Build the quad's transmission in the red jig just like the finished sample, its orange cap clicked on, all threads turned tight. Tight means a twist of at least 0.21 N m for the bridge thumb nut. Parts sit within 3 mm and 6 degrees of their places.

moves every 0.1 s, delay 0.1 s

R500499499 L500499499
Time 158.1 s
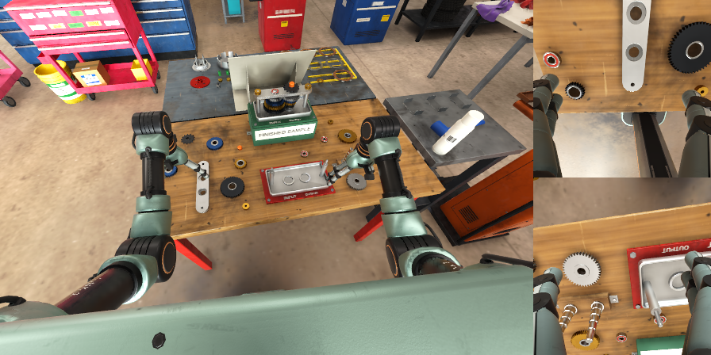C557 R575655352500600500400500490126t500425646i512574647m488574647e583619276 L430649350500600500600500510126t500575645i512426647m488426647e438617275 E494557

E506495
E517484
E525477
E522480
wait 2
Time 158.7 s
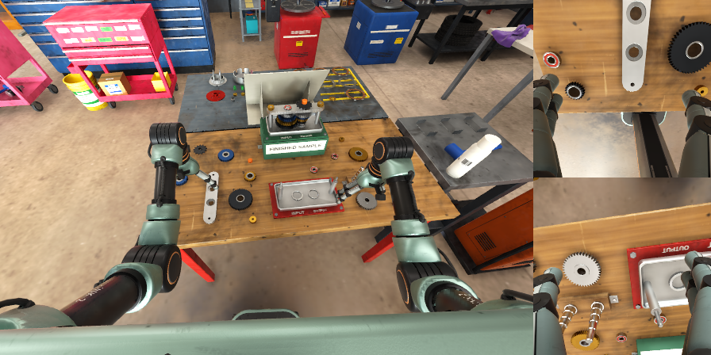C552 R585656344500600500400500499126t500425646i512574647m488574647e586620268 L441650355500600500600500501126t500575645i512426647m488426647e441618279 E499552

hold
hold
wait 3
R499495499e499496501 L499495499e500495501
R499487499e499488501 L499487499e500487501
R499478499e499480502 L499479499e500480501
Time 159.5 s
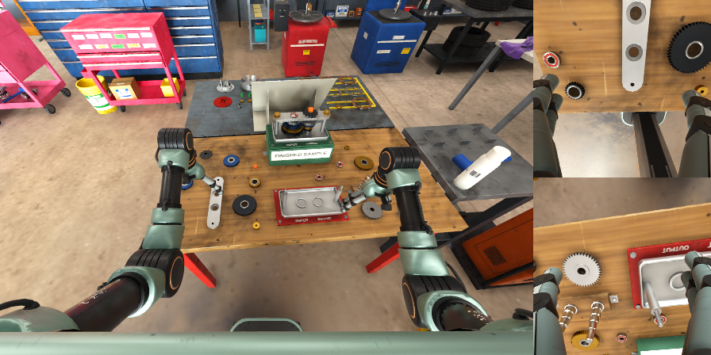C552 R586656343500600500400500500126t500425646i512574647m488574647e586620266 L442650355500600500600500500126t500575645i512426647m488426647e442617280 E500552

R500473498e500477502 L500473498e500476502
R500472498e500476503 L500472498e500476502
R500475499e500477502 L500475499e500477502
R500476500e499478502 L500477499e500477502
R500482499e498480500 L499482499e500479500
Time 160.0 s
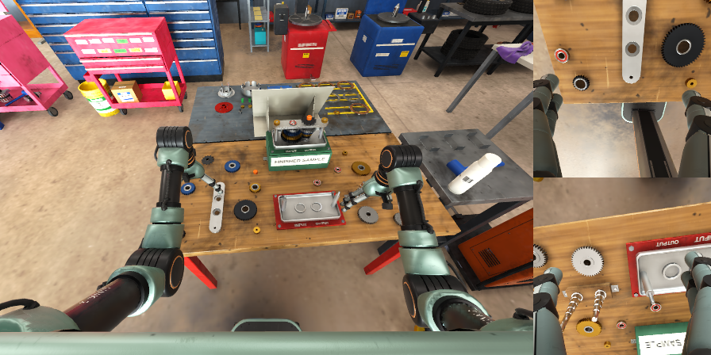C552 R586654343500600500400500500126t500425646i512574647m488574647e587619267 L442649355500600500600500500126t500575645i512426647m488426647e442617281 E500552

R499489499e498485499 L499489499e500484499
hold
hold
R500499499
hold
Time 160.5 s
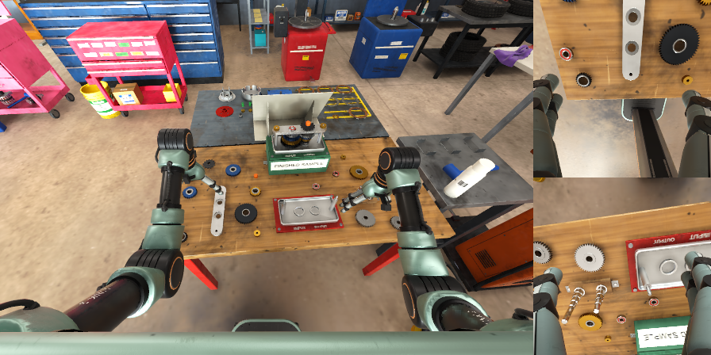C552 R586656343500600500400500500126t500425646i512574647m488574647e586621267 L442651355500600500600500500126t500575645i512426647m488426647e442618280 E500552

L500499499t500498500i500502500m500502500
L496502498500503500500t500490500i500510500m500510500
L491508498500506500500t500488500i500512500m500512500
L481518498500513500500t500489500i500511500m500511500
L471528498501520501500t500492500i500511500m500511500
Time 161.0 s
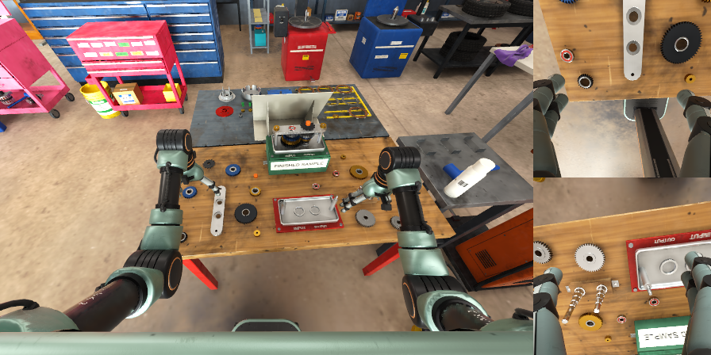C552 R586656343500600500400500500126t500425646i512574647m488574647e586620267 L440653355500600500600500494112t500565646i512436647m488436647e439619279 E500552

L464536497501526501500t500493500i500511500m500511500
L461539497501528501500t500494500i500511500m500511500
L460540497501529501500t500494500i500511500m500511500
L461539497501529501500t500494500i500511500m500511500
L465535497501526500500t500493500i500511500m500511500
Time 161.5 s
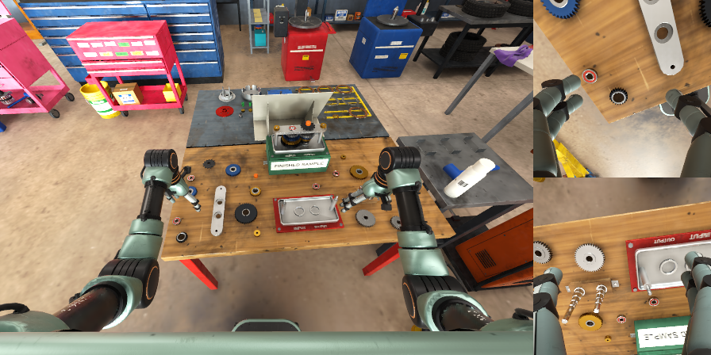C552 R587656343500600500400500500126t500425646i512574647m488574647e586620267 L421673354498600501586502448086t500555646i512452647m488452647e426620274 E500552

L471528498501522500500t500492500i500512500m500512500
L479520498501516501500t500491500i500505500m500505500
L487512498501510501500t500491500i500505500m500505500
L494505498501505500500t500491500
Lt500491500
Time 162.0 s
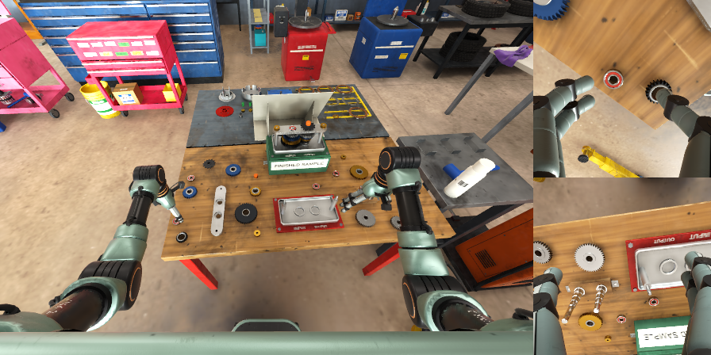C552 R587656343500600500400500500126t500425646i512574647m488574647e587620266 L409685354498600502566503425063t500543646i512463647m488463647e420618274 E500552

L500499499t500497499i500506499m500506499
Li500501500m500501500
Lt500498500
Lt500498500
Li500499500m500499500
L500498498
hold
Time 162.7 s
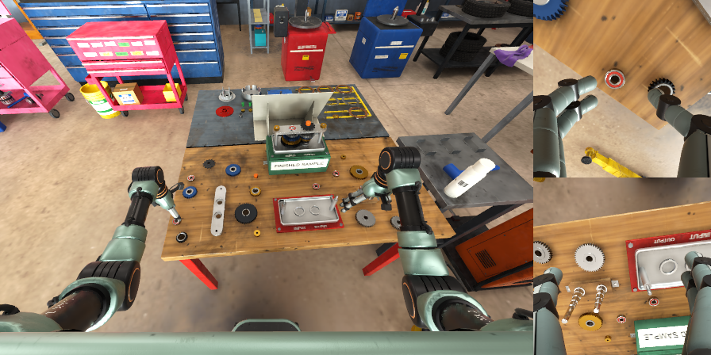C552 R587656343500600500400500500126t500425646i512574647m488574647e586620267 L409685354499600502565503424054t500537645i512465647m488465647e420618274 E500552

L500498499
hold
L500499499
L499501499
L497508499500501500500
L494516499500503500500
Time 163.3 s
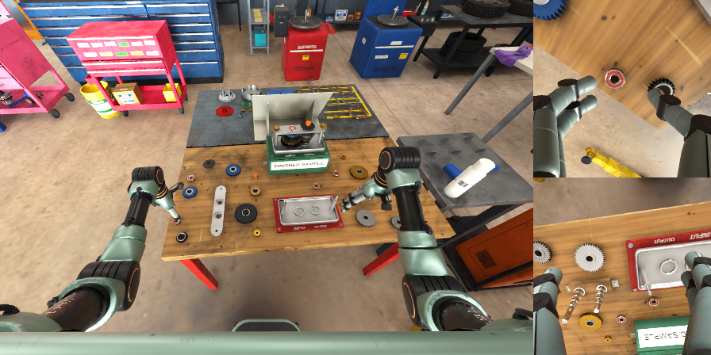C552 R586656343500600500400500500126t500425646i512574647m488574647e586620267 L408687354499600502565503424054t500536645i512465647m488465647e420618274 E500552

L491525500500505500500
L489528500500506500500
L491523500
L495514499501503501500
L498505499
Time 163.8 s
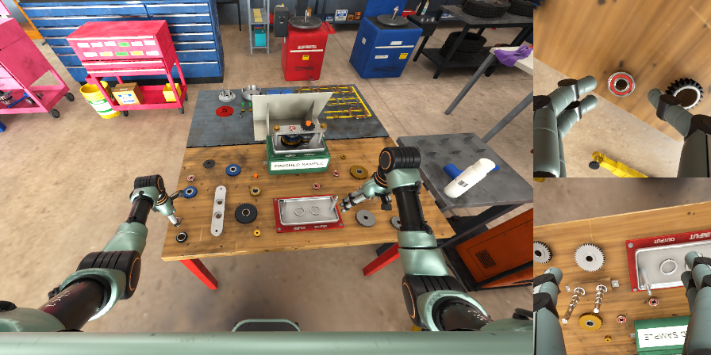C552 R587656343500600500400500500126t500425646i512574647m488574647e587620266 L404699354499600502559503419054t500536645i512465647m488465647e420615278 E500552

hold
hold
hold
hold
L501500499
L501501499
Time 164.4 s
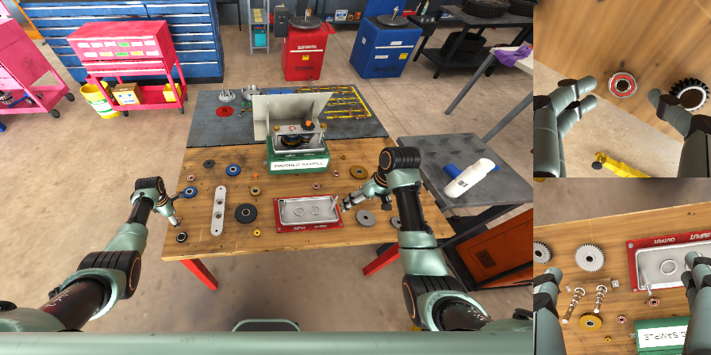C552 R587656343500600500400500500126t500425646i512574647m488574647e586620267 L404699354498600503558503419054t500536645i512465647m488465647e420616278 E500552

L501502499
L500503498
L500504498
L500504499
L500504499
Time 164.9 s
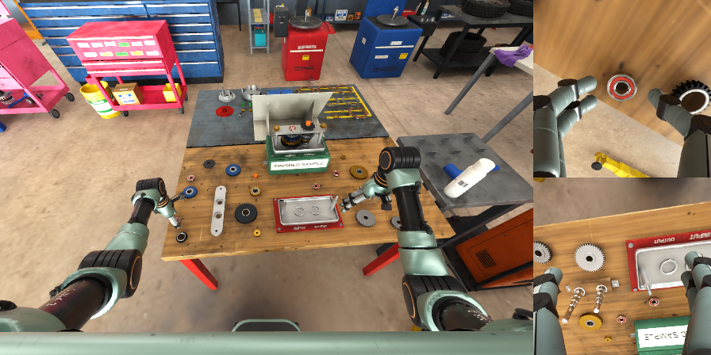C552 R587656343500600500400500500126t500425646i512574647m488574647e586620267 L404701354498600503558503419054t500536645i512465647m488465647e421615279 E500552

L500504498
L500503499
L501504499
L501504499
L500504499
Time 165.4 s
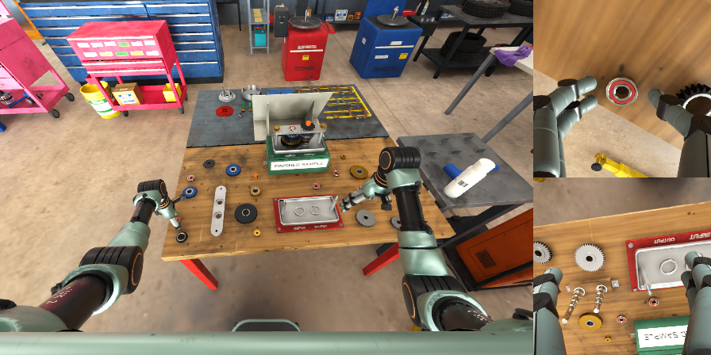C552 R587656343500600500400500500126t500425646i512574647m488574647e586620267 L404704354498600503558503419054t500536645i512465647m488465647e421614281 E500552

L500499499
hold
L500499499
hold
hold
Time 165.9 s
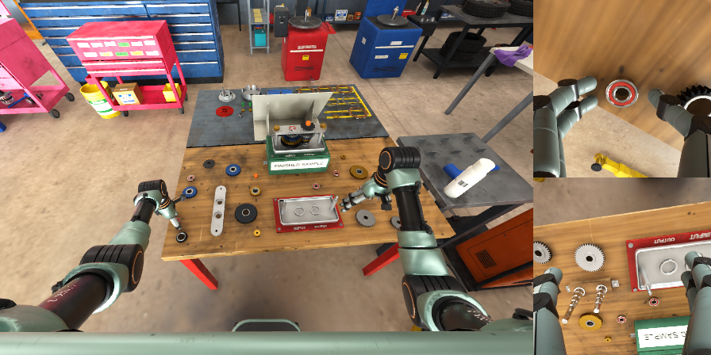C552 R587656343500600500400500500126t500425646i512574647m488574647e586620266 L404704354498600502558503419054t500537645i512465647m488465647e421614281 E500552

Lt500499500
Lt500495500i500505500m500505500
hold
L500500498499499499500t500495500i500505500m500505500
Lt500495500i500505500m500505500
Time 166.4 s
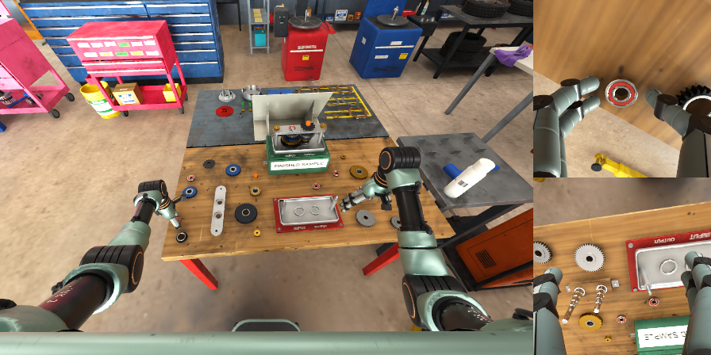C552 R586656343500600500400500500126t500425646i512574647m488574647e586620267 L404704354499600502559502419046t500533645i512469647m488469647e421614281 E500552

L499500499500500500500t500495500i500505500m500505500
Lt500495500i500505500m500505500
Lt500495500i500505500m500505500
Lt500495500i500505500m500505500
Lt500495500i500505500m500505500
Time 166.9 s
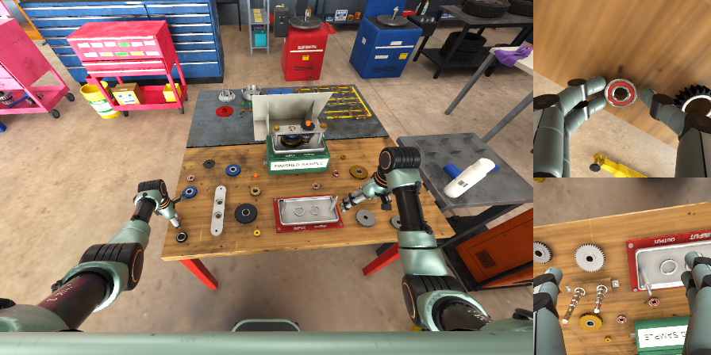C552 R586656343500600500400500500126t500425646i512574647m488574647e586620267 L404704354499600502559502419034t500527645i512476647m488476647e421614282 E500552

Lt500495500i500505500m500505500
Lt500495500i500506500m500505500
Lt500499500i500501500m500506500
Lt500495499i500504499m500503499
Lt500489496i500508497m500507497
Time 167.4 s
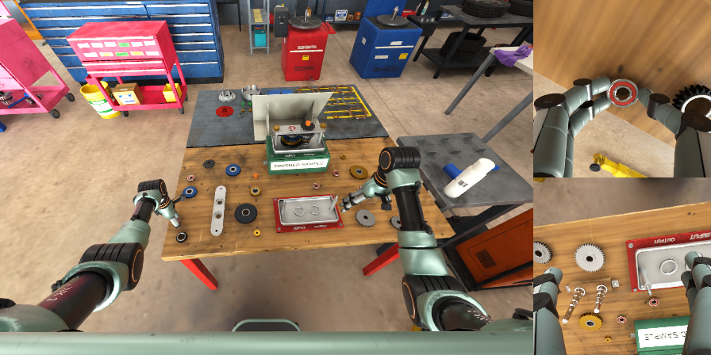C552 R586656343500600500400500500126t500425646i512574647m488574647e586620267 L404704354499600502559502419029t500526646i512479647m488480647e421614282 E500552

L500500499t500482493i500512495m500511495
Li500512496
Lt500483494i500512496m500511496
Lt500484495
L500498499m500512496
L500494498i500513496
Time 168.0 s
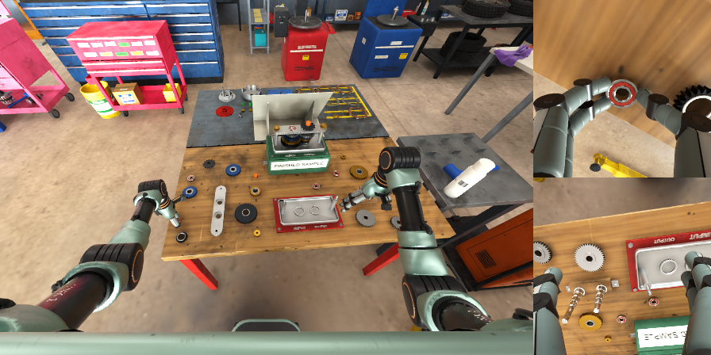C552 R586656343500600500400500500126t500425646i512574647m488574647e586620267 L404704354499600502559502419026t500523645i512480646m488481646e421614282 E500552

L500488498
L500479499
L500474499
L500477498
L500485499
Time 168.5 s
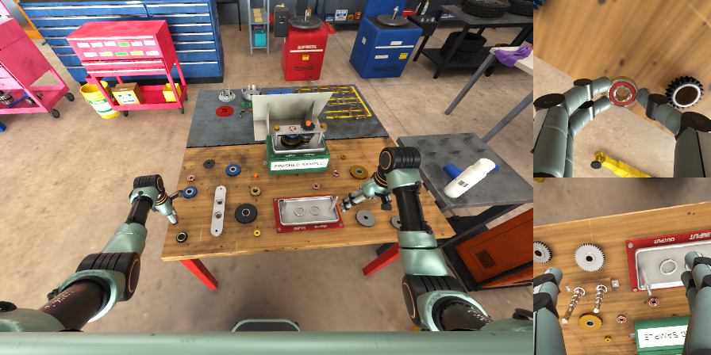C552 R587656343500600500400500500126t500425646i512574647m488574647e586620267 L404695354498600502559503419026t500523645i512480646m488481646e419616277 E500552

L500492499
hold
hold
hold
B500500498
B502497490
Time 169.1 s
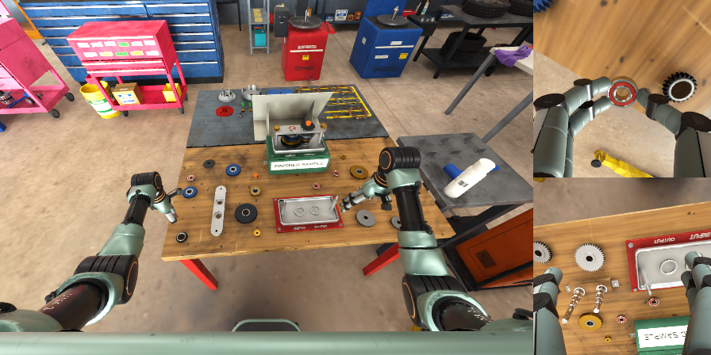C552 R587656343500600500400500500126t500425646i512574647m488574647e586620266 L404693354499600502559502419026t500523645i512480646m488481646e419617276 E500552

B504493477
B506488461
B507484448
B509481437
B510479429
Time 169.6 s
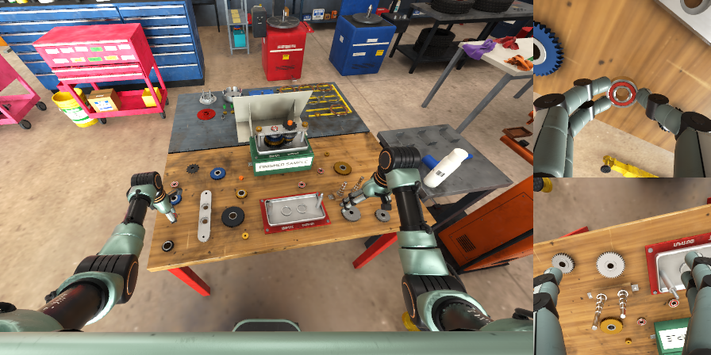C552 R587656343500600500400500500126t500425646i512574647m488574647e590620265 L404693354499600502559502419026t500523645i512480646m488481646e423616279 E500552

B510478427
B510477425
B510478426
B509480433
B508483443
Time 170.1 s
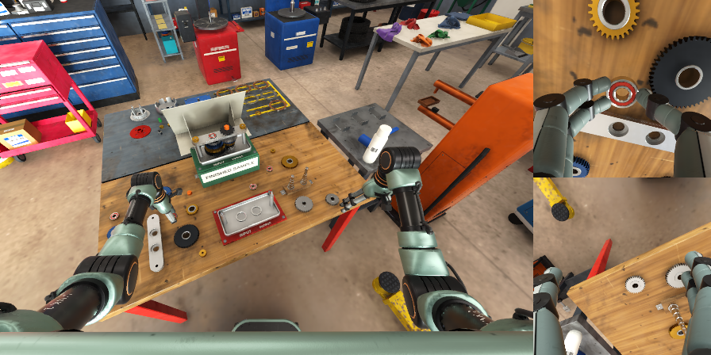C552 R586656343500600500400500500126t500425646i512574647m488574647e588620265 L404693354499600502559502419026t500523645i512480646m488481646e421617278 E500552

B507486454
B505491467
B502495483
hold
hold
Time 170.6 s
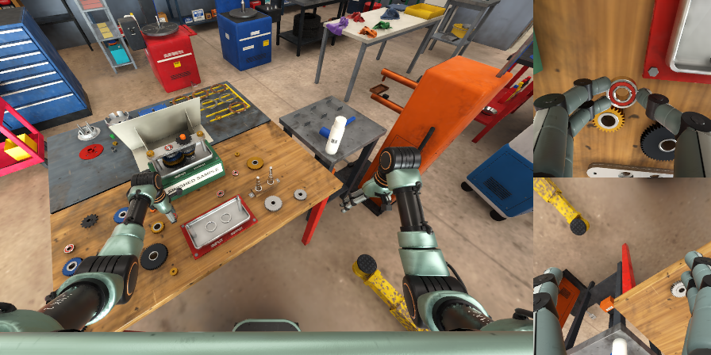C552 R586656343500600500400500500126t500425646i512574647m488574647e585620266 L403693354498600502559502419026t500523645i512480646m488481646e418617275 E500552

hold
hold
hold
hold
hold
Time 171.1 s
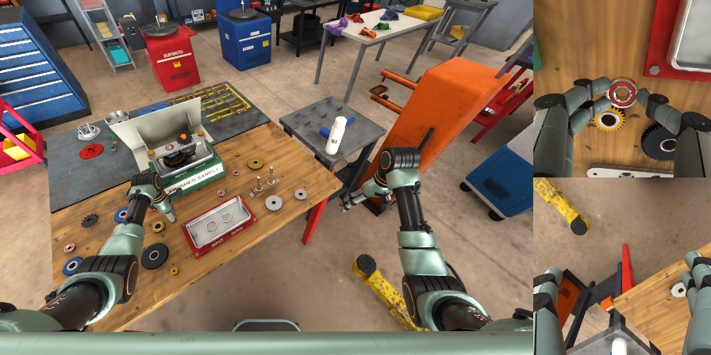C552 R587656343500600500400500500126t500425646i512574647m488574647e586620267 L404693354499600502559502419026t500523645i512480646m488481646e419616276 E500552

hold
L501498499
L507497501
L518496504
L535494505500499500500
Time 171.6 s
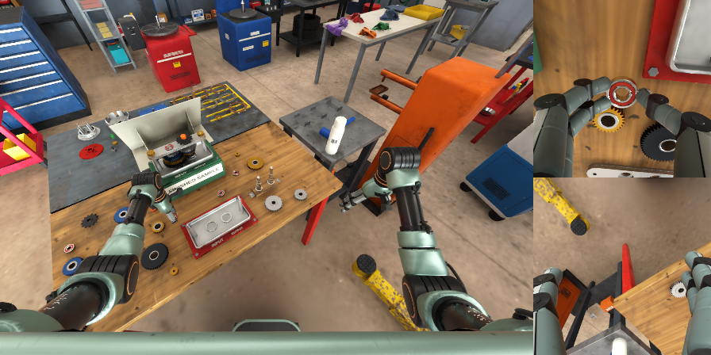C552 R587656343500600500400500500126t500425646i512574647m488574647e587620267 L406693355499600502559502419026t500523645i512480646m488481646e421617277 E500552

L548491504
L556489497
L558488490500499500500
L551490483
L540492480500499500500
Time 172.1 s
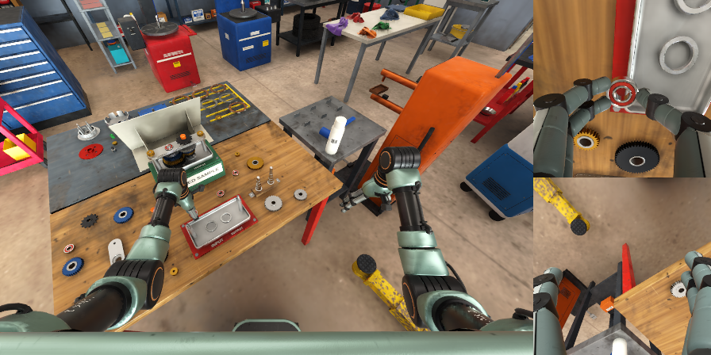C552 R586656343500600500400500500126t500425646i512574647m488574647e586620266 L431688354499600502560503420026t500523645i512480646m488481646e437622272 E500552

L526495484
L516496489500499500500
hold
L502499498
hold
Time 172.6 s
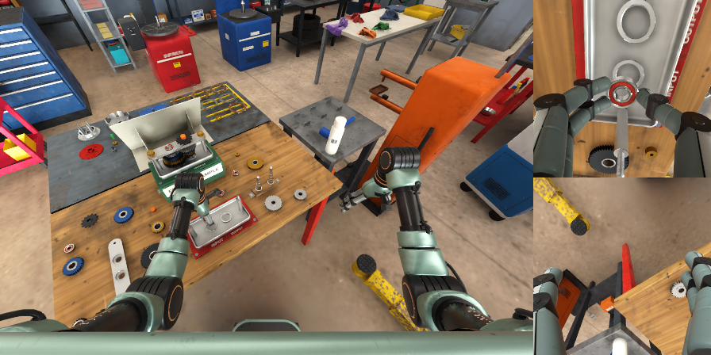C552 R586656343500600500400500500126t500425646i512574647m488574647e586620267 L442686348498600502561503421026t500523645i512480646m488481646e442625267 E500552

hold
hold
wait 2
L499500499
hold
L499499499
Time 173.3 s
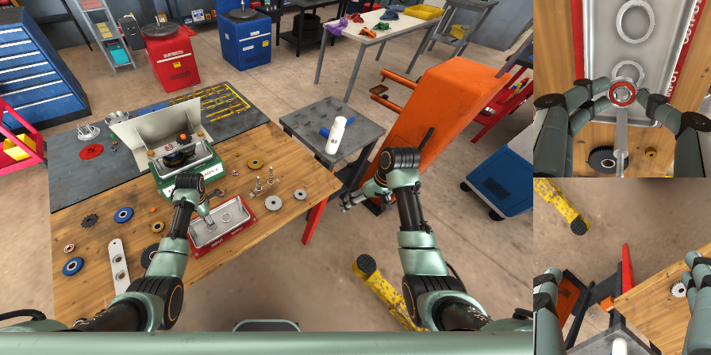C552 R586656343500600500400500500126t500425646i512574647m488574647e586620267 L442687348498600502561503421026t500523645i512480646m488481646e442625267 E500552

hold
hold
L501508497
L503516496
L503521495
L502520496
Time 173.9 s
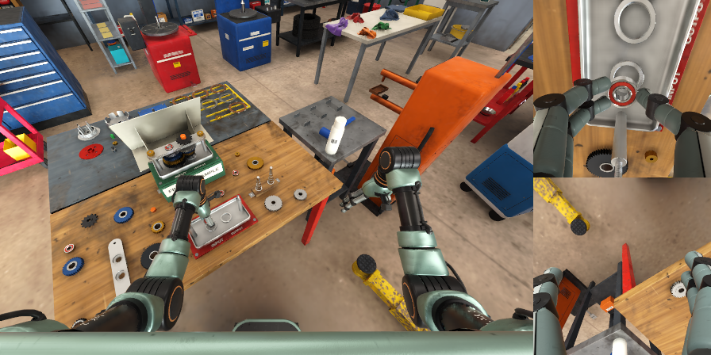C552 R586656343500600500400500500126t500425646i512574647m488574647e586620267 L443691347498600502561503421026t500523645i512480646m488481646e443625267 E500552

L501516497
L501510498
L500504499
hold
hold
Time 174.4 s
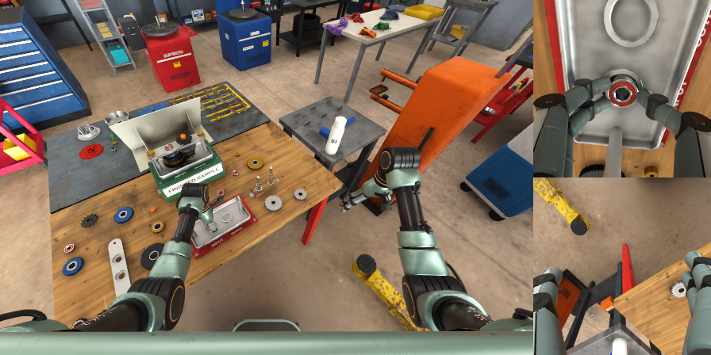C552 R586656343500600500400500500126t500425646i512574647m488574647e586620267 L443698347498600502561503421026t500523645i512480646m488481646e443625267 E500552

hold
hold
hold
L499499500
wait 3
L500499498
hold
hold
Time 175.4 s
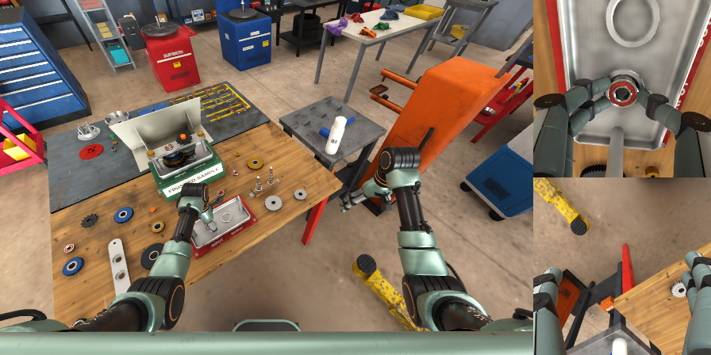C552 R586656343500600500400500500126t500425646i512574647m488574647e586620267 L443698347498600502561503421026t500523645i512480646m488481646e443625267 E500552

hold
L501499499
hold
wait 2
R499505499500505500500t500508500i500492500m500492500 L500499499500501500500t500492498i500507498m500506499
R499512499500511500500t500512500i500488500m500488500 Lt500501500i500501500m500501500
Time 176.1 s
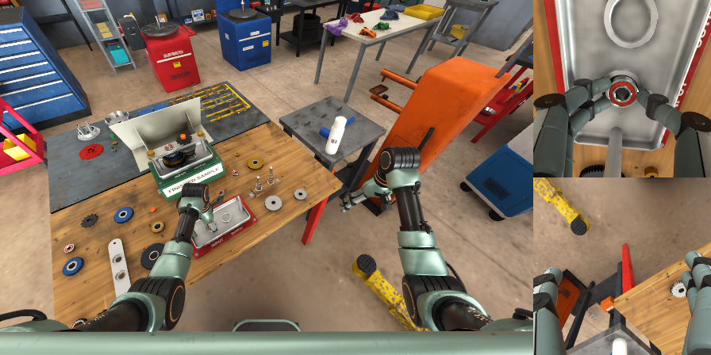C552 R586656343500600500400500501126t500425646i512574647m488574647e586621267 L443698347498600502561503421026t500523645i512480646m488481646e443625267 E500552

R500524499500521500500t500511500i500489500m500489500 Lt500501500i500498500m500499500
R500532499500529500500t500509499i500490499m500490499 L499498499t500502500i500497500m500497500
R499533498501529500500t500507500i500489500m500489500 L499492499t500503500i500496500m500496500
R499529498501526499500t500506500i500489500m500489500 L499483499500499500500
R500521499501519499500t500506500i500488500m500488500 L500467499t500501500i500496500m500495500
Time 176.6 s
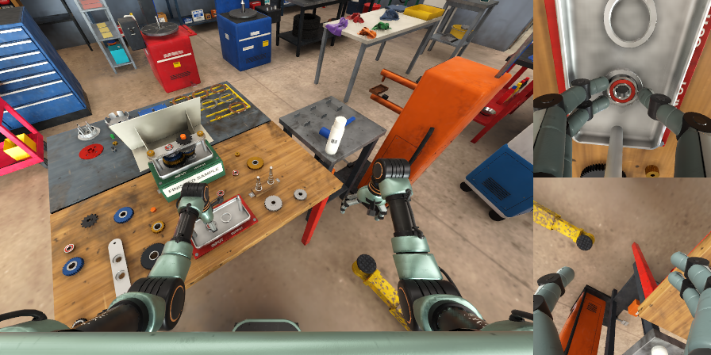C552 R586671343500600500409500542098t500441646i512556647m488556647e583623264 L443696347498600502560503420033t500527645i512477647m488478647e443625266 E500552

R500512499500512500500t500507500i500489500m500489500 L500454499499500499500
R500505499t500507500i500489500m500489500 L500448500
Rt500508500i500488500m500488500 L499451499499500499500
Rt500508500i500495500m500495500 L500464499i500499500
Rt500509500i500495500m500495500 L499477499t500501500
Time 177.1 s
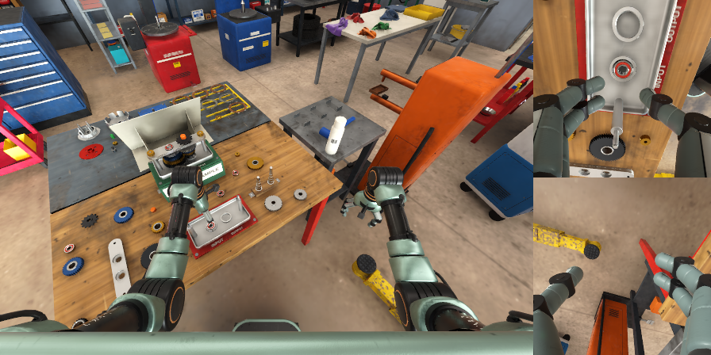C552 R586676343500600500417500555071t500451646i512539647m488539647e582623264 L443673347500600502561502421037t500528645i512474647m488473647e443625267 E500552

Rt500509500i500497500m500497500 L499489499499500500500
Rt500509500
Rt500502499i500495499m500495499
Rt500510498i500489498m500489498
Rt500503500i500498500m500498500 L500499499
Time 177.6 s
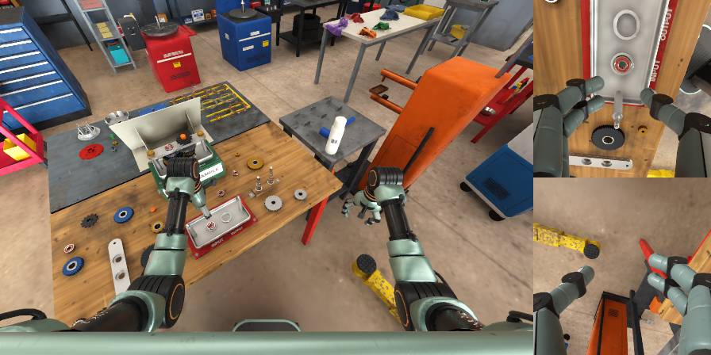C552 R586675343500600500417500555056t500461645i512534646m488534646e582623264 L443669347500600501561501421038t500528645i512473647m488473647e443625268 E500552

Rt500502500i500502500m500502500
R499498498
hold
hold
R500499498
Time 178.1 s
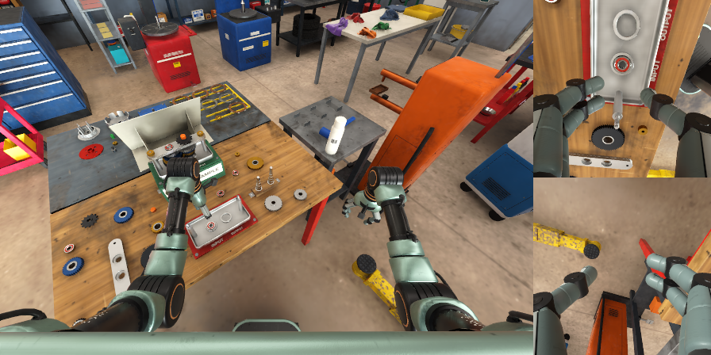C552 R586675343500600500417500555053t500464645i512534646m488534646e582623263 L443669347500600500561501421038t500528645i512473647m488473647e443625268 E500552

hold
hold
B501501503
B502503511
B504506522
B506510534
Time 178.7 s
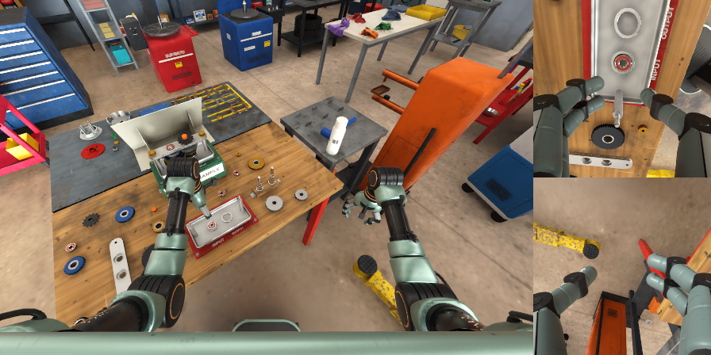C552 R586675343500600500417500555053t500464645i512535646m488535646e581623265 L443669347499600501561501421038t500528645i512473647m488473647e441625268 E500552

B509513545
B511517557
B512519565
B513521572
B514522577
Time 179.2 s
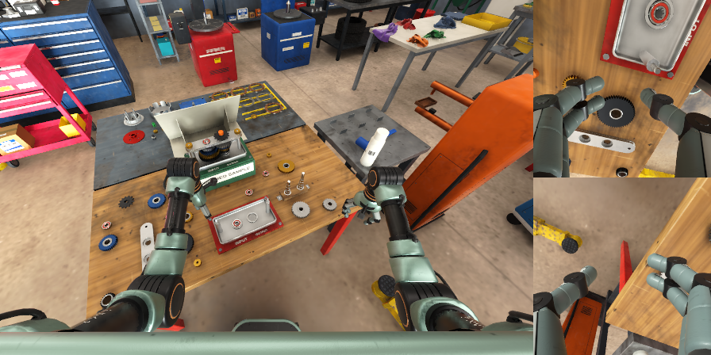C552 R586675343500600500417500555053t500464645i512535646m488535646e579623266 L443669347500600500561501421038t500528645i512473647m488473647e440624267 E500552

R499498498 B514523580
B514524581
B514524579
B514522576
B513521572
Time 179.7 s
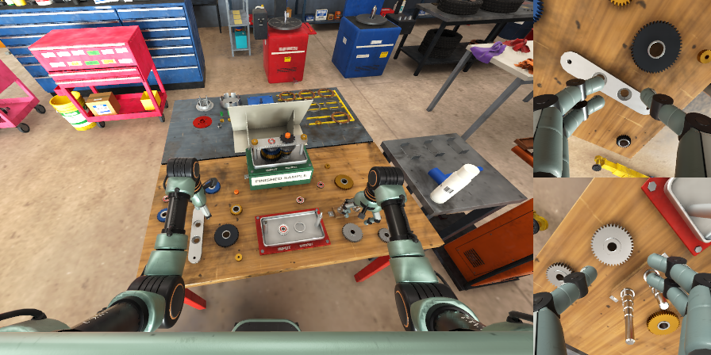C552 R586675343500600500417500555053t500464645i512535646m488535646e580623266 L443669346500600500561500421038t500528645i512473647m488473647e441625266 E500552

L501498498500500500500 B512520568
B510517558
B509514549
B507510538
B505507528
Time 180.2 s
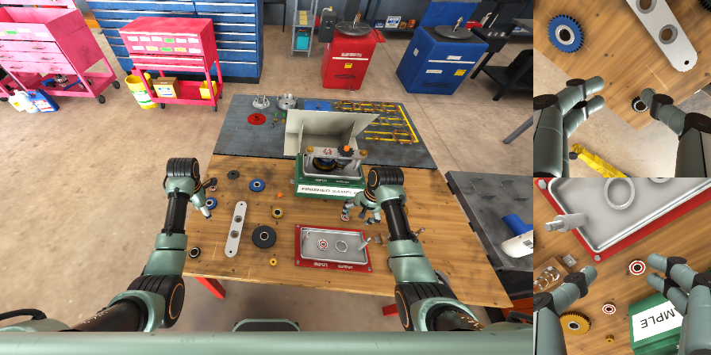C552 R587675342500600500417501555053t500464645i512535646m488535646e582623264 L444669346500600500561500421038t500528645i512473647m488473647e443624267 E500552

B503504515
hold
hold
hold
hold
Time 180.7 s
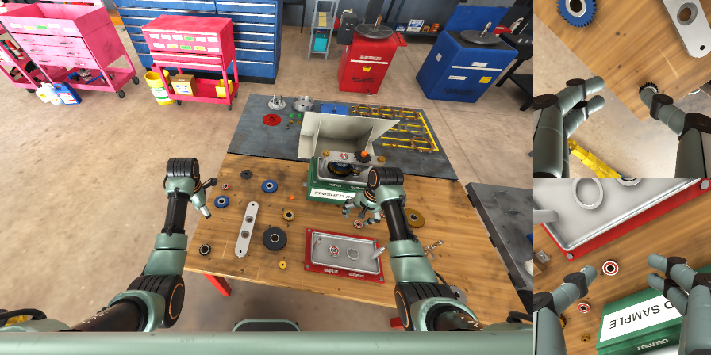C552 R586675343500600500417500555053t500464645i512535646m488535646e582623263 L443669347500600500561500421038t500528645i512473647m488473647e443624268 E500552

hold
hold
R504505502500501500500
R510513505500503500500
R519526511501505501500
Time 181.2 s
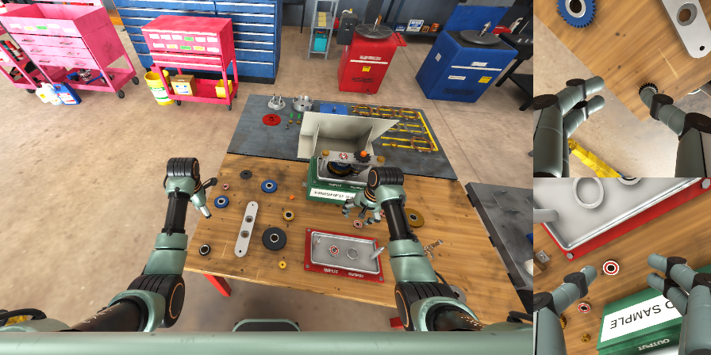C552 R588677344500600499417500556053t500464645i512535646m488535646e583622265 L444669347500600500561500421038t500528645i512473647m488473647e443624268 E500552

R525535515502507501500
R527537516502508501500
R524532514501507501500
R517523510501505501500
R509513505
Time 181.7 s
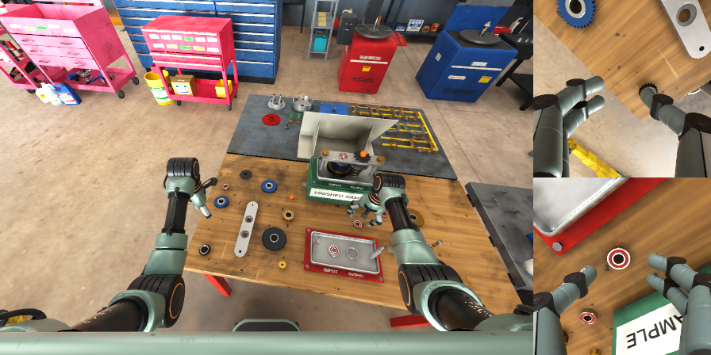C552 R599694351498600500424498565053t500464645i512535646m488535646e585616275 L443669347500600500561500421038t500528645i512473647m488473647e443624268 E500552

R504505501
R501500499501501499500
hold
R499499499
hold
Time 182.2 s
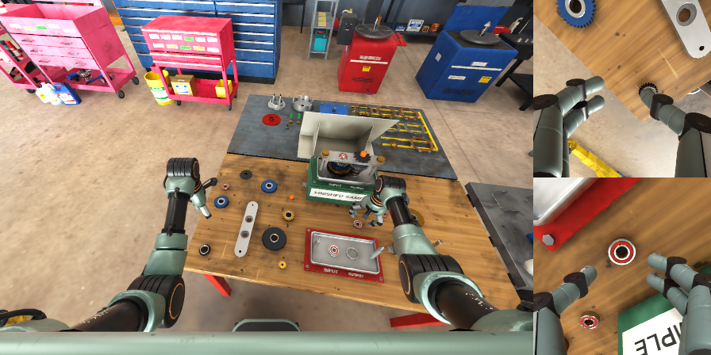C552 R601696352498600502426498567053t500464645i512535646m488535646e585616276 L443669347500600500561500421038t500528645i512473647m488473647e443624268 E500552

R499499499
R497503497
R495507494500499500500
R495513493
R496515494t500504500i500496500m500496500
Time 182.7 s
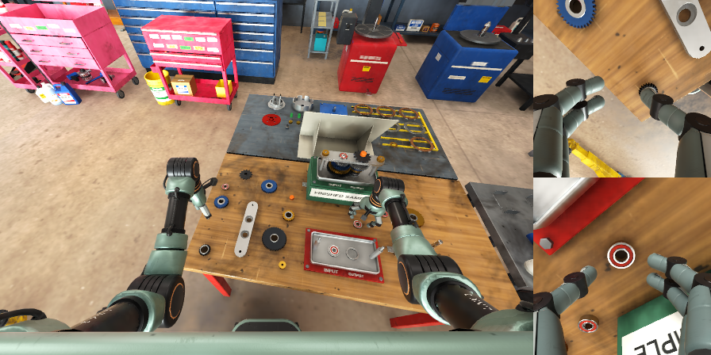C552 R600699351498600502425498566053t500464645i512535646m488535646e584617275 L443669347500600500561500421038t500528645i512473647m488473647e443624268 E500552

R497513496t500505500
R499508498i500496500m500496500
Rt500505500i500496500m500496500
R500500499t500505500i500496500m500496500
R499500499i500496500m500496500
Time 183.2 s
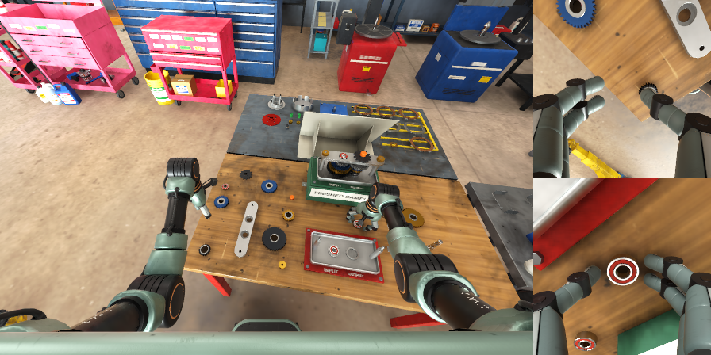C552 R600704350498600502425498566043t500470645i512530646m488530646e584616277 L443669347500600500561500421038t500528645i512473647m488473647e443624268 E500552

Rt500504500i500496500m500496500
Rt500504500i500496500m500496500
Rt500504500i500496500m500496500
Rt500504500i500496500m500496500
Rt500505500i500496500m500496500
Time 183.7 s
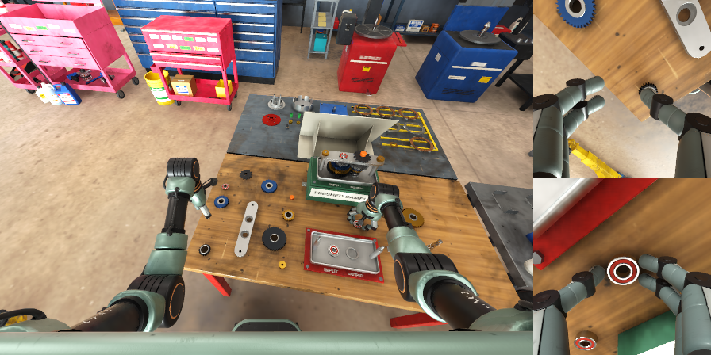C552 R600704350499600501425498566033t500474645i512524646m488524646e583616277 L443669347500600500561500421038t500528645i512473647m488473647e443624268 E500552

R499500499501500501500i500496500m500496500
Rt500505500i500496500m500496500
Rt500499500i500501500m500496500
Rt500503499i500498500m500499500
Rt500510497i500494498m500495498
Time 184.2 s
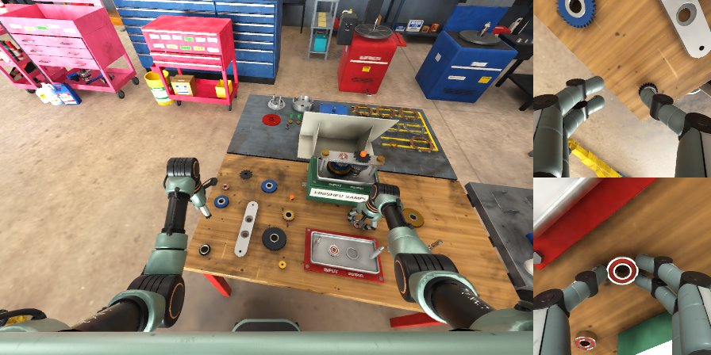C552 R600704350498600502425497566029t500475645i512522647m488521647e584616277 L443669347500600500561500421038t500528645i512473647m488473647e443624268 E500552

Rt500516495i500489497m500490497
Rt500517494i500488496m500489496
Ri500488496m500488496
hold
R499499498i500488496
R499495498
R499490498500501500500
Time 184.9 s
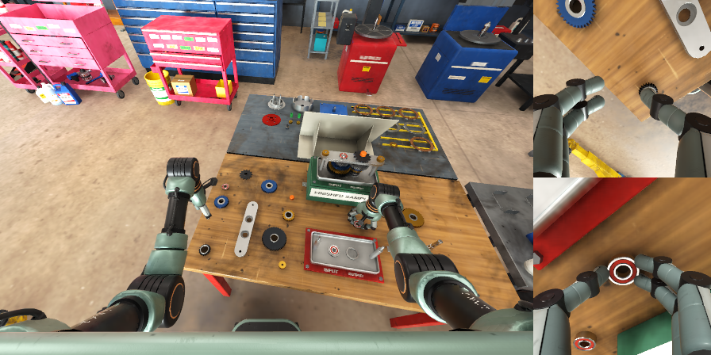C552 R599704350498600502425497566025t500478645i512521646m488520646e584617276 L443669347500600500561500421038t500528645i512473647m488473647e443624268 E500552

R498480495500507500500
R495473489500515500500
R489472475500522500500
R483475464500527500500
R479481455500530501500
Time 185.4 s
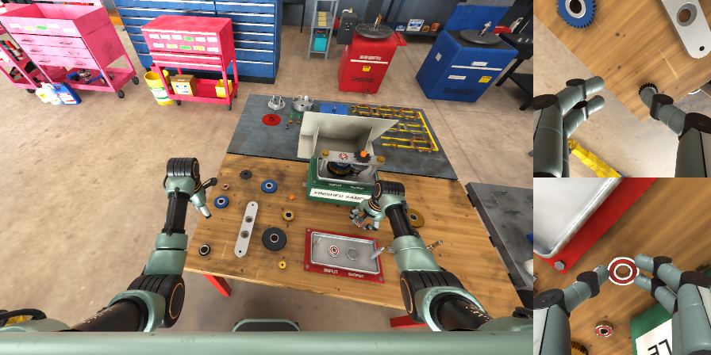C552 R596693343499600503443497582025t500478645i512521646m488520646e586623260 L443669347500600500561500421038t500528645i512473647m488473647e443624268 E500552

R477486451500533501500
R478490452499531501500
R481492460499526500500
R486494470499519500500
R491496481500512500500
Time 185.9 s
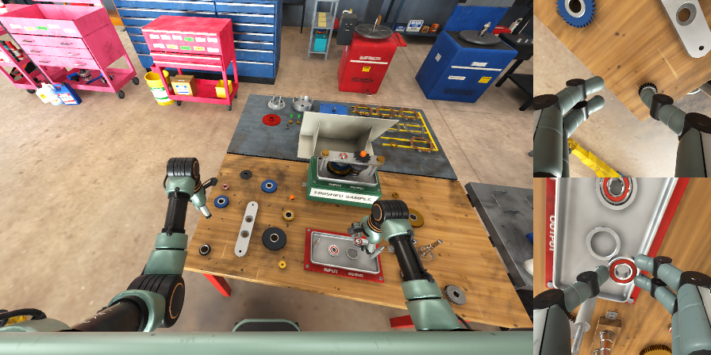C552 R586687321500600503491497600025t500478645i512521646m488520646e586626239 L443669347500600500561500421038t500528645i512473647m488473647e443624268 E500552

R496498491500506501500
R498499496
hold
hold
R500508499
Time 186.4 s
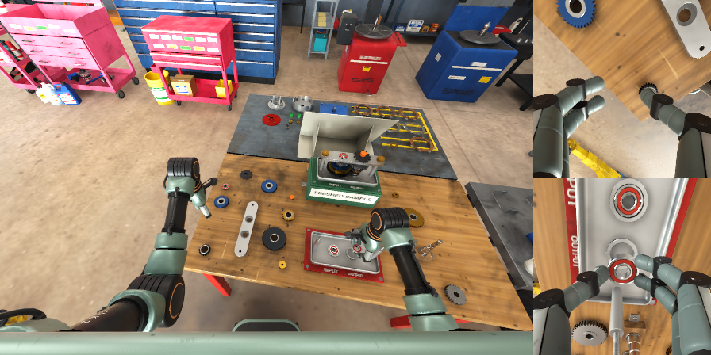C552 R584687318499600503499497600025t500478645i512521646m488520646e587626236 L443669347500600500561500421038t500528645i512473647m488473647e443624268 E500552

R500516499
R500521499
R500520500
R499516499
R499510499500500499500
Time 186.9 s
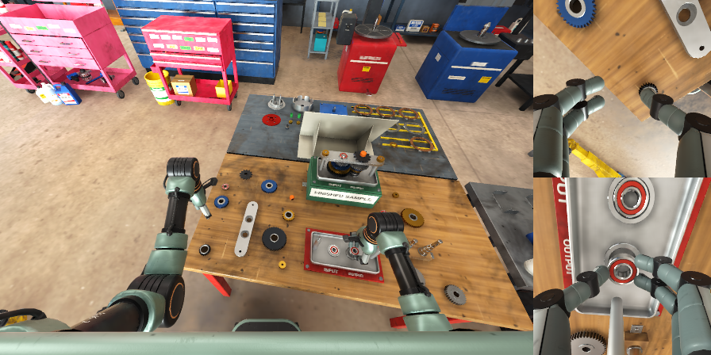C552 R584696318499600503499497600025t500478645i512521646m488520646e584627237 L443669347500600500561500421038t500528645i512473647m488473647e443624268 E500552

hold
hold
hold
Rt500508498i500494498m500494498
R500499499500501500500t500499500i500499500m500499500
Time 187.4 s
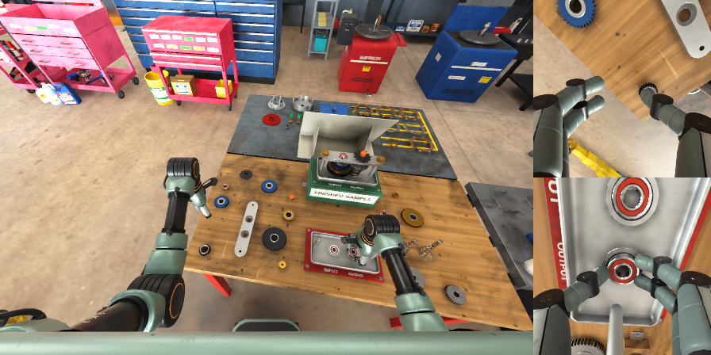C552 R584697318500600503499497600026t500478645i512521646m488520646e583628237 L443669347500600500561500421038t500528645i512473647m488473647e443624268 E500552

Rt500498500i500502500m500502500
R500498499500500500500t500498500i500503500m500503500
R500494499t500497500i500504500m500504500
R499489499
R499483499499500500500i500503500m500504500
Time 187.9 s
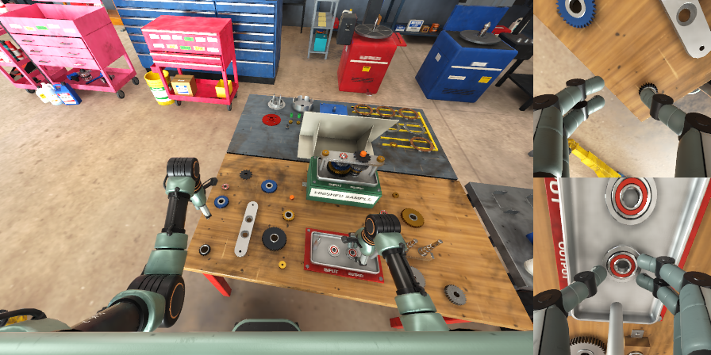C552 R584695318500600503499497600033t500474645i512525646m488524646e584627237 L443669347500600500561500421038t500528645i512473647m488473647e443624268 E500552

R500477499498500500500
R500479499t500499500
R500487499499500500500
R500493499
hold
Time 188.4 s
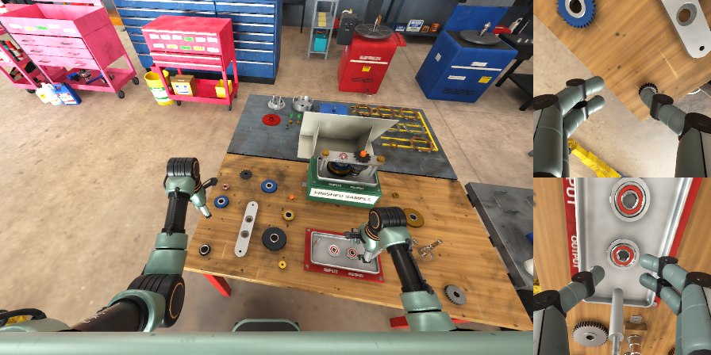C552 R584688318500600500499500600037t500472645i512526646m488527646e586627238 L443669347500600500561500421038t500528645i512473647m488473647e443624268 E500552

hold
hold
R500491499t500501500i500499500m500499500
R501481499t500507498i500495499m500495499
R509467500t500502500i500499500m500499500
R520458500501501500500t500508498i500494499m500494499
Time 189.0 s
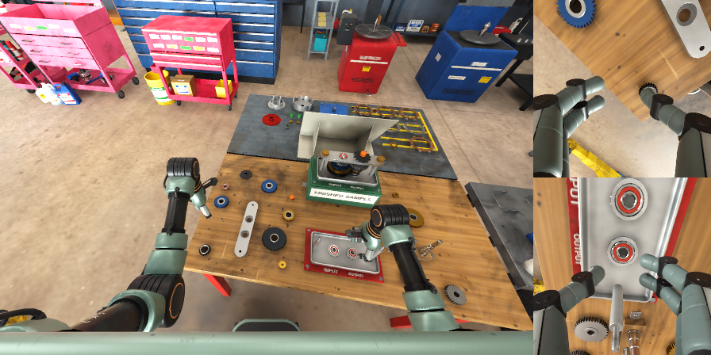C552 R585682318500600500499500600032t500475645i512525646m488525646e590625238 L443669347500600500561500421038t500528645i512473647m488473647e443624268 E500552

R536463501t500501500i500499500m500499500
R550474501500501500500t500498501i500501501m500501501
R559486502500502500500m500502501
R562493502
R563496502501501500500
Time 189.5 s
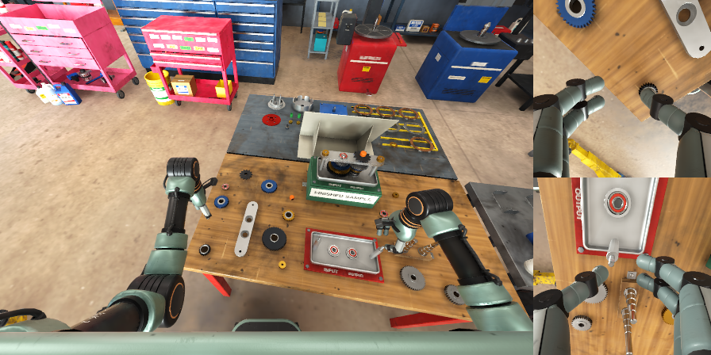C552 R608668319500600501502499600032t500475645i512524647m488524647e616608239 L443669347500600500561500421038t500528645i512473647m488473647e443624268 E500552

R562496502502501500500
R560496502502501500500
R560496502501501500500
R554496502501501500500
R543497501
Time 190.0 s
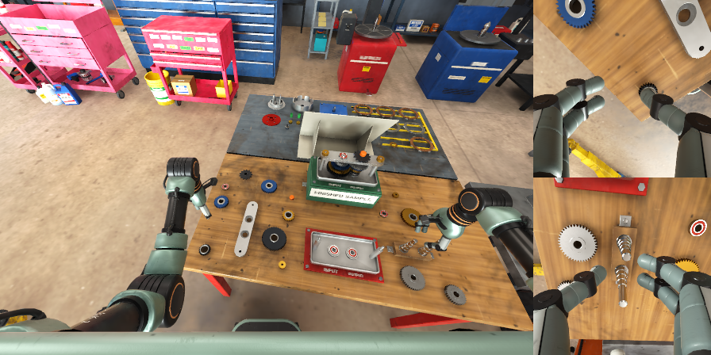C552 R640667321499600503504497600033t500475645i512525647m488524647e628594242 L443669347500600500561500421038t500528645i512473647m488473647e443624268 E500552

R531498500501501499500
R518498499
R507498499
hold
hold
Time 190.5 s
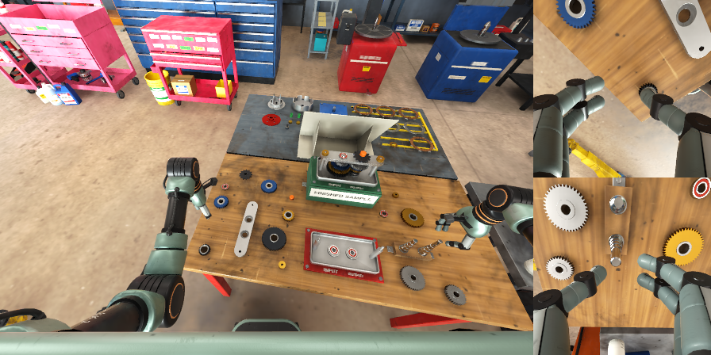C552 R653667321500600504505496600033t500475645i512525647m488524647e628593244 L443669347500600500561500421038t500528645i512473647m488473647e443624268 E500552

hold
hold
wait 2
R498498499
hold
hold
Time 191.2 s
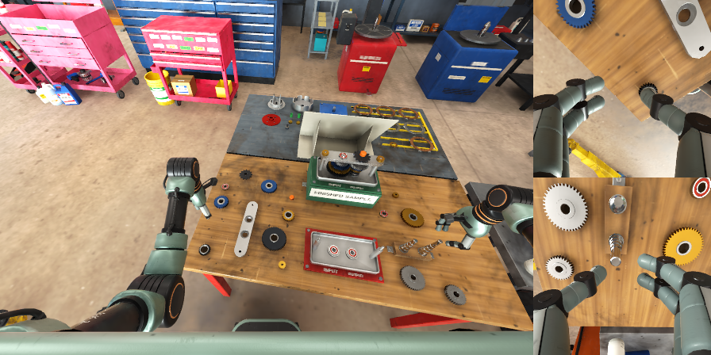C552 R652667321500600504504496600033t500475645i512525647m488524647e628593244 L443669347500600500561500421038t500528645i512473647m488473647e443624268 E500552

R499499499
R499500498
R499506495
R499515492500499500500
R499530493
R499542496
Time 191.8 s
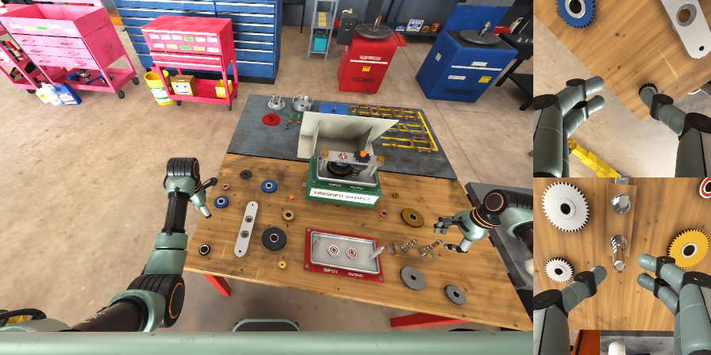C552 R653674319500600504504496600033t500475645i512525647m488524647e626596245 L443669347500600500561500421038t500528645i512473647m488473647e443624268 E500552

R499541499
R499534499t500504500i500495500m500496500
R499522499t500505500i500494500m500495500
R499513499t500505500m500495500
R499505498t500505500i500494500m500495500
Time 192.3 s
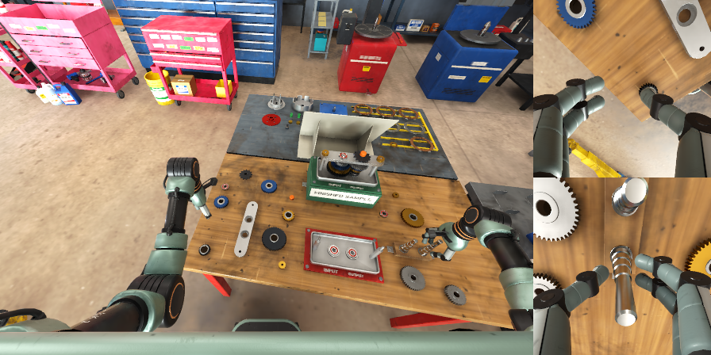C552 R652690319500600504504496600024t500479645i512520647m488520647e618605250 L443669347500600500561500421038t500528645i512473647m488473647e443624268 E500552

Rt500505500i500494500m500495500
Rt500505500i500494500m500495500
Rt500505500i500494500m500495500
Rt500505500i500494500m500495500
Rt500500499i500499500m500495500
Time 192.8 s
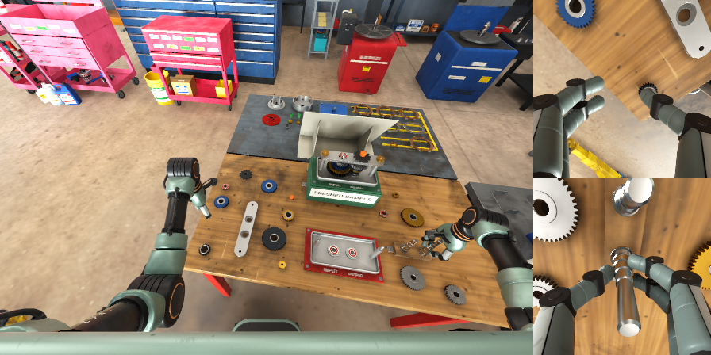C552 R653690319500600504504496600012t500484646i512513648m488514647e618605250 L443669347500600500561500421038t500528645i512473647m488473647e443624268 E500552

Rt500504498i500496498m500497499
Rt500512495i500491496m500492497
Rt500516494i500488495m500491496
R499494499i500489496m500491496
R499487499m500490496
R498475499t500514494i500488495m500489495
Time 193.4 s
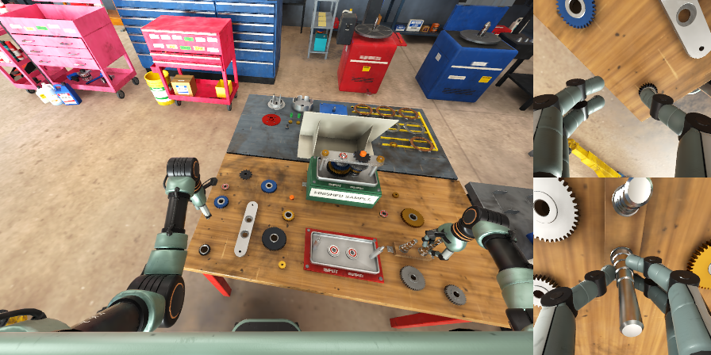C552 R652689319500600504504496600010t500486645i512512647m488513647e618604249 L443669347500600500561500421038t500528645i512473647m488473647e443624268 E500552

R493466496t500515494i500487495m500488495
R478462491t500516493i500486494m500487494
R462466485500501500500t500518491i500484493m500485493
R448475480
R441486478i500485493m500486494
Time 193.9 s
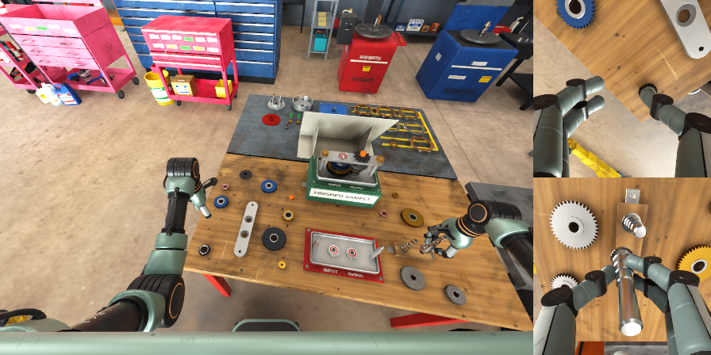C552 R639673314501600504504496600009t500486645i512512647m488513646e628593236 L443669347500600500561500421038t500528645i512473647m488473647e442624268 E500552

R439493478500501501500
R439494479
R438494482500502501500
R439494488
R441494501
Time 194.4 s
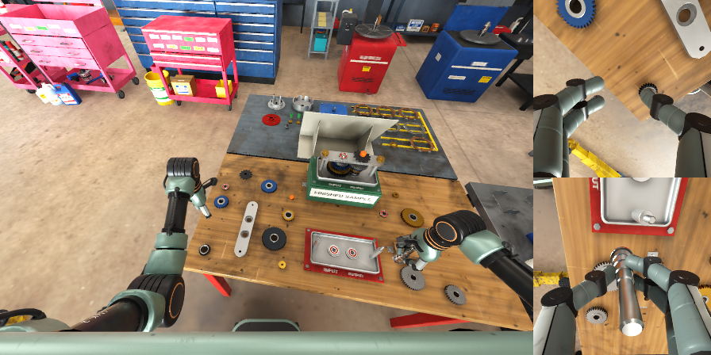C552 R607671305500600504506496600009t500486645i512512647m488513646e625597226 L443669347500600500561500421038t500528645i512473647m488473647e443624268 E500552

R446494514500501500500
R454501524
R460511530500501500500
R471521525
R483528514
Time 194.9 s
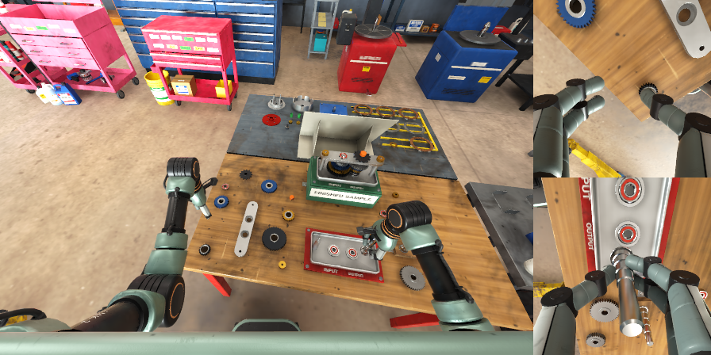C552 R586675316500600504508496600009t500486645i512512647m488513646e593624235 L443669347500600500561500421038t500528645i512473647m488473647e443624268 E500552

R493527504
R498518499
R500508498
R500502499
hold
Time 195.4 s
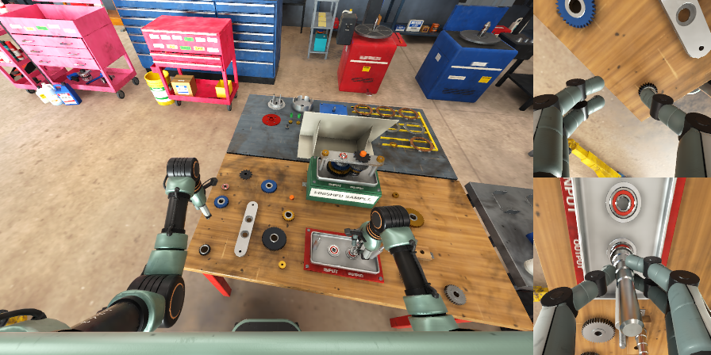C552 R583684318500600504508496600009t500486645i512512647m488513646e586626236 L443669347500600500561500421038t500528645i512473647m488473647e443624268 E500552

hold
hold
hold
hold
R501498498
hold
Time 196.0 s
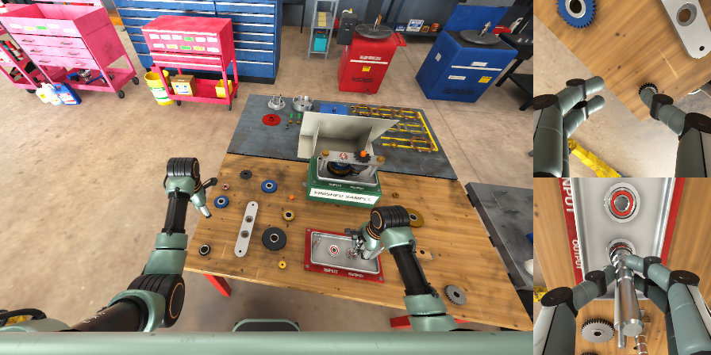C552 R584684318500600504508496600009t500486645i512512647m488513646e587626236 L443669347500600500561500421038t500528645i512473647m488473647e443624268 E500552

hold
hold
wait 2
R499499499
R499501499
R499503499
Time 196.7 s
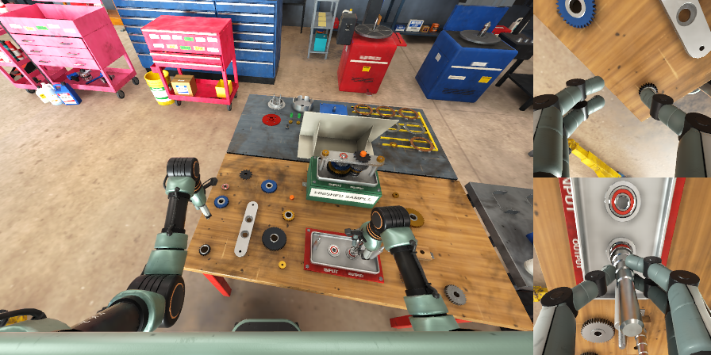C552 R584684318500600504508496600009t500486645i512512647m488513646e587626236 L443669347500600500561500421038t500528645i512473647m488473647e443624268 E500552

R499503499
R499503499
R499503499
R500503499
R500503499
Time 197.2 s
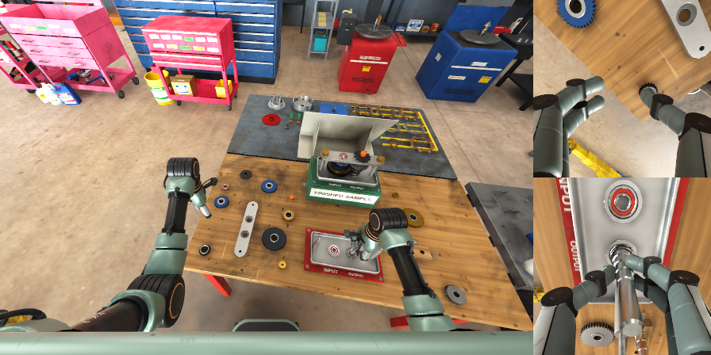C552 R584687318500600504508496600009t500486645i512512647m488513646e586627236 L443669347500600500561500421038t500528645i512473647m488473647e443624268 E500552

R499503499
R499503498
R499502498
hold
R500501499
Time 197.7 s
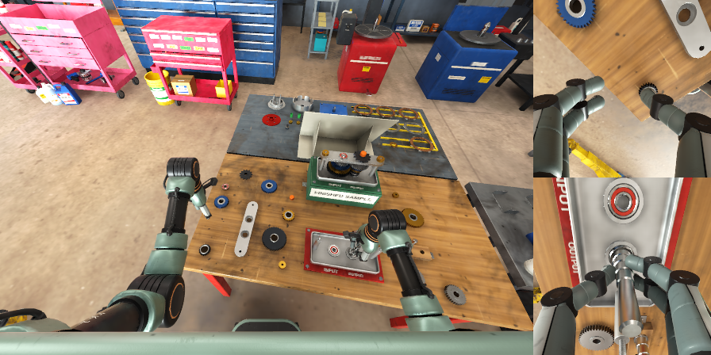C552 R584688318500600504508496600009t500486645i512512647m488513646e585627236 L443669347500600500561500421038t500528645i512473647m488473647e443624268 E500552

R500498499
hold
Rt500518492m500485493
hold
hold
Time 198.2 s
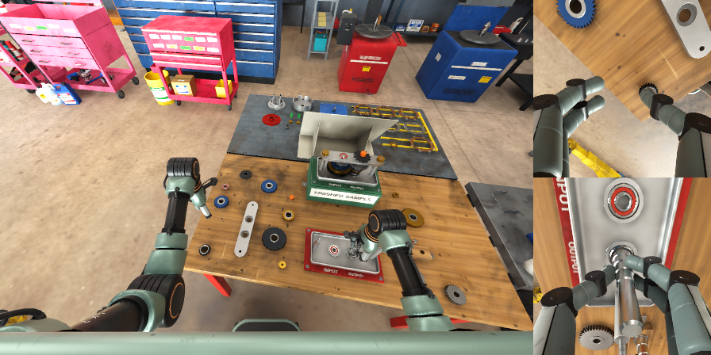C552 R584688318500600504508496600009t500486645i512511646m488512646e585627236 L443669347500600500561500421038t500528645i512473647m488473647e443624268 E500552

hold
R499499499500501500500t500509496i500493497m500492497
R499498499t500501500i500499500m500500501
Rt500499500i500502500m500502500
Rt500498500i500503500m500503500
Rt500497499i500504499m500504499
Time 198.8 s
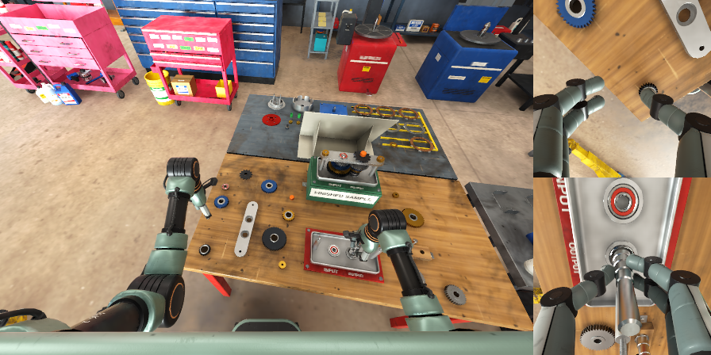C552 R584688318500600504509496600013t500484646i512513647m488514647e585627236 L443669347500600500561500421038t500528645i512473647m488473647e443624268 E500552

Rt500493500i500508500m500507500
Rt500493500m500507500
Rt500496500m500504500
hold
R500493499
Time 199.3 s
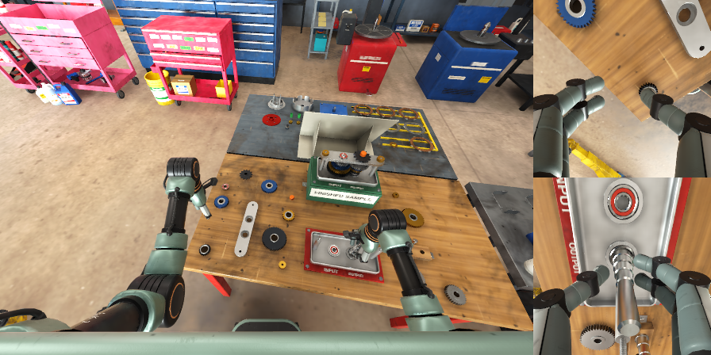C552 R584688318500600504509496600027t500477645i512521647m488521647e585627236 L443669347500600500561500421038t500528645i512473647m488473647e443624268 E500552

R500485499
R500470499
R500457499t500497500i500503500m500503500
R502454499
R506460500
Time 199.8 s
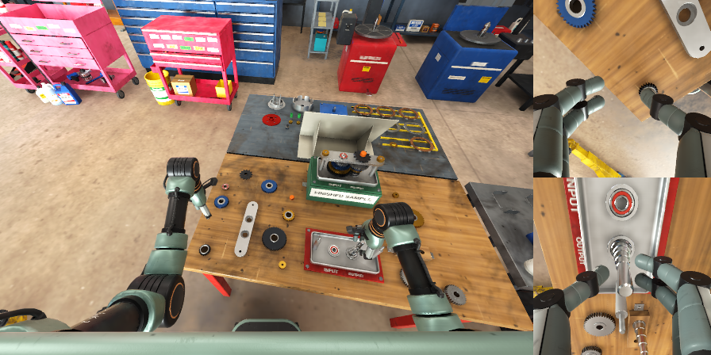C552 R584674318500600504509496600029t500476645i512523647m488522647e591625237 L443669347500600500561500421038t500528645i512473647m488473647e443624268 E500552

R521475502500501500500
R539490504
R554502505
R563507505500501501500
R566509505
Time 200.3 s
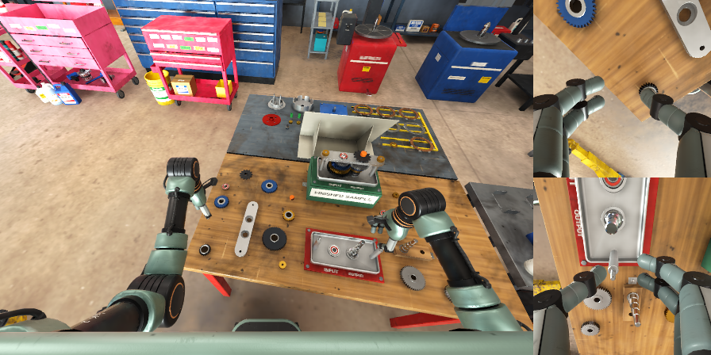C552 R602667320501600504510496599032t500475645i512524647m488524647e613611239 L443669347500600500561500421038t500528645i512473647m488473647e443624268 E500552

R563508506500501500500
R558506506500501499500
R548505505
R533503503
R521502501501501499500
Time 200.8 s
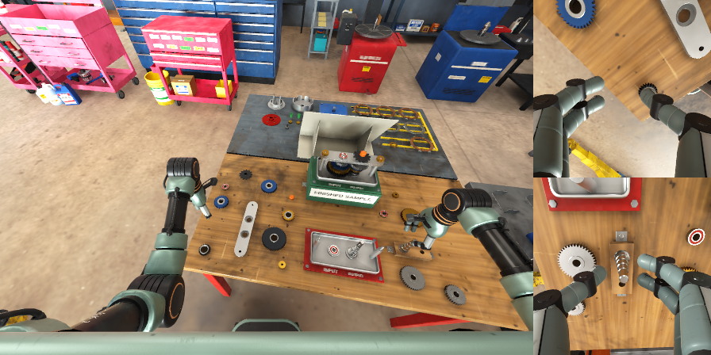C552 R631671323500600503511497599033t500475645i512524647m488524647e622602243 L443669347500600500561500421038t500528645i512473647m488473647e443624268 E500552

R510500499
hold
hold
hold
hold
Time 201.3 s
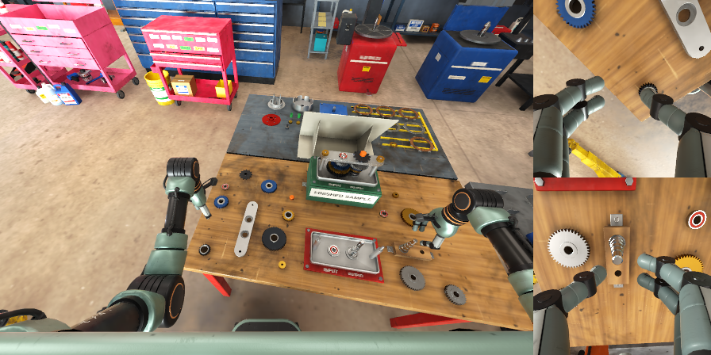C552 R636672324501600504512496599033t500475645i512524647m488524647e622601243 L443669347500600500561500421038t500528645i512473647m488473647e443624268 E500552

hold
hold
R498499499
hold
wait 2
R499505497500499500500
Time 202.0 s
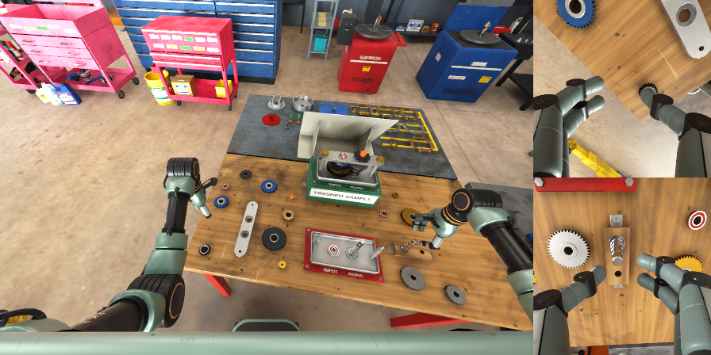C552 R635672324501600504512496599033t500475645i512524647m488524647e622601243 L443669347500600500561500421038t500528645i512473647m488473647e443624268 E500552

R499512494
R499524494
R499532496500499500500
R499532498
R499525499t500503500i500495500m500496500
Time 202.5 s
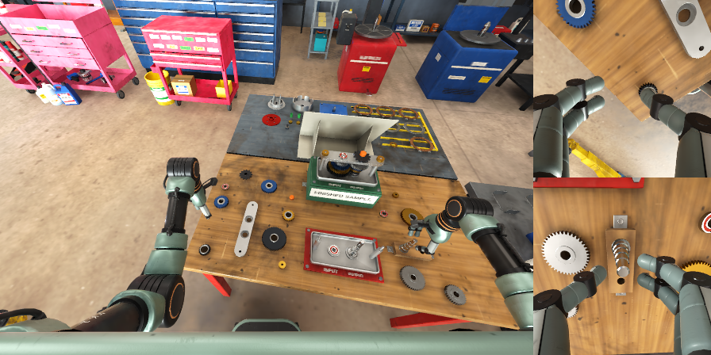C552 R635683322500600504511496599033t500475645i512524647m488524647e616607245 L443669347500600500561500421038t500528645i512473647m488473647e443624268 E500552

R499517499t500504500i500494500m500495500
R499510499t500504500m500495500
Rt500504500i500494500m500495500
R499500499t500504500i500494500m500495500
Rt500504500i500494500m500495500
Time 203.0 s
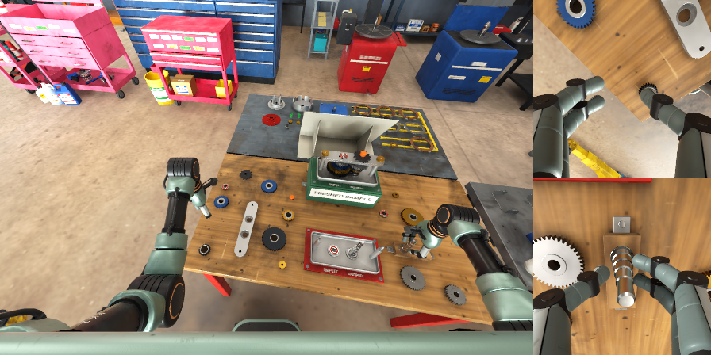C552 R635690322500600504510496599022t500479645i512518647m488519647e614610246 L443669347500600500561500421038t500528645i512473647m488473647e443624268 E500552

Rt500504501i500494500m500495500
Rt500504500i500494499m500495500
Rt500504500i500499499m500495500
Rt500500499m500498500
Rt500508497i500493497m500495497
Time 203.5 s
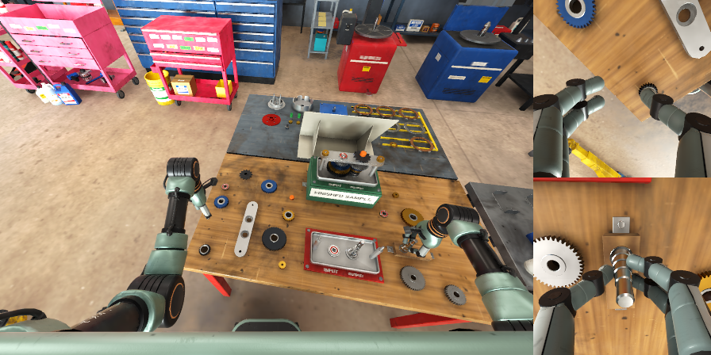C552 R635690322500600504510496599013t500483646i512514647m488513647e614610246 L443669347500600500561500421038t500528645i512473647m488473647e443624268 E500552

R499498498t500514494i500487495m500490495
R499494498
R498487499i500489496
R493479502t500514494m500490496
R485474504t500516493i500488495m500488495
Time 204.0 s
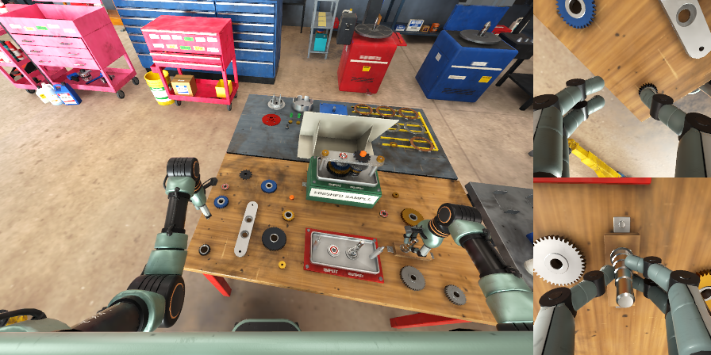C552 R634686322500600504510496599010t500485645i512511646m488512646e615608244 L443669347500600500561500421038t500528645i512473647m488473647e443624268 E500552

R466477509t500518492i500486495m500487495
R449484514i500485494m500486494
R438488518
R437490519500501500500
R435490519
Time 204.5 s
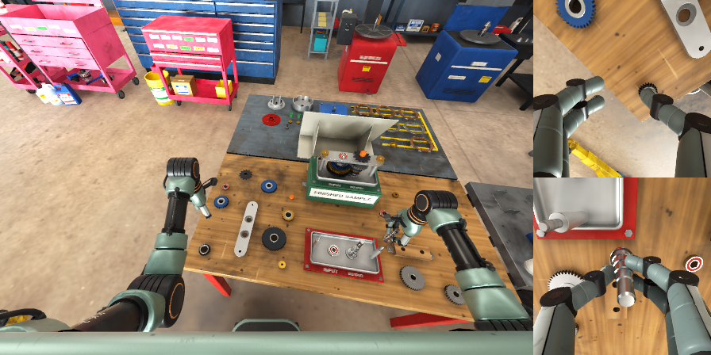C552 R610679330501600504511496599009t500485645i512511647m488512646e604617248 L443669347500600500561500421038t500528645i512473647m488473647e443624268 E500552

R435491515
R437491506
R436491495
R442493478
R451498465
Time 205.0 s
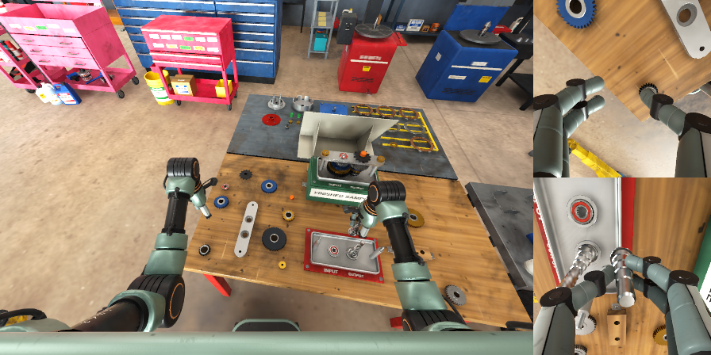C552 R578675330501600504511496599009t500485645i512511647m488512646e578628249 L443669347500600500561500421038t500528645i512473647m488473647e443624268 E500552

R465509466
R478518476
R489520487
R496515495
R499507499
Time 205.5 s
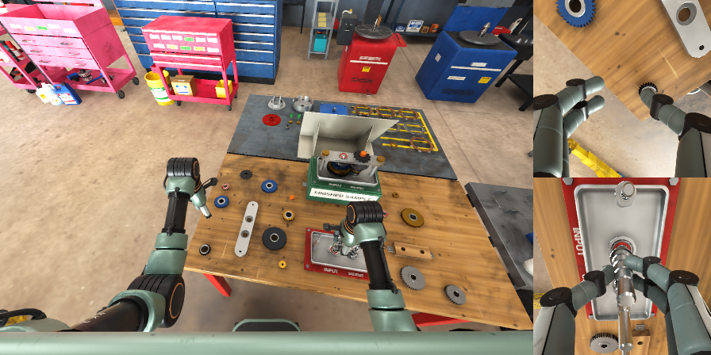C552 R567683320501600504511496599009t500485645i512511646m488512646e567631239 L443669347500600500561500421038t500528645i512473647m488473647e443624268 E500552

R500501500
hold
hold
hold
hold
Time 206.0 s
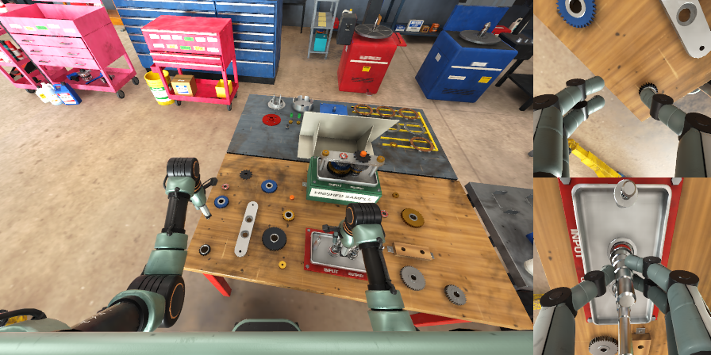C552 R567684320500600504511496599009t500485645i512511646m488512646e567630239 L443669347500600500561500421038t500528645i512473647m488473647e443624268 E500552

hold
R501499500
hold
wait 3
R499499498
R498500498
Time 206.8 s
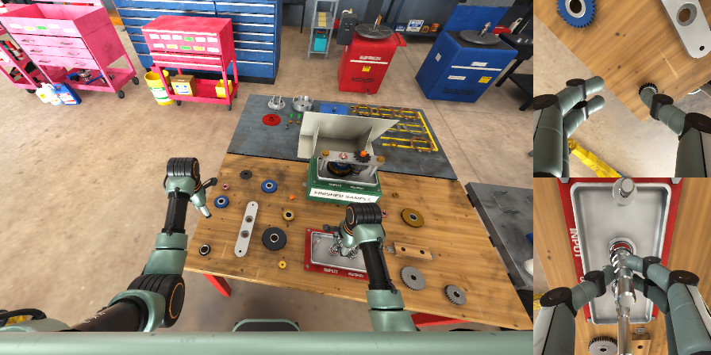C552 R567684320500600504511496599009t500485645i512511646m488512646e567630239 L443669347500600500561500421038t500528645i512473647m488473647e443624268 E500552

R499502498
R499503499
R500503499
R500503499
R500503499
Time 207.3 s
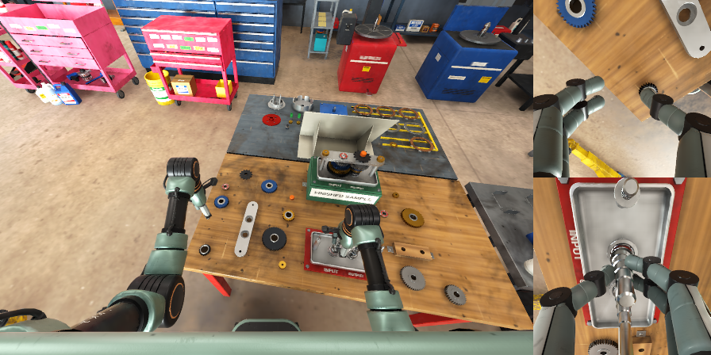C552 R567686320500600504511496599009t500485645i512511646m488512646e567630238 L443669347500600500561500421038t500528645i512473647m488473647e443624268 E500552

R500503499
R500503499
R500504499
R499504499
R499502499
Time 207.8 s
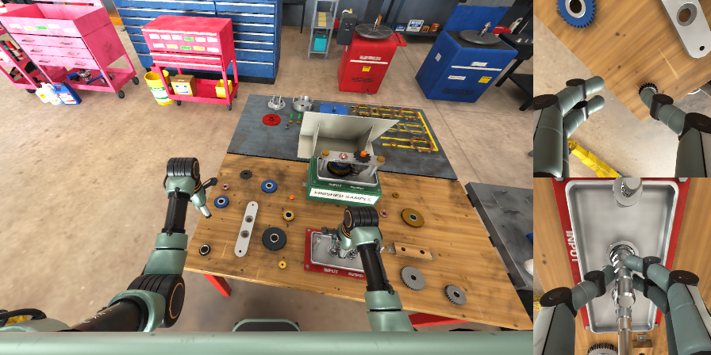C552 R567688321501600504511496599009t500485645i512511646m488512646e567631238 L443669347500600500561500421038t500528645i512473647m488473647e443624268 E500552

R500498499
R500498499
hold
hold
hold
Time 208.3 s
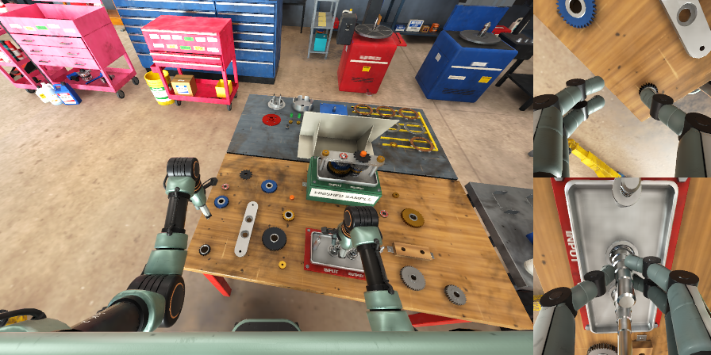C552 R567688320500600504511496599009t500485645i512511646m488512646e567630238 L443669347500600500561500421038t500528645i512473647m488473647e443624268 E500552

hold
R499499498500501500500t500514494i500490496m500489496 L499504493t500504500i500496500m500496500
Rt500505498i500496499m500496499 L499512487t500507500i500493500m500493500
Rt500499500i500501500m500501500 L498523475
R500498499t500498500i500502500m500502500 L498532467t500504500
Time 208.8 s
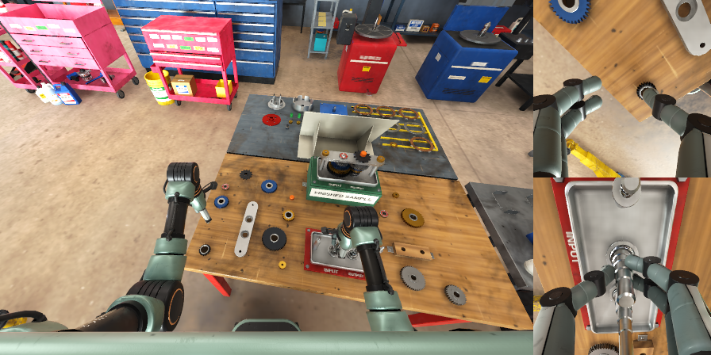C552 R566688320500600504512496599011t500484645i512512647m488513647e567631238 L443674342500600500561500421048t500534645i512468647m488468647e443626262 E500552

R500495499t500497500i500503500m500503500 L497538460
R500490499t500496500i500504500m500504500 L497540459
R500480499499500500500t500493500i500510500m500507500 L497536463
R500472499498500500500t500496500i500508500m500507500 L498529470
R500469500498500500500i500505500m500504500 L499520479
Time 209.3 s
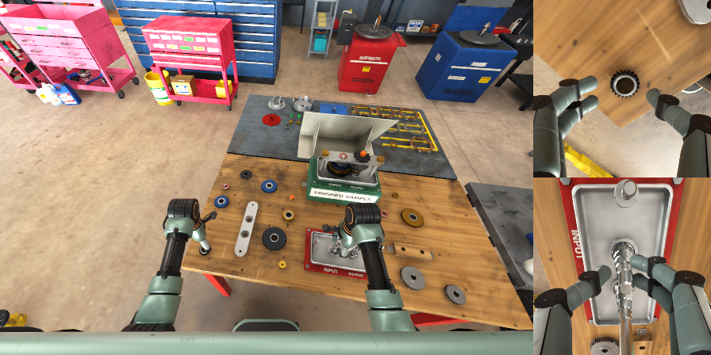C552 R567681321500600503512497599025t500478645i512520647m488520647e567630240 L442693324500600500561500421051t500535645i512466647m488467647e442631244 E500552

R500471500498500500500 L500512486
R500478499 L500505493
R500486499
R500493499499500501500
hold
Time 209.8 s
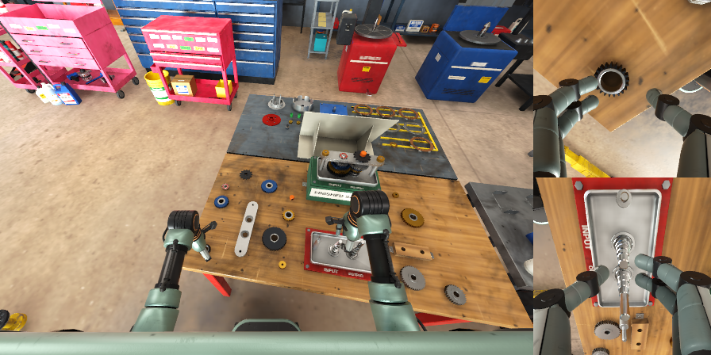C552 R567671321500600501512499599027t500477645i512521647m488522647e568630243 L442697320500600500561500421051t500535645i512466647m488467647e442631241 E500552

hold
L498502503
L497506507
L497511508
L497514506t500496500i500504500m500504500
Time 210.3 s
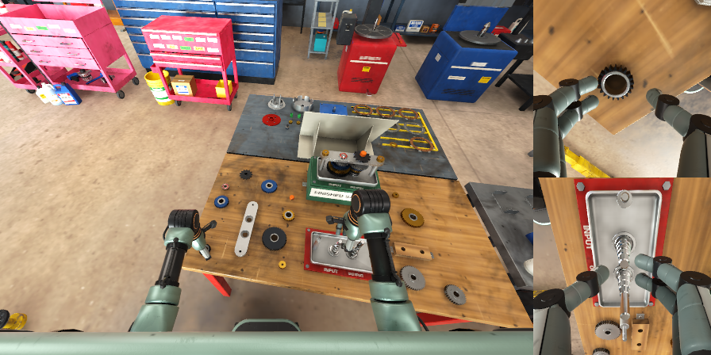C552 R567671321499600500512500599027t500477645i512521647m488522647e569630243 L441699323500600500561500421051t500535645i512466647m488467647e441631243 E500552

L498512502t500495500i500505500m500505500
L499508500500500500500i500505500m500505500
L500504499t500495500i500505500m500505500
Lt500495500i500505500m500505500
Lt500495500i500505500m500505500
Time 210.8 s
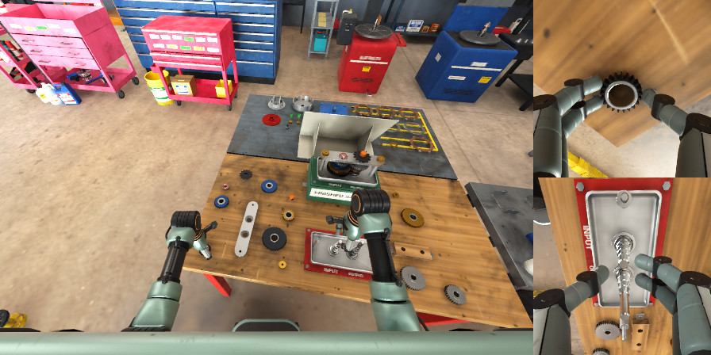C552 R567671321499600500512500599027t500477645i512521647m488522647e569630243 L440703323500600500561500421038t500528645i512473647m488473647e441630245 E500552

Lt500495500i500505500m500505500
Lt500500499i500506500m500501500
Lt500495499i500504499m500504499
Lt500484494i500512496m500512496
Lt500473490i500518493m500519493
R500498499 L500498499t500471488i500521492m500521492
R500493499 L500494499m500521493
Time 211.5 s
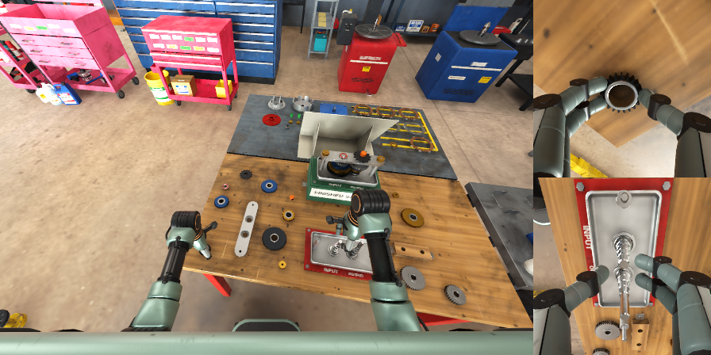C552 R567671321499600500512500599027t500477645i512521647m488522647e569630243 L440703323500600500561500421031t500525645i512477646m488476646e441630245 E500552

R500488499500500499500 L500488499
R500486499 L500477499
R500488498 L500466499
L500452499
R500497499 L500444499
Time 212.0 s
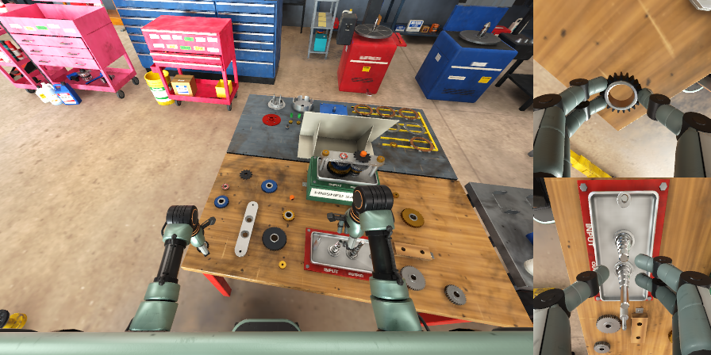C552 R567666320500600500512500599027t500477645i512521647m488522647e569630244 L441690323500600500561500421031t500525645i512477646m488476646e441630243 E500552

L500445499
L500455499
L499469500
L499480500
L500490499
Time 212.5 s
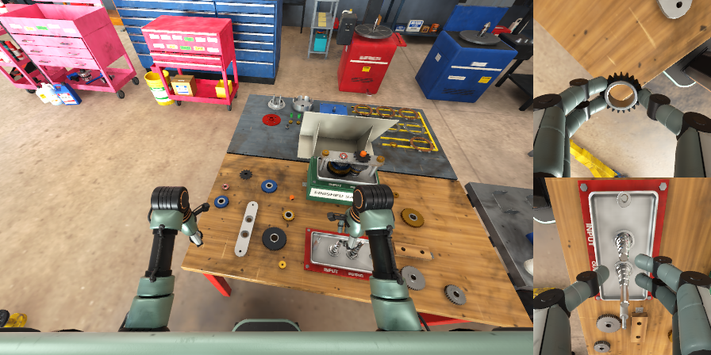C552 R567666320500600500512500599027t500477645i512521647m488522647e569630244 L440669323500600500561500421031t500525645i512477646m488476646e440630246 E500552

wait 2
L500499499
hold
B499499495
B498497486
B497494474
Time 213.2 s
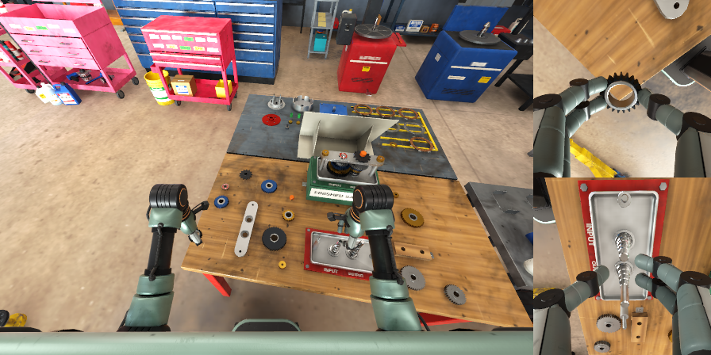C552 R567666320500600500512500599027t500477645i512521647m488522647e569630243 L441669323500600500561500421031t500525645i512477646m488476646e441630246 E500552

B496492464
B494489454
B493487445
B492486439
B491485432
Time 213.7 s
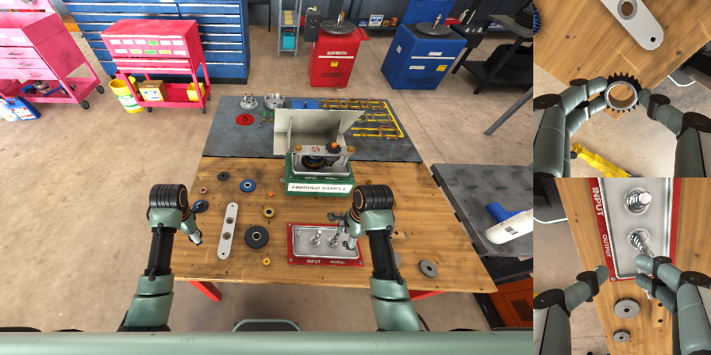C552 R567666320500600500512500599027t500477645i512521647m488522647e570630242 L440669323500600500561500421031t500525645i512477646m488476646e441630247 E500552

B490484425
B490483422
B489482418
B489482417
B489482416
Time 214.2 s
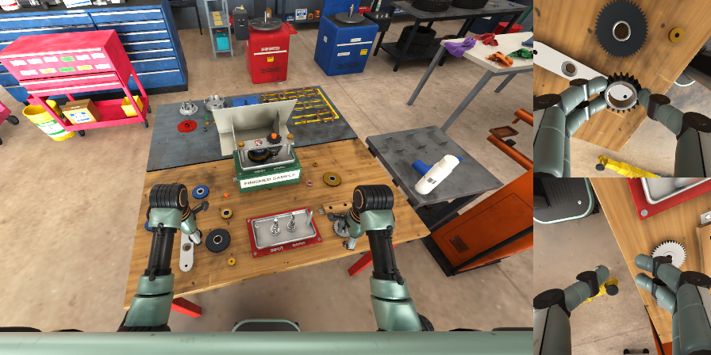C552 R567666320500600500512500599027t500477645i512521647m488522647e571630241 L440669323500600500561500421031t500525645i512477646m488476646e442630247 E500552

B490482420
B490483422
B490484428
B491485431
B492486440
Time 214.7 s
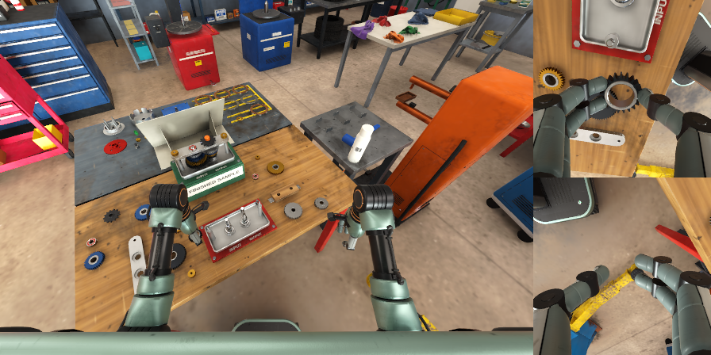C552 R566666320500600500512500599027t500477645i512521647m488522647e570630242 L440668323500600500561500421031t500525645i512477646m488476646e441630247 E500552

B493488446
B495490457
B496493466
B497495476
B498498488
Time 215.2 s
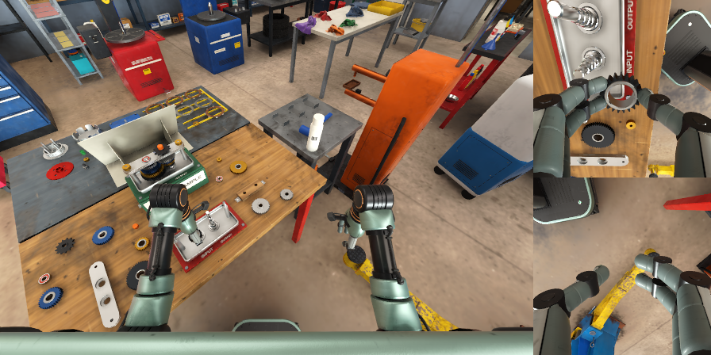C552 R566666321500600500512500599027t500477645i512521647m488522647e568630244 L440668323500600500561500421031t500525645i512477646m488476646e439630247 E500552

hold
hold
hold
hold
hold
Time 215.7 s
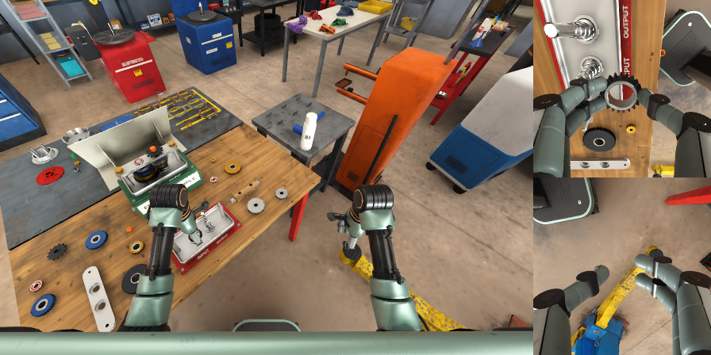C552 R567666320500600500512500599027t500477645i512521647m488522647e569630244 L440669323500600500561500421031t500525645i512477646m488476646e440630246 E500552

hold
hold
hold
L500497508
L501494518
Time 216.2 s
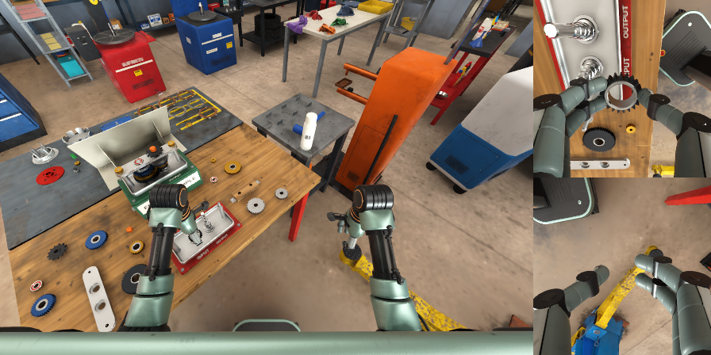C552 R567666320500600500512500599027t500477645i512521647m488522647e569630244 L440669323500600500561500421031t500525645i512477646m488476646e440630247 E500552

L502490534
L503490544
L503494544
L502501535
L501511519
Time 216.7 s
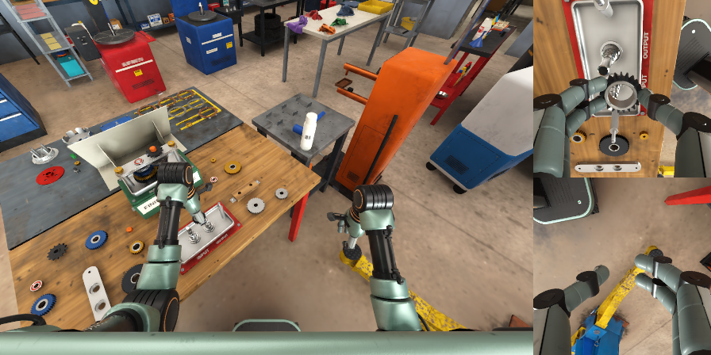C552 R567666320500600500512500599027t500477645i512521647m488522647e568630244 L441666342500600499561499421031t500525645i512477646m488476646e441625266 E500552

L500520505
L500529498
L500534498
L500537499
L500535500
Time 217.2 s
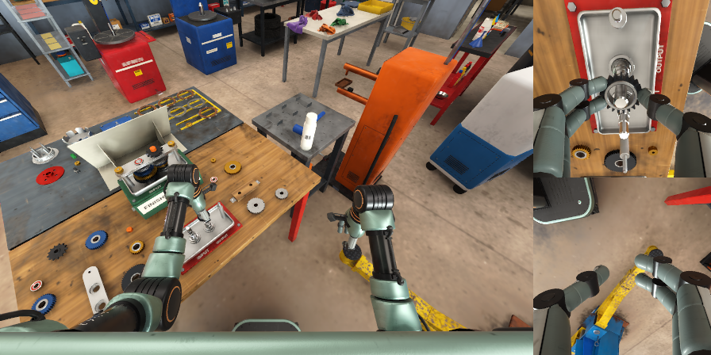C552 R567666320500600500512500599027t500477645i512521647m488522647e569630244 L442679346500600499561500421031t500525645i512477646m488476646e442625267 E500552

L500528499t500474489i500522492
L500518499
L500507498
hold
hold
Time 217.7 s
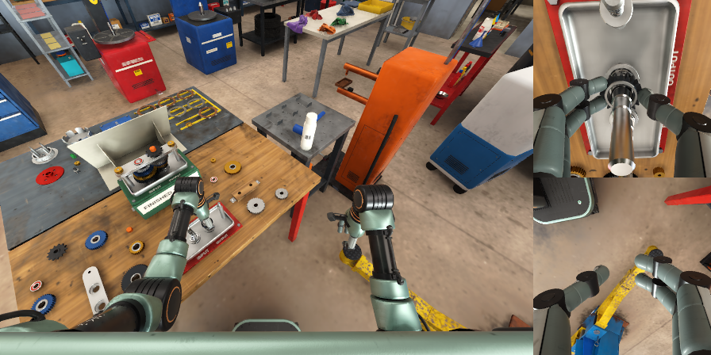C552 R567666320500600500512500599027t500477645i512521647m488522647e569630244 L442690346500600500561500421031t500525645i512477646m488476646e442625266 E500552

hold
hold
L500500500
hold
L500501499
L500503499
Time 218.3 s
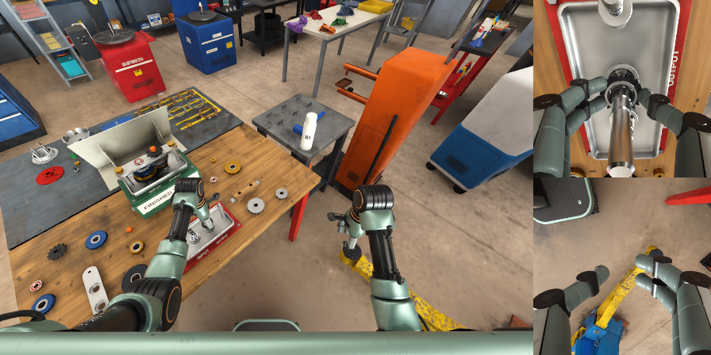C552 R567666320500600500512500599027t500477645i512521647m488522647e569630244 L442691346500600500561500421031t500525645i512477646m488476646e442625266 E500552

L500505499
L500504499
L500504499
L500505499
L500505500
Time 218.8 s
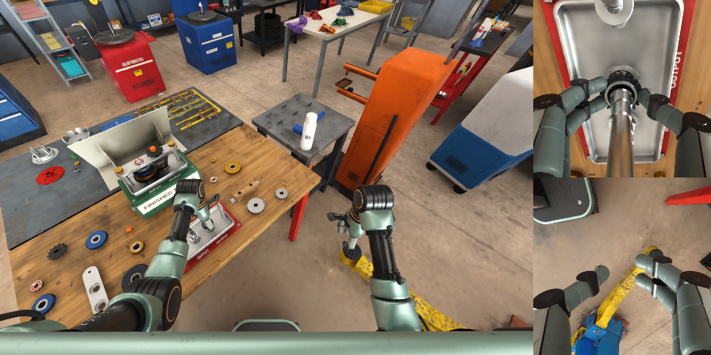C552 R567666320500600500512500599027t500477645i512521647m488522647e569630244 L442694346500600500561500421031t500525645i512477646m488476646e442625267 E500552

L500504499
L500504499
L500504499
hold
hold
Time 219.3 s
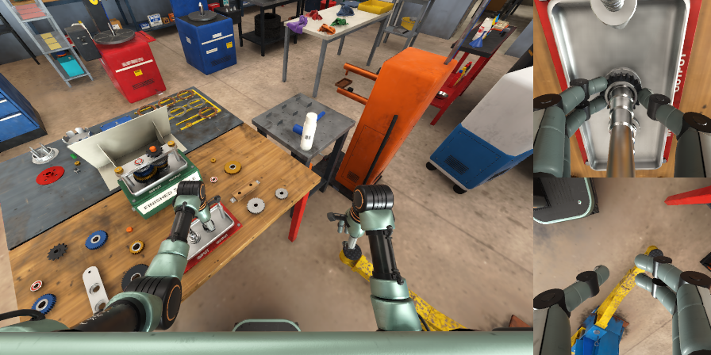C552 R567666321500600500512500599027t500477645i512521647m488522647e568630244 L442696346500600500561500421031t500525645i512477646m488476646e442625268 E500552

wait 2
L500501499t500486496i500511497m500511497
L500500499500501500500t500499500i500500501m500500501
L500499499t500501500i500499500m500499500
Lt500502500i500497500m500497500
Lt500503499i500496499m500496499
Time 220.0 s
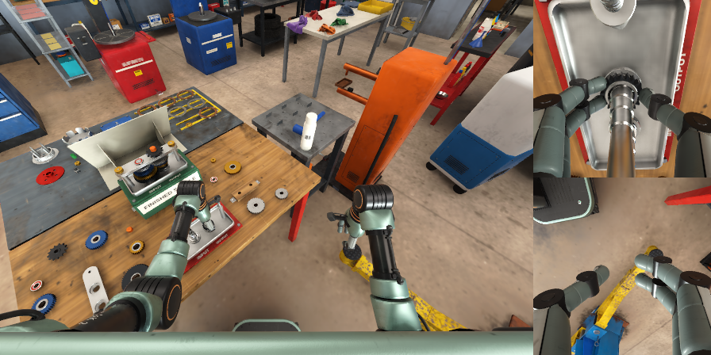C552 R567666321500600500512500599027t500477645i512521647m488522647e569630244 L442695346500600500560500420035t500527645i512475647m488475647e442625267 E500552

L500500498
Lt500502500
L500499499i500498500m500498500
L500494499i500498500
L500486499t500505500i500495500m500495500
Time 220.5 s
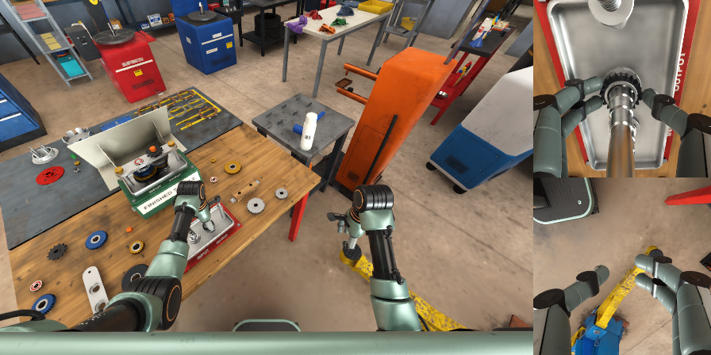C552 R567666320500600500512500599027t500477645i512521647m488522647e569630244 L442695346500600500560500420042t500530645i512471646m488471646e442625267 E500552

L500471499t500513500i500487500m500487500
L500458498t500521500i500479500m500479500
L496448496500499500500t500526500i500474500m500474500
L491446492t500519500i500477500m500477500
L480457483t500515500
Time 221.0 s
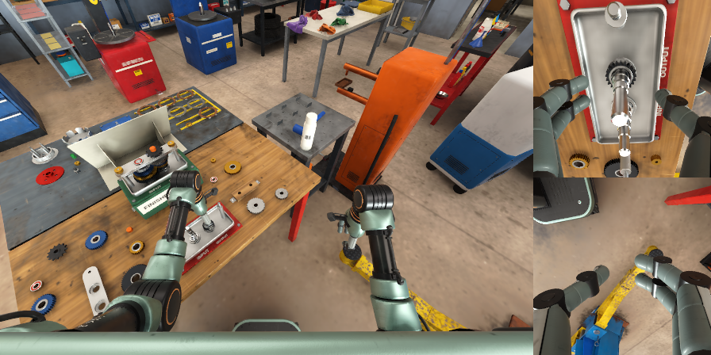C552 R567666320500600500512500599027t500477645i512521647m488522647e568630244 L441676345500600501561501421087t500553646i512449647m488448647e440626265 E500552

L469474473499499500500m500493500
L458492464
L453505461t500501500
L452512459500499500500
L453513460
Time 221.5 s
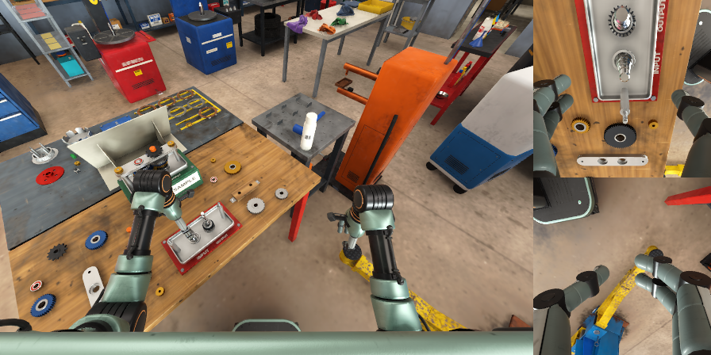C552 R567666320500600500512500599027t500477645i512521647m488522647e569630244 L422668330500600500562500421108t500563646i512438647m488438647e417626249 E500552

L453514459500499500500
L454513460
L454513460
L454515460500499500500
L458522463
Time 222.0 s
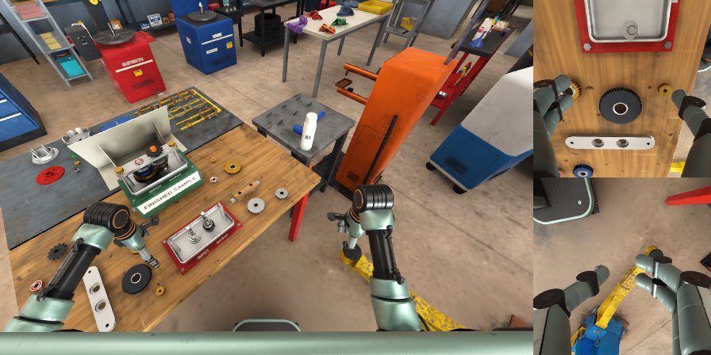C552 R567666321500600500512500599027t500477645i512521647m488522647e569630244 L398676309500600500563501422108t500563646i512438647m488438647e385607229 E500552

L463531467500499499500
L473537476
L485536486500499500500
L495528494
L500517497
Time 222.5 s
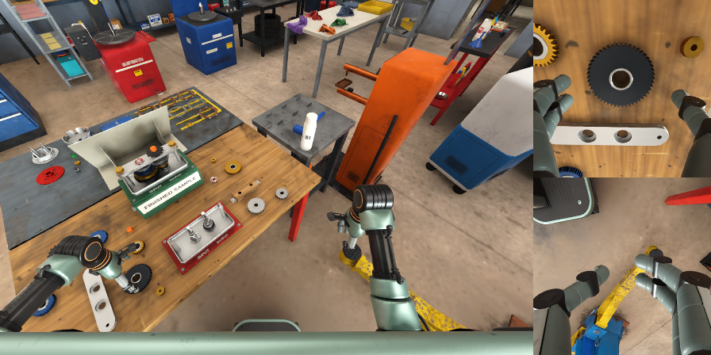C552 R567666321500600500512500599027t500477645i512521647m488522647e569630245 L383693297501600500564499423108t500563646i512438647m488438647e385604224 E500552

L501508499
hold
L500499499
hold
L501500499
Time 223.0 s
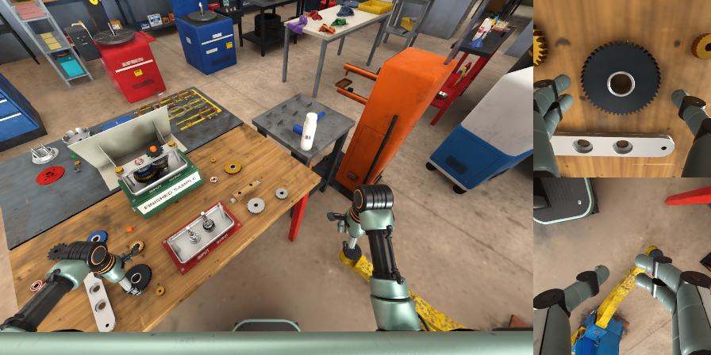C552 R567666321500600500512500599027t500477645i512521647m488522647e569630244 L383697297500600500564500423108t500563646i512438647m488438647e386606224 E500552

L501503500
L501508500
L501512500500499500500
L502514500t500495500i500504500m500504500
L501512500t500494500i500505500m500505500
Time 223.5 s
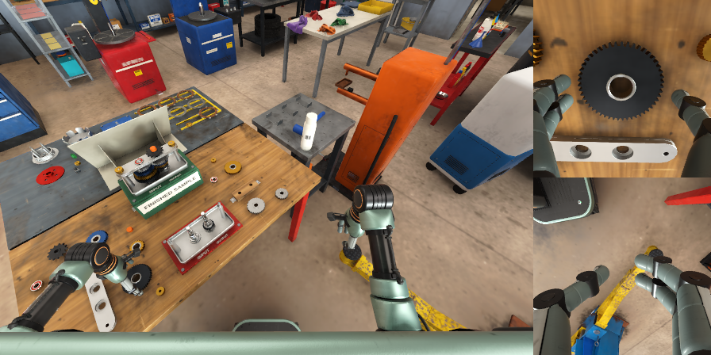C552 R567666321500600500512500599027t500477645i512521647m488522647e569630244 L383701297500600500565500424108t500563646i512438647m488438647e390610225 E500552

L501508499m500505500
Li500505500m500505500
Li500505500m500505500
L500499499t500499500i500505500m500505500
Lt500498500i500501500m500505500
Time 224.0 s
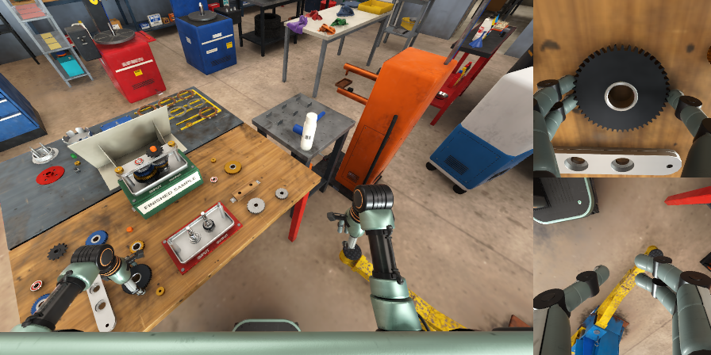C552 R567666321500600500512500599027t500477645i512521647m488522647e569630244 L383704297500600500565500424095t500557646i512445646m488445646e391612226 E500552

Lt500497500m500500501
Lt500496500i500499500m500499500
Lt500501500i500501500m500501500
Lt500490501i500510501m500512501
Lt500479500i500520500m500521500
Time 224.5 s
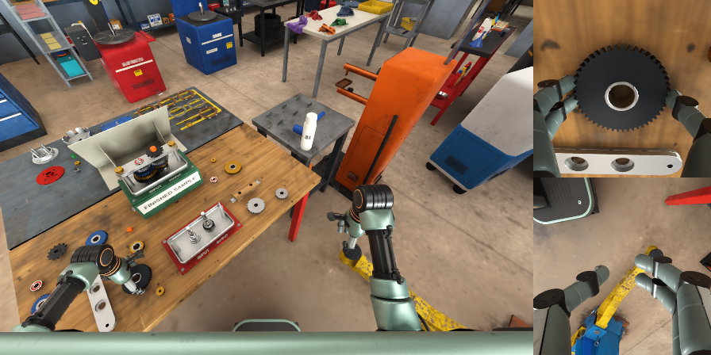C552 R567666321500600500512500599027t500477645i512521647m488522647e569630244 L383704297500600500565500424092t500555646i512446647m488446647e391612226 E500552

Lt500469497i500526499m500526499
L501496499i500524499
L501491498t500468497i500524499m500525499
L501479499500496501500
L501464500500491501500
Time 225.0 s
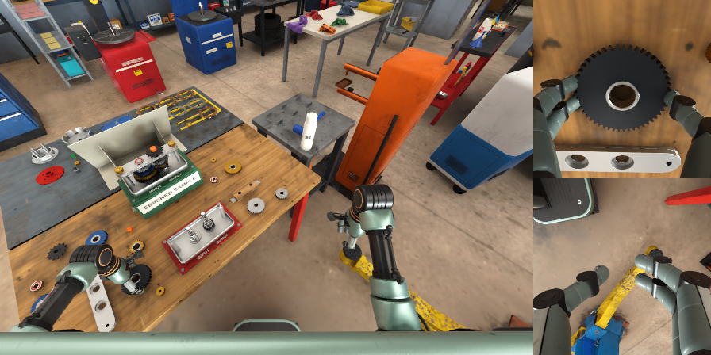C552 R567666320500600500512500599027t500477645i512521647m488522647e569630244 L383701297500600500566500425088t500553646i512448647m488448647e390610224 E500552

L502448501501485500500m500525498
L504438502501481500500
L512438508500479500500
L525448518499479499500
L535462526499479499500
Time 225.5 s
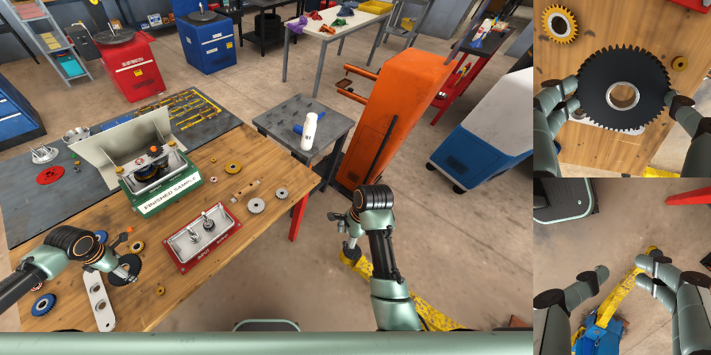C552 R567666321501600500512500599027t500477645i512521647m488522647e570630245 L388674301500600500587500451088t500554646i512448647m488448647e374590227 E500552

L540479531500480500500
L542491532500482500500
L546495535500481500500
L549496538501479500500
L552498540501478500500
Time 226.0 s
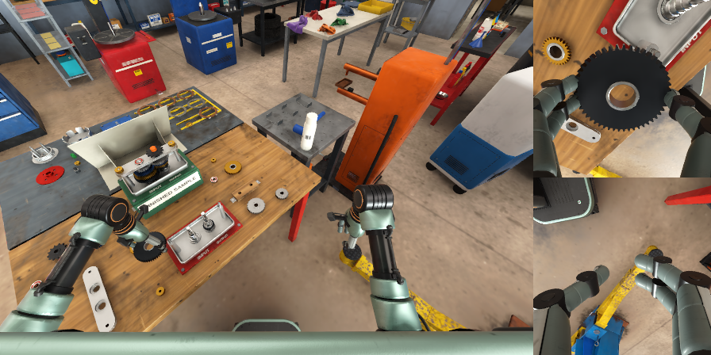C552 R567666321501600500512500599027t500477645i512521647m488522647e569630244 L410669319500600500599500485088t500554646i512448647m488448647e401619240 E500552

L552498540500479500500
L545502534500482500500
L532509524500485501500
L517518511500491501500
L506523503501496500500
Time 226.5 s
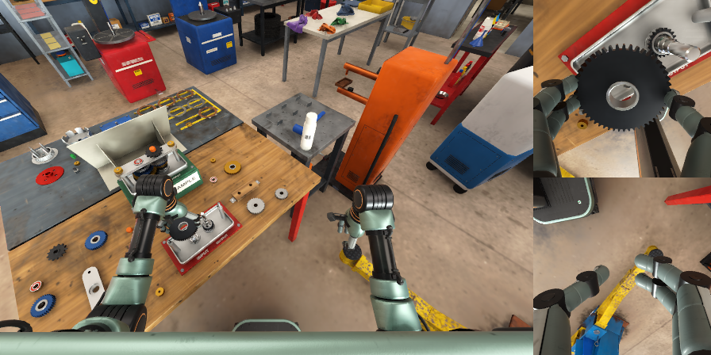C552 R566666320500600500512500599027t500477645i512521647m488522647e568630243 L428674334500600499599500514088t500554646i512448647m488448647e428627255 E500552

L500530498
L499534498
L500530499
L501520499
L501510499
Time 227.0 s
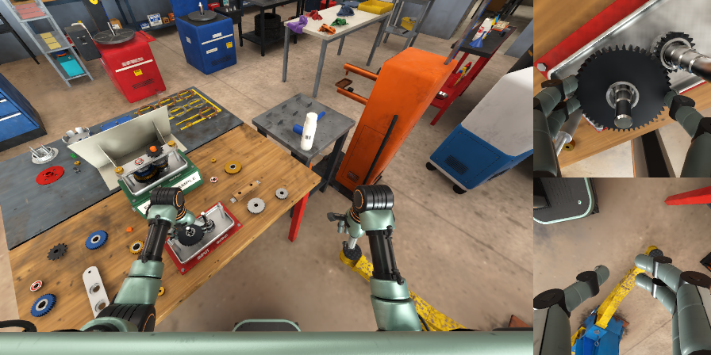C552 R567666320500600500512500599027t500477645i512521647m488522647e569630244 L429690334500600499599500515088t500554646i512448647m488448647e431628254 E500552

hold
hold
hold
hold
hold
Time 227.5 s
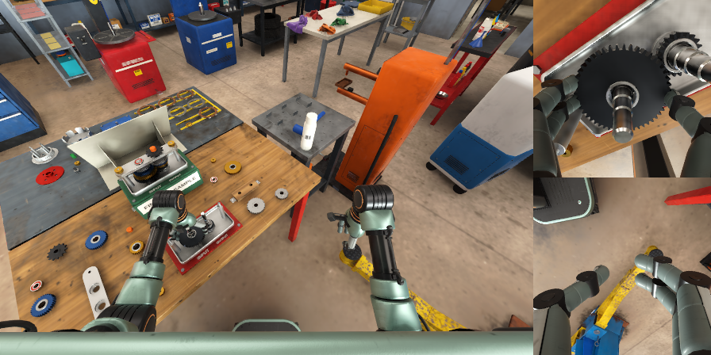C552 R567666320500600500512500599027t500477645i512521647m488522647e569630244 L429691334500600500599500515088t500554646i512448647m488448647e431628254 E500552

hold
L501496500
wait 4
L500498498
hold
L499500498
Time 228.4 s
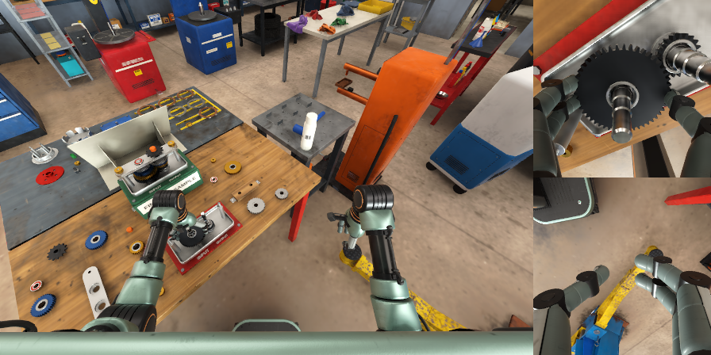C552 R567666320500600500512500599027t500477645i512521647m488522647e569630244 L429691334500600500599500515088t500554646i512448647m488448647e431628254 E500552

L500502499
L500503499
L501502499
L500502499
L500502499
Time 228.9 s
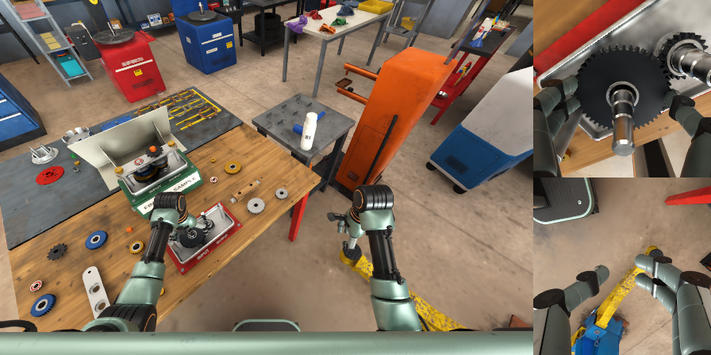C552 R567666320500600500512500599027t500477645i512521647m488522647e569630244 L429694334500600500599500515088t500554646i512448647m488448647e431628254 E500552

L500502499
L500502499
L501502499
L501502499
hold
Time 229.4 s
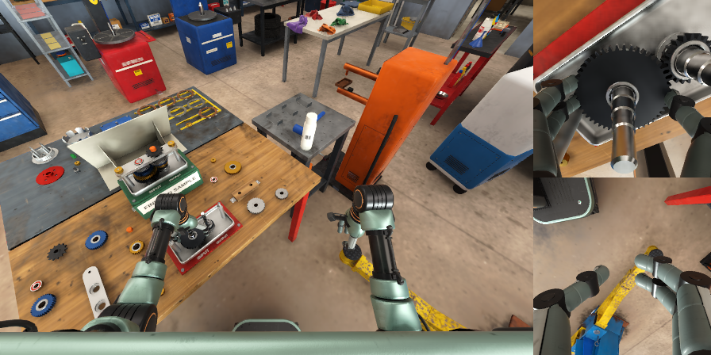C552 R567666320500600500512500599027t500477645i512521647m488522647e569630244 L429696334500600500599500515088t500554646i512448647m488448647e431628255 E500552

hold
L500498499
hold
L500498499
hold
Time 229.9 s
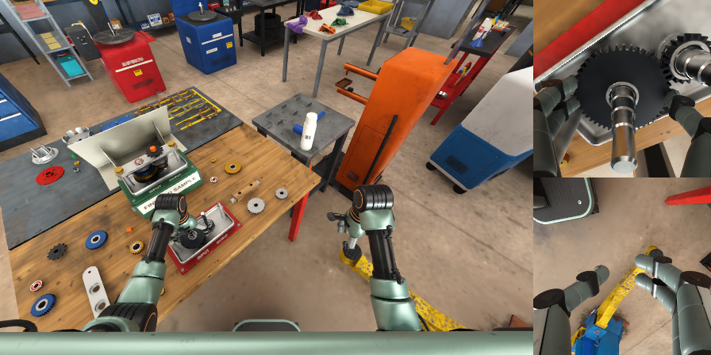C552 R567666320500600500512500599027t500477645i512521647m488522647e569630244 L429696334500600500599500515088t500554646i512448647m488448647e431628255 E500552

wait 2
L500499499500501500500t500482500i500513500m500514500
L500498499t500498500i500501500m500501500
Lt500501500i500499500m500499500
Lt500502500i500497500m500497500
Lt500503500i500497500m500497500
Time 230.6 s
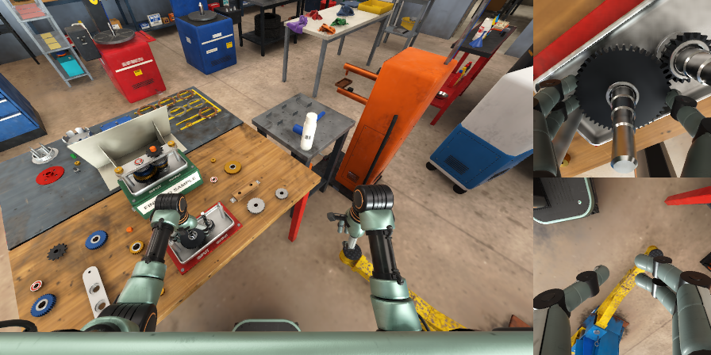C552 R567666320500600500512500599027t500477645i512521647m488522647e569630244 L429696334500600500599500514093t500556646i512446647m488446647e431628255 E500552

Lt500505500i500495500m500495500
Li500497500m500497500
Lt500502500
L501498498
L501493498t500499500
L500485499500501500500t500494500i500504500m500504500
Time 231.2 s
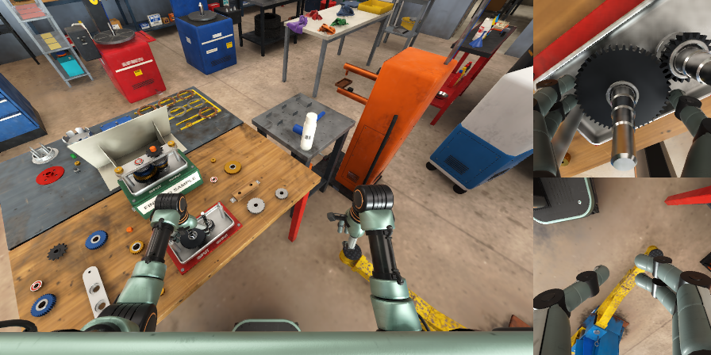C552 R567666320500600500512500599027t500477645i512521647m488522647e569630244 L429695334500600500599500514100t500560646i512443647m488442647e431628255 E500552

L499469500500505500500t500487500i500511500m500511500
L498455501500510500500i500512500m500512500
L492451506500514500500i500512500m500512500
L485457512500515500500t500496500i500510500m500511500
L473477522500515500500t500497500i500505500m500505500
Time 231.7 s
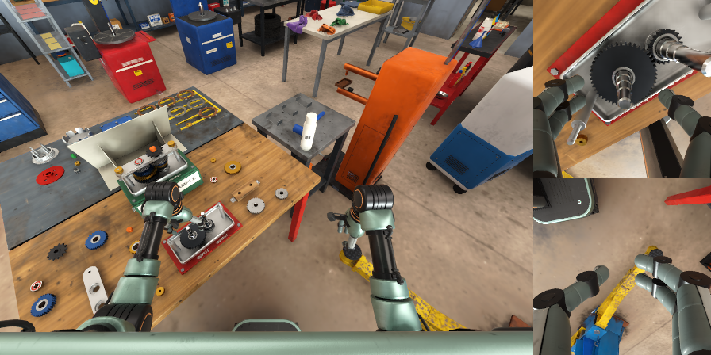C552 R567666321500600500512500599027t500477645i512521647m488522647e568630244 L426677336500600500600500499075t500548646i512455647m488455647e426626258 E500552

L463498527500516500500t500495500i500504500m500505500
L452514519499517500500t500504500i500501500m500501500
L446522504500518500500t500496499i500508499m500508499
L445525487501519500500t500498500i500502500m500501500
L445526475501520500500
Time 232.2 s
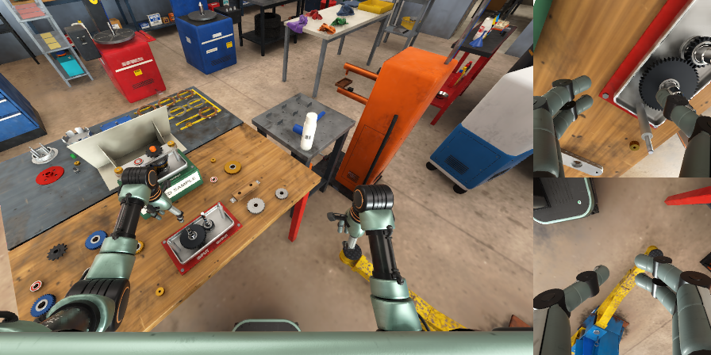C552 R567666320500600500512500599027t500477645i512521647m488522647e569630243 L404680343500600499595500469066t500545646i512462646m488463646e411619263 E500552

L448525470501519500500t500497500i500501500m500500501
L449525469501518501500t500497500i500498500m500499500
L456522473500516501500m500499500
L463518478500514500500
L474512485500510500500i500499500
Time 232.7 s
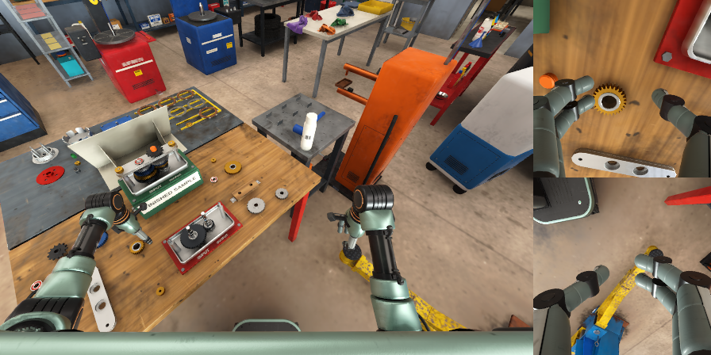C552 R567666321500600500512500599027t500477645i512521647m488522647e569630244 L378693330500600500580500440062t500541646i512462647m488462647e398615255 E500552

L484507489500506501500
L494503494501503501500
hold
L501498499500500500500
hold
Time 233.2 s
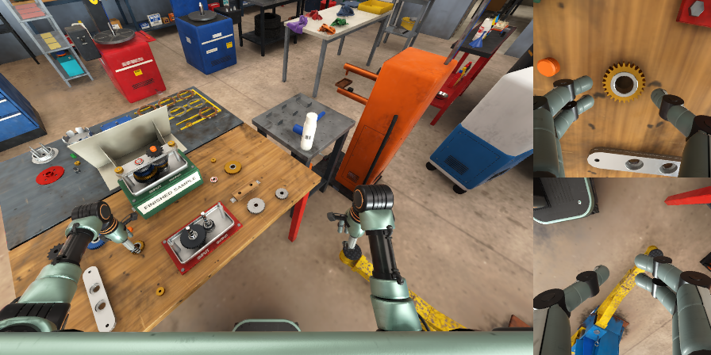C552 R567666320500600500512500599027t500477645i512521647m488522647e569630244 L372696326500600501575501434062t500540646i512461647m488461647e396614254 E500552

hold
L501504499
L502508498
L503513498
L503515498t500496500i500504500m500504500
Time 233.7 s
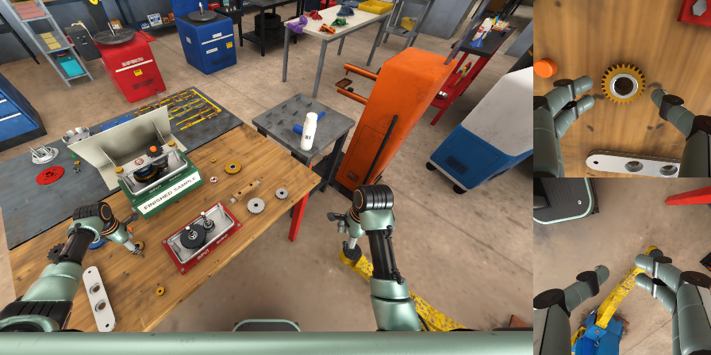C552 R567666320500600500512500599027t500477645i512521647m488522647e569630244 L372699326500600500575500434062t500540646i512461647m488461647e397615255 E500552

L502512499t500495500i500505500m500505500
L501507499t500495500
L500503499t500495500i500505500m500505500
Lt500495500i500505500m500505500
Lt500495500i500505500m500505500
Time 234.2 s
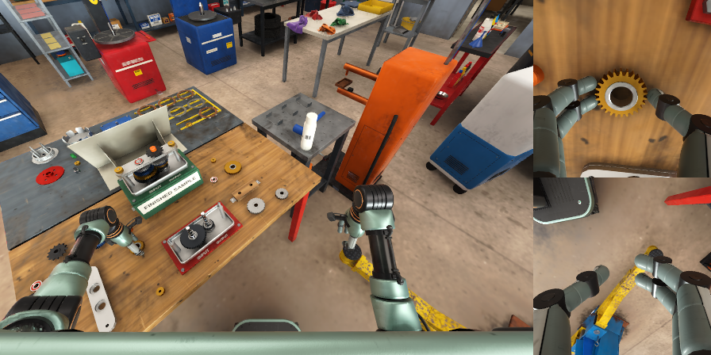C552 R567666320500600500512500599027t500477645i512521647m488522647e569630244 L372704326500600500575500434051t500535646i512466647m488466647e399615257 E500552

Lt500495500i500505500m500505500
Lt500499500i500505500m500505500
Lt500494498i500504499m500504499
Lt500483495i500512497m500512497
L501499499t500472490i500519494m500519494
Lt500471489i500521493m500522493
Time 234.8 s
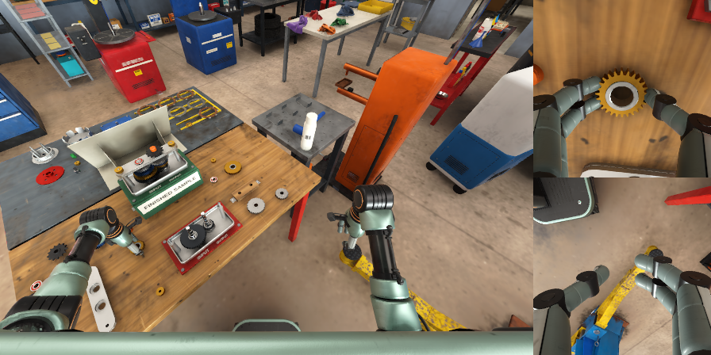C552 R567666320500600500512500599027t500477645i512521647m488522647e569630244 L372704326500600500575500434043t500531645i512471646m488470647e399615257 E500552

Lt500471489i500522493m500522493
L501496499t500472490
L501491499
L502482500500501500500
L505470500
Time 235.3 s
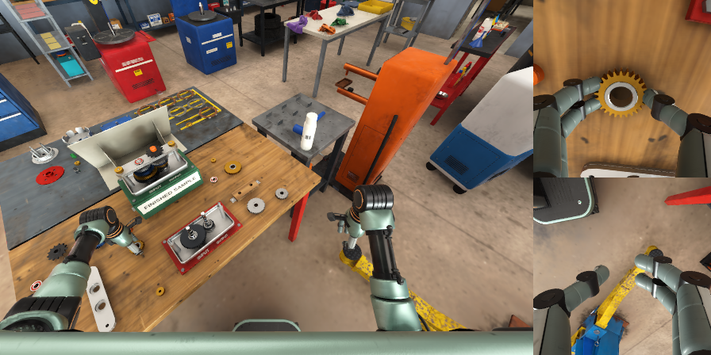C552 R567666320500600500512500599027t500477645i512521647m488522647e569630244 L373702326500600500575500434042t500530645i512471646m488471646e398615255 E500552

L514460503
L528454507500501500500
L541458511
L551467513500501500500
L558474516500501500500
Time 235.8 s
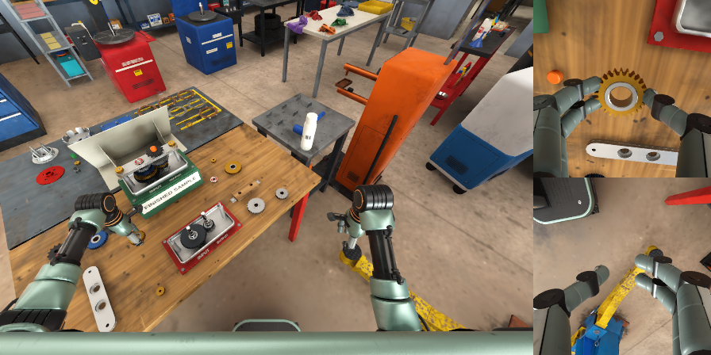C552 R567666321501600500512500599027t500477645i512521647m488522647e569630244 L386683330499600500574501432042t500530645i512471646m488471646e399616252 E500552

L560478517
L560479517500501499500
L559480516500502499500
L559479516
L559479516500501500500
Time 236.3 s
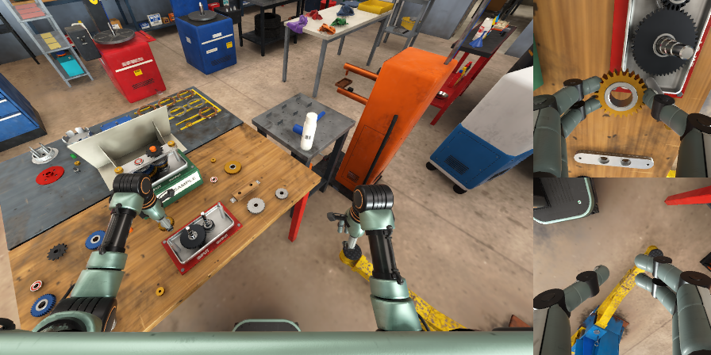C552 R567666320500600500512500599027t500477645i512521647m488522647e569630244 L416672339500600500572500431042t500530645i512471646m488471646e420624260 E500552

L555482515500501500500
L550485513
L537495509500501500500
L522507506500501500500
L510519502
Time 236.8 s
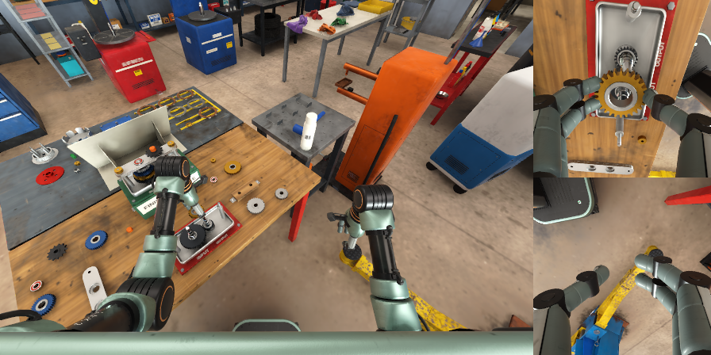C552 R566666320500600500512500599027t500477645i512521647m488522647e568630244 L440666345500600500571500429042t500530645i512471646m488471646e441625267 E500552

L502526500
L500531498
L499534498
L500530498
L500521499
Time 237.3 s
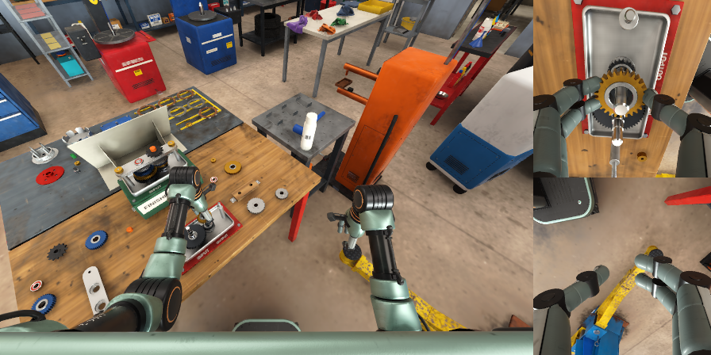C552 R567666320500600500512500599027t500477645i512521647m488522647e569630244 L442682346500600500571500429042t500530645i512471646m488471646e442625266 E500552

L500512499
hold
hold
hold
hold
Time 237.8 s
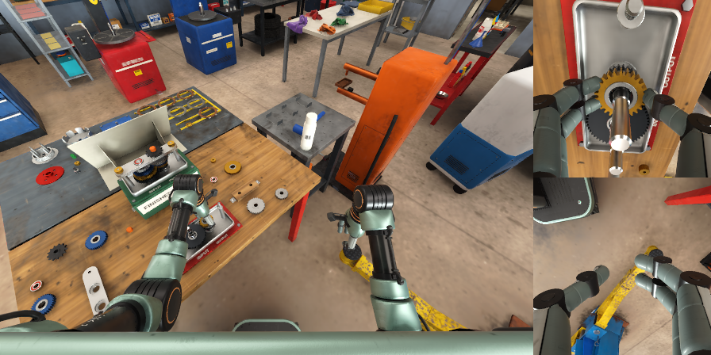C552 R567666320500600500512500599027t500477645i512521647m488522647e569630244 L442687346500600500571500429042t500530645i512471646m488471646e442625266 E500552

L501499499
L501501499
L500502499
L500503499
L500504499
L500504499
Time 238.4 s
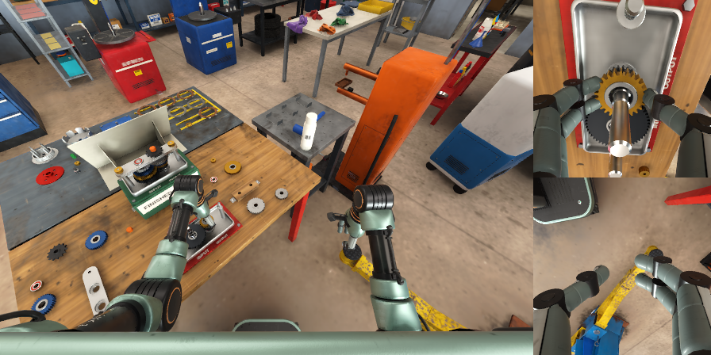C552 R567666320500600500512500599027t500477645i512521647m488522647e569630244 L442688346500600500571500429042t500530645i512471646m488471646e442625266 E500552

L500504499
L500504499
L500504499
L500504499
L500504499
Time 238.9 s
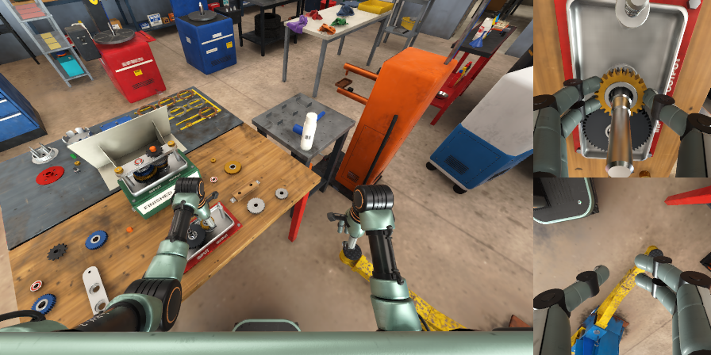C552 R567666320500600500512500599027t500477645i512521647m488522647e569630244 L442691346500600500571500429042t500530645i512471646m488471646e442625266 E500552

L500503499
hold
hold
hold
R508500501t500496500i500504500m500504500 L500500499t500479494i500517496m500517496
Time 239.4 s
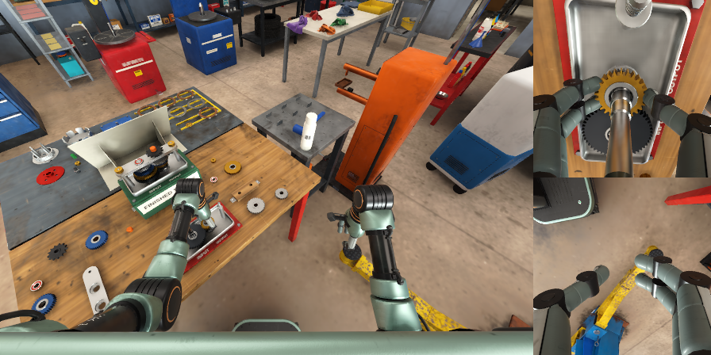C552 R567666321500600500512500599027t500477645i512521647m488522647e568630244 L442692347500600501571501429042t500530645i512471646m488471646e442625267 E500552

R518502501t500487500i500513500m500512500 L500499499500501500500t500493499i500506499m500506499
R535504503t500479500i500521500m500520500 Lt500501500i500499500m500499500
R549506504t500474500i500526500m500526500 L501498499500500500500t500502500i500498500m500498500
R558507505500499500500t500475500i500526500m500526500 L501494498t500502500i500496500m500496500
R562508505 L501487498t500503500i500496500m500496500
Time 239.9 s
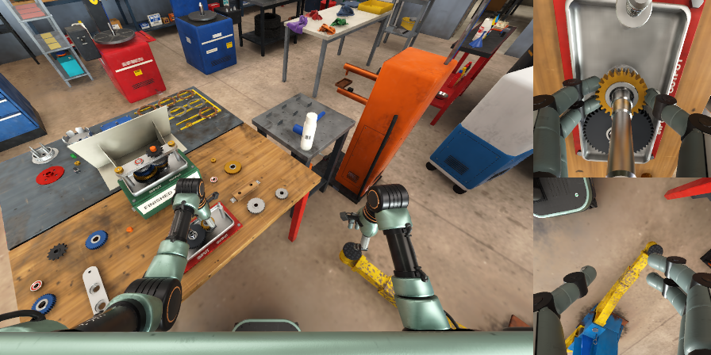C552 R583668322501600500512500599071t500455646i512543647m488543647e592624244 L442692346500600500570500429046t500533645i512469646m488469647e442625266 E500552

R561507505i500510499 L500471499
R561507505501499500500 L499456499m500498500
R561507505 L499450499
R559507505 L499454499i500499500
R553506504 L499465499t500501500
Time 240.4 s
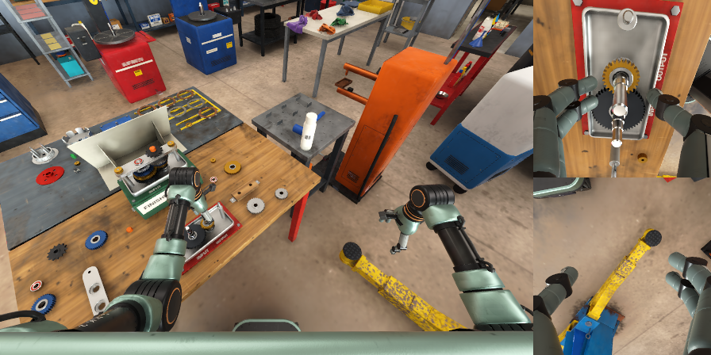C552 R615673325500600500510500599097t500443646i512557647m488556647e612611246 L442673346500600501570501429052t500535645i512466646m488466646e442625267 E500552

R544505504500499500500 L499478499
R528503502 L499491499
R516501501 L499496499
R507499499
hold
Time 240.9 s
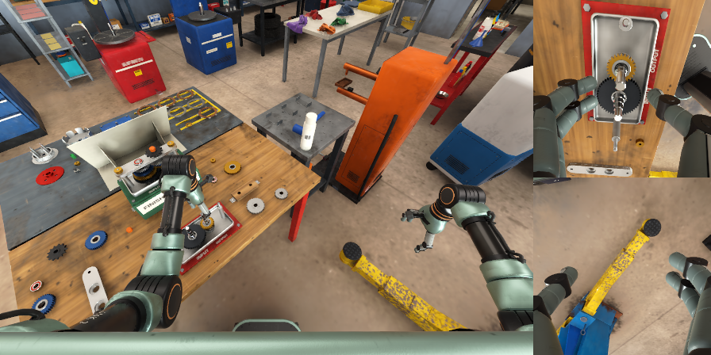C552 R632675327500600500509500600097t500442646i512557647m488556647e616607249 L442665346500600501570501429053t500536645i512466646m488465646e441625268 E500552

hold
hold
hold
hold
R498499499 L498500499
hold
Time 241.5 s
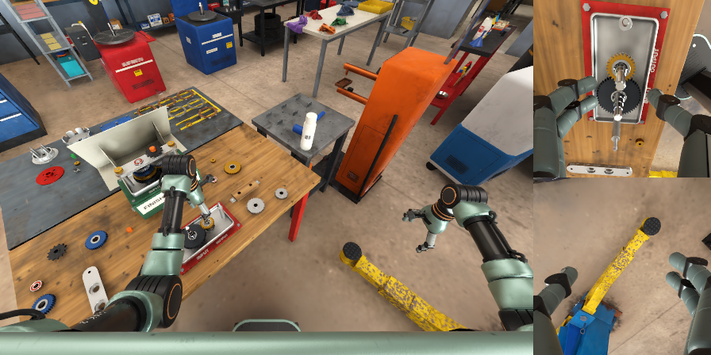C552 R632675327500600500509500600097t500442646i512557647m488556647e616607249 L442665346500600500570500429053t500536645i512466646m488465646e441625268 E500552

R498498499 L498500499
hold
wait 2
B501500502
B504501509
B509503520
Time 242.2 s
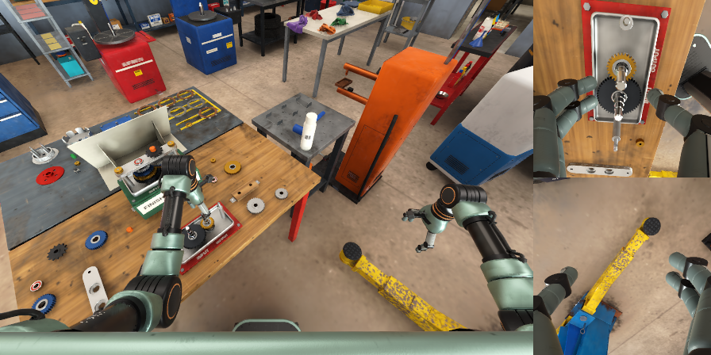C552 R632675327500600500509500600097t500442646i512557647m488556647e616607251 L441666346500600501570501429053t500536645i512466646m488465646e441625268 E500552

R498499500 B515505531
B519507541
B523508550
B527510559
B530511567
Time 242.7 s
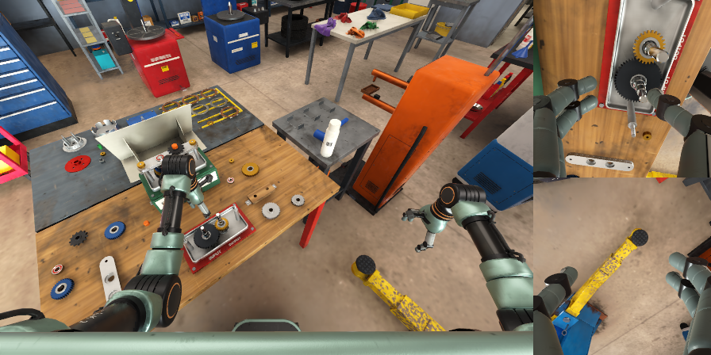C552 R632675327500600500509500600097t500442646i512557647m488556647e614607254 L441666346500600500570500429053t500536645i512466646m488465646e439624269 E500552

B532512571
B534513576
B536515581
B537515583
B537514582
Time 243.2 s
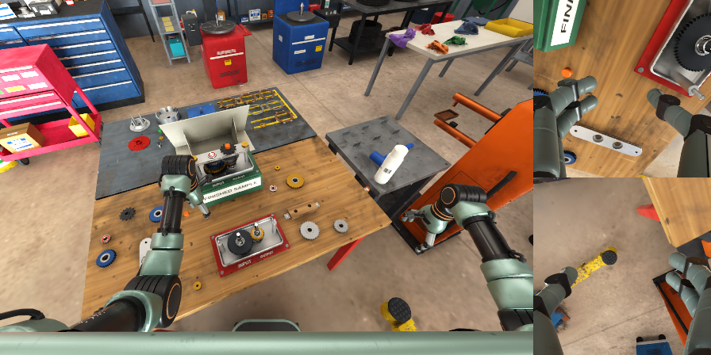C552 R632676327500600500509500600097t500442646i512557647m488556647e614607255 L441666346500600500570501429053t500536645i512466646m488465646e438625268 E500552

L498499498 B537514582
B535514577
B534514575
B530512569
B527510562
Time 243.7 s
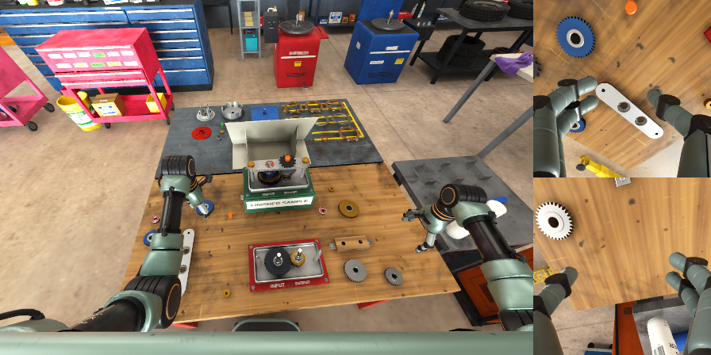C552 R632675326500600499509501600097t500442646i512557647m488557647e615607253 L441666346500600500570500429053t500536645i512466646m488465646e439625267 E500552

B525509556
B521507545
B517506537
B512504527
B506502515
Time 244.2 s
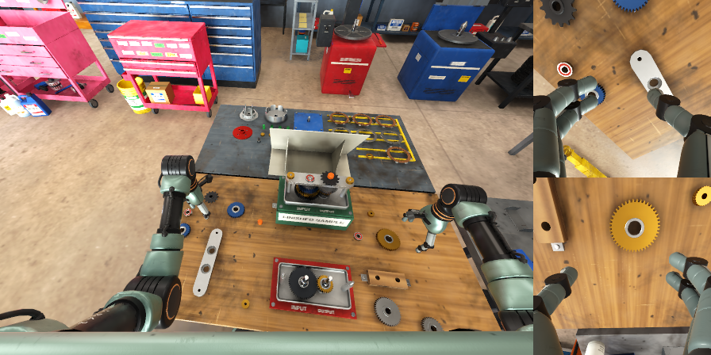C552 R632675326500600499509501600097t500442646i512557647m488557647e616607250 L442666345500600500570500429053t500536645i512466646m488465646e441625267 E500552

hold
hold
hold
hold
hold
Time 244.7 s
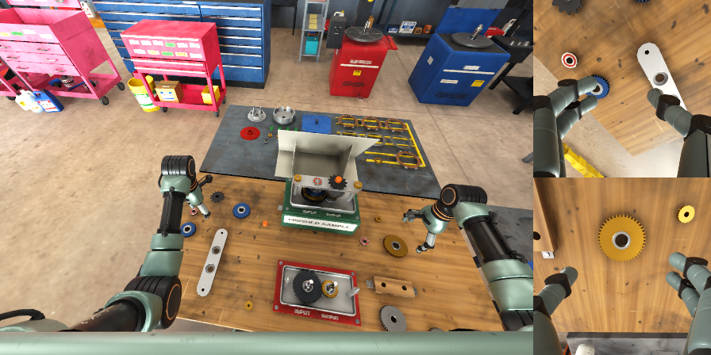C552 R632675327500600500509500600097t500442646i512557647m488557647e616607250 L441665346500600501570501429053t500536645i512466646m488465646e441625268 E500552

hold
hold
hold
hold
hold
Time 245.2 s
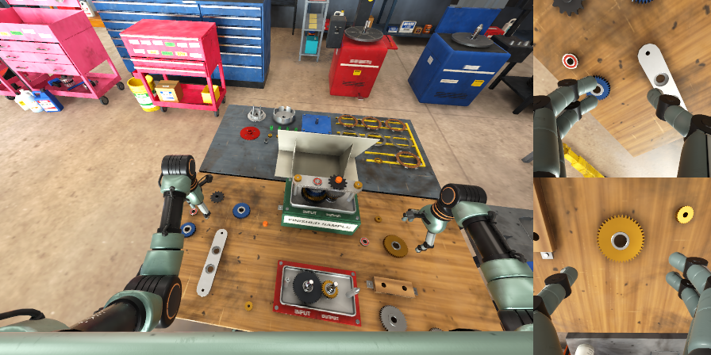C552 R632675327500600500509500600097t500442646i512557647m488557647e616607249 L441666346500600500570500429053t500536645i512466646m488465646e441625268 E500552

L494505498t500503500i500497500m500497500
L488514498t500510500i500489500m500489500
L478527497500501500500m500490500
L470537495
L465543494500502500500i500497500
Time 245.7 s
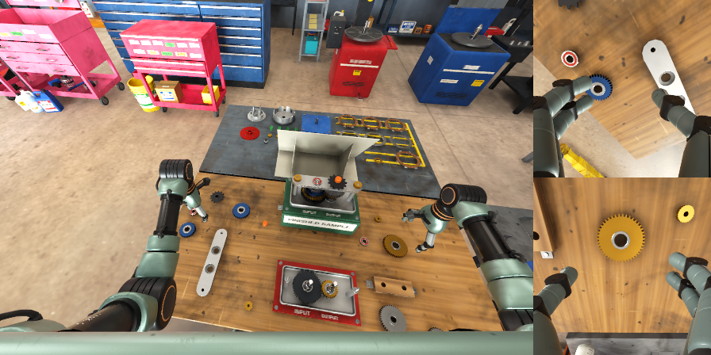C552 R632675327500600500509500600097t500442646i512557647m488557647e616607249 L435674345500600500570500428070t500544645i512457646m488457647e434625265 E500552

L464544494
L467540494
L474532495500501500500
L482522497
L489513498
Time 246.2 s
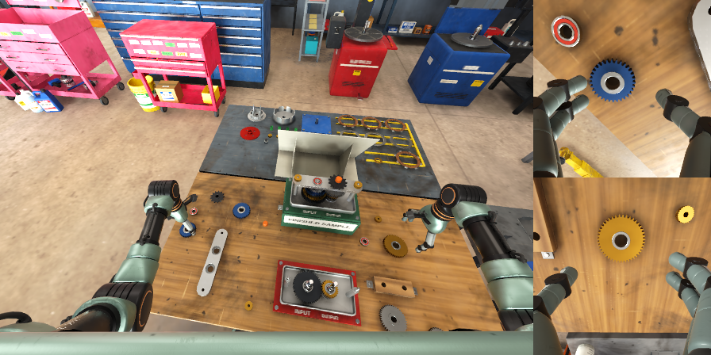C552 R632675327500600500509500600097t500442646i512557647m488557647e616607250 L420694343500600499568500427073t500546645i512455646m488456646e426624265 E500552

L494505498501500500500
hold
hold
L500499499
hold
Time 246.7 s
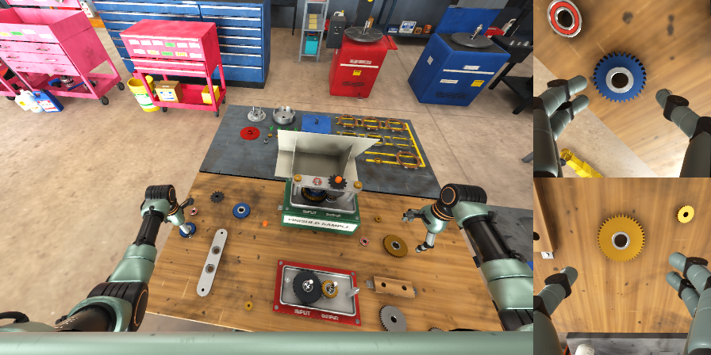C552 R632675327500600500509500600097t500442646i512557647m488557647e616607250 L418697343500600500568500427073t500546645i512455646m488456646e425624265 E500552

hold
hold
L500499499
hold
L500499499
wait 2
L500504501500496500500
L501509503500491499500
L501513503500490499500
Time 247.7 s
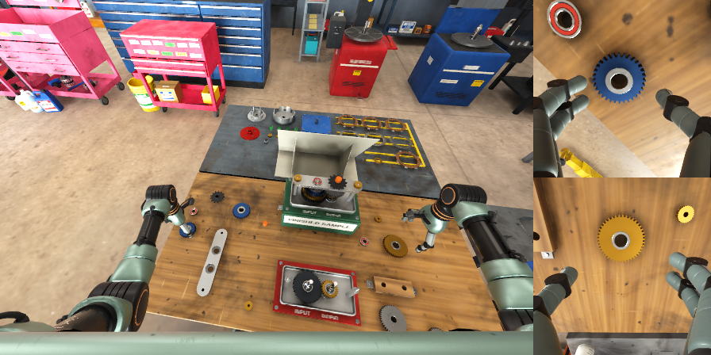C552 R632675327500600500509500600097t500442646i512557647m488557647e616607250 L418698343500600500571500429073t500546645i512455646m488456646e426624266 E500552

L501514502500493500500t500495500i500505500m500504500
L500512500500496500500m500505500
L500507500t500495500i500505500m500505500
L499504499t500495500i500505500m500505500
Lt500495500i500505500m500505500
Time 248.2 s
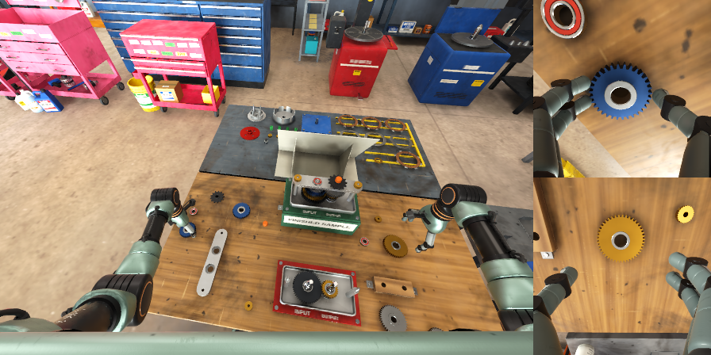C552 R632675327500600500509500600097t500442646i512557647m488557647e616607249 L418704344501600499577499436064t500541645i512460646m488460646e427623269 E500552

Lt500495500i500505500m500505500
L500499499t500495500i500505500m500505500
Li500503500m500503500
Lt500485497i500511498m500511498
Lt500474493i500519496m500520496
Lt500471491i500522495m500523495
R499500499 Lt500471491i500524495m500524495
R499505499 L500495499
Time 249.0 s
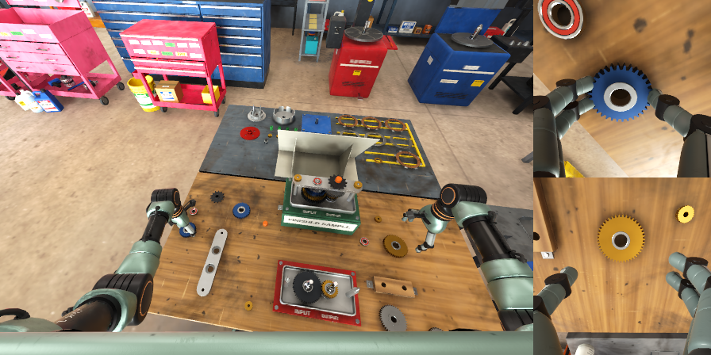C552 R632675327500600500509500600097t500442646i512557647m488557647e616607249 L419704344500600500577499436054t500535645i512464646m488464646e427623269 E500552

R499512500 L499489499
R499525502 L499480499
R499535502 L499474499
R499537502 L499475499
R499532502 L499482499
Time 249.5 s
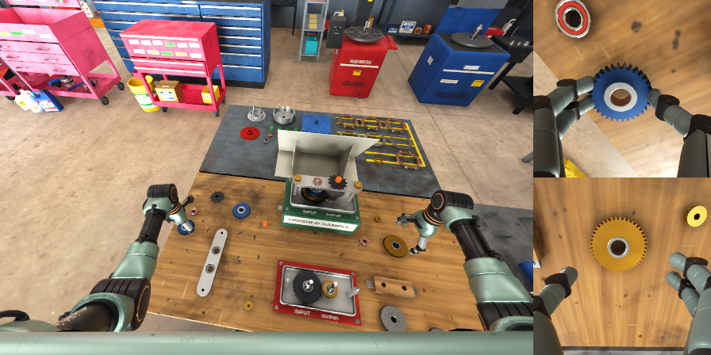C552 R632689328500600499510501600097t500442646i512557647m488557647e609612254 L419695344501600500577499436054t500535645i512465646m488464646e425624266 E500552

R499522502 L499490499
R500513501
R500505499
L500498499
R499499498
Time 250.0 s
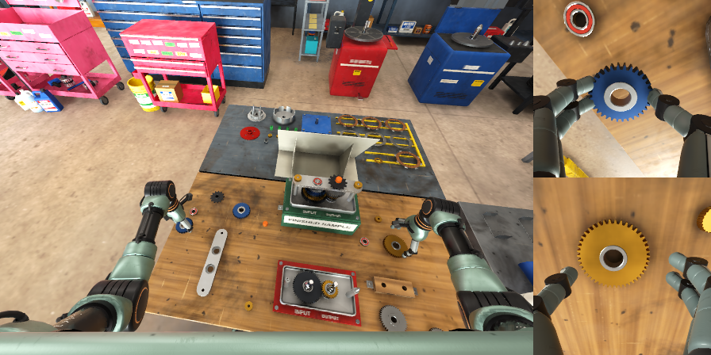C552 R632696329500600500509500600097t500442646i512557647m488557647e606613257 L419693344501600500577499436054t500535645i512465646m488464646e425623265 E500552

hold
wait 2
R500499499
R501498499
hold
hold
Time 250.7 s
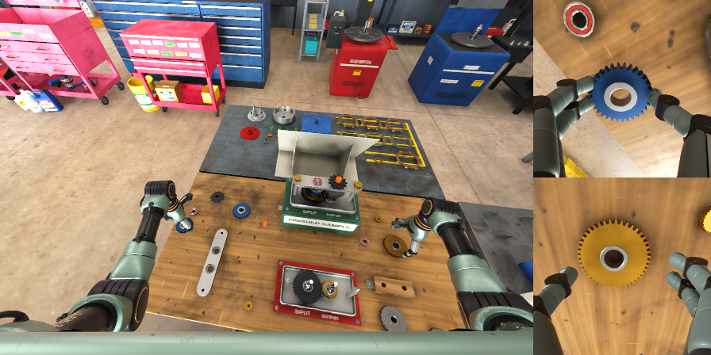C552 R632696329500600500509500600097t500442646i512557647m488557647e606613258 L419693344501600500577499436054t500535645i512465646m488464646e425623266 E500552

hold
R497503496
R495507493501499500500
R495512492501498500500
R496515493500498500500t500507500i500496500m500497500
R497513496i500495500m500496500
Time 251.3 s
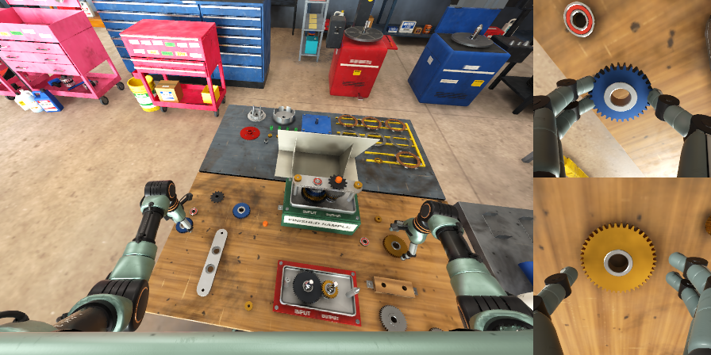C552 R631700327500600500508500600097t500442646i512557647m488556647e605615256 L419693344501600500577499436054t500535645i512465646m488464646e425624266 E500552

R499508499i500495500
R500504499t500502500i500495500m500496500
R500501499i500495500m500496500
Ri500495500m500496500
Rt500496500i500495500m500496500
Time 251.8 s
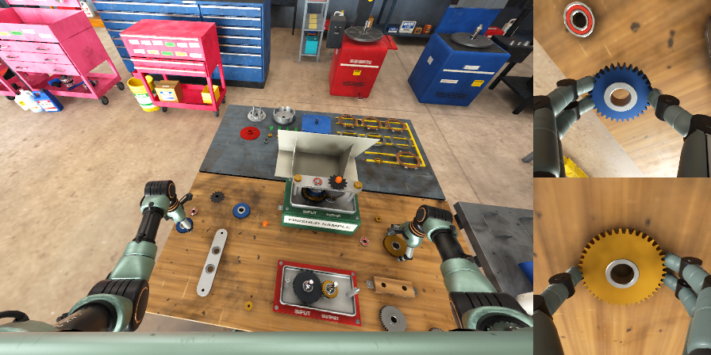C552 R631704326500600500507500600084t500448646i512549646m488550647e603615258 L419693344501600500577499436054t500535645i512465646m488464646e425623266 E500552

Ri500499500m500496500
Rm500496500
Rm500496500
Rt500508500i500495500
Rt500521499i500486499m500488499
Rt500531497i500478498m500479498
Rt500531496i500476498m500477498
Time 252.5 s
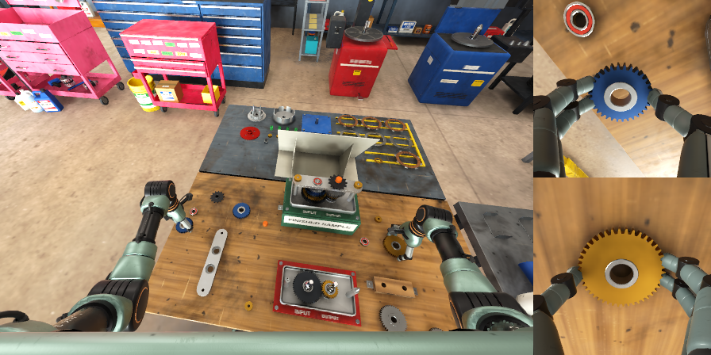C552 R631704326500600500507500600079t500451646i512547646m488547647e603615258 L419693344501600500577499436054t500535645i512465646m488464646e425623265 E500552

R500496498t500531495i500474497m500475497 L505498499
R499491498t500531495 L514498500501501500500
R500482499 L526498501501503500500
R500472500 L537498501500504500500
R500469499 L537498501500504501500
R499474499 L528498501500503500500
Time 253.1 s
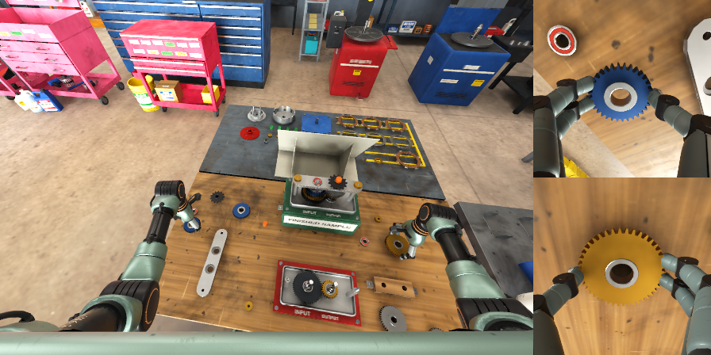C552 R631697326500600500507500600078t500451646i512546646m488546647e607614253 L431693345500600500574500433054t500535645i512465646m488464646e435625266 E500552

R499483499 L515498500500502500500
R498491499
L499499499
hold
hold
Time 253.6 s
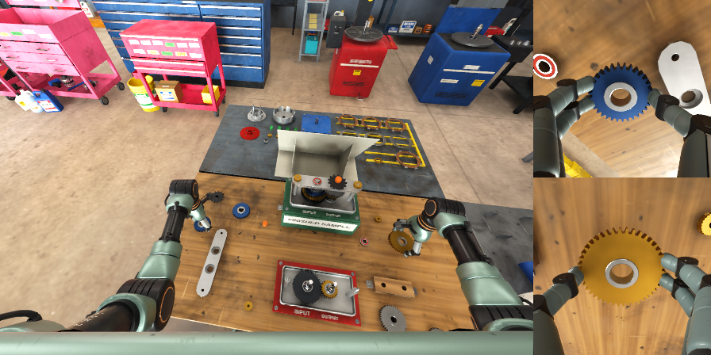C552 R630692326500600500507500600078t500451646i512546646m488546647e608613252 L436693345500600500573500431054t500535645i512465646m488464646e438625266 E500552

hold
hold
L499498498
L498498498
hold
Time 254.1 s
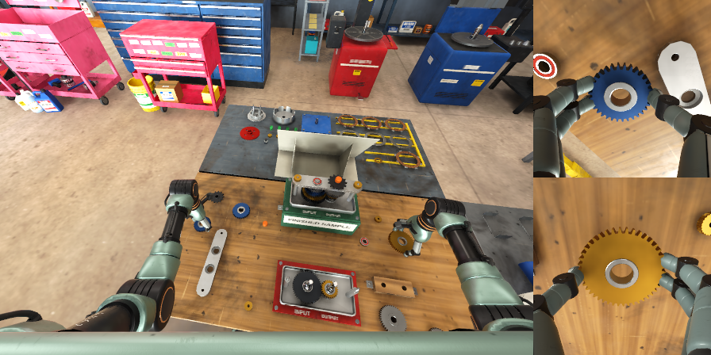C552 R630692326500600500507500600078t500451646i512546646m488546647e608613252 L436693345500600500573500431054t500535645i512465646m488464646e438625266 E500552

hold
hold
B498503500
B492512500
B484525500
B477537500
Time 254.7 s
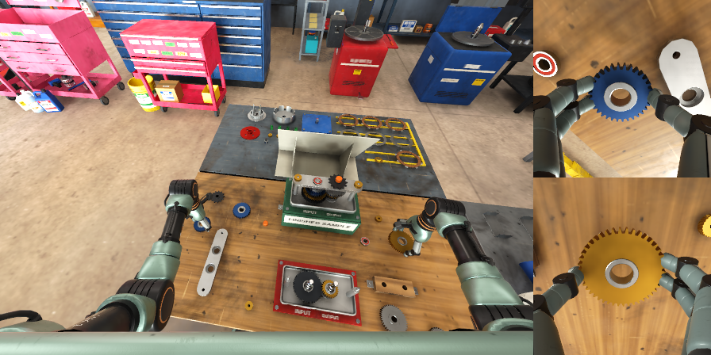C552 R629693325499600499507501600078t500451646i512546646m488546647e604613249 L435693344499600499573500431054t500535645i512465646m488464646e433625263 E500552

L493498495501500499500 B472546500
B468552500
B468551500
B470548500
B476538499
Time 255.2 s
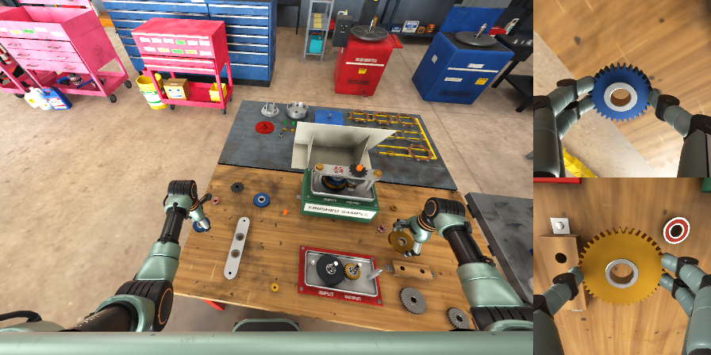C552 R631691326500600500507500600078t500451646i512546646m488546647e608613251 L437693345500600500573500431054t500535645i512465646m488464646e437625265 E500552

B483528500
B490515500
hold
hold
hold
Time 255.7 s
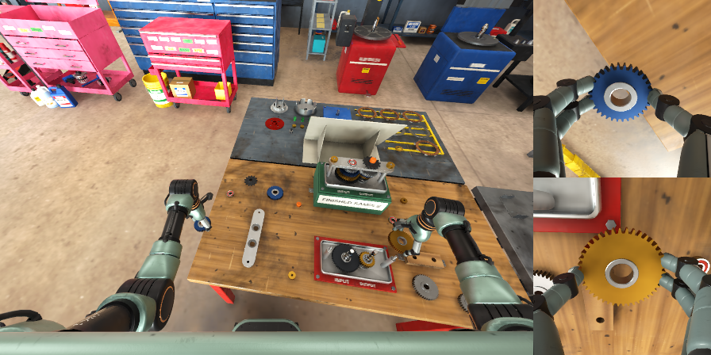C552 R631691327500600500507500600078t500451646i512546646m488546647e610613253 L437693346500600500573500431054t500535645i512465646m488464646e439625267 E500552

hold
L497498496
hold
hold
hold
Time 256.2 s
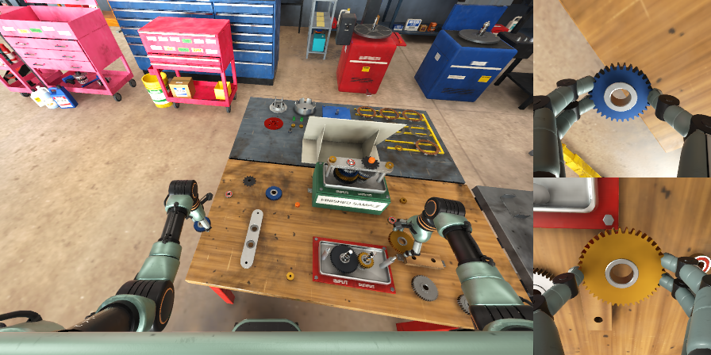C552 R630692326500600500507500600078t500451646i512546646m488546647e609613252 L436693345500600500573500431054t500535645i512465646m488464646e438625266 E500552

hold
hold
R495489499
R486479499
R468473502
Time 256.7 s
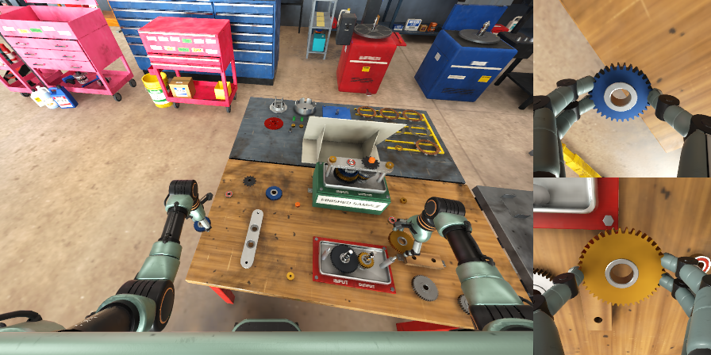C552 R629690326500600500507500600078t500451646i512546646m488546647e609613250 L436693345500600500573500431054t500535645i512465646m488464646e437625265 E500552

R450473505500501500500
R440476507
R435478507
R433479504500501500500
R436479498
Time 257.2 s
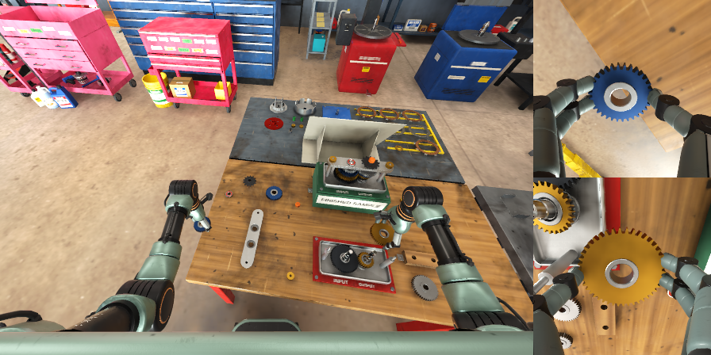C552 R602678330500600500508500600078t500451646i512546646m488546647e596621250 L436693345500600500573500431054t500535645i512465646m488464646e438625266 E500552

R441479484
R450481468500501501500
R462487458
R474494458
R487506471500500500500
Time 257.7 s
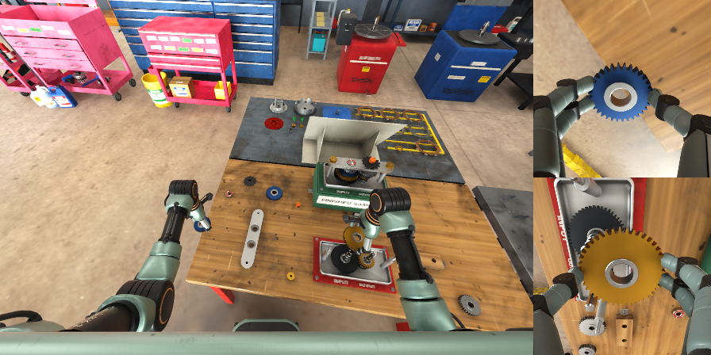C552 R577671317500600500510500599078t500451646i512546646m488546647e582628237 L437693345500600500573500431054t500535645i512465646m488464646e438625265 E500552

R494518486
R498528496
R499530500
R500525499
R499517498
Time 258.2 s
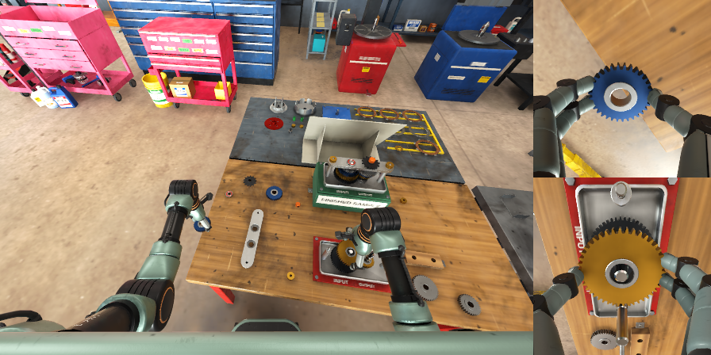C552 R574683312500600500510500599078t500451646i512546646m488546647e577629232 L436693345500600500573500431054t500535645i512465646m488464646e438625266 E500552

R500507498
hold
hold
hold
hold
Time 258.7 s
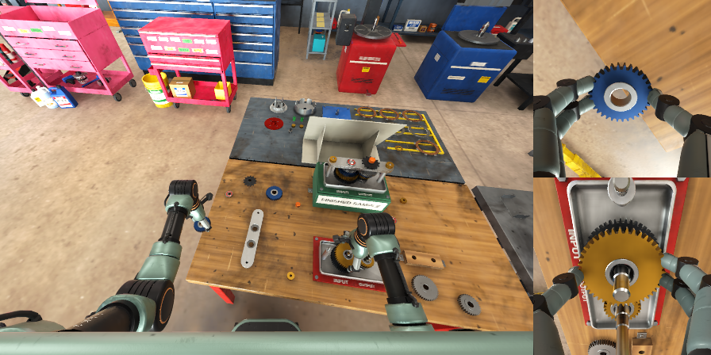C552 R574687312500600500510500600078t500451646i512546646m488546647e577629232 L437693345500600500573500431054t500535645i512465646m488464646e438625266 E500552

R500498498
R500499498
R500500498
R500502499
R499503499
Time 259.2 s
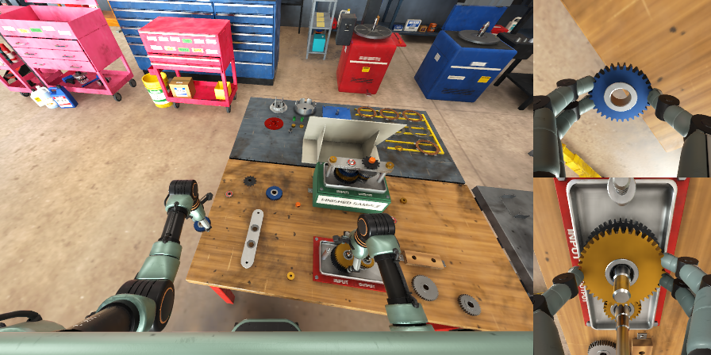C552 R574687312500600500510500599078t500451646i512546646m488546647e576629232 L437693345500600500573500431054t500535645i512465646m488464646e438625266 E500552

R499503499
R499503499
R500503499
R500502499
R500502499
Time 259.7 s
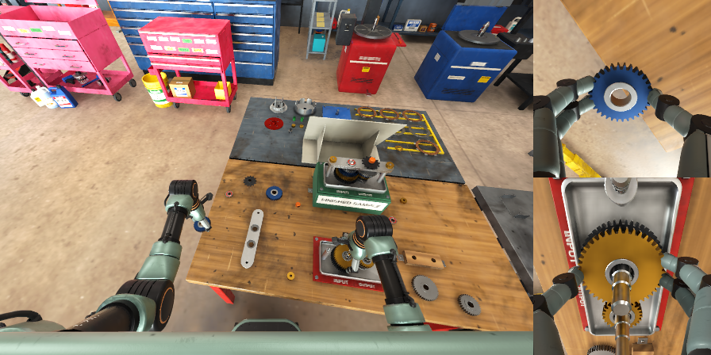C552 R574691312500600500510500599078t500451646i512546646m488546647e576629232 L437693345500600500573500431054t500535645i512465646m488464646e438625266 E500552

R499503499
R499503499
R500501498
hold
R500497499
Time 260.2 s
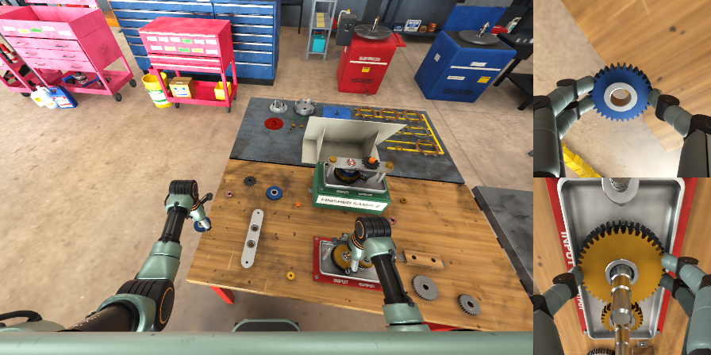C552 R574692312500600500510500600078t500451645i512546646m488546647e576629233 L437693345500600500573500431054t500535645i512465646m488464646e438625266 E500552

hold
R500498499
hold
hold
hold
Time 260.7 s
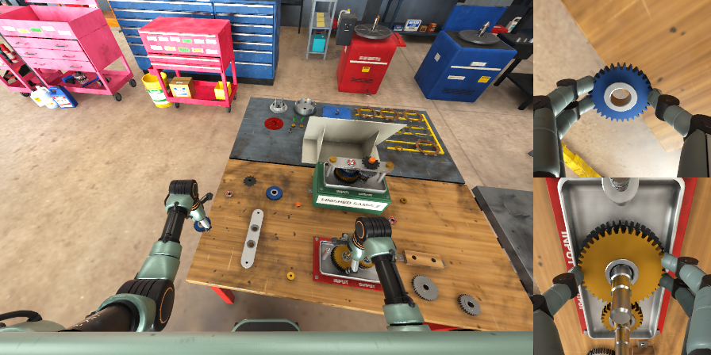C552 R574692312500600500510500599078t500451645i512546646m488546647e576629232 L437693345500600500573500431054t500535645i512465646m488464646e438625266 E500552

R499499499t500519499i500484499m500485499 L500490499
R499498499500501500500t500503500i500497500m500497500 L500480499
Rt500499500i500501500m500501500 L500464499500501500500
R500497498500500500500t500498500i500503500m500503500 L499453498500502500500
R500493498t500497500i500504500m500504500 L499449499500502500500
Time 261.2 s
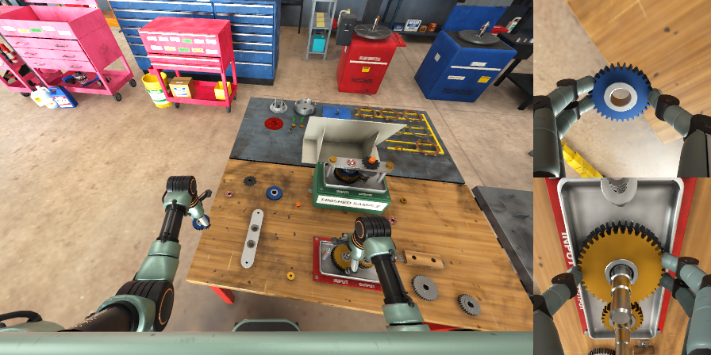C552 R574692312500600500511500599082t500448645i512548646m488548647e575629232 L437683345500600500572500431054t500535645i512465646m488464646e437625265 E500552

R500486498t500496500i500505500m500505500 L500455498
R500471499t500497500 L501468499500501500500
R500457499t500499500 L501480499
R501453499 L500490499
R500455499
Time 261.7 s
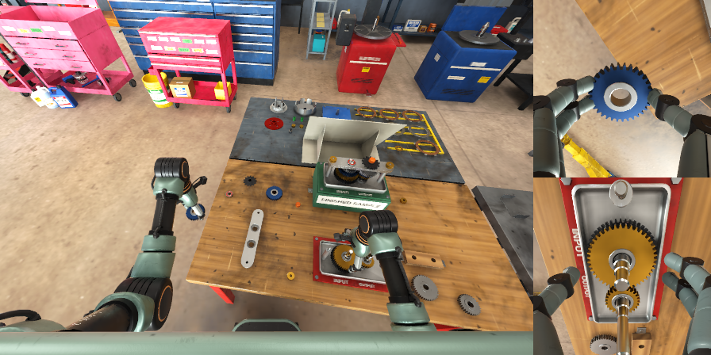C552 R574678312500600500510500599090t500445645i512553646m488553647e579628233 L437666345500600501571500429054t500535645i512465646m488464646e437625267 E500552

R500467499
R500478499
R500490499
R500496499
hold
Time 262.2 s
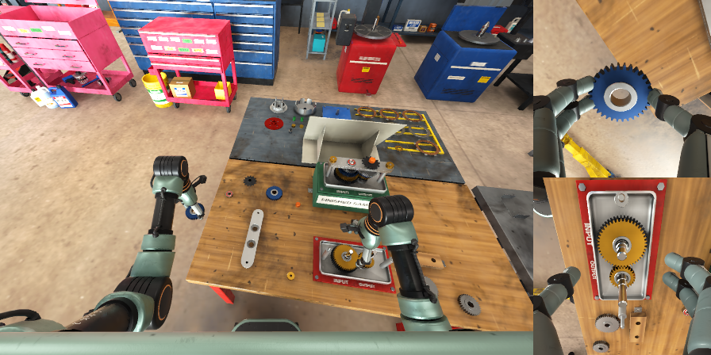C552 R574665312500600500510500599090t500446645i512553646m488553647e582628235 L437666345500600500571500429054t500535645i512465646m488464646e437625267 E500552

hold
hold
hold
L501498499
R501500499
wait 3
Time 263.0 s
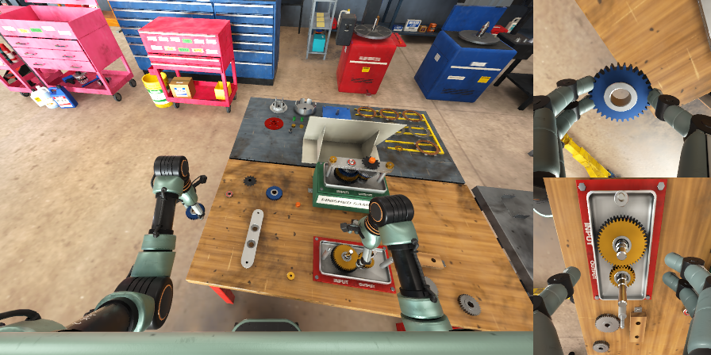C552 R574666312500600500510500599090t500446645i512553646m488553647e582628235 L437666345500600500571500429054t500535645i512465646m488464646e437625267 E500552

B500499498
B499497491
R500499498 B497494480
B495490469
B493487459
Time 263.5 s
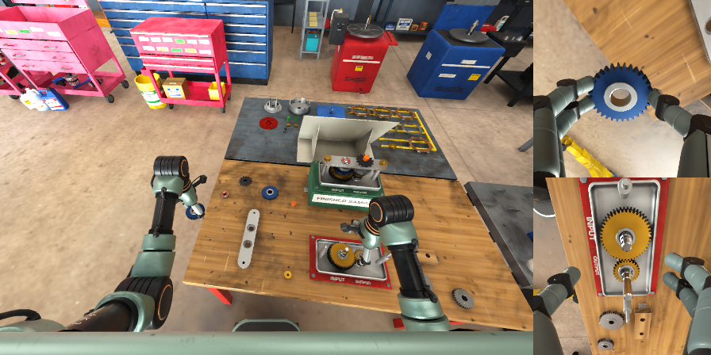C552 R575666312500600500510500599090t500446645i512553646m488553647e584628235 L437666345500600500571500429054t500535645i512465646m488464646e438625267 E500552

L503497498 B492484451
B490481442
B489479434
R501499499 B488478428
B487476422
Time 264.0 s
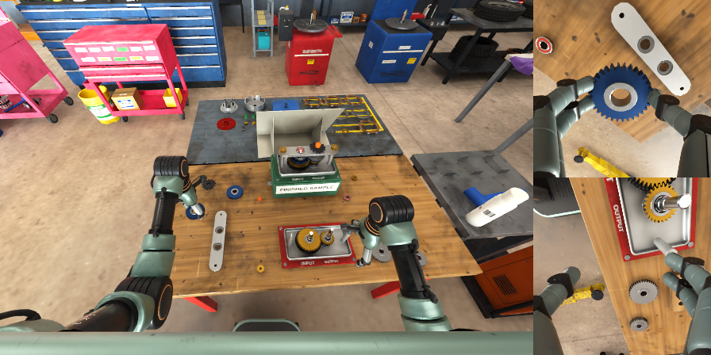C552 R574666312500600500510500599090t500446645i512553646m488553647e583628235 L437666345500600500571500429054t500535645i512465646m488464646e437625267 E500552

B487475420
B486474417
B486475417
B485474417
B486475419
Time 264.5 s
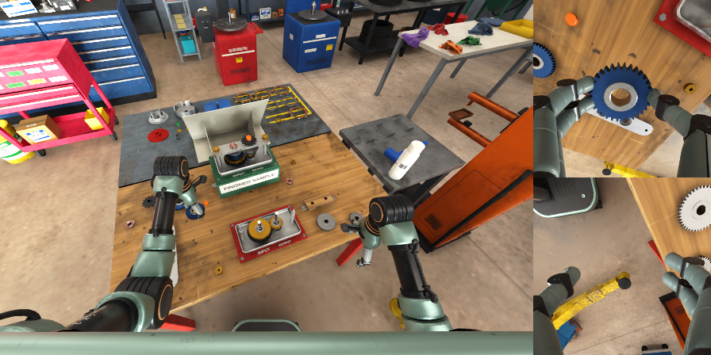C552 R574666312500600500510500599090t500446645i512553646m488553647e582628235 L437666345500600500571500429054t500535645i512465646m488464646e437625267 E500552

B487477425
B488478429
B490480435
B491482442
B492485452
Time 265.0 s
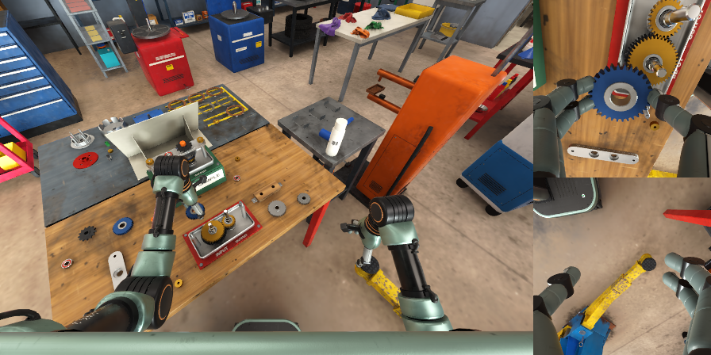C552 R574666312500600500510500599090t500446645i512553646m488553647e582628235 L436666345500600500571500429054t500535645i512465646m488464646e436625268 E500552

B494487461
B496491471
B497494480
hold
hold
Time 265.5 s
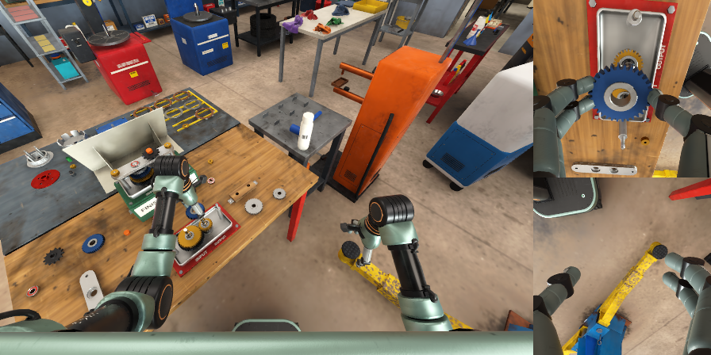C552 R574666312500600500510500599090t500446645i512553646m488553647e582628236 L436666346500600500571500429054t500535645i512465646m488464646e436625268 E500552

hold
hold
hold
hold
L506498497
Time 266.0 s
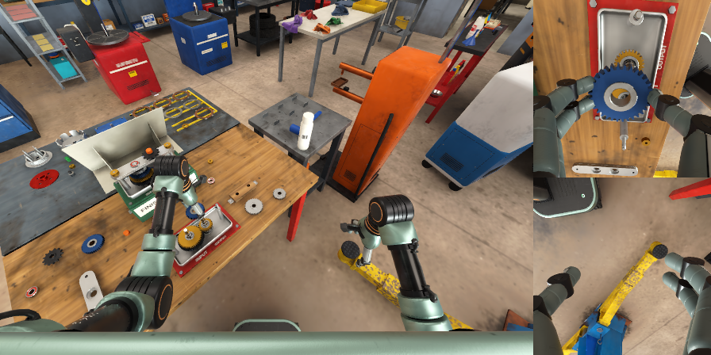C552 R574666312500600500510500599090t500446645i512553646m488553647e582628235 L437666345500600500571500429054t500535645i512465646m488464646e437625267 E500552

L510500496
L509503496500499500500
L505505497
hold
hold
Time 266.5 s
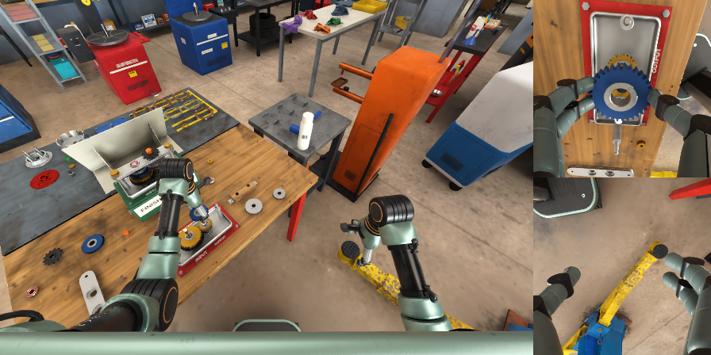C552 R574666312500600500510500599090t500446645i512553646m488553647e582628235 L440668344500600500571500430054t500535645i512465646m488464646e440625266 E500552

L500498499
hold
R500499499 L500499499
L500501499
L500505498
L500510498
L500514499
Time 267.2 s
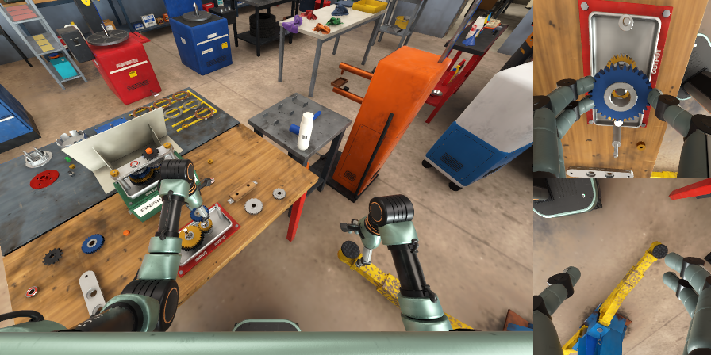C552 R574666312500600500510500599090t500446645i512553646m488553647e582628235 L440670344500600500571500430054t500535645i512465646m488464646e440625265 E500552

L500520499
L499525498
L499523498
L500517498
L500508499
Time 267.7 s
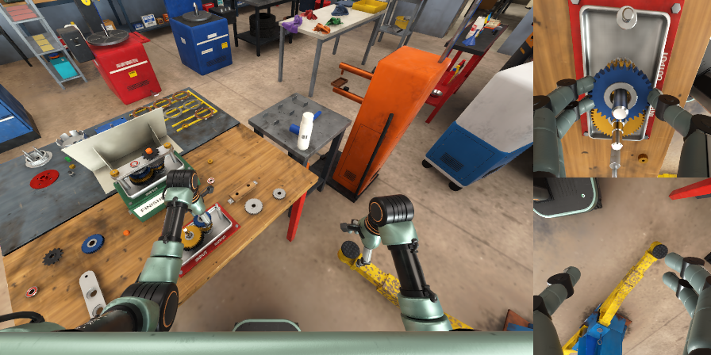C552 R574666312500600500510500599090t500446645i512553646m488553647e582628235 L440681344500600500571500430054t500535645i512465646m488464646e440626264 E500552

L500501499
hold
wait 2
L500499499
hold
L500501499
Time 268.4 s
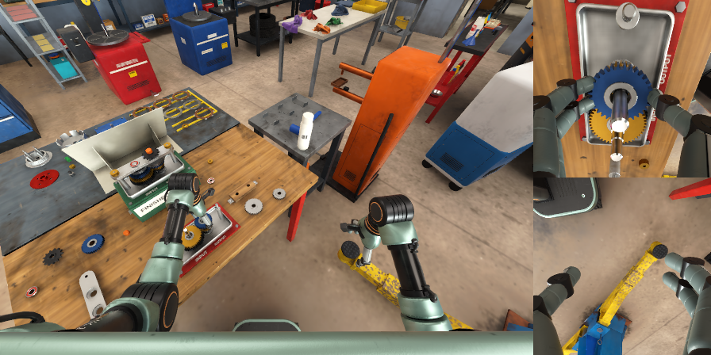C552 R574666312500600500510500599090t500446645i512553646m488553647e582628235 L440683344500600500571500430054t500535645i512465646m488464646e440626264 E500552

L500502499
L500504499
L500503499
L500503499
L500503498
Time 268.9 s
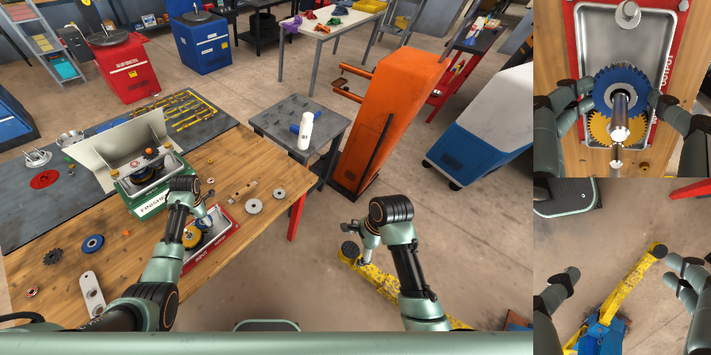C552 R574666312500600500510500599090t500446645i512553646m488553647e582628235 L440685344500600500571500430054t500535645i512465646m488464646e440626264 E500552

L500504498
L500504499
L500504499
L500503499
hold
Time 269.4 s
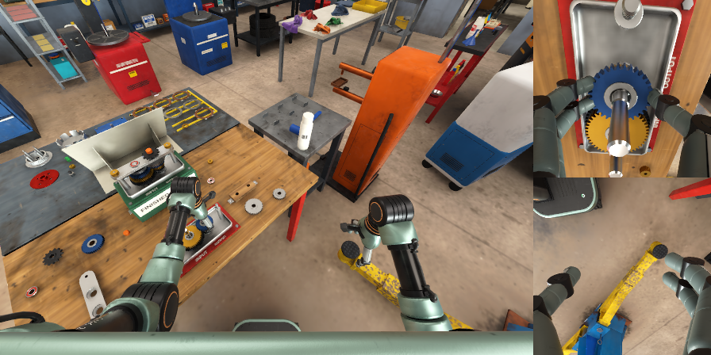C552 R574666312500600500510500599090t500446645i512553646m488553647e582628236 L440688344500600500571500430054t500535645i512465646m488464646e440626264 E500552

hold
Lt500472492i500524494
hold
L500502499t500478495i500518496m500518497
L500501499t500493499i500506499m500506499
L500499498500501500500t500501500i500499500m500499500
Lt500502500i500498500m500498500
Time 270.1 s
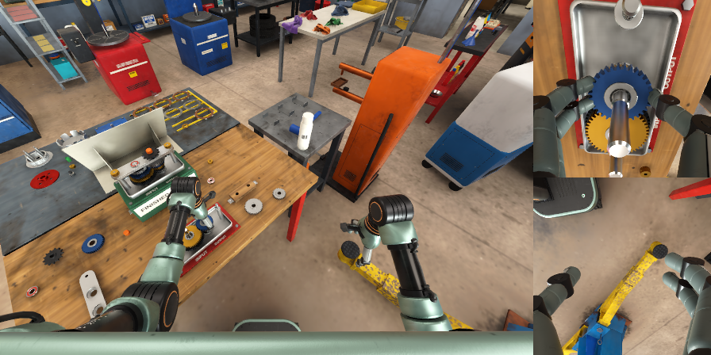C552 R574666312500600500510500599090t500446645i512553646m488553647e582628236 L440688345500600500571500429056t500536645i512464646m488463646e440626265 E500552

L500498499500500500500t500503500i500497500m500497500
L500495499t500504500i500496500m500496500
L500489498t500505500i500496500m500496500
L500475498t500503500i500498500m500498500
L499463499
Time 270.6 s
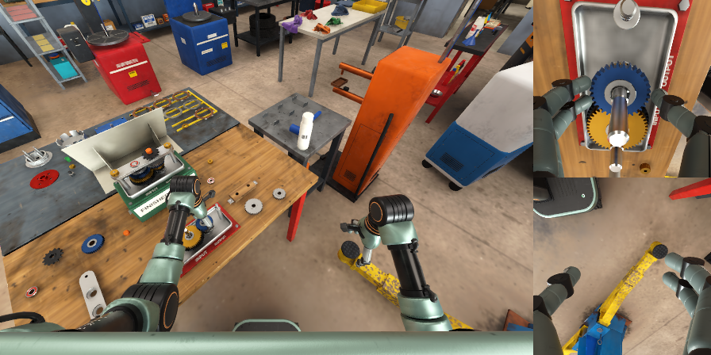C552 R574666312500600500510500599090t500446645i512553646m488553647e582628236 L440683344500600500571500429066t500542645i512459646m488458646e440626264 E500552

L499457500m500501500
L500460499
L500469499499500500500
L500481499
L499491499
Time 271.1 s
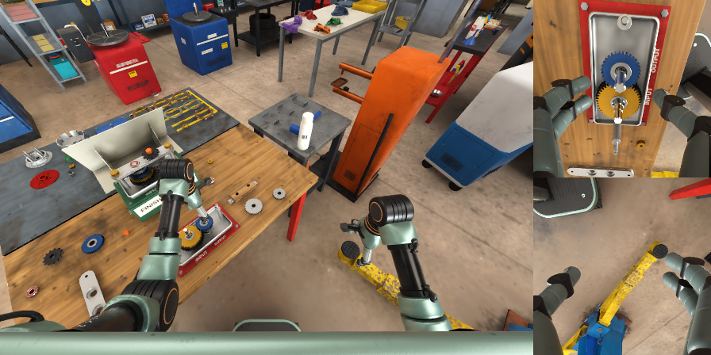C552 R574666312500600500510500599090t500446645i512553646m488553647e582628236 L440666344500600500571500429065t500542645i512459646m488459646e440625266 E500552

hold
hold
L500499499
hold
B504503507
B510508519
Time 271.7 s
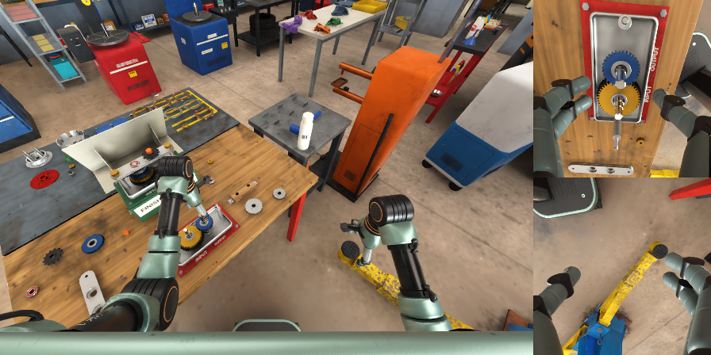C552 R574666312500600500510500599090t500446645i512553646m488553647e582628236 L440665344500600500571500429065t500542645i512459646m488459646e440625267 E500552

B517515533
B524521545
B530526556
B534530565
B537534573
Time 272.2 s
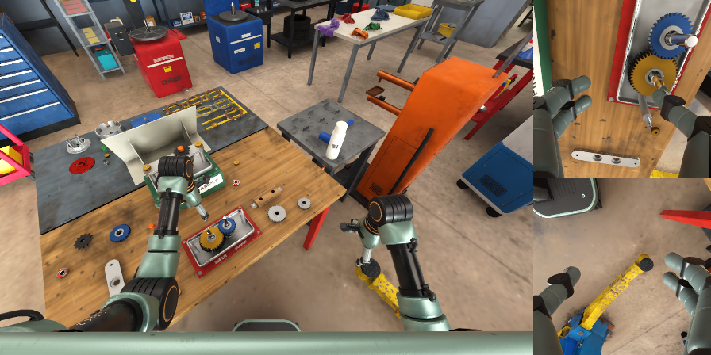C552 R574666313500600500510500599090t500446645i512553646m488553647e581628236 L439665345500600500571500429065t500542645i512459646m488459646e439625267 E500552

B538535576
B539536578
B538535576
B536533572
B534530566
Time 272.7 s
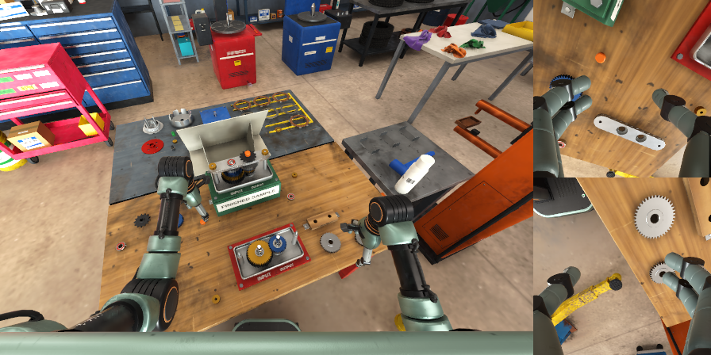C552 R574666312500600500510500599090t500446645i512553646m488553647e582628235 L440665344500600500571500429065t500542645i512459646m488459646e440625266 E500552

B530526558
B524521547
B518516537
B511509522
hold
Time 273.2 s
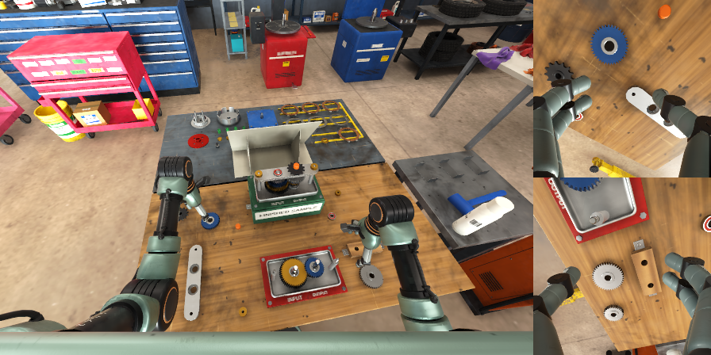C552 R575665311500600500510500599090t500446645i512553646m488553647e584628234 L441666343500600500571500429065t500542645i512459646m488459646e441625265 E500552

hold
hold
hold
hold
hold
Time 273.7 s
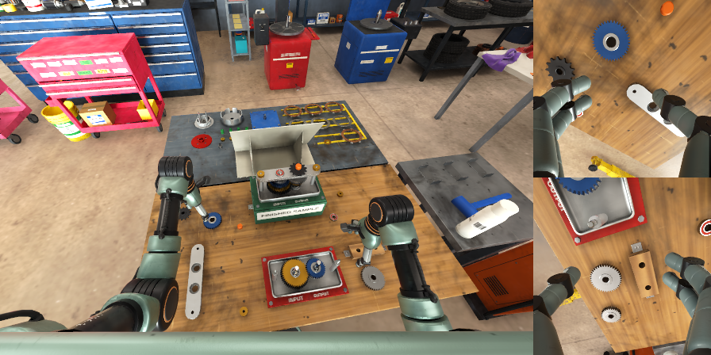C552 R574666312500600500510500599090t500446645i512553646m488553647e582628236 L440665344500600500571500429065t500542645i512459646m488459646e439625267 E500552

hold
hold
hold
hold
L500500499t500501500i500499500m500499500
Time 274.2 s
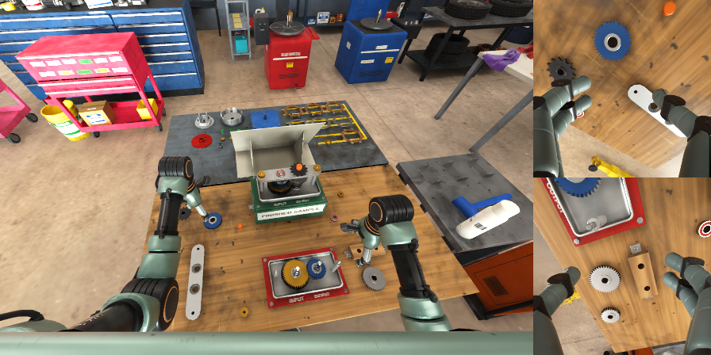C552 R574666312500600500510500599090t500446645i512553646m488553647e582628236 L440665344500600500571500429065t500542645i512459646m488459646e440625267 E500552

L500505501500504500500t500509500i500491500m500491500
L500513504500508500500t500510500i500490500m500490500
L502525508500516500500t500509500
L503537511500523500500
L503544513501527500500
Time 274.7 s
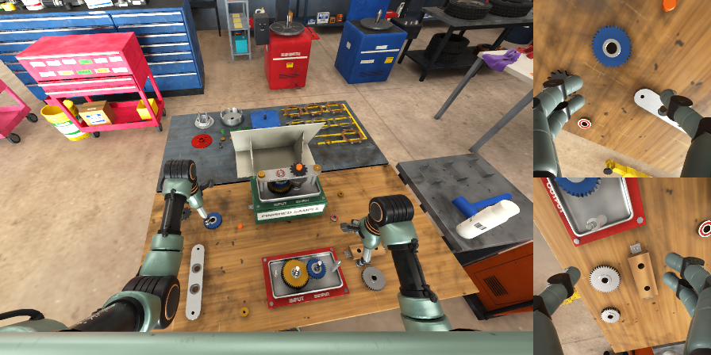C552 R574666312500600500510500599090t500446645i512553646m488553647e582628236 L441676348500600499554499416084t500551645i512450646m488450647e441624269 E500552

L503545514501528500500
L503540512501525500500
L503533510501521499500
L502520506501514499500
L501512503501509500500
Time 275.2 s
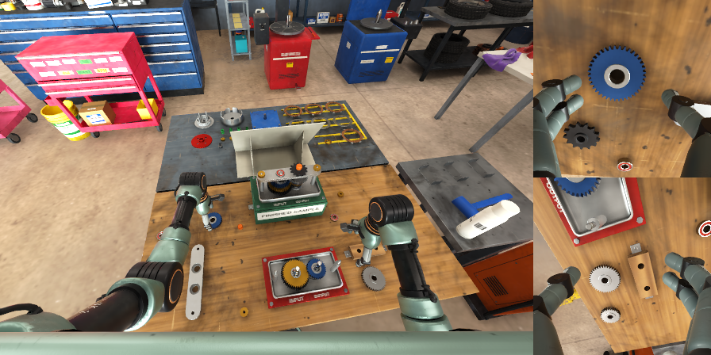C552 R574666312500600500510500599090t500446645i512553646m488553647e582628235 L442695353500600499516499401085t500552645i512449646m488449646e442621275 E500552

hold
L500501499
L500499499500500500500
hold
hold
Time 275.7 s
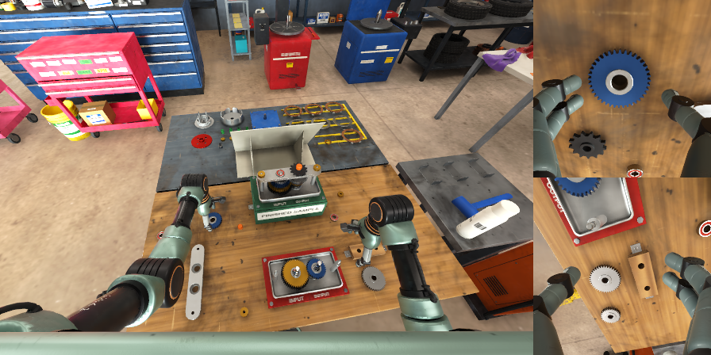C552 R574666312500600500510500599090t500446645i512553646m488553647e582628236 L443696354500600500513500401085t500552645i512449646m488449646e442621276 E500552

L500504499
L501509500
L502513501
L501514501501501500500t500493500i500505500m500505500
L500512500t500492500
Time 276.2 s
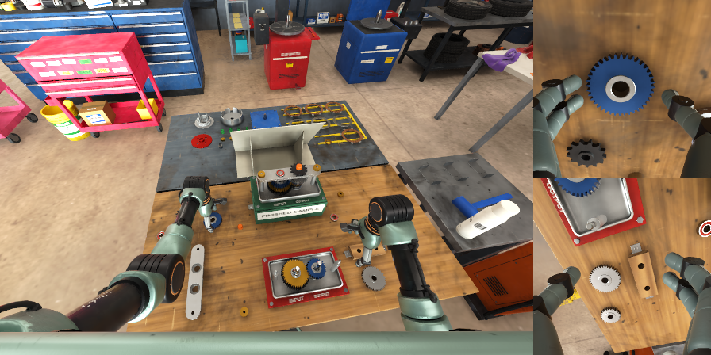C552 R574666312500600500510500599090t500446645i512553646m488553647e582628235 L443702355500600500512500401084t500551645i512450646m488450646e443619279 E500552

L500508499i500505500m500505500
Lt500498500i500505500m500505500
L500500499i500505500m500505500
Li500505500m500505500
Lt500498500i500505500m500505500
Lt500495500i500500501m500501500
Lt500499500i500501500
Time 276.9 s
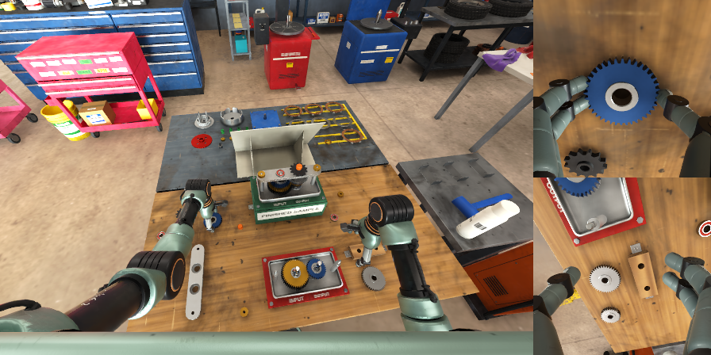C552 R574666312500600500510500599090t500446645i512553646m488553647e582628235 L443704355500600501512501401070t500545645i512457647m488458647e443619279 E500552

L499499498t500489499i500509499m500508499
Lt500479497i500519498m500518498
Lt500470494i500525496m500525496
hold
Lt500469493i500525496m500525496
hold
Lm500524496
Li500525495
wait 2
R496498506t500507500i500495500m500492500 L499494498
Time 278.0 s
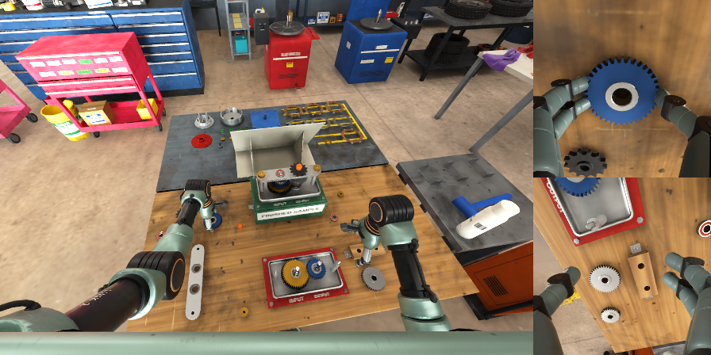C552 R574666312500600500510500599090t500446645i512553646m488553647e582628235 L443704355500600501512501401066t500543645i512459647m488459646e442619279 E500552

R492498516m500490500 L499488498
R485496532i500495500m500495500 L499476500
R480495544500501500500t500502500i500495500m500495500 L500465500
R476494552i500495500m500498500 L500450500
R475495554t500501500i500495500 L500441499
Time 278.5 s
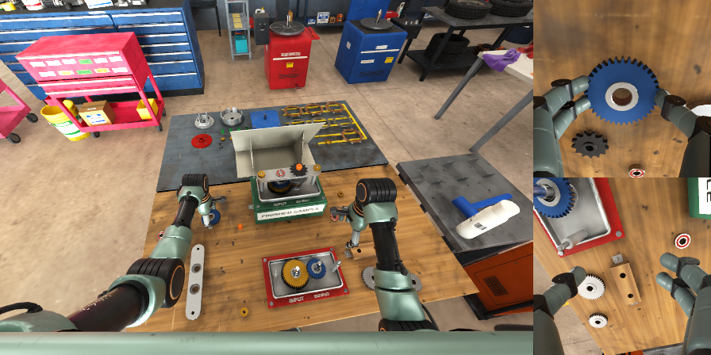C552 R567664330500600499511501599076t500452645i512546646m488544647e568629254 L443691354500600501512501401066t500543645i512459647m488460646e443621275 E500552

R478496548t500503500i500497500 L500443499
R483498538501501500500t500504500 L500454498
R489502525t500504500i500496500m500495500 L501466498
R494506513t500502500i500499500m500499500 L501477499
hold
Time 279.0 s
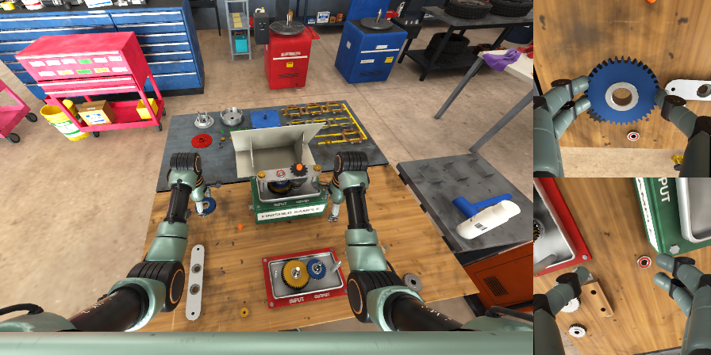C552 R558665348500600499512501599068t500456645i512542646m488541647e559623270 L443670354500600501512501401066t500543645i512459647m488460646e443621274 E500552

R500501500i500501500 L500495499
hold
Rm500501500
hold
B497496500
B492488500
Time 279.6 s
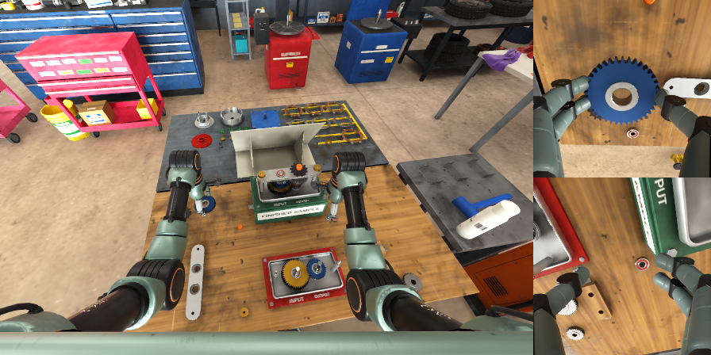C552 R559666348500600500512500599069t500456645i512542646m488543647e559623270 L443669354500600500512500401066t500543645i512459647m488460646e443621274 E500552

B486479501
R504498496 B480470501
B475463501
B470457501
B466450501
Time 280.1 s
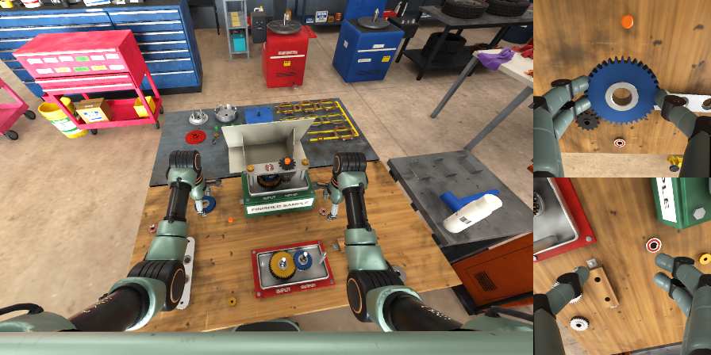C552 R559665348500600500512500599070t500456645i512542646m488543647e560623269 L444669354500600500512500401066t500543645i512459647m488460646e444621274 E500552

B464447501
B462444501
B460442502
B461443502
B462444501
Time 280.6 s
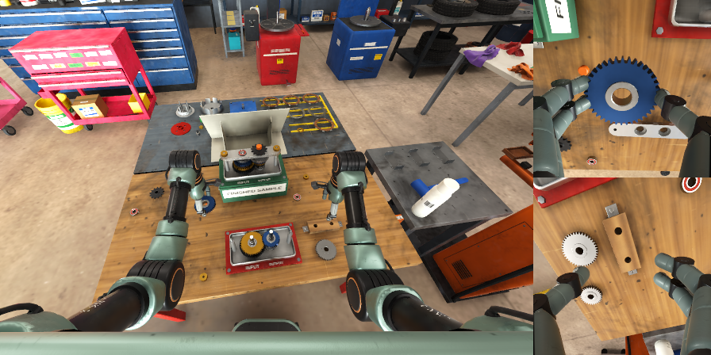C552 R558666348500600500512500599070t500456645i512542646m488543647e559623270 L443669354500600500512500401066t500543645i512459647m488460646e443621275 E500552

B463445501
B466450501
B469454501
B473460501
B478468501
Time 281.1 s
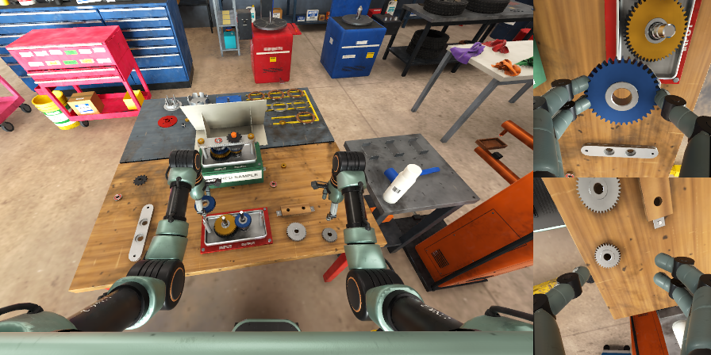C552 R558666349499600500512500599070t500456645i512542646m488543647e558623271 L443669355500600501512501401066t500543645i512459647m488460646e442621275 E500552

B484476501
R497499500500500499500 B489484501
R497499500
hold
hold
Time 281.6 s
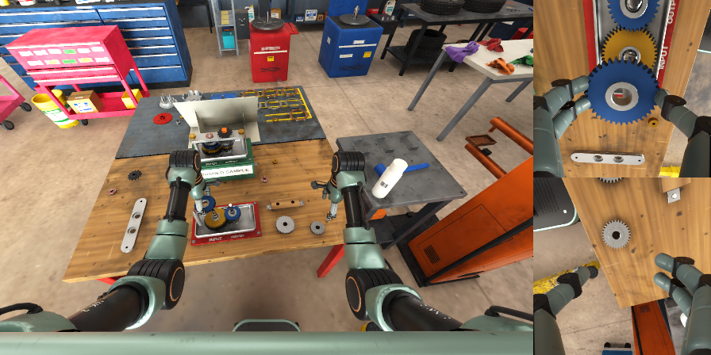C552 R558666349500600500512500599070t500456645i512542646m488543647e557623271 L442669355500600501512501401066t500543645i512459647m488460646e442621276 E500552

hold
hold
hold
hold
hold
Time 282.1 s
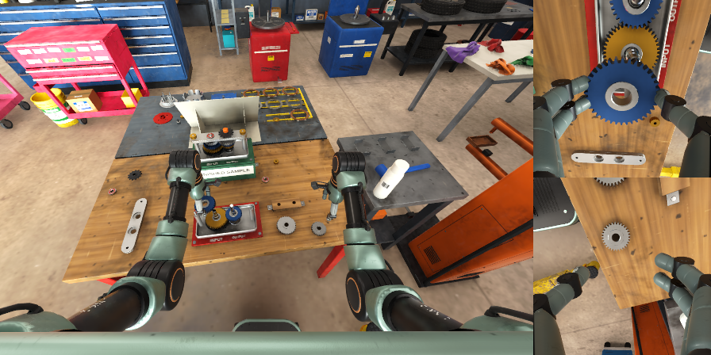C552 R558666348500600500512500599070t500456645i512542646m488543647e558623270 L443669354500600501512501401066t500543645i512459647m488460646e442621275 E500552

hold
hold
hold
L506498496
L511499494
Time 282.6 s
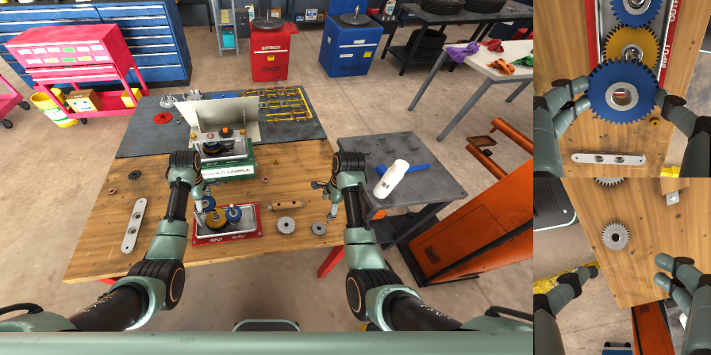C552 R558666348500600500512500599070t500456645i512542646m488543647e559623270 L444669354500600500512500401066t500543645i512459647m488460646e444621274 E500552

L517503493500501500500
L518505493
L512507494
L506506497500501500500
L501503498
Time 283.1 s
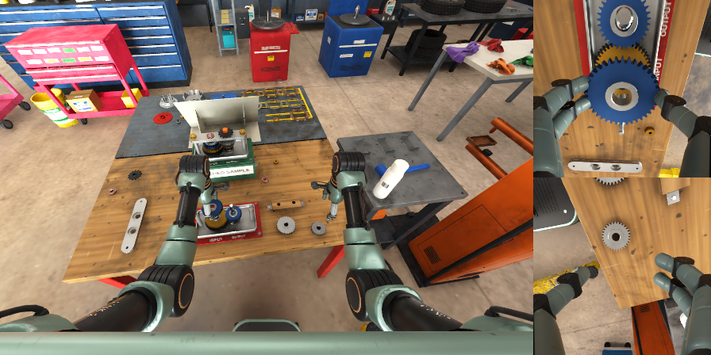C552 R558666348500600500512500599070t500456645i512542646m488543647e558623270 L450673352500600500510500401066t500543645i512459647m488460646e448622272 E500552

hold
hold
hold
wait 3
L501498499
hold
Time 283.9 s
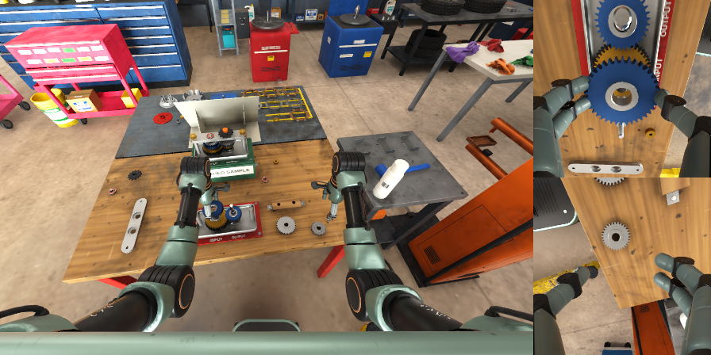C552 R558666348500600500512500599070t500456645i512542646m488543647e558623270 L450673352500600500510500401066t500543645i512459647m488460646e448622272 E500552

hold
L500497499
hold
L500499499
L500501499
L500504499
L500505498
L500509498
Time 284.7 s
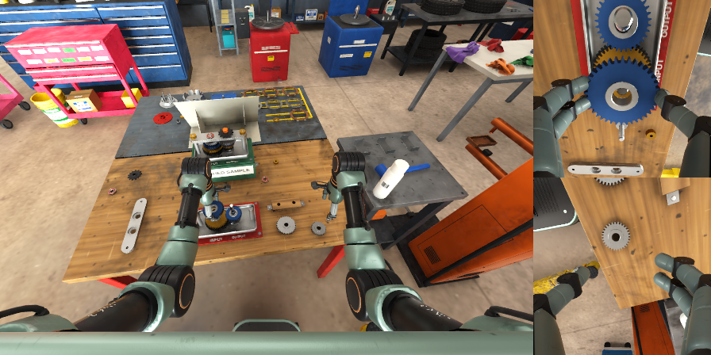C552 R558666348500600500512500599070t500456645i512542646m488543647e558623270 L450675352500600500510500401066t500543645i512459647m488460646e448622272 E500552

L500514499
L499516499
L499512499
L500506499
L500501499
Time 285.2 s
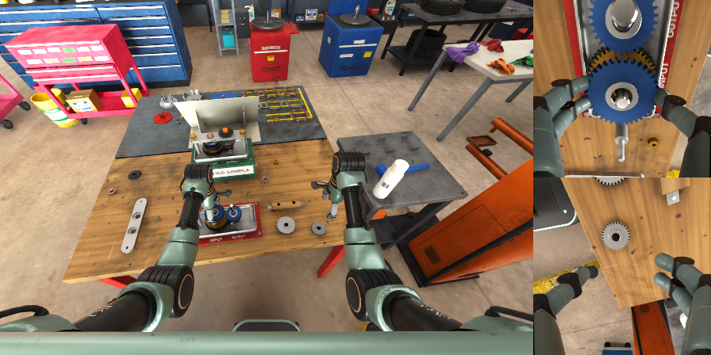C552 R558666348500600500512500599070t500456645i512542646m488543647e559623270 L450683352500600500510500401066t500543645i512459647m488460646e448622272 E500552

hold
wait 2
L500499498
L500500498
L500501499
L500502499
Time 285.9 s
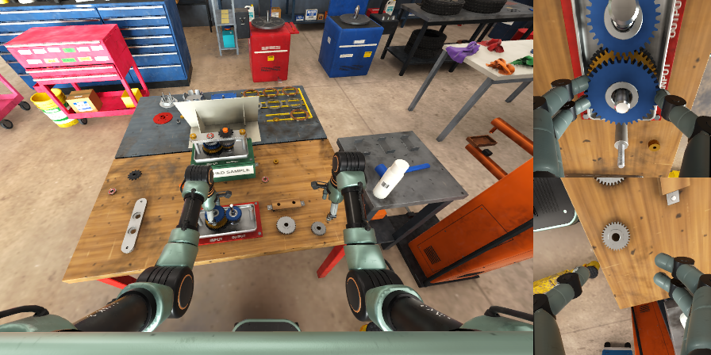C552 R558666348500600500512500599070t500456645i512542646m488543647e558623270 L450684352500600500510500401066t500543645i512459647m488460646e448622272 E500552

L501503499
L501503499
L500503499
L500502499
L500503499
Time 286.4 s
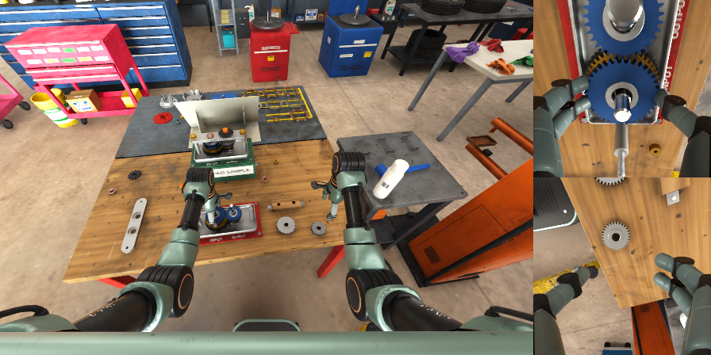C552 R558666348500600500512500599070t500456645i512542646m488543647e558623270 L450686352500600500510500401066t500543645i512459646m488460646e448622272 E500552

L500503499
L500503499
hold
L500501498
hold
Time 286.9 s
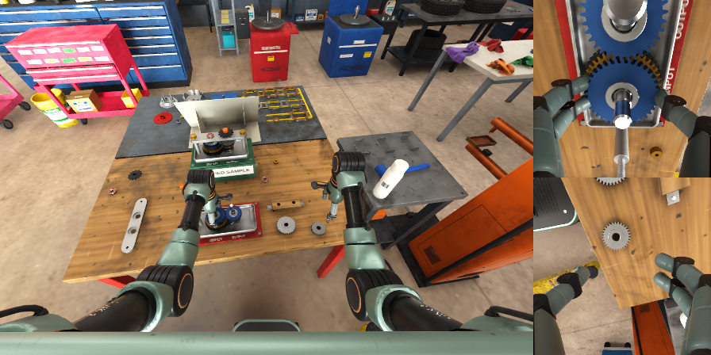C552 R558666349500600500512500599070t500456645i512542646m488543647e558623270 L450688352500600500510500401066t500543645i512459646m488460646e448622273 E500552

hold
R500508499 Lt500484498i500513499m500512499
R500520498 L500499498t500499500i500500501m500500501
R500538496 L500498498t500501500i500499500m500499500
R500551496 Lt500503500i500498500m500498500
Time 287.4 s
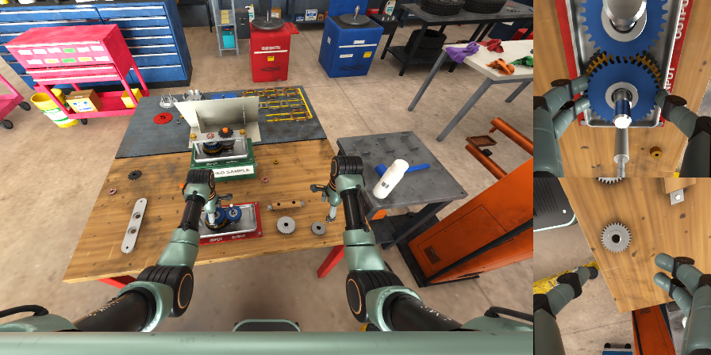C552 R558674348500600500512500599070t500456645i512542646m488543647e559624269 L450688352500600500510500401070t500544645i512457647m488458647e448622272 E500552

R500555495 L500496499t500503500i500497500m500497500
R500548496 L500492499t500504500i500496500m500495500
R501533497 L500482499t500503500
R501520498 L500473498t500501500m500497500
R500508499 L500468499m500499500
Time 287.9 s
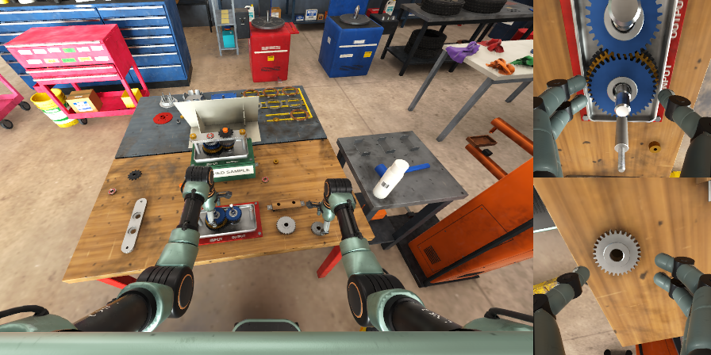C552 R559696347500600500512500599070t500456645i512542646m488543647e559624268 L450681352500600501510501401078t500548645i512454647m488453647e448622272 E500552

L500469499
L500476499
L500486499
L500493499
hold
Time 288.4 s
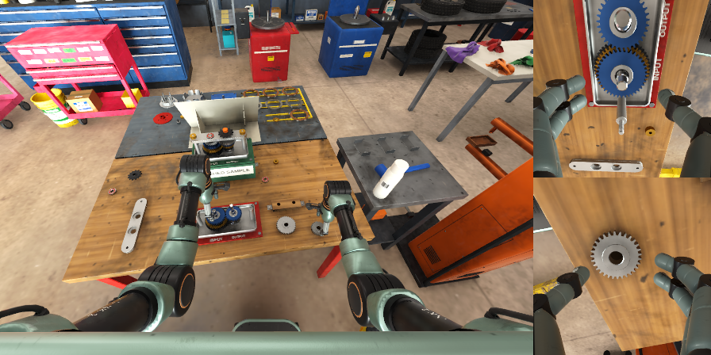C552 R558697347500600500512500599070t500456645i512542646m488543647e559624268 L450671352500600500510500401078t500548645i512453647m488453647e449622272 E500552

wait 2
R498503496
R495507494
R495512494
R496514496t500504500i500496500m500496500
R498513497500499500500t500505500i500495500m500495500
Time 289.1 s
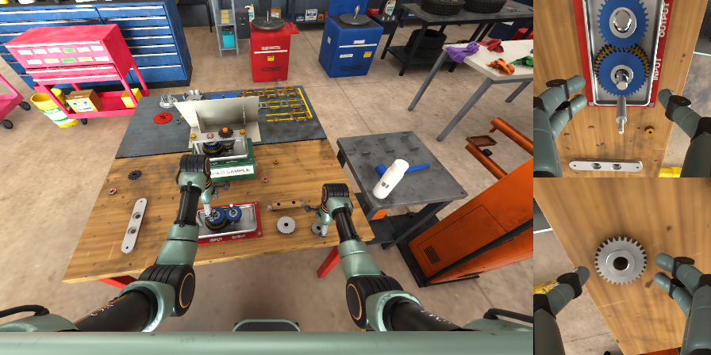C552 R557701345500600500512500599069t500456645i512542646m488543647e558625267 L450671352500600500510500401078t500548645i512453647m488453647e449622273 E500552

R499508499t500505500
R500503499t500505500i500495500m500495500
R500500499t500505500i500495500m500495500
Rt500505500i500495500m500495500
Rt500505500i500495500m500495500
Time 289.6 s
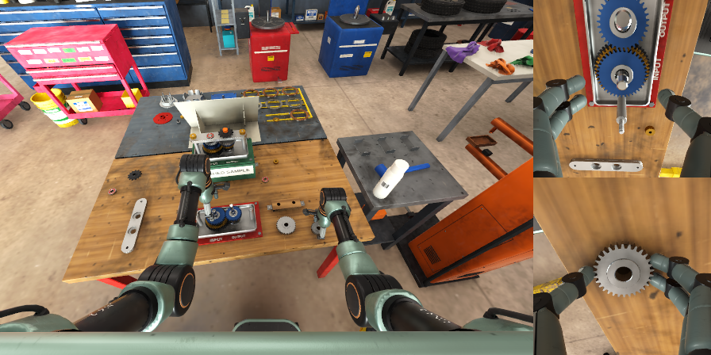C552 R557704345500600500511500599056t500463646i512536646m488536647e558624268 L450671352500600500510500401078t500548645i512453647m488453647e449622272 E500552

Rt500501500i500499500m500499500
Rt500511498i500492499m500491499
Rt500522494i500484496m500483496
Rt500529490i500477494m500477494
Rt500528491
R500494499t500529490i500477494m500476494
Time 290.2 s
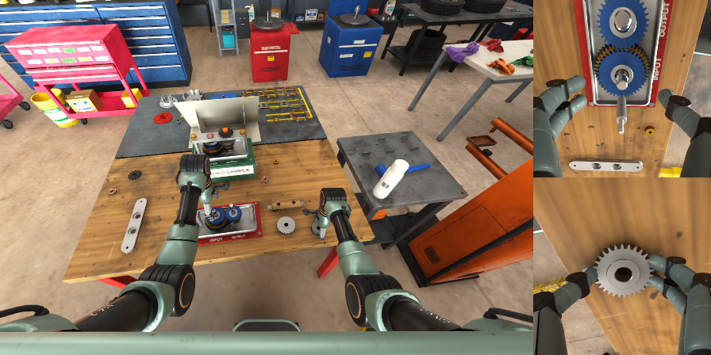C552 R557704345500600500511500599050t500466645i512534646m488534646e558624268 L450671352500600500510500401078t500548645i512453647m488453647e449622272 E500552

R500487499t500528491
R500473500
R500459499
R500445499
R500440498
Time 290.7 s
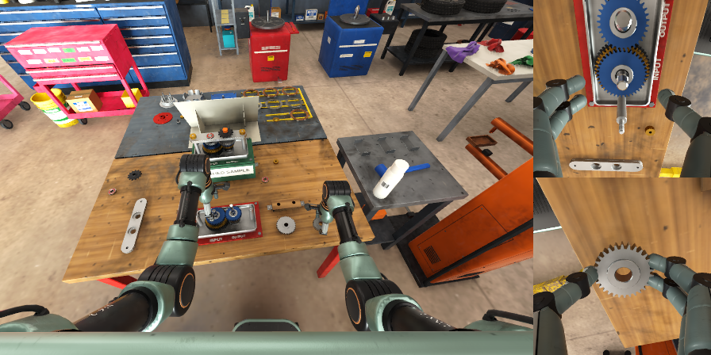C552 R557688345500600500511500599050t500466645i512534646m488534647e557626265 L450671352500600500510500401078t500548645i512453647m488453647e448622272 E500552

R500441499
R500448500
R500464500
R500478500
R500489499
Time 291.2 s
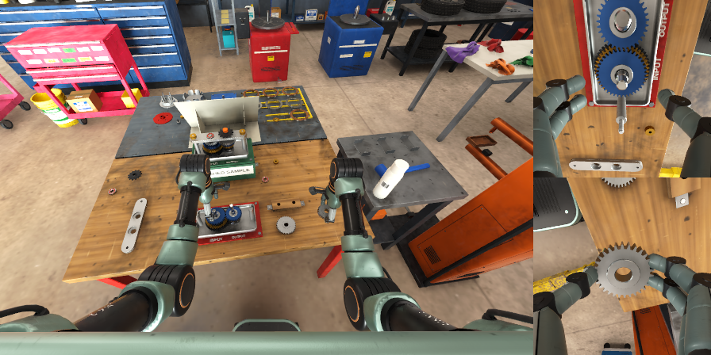C552 R557666345500600500511500599050t500467645i512534646m488534646e557625267 L450671352500600500510500401078t500548645i512453647m488453647e449622272 E500552

hold
hold
hold
B500503504
B500511515
L498499499 B501523531
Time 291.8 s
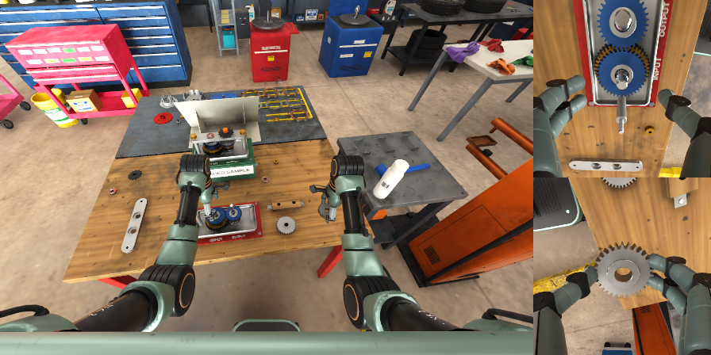C552 R556666345500600500511500599050t500467645i512534646m488534646e554625268 L450671352500600500510500401078t500548645i512453647m488453647e446622272 E500552

B501535546
B500545558
B499551567
B499553571
B500553571
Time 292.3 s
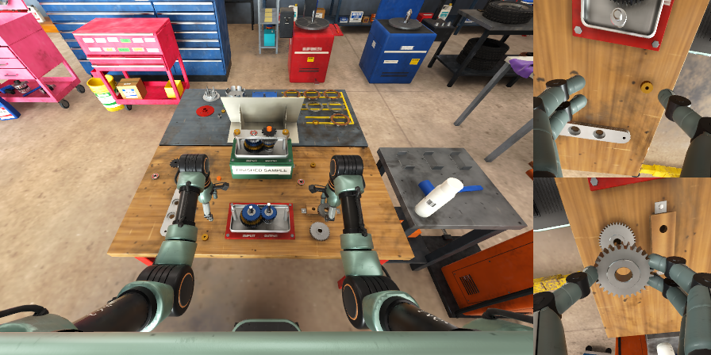C552 R556666345500600500511500599050t500467645i512534646m488534646e553625267 L450671351500600500510500401078t500548645i512453647m488453647e444622270 E500552

R505498496 B500550568
B500542557
B499534546
B500523531
B500510514
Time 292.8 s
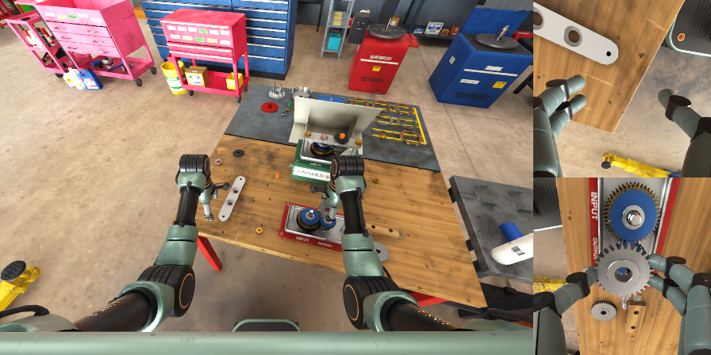C552 R558665345501600500511500599050t500467645i512534646m488534647e558625267 L451671352501600500510500401078t500548645i512453647m488453647e449622271 E500552

hold
hold
hold
hold
hold
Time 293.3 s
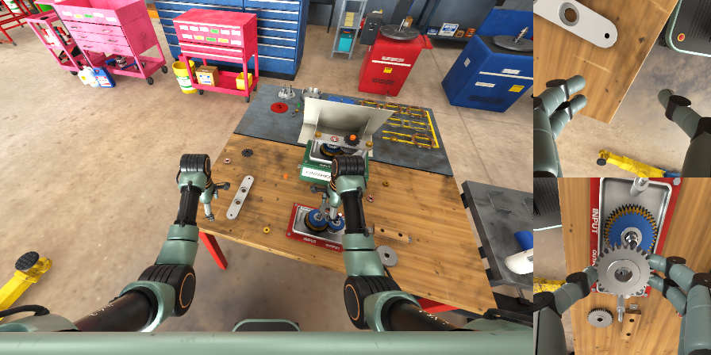C552 R556666345500600500511500599050t500467645i512534646m488534647e555625267 L449671352500600500510500401078t500548645i512453647m488453647e447622272 E500552

hold
hold
hold
hold
R499502502
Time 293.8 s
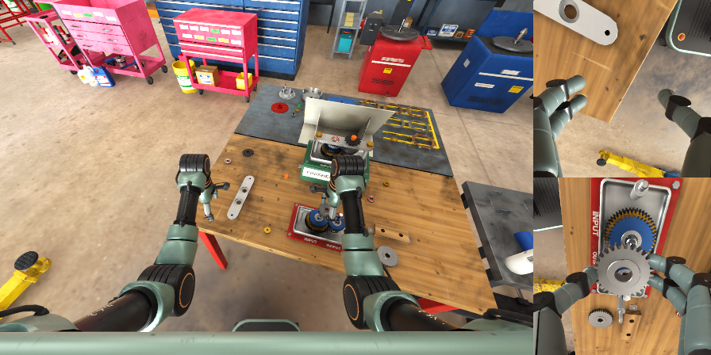C552 R557666345500600500511500599050t500467645i512534646m488534646e557625267 L450671352500600500510500401078t500548645i512453647m488453647e449622272 E500552

R495507505
R492512507
R492514508
R494512505
R498508502
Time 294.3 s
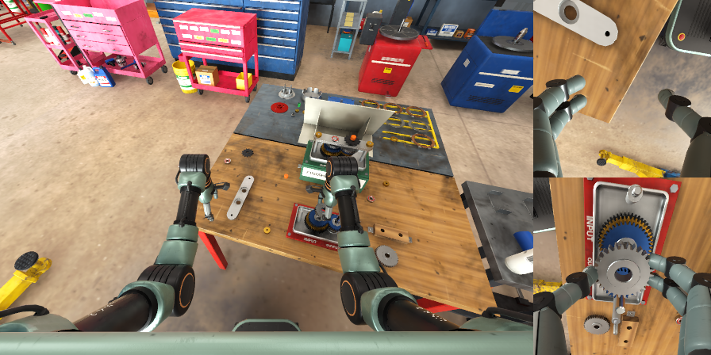C552 R554672348500600500511500599050t500467645i512534646m488534647e555623269 L450671352500600500510500401078t500548645i512453647m488453647e449622272 E500552

R500504499
hold
hold
hold
hold
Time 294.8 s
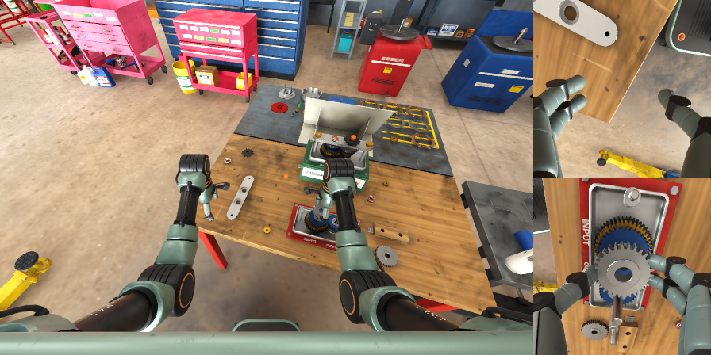C552 R554673349500600500511500599050t500467645i512534646m488534647e555623269 L450671352500600500510500401078t500548645i512453647m488453647e448622272 E500552

R499501499
R499503499
R499506499
R500507499
R500508499
R500508499501500501500
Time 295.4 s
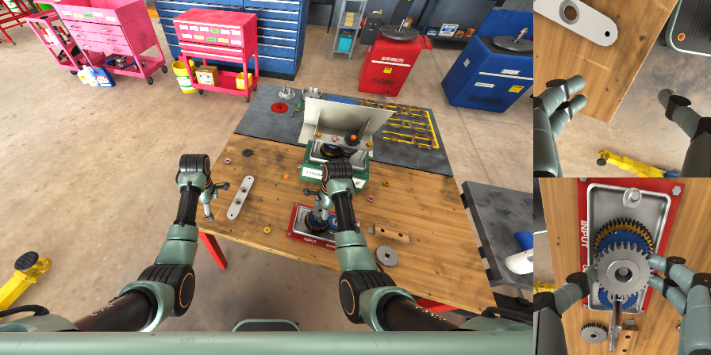C552 R553677349500600500511500599050t500467645i512534646m488534647e555624269 L450671352500600500510500401078t500548645i512453647m488453647e448622272 E500552

hold
hold
R500498499
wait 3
R499499499
R499501499
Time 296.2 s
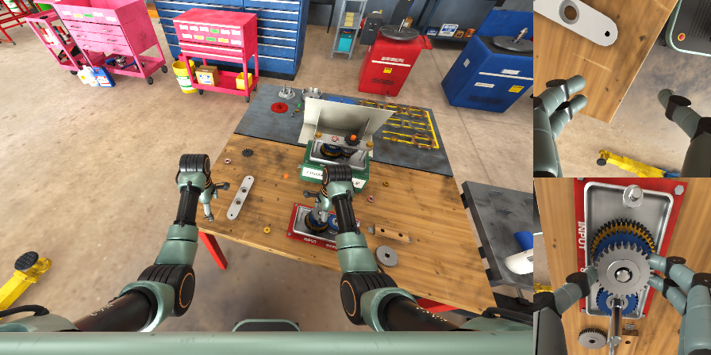C552 R554679349499600500511500599050t500467645i512534646m488534646e555624269 L450671352500600500510500401078t500548645i512453647m488453647e448622272 E500552

R500503499
R500503499
R500503499
R500504499
R500505499
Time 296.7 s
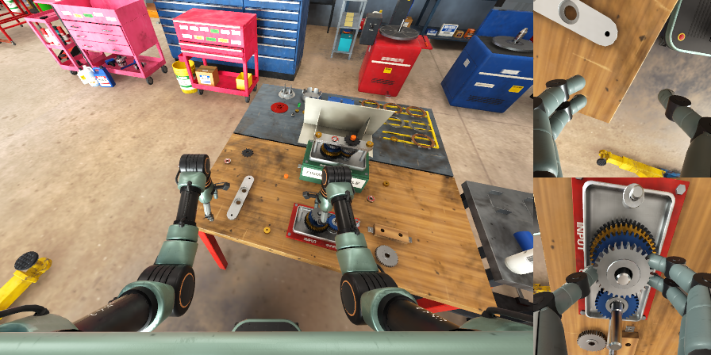C552 R553681349499600500511500599050t500466645i512534646m488534646e555624269 L450671352500600500510500401078t500548645i512453647m488453647e448622273 E500552

R499504499
R499503499
R499503499
R500503499
hold
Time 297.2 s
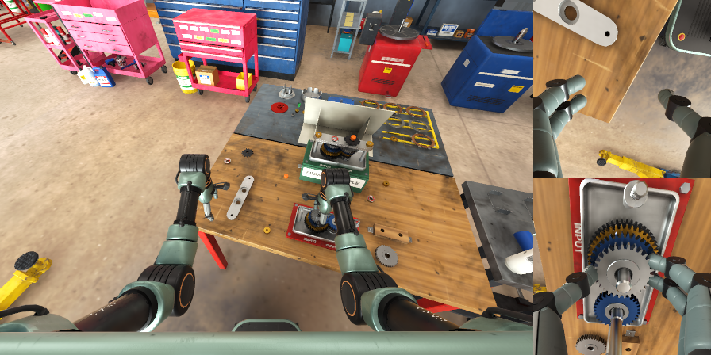C552 R553684349499600500511500599050t500466645i512534646m488534646e555624269 L450671352500600500510500401078t500548645i512453647m488453647e448622273 E500552

hold
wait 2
Rt500522494i500483496m500482496
R500499499t500507499i500494499m500494499
Rt500499500i500501500m500501500
Rt500498500i500502500m500502500
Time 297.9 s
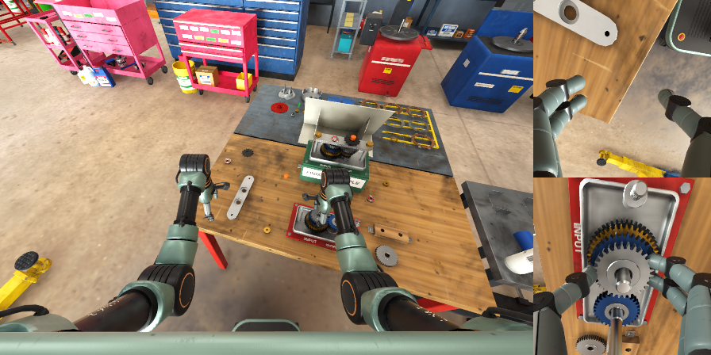C552 R554684349499600501511500599053t500465645i512534646m488535646e556624269 L450671352500600500510500401078t500548645i512453647m488453647e448622273 E500552

Rt500497500i500503500m500503500
Rt500497500i500504500m500504500
hold
R500498499t500498500i500502500m500502500
R500493499
R501486498t500496500i500504500m500504500
R507479497500498499500t500487500i500512500m500512500
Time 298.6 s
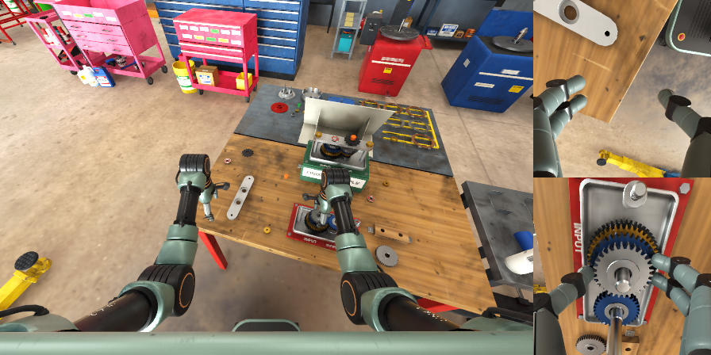C552 R553682349499600501511499599061t500461645i512538646m488539646e555624269 L450671352500600500510500401078t500548645i512453647m488453647e448622272 E500552

R518477495500495499500t500486500i500514500m500514500
R536481491500491500500
R553489488499488500500i500506500
R561493486499487500500t500498500
R564494483500486500500
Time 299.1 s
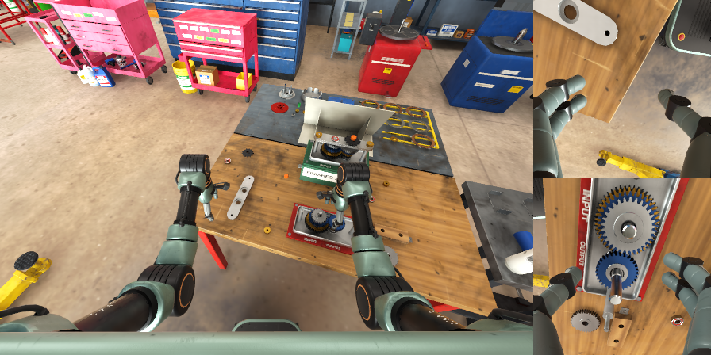C552 R570674346500600500497500600089t500447645i512552646m488553647e572625265 L450671352500600500510500401078t500548645i512453647m488453647e449622273 E500552

R561494478500486500500
R559494473500486500500
R555494468500486500500
R552495465500486500500
R550501462500486500500
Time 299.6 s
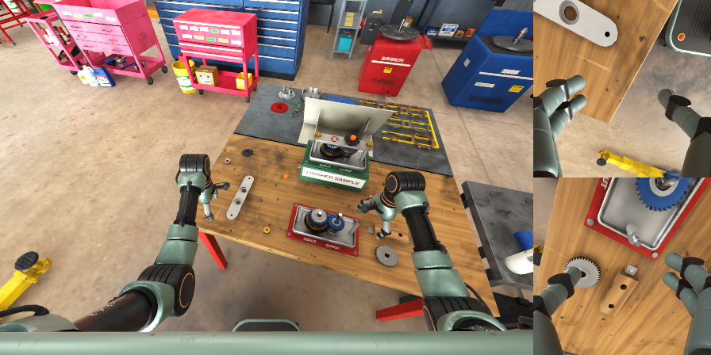C552 R601671332500600500472500596089t500446645i512553646m488553646e602618250 L450671352500600500510500401078t500548645i512453647m488453647e448622273 E500552

R545510464500487500500
R535527470500487500500
R523541480500487500500
R510547490500489500500
R502543497500490500500
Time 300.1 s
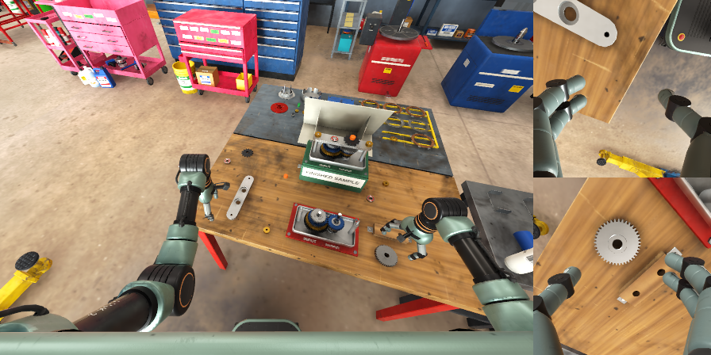C552 R620684318500600500450500586089t500446645i512553646m488553646e611612240 L450671352500600500510500401078t500548645i512453647m488453647e448622273 E500552

R499531499500493499500
R499519499500496499500
R499508499501498500500
hold
hold
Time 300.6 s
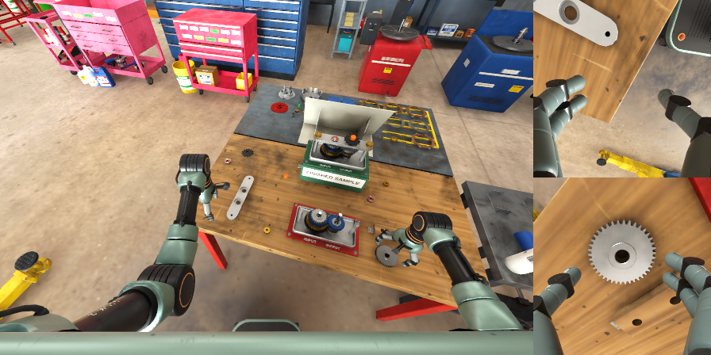C552 R620697318499600500442499581089t500446645i512553646m488553646e606616242 L450671352500600500510500401078t500548645i512453647m488453647e448622273 E500552

R499498499500500499500
hold
hold
hold
hold
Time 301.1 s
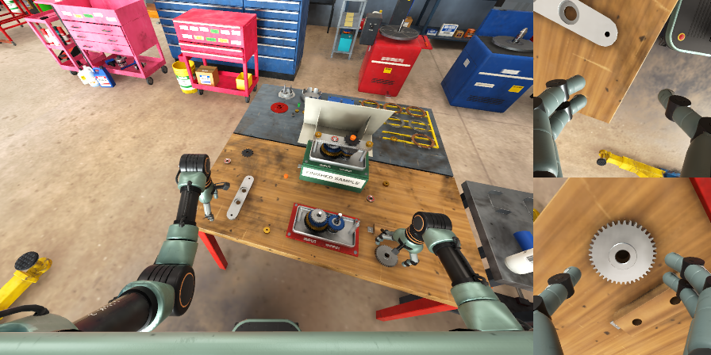C552 R620697318500600500442500581089t500446645i512553646m488553646e606616242 L450671352500600500510500401078t500548645i512453647m488453647e448622273 E500552

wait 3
R496502498
R494507497500499500500
R494512496
R496514497500499500500t500506500i500495500m500495500
R498512498t500507500
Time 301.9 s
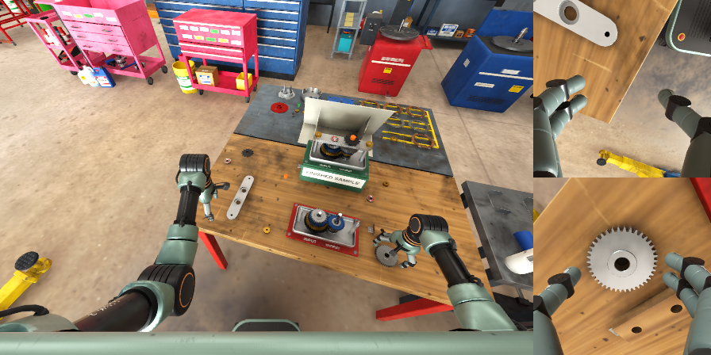C552 R618701317500600500441500581089t500446645i512553646m488553646e604618242 L450671352500600500510500401078t500548645i512453647m488453647e448622273 E500552

R499508499t500506500i500494500m500495500
R499504500t500502500i500494500m500495500
Ri500495500m500495500
Rt500501500i500495500m500495500
Rt500497500i500495500m500495500
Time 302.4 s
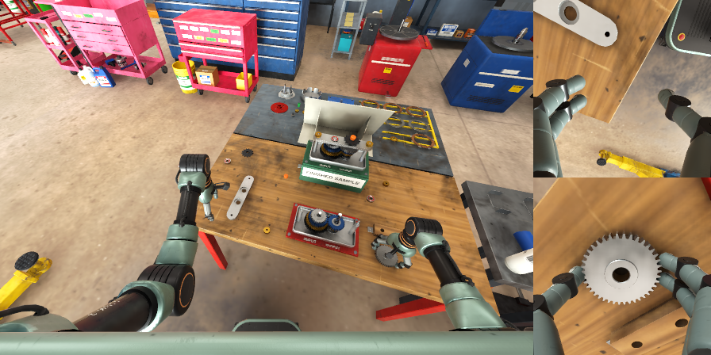C552 R618704317500600500441500581075t500452645i512544646m488545646e602619244 L450671352500600500510500401078t500548645i512453647m488453647e448622273 E500552

Ri500495500m500495500
Rt500499500i500499500m500499500
Rt500513500i500492500m500492500
Rt500525497i500484498m500484498
Rt500532495i500477497m500477497
Ri500477496m500477496
R500496499t500531494i500474496m500474496
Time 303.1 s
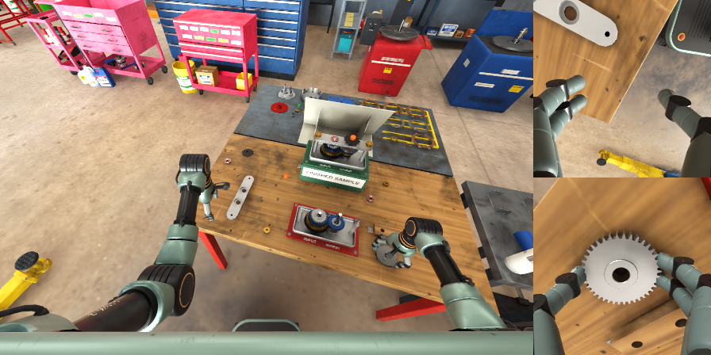C552 R618704317499600500441499581070t500454645i512542646m488542646e602619243 L450671352500600500510500401078t500548645i512453647m488453647e448622273 E500552

R499492499
R499483500500501500500
R499471499500504500500
R498456500500509500500
R495445501500512500500
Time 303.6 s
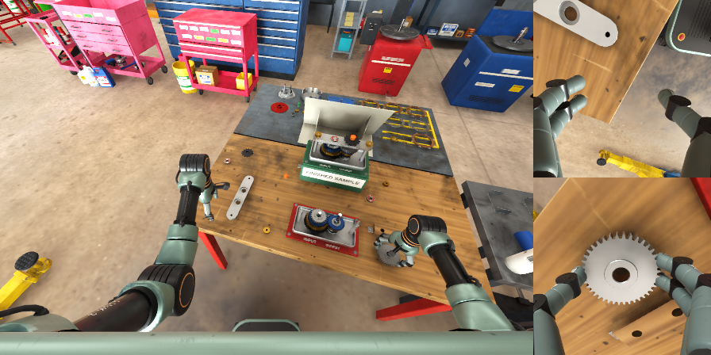C552 R618696317500600500444500583070t500454645i512541647m488542646e607616240 L450671352500600500510500401078t500548645i512453647m488453647e448622272 E500552

R486443507500514500500
R473447514500514500500
R461459521500514500500
R452471526500514500500
R447480529500515500500
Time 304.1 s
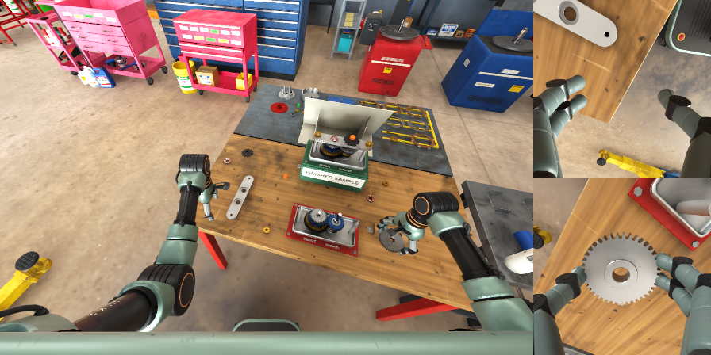C552 R606672324500600500466500594070t500454645i512541647m488542646e604617246 L450671352500600500510500401078t500548645i512453647m488453647e447622273 E500552

R446484530500515500500
R447486529500514500500
R448487528500513500500
R455490524500512500500
R462494520500510500500
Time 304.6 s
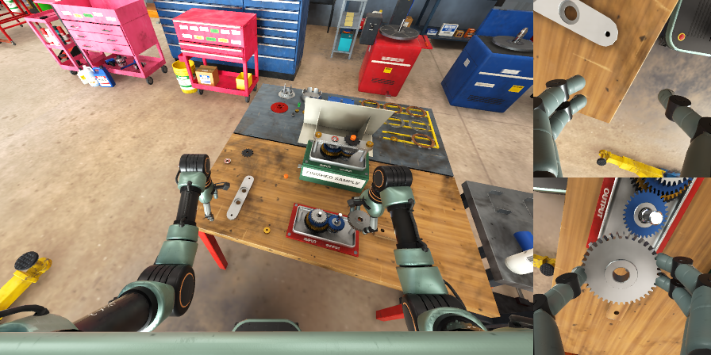C552 R579666339500600500491500600070t500454645i512541647m488542646e577625263 L450671352500600500510500401078t500548645i512453647m488453647e448622272 E500552

R474500513501507500500
R487505506501504500500
R496506501
hold
R500499498
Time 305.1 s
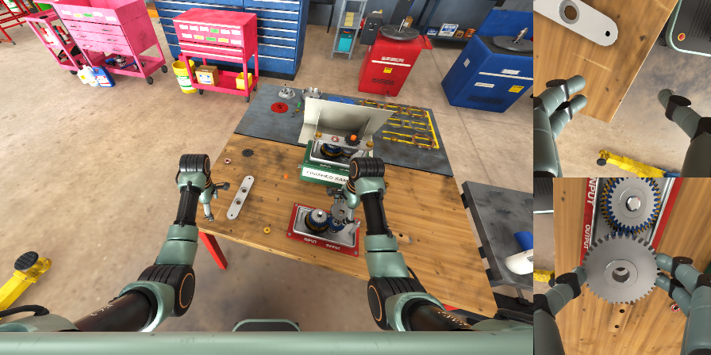C552 R570668345500600500501500600070t500454645i512541647m488542646e569625266 L450671352500600500510500401078t500548645i512453647m488453647e448622272 E500552

hold
hold
R500500498
R500503498
R500506498
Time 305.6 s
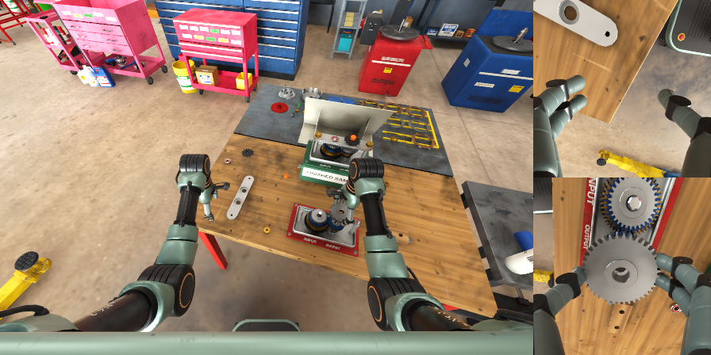C552 R570669344500600500501500600070t500454645i512541647m488542646e570625265 L450671352500600500510500401078t500548645i512453647m488453647e448622272 E500552

R500508499
R500514498
R500518498
R500516498
R500511499
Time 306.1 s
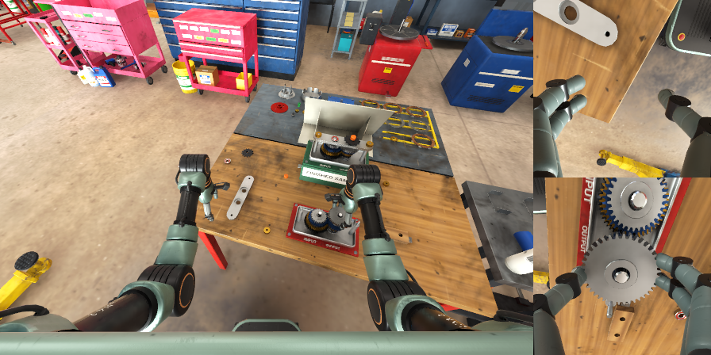C552 R570677344500600500501500600070t500454645i512541647m488542646e569625264 L450671352500600500510500401078t500548645i512453647m488453647e448622272 E500552

R499505499
hold
hold
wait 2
R500498498
R500499499
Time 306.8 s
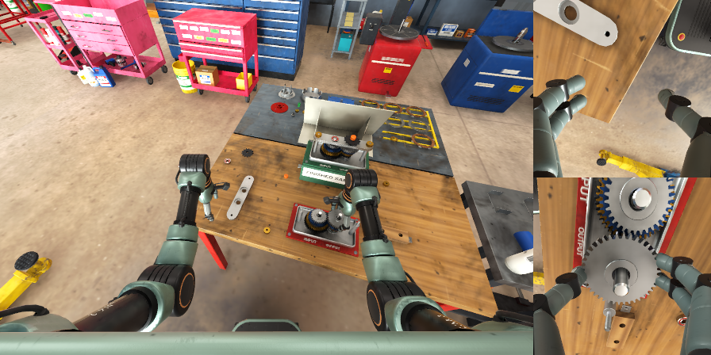C552 R570679344500600500501500600070t500454645i512541647m488542646e569625264 L450671352500600500510500401078t500548645i512453647m488453647e448622272 E500552

R500501499
R499502499
R499503498
R499503499
R500503499
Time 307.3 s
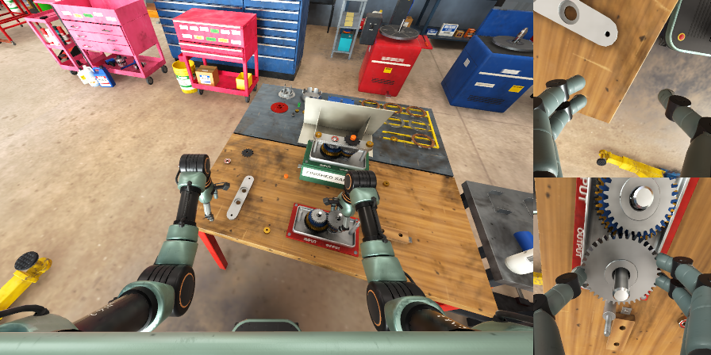C552 R570681344500600500501500600070t500454645i512541647m488542646e569625264 L450671352500600500510500401078t500548645i512453647m488453647e448622272 E500552

R500502499
R500502498
R499502498
R499503499
R499502499
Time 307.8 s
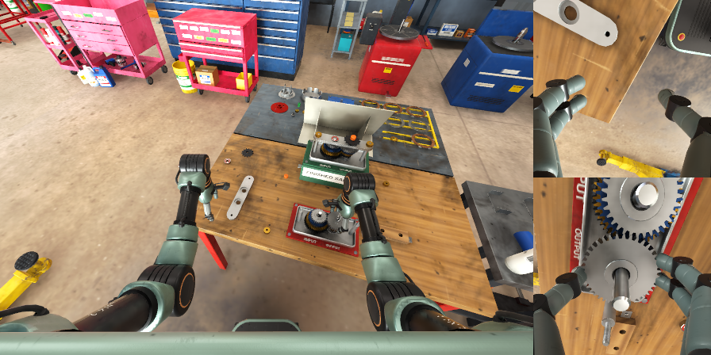C552 R570684344500600500501500600070t500454645i512541647m488542646e568625264 L450671352500600500510500401078t500548645i512453647m488453647e448622272 E500552

hold
hold
hold
R500500499500501500500t500516499i500487499m500487499 L493500497500504500500t500495500i500505500m500505500
R500499498t500501500i500500501m500500501 L484500492500509500500
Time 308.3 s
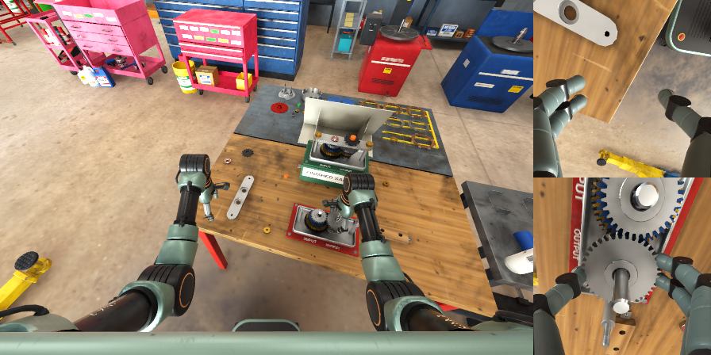C552 R571684345500600501501499600070t500454645i512541647m488542646e568625265 L450671352500600500510500400078t500548645i512453647m488453647e448622273 E500552

R499498498t500499500i500502500m500502500 L470501486500518500500
R499498498t500498500i500503500m500503500 L459502480500525500500t500499500i500500499m500500499
R499496499t500497500i500503500m500503500 L451503477500530500500t500492500i500506500m500506500
R499491499t500496500i500506500m500505500 L447503475500532500500t500498500i500502500m500503500
R500480499 L445503475500533500500t500492500i500506500m500506500
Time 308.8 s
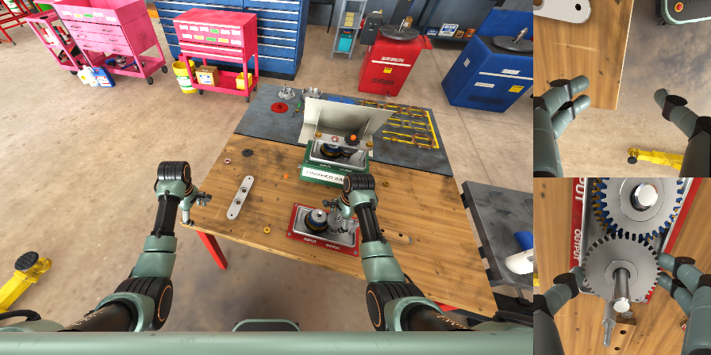C552 R570683344500600501501499600077t500451645i512545647m488545647e569625264 L431672344500600500469500405065t500541645i512459646m488459647e429625263 E500552

R500470498t500499500 L446503475499533500500t500502500i500499500m500501500
R501465499t500501500 L447503476499533500500i500499500m500499500
R501467499 L449503477500531500500t500503500
R501476499499500500500 L456502479500527500500
R501485499 L464501482500522500500
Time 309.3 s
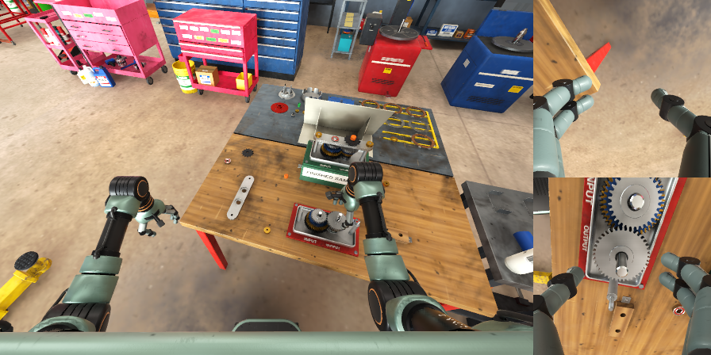C552 R571668345500600501501499600082t500450645i512549647m488549647e570625266 L403674332500600500422500437063t500541645i512460647m488460647e403619251 E500552

R501493499 L476501488500516500500
R501497499 L485500493500510500500
L494499496
hold
hold
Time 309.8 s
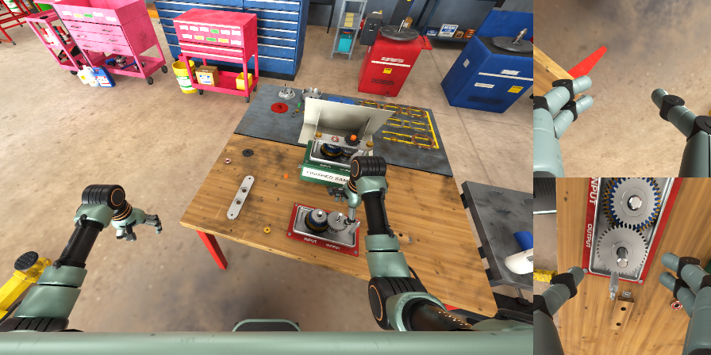C552 R571665344500600500501500600082t500450645i512549647m488549647e570624267 L394675327500600500411500455064t500541645i512460647m488460647e396616248 E500552

L500499499
hold
hold
R501500499
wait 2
R501499499
hold
R501499499
B500500497
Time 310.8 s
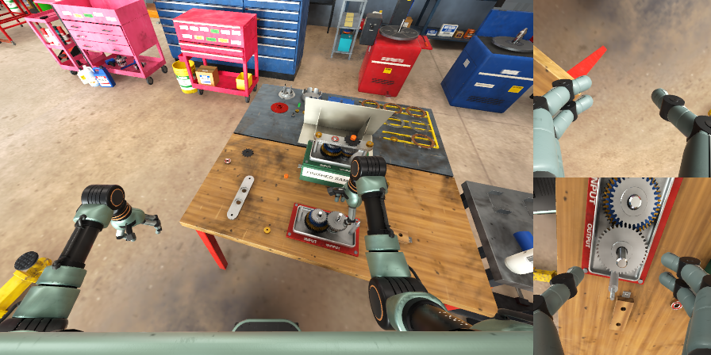C552 R571666345500600500501500600082t500450645i512549647m488549647e570624267 L393675327500600500411500455064t500541645i512460647m488460647e396616248 E500552

B500498489
B500495477
B500493465
B501490453
B501488443
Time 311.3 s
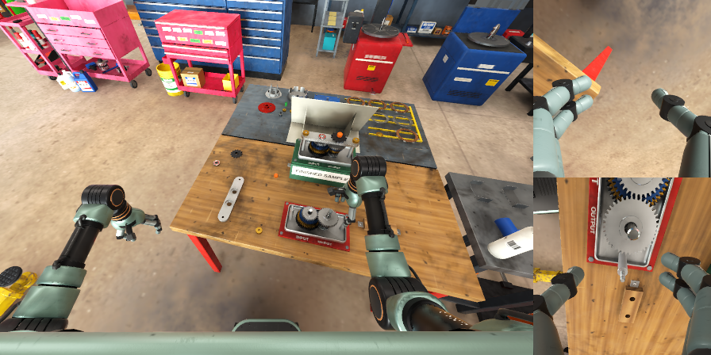C552 R571666345500600500501500600082t500450645i512549647m488549647e571624267 L394675327500600500411500455064t500541645i512460647m488460647e397616248 E500552

B500486434
B500486427
B500485424
B500484421
B500484419
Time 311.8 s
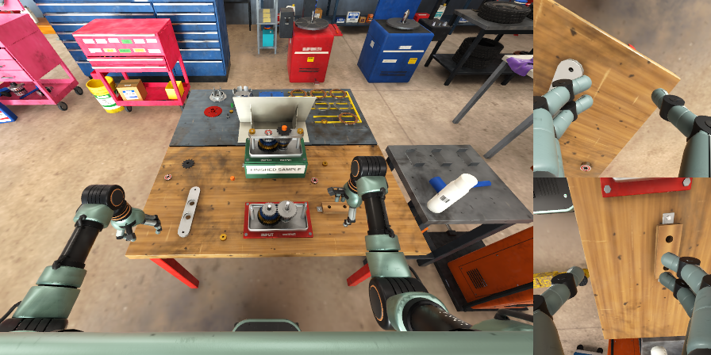C552 R571666344500600500501500600082t500450645i512549647m488549647e571624266 L393675327500600500411500455064t500541645i512460647m488460647e397616247 E500552

B500484420
B500485424
B500486430
B500487436
B500489446
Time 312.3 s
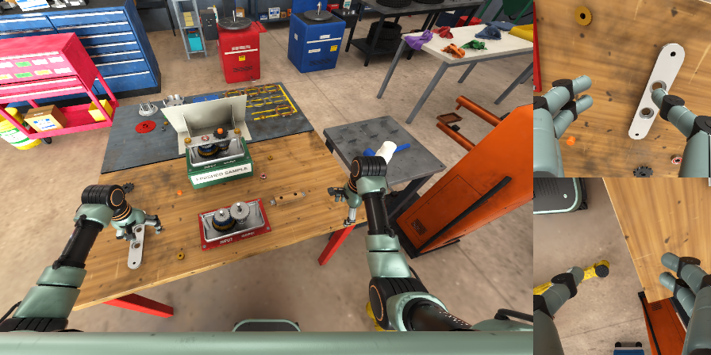C552 R571666344500600500501500600082t500450645i512549647m488549647e570624266 L393675327500600500411500455064t500541645i512460647m488460647e396616247 E500552

B500491455
B500494465
B500496479
B500498490
hold
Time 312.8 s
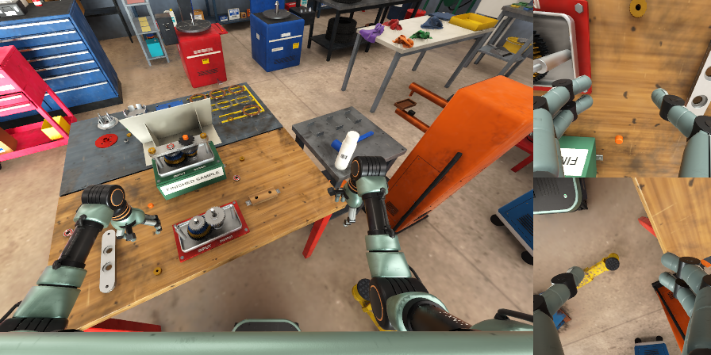C552 R571666344500600500501500600082t500450645i512549647m488549647e570624266 L393675327500600500411500455064t500541645i512460647m488460647e396616248 E500552

hold
hold
hold
hold
L495501497
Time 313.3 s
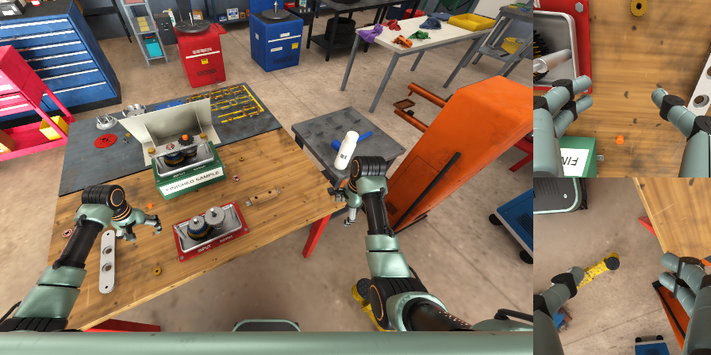C552 R571666345500600500501500600082t500450645i512549647m488549647e570624267 L393675327500600500411500455064t500541645i512460647m488460647e397616248 E500552

L486505494
L471510489
L460514485
L451517482501500499500
L449518481
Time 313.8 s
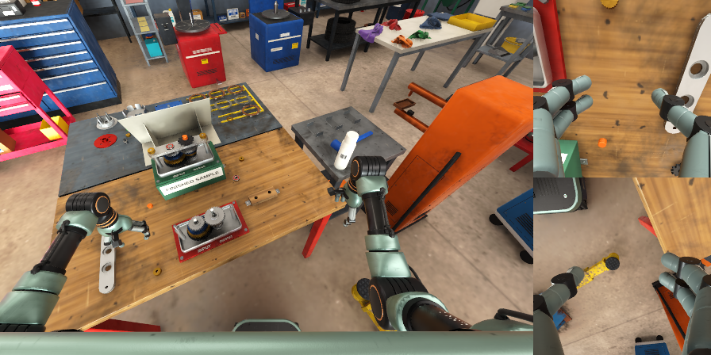C552 R571666345500600500501500600082t500450645i512549647m488549647e571624267 L377681322501600500411501455064t500541645i512460647m488460647e388610244 E500552

L448519481
L452518483501501500500
L458515485
L464512486
L477508491
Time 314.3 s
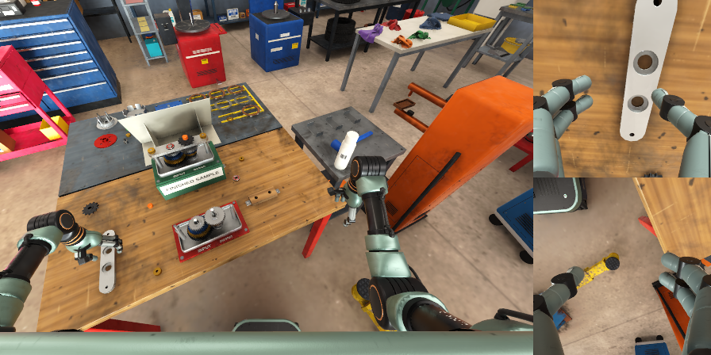C552 R571666345500600500501500600082t500450645i512549647m488549647e571624267 L353691314502600501410502455064t500541645i512460647m488460647e383604245 E500552

L485504493500500500500
L494500497
L499499498
hold
hold
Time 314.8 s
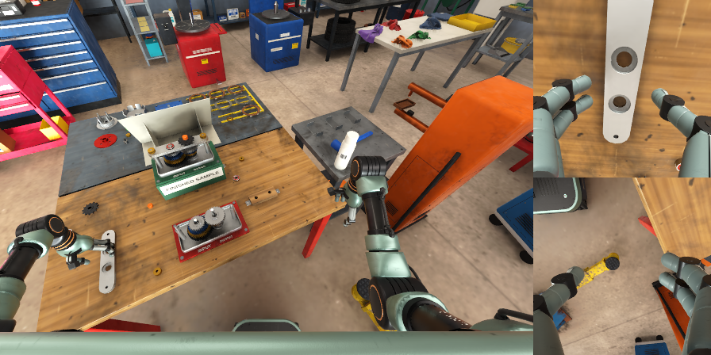C552 R571666345500600500501500600082t500450645i512549647m488549647e571624267 L349692312502600501410502456064t500541645i512460647m488460647e383604247 E500552

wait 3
L502498500
hold
hold
L501499499
hold
L500503499
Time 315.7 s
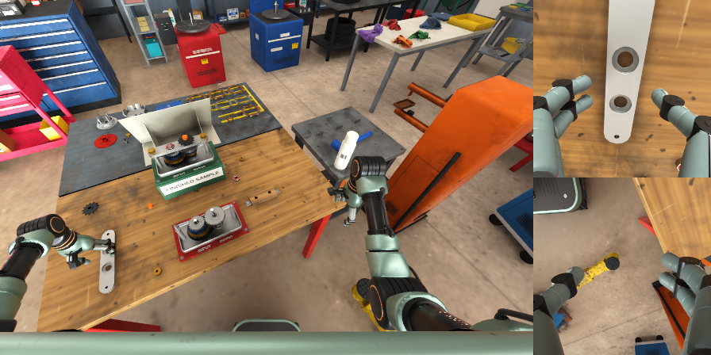C552 R571666345500600500501500600082t500450645i512549647m488549647e571624267 L349692313502600501410502455064t500541645i512460647m488460647e383604247 E500552

L499509501500502500500
L498517503500503500500
L498524504500503501500
L499524503501503501500t500495500i500505500m500505500
L500516501
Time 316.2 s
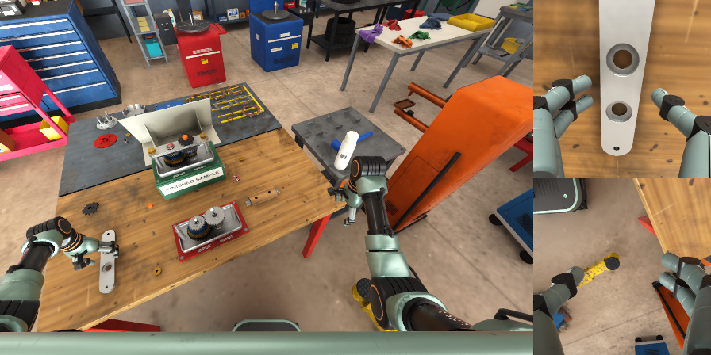C552 R571666345500600500501500600082t500450645i512549647m488549647e571624267 L348702314502600501409502459063t500540645i512460647m488460647e389607256 E500552

L500508499t500495500i500505500m500505500
Lt500495500i500505500m500505500
Lt500495500i500505500m500505500
Li500505500m500505500
Lt500495500i500500499m500500499
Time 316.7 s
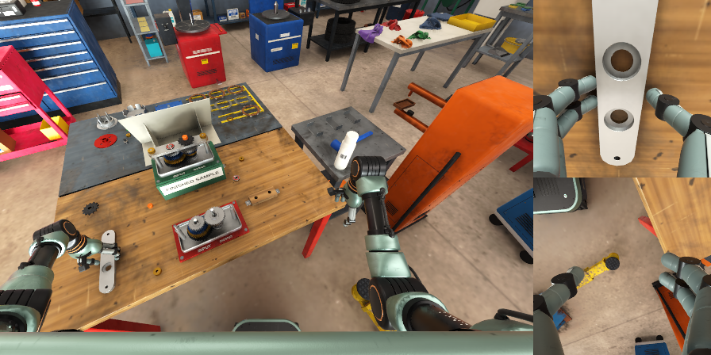C552 R571666345500600500501500600082t500450645i512549647m488549647e570624267 L348704315501600501408502460050t500534645i512467647m488467647e390608258 E500552

Lt500495500i500499500m500499500
hold
L502500499t500495500
Lt500494499i500505500m500505500
Lt500484495i500513497m500513497
L503500499500500499500t500474491i500521495m500521495
L502500499t500472489i500521494m500521494
Lt500472489i500522494m500522494
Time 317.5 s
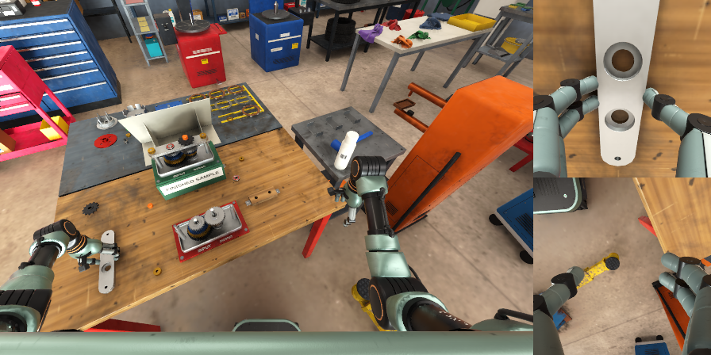C552 R571666345500600500501500600082t500450645i512549647m488549647e571624267 L348704314501600501408501460044t500530645i512468646m488468646e390607258 E500552

Lt500472490
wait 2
L502494499
L503487499500498500500
L504472500500492500500
L510461500501486500500
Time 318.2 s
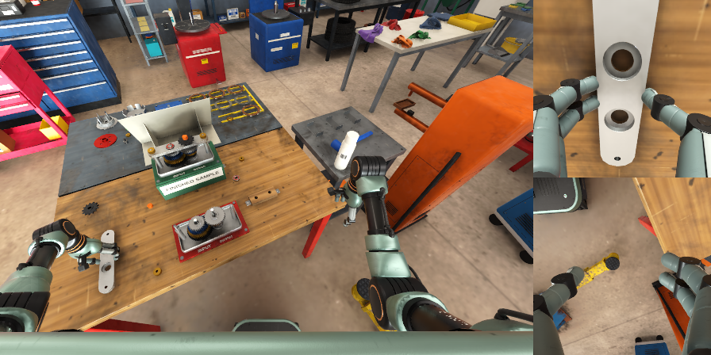C552 R571666344500600500501500600082t500450645i512549647m488549647e571624266 L348701314501600501409502458044t500529645i512468646m488468646e388607253 E500552

L523456500501482500500
L537460501500480499500
L549467503500478499500
L559475505500475500500
L565481505500474499500
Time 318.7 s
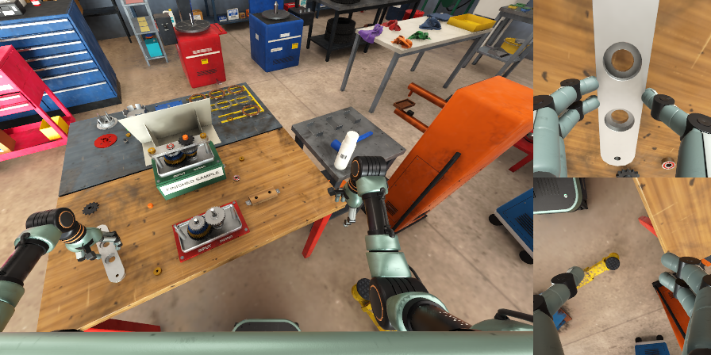C552 R571666345500600500501500600082t500450645i512549647m488549647e571624267 L365683316501600502429502429044t500529645i512468646m488468646e382603239 E500552

L567483506500474499500
L566484505500474499500
L566483505500474500500
L566483505500474500500
L567483508500473499500
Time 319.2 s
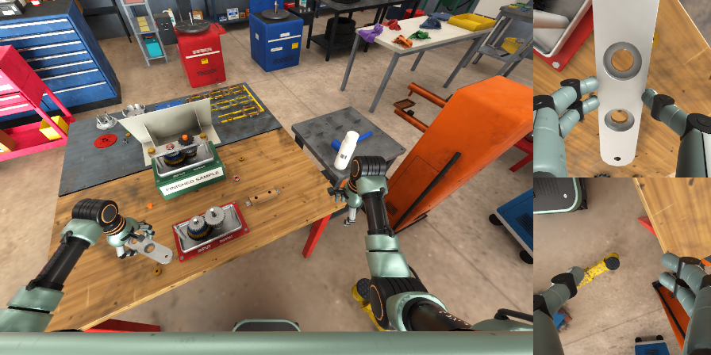C552 R571666345500600500501500600082t500450645i512549647m488549647e571624267 L399675319500600502469502405044t500529645i512468646m488468646e397617238 E500552

L564484514500473499500
L560484522500474500500
L556484533500474500500
L548485542500475500500
L539488542500478500500
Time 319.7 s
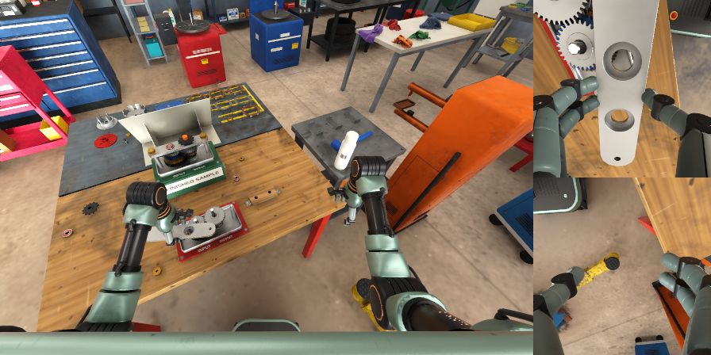C552 R571666345500600500501500600082t500450645i512549647m488549647e570624267 L430668331499600502518502402044t500529645i512468646m488468646e432628255 E500552

L530493537501481500500
L520500526501486500500
L510506512501492500500
L503506503
L500502499
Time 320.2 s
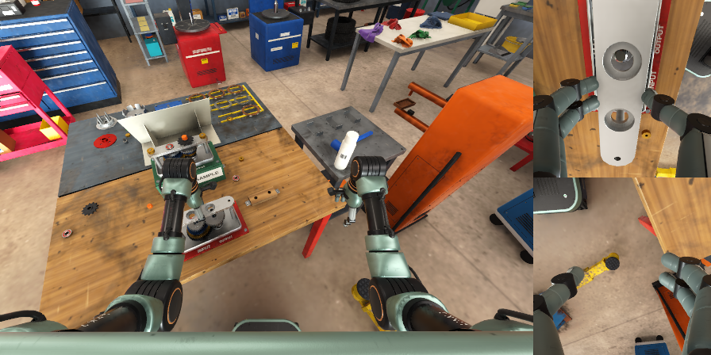C552 R571666344500600500501500600082t500450645i512549647m488549647e570624266 L442668345498600502543502410044t500529645i512468646m488468646e443625265 E500552

hold
L500498499500500500500
L500498499
hold
L499499499500499500500
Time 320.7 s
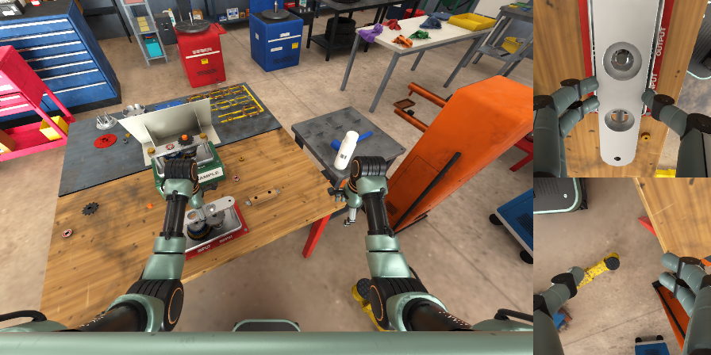C552 R571666344500600500501500600082t500450645i512549647m488549647e570624266 L442668345498600502543502410044t500529645i512468646m488468646e443625266 E500552

L499500499
L500502499
L500503499
L500503498
L500503499
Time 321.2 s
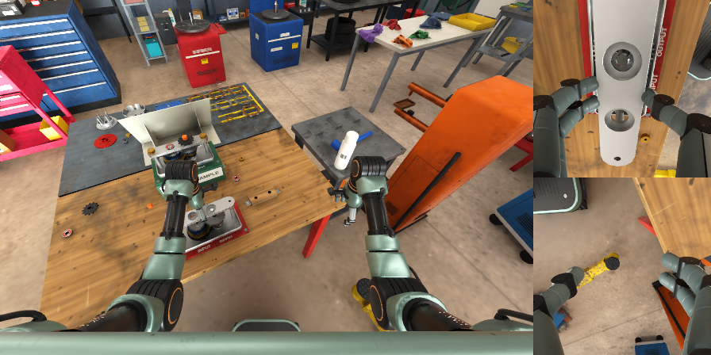C552 R571666344500600500501500600082t500450645i512549647m488549647e570624266 L442670345498600502544502410044t500529645i512468646m488468646e443625266 E500552

L500503499
L500503499
L500504498
L500504498
L500503499
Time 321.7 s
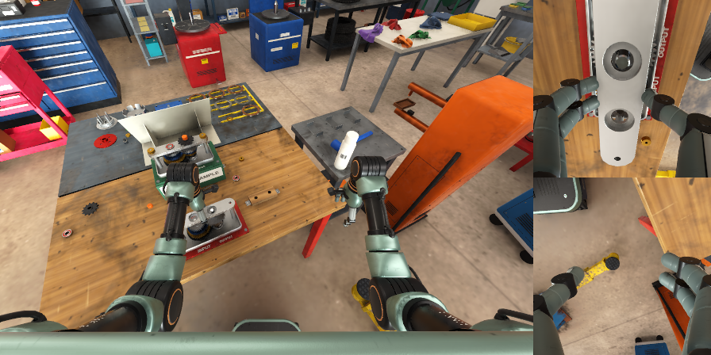C552 R571666344500600500501500600082t500450645i512549647m488549647e570624266 L442673345498600502544502410044t500529645i512468646m488468646e443626265 E500552

L500503499
L500503499
L500503498
L500503499
L500504499
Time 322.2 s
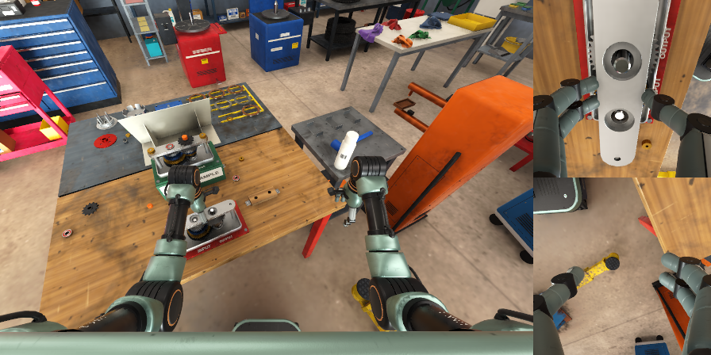C552 R571666344500600500501500600082t500450645i512549647m488549647e570624266 L442676345498600502544502410044t500529645i512468646m488468646e443626265 E500552

L500503499
L500503498
L500503498
L500504499
L500503499
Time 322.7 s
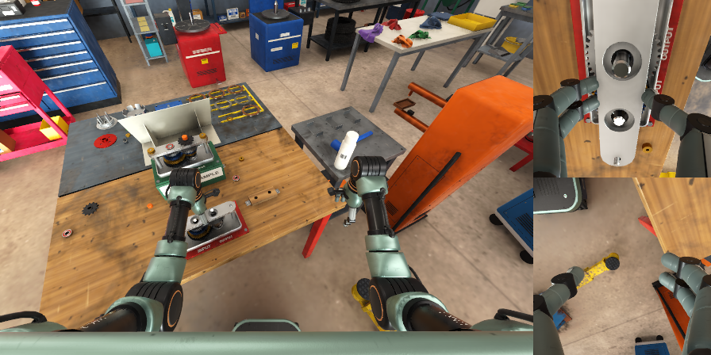C552 R571666344500600500501500600082t500450645i512549647m488549647e570624266 L442678345498600502544502410044t500529645i512468646m488468646e443626264 E500552

L500502499
hold
hold
hold
R497499495 Lt500481494i500516496m500516496
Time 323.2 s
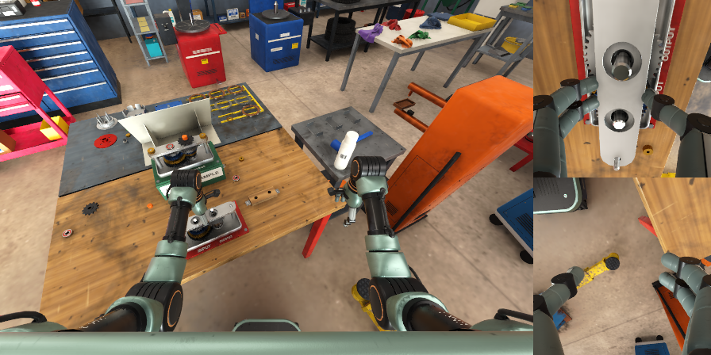C552 R571666345500600500501500600082t500450645i512549647m488549647e570624267 L442679346498600502544502410044t500529645i512468646m488468646e443626265 E500552

R495499491 L500499499500501500500t500494499i500505499m500505499
R492499485 Lt500501500i500499500m500499500
R491498483 L500498499500500500500t500502500i500498500m500498500
R492499485 L500494498t500503500i500497500m500497500
R494499490 L500487498500499499500t500503500i500496500m500496500
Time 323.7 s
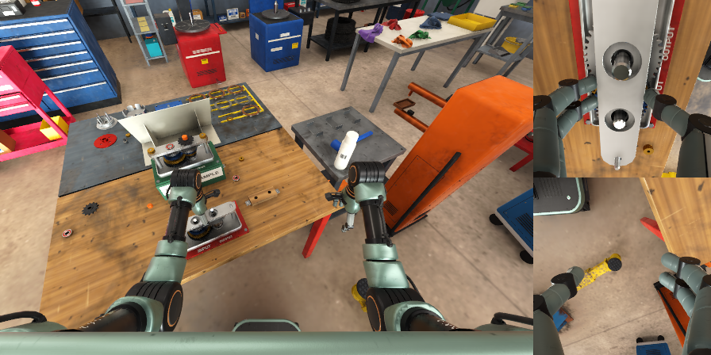C552 R567666338500600500501500600082t500450645i512549647m488549647e567627261 L442678345498600502543502410049t500532645i512466646m488466646e443626265 E500552

R497499494 L500477499499500499500t500503500
L500469500t500504500i500499500m500499500
L500471500499500500500
L500481499
L500490499
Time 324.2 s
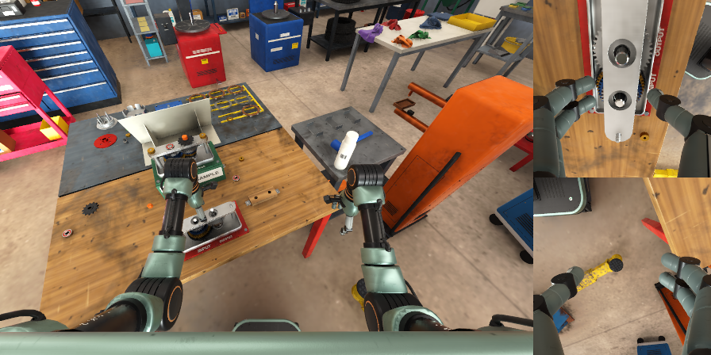C552 R566666337500600500501500600082t500450645i512549647m488549647e567627260 L442667345499600501543501410056t500536645i512463646m488464646e442625267 E500552

R500499499
Lt500501500
hold
hold
hold
L499499499
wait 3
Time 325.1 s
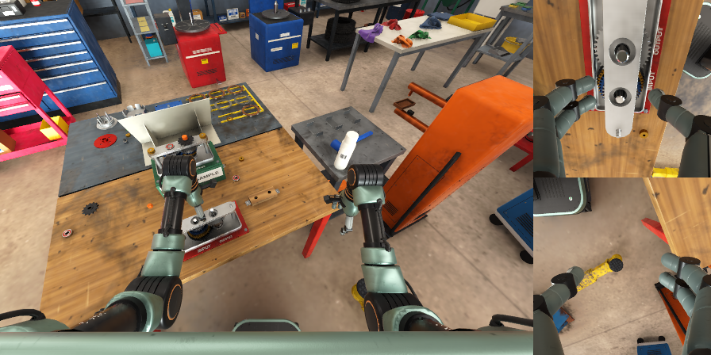C552 R566666337500600500501500600082t500450645i512549647m488549647e567627260 L442666345499600500544500410056t500537645i512464646m488464646e442625267 E500552

B502502502
B507507507
B515515516
B523523524
B530531532
B537538539
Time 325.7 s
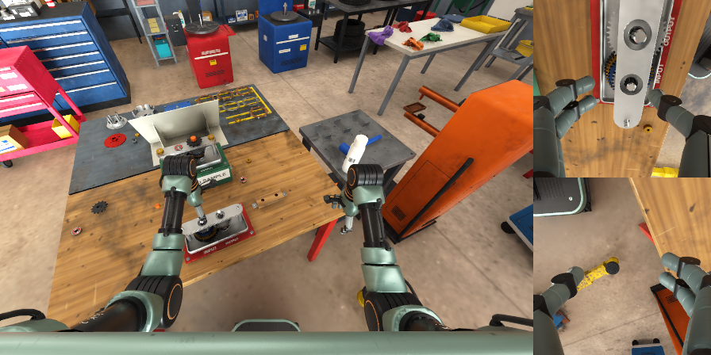C551 R566666338499600500501500600082t500450645i512549647m488549647e562627264 L441665346499600500544501410056t500537645i512464646m488464646e437625270 E500552

B541543544
L498500499500500499500 B545547549
B546549551
B547550552
B546549550
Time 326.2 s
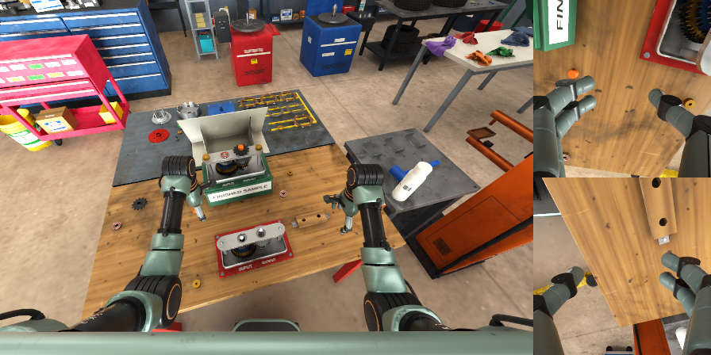C552 R566666337500600500501500600082t500450645i512549647m488549647e564627263 L441666345500600500544500410056t500537645i512464646m488464646e438625268 E500552

B546548550
B542545547
B537539541
B532533535
B525526528
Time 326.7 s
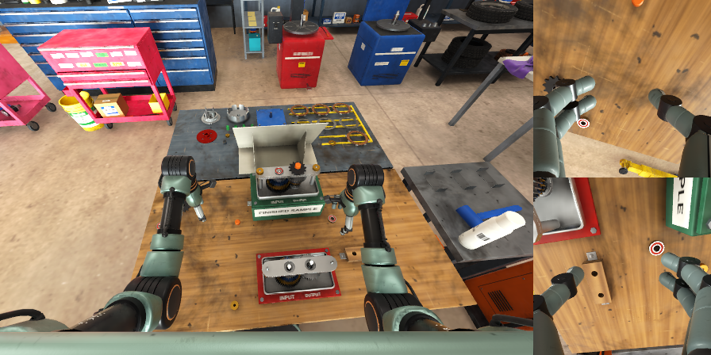C552 R567666336500600500501500600082t500450645i512549647m488549647e566627260 L442666345500600500544500410056t500537645i512464646m488464646e441625267 E500552

B517517519
B509509510
hold
L504497498
hold
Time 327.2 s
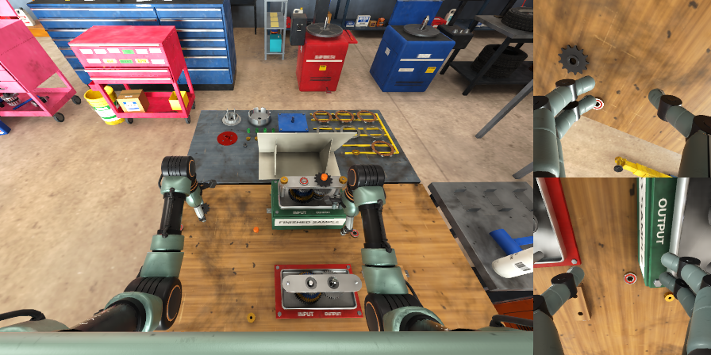C552 R567665336500600500501500600082t500450645i512549647m488549647e568627259 L442666345500600500544500410056t500537645i512464646m488464646e443625266 E500552

hold
hold
hold
hold
hold
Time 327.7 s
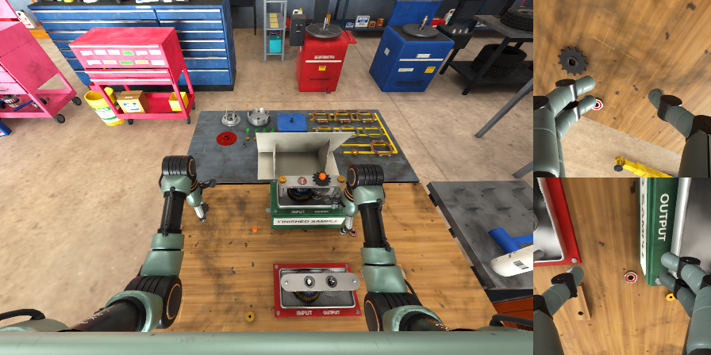C552 R567666337500600500501500600082t500450645i512549647m488549647e567627259 L442666346500600500544500410056t500537645i512464646m488464646e442625267 E500552

hold
hold
L495504499t500496500i500504500m500504500
L487510499i500505500m500505500
L476519497500501500500t500495500
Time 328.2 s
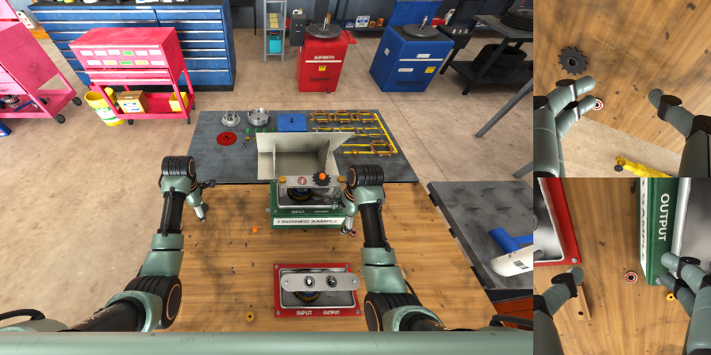C552 R566666337500600500501500600082t500450645i512549647m488549647e567627260 L440667346500600500543500410054t500536645i512465646m488465646e439625267 E500552

L467526496501501500500
L461532496501501500500t500489498i500508499m500508499
L458534496501501501500t500497500i500503500m500503500
L458535496501501501500t500491499i500508499m500508499
L460534496502501500500t500505502i500497501m500497501
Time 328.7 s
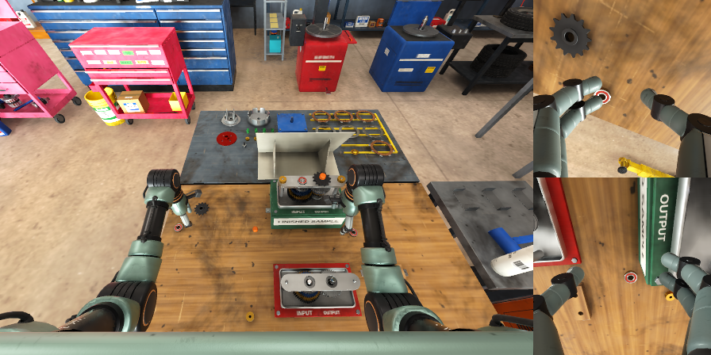C552 R567665337500600500501500600082t500450645i512549647m488549647e567627260 L422683344499600501542501409038t500527644i512472646m488472646e425624264 E500552

L464529496502501500500t500505501
L471523496
L481515498501501501500
L489509498
L495503499
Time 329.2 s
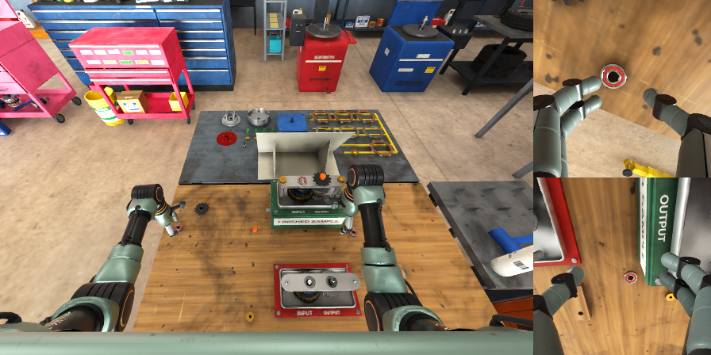C552 R567666337500600500501500600082t500450645i512549647m488549647e567627260 L407696343499600502540503408045t500532645i512469647m488469647e418622264 E500552

hold
hold
hold
L503503502
L505507506
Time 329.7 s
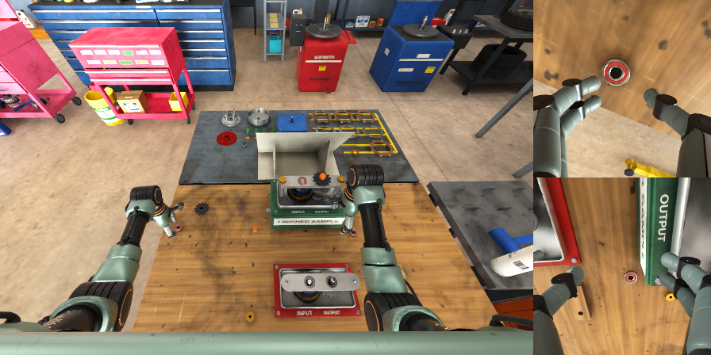C552 R567666337500600500501500600082t500450645i512549647m488549647e567627260 L406697344498600503540503408046t500532645i512469647m488469647e418622265 E500552

L507511508500499499500
L506514507t500496500i500505500m500505500
L504513503t500495500
L501509500i500506500m500506500
L500504499t500495500i500506500m500506500
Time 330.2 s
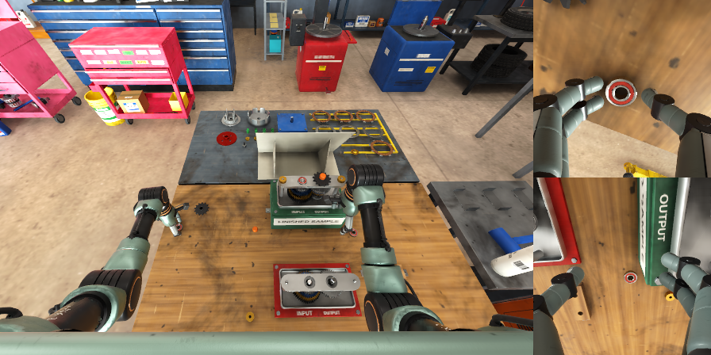C552 R566666337500600500501500600082t500450645i512549647m488549647e567627259 L408704346499600502541502409037t500528645i512474647m488474647e421620270 E500552

Lt500495500i500505500m500506500
Li500505500m500506500
Lt500495500i500506500m500506500
Lt500501500i500506500m500501500
Lt500497499i500502499m500503499
Lt500490497i500506497m500508497
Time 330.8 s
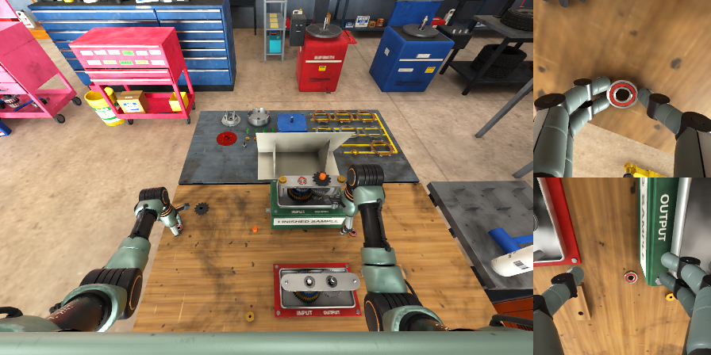C552 R566666337500600500501500600082t500450645i512549647m488549647e567627260 L408704347499600502541502409029t500526646i512480647m488479647e421620271 E500552

Lt500483495i500510496m500512496
L500499499t500482494i500511496m500513496
L500495499
L500490499i500511496m500514495
L502481497500501500500t500489497i500508498m500510497
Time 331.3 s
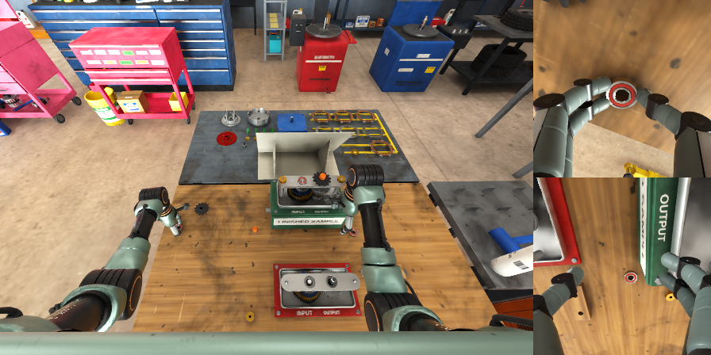C552 R567666337500600500501500600082t500450645i512549647m488549647e567627260 L408702347499600502541502409026t500523645i512480646m488479647e421621270 E500552

L505471494500503500500
L510459490500506500500
L514452486500507500500t500487495i500509497m500511496
L517449484500507500500t500485495i500510497m500513496
L518450484500507500500t500483494i500511496m500514495
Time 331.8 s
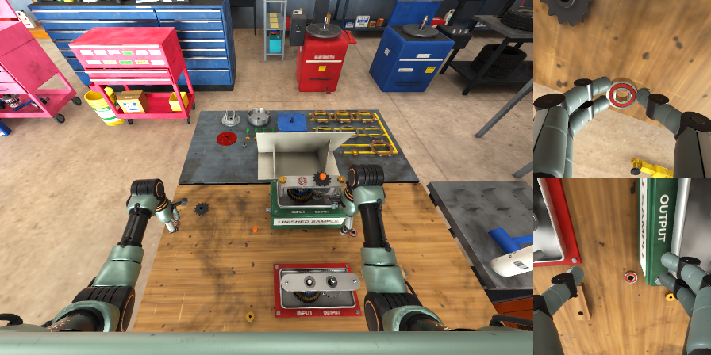C552 R567666337500600500501500600082t500450645i512549647m488549647e567627260 L414682342499600503532503405026t500524645i512480646m488479647e419624260 E500552

L515456486499507500500
L512463488499506500500
L509474491
L505484494500502500500
L503492497t500489496i500507498m500510497
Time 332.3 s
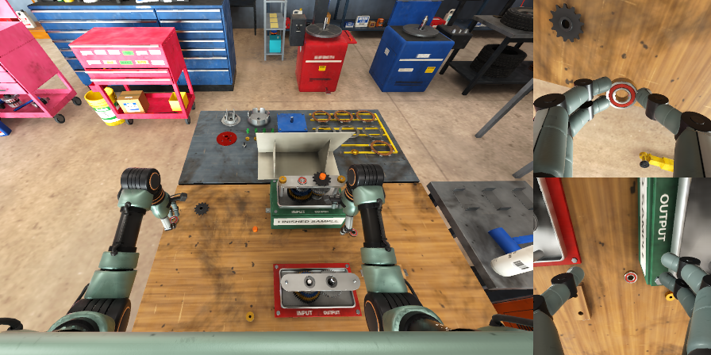C552 R566666337500600500501500600082t500450645i512549647m488549647e567627260 L419666336499600503524503403026t500523645i512481646m488479647e418625257 E500552

L501497498
hold
hold
B500498499
B499491496
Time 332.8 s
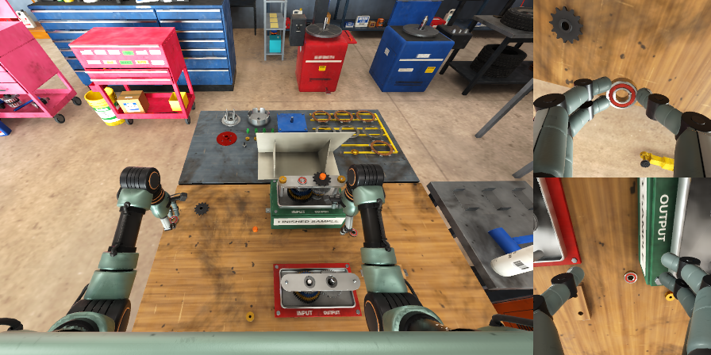C552 R567666337500600500501500600082t500450645i512549647m488549647e567627260 L420665336499600503524503403026t500524645i512481646m488479647e418625257 E500552

B498481493
L503498499 B497471489
B496462484
B495453480
B494445478
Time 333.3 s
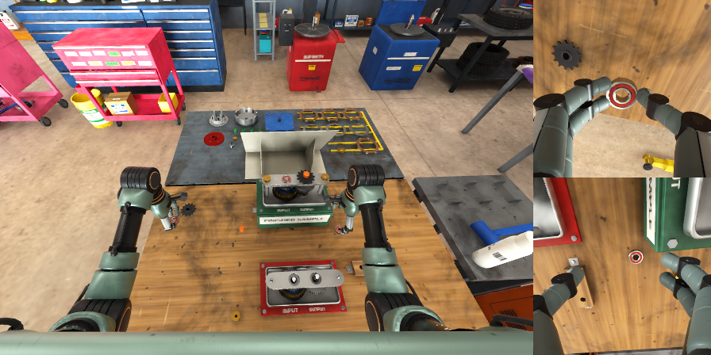C552 R568665337500600500501500600082t500450645i512549647m488549647e569627259 L421665336500600503524503403026t500524645i512481646m488479647e420625257 E500552

B493440476
B492435473
B492432471
B492429470
B492430471
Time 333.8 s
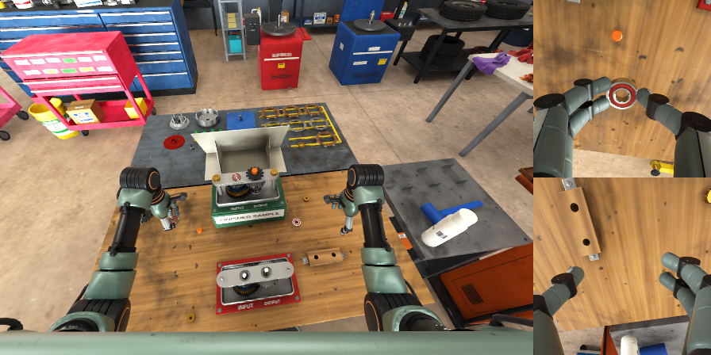C552 R567665337500600500501500600082t500450645i512549647m488549647e567627260 L420665336500600503524503403026t500524645i512481646m488479647e419625257 E500552

B491431472
B491431472
B492435473
B493440475
B494449478
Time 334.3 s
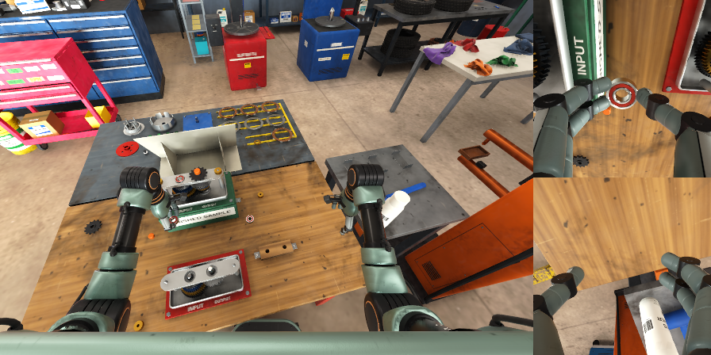C552 R566666337500600500501500600082t500450645i512549647m488549647e566627260 L419665336499600503524503403026t500524645i512481646m488479647e417625257 E500552

B495456481
B497463485
B498473489
B498483493
hold
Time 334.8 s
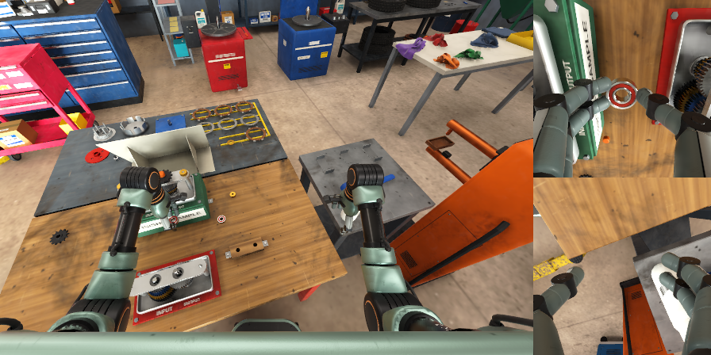C552 R566666337499600500501500600082t500450645i512549647m488549647e565627260 L419665336499600503524503403026t500524645i512481646m488479647e417624257 E500552

hold
hold
hold
hold
hold
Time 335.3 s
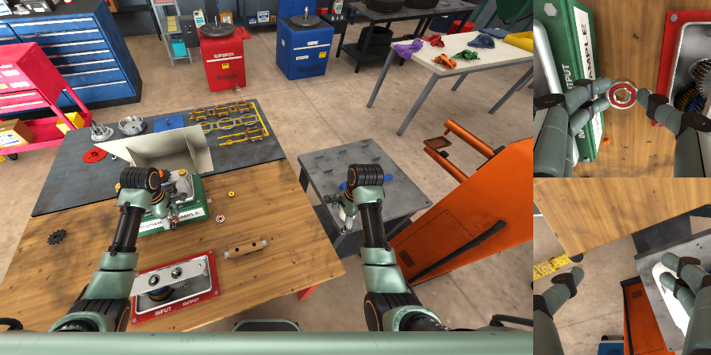C552 R567665337500600500501500600082t500450645i512549647m488549647e568627260 L420665336500600503524503403026t500524645i512481646m488479647e419624257 E500552

hold
hold
hold
hold
L502499490
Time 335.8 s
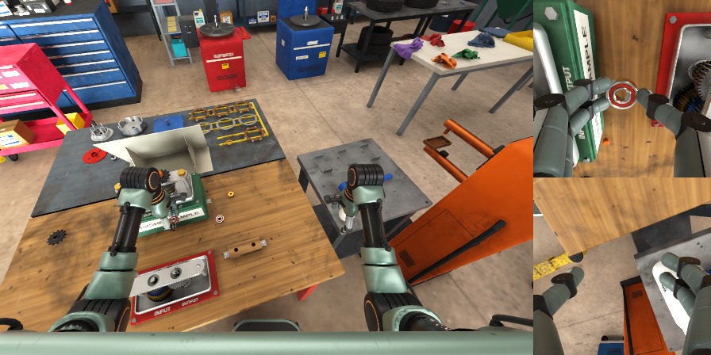C552 R567666337500600500501500600082t500450645i512549647m488549647e567627260 L420665336499600503524503403026t500524645i512481646m488479647e418625257 E500552

L505498478
L509497459500501500500
L512496444
L514497435
L514497436500501500500t500487496m500512496
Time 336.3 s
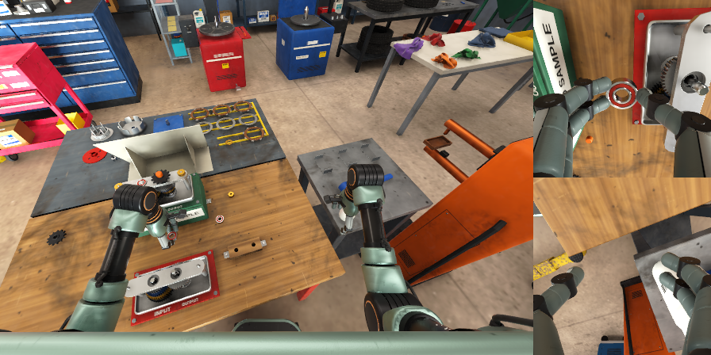C552 R566666337500600500501500600082t500450645i512549647m488549647e567627260 L424664315499600504523504403026t500524645i512481646m488479647e414626236 E500552

L513500444t500485495i500509498m500513496
L510504457t500483494i500510497m500514495
L506508474t500486496i500508498m500512496
L503510488t500489497i500507498m500510497
L501507496499501499500
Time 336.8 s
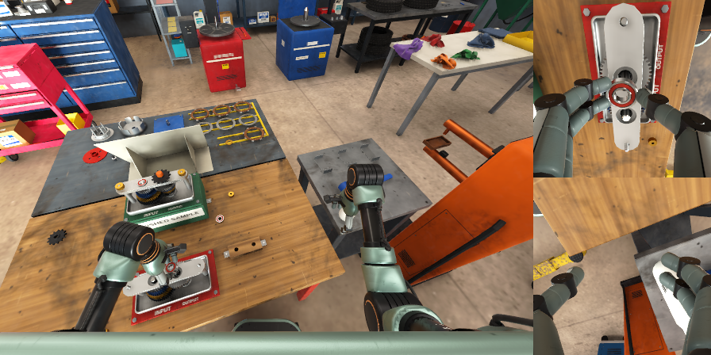C552 R566666337500600500501500600082t500450645i512549647m488549647e567627261 L428667296499600504522504403026t500524645i512481647m488479647e413623218 E500552

hold
Lt500488496
hold
hold
L500500499
hold
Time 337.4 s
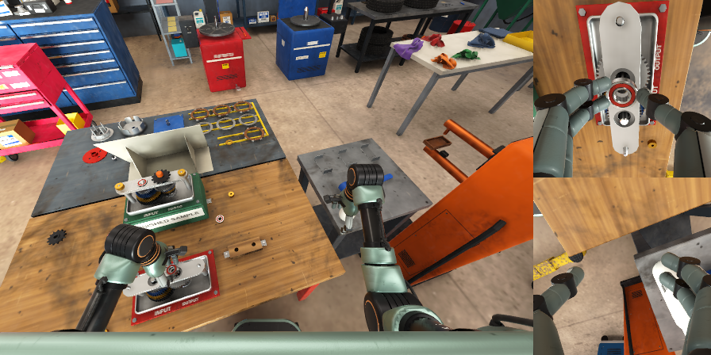C552 R566666337500600500501500600082t500450645i512549647m488549647e567627260 L428668296500600503521503402027t500524645i512481647m488479647e412622217 E500552

L500502500
L501504499
L501505499
L500504499
L500504499
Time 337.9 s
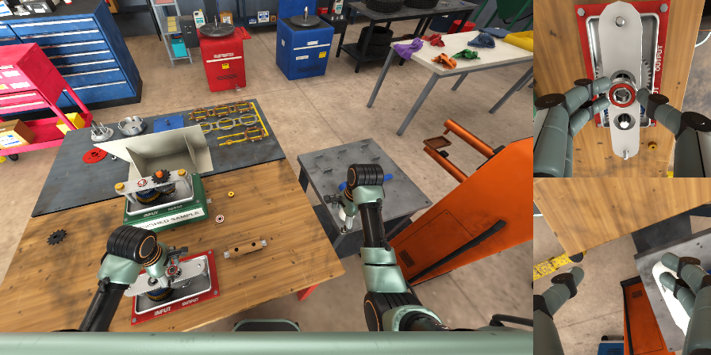C552 R566666337500600500501500600082t500450645i512549647m488549647e567627260 L428670296500600503521503402027t500524645i512481647m488479647e414623217 E500552

L500504499
L500505499
L500505499
L501504499
L501504499
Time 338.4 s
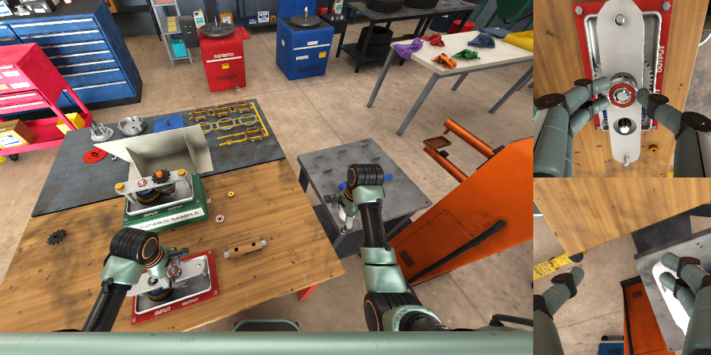C552 R566666337500600500501500600082t500450645i512549647m488549647e567627260 L428673296500600503521503402027t500524645i512481647m488479647e415623216 E500552

L500504499
L500505499
L500505499
L500504499
hold
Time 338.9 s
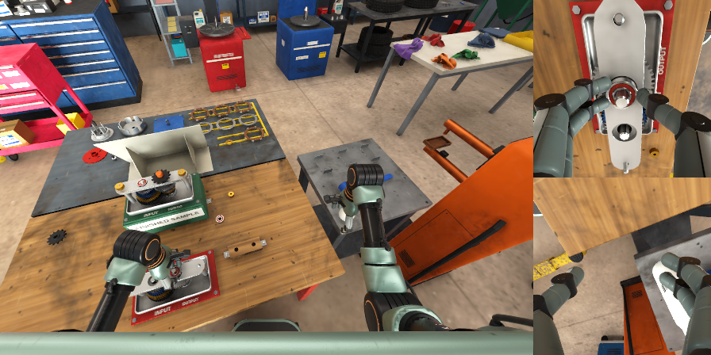C552 R566666337500600500501500600082t500450645i512549647m488549647e567627260 L428676296500600503521503402027t500524645i512481647m488479647e417624216 E500552

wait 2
Lt500494498i500503499m500505498
Lt500501500i500501500m500501500
Lt500502500i500498500m500499500
L500498499t500503500i500497500m500497500
L500495499t500503500i500496500m500496500
L500489499t500503500i500496500m500496500
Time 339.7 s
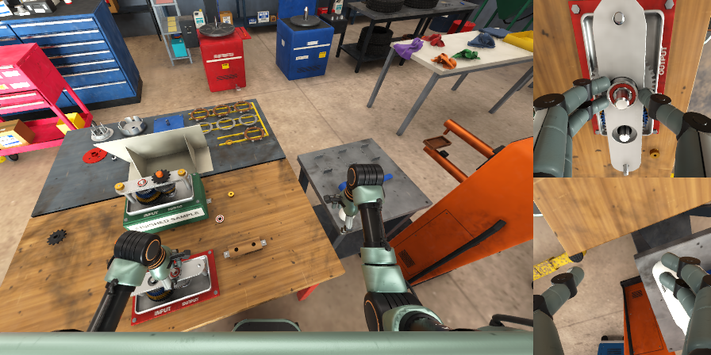C552 R566666337500600500501500600082t500450645i512549647m488549647e567627260 L428676296500600503521503402032t500527645i512478647m488477647e416623216 E500552

L500482499499499500500t500501500i500495500m500496500
L500477499498500500500
L501480499498500500500
L500486499
L500492499
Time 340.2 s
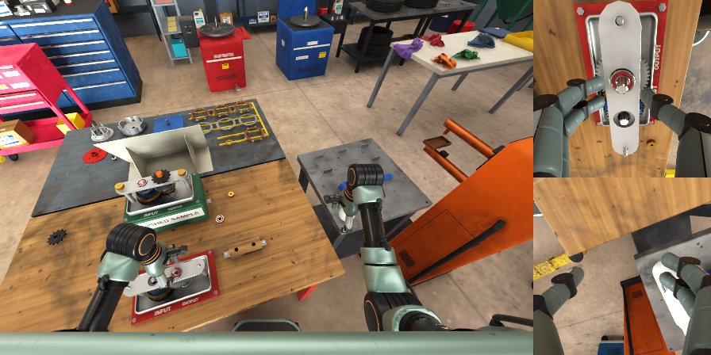C552 R567666337500600500501500600082t500450645i512549647m488549647e567627260 L428667296500600501522501402038t500528645i512473647m488473647e412623219 E500552

hold
hold
hold
L504497505t500504500i500496500m500496500
L508496513
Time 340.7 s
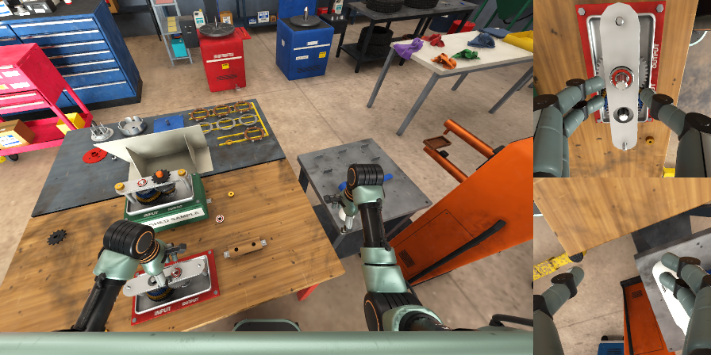C552 R567666337500600500501500600082t500450645i512549647m488549647e567627260 L429665297500600500522501402039t500529645i512472647m488472647e413623220 E500552

L515502526
L522511539
L528517547
L530519550501500501500
L530519551
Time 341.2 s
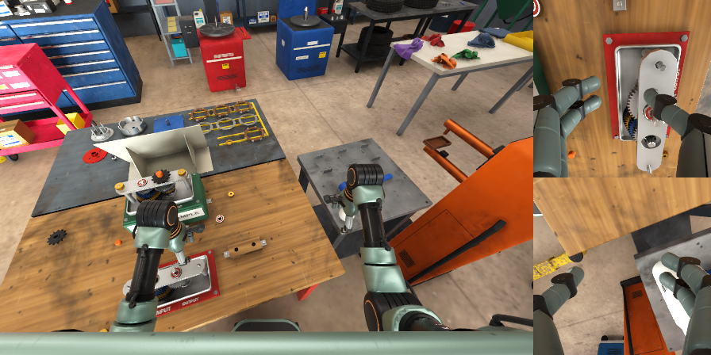C552 R566666337500600500501500600082t500450645i512549647m488549647e567627260 L440671317500600500522500402046t500532645i512469647m488469647e439631239 E500552

L528519551
L524520552502500500500
L520521554
L510520554502500500500
L502521553
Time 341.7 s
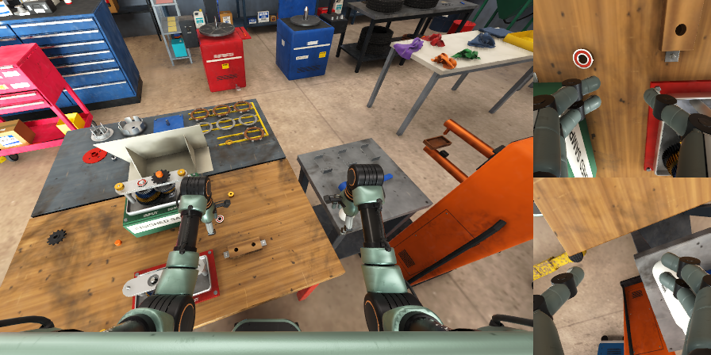C552 R566666337500600500501500600082t500450645i512549647m488549647e567627260 L452682345500600501521501402046t500532645i512469647m488469647e450626264 E500552

L496526542
L495531528
L495527513
L496518504
L498509499
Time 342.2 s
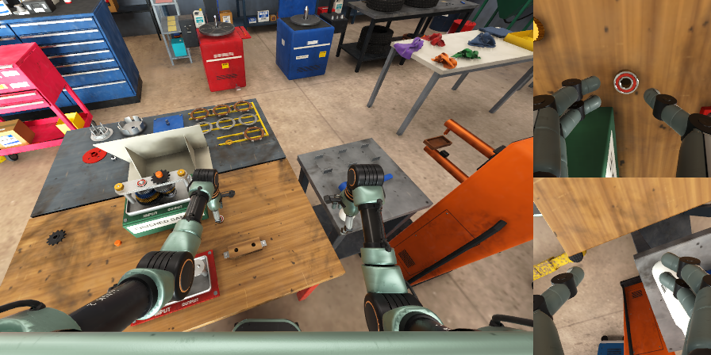C552 R566666337500600500501500600082t500450645i512549647m488549647e567627259 L451696358499600501521502402046t500532645i512469647m488469647e448618279 E500552

L499503498
L499500498501500500500
hold
hold
hold
hold
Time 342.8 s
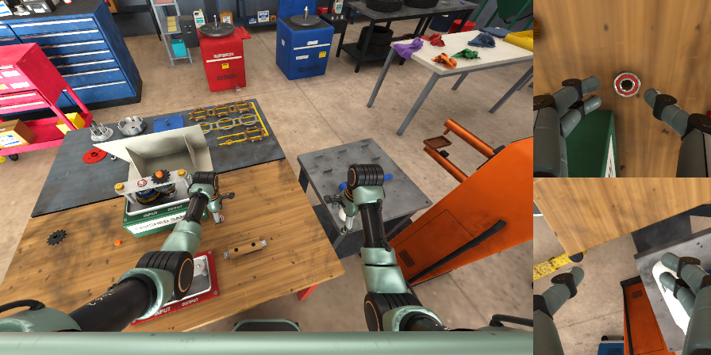C552 R566666337500600500501500600082t500450645i512549647m488549647e567627259 L451697358499600503521503402046t500532645i512469647m488469647e447618279 E500552

L500503497500504500500
L500509495500507500500
L500513495500509500500
L499514496500508500500t500496500i500505500m500505500
L499511498501505500500t500495500m500506500
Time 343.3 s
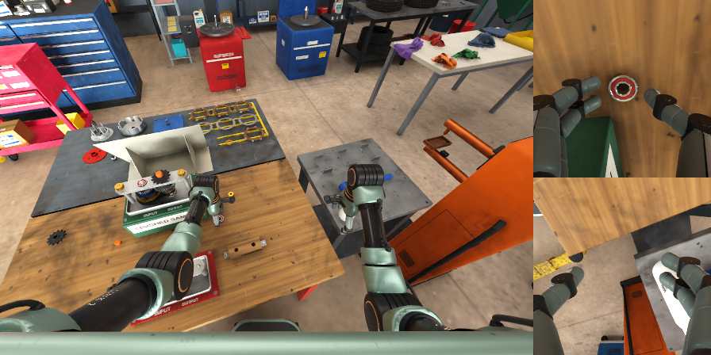C552 R566666337500600500501500600082t500450645i512549647m488549647e567627260 L450702357500600502510502401045t500532645i512470647m488470647e447618280 E500552

L500508498t500495500i500505500
L500504498t500495500i500505500m500506500
Lt500495500i500505500m500506500
L500500499t500495500i500505500m500506500
Lt500495500i500505500m500506500
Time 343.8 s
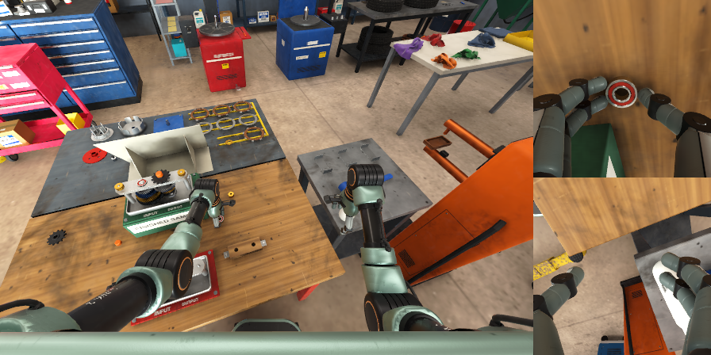C552 R566666337500600500501500600082t500450645i512549647m488549647e567627260 L450704357500600503509503400030t500525646i512477647m488478647e447618280 E500552

Lt500499500i500505500m500501500
Li500506500
Lt500493498i500504499m500506498
Lt500487496i500508497m500511496
L500500498t500481493i500511495m500514495
L500495498
L500489499i500511496
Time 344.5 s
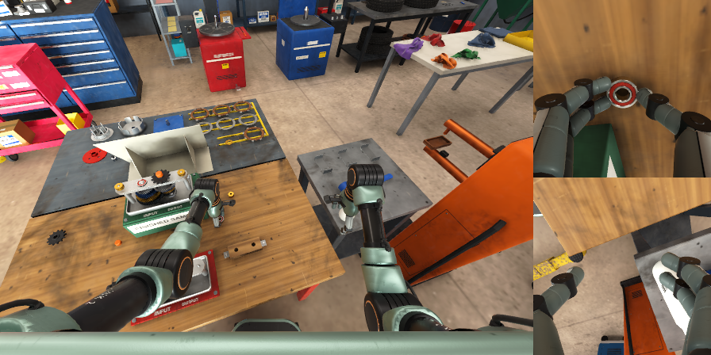C552 R566666337500600500501500600082t500450645i512549647m488549647e567627260 L450704357500600503509503400025t500523645i512481646m488481647e447618280 E500552

L500476499
L500464497500499500500i500512496
L499453490
L498448482500499500500
L495457467500499500500
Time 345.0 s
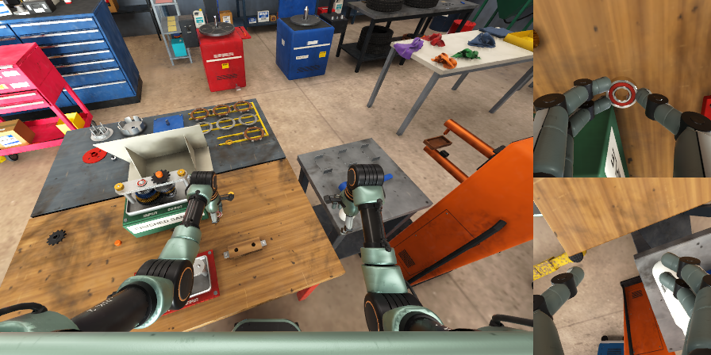C552 R566666337500600500501500600082t500450645i512549647m488549647e567627259 L450687354500600503510503401025t500523645i512481646m488481647e448623271 E500552

L492470453499498500500
L484480443
L476484444
L468486445499499500500
L463487448499498500500
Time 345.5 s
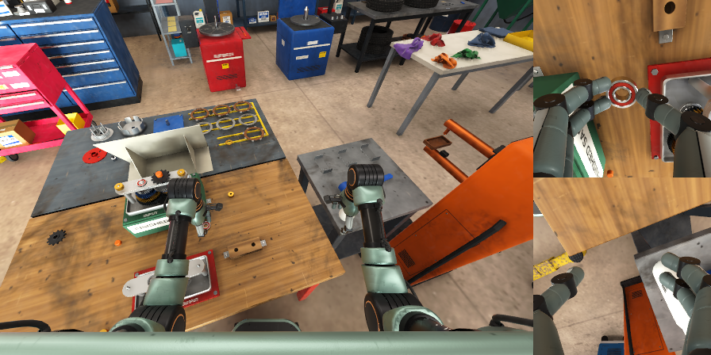C552 R566666337500600500501500600082t500450645i512549647m488549647e567627260 L443674330500600504512504401025t500523645i512481646m488481647e440630247 E500552

L460486449
L460486450500498500500
L465488457
L469489461
L473490466499499500500
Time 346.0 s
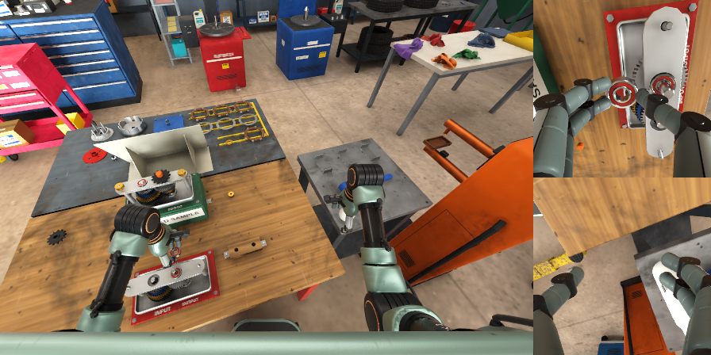C552 R567666337500600500501500600082t500450645i512549647m488549647e567627260 L424667306500600504514504401025t500523645i512481646m488481647e405621225 E500552

L476494469
L477497471
L482501476
L490505485
L495507492
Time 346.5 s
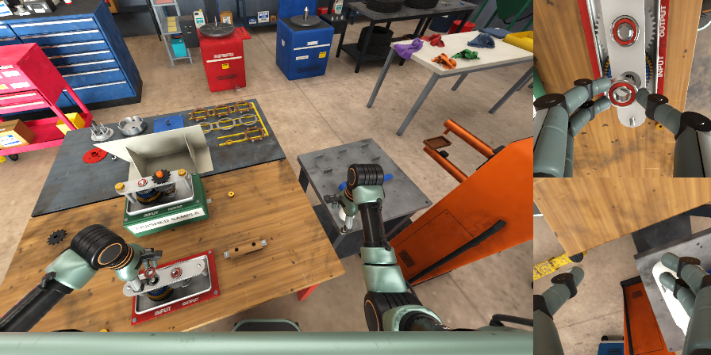C552 R567666337500600500501500600082t500450645i512549647m488549647e567627260 L412666291499600503515503401025t500523645i512481646m488481647e378595219 E500552

L499504497500499500500
hold
hold
hold
hold
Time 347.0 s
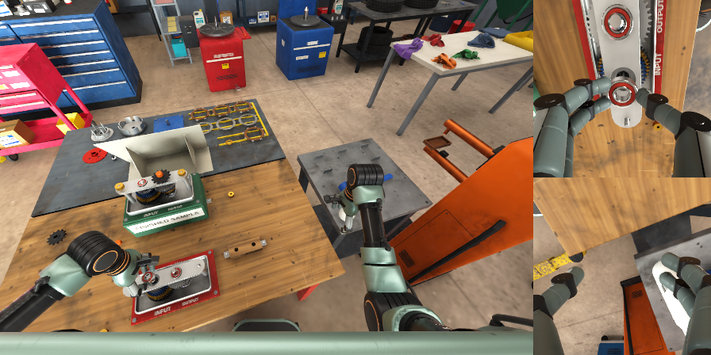C552 R567666337500600500501500600082t500450645i512549647m488549647e567627260 L411668290500600503516503401025t500523645i512481646m488481647e378594218 E500552

hold
L501501499
L501503499
L501504499
L501504499
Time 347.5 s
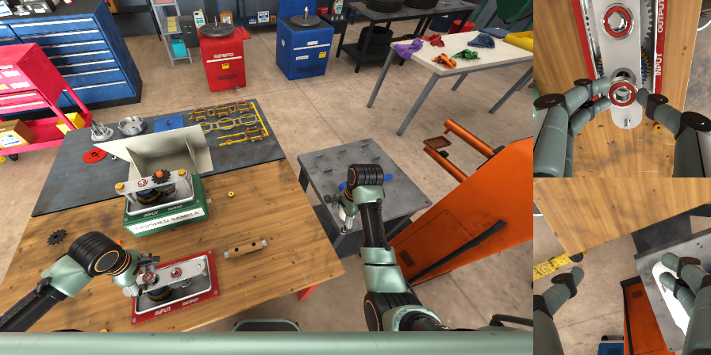C552 R567666337500600500501500600082t500450645i512549647m488549647e567627260 L411669290500600503516503401025t500523645i512481646m488481647e379597217 E500552

L501504499
L501504499
L501504499
L500504499
L500504499
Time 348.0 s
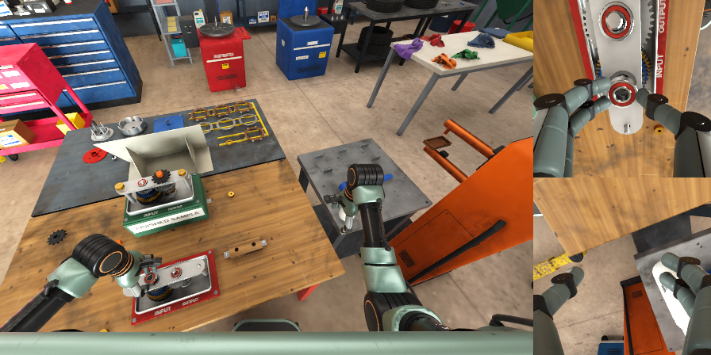C552 R567666337500600500501500600082t500450645i512549647m488549647e567627260 L412672290500600503516503401025t500523645i512481646m488481647e383600216 E500552

L501504499
L501504499
L501505499
L500505499
L500504499
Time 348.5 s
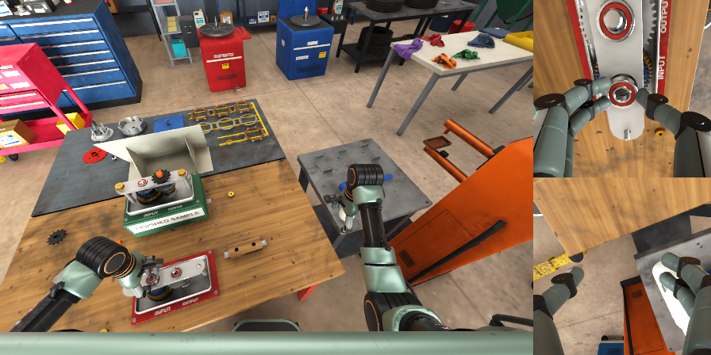C552 R567666337500600500501500600082t500450645i512549647m488549647e567627260 L411675290500600503516503401025t500523645i512481646m488481647e386603215 E500552

L501503499
hold
hold
hold
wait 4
L502499499
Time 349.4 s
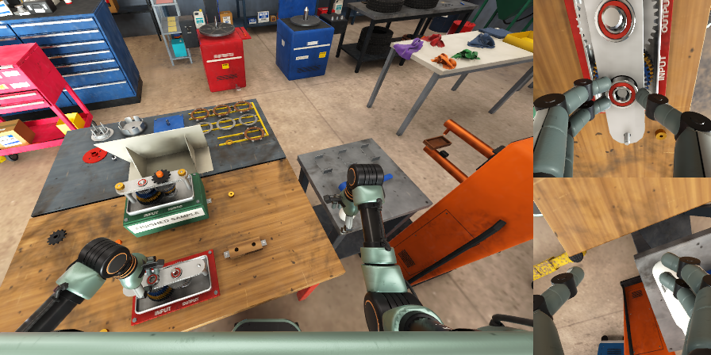C552 R567666337500600500501500600082t500450645i512549647m488549647e567627260 L412676290499600503516503401025t500523645i512481646m488481647e387604214 E500552

hold
hold
hold
R501505499500491500500t500509500i500493500m500492500 L501499499500501500500t500492497i500506498m500507498
R501511499500481500500t500512500i500489500m500489500 Lt500499500i500501500m500501500
R501517499500471500500t500511500i500489500m500489500 Lt500502500i500498500m500499500
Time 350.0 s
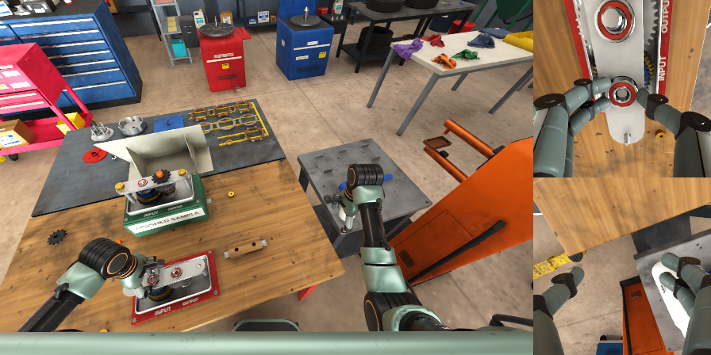C552 R567667337500600500493500600076t500453646i512547647m488546647e567627260 L412676290499600503515503401026t500523645i512480646m488480647e387604214 E500552

R501519499500467500500t500507500i500489500m500488500 L502498499500499500500t500502500i500497500m500497500
R501517498500471500500t500511500i500488500m500488500 L501494499t500503500i500496500m500496500
R501511499500480500500t500502500i500498500m500498500 L501489499499500500500t500503500i500496500m500496500
R500505499501489500500t500512498i500491498m500492498 L500482498t500502500i500496500m500495500
Rt500505500i500495500m500496500 L500477499498500500500i500497500
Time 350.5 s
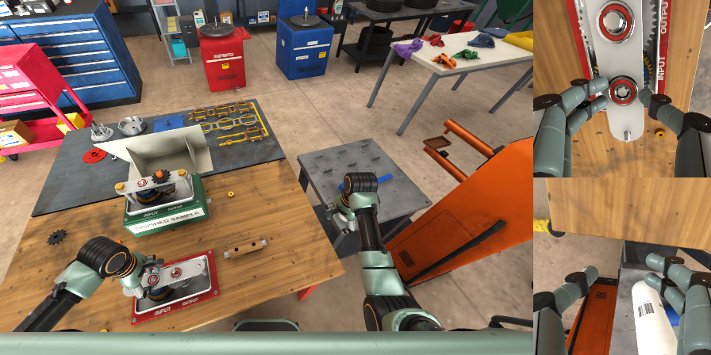C552 R567675337500600500449500586050t500466646i512533647m488532647e566628259 L412673290500600502516502401034t500527645i512476647m488476647e383601216 E500552

Rt500510498i500491498m500491498 L500480499
Rt500501501i500498501m500498501 L501486499
Rt500508499i500494499m500494499 L501493498i500499500
Rt500497501i500501501m500502501 L501497499
hold
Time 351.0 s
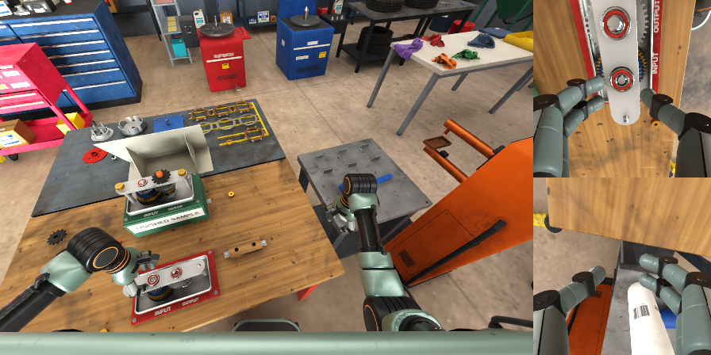C552 R567675337500600500448500585032t500476645i512525646m488525646e566628258 L412666290500600500516500401037t500528645i512473647m488473647e378595219 E500552

R501500499
Ri500502500 L501499499t500504500i500496500m500496500
L507502501500497500500t500511500i500489500m500489500
L514505503501494500500
L519511505501491500500
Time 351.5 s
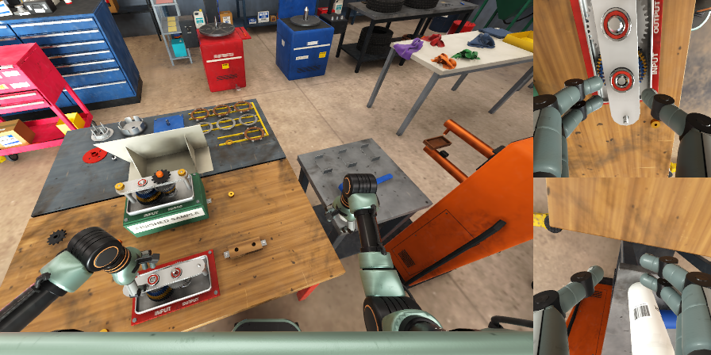C552 R567675337500600500448500585039t500471645i512527647m488527647e567628258 L414667291500600500519500402049t500534645i512468647m488467647e384602218 E500552

L520517505501490501500
L515521503501492501500
L507521500
L501518499
L499514499
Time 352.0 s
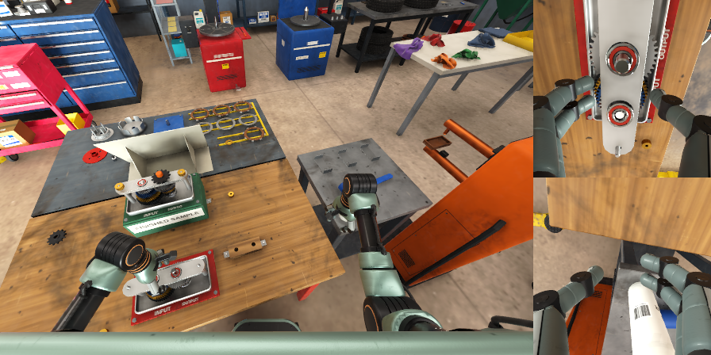C552 R566675337500600500448500585039t500471645i512527647m488527647e566628258 L420676293499600502530502405059t500539645i512463647m488462647e403617214 E500552

L499507499
hold
hold
Lt500496500i500504500m500504500
Lt500495500i500505500m500505500
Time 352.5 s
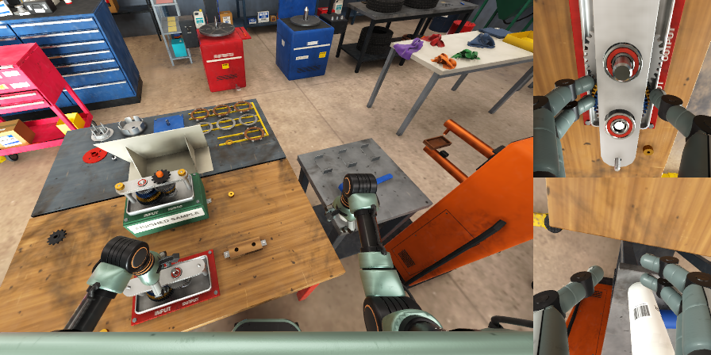C552 R567675337500600500448500585039t500471645i512527647m488527647e566628258 L420679293499600502530502405059t500539645i512463647m488462647e404617214 E500552

Li500505500m500505500
Lt500495500i500505500m500505500
Lt500495500i500505500m500505500
Lt500495500i500501500m500505500
L501499498t500499500i500501500m500501500
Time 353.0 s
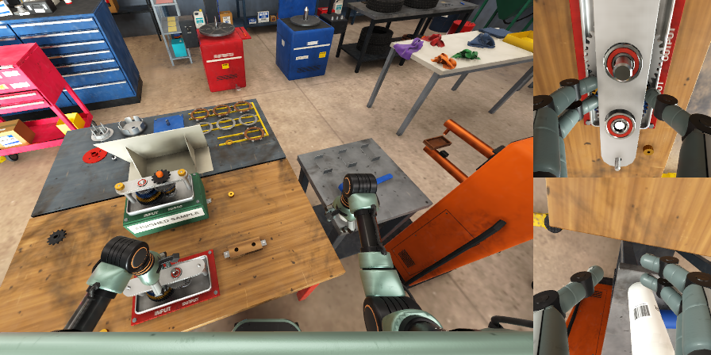C552 R567675337500600500448500585039t500471645i512527647m488527647e566628258 L420679293499600502530502405047t500532646i512468647m488468647e404617214 E500552

Lt500493499i500506499m500506499
Lt500487497i500511498m500511498
Lt500484495i500515496m500514496
Li500514497
L500499500t500484495i500515496m500515496
L499499500i500515497
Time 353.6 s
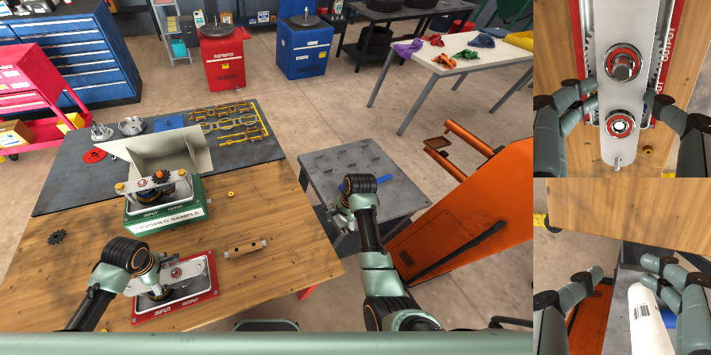C552 R567675337500600500448500585039t500471645i512527647m488527647e566628258 L420679293499600502530502405045t500530645i512469646m488469647e404617214 E500552

Li500514497
L499499499t500483496m500514497
L500499498
L500499497
L501499497
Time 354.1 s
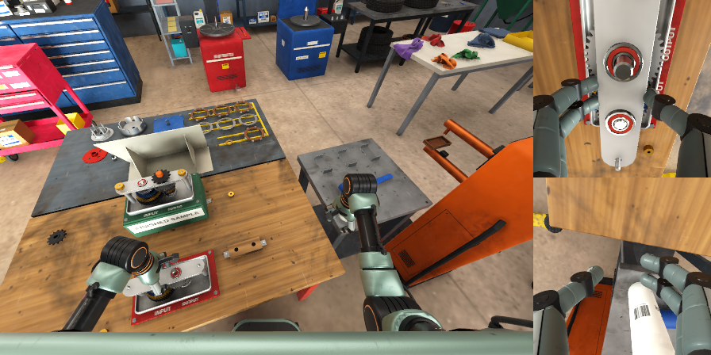C552 R567675337500600500448500585039t500471645i512527647m488527647e566628258 L420679293499600502530502405044t500531645i512469646m488469646e404617214 E500552

L502499497
L503499498
hold
L502499500
hold
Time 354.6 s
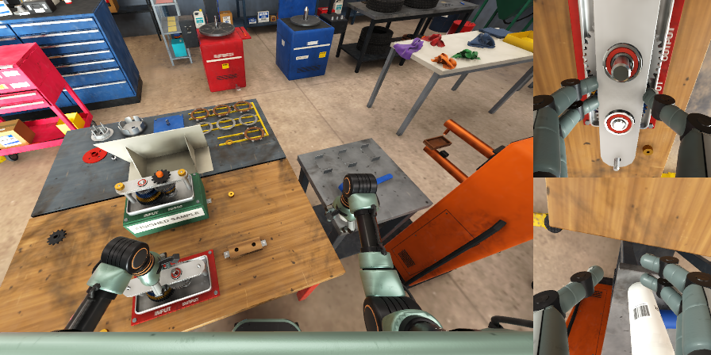C552 R567675337500600500448500585039t500471645i512527647m488527647e566628258 L420679292499600502530502405044t500530645i512469646m488469647e405618213 E500552

R501499499 L501499501
hold
L500499501
L499499500
L499499499
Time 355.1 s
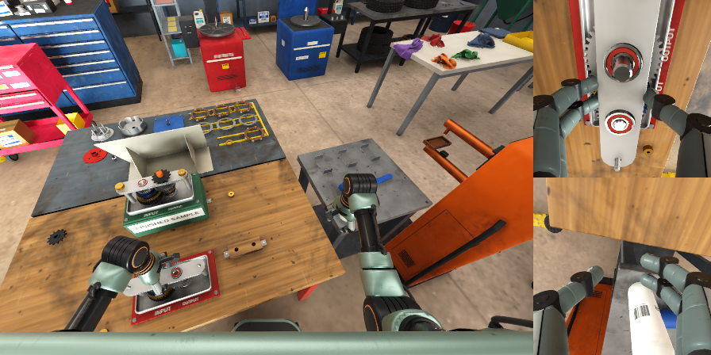C552 R567675337500600500448500585039t500471645i512527647m488527647e566628258 L420679293499600502530502405044t500531645i512469646m488469647e404618214 E500552

L499499498
L500499498
L501499498t500487497i500511498m500511498
Lt500496499i500504499m500504499
Lt500501500i500499500m500499500
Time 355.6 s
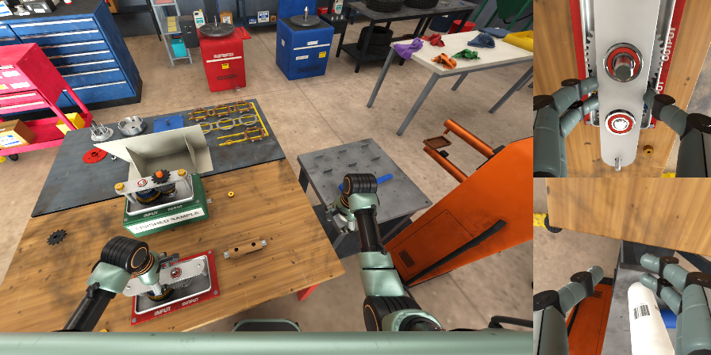C552 R567675337500600500448500585039t500471645i512527647m488527647e566628258 L420679293499600502530502405045t500531645i512469646m488469647e404617214 E500552

Lt500502500i500498500m500498500
Lt500503500i500497500m500497500
Lt500504500i500496500m500496500
Lt500505500i500496500m500496500
Li500498500m500498500
hold
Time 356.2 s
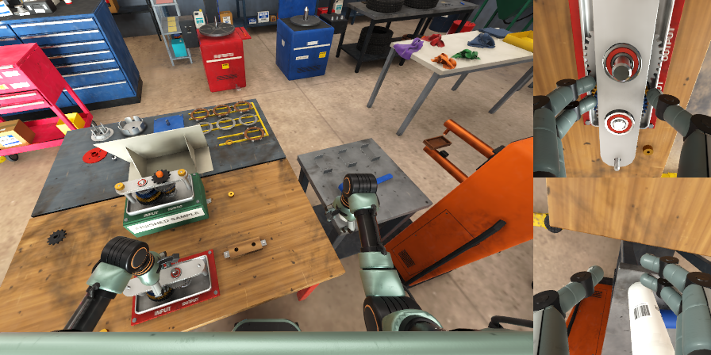C552 R567675337500600500448500585039t500471645i512527647m488527647e566628258 L420679293499600502530502405056t500537645i512463647m488463647e404617214 E500552

L501496499
L501492499
L500483499
L500476499
L500472499
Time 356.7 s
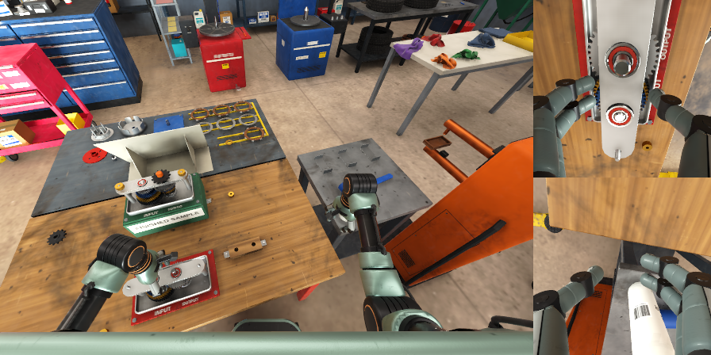C552 R567675337500600500448500585039t500471645i512527647m488527647e566628258 L420673293499600502530502405057t500537645i512463647m488463647e400615215 E500552

L500474499
L501484499
L501494499
hold
hold
hold
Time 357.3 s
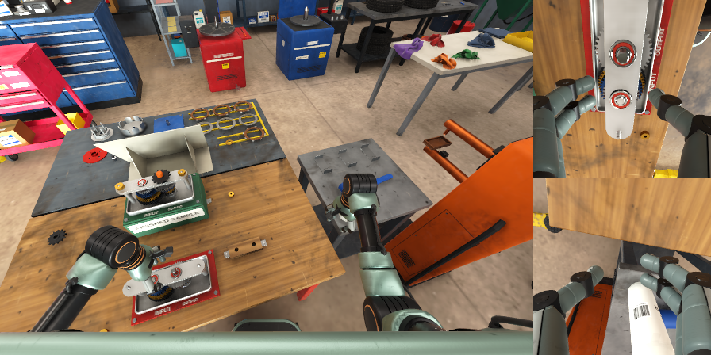C552 R567675337500600500448500585039t500471645i512527647m488527647e566628258 L420666293499600502530502405057t500538645i512463647m488463647e394612217 E500552

L500499499
L499499499
hold
hold
hold
B501500503
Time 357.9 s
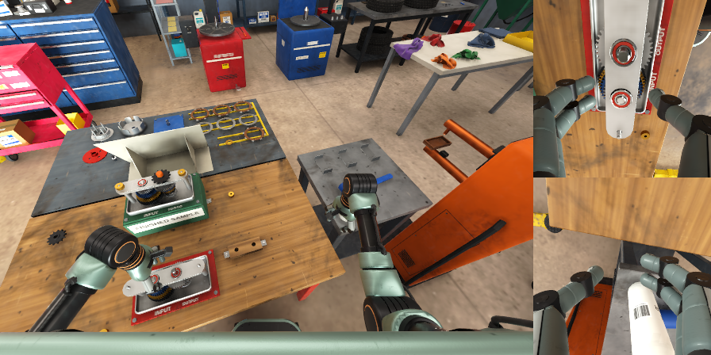C552 R567675337500600500448500585039t500471645i512527647m488527647e566628258 L420666293499600502530502405057t500538645i512463647m488463647e394611217 E500552

B504500512
B509500525
B514500539
B518501551
B521502561
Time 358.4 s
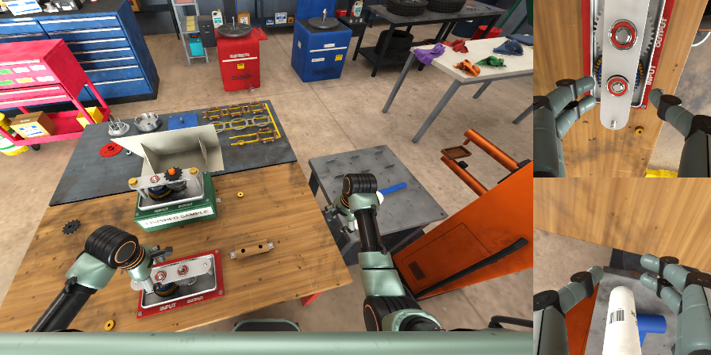C551 R566675338500600501448500585039t500471645i512527647m488527647e566628259 L420666293499600502530502405057t500538645i512463647m488463647e393611217 E500552

B524502571
B525502575
B526502579
B527502579
B526501576
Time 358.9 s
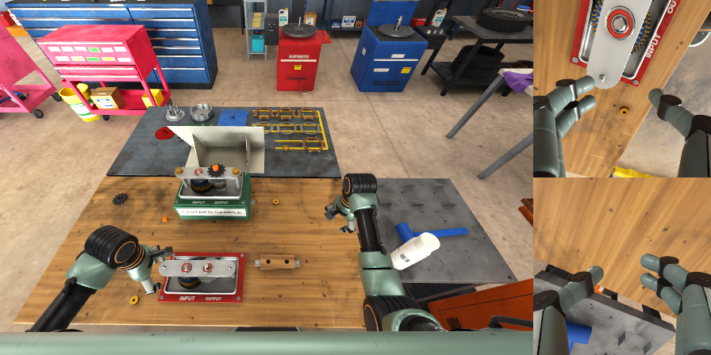C552 R567675337500600500448500585039t500471645i512527647m488527647e566628258 L420666293499600502530502405057t500538645i512463647m488463647e393611217 E500552

B524501570
B521502563
B518501552
B513501540
B509500528
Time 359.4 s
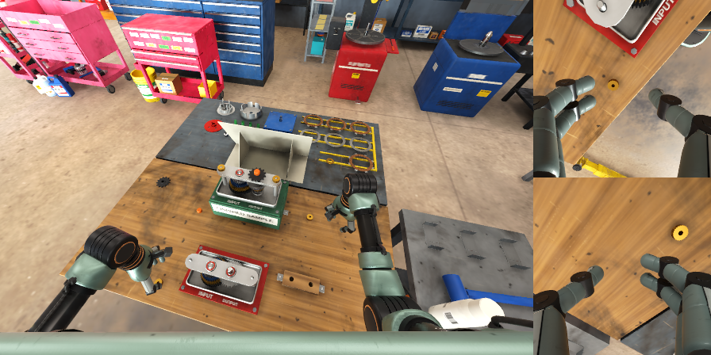C552 R567675337500600500448500586039t500471645i512527647m488527647e567628257 L420666292499600502530502405057t500538645i512463647m488463647e394611216 E500552

B504500514
hold
hold
hold
hold
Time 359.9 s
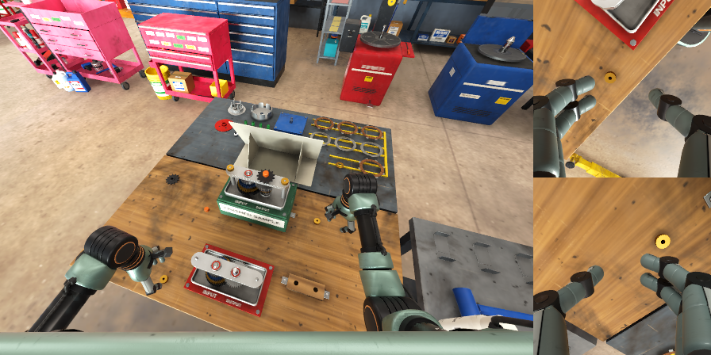C552 R566675337500600500448500585039t500471645i512527647m488527647e566628258 L420666293499600502530502405057t500538645i512463647m488463647e393611217 E500552

hold
L498505500500496500500t500495500i500505500m500505500
L495513499500490500500
L489525499500480500500t500495500i500505500m500505500
L484535500500471500500t500495500i500505500m500505500
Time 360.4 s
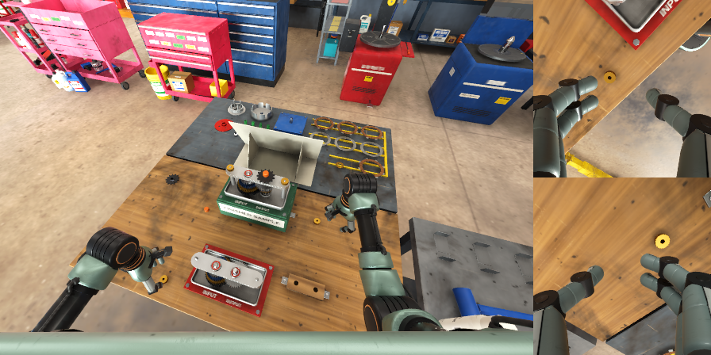C552 R567675337500600500448500585039t500471645i512527647m488527647e566628258 L417672293499600501544502410049t500533645i512467647m488467647e395612216 E500552

L482542501499466499500t500495500i500505500m500505500
L481544501499465499500t500496499i500503499m500503499
L483540501500468499500t500498500i500503500m500503500
L486531501501475500500t500495499i500504499m500504499
L491521500501483500500t500501500i500499500m500500501
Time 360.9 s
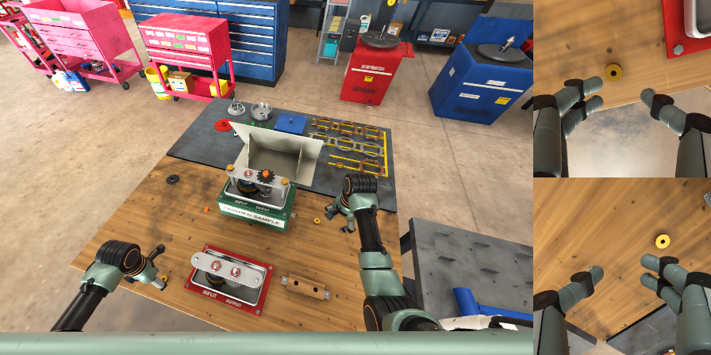C552 R567675337500600500448500585039t500471645i512527647m488527647e566628258 L408693294500600500586500448038t500528645i512473646m488473646e400616217 E500552

L495511499500490500500t500501500i500500501m500500501
L498505498500495500500i500499501m500499501
hold
hold
hold
L502503502500496501500
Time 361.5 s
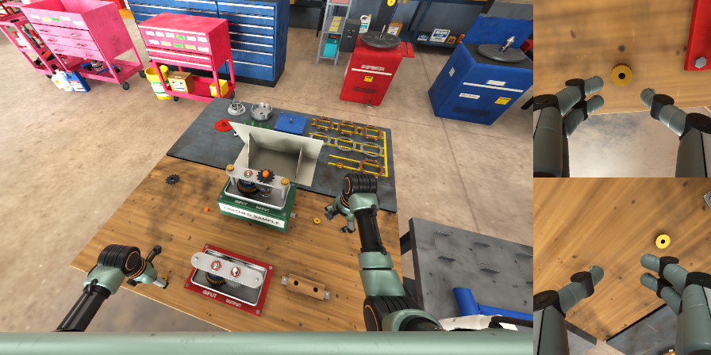C552 R567675337500600500448500585039t500471645i512527647m488527647e566628258 L407697294501600500590499456039t500529645i512472647m488472647e401616217 E500552

L504507505500493501500
L505512506500491500500
L504514505500492500500t500497501i500505500m500505500
L502513502501495500500t500496501i500506500m500506500
L501508500t500496500m500506499
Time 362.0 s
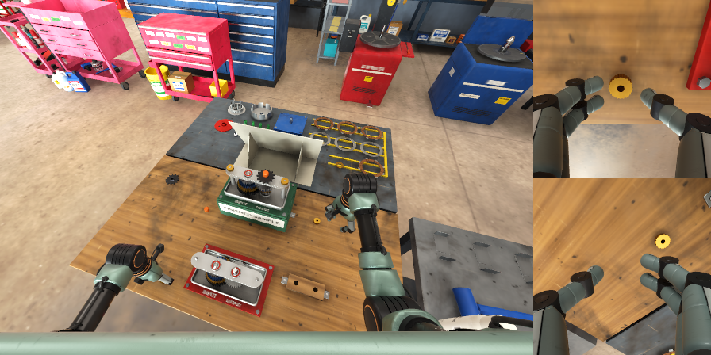C552 R567675337500600500448500585039t500471645i512527647m488527647e566628258 L408702296500600500595500468036t500528645i512474647m488474647e407621220 E500552

L500504499t500494500i500506500m500506500
Lt500494500i500506500m500506500
Li500506500m500505500
Lt500495500i500506500m500506500
Lt500499500i500506500m500502500
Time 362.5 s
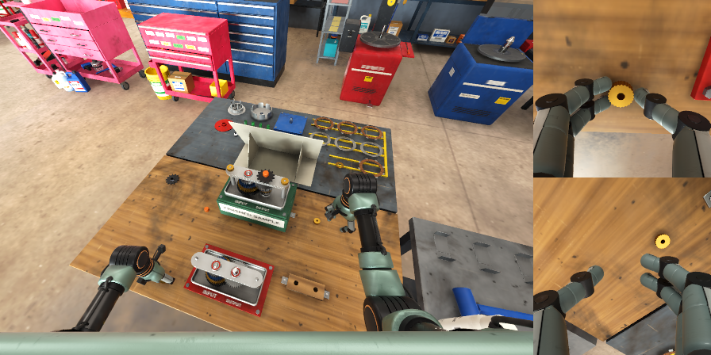C552 R567675337500600500448500585039t500471645i512527647m488527647e566628258 L408704297500600500595500468022t500521646i512482647m488481647e407621221 E500552

Lt500495499i500503499m500504499
Lt500488495i500508496m500509496
Lt500481492i500513494m500514494
Lt500480491i500514494m500515494
L500495499i500515494m500515494
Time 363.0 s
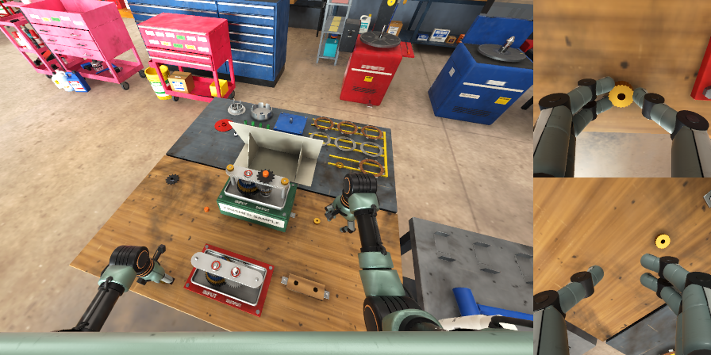C552 R567675337500600500448500585039t500471645i512527647m488527647e566628258 L408704297500600500595500468018t500519645i512484646m488483647e407621220 E500552

L501489499500498500500t500481492
L506480503500489500500
L513472508500479500500
L523465516500468500500
L532462522500461500500
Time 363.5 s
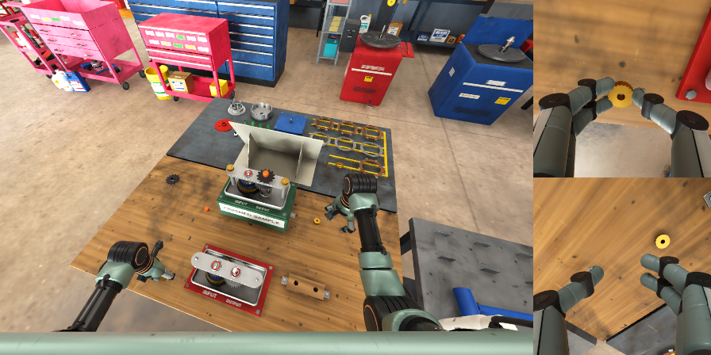C552 R567675337500600500448500585039t500471645i512527647m488527647e567628258 L412695299500600500599500489018t500518645i512484646m488483647e408621222 E500552

L538460526500456500500
L541460524499455500500
L542461517499456500500
L541463508500458500500
L537472497500464500500
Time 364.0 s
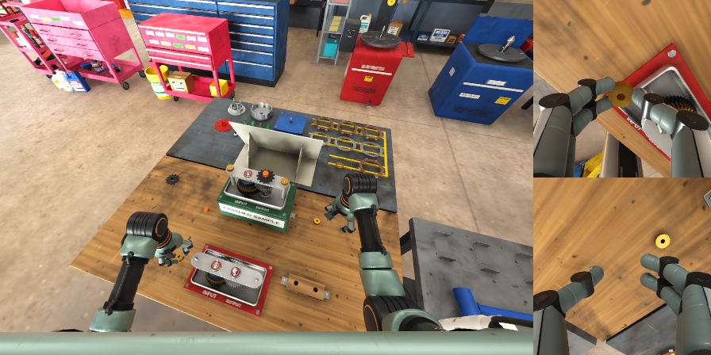C552 R567675337500600500448500585039t500471645i512527647m488527647e566628258 L432675310500600500579500562018t500518645i512484646m488483647e429630231 E500552

L529483490500472500500
R500499498 L518496490500482500500
L508505495500490500500
hold
L499503499500499500500
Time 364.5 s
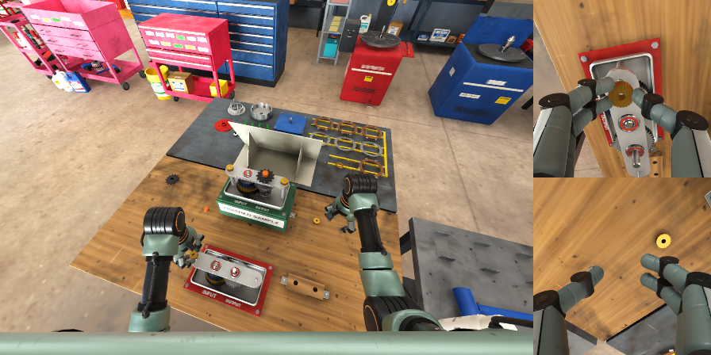C552 R566675337500600500448500585039t500471645i512527647m488527647e566628258 L442671308500600500550500586018t500518645i512484646m488483647e442630230 E500552

hold
hold
hold
hold
hold
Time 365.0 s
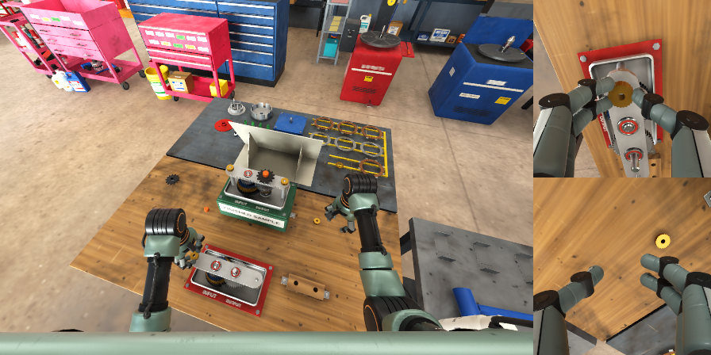C552 R566675337500600500448500585039t500471645i512527647m488527647e566628258 L442671307500600500550500586018t500518645i512484646m488483647e442630229 E500552

hold
L499501500
L500503500
L500504499
L500504499
L500504499
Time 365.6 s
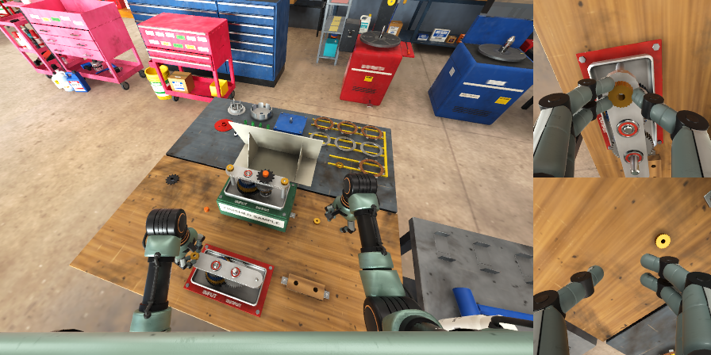C552 R567675337500600500448500585039t500471645i512527647m488527647e566628258 L442673307500600500550500586018t500518645i512484646m488483647e442630229 E500552

L500504499
L500505499
L500505500
L500503500
L500499499
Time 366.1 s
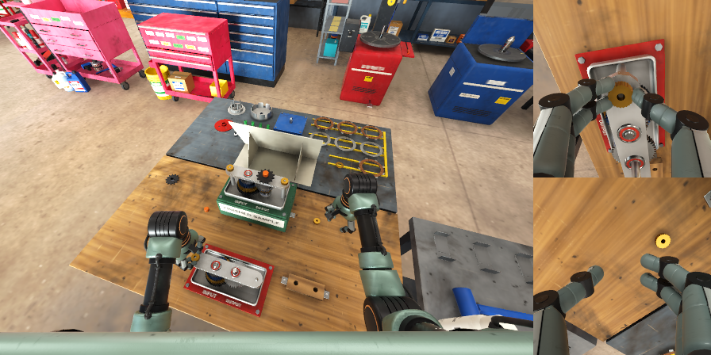C552 R567675337500600500448500585039t500471645i512527647m488527647e566628258 L442675307500600500550500586017t500518645i512484646m488483646e442630229 E500552

hold
hold
hold
hold
hold
L500499500500523500500
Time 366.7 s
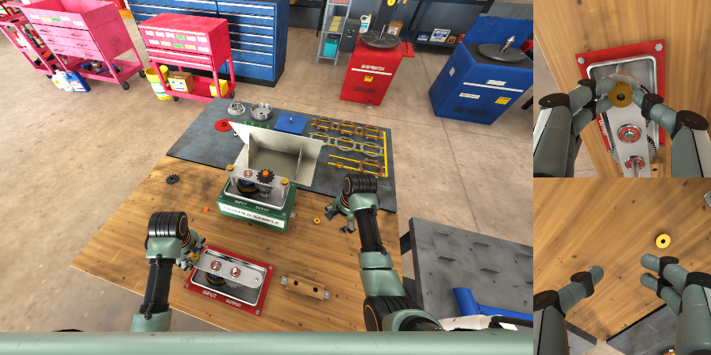C552 R566675337500600500448500585039t500471645i512527647m488527647e566628258 L442675307500600500550500586017t500518645i512484646m488483646e442630229 E500552

L501499500500547500500t500483493i500514495m500515495
L501500500500557500500i500513495m500514495
L501500500500558500500t500484493
L501499500500559500500t500484494
L501499500500558500500t500485494i500512495m500513495
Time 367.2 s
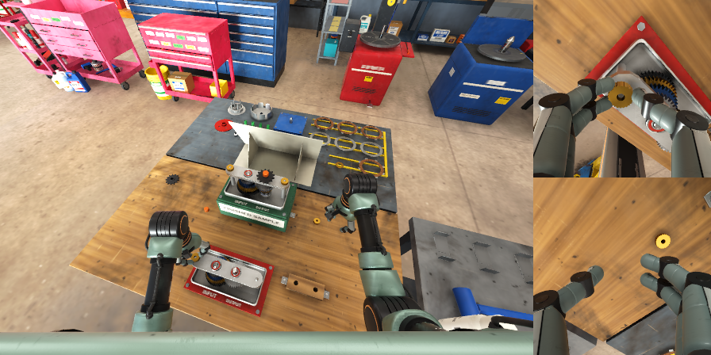C552 R567675337500600500448500585039t500471645i512527647m488527647e566628258 L442675307499600500598501520018t500518645i512484646m488483647e443630229 E500552

L501500500500558500500
L501500499500559499500
L501499499500558499500i500512496m500513496
L501499499500557500500
L501500499501558500500
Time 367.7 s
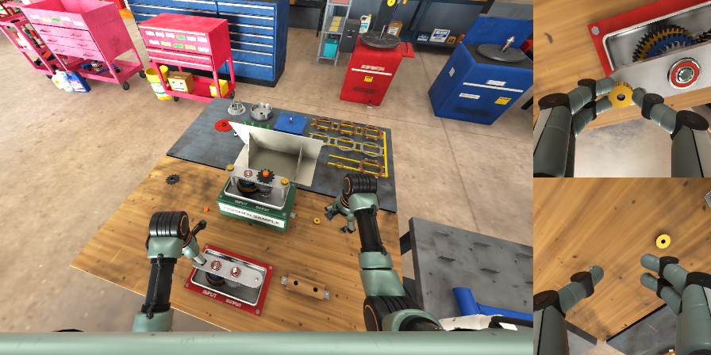C552 R567675337500600500448500585039t500471645i512527647m488527647e566628258 L443675307500600500566500425018t500519645i512484646m488483647e444630229 E500552

L501500499500558500500
L501499499500558500500
L501500499500558500500
L500500498500558499500
L500499498499558500500
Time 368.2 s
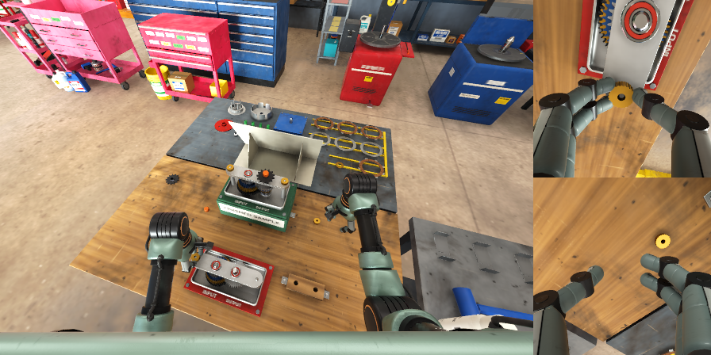C552 R567675337500600500448500585039t500471645i512527647m488527647e566628258 L443675307499600500467500405018t500519645i512485646m488484647e443630228 E500552

L500500498500557500500
L500500499500558500500
L500499499500559500500
L499500499500559500500
L499500499500558500500
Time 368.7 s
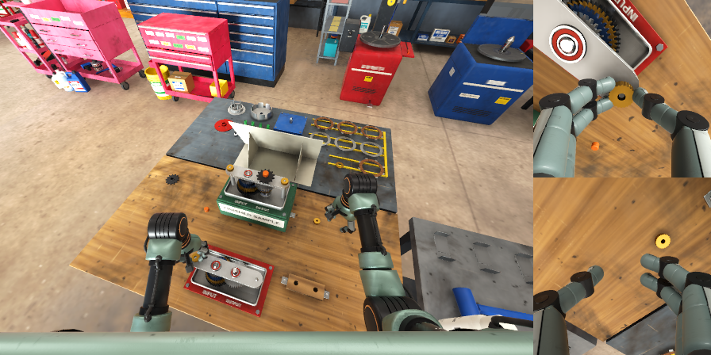C552 R567675337500600500448500585039t500471645i512527647m488527647e566628258 L442675307500600500402500481018t500519645i512485646m488484647e442630228 E500552

L499499499500558501500
L499500500500558501500
L499500500500559500500
L499499500500559500500
L500500500500555500500t500488496i500508497m500509497
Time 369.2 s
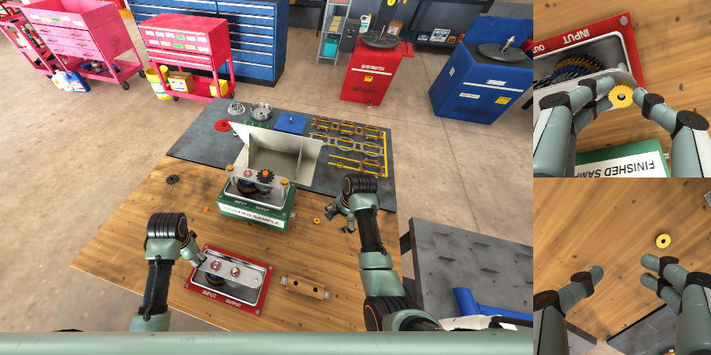C552 R566675337500600500448500585039t500471645i512527647m488527647e566628258 L442675307500600500435500576018t500519645i512484646m488484647e441630228 E500552

L500500500500532500500t500496499i500503499m500503499
L500499500500507500500t500501500i500499500m500499500
L500497500500478500500t500502500i500498500m500498500
L500496500500455500500t500503500i500497500m500497500
L500496500500444500500t500504500i500496500m500497500
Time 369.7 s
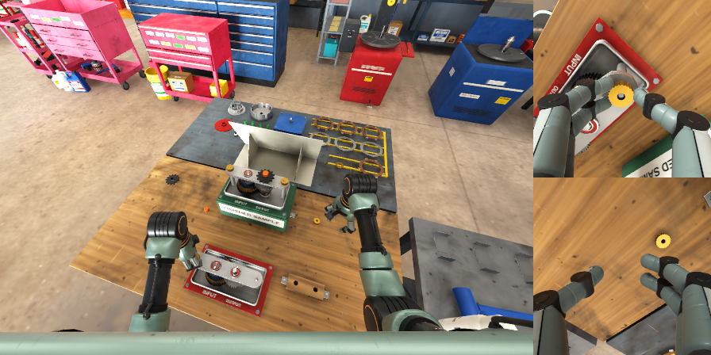C552 R567675337500600500448500585039t500471645i512527647m488527647e566628258 L442675307500600500449500586023t500521646i512482647m488481647e442630229 E500552

L500498500500442500500m500497500
L500499499500442500500t500501500m500498500
L500499498500442501500
L500499497500441501500i500498500m500499500
L500499497501439500500
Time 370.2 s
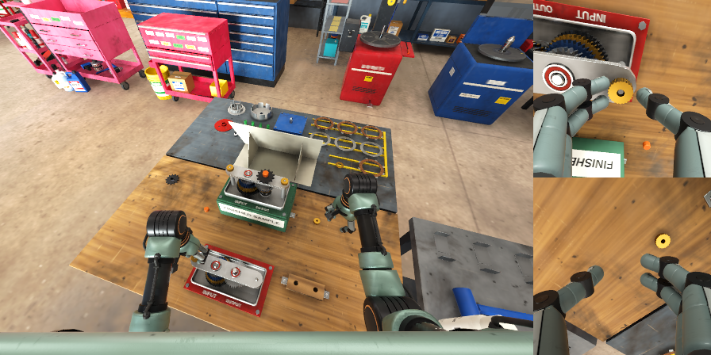C552 R567675337500600500448500585039t500471645i512527647m488527647e566628258 L442674307500600500400500501028t500524646i512479647m488478647e442630229 E500552

L500499498501439500500
L500499498500440500500
L501500498500439499500
L501500499500440500500
L501499499500440500500
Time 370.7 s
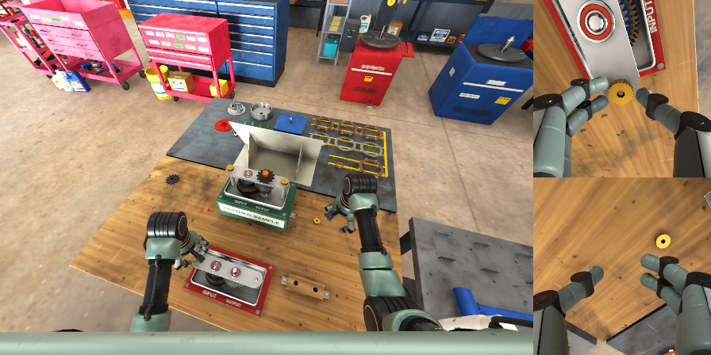C552 R566675337500600500448500585039t500471645i512527647m488527647e566628258 L442674306500600500454500411029t500524646i512477647m488477647e442630228 E500552

L501499499500439500500
L501499499500439500500
L501500499500439500500
L501499499501439500500
L500499500501439500500
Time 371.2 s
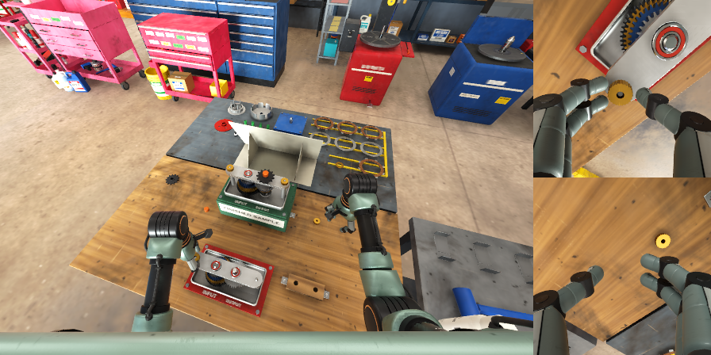C552 R566675337500600500448500585039t500471645i512527647m488527647e566628258 L443674307500600500558500419029t500524646i512477647m488477647e443630228 E500552

L500499500500441500500
L500500500500442500500
L500499500500441500500
L500499500500442500500
L500499500500443500500
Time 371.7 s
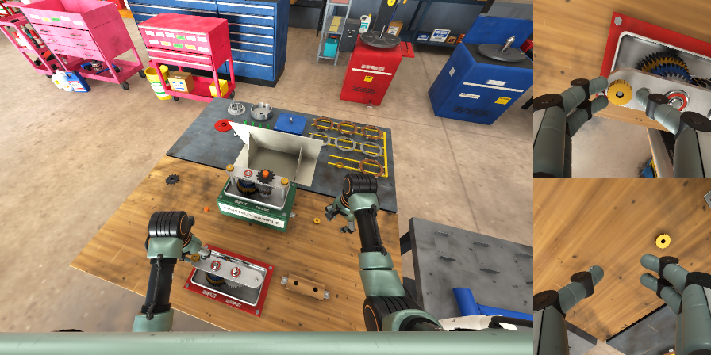C552 R566675337500600500448500585039t500471645i512527647m488527647e566628258 L443674307500600500599500512029t500524646i512477647m488477647e443630229 E500552

L500499500500442500500
L499499500501441500500t500495500i500506500m500506500
L499499500501442500500
L499500499500453500500t500495500m500506500
L499499499500474500500t500495500i500501500m500502499
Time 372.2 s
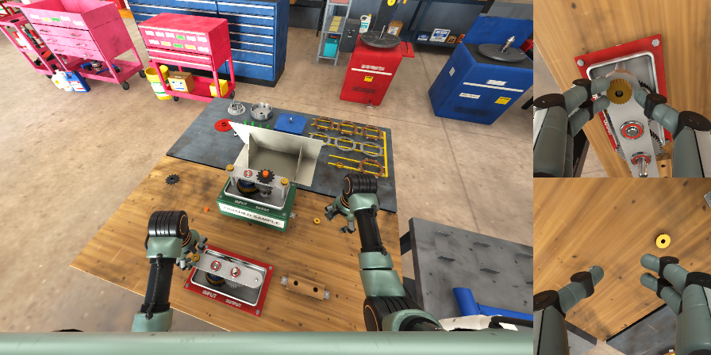C552 R567675337500600500448500585039t500471645i512527647m488527647e566628258 L443674307500600500541500591022t500520646i512480647m488480648e443630229 E500552

L500499500t500497499i500503499m500504499
Lt500492497i500507497m500508497
Lt500489495i500510496m500511496
L500499499500511500500i500511496m500511496
L501499499500533500500t500489495i500512496m500512496
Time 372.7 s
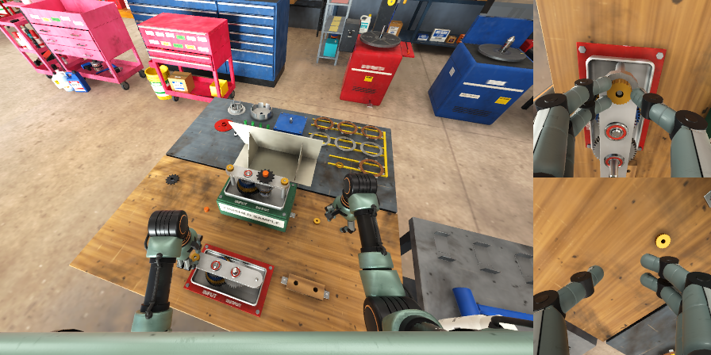C552 R567675337500600500448500585039t500471645i512527647m488527647e566628258 L442674308500600500529500596019t500517645i512481647m488482647e443630229 E500552

L501499499500550500500t500491497i500510497m500510497
L501499499500558500500
L501499498500558500500t500489496i500511497m500511497
L501499498500558500500t500487495i500512496m500512496
L501499498500558500500t500486494m500513495
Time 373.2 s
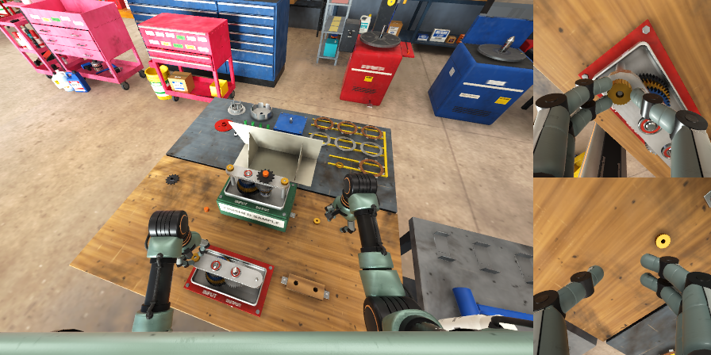C552 R567675337500600500448500585039t500471645i512527647m488527647e566628258 L443674307500600500593500536018t500518645i512482647m488482647e443630229 E500552

L501499498500559500500
L500499498500559500500
L500499498500560500500t500488495m500511496
L500499499500560500500t500487495i500513496m500512496
L499499499500561500500
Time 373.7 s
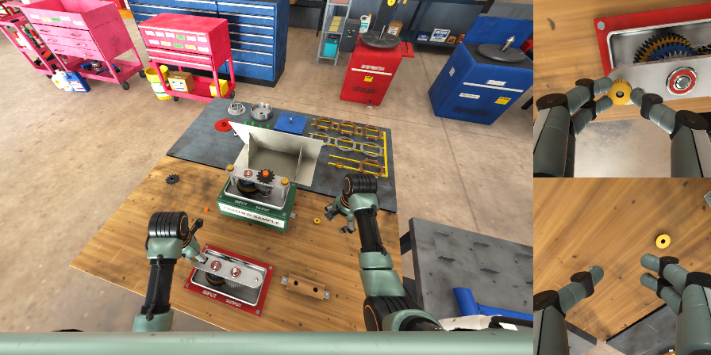C552 R567675337500600500448500585039t500471645i512527647m488527647e566628258 L443674307500600500576500436018t500517645i512482647m488482647e444630228 E500552

L499499499500560500500i500512496
L499499499500561500500
L499499499500561500500
L499499499500561500500
L499499500500561500500
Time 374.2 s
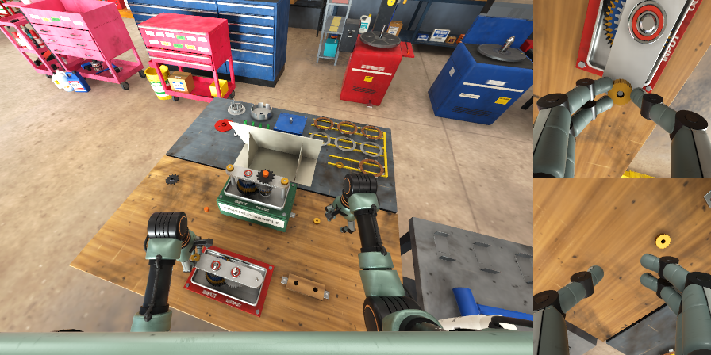C552 R567675337500600500448500585039t500471645i512527647m488527647e566628258 L442674306500600500479500402018t500518645i512482647m488483647e442630228 E500552

L499499500500562500500t500487495i500511496m500511496
L500499500500561500500t500486495i500512496m500512496
L500499500500559500500
L500499501500559500500t500486494
L500499501500559500500
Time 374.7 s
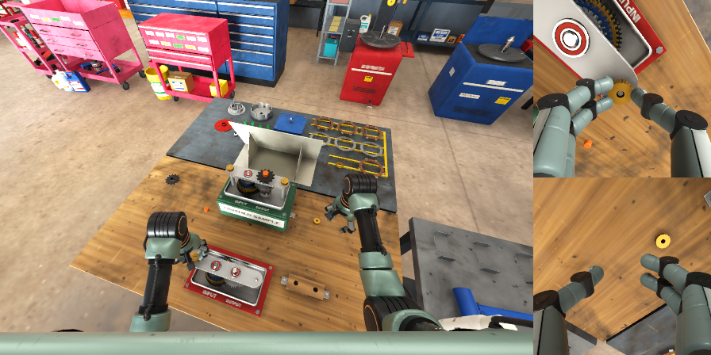C552 R567675337500600500448500585039t500471645i512527647m488527647e566628258 L442674307500600500404500473018t500518645i512482647m488483647e442630229 E500552

L500499500500559500500
L500499501500559500500
L501499501500557500500
L501499500500557500500
L501499500500557499500t500487495m500511496
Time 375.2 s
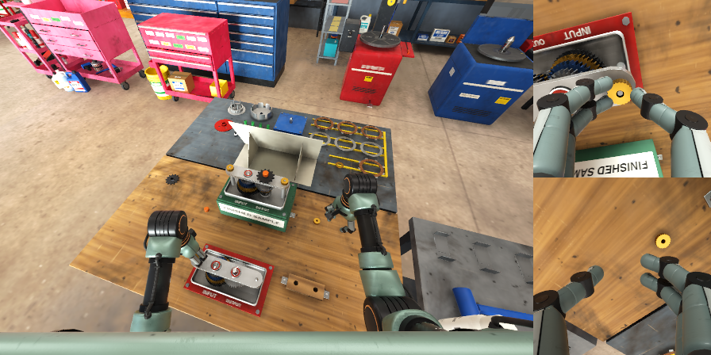C552 R567675337500600500448500585039t500471645i512527647m488527647e566628258 L442674307499600500429500570018t500518645i512482647m488483647e442630229 E500552

L501499500500543500500t500494498i500506498m500505498
L501499500500518500500t500501500i500499500m500499500
L500499499500489500500t500502500i500498500m500499500
L499499499500463500500t500503500i500498500m500498500
L499499499500448500500t500504500i500497500m500497500
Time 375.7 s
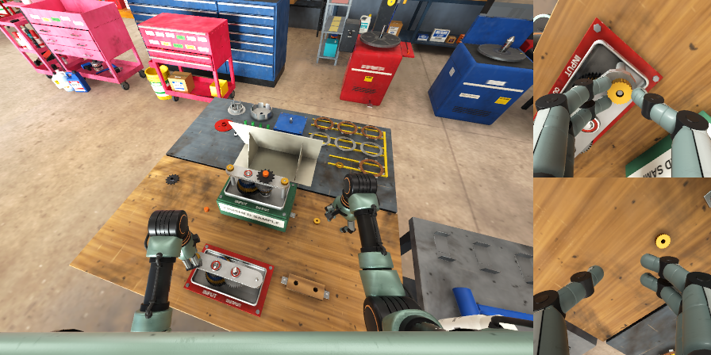C552 R567675337500600500448500585039t500471645i512527647m488527647e566628258 L442674308500600500456500590022t500519645i512480647m488481647e442630229 E500552

L499500498501442500500i500497500m500497500
L500500498501442500500t500502500i500497500
L500499497500442500500m500498500
L500499498500442500500t500501500i500499499
L500499498500439500500i500500499m500499499
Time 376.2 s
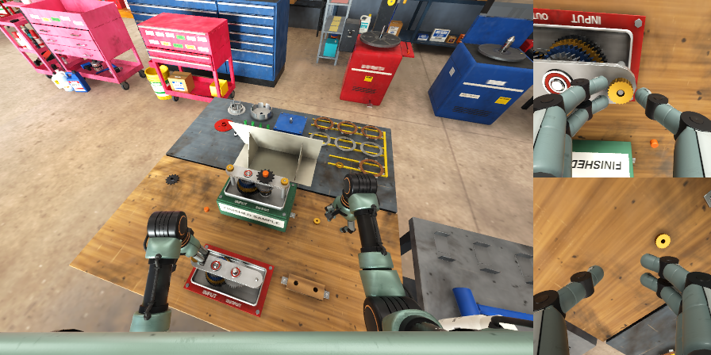C552 R567675337500600500448500585039t500471645i512527647m488527647e566628258 L442674307500600500400500509029t500523645i512476647m488477647e442630229 E500552

L500499498500440500500
L500499498500440500500
L501500498500439500500
L501500498501438500500
L501499498501438500500
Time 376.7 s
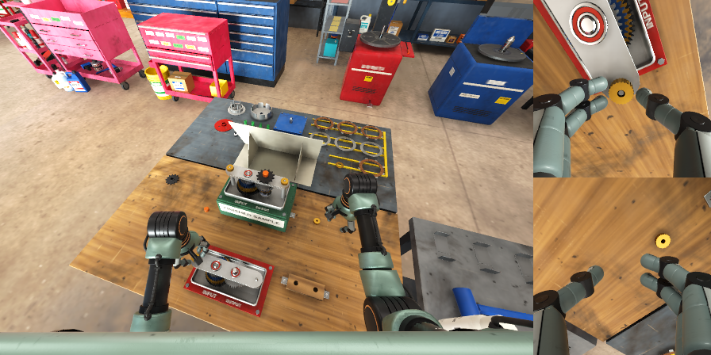C552 R567675337500600500448500585039t500471645i512527647m488527647e566628258 L442675307500600500446499416030t500524645i512477646m488477646e443630228 E500552

L501499498500440500500
L501499499500440499500
L501499500500439500500
L500499500500439500500
L501499499500439500500
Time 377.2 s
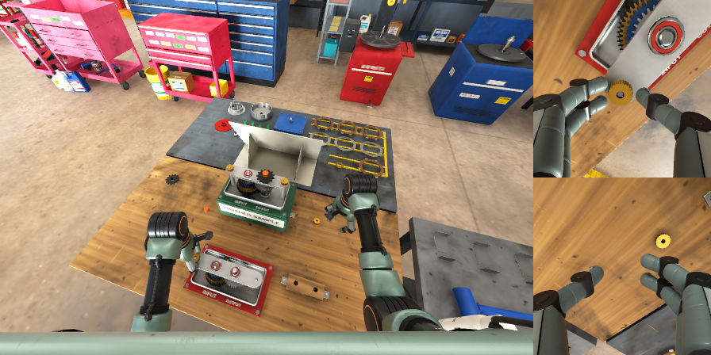C552 R567675337500600500448500585039t500471645i512527647m488527647e566628258 L443674307500600500550500414030t500524645i512477646m488477646e443630229 E500552

L501499500501439500500
L501499500501440500500
L500500500500442500500
L500500500500443500500
L499499500500443500500
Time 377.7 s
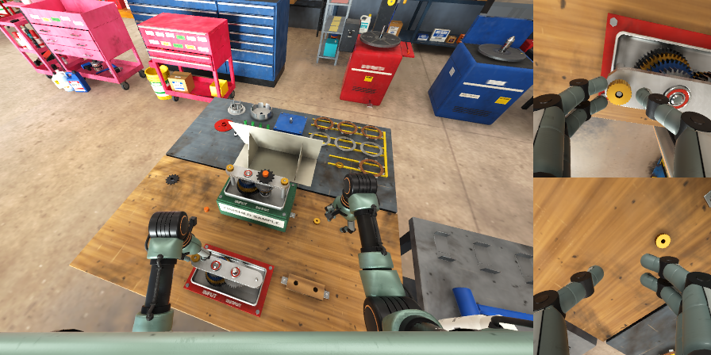C552 R566675337500600500448500585039t500471645i512527647m488527647e566628258 L443675307500600500600500503030t500524645i512477646m488477646e443630229 E500552

L499499500500442500500
L499499500500442500500t500495500i500504500m500505500
L499499500500442500500
L499499500500446500500i500504500
L499499499500464500500t500495500i500504500m500505500
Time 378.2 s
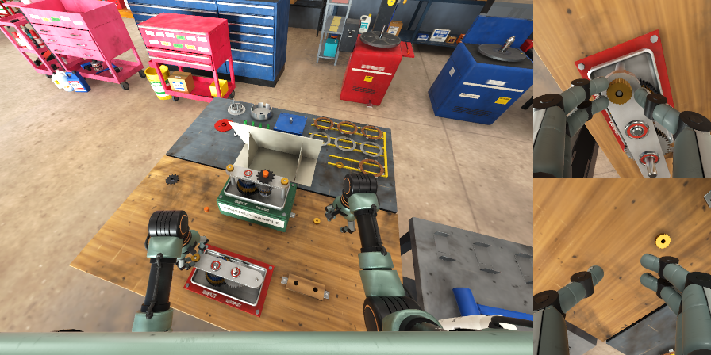C552 R566675337500600500448500585039t500471645i512527647m488527647e566628258 L443674307500600500549500587023t500520645i512479646m488480647e443630229 E500552

Li500499500m500500499
Lt500495499i500503499m500504499
Lt500490495i500507497m500508497
L501500499500504500500t500486493i500512496m500512496
L501500499500523500500t500487494
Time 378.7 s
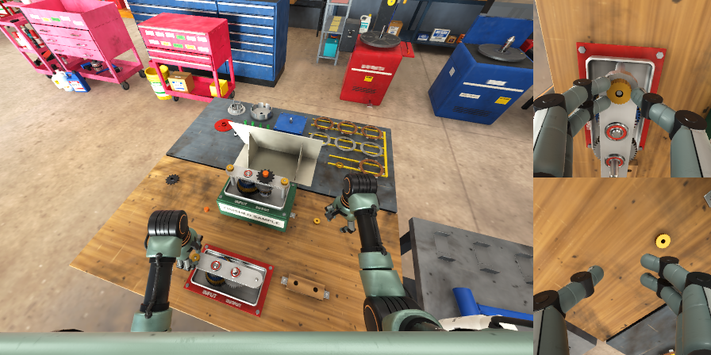C552 R566675337500600500448500585039t500471645i512527647m488527647e566628258 L442674307500600500529500596019t500517645i512480646m488481646e443630229 E500552

L501499498500544500500t500487495i500512497m500512497
L501499498500556500500
L501500498500558500500
L500500498501558500500m500511496
L500500498501559500500
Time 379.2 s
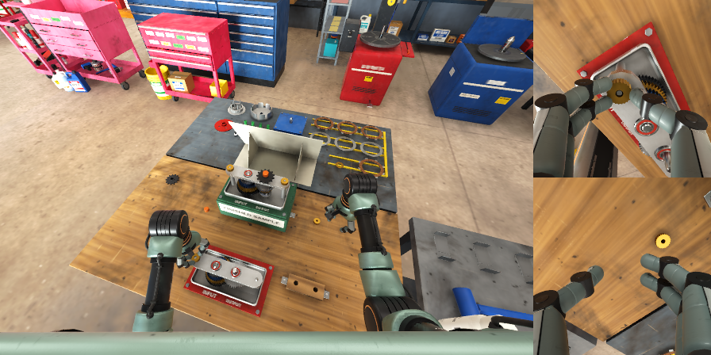C552 R566675337500600500448500585039t500471645i512527647m488527647e566628258 L443674307500600500590500543018t500517645i512481646m488482647e443630229 E500552

L500500498500559500500
L500500498500559500500
L500500499500561500500
L499500499500561500500
L499500499500560500500
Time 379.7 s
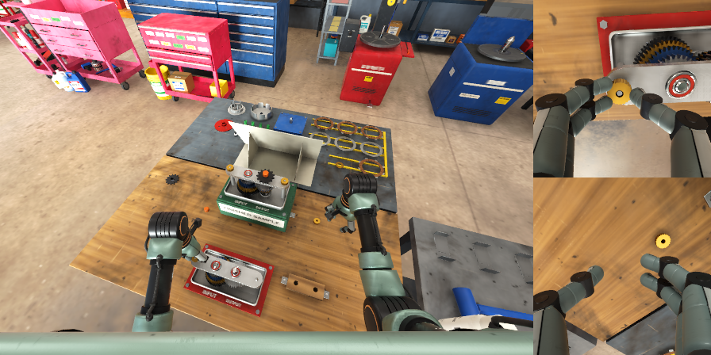C552 R567675337500600500448500585039t500471645i512527647m488527647e566628258 L443674307500600500580500440018t500517645i512482646m488482646e443630228 E500552

L499500499500560500500
L499500499500562500500
L499500499500561500500
L499500500500561500500
L499500500500560500500
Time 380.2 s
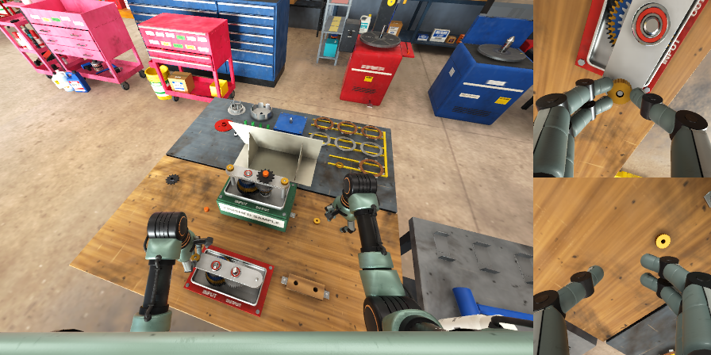C552 R567675337500600500448500585039t500471645i512527647m488527647e566628258 L442674306500600500484500401017t500517645i512482646m488482646e442630228 E500552

L499500500500560500500
L500500500500561500500
L500500501500561500500
L500500501500561500500
L500500501500560500500
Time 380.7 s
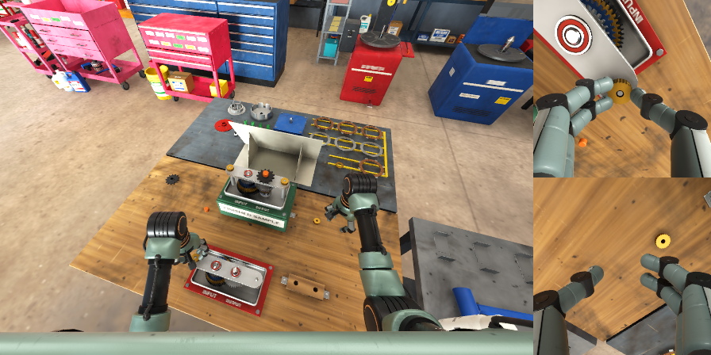C552 R567675337500600500448500585039t500471645i512527647m488527647e566628258 L442674307500600500405500468017t500517645i512482646m488483646e442630229 E500552

L501500501500560500500
L501500501500558500500
L501500500500558500500
L501500500500557500500
L501500500500558500500
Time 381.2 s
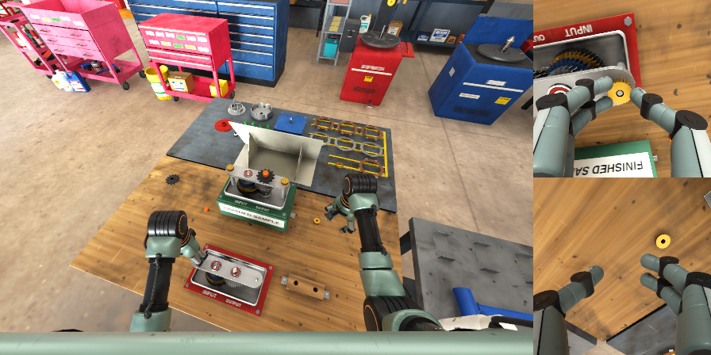C552 R567675337500600500448500585039t500471645i512527647m488527647e566628258 L442674307499600500426500567017t500517645i512482646m488483646e442630229 E500552

L501500500500547500500t500492497i500506498m500505498
L501500500500524500500t500499500i500501500m500501500
L500500499500495500500t500501500i500499500m500499500
L500500499500468499500t500503500i500498500m500498500
L499500499500450500500t500504500i500497500m500497500
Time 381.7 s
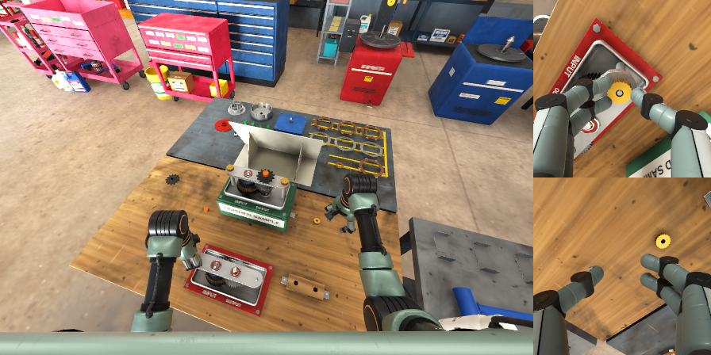C552 R567675337500600500448500585039t500471645i512527647m488527647e566628258 L442674308500600500459500591021t500519645i512480647m488481647e442630229 E500552

L499500498500442500500
L500499498501442500500i500498500m500498500
L499499497501441500500
L500499498500441500500t500501500
L500499498500442500500t500502500m500499500
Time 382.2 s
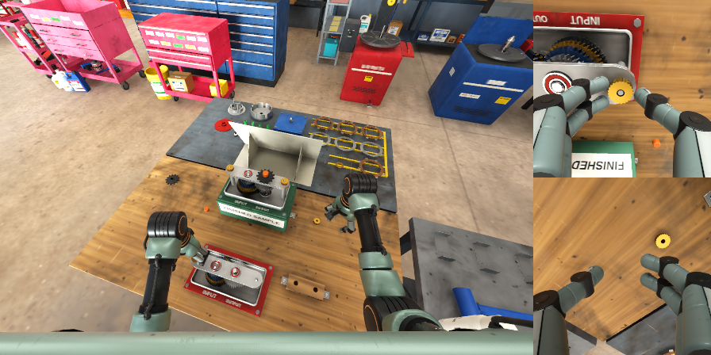C552 R566675337500600500448500585039t500471645i512527647m488527647e566628258 L442675307500600500401500512027t500522645i512478647m488478646e442630228 E500552

L500499498500441500500
L500500498500440500500
L501500498500439500500
L501499498501439500500
L501499498501439500500
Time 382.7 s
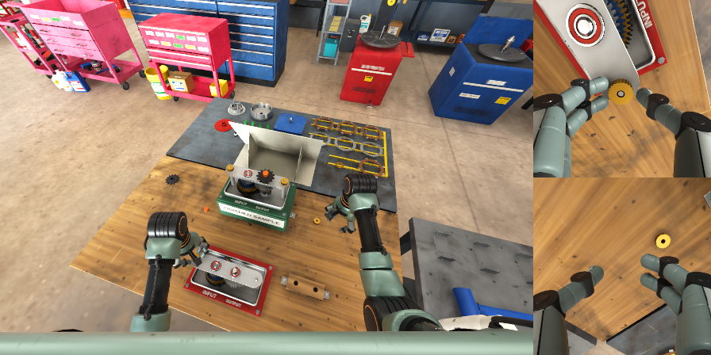C552 R567675337500600500448500585039t500471645i512527647m488527647e566628258 L442675306500600500442499418029t500524645i512477647m488477647e443630228 E500552

L501499498500438500500
L501499499500439499500
L501499500500439500500
L500500500500440500500
L501500500500440500500
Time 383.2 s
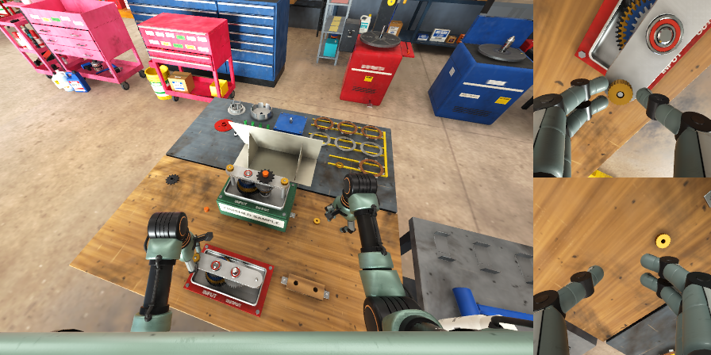C552 R567675337500600500448500585039t500471645i512527647m488527647e566628258 L443675306500600500546500411029t500524645i512477647m488477647e443630228 E500552

L501499500501439500500
L501499500501440500500
L500499500500441500500
L500499500500442500500
L500499500500442500500
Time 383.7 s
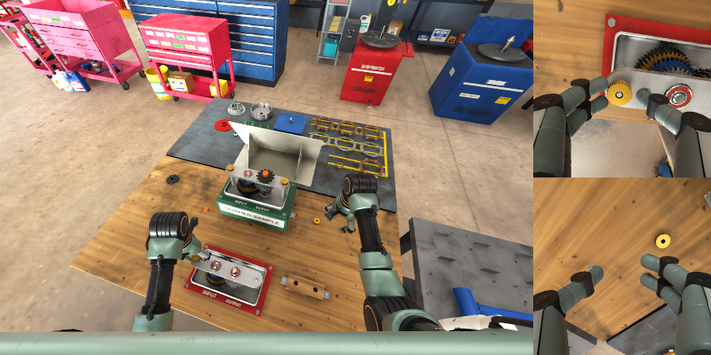C552 R566675337500600500448500585039t500471645i512527647m488527647e566628258 L443675307500600500600500499029t500524645i512477647m488477647e443630229 E500552

L500499500500442500500
L499499500500442500500t500497500i500504500m500503500
L499499500500442500500t500495500i500505500m500505500
L499500499500443500500i500505500
L499500499500461500500t500495500i500500499m500505500
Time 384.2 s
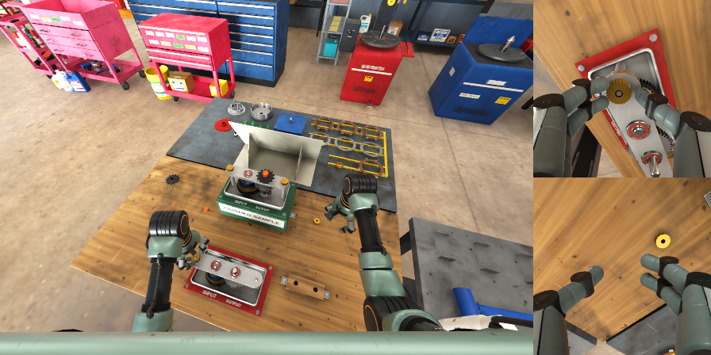C552 R567675337500600500448500585039t500471645i512527647m488527647e566628258 L443675307500600500551500586024t500521645i512480647m488480647e443630229 E500552

L500499499501483500500t500496500i500499500m500500499
L500499500t500499499i500502499m500502499
Lt500494498i500508498m500506498
L500499499500502500500t500491496i500512497m500510497
L500499499500519500500t500490496
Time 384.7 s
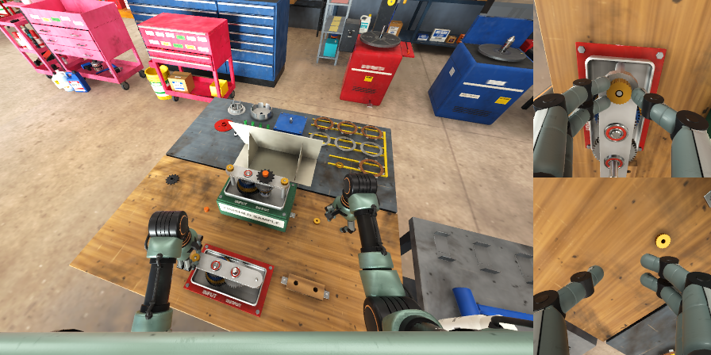C552 R566675337500600500448500585039t500471645i512527647m488527647e566628258 L442675308500600500529500596020t500518645i512481646m488481646e443630229 E500552

L501499499500541500500t500490496m500510497
L501499499500554500500t500490496i500510497
L501499499500557500500t500489496i500511496
L501499499500558500500t500488495i500512495m500511496
L500499499500558500500
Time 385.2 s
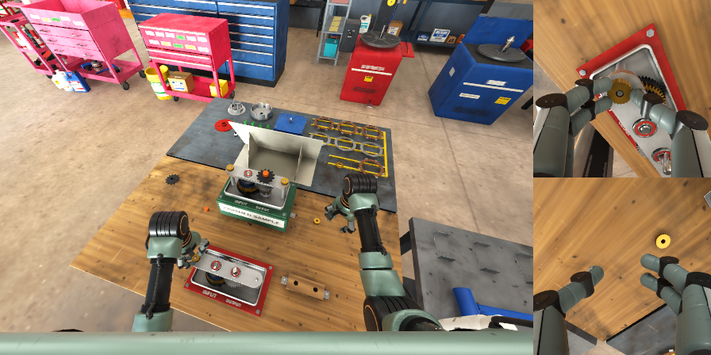C552 R567675337500600500448500585039t500471645i512527647m488527647e566628258 L443675307500600500589500546018t500517645i512482647m488482646e443630229 E500552

L500499499500558500500i500512496
L500499499500561500500
L500499499501562500500
L500499499501560500500
L500499499500560500500
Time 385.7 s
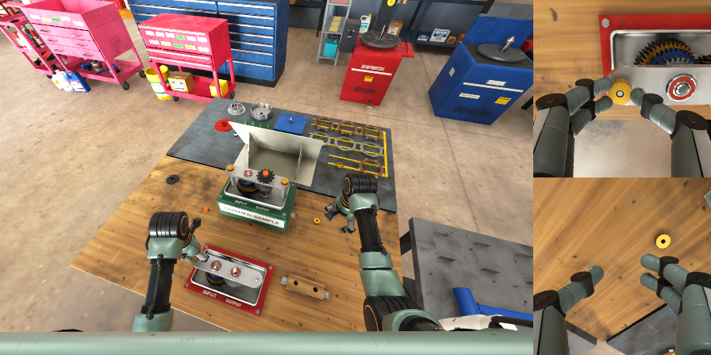C552 R567675337500600500448500585039t500471645i512527647m488527647e566628258 L443675307500600500583500445018t500517645i512482646m488482646e443630228 E500552

L500500499500561500500
L500500499500562500500
L500499499500561500500
L500499499500561500500
L500500499500561500500
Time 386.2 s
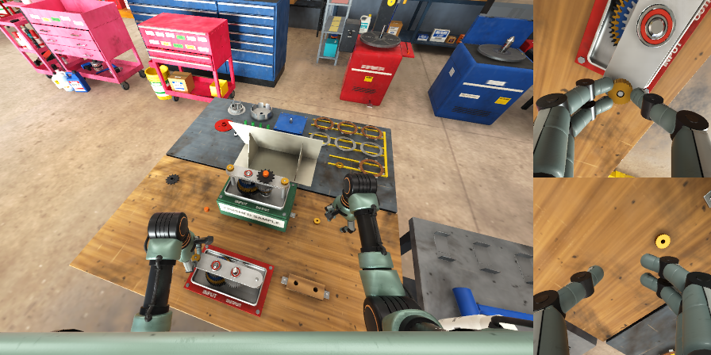C552 R567675337500600500448500585039t500471645i512527647m488527647e566628258 L442675306500600500489500401018t500518645i512483646m488483646e443630228 E500552

L500500500500561500500
L500499500500562500500
L500499500500560500500
L500500500500560500500
L500500500500561500500
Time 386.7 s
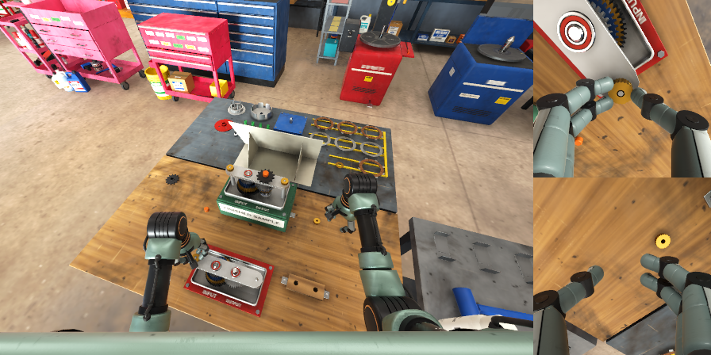C552 R567675337500600500448500585039t500471645i512527647m488527647e566628258 L442675307500600500407500464018t500518645i512483646m488483646e442630228 E500552

L500499500500559500500
L500499500500559500500
L500500500500558500500
L501500500500557500500
L501499500500558500500
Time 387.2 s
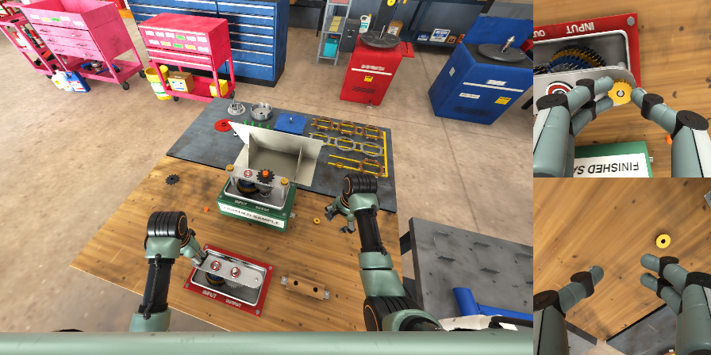C552 R566675337500600500448500585039t500471645i512527647m488527647e566628258 L442675307500600500423500563018t500518645i512483646m488483646e442630229 E500552

L501499500500552500500t500491497i500507498m500506498
L500500500500529500500t500498500i500502500m500501500
L500500500500502500500t500501500i500499500m500499500
L499499499501473500500t500503500i500498500m500498500
L499499499501453500500t500504500i500497500m500497500
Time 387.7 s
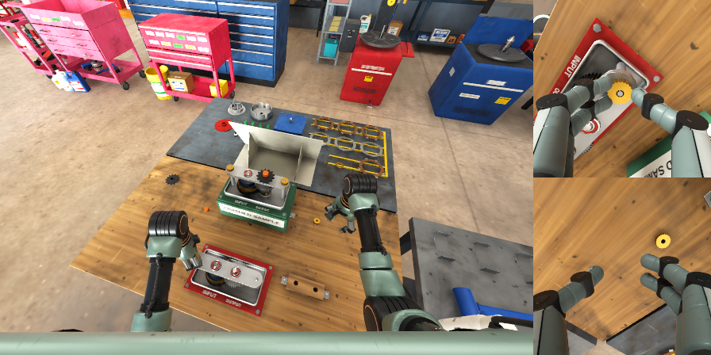C552 R566675337500600500448500585039t500471645i512527647m488527647e566628258 L442675308500600500461500592021t500519645i512481647m488481646e442630229 E500552

L499500499500444500500
L500500498500441500500t500501500
L500499498500441500500
L500499497500440500500
L499499498500440500500t500501500i500499500m500499500
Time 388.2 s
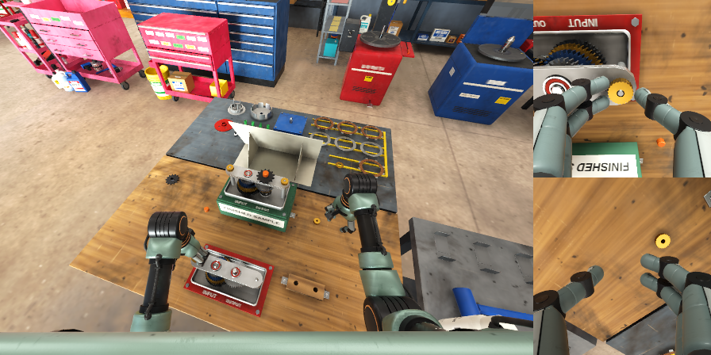C552 R566675337500600500448500585039t500471645i512527647m488527647e566628258 L442675307500600500401500516026t500522645i512478647m488479646e442630229 E500552

L500499497500441500500
L500499498500441500500t500502500m500499500
L501499498500440500500m500499500
L501499499501441500500
L501499498501441500500
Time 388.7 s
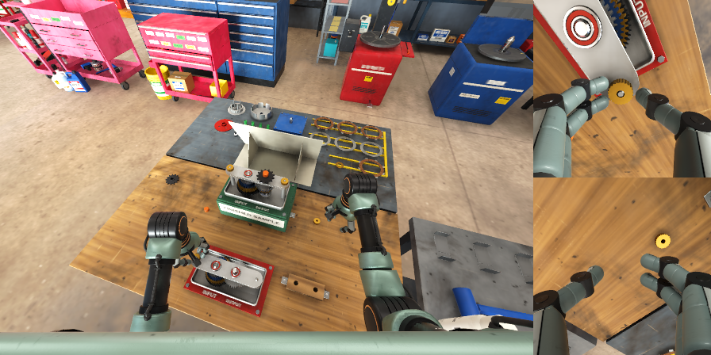C552 R567675337500600500448500585039t500471645i512527647m488527647e566628258 L442675307500600500439499421029t500524645i512478647m488478647e443630228 E500552

L501500498500440500500
L501500499500441500500
L501499499500441500500
L501499499501440500500
L501499500501440500500
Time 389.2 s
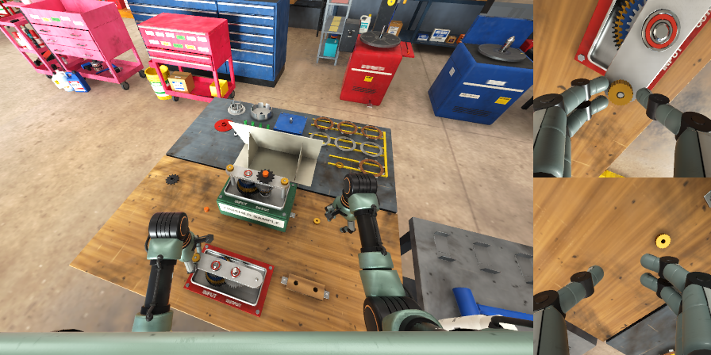C552 R566675337500600500448500585039t500471645i512527647m488527647e566628258 L443675306500600500539500408029t500524645i512478647m488477647e443630228 E500552

L501499500500440500500
L500499500500440500500
L500500500500441500500
L500500500501441500500
L500499500501441500500t500496501i500506500m500505500
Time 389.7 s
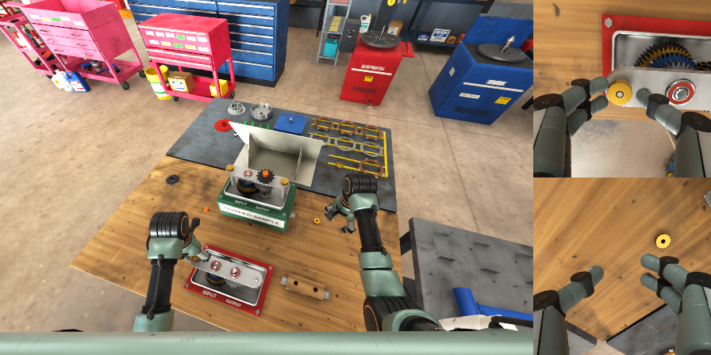C552 R566675337500600500448500585039t500471645i512527647m488527647e566628258 L443675307500600500600500491029t500524645i512478647m488477647e444630229 E500552

L500499500500440500500
L500499500500448500500t500496500m500505500
L500499500500470500500t500494500i500501500m500501500
Lt500494500m500500499
Lt500497500
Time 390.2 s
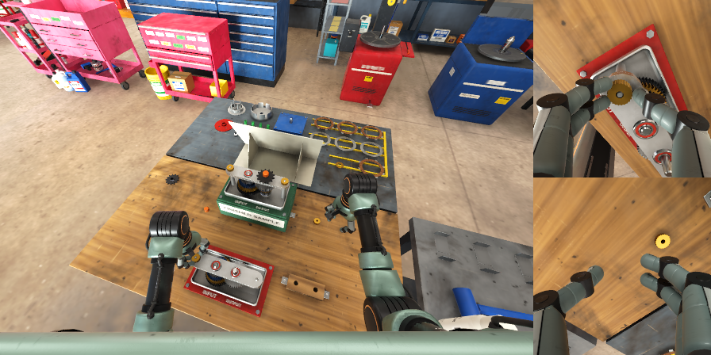C552 R567675337500600500448500585039t500471645i512527647m488527647e566628258 L443675307500600500575500566021t500519646i512481647m488479647e444630229 E500552

Lt500496498i500506498m500506498
L500500498500507500500t500490495i500513496m500513497
L500500497500528500500t500481490i500520492m500519493
L501499497500547500500t500475487i500524490m500523492
L501499498500556500500t500474487m500521492
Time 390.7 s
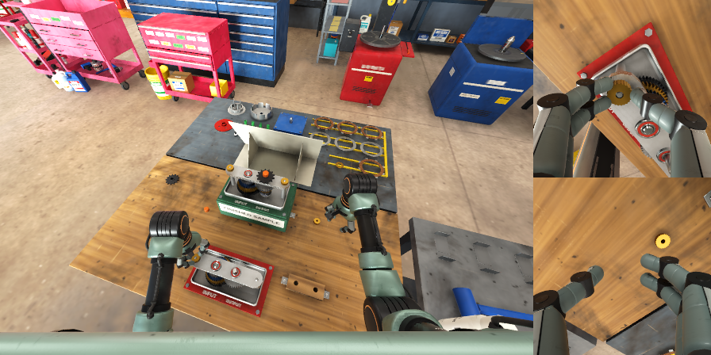C552 R567675337500600500448500585039t500471645i512527647m488527647e566628258 L443675307500600500590500544017t500517645i512483647m488482646e444630229 E500552

L501499497500558500500
L500501497500558500500t500480490i500519492
L501502497499558500500
L500502497499558500500t500482490m500519492
L499502497499558500500
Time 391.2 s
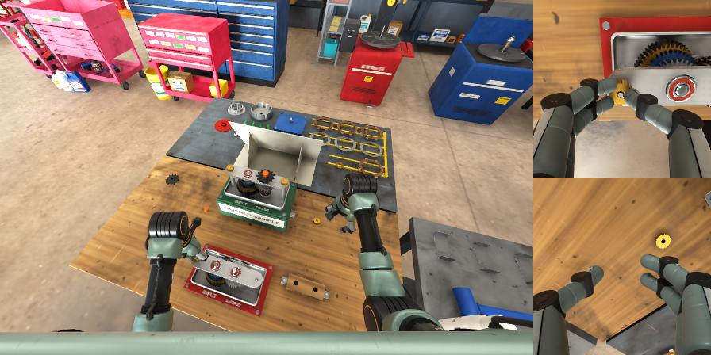C552 R566675337500600500448500585039t500471645i512527647m488527647e566628258 L443674307499600500584501446008t500511642i512487646m488484646e444630229 E500552

L499502497500559500500
L498502497500558500500
L498502498500558500500
L498502498500558500500
L497502499500559500500
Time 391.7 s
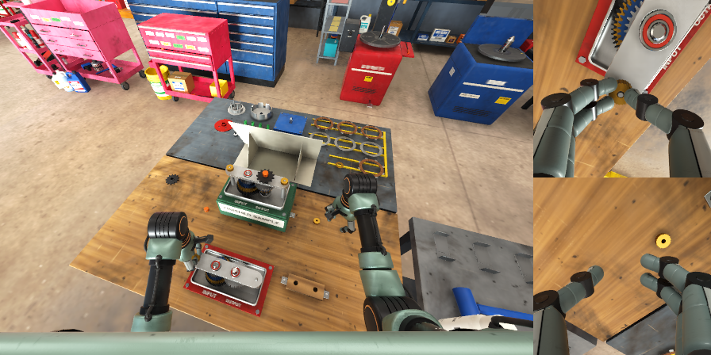C552 R566675337500600500448500585039t500471645i512527647m488527647e566628258 L442674307500600500495500400008t500511643i512487646m488484646e442630228 E500552

L497502500500556501500
L498502500500546501500
L498502500500535500500
L498502501500532500500
L498502501500530500500
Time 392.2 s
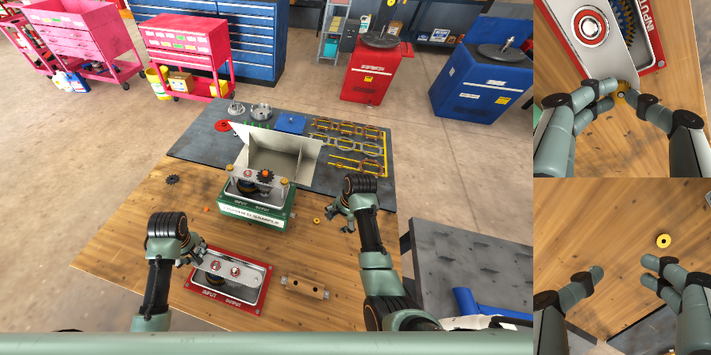C552 R566675337500600500448500585039t500471645i512527647m488527647e566628259 L442674307500600500423500437008t500511643i512487646m488484646e442630229 E500552

L498502501501531500500
L498502501501530500500
L498502502500530500500
L499502502500531500500
L499502502501531500500
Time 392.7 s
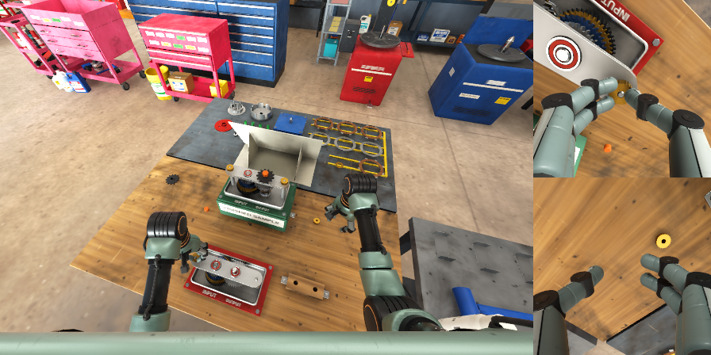C551 R566675338500600501448500585039t500471645i512527647m488527647e566628259 L442674307500600499401500486008t500511643i512487646m488484646e441630230 E500552

L499502502501531500500
L499502502501531500500
L500502502500529500500
L500500500500490500500
hold
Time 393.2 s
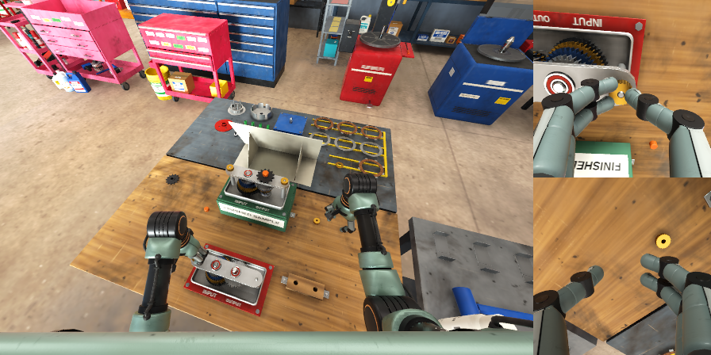C551 R566675338500600501448500585039t500471645i512527647m488527647e566628259 L442674307499600499406500534009t500512643i512487646m488485646e442630230 E500552

hold
hold
hold
L500501503500505500500
L500501504500510500500
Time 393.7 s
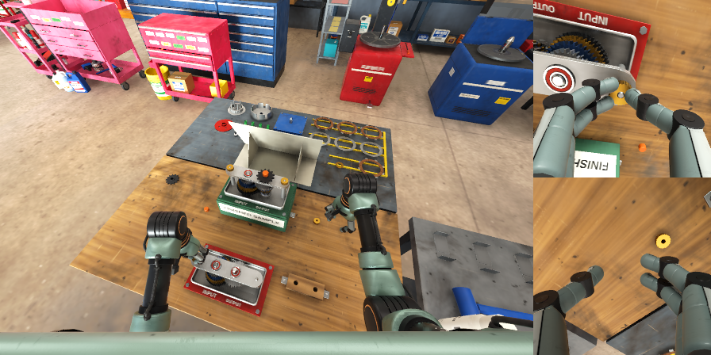C551 R566675338500600501448500585039t500471645i512527647m488527647e566628259 L442674307499600499402499519008t500511643i512488646m488484646e442630229 E500552

L500501504501513499500
L500501504501513499500
L500501504501509500500
L501501504
hold
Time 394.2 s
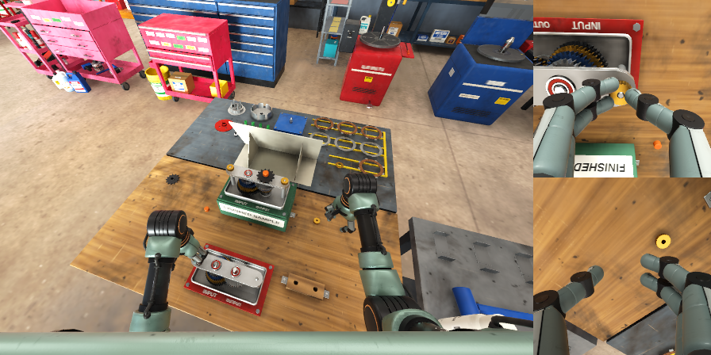C551 R567675338500600501448500585039t500471645i512527647m488527647e566628259 L442674307499600499406500534008t500512643i512489646m488484646e442630230 E500552

hold
R498506507500497500500 L501500504501502500500t500483491i500514493m500516493
R495514515500493500500 L501499504t500494497i500504497m500507497
R491527527500486500500 Lt500507501i500492500m500497500
R489536536500481500500 L501498504t500512503i500488501m500493501
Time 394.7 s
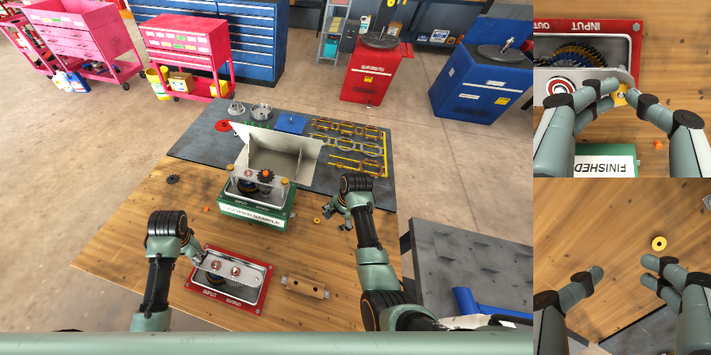C551 R565681344500600500439500580039t500471645i512527647m488527647e564626265 L442674307499600499406500535009t500512643i512488645m488484645e442630230 E500552

R489537537500481500500 L500495504t500514503i500487502m500492501
R490532532500483500500 L500491501501500500500t500509502
R492522522501487500500 L500483497i500497501m500497501
R494512512501492500500 L500477496501500499500
R497505504501496500500 L499478496i500501500
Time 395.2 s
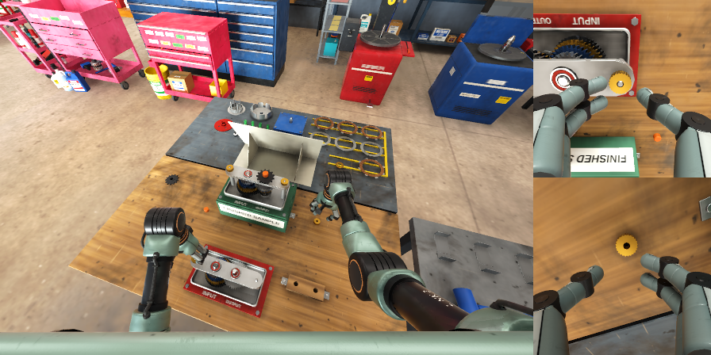C552 R560696357500600499421500561039t500471645i512527647m488527647e560618280 L442668307500600500406500535031t500525645i512476647m488476647e442630229 E500552

L499485498t500499500
L500493500m500501500
hold
hold
L500499499
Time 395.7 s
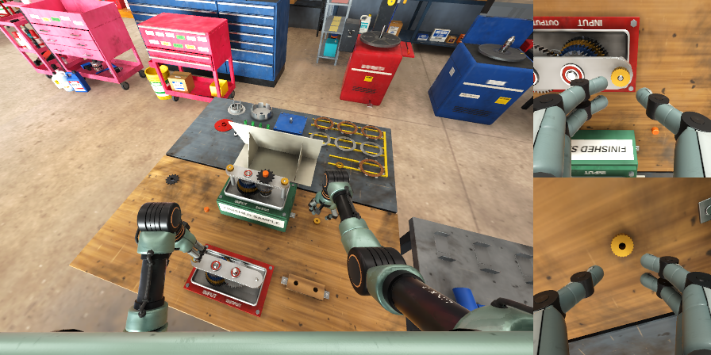C552 R560697358500600500420500560039t500471645i512527647m488527647e560618281 L442664307500600500406500535030t500524645i512477647m488477647e441631231 E500552

hold
L500499498
L500499498
L500499498
hold
hold
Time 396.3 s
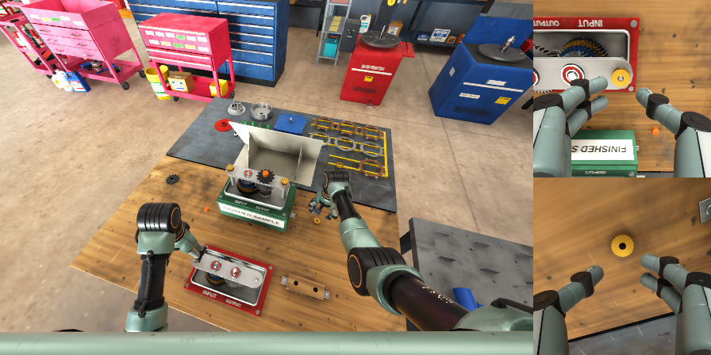C552 R560697358500600500420500560039t500471645i512527647m488527647e560618281 L442664307500600501406500535030t500524645i512477647m488477647e441631231 E500552

R497502495
R494506490500499500500
R492512488
R494515490t500504500i500496500m500496500
R496514493t500505500i500495500m500495500
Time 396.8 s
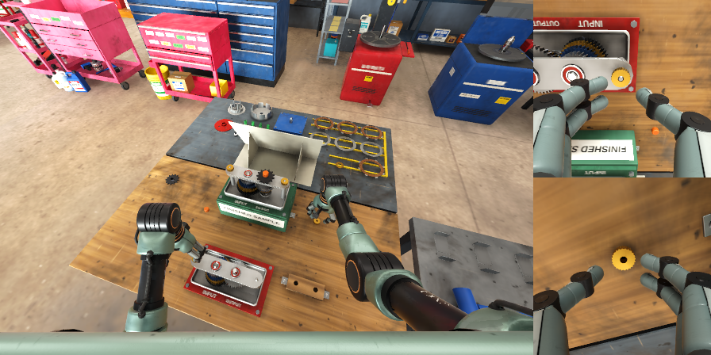C552 R557701355500600500419500559038t500472645i512527647m488527647e559619278 L442664307500600501406500535030t500524645i512477647m488477647e441631231 E500552

R498510497i500495500m500495500
R499505499t500505500i500495500m500495500
Rt500505500i500495500m500495500
Ri500495500m500495500
Rt500505500i500495500m500495500
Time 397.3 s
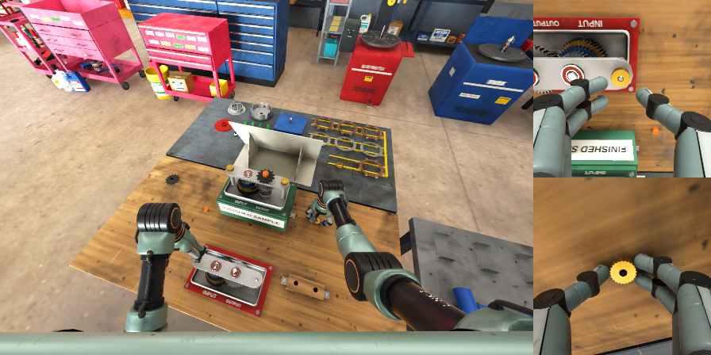C552 R557704354500600500419500559024t500479645i512520647m488520647e558619279 L442664307500600501406500535030t500524645i512477647m488477647e441631231 E500552

Rt500499500i500495500m500495500
Rt500499500i500500499m500498500
R501500499t500507497i500494498m500495498
Rt500516494i500490496m500491496
R501499499t500521491i500486495m500487494 L500499500t500504500i500496500m500496500
R500495499t500519492i500486495m500487495 L495501506t500513500i500488500m500488500
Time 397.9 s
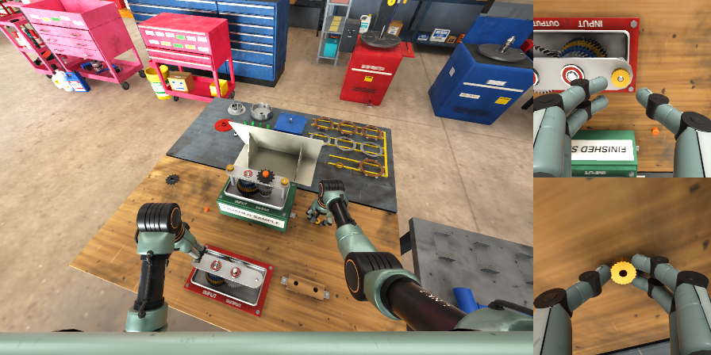C552 R557704354500600500419500559019t500482645i512518646m488517646e558619279 L442664307500600501406500535030t500524645i512476647m488477647e441631231 E500552

R500490499 L489503515t500521500i500480500m500480500
R500480496t500517493 L479506529t500519500i500481500m500481500
R500472492 L472509541t500512500
R500460485 L466511549
R501454479500501500500 L466512550
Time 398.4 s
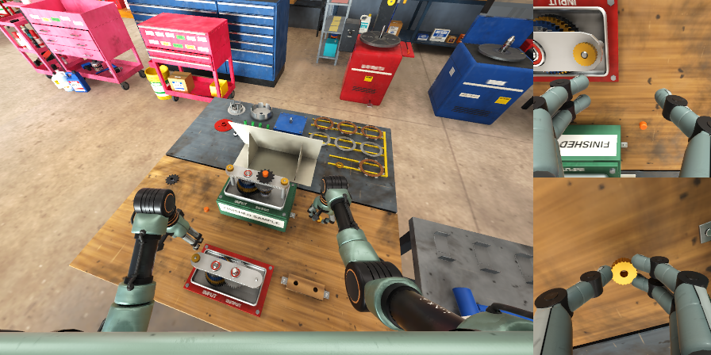C552 R557693351500600500419500559018t500482644i512518646m488517646e558623271 L431668324500600500406500535073t500545646i512456647m488456647e427629246 E500552

R503449474 L465511551
R503450473499501500500 L466511550
R503456476499501500500 L469509545
R502465481 L475508537
R502475487499501500500 L482505527501501501500
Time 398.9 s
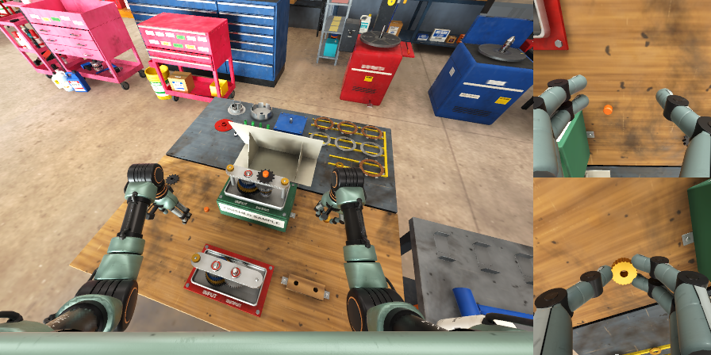C552 R558669339500600501421500561018t500482644i512518646m488517646e558627260 L414674348501600500406501535074t500546646i512455647m488455647e420620269 E500552

R501485492 L490503515
R501492495 L496501506
hold
hold
hold
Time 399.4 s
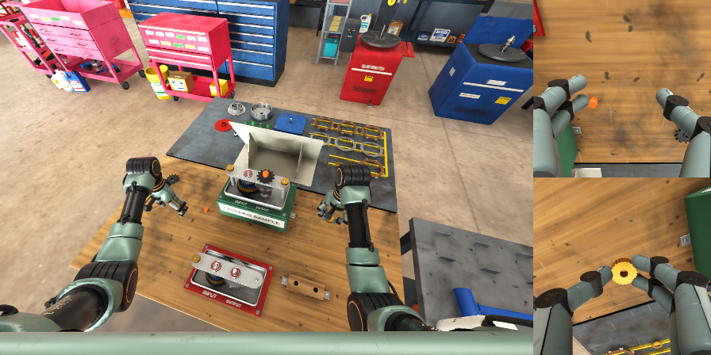C552 R558665337500600500421500561018t500482644i512518646m488517646e558627260 L411675353500600500407500536074t500546646i512455647m488455647e419618273 E500552

hold
hold
L501499499
L501499500
hold
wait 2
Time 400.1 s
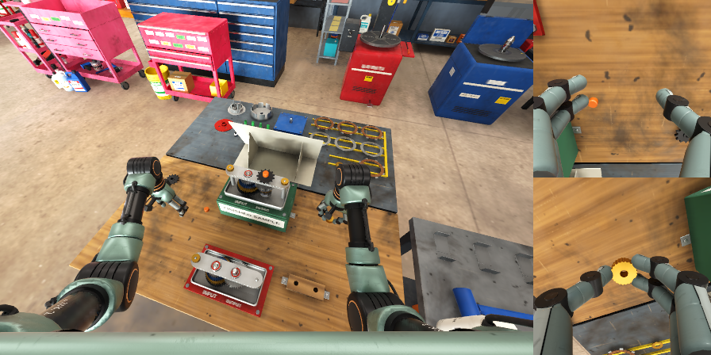C552 R558666337500600500421500561018t500482644i512518646m488517646e558627260 L411675353500600500407500536074t500546646i512455647m488455647e420618273 E500552

B500502499
B501509494
R500499499 B502519487
B503529481
L496501499 B503538475
B504547469
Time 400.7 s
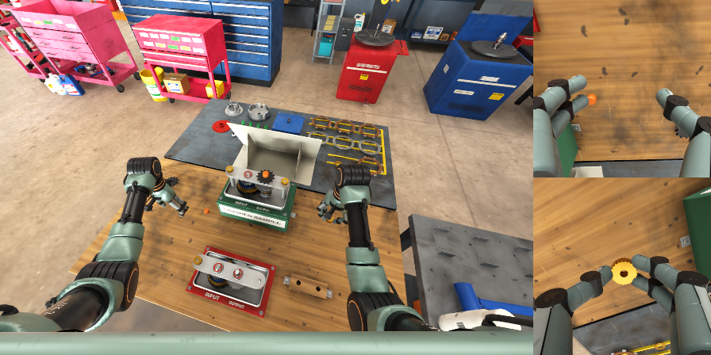C552 R558666337500600500421500561018t500482644i512518646m488517646e554627260 L410675353499600501407499536074t500546646i512455647m488455647e416618275 E500552

B506555464
B507562460
B508565457
B508568455
B508570453
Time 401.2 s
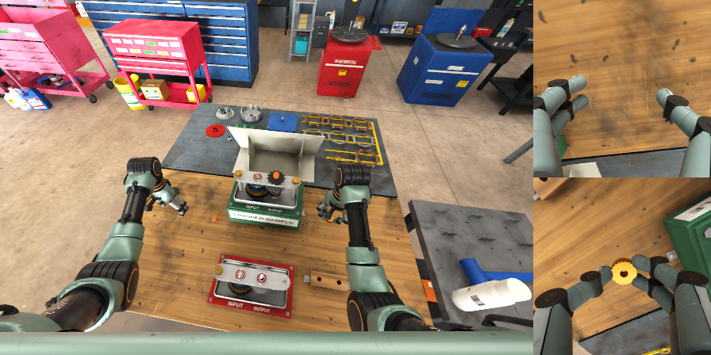C552 R558666337500600500421500561018t500482644i512518646m488517646e555627260 L411675353500600501407500536074t500546646i512455647m488455647e417618276 E500552

B508570453
B509569454
B508567456
B507563458
B506557462
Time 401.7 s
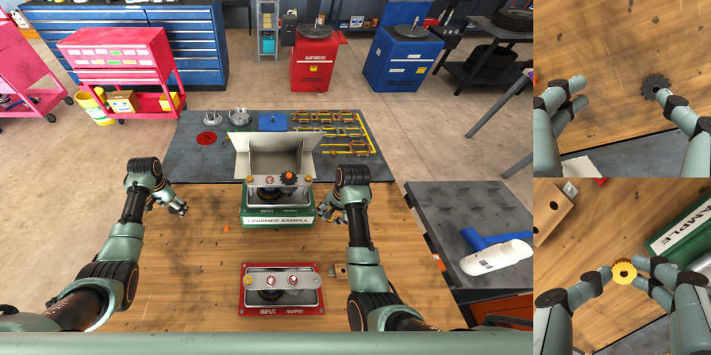C552 R558666337500600500421500561018t500482644i512518646m488517646e556627260 L411675353500600500407500536074t500546646i512455647m488455647e418618275 E500552

Rt500516494i500485495m500486495 B506549467
B505542472
B503533478
B502524483
B501514490
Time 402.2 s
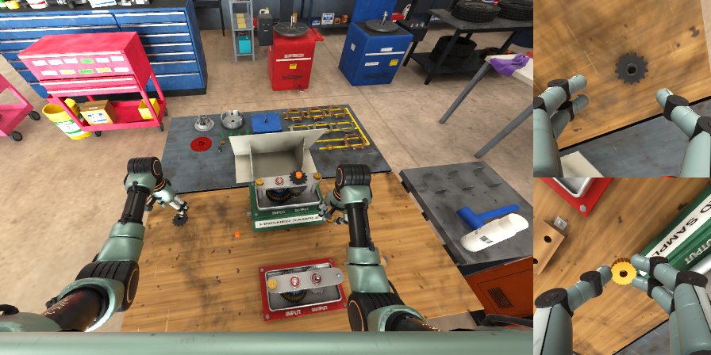C552 R559666337500600500421500561018t500481645i512517646m488516646e559627259 L412675353500600500407500536074t500546646i512455647m488455647e420618273 E500552

hold
hold
hold
hold
hold
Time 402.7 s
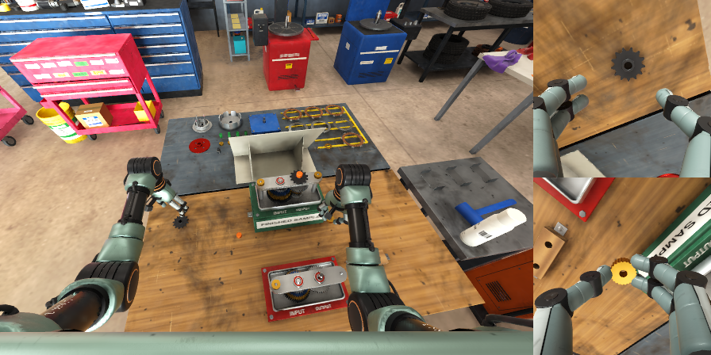C552 R558666337500600500421500561018t500481645i512517646m488516646e558627260 L411675353500600500407500536074t500546646i512455647m488455647e419618273 E500552

hold
R500499491500492500500
R502500480500482500500
R505501466500470500500
R506500457500460500500
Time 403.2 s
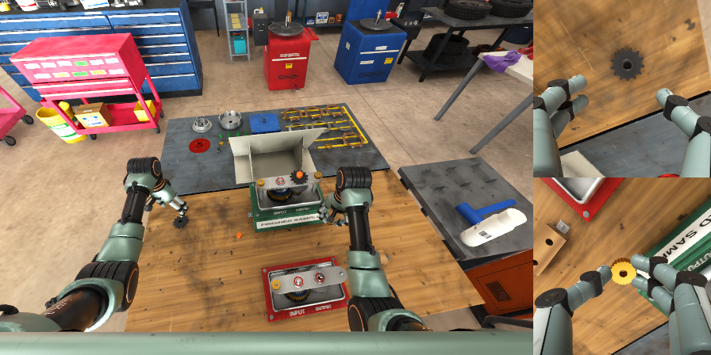C552 R559666332500600500412500547018t500481645i512517646m488516646e559629252 L411675353500600500407500536074t500546646i512455647m488455647e420618273 E500552

R505500452500456500500
R504501451500454500500
R505502452500454500500
R505502454500455500500
R505505458499458500500
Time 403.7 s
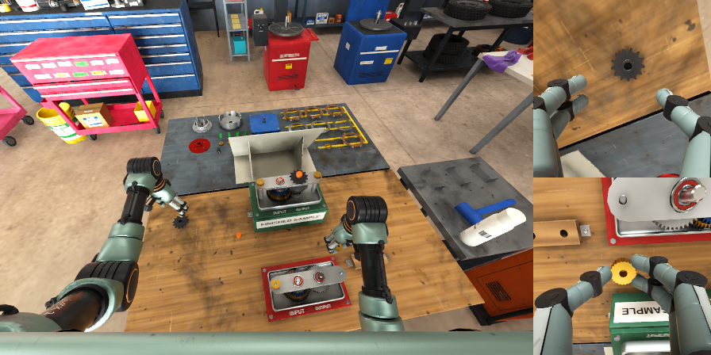C552 R561667308500600501405500469018t500481645i512517646m488516646e562630229 L411675353500600500407500536074t500546646i512455647m488455647e420618274 E500552

R504508463499463500500
R503510477500475500500
R501509490500486500500
R500506497
R500502499
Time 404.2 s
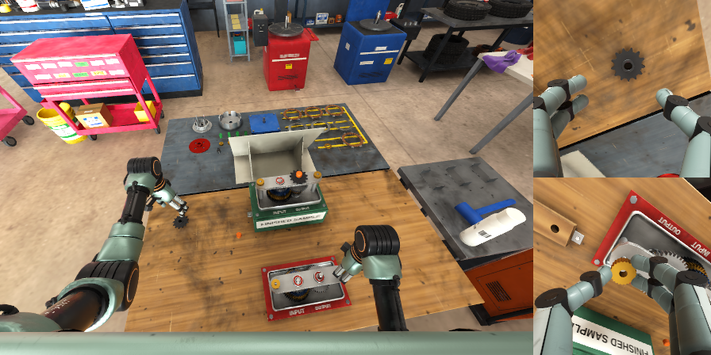C552 R562671296500600500430500428018t500481645i512517646m488516646e563628218 L411675354500600501407500536074t500546646i512455647m488455647e420618274 E500552

hold
hold
hold
R501500498
hold
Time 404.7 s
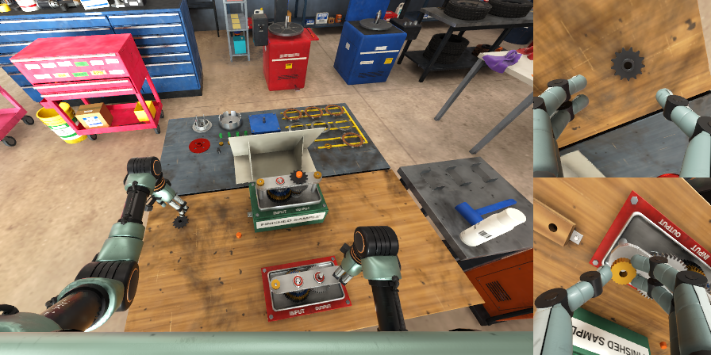C552 R562671295500600500430500428018t500481645i512517646m488516646e563628217 L411675353500600501407500536074t500546646i512455647m488455647e420618274 E500552

R501502499
R500503499
R500504499
R500505498
R501505498
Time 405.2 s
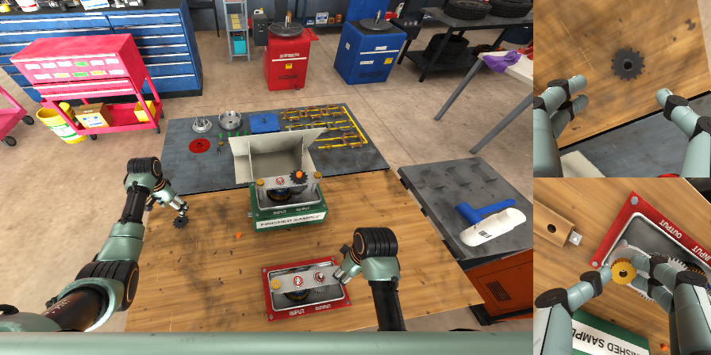C552 R562673295500600500430500429018t500481645i512517646m488516646e563628216 L411675353500600500407500536074t500546646i512455647m488455647e420618274 E500552

R501504499
R501504499
R501504499
hold
R501499499
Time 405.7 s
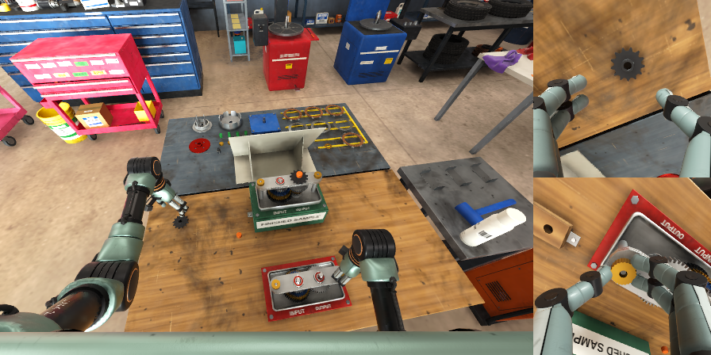C552 R562675295500600500430500429018t500481645i512517646m488516646e564628216 L411675353500600501407500536074t500546646i512455647m488455647e420618274 E500552

hold
hold
hold
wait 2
R502500498500524500500i500487495m500488496
R501500497500548500500
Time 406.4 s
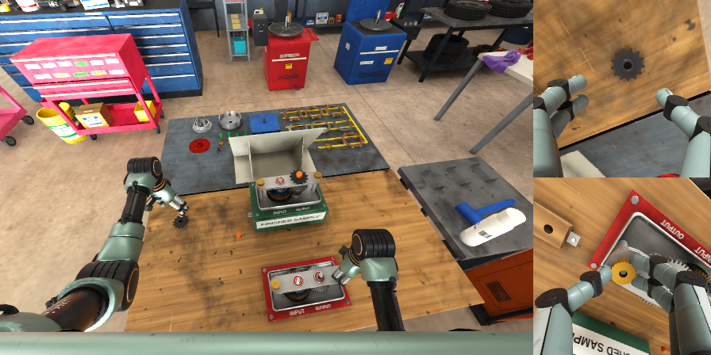C552 R562675295500600500428500430018t500481645i512517646m488516646e564628216 L411675353500600500407500536074t500546646i512455647m488455647e420618274 E500552

R501500497500559500500t500515494i500488495m500489496
R501500497500560500500
R501500497500560500500t500514495i500489496
R500500497500560500500m500490497
R500500497500559500500
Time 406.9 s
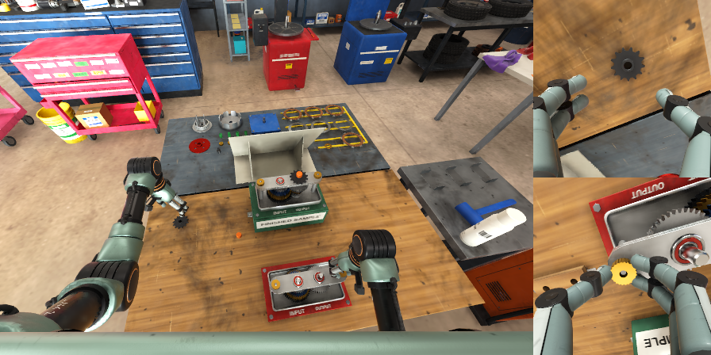C552 R562675295500600500404500528018t500481645i512517646m488517646e564628216 L411675353500600500407500536074t500546646i512455647m488455647e420618274 E500552

R500500498500560500500
R499500498500561500500
R499500498500561500500
R499500498500561500500
R499500499500560500500
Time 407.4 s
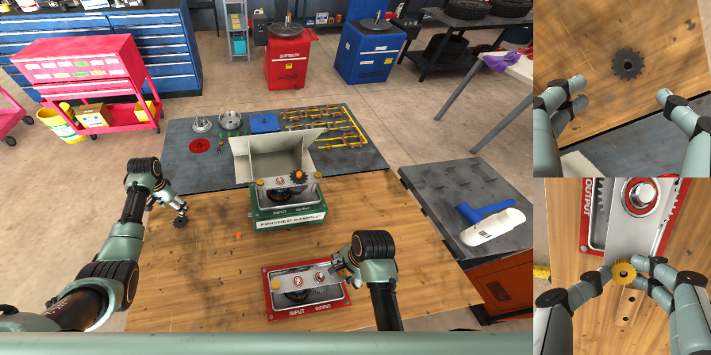C552 R562675295500600500480500598018t500482645i512517646m488517646e563628216 L411675353500600500407500536074t500546646i512455647m488455647e420618274 E500552

R499500499500561500500
R499500499500561500500
R500500500500560500500
R500500500501560500500
R500500500501560500500
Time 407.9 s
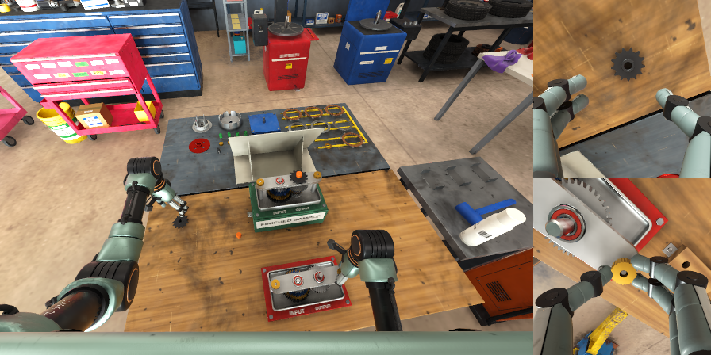C552 R562675295500600500577500564018t500482645i512517646m488517646e562628216 L411675353500600500407500536074t500546646i512455647m488455647e420618274 E500552

R500500500500561500500
R501500500500560500500
R501500500500560500500
R501500500500561500500
R502500500500561500500
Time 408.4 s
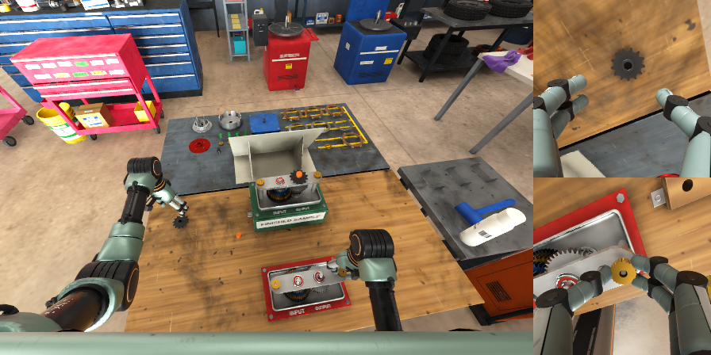C552 R562675295500600500593500462018t500482645i512517646m488517646e563628217 L411675353500600500407500536074t500546646i512455647m488455647e420618274 E500552

R502500500501561500500
R502500499501556500500t500510496i500492497m500492497
R502500499500534500500t500503499i500497499m500497499
R501500499500508500500t500499500i500501500m500501500
R500498499500478500500t500498500i500502500m500502500
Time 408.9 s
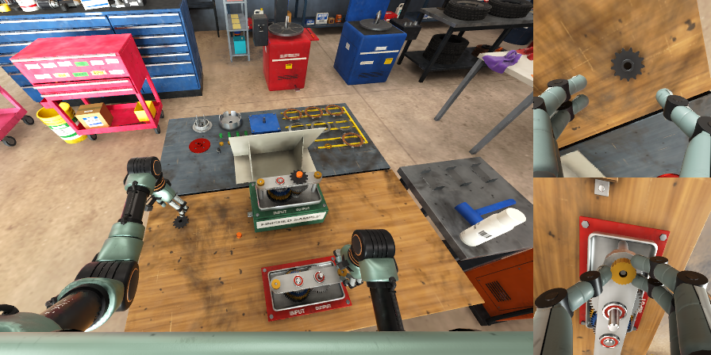C552 R562675295500600500533500406020t500480645i512517646m488517646e563628217 L411675353500600501407500536074t500546646i512455647m488455647e420618274 E500552

R499496499500456500500t500497500i500504500m500503500
R499496499500444500500m500503500
R499498499500441500500m500503500
R500499498500442500500t500499500m500503500
R500499498500442500500t500499500i500501500
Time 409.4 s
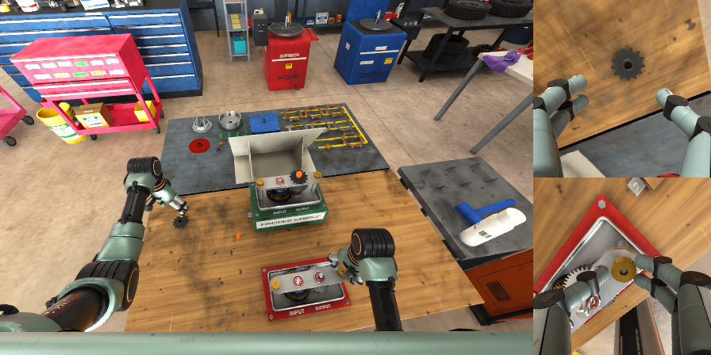C552 R561674295500600500592500462027t500477645i512521646m488521647e562628216 L411675353500600500407500536074t500546646i512455647m488455647e420618274 E500552

R501499498500442500500
R501500498500440500500t500499500i500501500
R501500498500439500500
R501499498500439500500
R501499498500440500500
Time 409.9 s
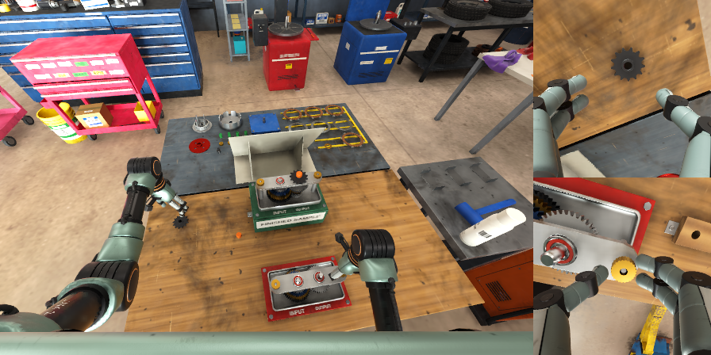C552 R562674295500600500578500563029t500476645i512522646m488523646e562628216 L411675353500600500407500536074t500546646i512455647m488455647e420618274 E500552

R501499498500440500500
R501500498500439500500
R502500499500440500500
R502500499500440500500
R502499500500440500500
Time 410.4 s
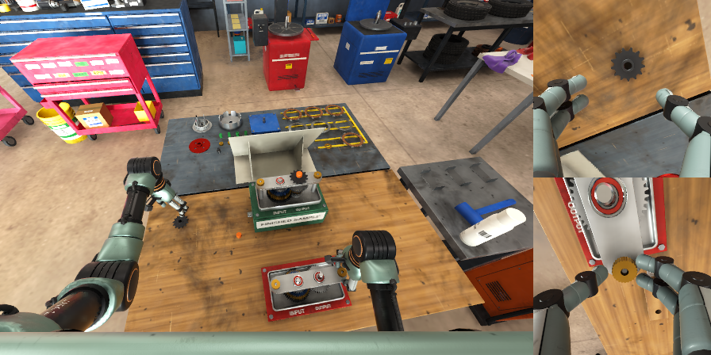C552 R562674294500600500480500598029t500476645i512523646m488523646e563628215 L411675353500600500407500536074t500546646i512455647m488455647e420618274 E500552

R501499500499439500500
R501499500499440500500
R500499500500438500500
R501499500500439500500
R501500500500440500500
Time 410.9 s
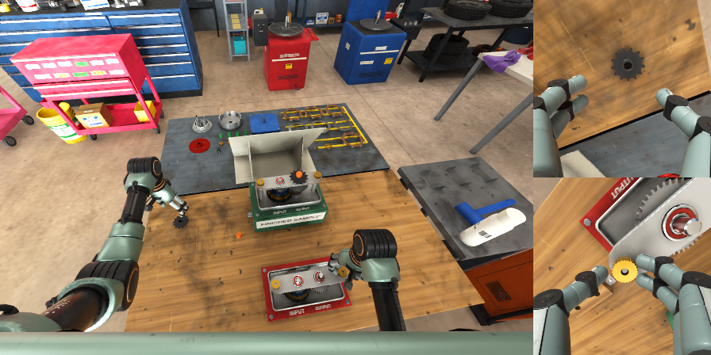C552 R563674295500600500404500527029t500476645i512523646m488523646e564628216 L411675353500600500407500536074t500546646i512455647m488455647e420618274 E500552

R500500500500442500500
R500499500500443500500
R500499500500442500500t500501500m500499500
R499499500500443500500t500505500i500496500m500495500
R499499500500441500500
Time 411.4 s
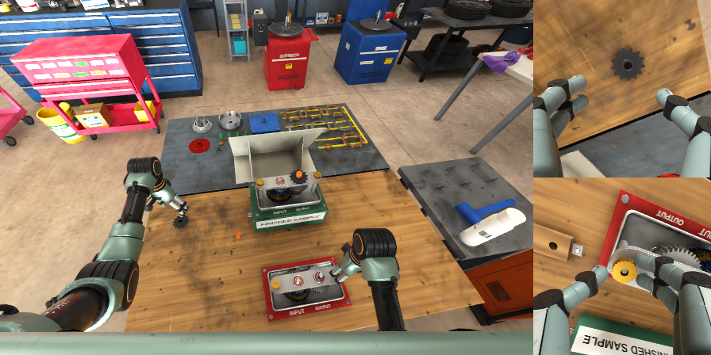C552 R563674295500600500429500430029t500476645i512523646m488522646e564628217 L411675353500600500407500536074t500546646i512455647m488455647e420618274 E500552

R499499499500454500500t500505500m500495500
R500500499500477500500t500505500i500496500m500499500
Rt500500501i500496500m500501500
Rt500501500i500499500m500499500
Rt500506497i500496498m500493498
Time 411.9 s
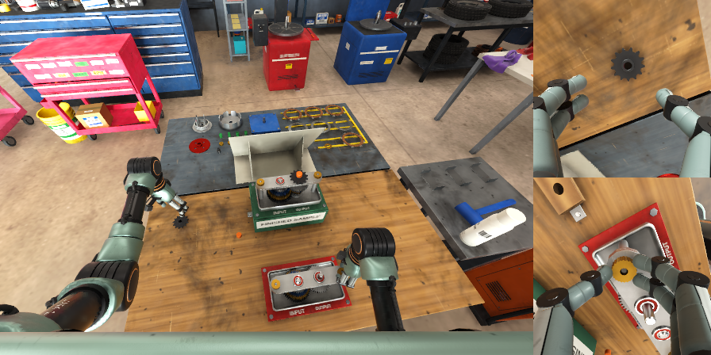C552 R562674296500600500473500404021t500481646i512519647m488520647e563628217 L411675353500600500407500536074t500546646i512455647m488455647e420618274 E500552

R501500499500512500500t500512495i500493497m500490497
R501500499500535500500
R502499498500551500500i500493498
R502499498501557500500t500511496i500492498m500491497
R501499498501557500500t500513495i500491497m500489496
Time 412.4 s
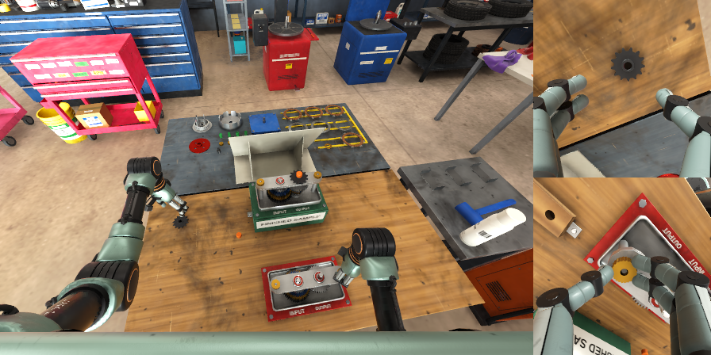C552 R563674295500600500428500431019t500482645i512518646m488518647e564628216 L411675353500600500407500536074t500546646i512455647m488455647e420618274 E500552

R501499498500557500500t500514494i500489496m500488496
R501499498500558500500
R501499498500558500500i500490497
R500499498500558500500
R500499498500560500500
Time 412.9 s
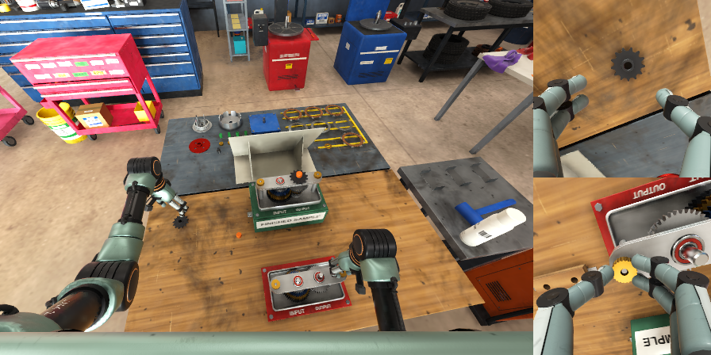C552 R563674295500600500404500526018t500483645i512518646m488518646e564628216 L411675353500600500407500536074t500546646i512455647m488455647e420618274 E500552

R500499498501561500500
R500499498501561500500
R499499498500561500500
R499499499500561500500
R499499499500562500500
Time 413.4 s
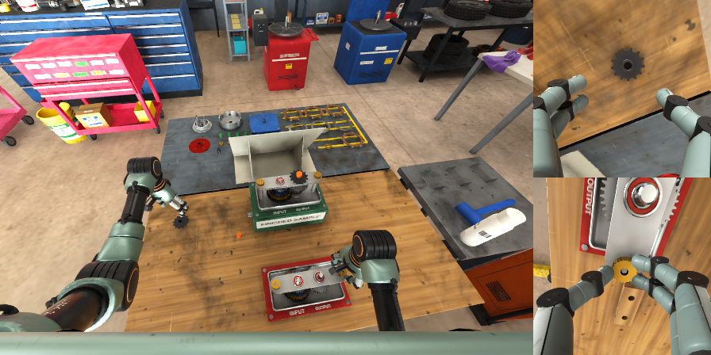C552 R562674294500600500478500598018t500483645i512518646m488518646e563628216 L411675353500600500407500536074t500546646i512455647m488455647e420618274 E500552

R500499499501562500500
R500499499501561500500
R500499499500560500500
R500499500500560500500
R500499500500559500500
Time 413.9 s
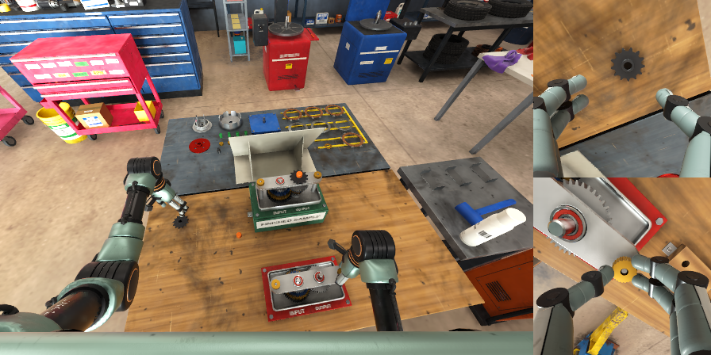C552 R562674295500600500578500563018t500483645i512518646m488518646e562628216 L411675353500600500407500536074t500546646i512455647m488455647e420618274 E500552

R500499500500558500500
R501499500500557500500
R501499500501559500500
R501499500501559500500
R501499500500559500500
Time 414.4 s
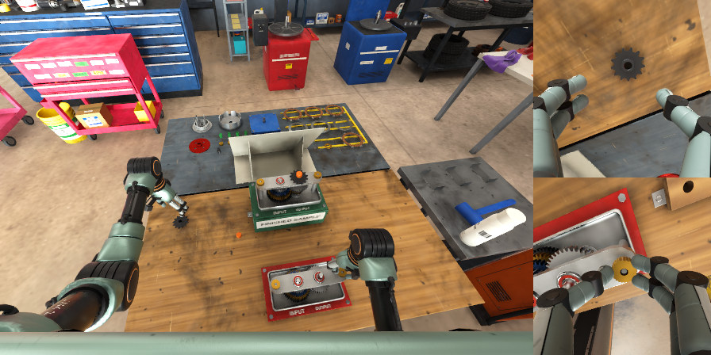C552 R562675295500600500593500464018t500483645i512518646m488518646e562628216 L411675353500600500407500536074t500546646i512455647m488455647e420618274 E500552

R501499500500558500500
R502499499500557500500t500513495m500489496
R501499499500540500500t500506498i500496498m500495498
R501499499500516500500t500499500i500501500m500501500
R500499499500486500500t500498500i500502500m500502500
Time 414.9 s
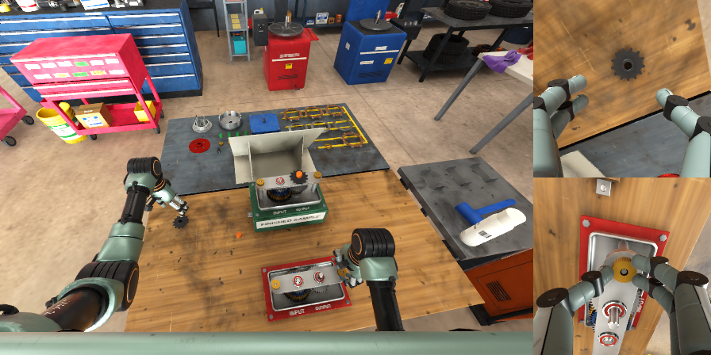C552 R562675295500600500532500405019t500482645i512518646m488518646e563628217 L411675353500600500407500536074t500546646i512455647m488455647e420618274 E500552

R500499498500461500500t500497500i500503500m500503500
R499499498500446500500t500497500i500503500m500503500
R500500498500442500500m500503500
R500500498500443500500t500498500
R500500498500443500500
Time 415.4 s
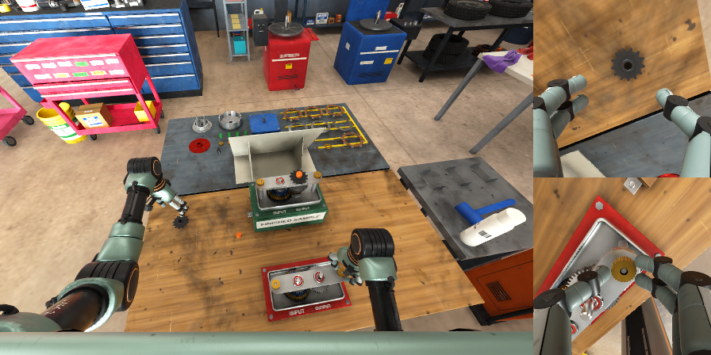C552 R562675295500600500589500455027t500478645i512522646m488522647e562628216 L411675353500600500407500536074t500546646i512455647m488455647e420618274 E500552

R500499498500442500500t500498500i500501500
R500499498500440500500
R501499498500439501500
R501499498500439501500
R502499498500439500500
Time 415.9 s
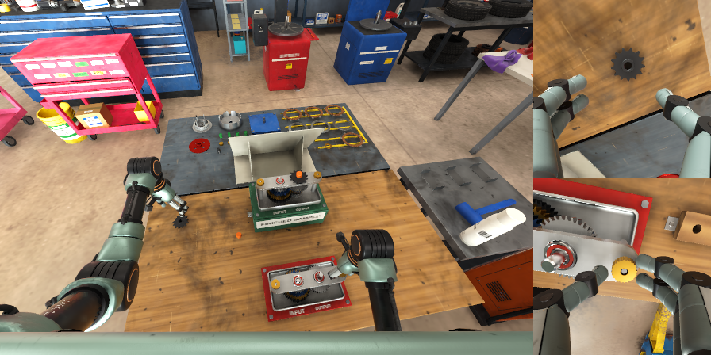C552 R562675295500600500583500556030t500476645i512523646m488523647e563628216 L411675353500600500407500536074t500546646i512455647m488455647e420618274 E500552

R501500498500439500500
R501500498500439500500
R501499499500439500500
R502499499500439500500
R502499499500440500500
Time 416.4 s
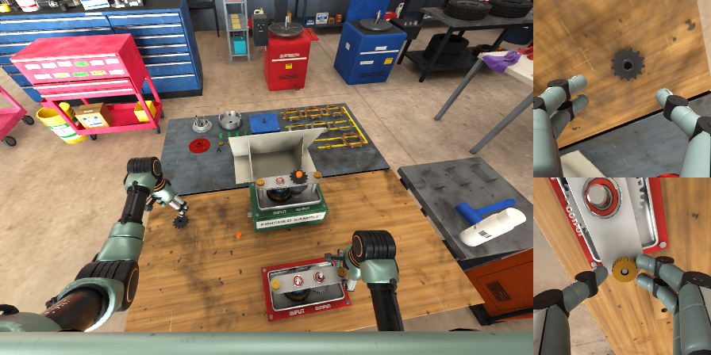C552 R562674294500600500487500599030t500476645i512523646m488523647e563628216 L411675353500600500407500536074t500546646i512455647m488455647e420618274 E500552

R501500500500440500500
R501499500500439500500
R501499500500439500500
R501499500500441500500
R501500500500442500500
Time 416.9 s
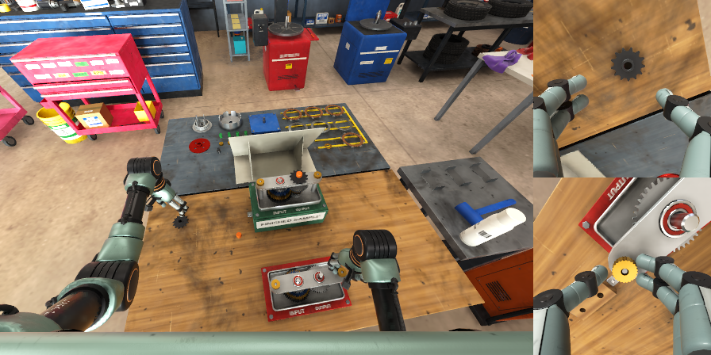C552 R563674295500600500406500535030t500476645i512523646m488523647e564628216 L411675353500600500407500536074t500546646i512455647m488455647e420618274 E500552

R500500500500442500500
R500499500500442500500
R500499500500442500500
R500499500500443500500t500505500i500496500m500495500
R499499500500441500500
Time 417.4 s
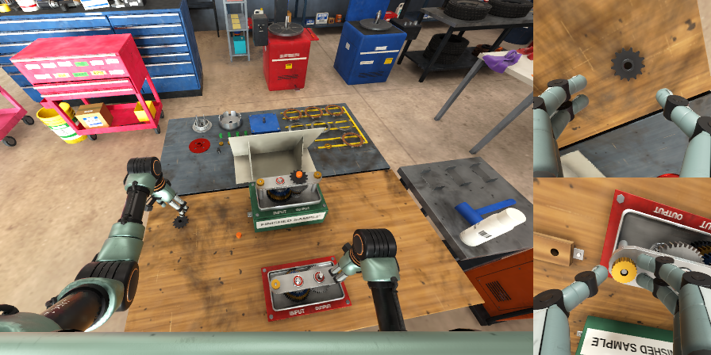C552 R563675295500600500423500436030t500476645i512523646m488523647e564628217 L411675353500600500407500536074t500546646i512455647m488455647e420618274 E500552

R499499500500448500500i500496500m500495500
R500500499500469500500t500505500i500496500m500495500
R500500499500488500500t500499500i500495500m500500499
Rt500503499i500498499m500497499
Rt500509496i500494497m500492497
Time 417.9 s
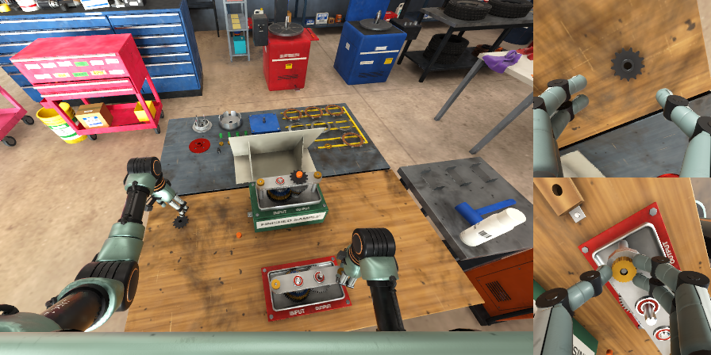C552 R562674295500600500472500404022t500480646i512519647m488519647e563628217 L411675353500600500407500536074t500546646i512455647m488455647e420618274 E500552

Rt500511496
Ri500494498
R501499499500514500500m500492498
R502499498501537500500
R502499498501552500500i500493498
R502499498500557500500t500510497m500491497
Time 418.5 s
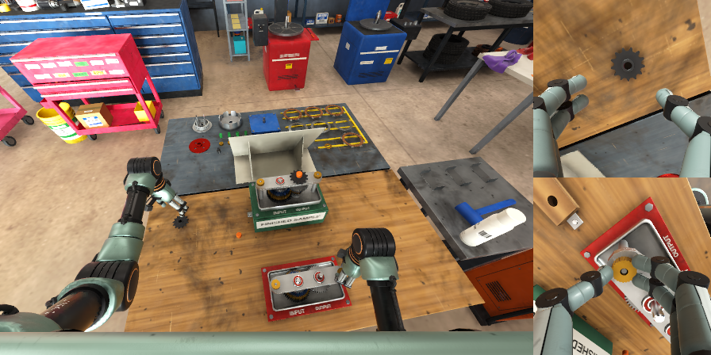C552 R562675295500600500442500418019t500482645i512518646m488518647e564628216 L411675353500600500407500536074t500546646i512455647m488455647e420618274 E500552

R501499498500559500500t500512495i500491497m500489496
R501500498500559500500t500514495i500490497m500488496
R501500497500558500500
R501499497500560500500
R500499497500560500500
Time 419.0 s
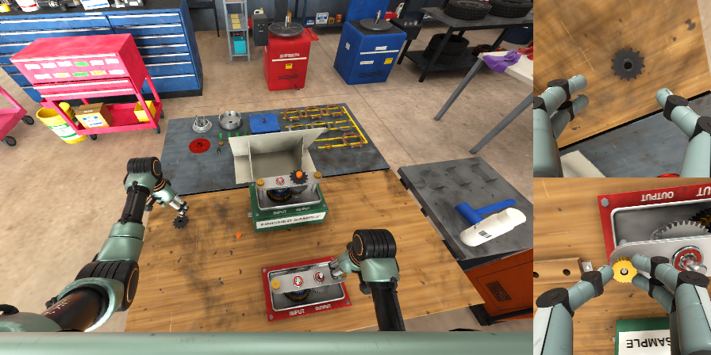C552 R563675295500600500400500509018t500483645i512518646m488518646e564628216 L411675353500600500407500536074t500546646i512455647m488455647e420618274 E500552

R500500497500562500500
R500500498500560501500
R499499498500561501500
R499499498500560500500
R499500498500561500500
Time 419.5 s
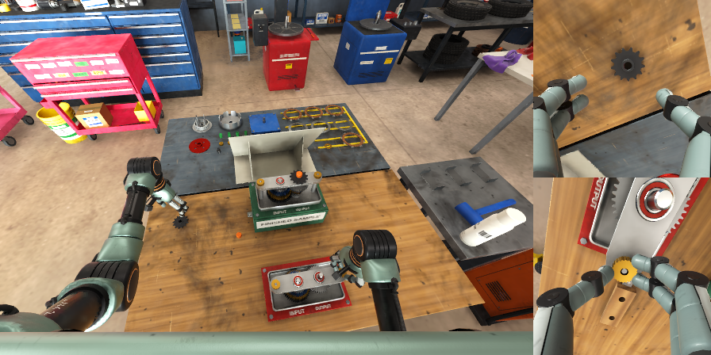C552 R562675294500600500463500593018t500483645i512518646m488518647e563628216 L411675353500600500407500536074t500546646i512455647m488455647e420618274 E500552

R499500499500561500500
R499499499500560500500
R499499499500561500500
R499500500501562500500
R500500500500561500500
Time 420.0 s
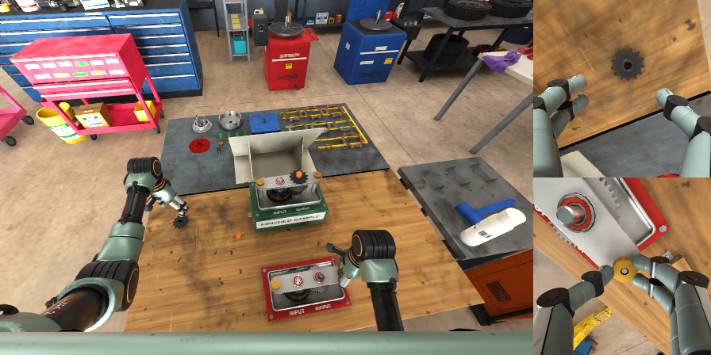C552 R562675294500600500565500576018t500483645i512518646m488518647e562628216 L411675353500600500407500536074t500546646i512455647m488455647e420618274 E500552

R500499500500561500500
R500500500500560500500
R500500500500559499500
R501499500500558500500
R501499500500558500500
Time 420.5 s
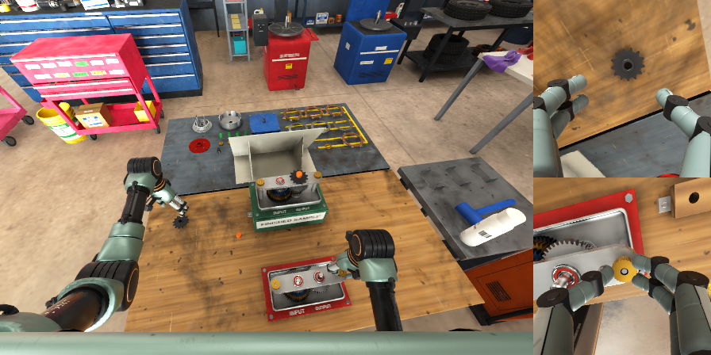C552 R561675295500600500598500479018t500483645i512518646m488518647e562628216 L411675353500600500407500536074t500546646i512455647m488455647e420618274 E500552

R502500500500559500500t500511496i500491497m500489496
R502500500500558500500t500510496i500492497m500490496
R502499499500554500500t500508497i500494498m500492497
R501499499500533500500t500503499i500498499m500497499
R501500499500508500500t500499500i500501500m500501500
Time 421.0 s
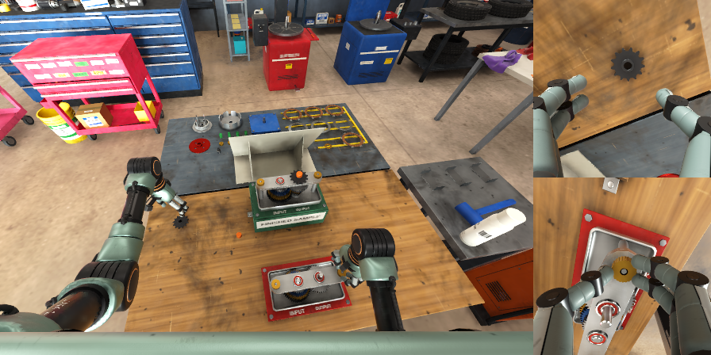C552 R562675295500600500535500406019t500482645i512518646m488518646e563628217 L411675353500600501407500536074t500546646i512455647m488455647e420618274 E500552

R500500499500478500500t500499500i500503500m500502500
R500499499500456500500t500497500i500504500m500504500
R499499498500444500500
R500499498500442500500t500498500m500503500
R500500498501442500500t500498500
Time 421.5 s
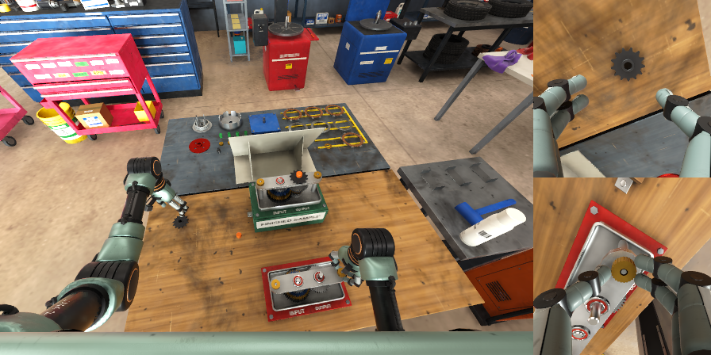C552 R561675295500600500582500443026t500478645i512522646m488522647e562628217 L411675353500600500407500536074t500546646i512455647m488455647e420618274 E500552

R500500498501443500500
R500499497500441500500t500498500
R501499498500439500500
R501499498500440500500
R501499498500439500500
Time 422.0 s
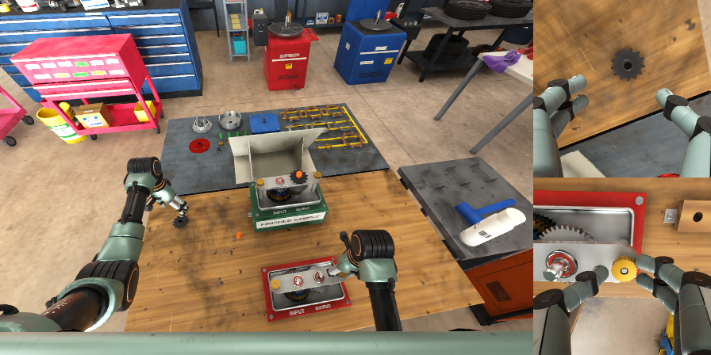C552 R562675295500600500590500544029t500476645i512522646m488523647e562628216 L411675353500600500407500536074t500546646i512455647m488455647e420618274 E500552

R501499498500440500500
R502500499500438500500
R502500499500439500500
R501499499500439500500
R501499499500440500500
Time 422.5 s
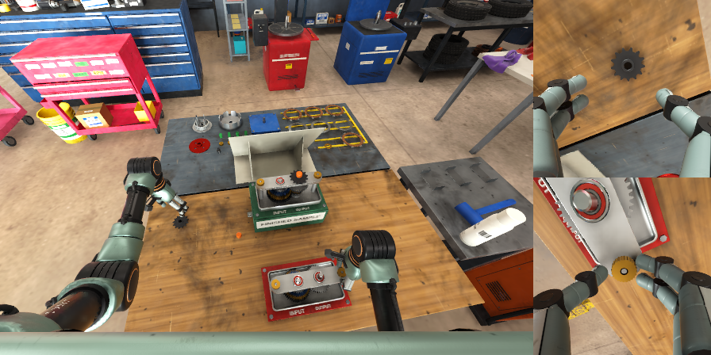C552 R562675294500600500503500600030t500476645i512522646m488523647e563628216 L411675353500600500407500536074t500546646i512455647m488455647e420618274 E500552

R501499499500439500500
R502500499500439500500
R501500500500440500500
R501500500500440500500
R501499500500441500500
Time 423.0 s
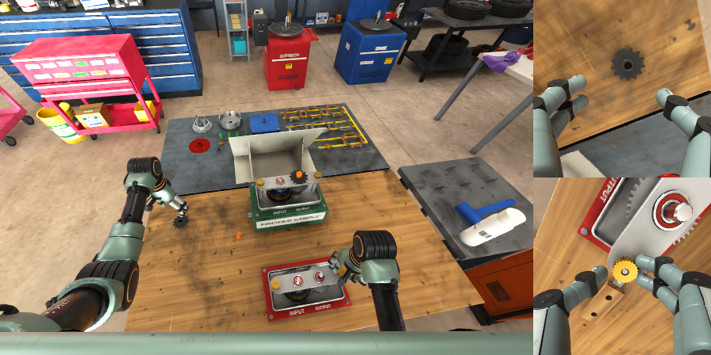C552 R563675295500600500413500549030t500476645i512522646m488523647e564628216 L411675353500600500407500536074t500546646i512455647m488455647e420618274 E500552

R501499500500442500500
R500499501500443500500
R500499500500442500500
R500499500500442500500
R500499500500442500500t500505500i500496500m500495500
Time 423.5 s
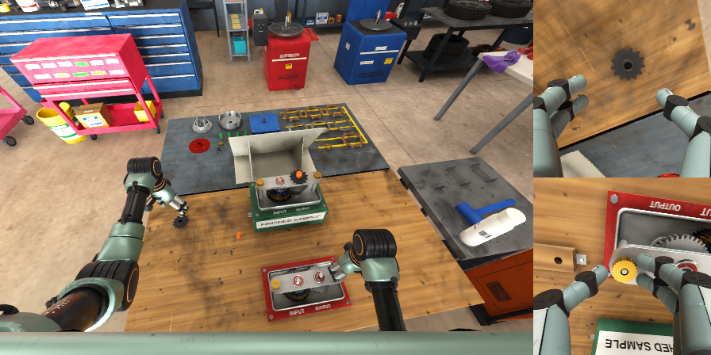C552 R563675295500600500414500449030t500476645i512522646m488523647e564628216 L411675353500600500407500536074t500546646i512455647m488455647e420618274 E500552

R499500500500442500500
R499500499500453500500t500505500m500495500
R500499499500474500500t500505500i500496500m500498500
R500499499500492500500t500502499i500499500m500498499
Rt500508497i500495499m500494498
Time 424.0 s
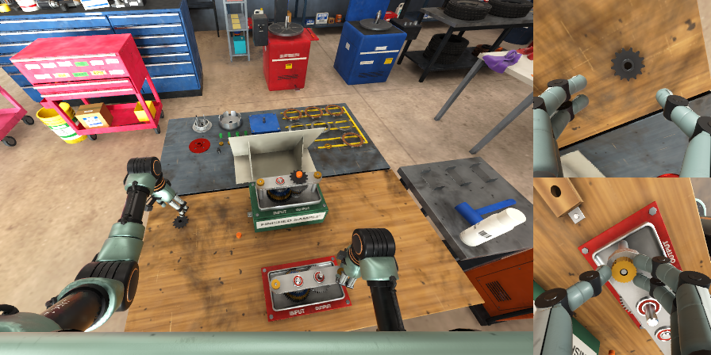C552 R562675295500600500472500404022t500480646i512519646m488519647e564628217 L411675353500600500407500536074t500546646i512455647m488455647e420618274 E500552

Rt500513495i500491497m500489496
R501499499501510500500t500515494i500489496m500488496
R501499498501532500500i500489496m500487496
R501499498500550500500t500513495i500490497m500488496
R501499498500557500500t500510496i500493498m500491497
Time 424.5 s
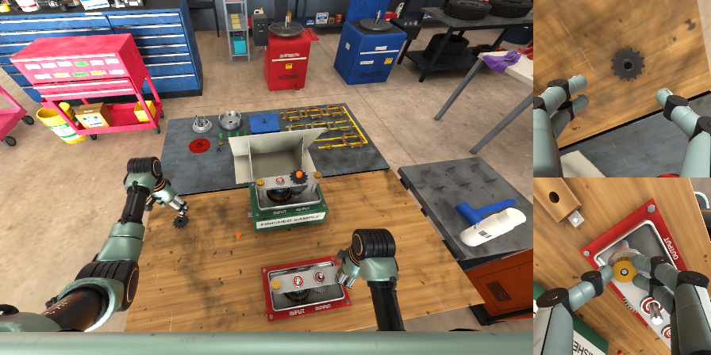C552 R562675295500600500446500416019t500482645i512518646m488518646e564628216 L411675353500600500407500536074t500546646i512455647m488455647e420618274 E500552

R501499498500558500500t500512496i500492498m500490497
R501499498500557500500t500513495i500490497m500489496
R501499498500559500500t500512496i500491497m500490497
R501500498500560500500t500514494i500490496m500488496
R500500498500561500500
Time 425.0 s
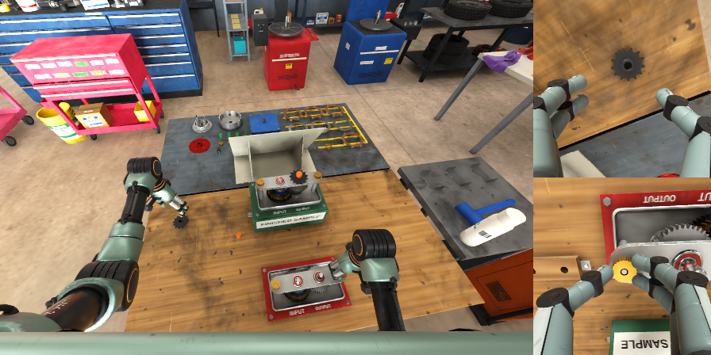C552 R563675295500600500400500504019t500482645i512518646m488518647e564628216 L411675353500600500407500536074t500546646i512455647m488455647e420618274 E500552

R500499498500561500500
R500499498501561500500
R500499498501560500500
R499499498500561500500
R499499499500561501500
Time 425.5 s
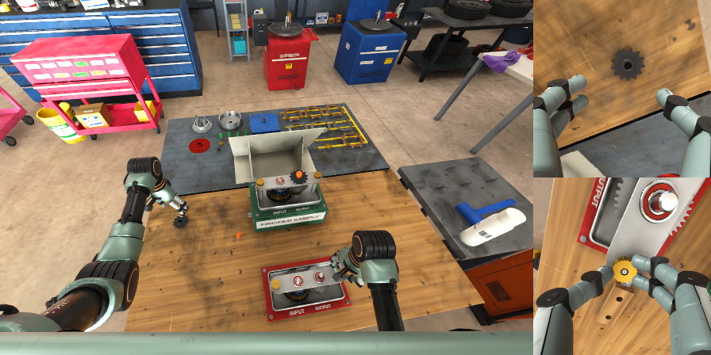C552 R562675294500600500458500591018t500482645i512518646m488518647e563628216 L411675353500600500407500536074t500546646i512455647m488455647e420618274 E500552

R499499499500561500500
R500499499501561500500
R499499499501561500500
R500499500500560500500
R500500500500561500500t500511496i500491497m500489496
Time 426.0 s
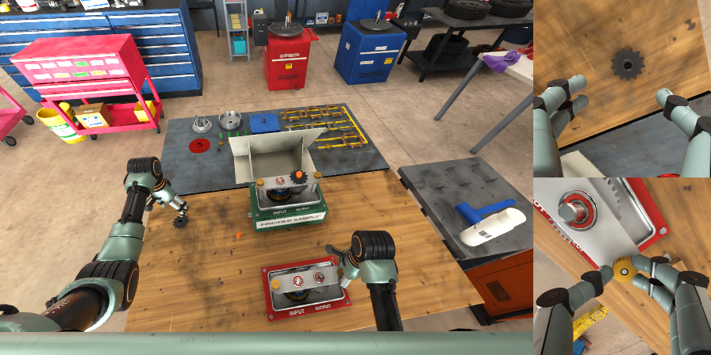C552 R562675294500600500562500578018t500483645i512518646m488518647e562628216 L411675353500600500407500536074t500546646i512455647m488455647e420618274 E500552

R500499500500560500500t500513495i500490497m500488496
R500499500500562500500t500512495i500491497m500490496
R501500500500559500500t500513495i500490497m500488496
R501499500501559500500t500514495
R501499500501559500500
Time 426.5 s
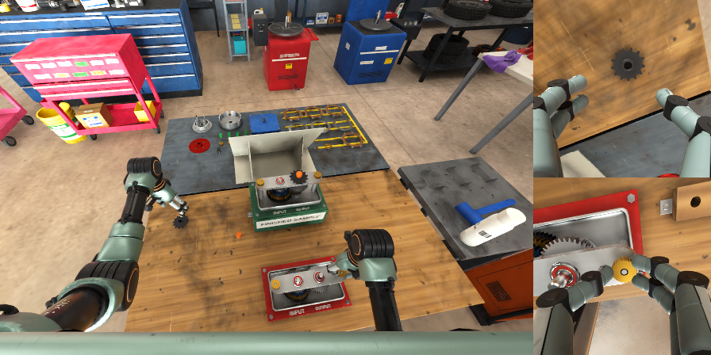C552 R561675295500600500599500483019t500482645i512518646m488518646e562628216 L411675353500600500407500536074t500546646i512455647m488455647e420618274 E500552

R501500500500559500500
R501500500500558500500
R502499499500556500500t500512496i500491497m500490497
R501499499500538500500t500505499i500496499m500496499
R501499499500513500500t500499500i500501500m500501500
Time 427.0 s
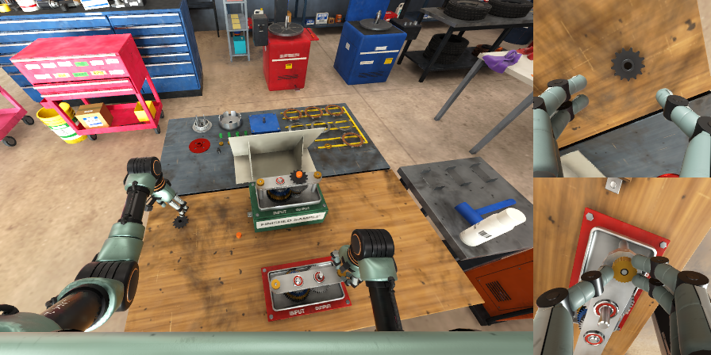C552 R562675296500600500538500407019t500482645i512518646m488518647e563628216 L411675353500600500407500536074t500546646i512455647m488455647e420618274 E500552

R500500499500484500500t500498500i500502500m500502500
R500500498500461500500t500497500i500503500m500503500
R499499498500448500500t500497500i500503500m500503500
R500499498500443500500
R500499498500443500500
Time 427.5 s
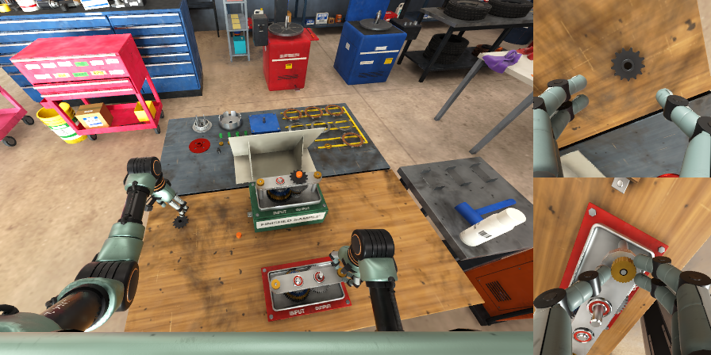C552 R561675295500600500578500438026t500478646i512521646m488522647e562628216 L411675353500600500407500536074t500546646i512455647m488455647e420618274 E500552

R500500498500444500500t500499500
R500499498500443500500t500499500i500501500
R501499498500443500500t500499500
R501499498500443500500
R501500498500441500500
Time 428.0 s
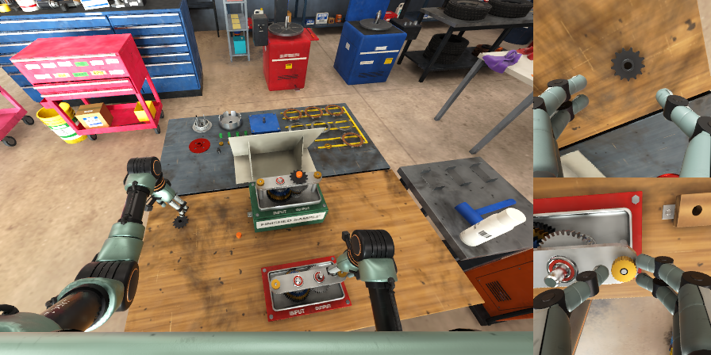C552 R562675295500600500594500535029t500477646i512523647m488523647e562628216 L411675353500600500407500536074t500546646i512455647m488455647e420618274 E500552

R501500498500442500500
R501499498500442500500
R501499499500443500500
R501499499500442500500
R502500499500443500500
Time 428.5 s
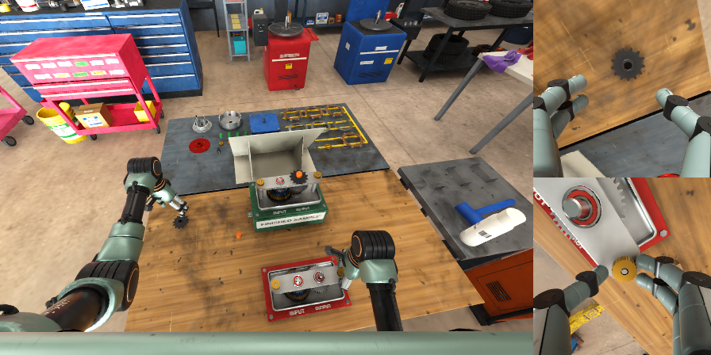C552 R562675294500600500517500599029t500476646i512523647m488523647e563628216 L411675353500600500407500536074t500546646i512455647m488455647e420618274 E500552

R502499499500442500500
R502499499500442500500
R501499500500442500500
R501500500500443500500
R500500500500443500500
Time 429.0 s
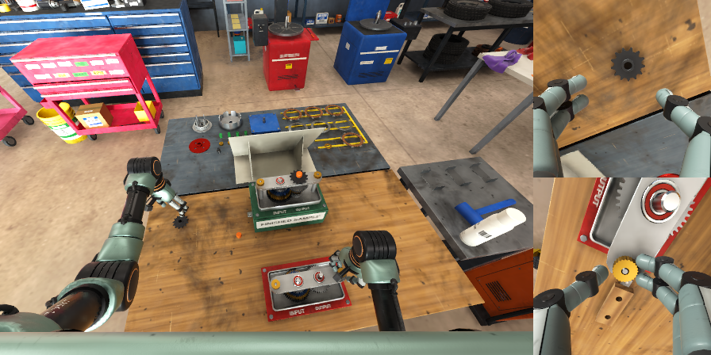C552 R563675295500600500424500565029t500476646i512523647m488523647e564628216 L411675353500600500407500536074t500546646i512455647m488455647e420618274 E500552

R500499500500443500500
R500499500500442500500
R501499500500442500500
R501500500500443500500t500503500i500498500m500497500
R500499500500443500500t500506500i500495500m500494500
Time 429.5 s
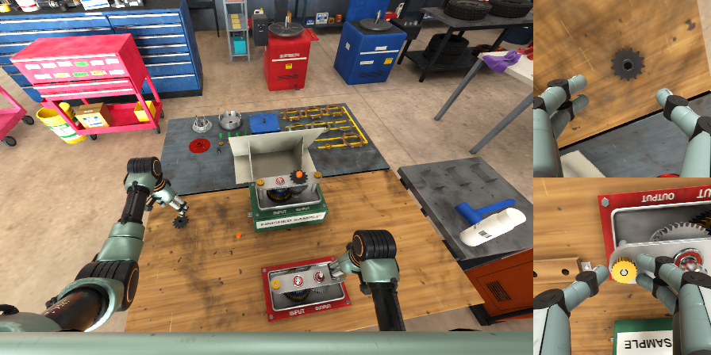C552 R563675295500600500406500467029t500476646i512523647m488523647e564628216 L411675353500600500407500536074t500546646i512455647m488455647e420618274 E500552

R499499500500445500500
R499499500500461500500t500506500i500495500m500494500
R500500499500484500500t500502499i500499500m500498499
Rt500508497i500495498m500494498
Rt500513494i500490496m500490496
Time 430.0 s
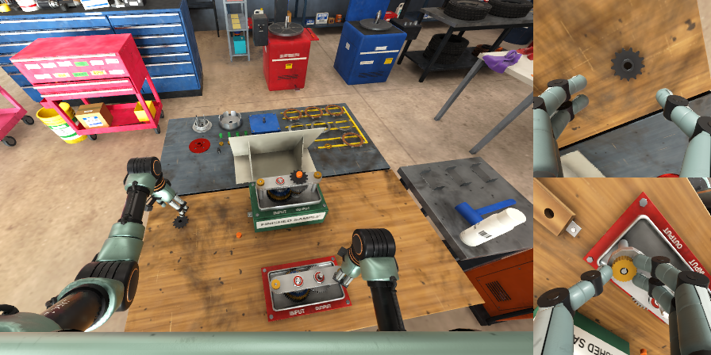C552 R562675295500600500445500416021t500481646i512520647m488518647e564628216 L411675353500600500407500536074t500546646i512455647m488455647e420618274 E500552

R501500499500500500500t500516493i500488495m500488495
Rt500515494i500489496
R501499498500508500500t500520491i500485495m500484494
R502499498500529500500t500523489i500482493m500482493
R502499498500546500500t500521490i500484494m500483493
R502499497500554500500t500524489i500482493m500481493
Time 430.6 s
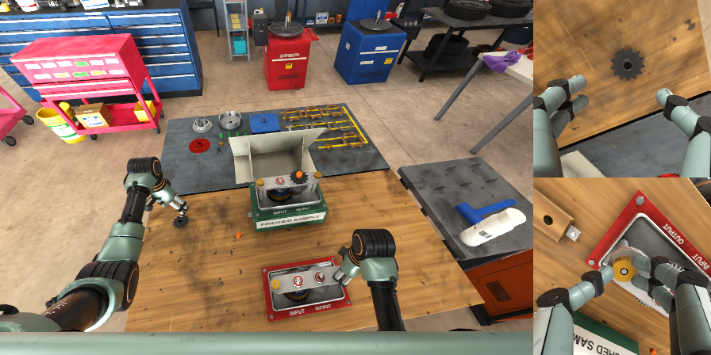C552 R562675295500600500425500434017t500483645i512518646m488517646e564628216 L411675353500600500407500536074t500546646i512455647m488455647e420618274 E500552

R501499497500555500500t500526487i500480492m500479491
R501499497500556500500
R501499497500555500500
R500499497500556500500
R500499497500556500500
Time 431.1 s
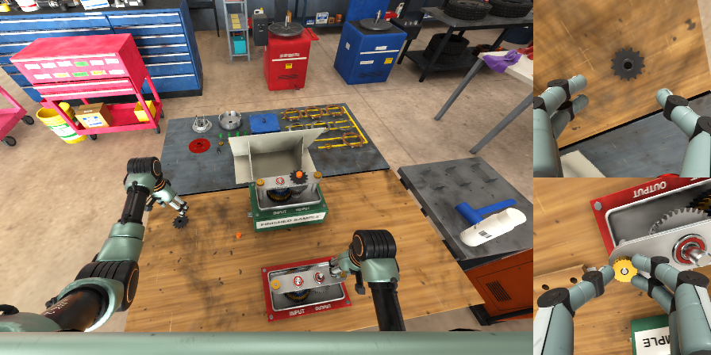C552 R563675295500600500403500525017t500484645i512518646m488517646e564628216 L411675353500600500407500536074t500546646i512455647m488455647e420618273 E500552

R499499497500557500500
R499499497500556500500
R499499498500556501500
R499499498501556501500
R498499498501555500500
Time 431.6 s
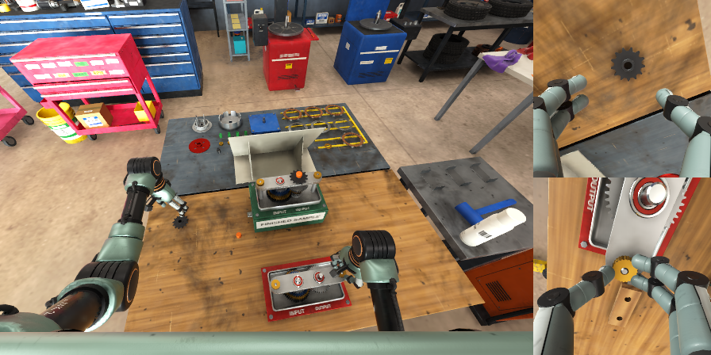C552 R562675294500600500470500595017t500484645i512518646m488517646e564628215 L411675353500600500407500536074t500546646i512455647m488455647e420618274 E500552

R498499499500556500500
R499499499500555500500
R499499500500551500500
R499499500500543500500t500521490i500482493m500483493
R500499500501535500500t500517492i500485494m500485494
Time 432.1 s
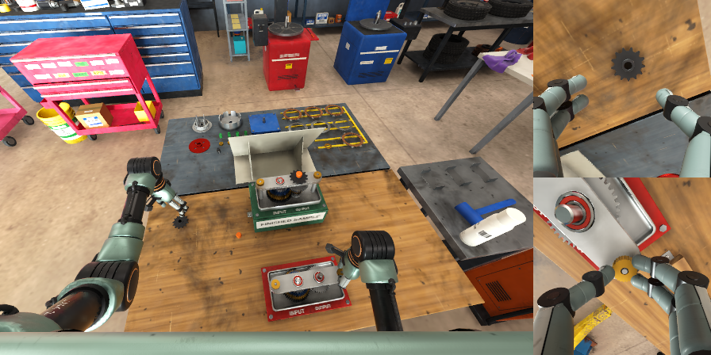C552 R562675294500600499561500579017t500484645i512518646m488517646e562628216 L411675353500600500407500536074t500546646i512455647m488455647e420618274 E500552

R500499500501531500500t500520491i500483494m500483494
R500499500500530500500t500518493i500485495m500485495
R500499500500530500500t500518492
R500499500500530500500
R500499500500531500500
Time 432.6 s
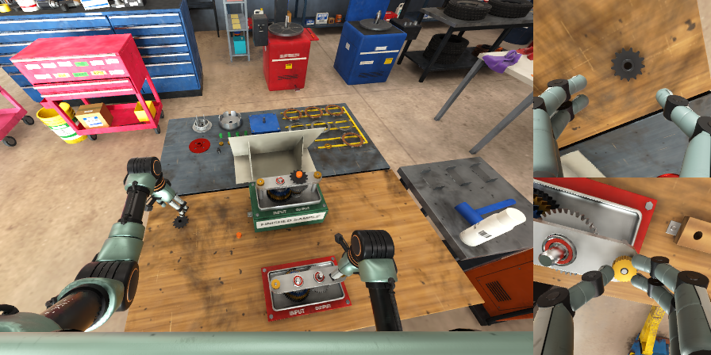C552 R562675295500600500594500535017t500483645i512518646m488517647e562628216 L411675353500600500407500536074t500546646i512455647m488455647e420618274 E500552

R500499500500530500500t500520491i500484494m500484494
R500499500501531500500t500522490i500482493m500482493
R501499500501527500500t500525488i500480492m500480492
R501499500500520500500t500526487i500479491m500479491
R500499499500493500500
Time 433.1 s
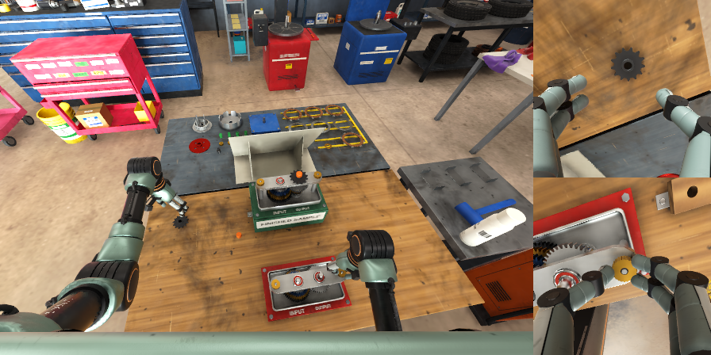C552 R561675295500600500599500484017t500483645i512518646m488517647e562628216 L411675353500600501407500536074t500546646i512455647m488455647e420618274 E500552

hold
hold
hold
hold
R501500500500505500500t500520491i500482493m500483493
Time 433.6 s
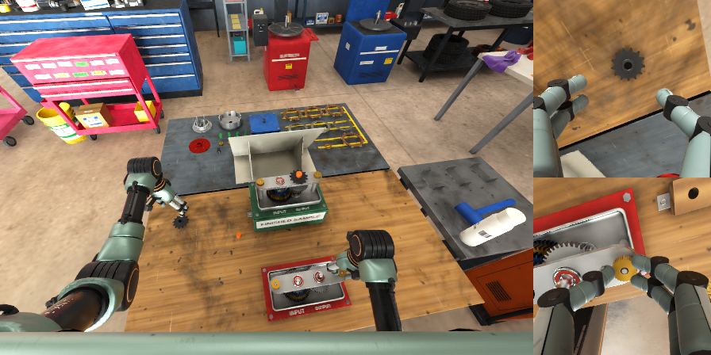C552 R561675295499600500600501494016t500484645i512518646m488517647e562628216 L411675353500600501407500536074t500546646i512455647m488455647e420618274 E500552

R501500500500510500500t500517493i500485494m500485494
R501500500500513499500t500518492i500484494
R501500500500512499500t500521490i500482492m500482492
R501500500500508500500t500524488i500480491m500480491
Rt500525488i500479491m500478490
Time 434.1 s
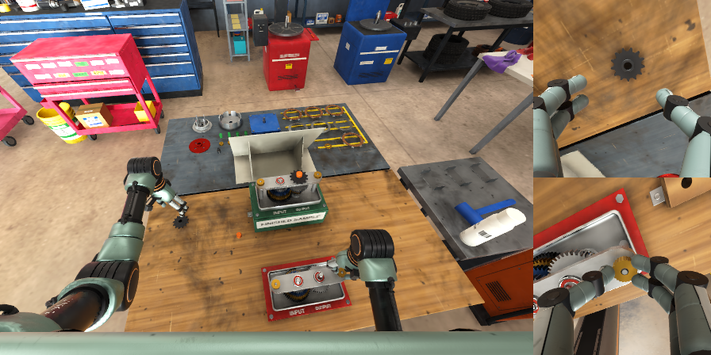C552 R561675295500600500597500477016t500484644i512517646m488518647e563628216 L411675353500600500407500536074t500546646i512455647m488455647e420618274 E500552

Ri500480492m500477490
Rt500518491i500484494m500481492
Rt500519490i500483493m500480492
hold
R500503498500501500500
R500503498500506500500
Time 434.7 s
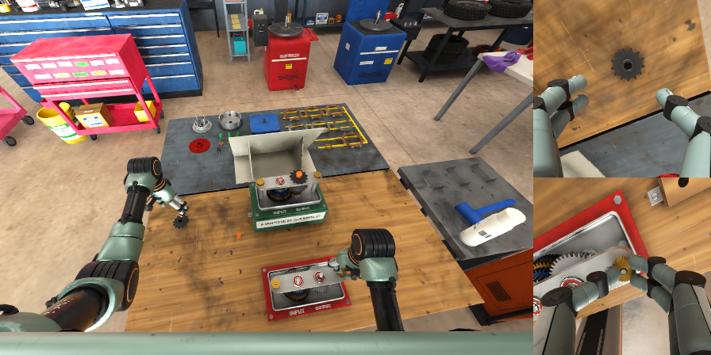C552 R562674296500600501597500475009t500489642i512515645m488516646e563628217 L411675354500600500407500536074t500546646i512455647m488455647e420618274 E500552

R500503498499511500500
R500503499499509500500
hold
hold
R500501498t500518490i500484493m500480492 L500505499
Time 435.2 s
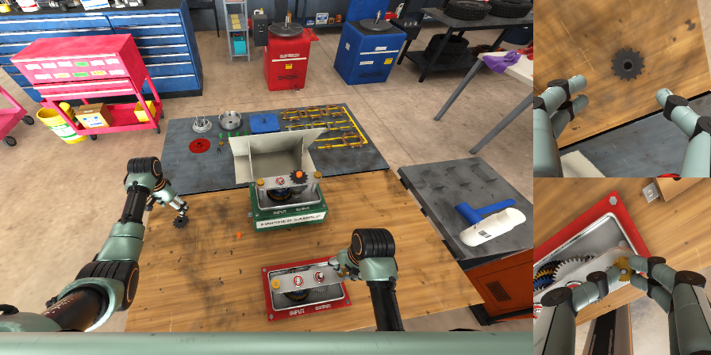C552 R562674296500600500594500466009t500489642i512515645m488516646e563628217 L411675354500600501407500536074t500546646i512455647m488455647e420618274 E500552

R500500498500502500500t500512494i500489495m500486494 L499513498
R500499498t500498500i500500499m500498498 L497526497500499499500
R500498498500501500500t500488503i500508501m500506500 L496535496
R499496498t500486503i500509502m500508501 L496537495499500499500
R499493499t500486503i500510502m500509502 L496532496499500499500
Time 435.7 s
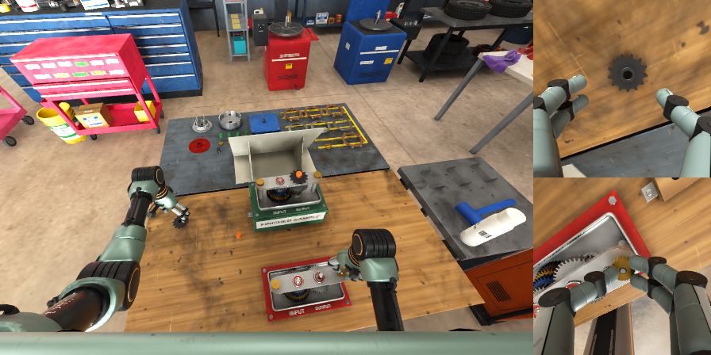C552 R562674295500600500594500465021t500481645i512519646m488519646e563628216 L410689352501600499406501535074t500546646i512455647m488455647e421618275 E500552

R500484500t500493501i500505501m500505501 L497522498
R501477499499500500500t500498500i500501500m500501500 L498514498
R501479499t500501500 L500505499
R500485499
R500492499
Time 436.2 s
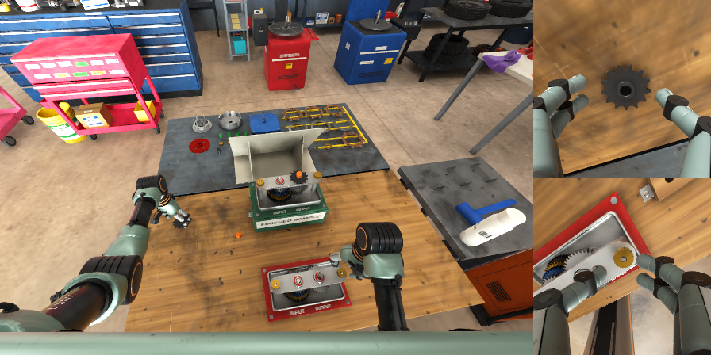C552 R561665295500600500594500465031t500475646i512523647m488523647e563629219 L409697352502600499406502535074t500546646i512455647m488455647e421617276 E500552

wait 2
L500499499
hold
L499503502501499500500
L498508505
L499512505500499500500
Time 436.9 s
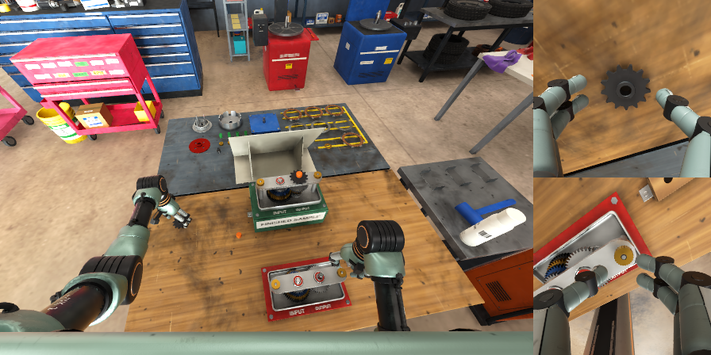C552 R561664295500600500594500465030t500476646i512523647m488523647e563629219 L408698353502600500406502534074t500546646i512455647m488455647e421616278 E500552

L500515503500499500500t500496500i500504500m500504500
L500513501t500495500
L500508500i500504500m500504500
L500503499t500495500i500505500m500505500
Lt500495500i500505500m500505500
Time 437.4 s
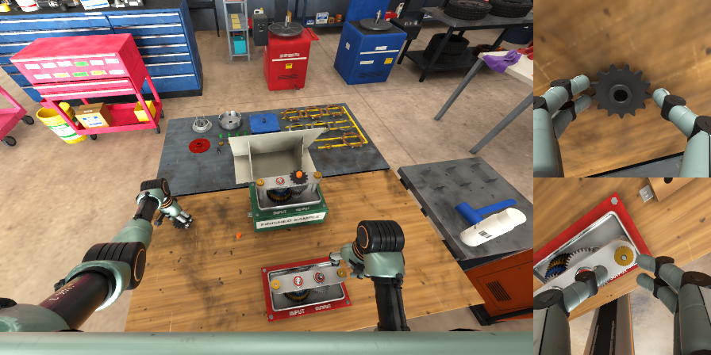C552 R561664295500600499594500465030t500476646i512523647m488523647e563629219 L408704354502600500406502533066t500542646i512458647m488459647e423613283 E500552

Li500505500m500505500
L501500499t500495500i500505500m500505500
Lt500499500i500501500m500500499
Lt500491499i500506499m500506499
Lt500483497i500512498m500512498
Lt500476494i500517496m500517497
Lm500517497
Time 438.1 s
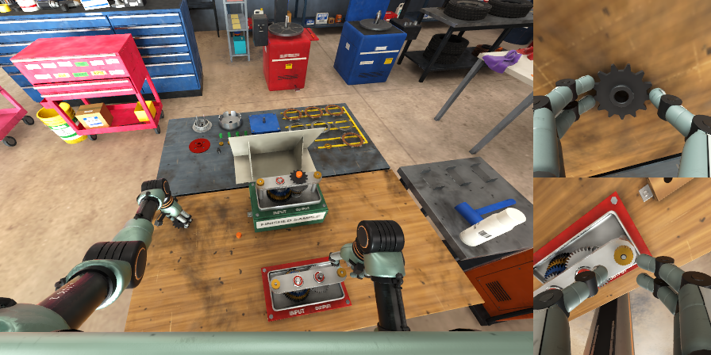C552 R561664295500600499594500465030t500476646i512523647m488523647e563629219 L408704354501600500406501533057t500537645i512464647m488464647e423613283 E500552

L501495498t500476494i500518497m500518497
L501489497
L502477494500502500500
L505469487500505500500
L509462479500507500500
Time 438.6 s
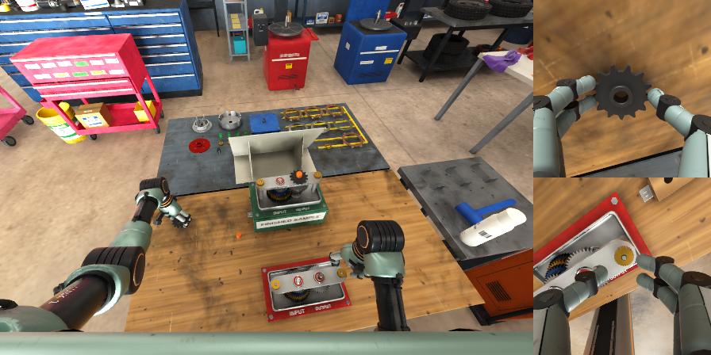C552 R561664295500600499594500465030t500476646i512523647m488523647e563629219 L409698352502600500406502535055t500536645i512464647m488464647e421618275 E500552

L511461473500507500500
L513459469500508500500
L515457466500509499500
L515456466499509499500
L513460470499508500500
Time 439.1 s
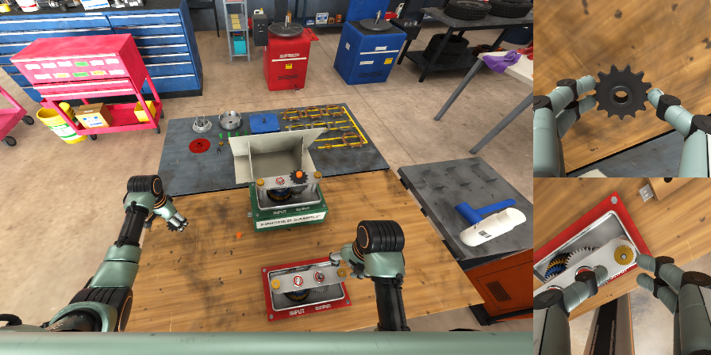C552 R561664295500600499594500465030t500476646i512523647m488523647e563629219 L415677338502600500412501548055t500536645i512464647m488464647e416624257 E500552

L511467476499507500500
L507478483499505500500
L504488491
L502495496
hold
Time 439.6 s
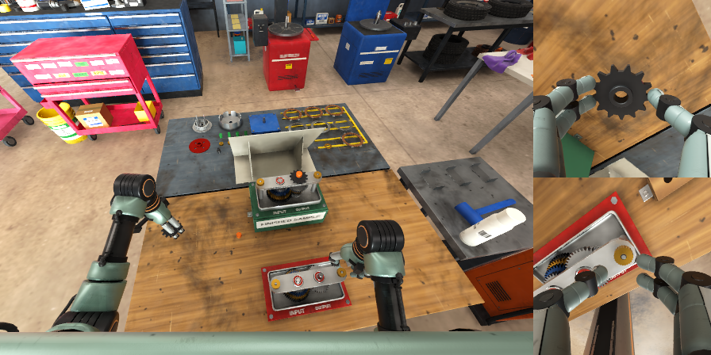C552 R561664295500600499594500465030t500476646i512523647m488523647e563629220 L419665329501600499417502556055t500536645i512464647m488464647e414624252 E500552

hold
hold
B500498498
B499491492
B497479482
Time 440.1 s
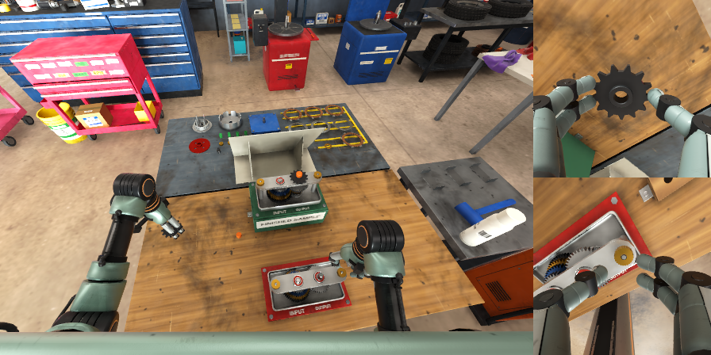C552 R562664295500600499594500465030t500476646i512523647m488523647e564629219 L419666329502600499417502556055t500536645i512464647m488464647e416624252 E500552

B494467472
B492456463
B491447455
B490441450
B488436445
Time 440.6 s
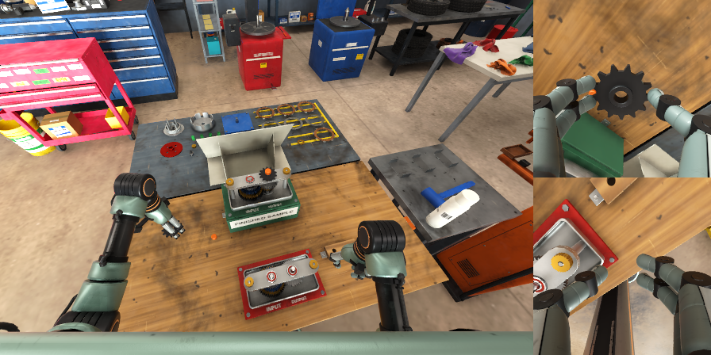C552 R562665295500600499594500465030t500476646i512523647m488523647e568629217 L420665328502600499417502556055t500536645i512464647m488464647e419625253 E500552

B488435443
B488434443
B488435444
B488440448
B490445452
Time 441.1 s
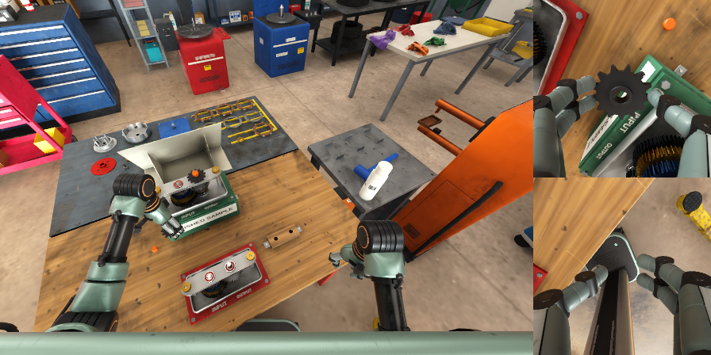C552 R561664295500600499594500465030t500476646i512523647m488523647e566629217 L419665328501600499417502556055t500536645i512464647m488464647e418624252 E500552

B492455460
L496500499501500499500 B494463468
B496475478
B498488489
L495500499
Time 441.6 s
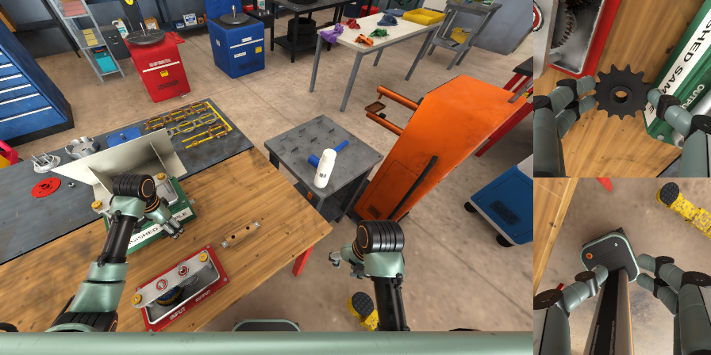C552 R560665296499600500594501465030t500476646i512523647m488523647e560629220 L418665329501600499417501556055t500536645i512464647m488464647e412624252 E500552

hold
hold
hold
hold
hold
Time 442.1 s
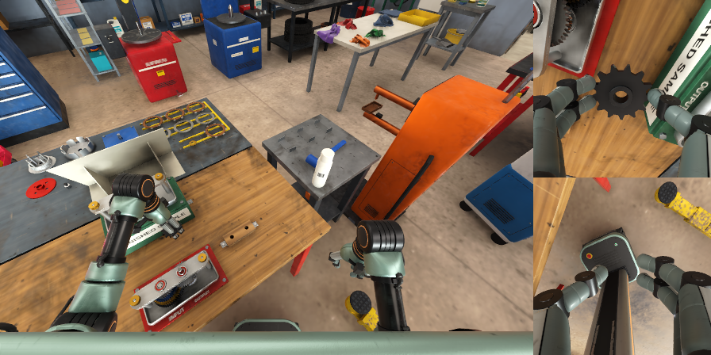C552 R562664295500600499594500465030t500476646i512523647m488523647e563629219 L419666328502600499417502556055t500536645i512464647m488464647e415624251 E500552

hold
hold
L500499498
L503498492
L507498483500501500500
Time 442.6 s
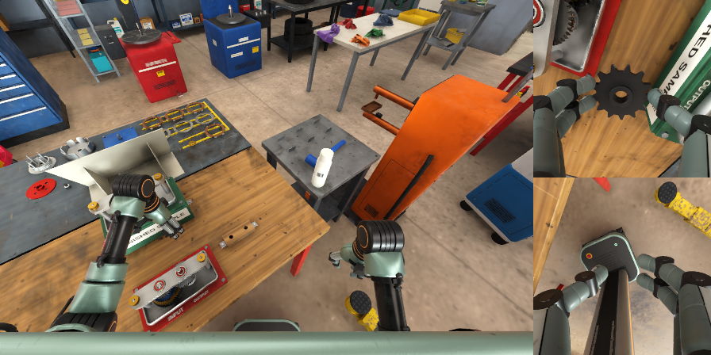C552 R562664295500600499594500465030t500476646i512523647m488523647e563629219 L419665328502600499417502556055t500536645i512464647m488464647e414624250 E500552

L513497468500502500500
L518496456500502500500
L520496448500502500500
L520497448499503500500
L517500457
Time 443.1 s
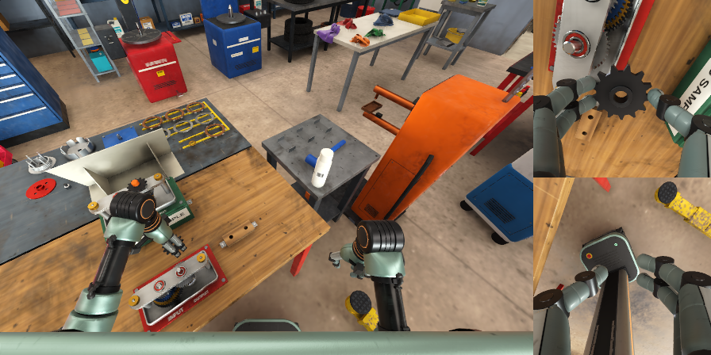C552 R561664295500600499594500465030t500476646i512523647m488523647e563629220 L427664309502600500419501559055t500536645i512464647m488464647e414626231 E500552

L514504467499502500500
L509508481
L504509492
L501506497
hold
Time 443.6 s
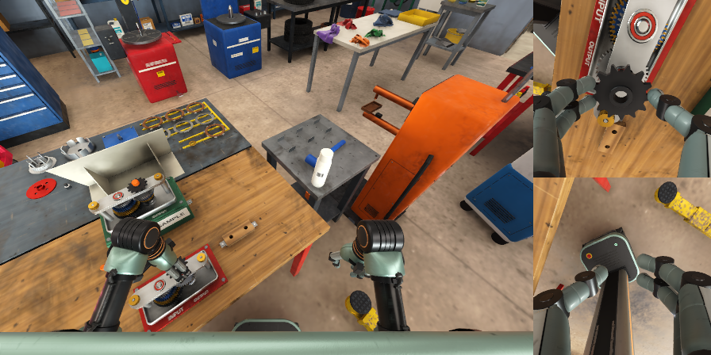C552 R561664296500600499594500465030t500476646i512523647m488523647e562629220 L431668297501600499420502560055t500536645i512464647m488464647e419626221 E500552

hold
hold
hold
L500499500
hold
L500501500
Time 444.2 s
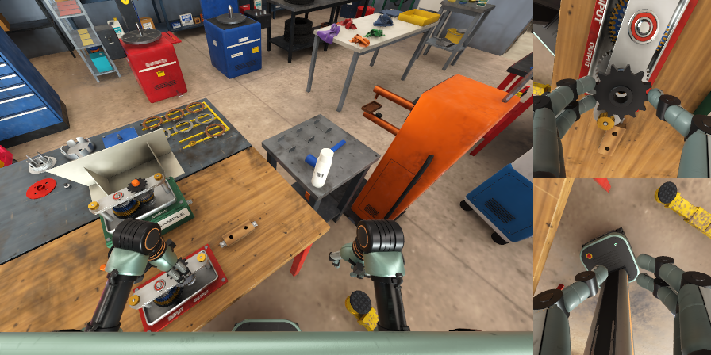C552 R561664296500600500594500465030t500476646i512523647m488523647e563629220 L431668297501600498420502561055t500536645i512464647m488464647e419626221 E500552

L500503500
L500505499
L500505499
L501504499
L501504499
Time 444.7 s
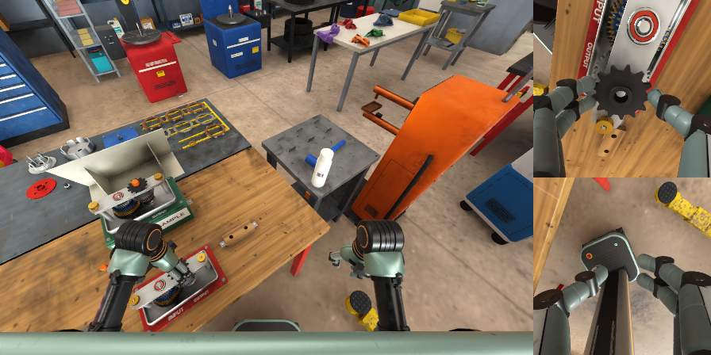C552 R561664296500600500594500465030t500476646i512523647m488523647e563629220 L431671297501600498420502561055t500536645i512464647m488464647e420626221 E500552

L500504499
L500504499
L500504500
L501504499
L501504499
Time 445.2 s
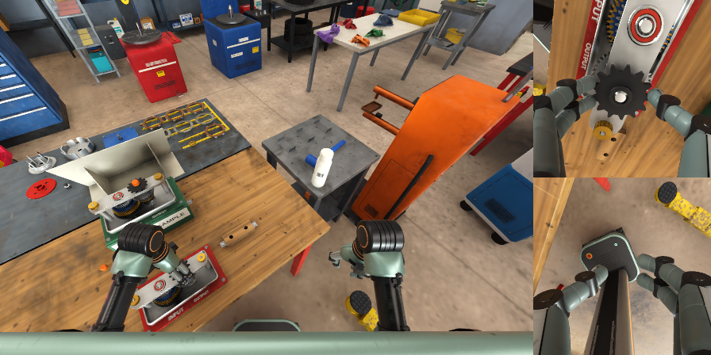C552 R561664296500600499594500465030t500476646i512523647m488523647e563629220 L431673297502600498420502560055t500536645i512464647m488464647e421626220 E500552

L500504499
L500504500
L500504499
hold
L500499499
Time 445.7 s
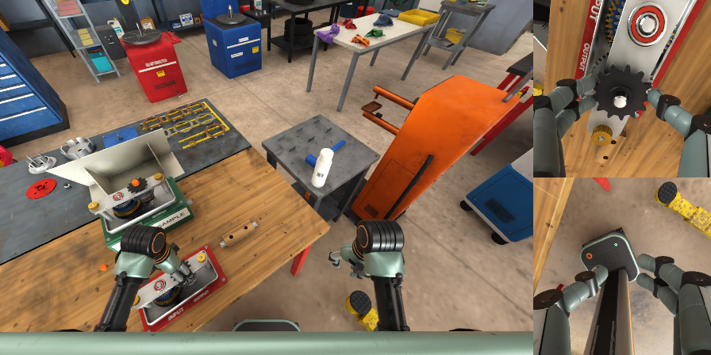C552 R561664296500600500594500465030t500476646i512523647m488523647e563629220 L431675297501600499420502561055t500536645i512464647m488464647e421626220 E500552

hold
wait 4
Lt500482496i500515497m500515497
L501499500500501500500t500493499i500506499m500506499
Lt500501500i500499500m500499500
L500498499501500500500t500502500i500498500m500498500
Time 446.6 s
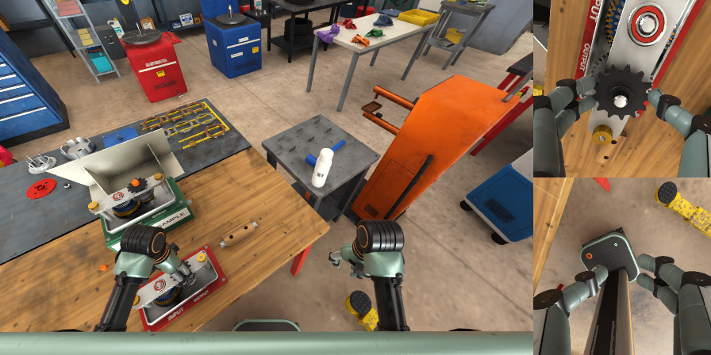C552 R561664296500600500594500465030t500476646i512523647m488523647e563629220 L431675297502600498421502561057t500537645i512463647m488463647e422626220 E500552

L500495499t500503500i500497500m500497500
L500490499t500503500i500497500m500496500
L500482499i500497500m500497500
L500477499501500501500t500502500
L501480499
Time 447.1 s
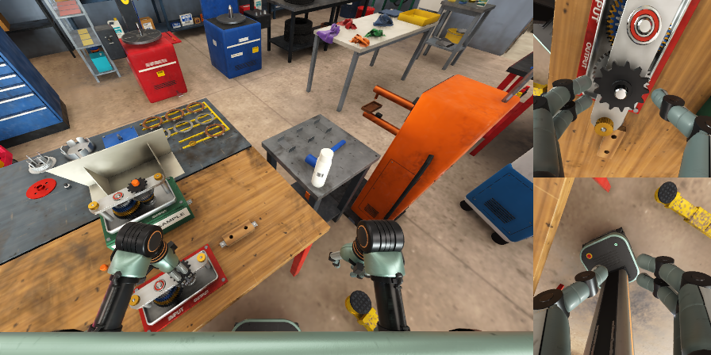C552 R561664296500600499594500465030t500476646i512523647m488523647e563629220 L431669297501600500421501561065t500541645i512459647m488459647e419625220 E500552

L501486499t500501500
L500493499
hold
L500499499
hold
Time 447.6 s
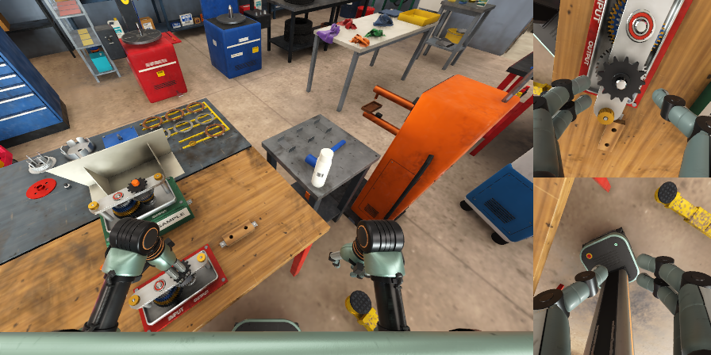C552 R561664296500600499594500465030t500476646i512523647m488523647e563629220 L431665297501600500421500561066t500542645i512459647m488459647e418625221 E500552

L500499499t500496500i500504500m500504500
L494496499t500488500i500512500m500512500
L485495498t500488500
L472501497t500488500i500512500m500512500
L462508496t500497500i500502500m500502500
L453511495t500491498i500508498m500508498
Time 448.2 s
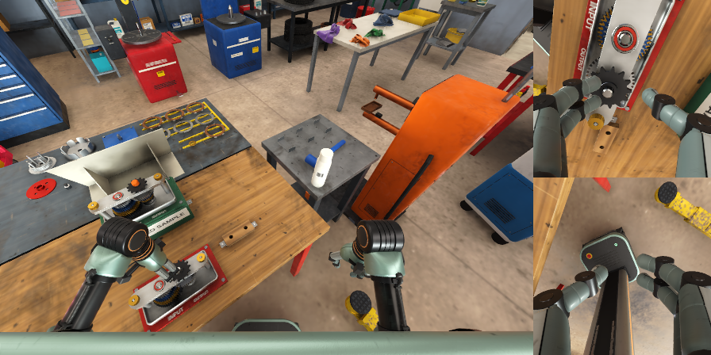C552 R561665296500600499594500465030t500476646i512523647m488523647e562629220 L421666296500600500421500561040t500529645i512472647m488471647e397615221 E500552

L450513495500500499500t500499500i500502500m500502500
L448514496t500491498i500508499m500508499
L443515499t500500501i500501501m500501501
L441515502499500499500t500493499i500505499m500505499
L440515507t500503501i500499500m500499500
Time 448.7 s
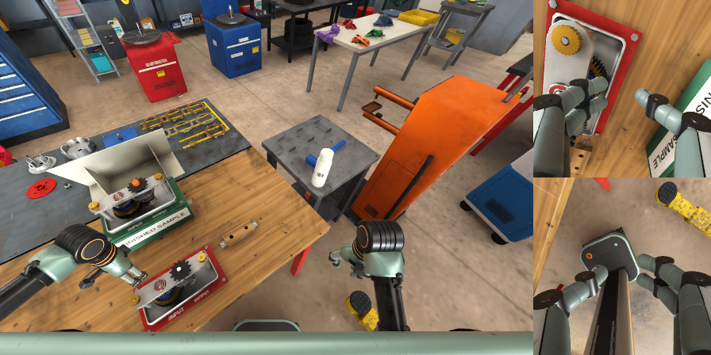C552 R562664296500600500594500465030t500476646i512523647m488523647e563629220 L392674296502600499421502561029t500523645i512477646m488476646e371586225 E500552

L440516511i500499500m500499500
L441516515
L442517517
L445518518
L451521517
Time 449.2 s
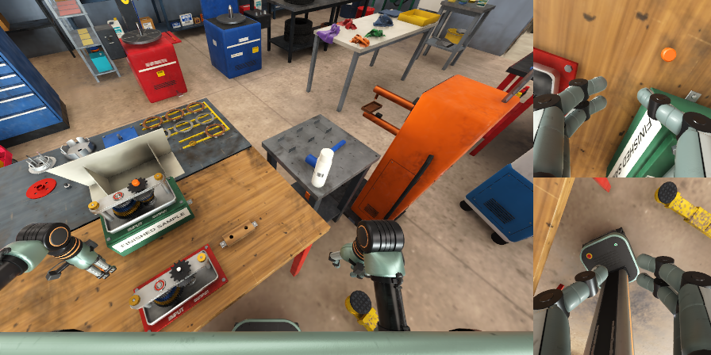C552 R562664296500600500594500465030t500476646i512523647m488523647e563629220 L361683304503600499421503561032t500525645i512476646m488476646e375593233 E500552

L461527514500501500500
L474530510
L488524505
L497515501
L501507499
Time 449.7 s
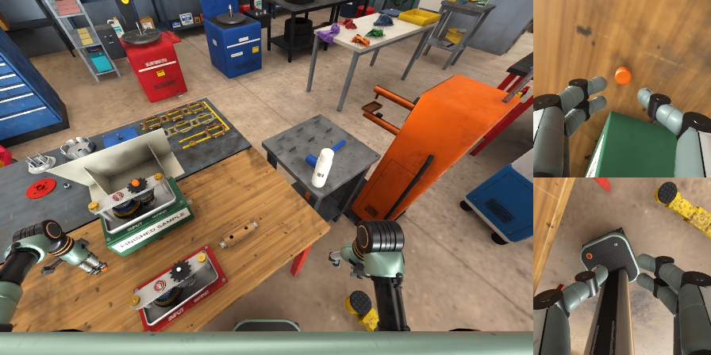C552 R562664295500600499594500465030t500476646i512523647m488523647e563629219 L348696308504600498421504561032t500525645i512476646m488476646e384604246 E500552

L502501499499500501500
hold
hold
hold
hold
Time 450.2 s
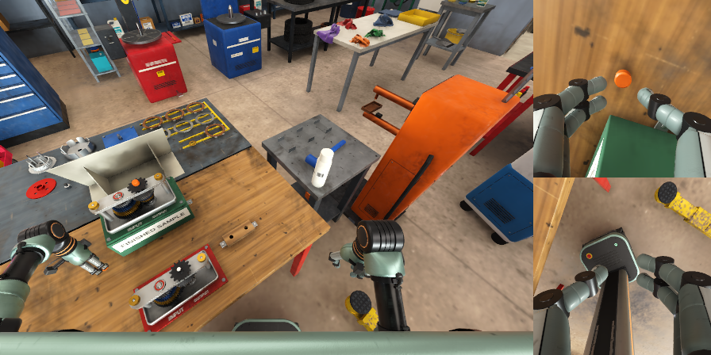C552 R562664296500600499594500465030t500476646i512523647m488523647e563629220 L348696308503600497421504561032t500525645i512476646m488476646e384605248 E500552

hold
L502498499
hold
hold
L500500499
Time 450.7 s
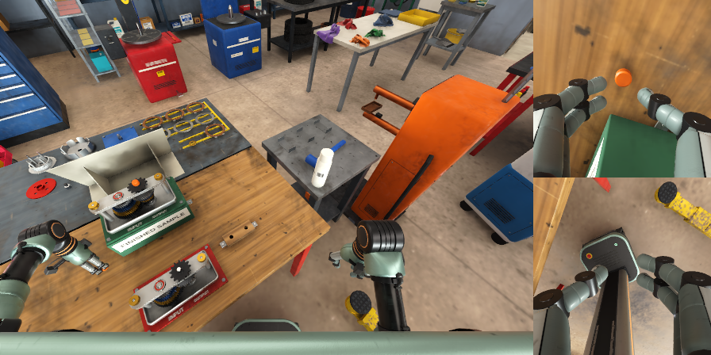C552 R562664295500600500594500465030t500476646i512523647m488523647e563629220 L349696308503600497421504561032t500525645i512476646m488476646e384605247 E500552

L499503499
L498508498501501500500
L498512497
L499514497t500497500i500504500m500503500
L500512498t500496500m500504500
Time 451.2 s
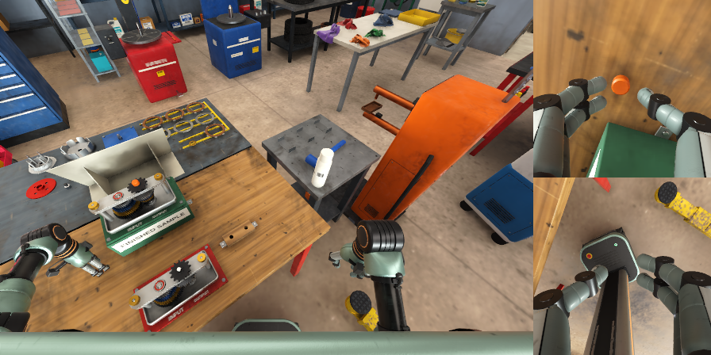C552 R562664295500600500594500465030t500476646i512523647m488523647e563629220 L348701308503600498422504562032t500525645i512476646m488476646e387607251 E500552

L501508499t500496500i500504500
L501503500t500496500i500504500m500504500
Lt500496500i500504500m500504500
Lt500496500i500504500m500504500
Lt500496500i500504500m500504500
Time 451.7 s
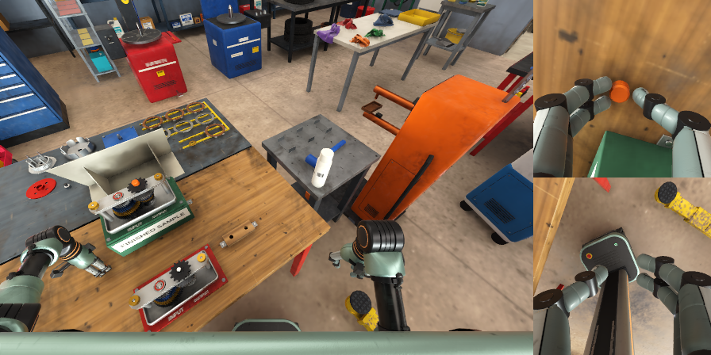C552 R562664295500600499594500465030t500476646i512523647m488523647e563629220 L347704308503600498422504562019t500519645i512482646m488482646e388607253 E500552

Lt500496500i500504500m500504500
Lt500496500i500504500m500504500
Lt500501500i500499500m500504500
Lt500499500i500501500m500499500
Lt500495498i500505498m500503499
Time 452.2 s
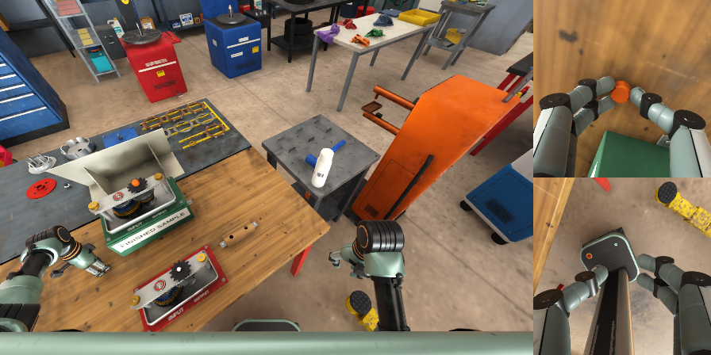C552 R562664295500600499594500465030t500476646i512523647m488523647e563629220 L347704308503600498422504562016t500518646i512484647m488485647e388607253 E500552

Lt500489496i500509497m500505498
Lt500490496i500508497
L501499499m500506498
Li500508497
Lm500507498
Lt500491497i500509497
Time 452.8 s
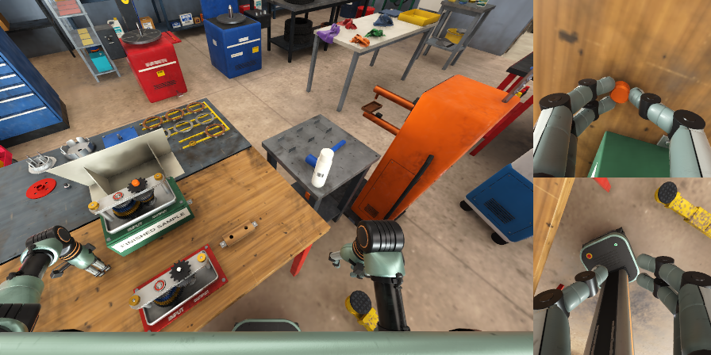C552 R562664295500600500594500465030t500476646i512523647m488523647e563629220 L347704308503600498422504562013t500515645i512485646m488486646e388607253 E500552

L501498499
L500494499
L501488499
L506478497
L514469494
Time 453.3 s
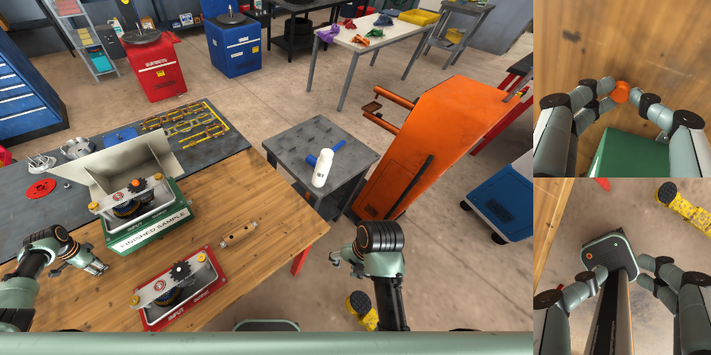C552 R562664295500600499594500465030t500476646i512523647m488523647e563629219 L348700307503600498422504562013t500515645i512485646m488486646e386606248 E500552

L527467489t500490496m500507497
L538471486t500488496i500510497
L548473483t500488495i500510496m500508497
L555476482
L558479482i500511496
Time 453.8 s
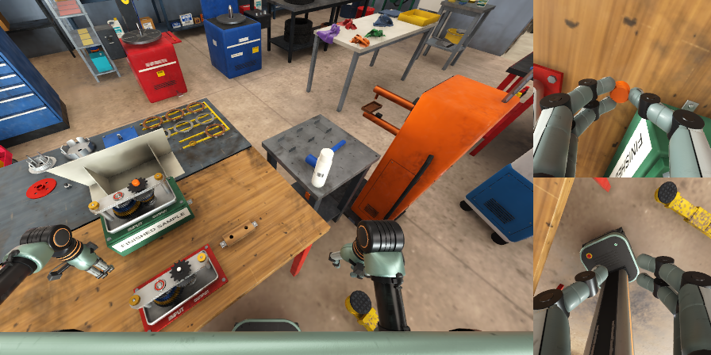C552 R562664296500600499594500465030t500476646i512523647m488523647e563629220 L368685301502600498422503562012t500515645i512485646m488487646e376594230 E500552

L560479484
L559478487
L561478491
L561478496
L562478501
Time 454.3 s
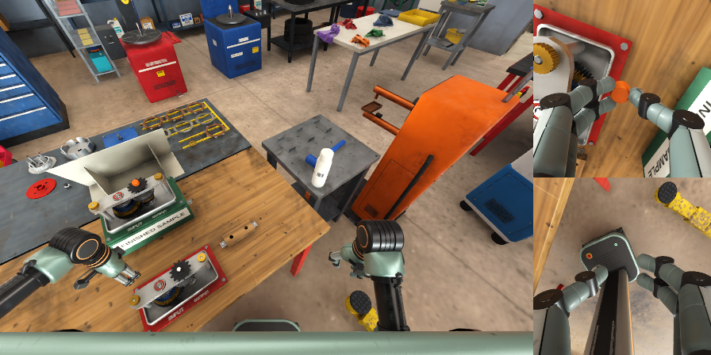C552 R562664296500600499594500465030t500476646i512523647m488523647e563629220 L399674295503600498422503562012t500515645i512485646m488487646e376593223 E500552

L560479503
L556481504
L552484504
L544489503
L533495502
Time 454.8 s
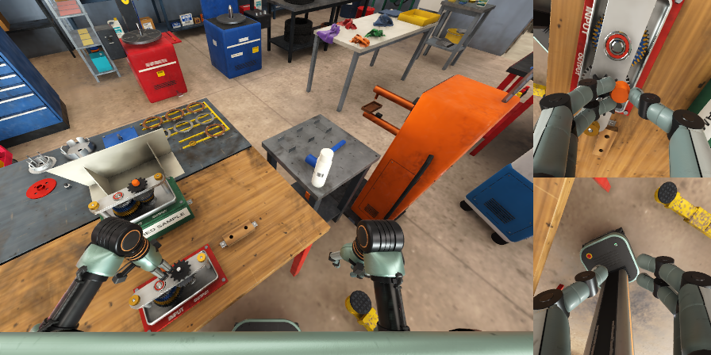C552 R561664296500600500594500465030t500476646i512523647m488523647e563629220 L427666297503600498422504562012t500515645i512485646m488487646e406621222 E500552

L519503501
L507507499
L501506499
hold
hold
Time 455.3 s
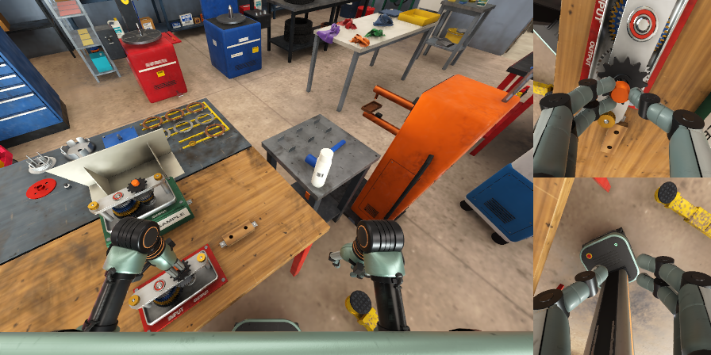C552 R561664296500600500594500465030t500476646i512523647m488523647e563629220 L432668297503600498422504562012t500515645i512485646m488487646e417625222 E500552

L501499499
hold
hold
L500501499
L500503499
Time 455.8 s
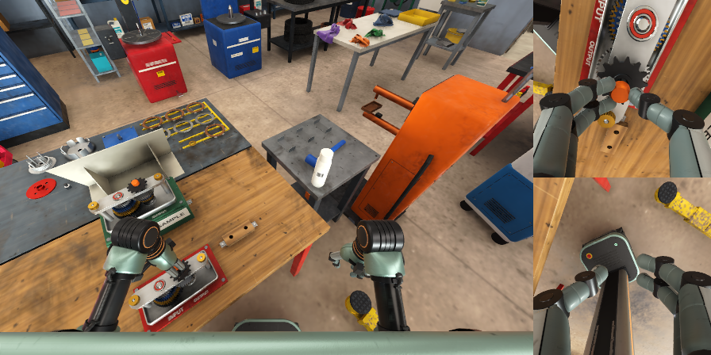C552 R561665296500600499594500465030t500476646i512523647m488523647e562629220 L431668297503600498422504562012t500515645i512485646m488487646e417625222 E500552

L500504499
L500504499
L500505499
L501505499
L501503499
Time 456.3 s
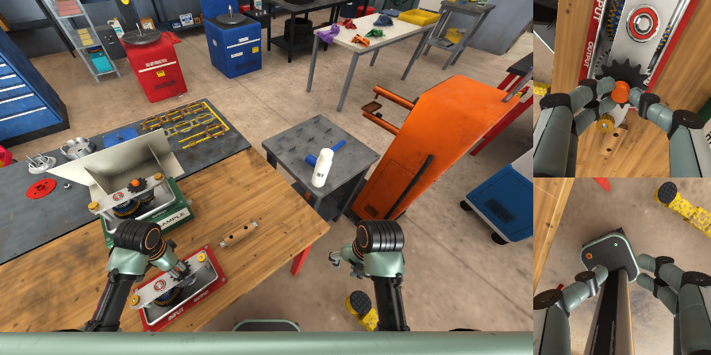C552 R561664296500600499594500465030t500476646i512523647m488523647e563629220 L432671297503600498422504562012t500515645i512485646m488487646e418625221 E500552

L500501499
hold
hold
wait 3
L499500499
hold
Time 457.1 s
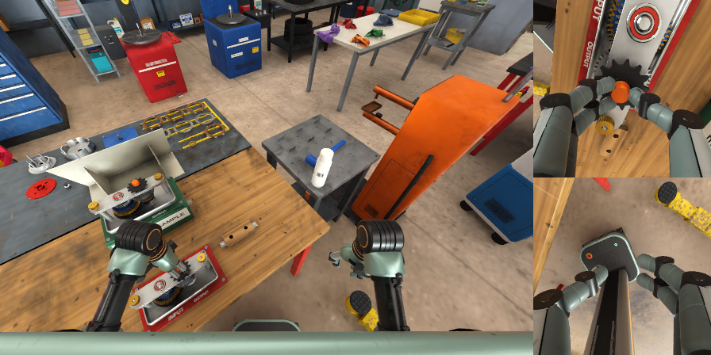C552 R561664296500600499594500465030t500476646i512523647m488523647e563629220 L431671297503600498422504562012t500515645i512485646m488487646e418625221 E500552

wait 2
Lt500494497i500506498m500504498
Lt500499500i500501500m500501500
Lt500501500i500499500m500499500
Lt500502500i500497500m500497500
L500500499t500503500i500496500m500496500
Lt500505500i500495500m500494500
Lt500505500m500494500
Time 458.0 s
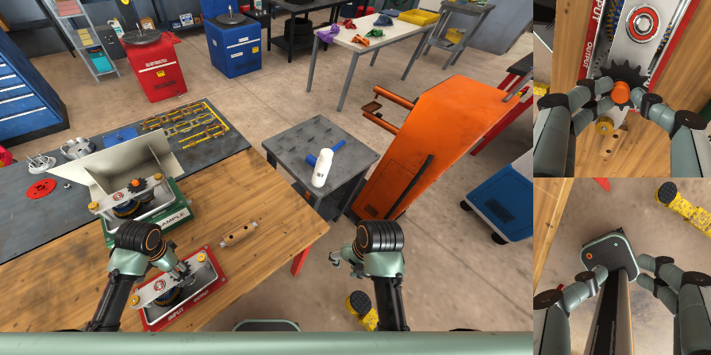C552 R561664296500600499594500465030t500476646i512523647m488523647e563629220 L431671297503600498422504562019t500518645i512482647m488483646e418625221 E500552

Lm500496500
hold
hold
L500497499
L500492499
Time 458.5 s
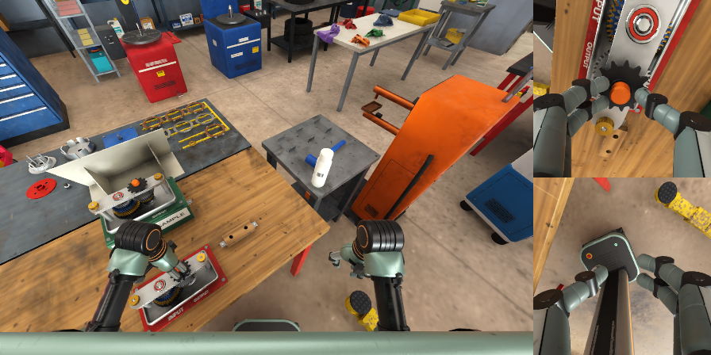C552 R561664296500600500594500465030t500476646i512523647m488523647e563629220 L431671297503600498422504562027t500522645i512478647m488478646e418625221 E500552

L501488498
L503488497
L506491495
L511496491
L512500490
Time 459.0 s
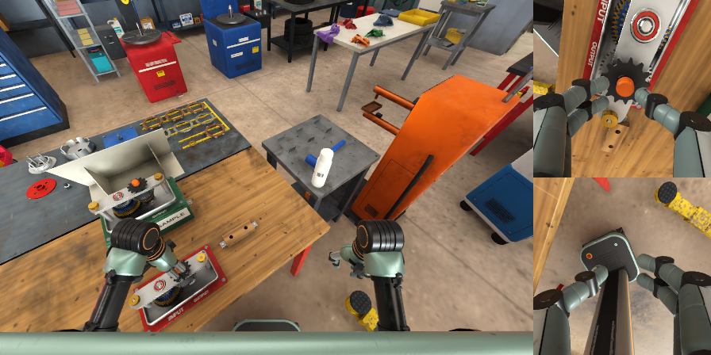C552 R562664296500600499594500465030t500476646i512523647m488523647e563629220 L434667295503600498422504562027t500522645i512478647m488478646e420626220 E500552

L509503492
L504505495
L501507498
L500509499
L500511498
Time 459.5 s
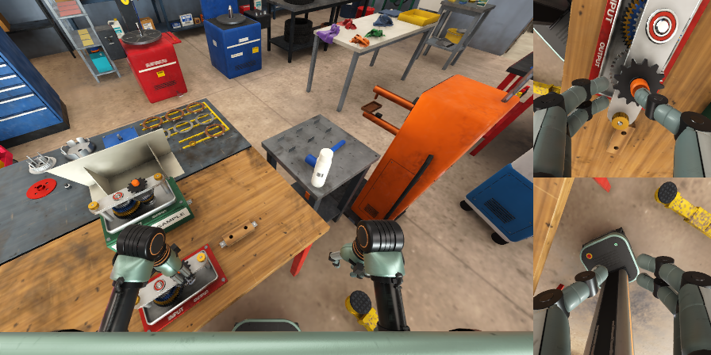C551 R561665296500600500594500465030t500476646i512523647m488523647e562629220 L435668294502600499422502562026t500521644i512478647m488478646e425626218 E500552

L501512498t500502502
hold
L501511497t500504503
Lt500504504
hold
L501509498t500505504
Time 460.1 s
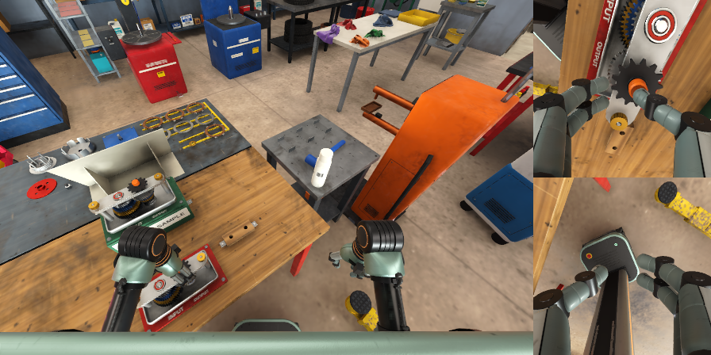C551 R561665296500600500594500465030t500476646i512523647m488523647e562629220 L435668295501600500422501562025t500520644i512478647m488478646e425627218 E500552

L501504497
L500500498t500506504
L498497500
L494495504t500504502
L489497508t500503500
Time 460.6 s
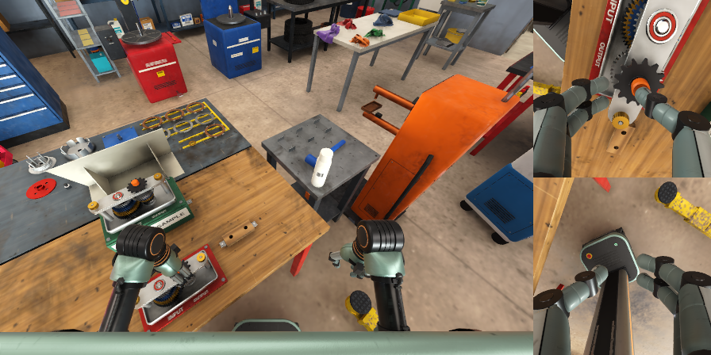C552 R561664296500600500594500465030t500476646i512523647m488523647e562629220 L435667294502600499422503562029t500525648i512478647m488478646e422626218 E500552

L488501509t500498498
L492505506t500497498
L496508503t500497498
L500510500
L501509499
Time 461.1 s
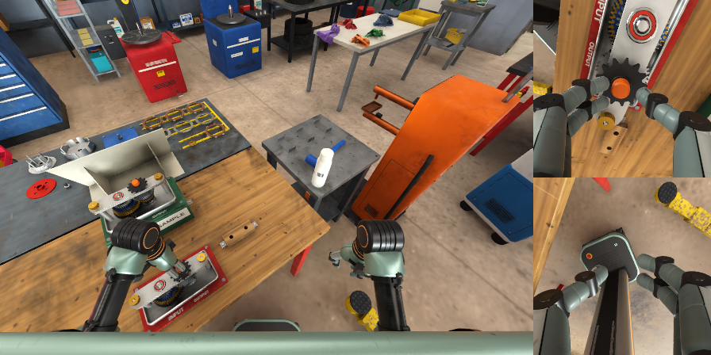C552 R562664296500600500594500465030t500476646i512523647m488523647e563629220 L431669297503600498422504562028t500523646i512478647m488478646e418625221 E500552

hold
hold
Lt500496500i500504500m500503500
Lt500495500i500505500m500504500
Lt500495500i500505500
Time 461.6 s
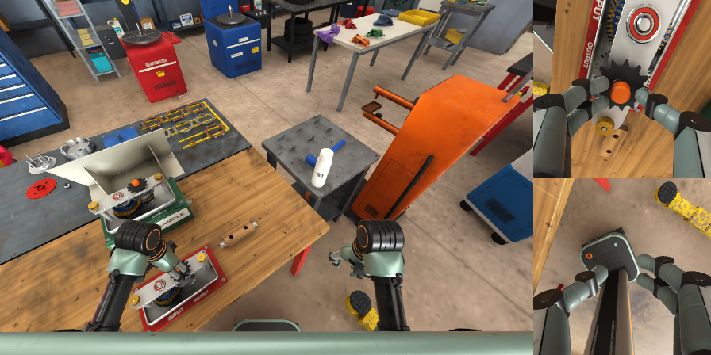C552 R561664296500600499594500465030t500476646i512523647m488523647e563629220 L431671297503600498422504562025t500521646i512480647m488479646e418625221 E500552

Lt500495500i500505500m500504500
Lt500495500i500505500m500504500
Lt500495500i500505500m500504500
Lt500500499i500501500m500504501
Lt500495498i500504498m500502499
Lt500485493i500512495m500509496
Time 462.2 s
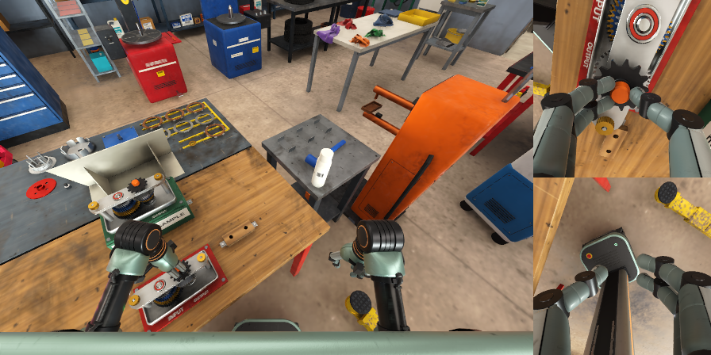C552 R561664296500600499594500465030t500476646i512523647m488523647e563629220 L431671297503600498422504562013t500516645i512485647m488485646e418625221 E500552

Lt500476488i500519491m500516492
Lt500473486i500521490m500519491
Lt500475487i500521491
L500498499m500518492
L501497499
L501496499
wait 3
L501498499500501500500t500486494i500511496m500511496
L501499499t500499500i500501500m500501500
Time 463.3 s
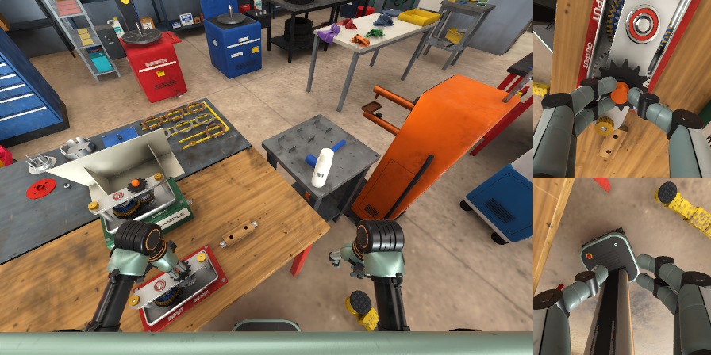C552 R562664296500600499594500465030t500476646i512523647m488523647e563629220 L431671297503600498422504562011t500514645i512486647m488485646e418625221 E500552

Lt500501500i500499500m500499500
L500498499t500502500i500498500m500497500
L500492499t500503499i500497499m500496499
L499484499t500499499i500501499m500501499
L494479500500501500500t500506500i500493500m500494500
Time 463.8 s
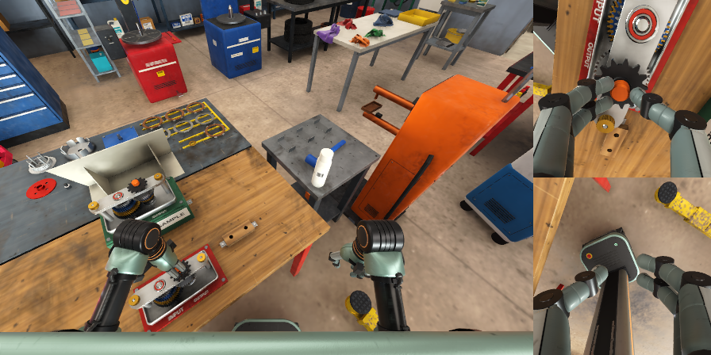C552 R561665296500600499594500465030t500476646i512523647m488523647e563629220 L431668297503600498422504563018t500517645i512483646m488482646e416625222 E500552

L486479502500503501500t500515500i500485500m500485501
L472487505501505501500t500521501i500479500m500480501
L458496508501507501500
L449501510501509501500t500510500
L448502511501509501500
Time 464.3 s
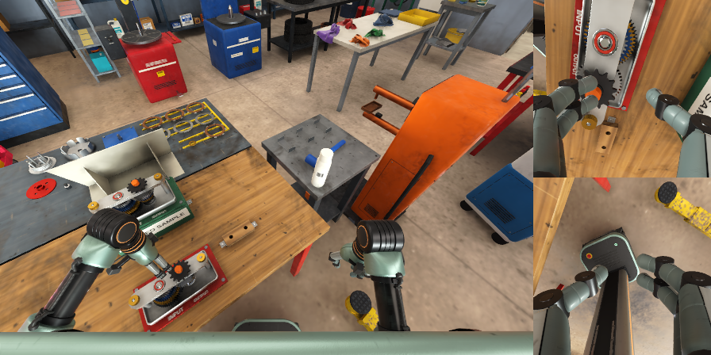C552 R561664296500600500594500465030t500476646i512523647m488523647e563629220 L415663301501600499429501570057t500537646i512463647m488464647e389610226 E500552

L454502509501508500500
L463501507501507500500
L474500505501505501500
L485500502501503501500
L494500500
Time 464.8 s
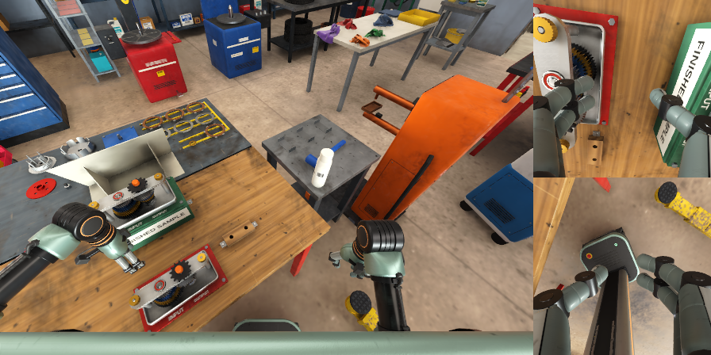C552 R562664296500600499594500465030t500476646i512523647m488523647e563629220 L397664305500600500437500578059t500539645i512462646m488463647e374592230 E500552

L498499500
hold
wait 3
L502499498
hold
hold
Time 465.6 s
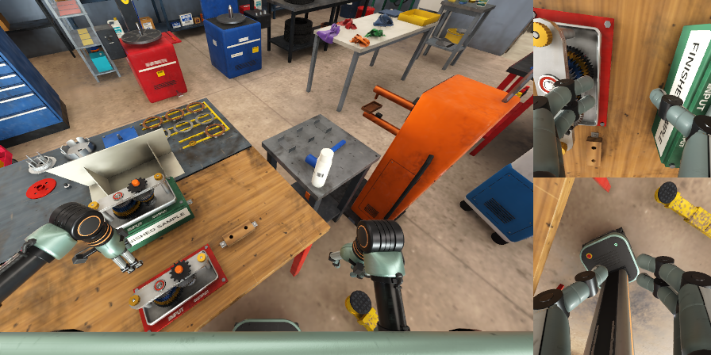C552 R562664296500600499594500465030t500476646i512523647m488523647e563629220 L396664305500600500437500578059t500539645i512462646m488463647e374592230 E500552

hold
hold
hold
hold
hold
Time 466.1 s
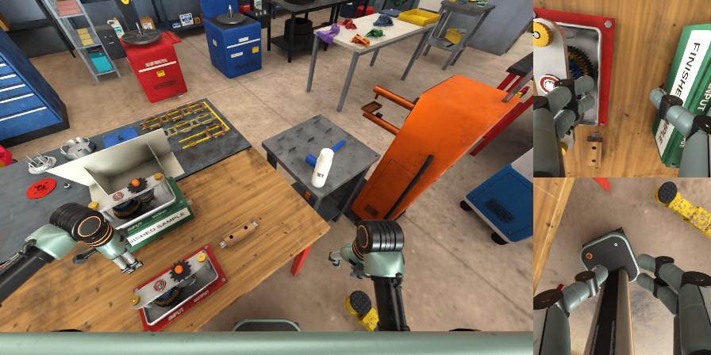C552 R562664296500600499594500465030t500476646i512523647m488523647e563629220 L396664305500600500437500578059t500539645i512462646m488463647e374592230 E500552

hold
hold
hold
hold
hold
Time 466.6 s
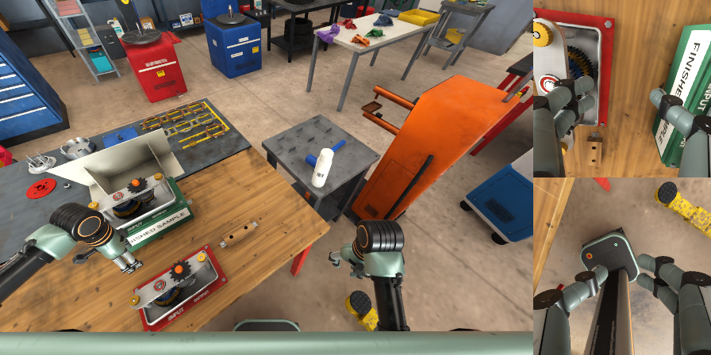C552 R562664296500600499594500465030t500476646i512523647m488523647e563629220 L396664305500600500437500578059t500539645i512462646m488463647e374592230 E500552

done
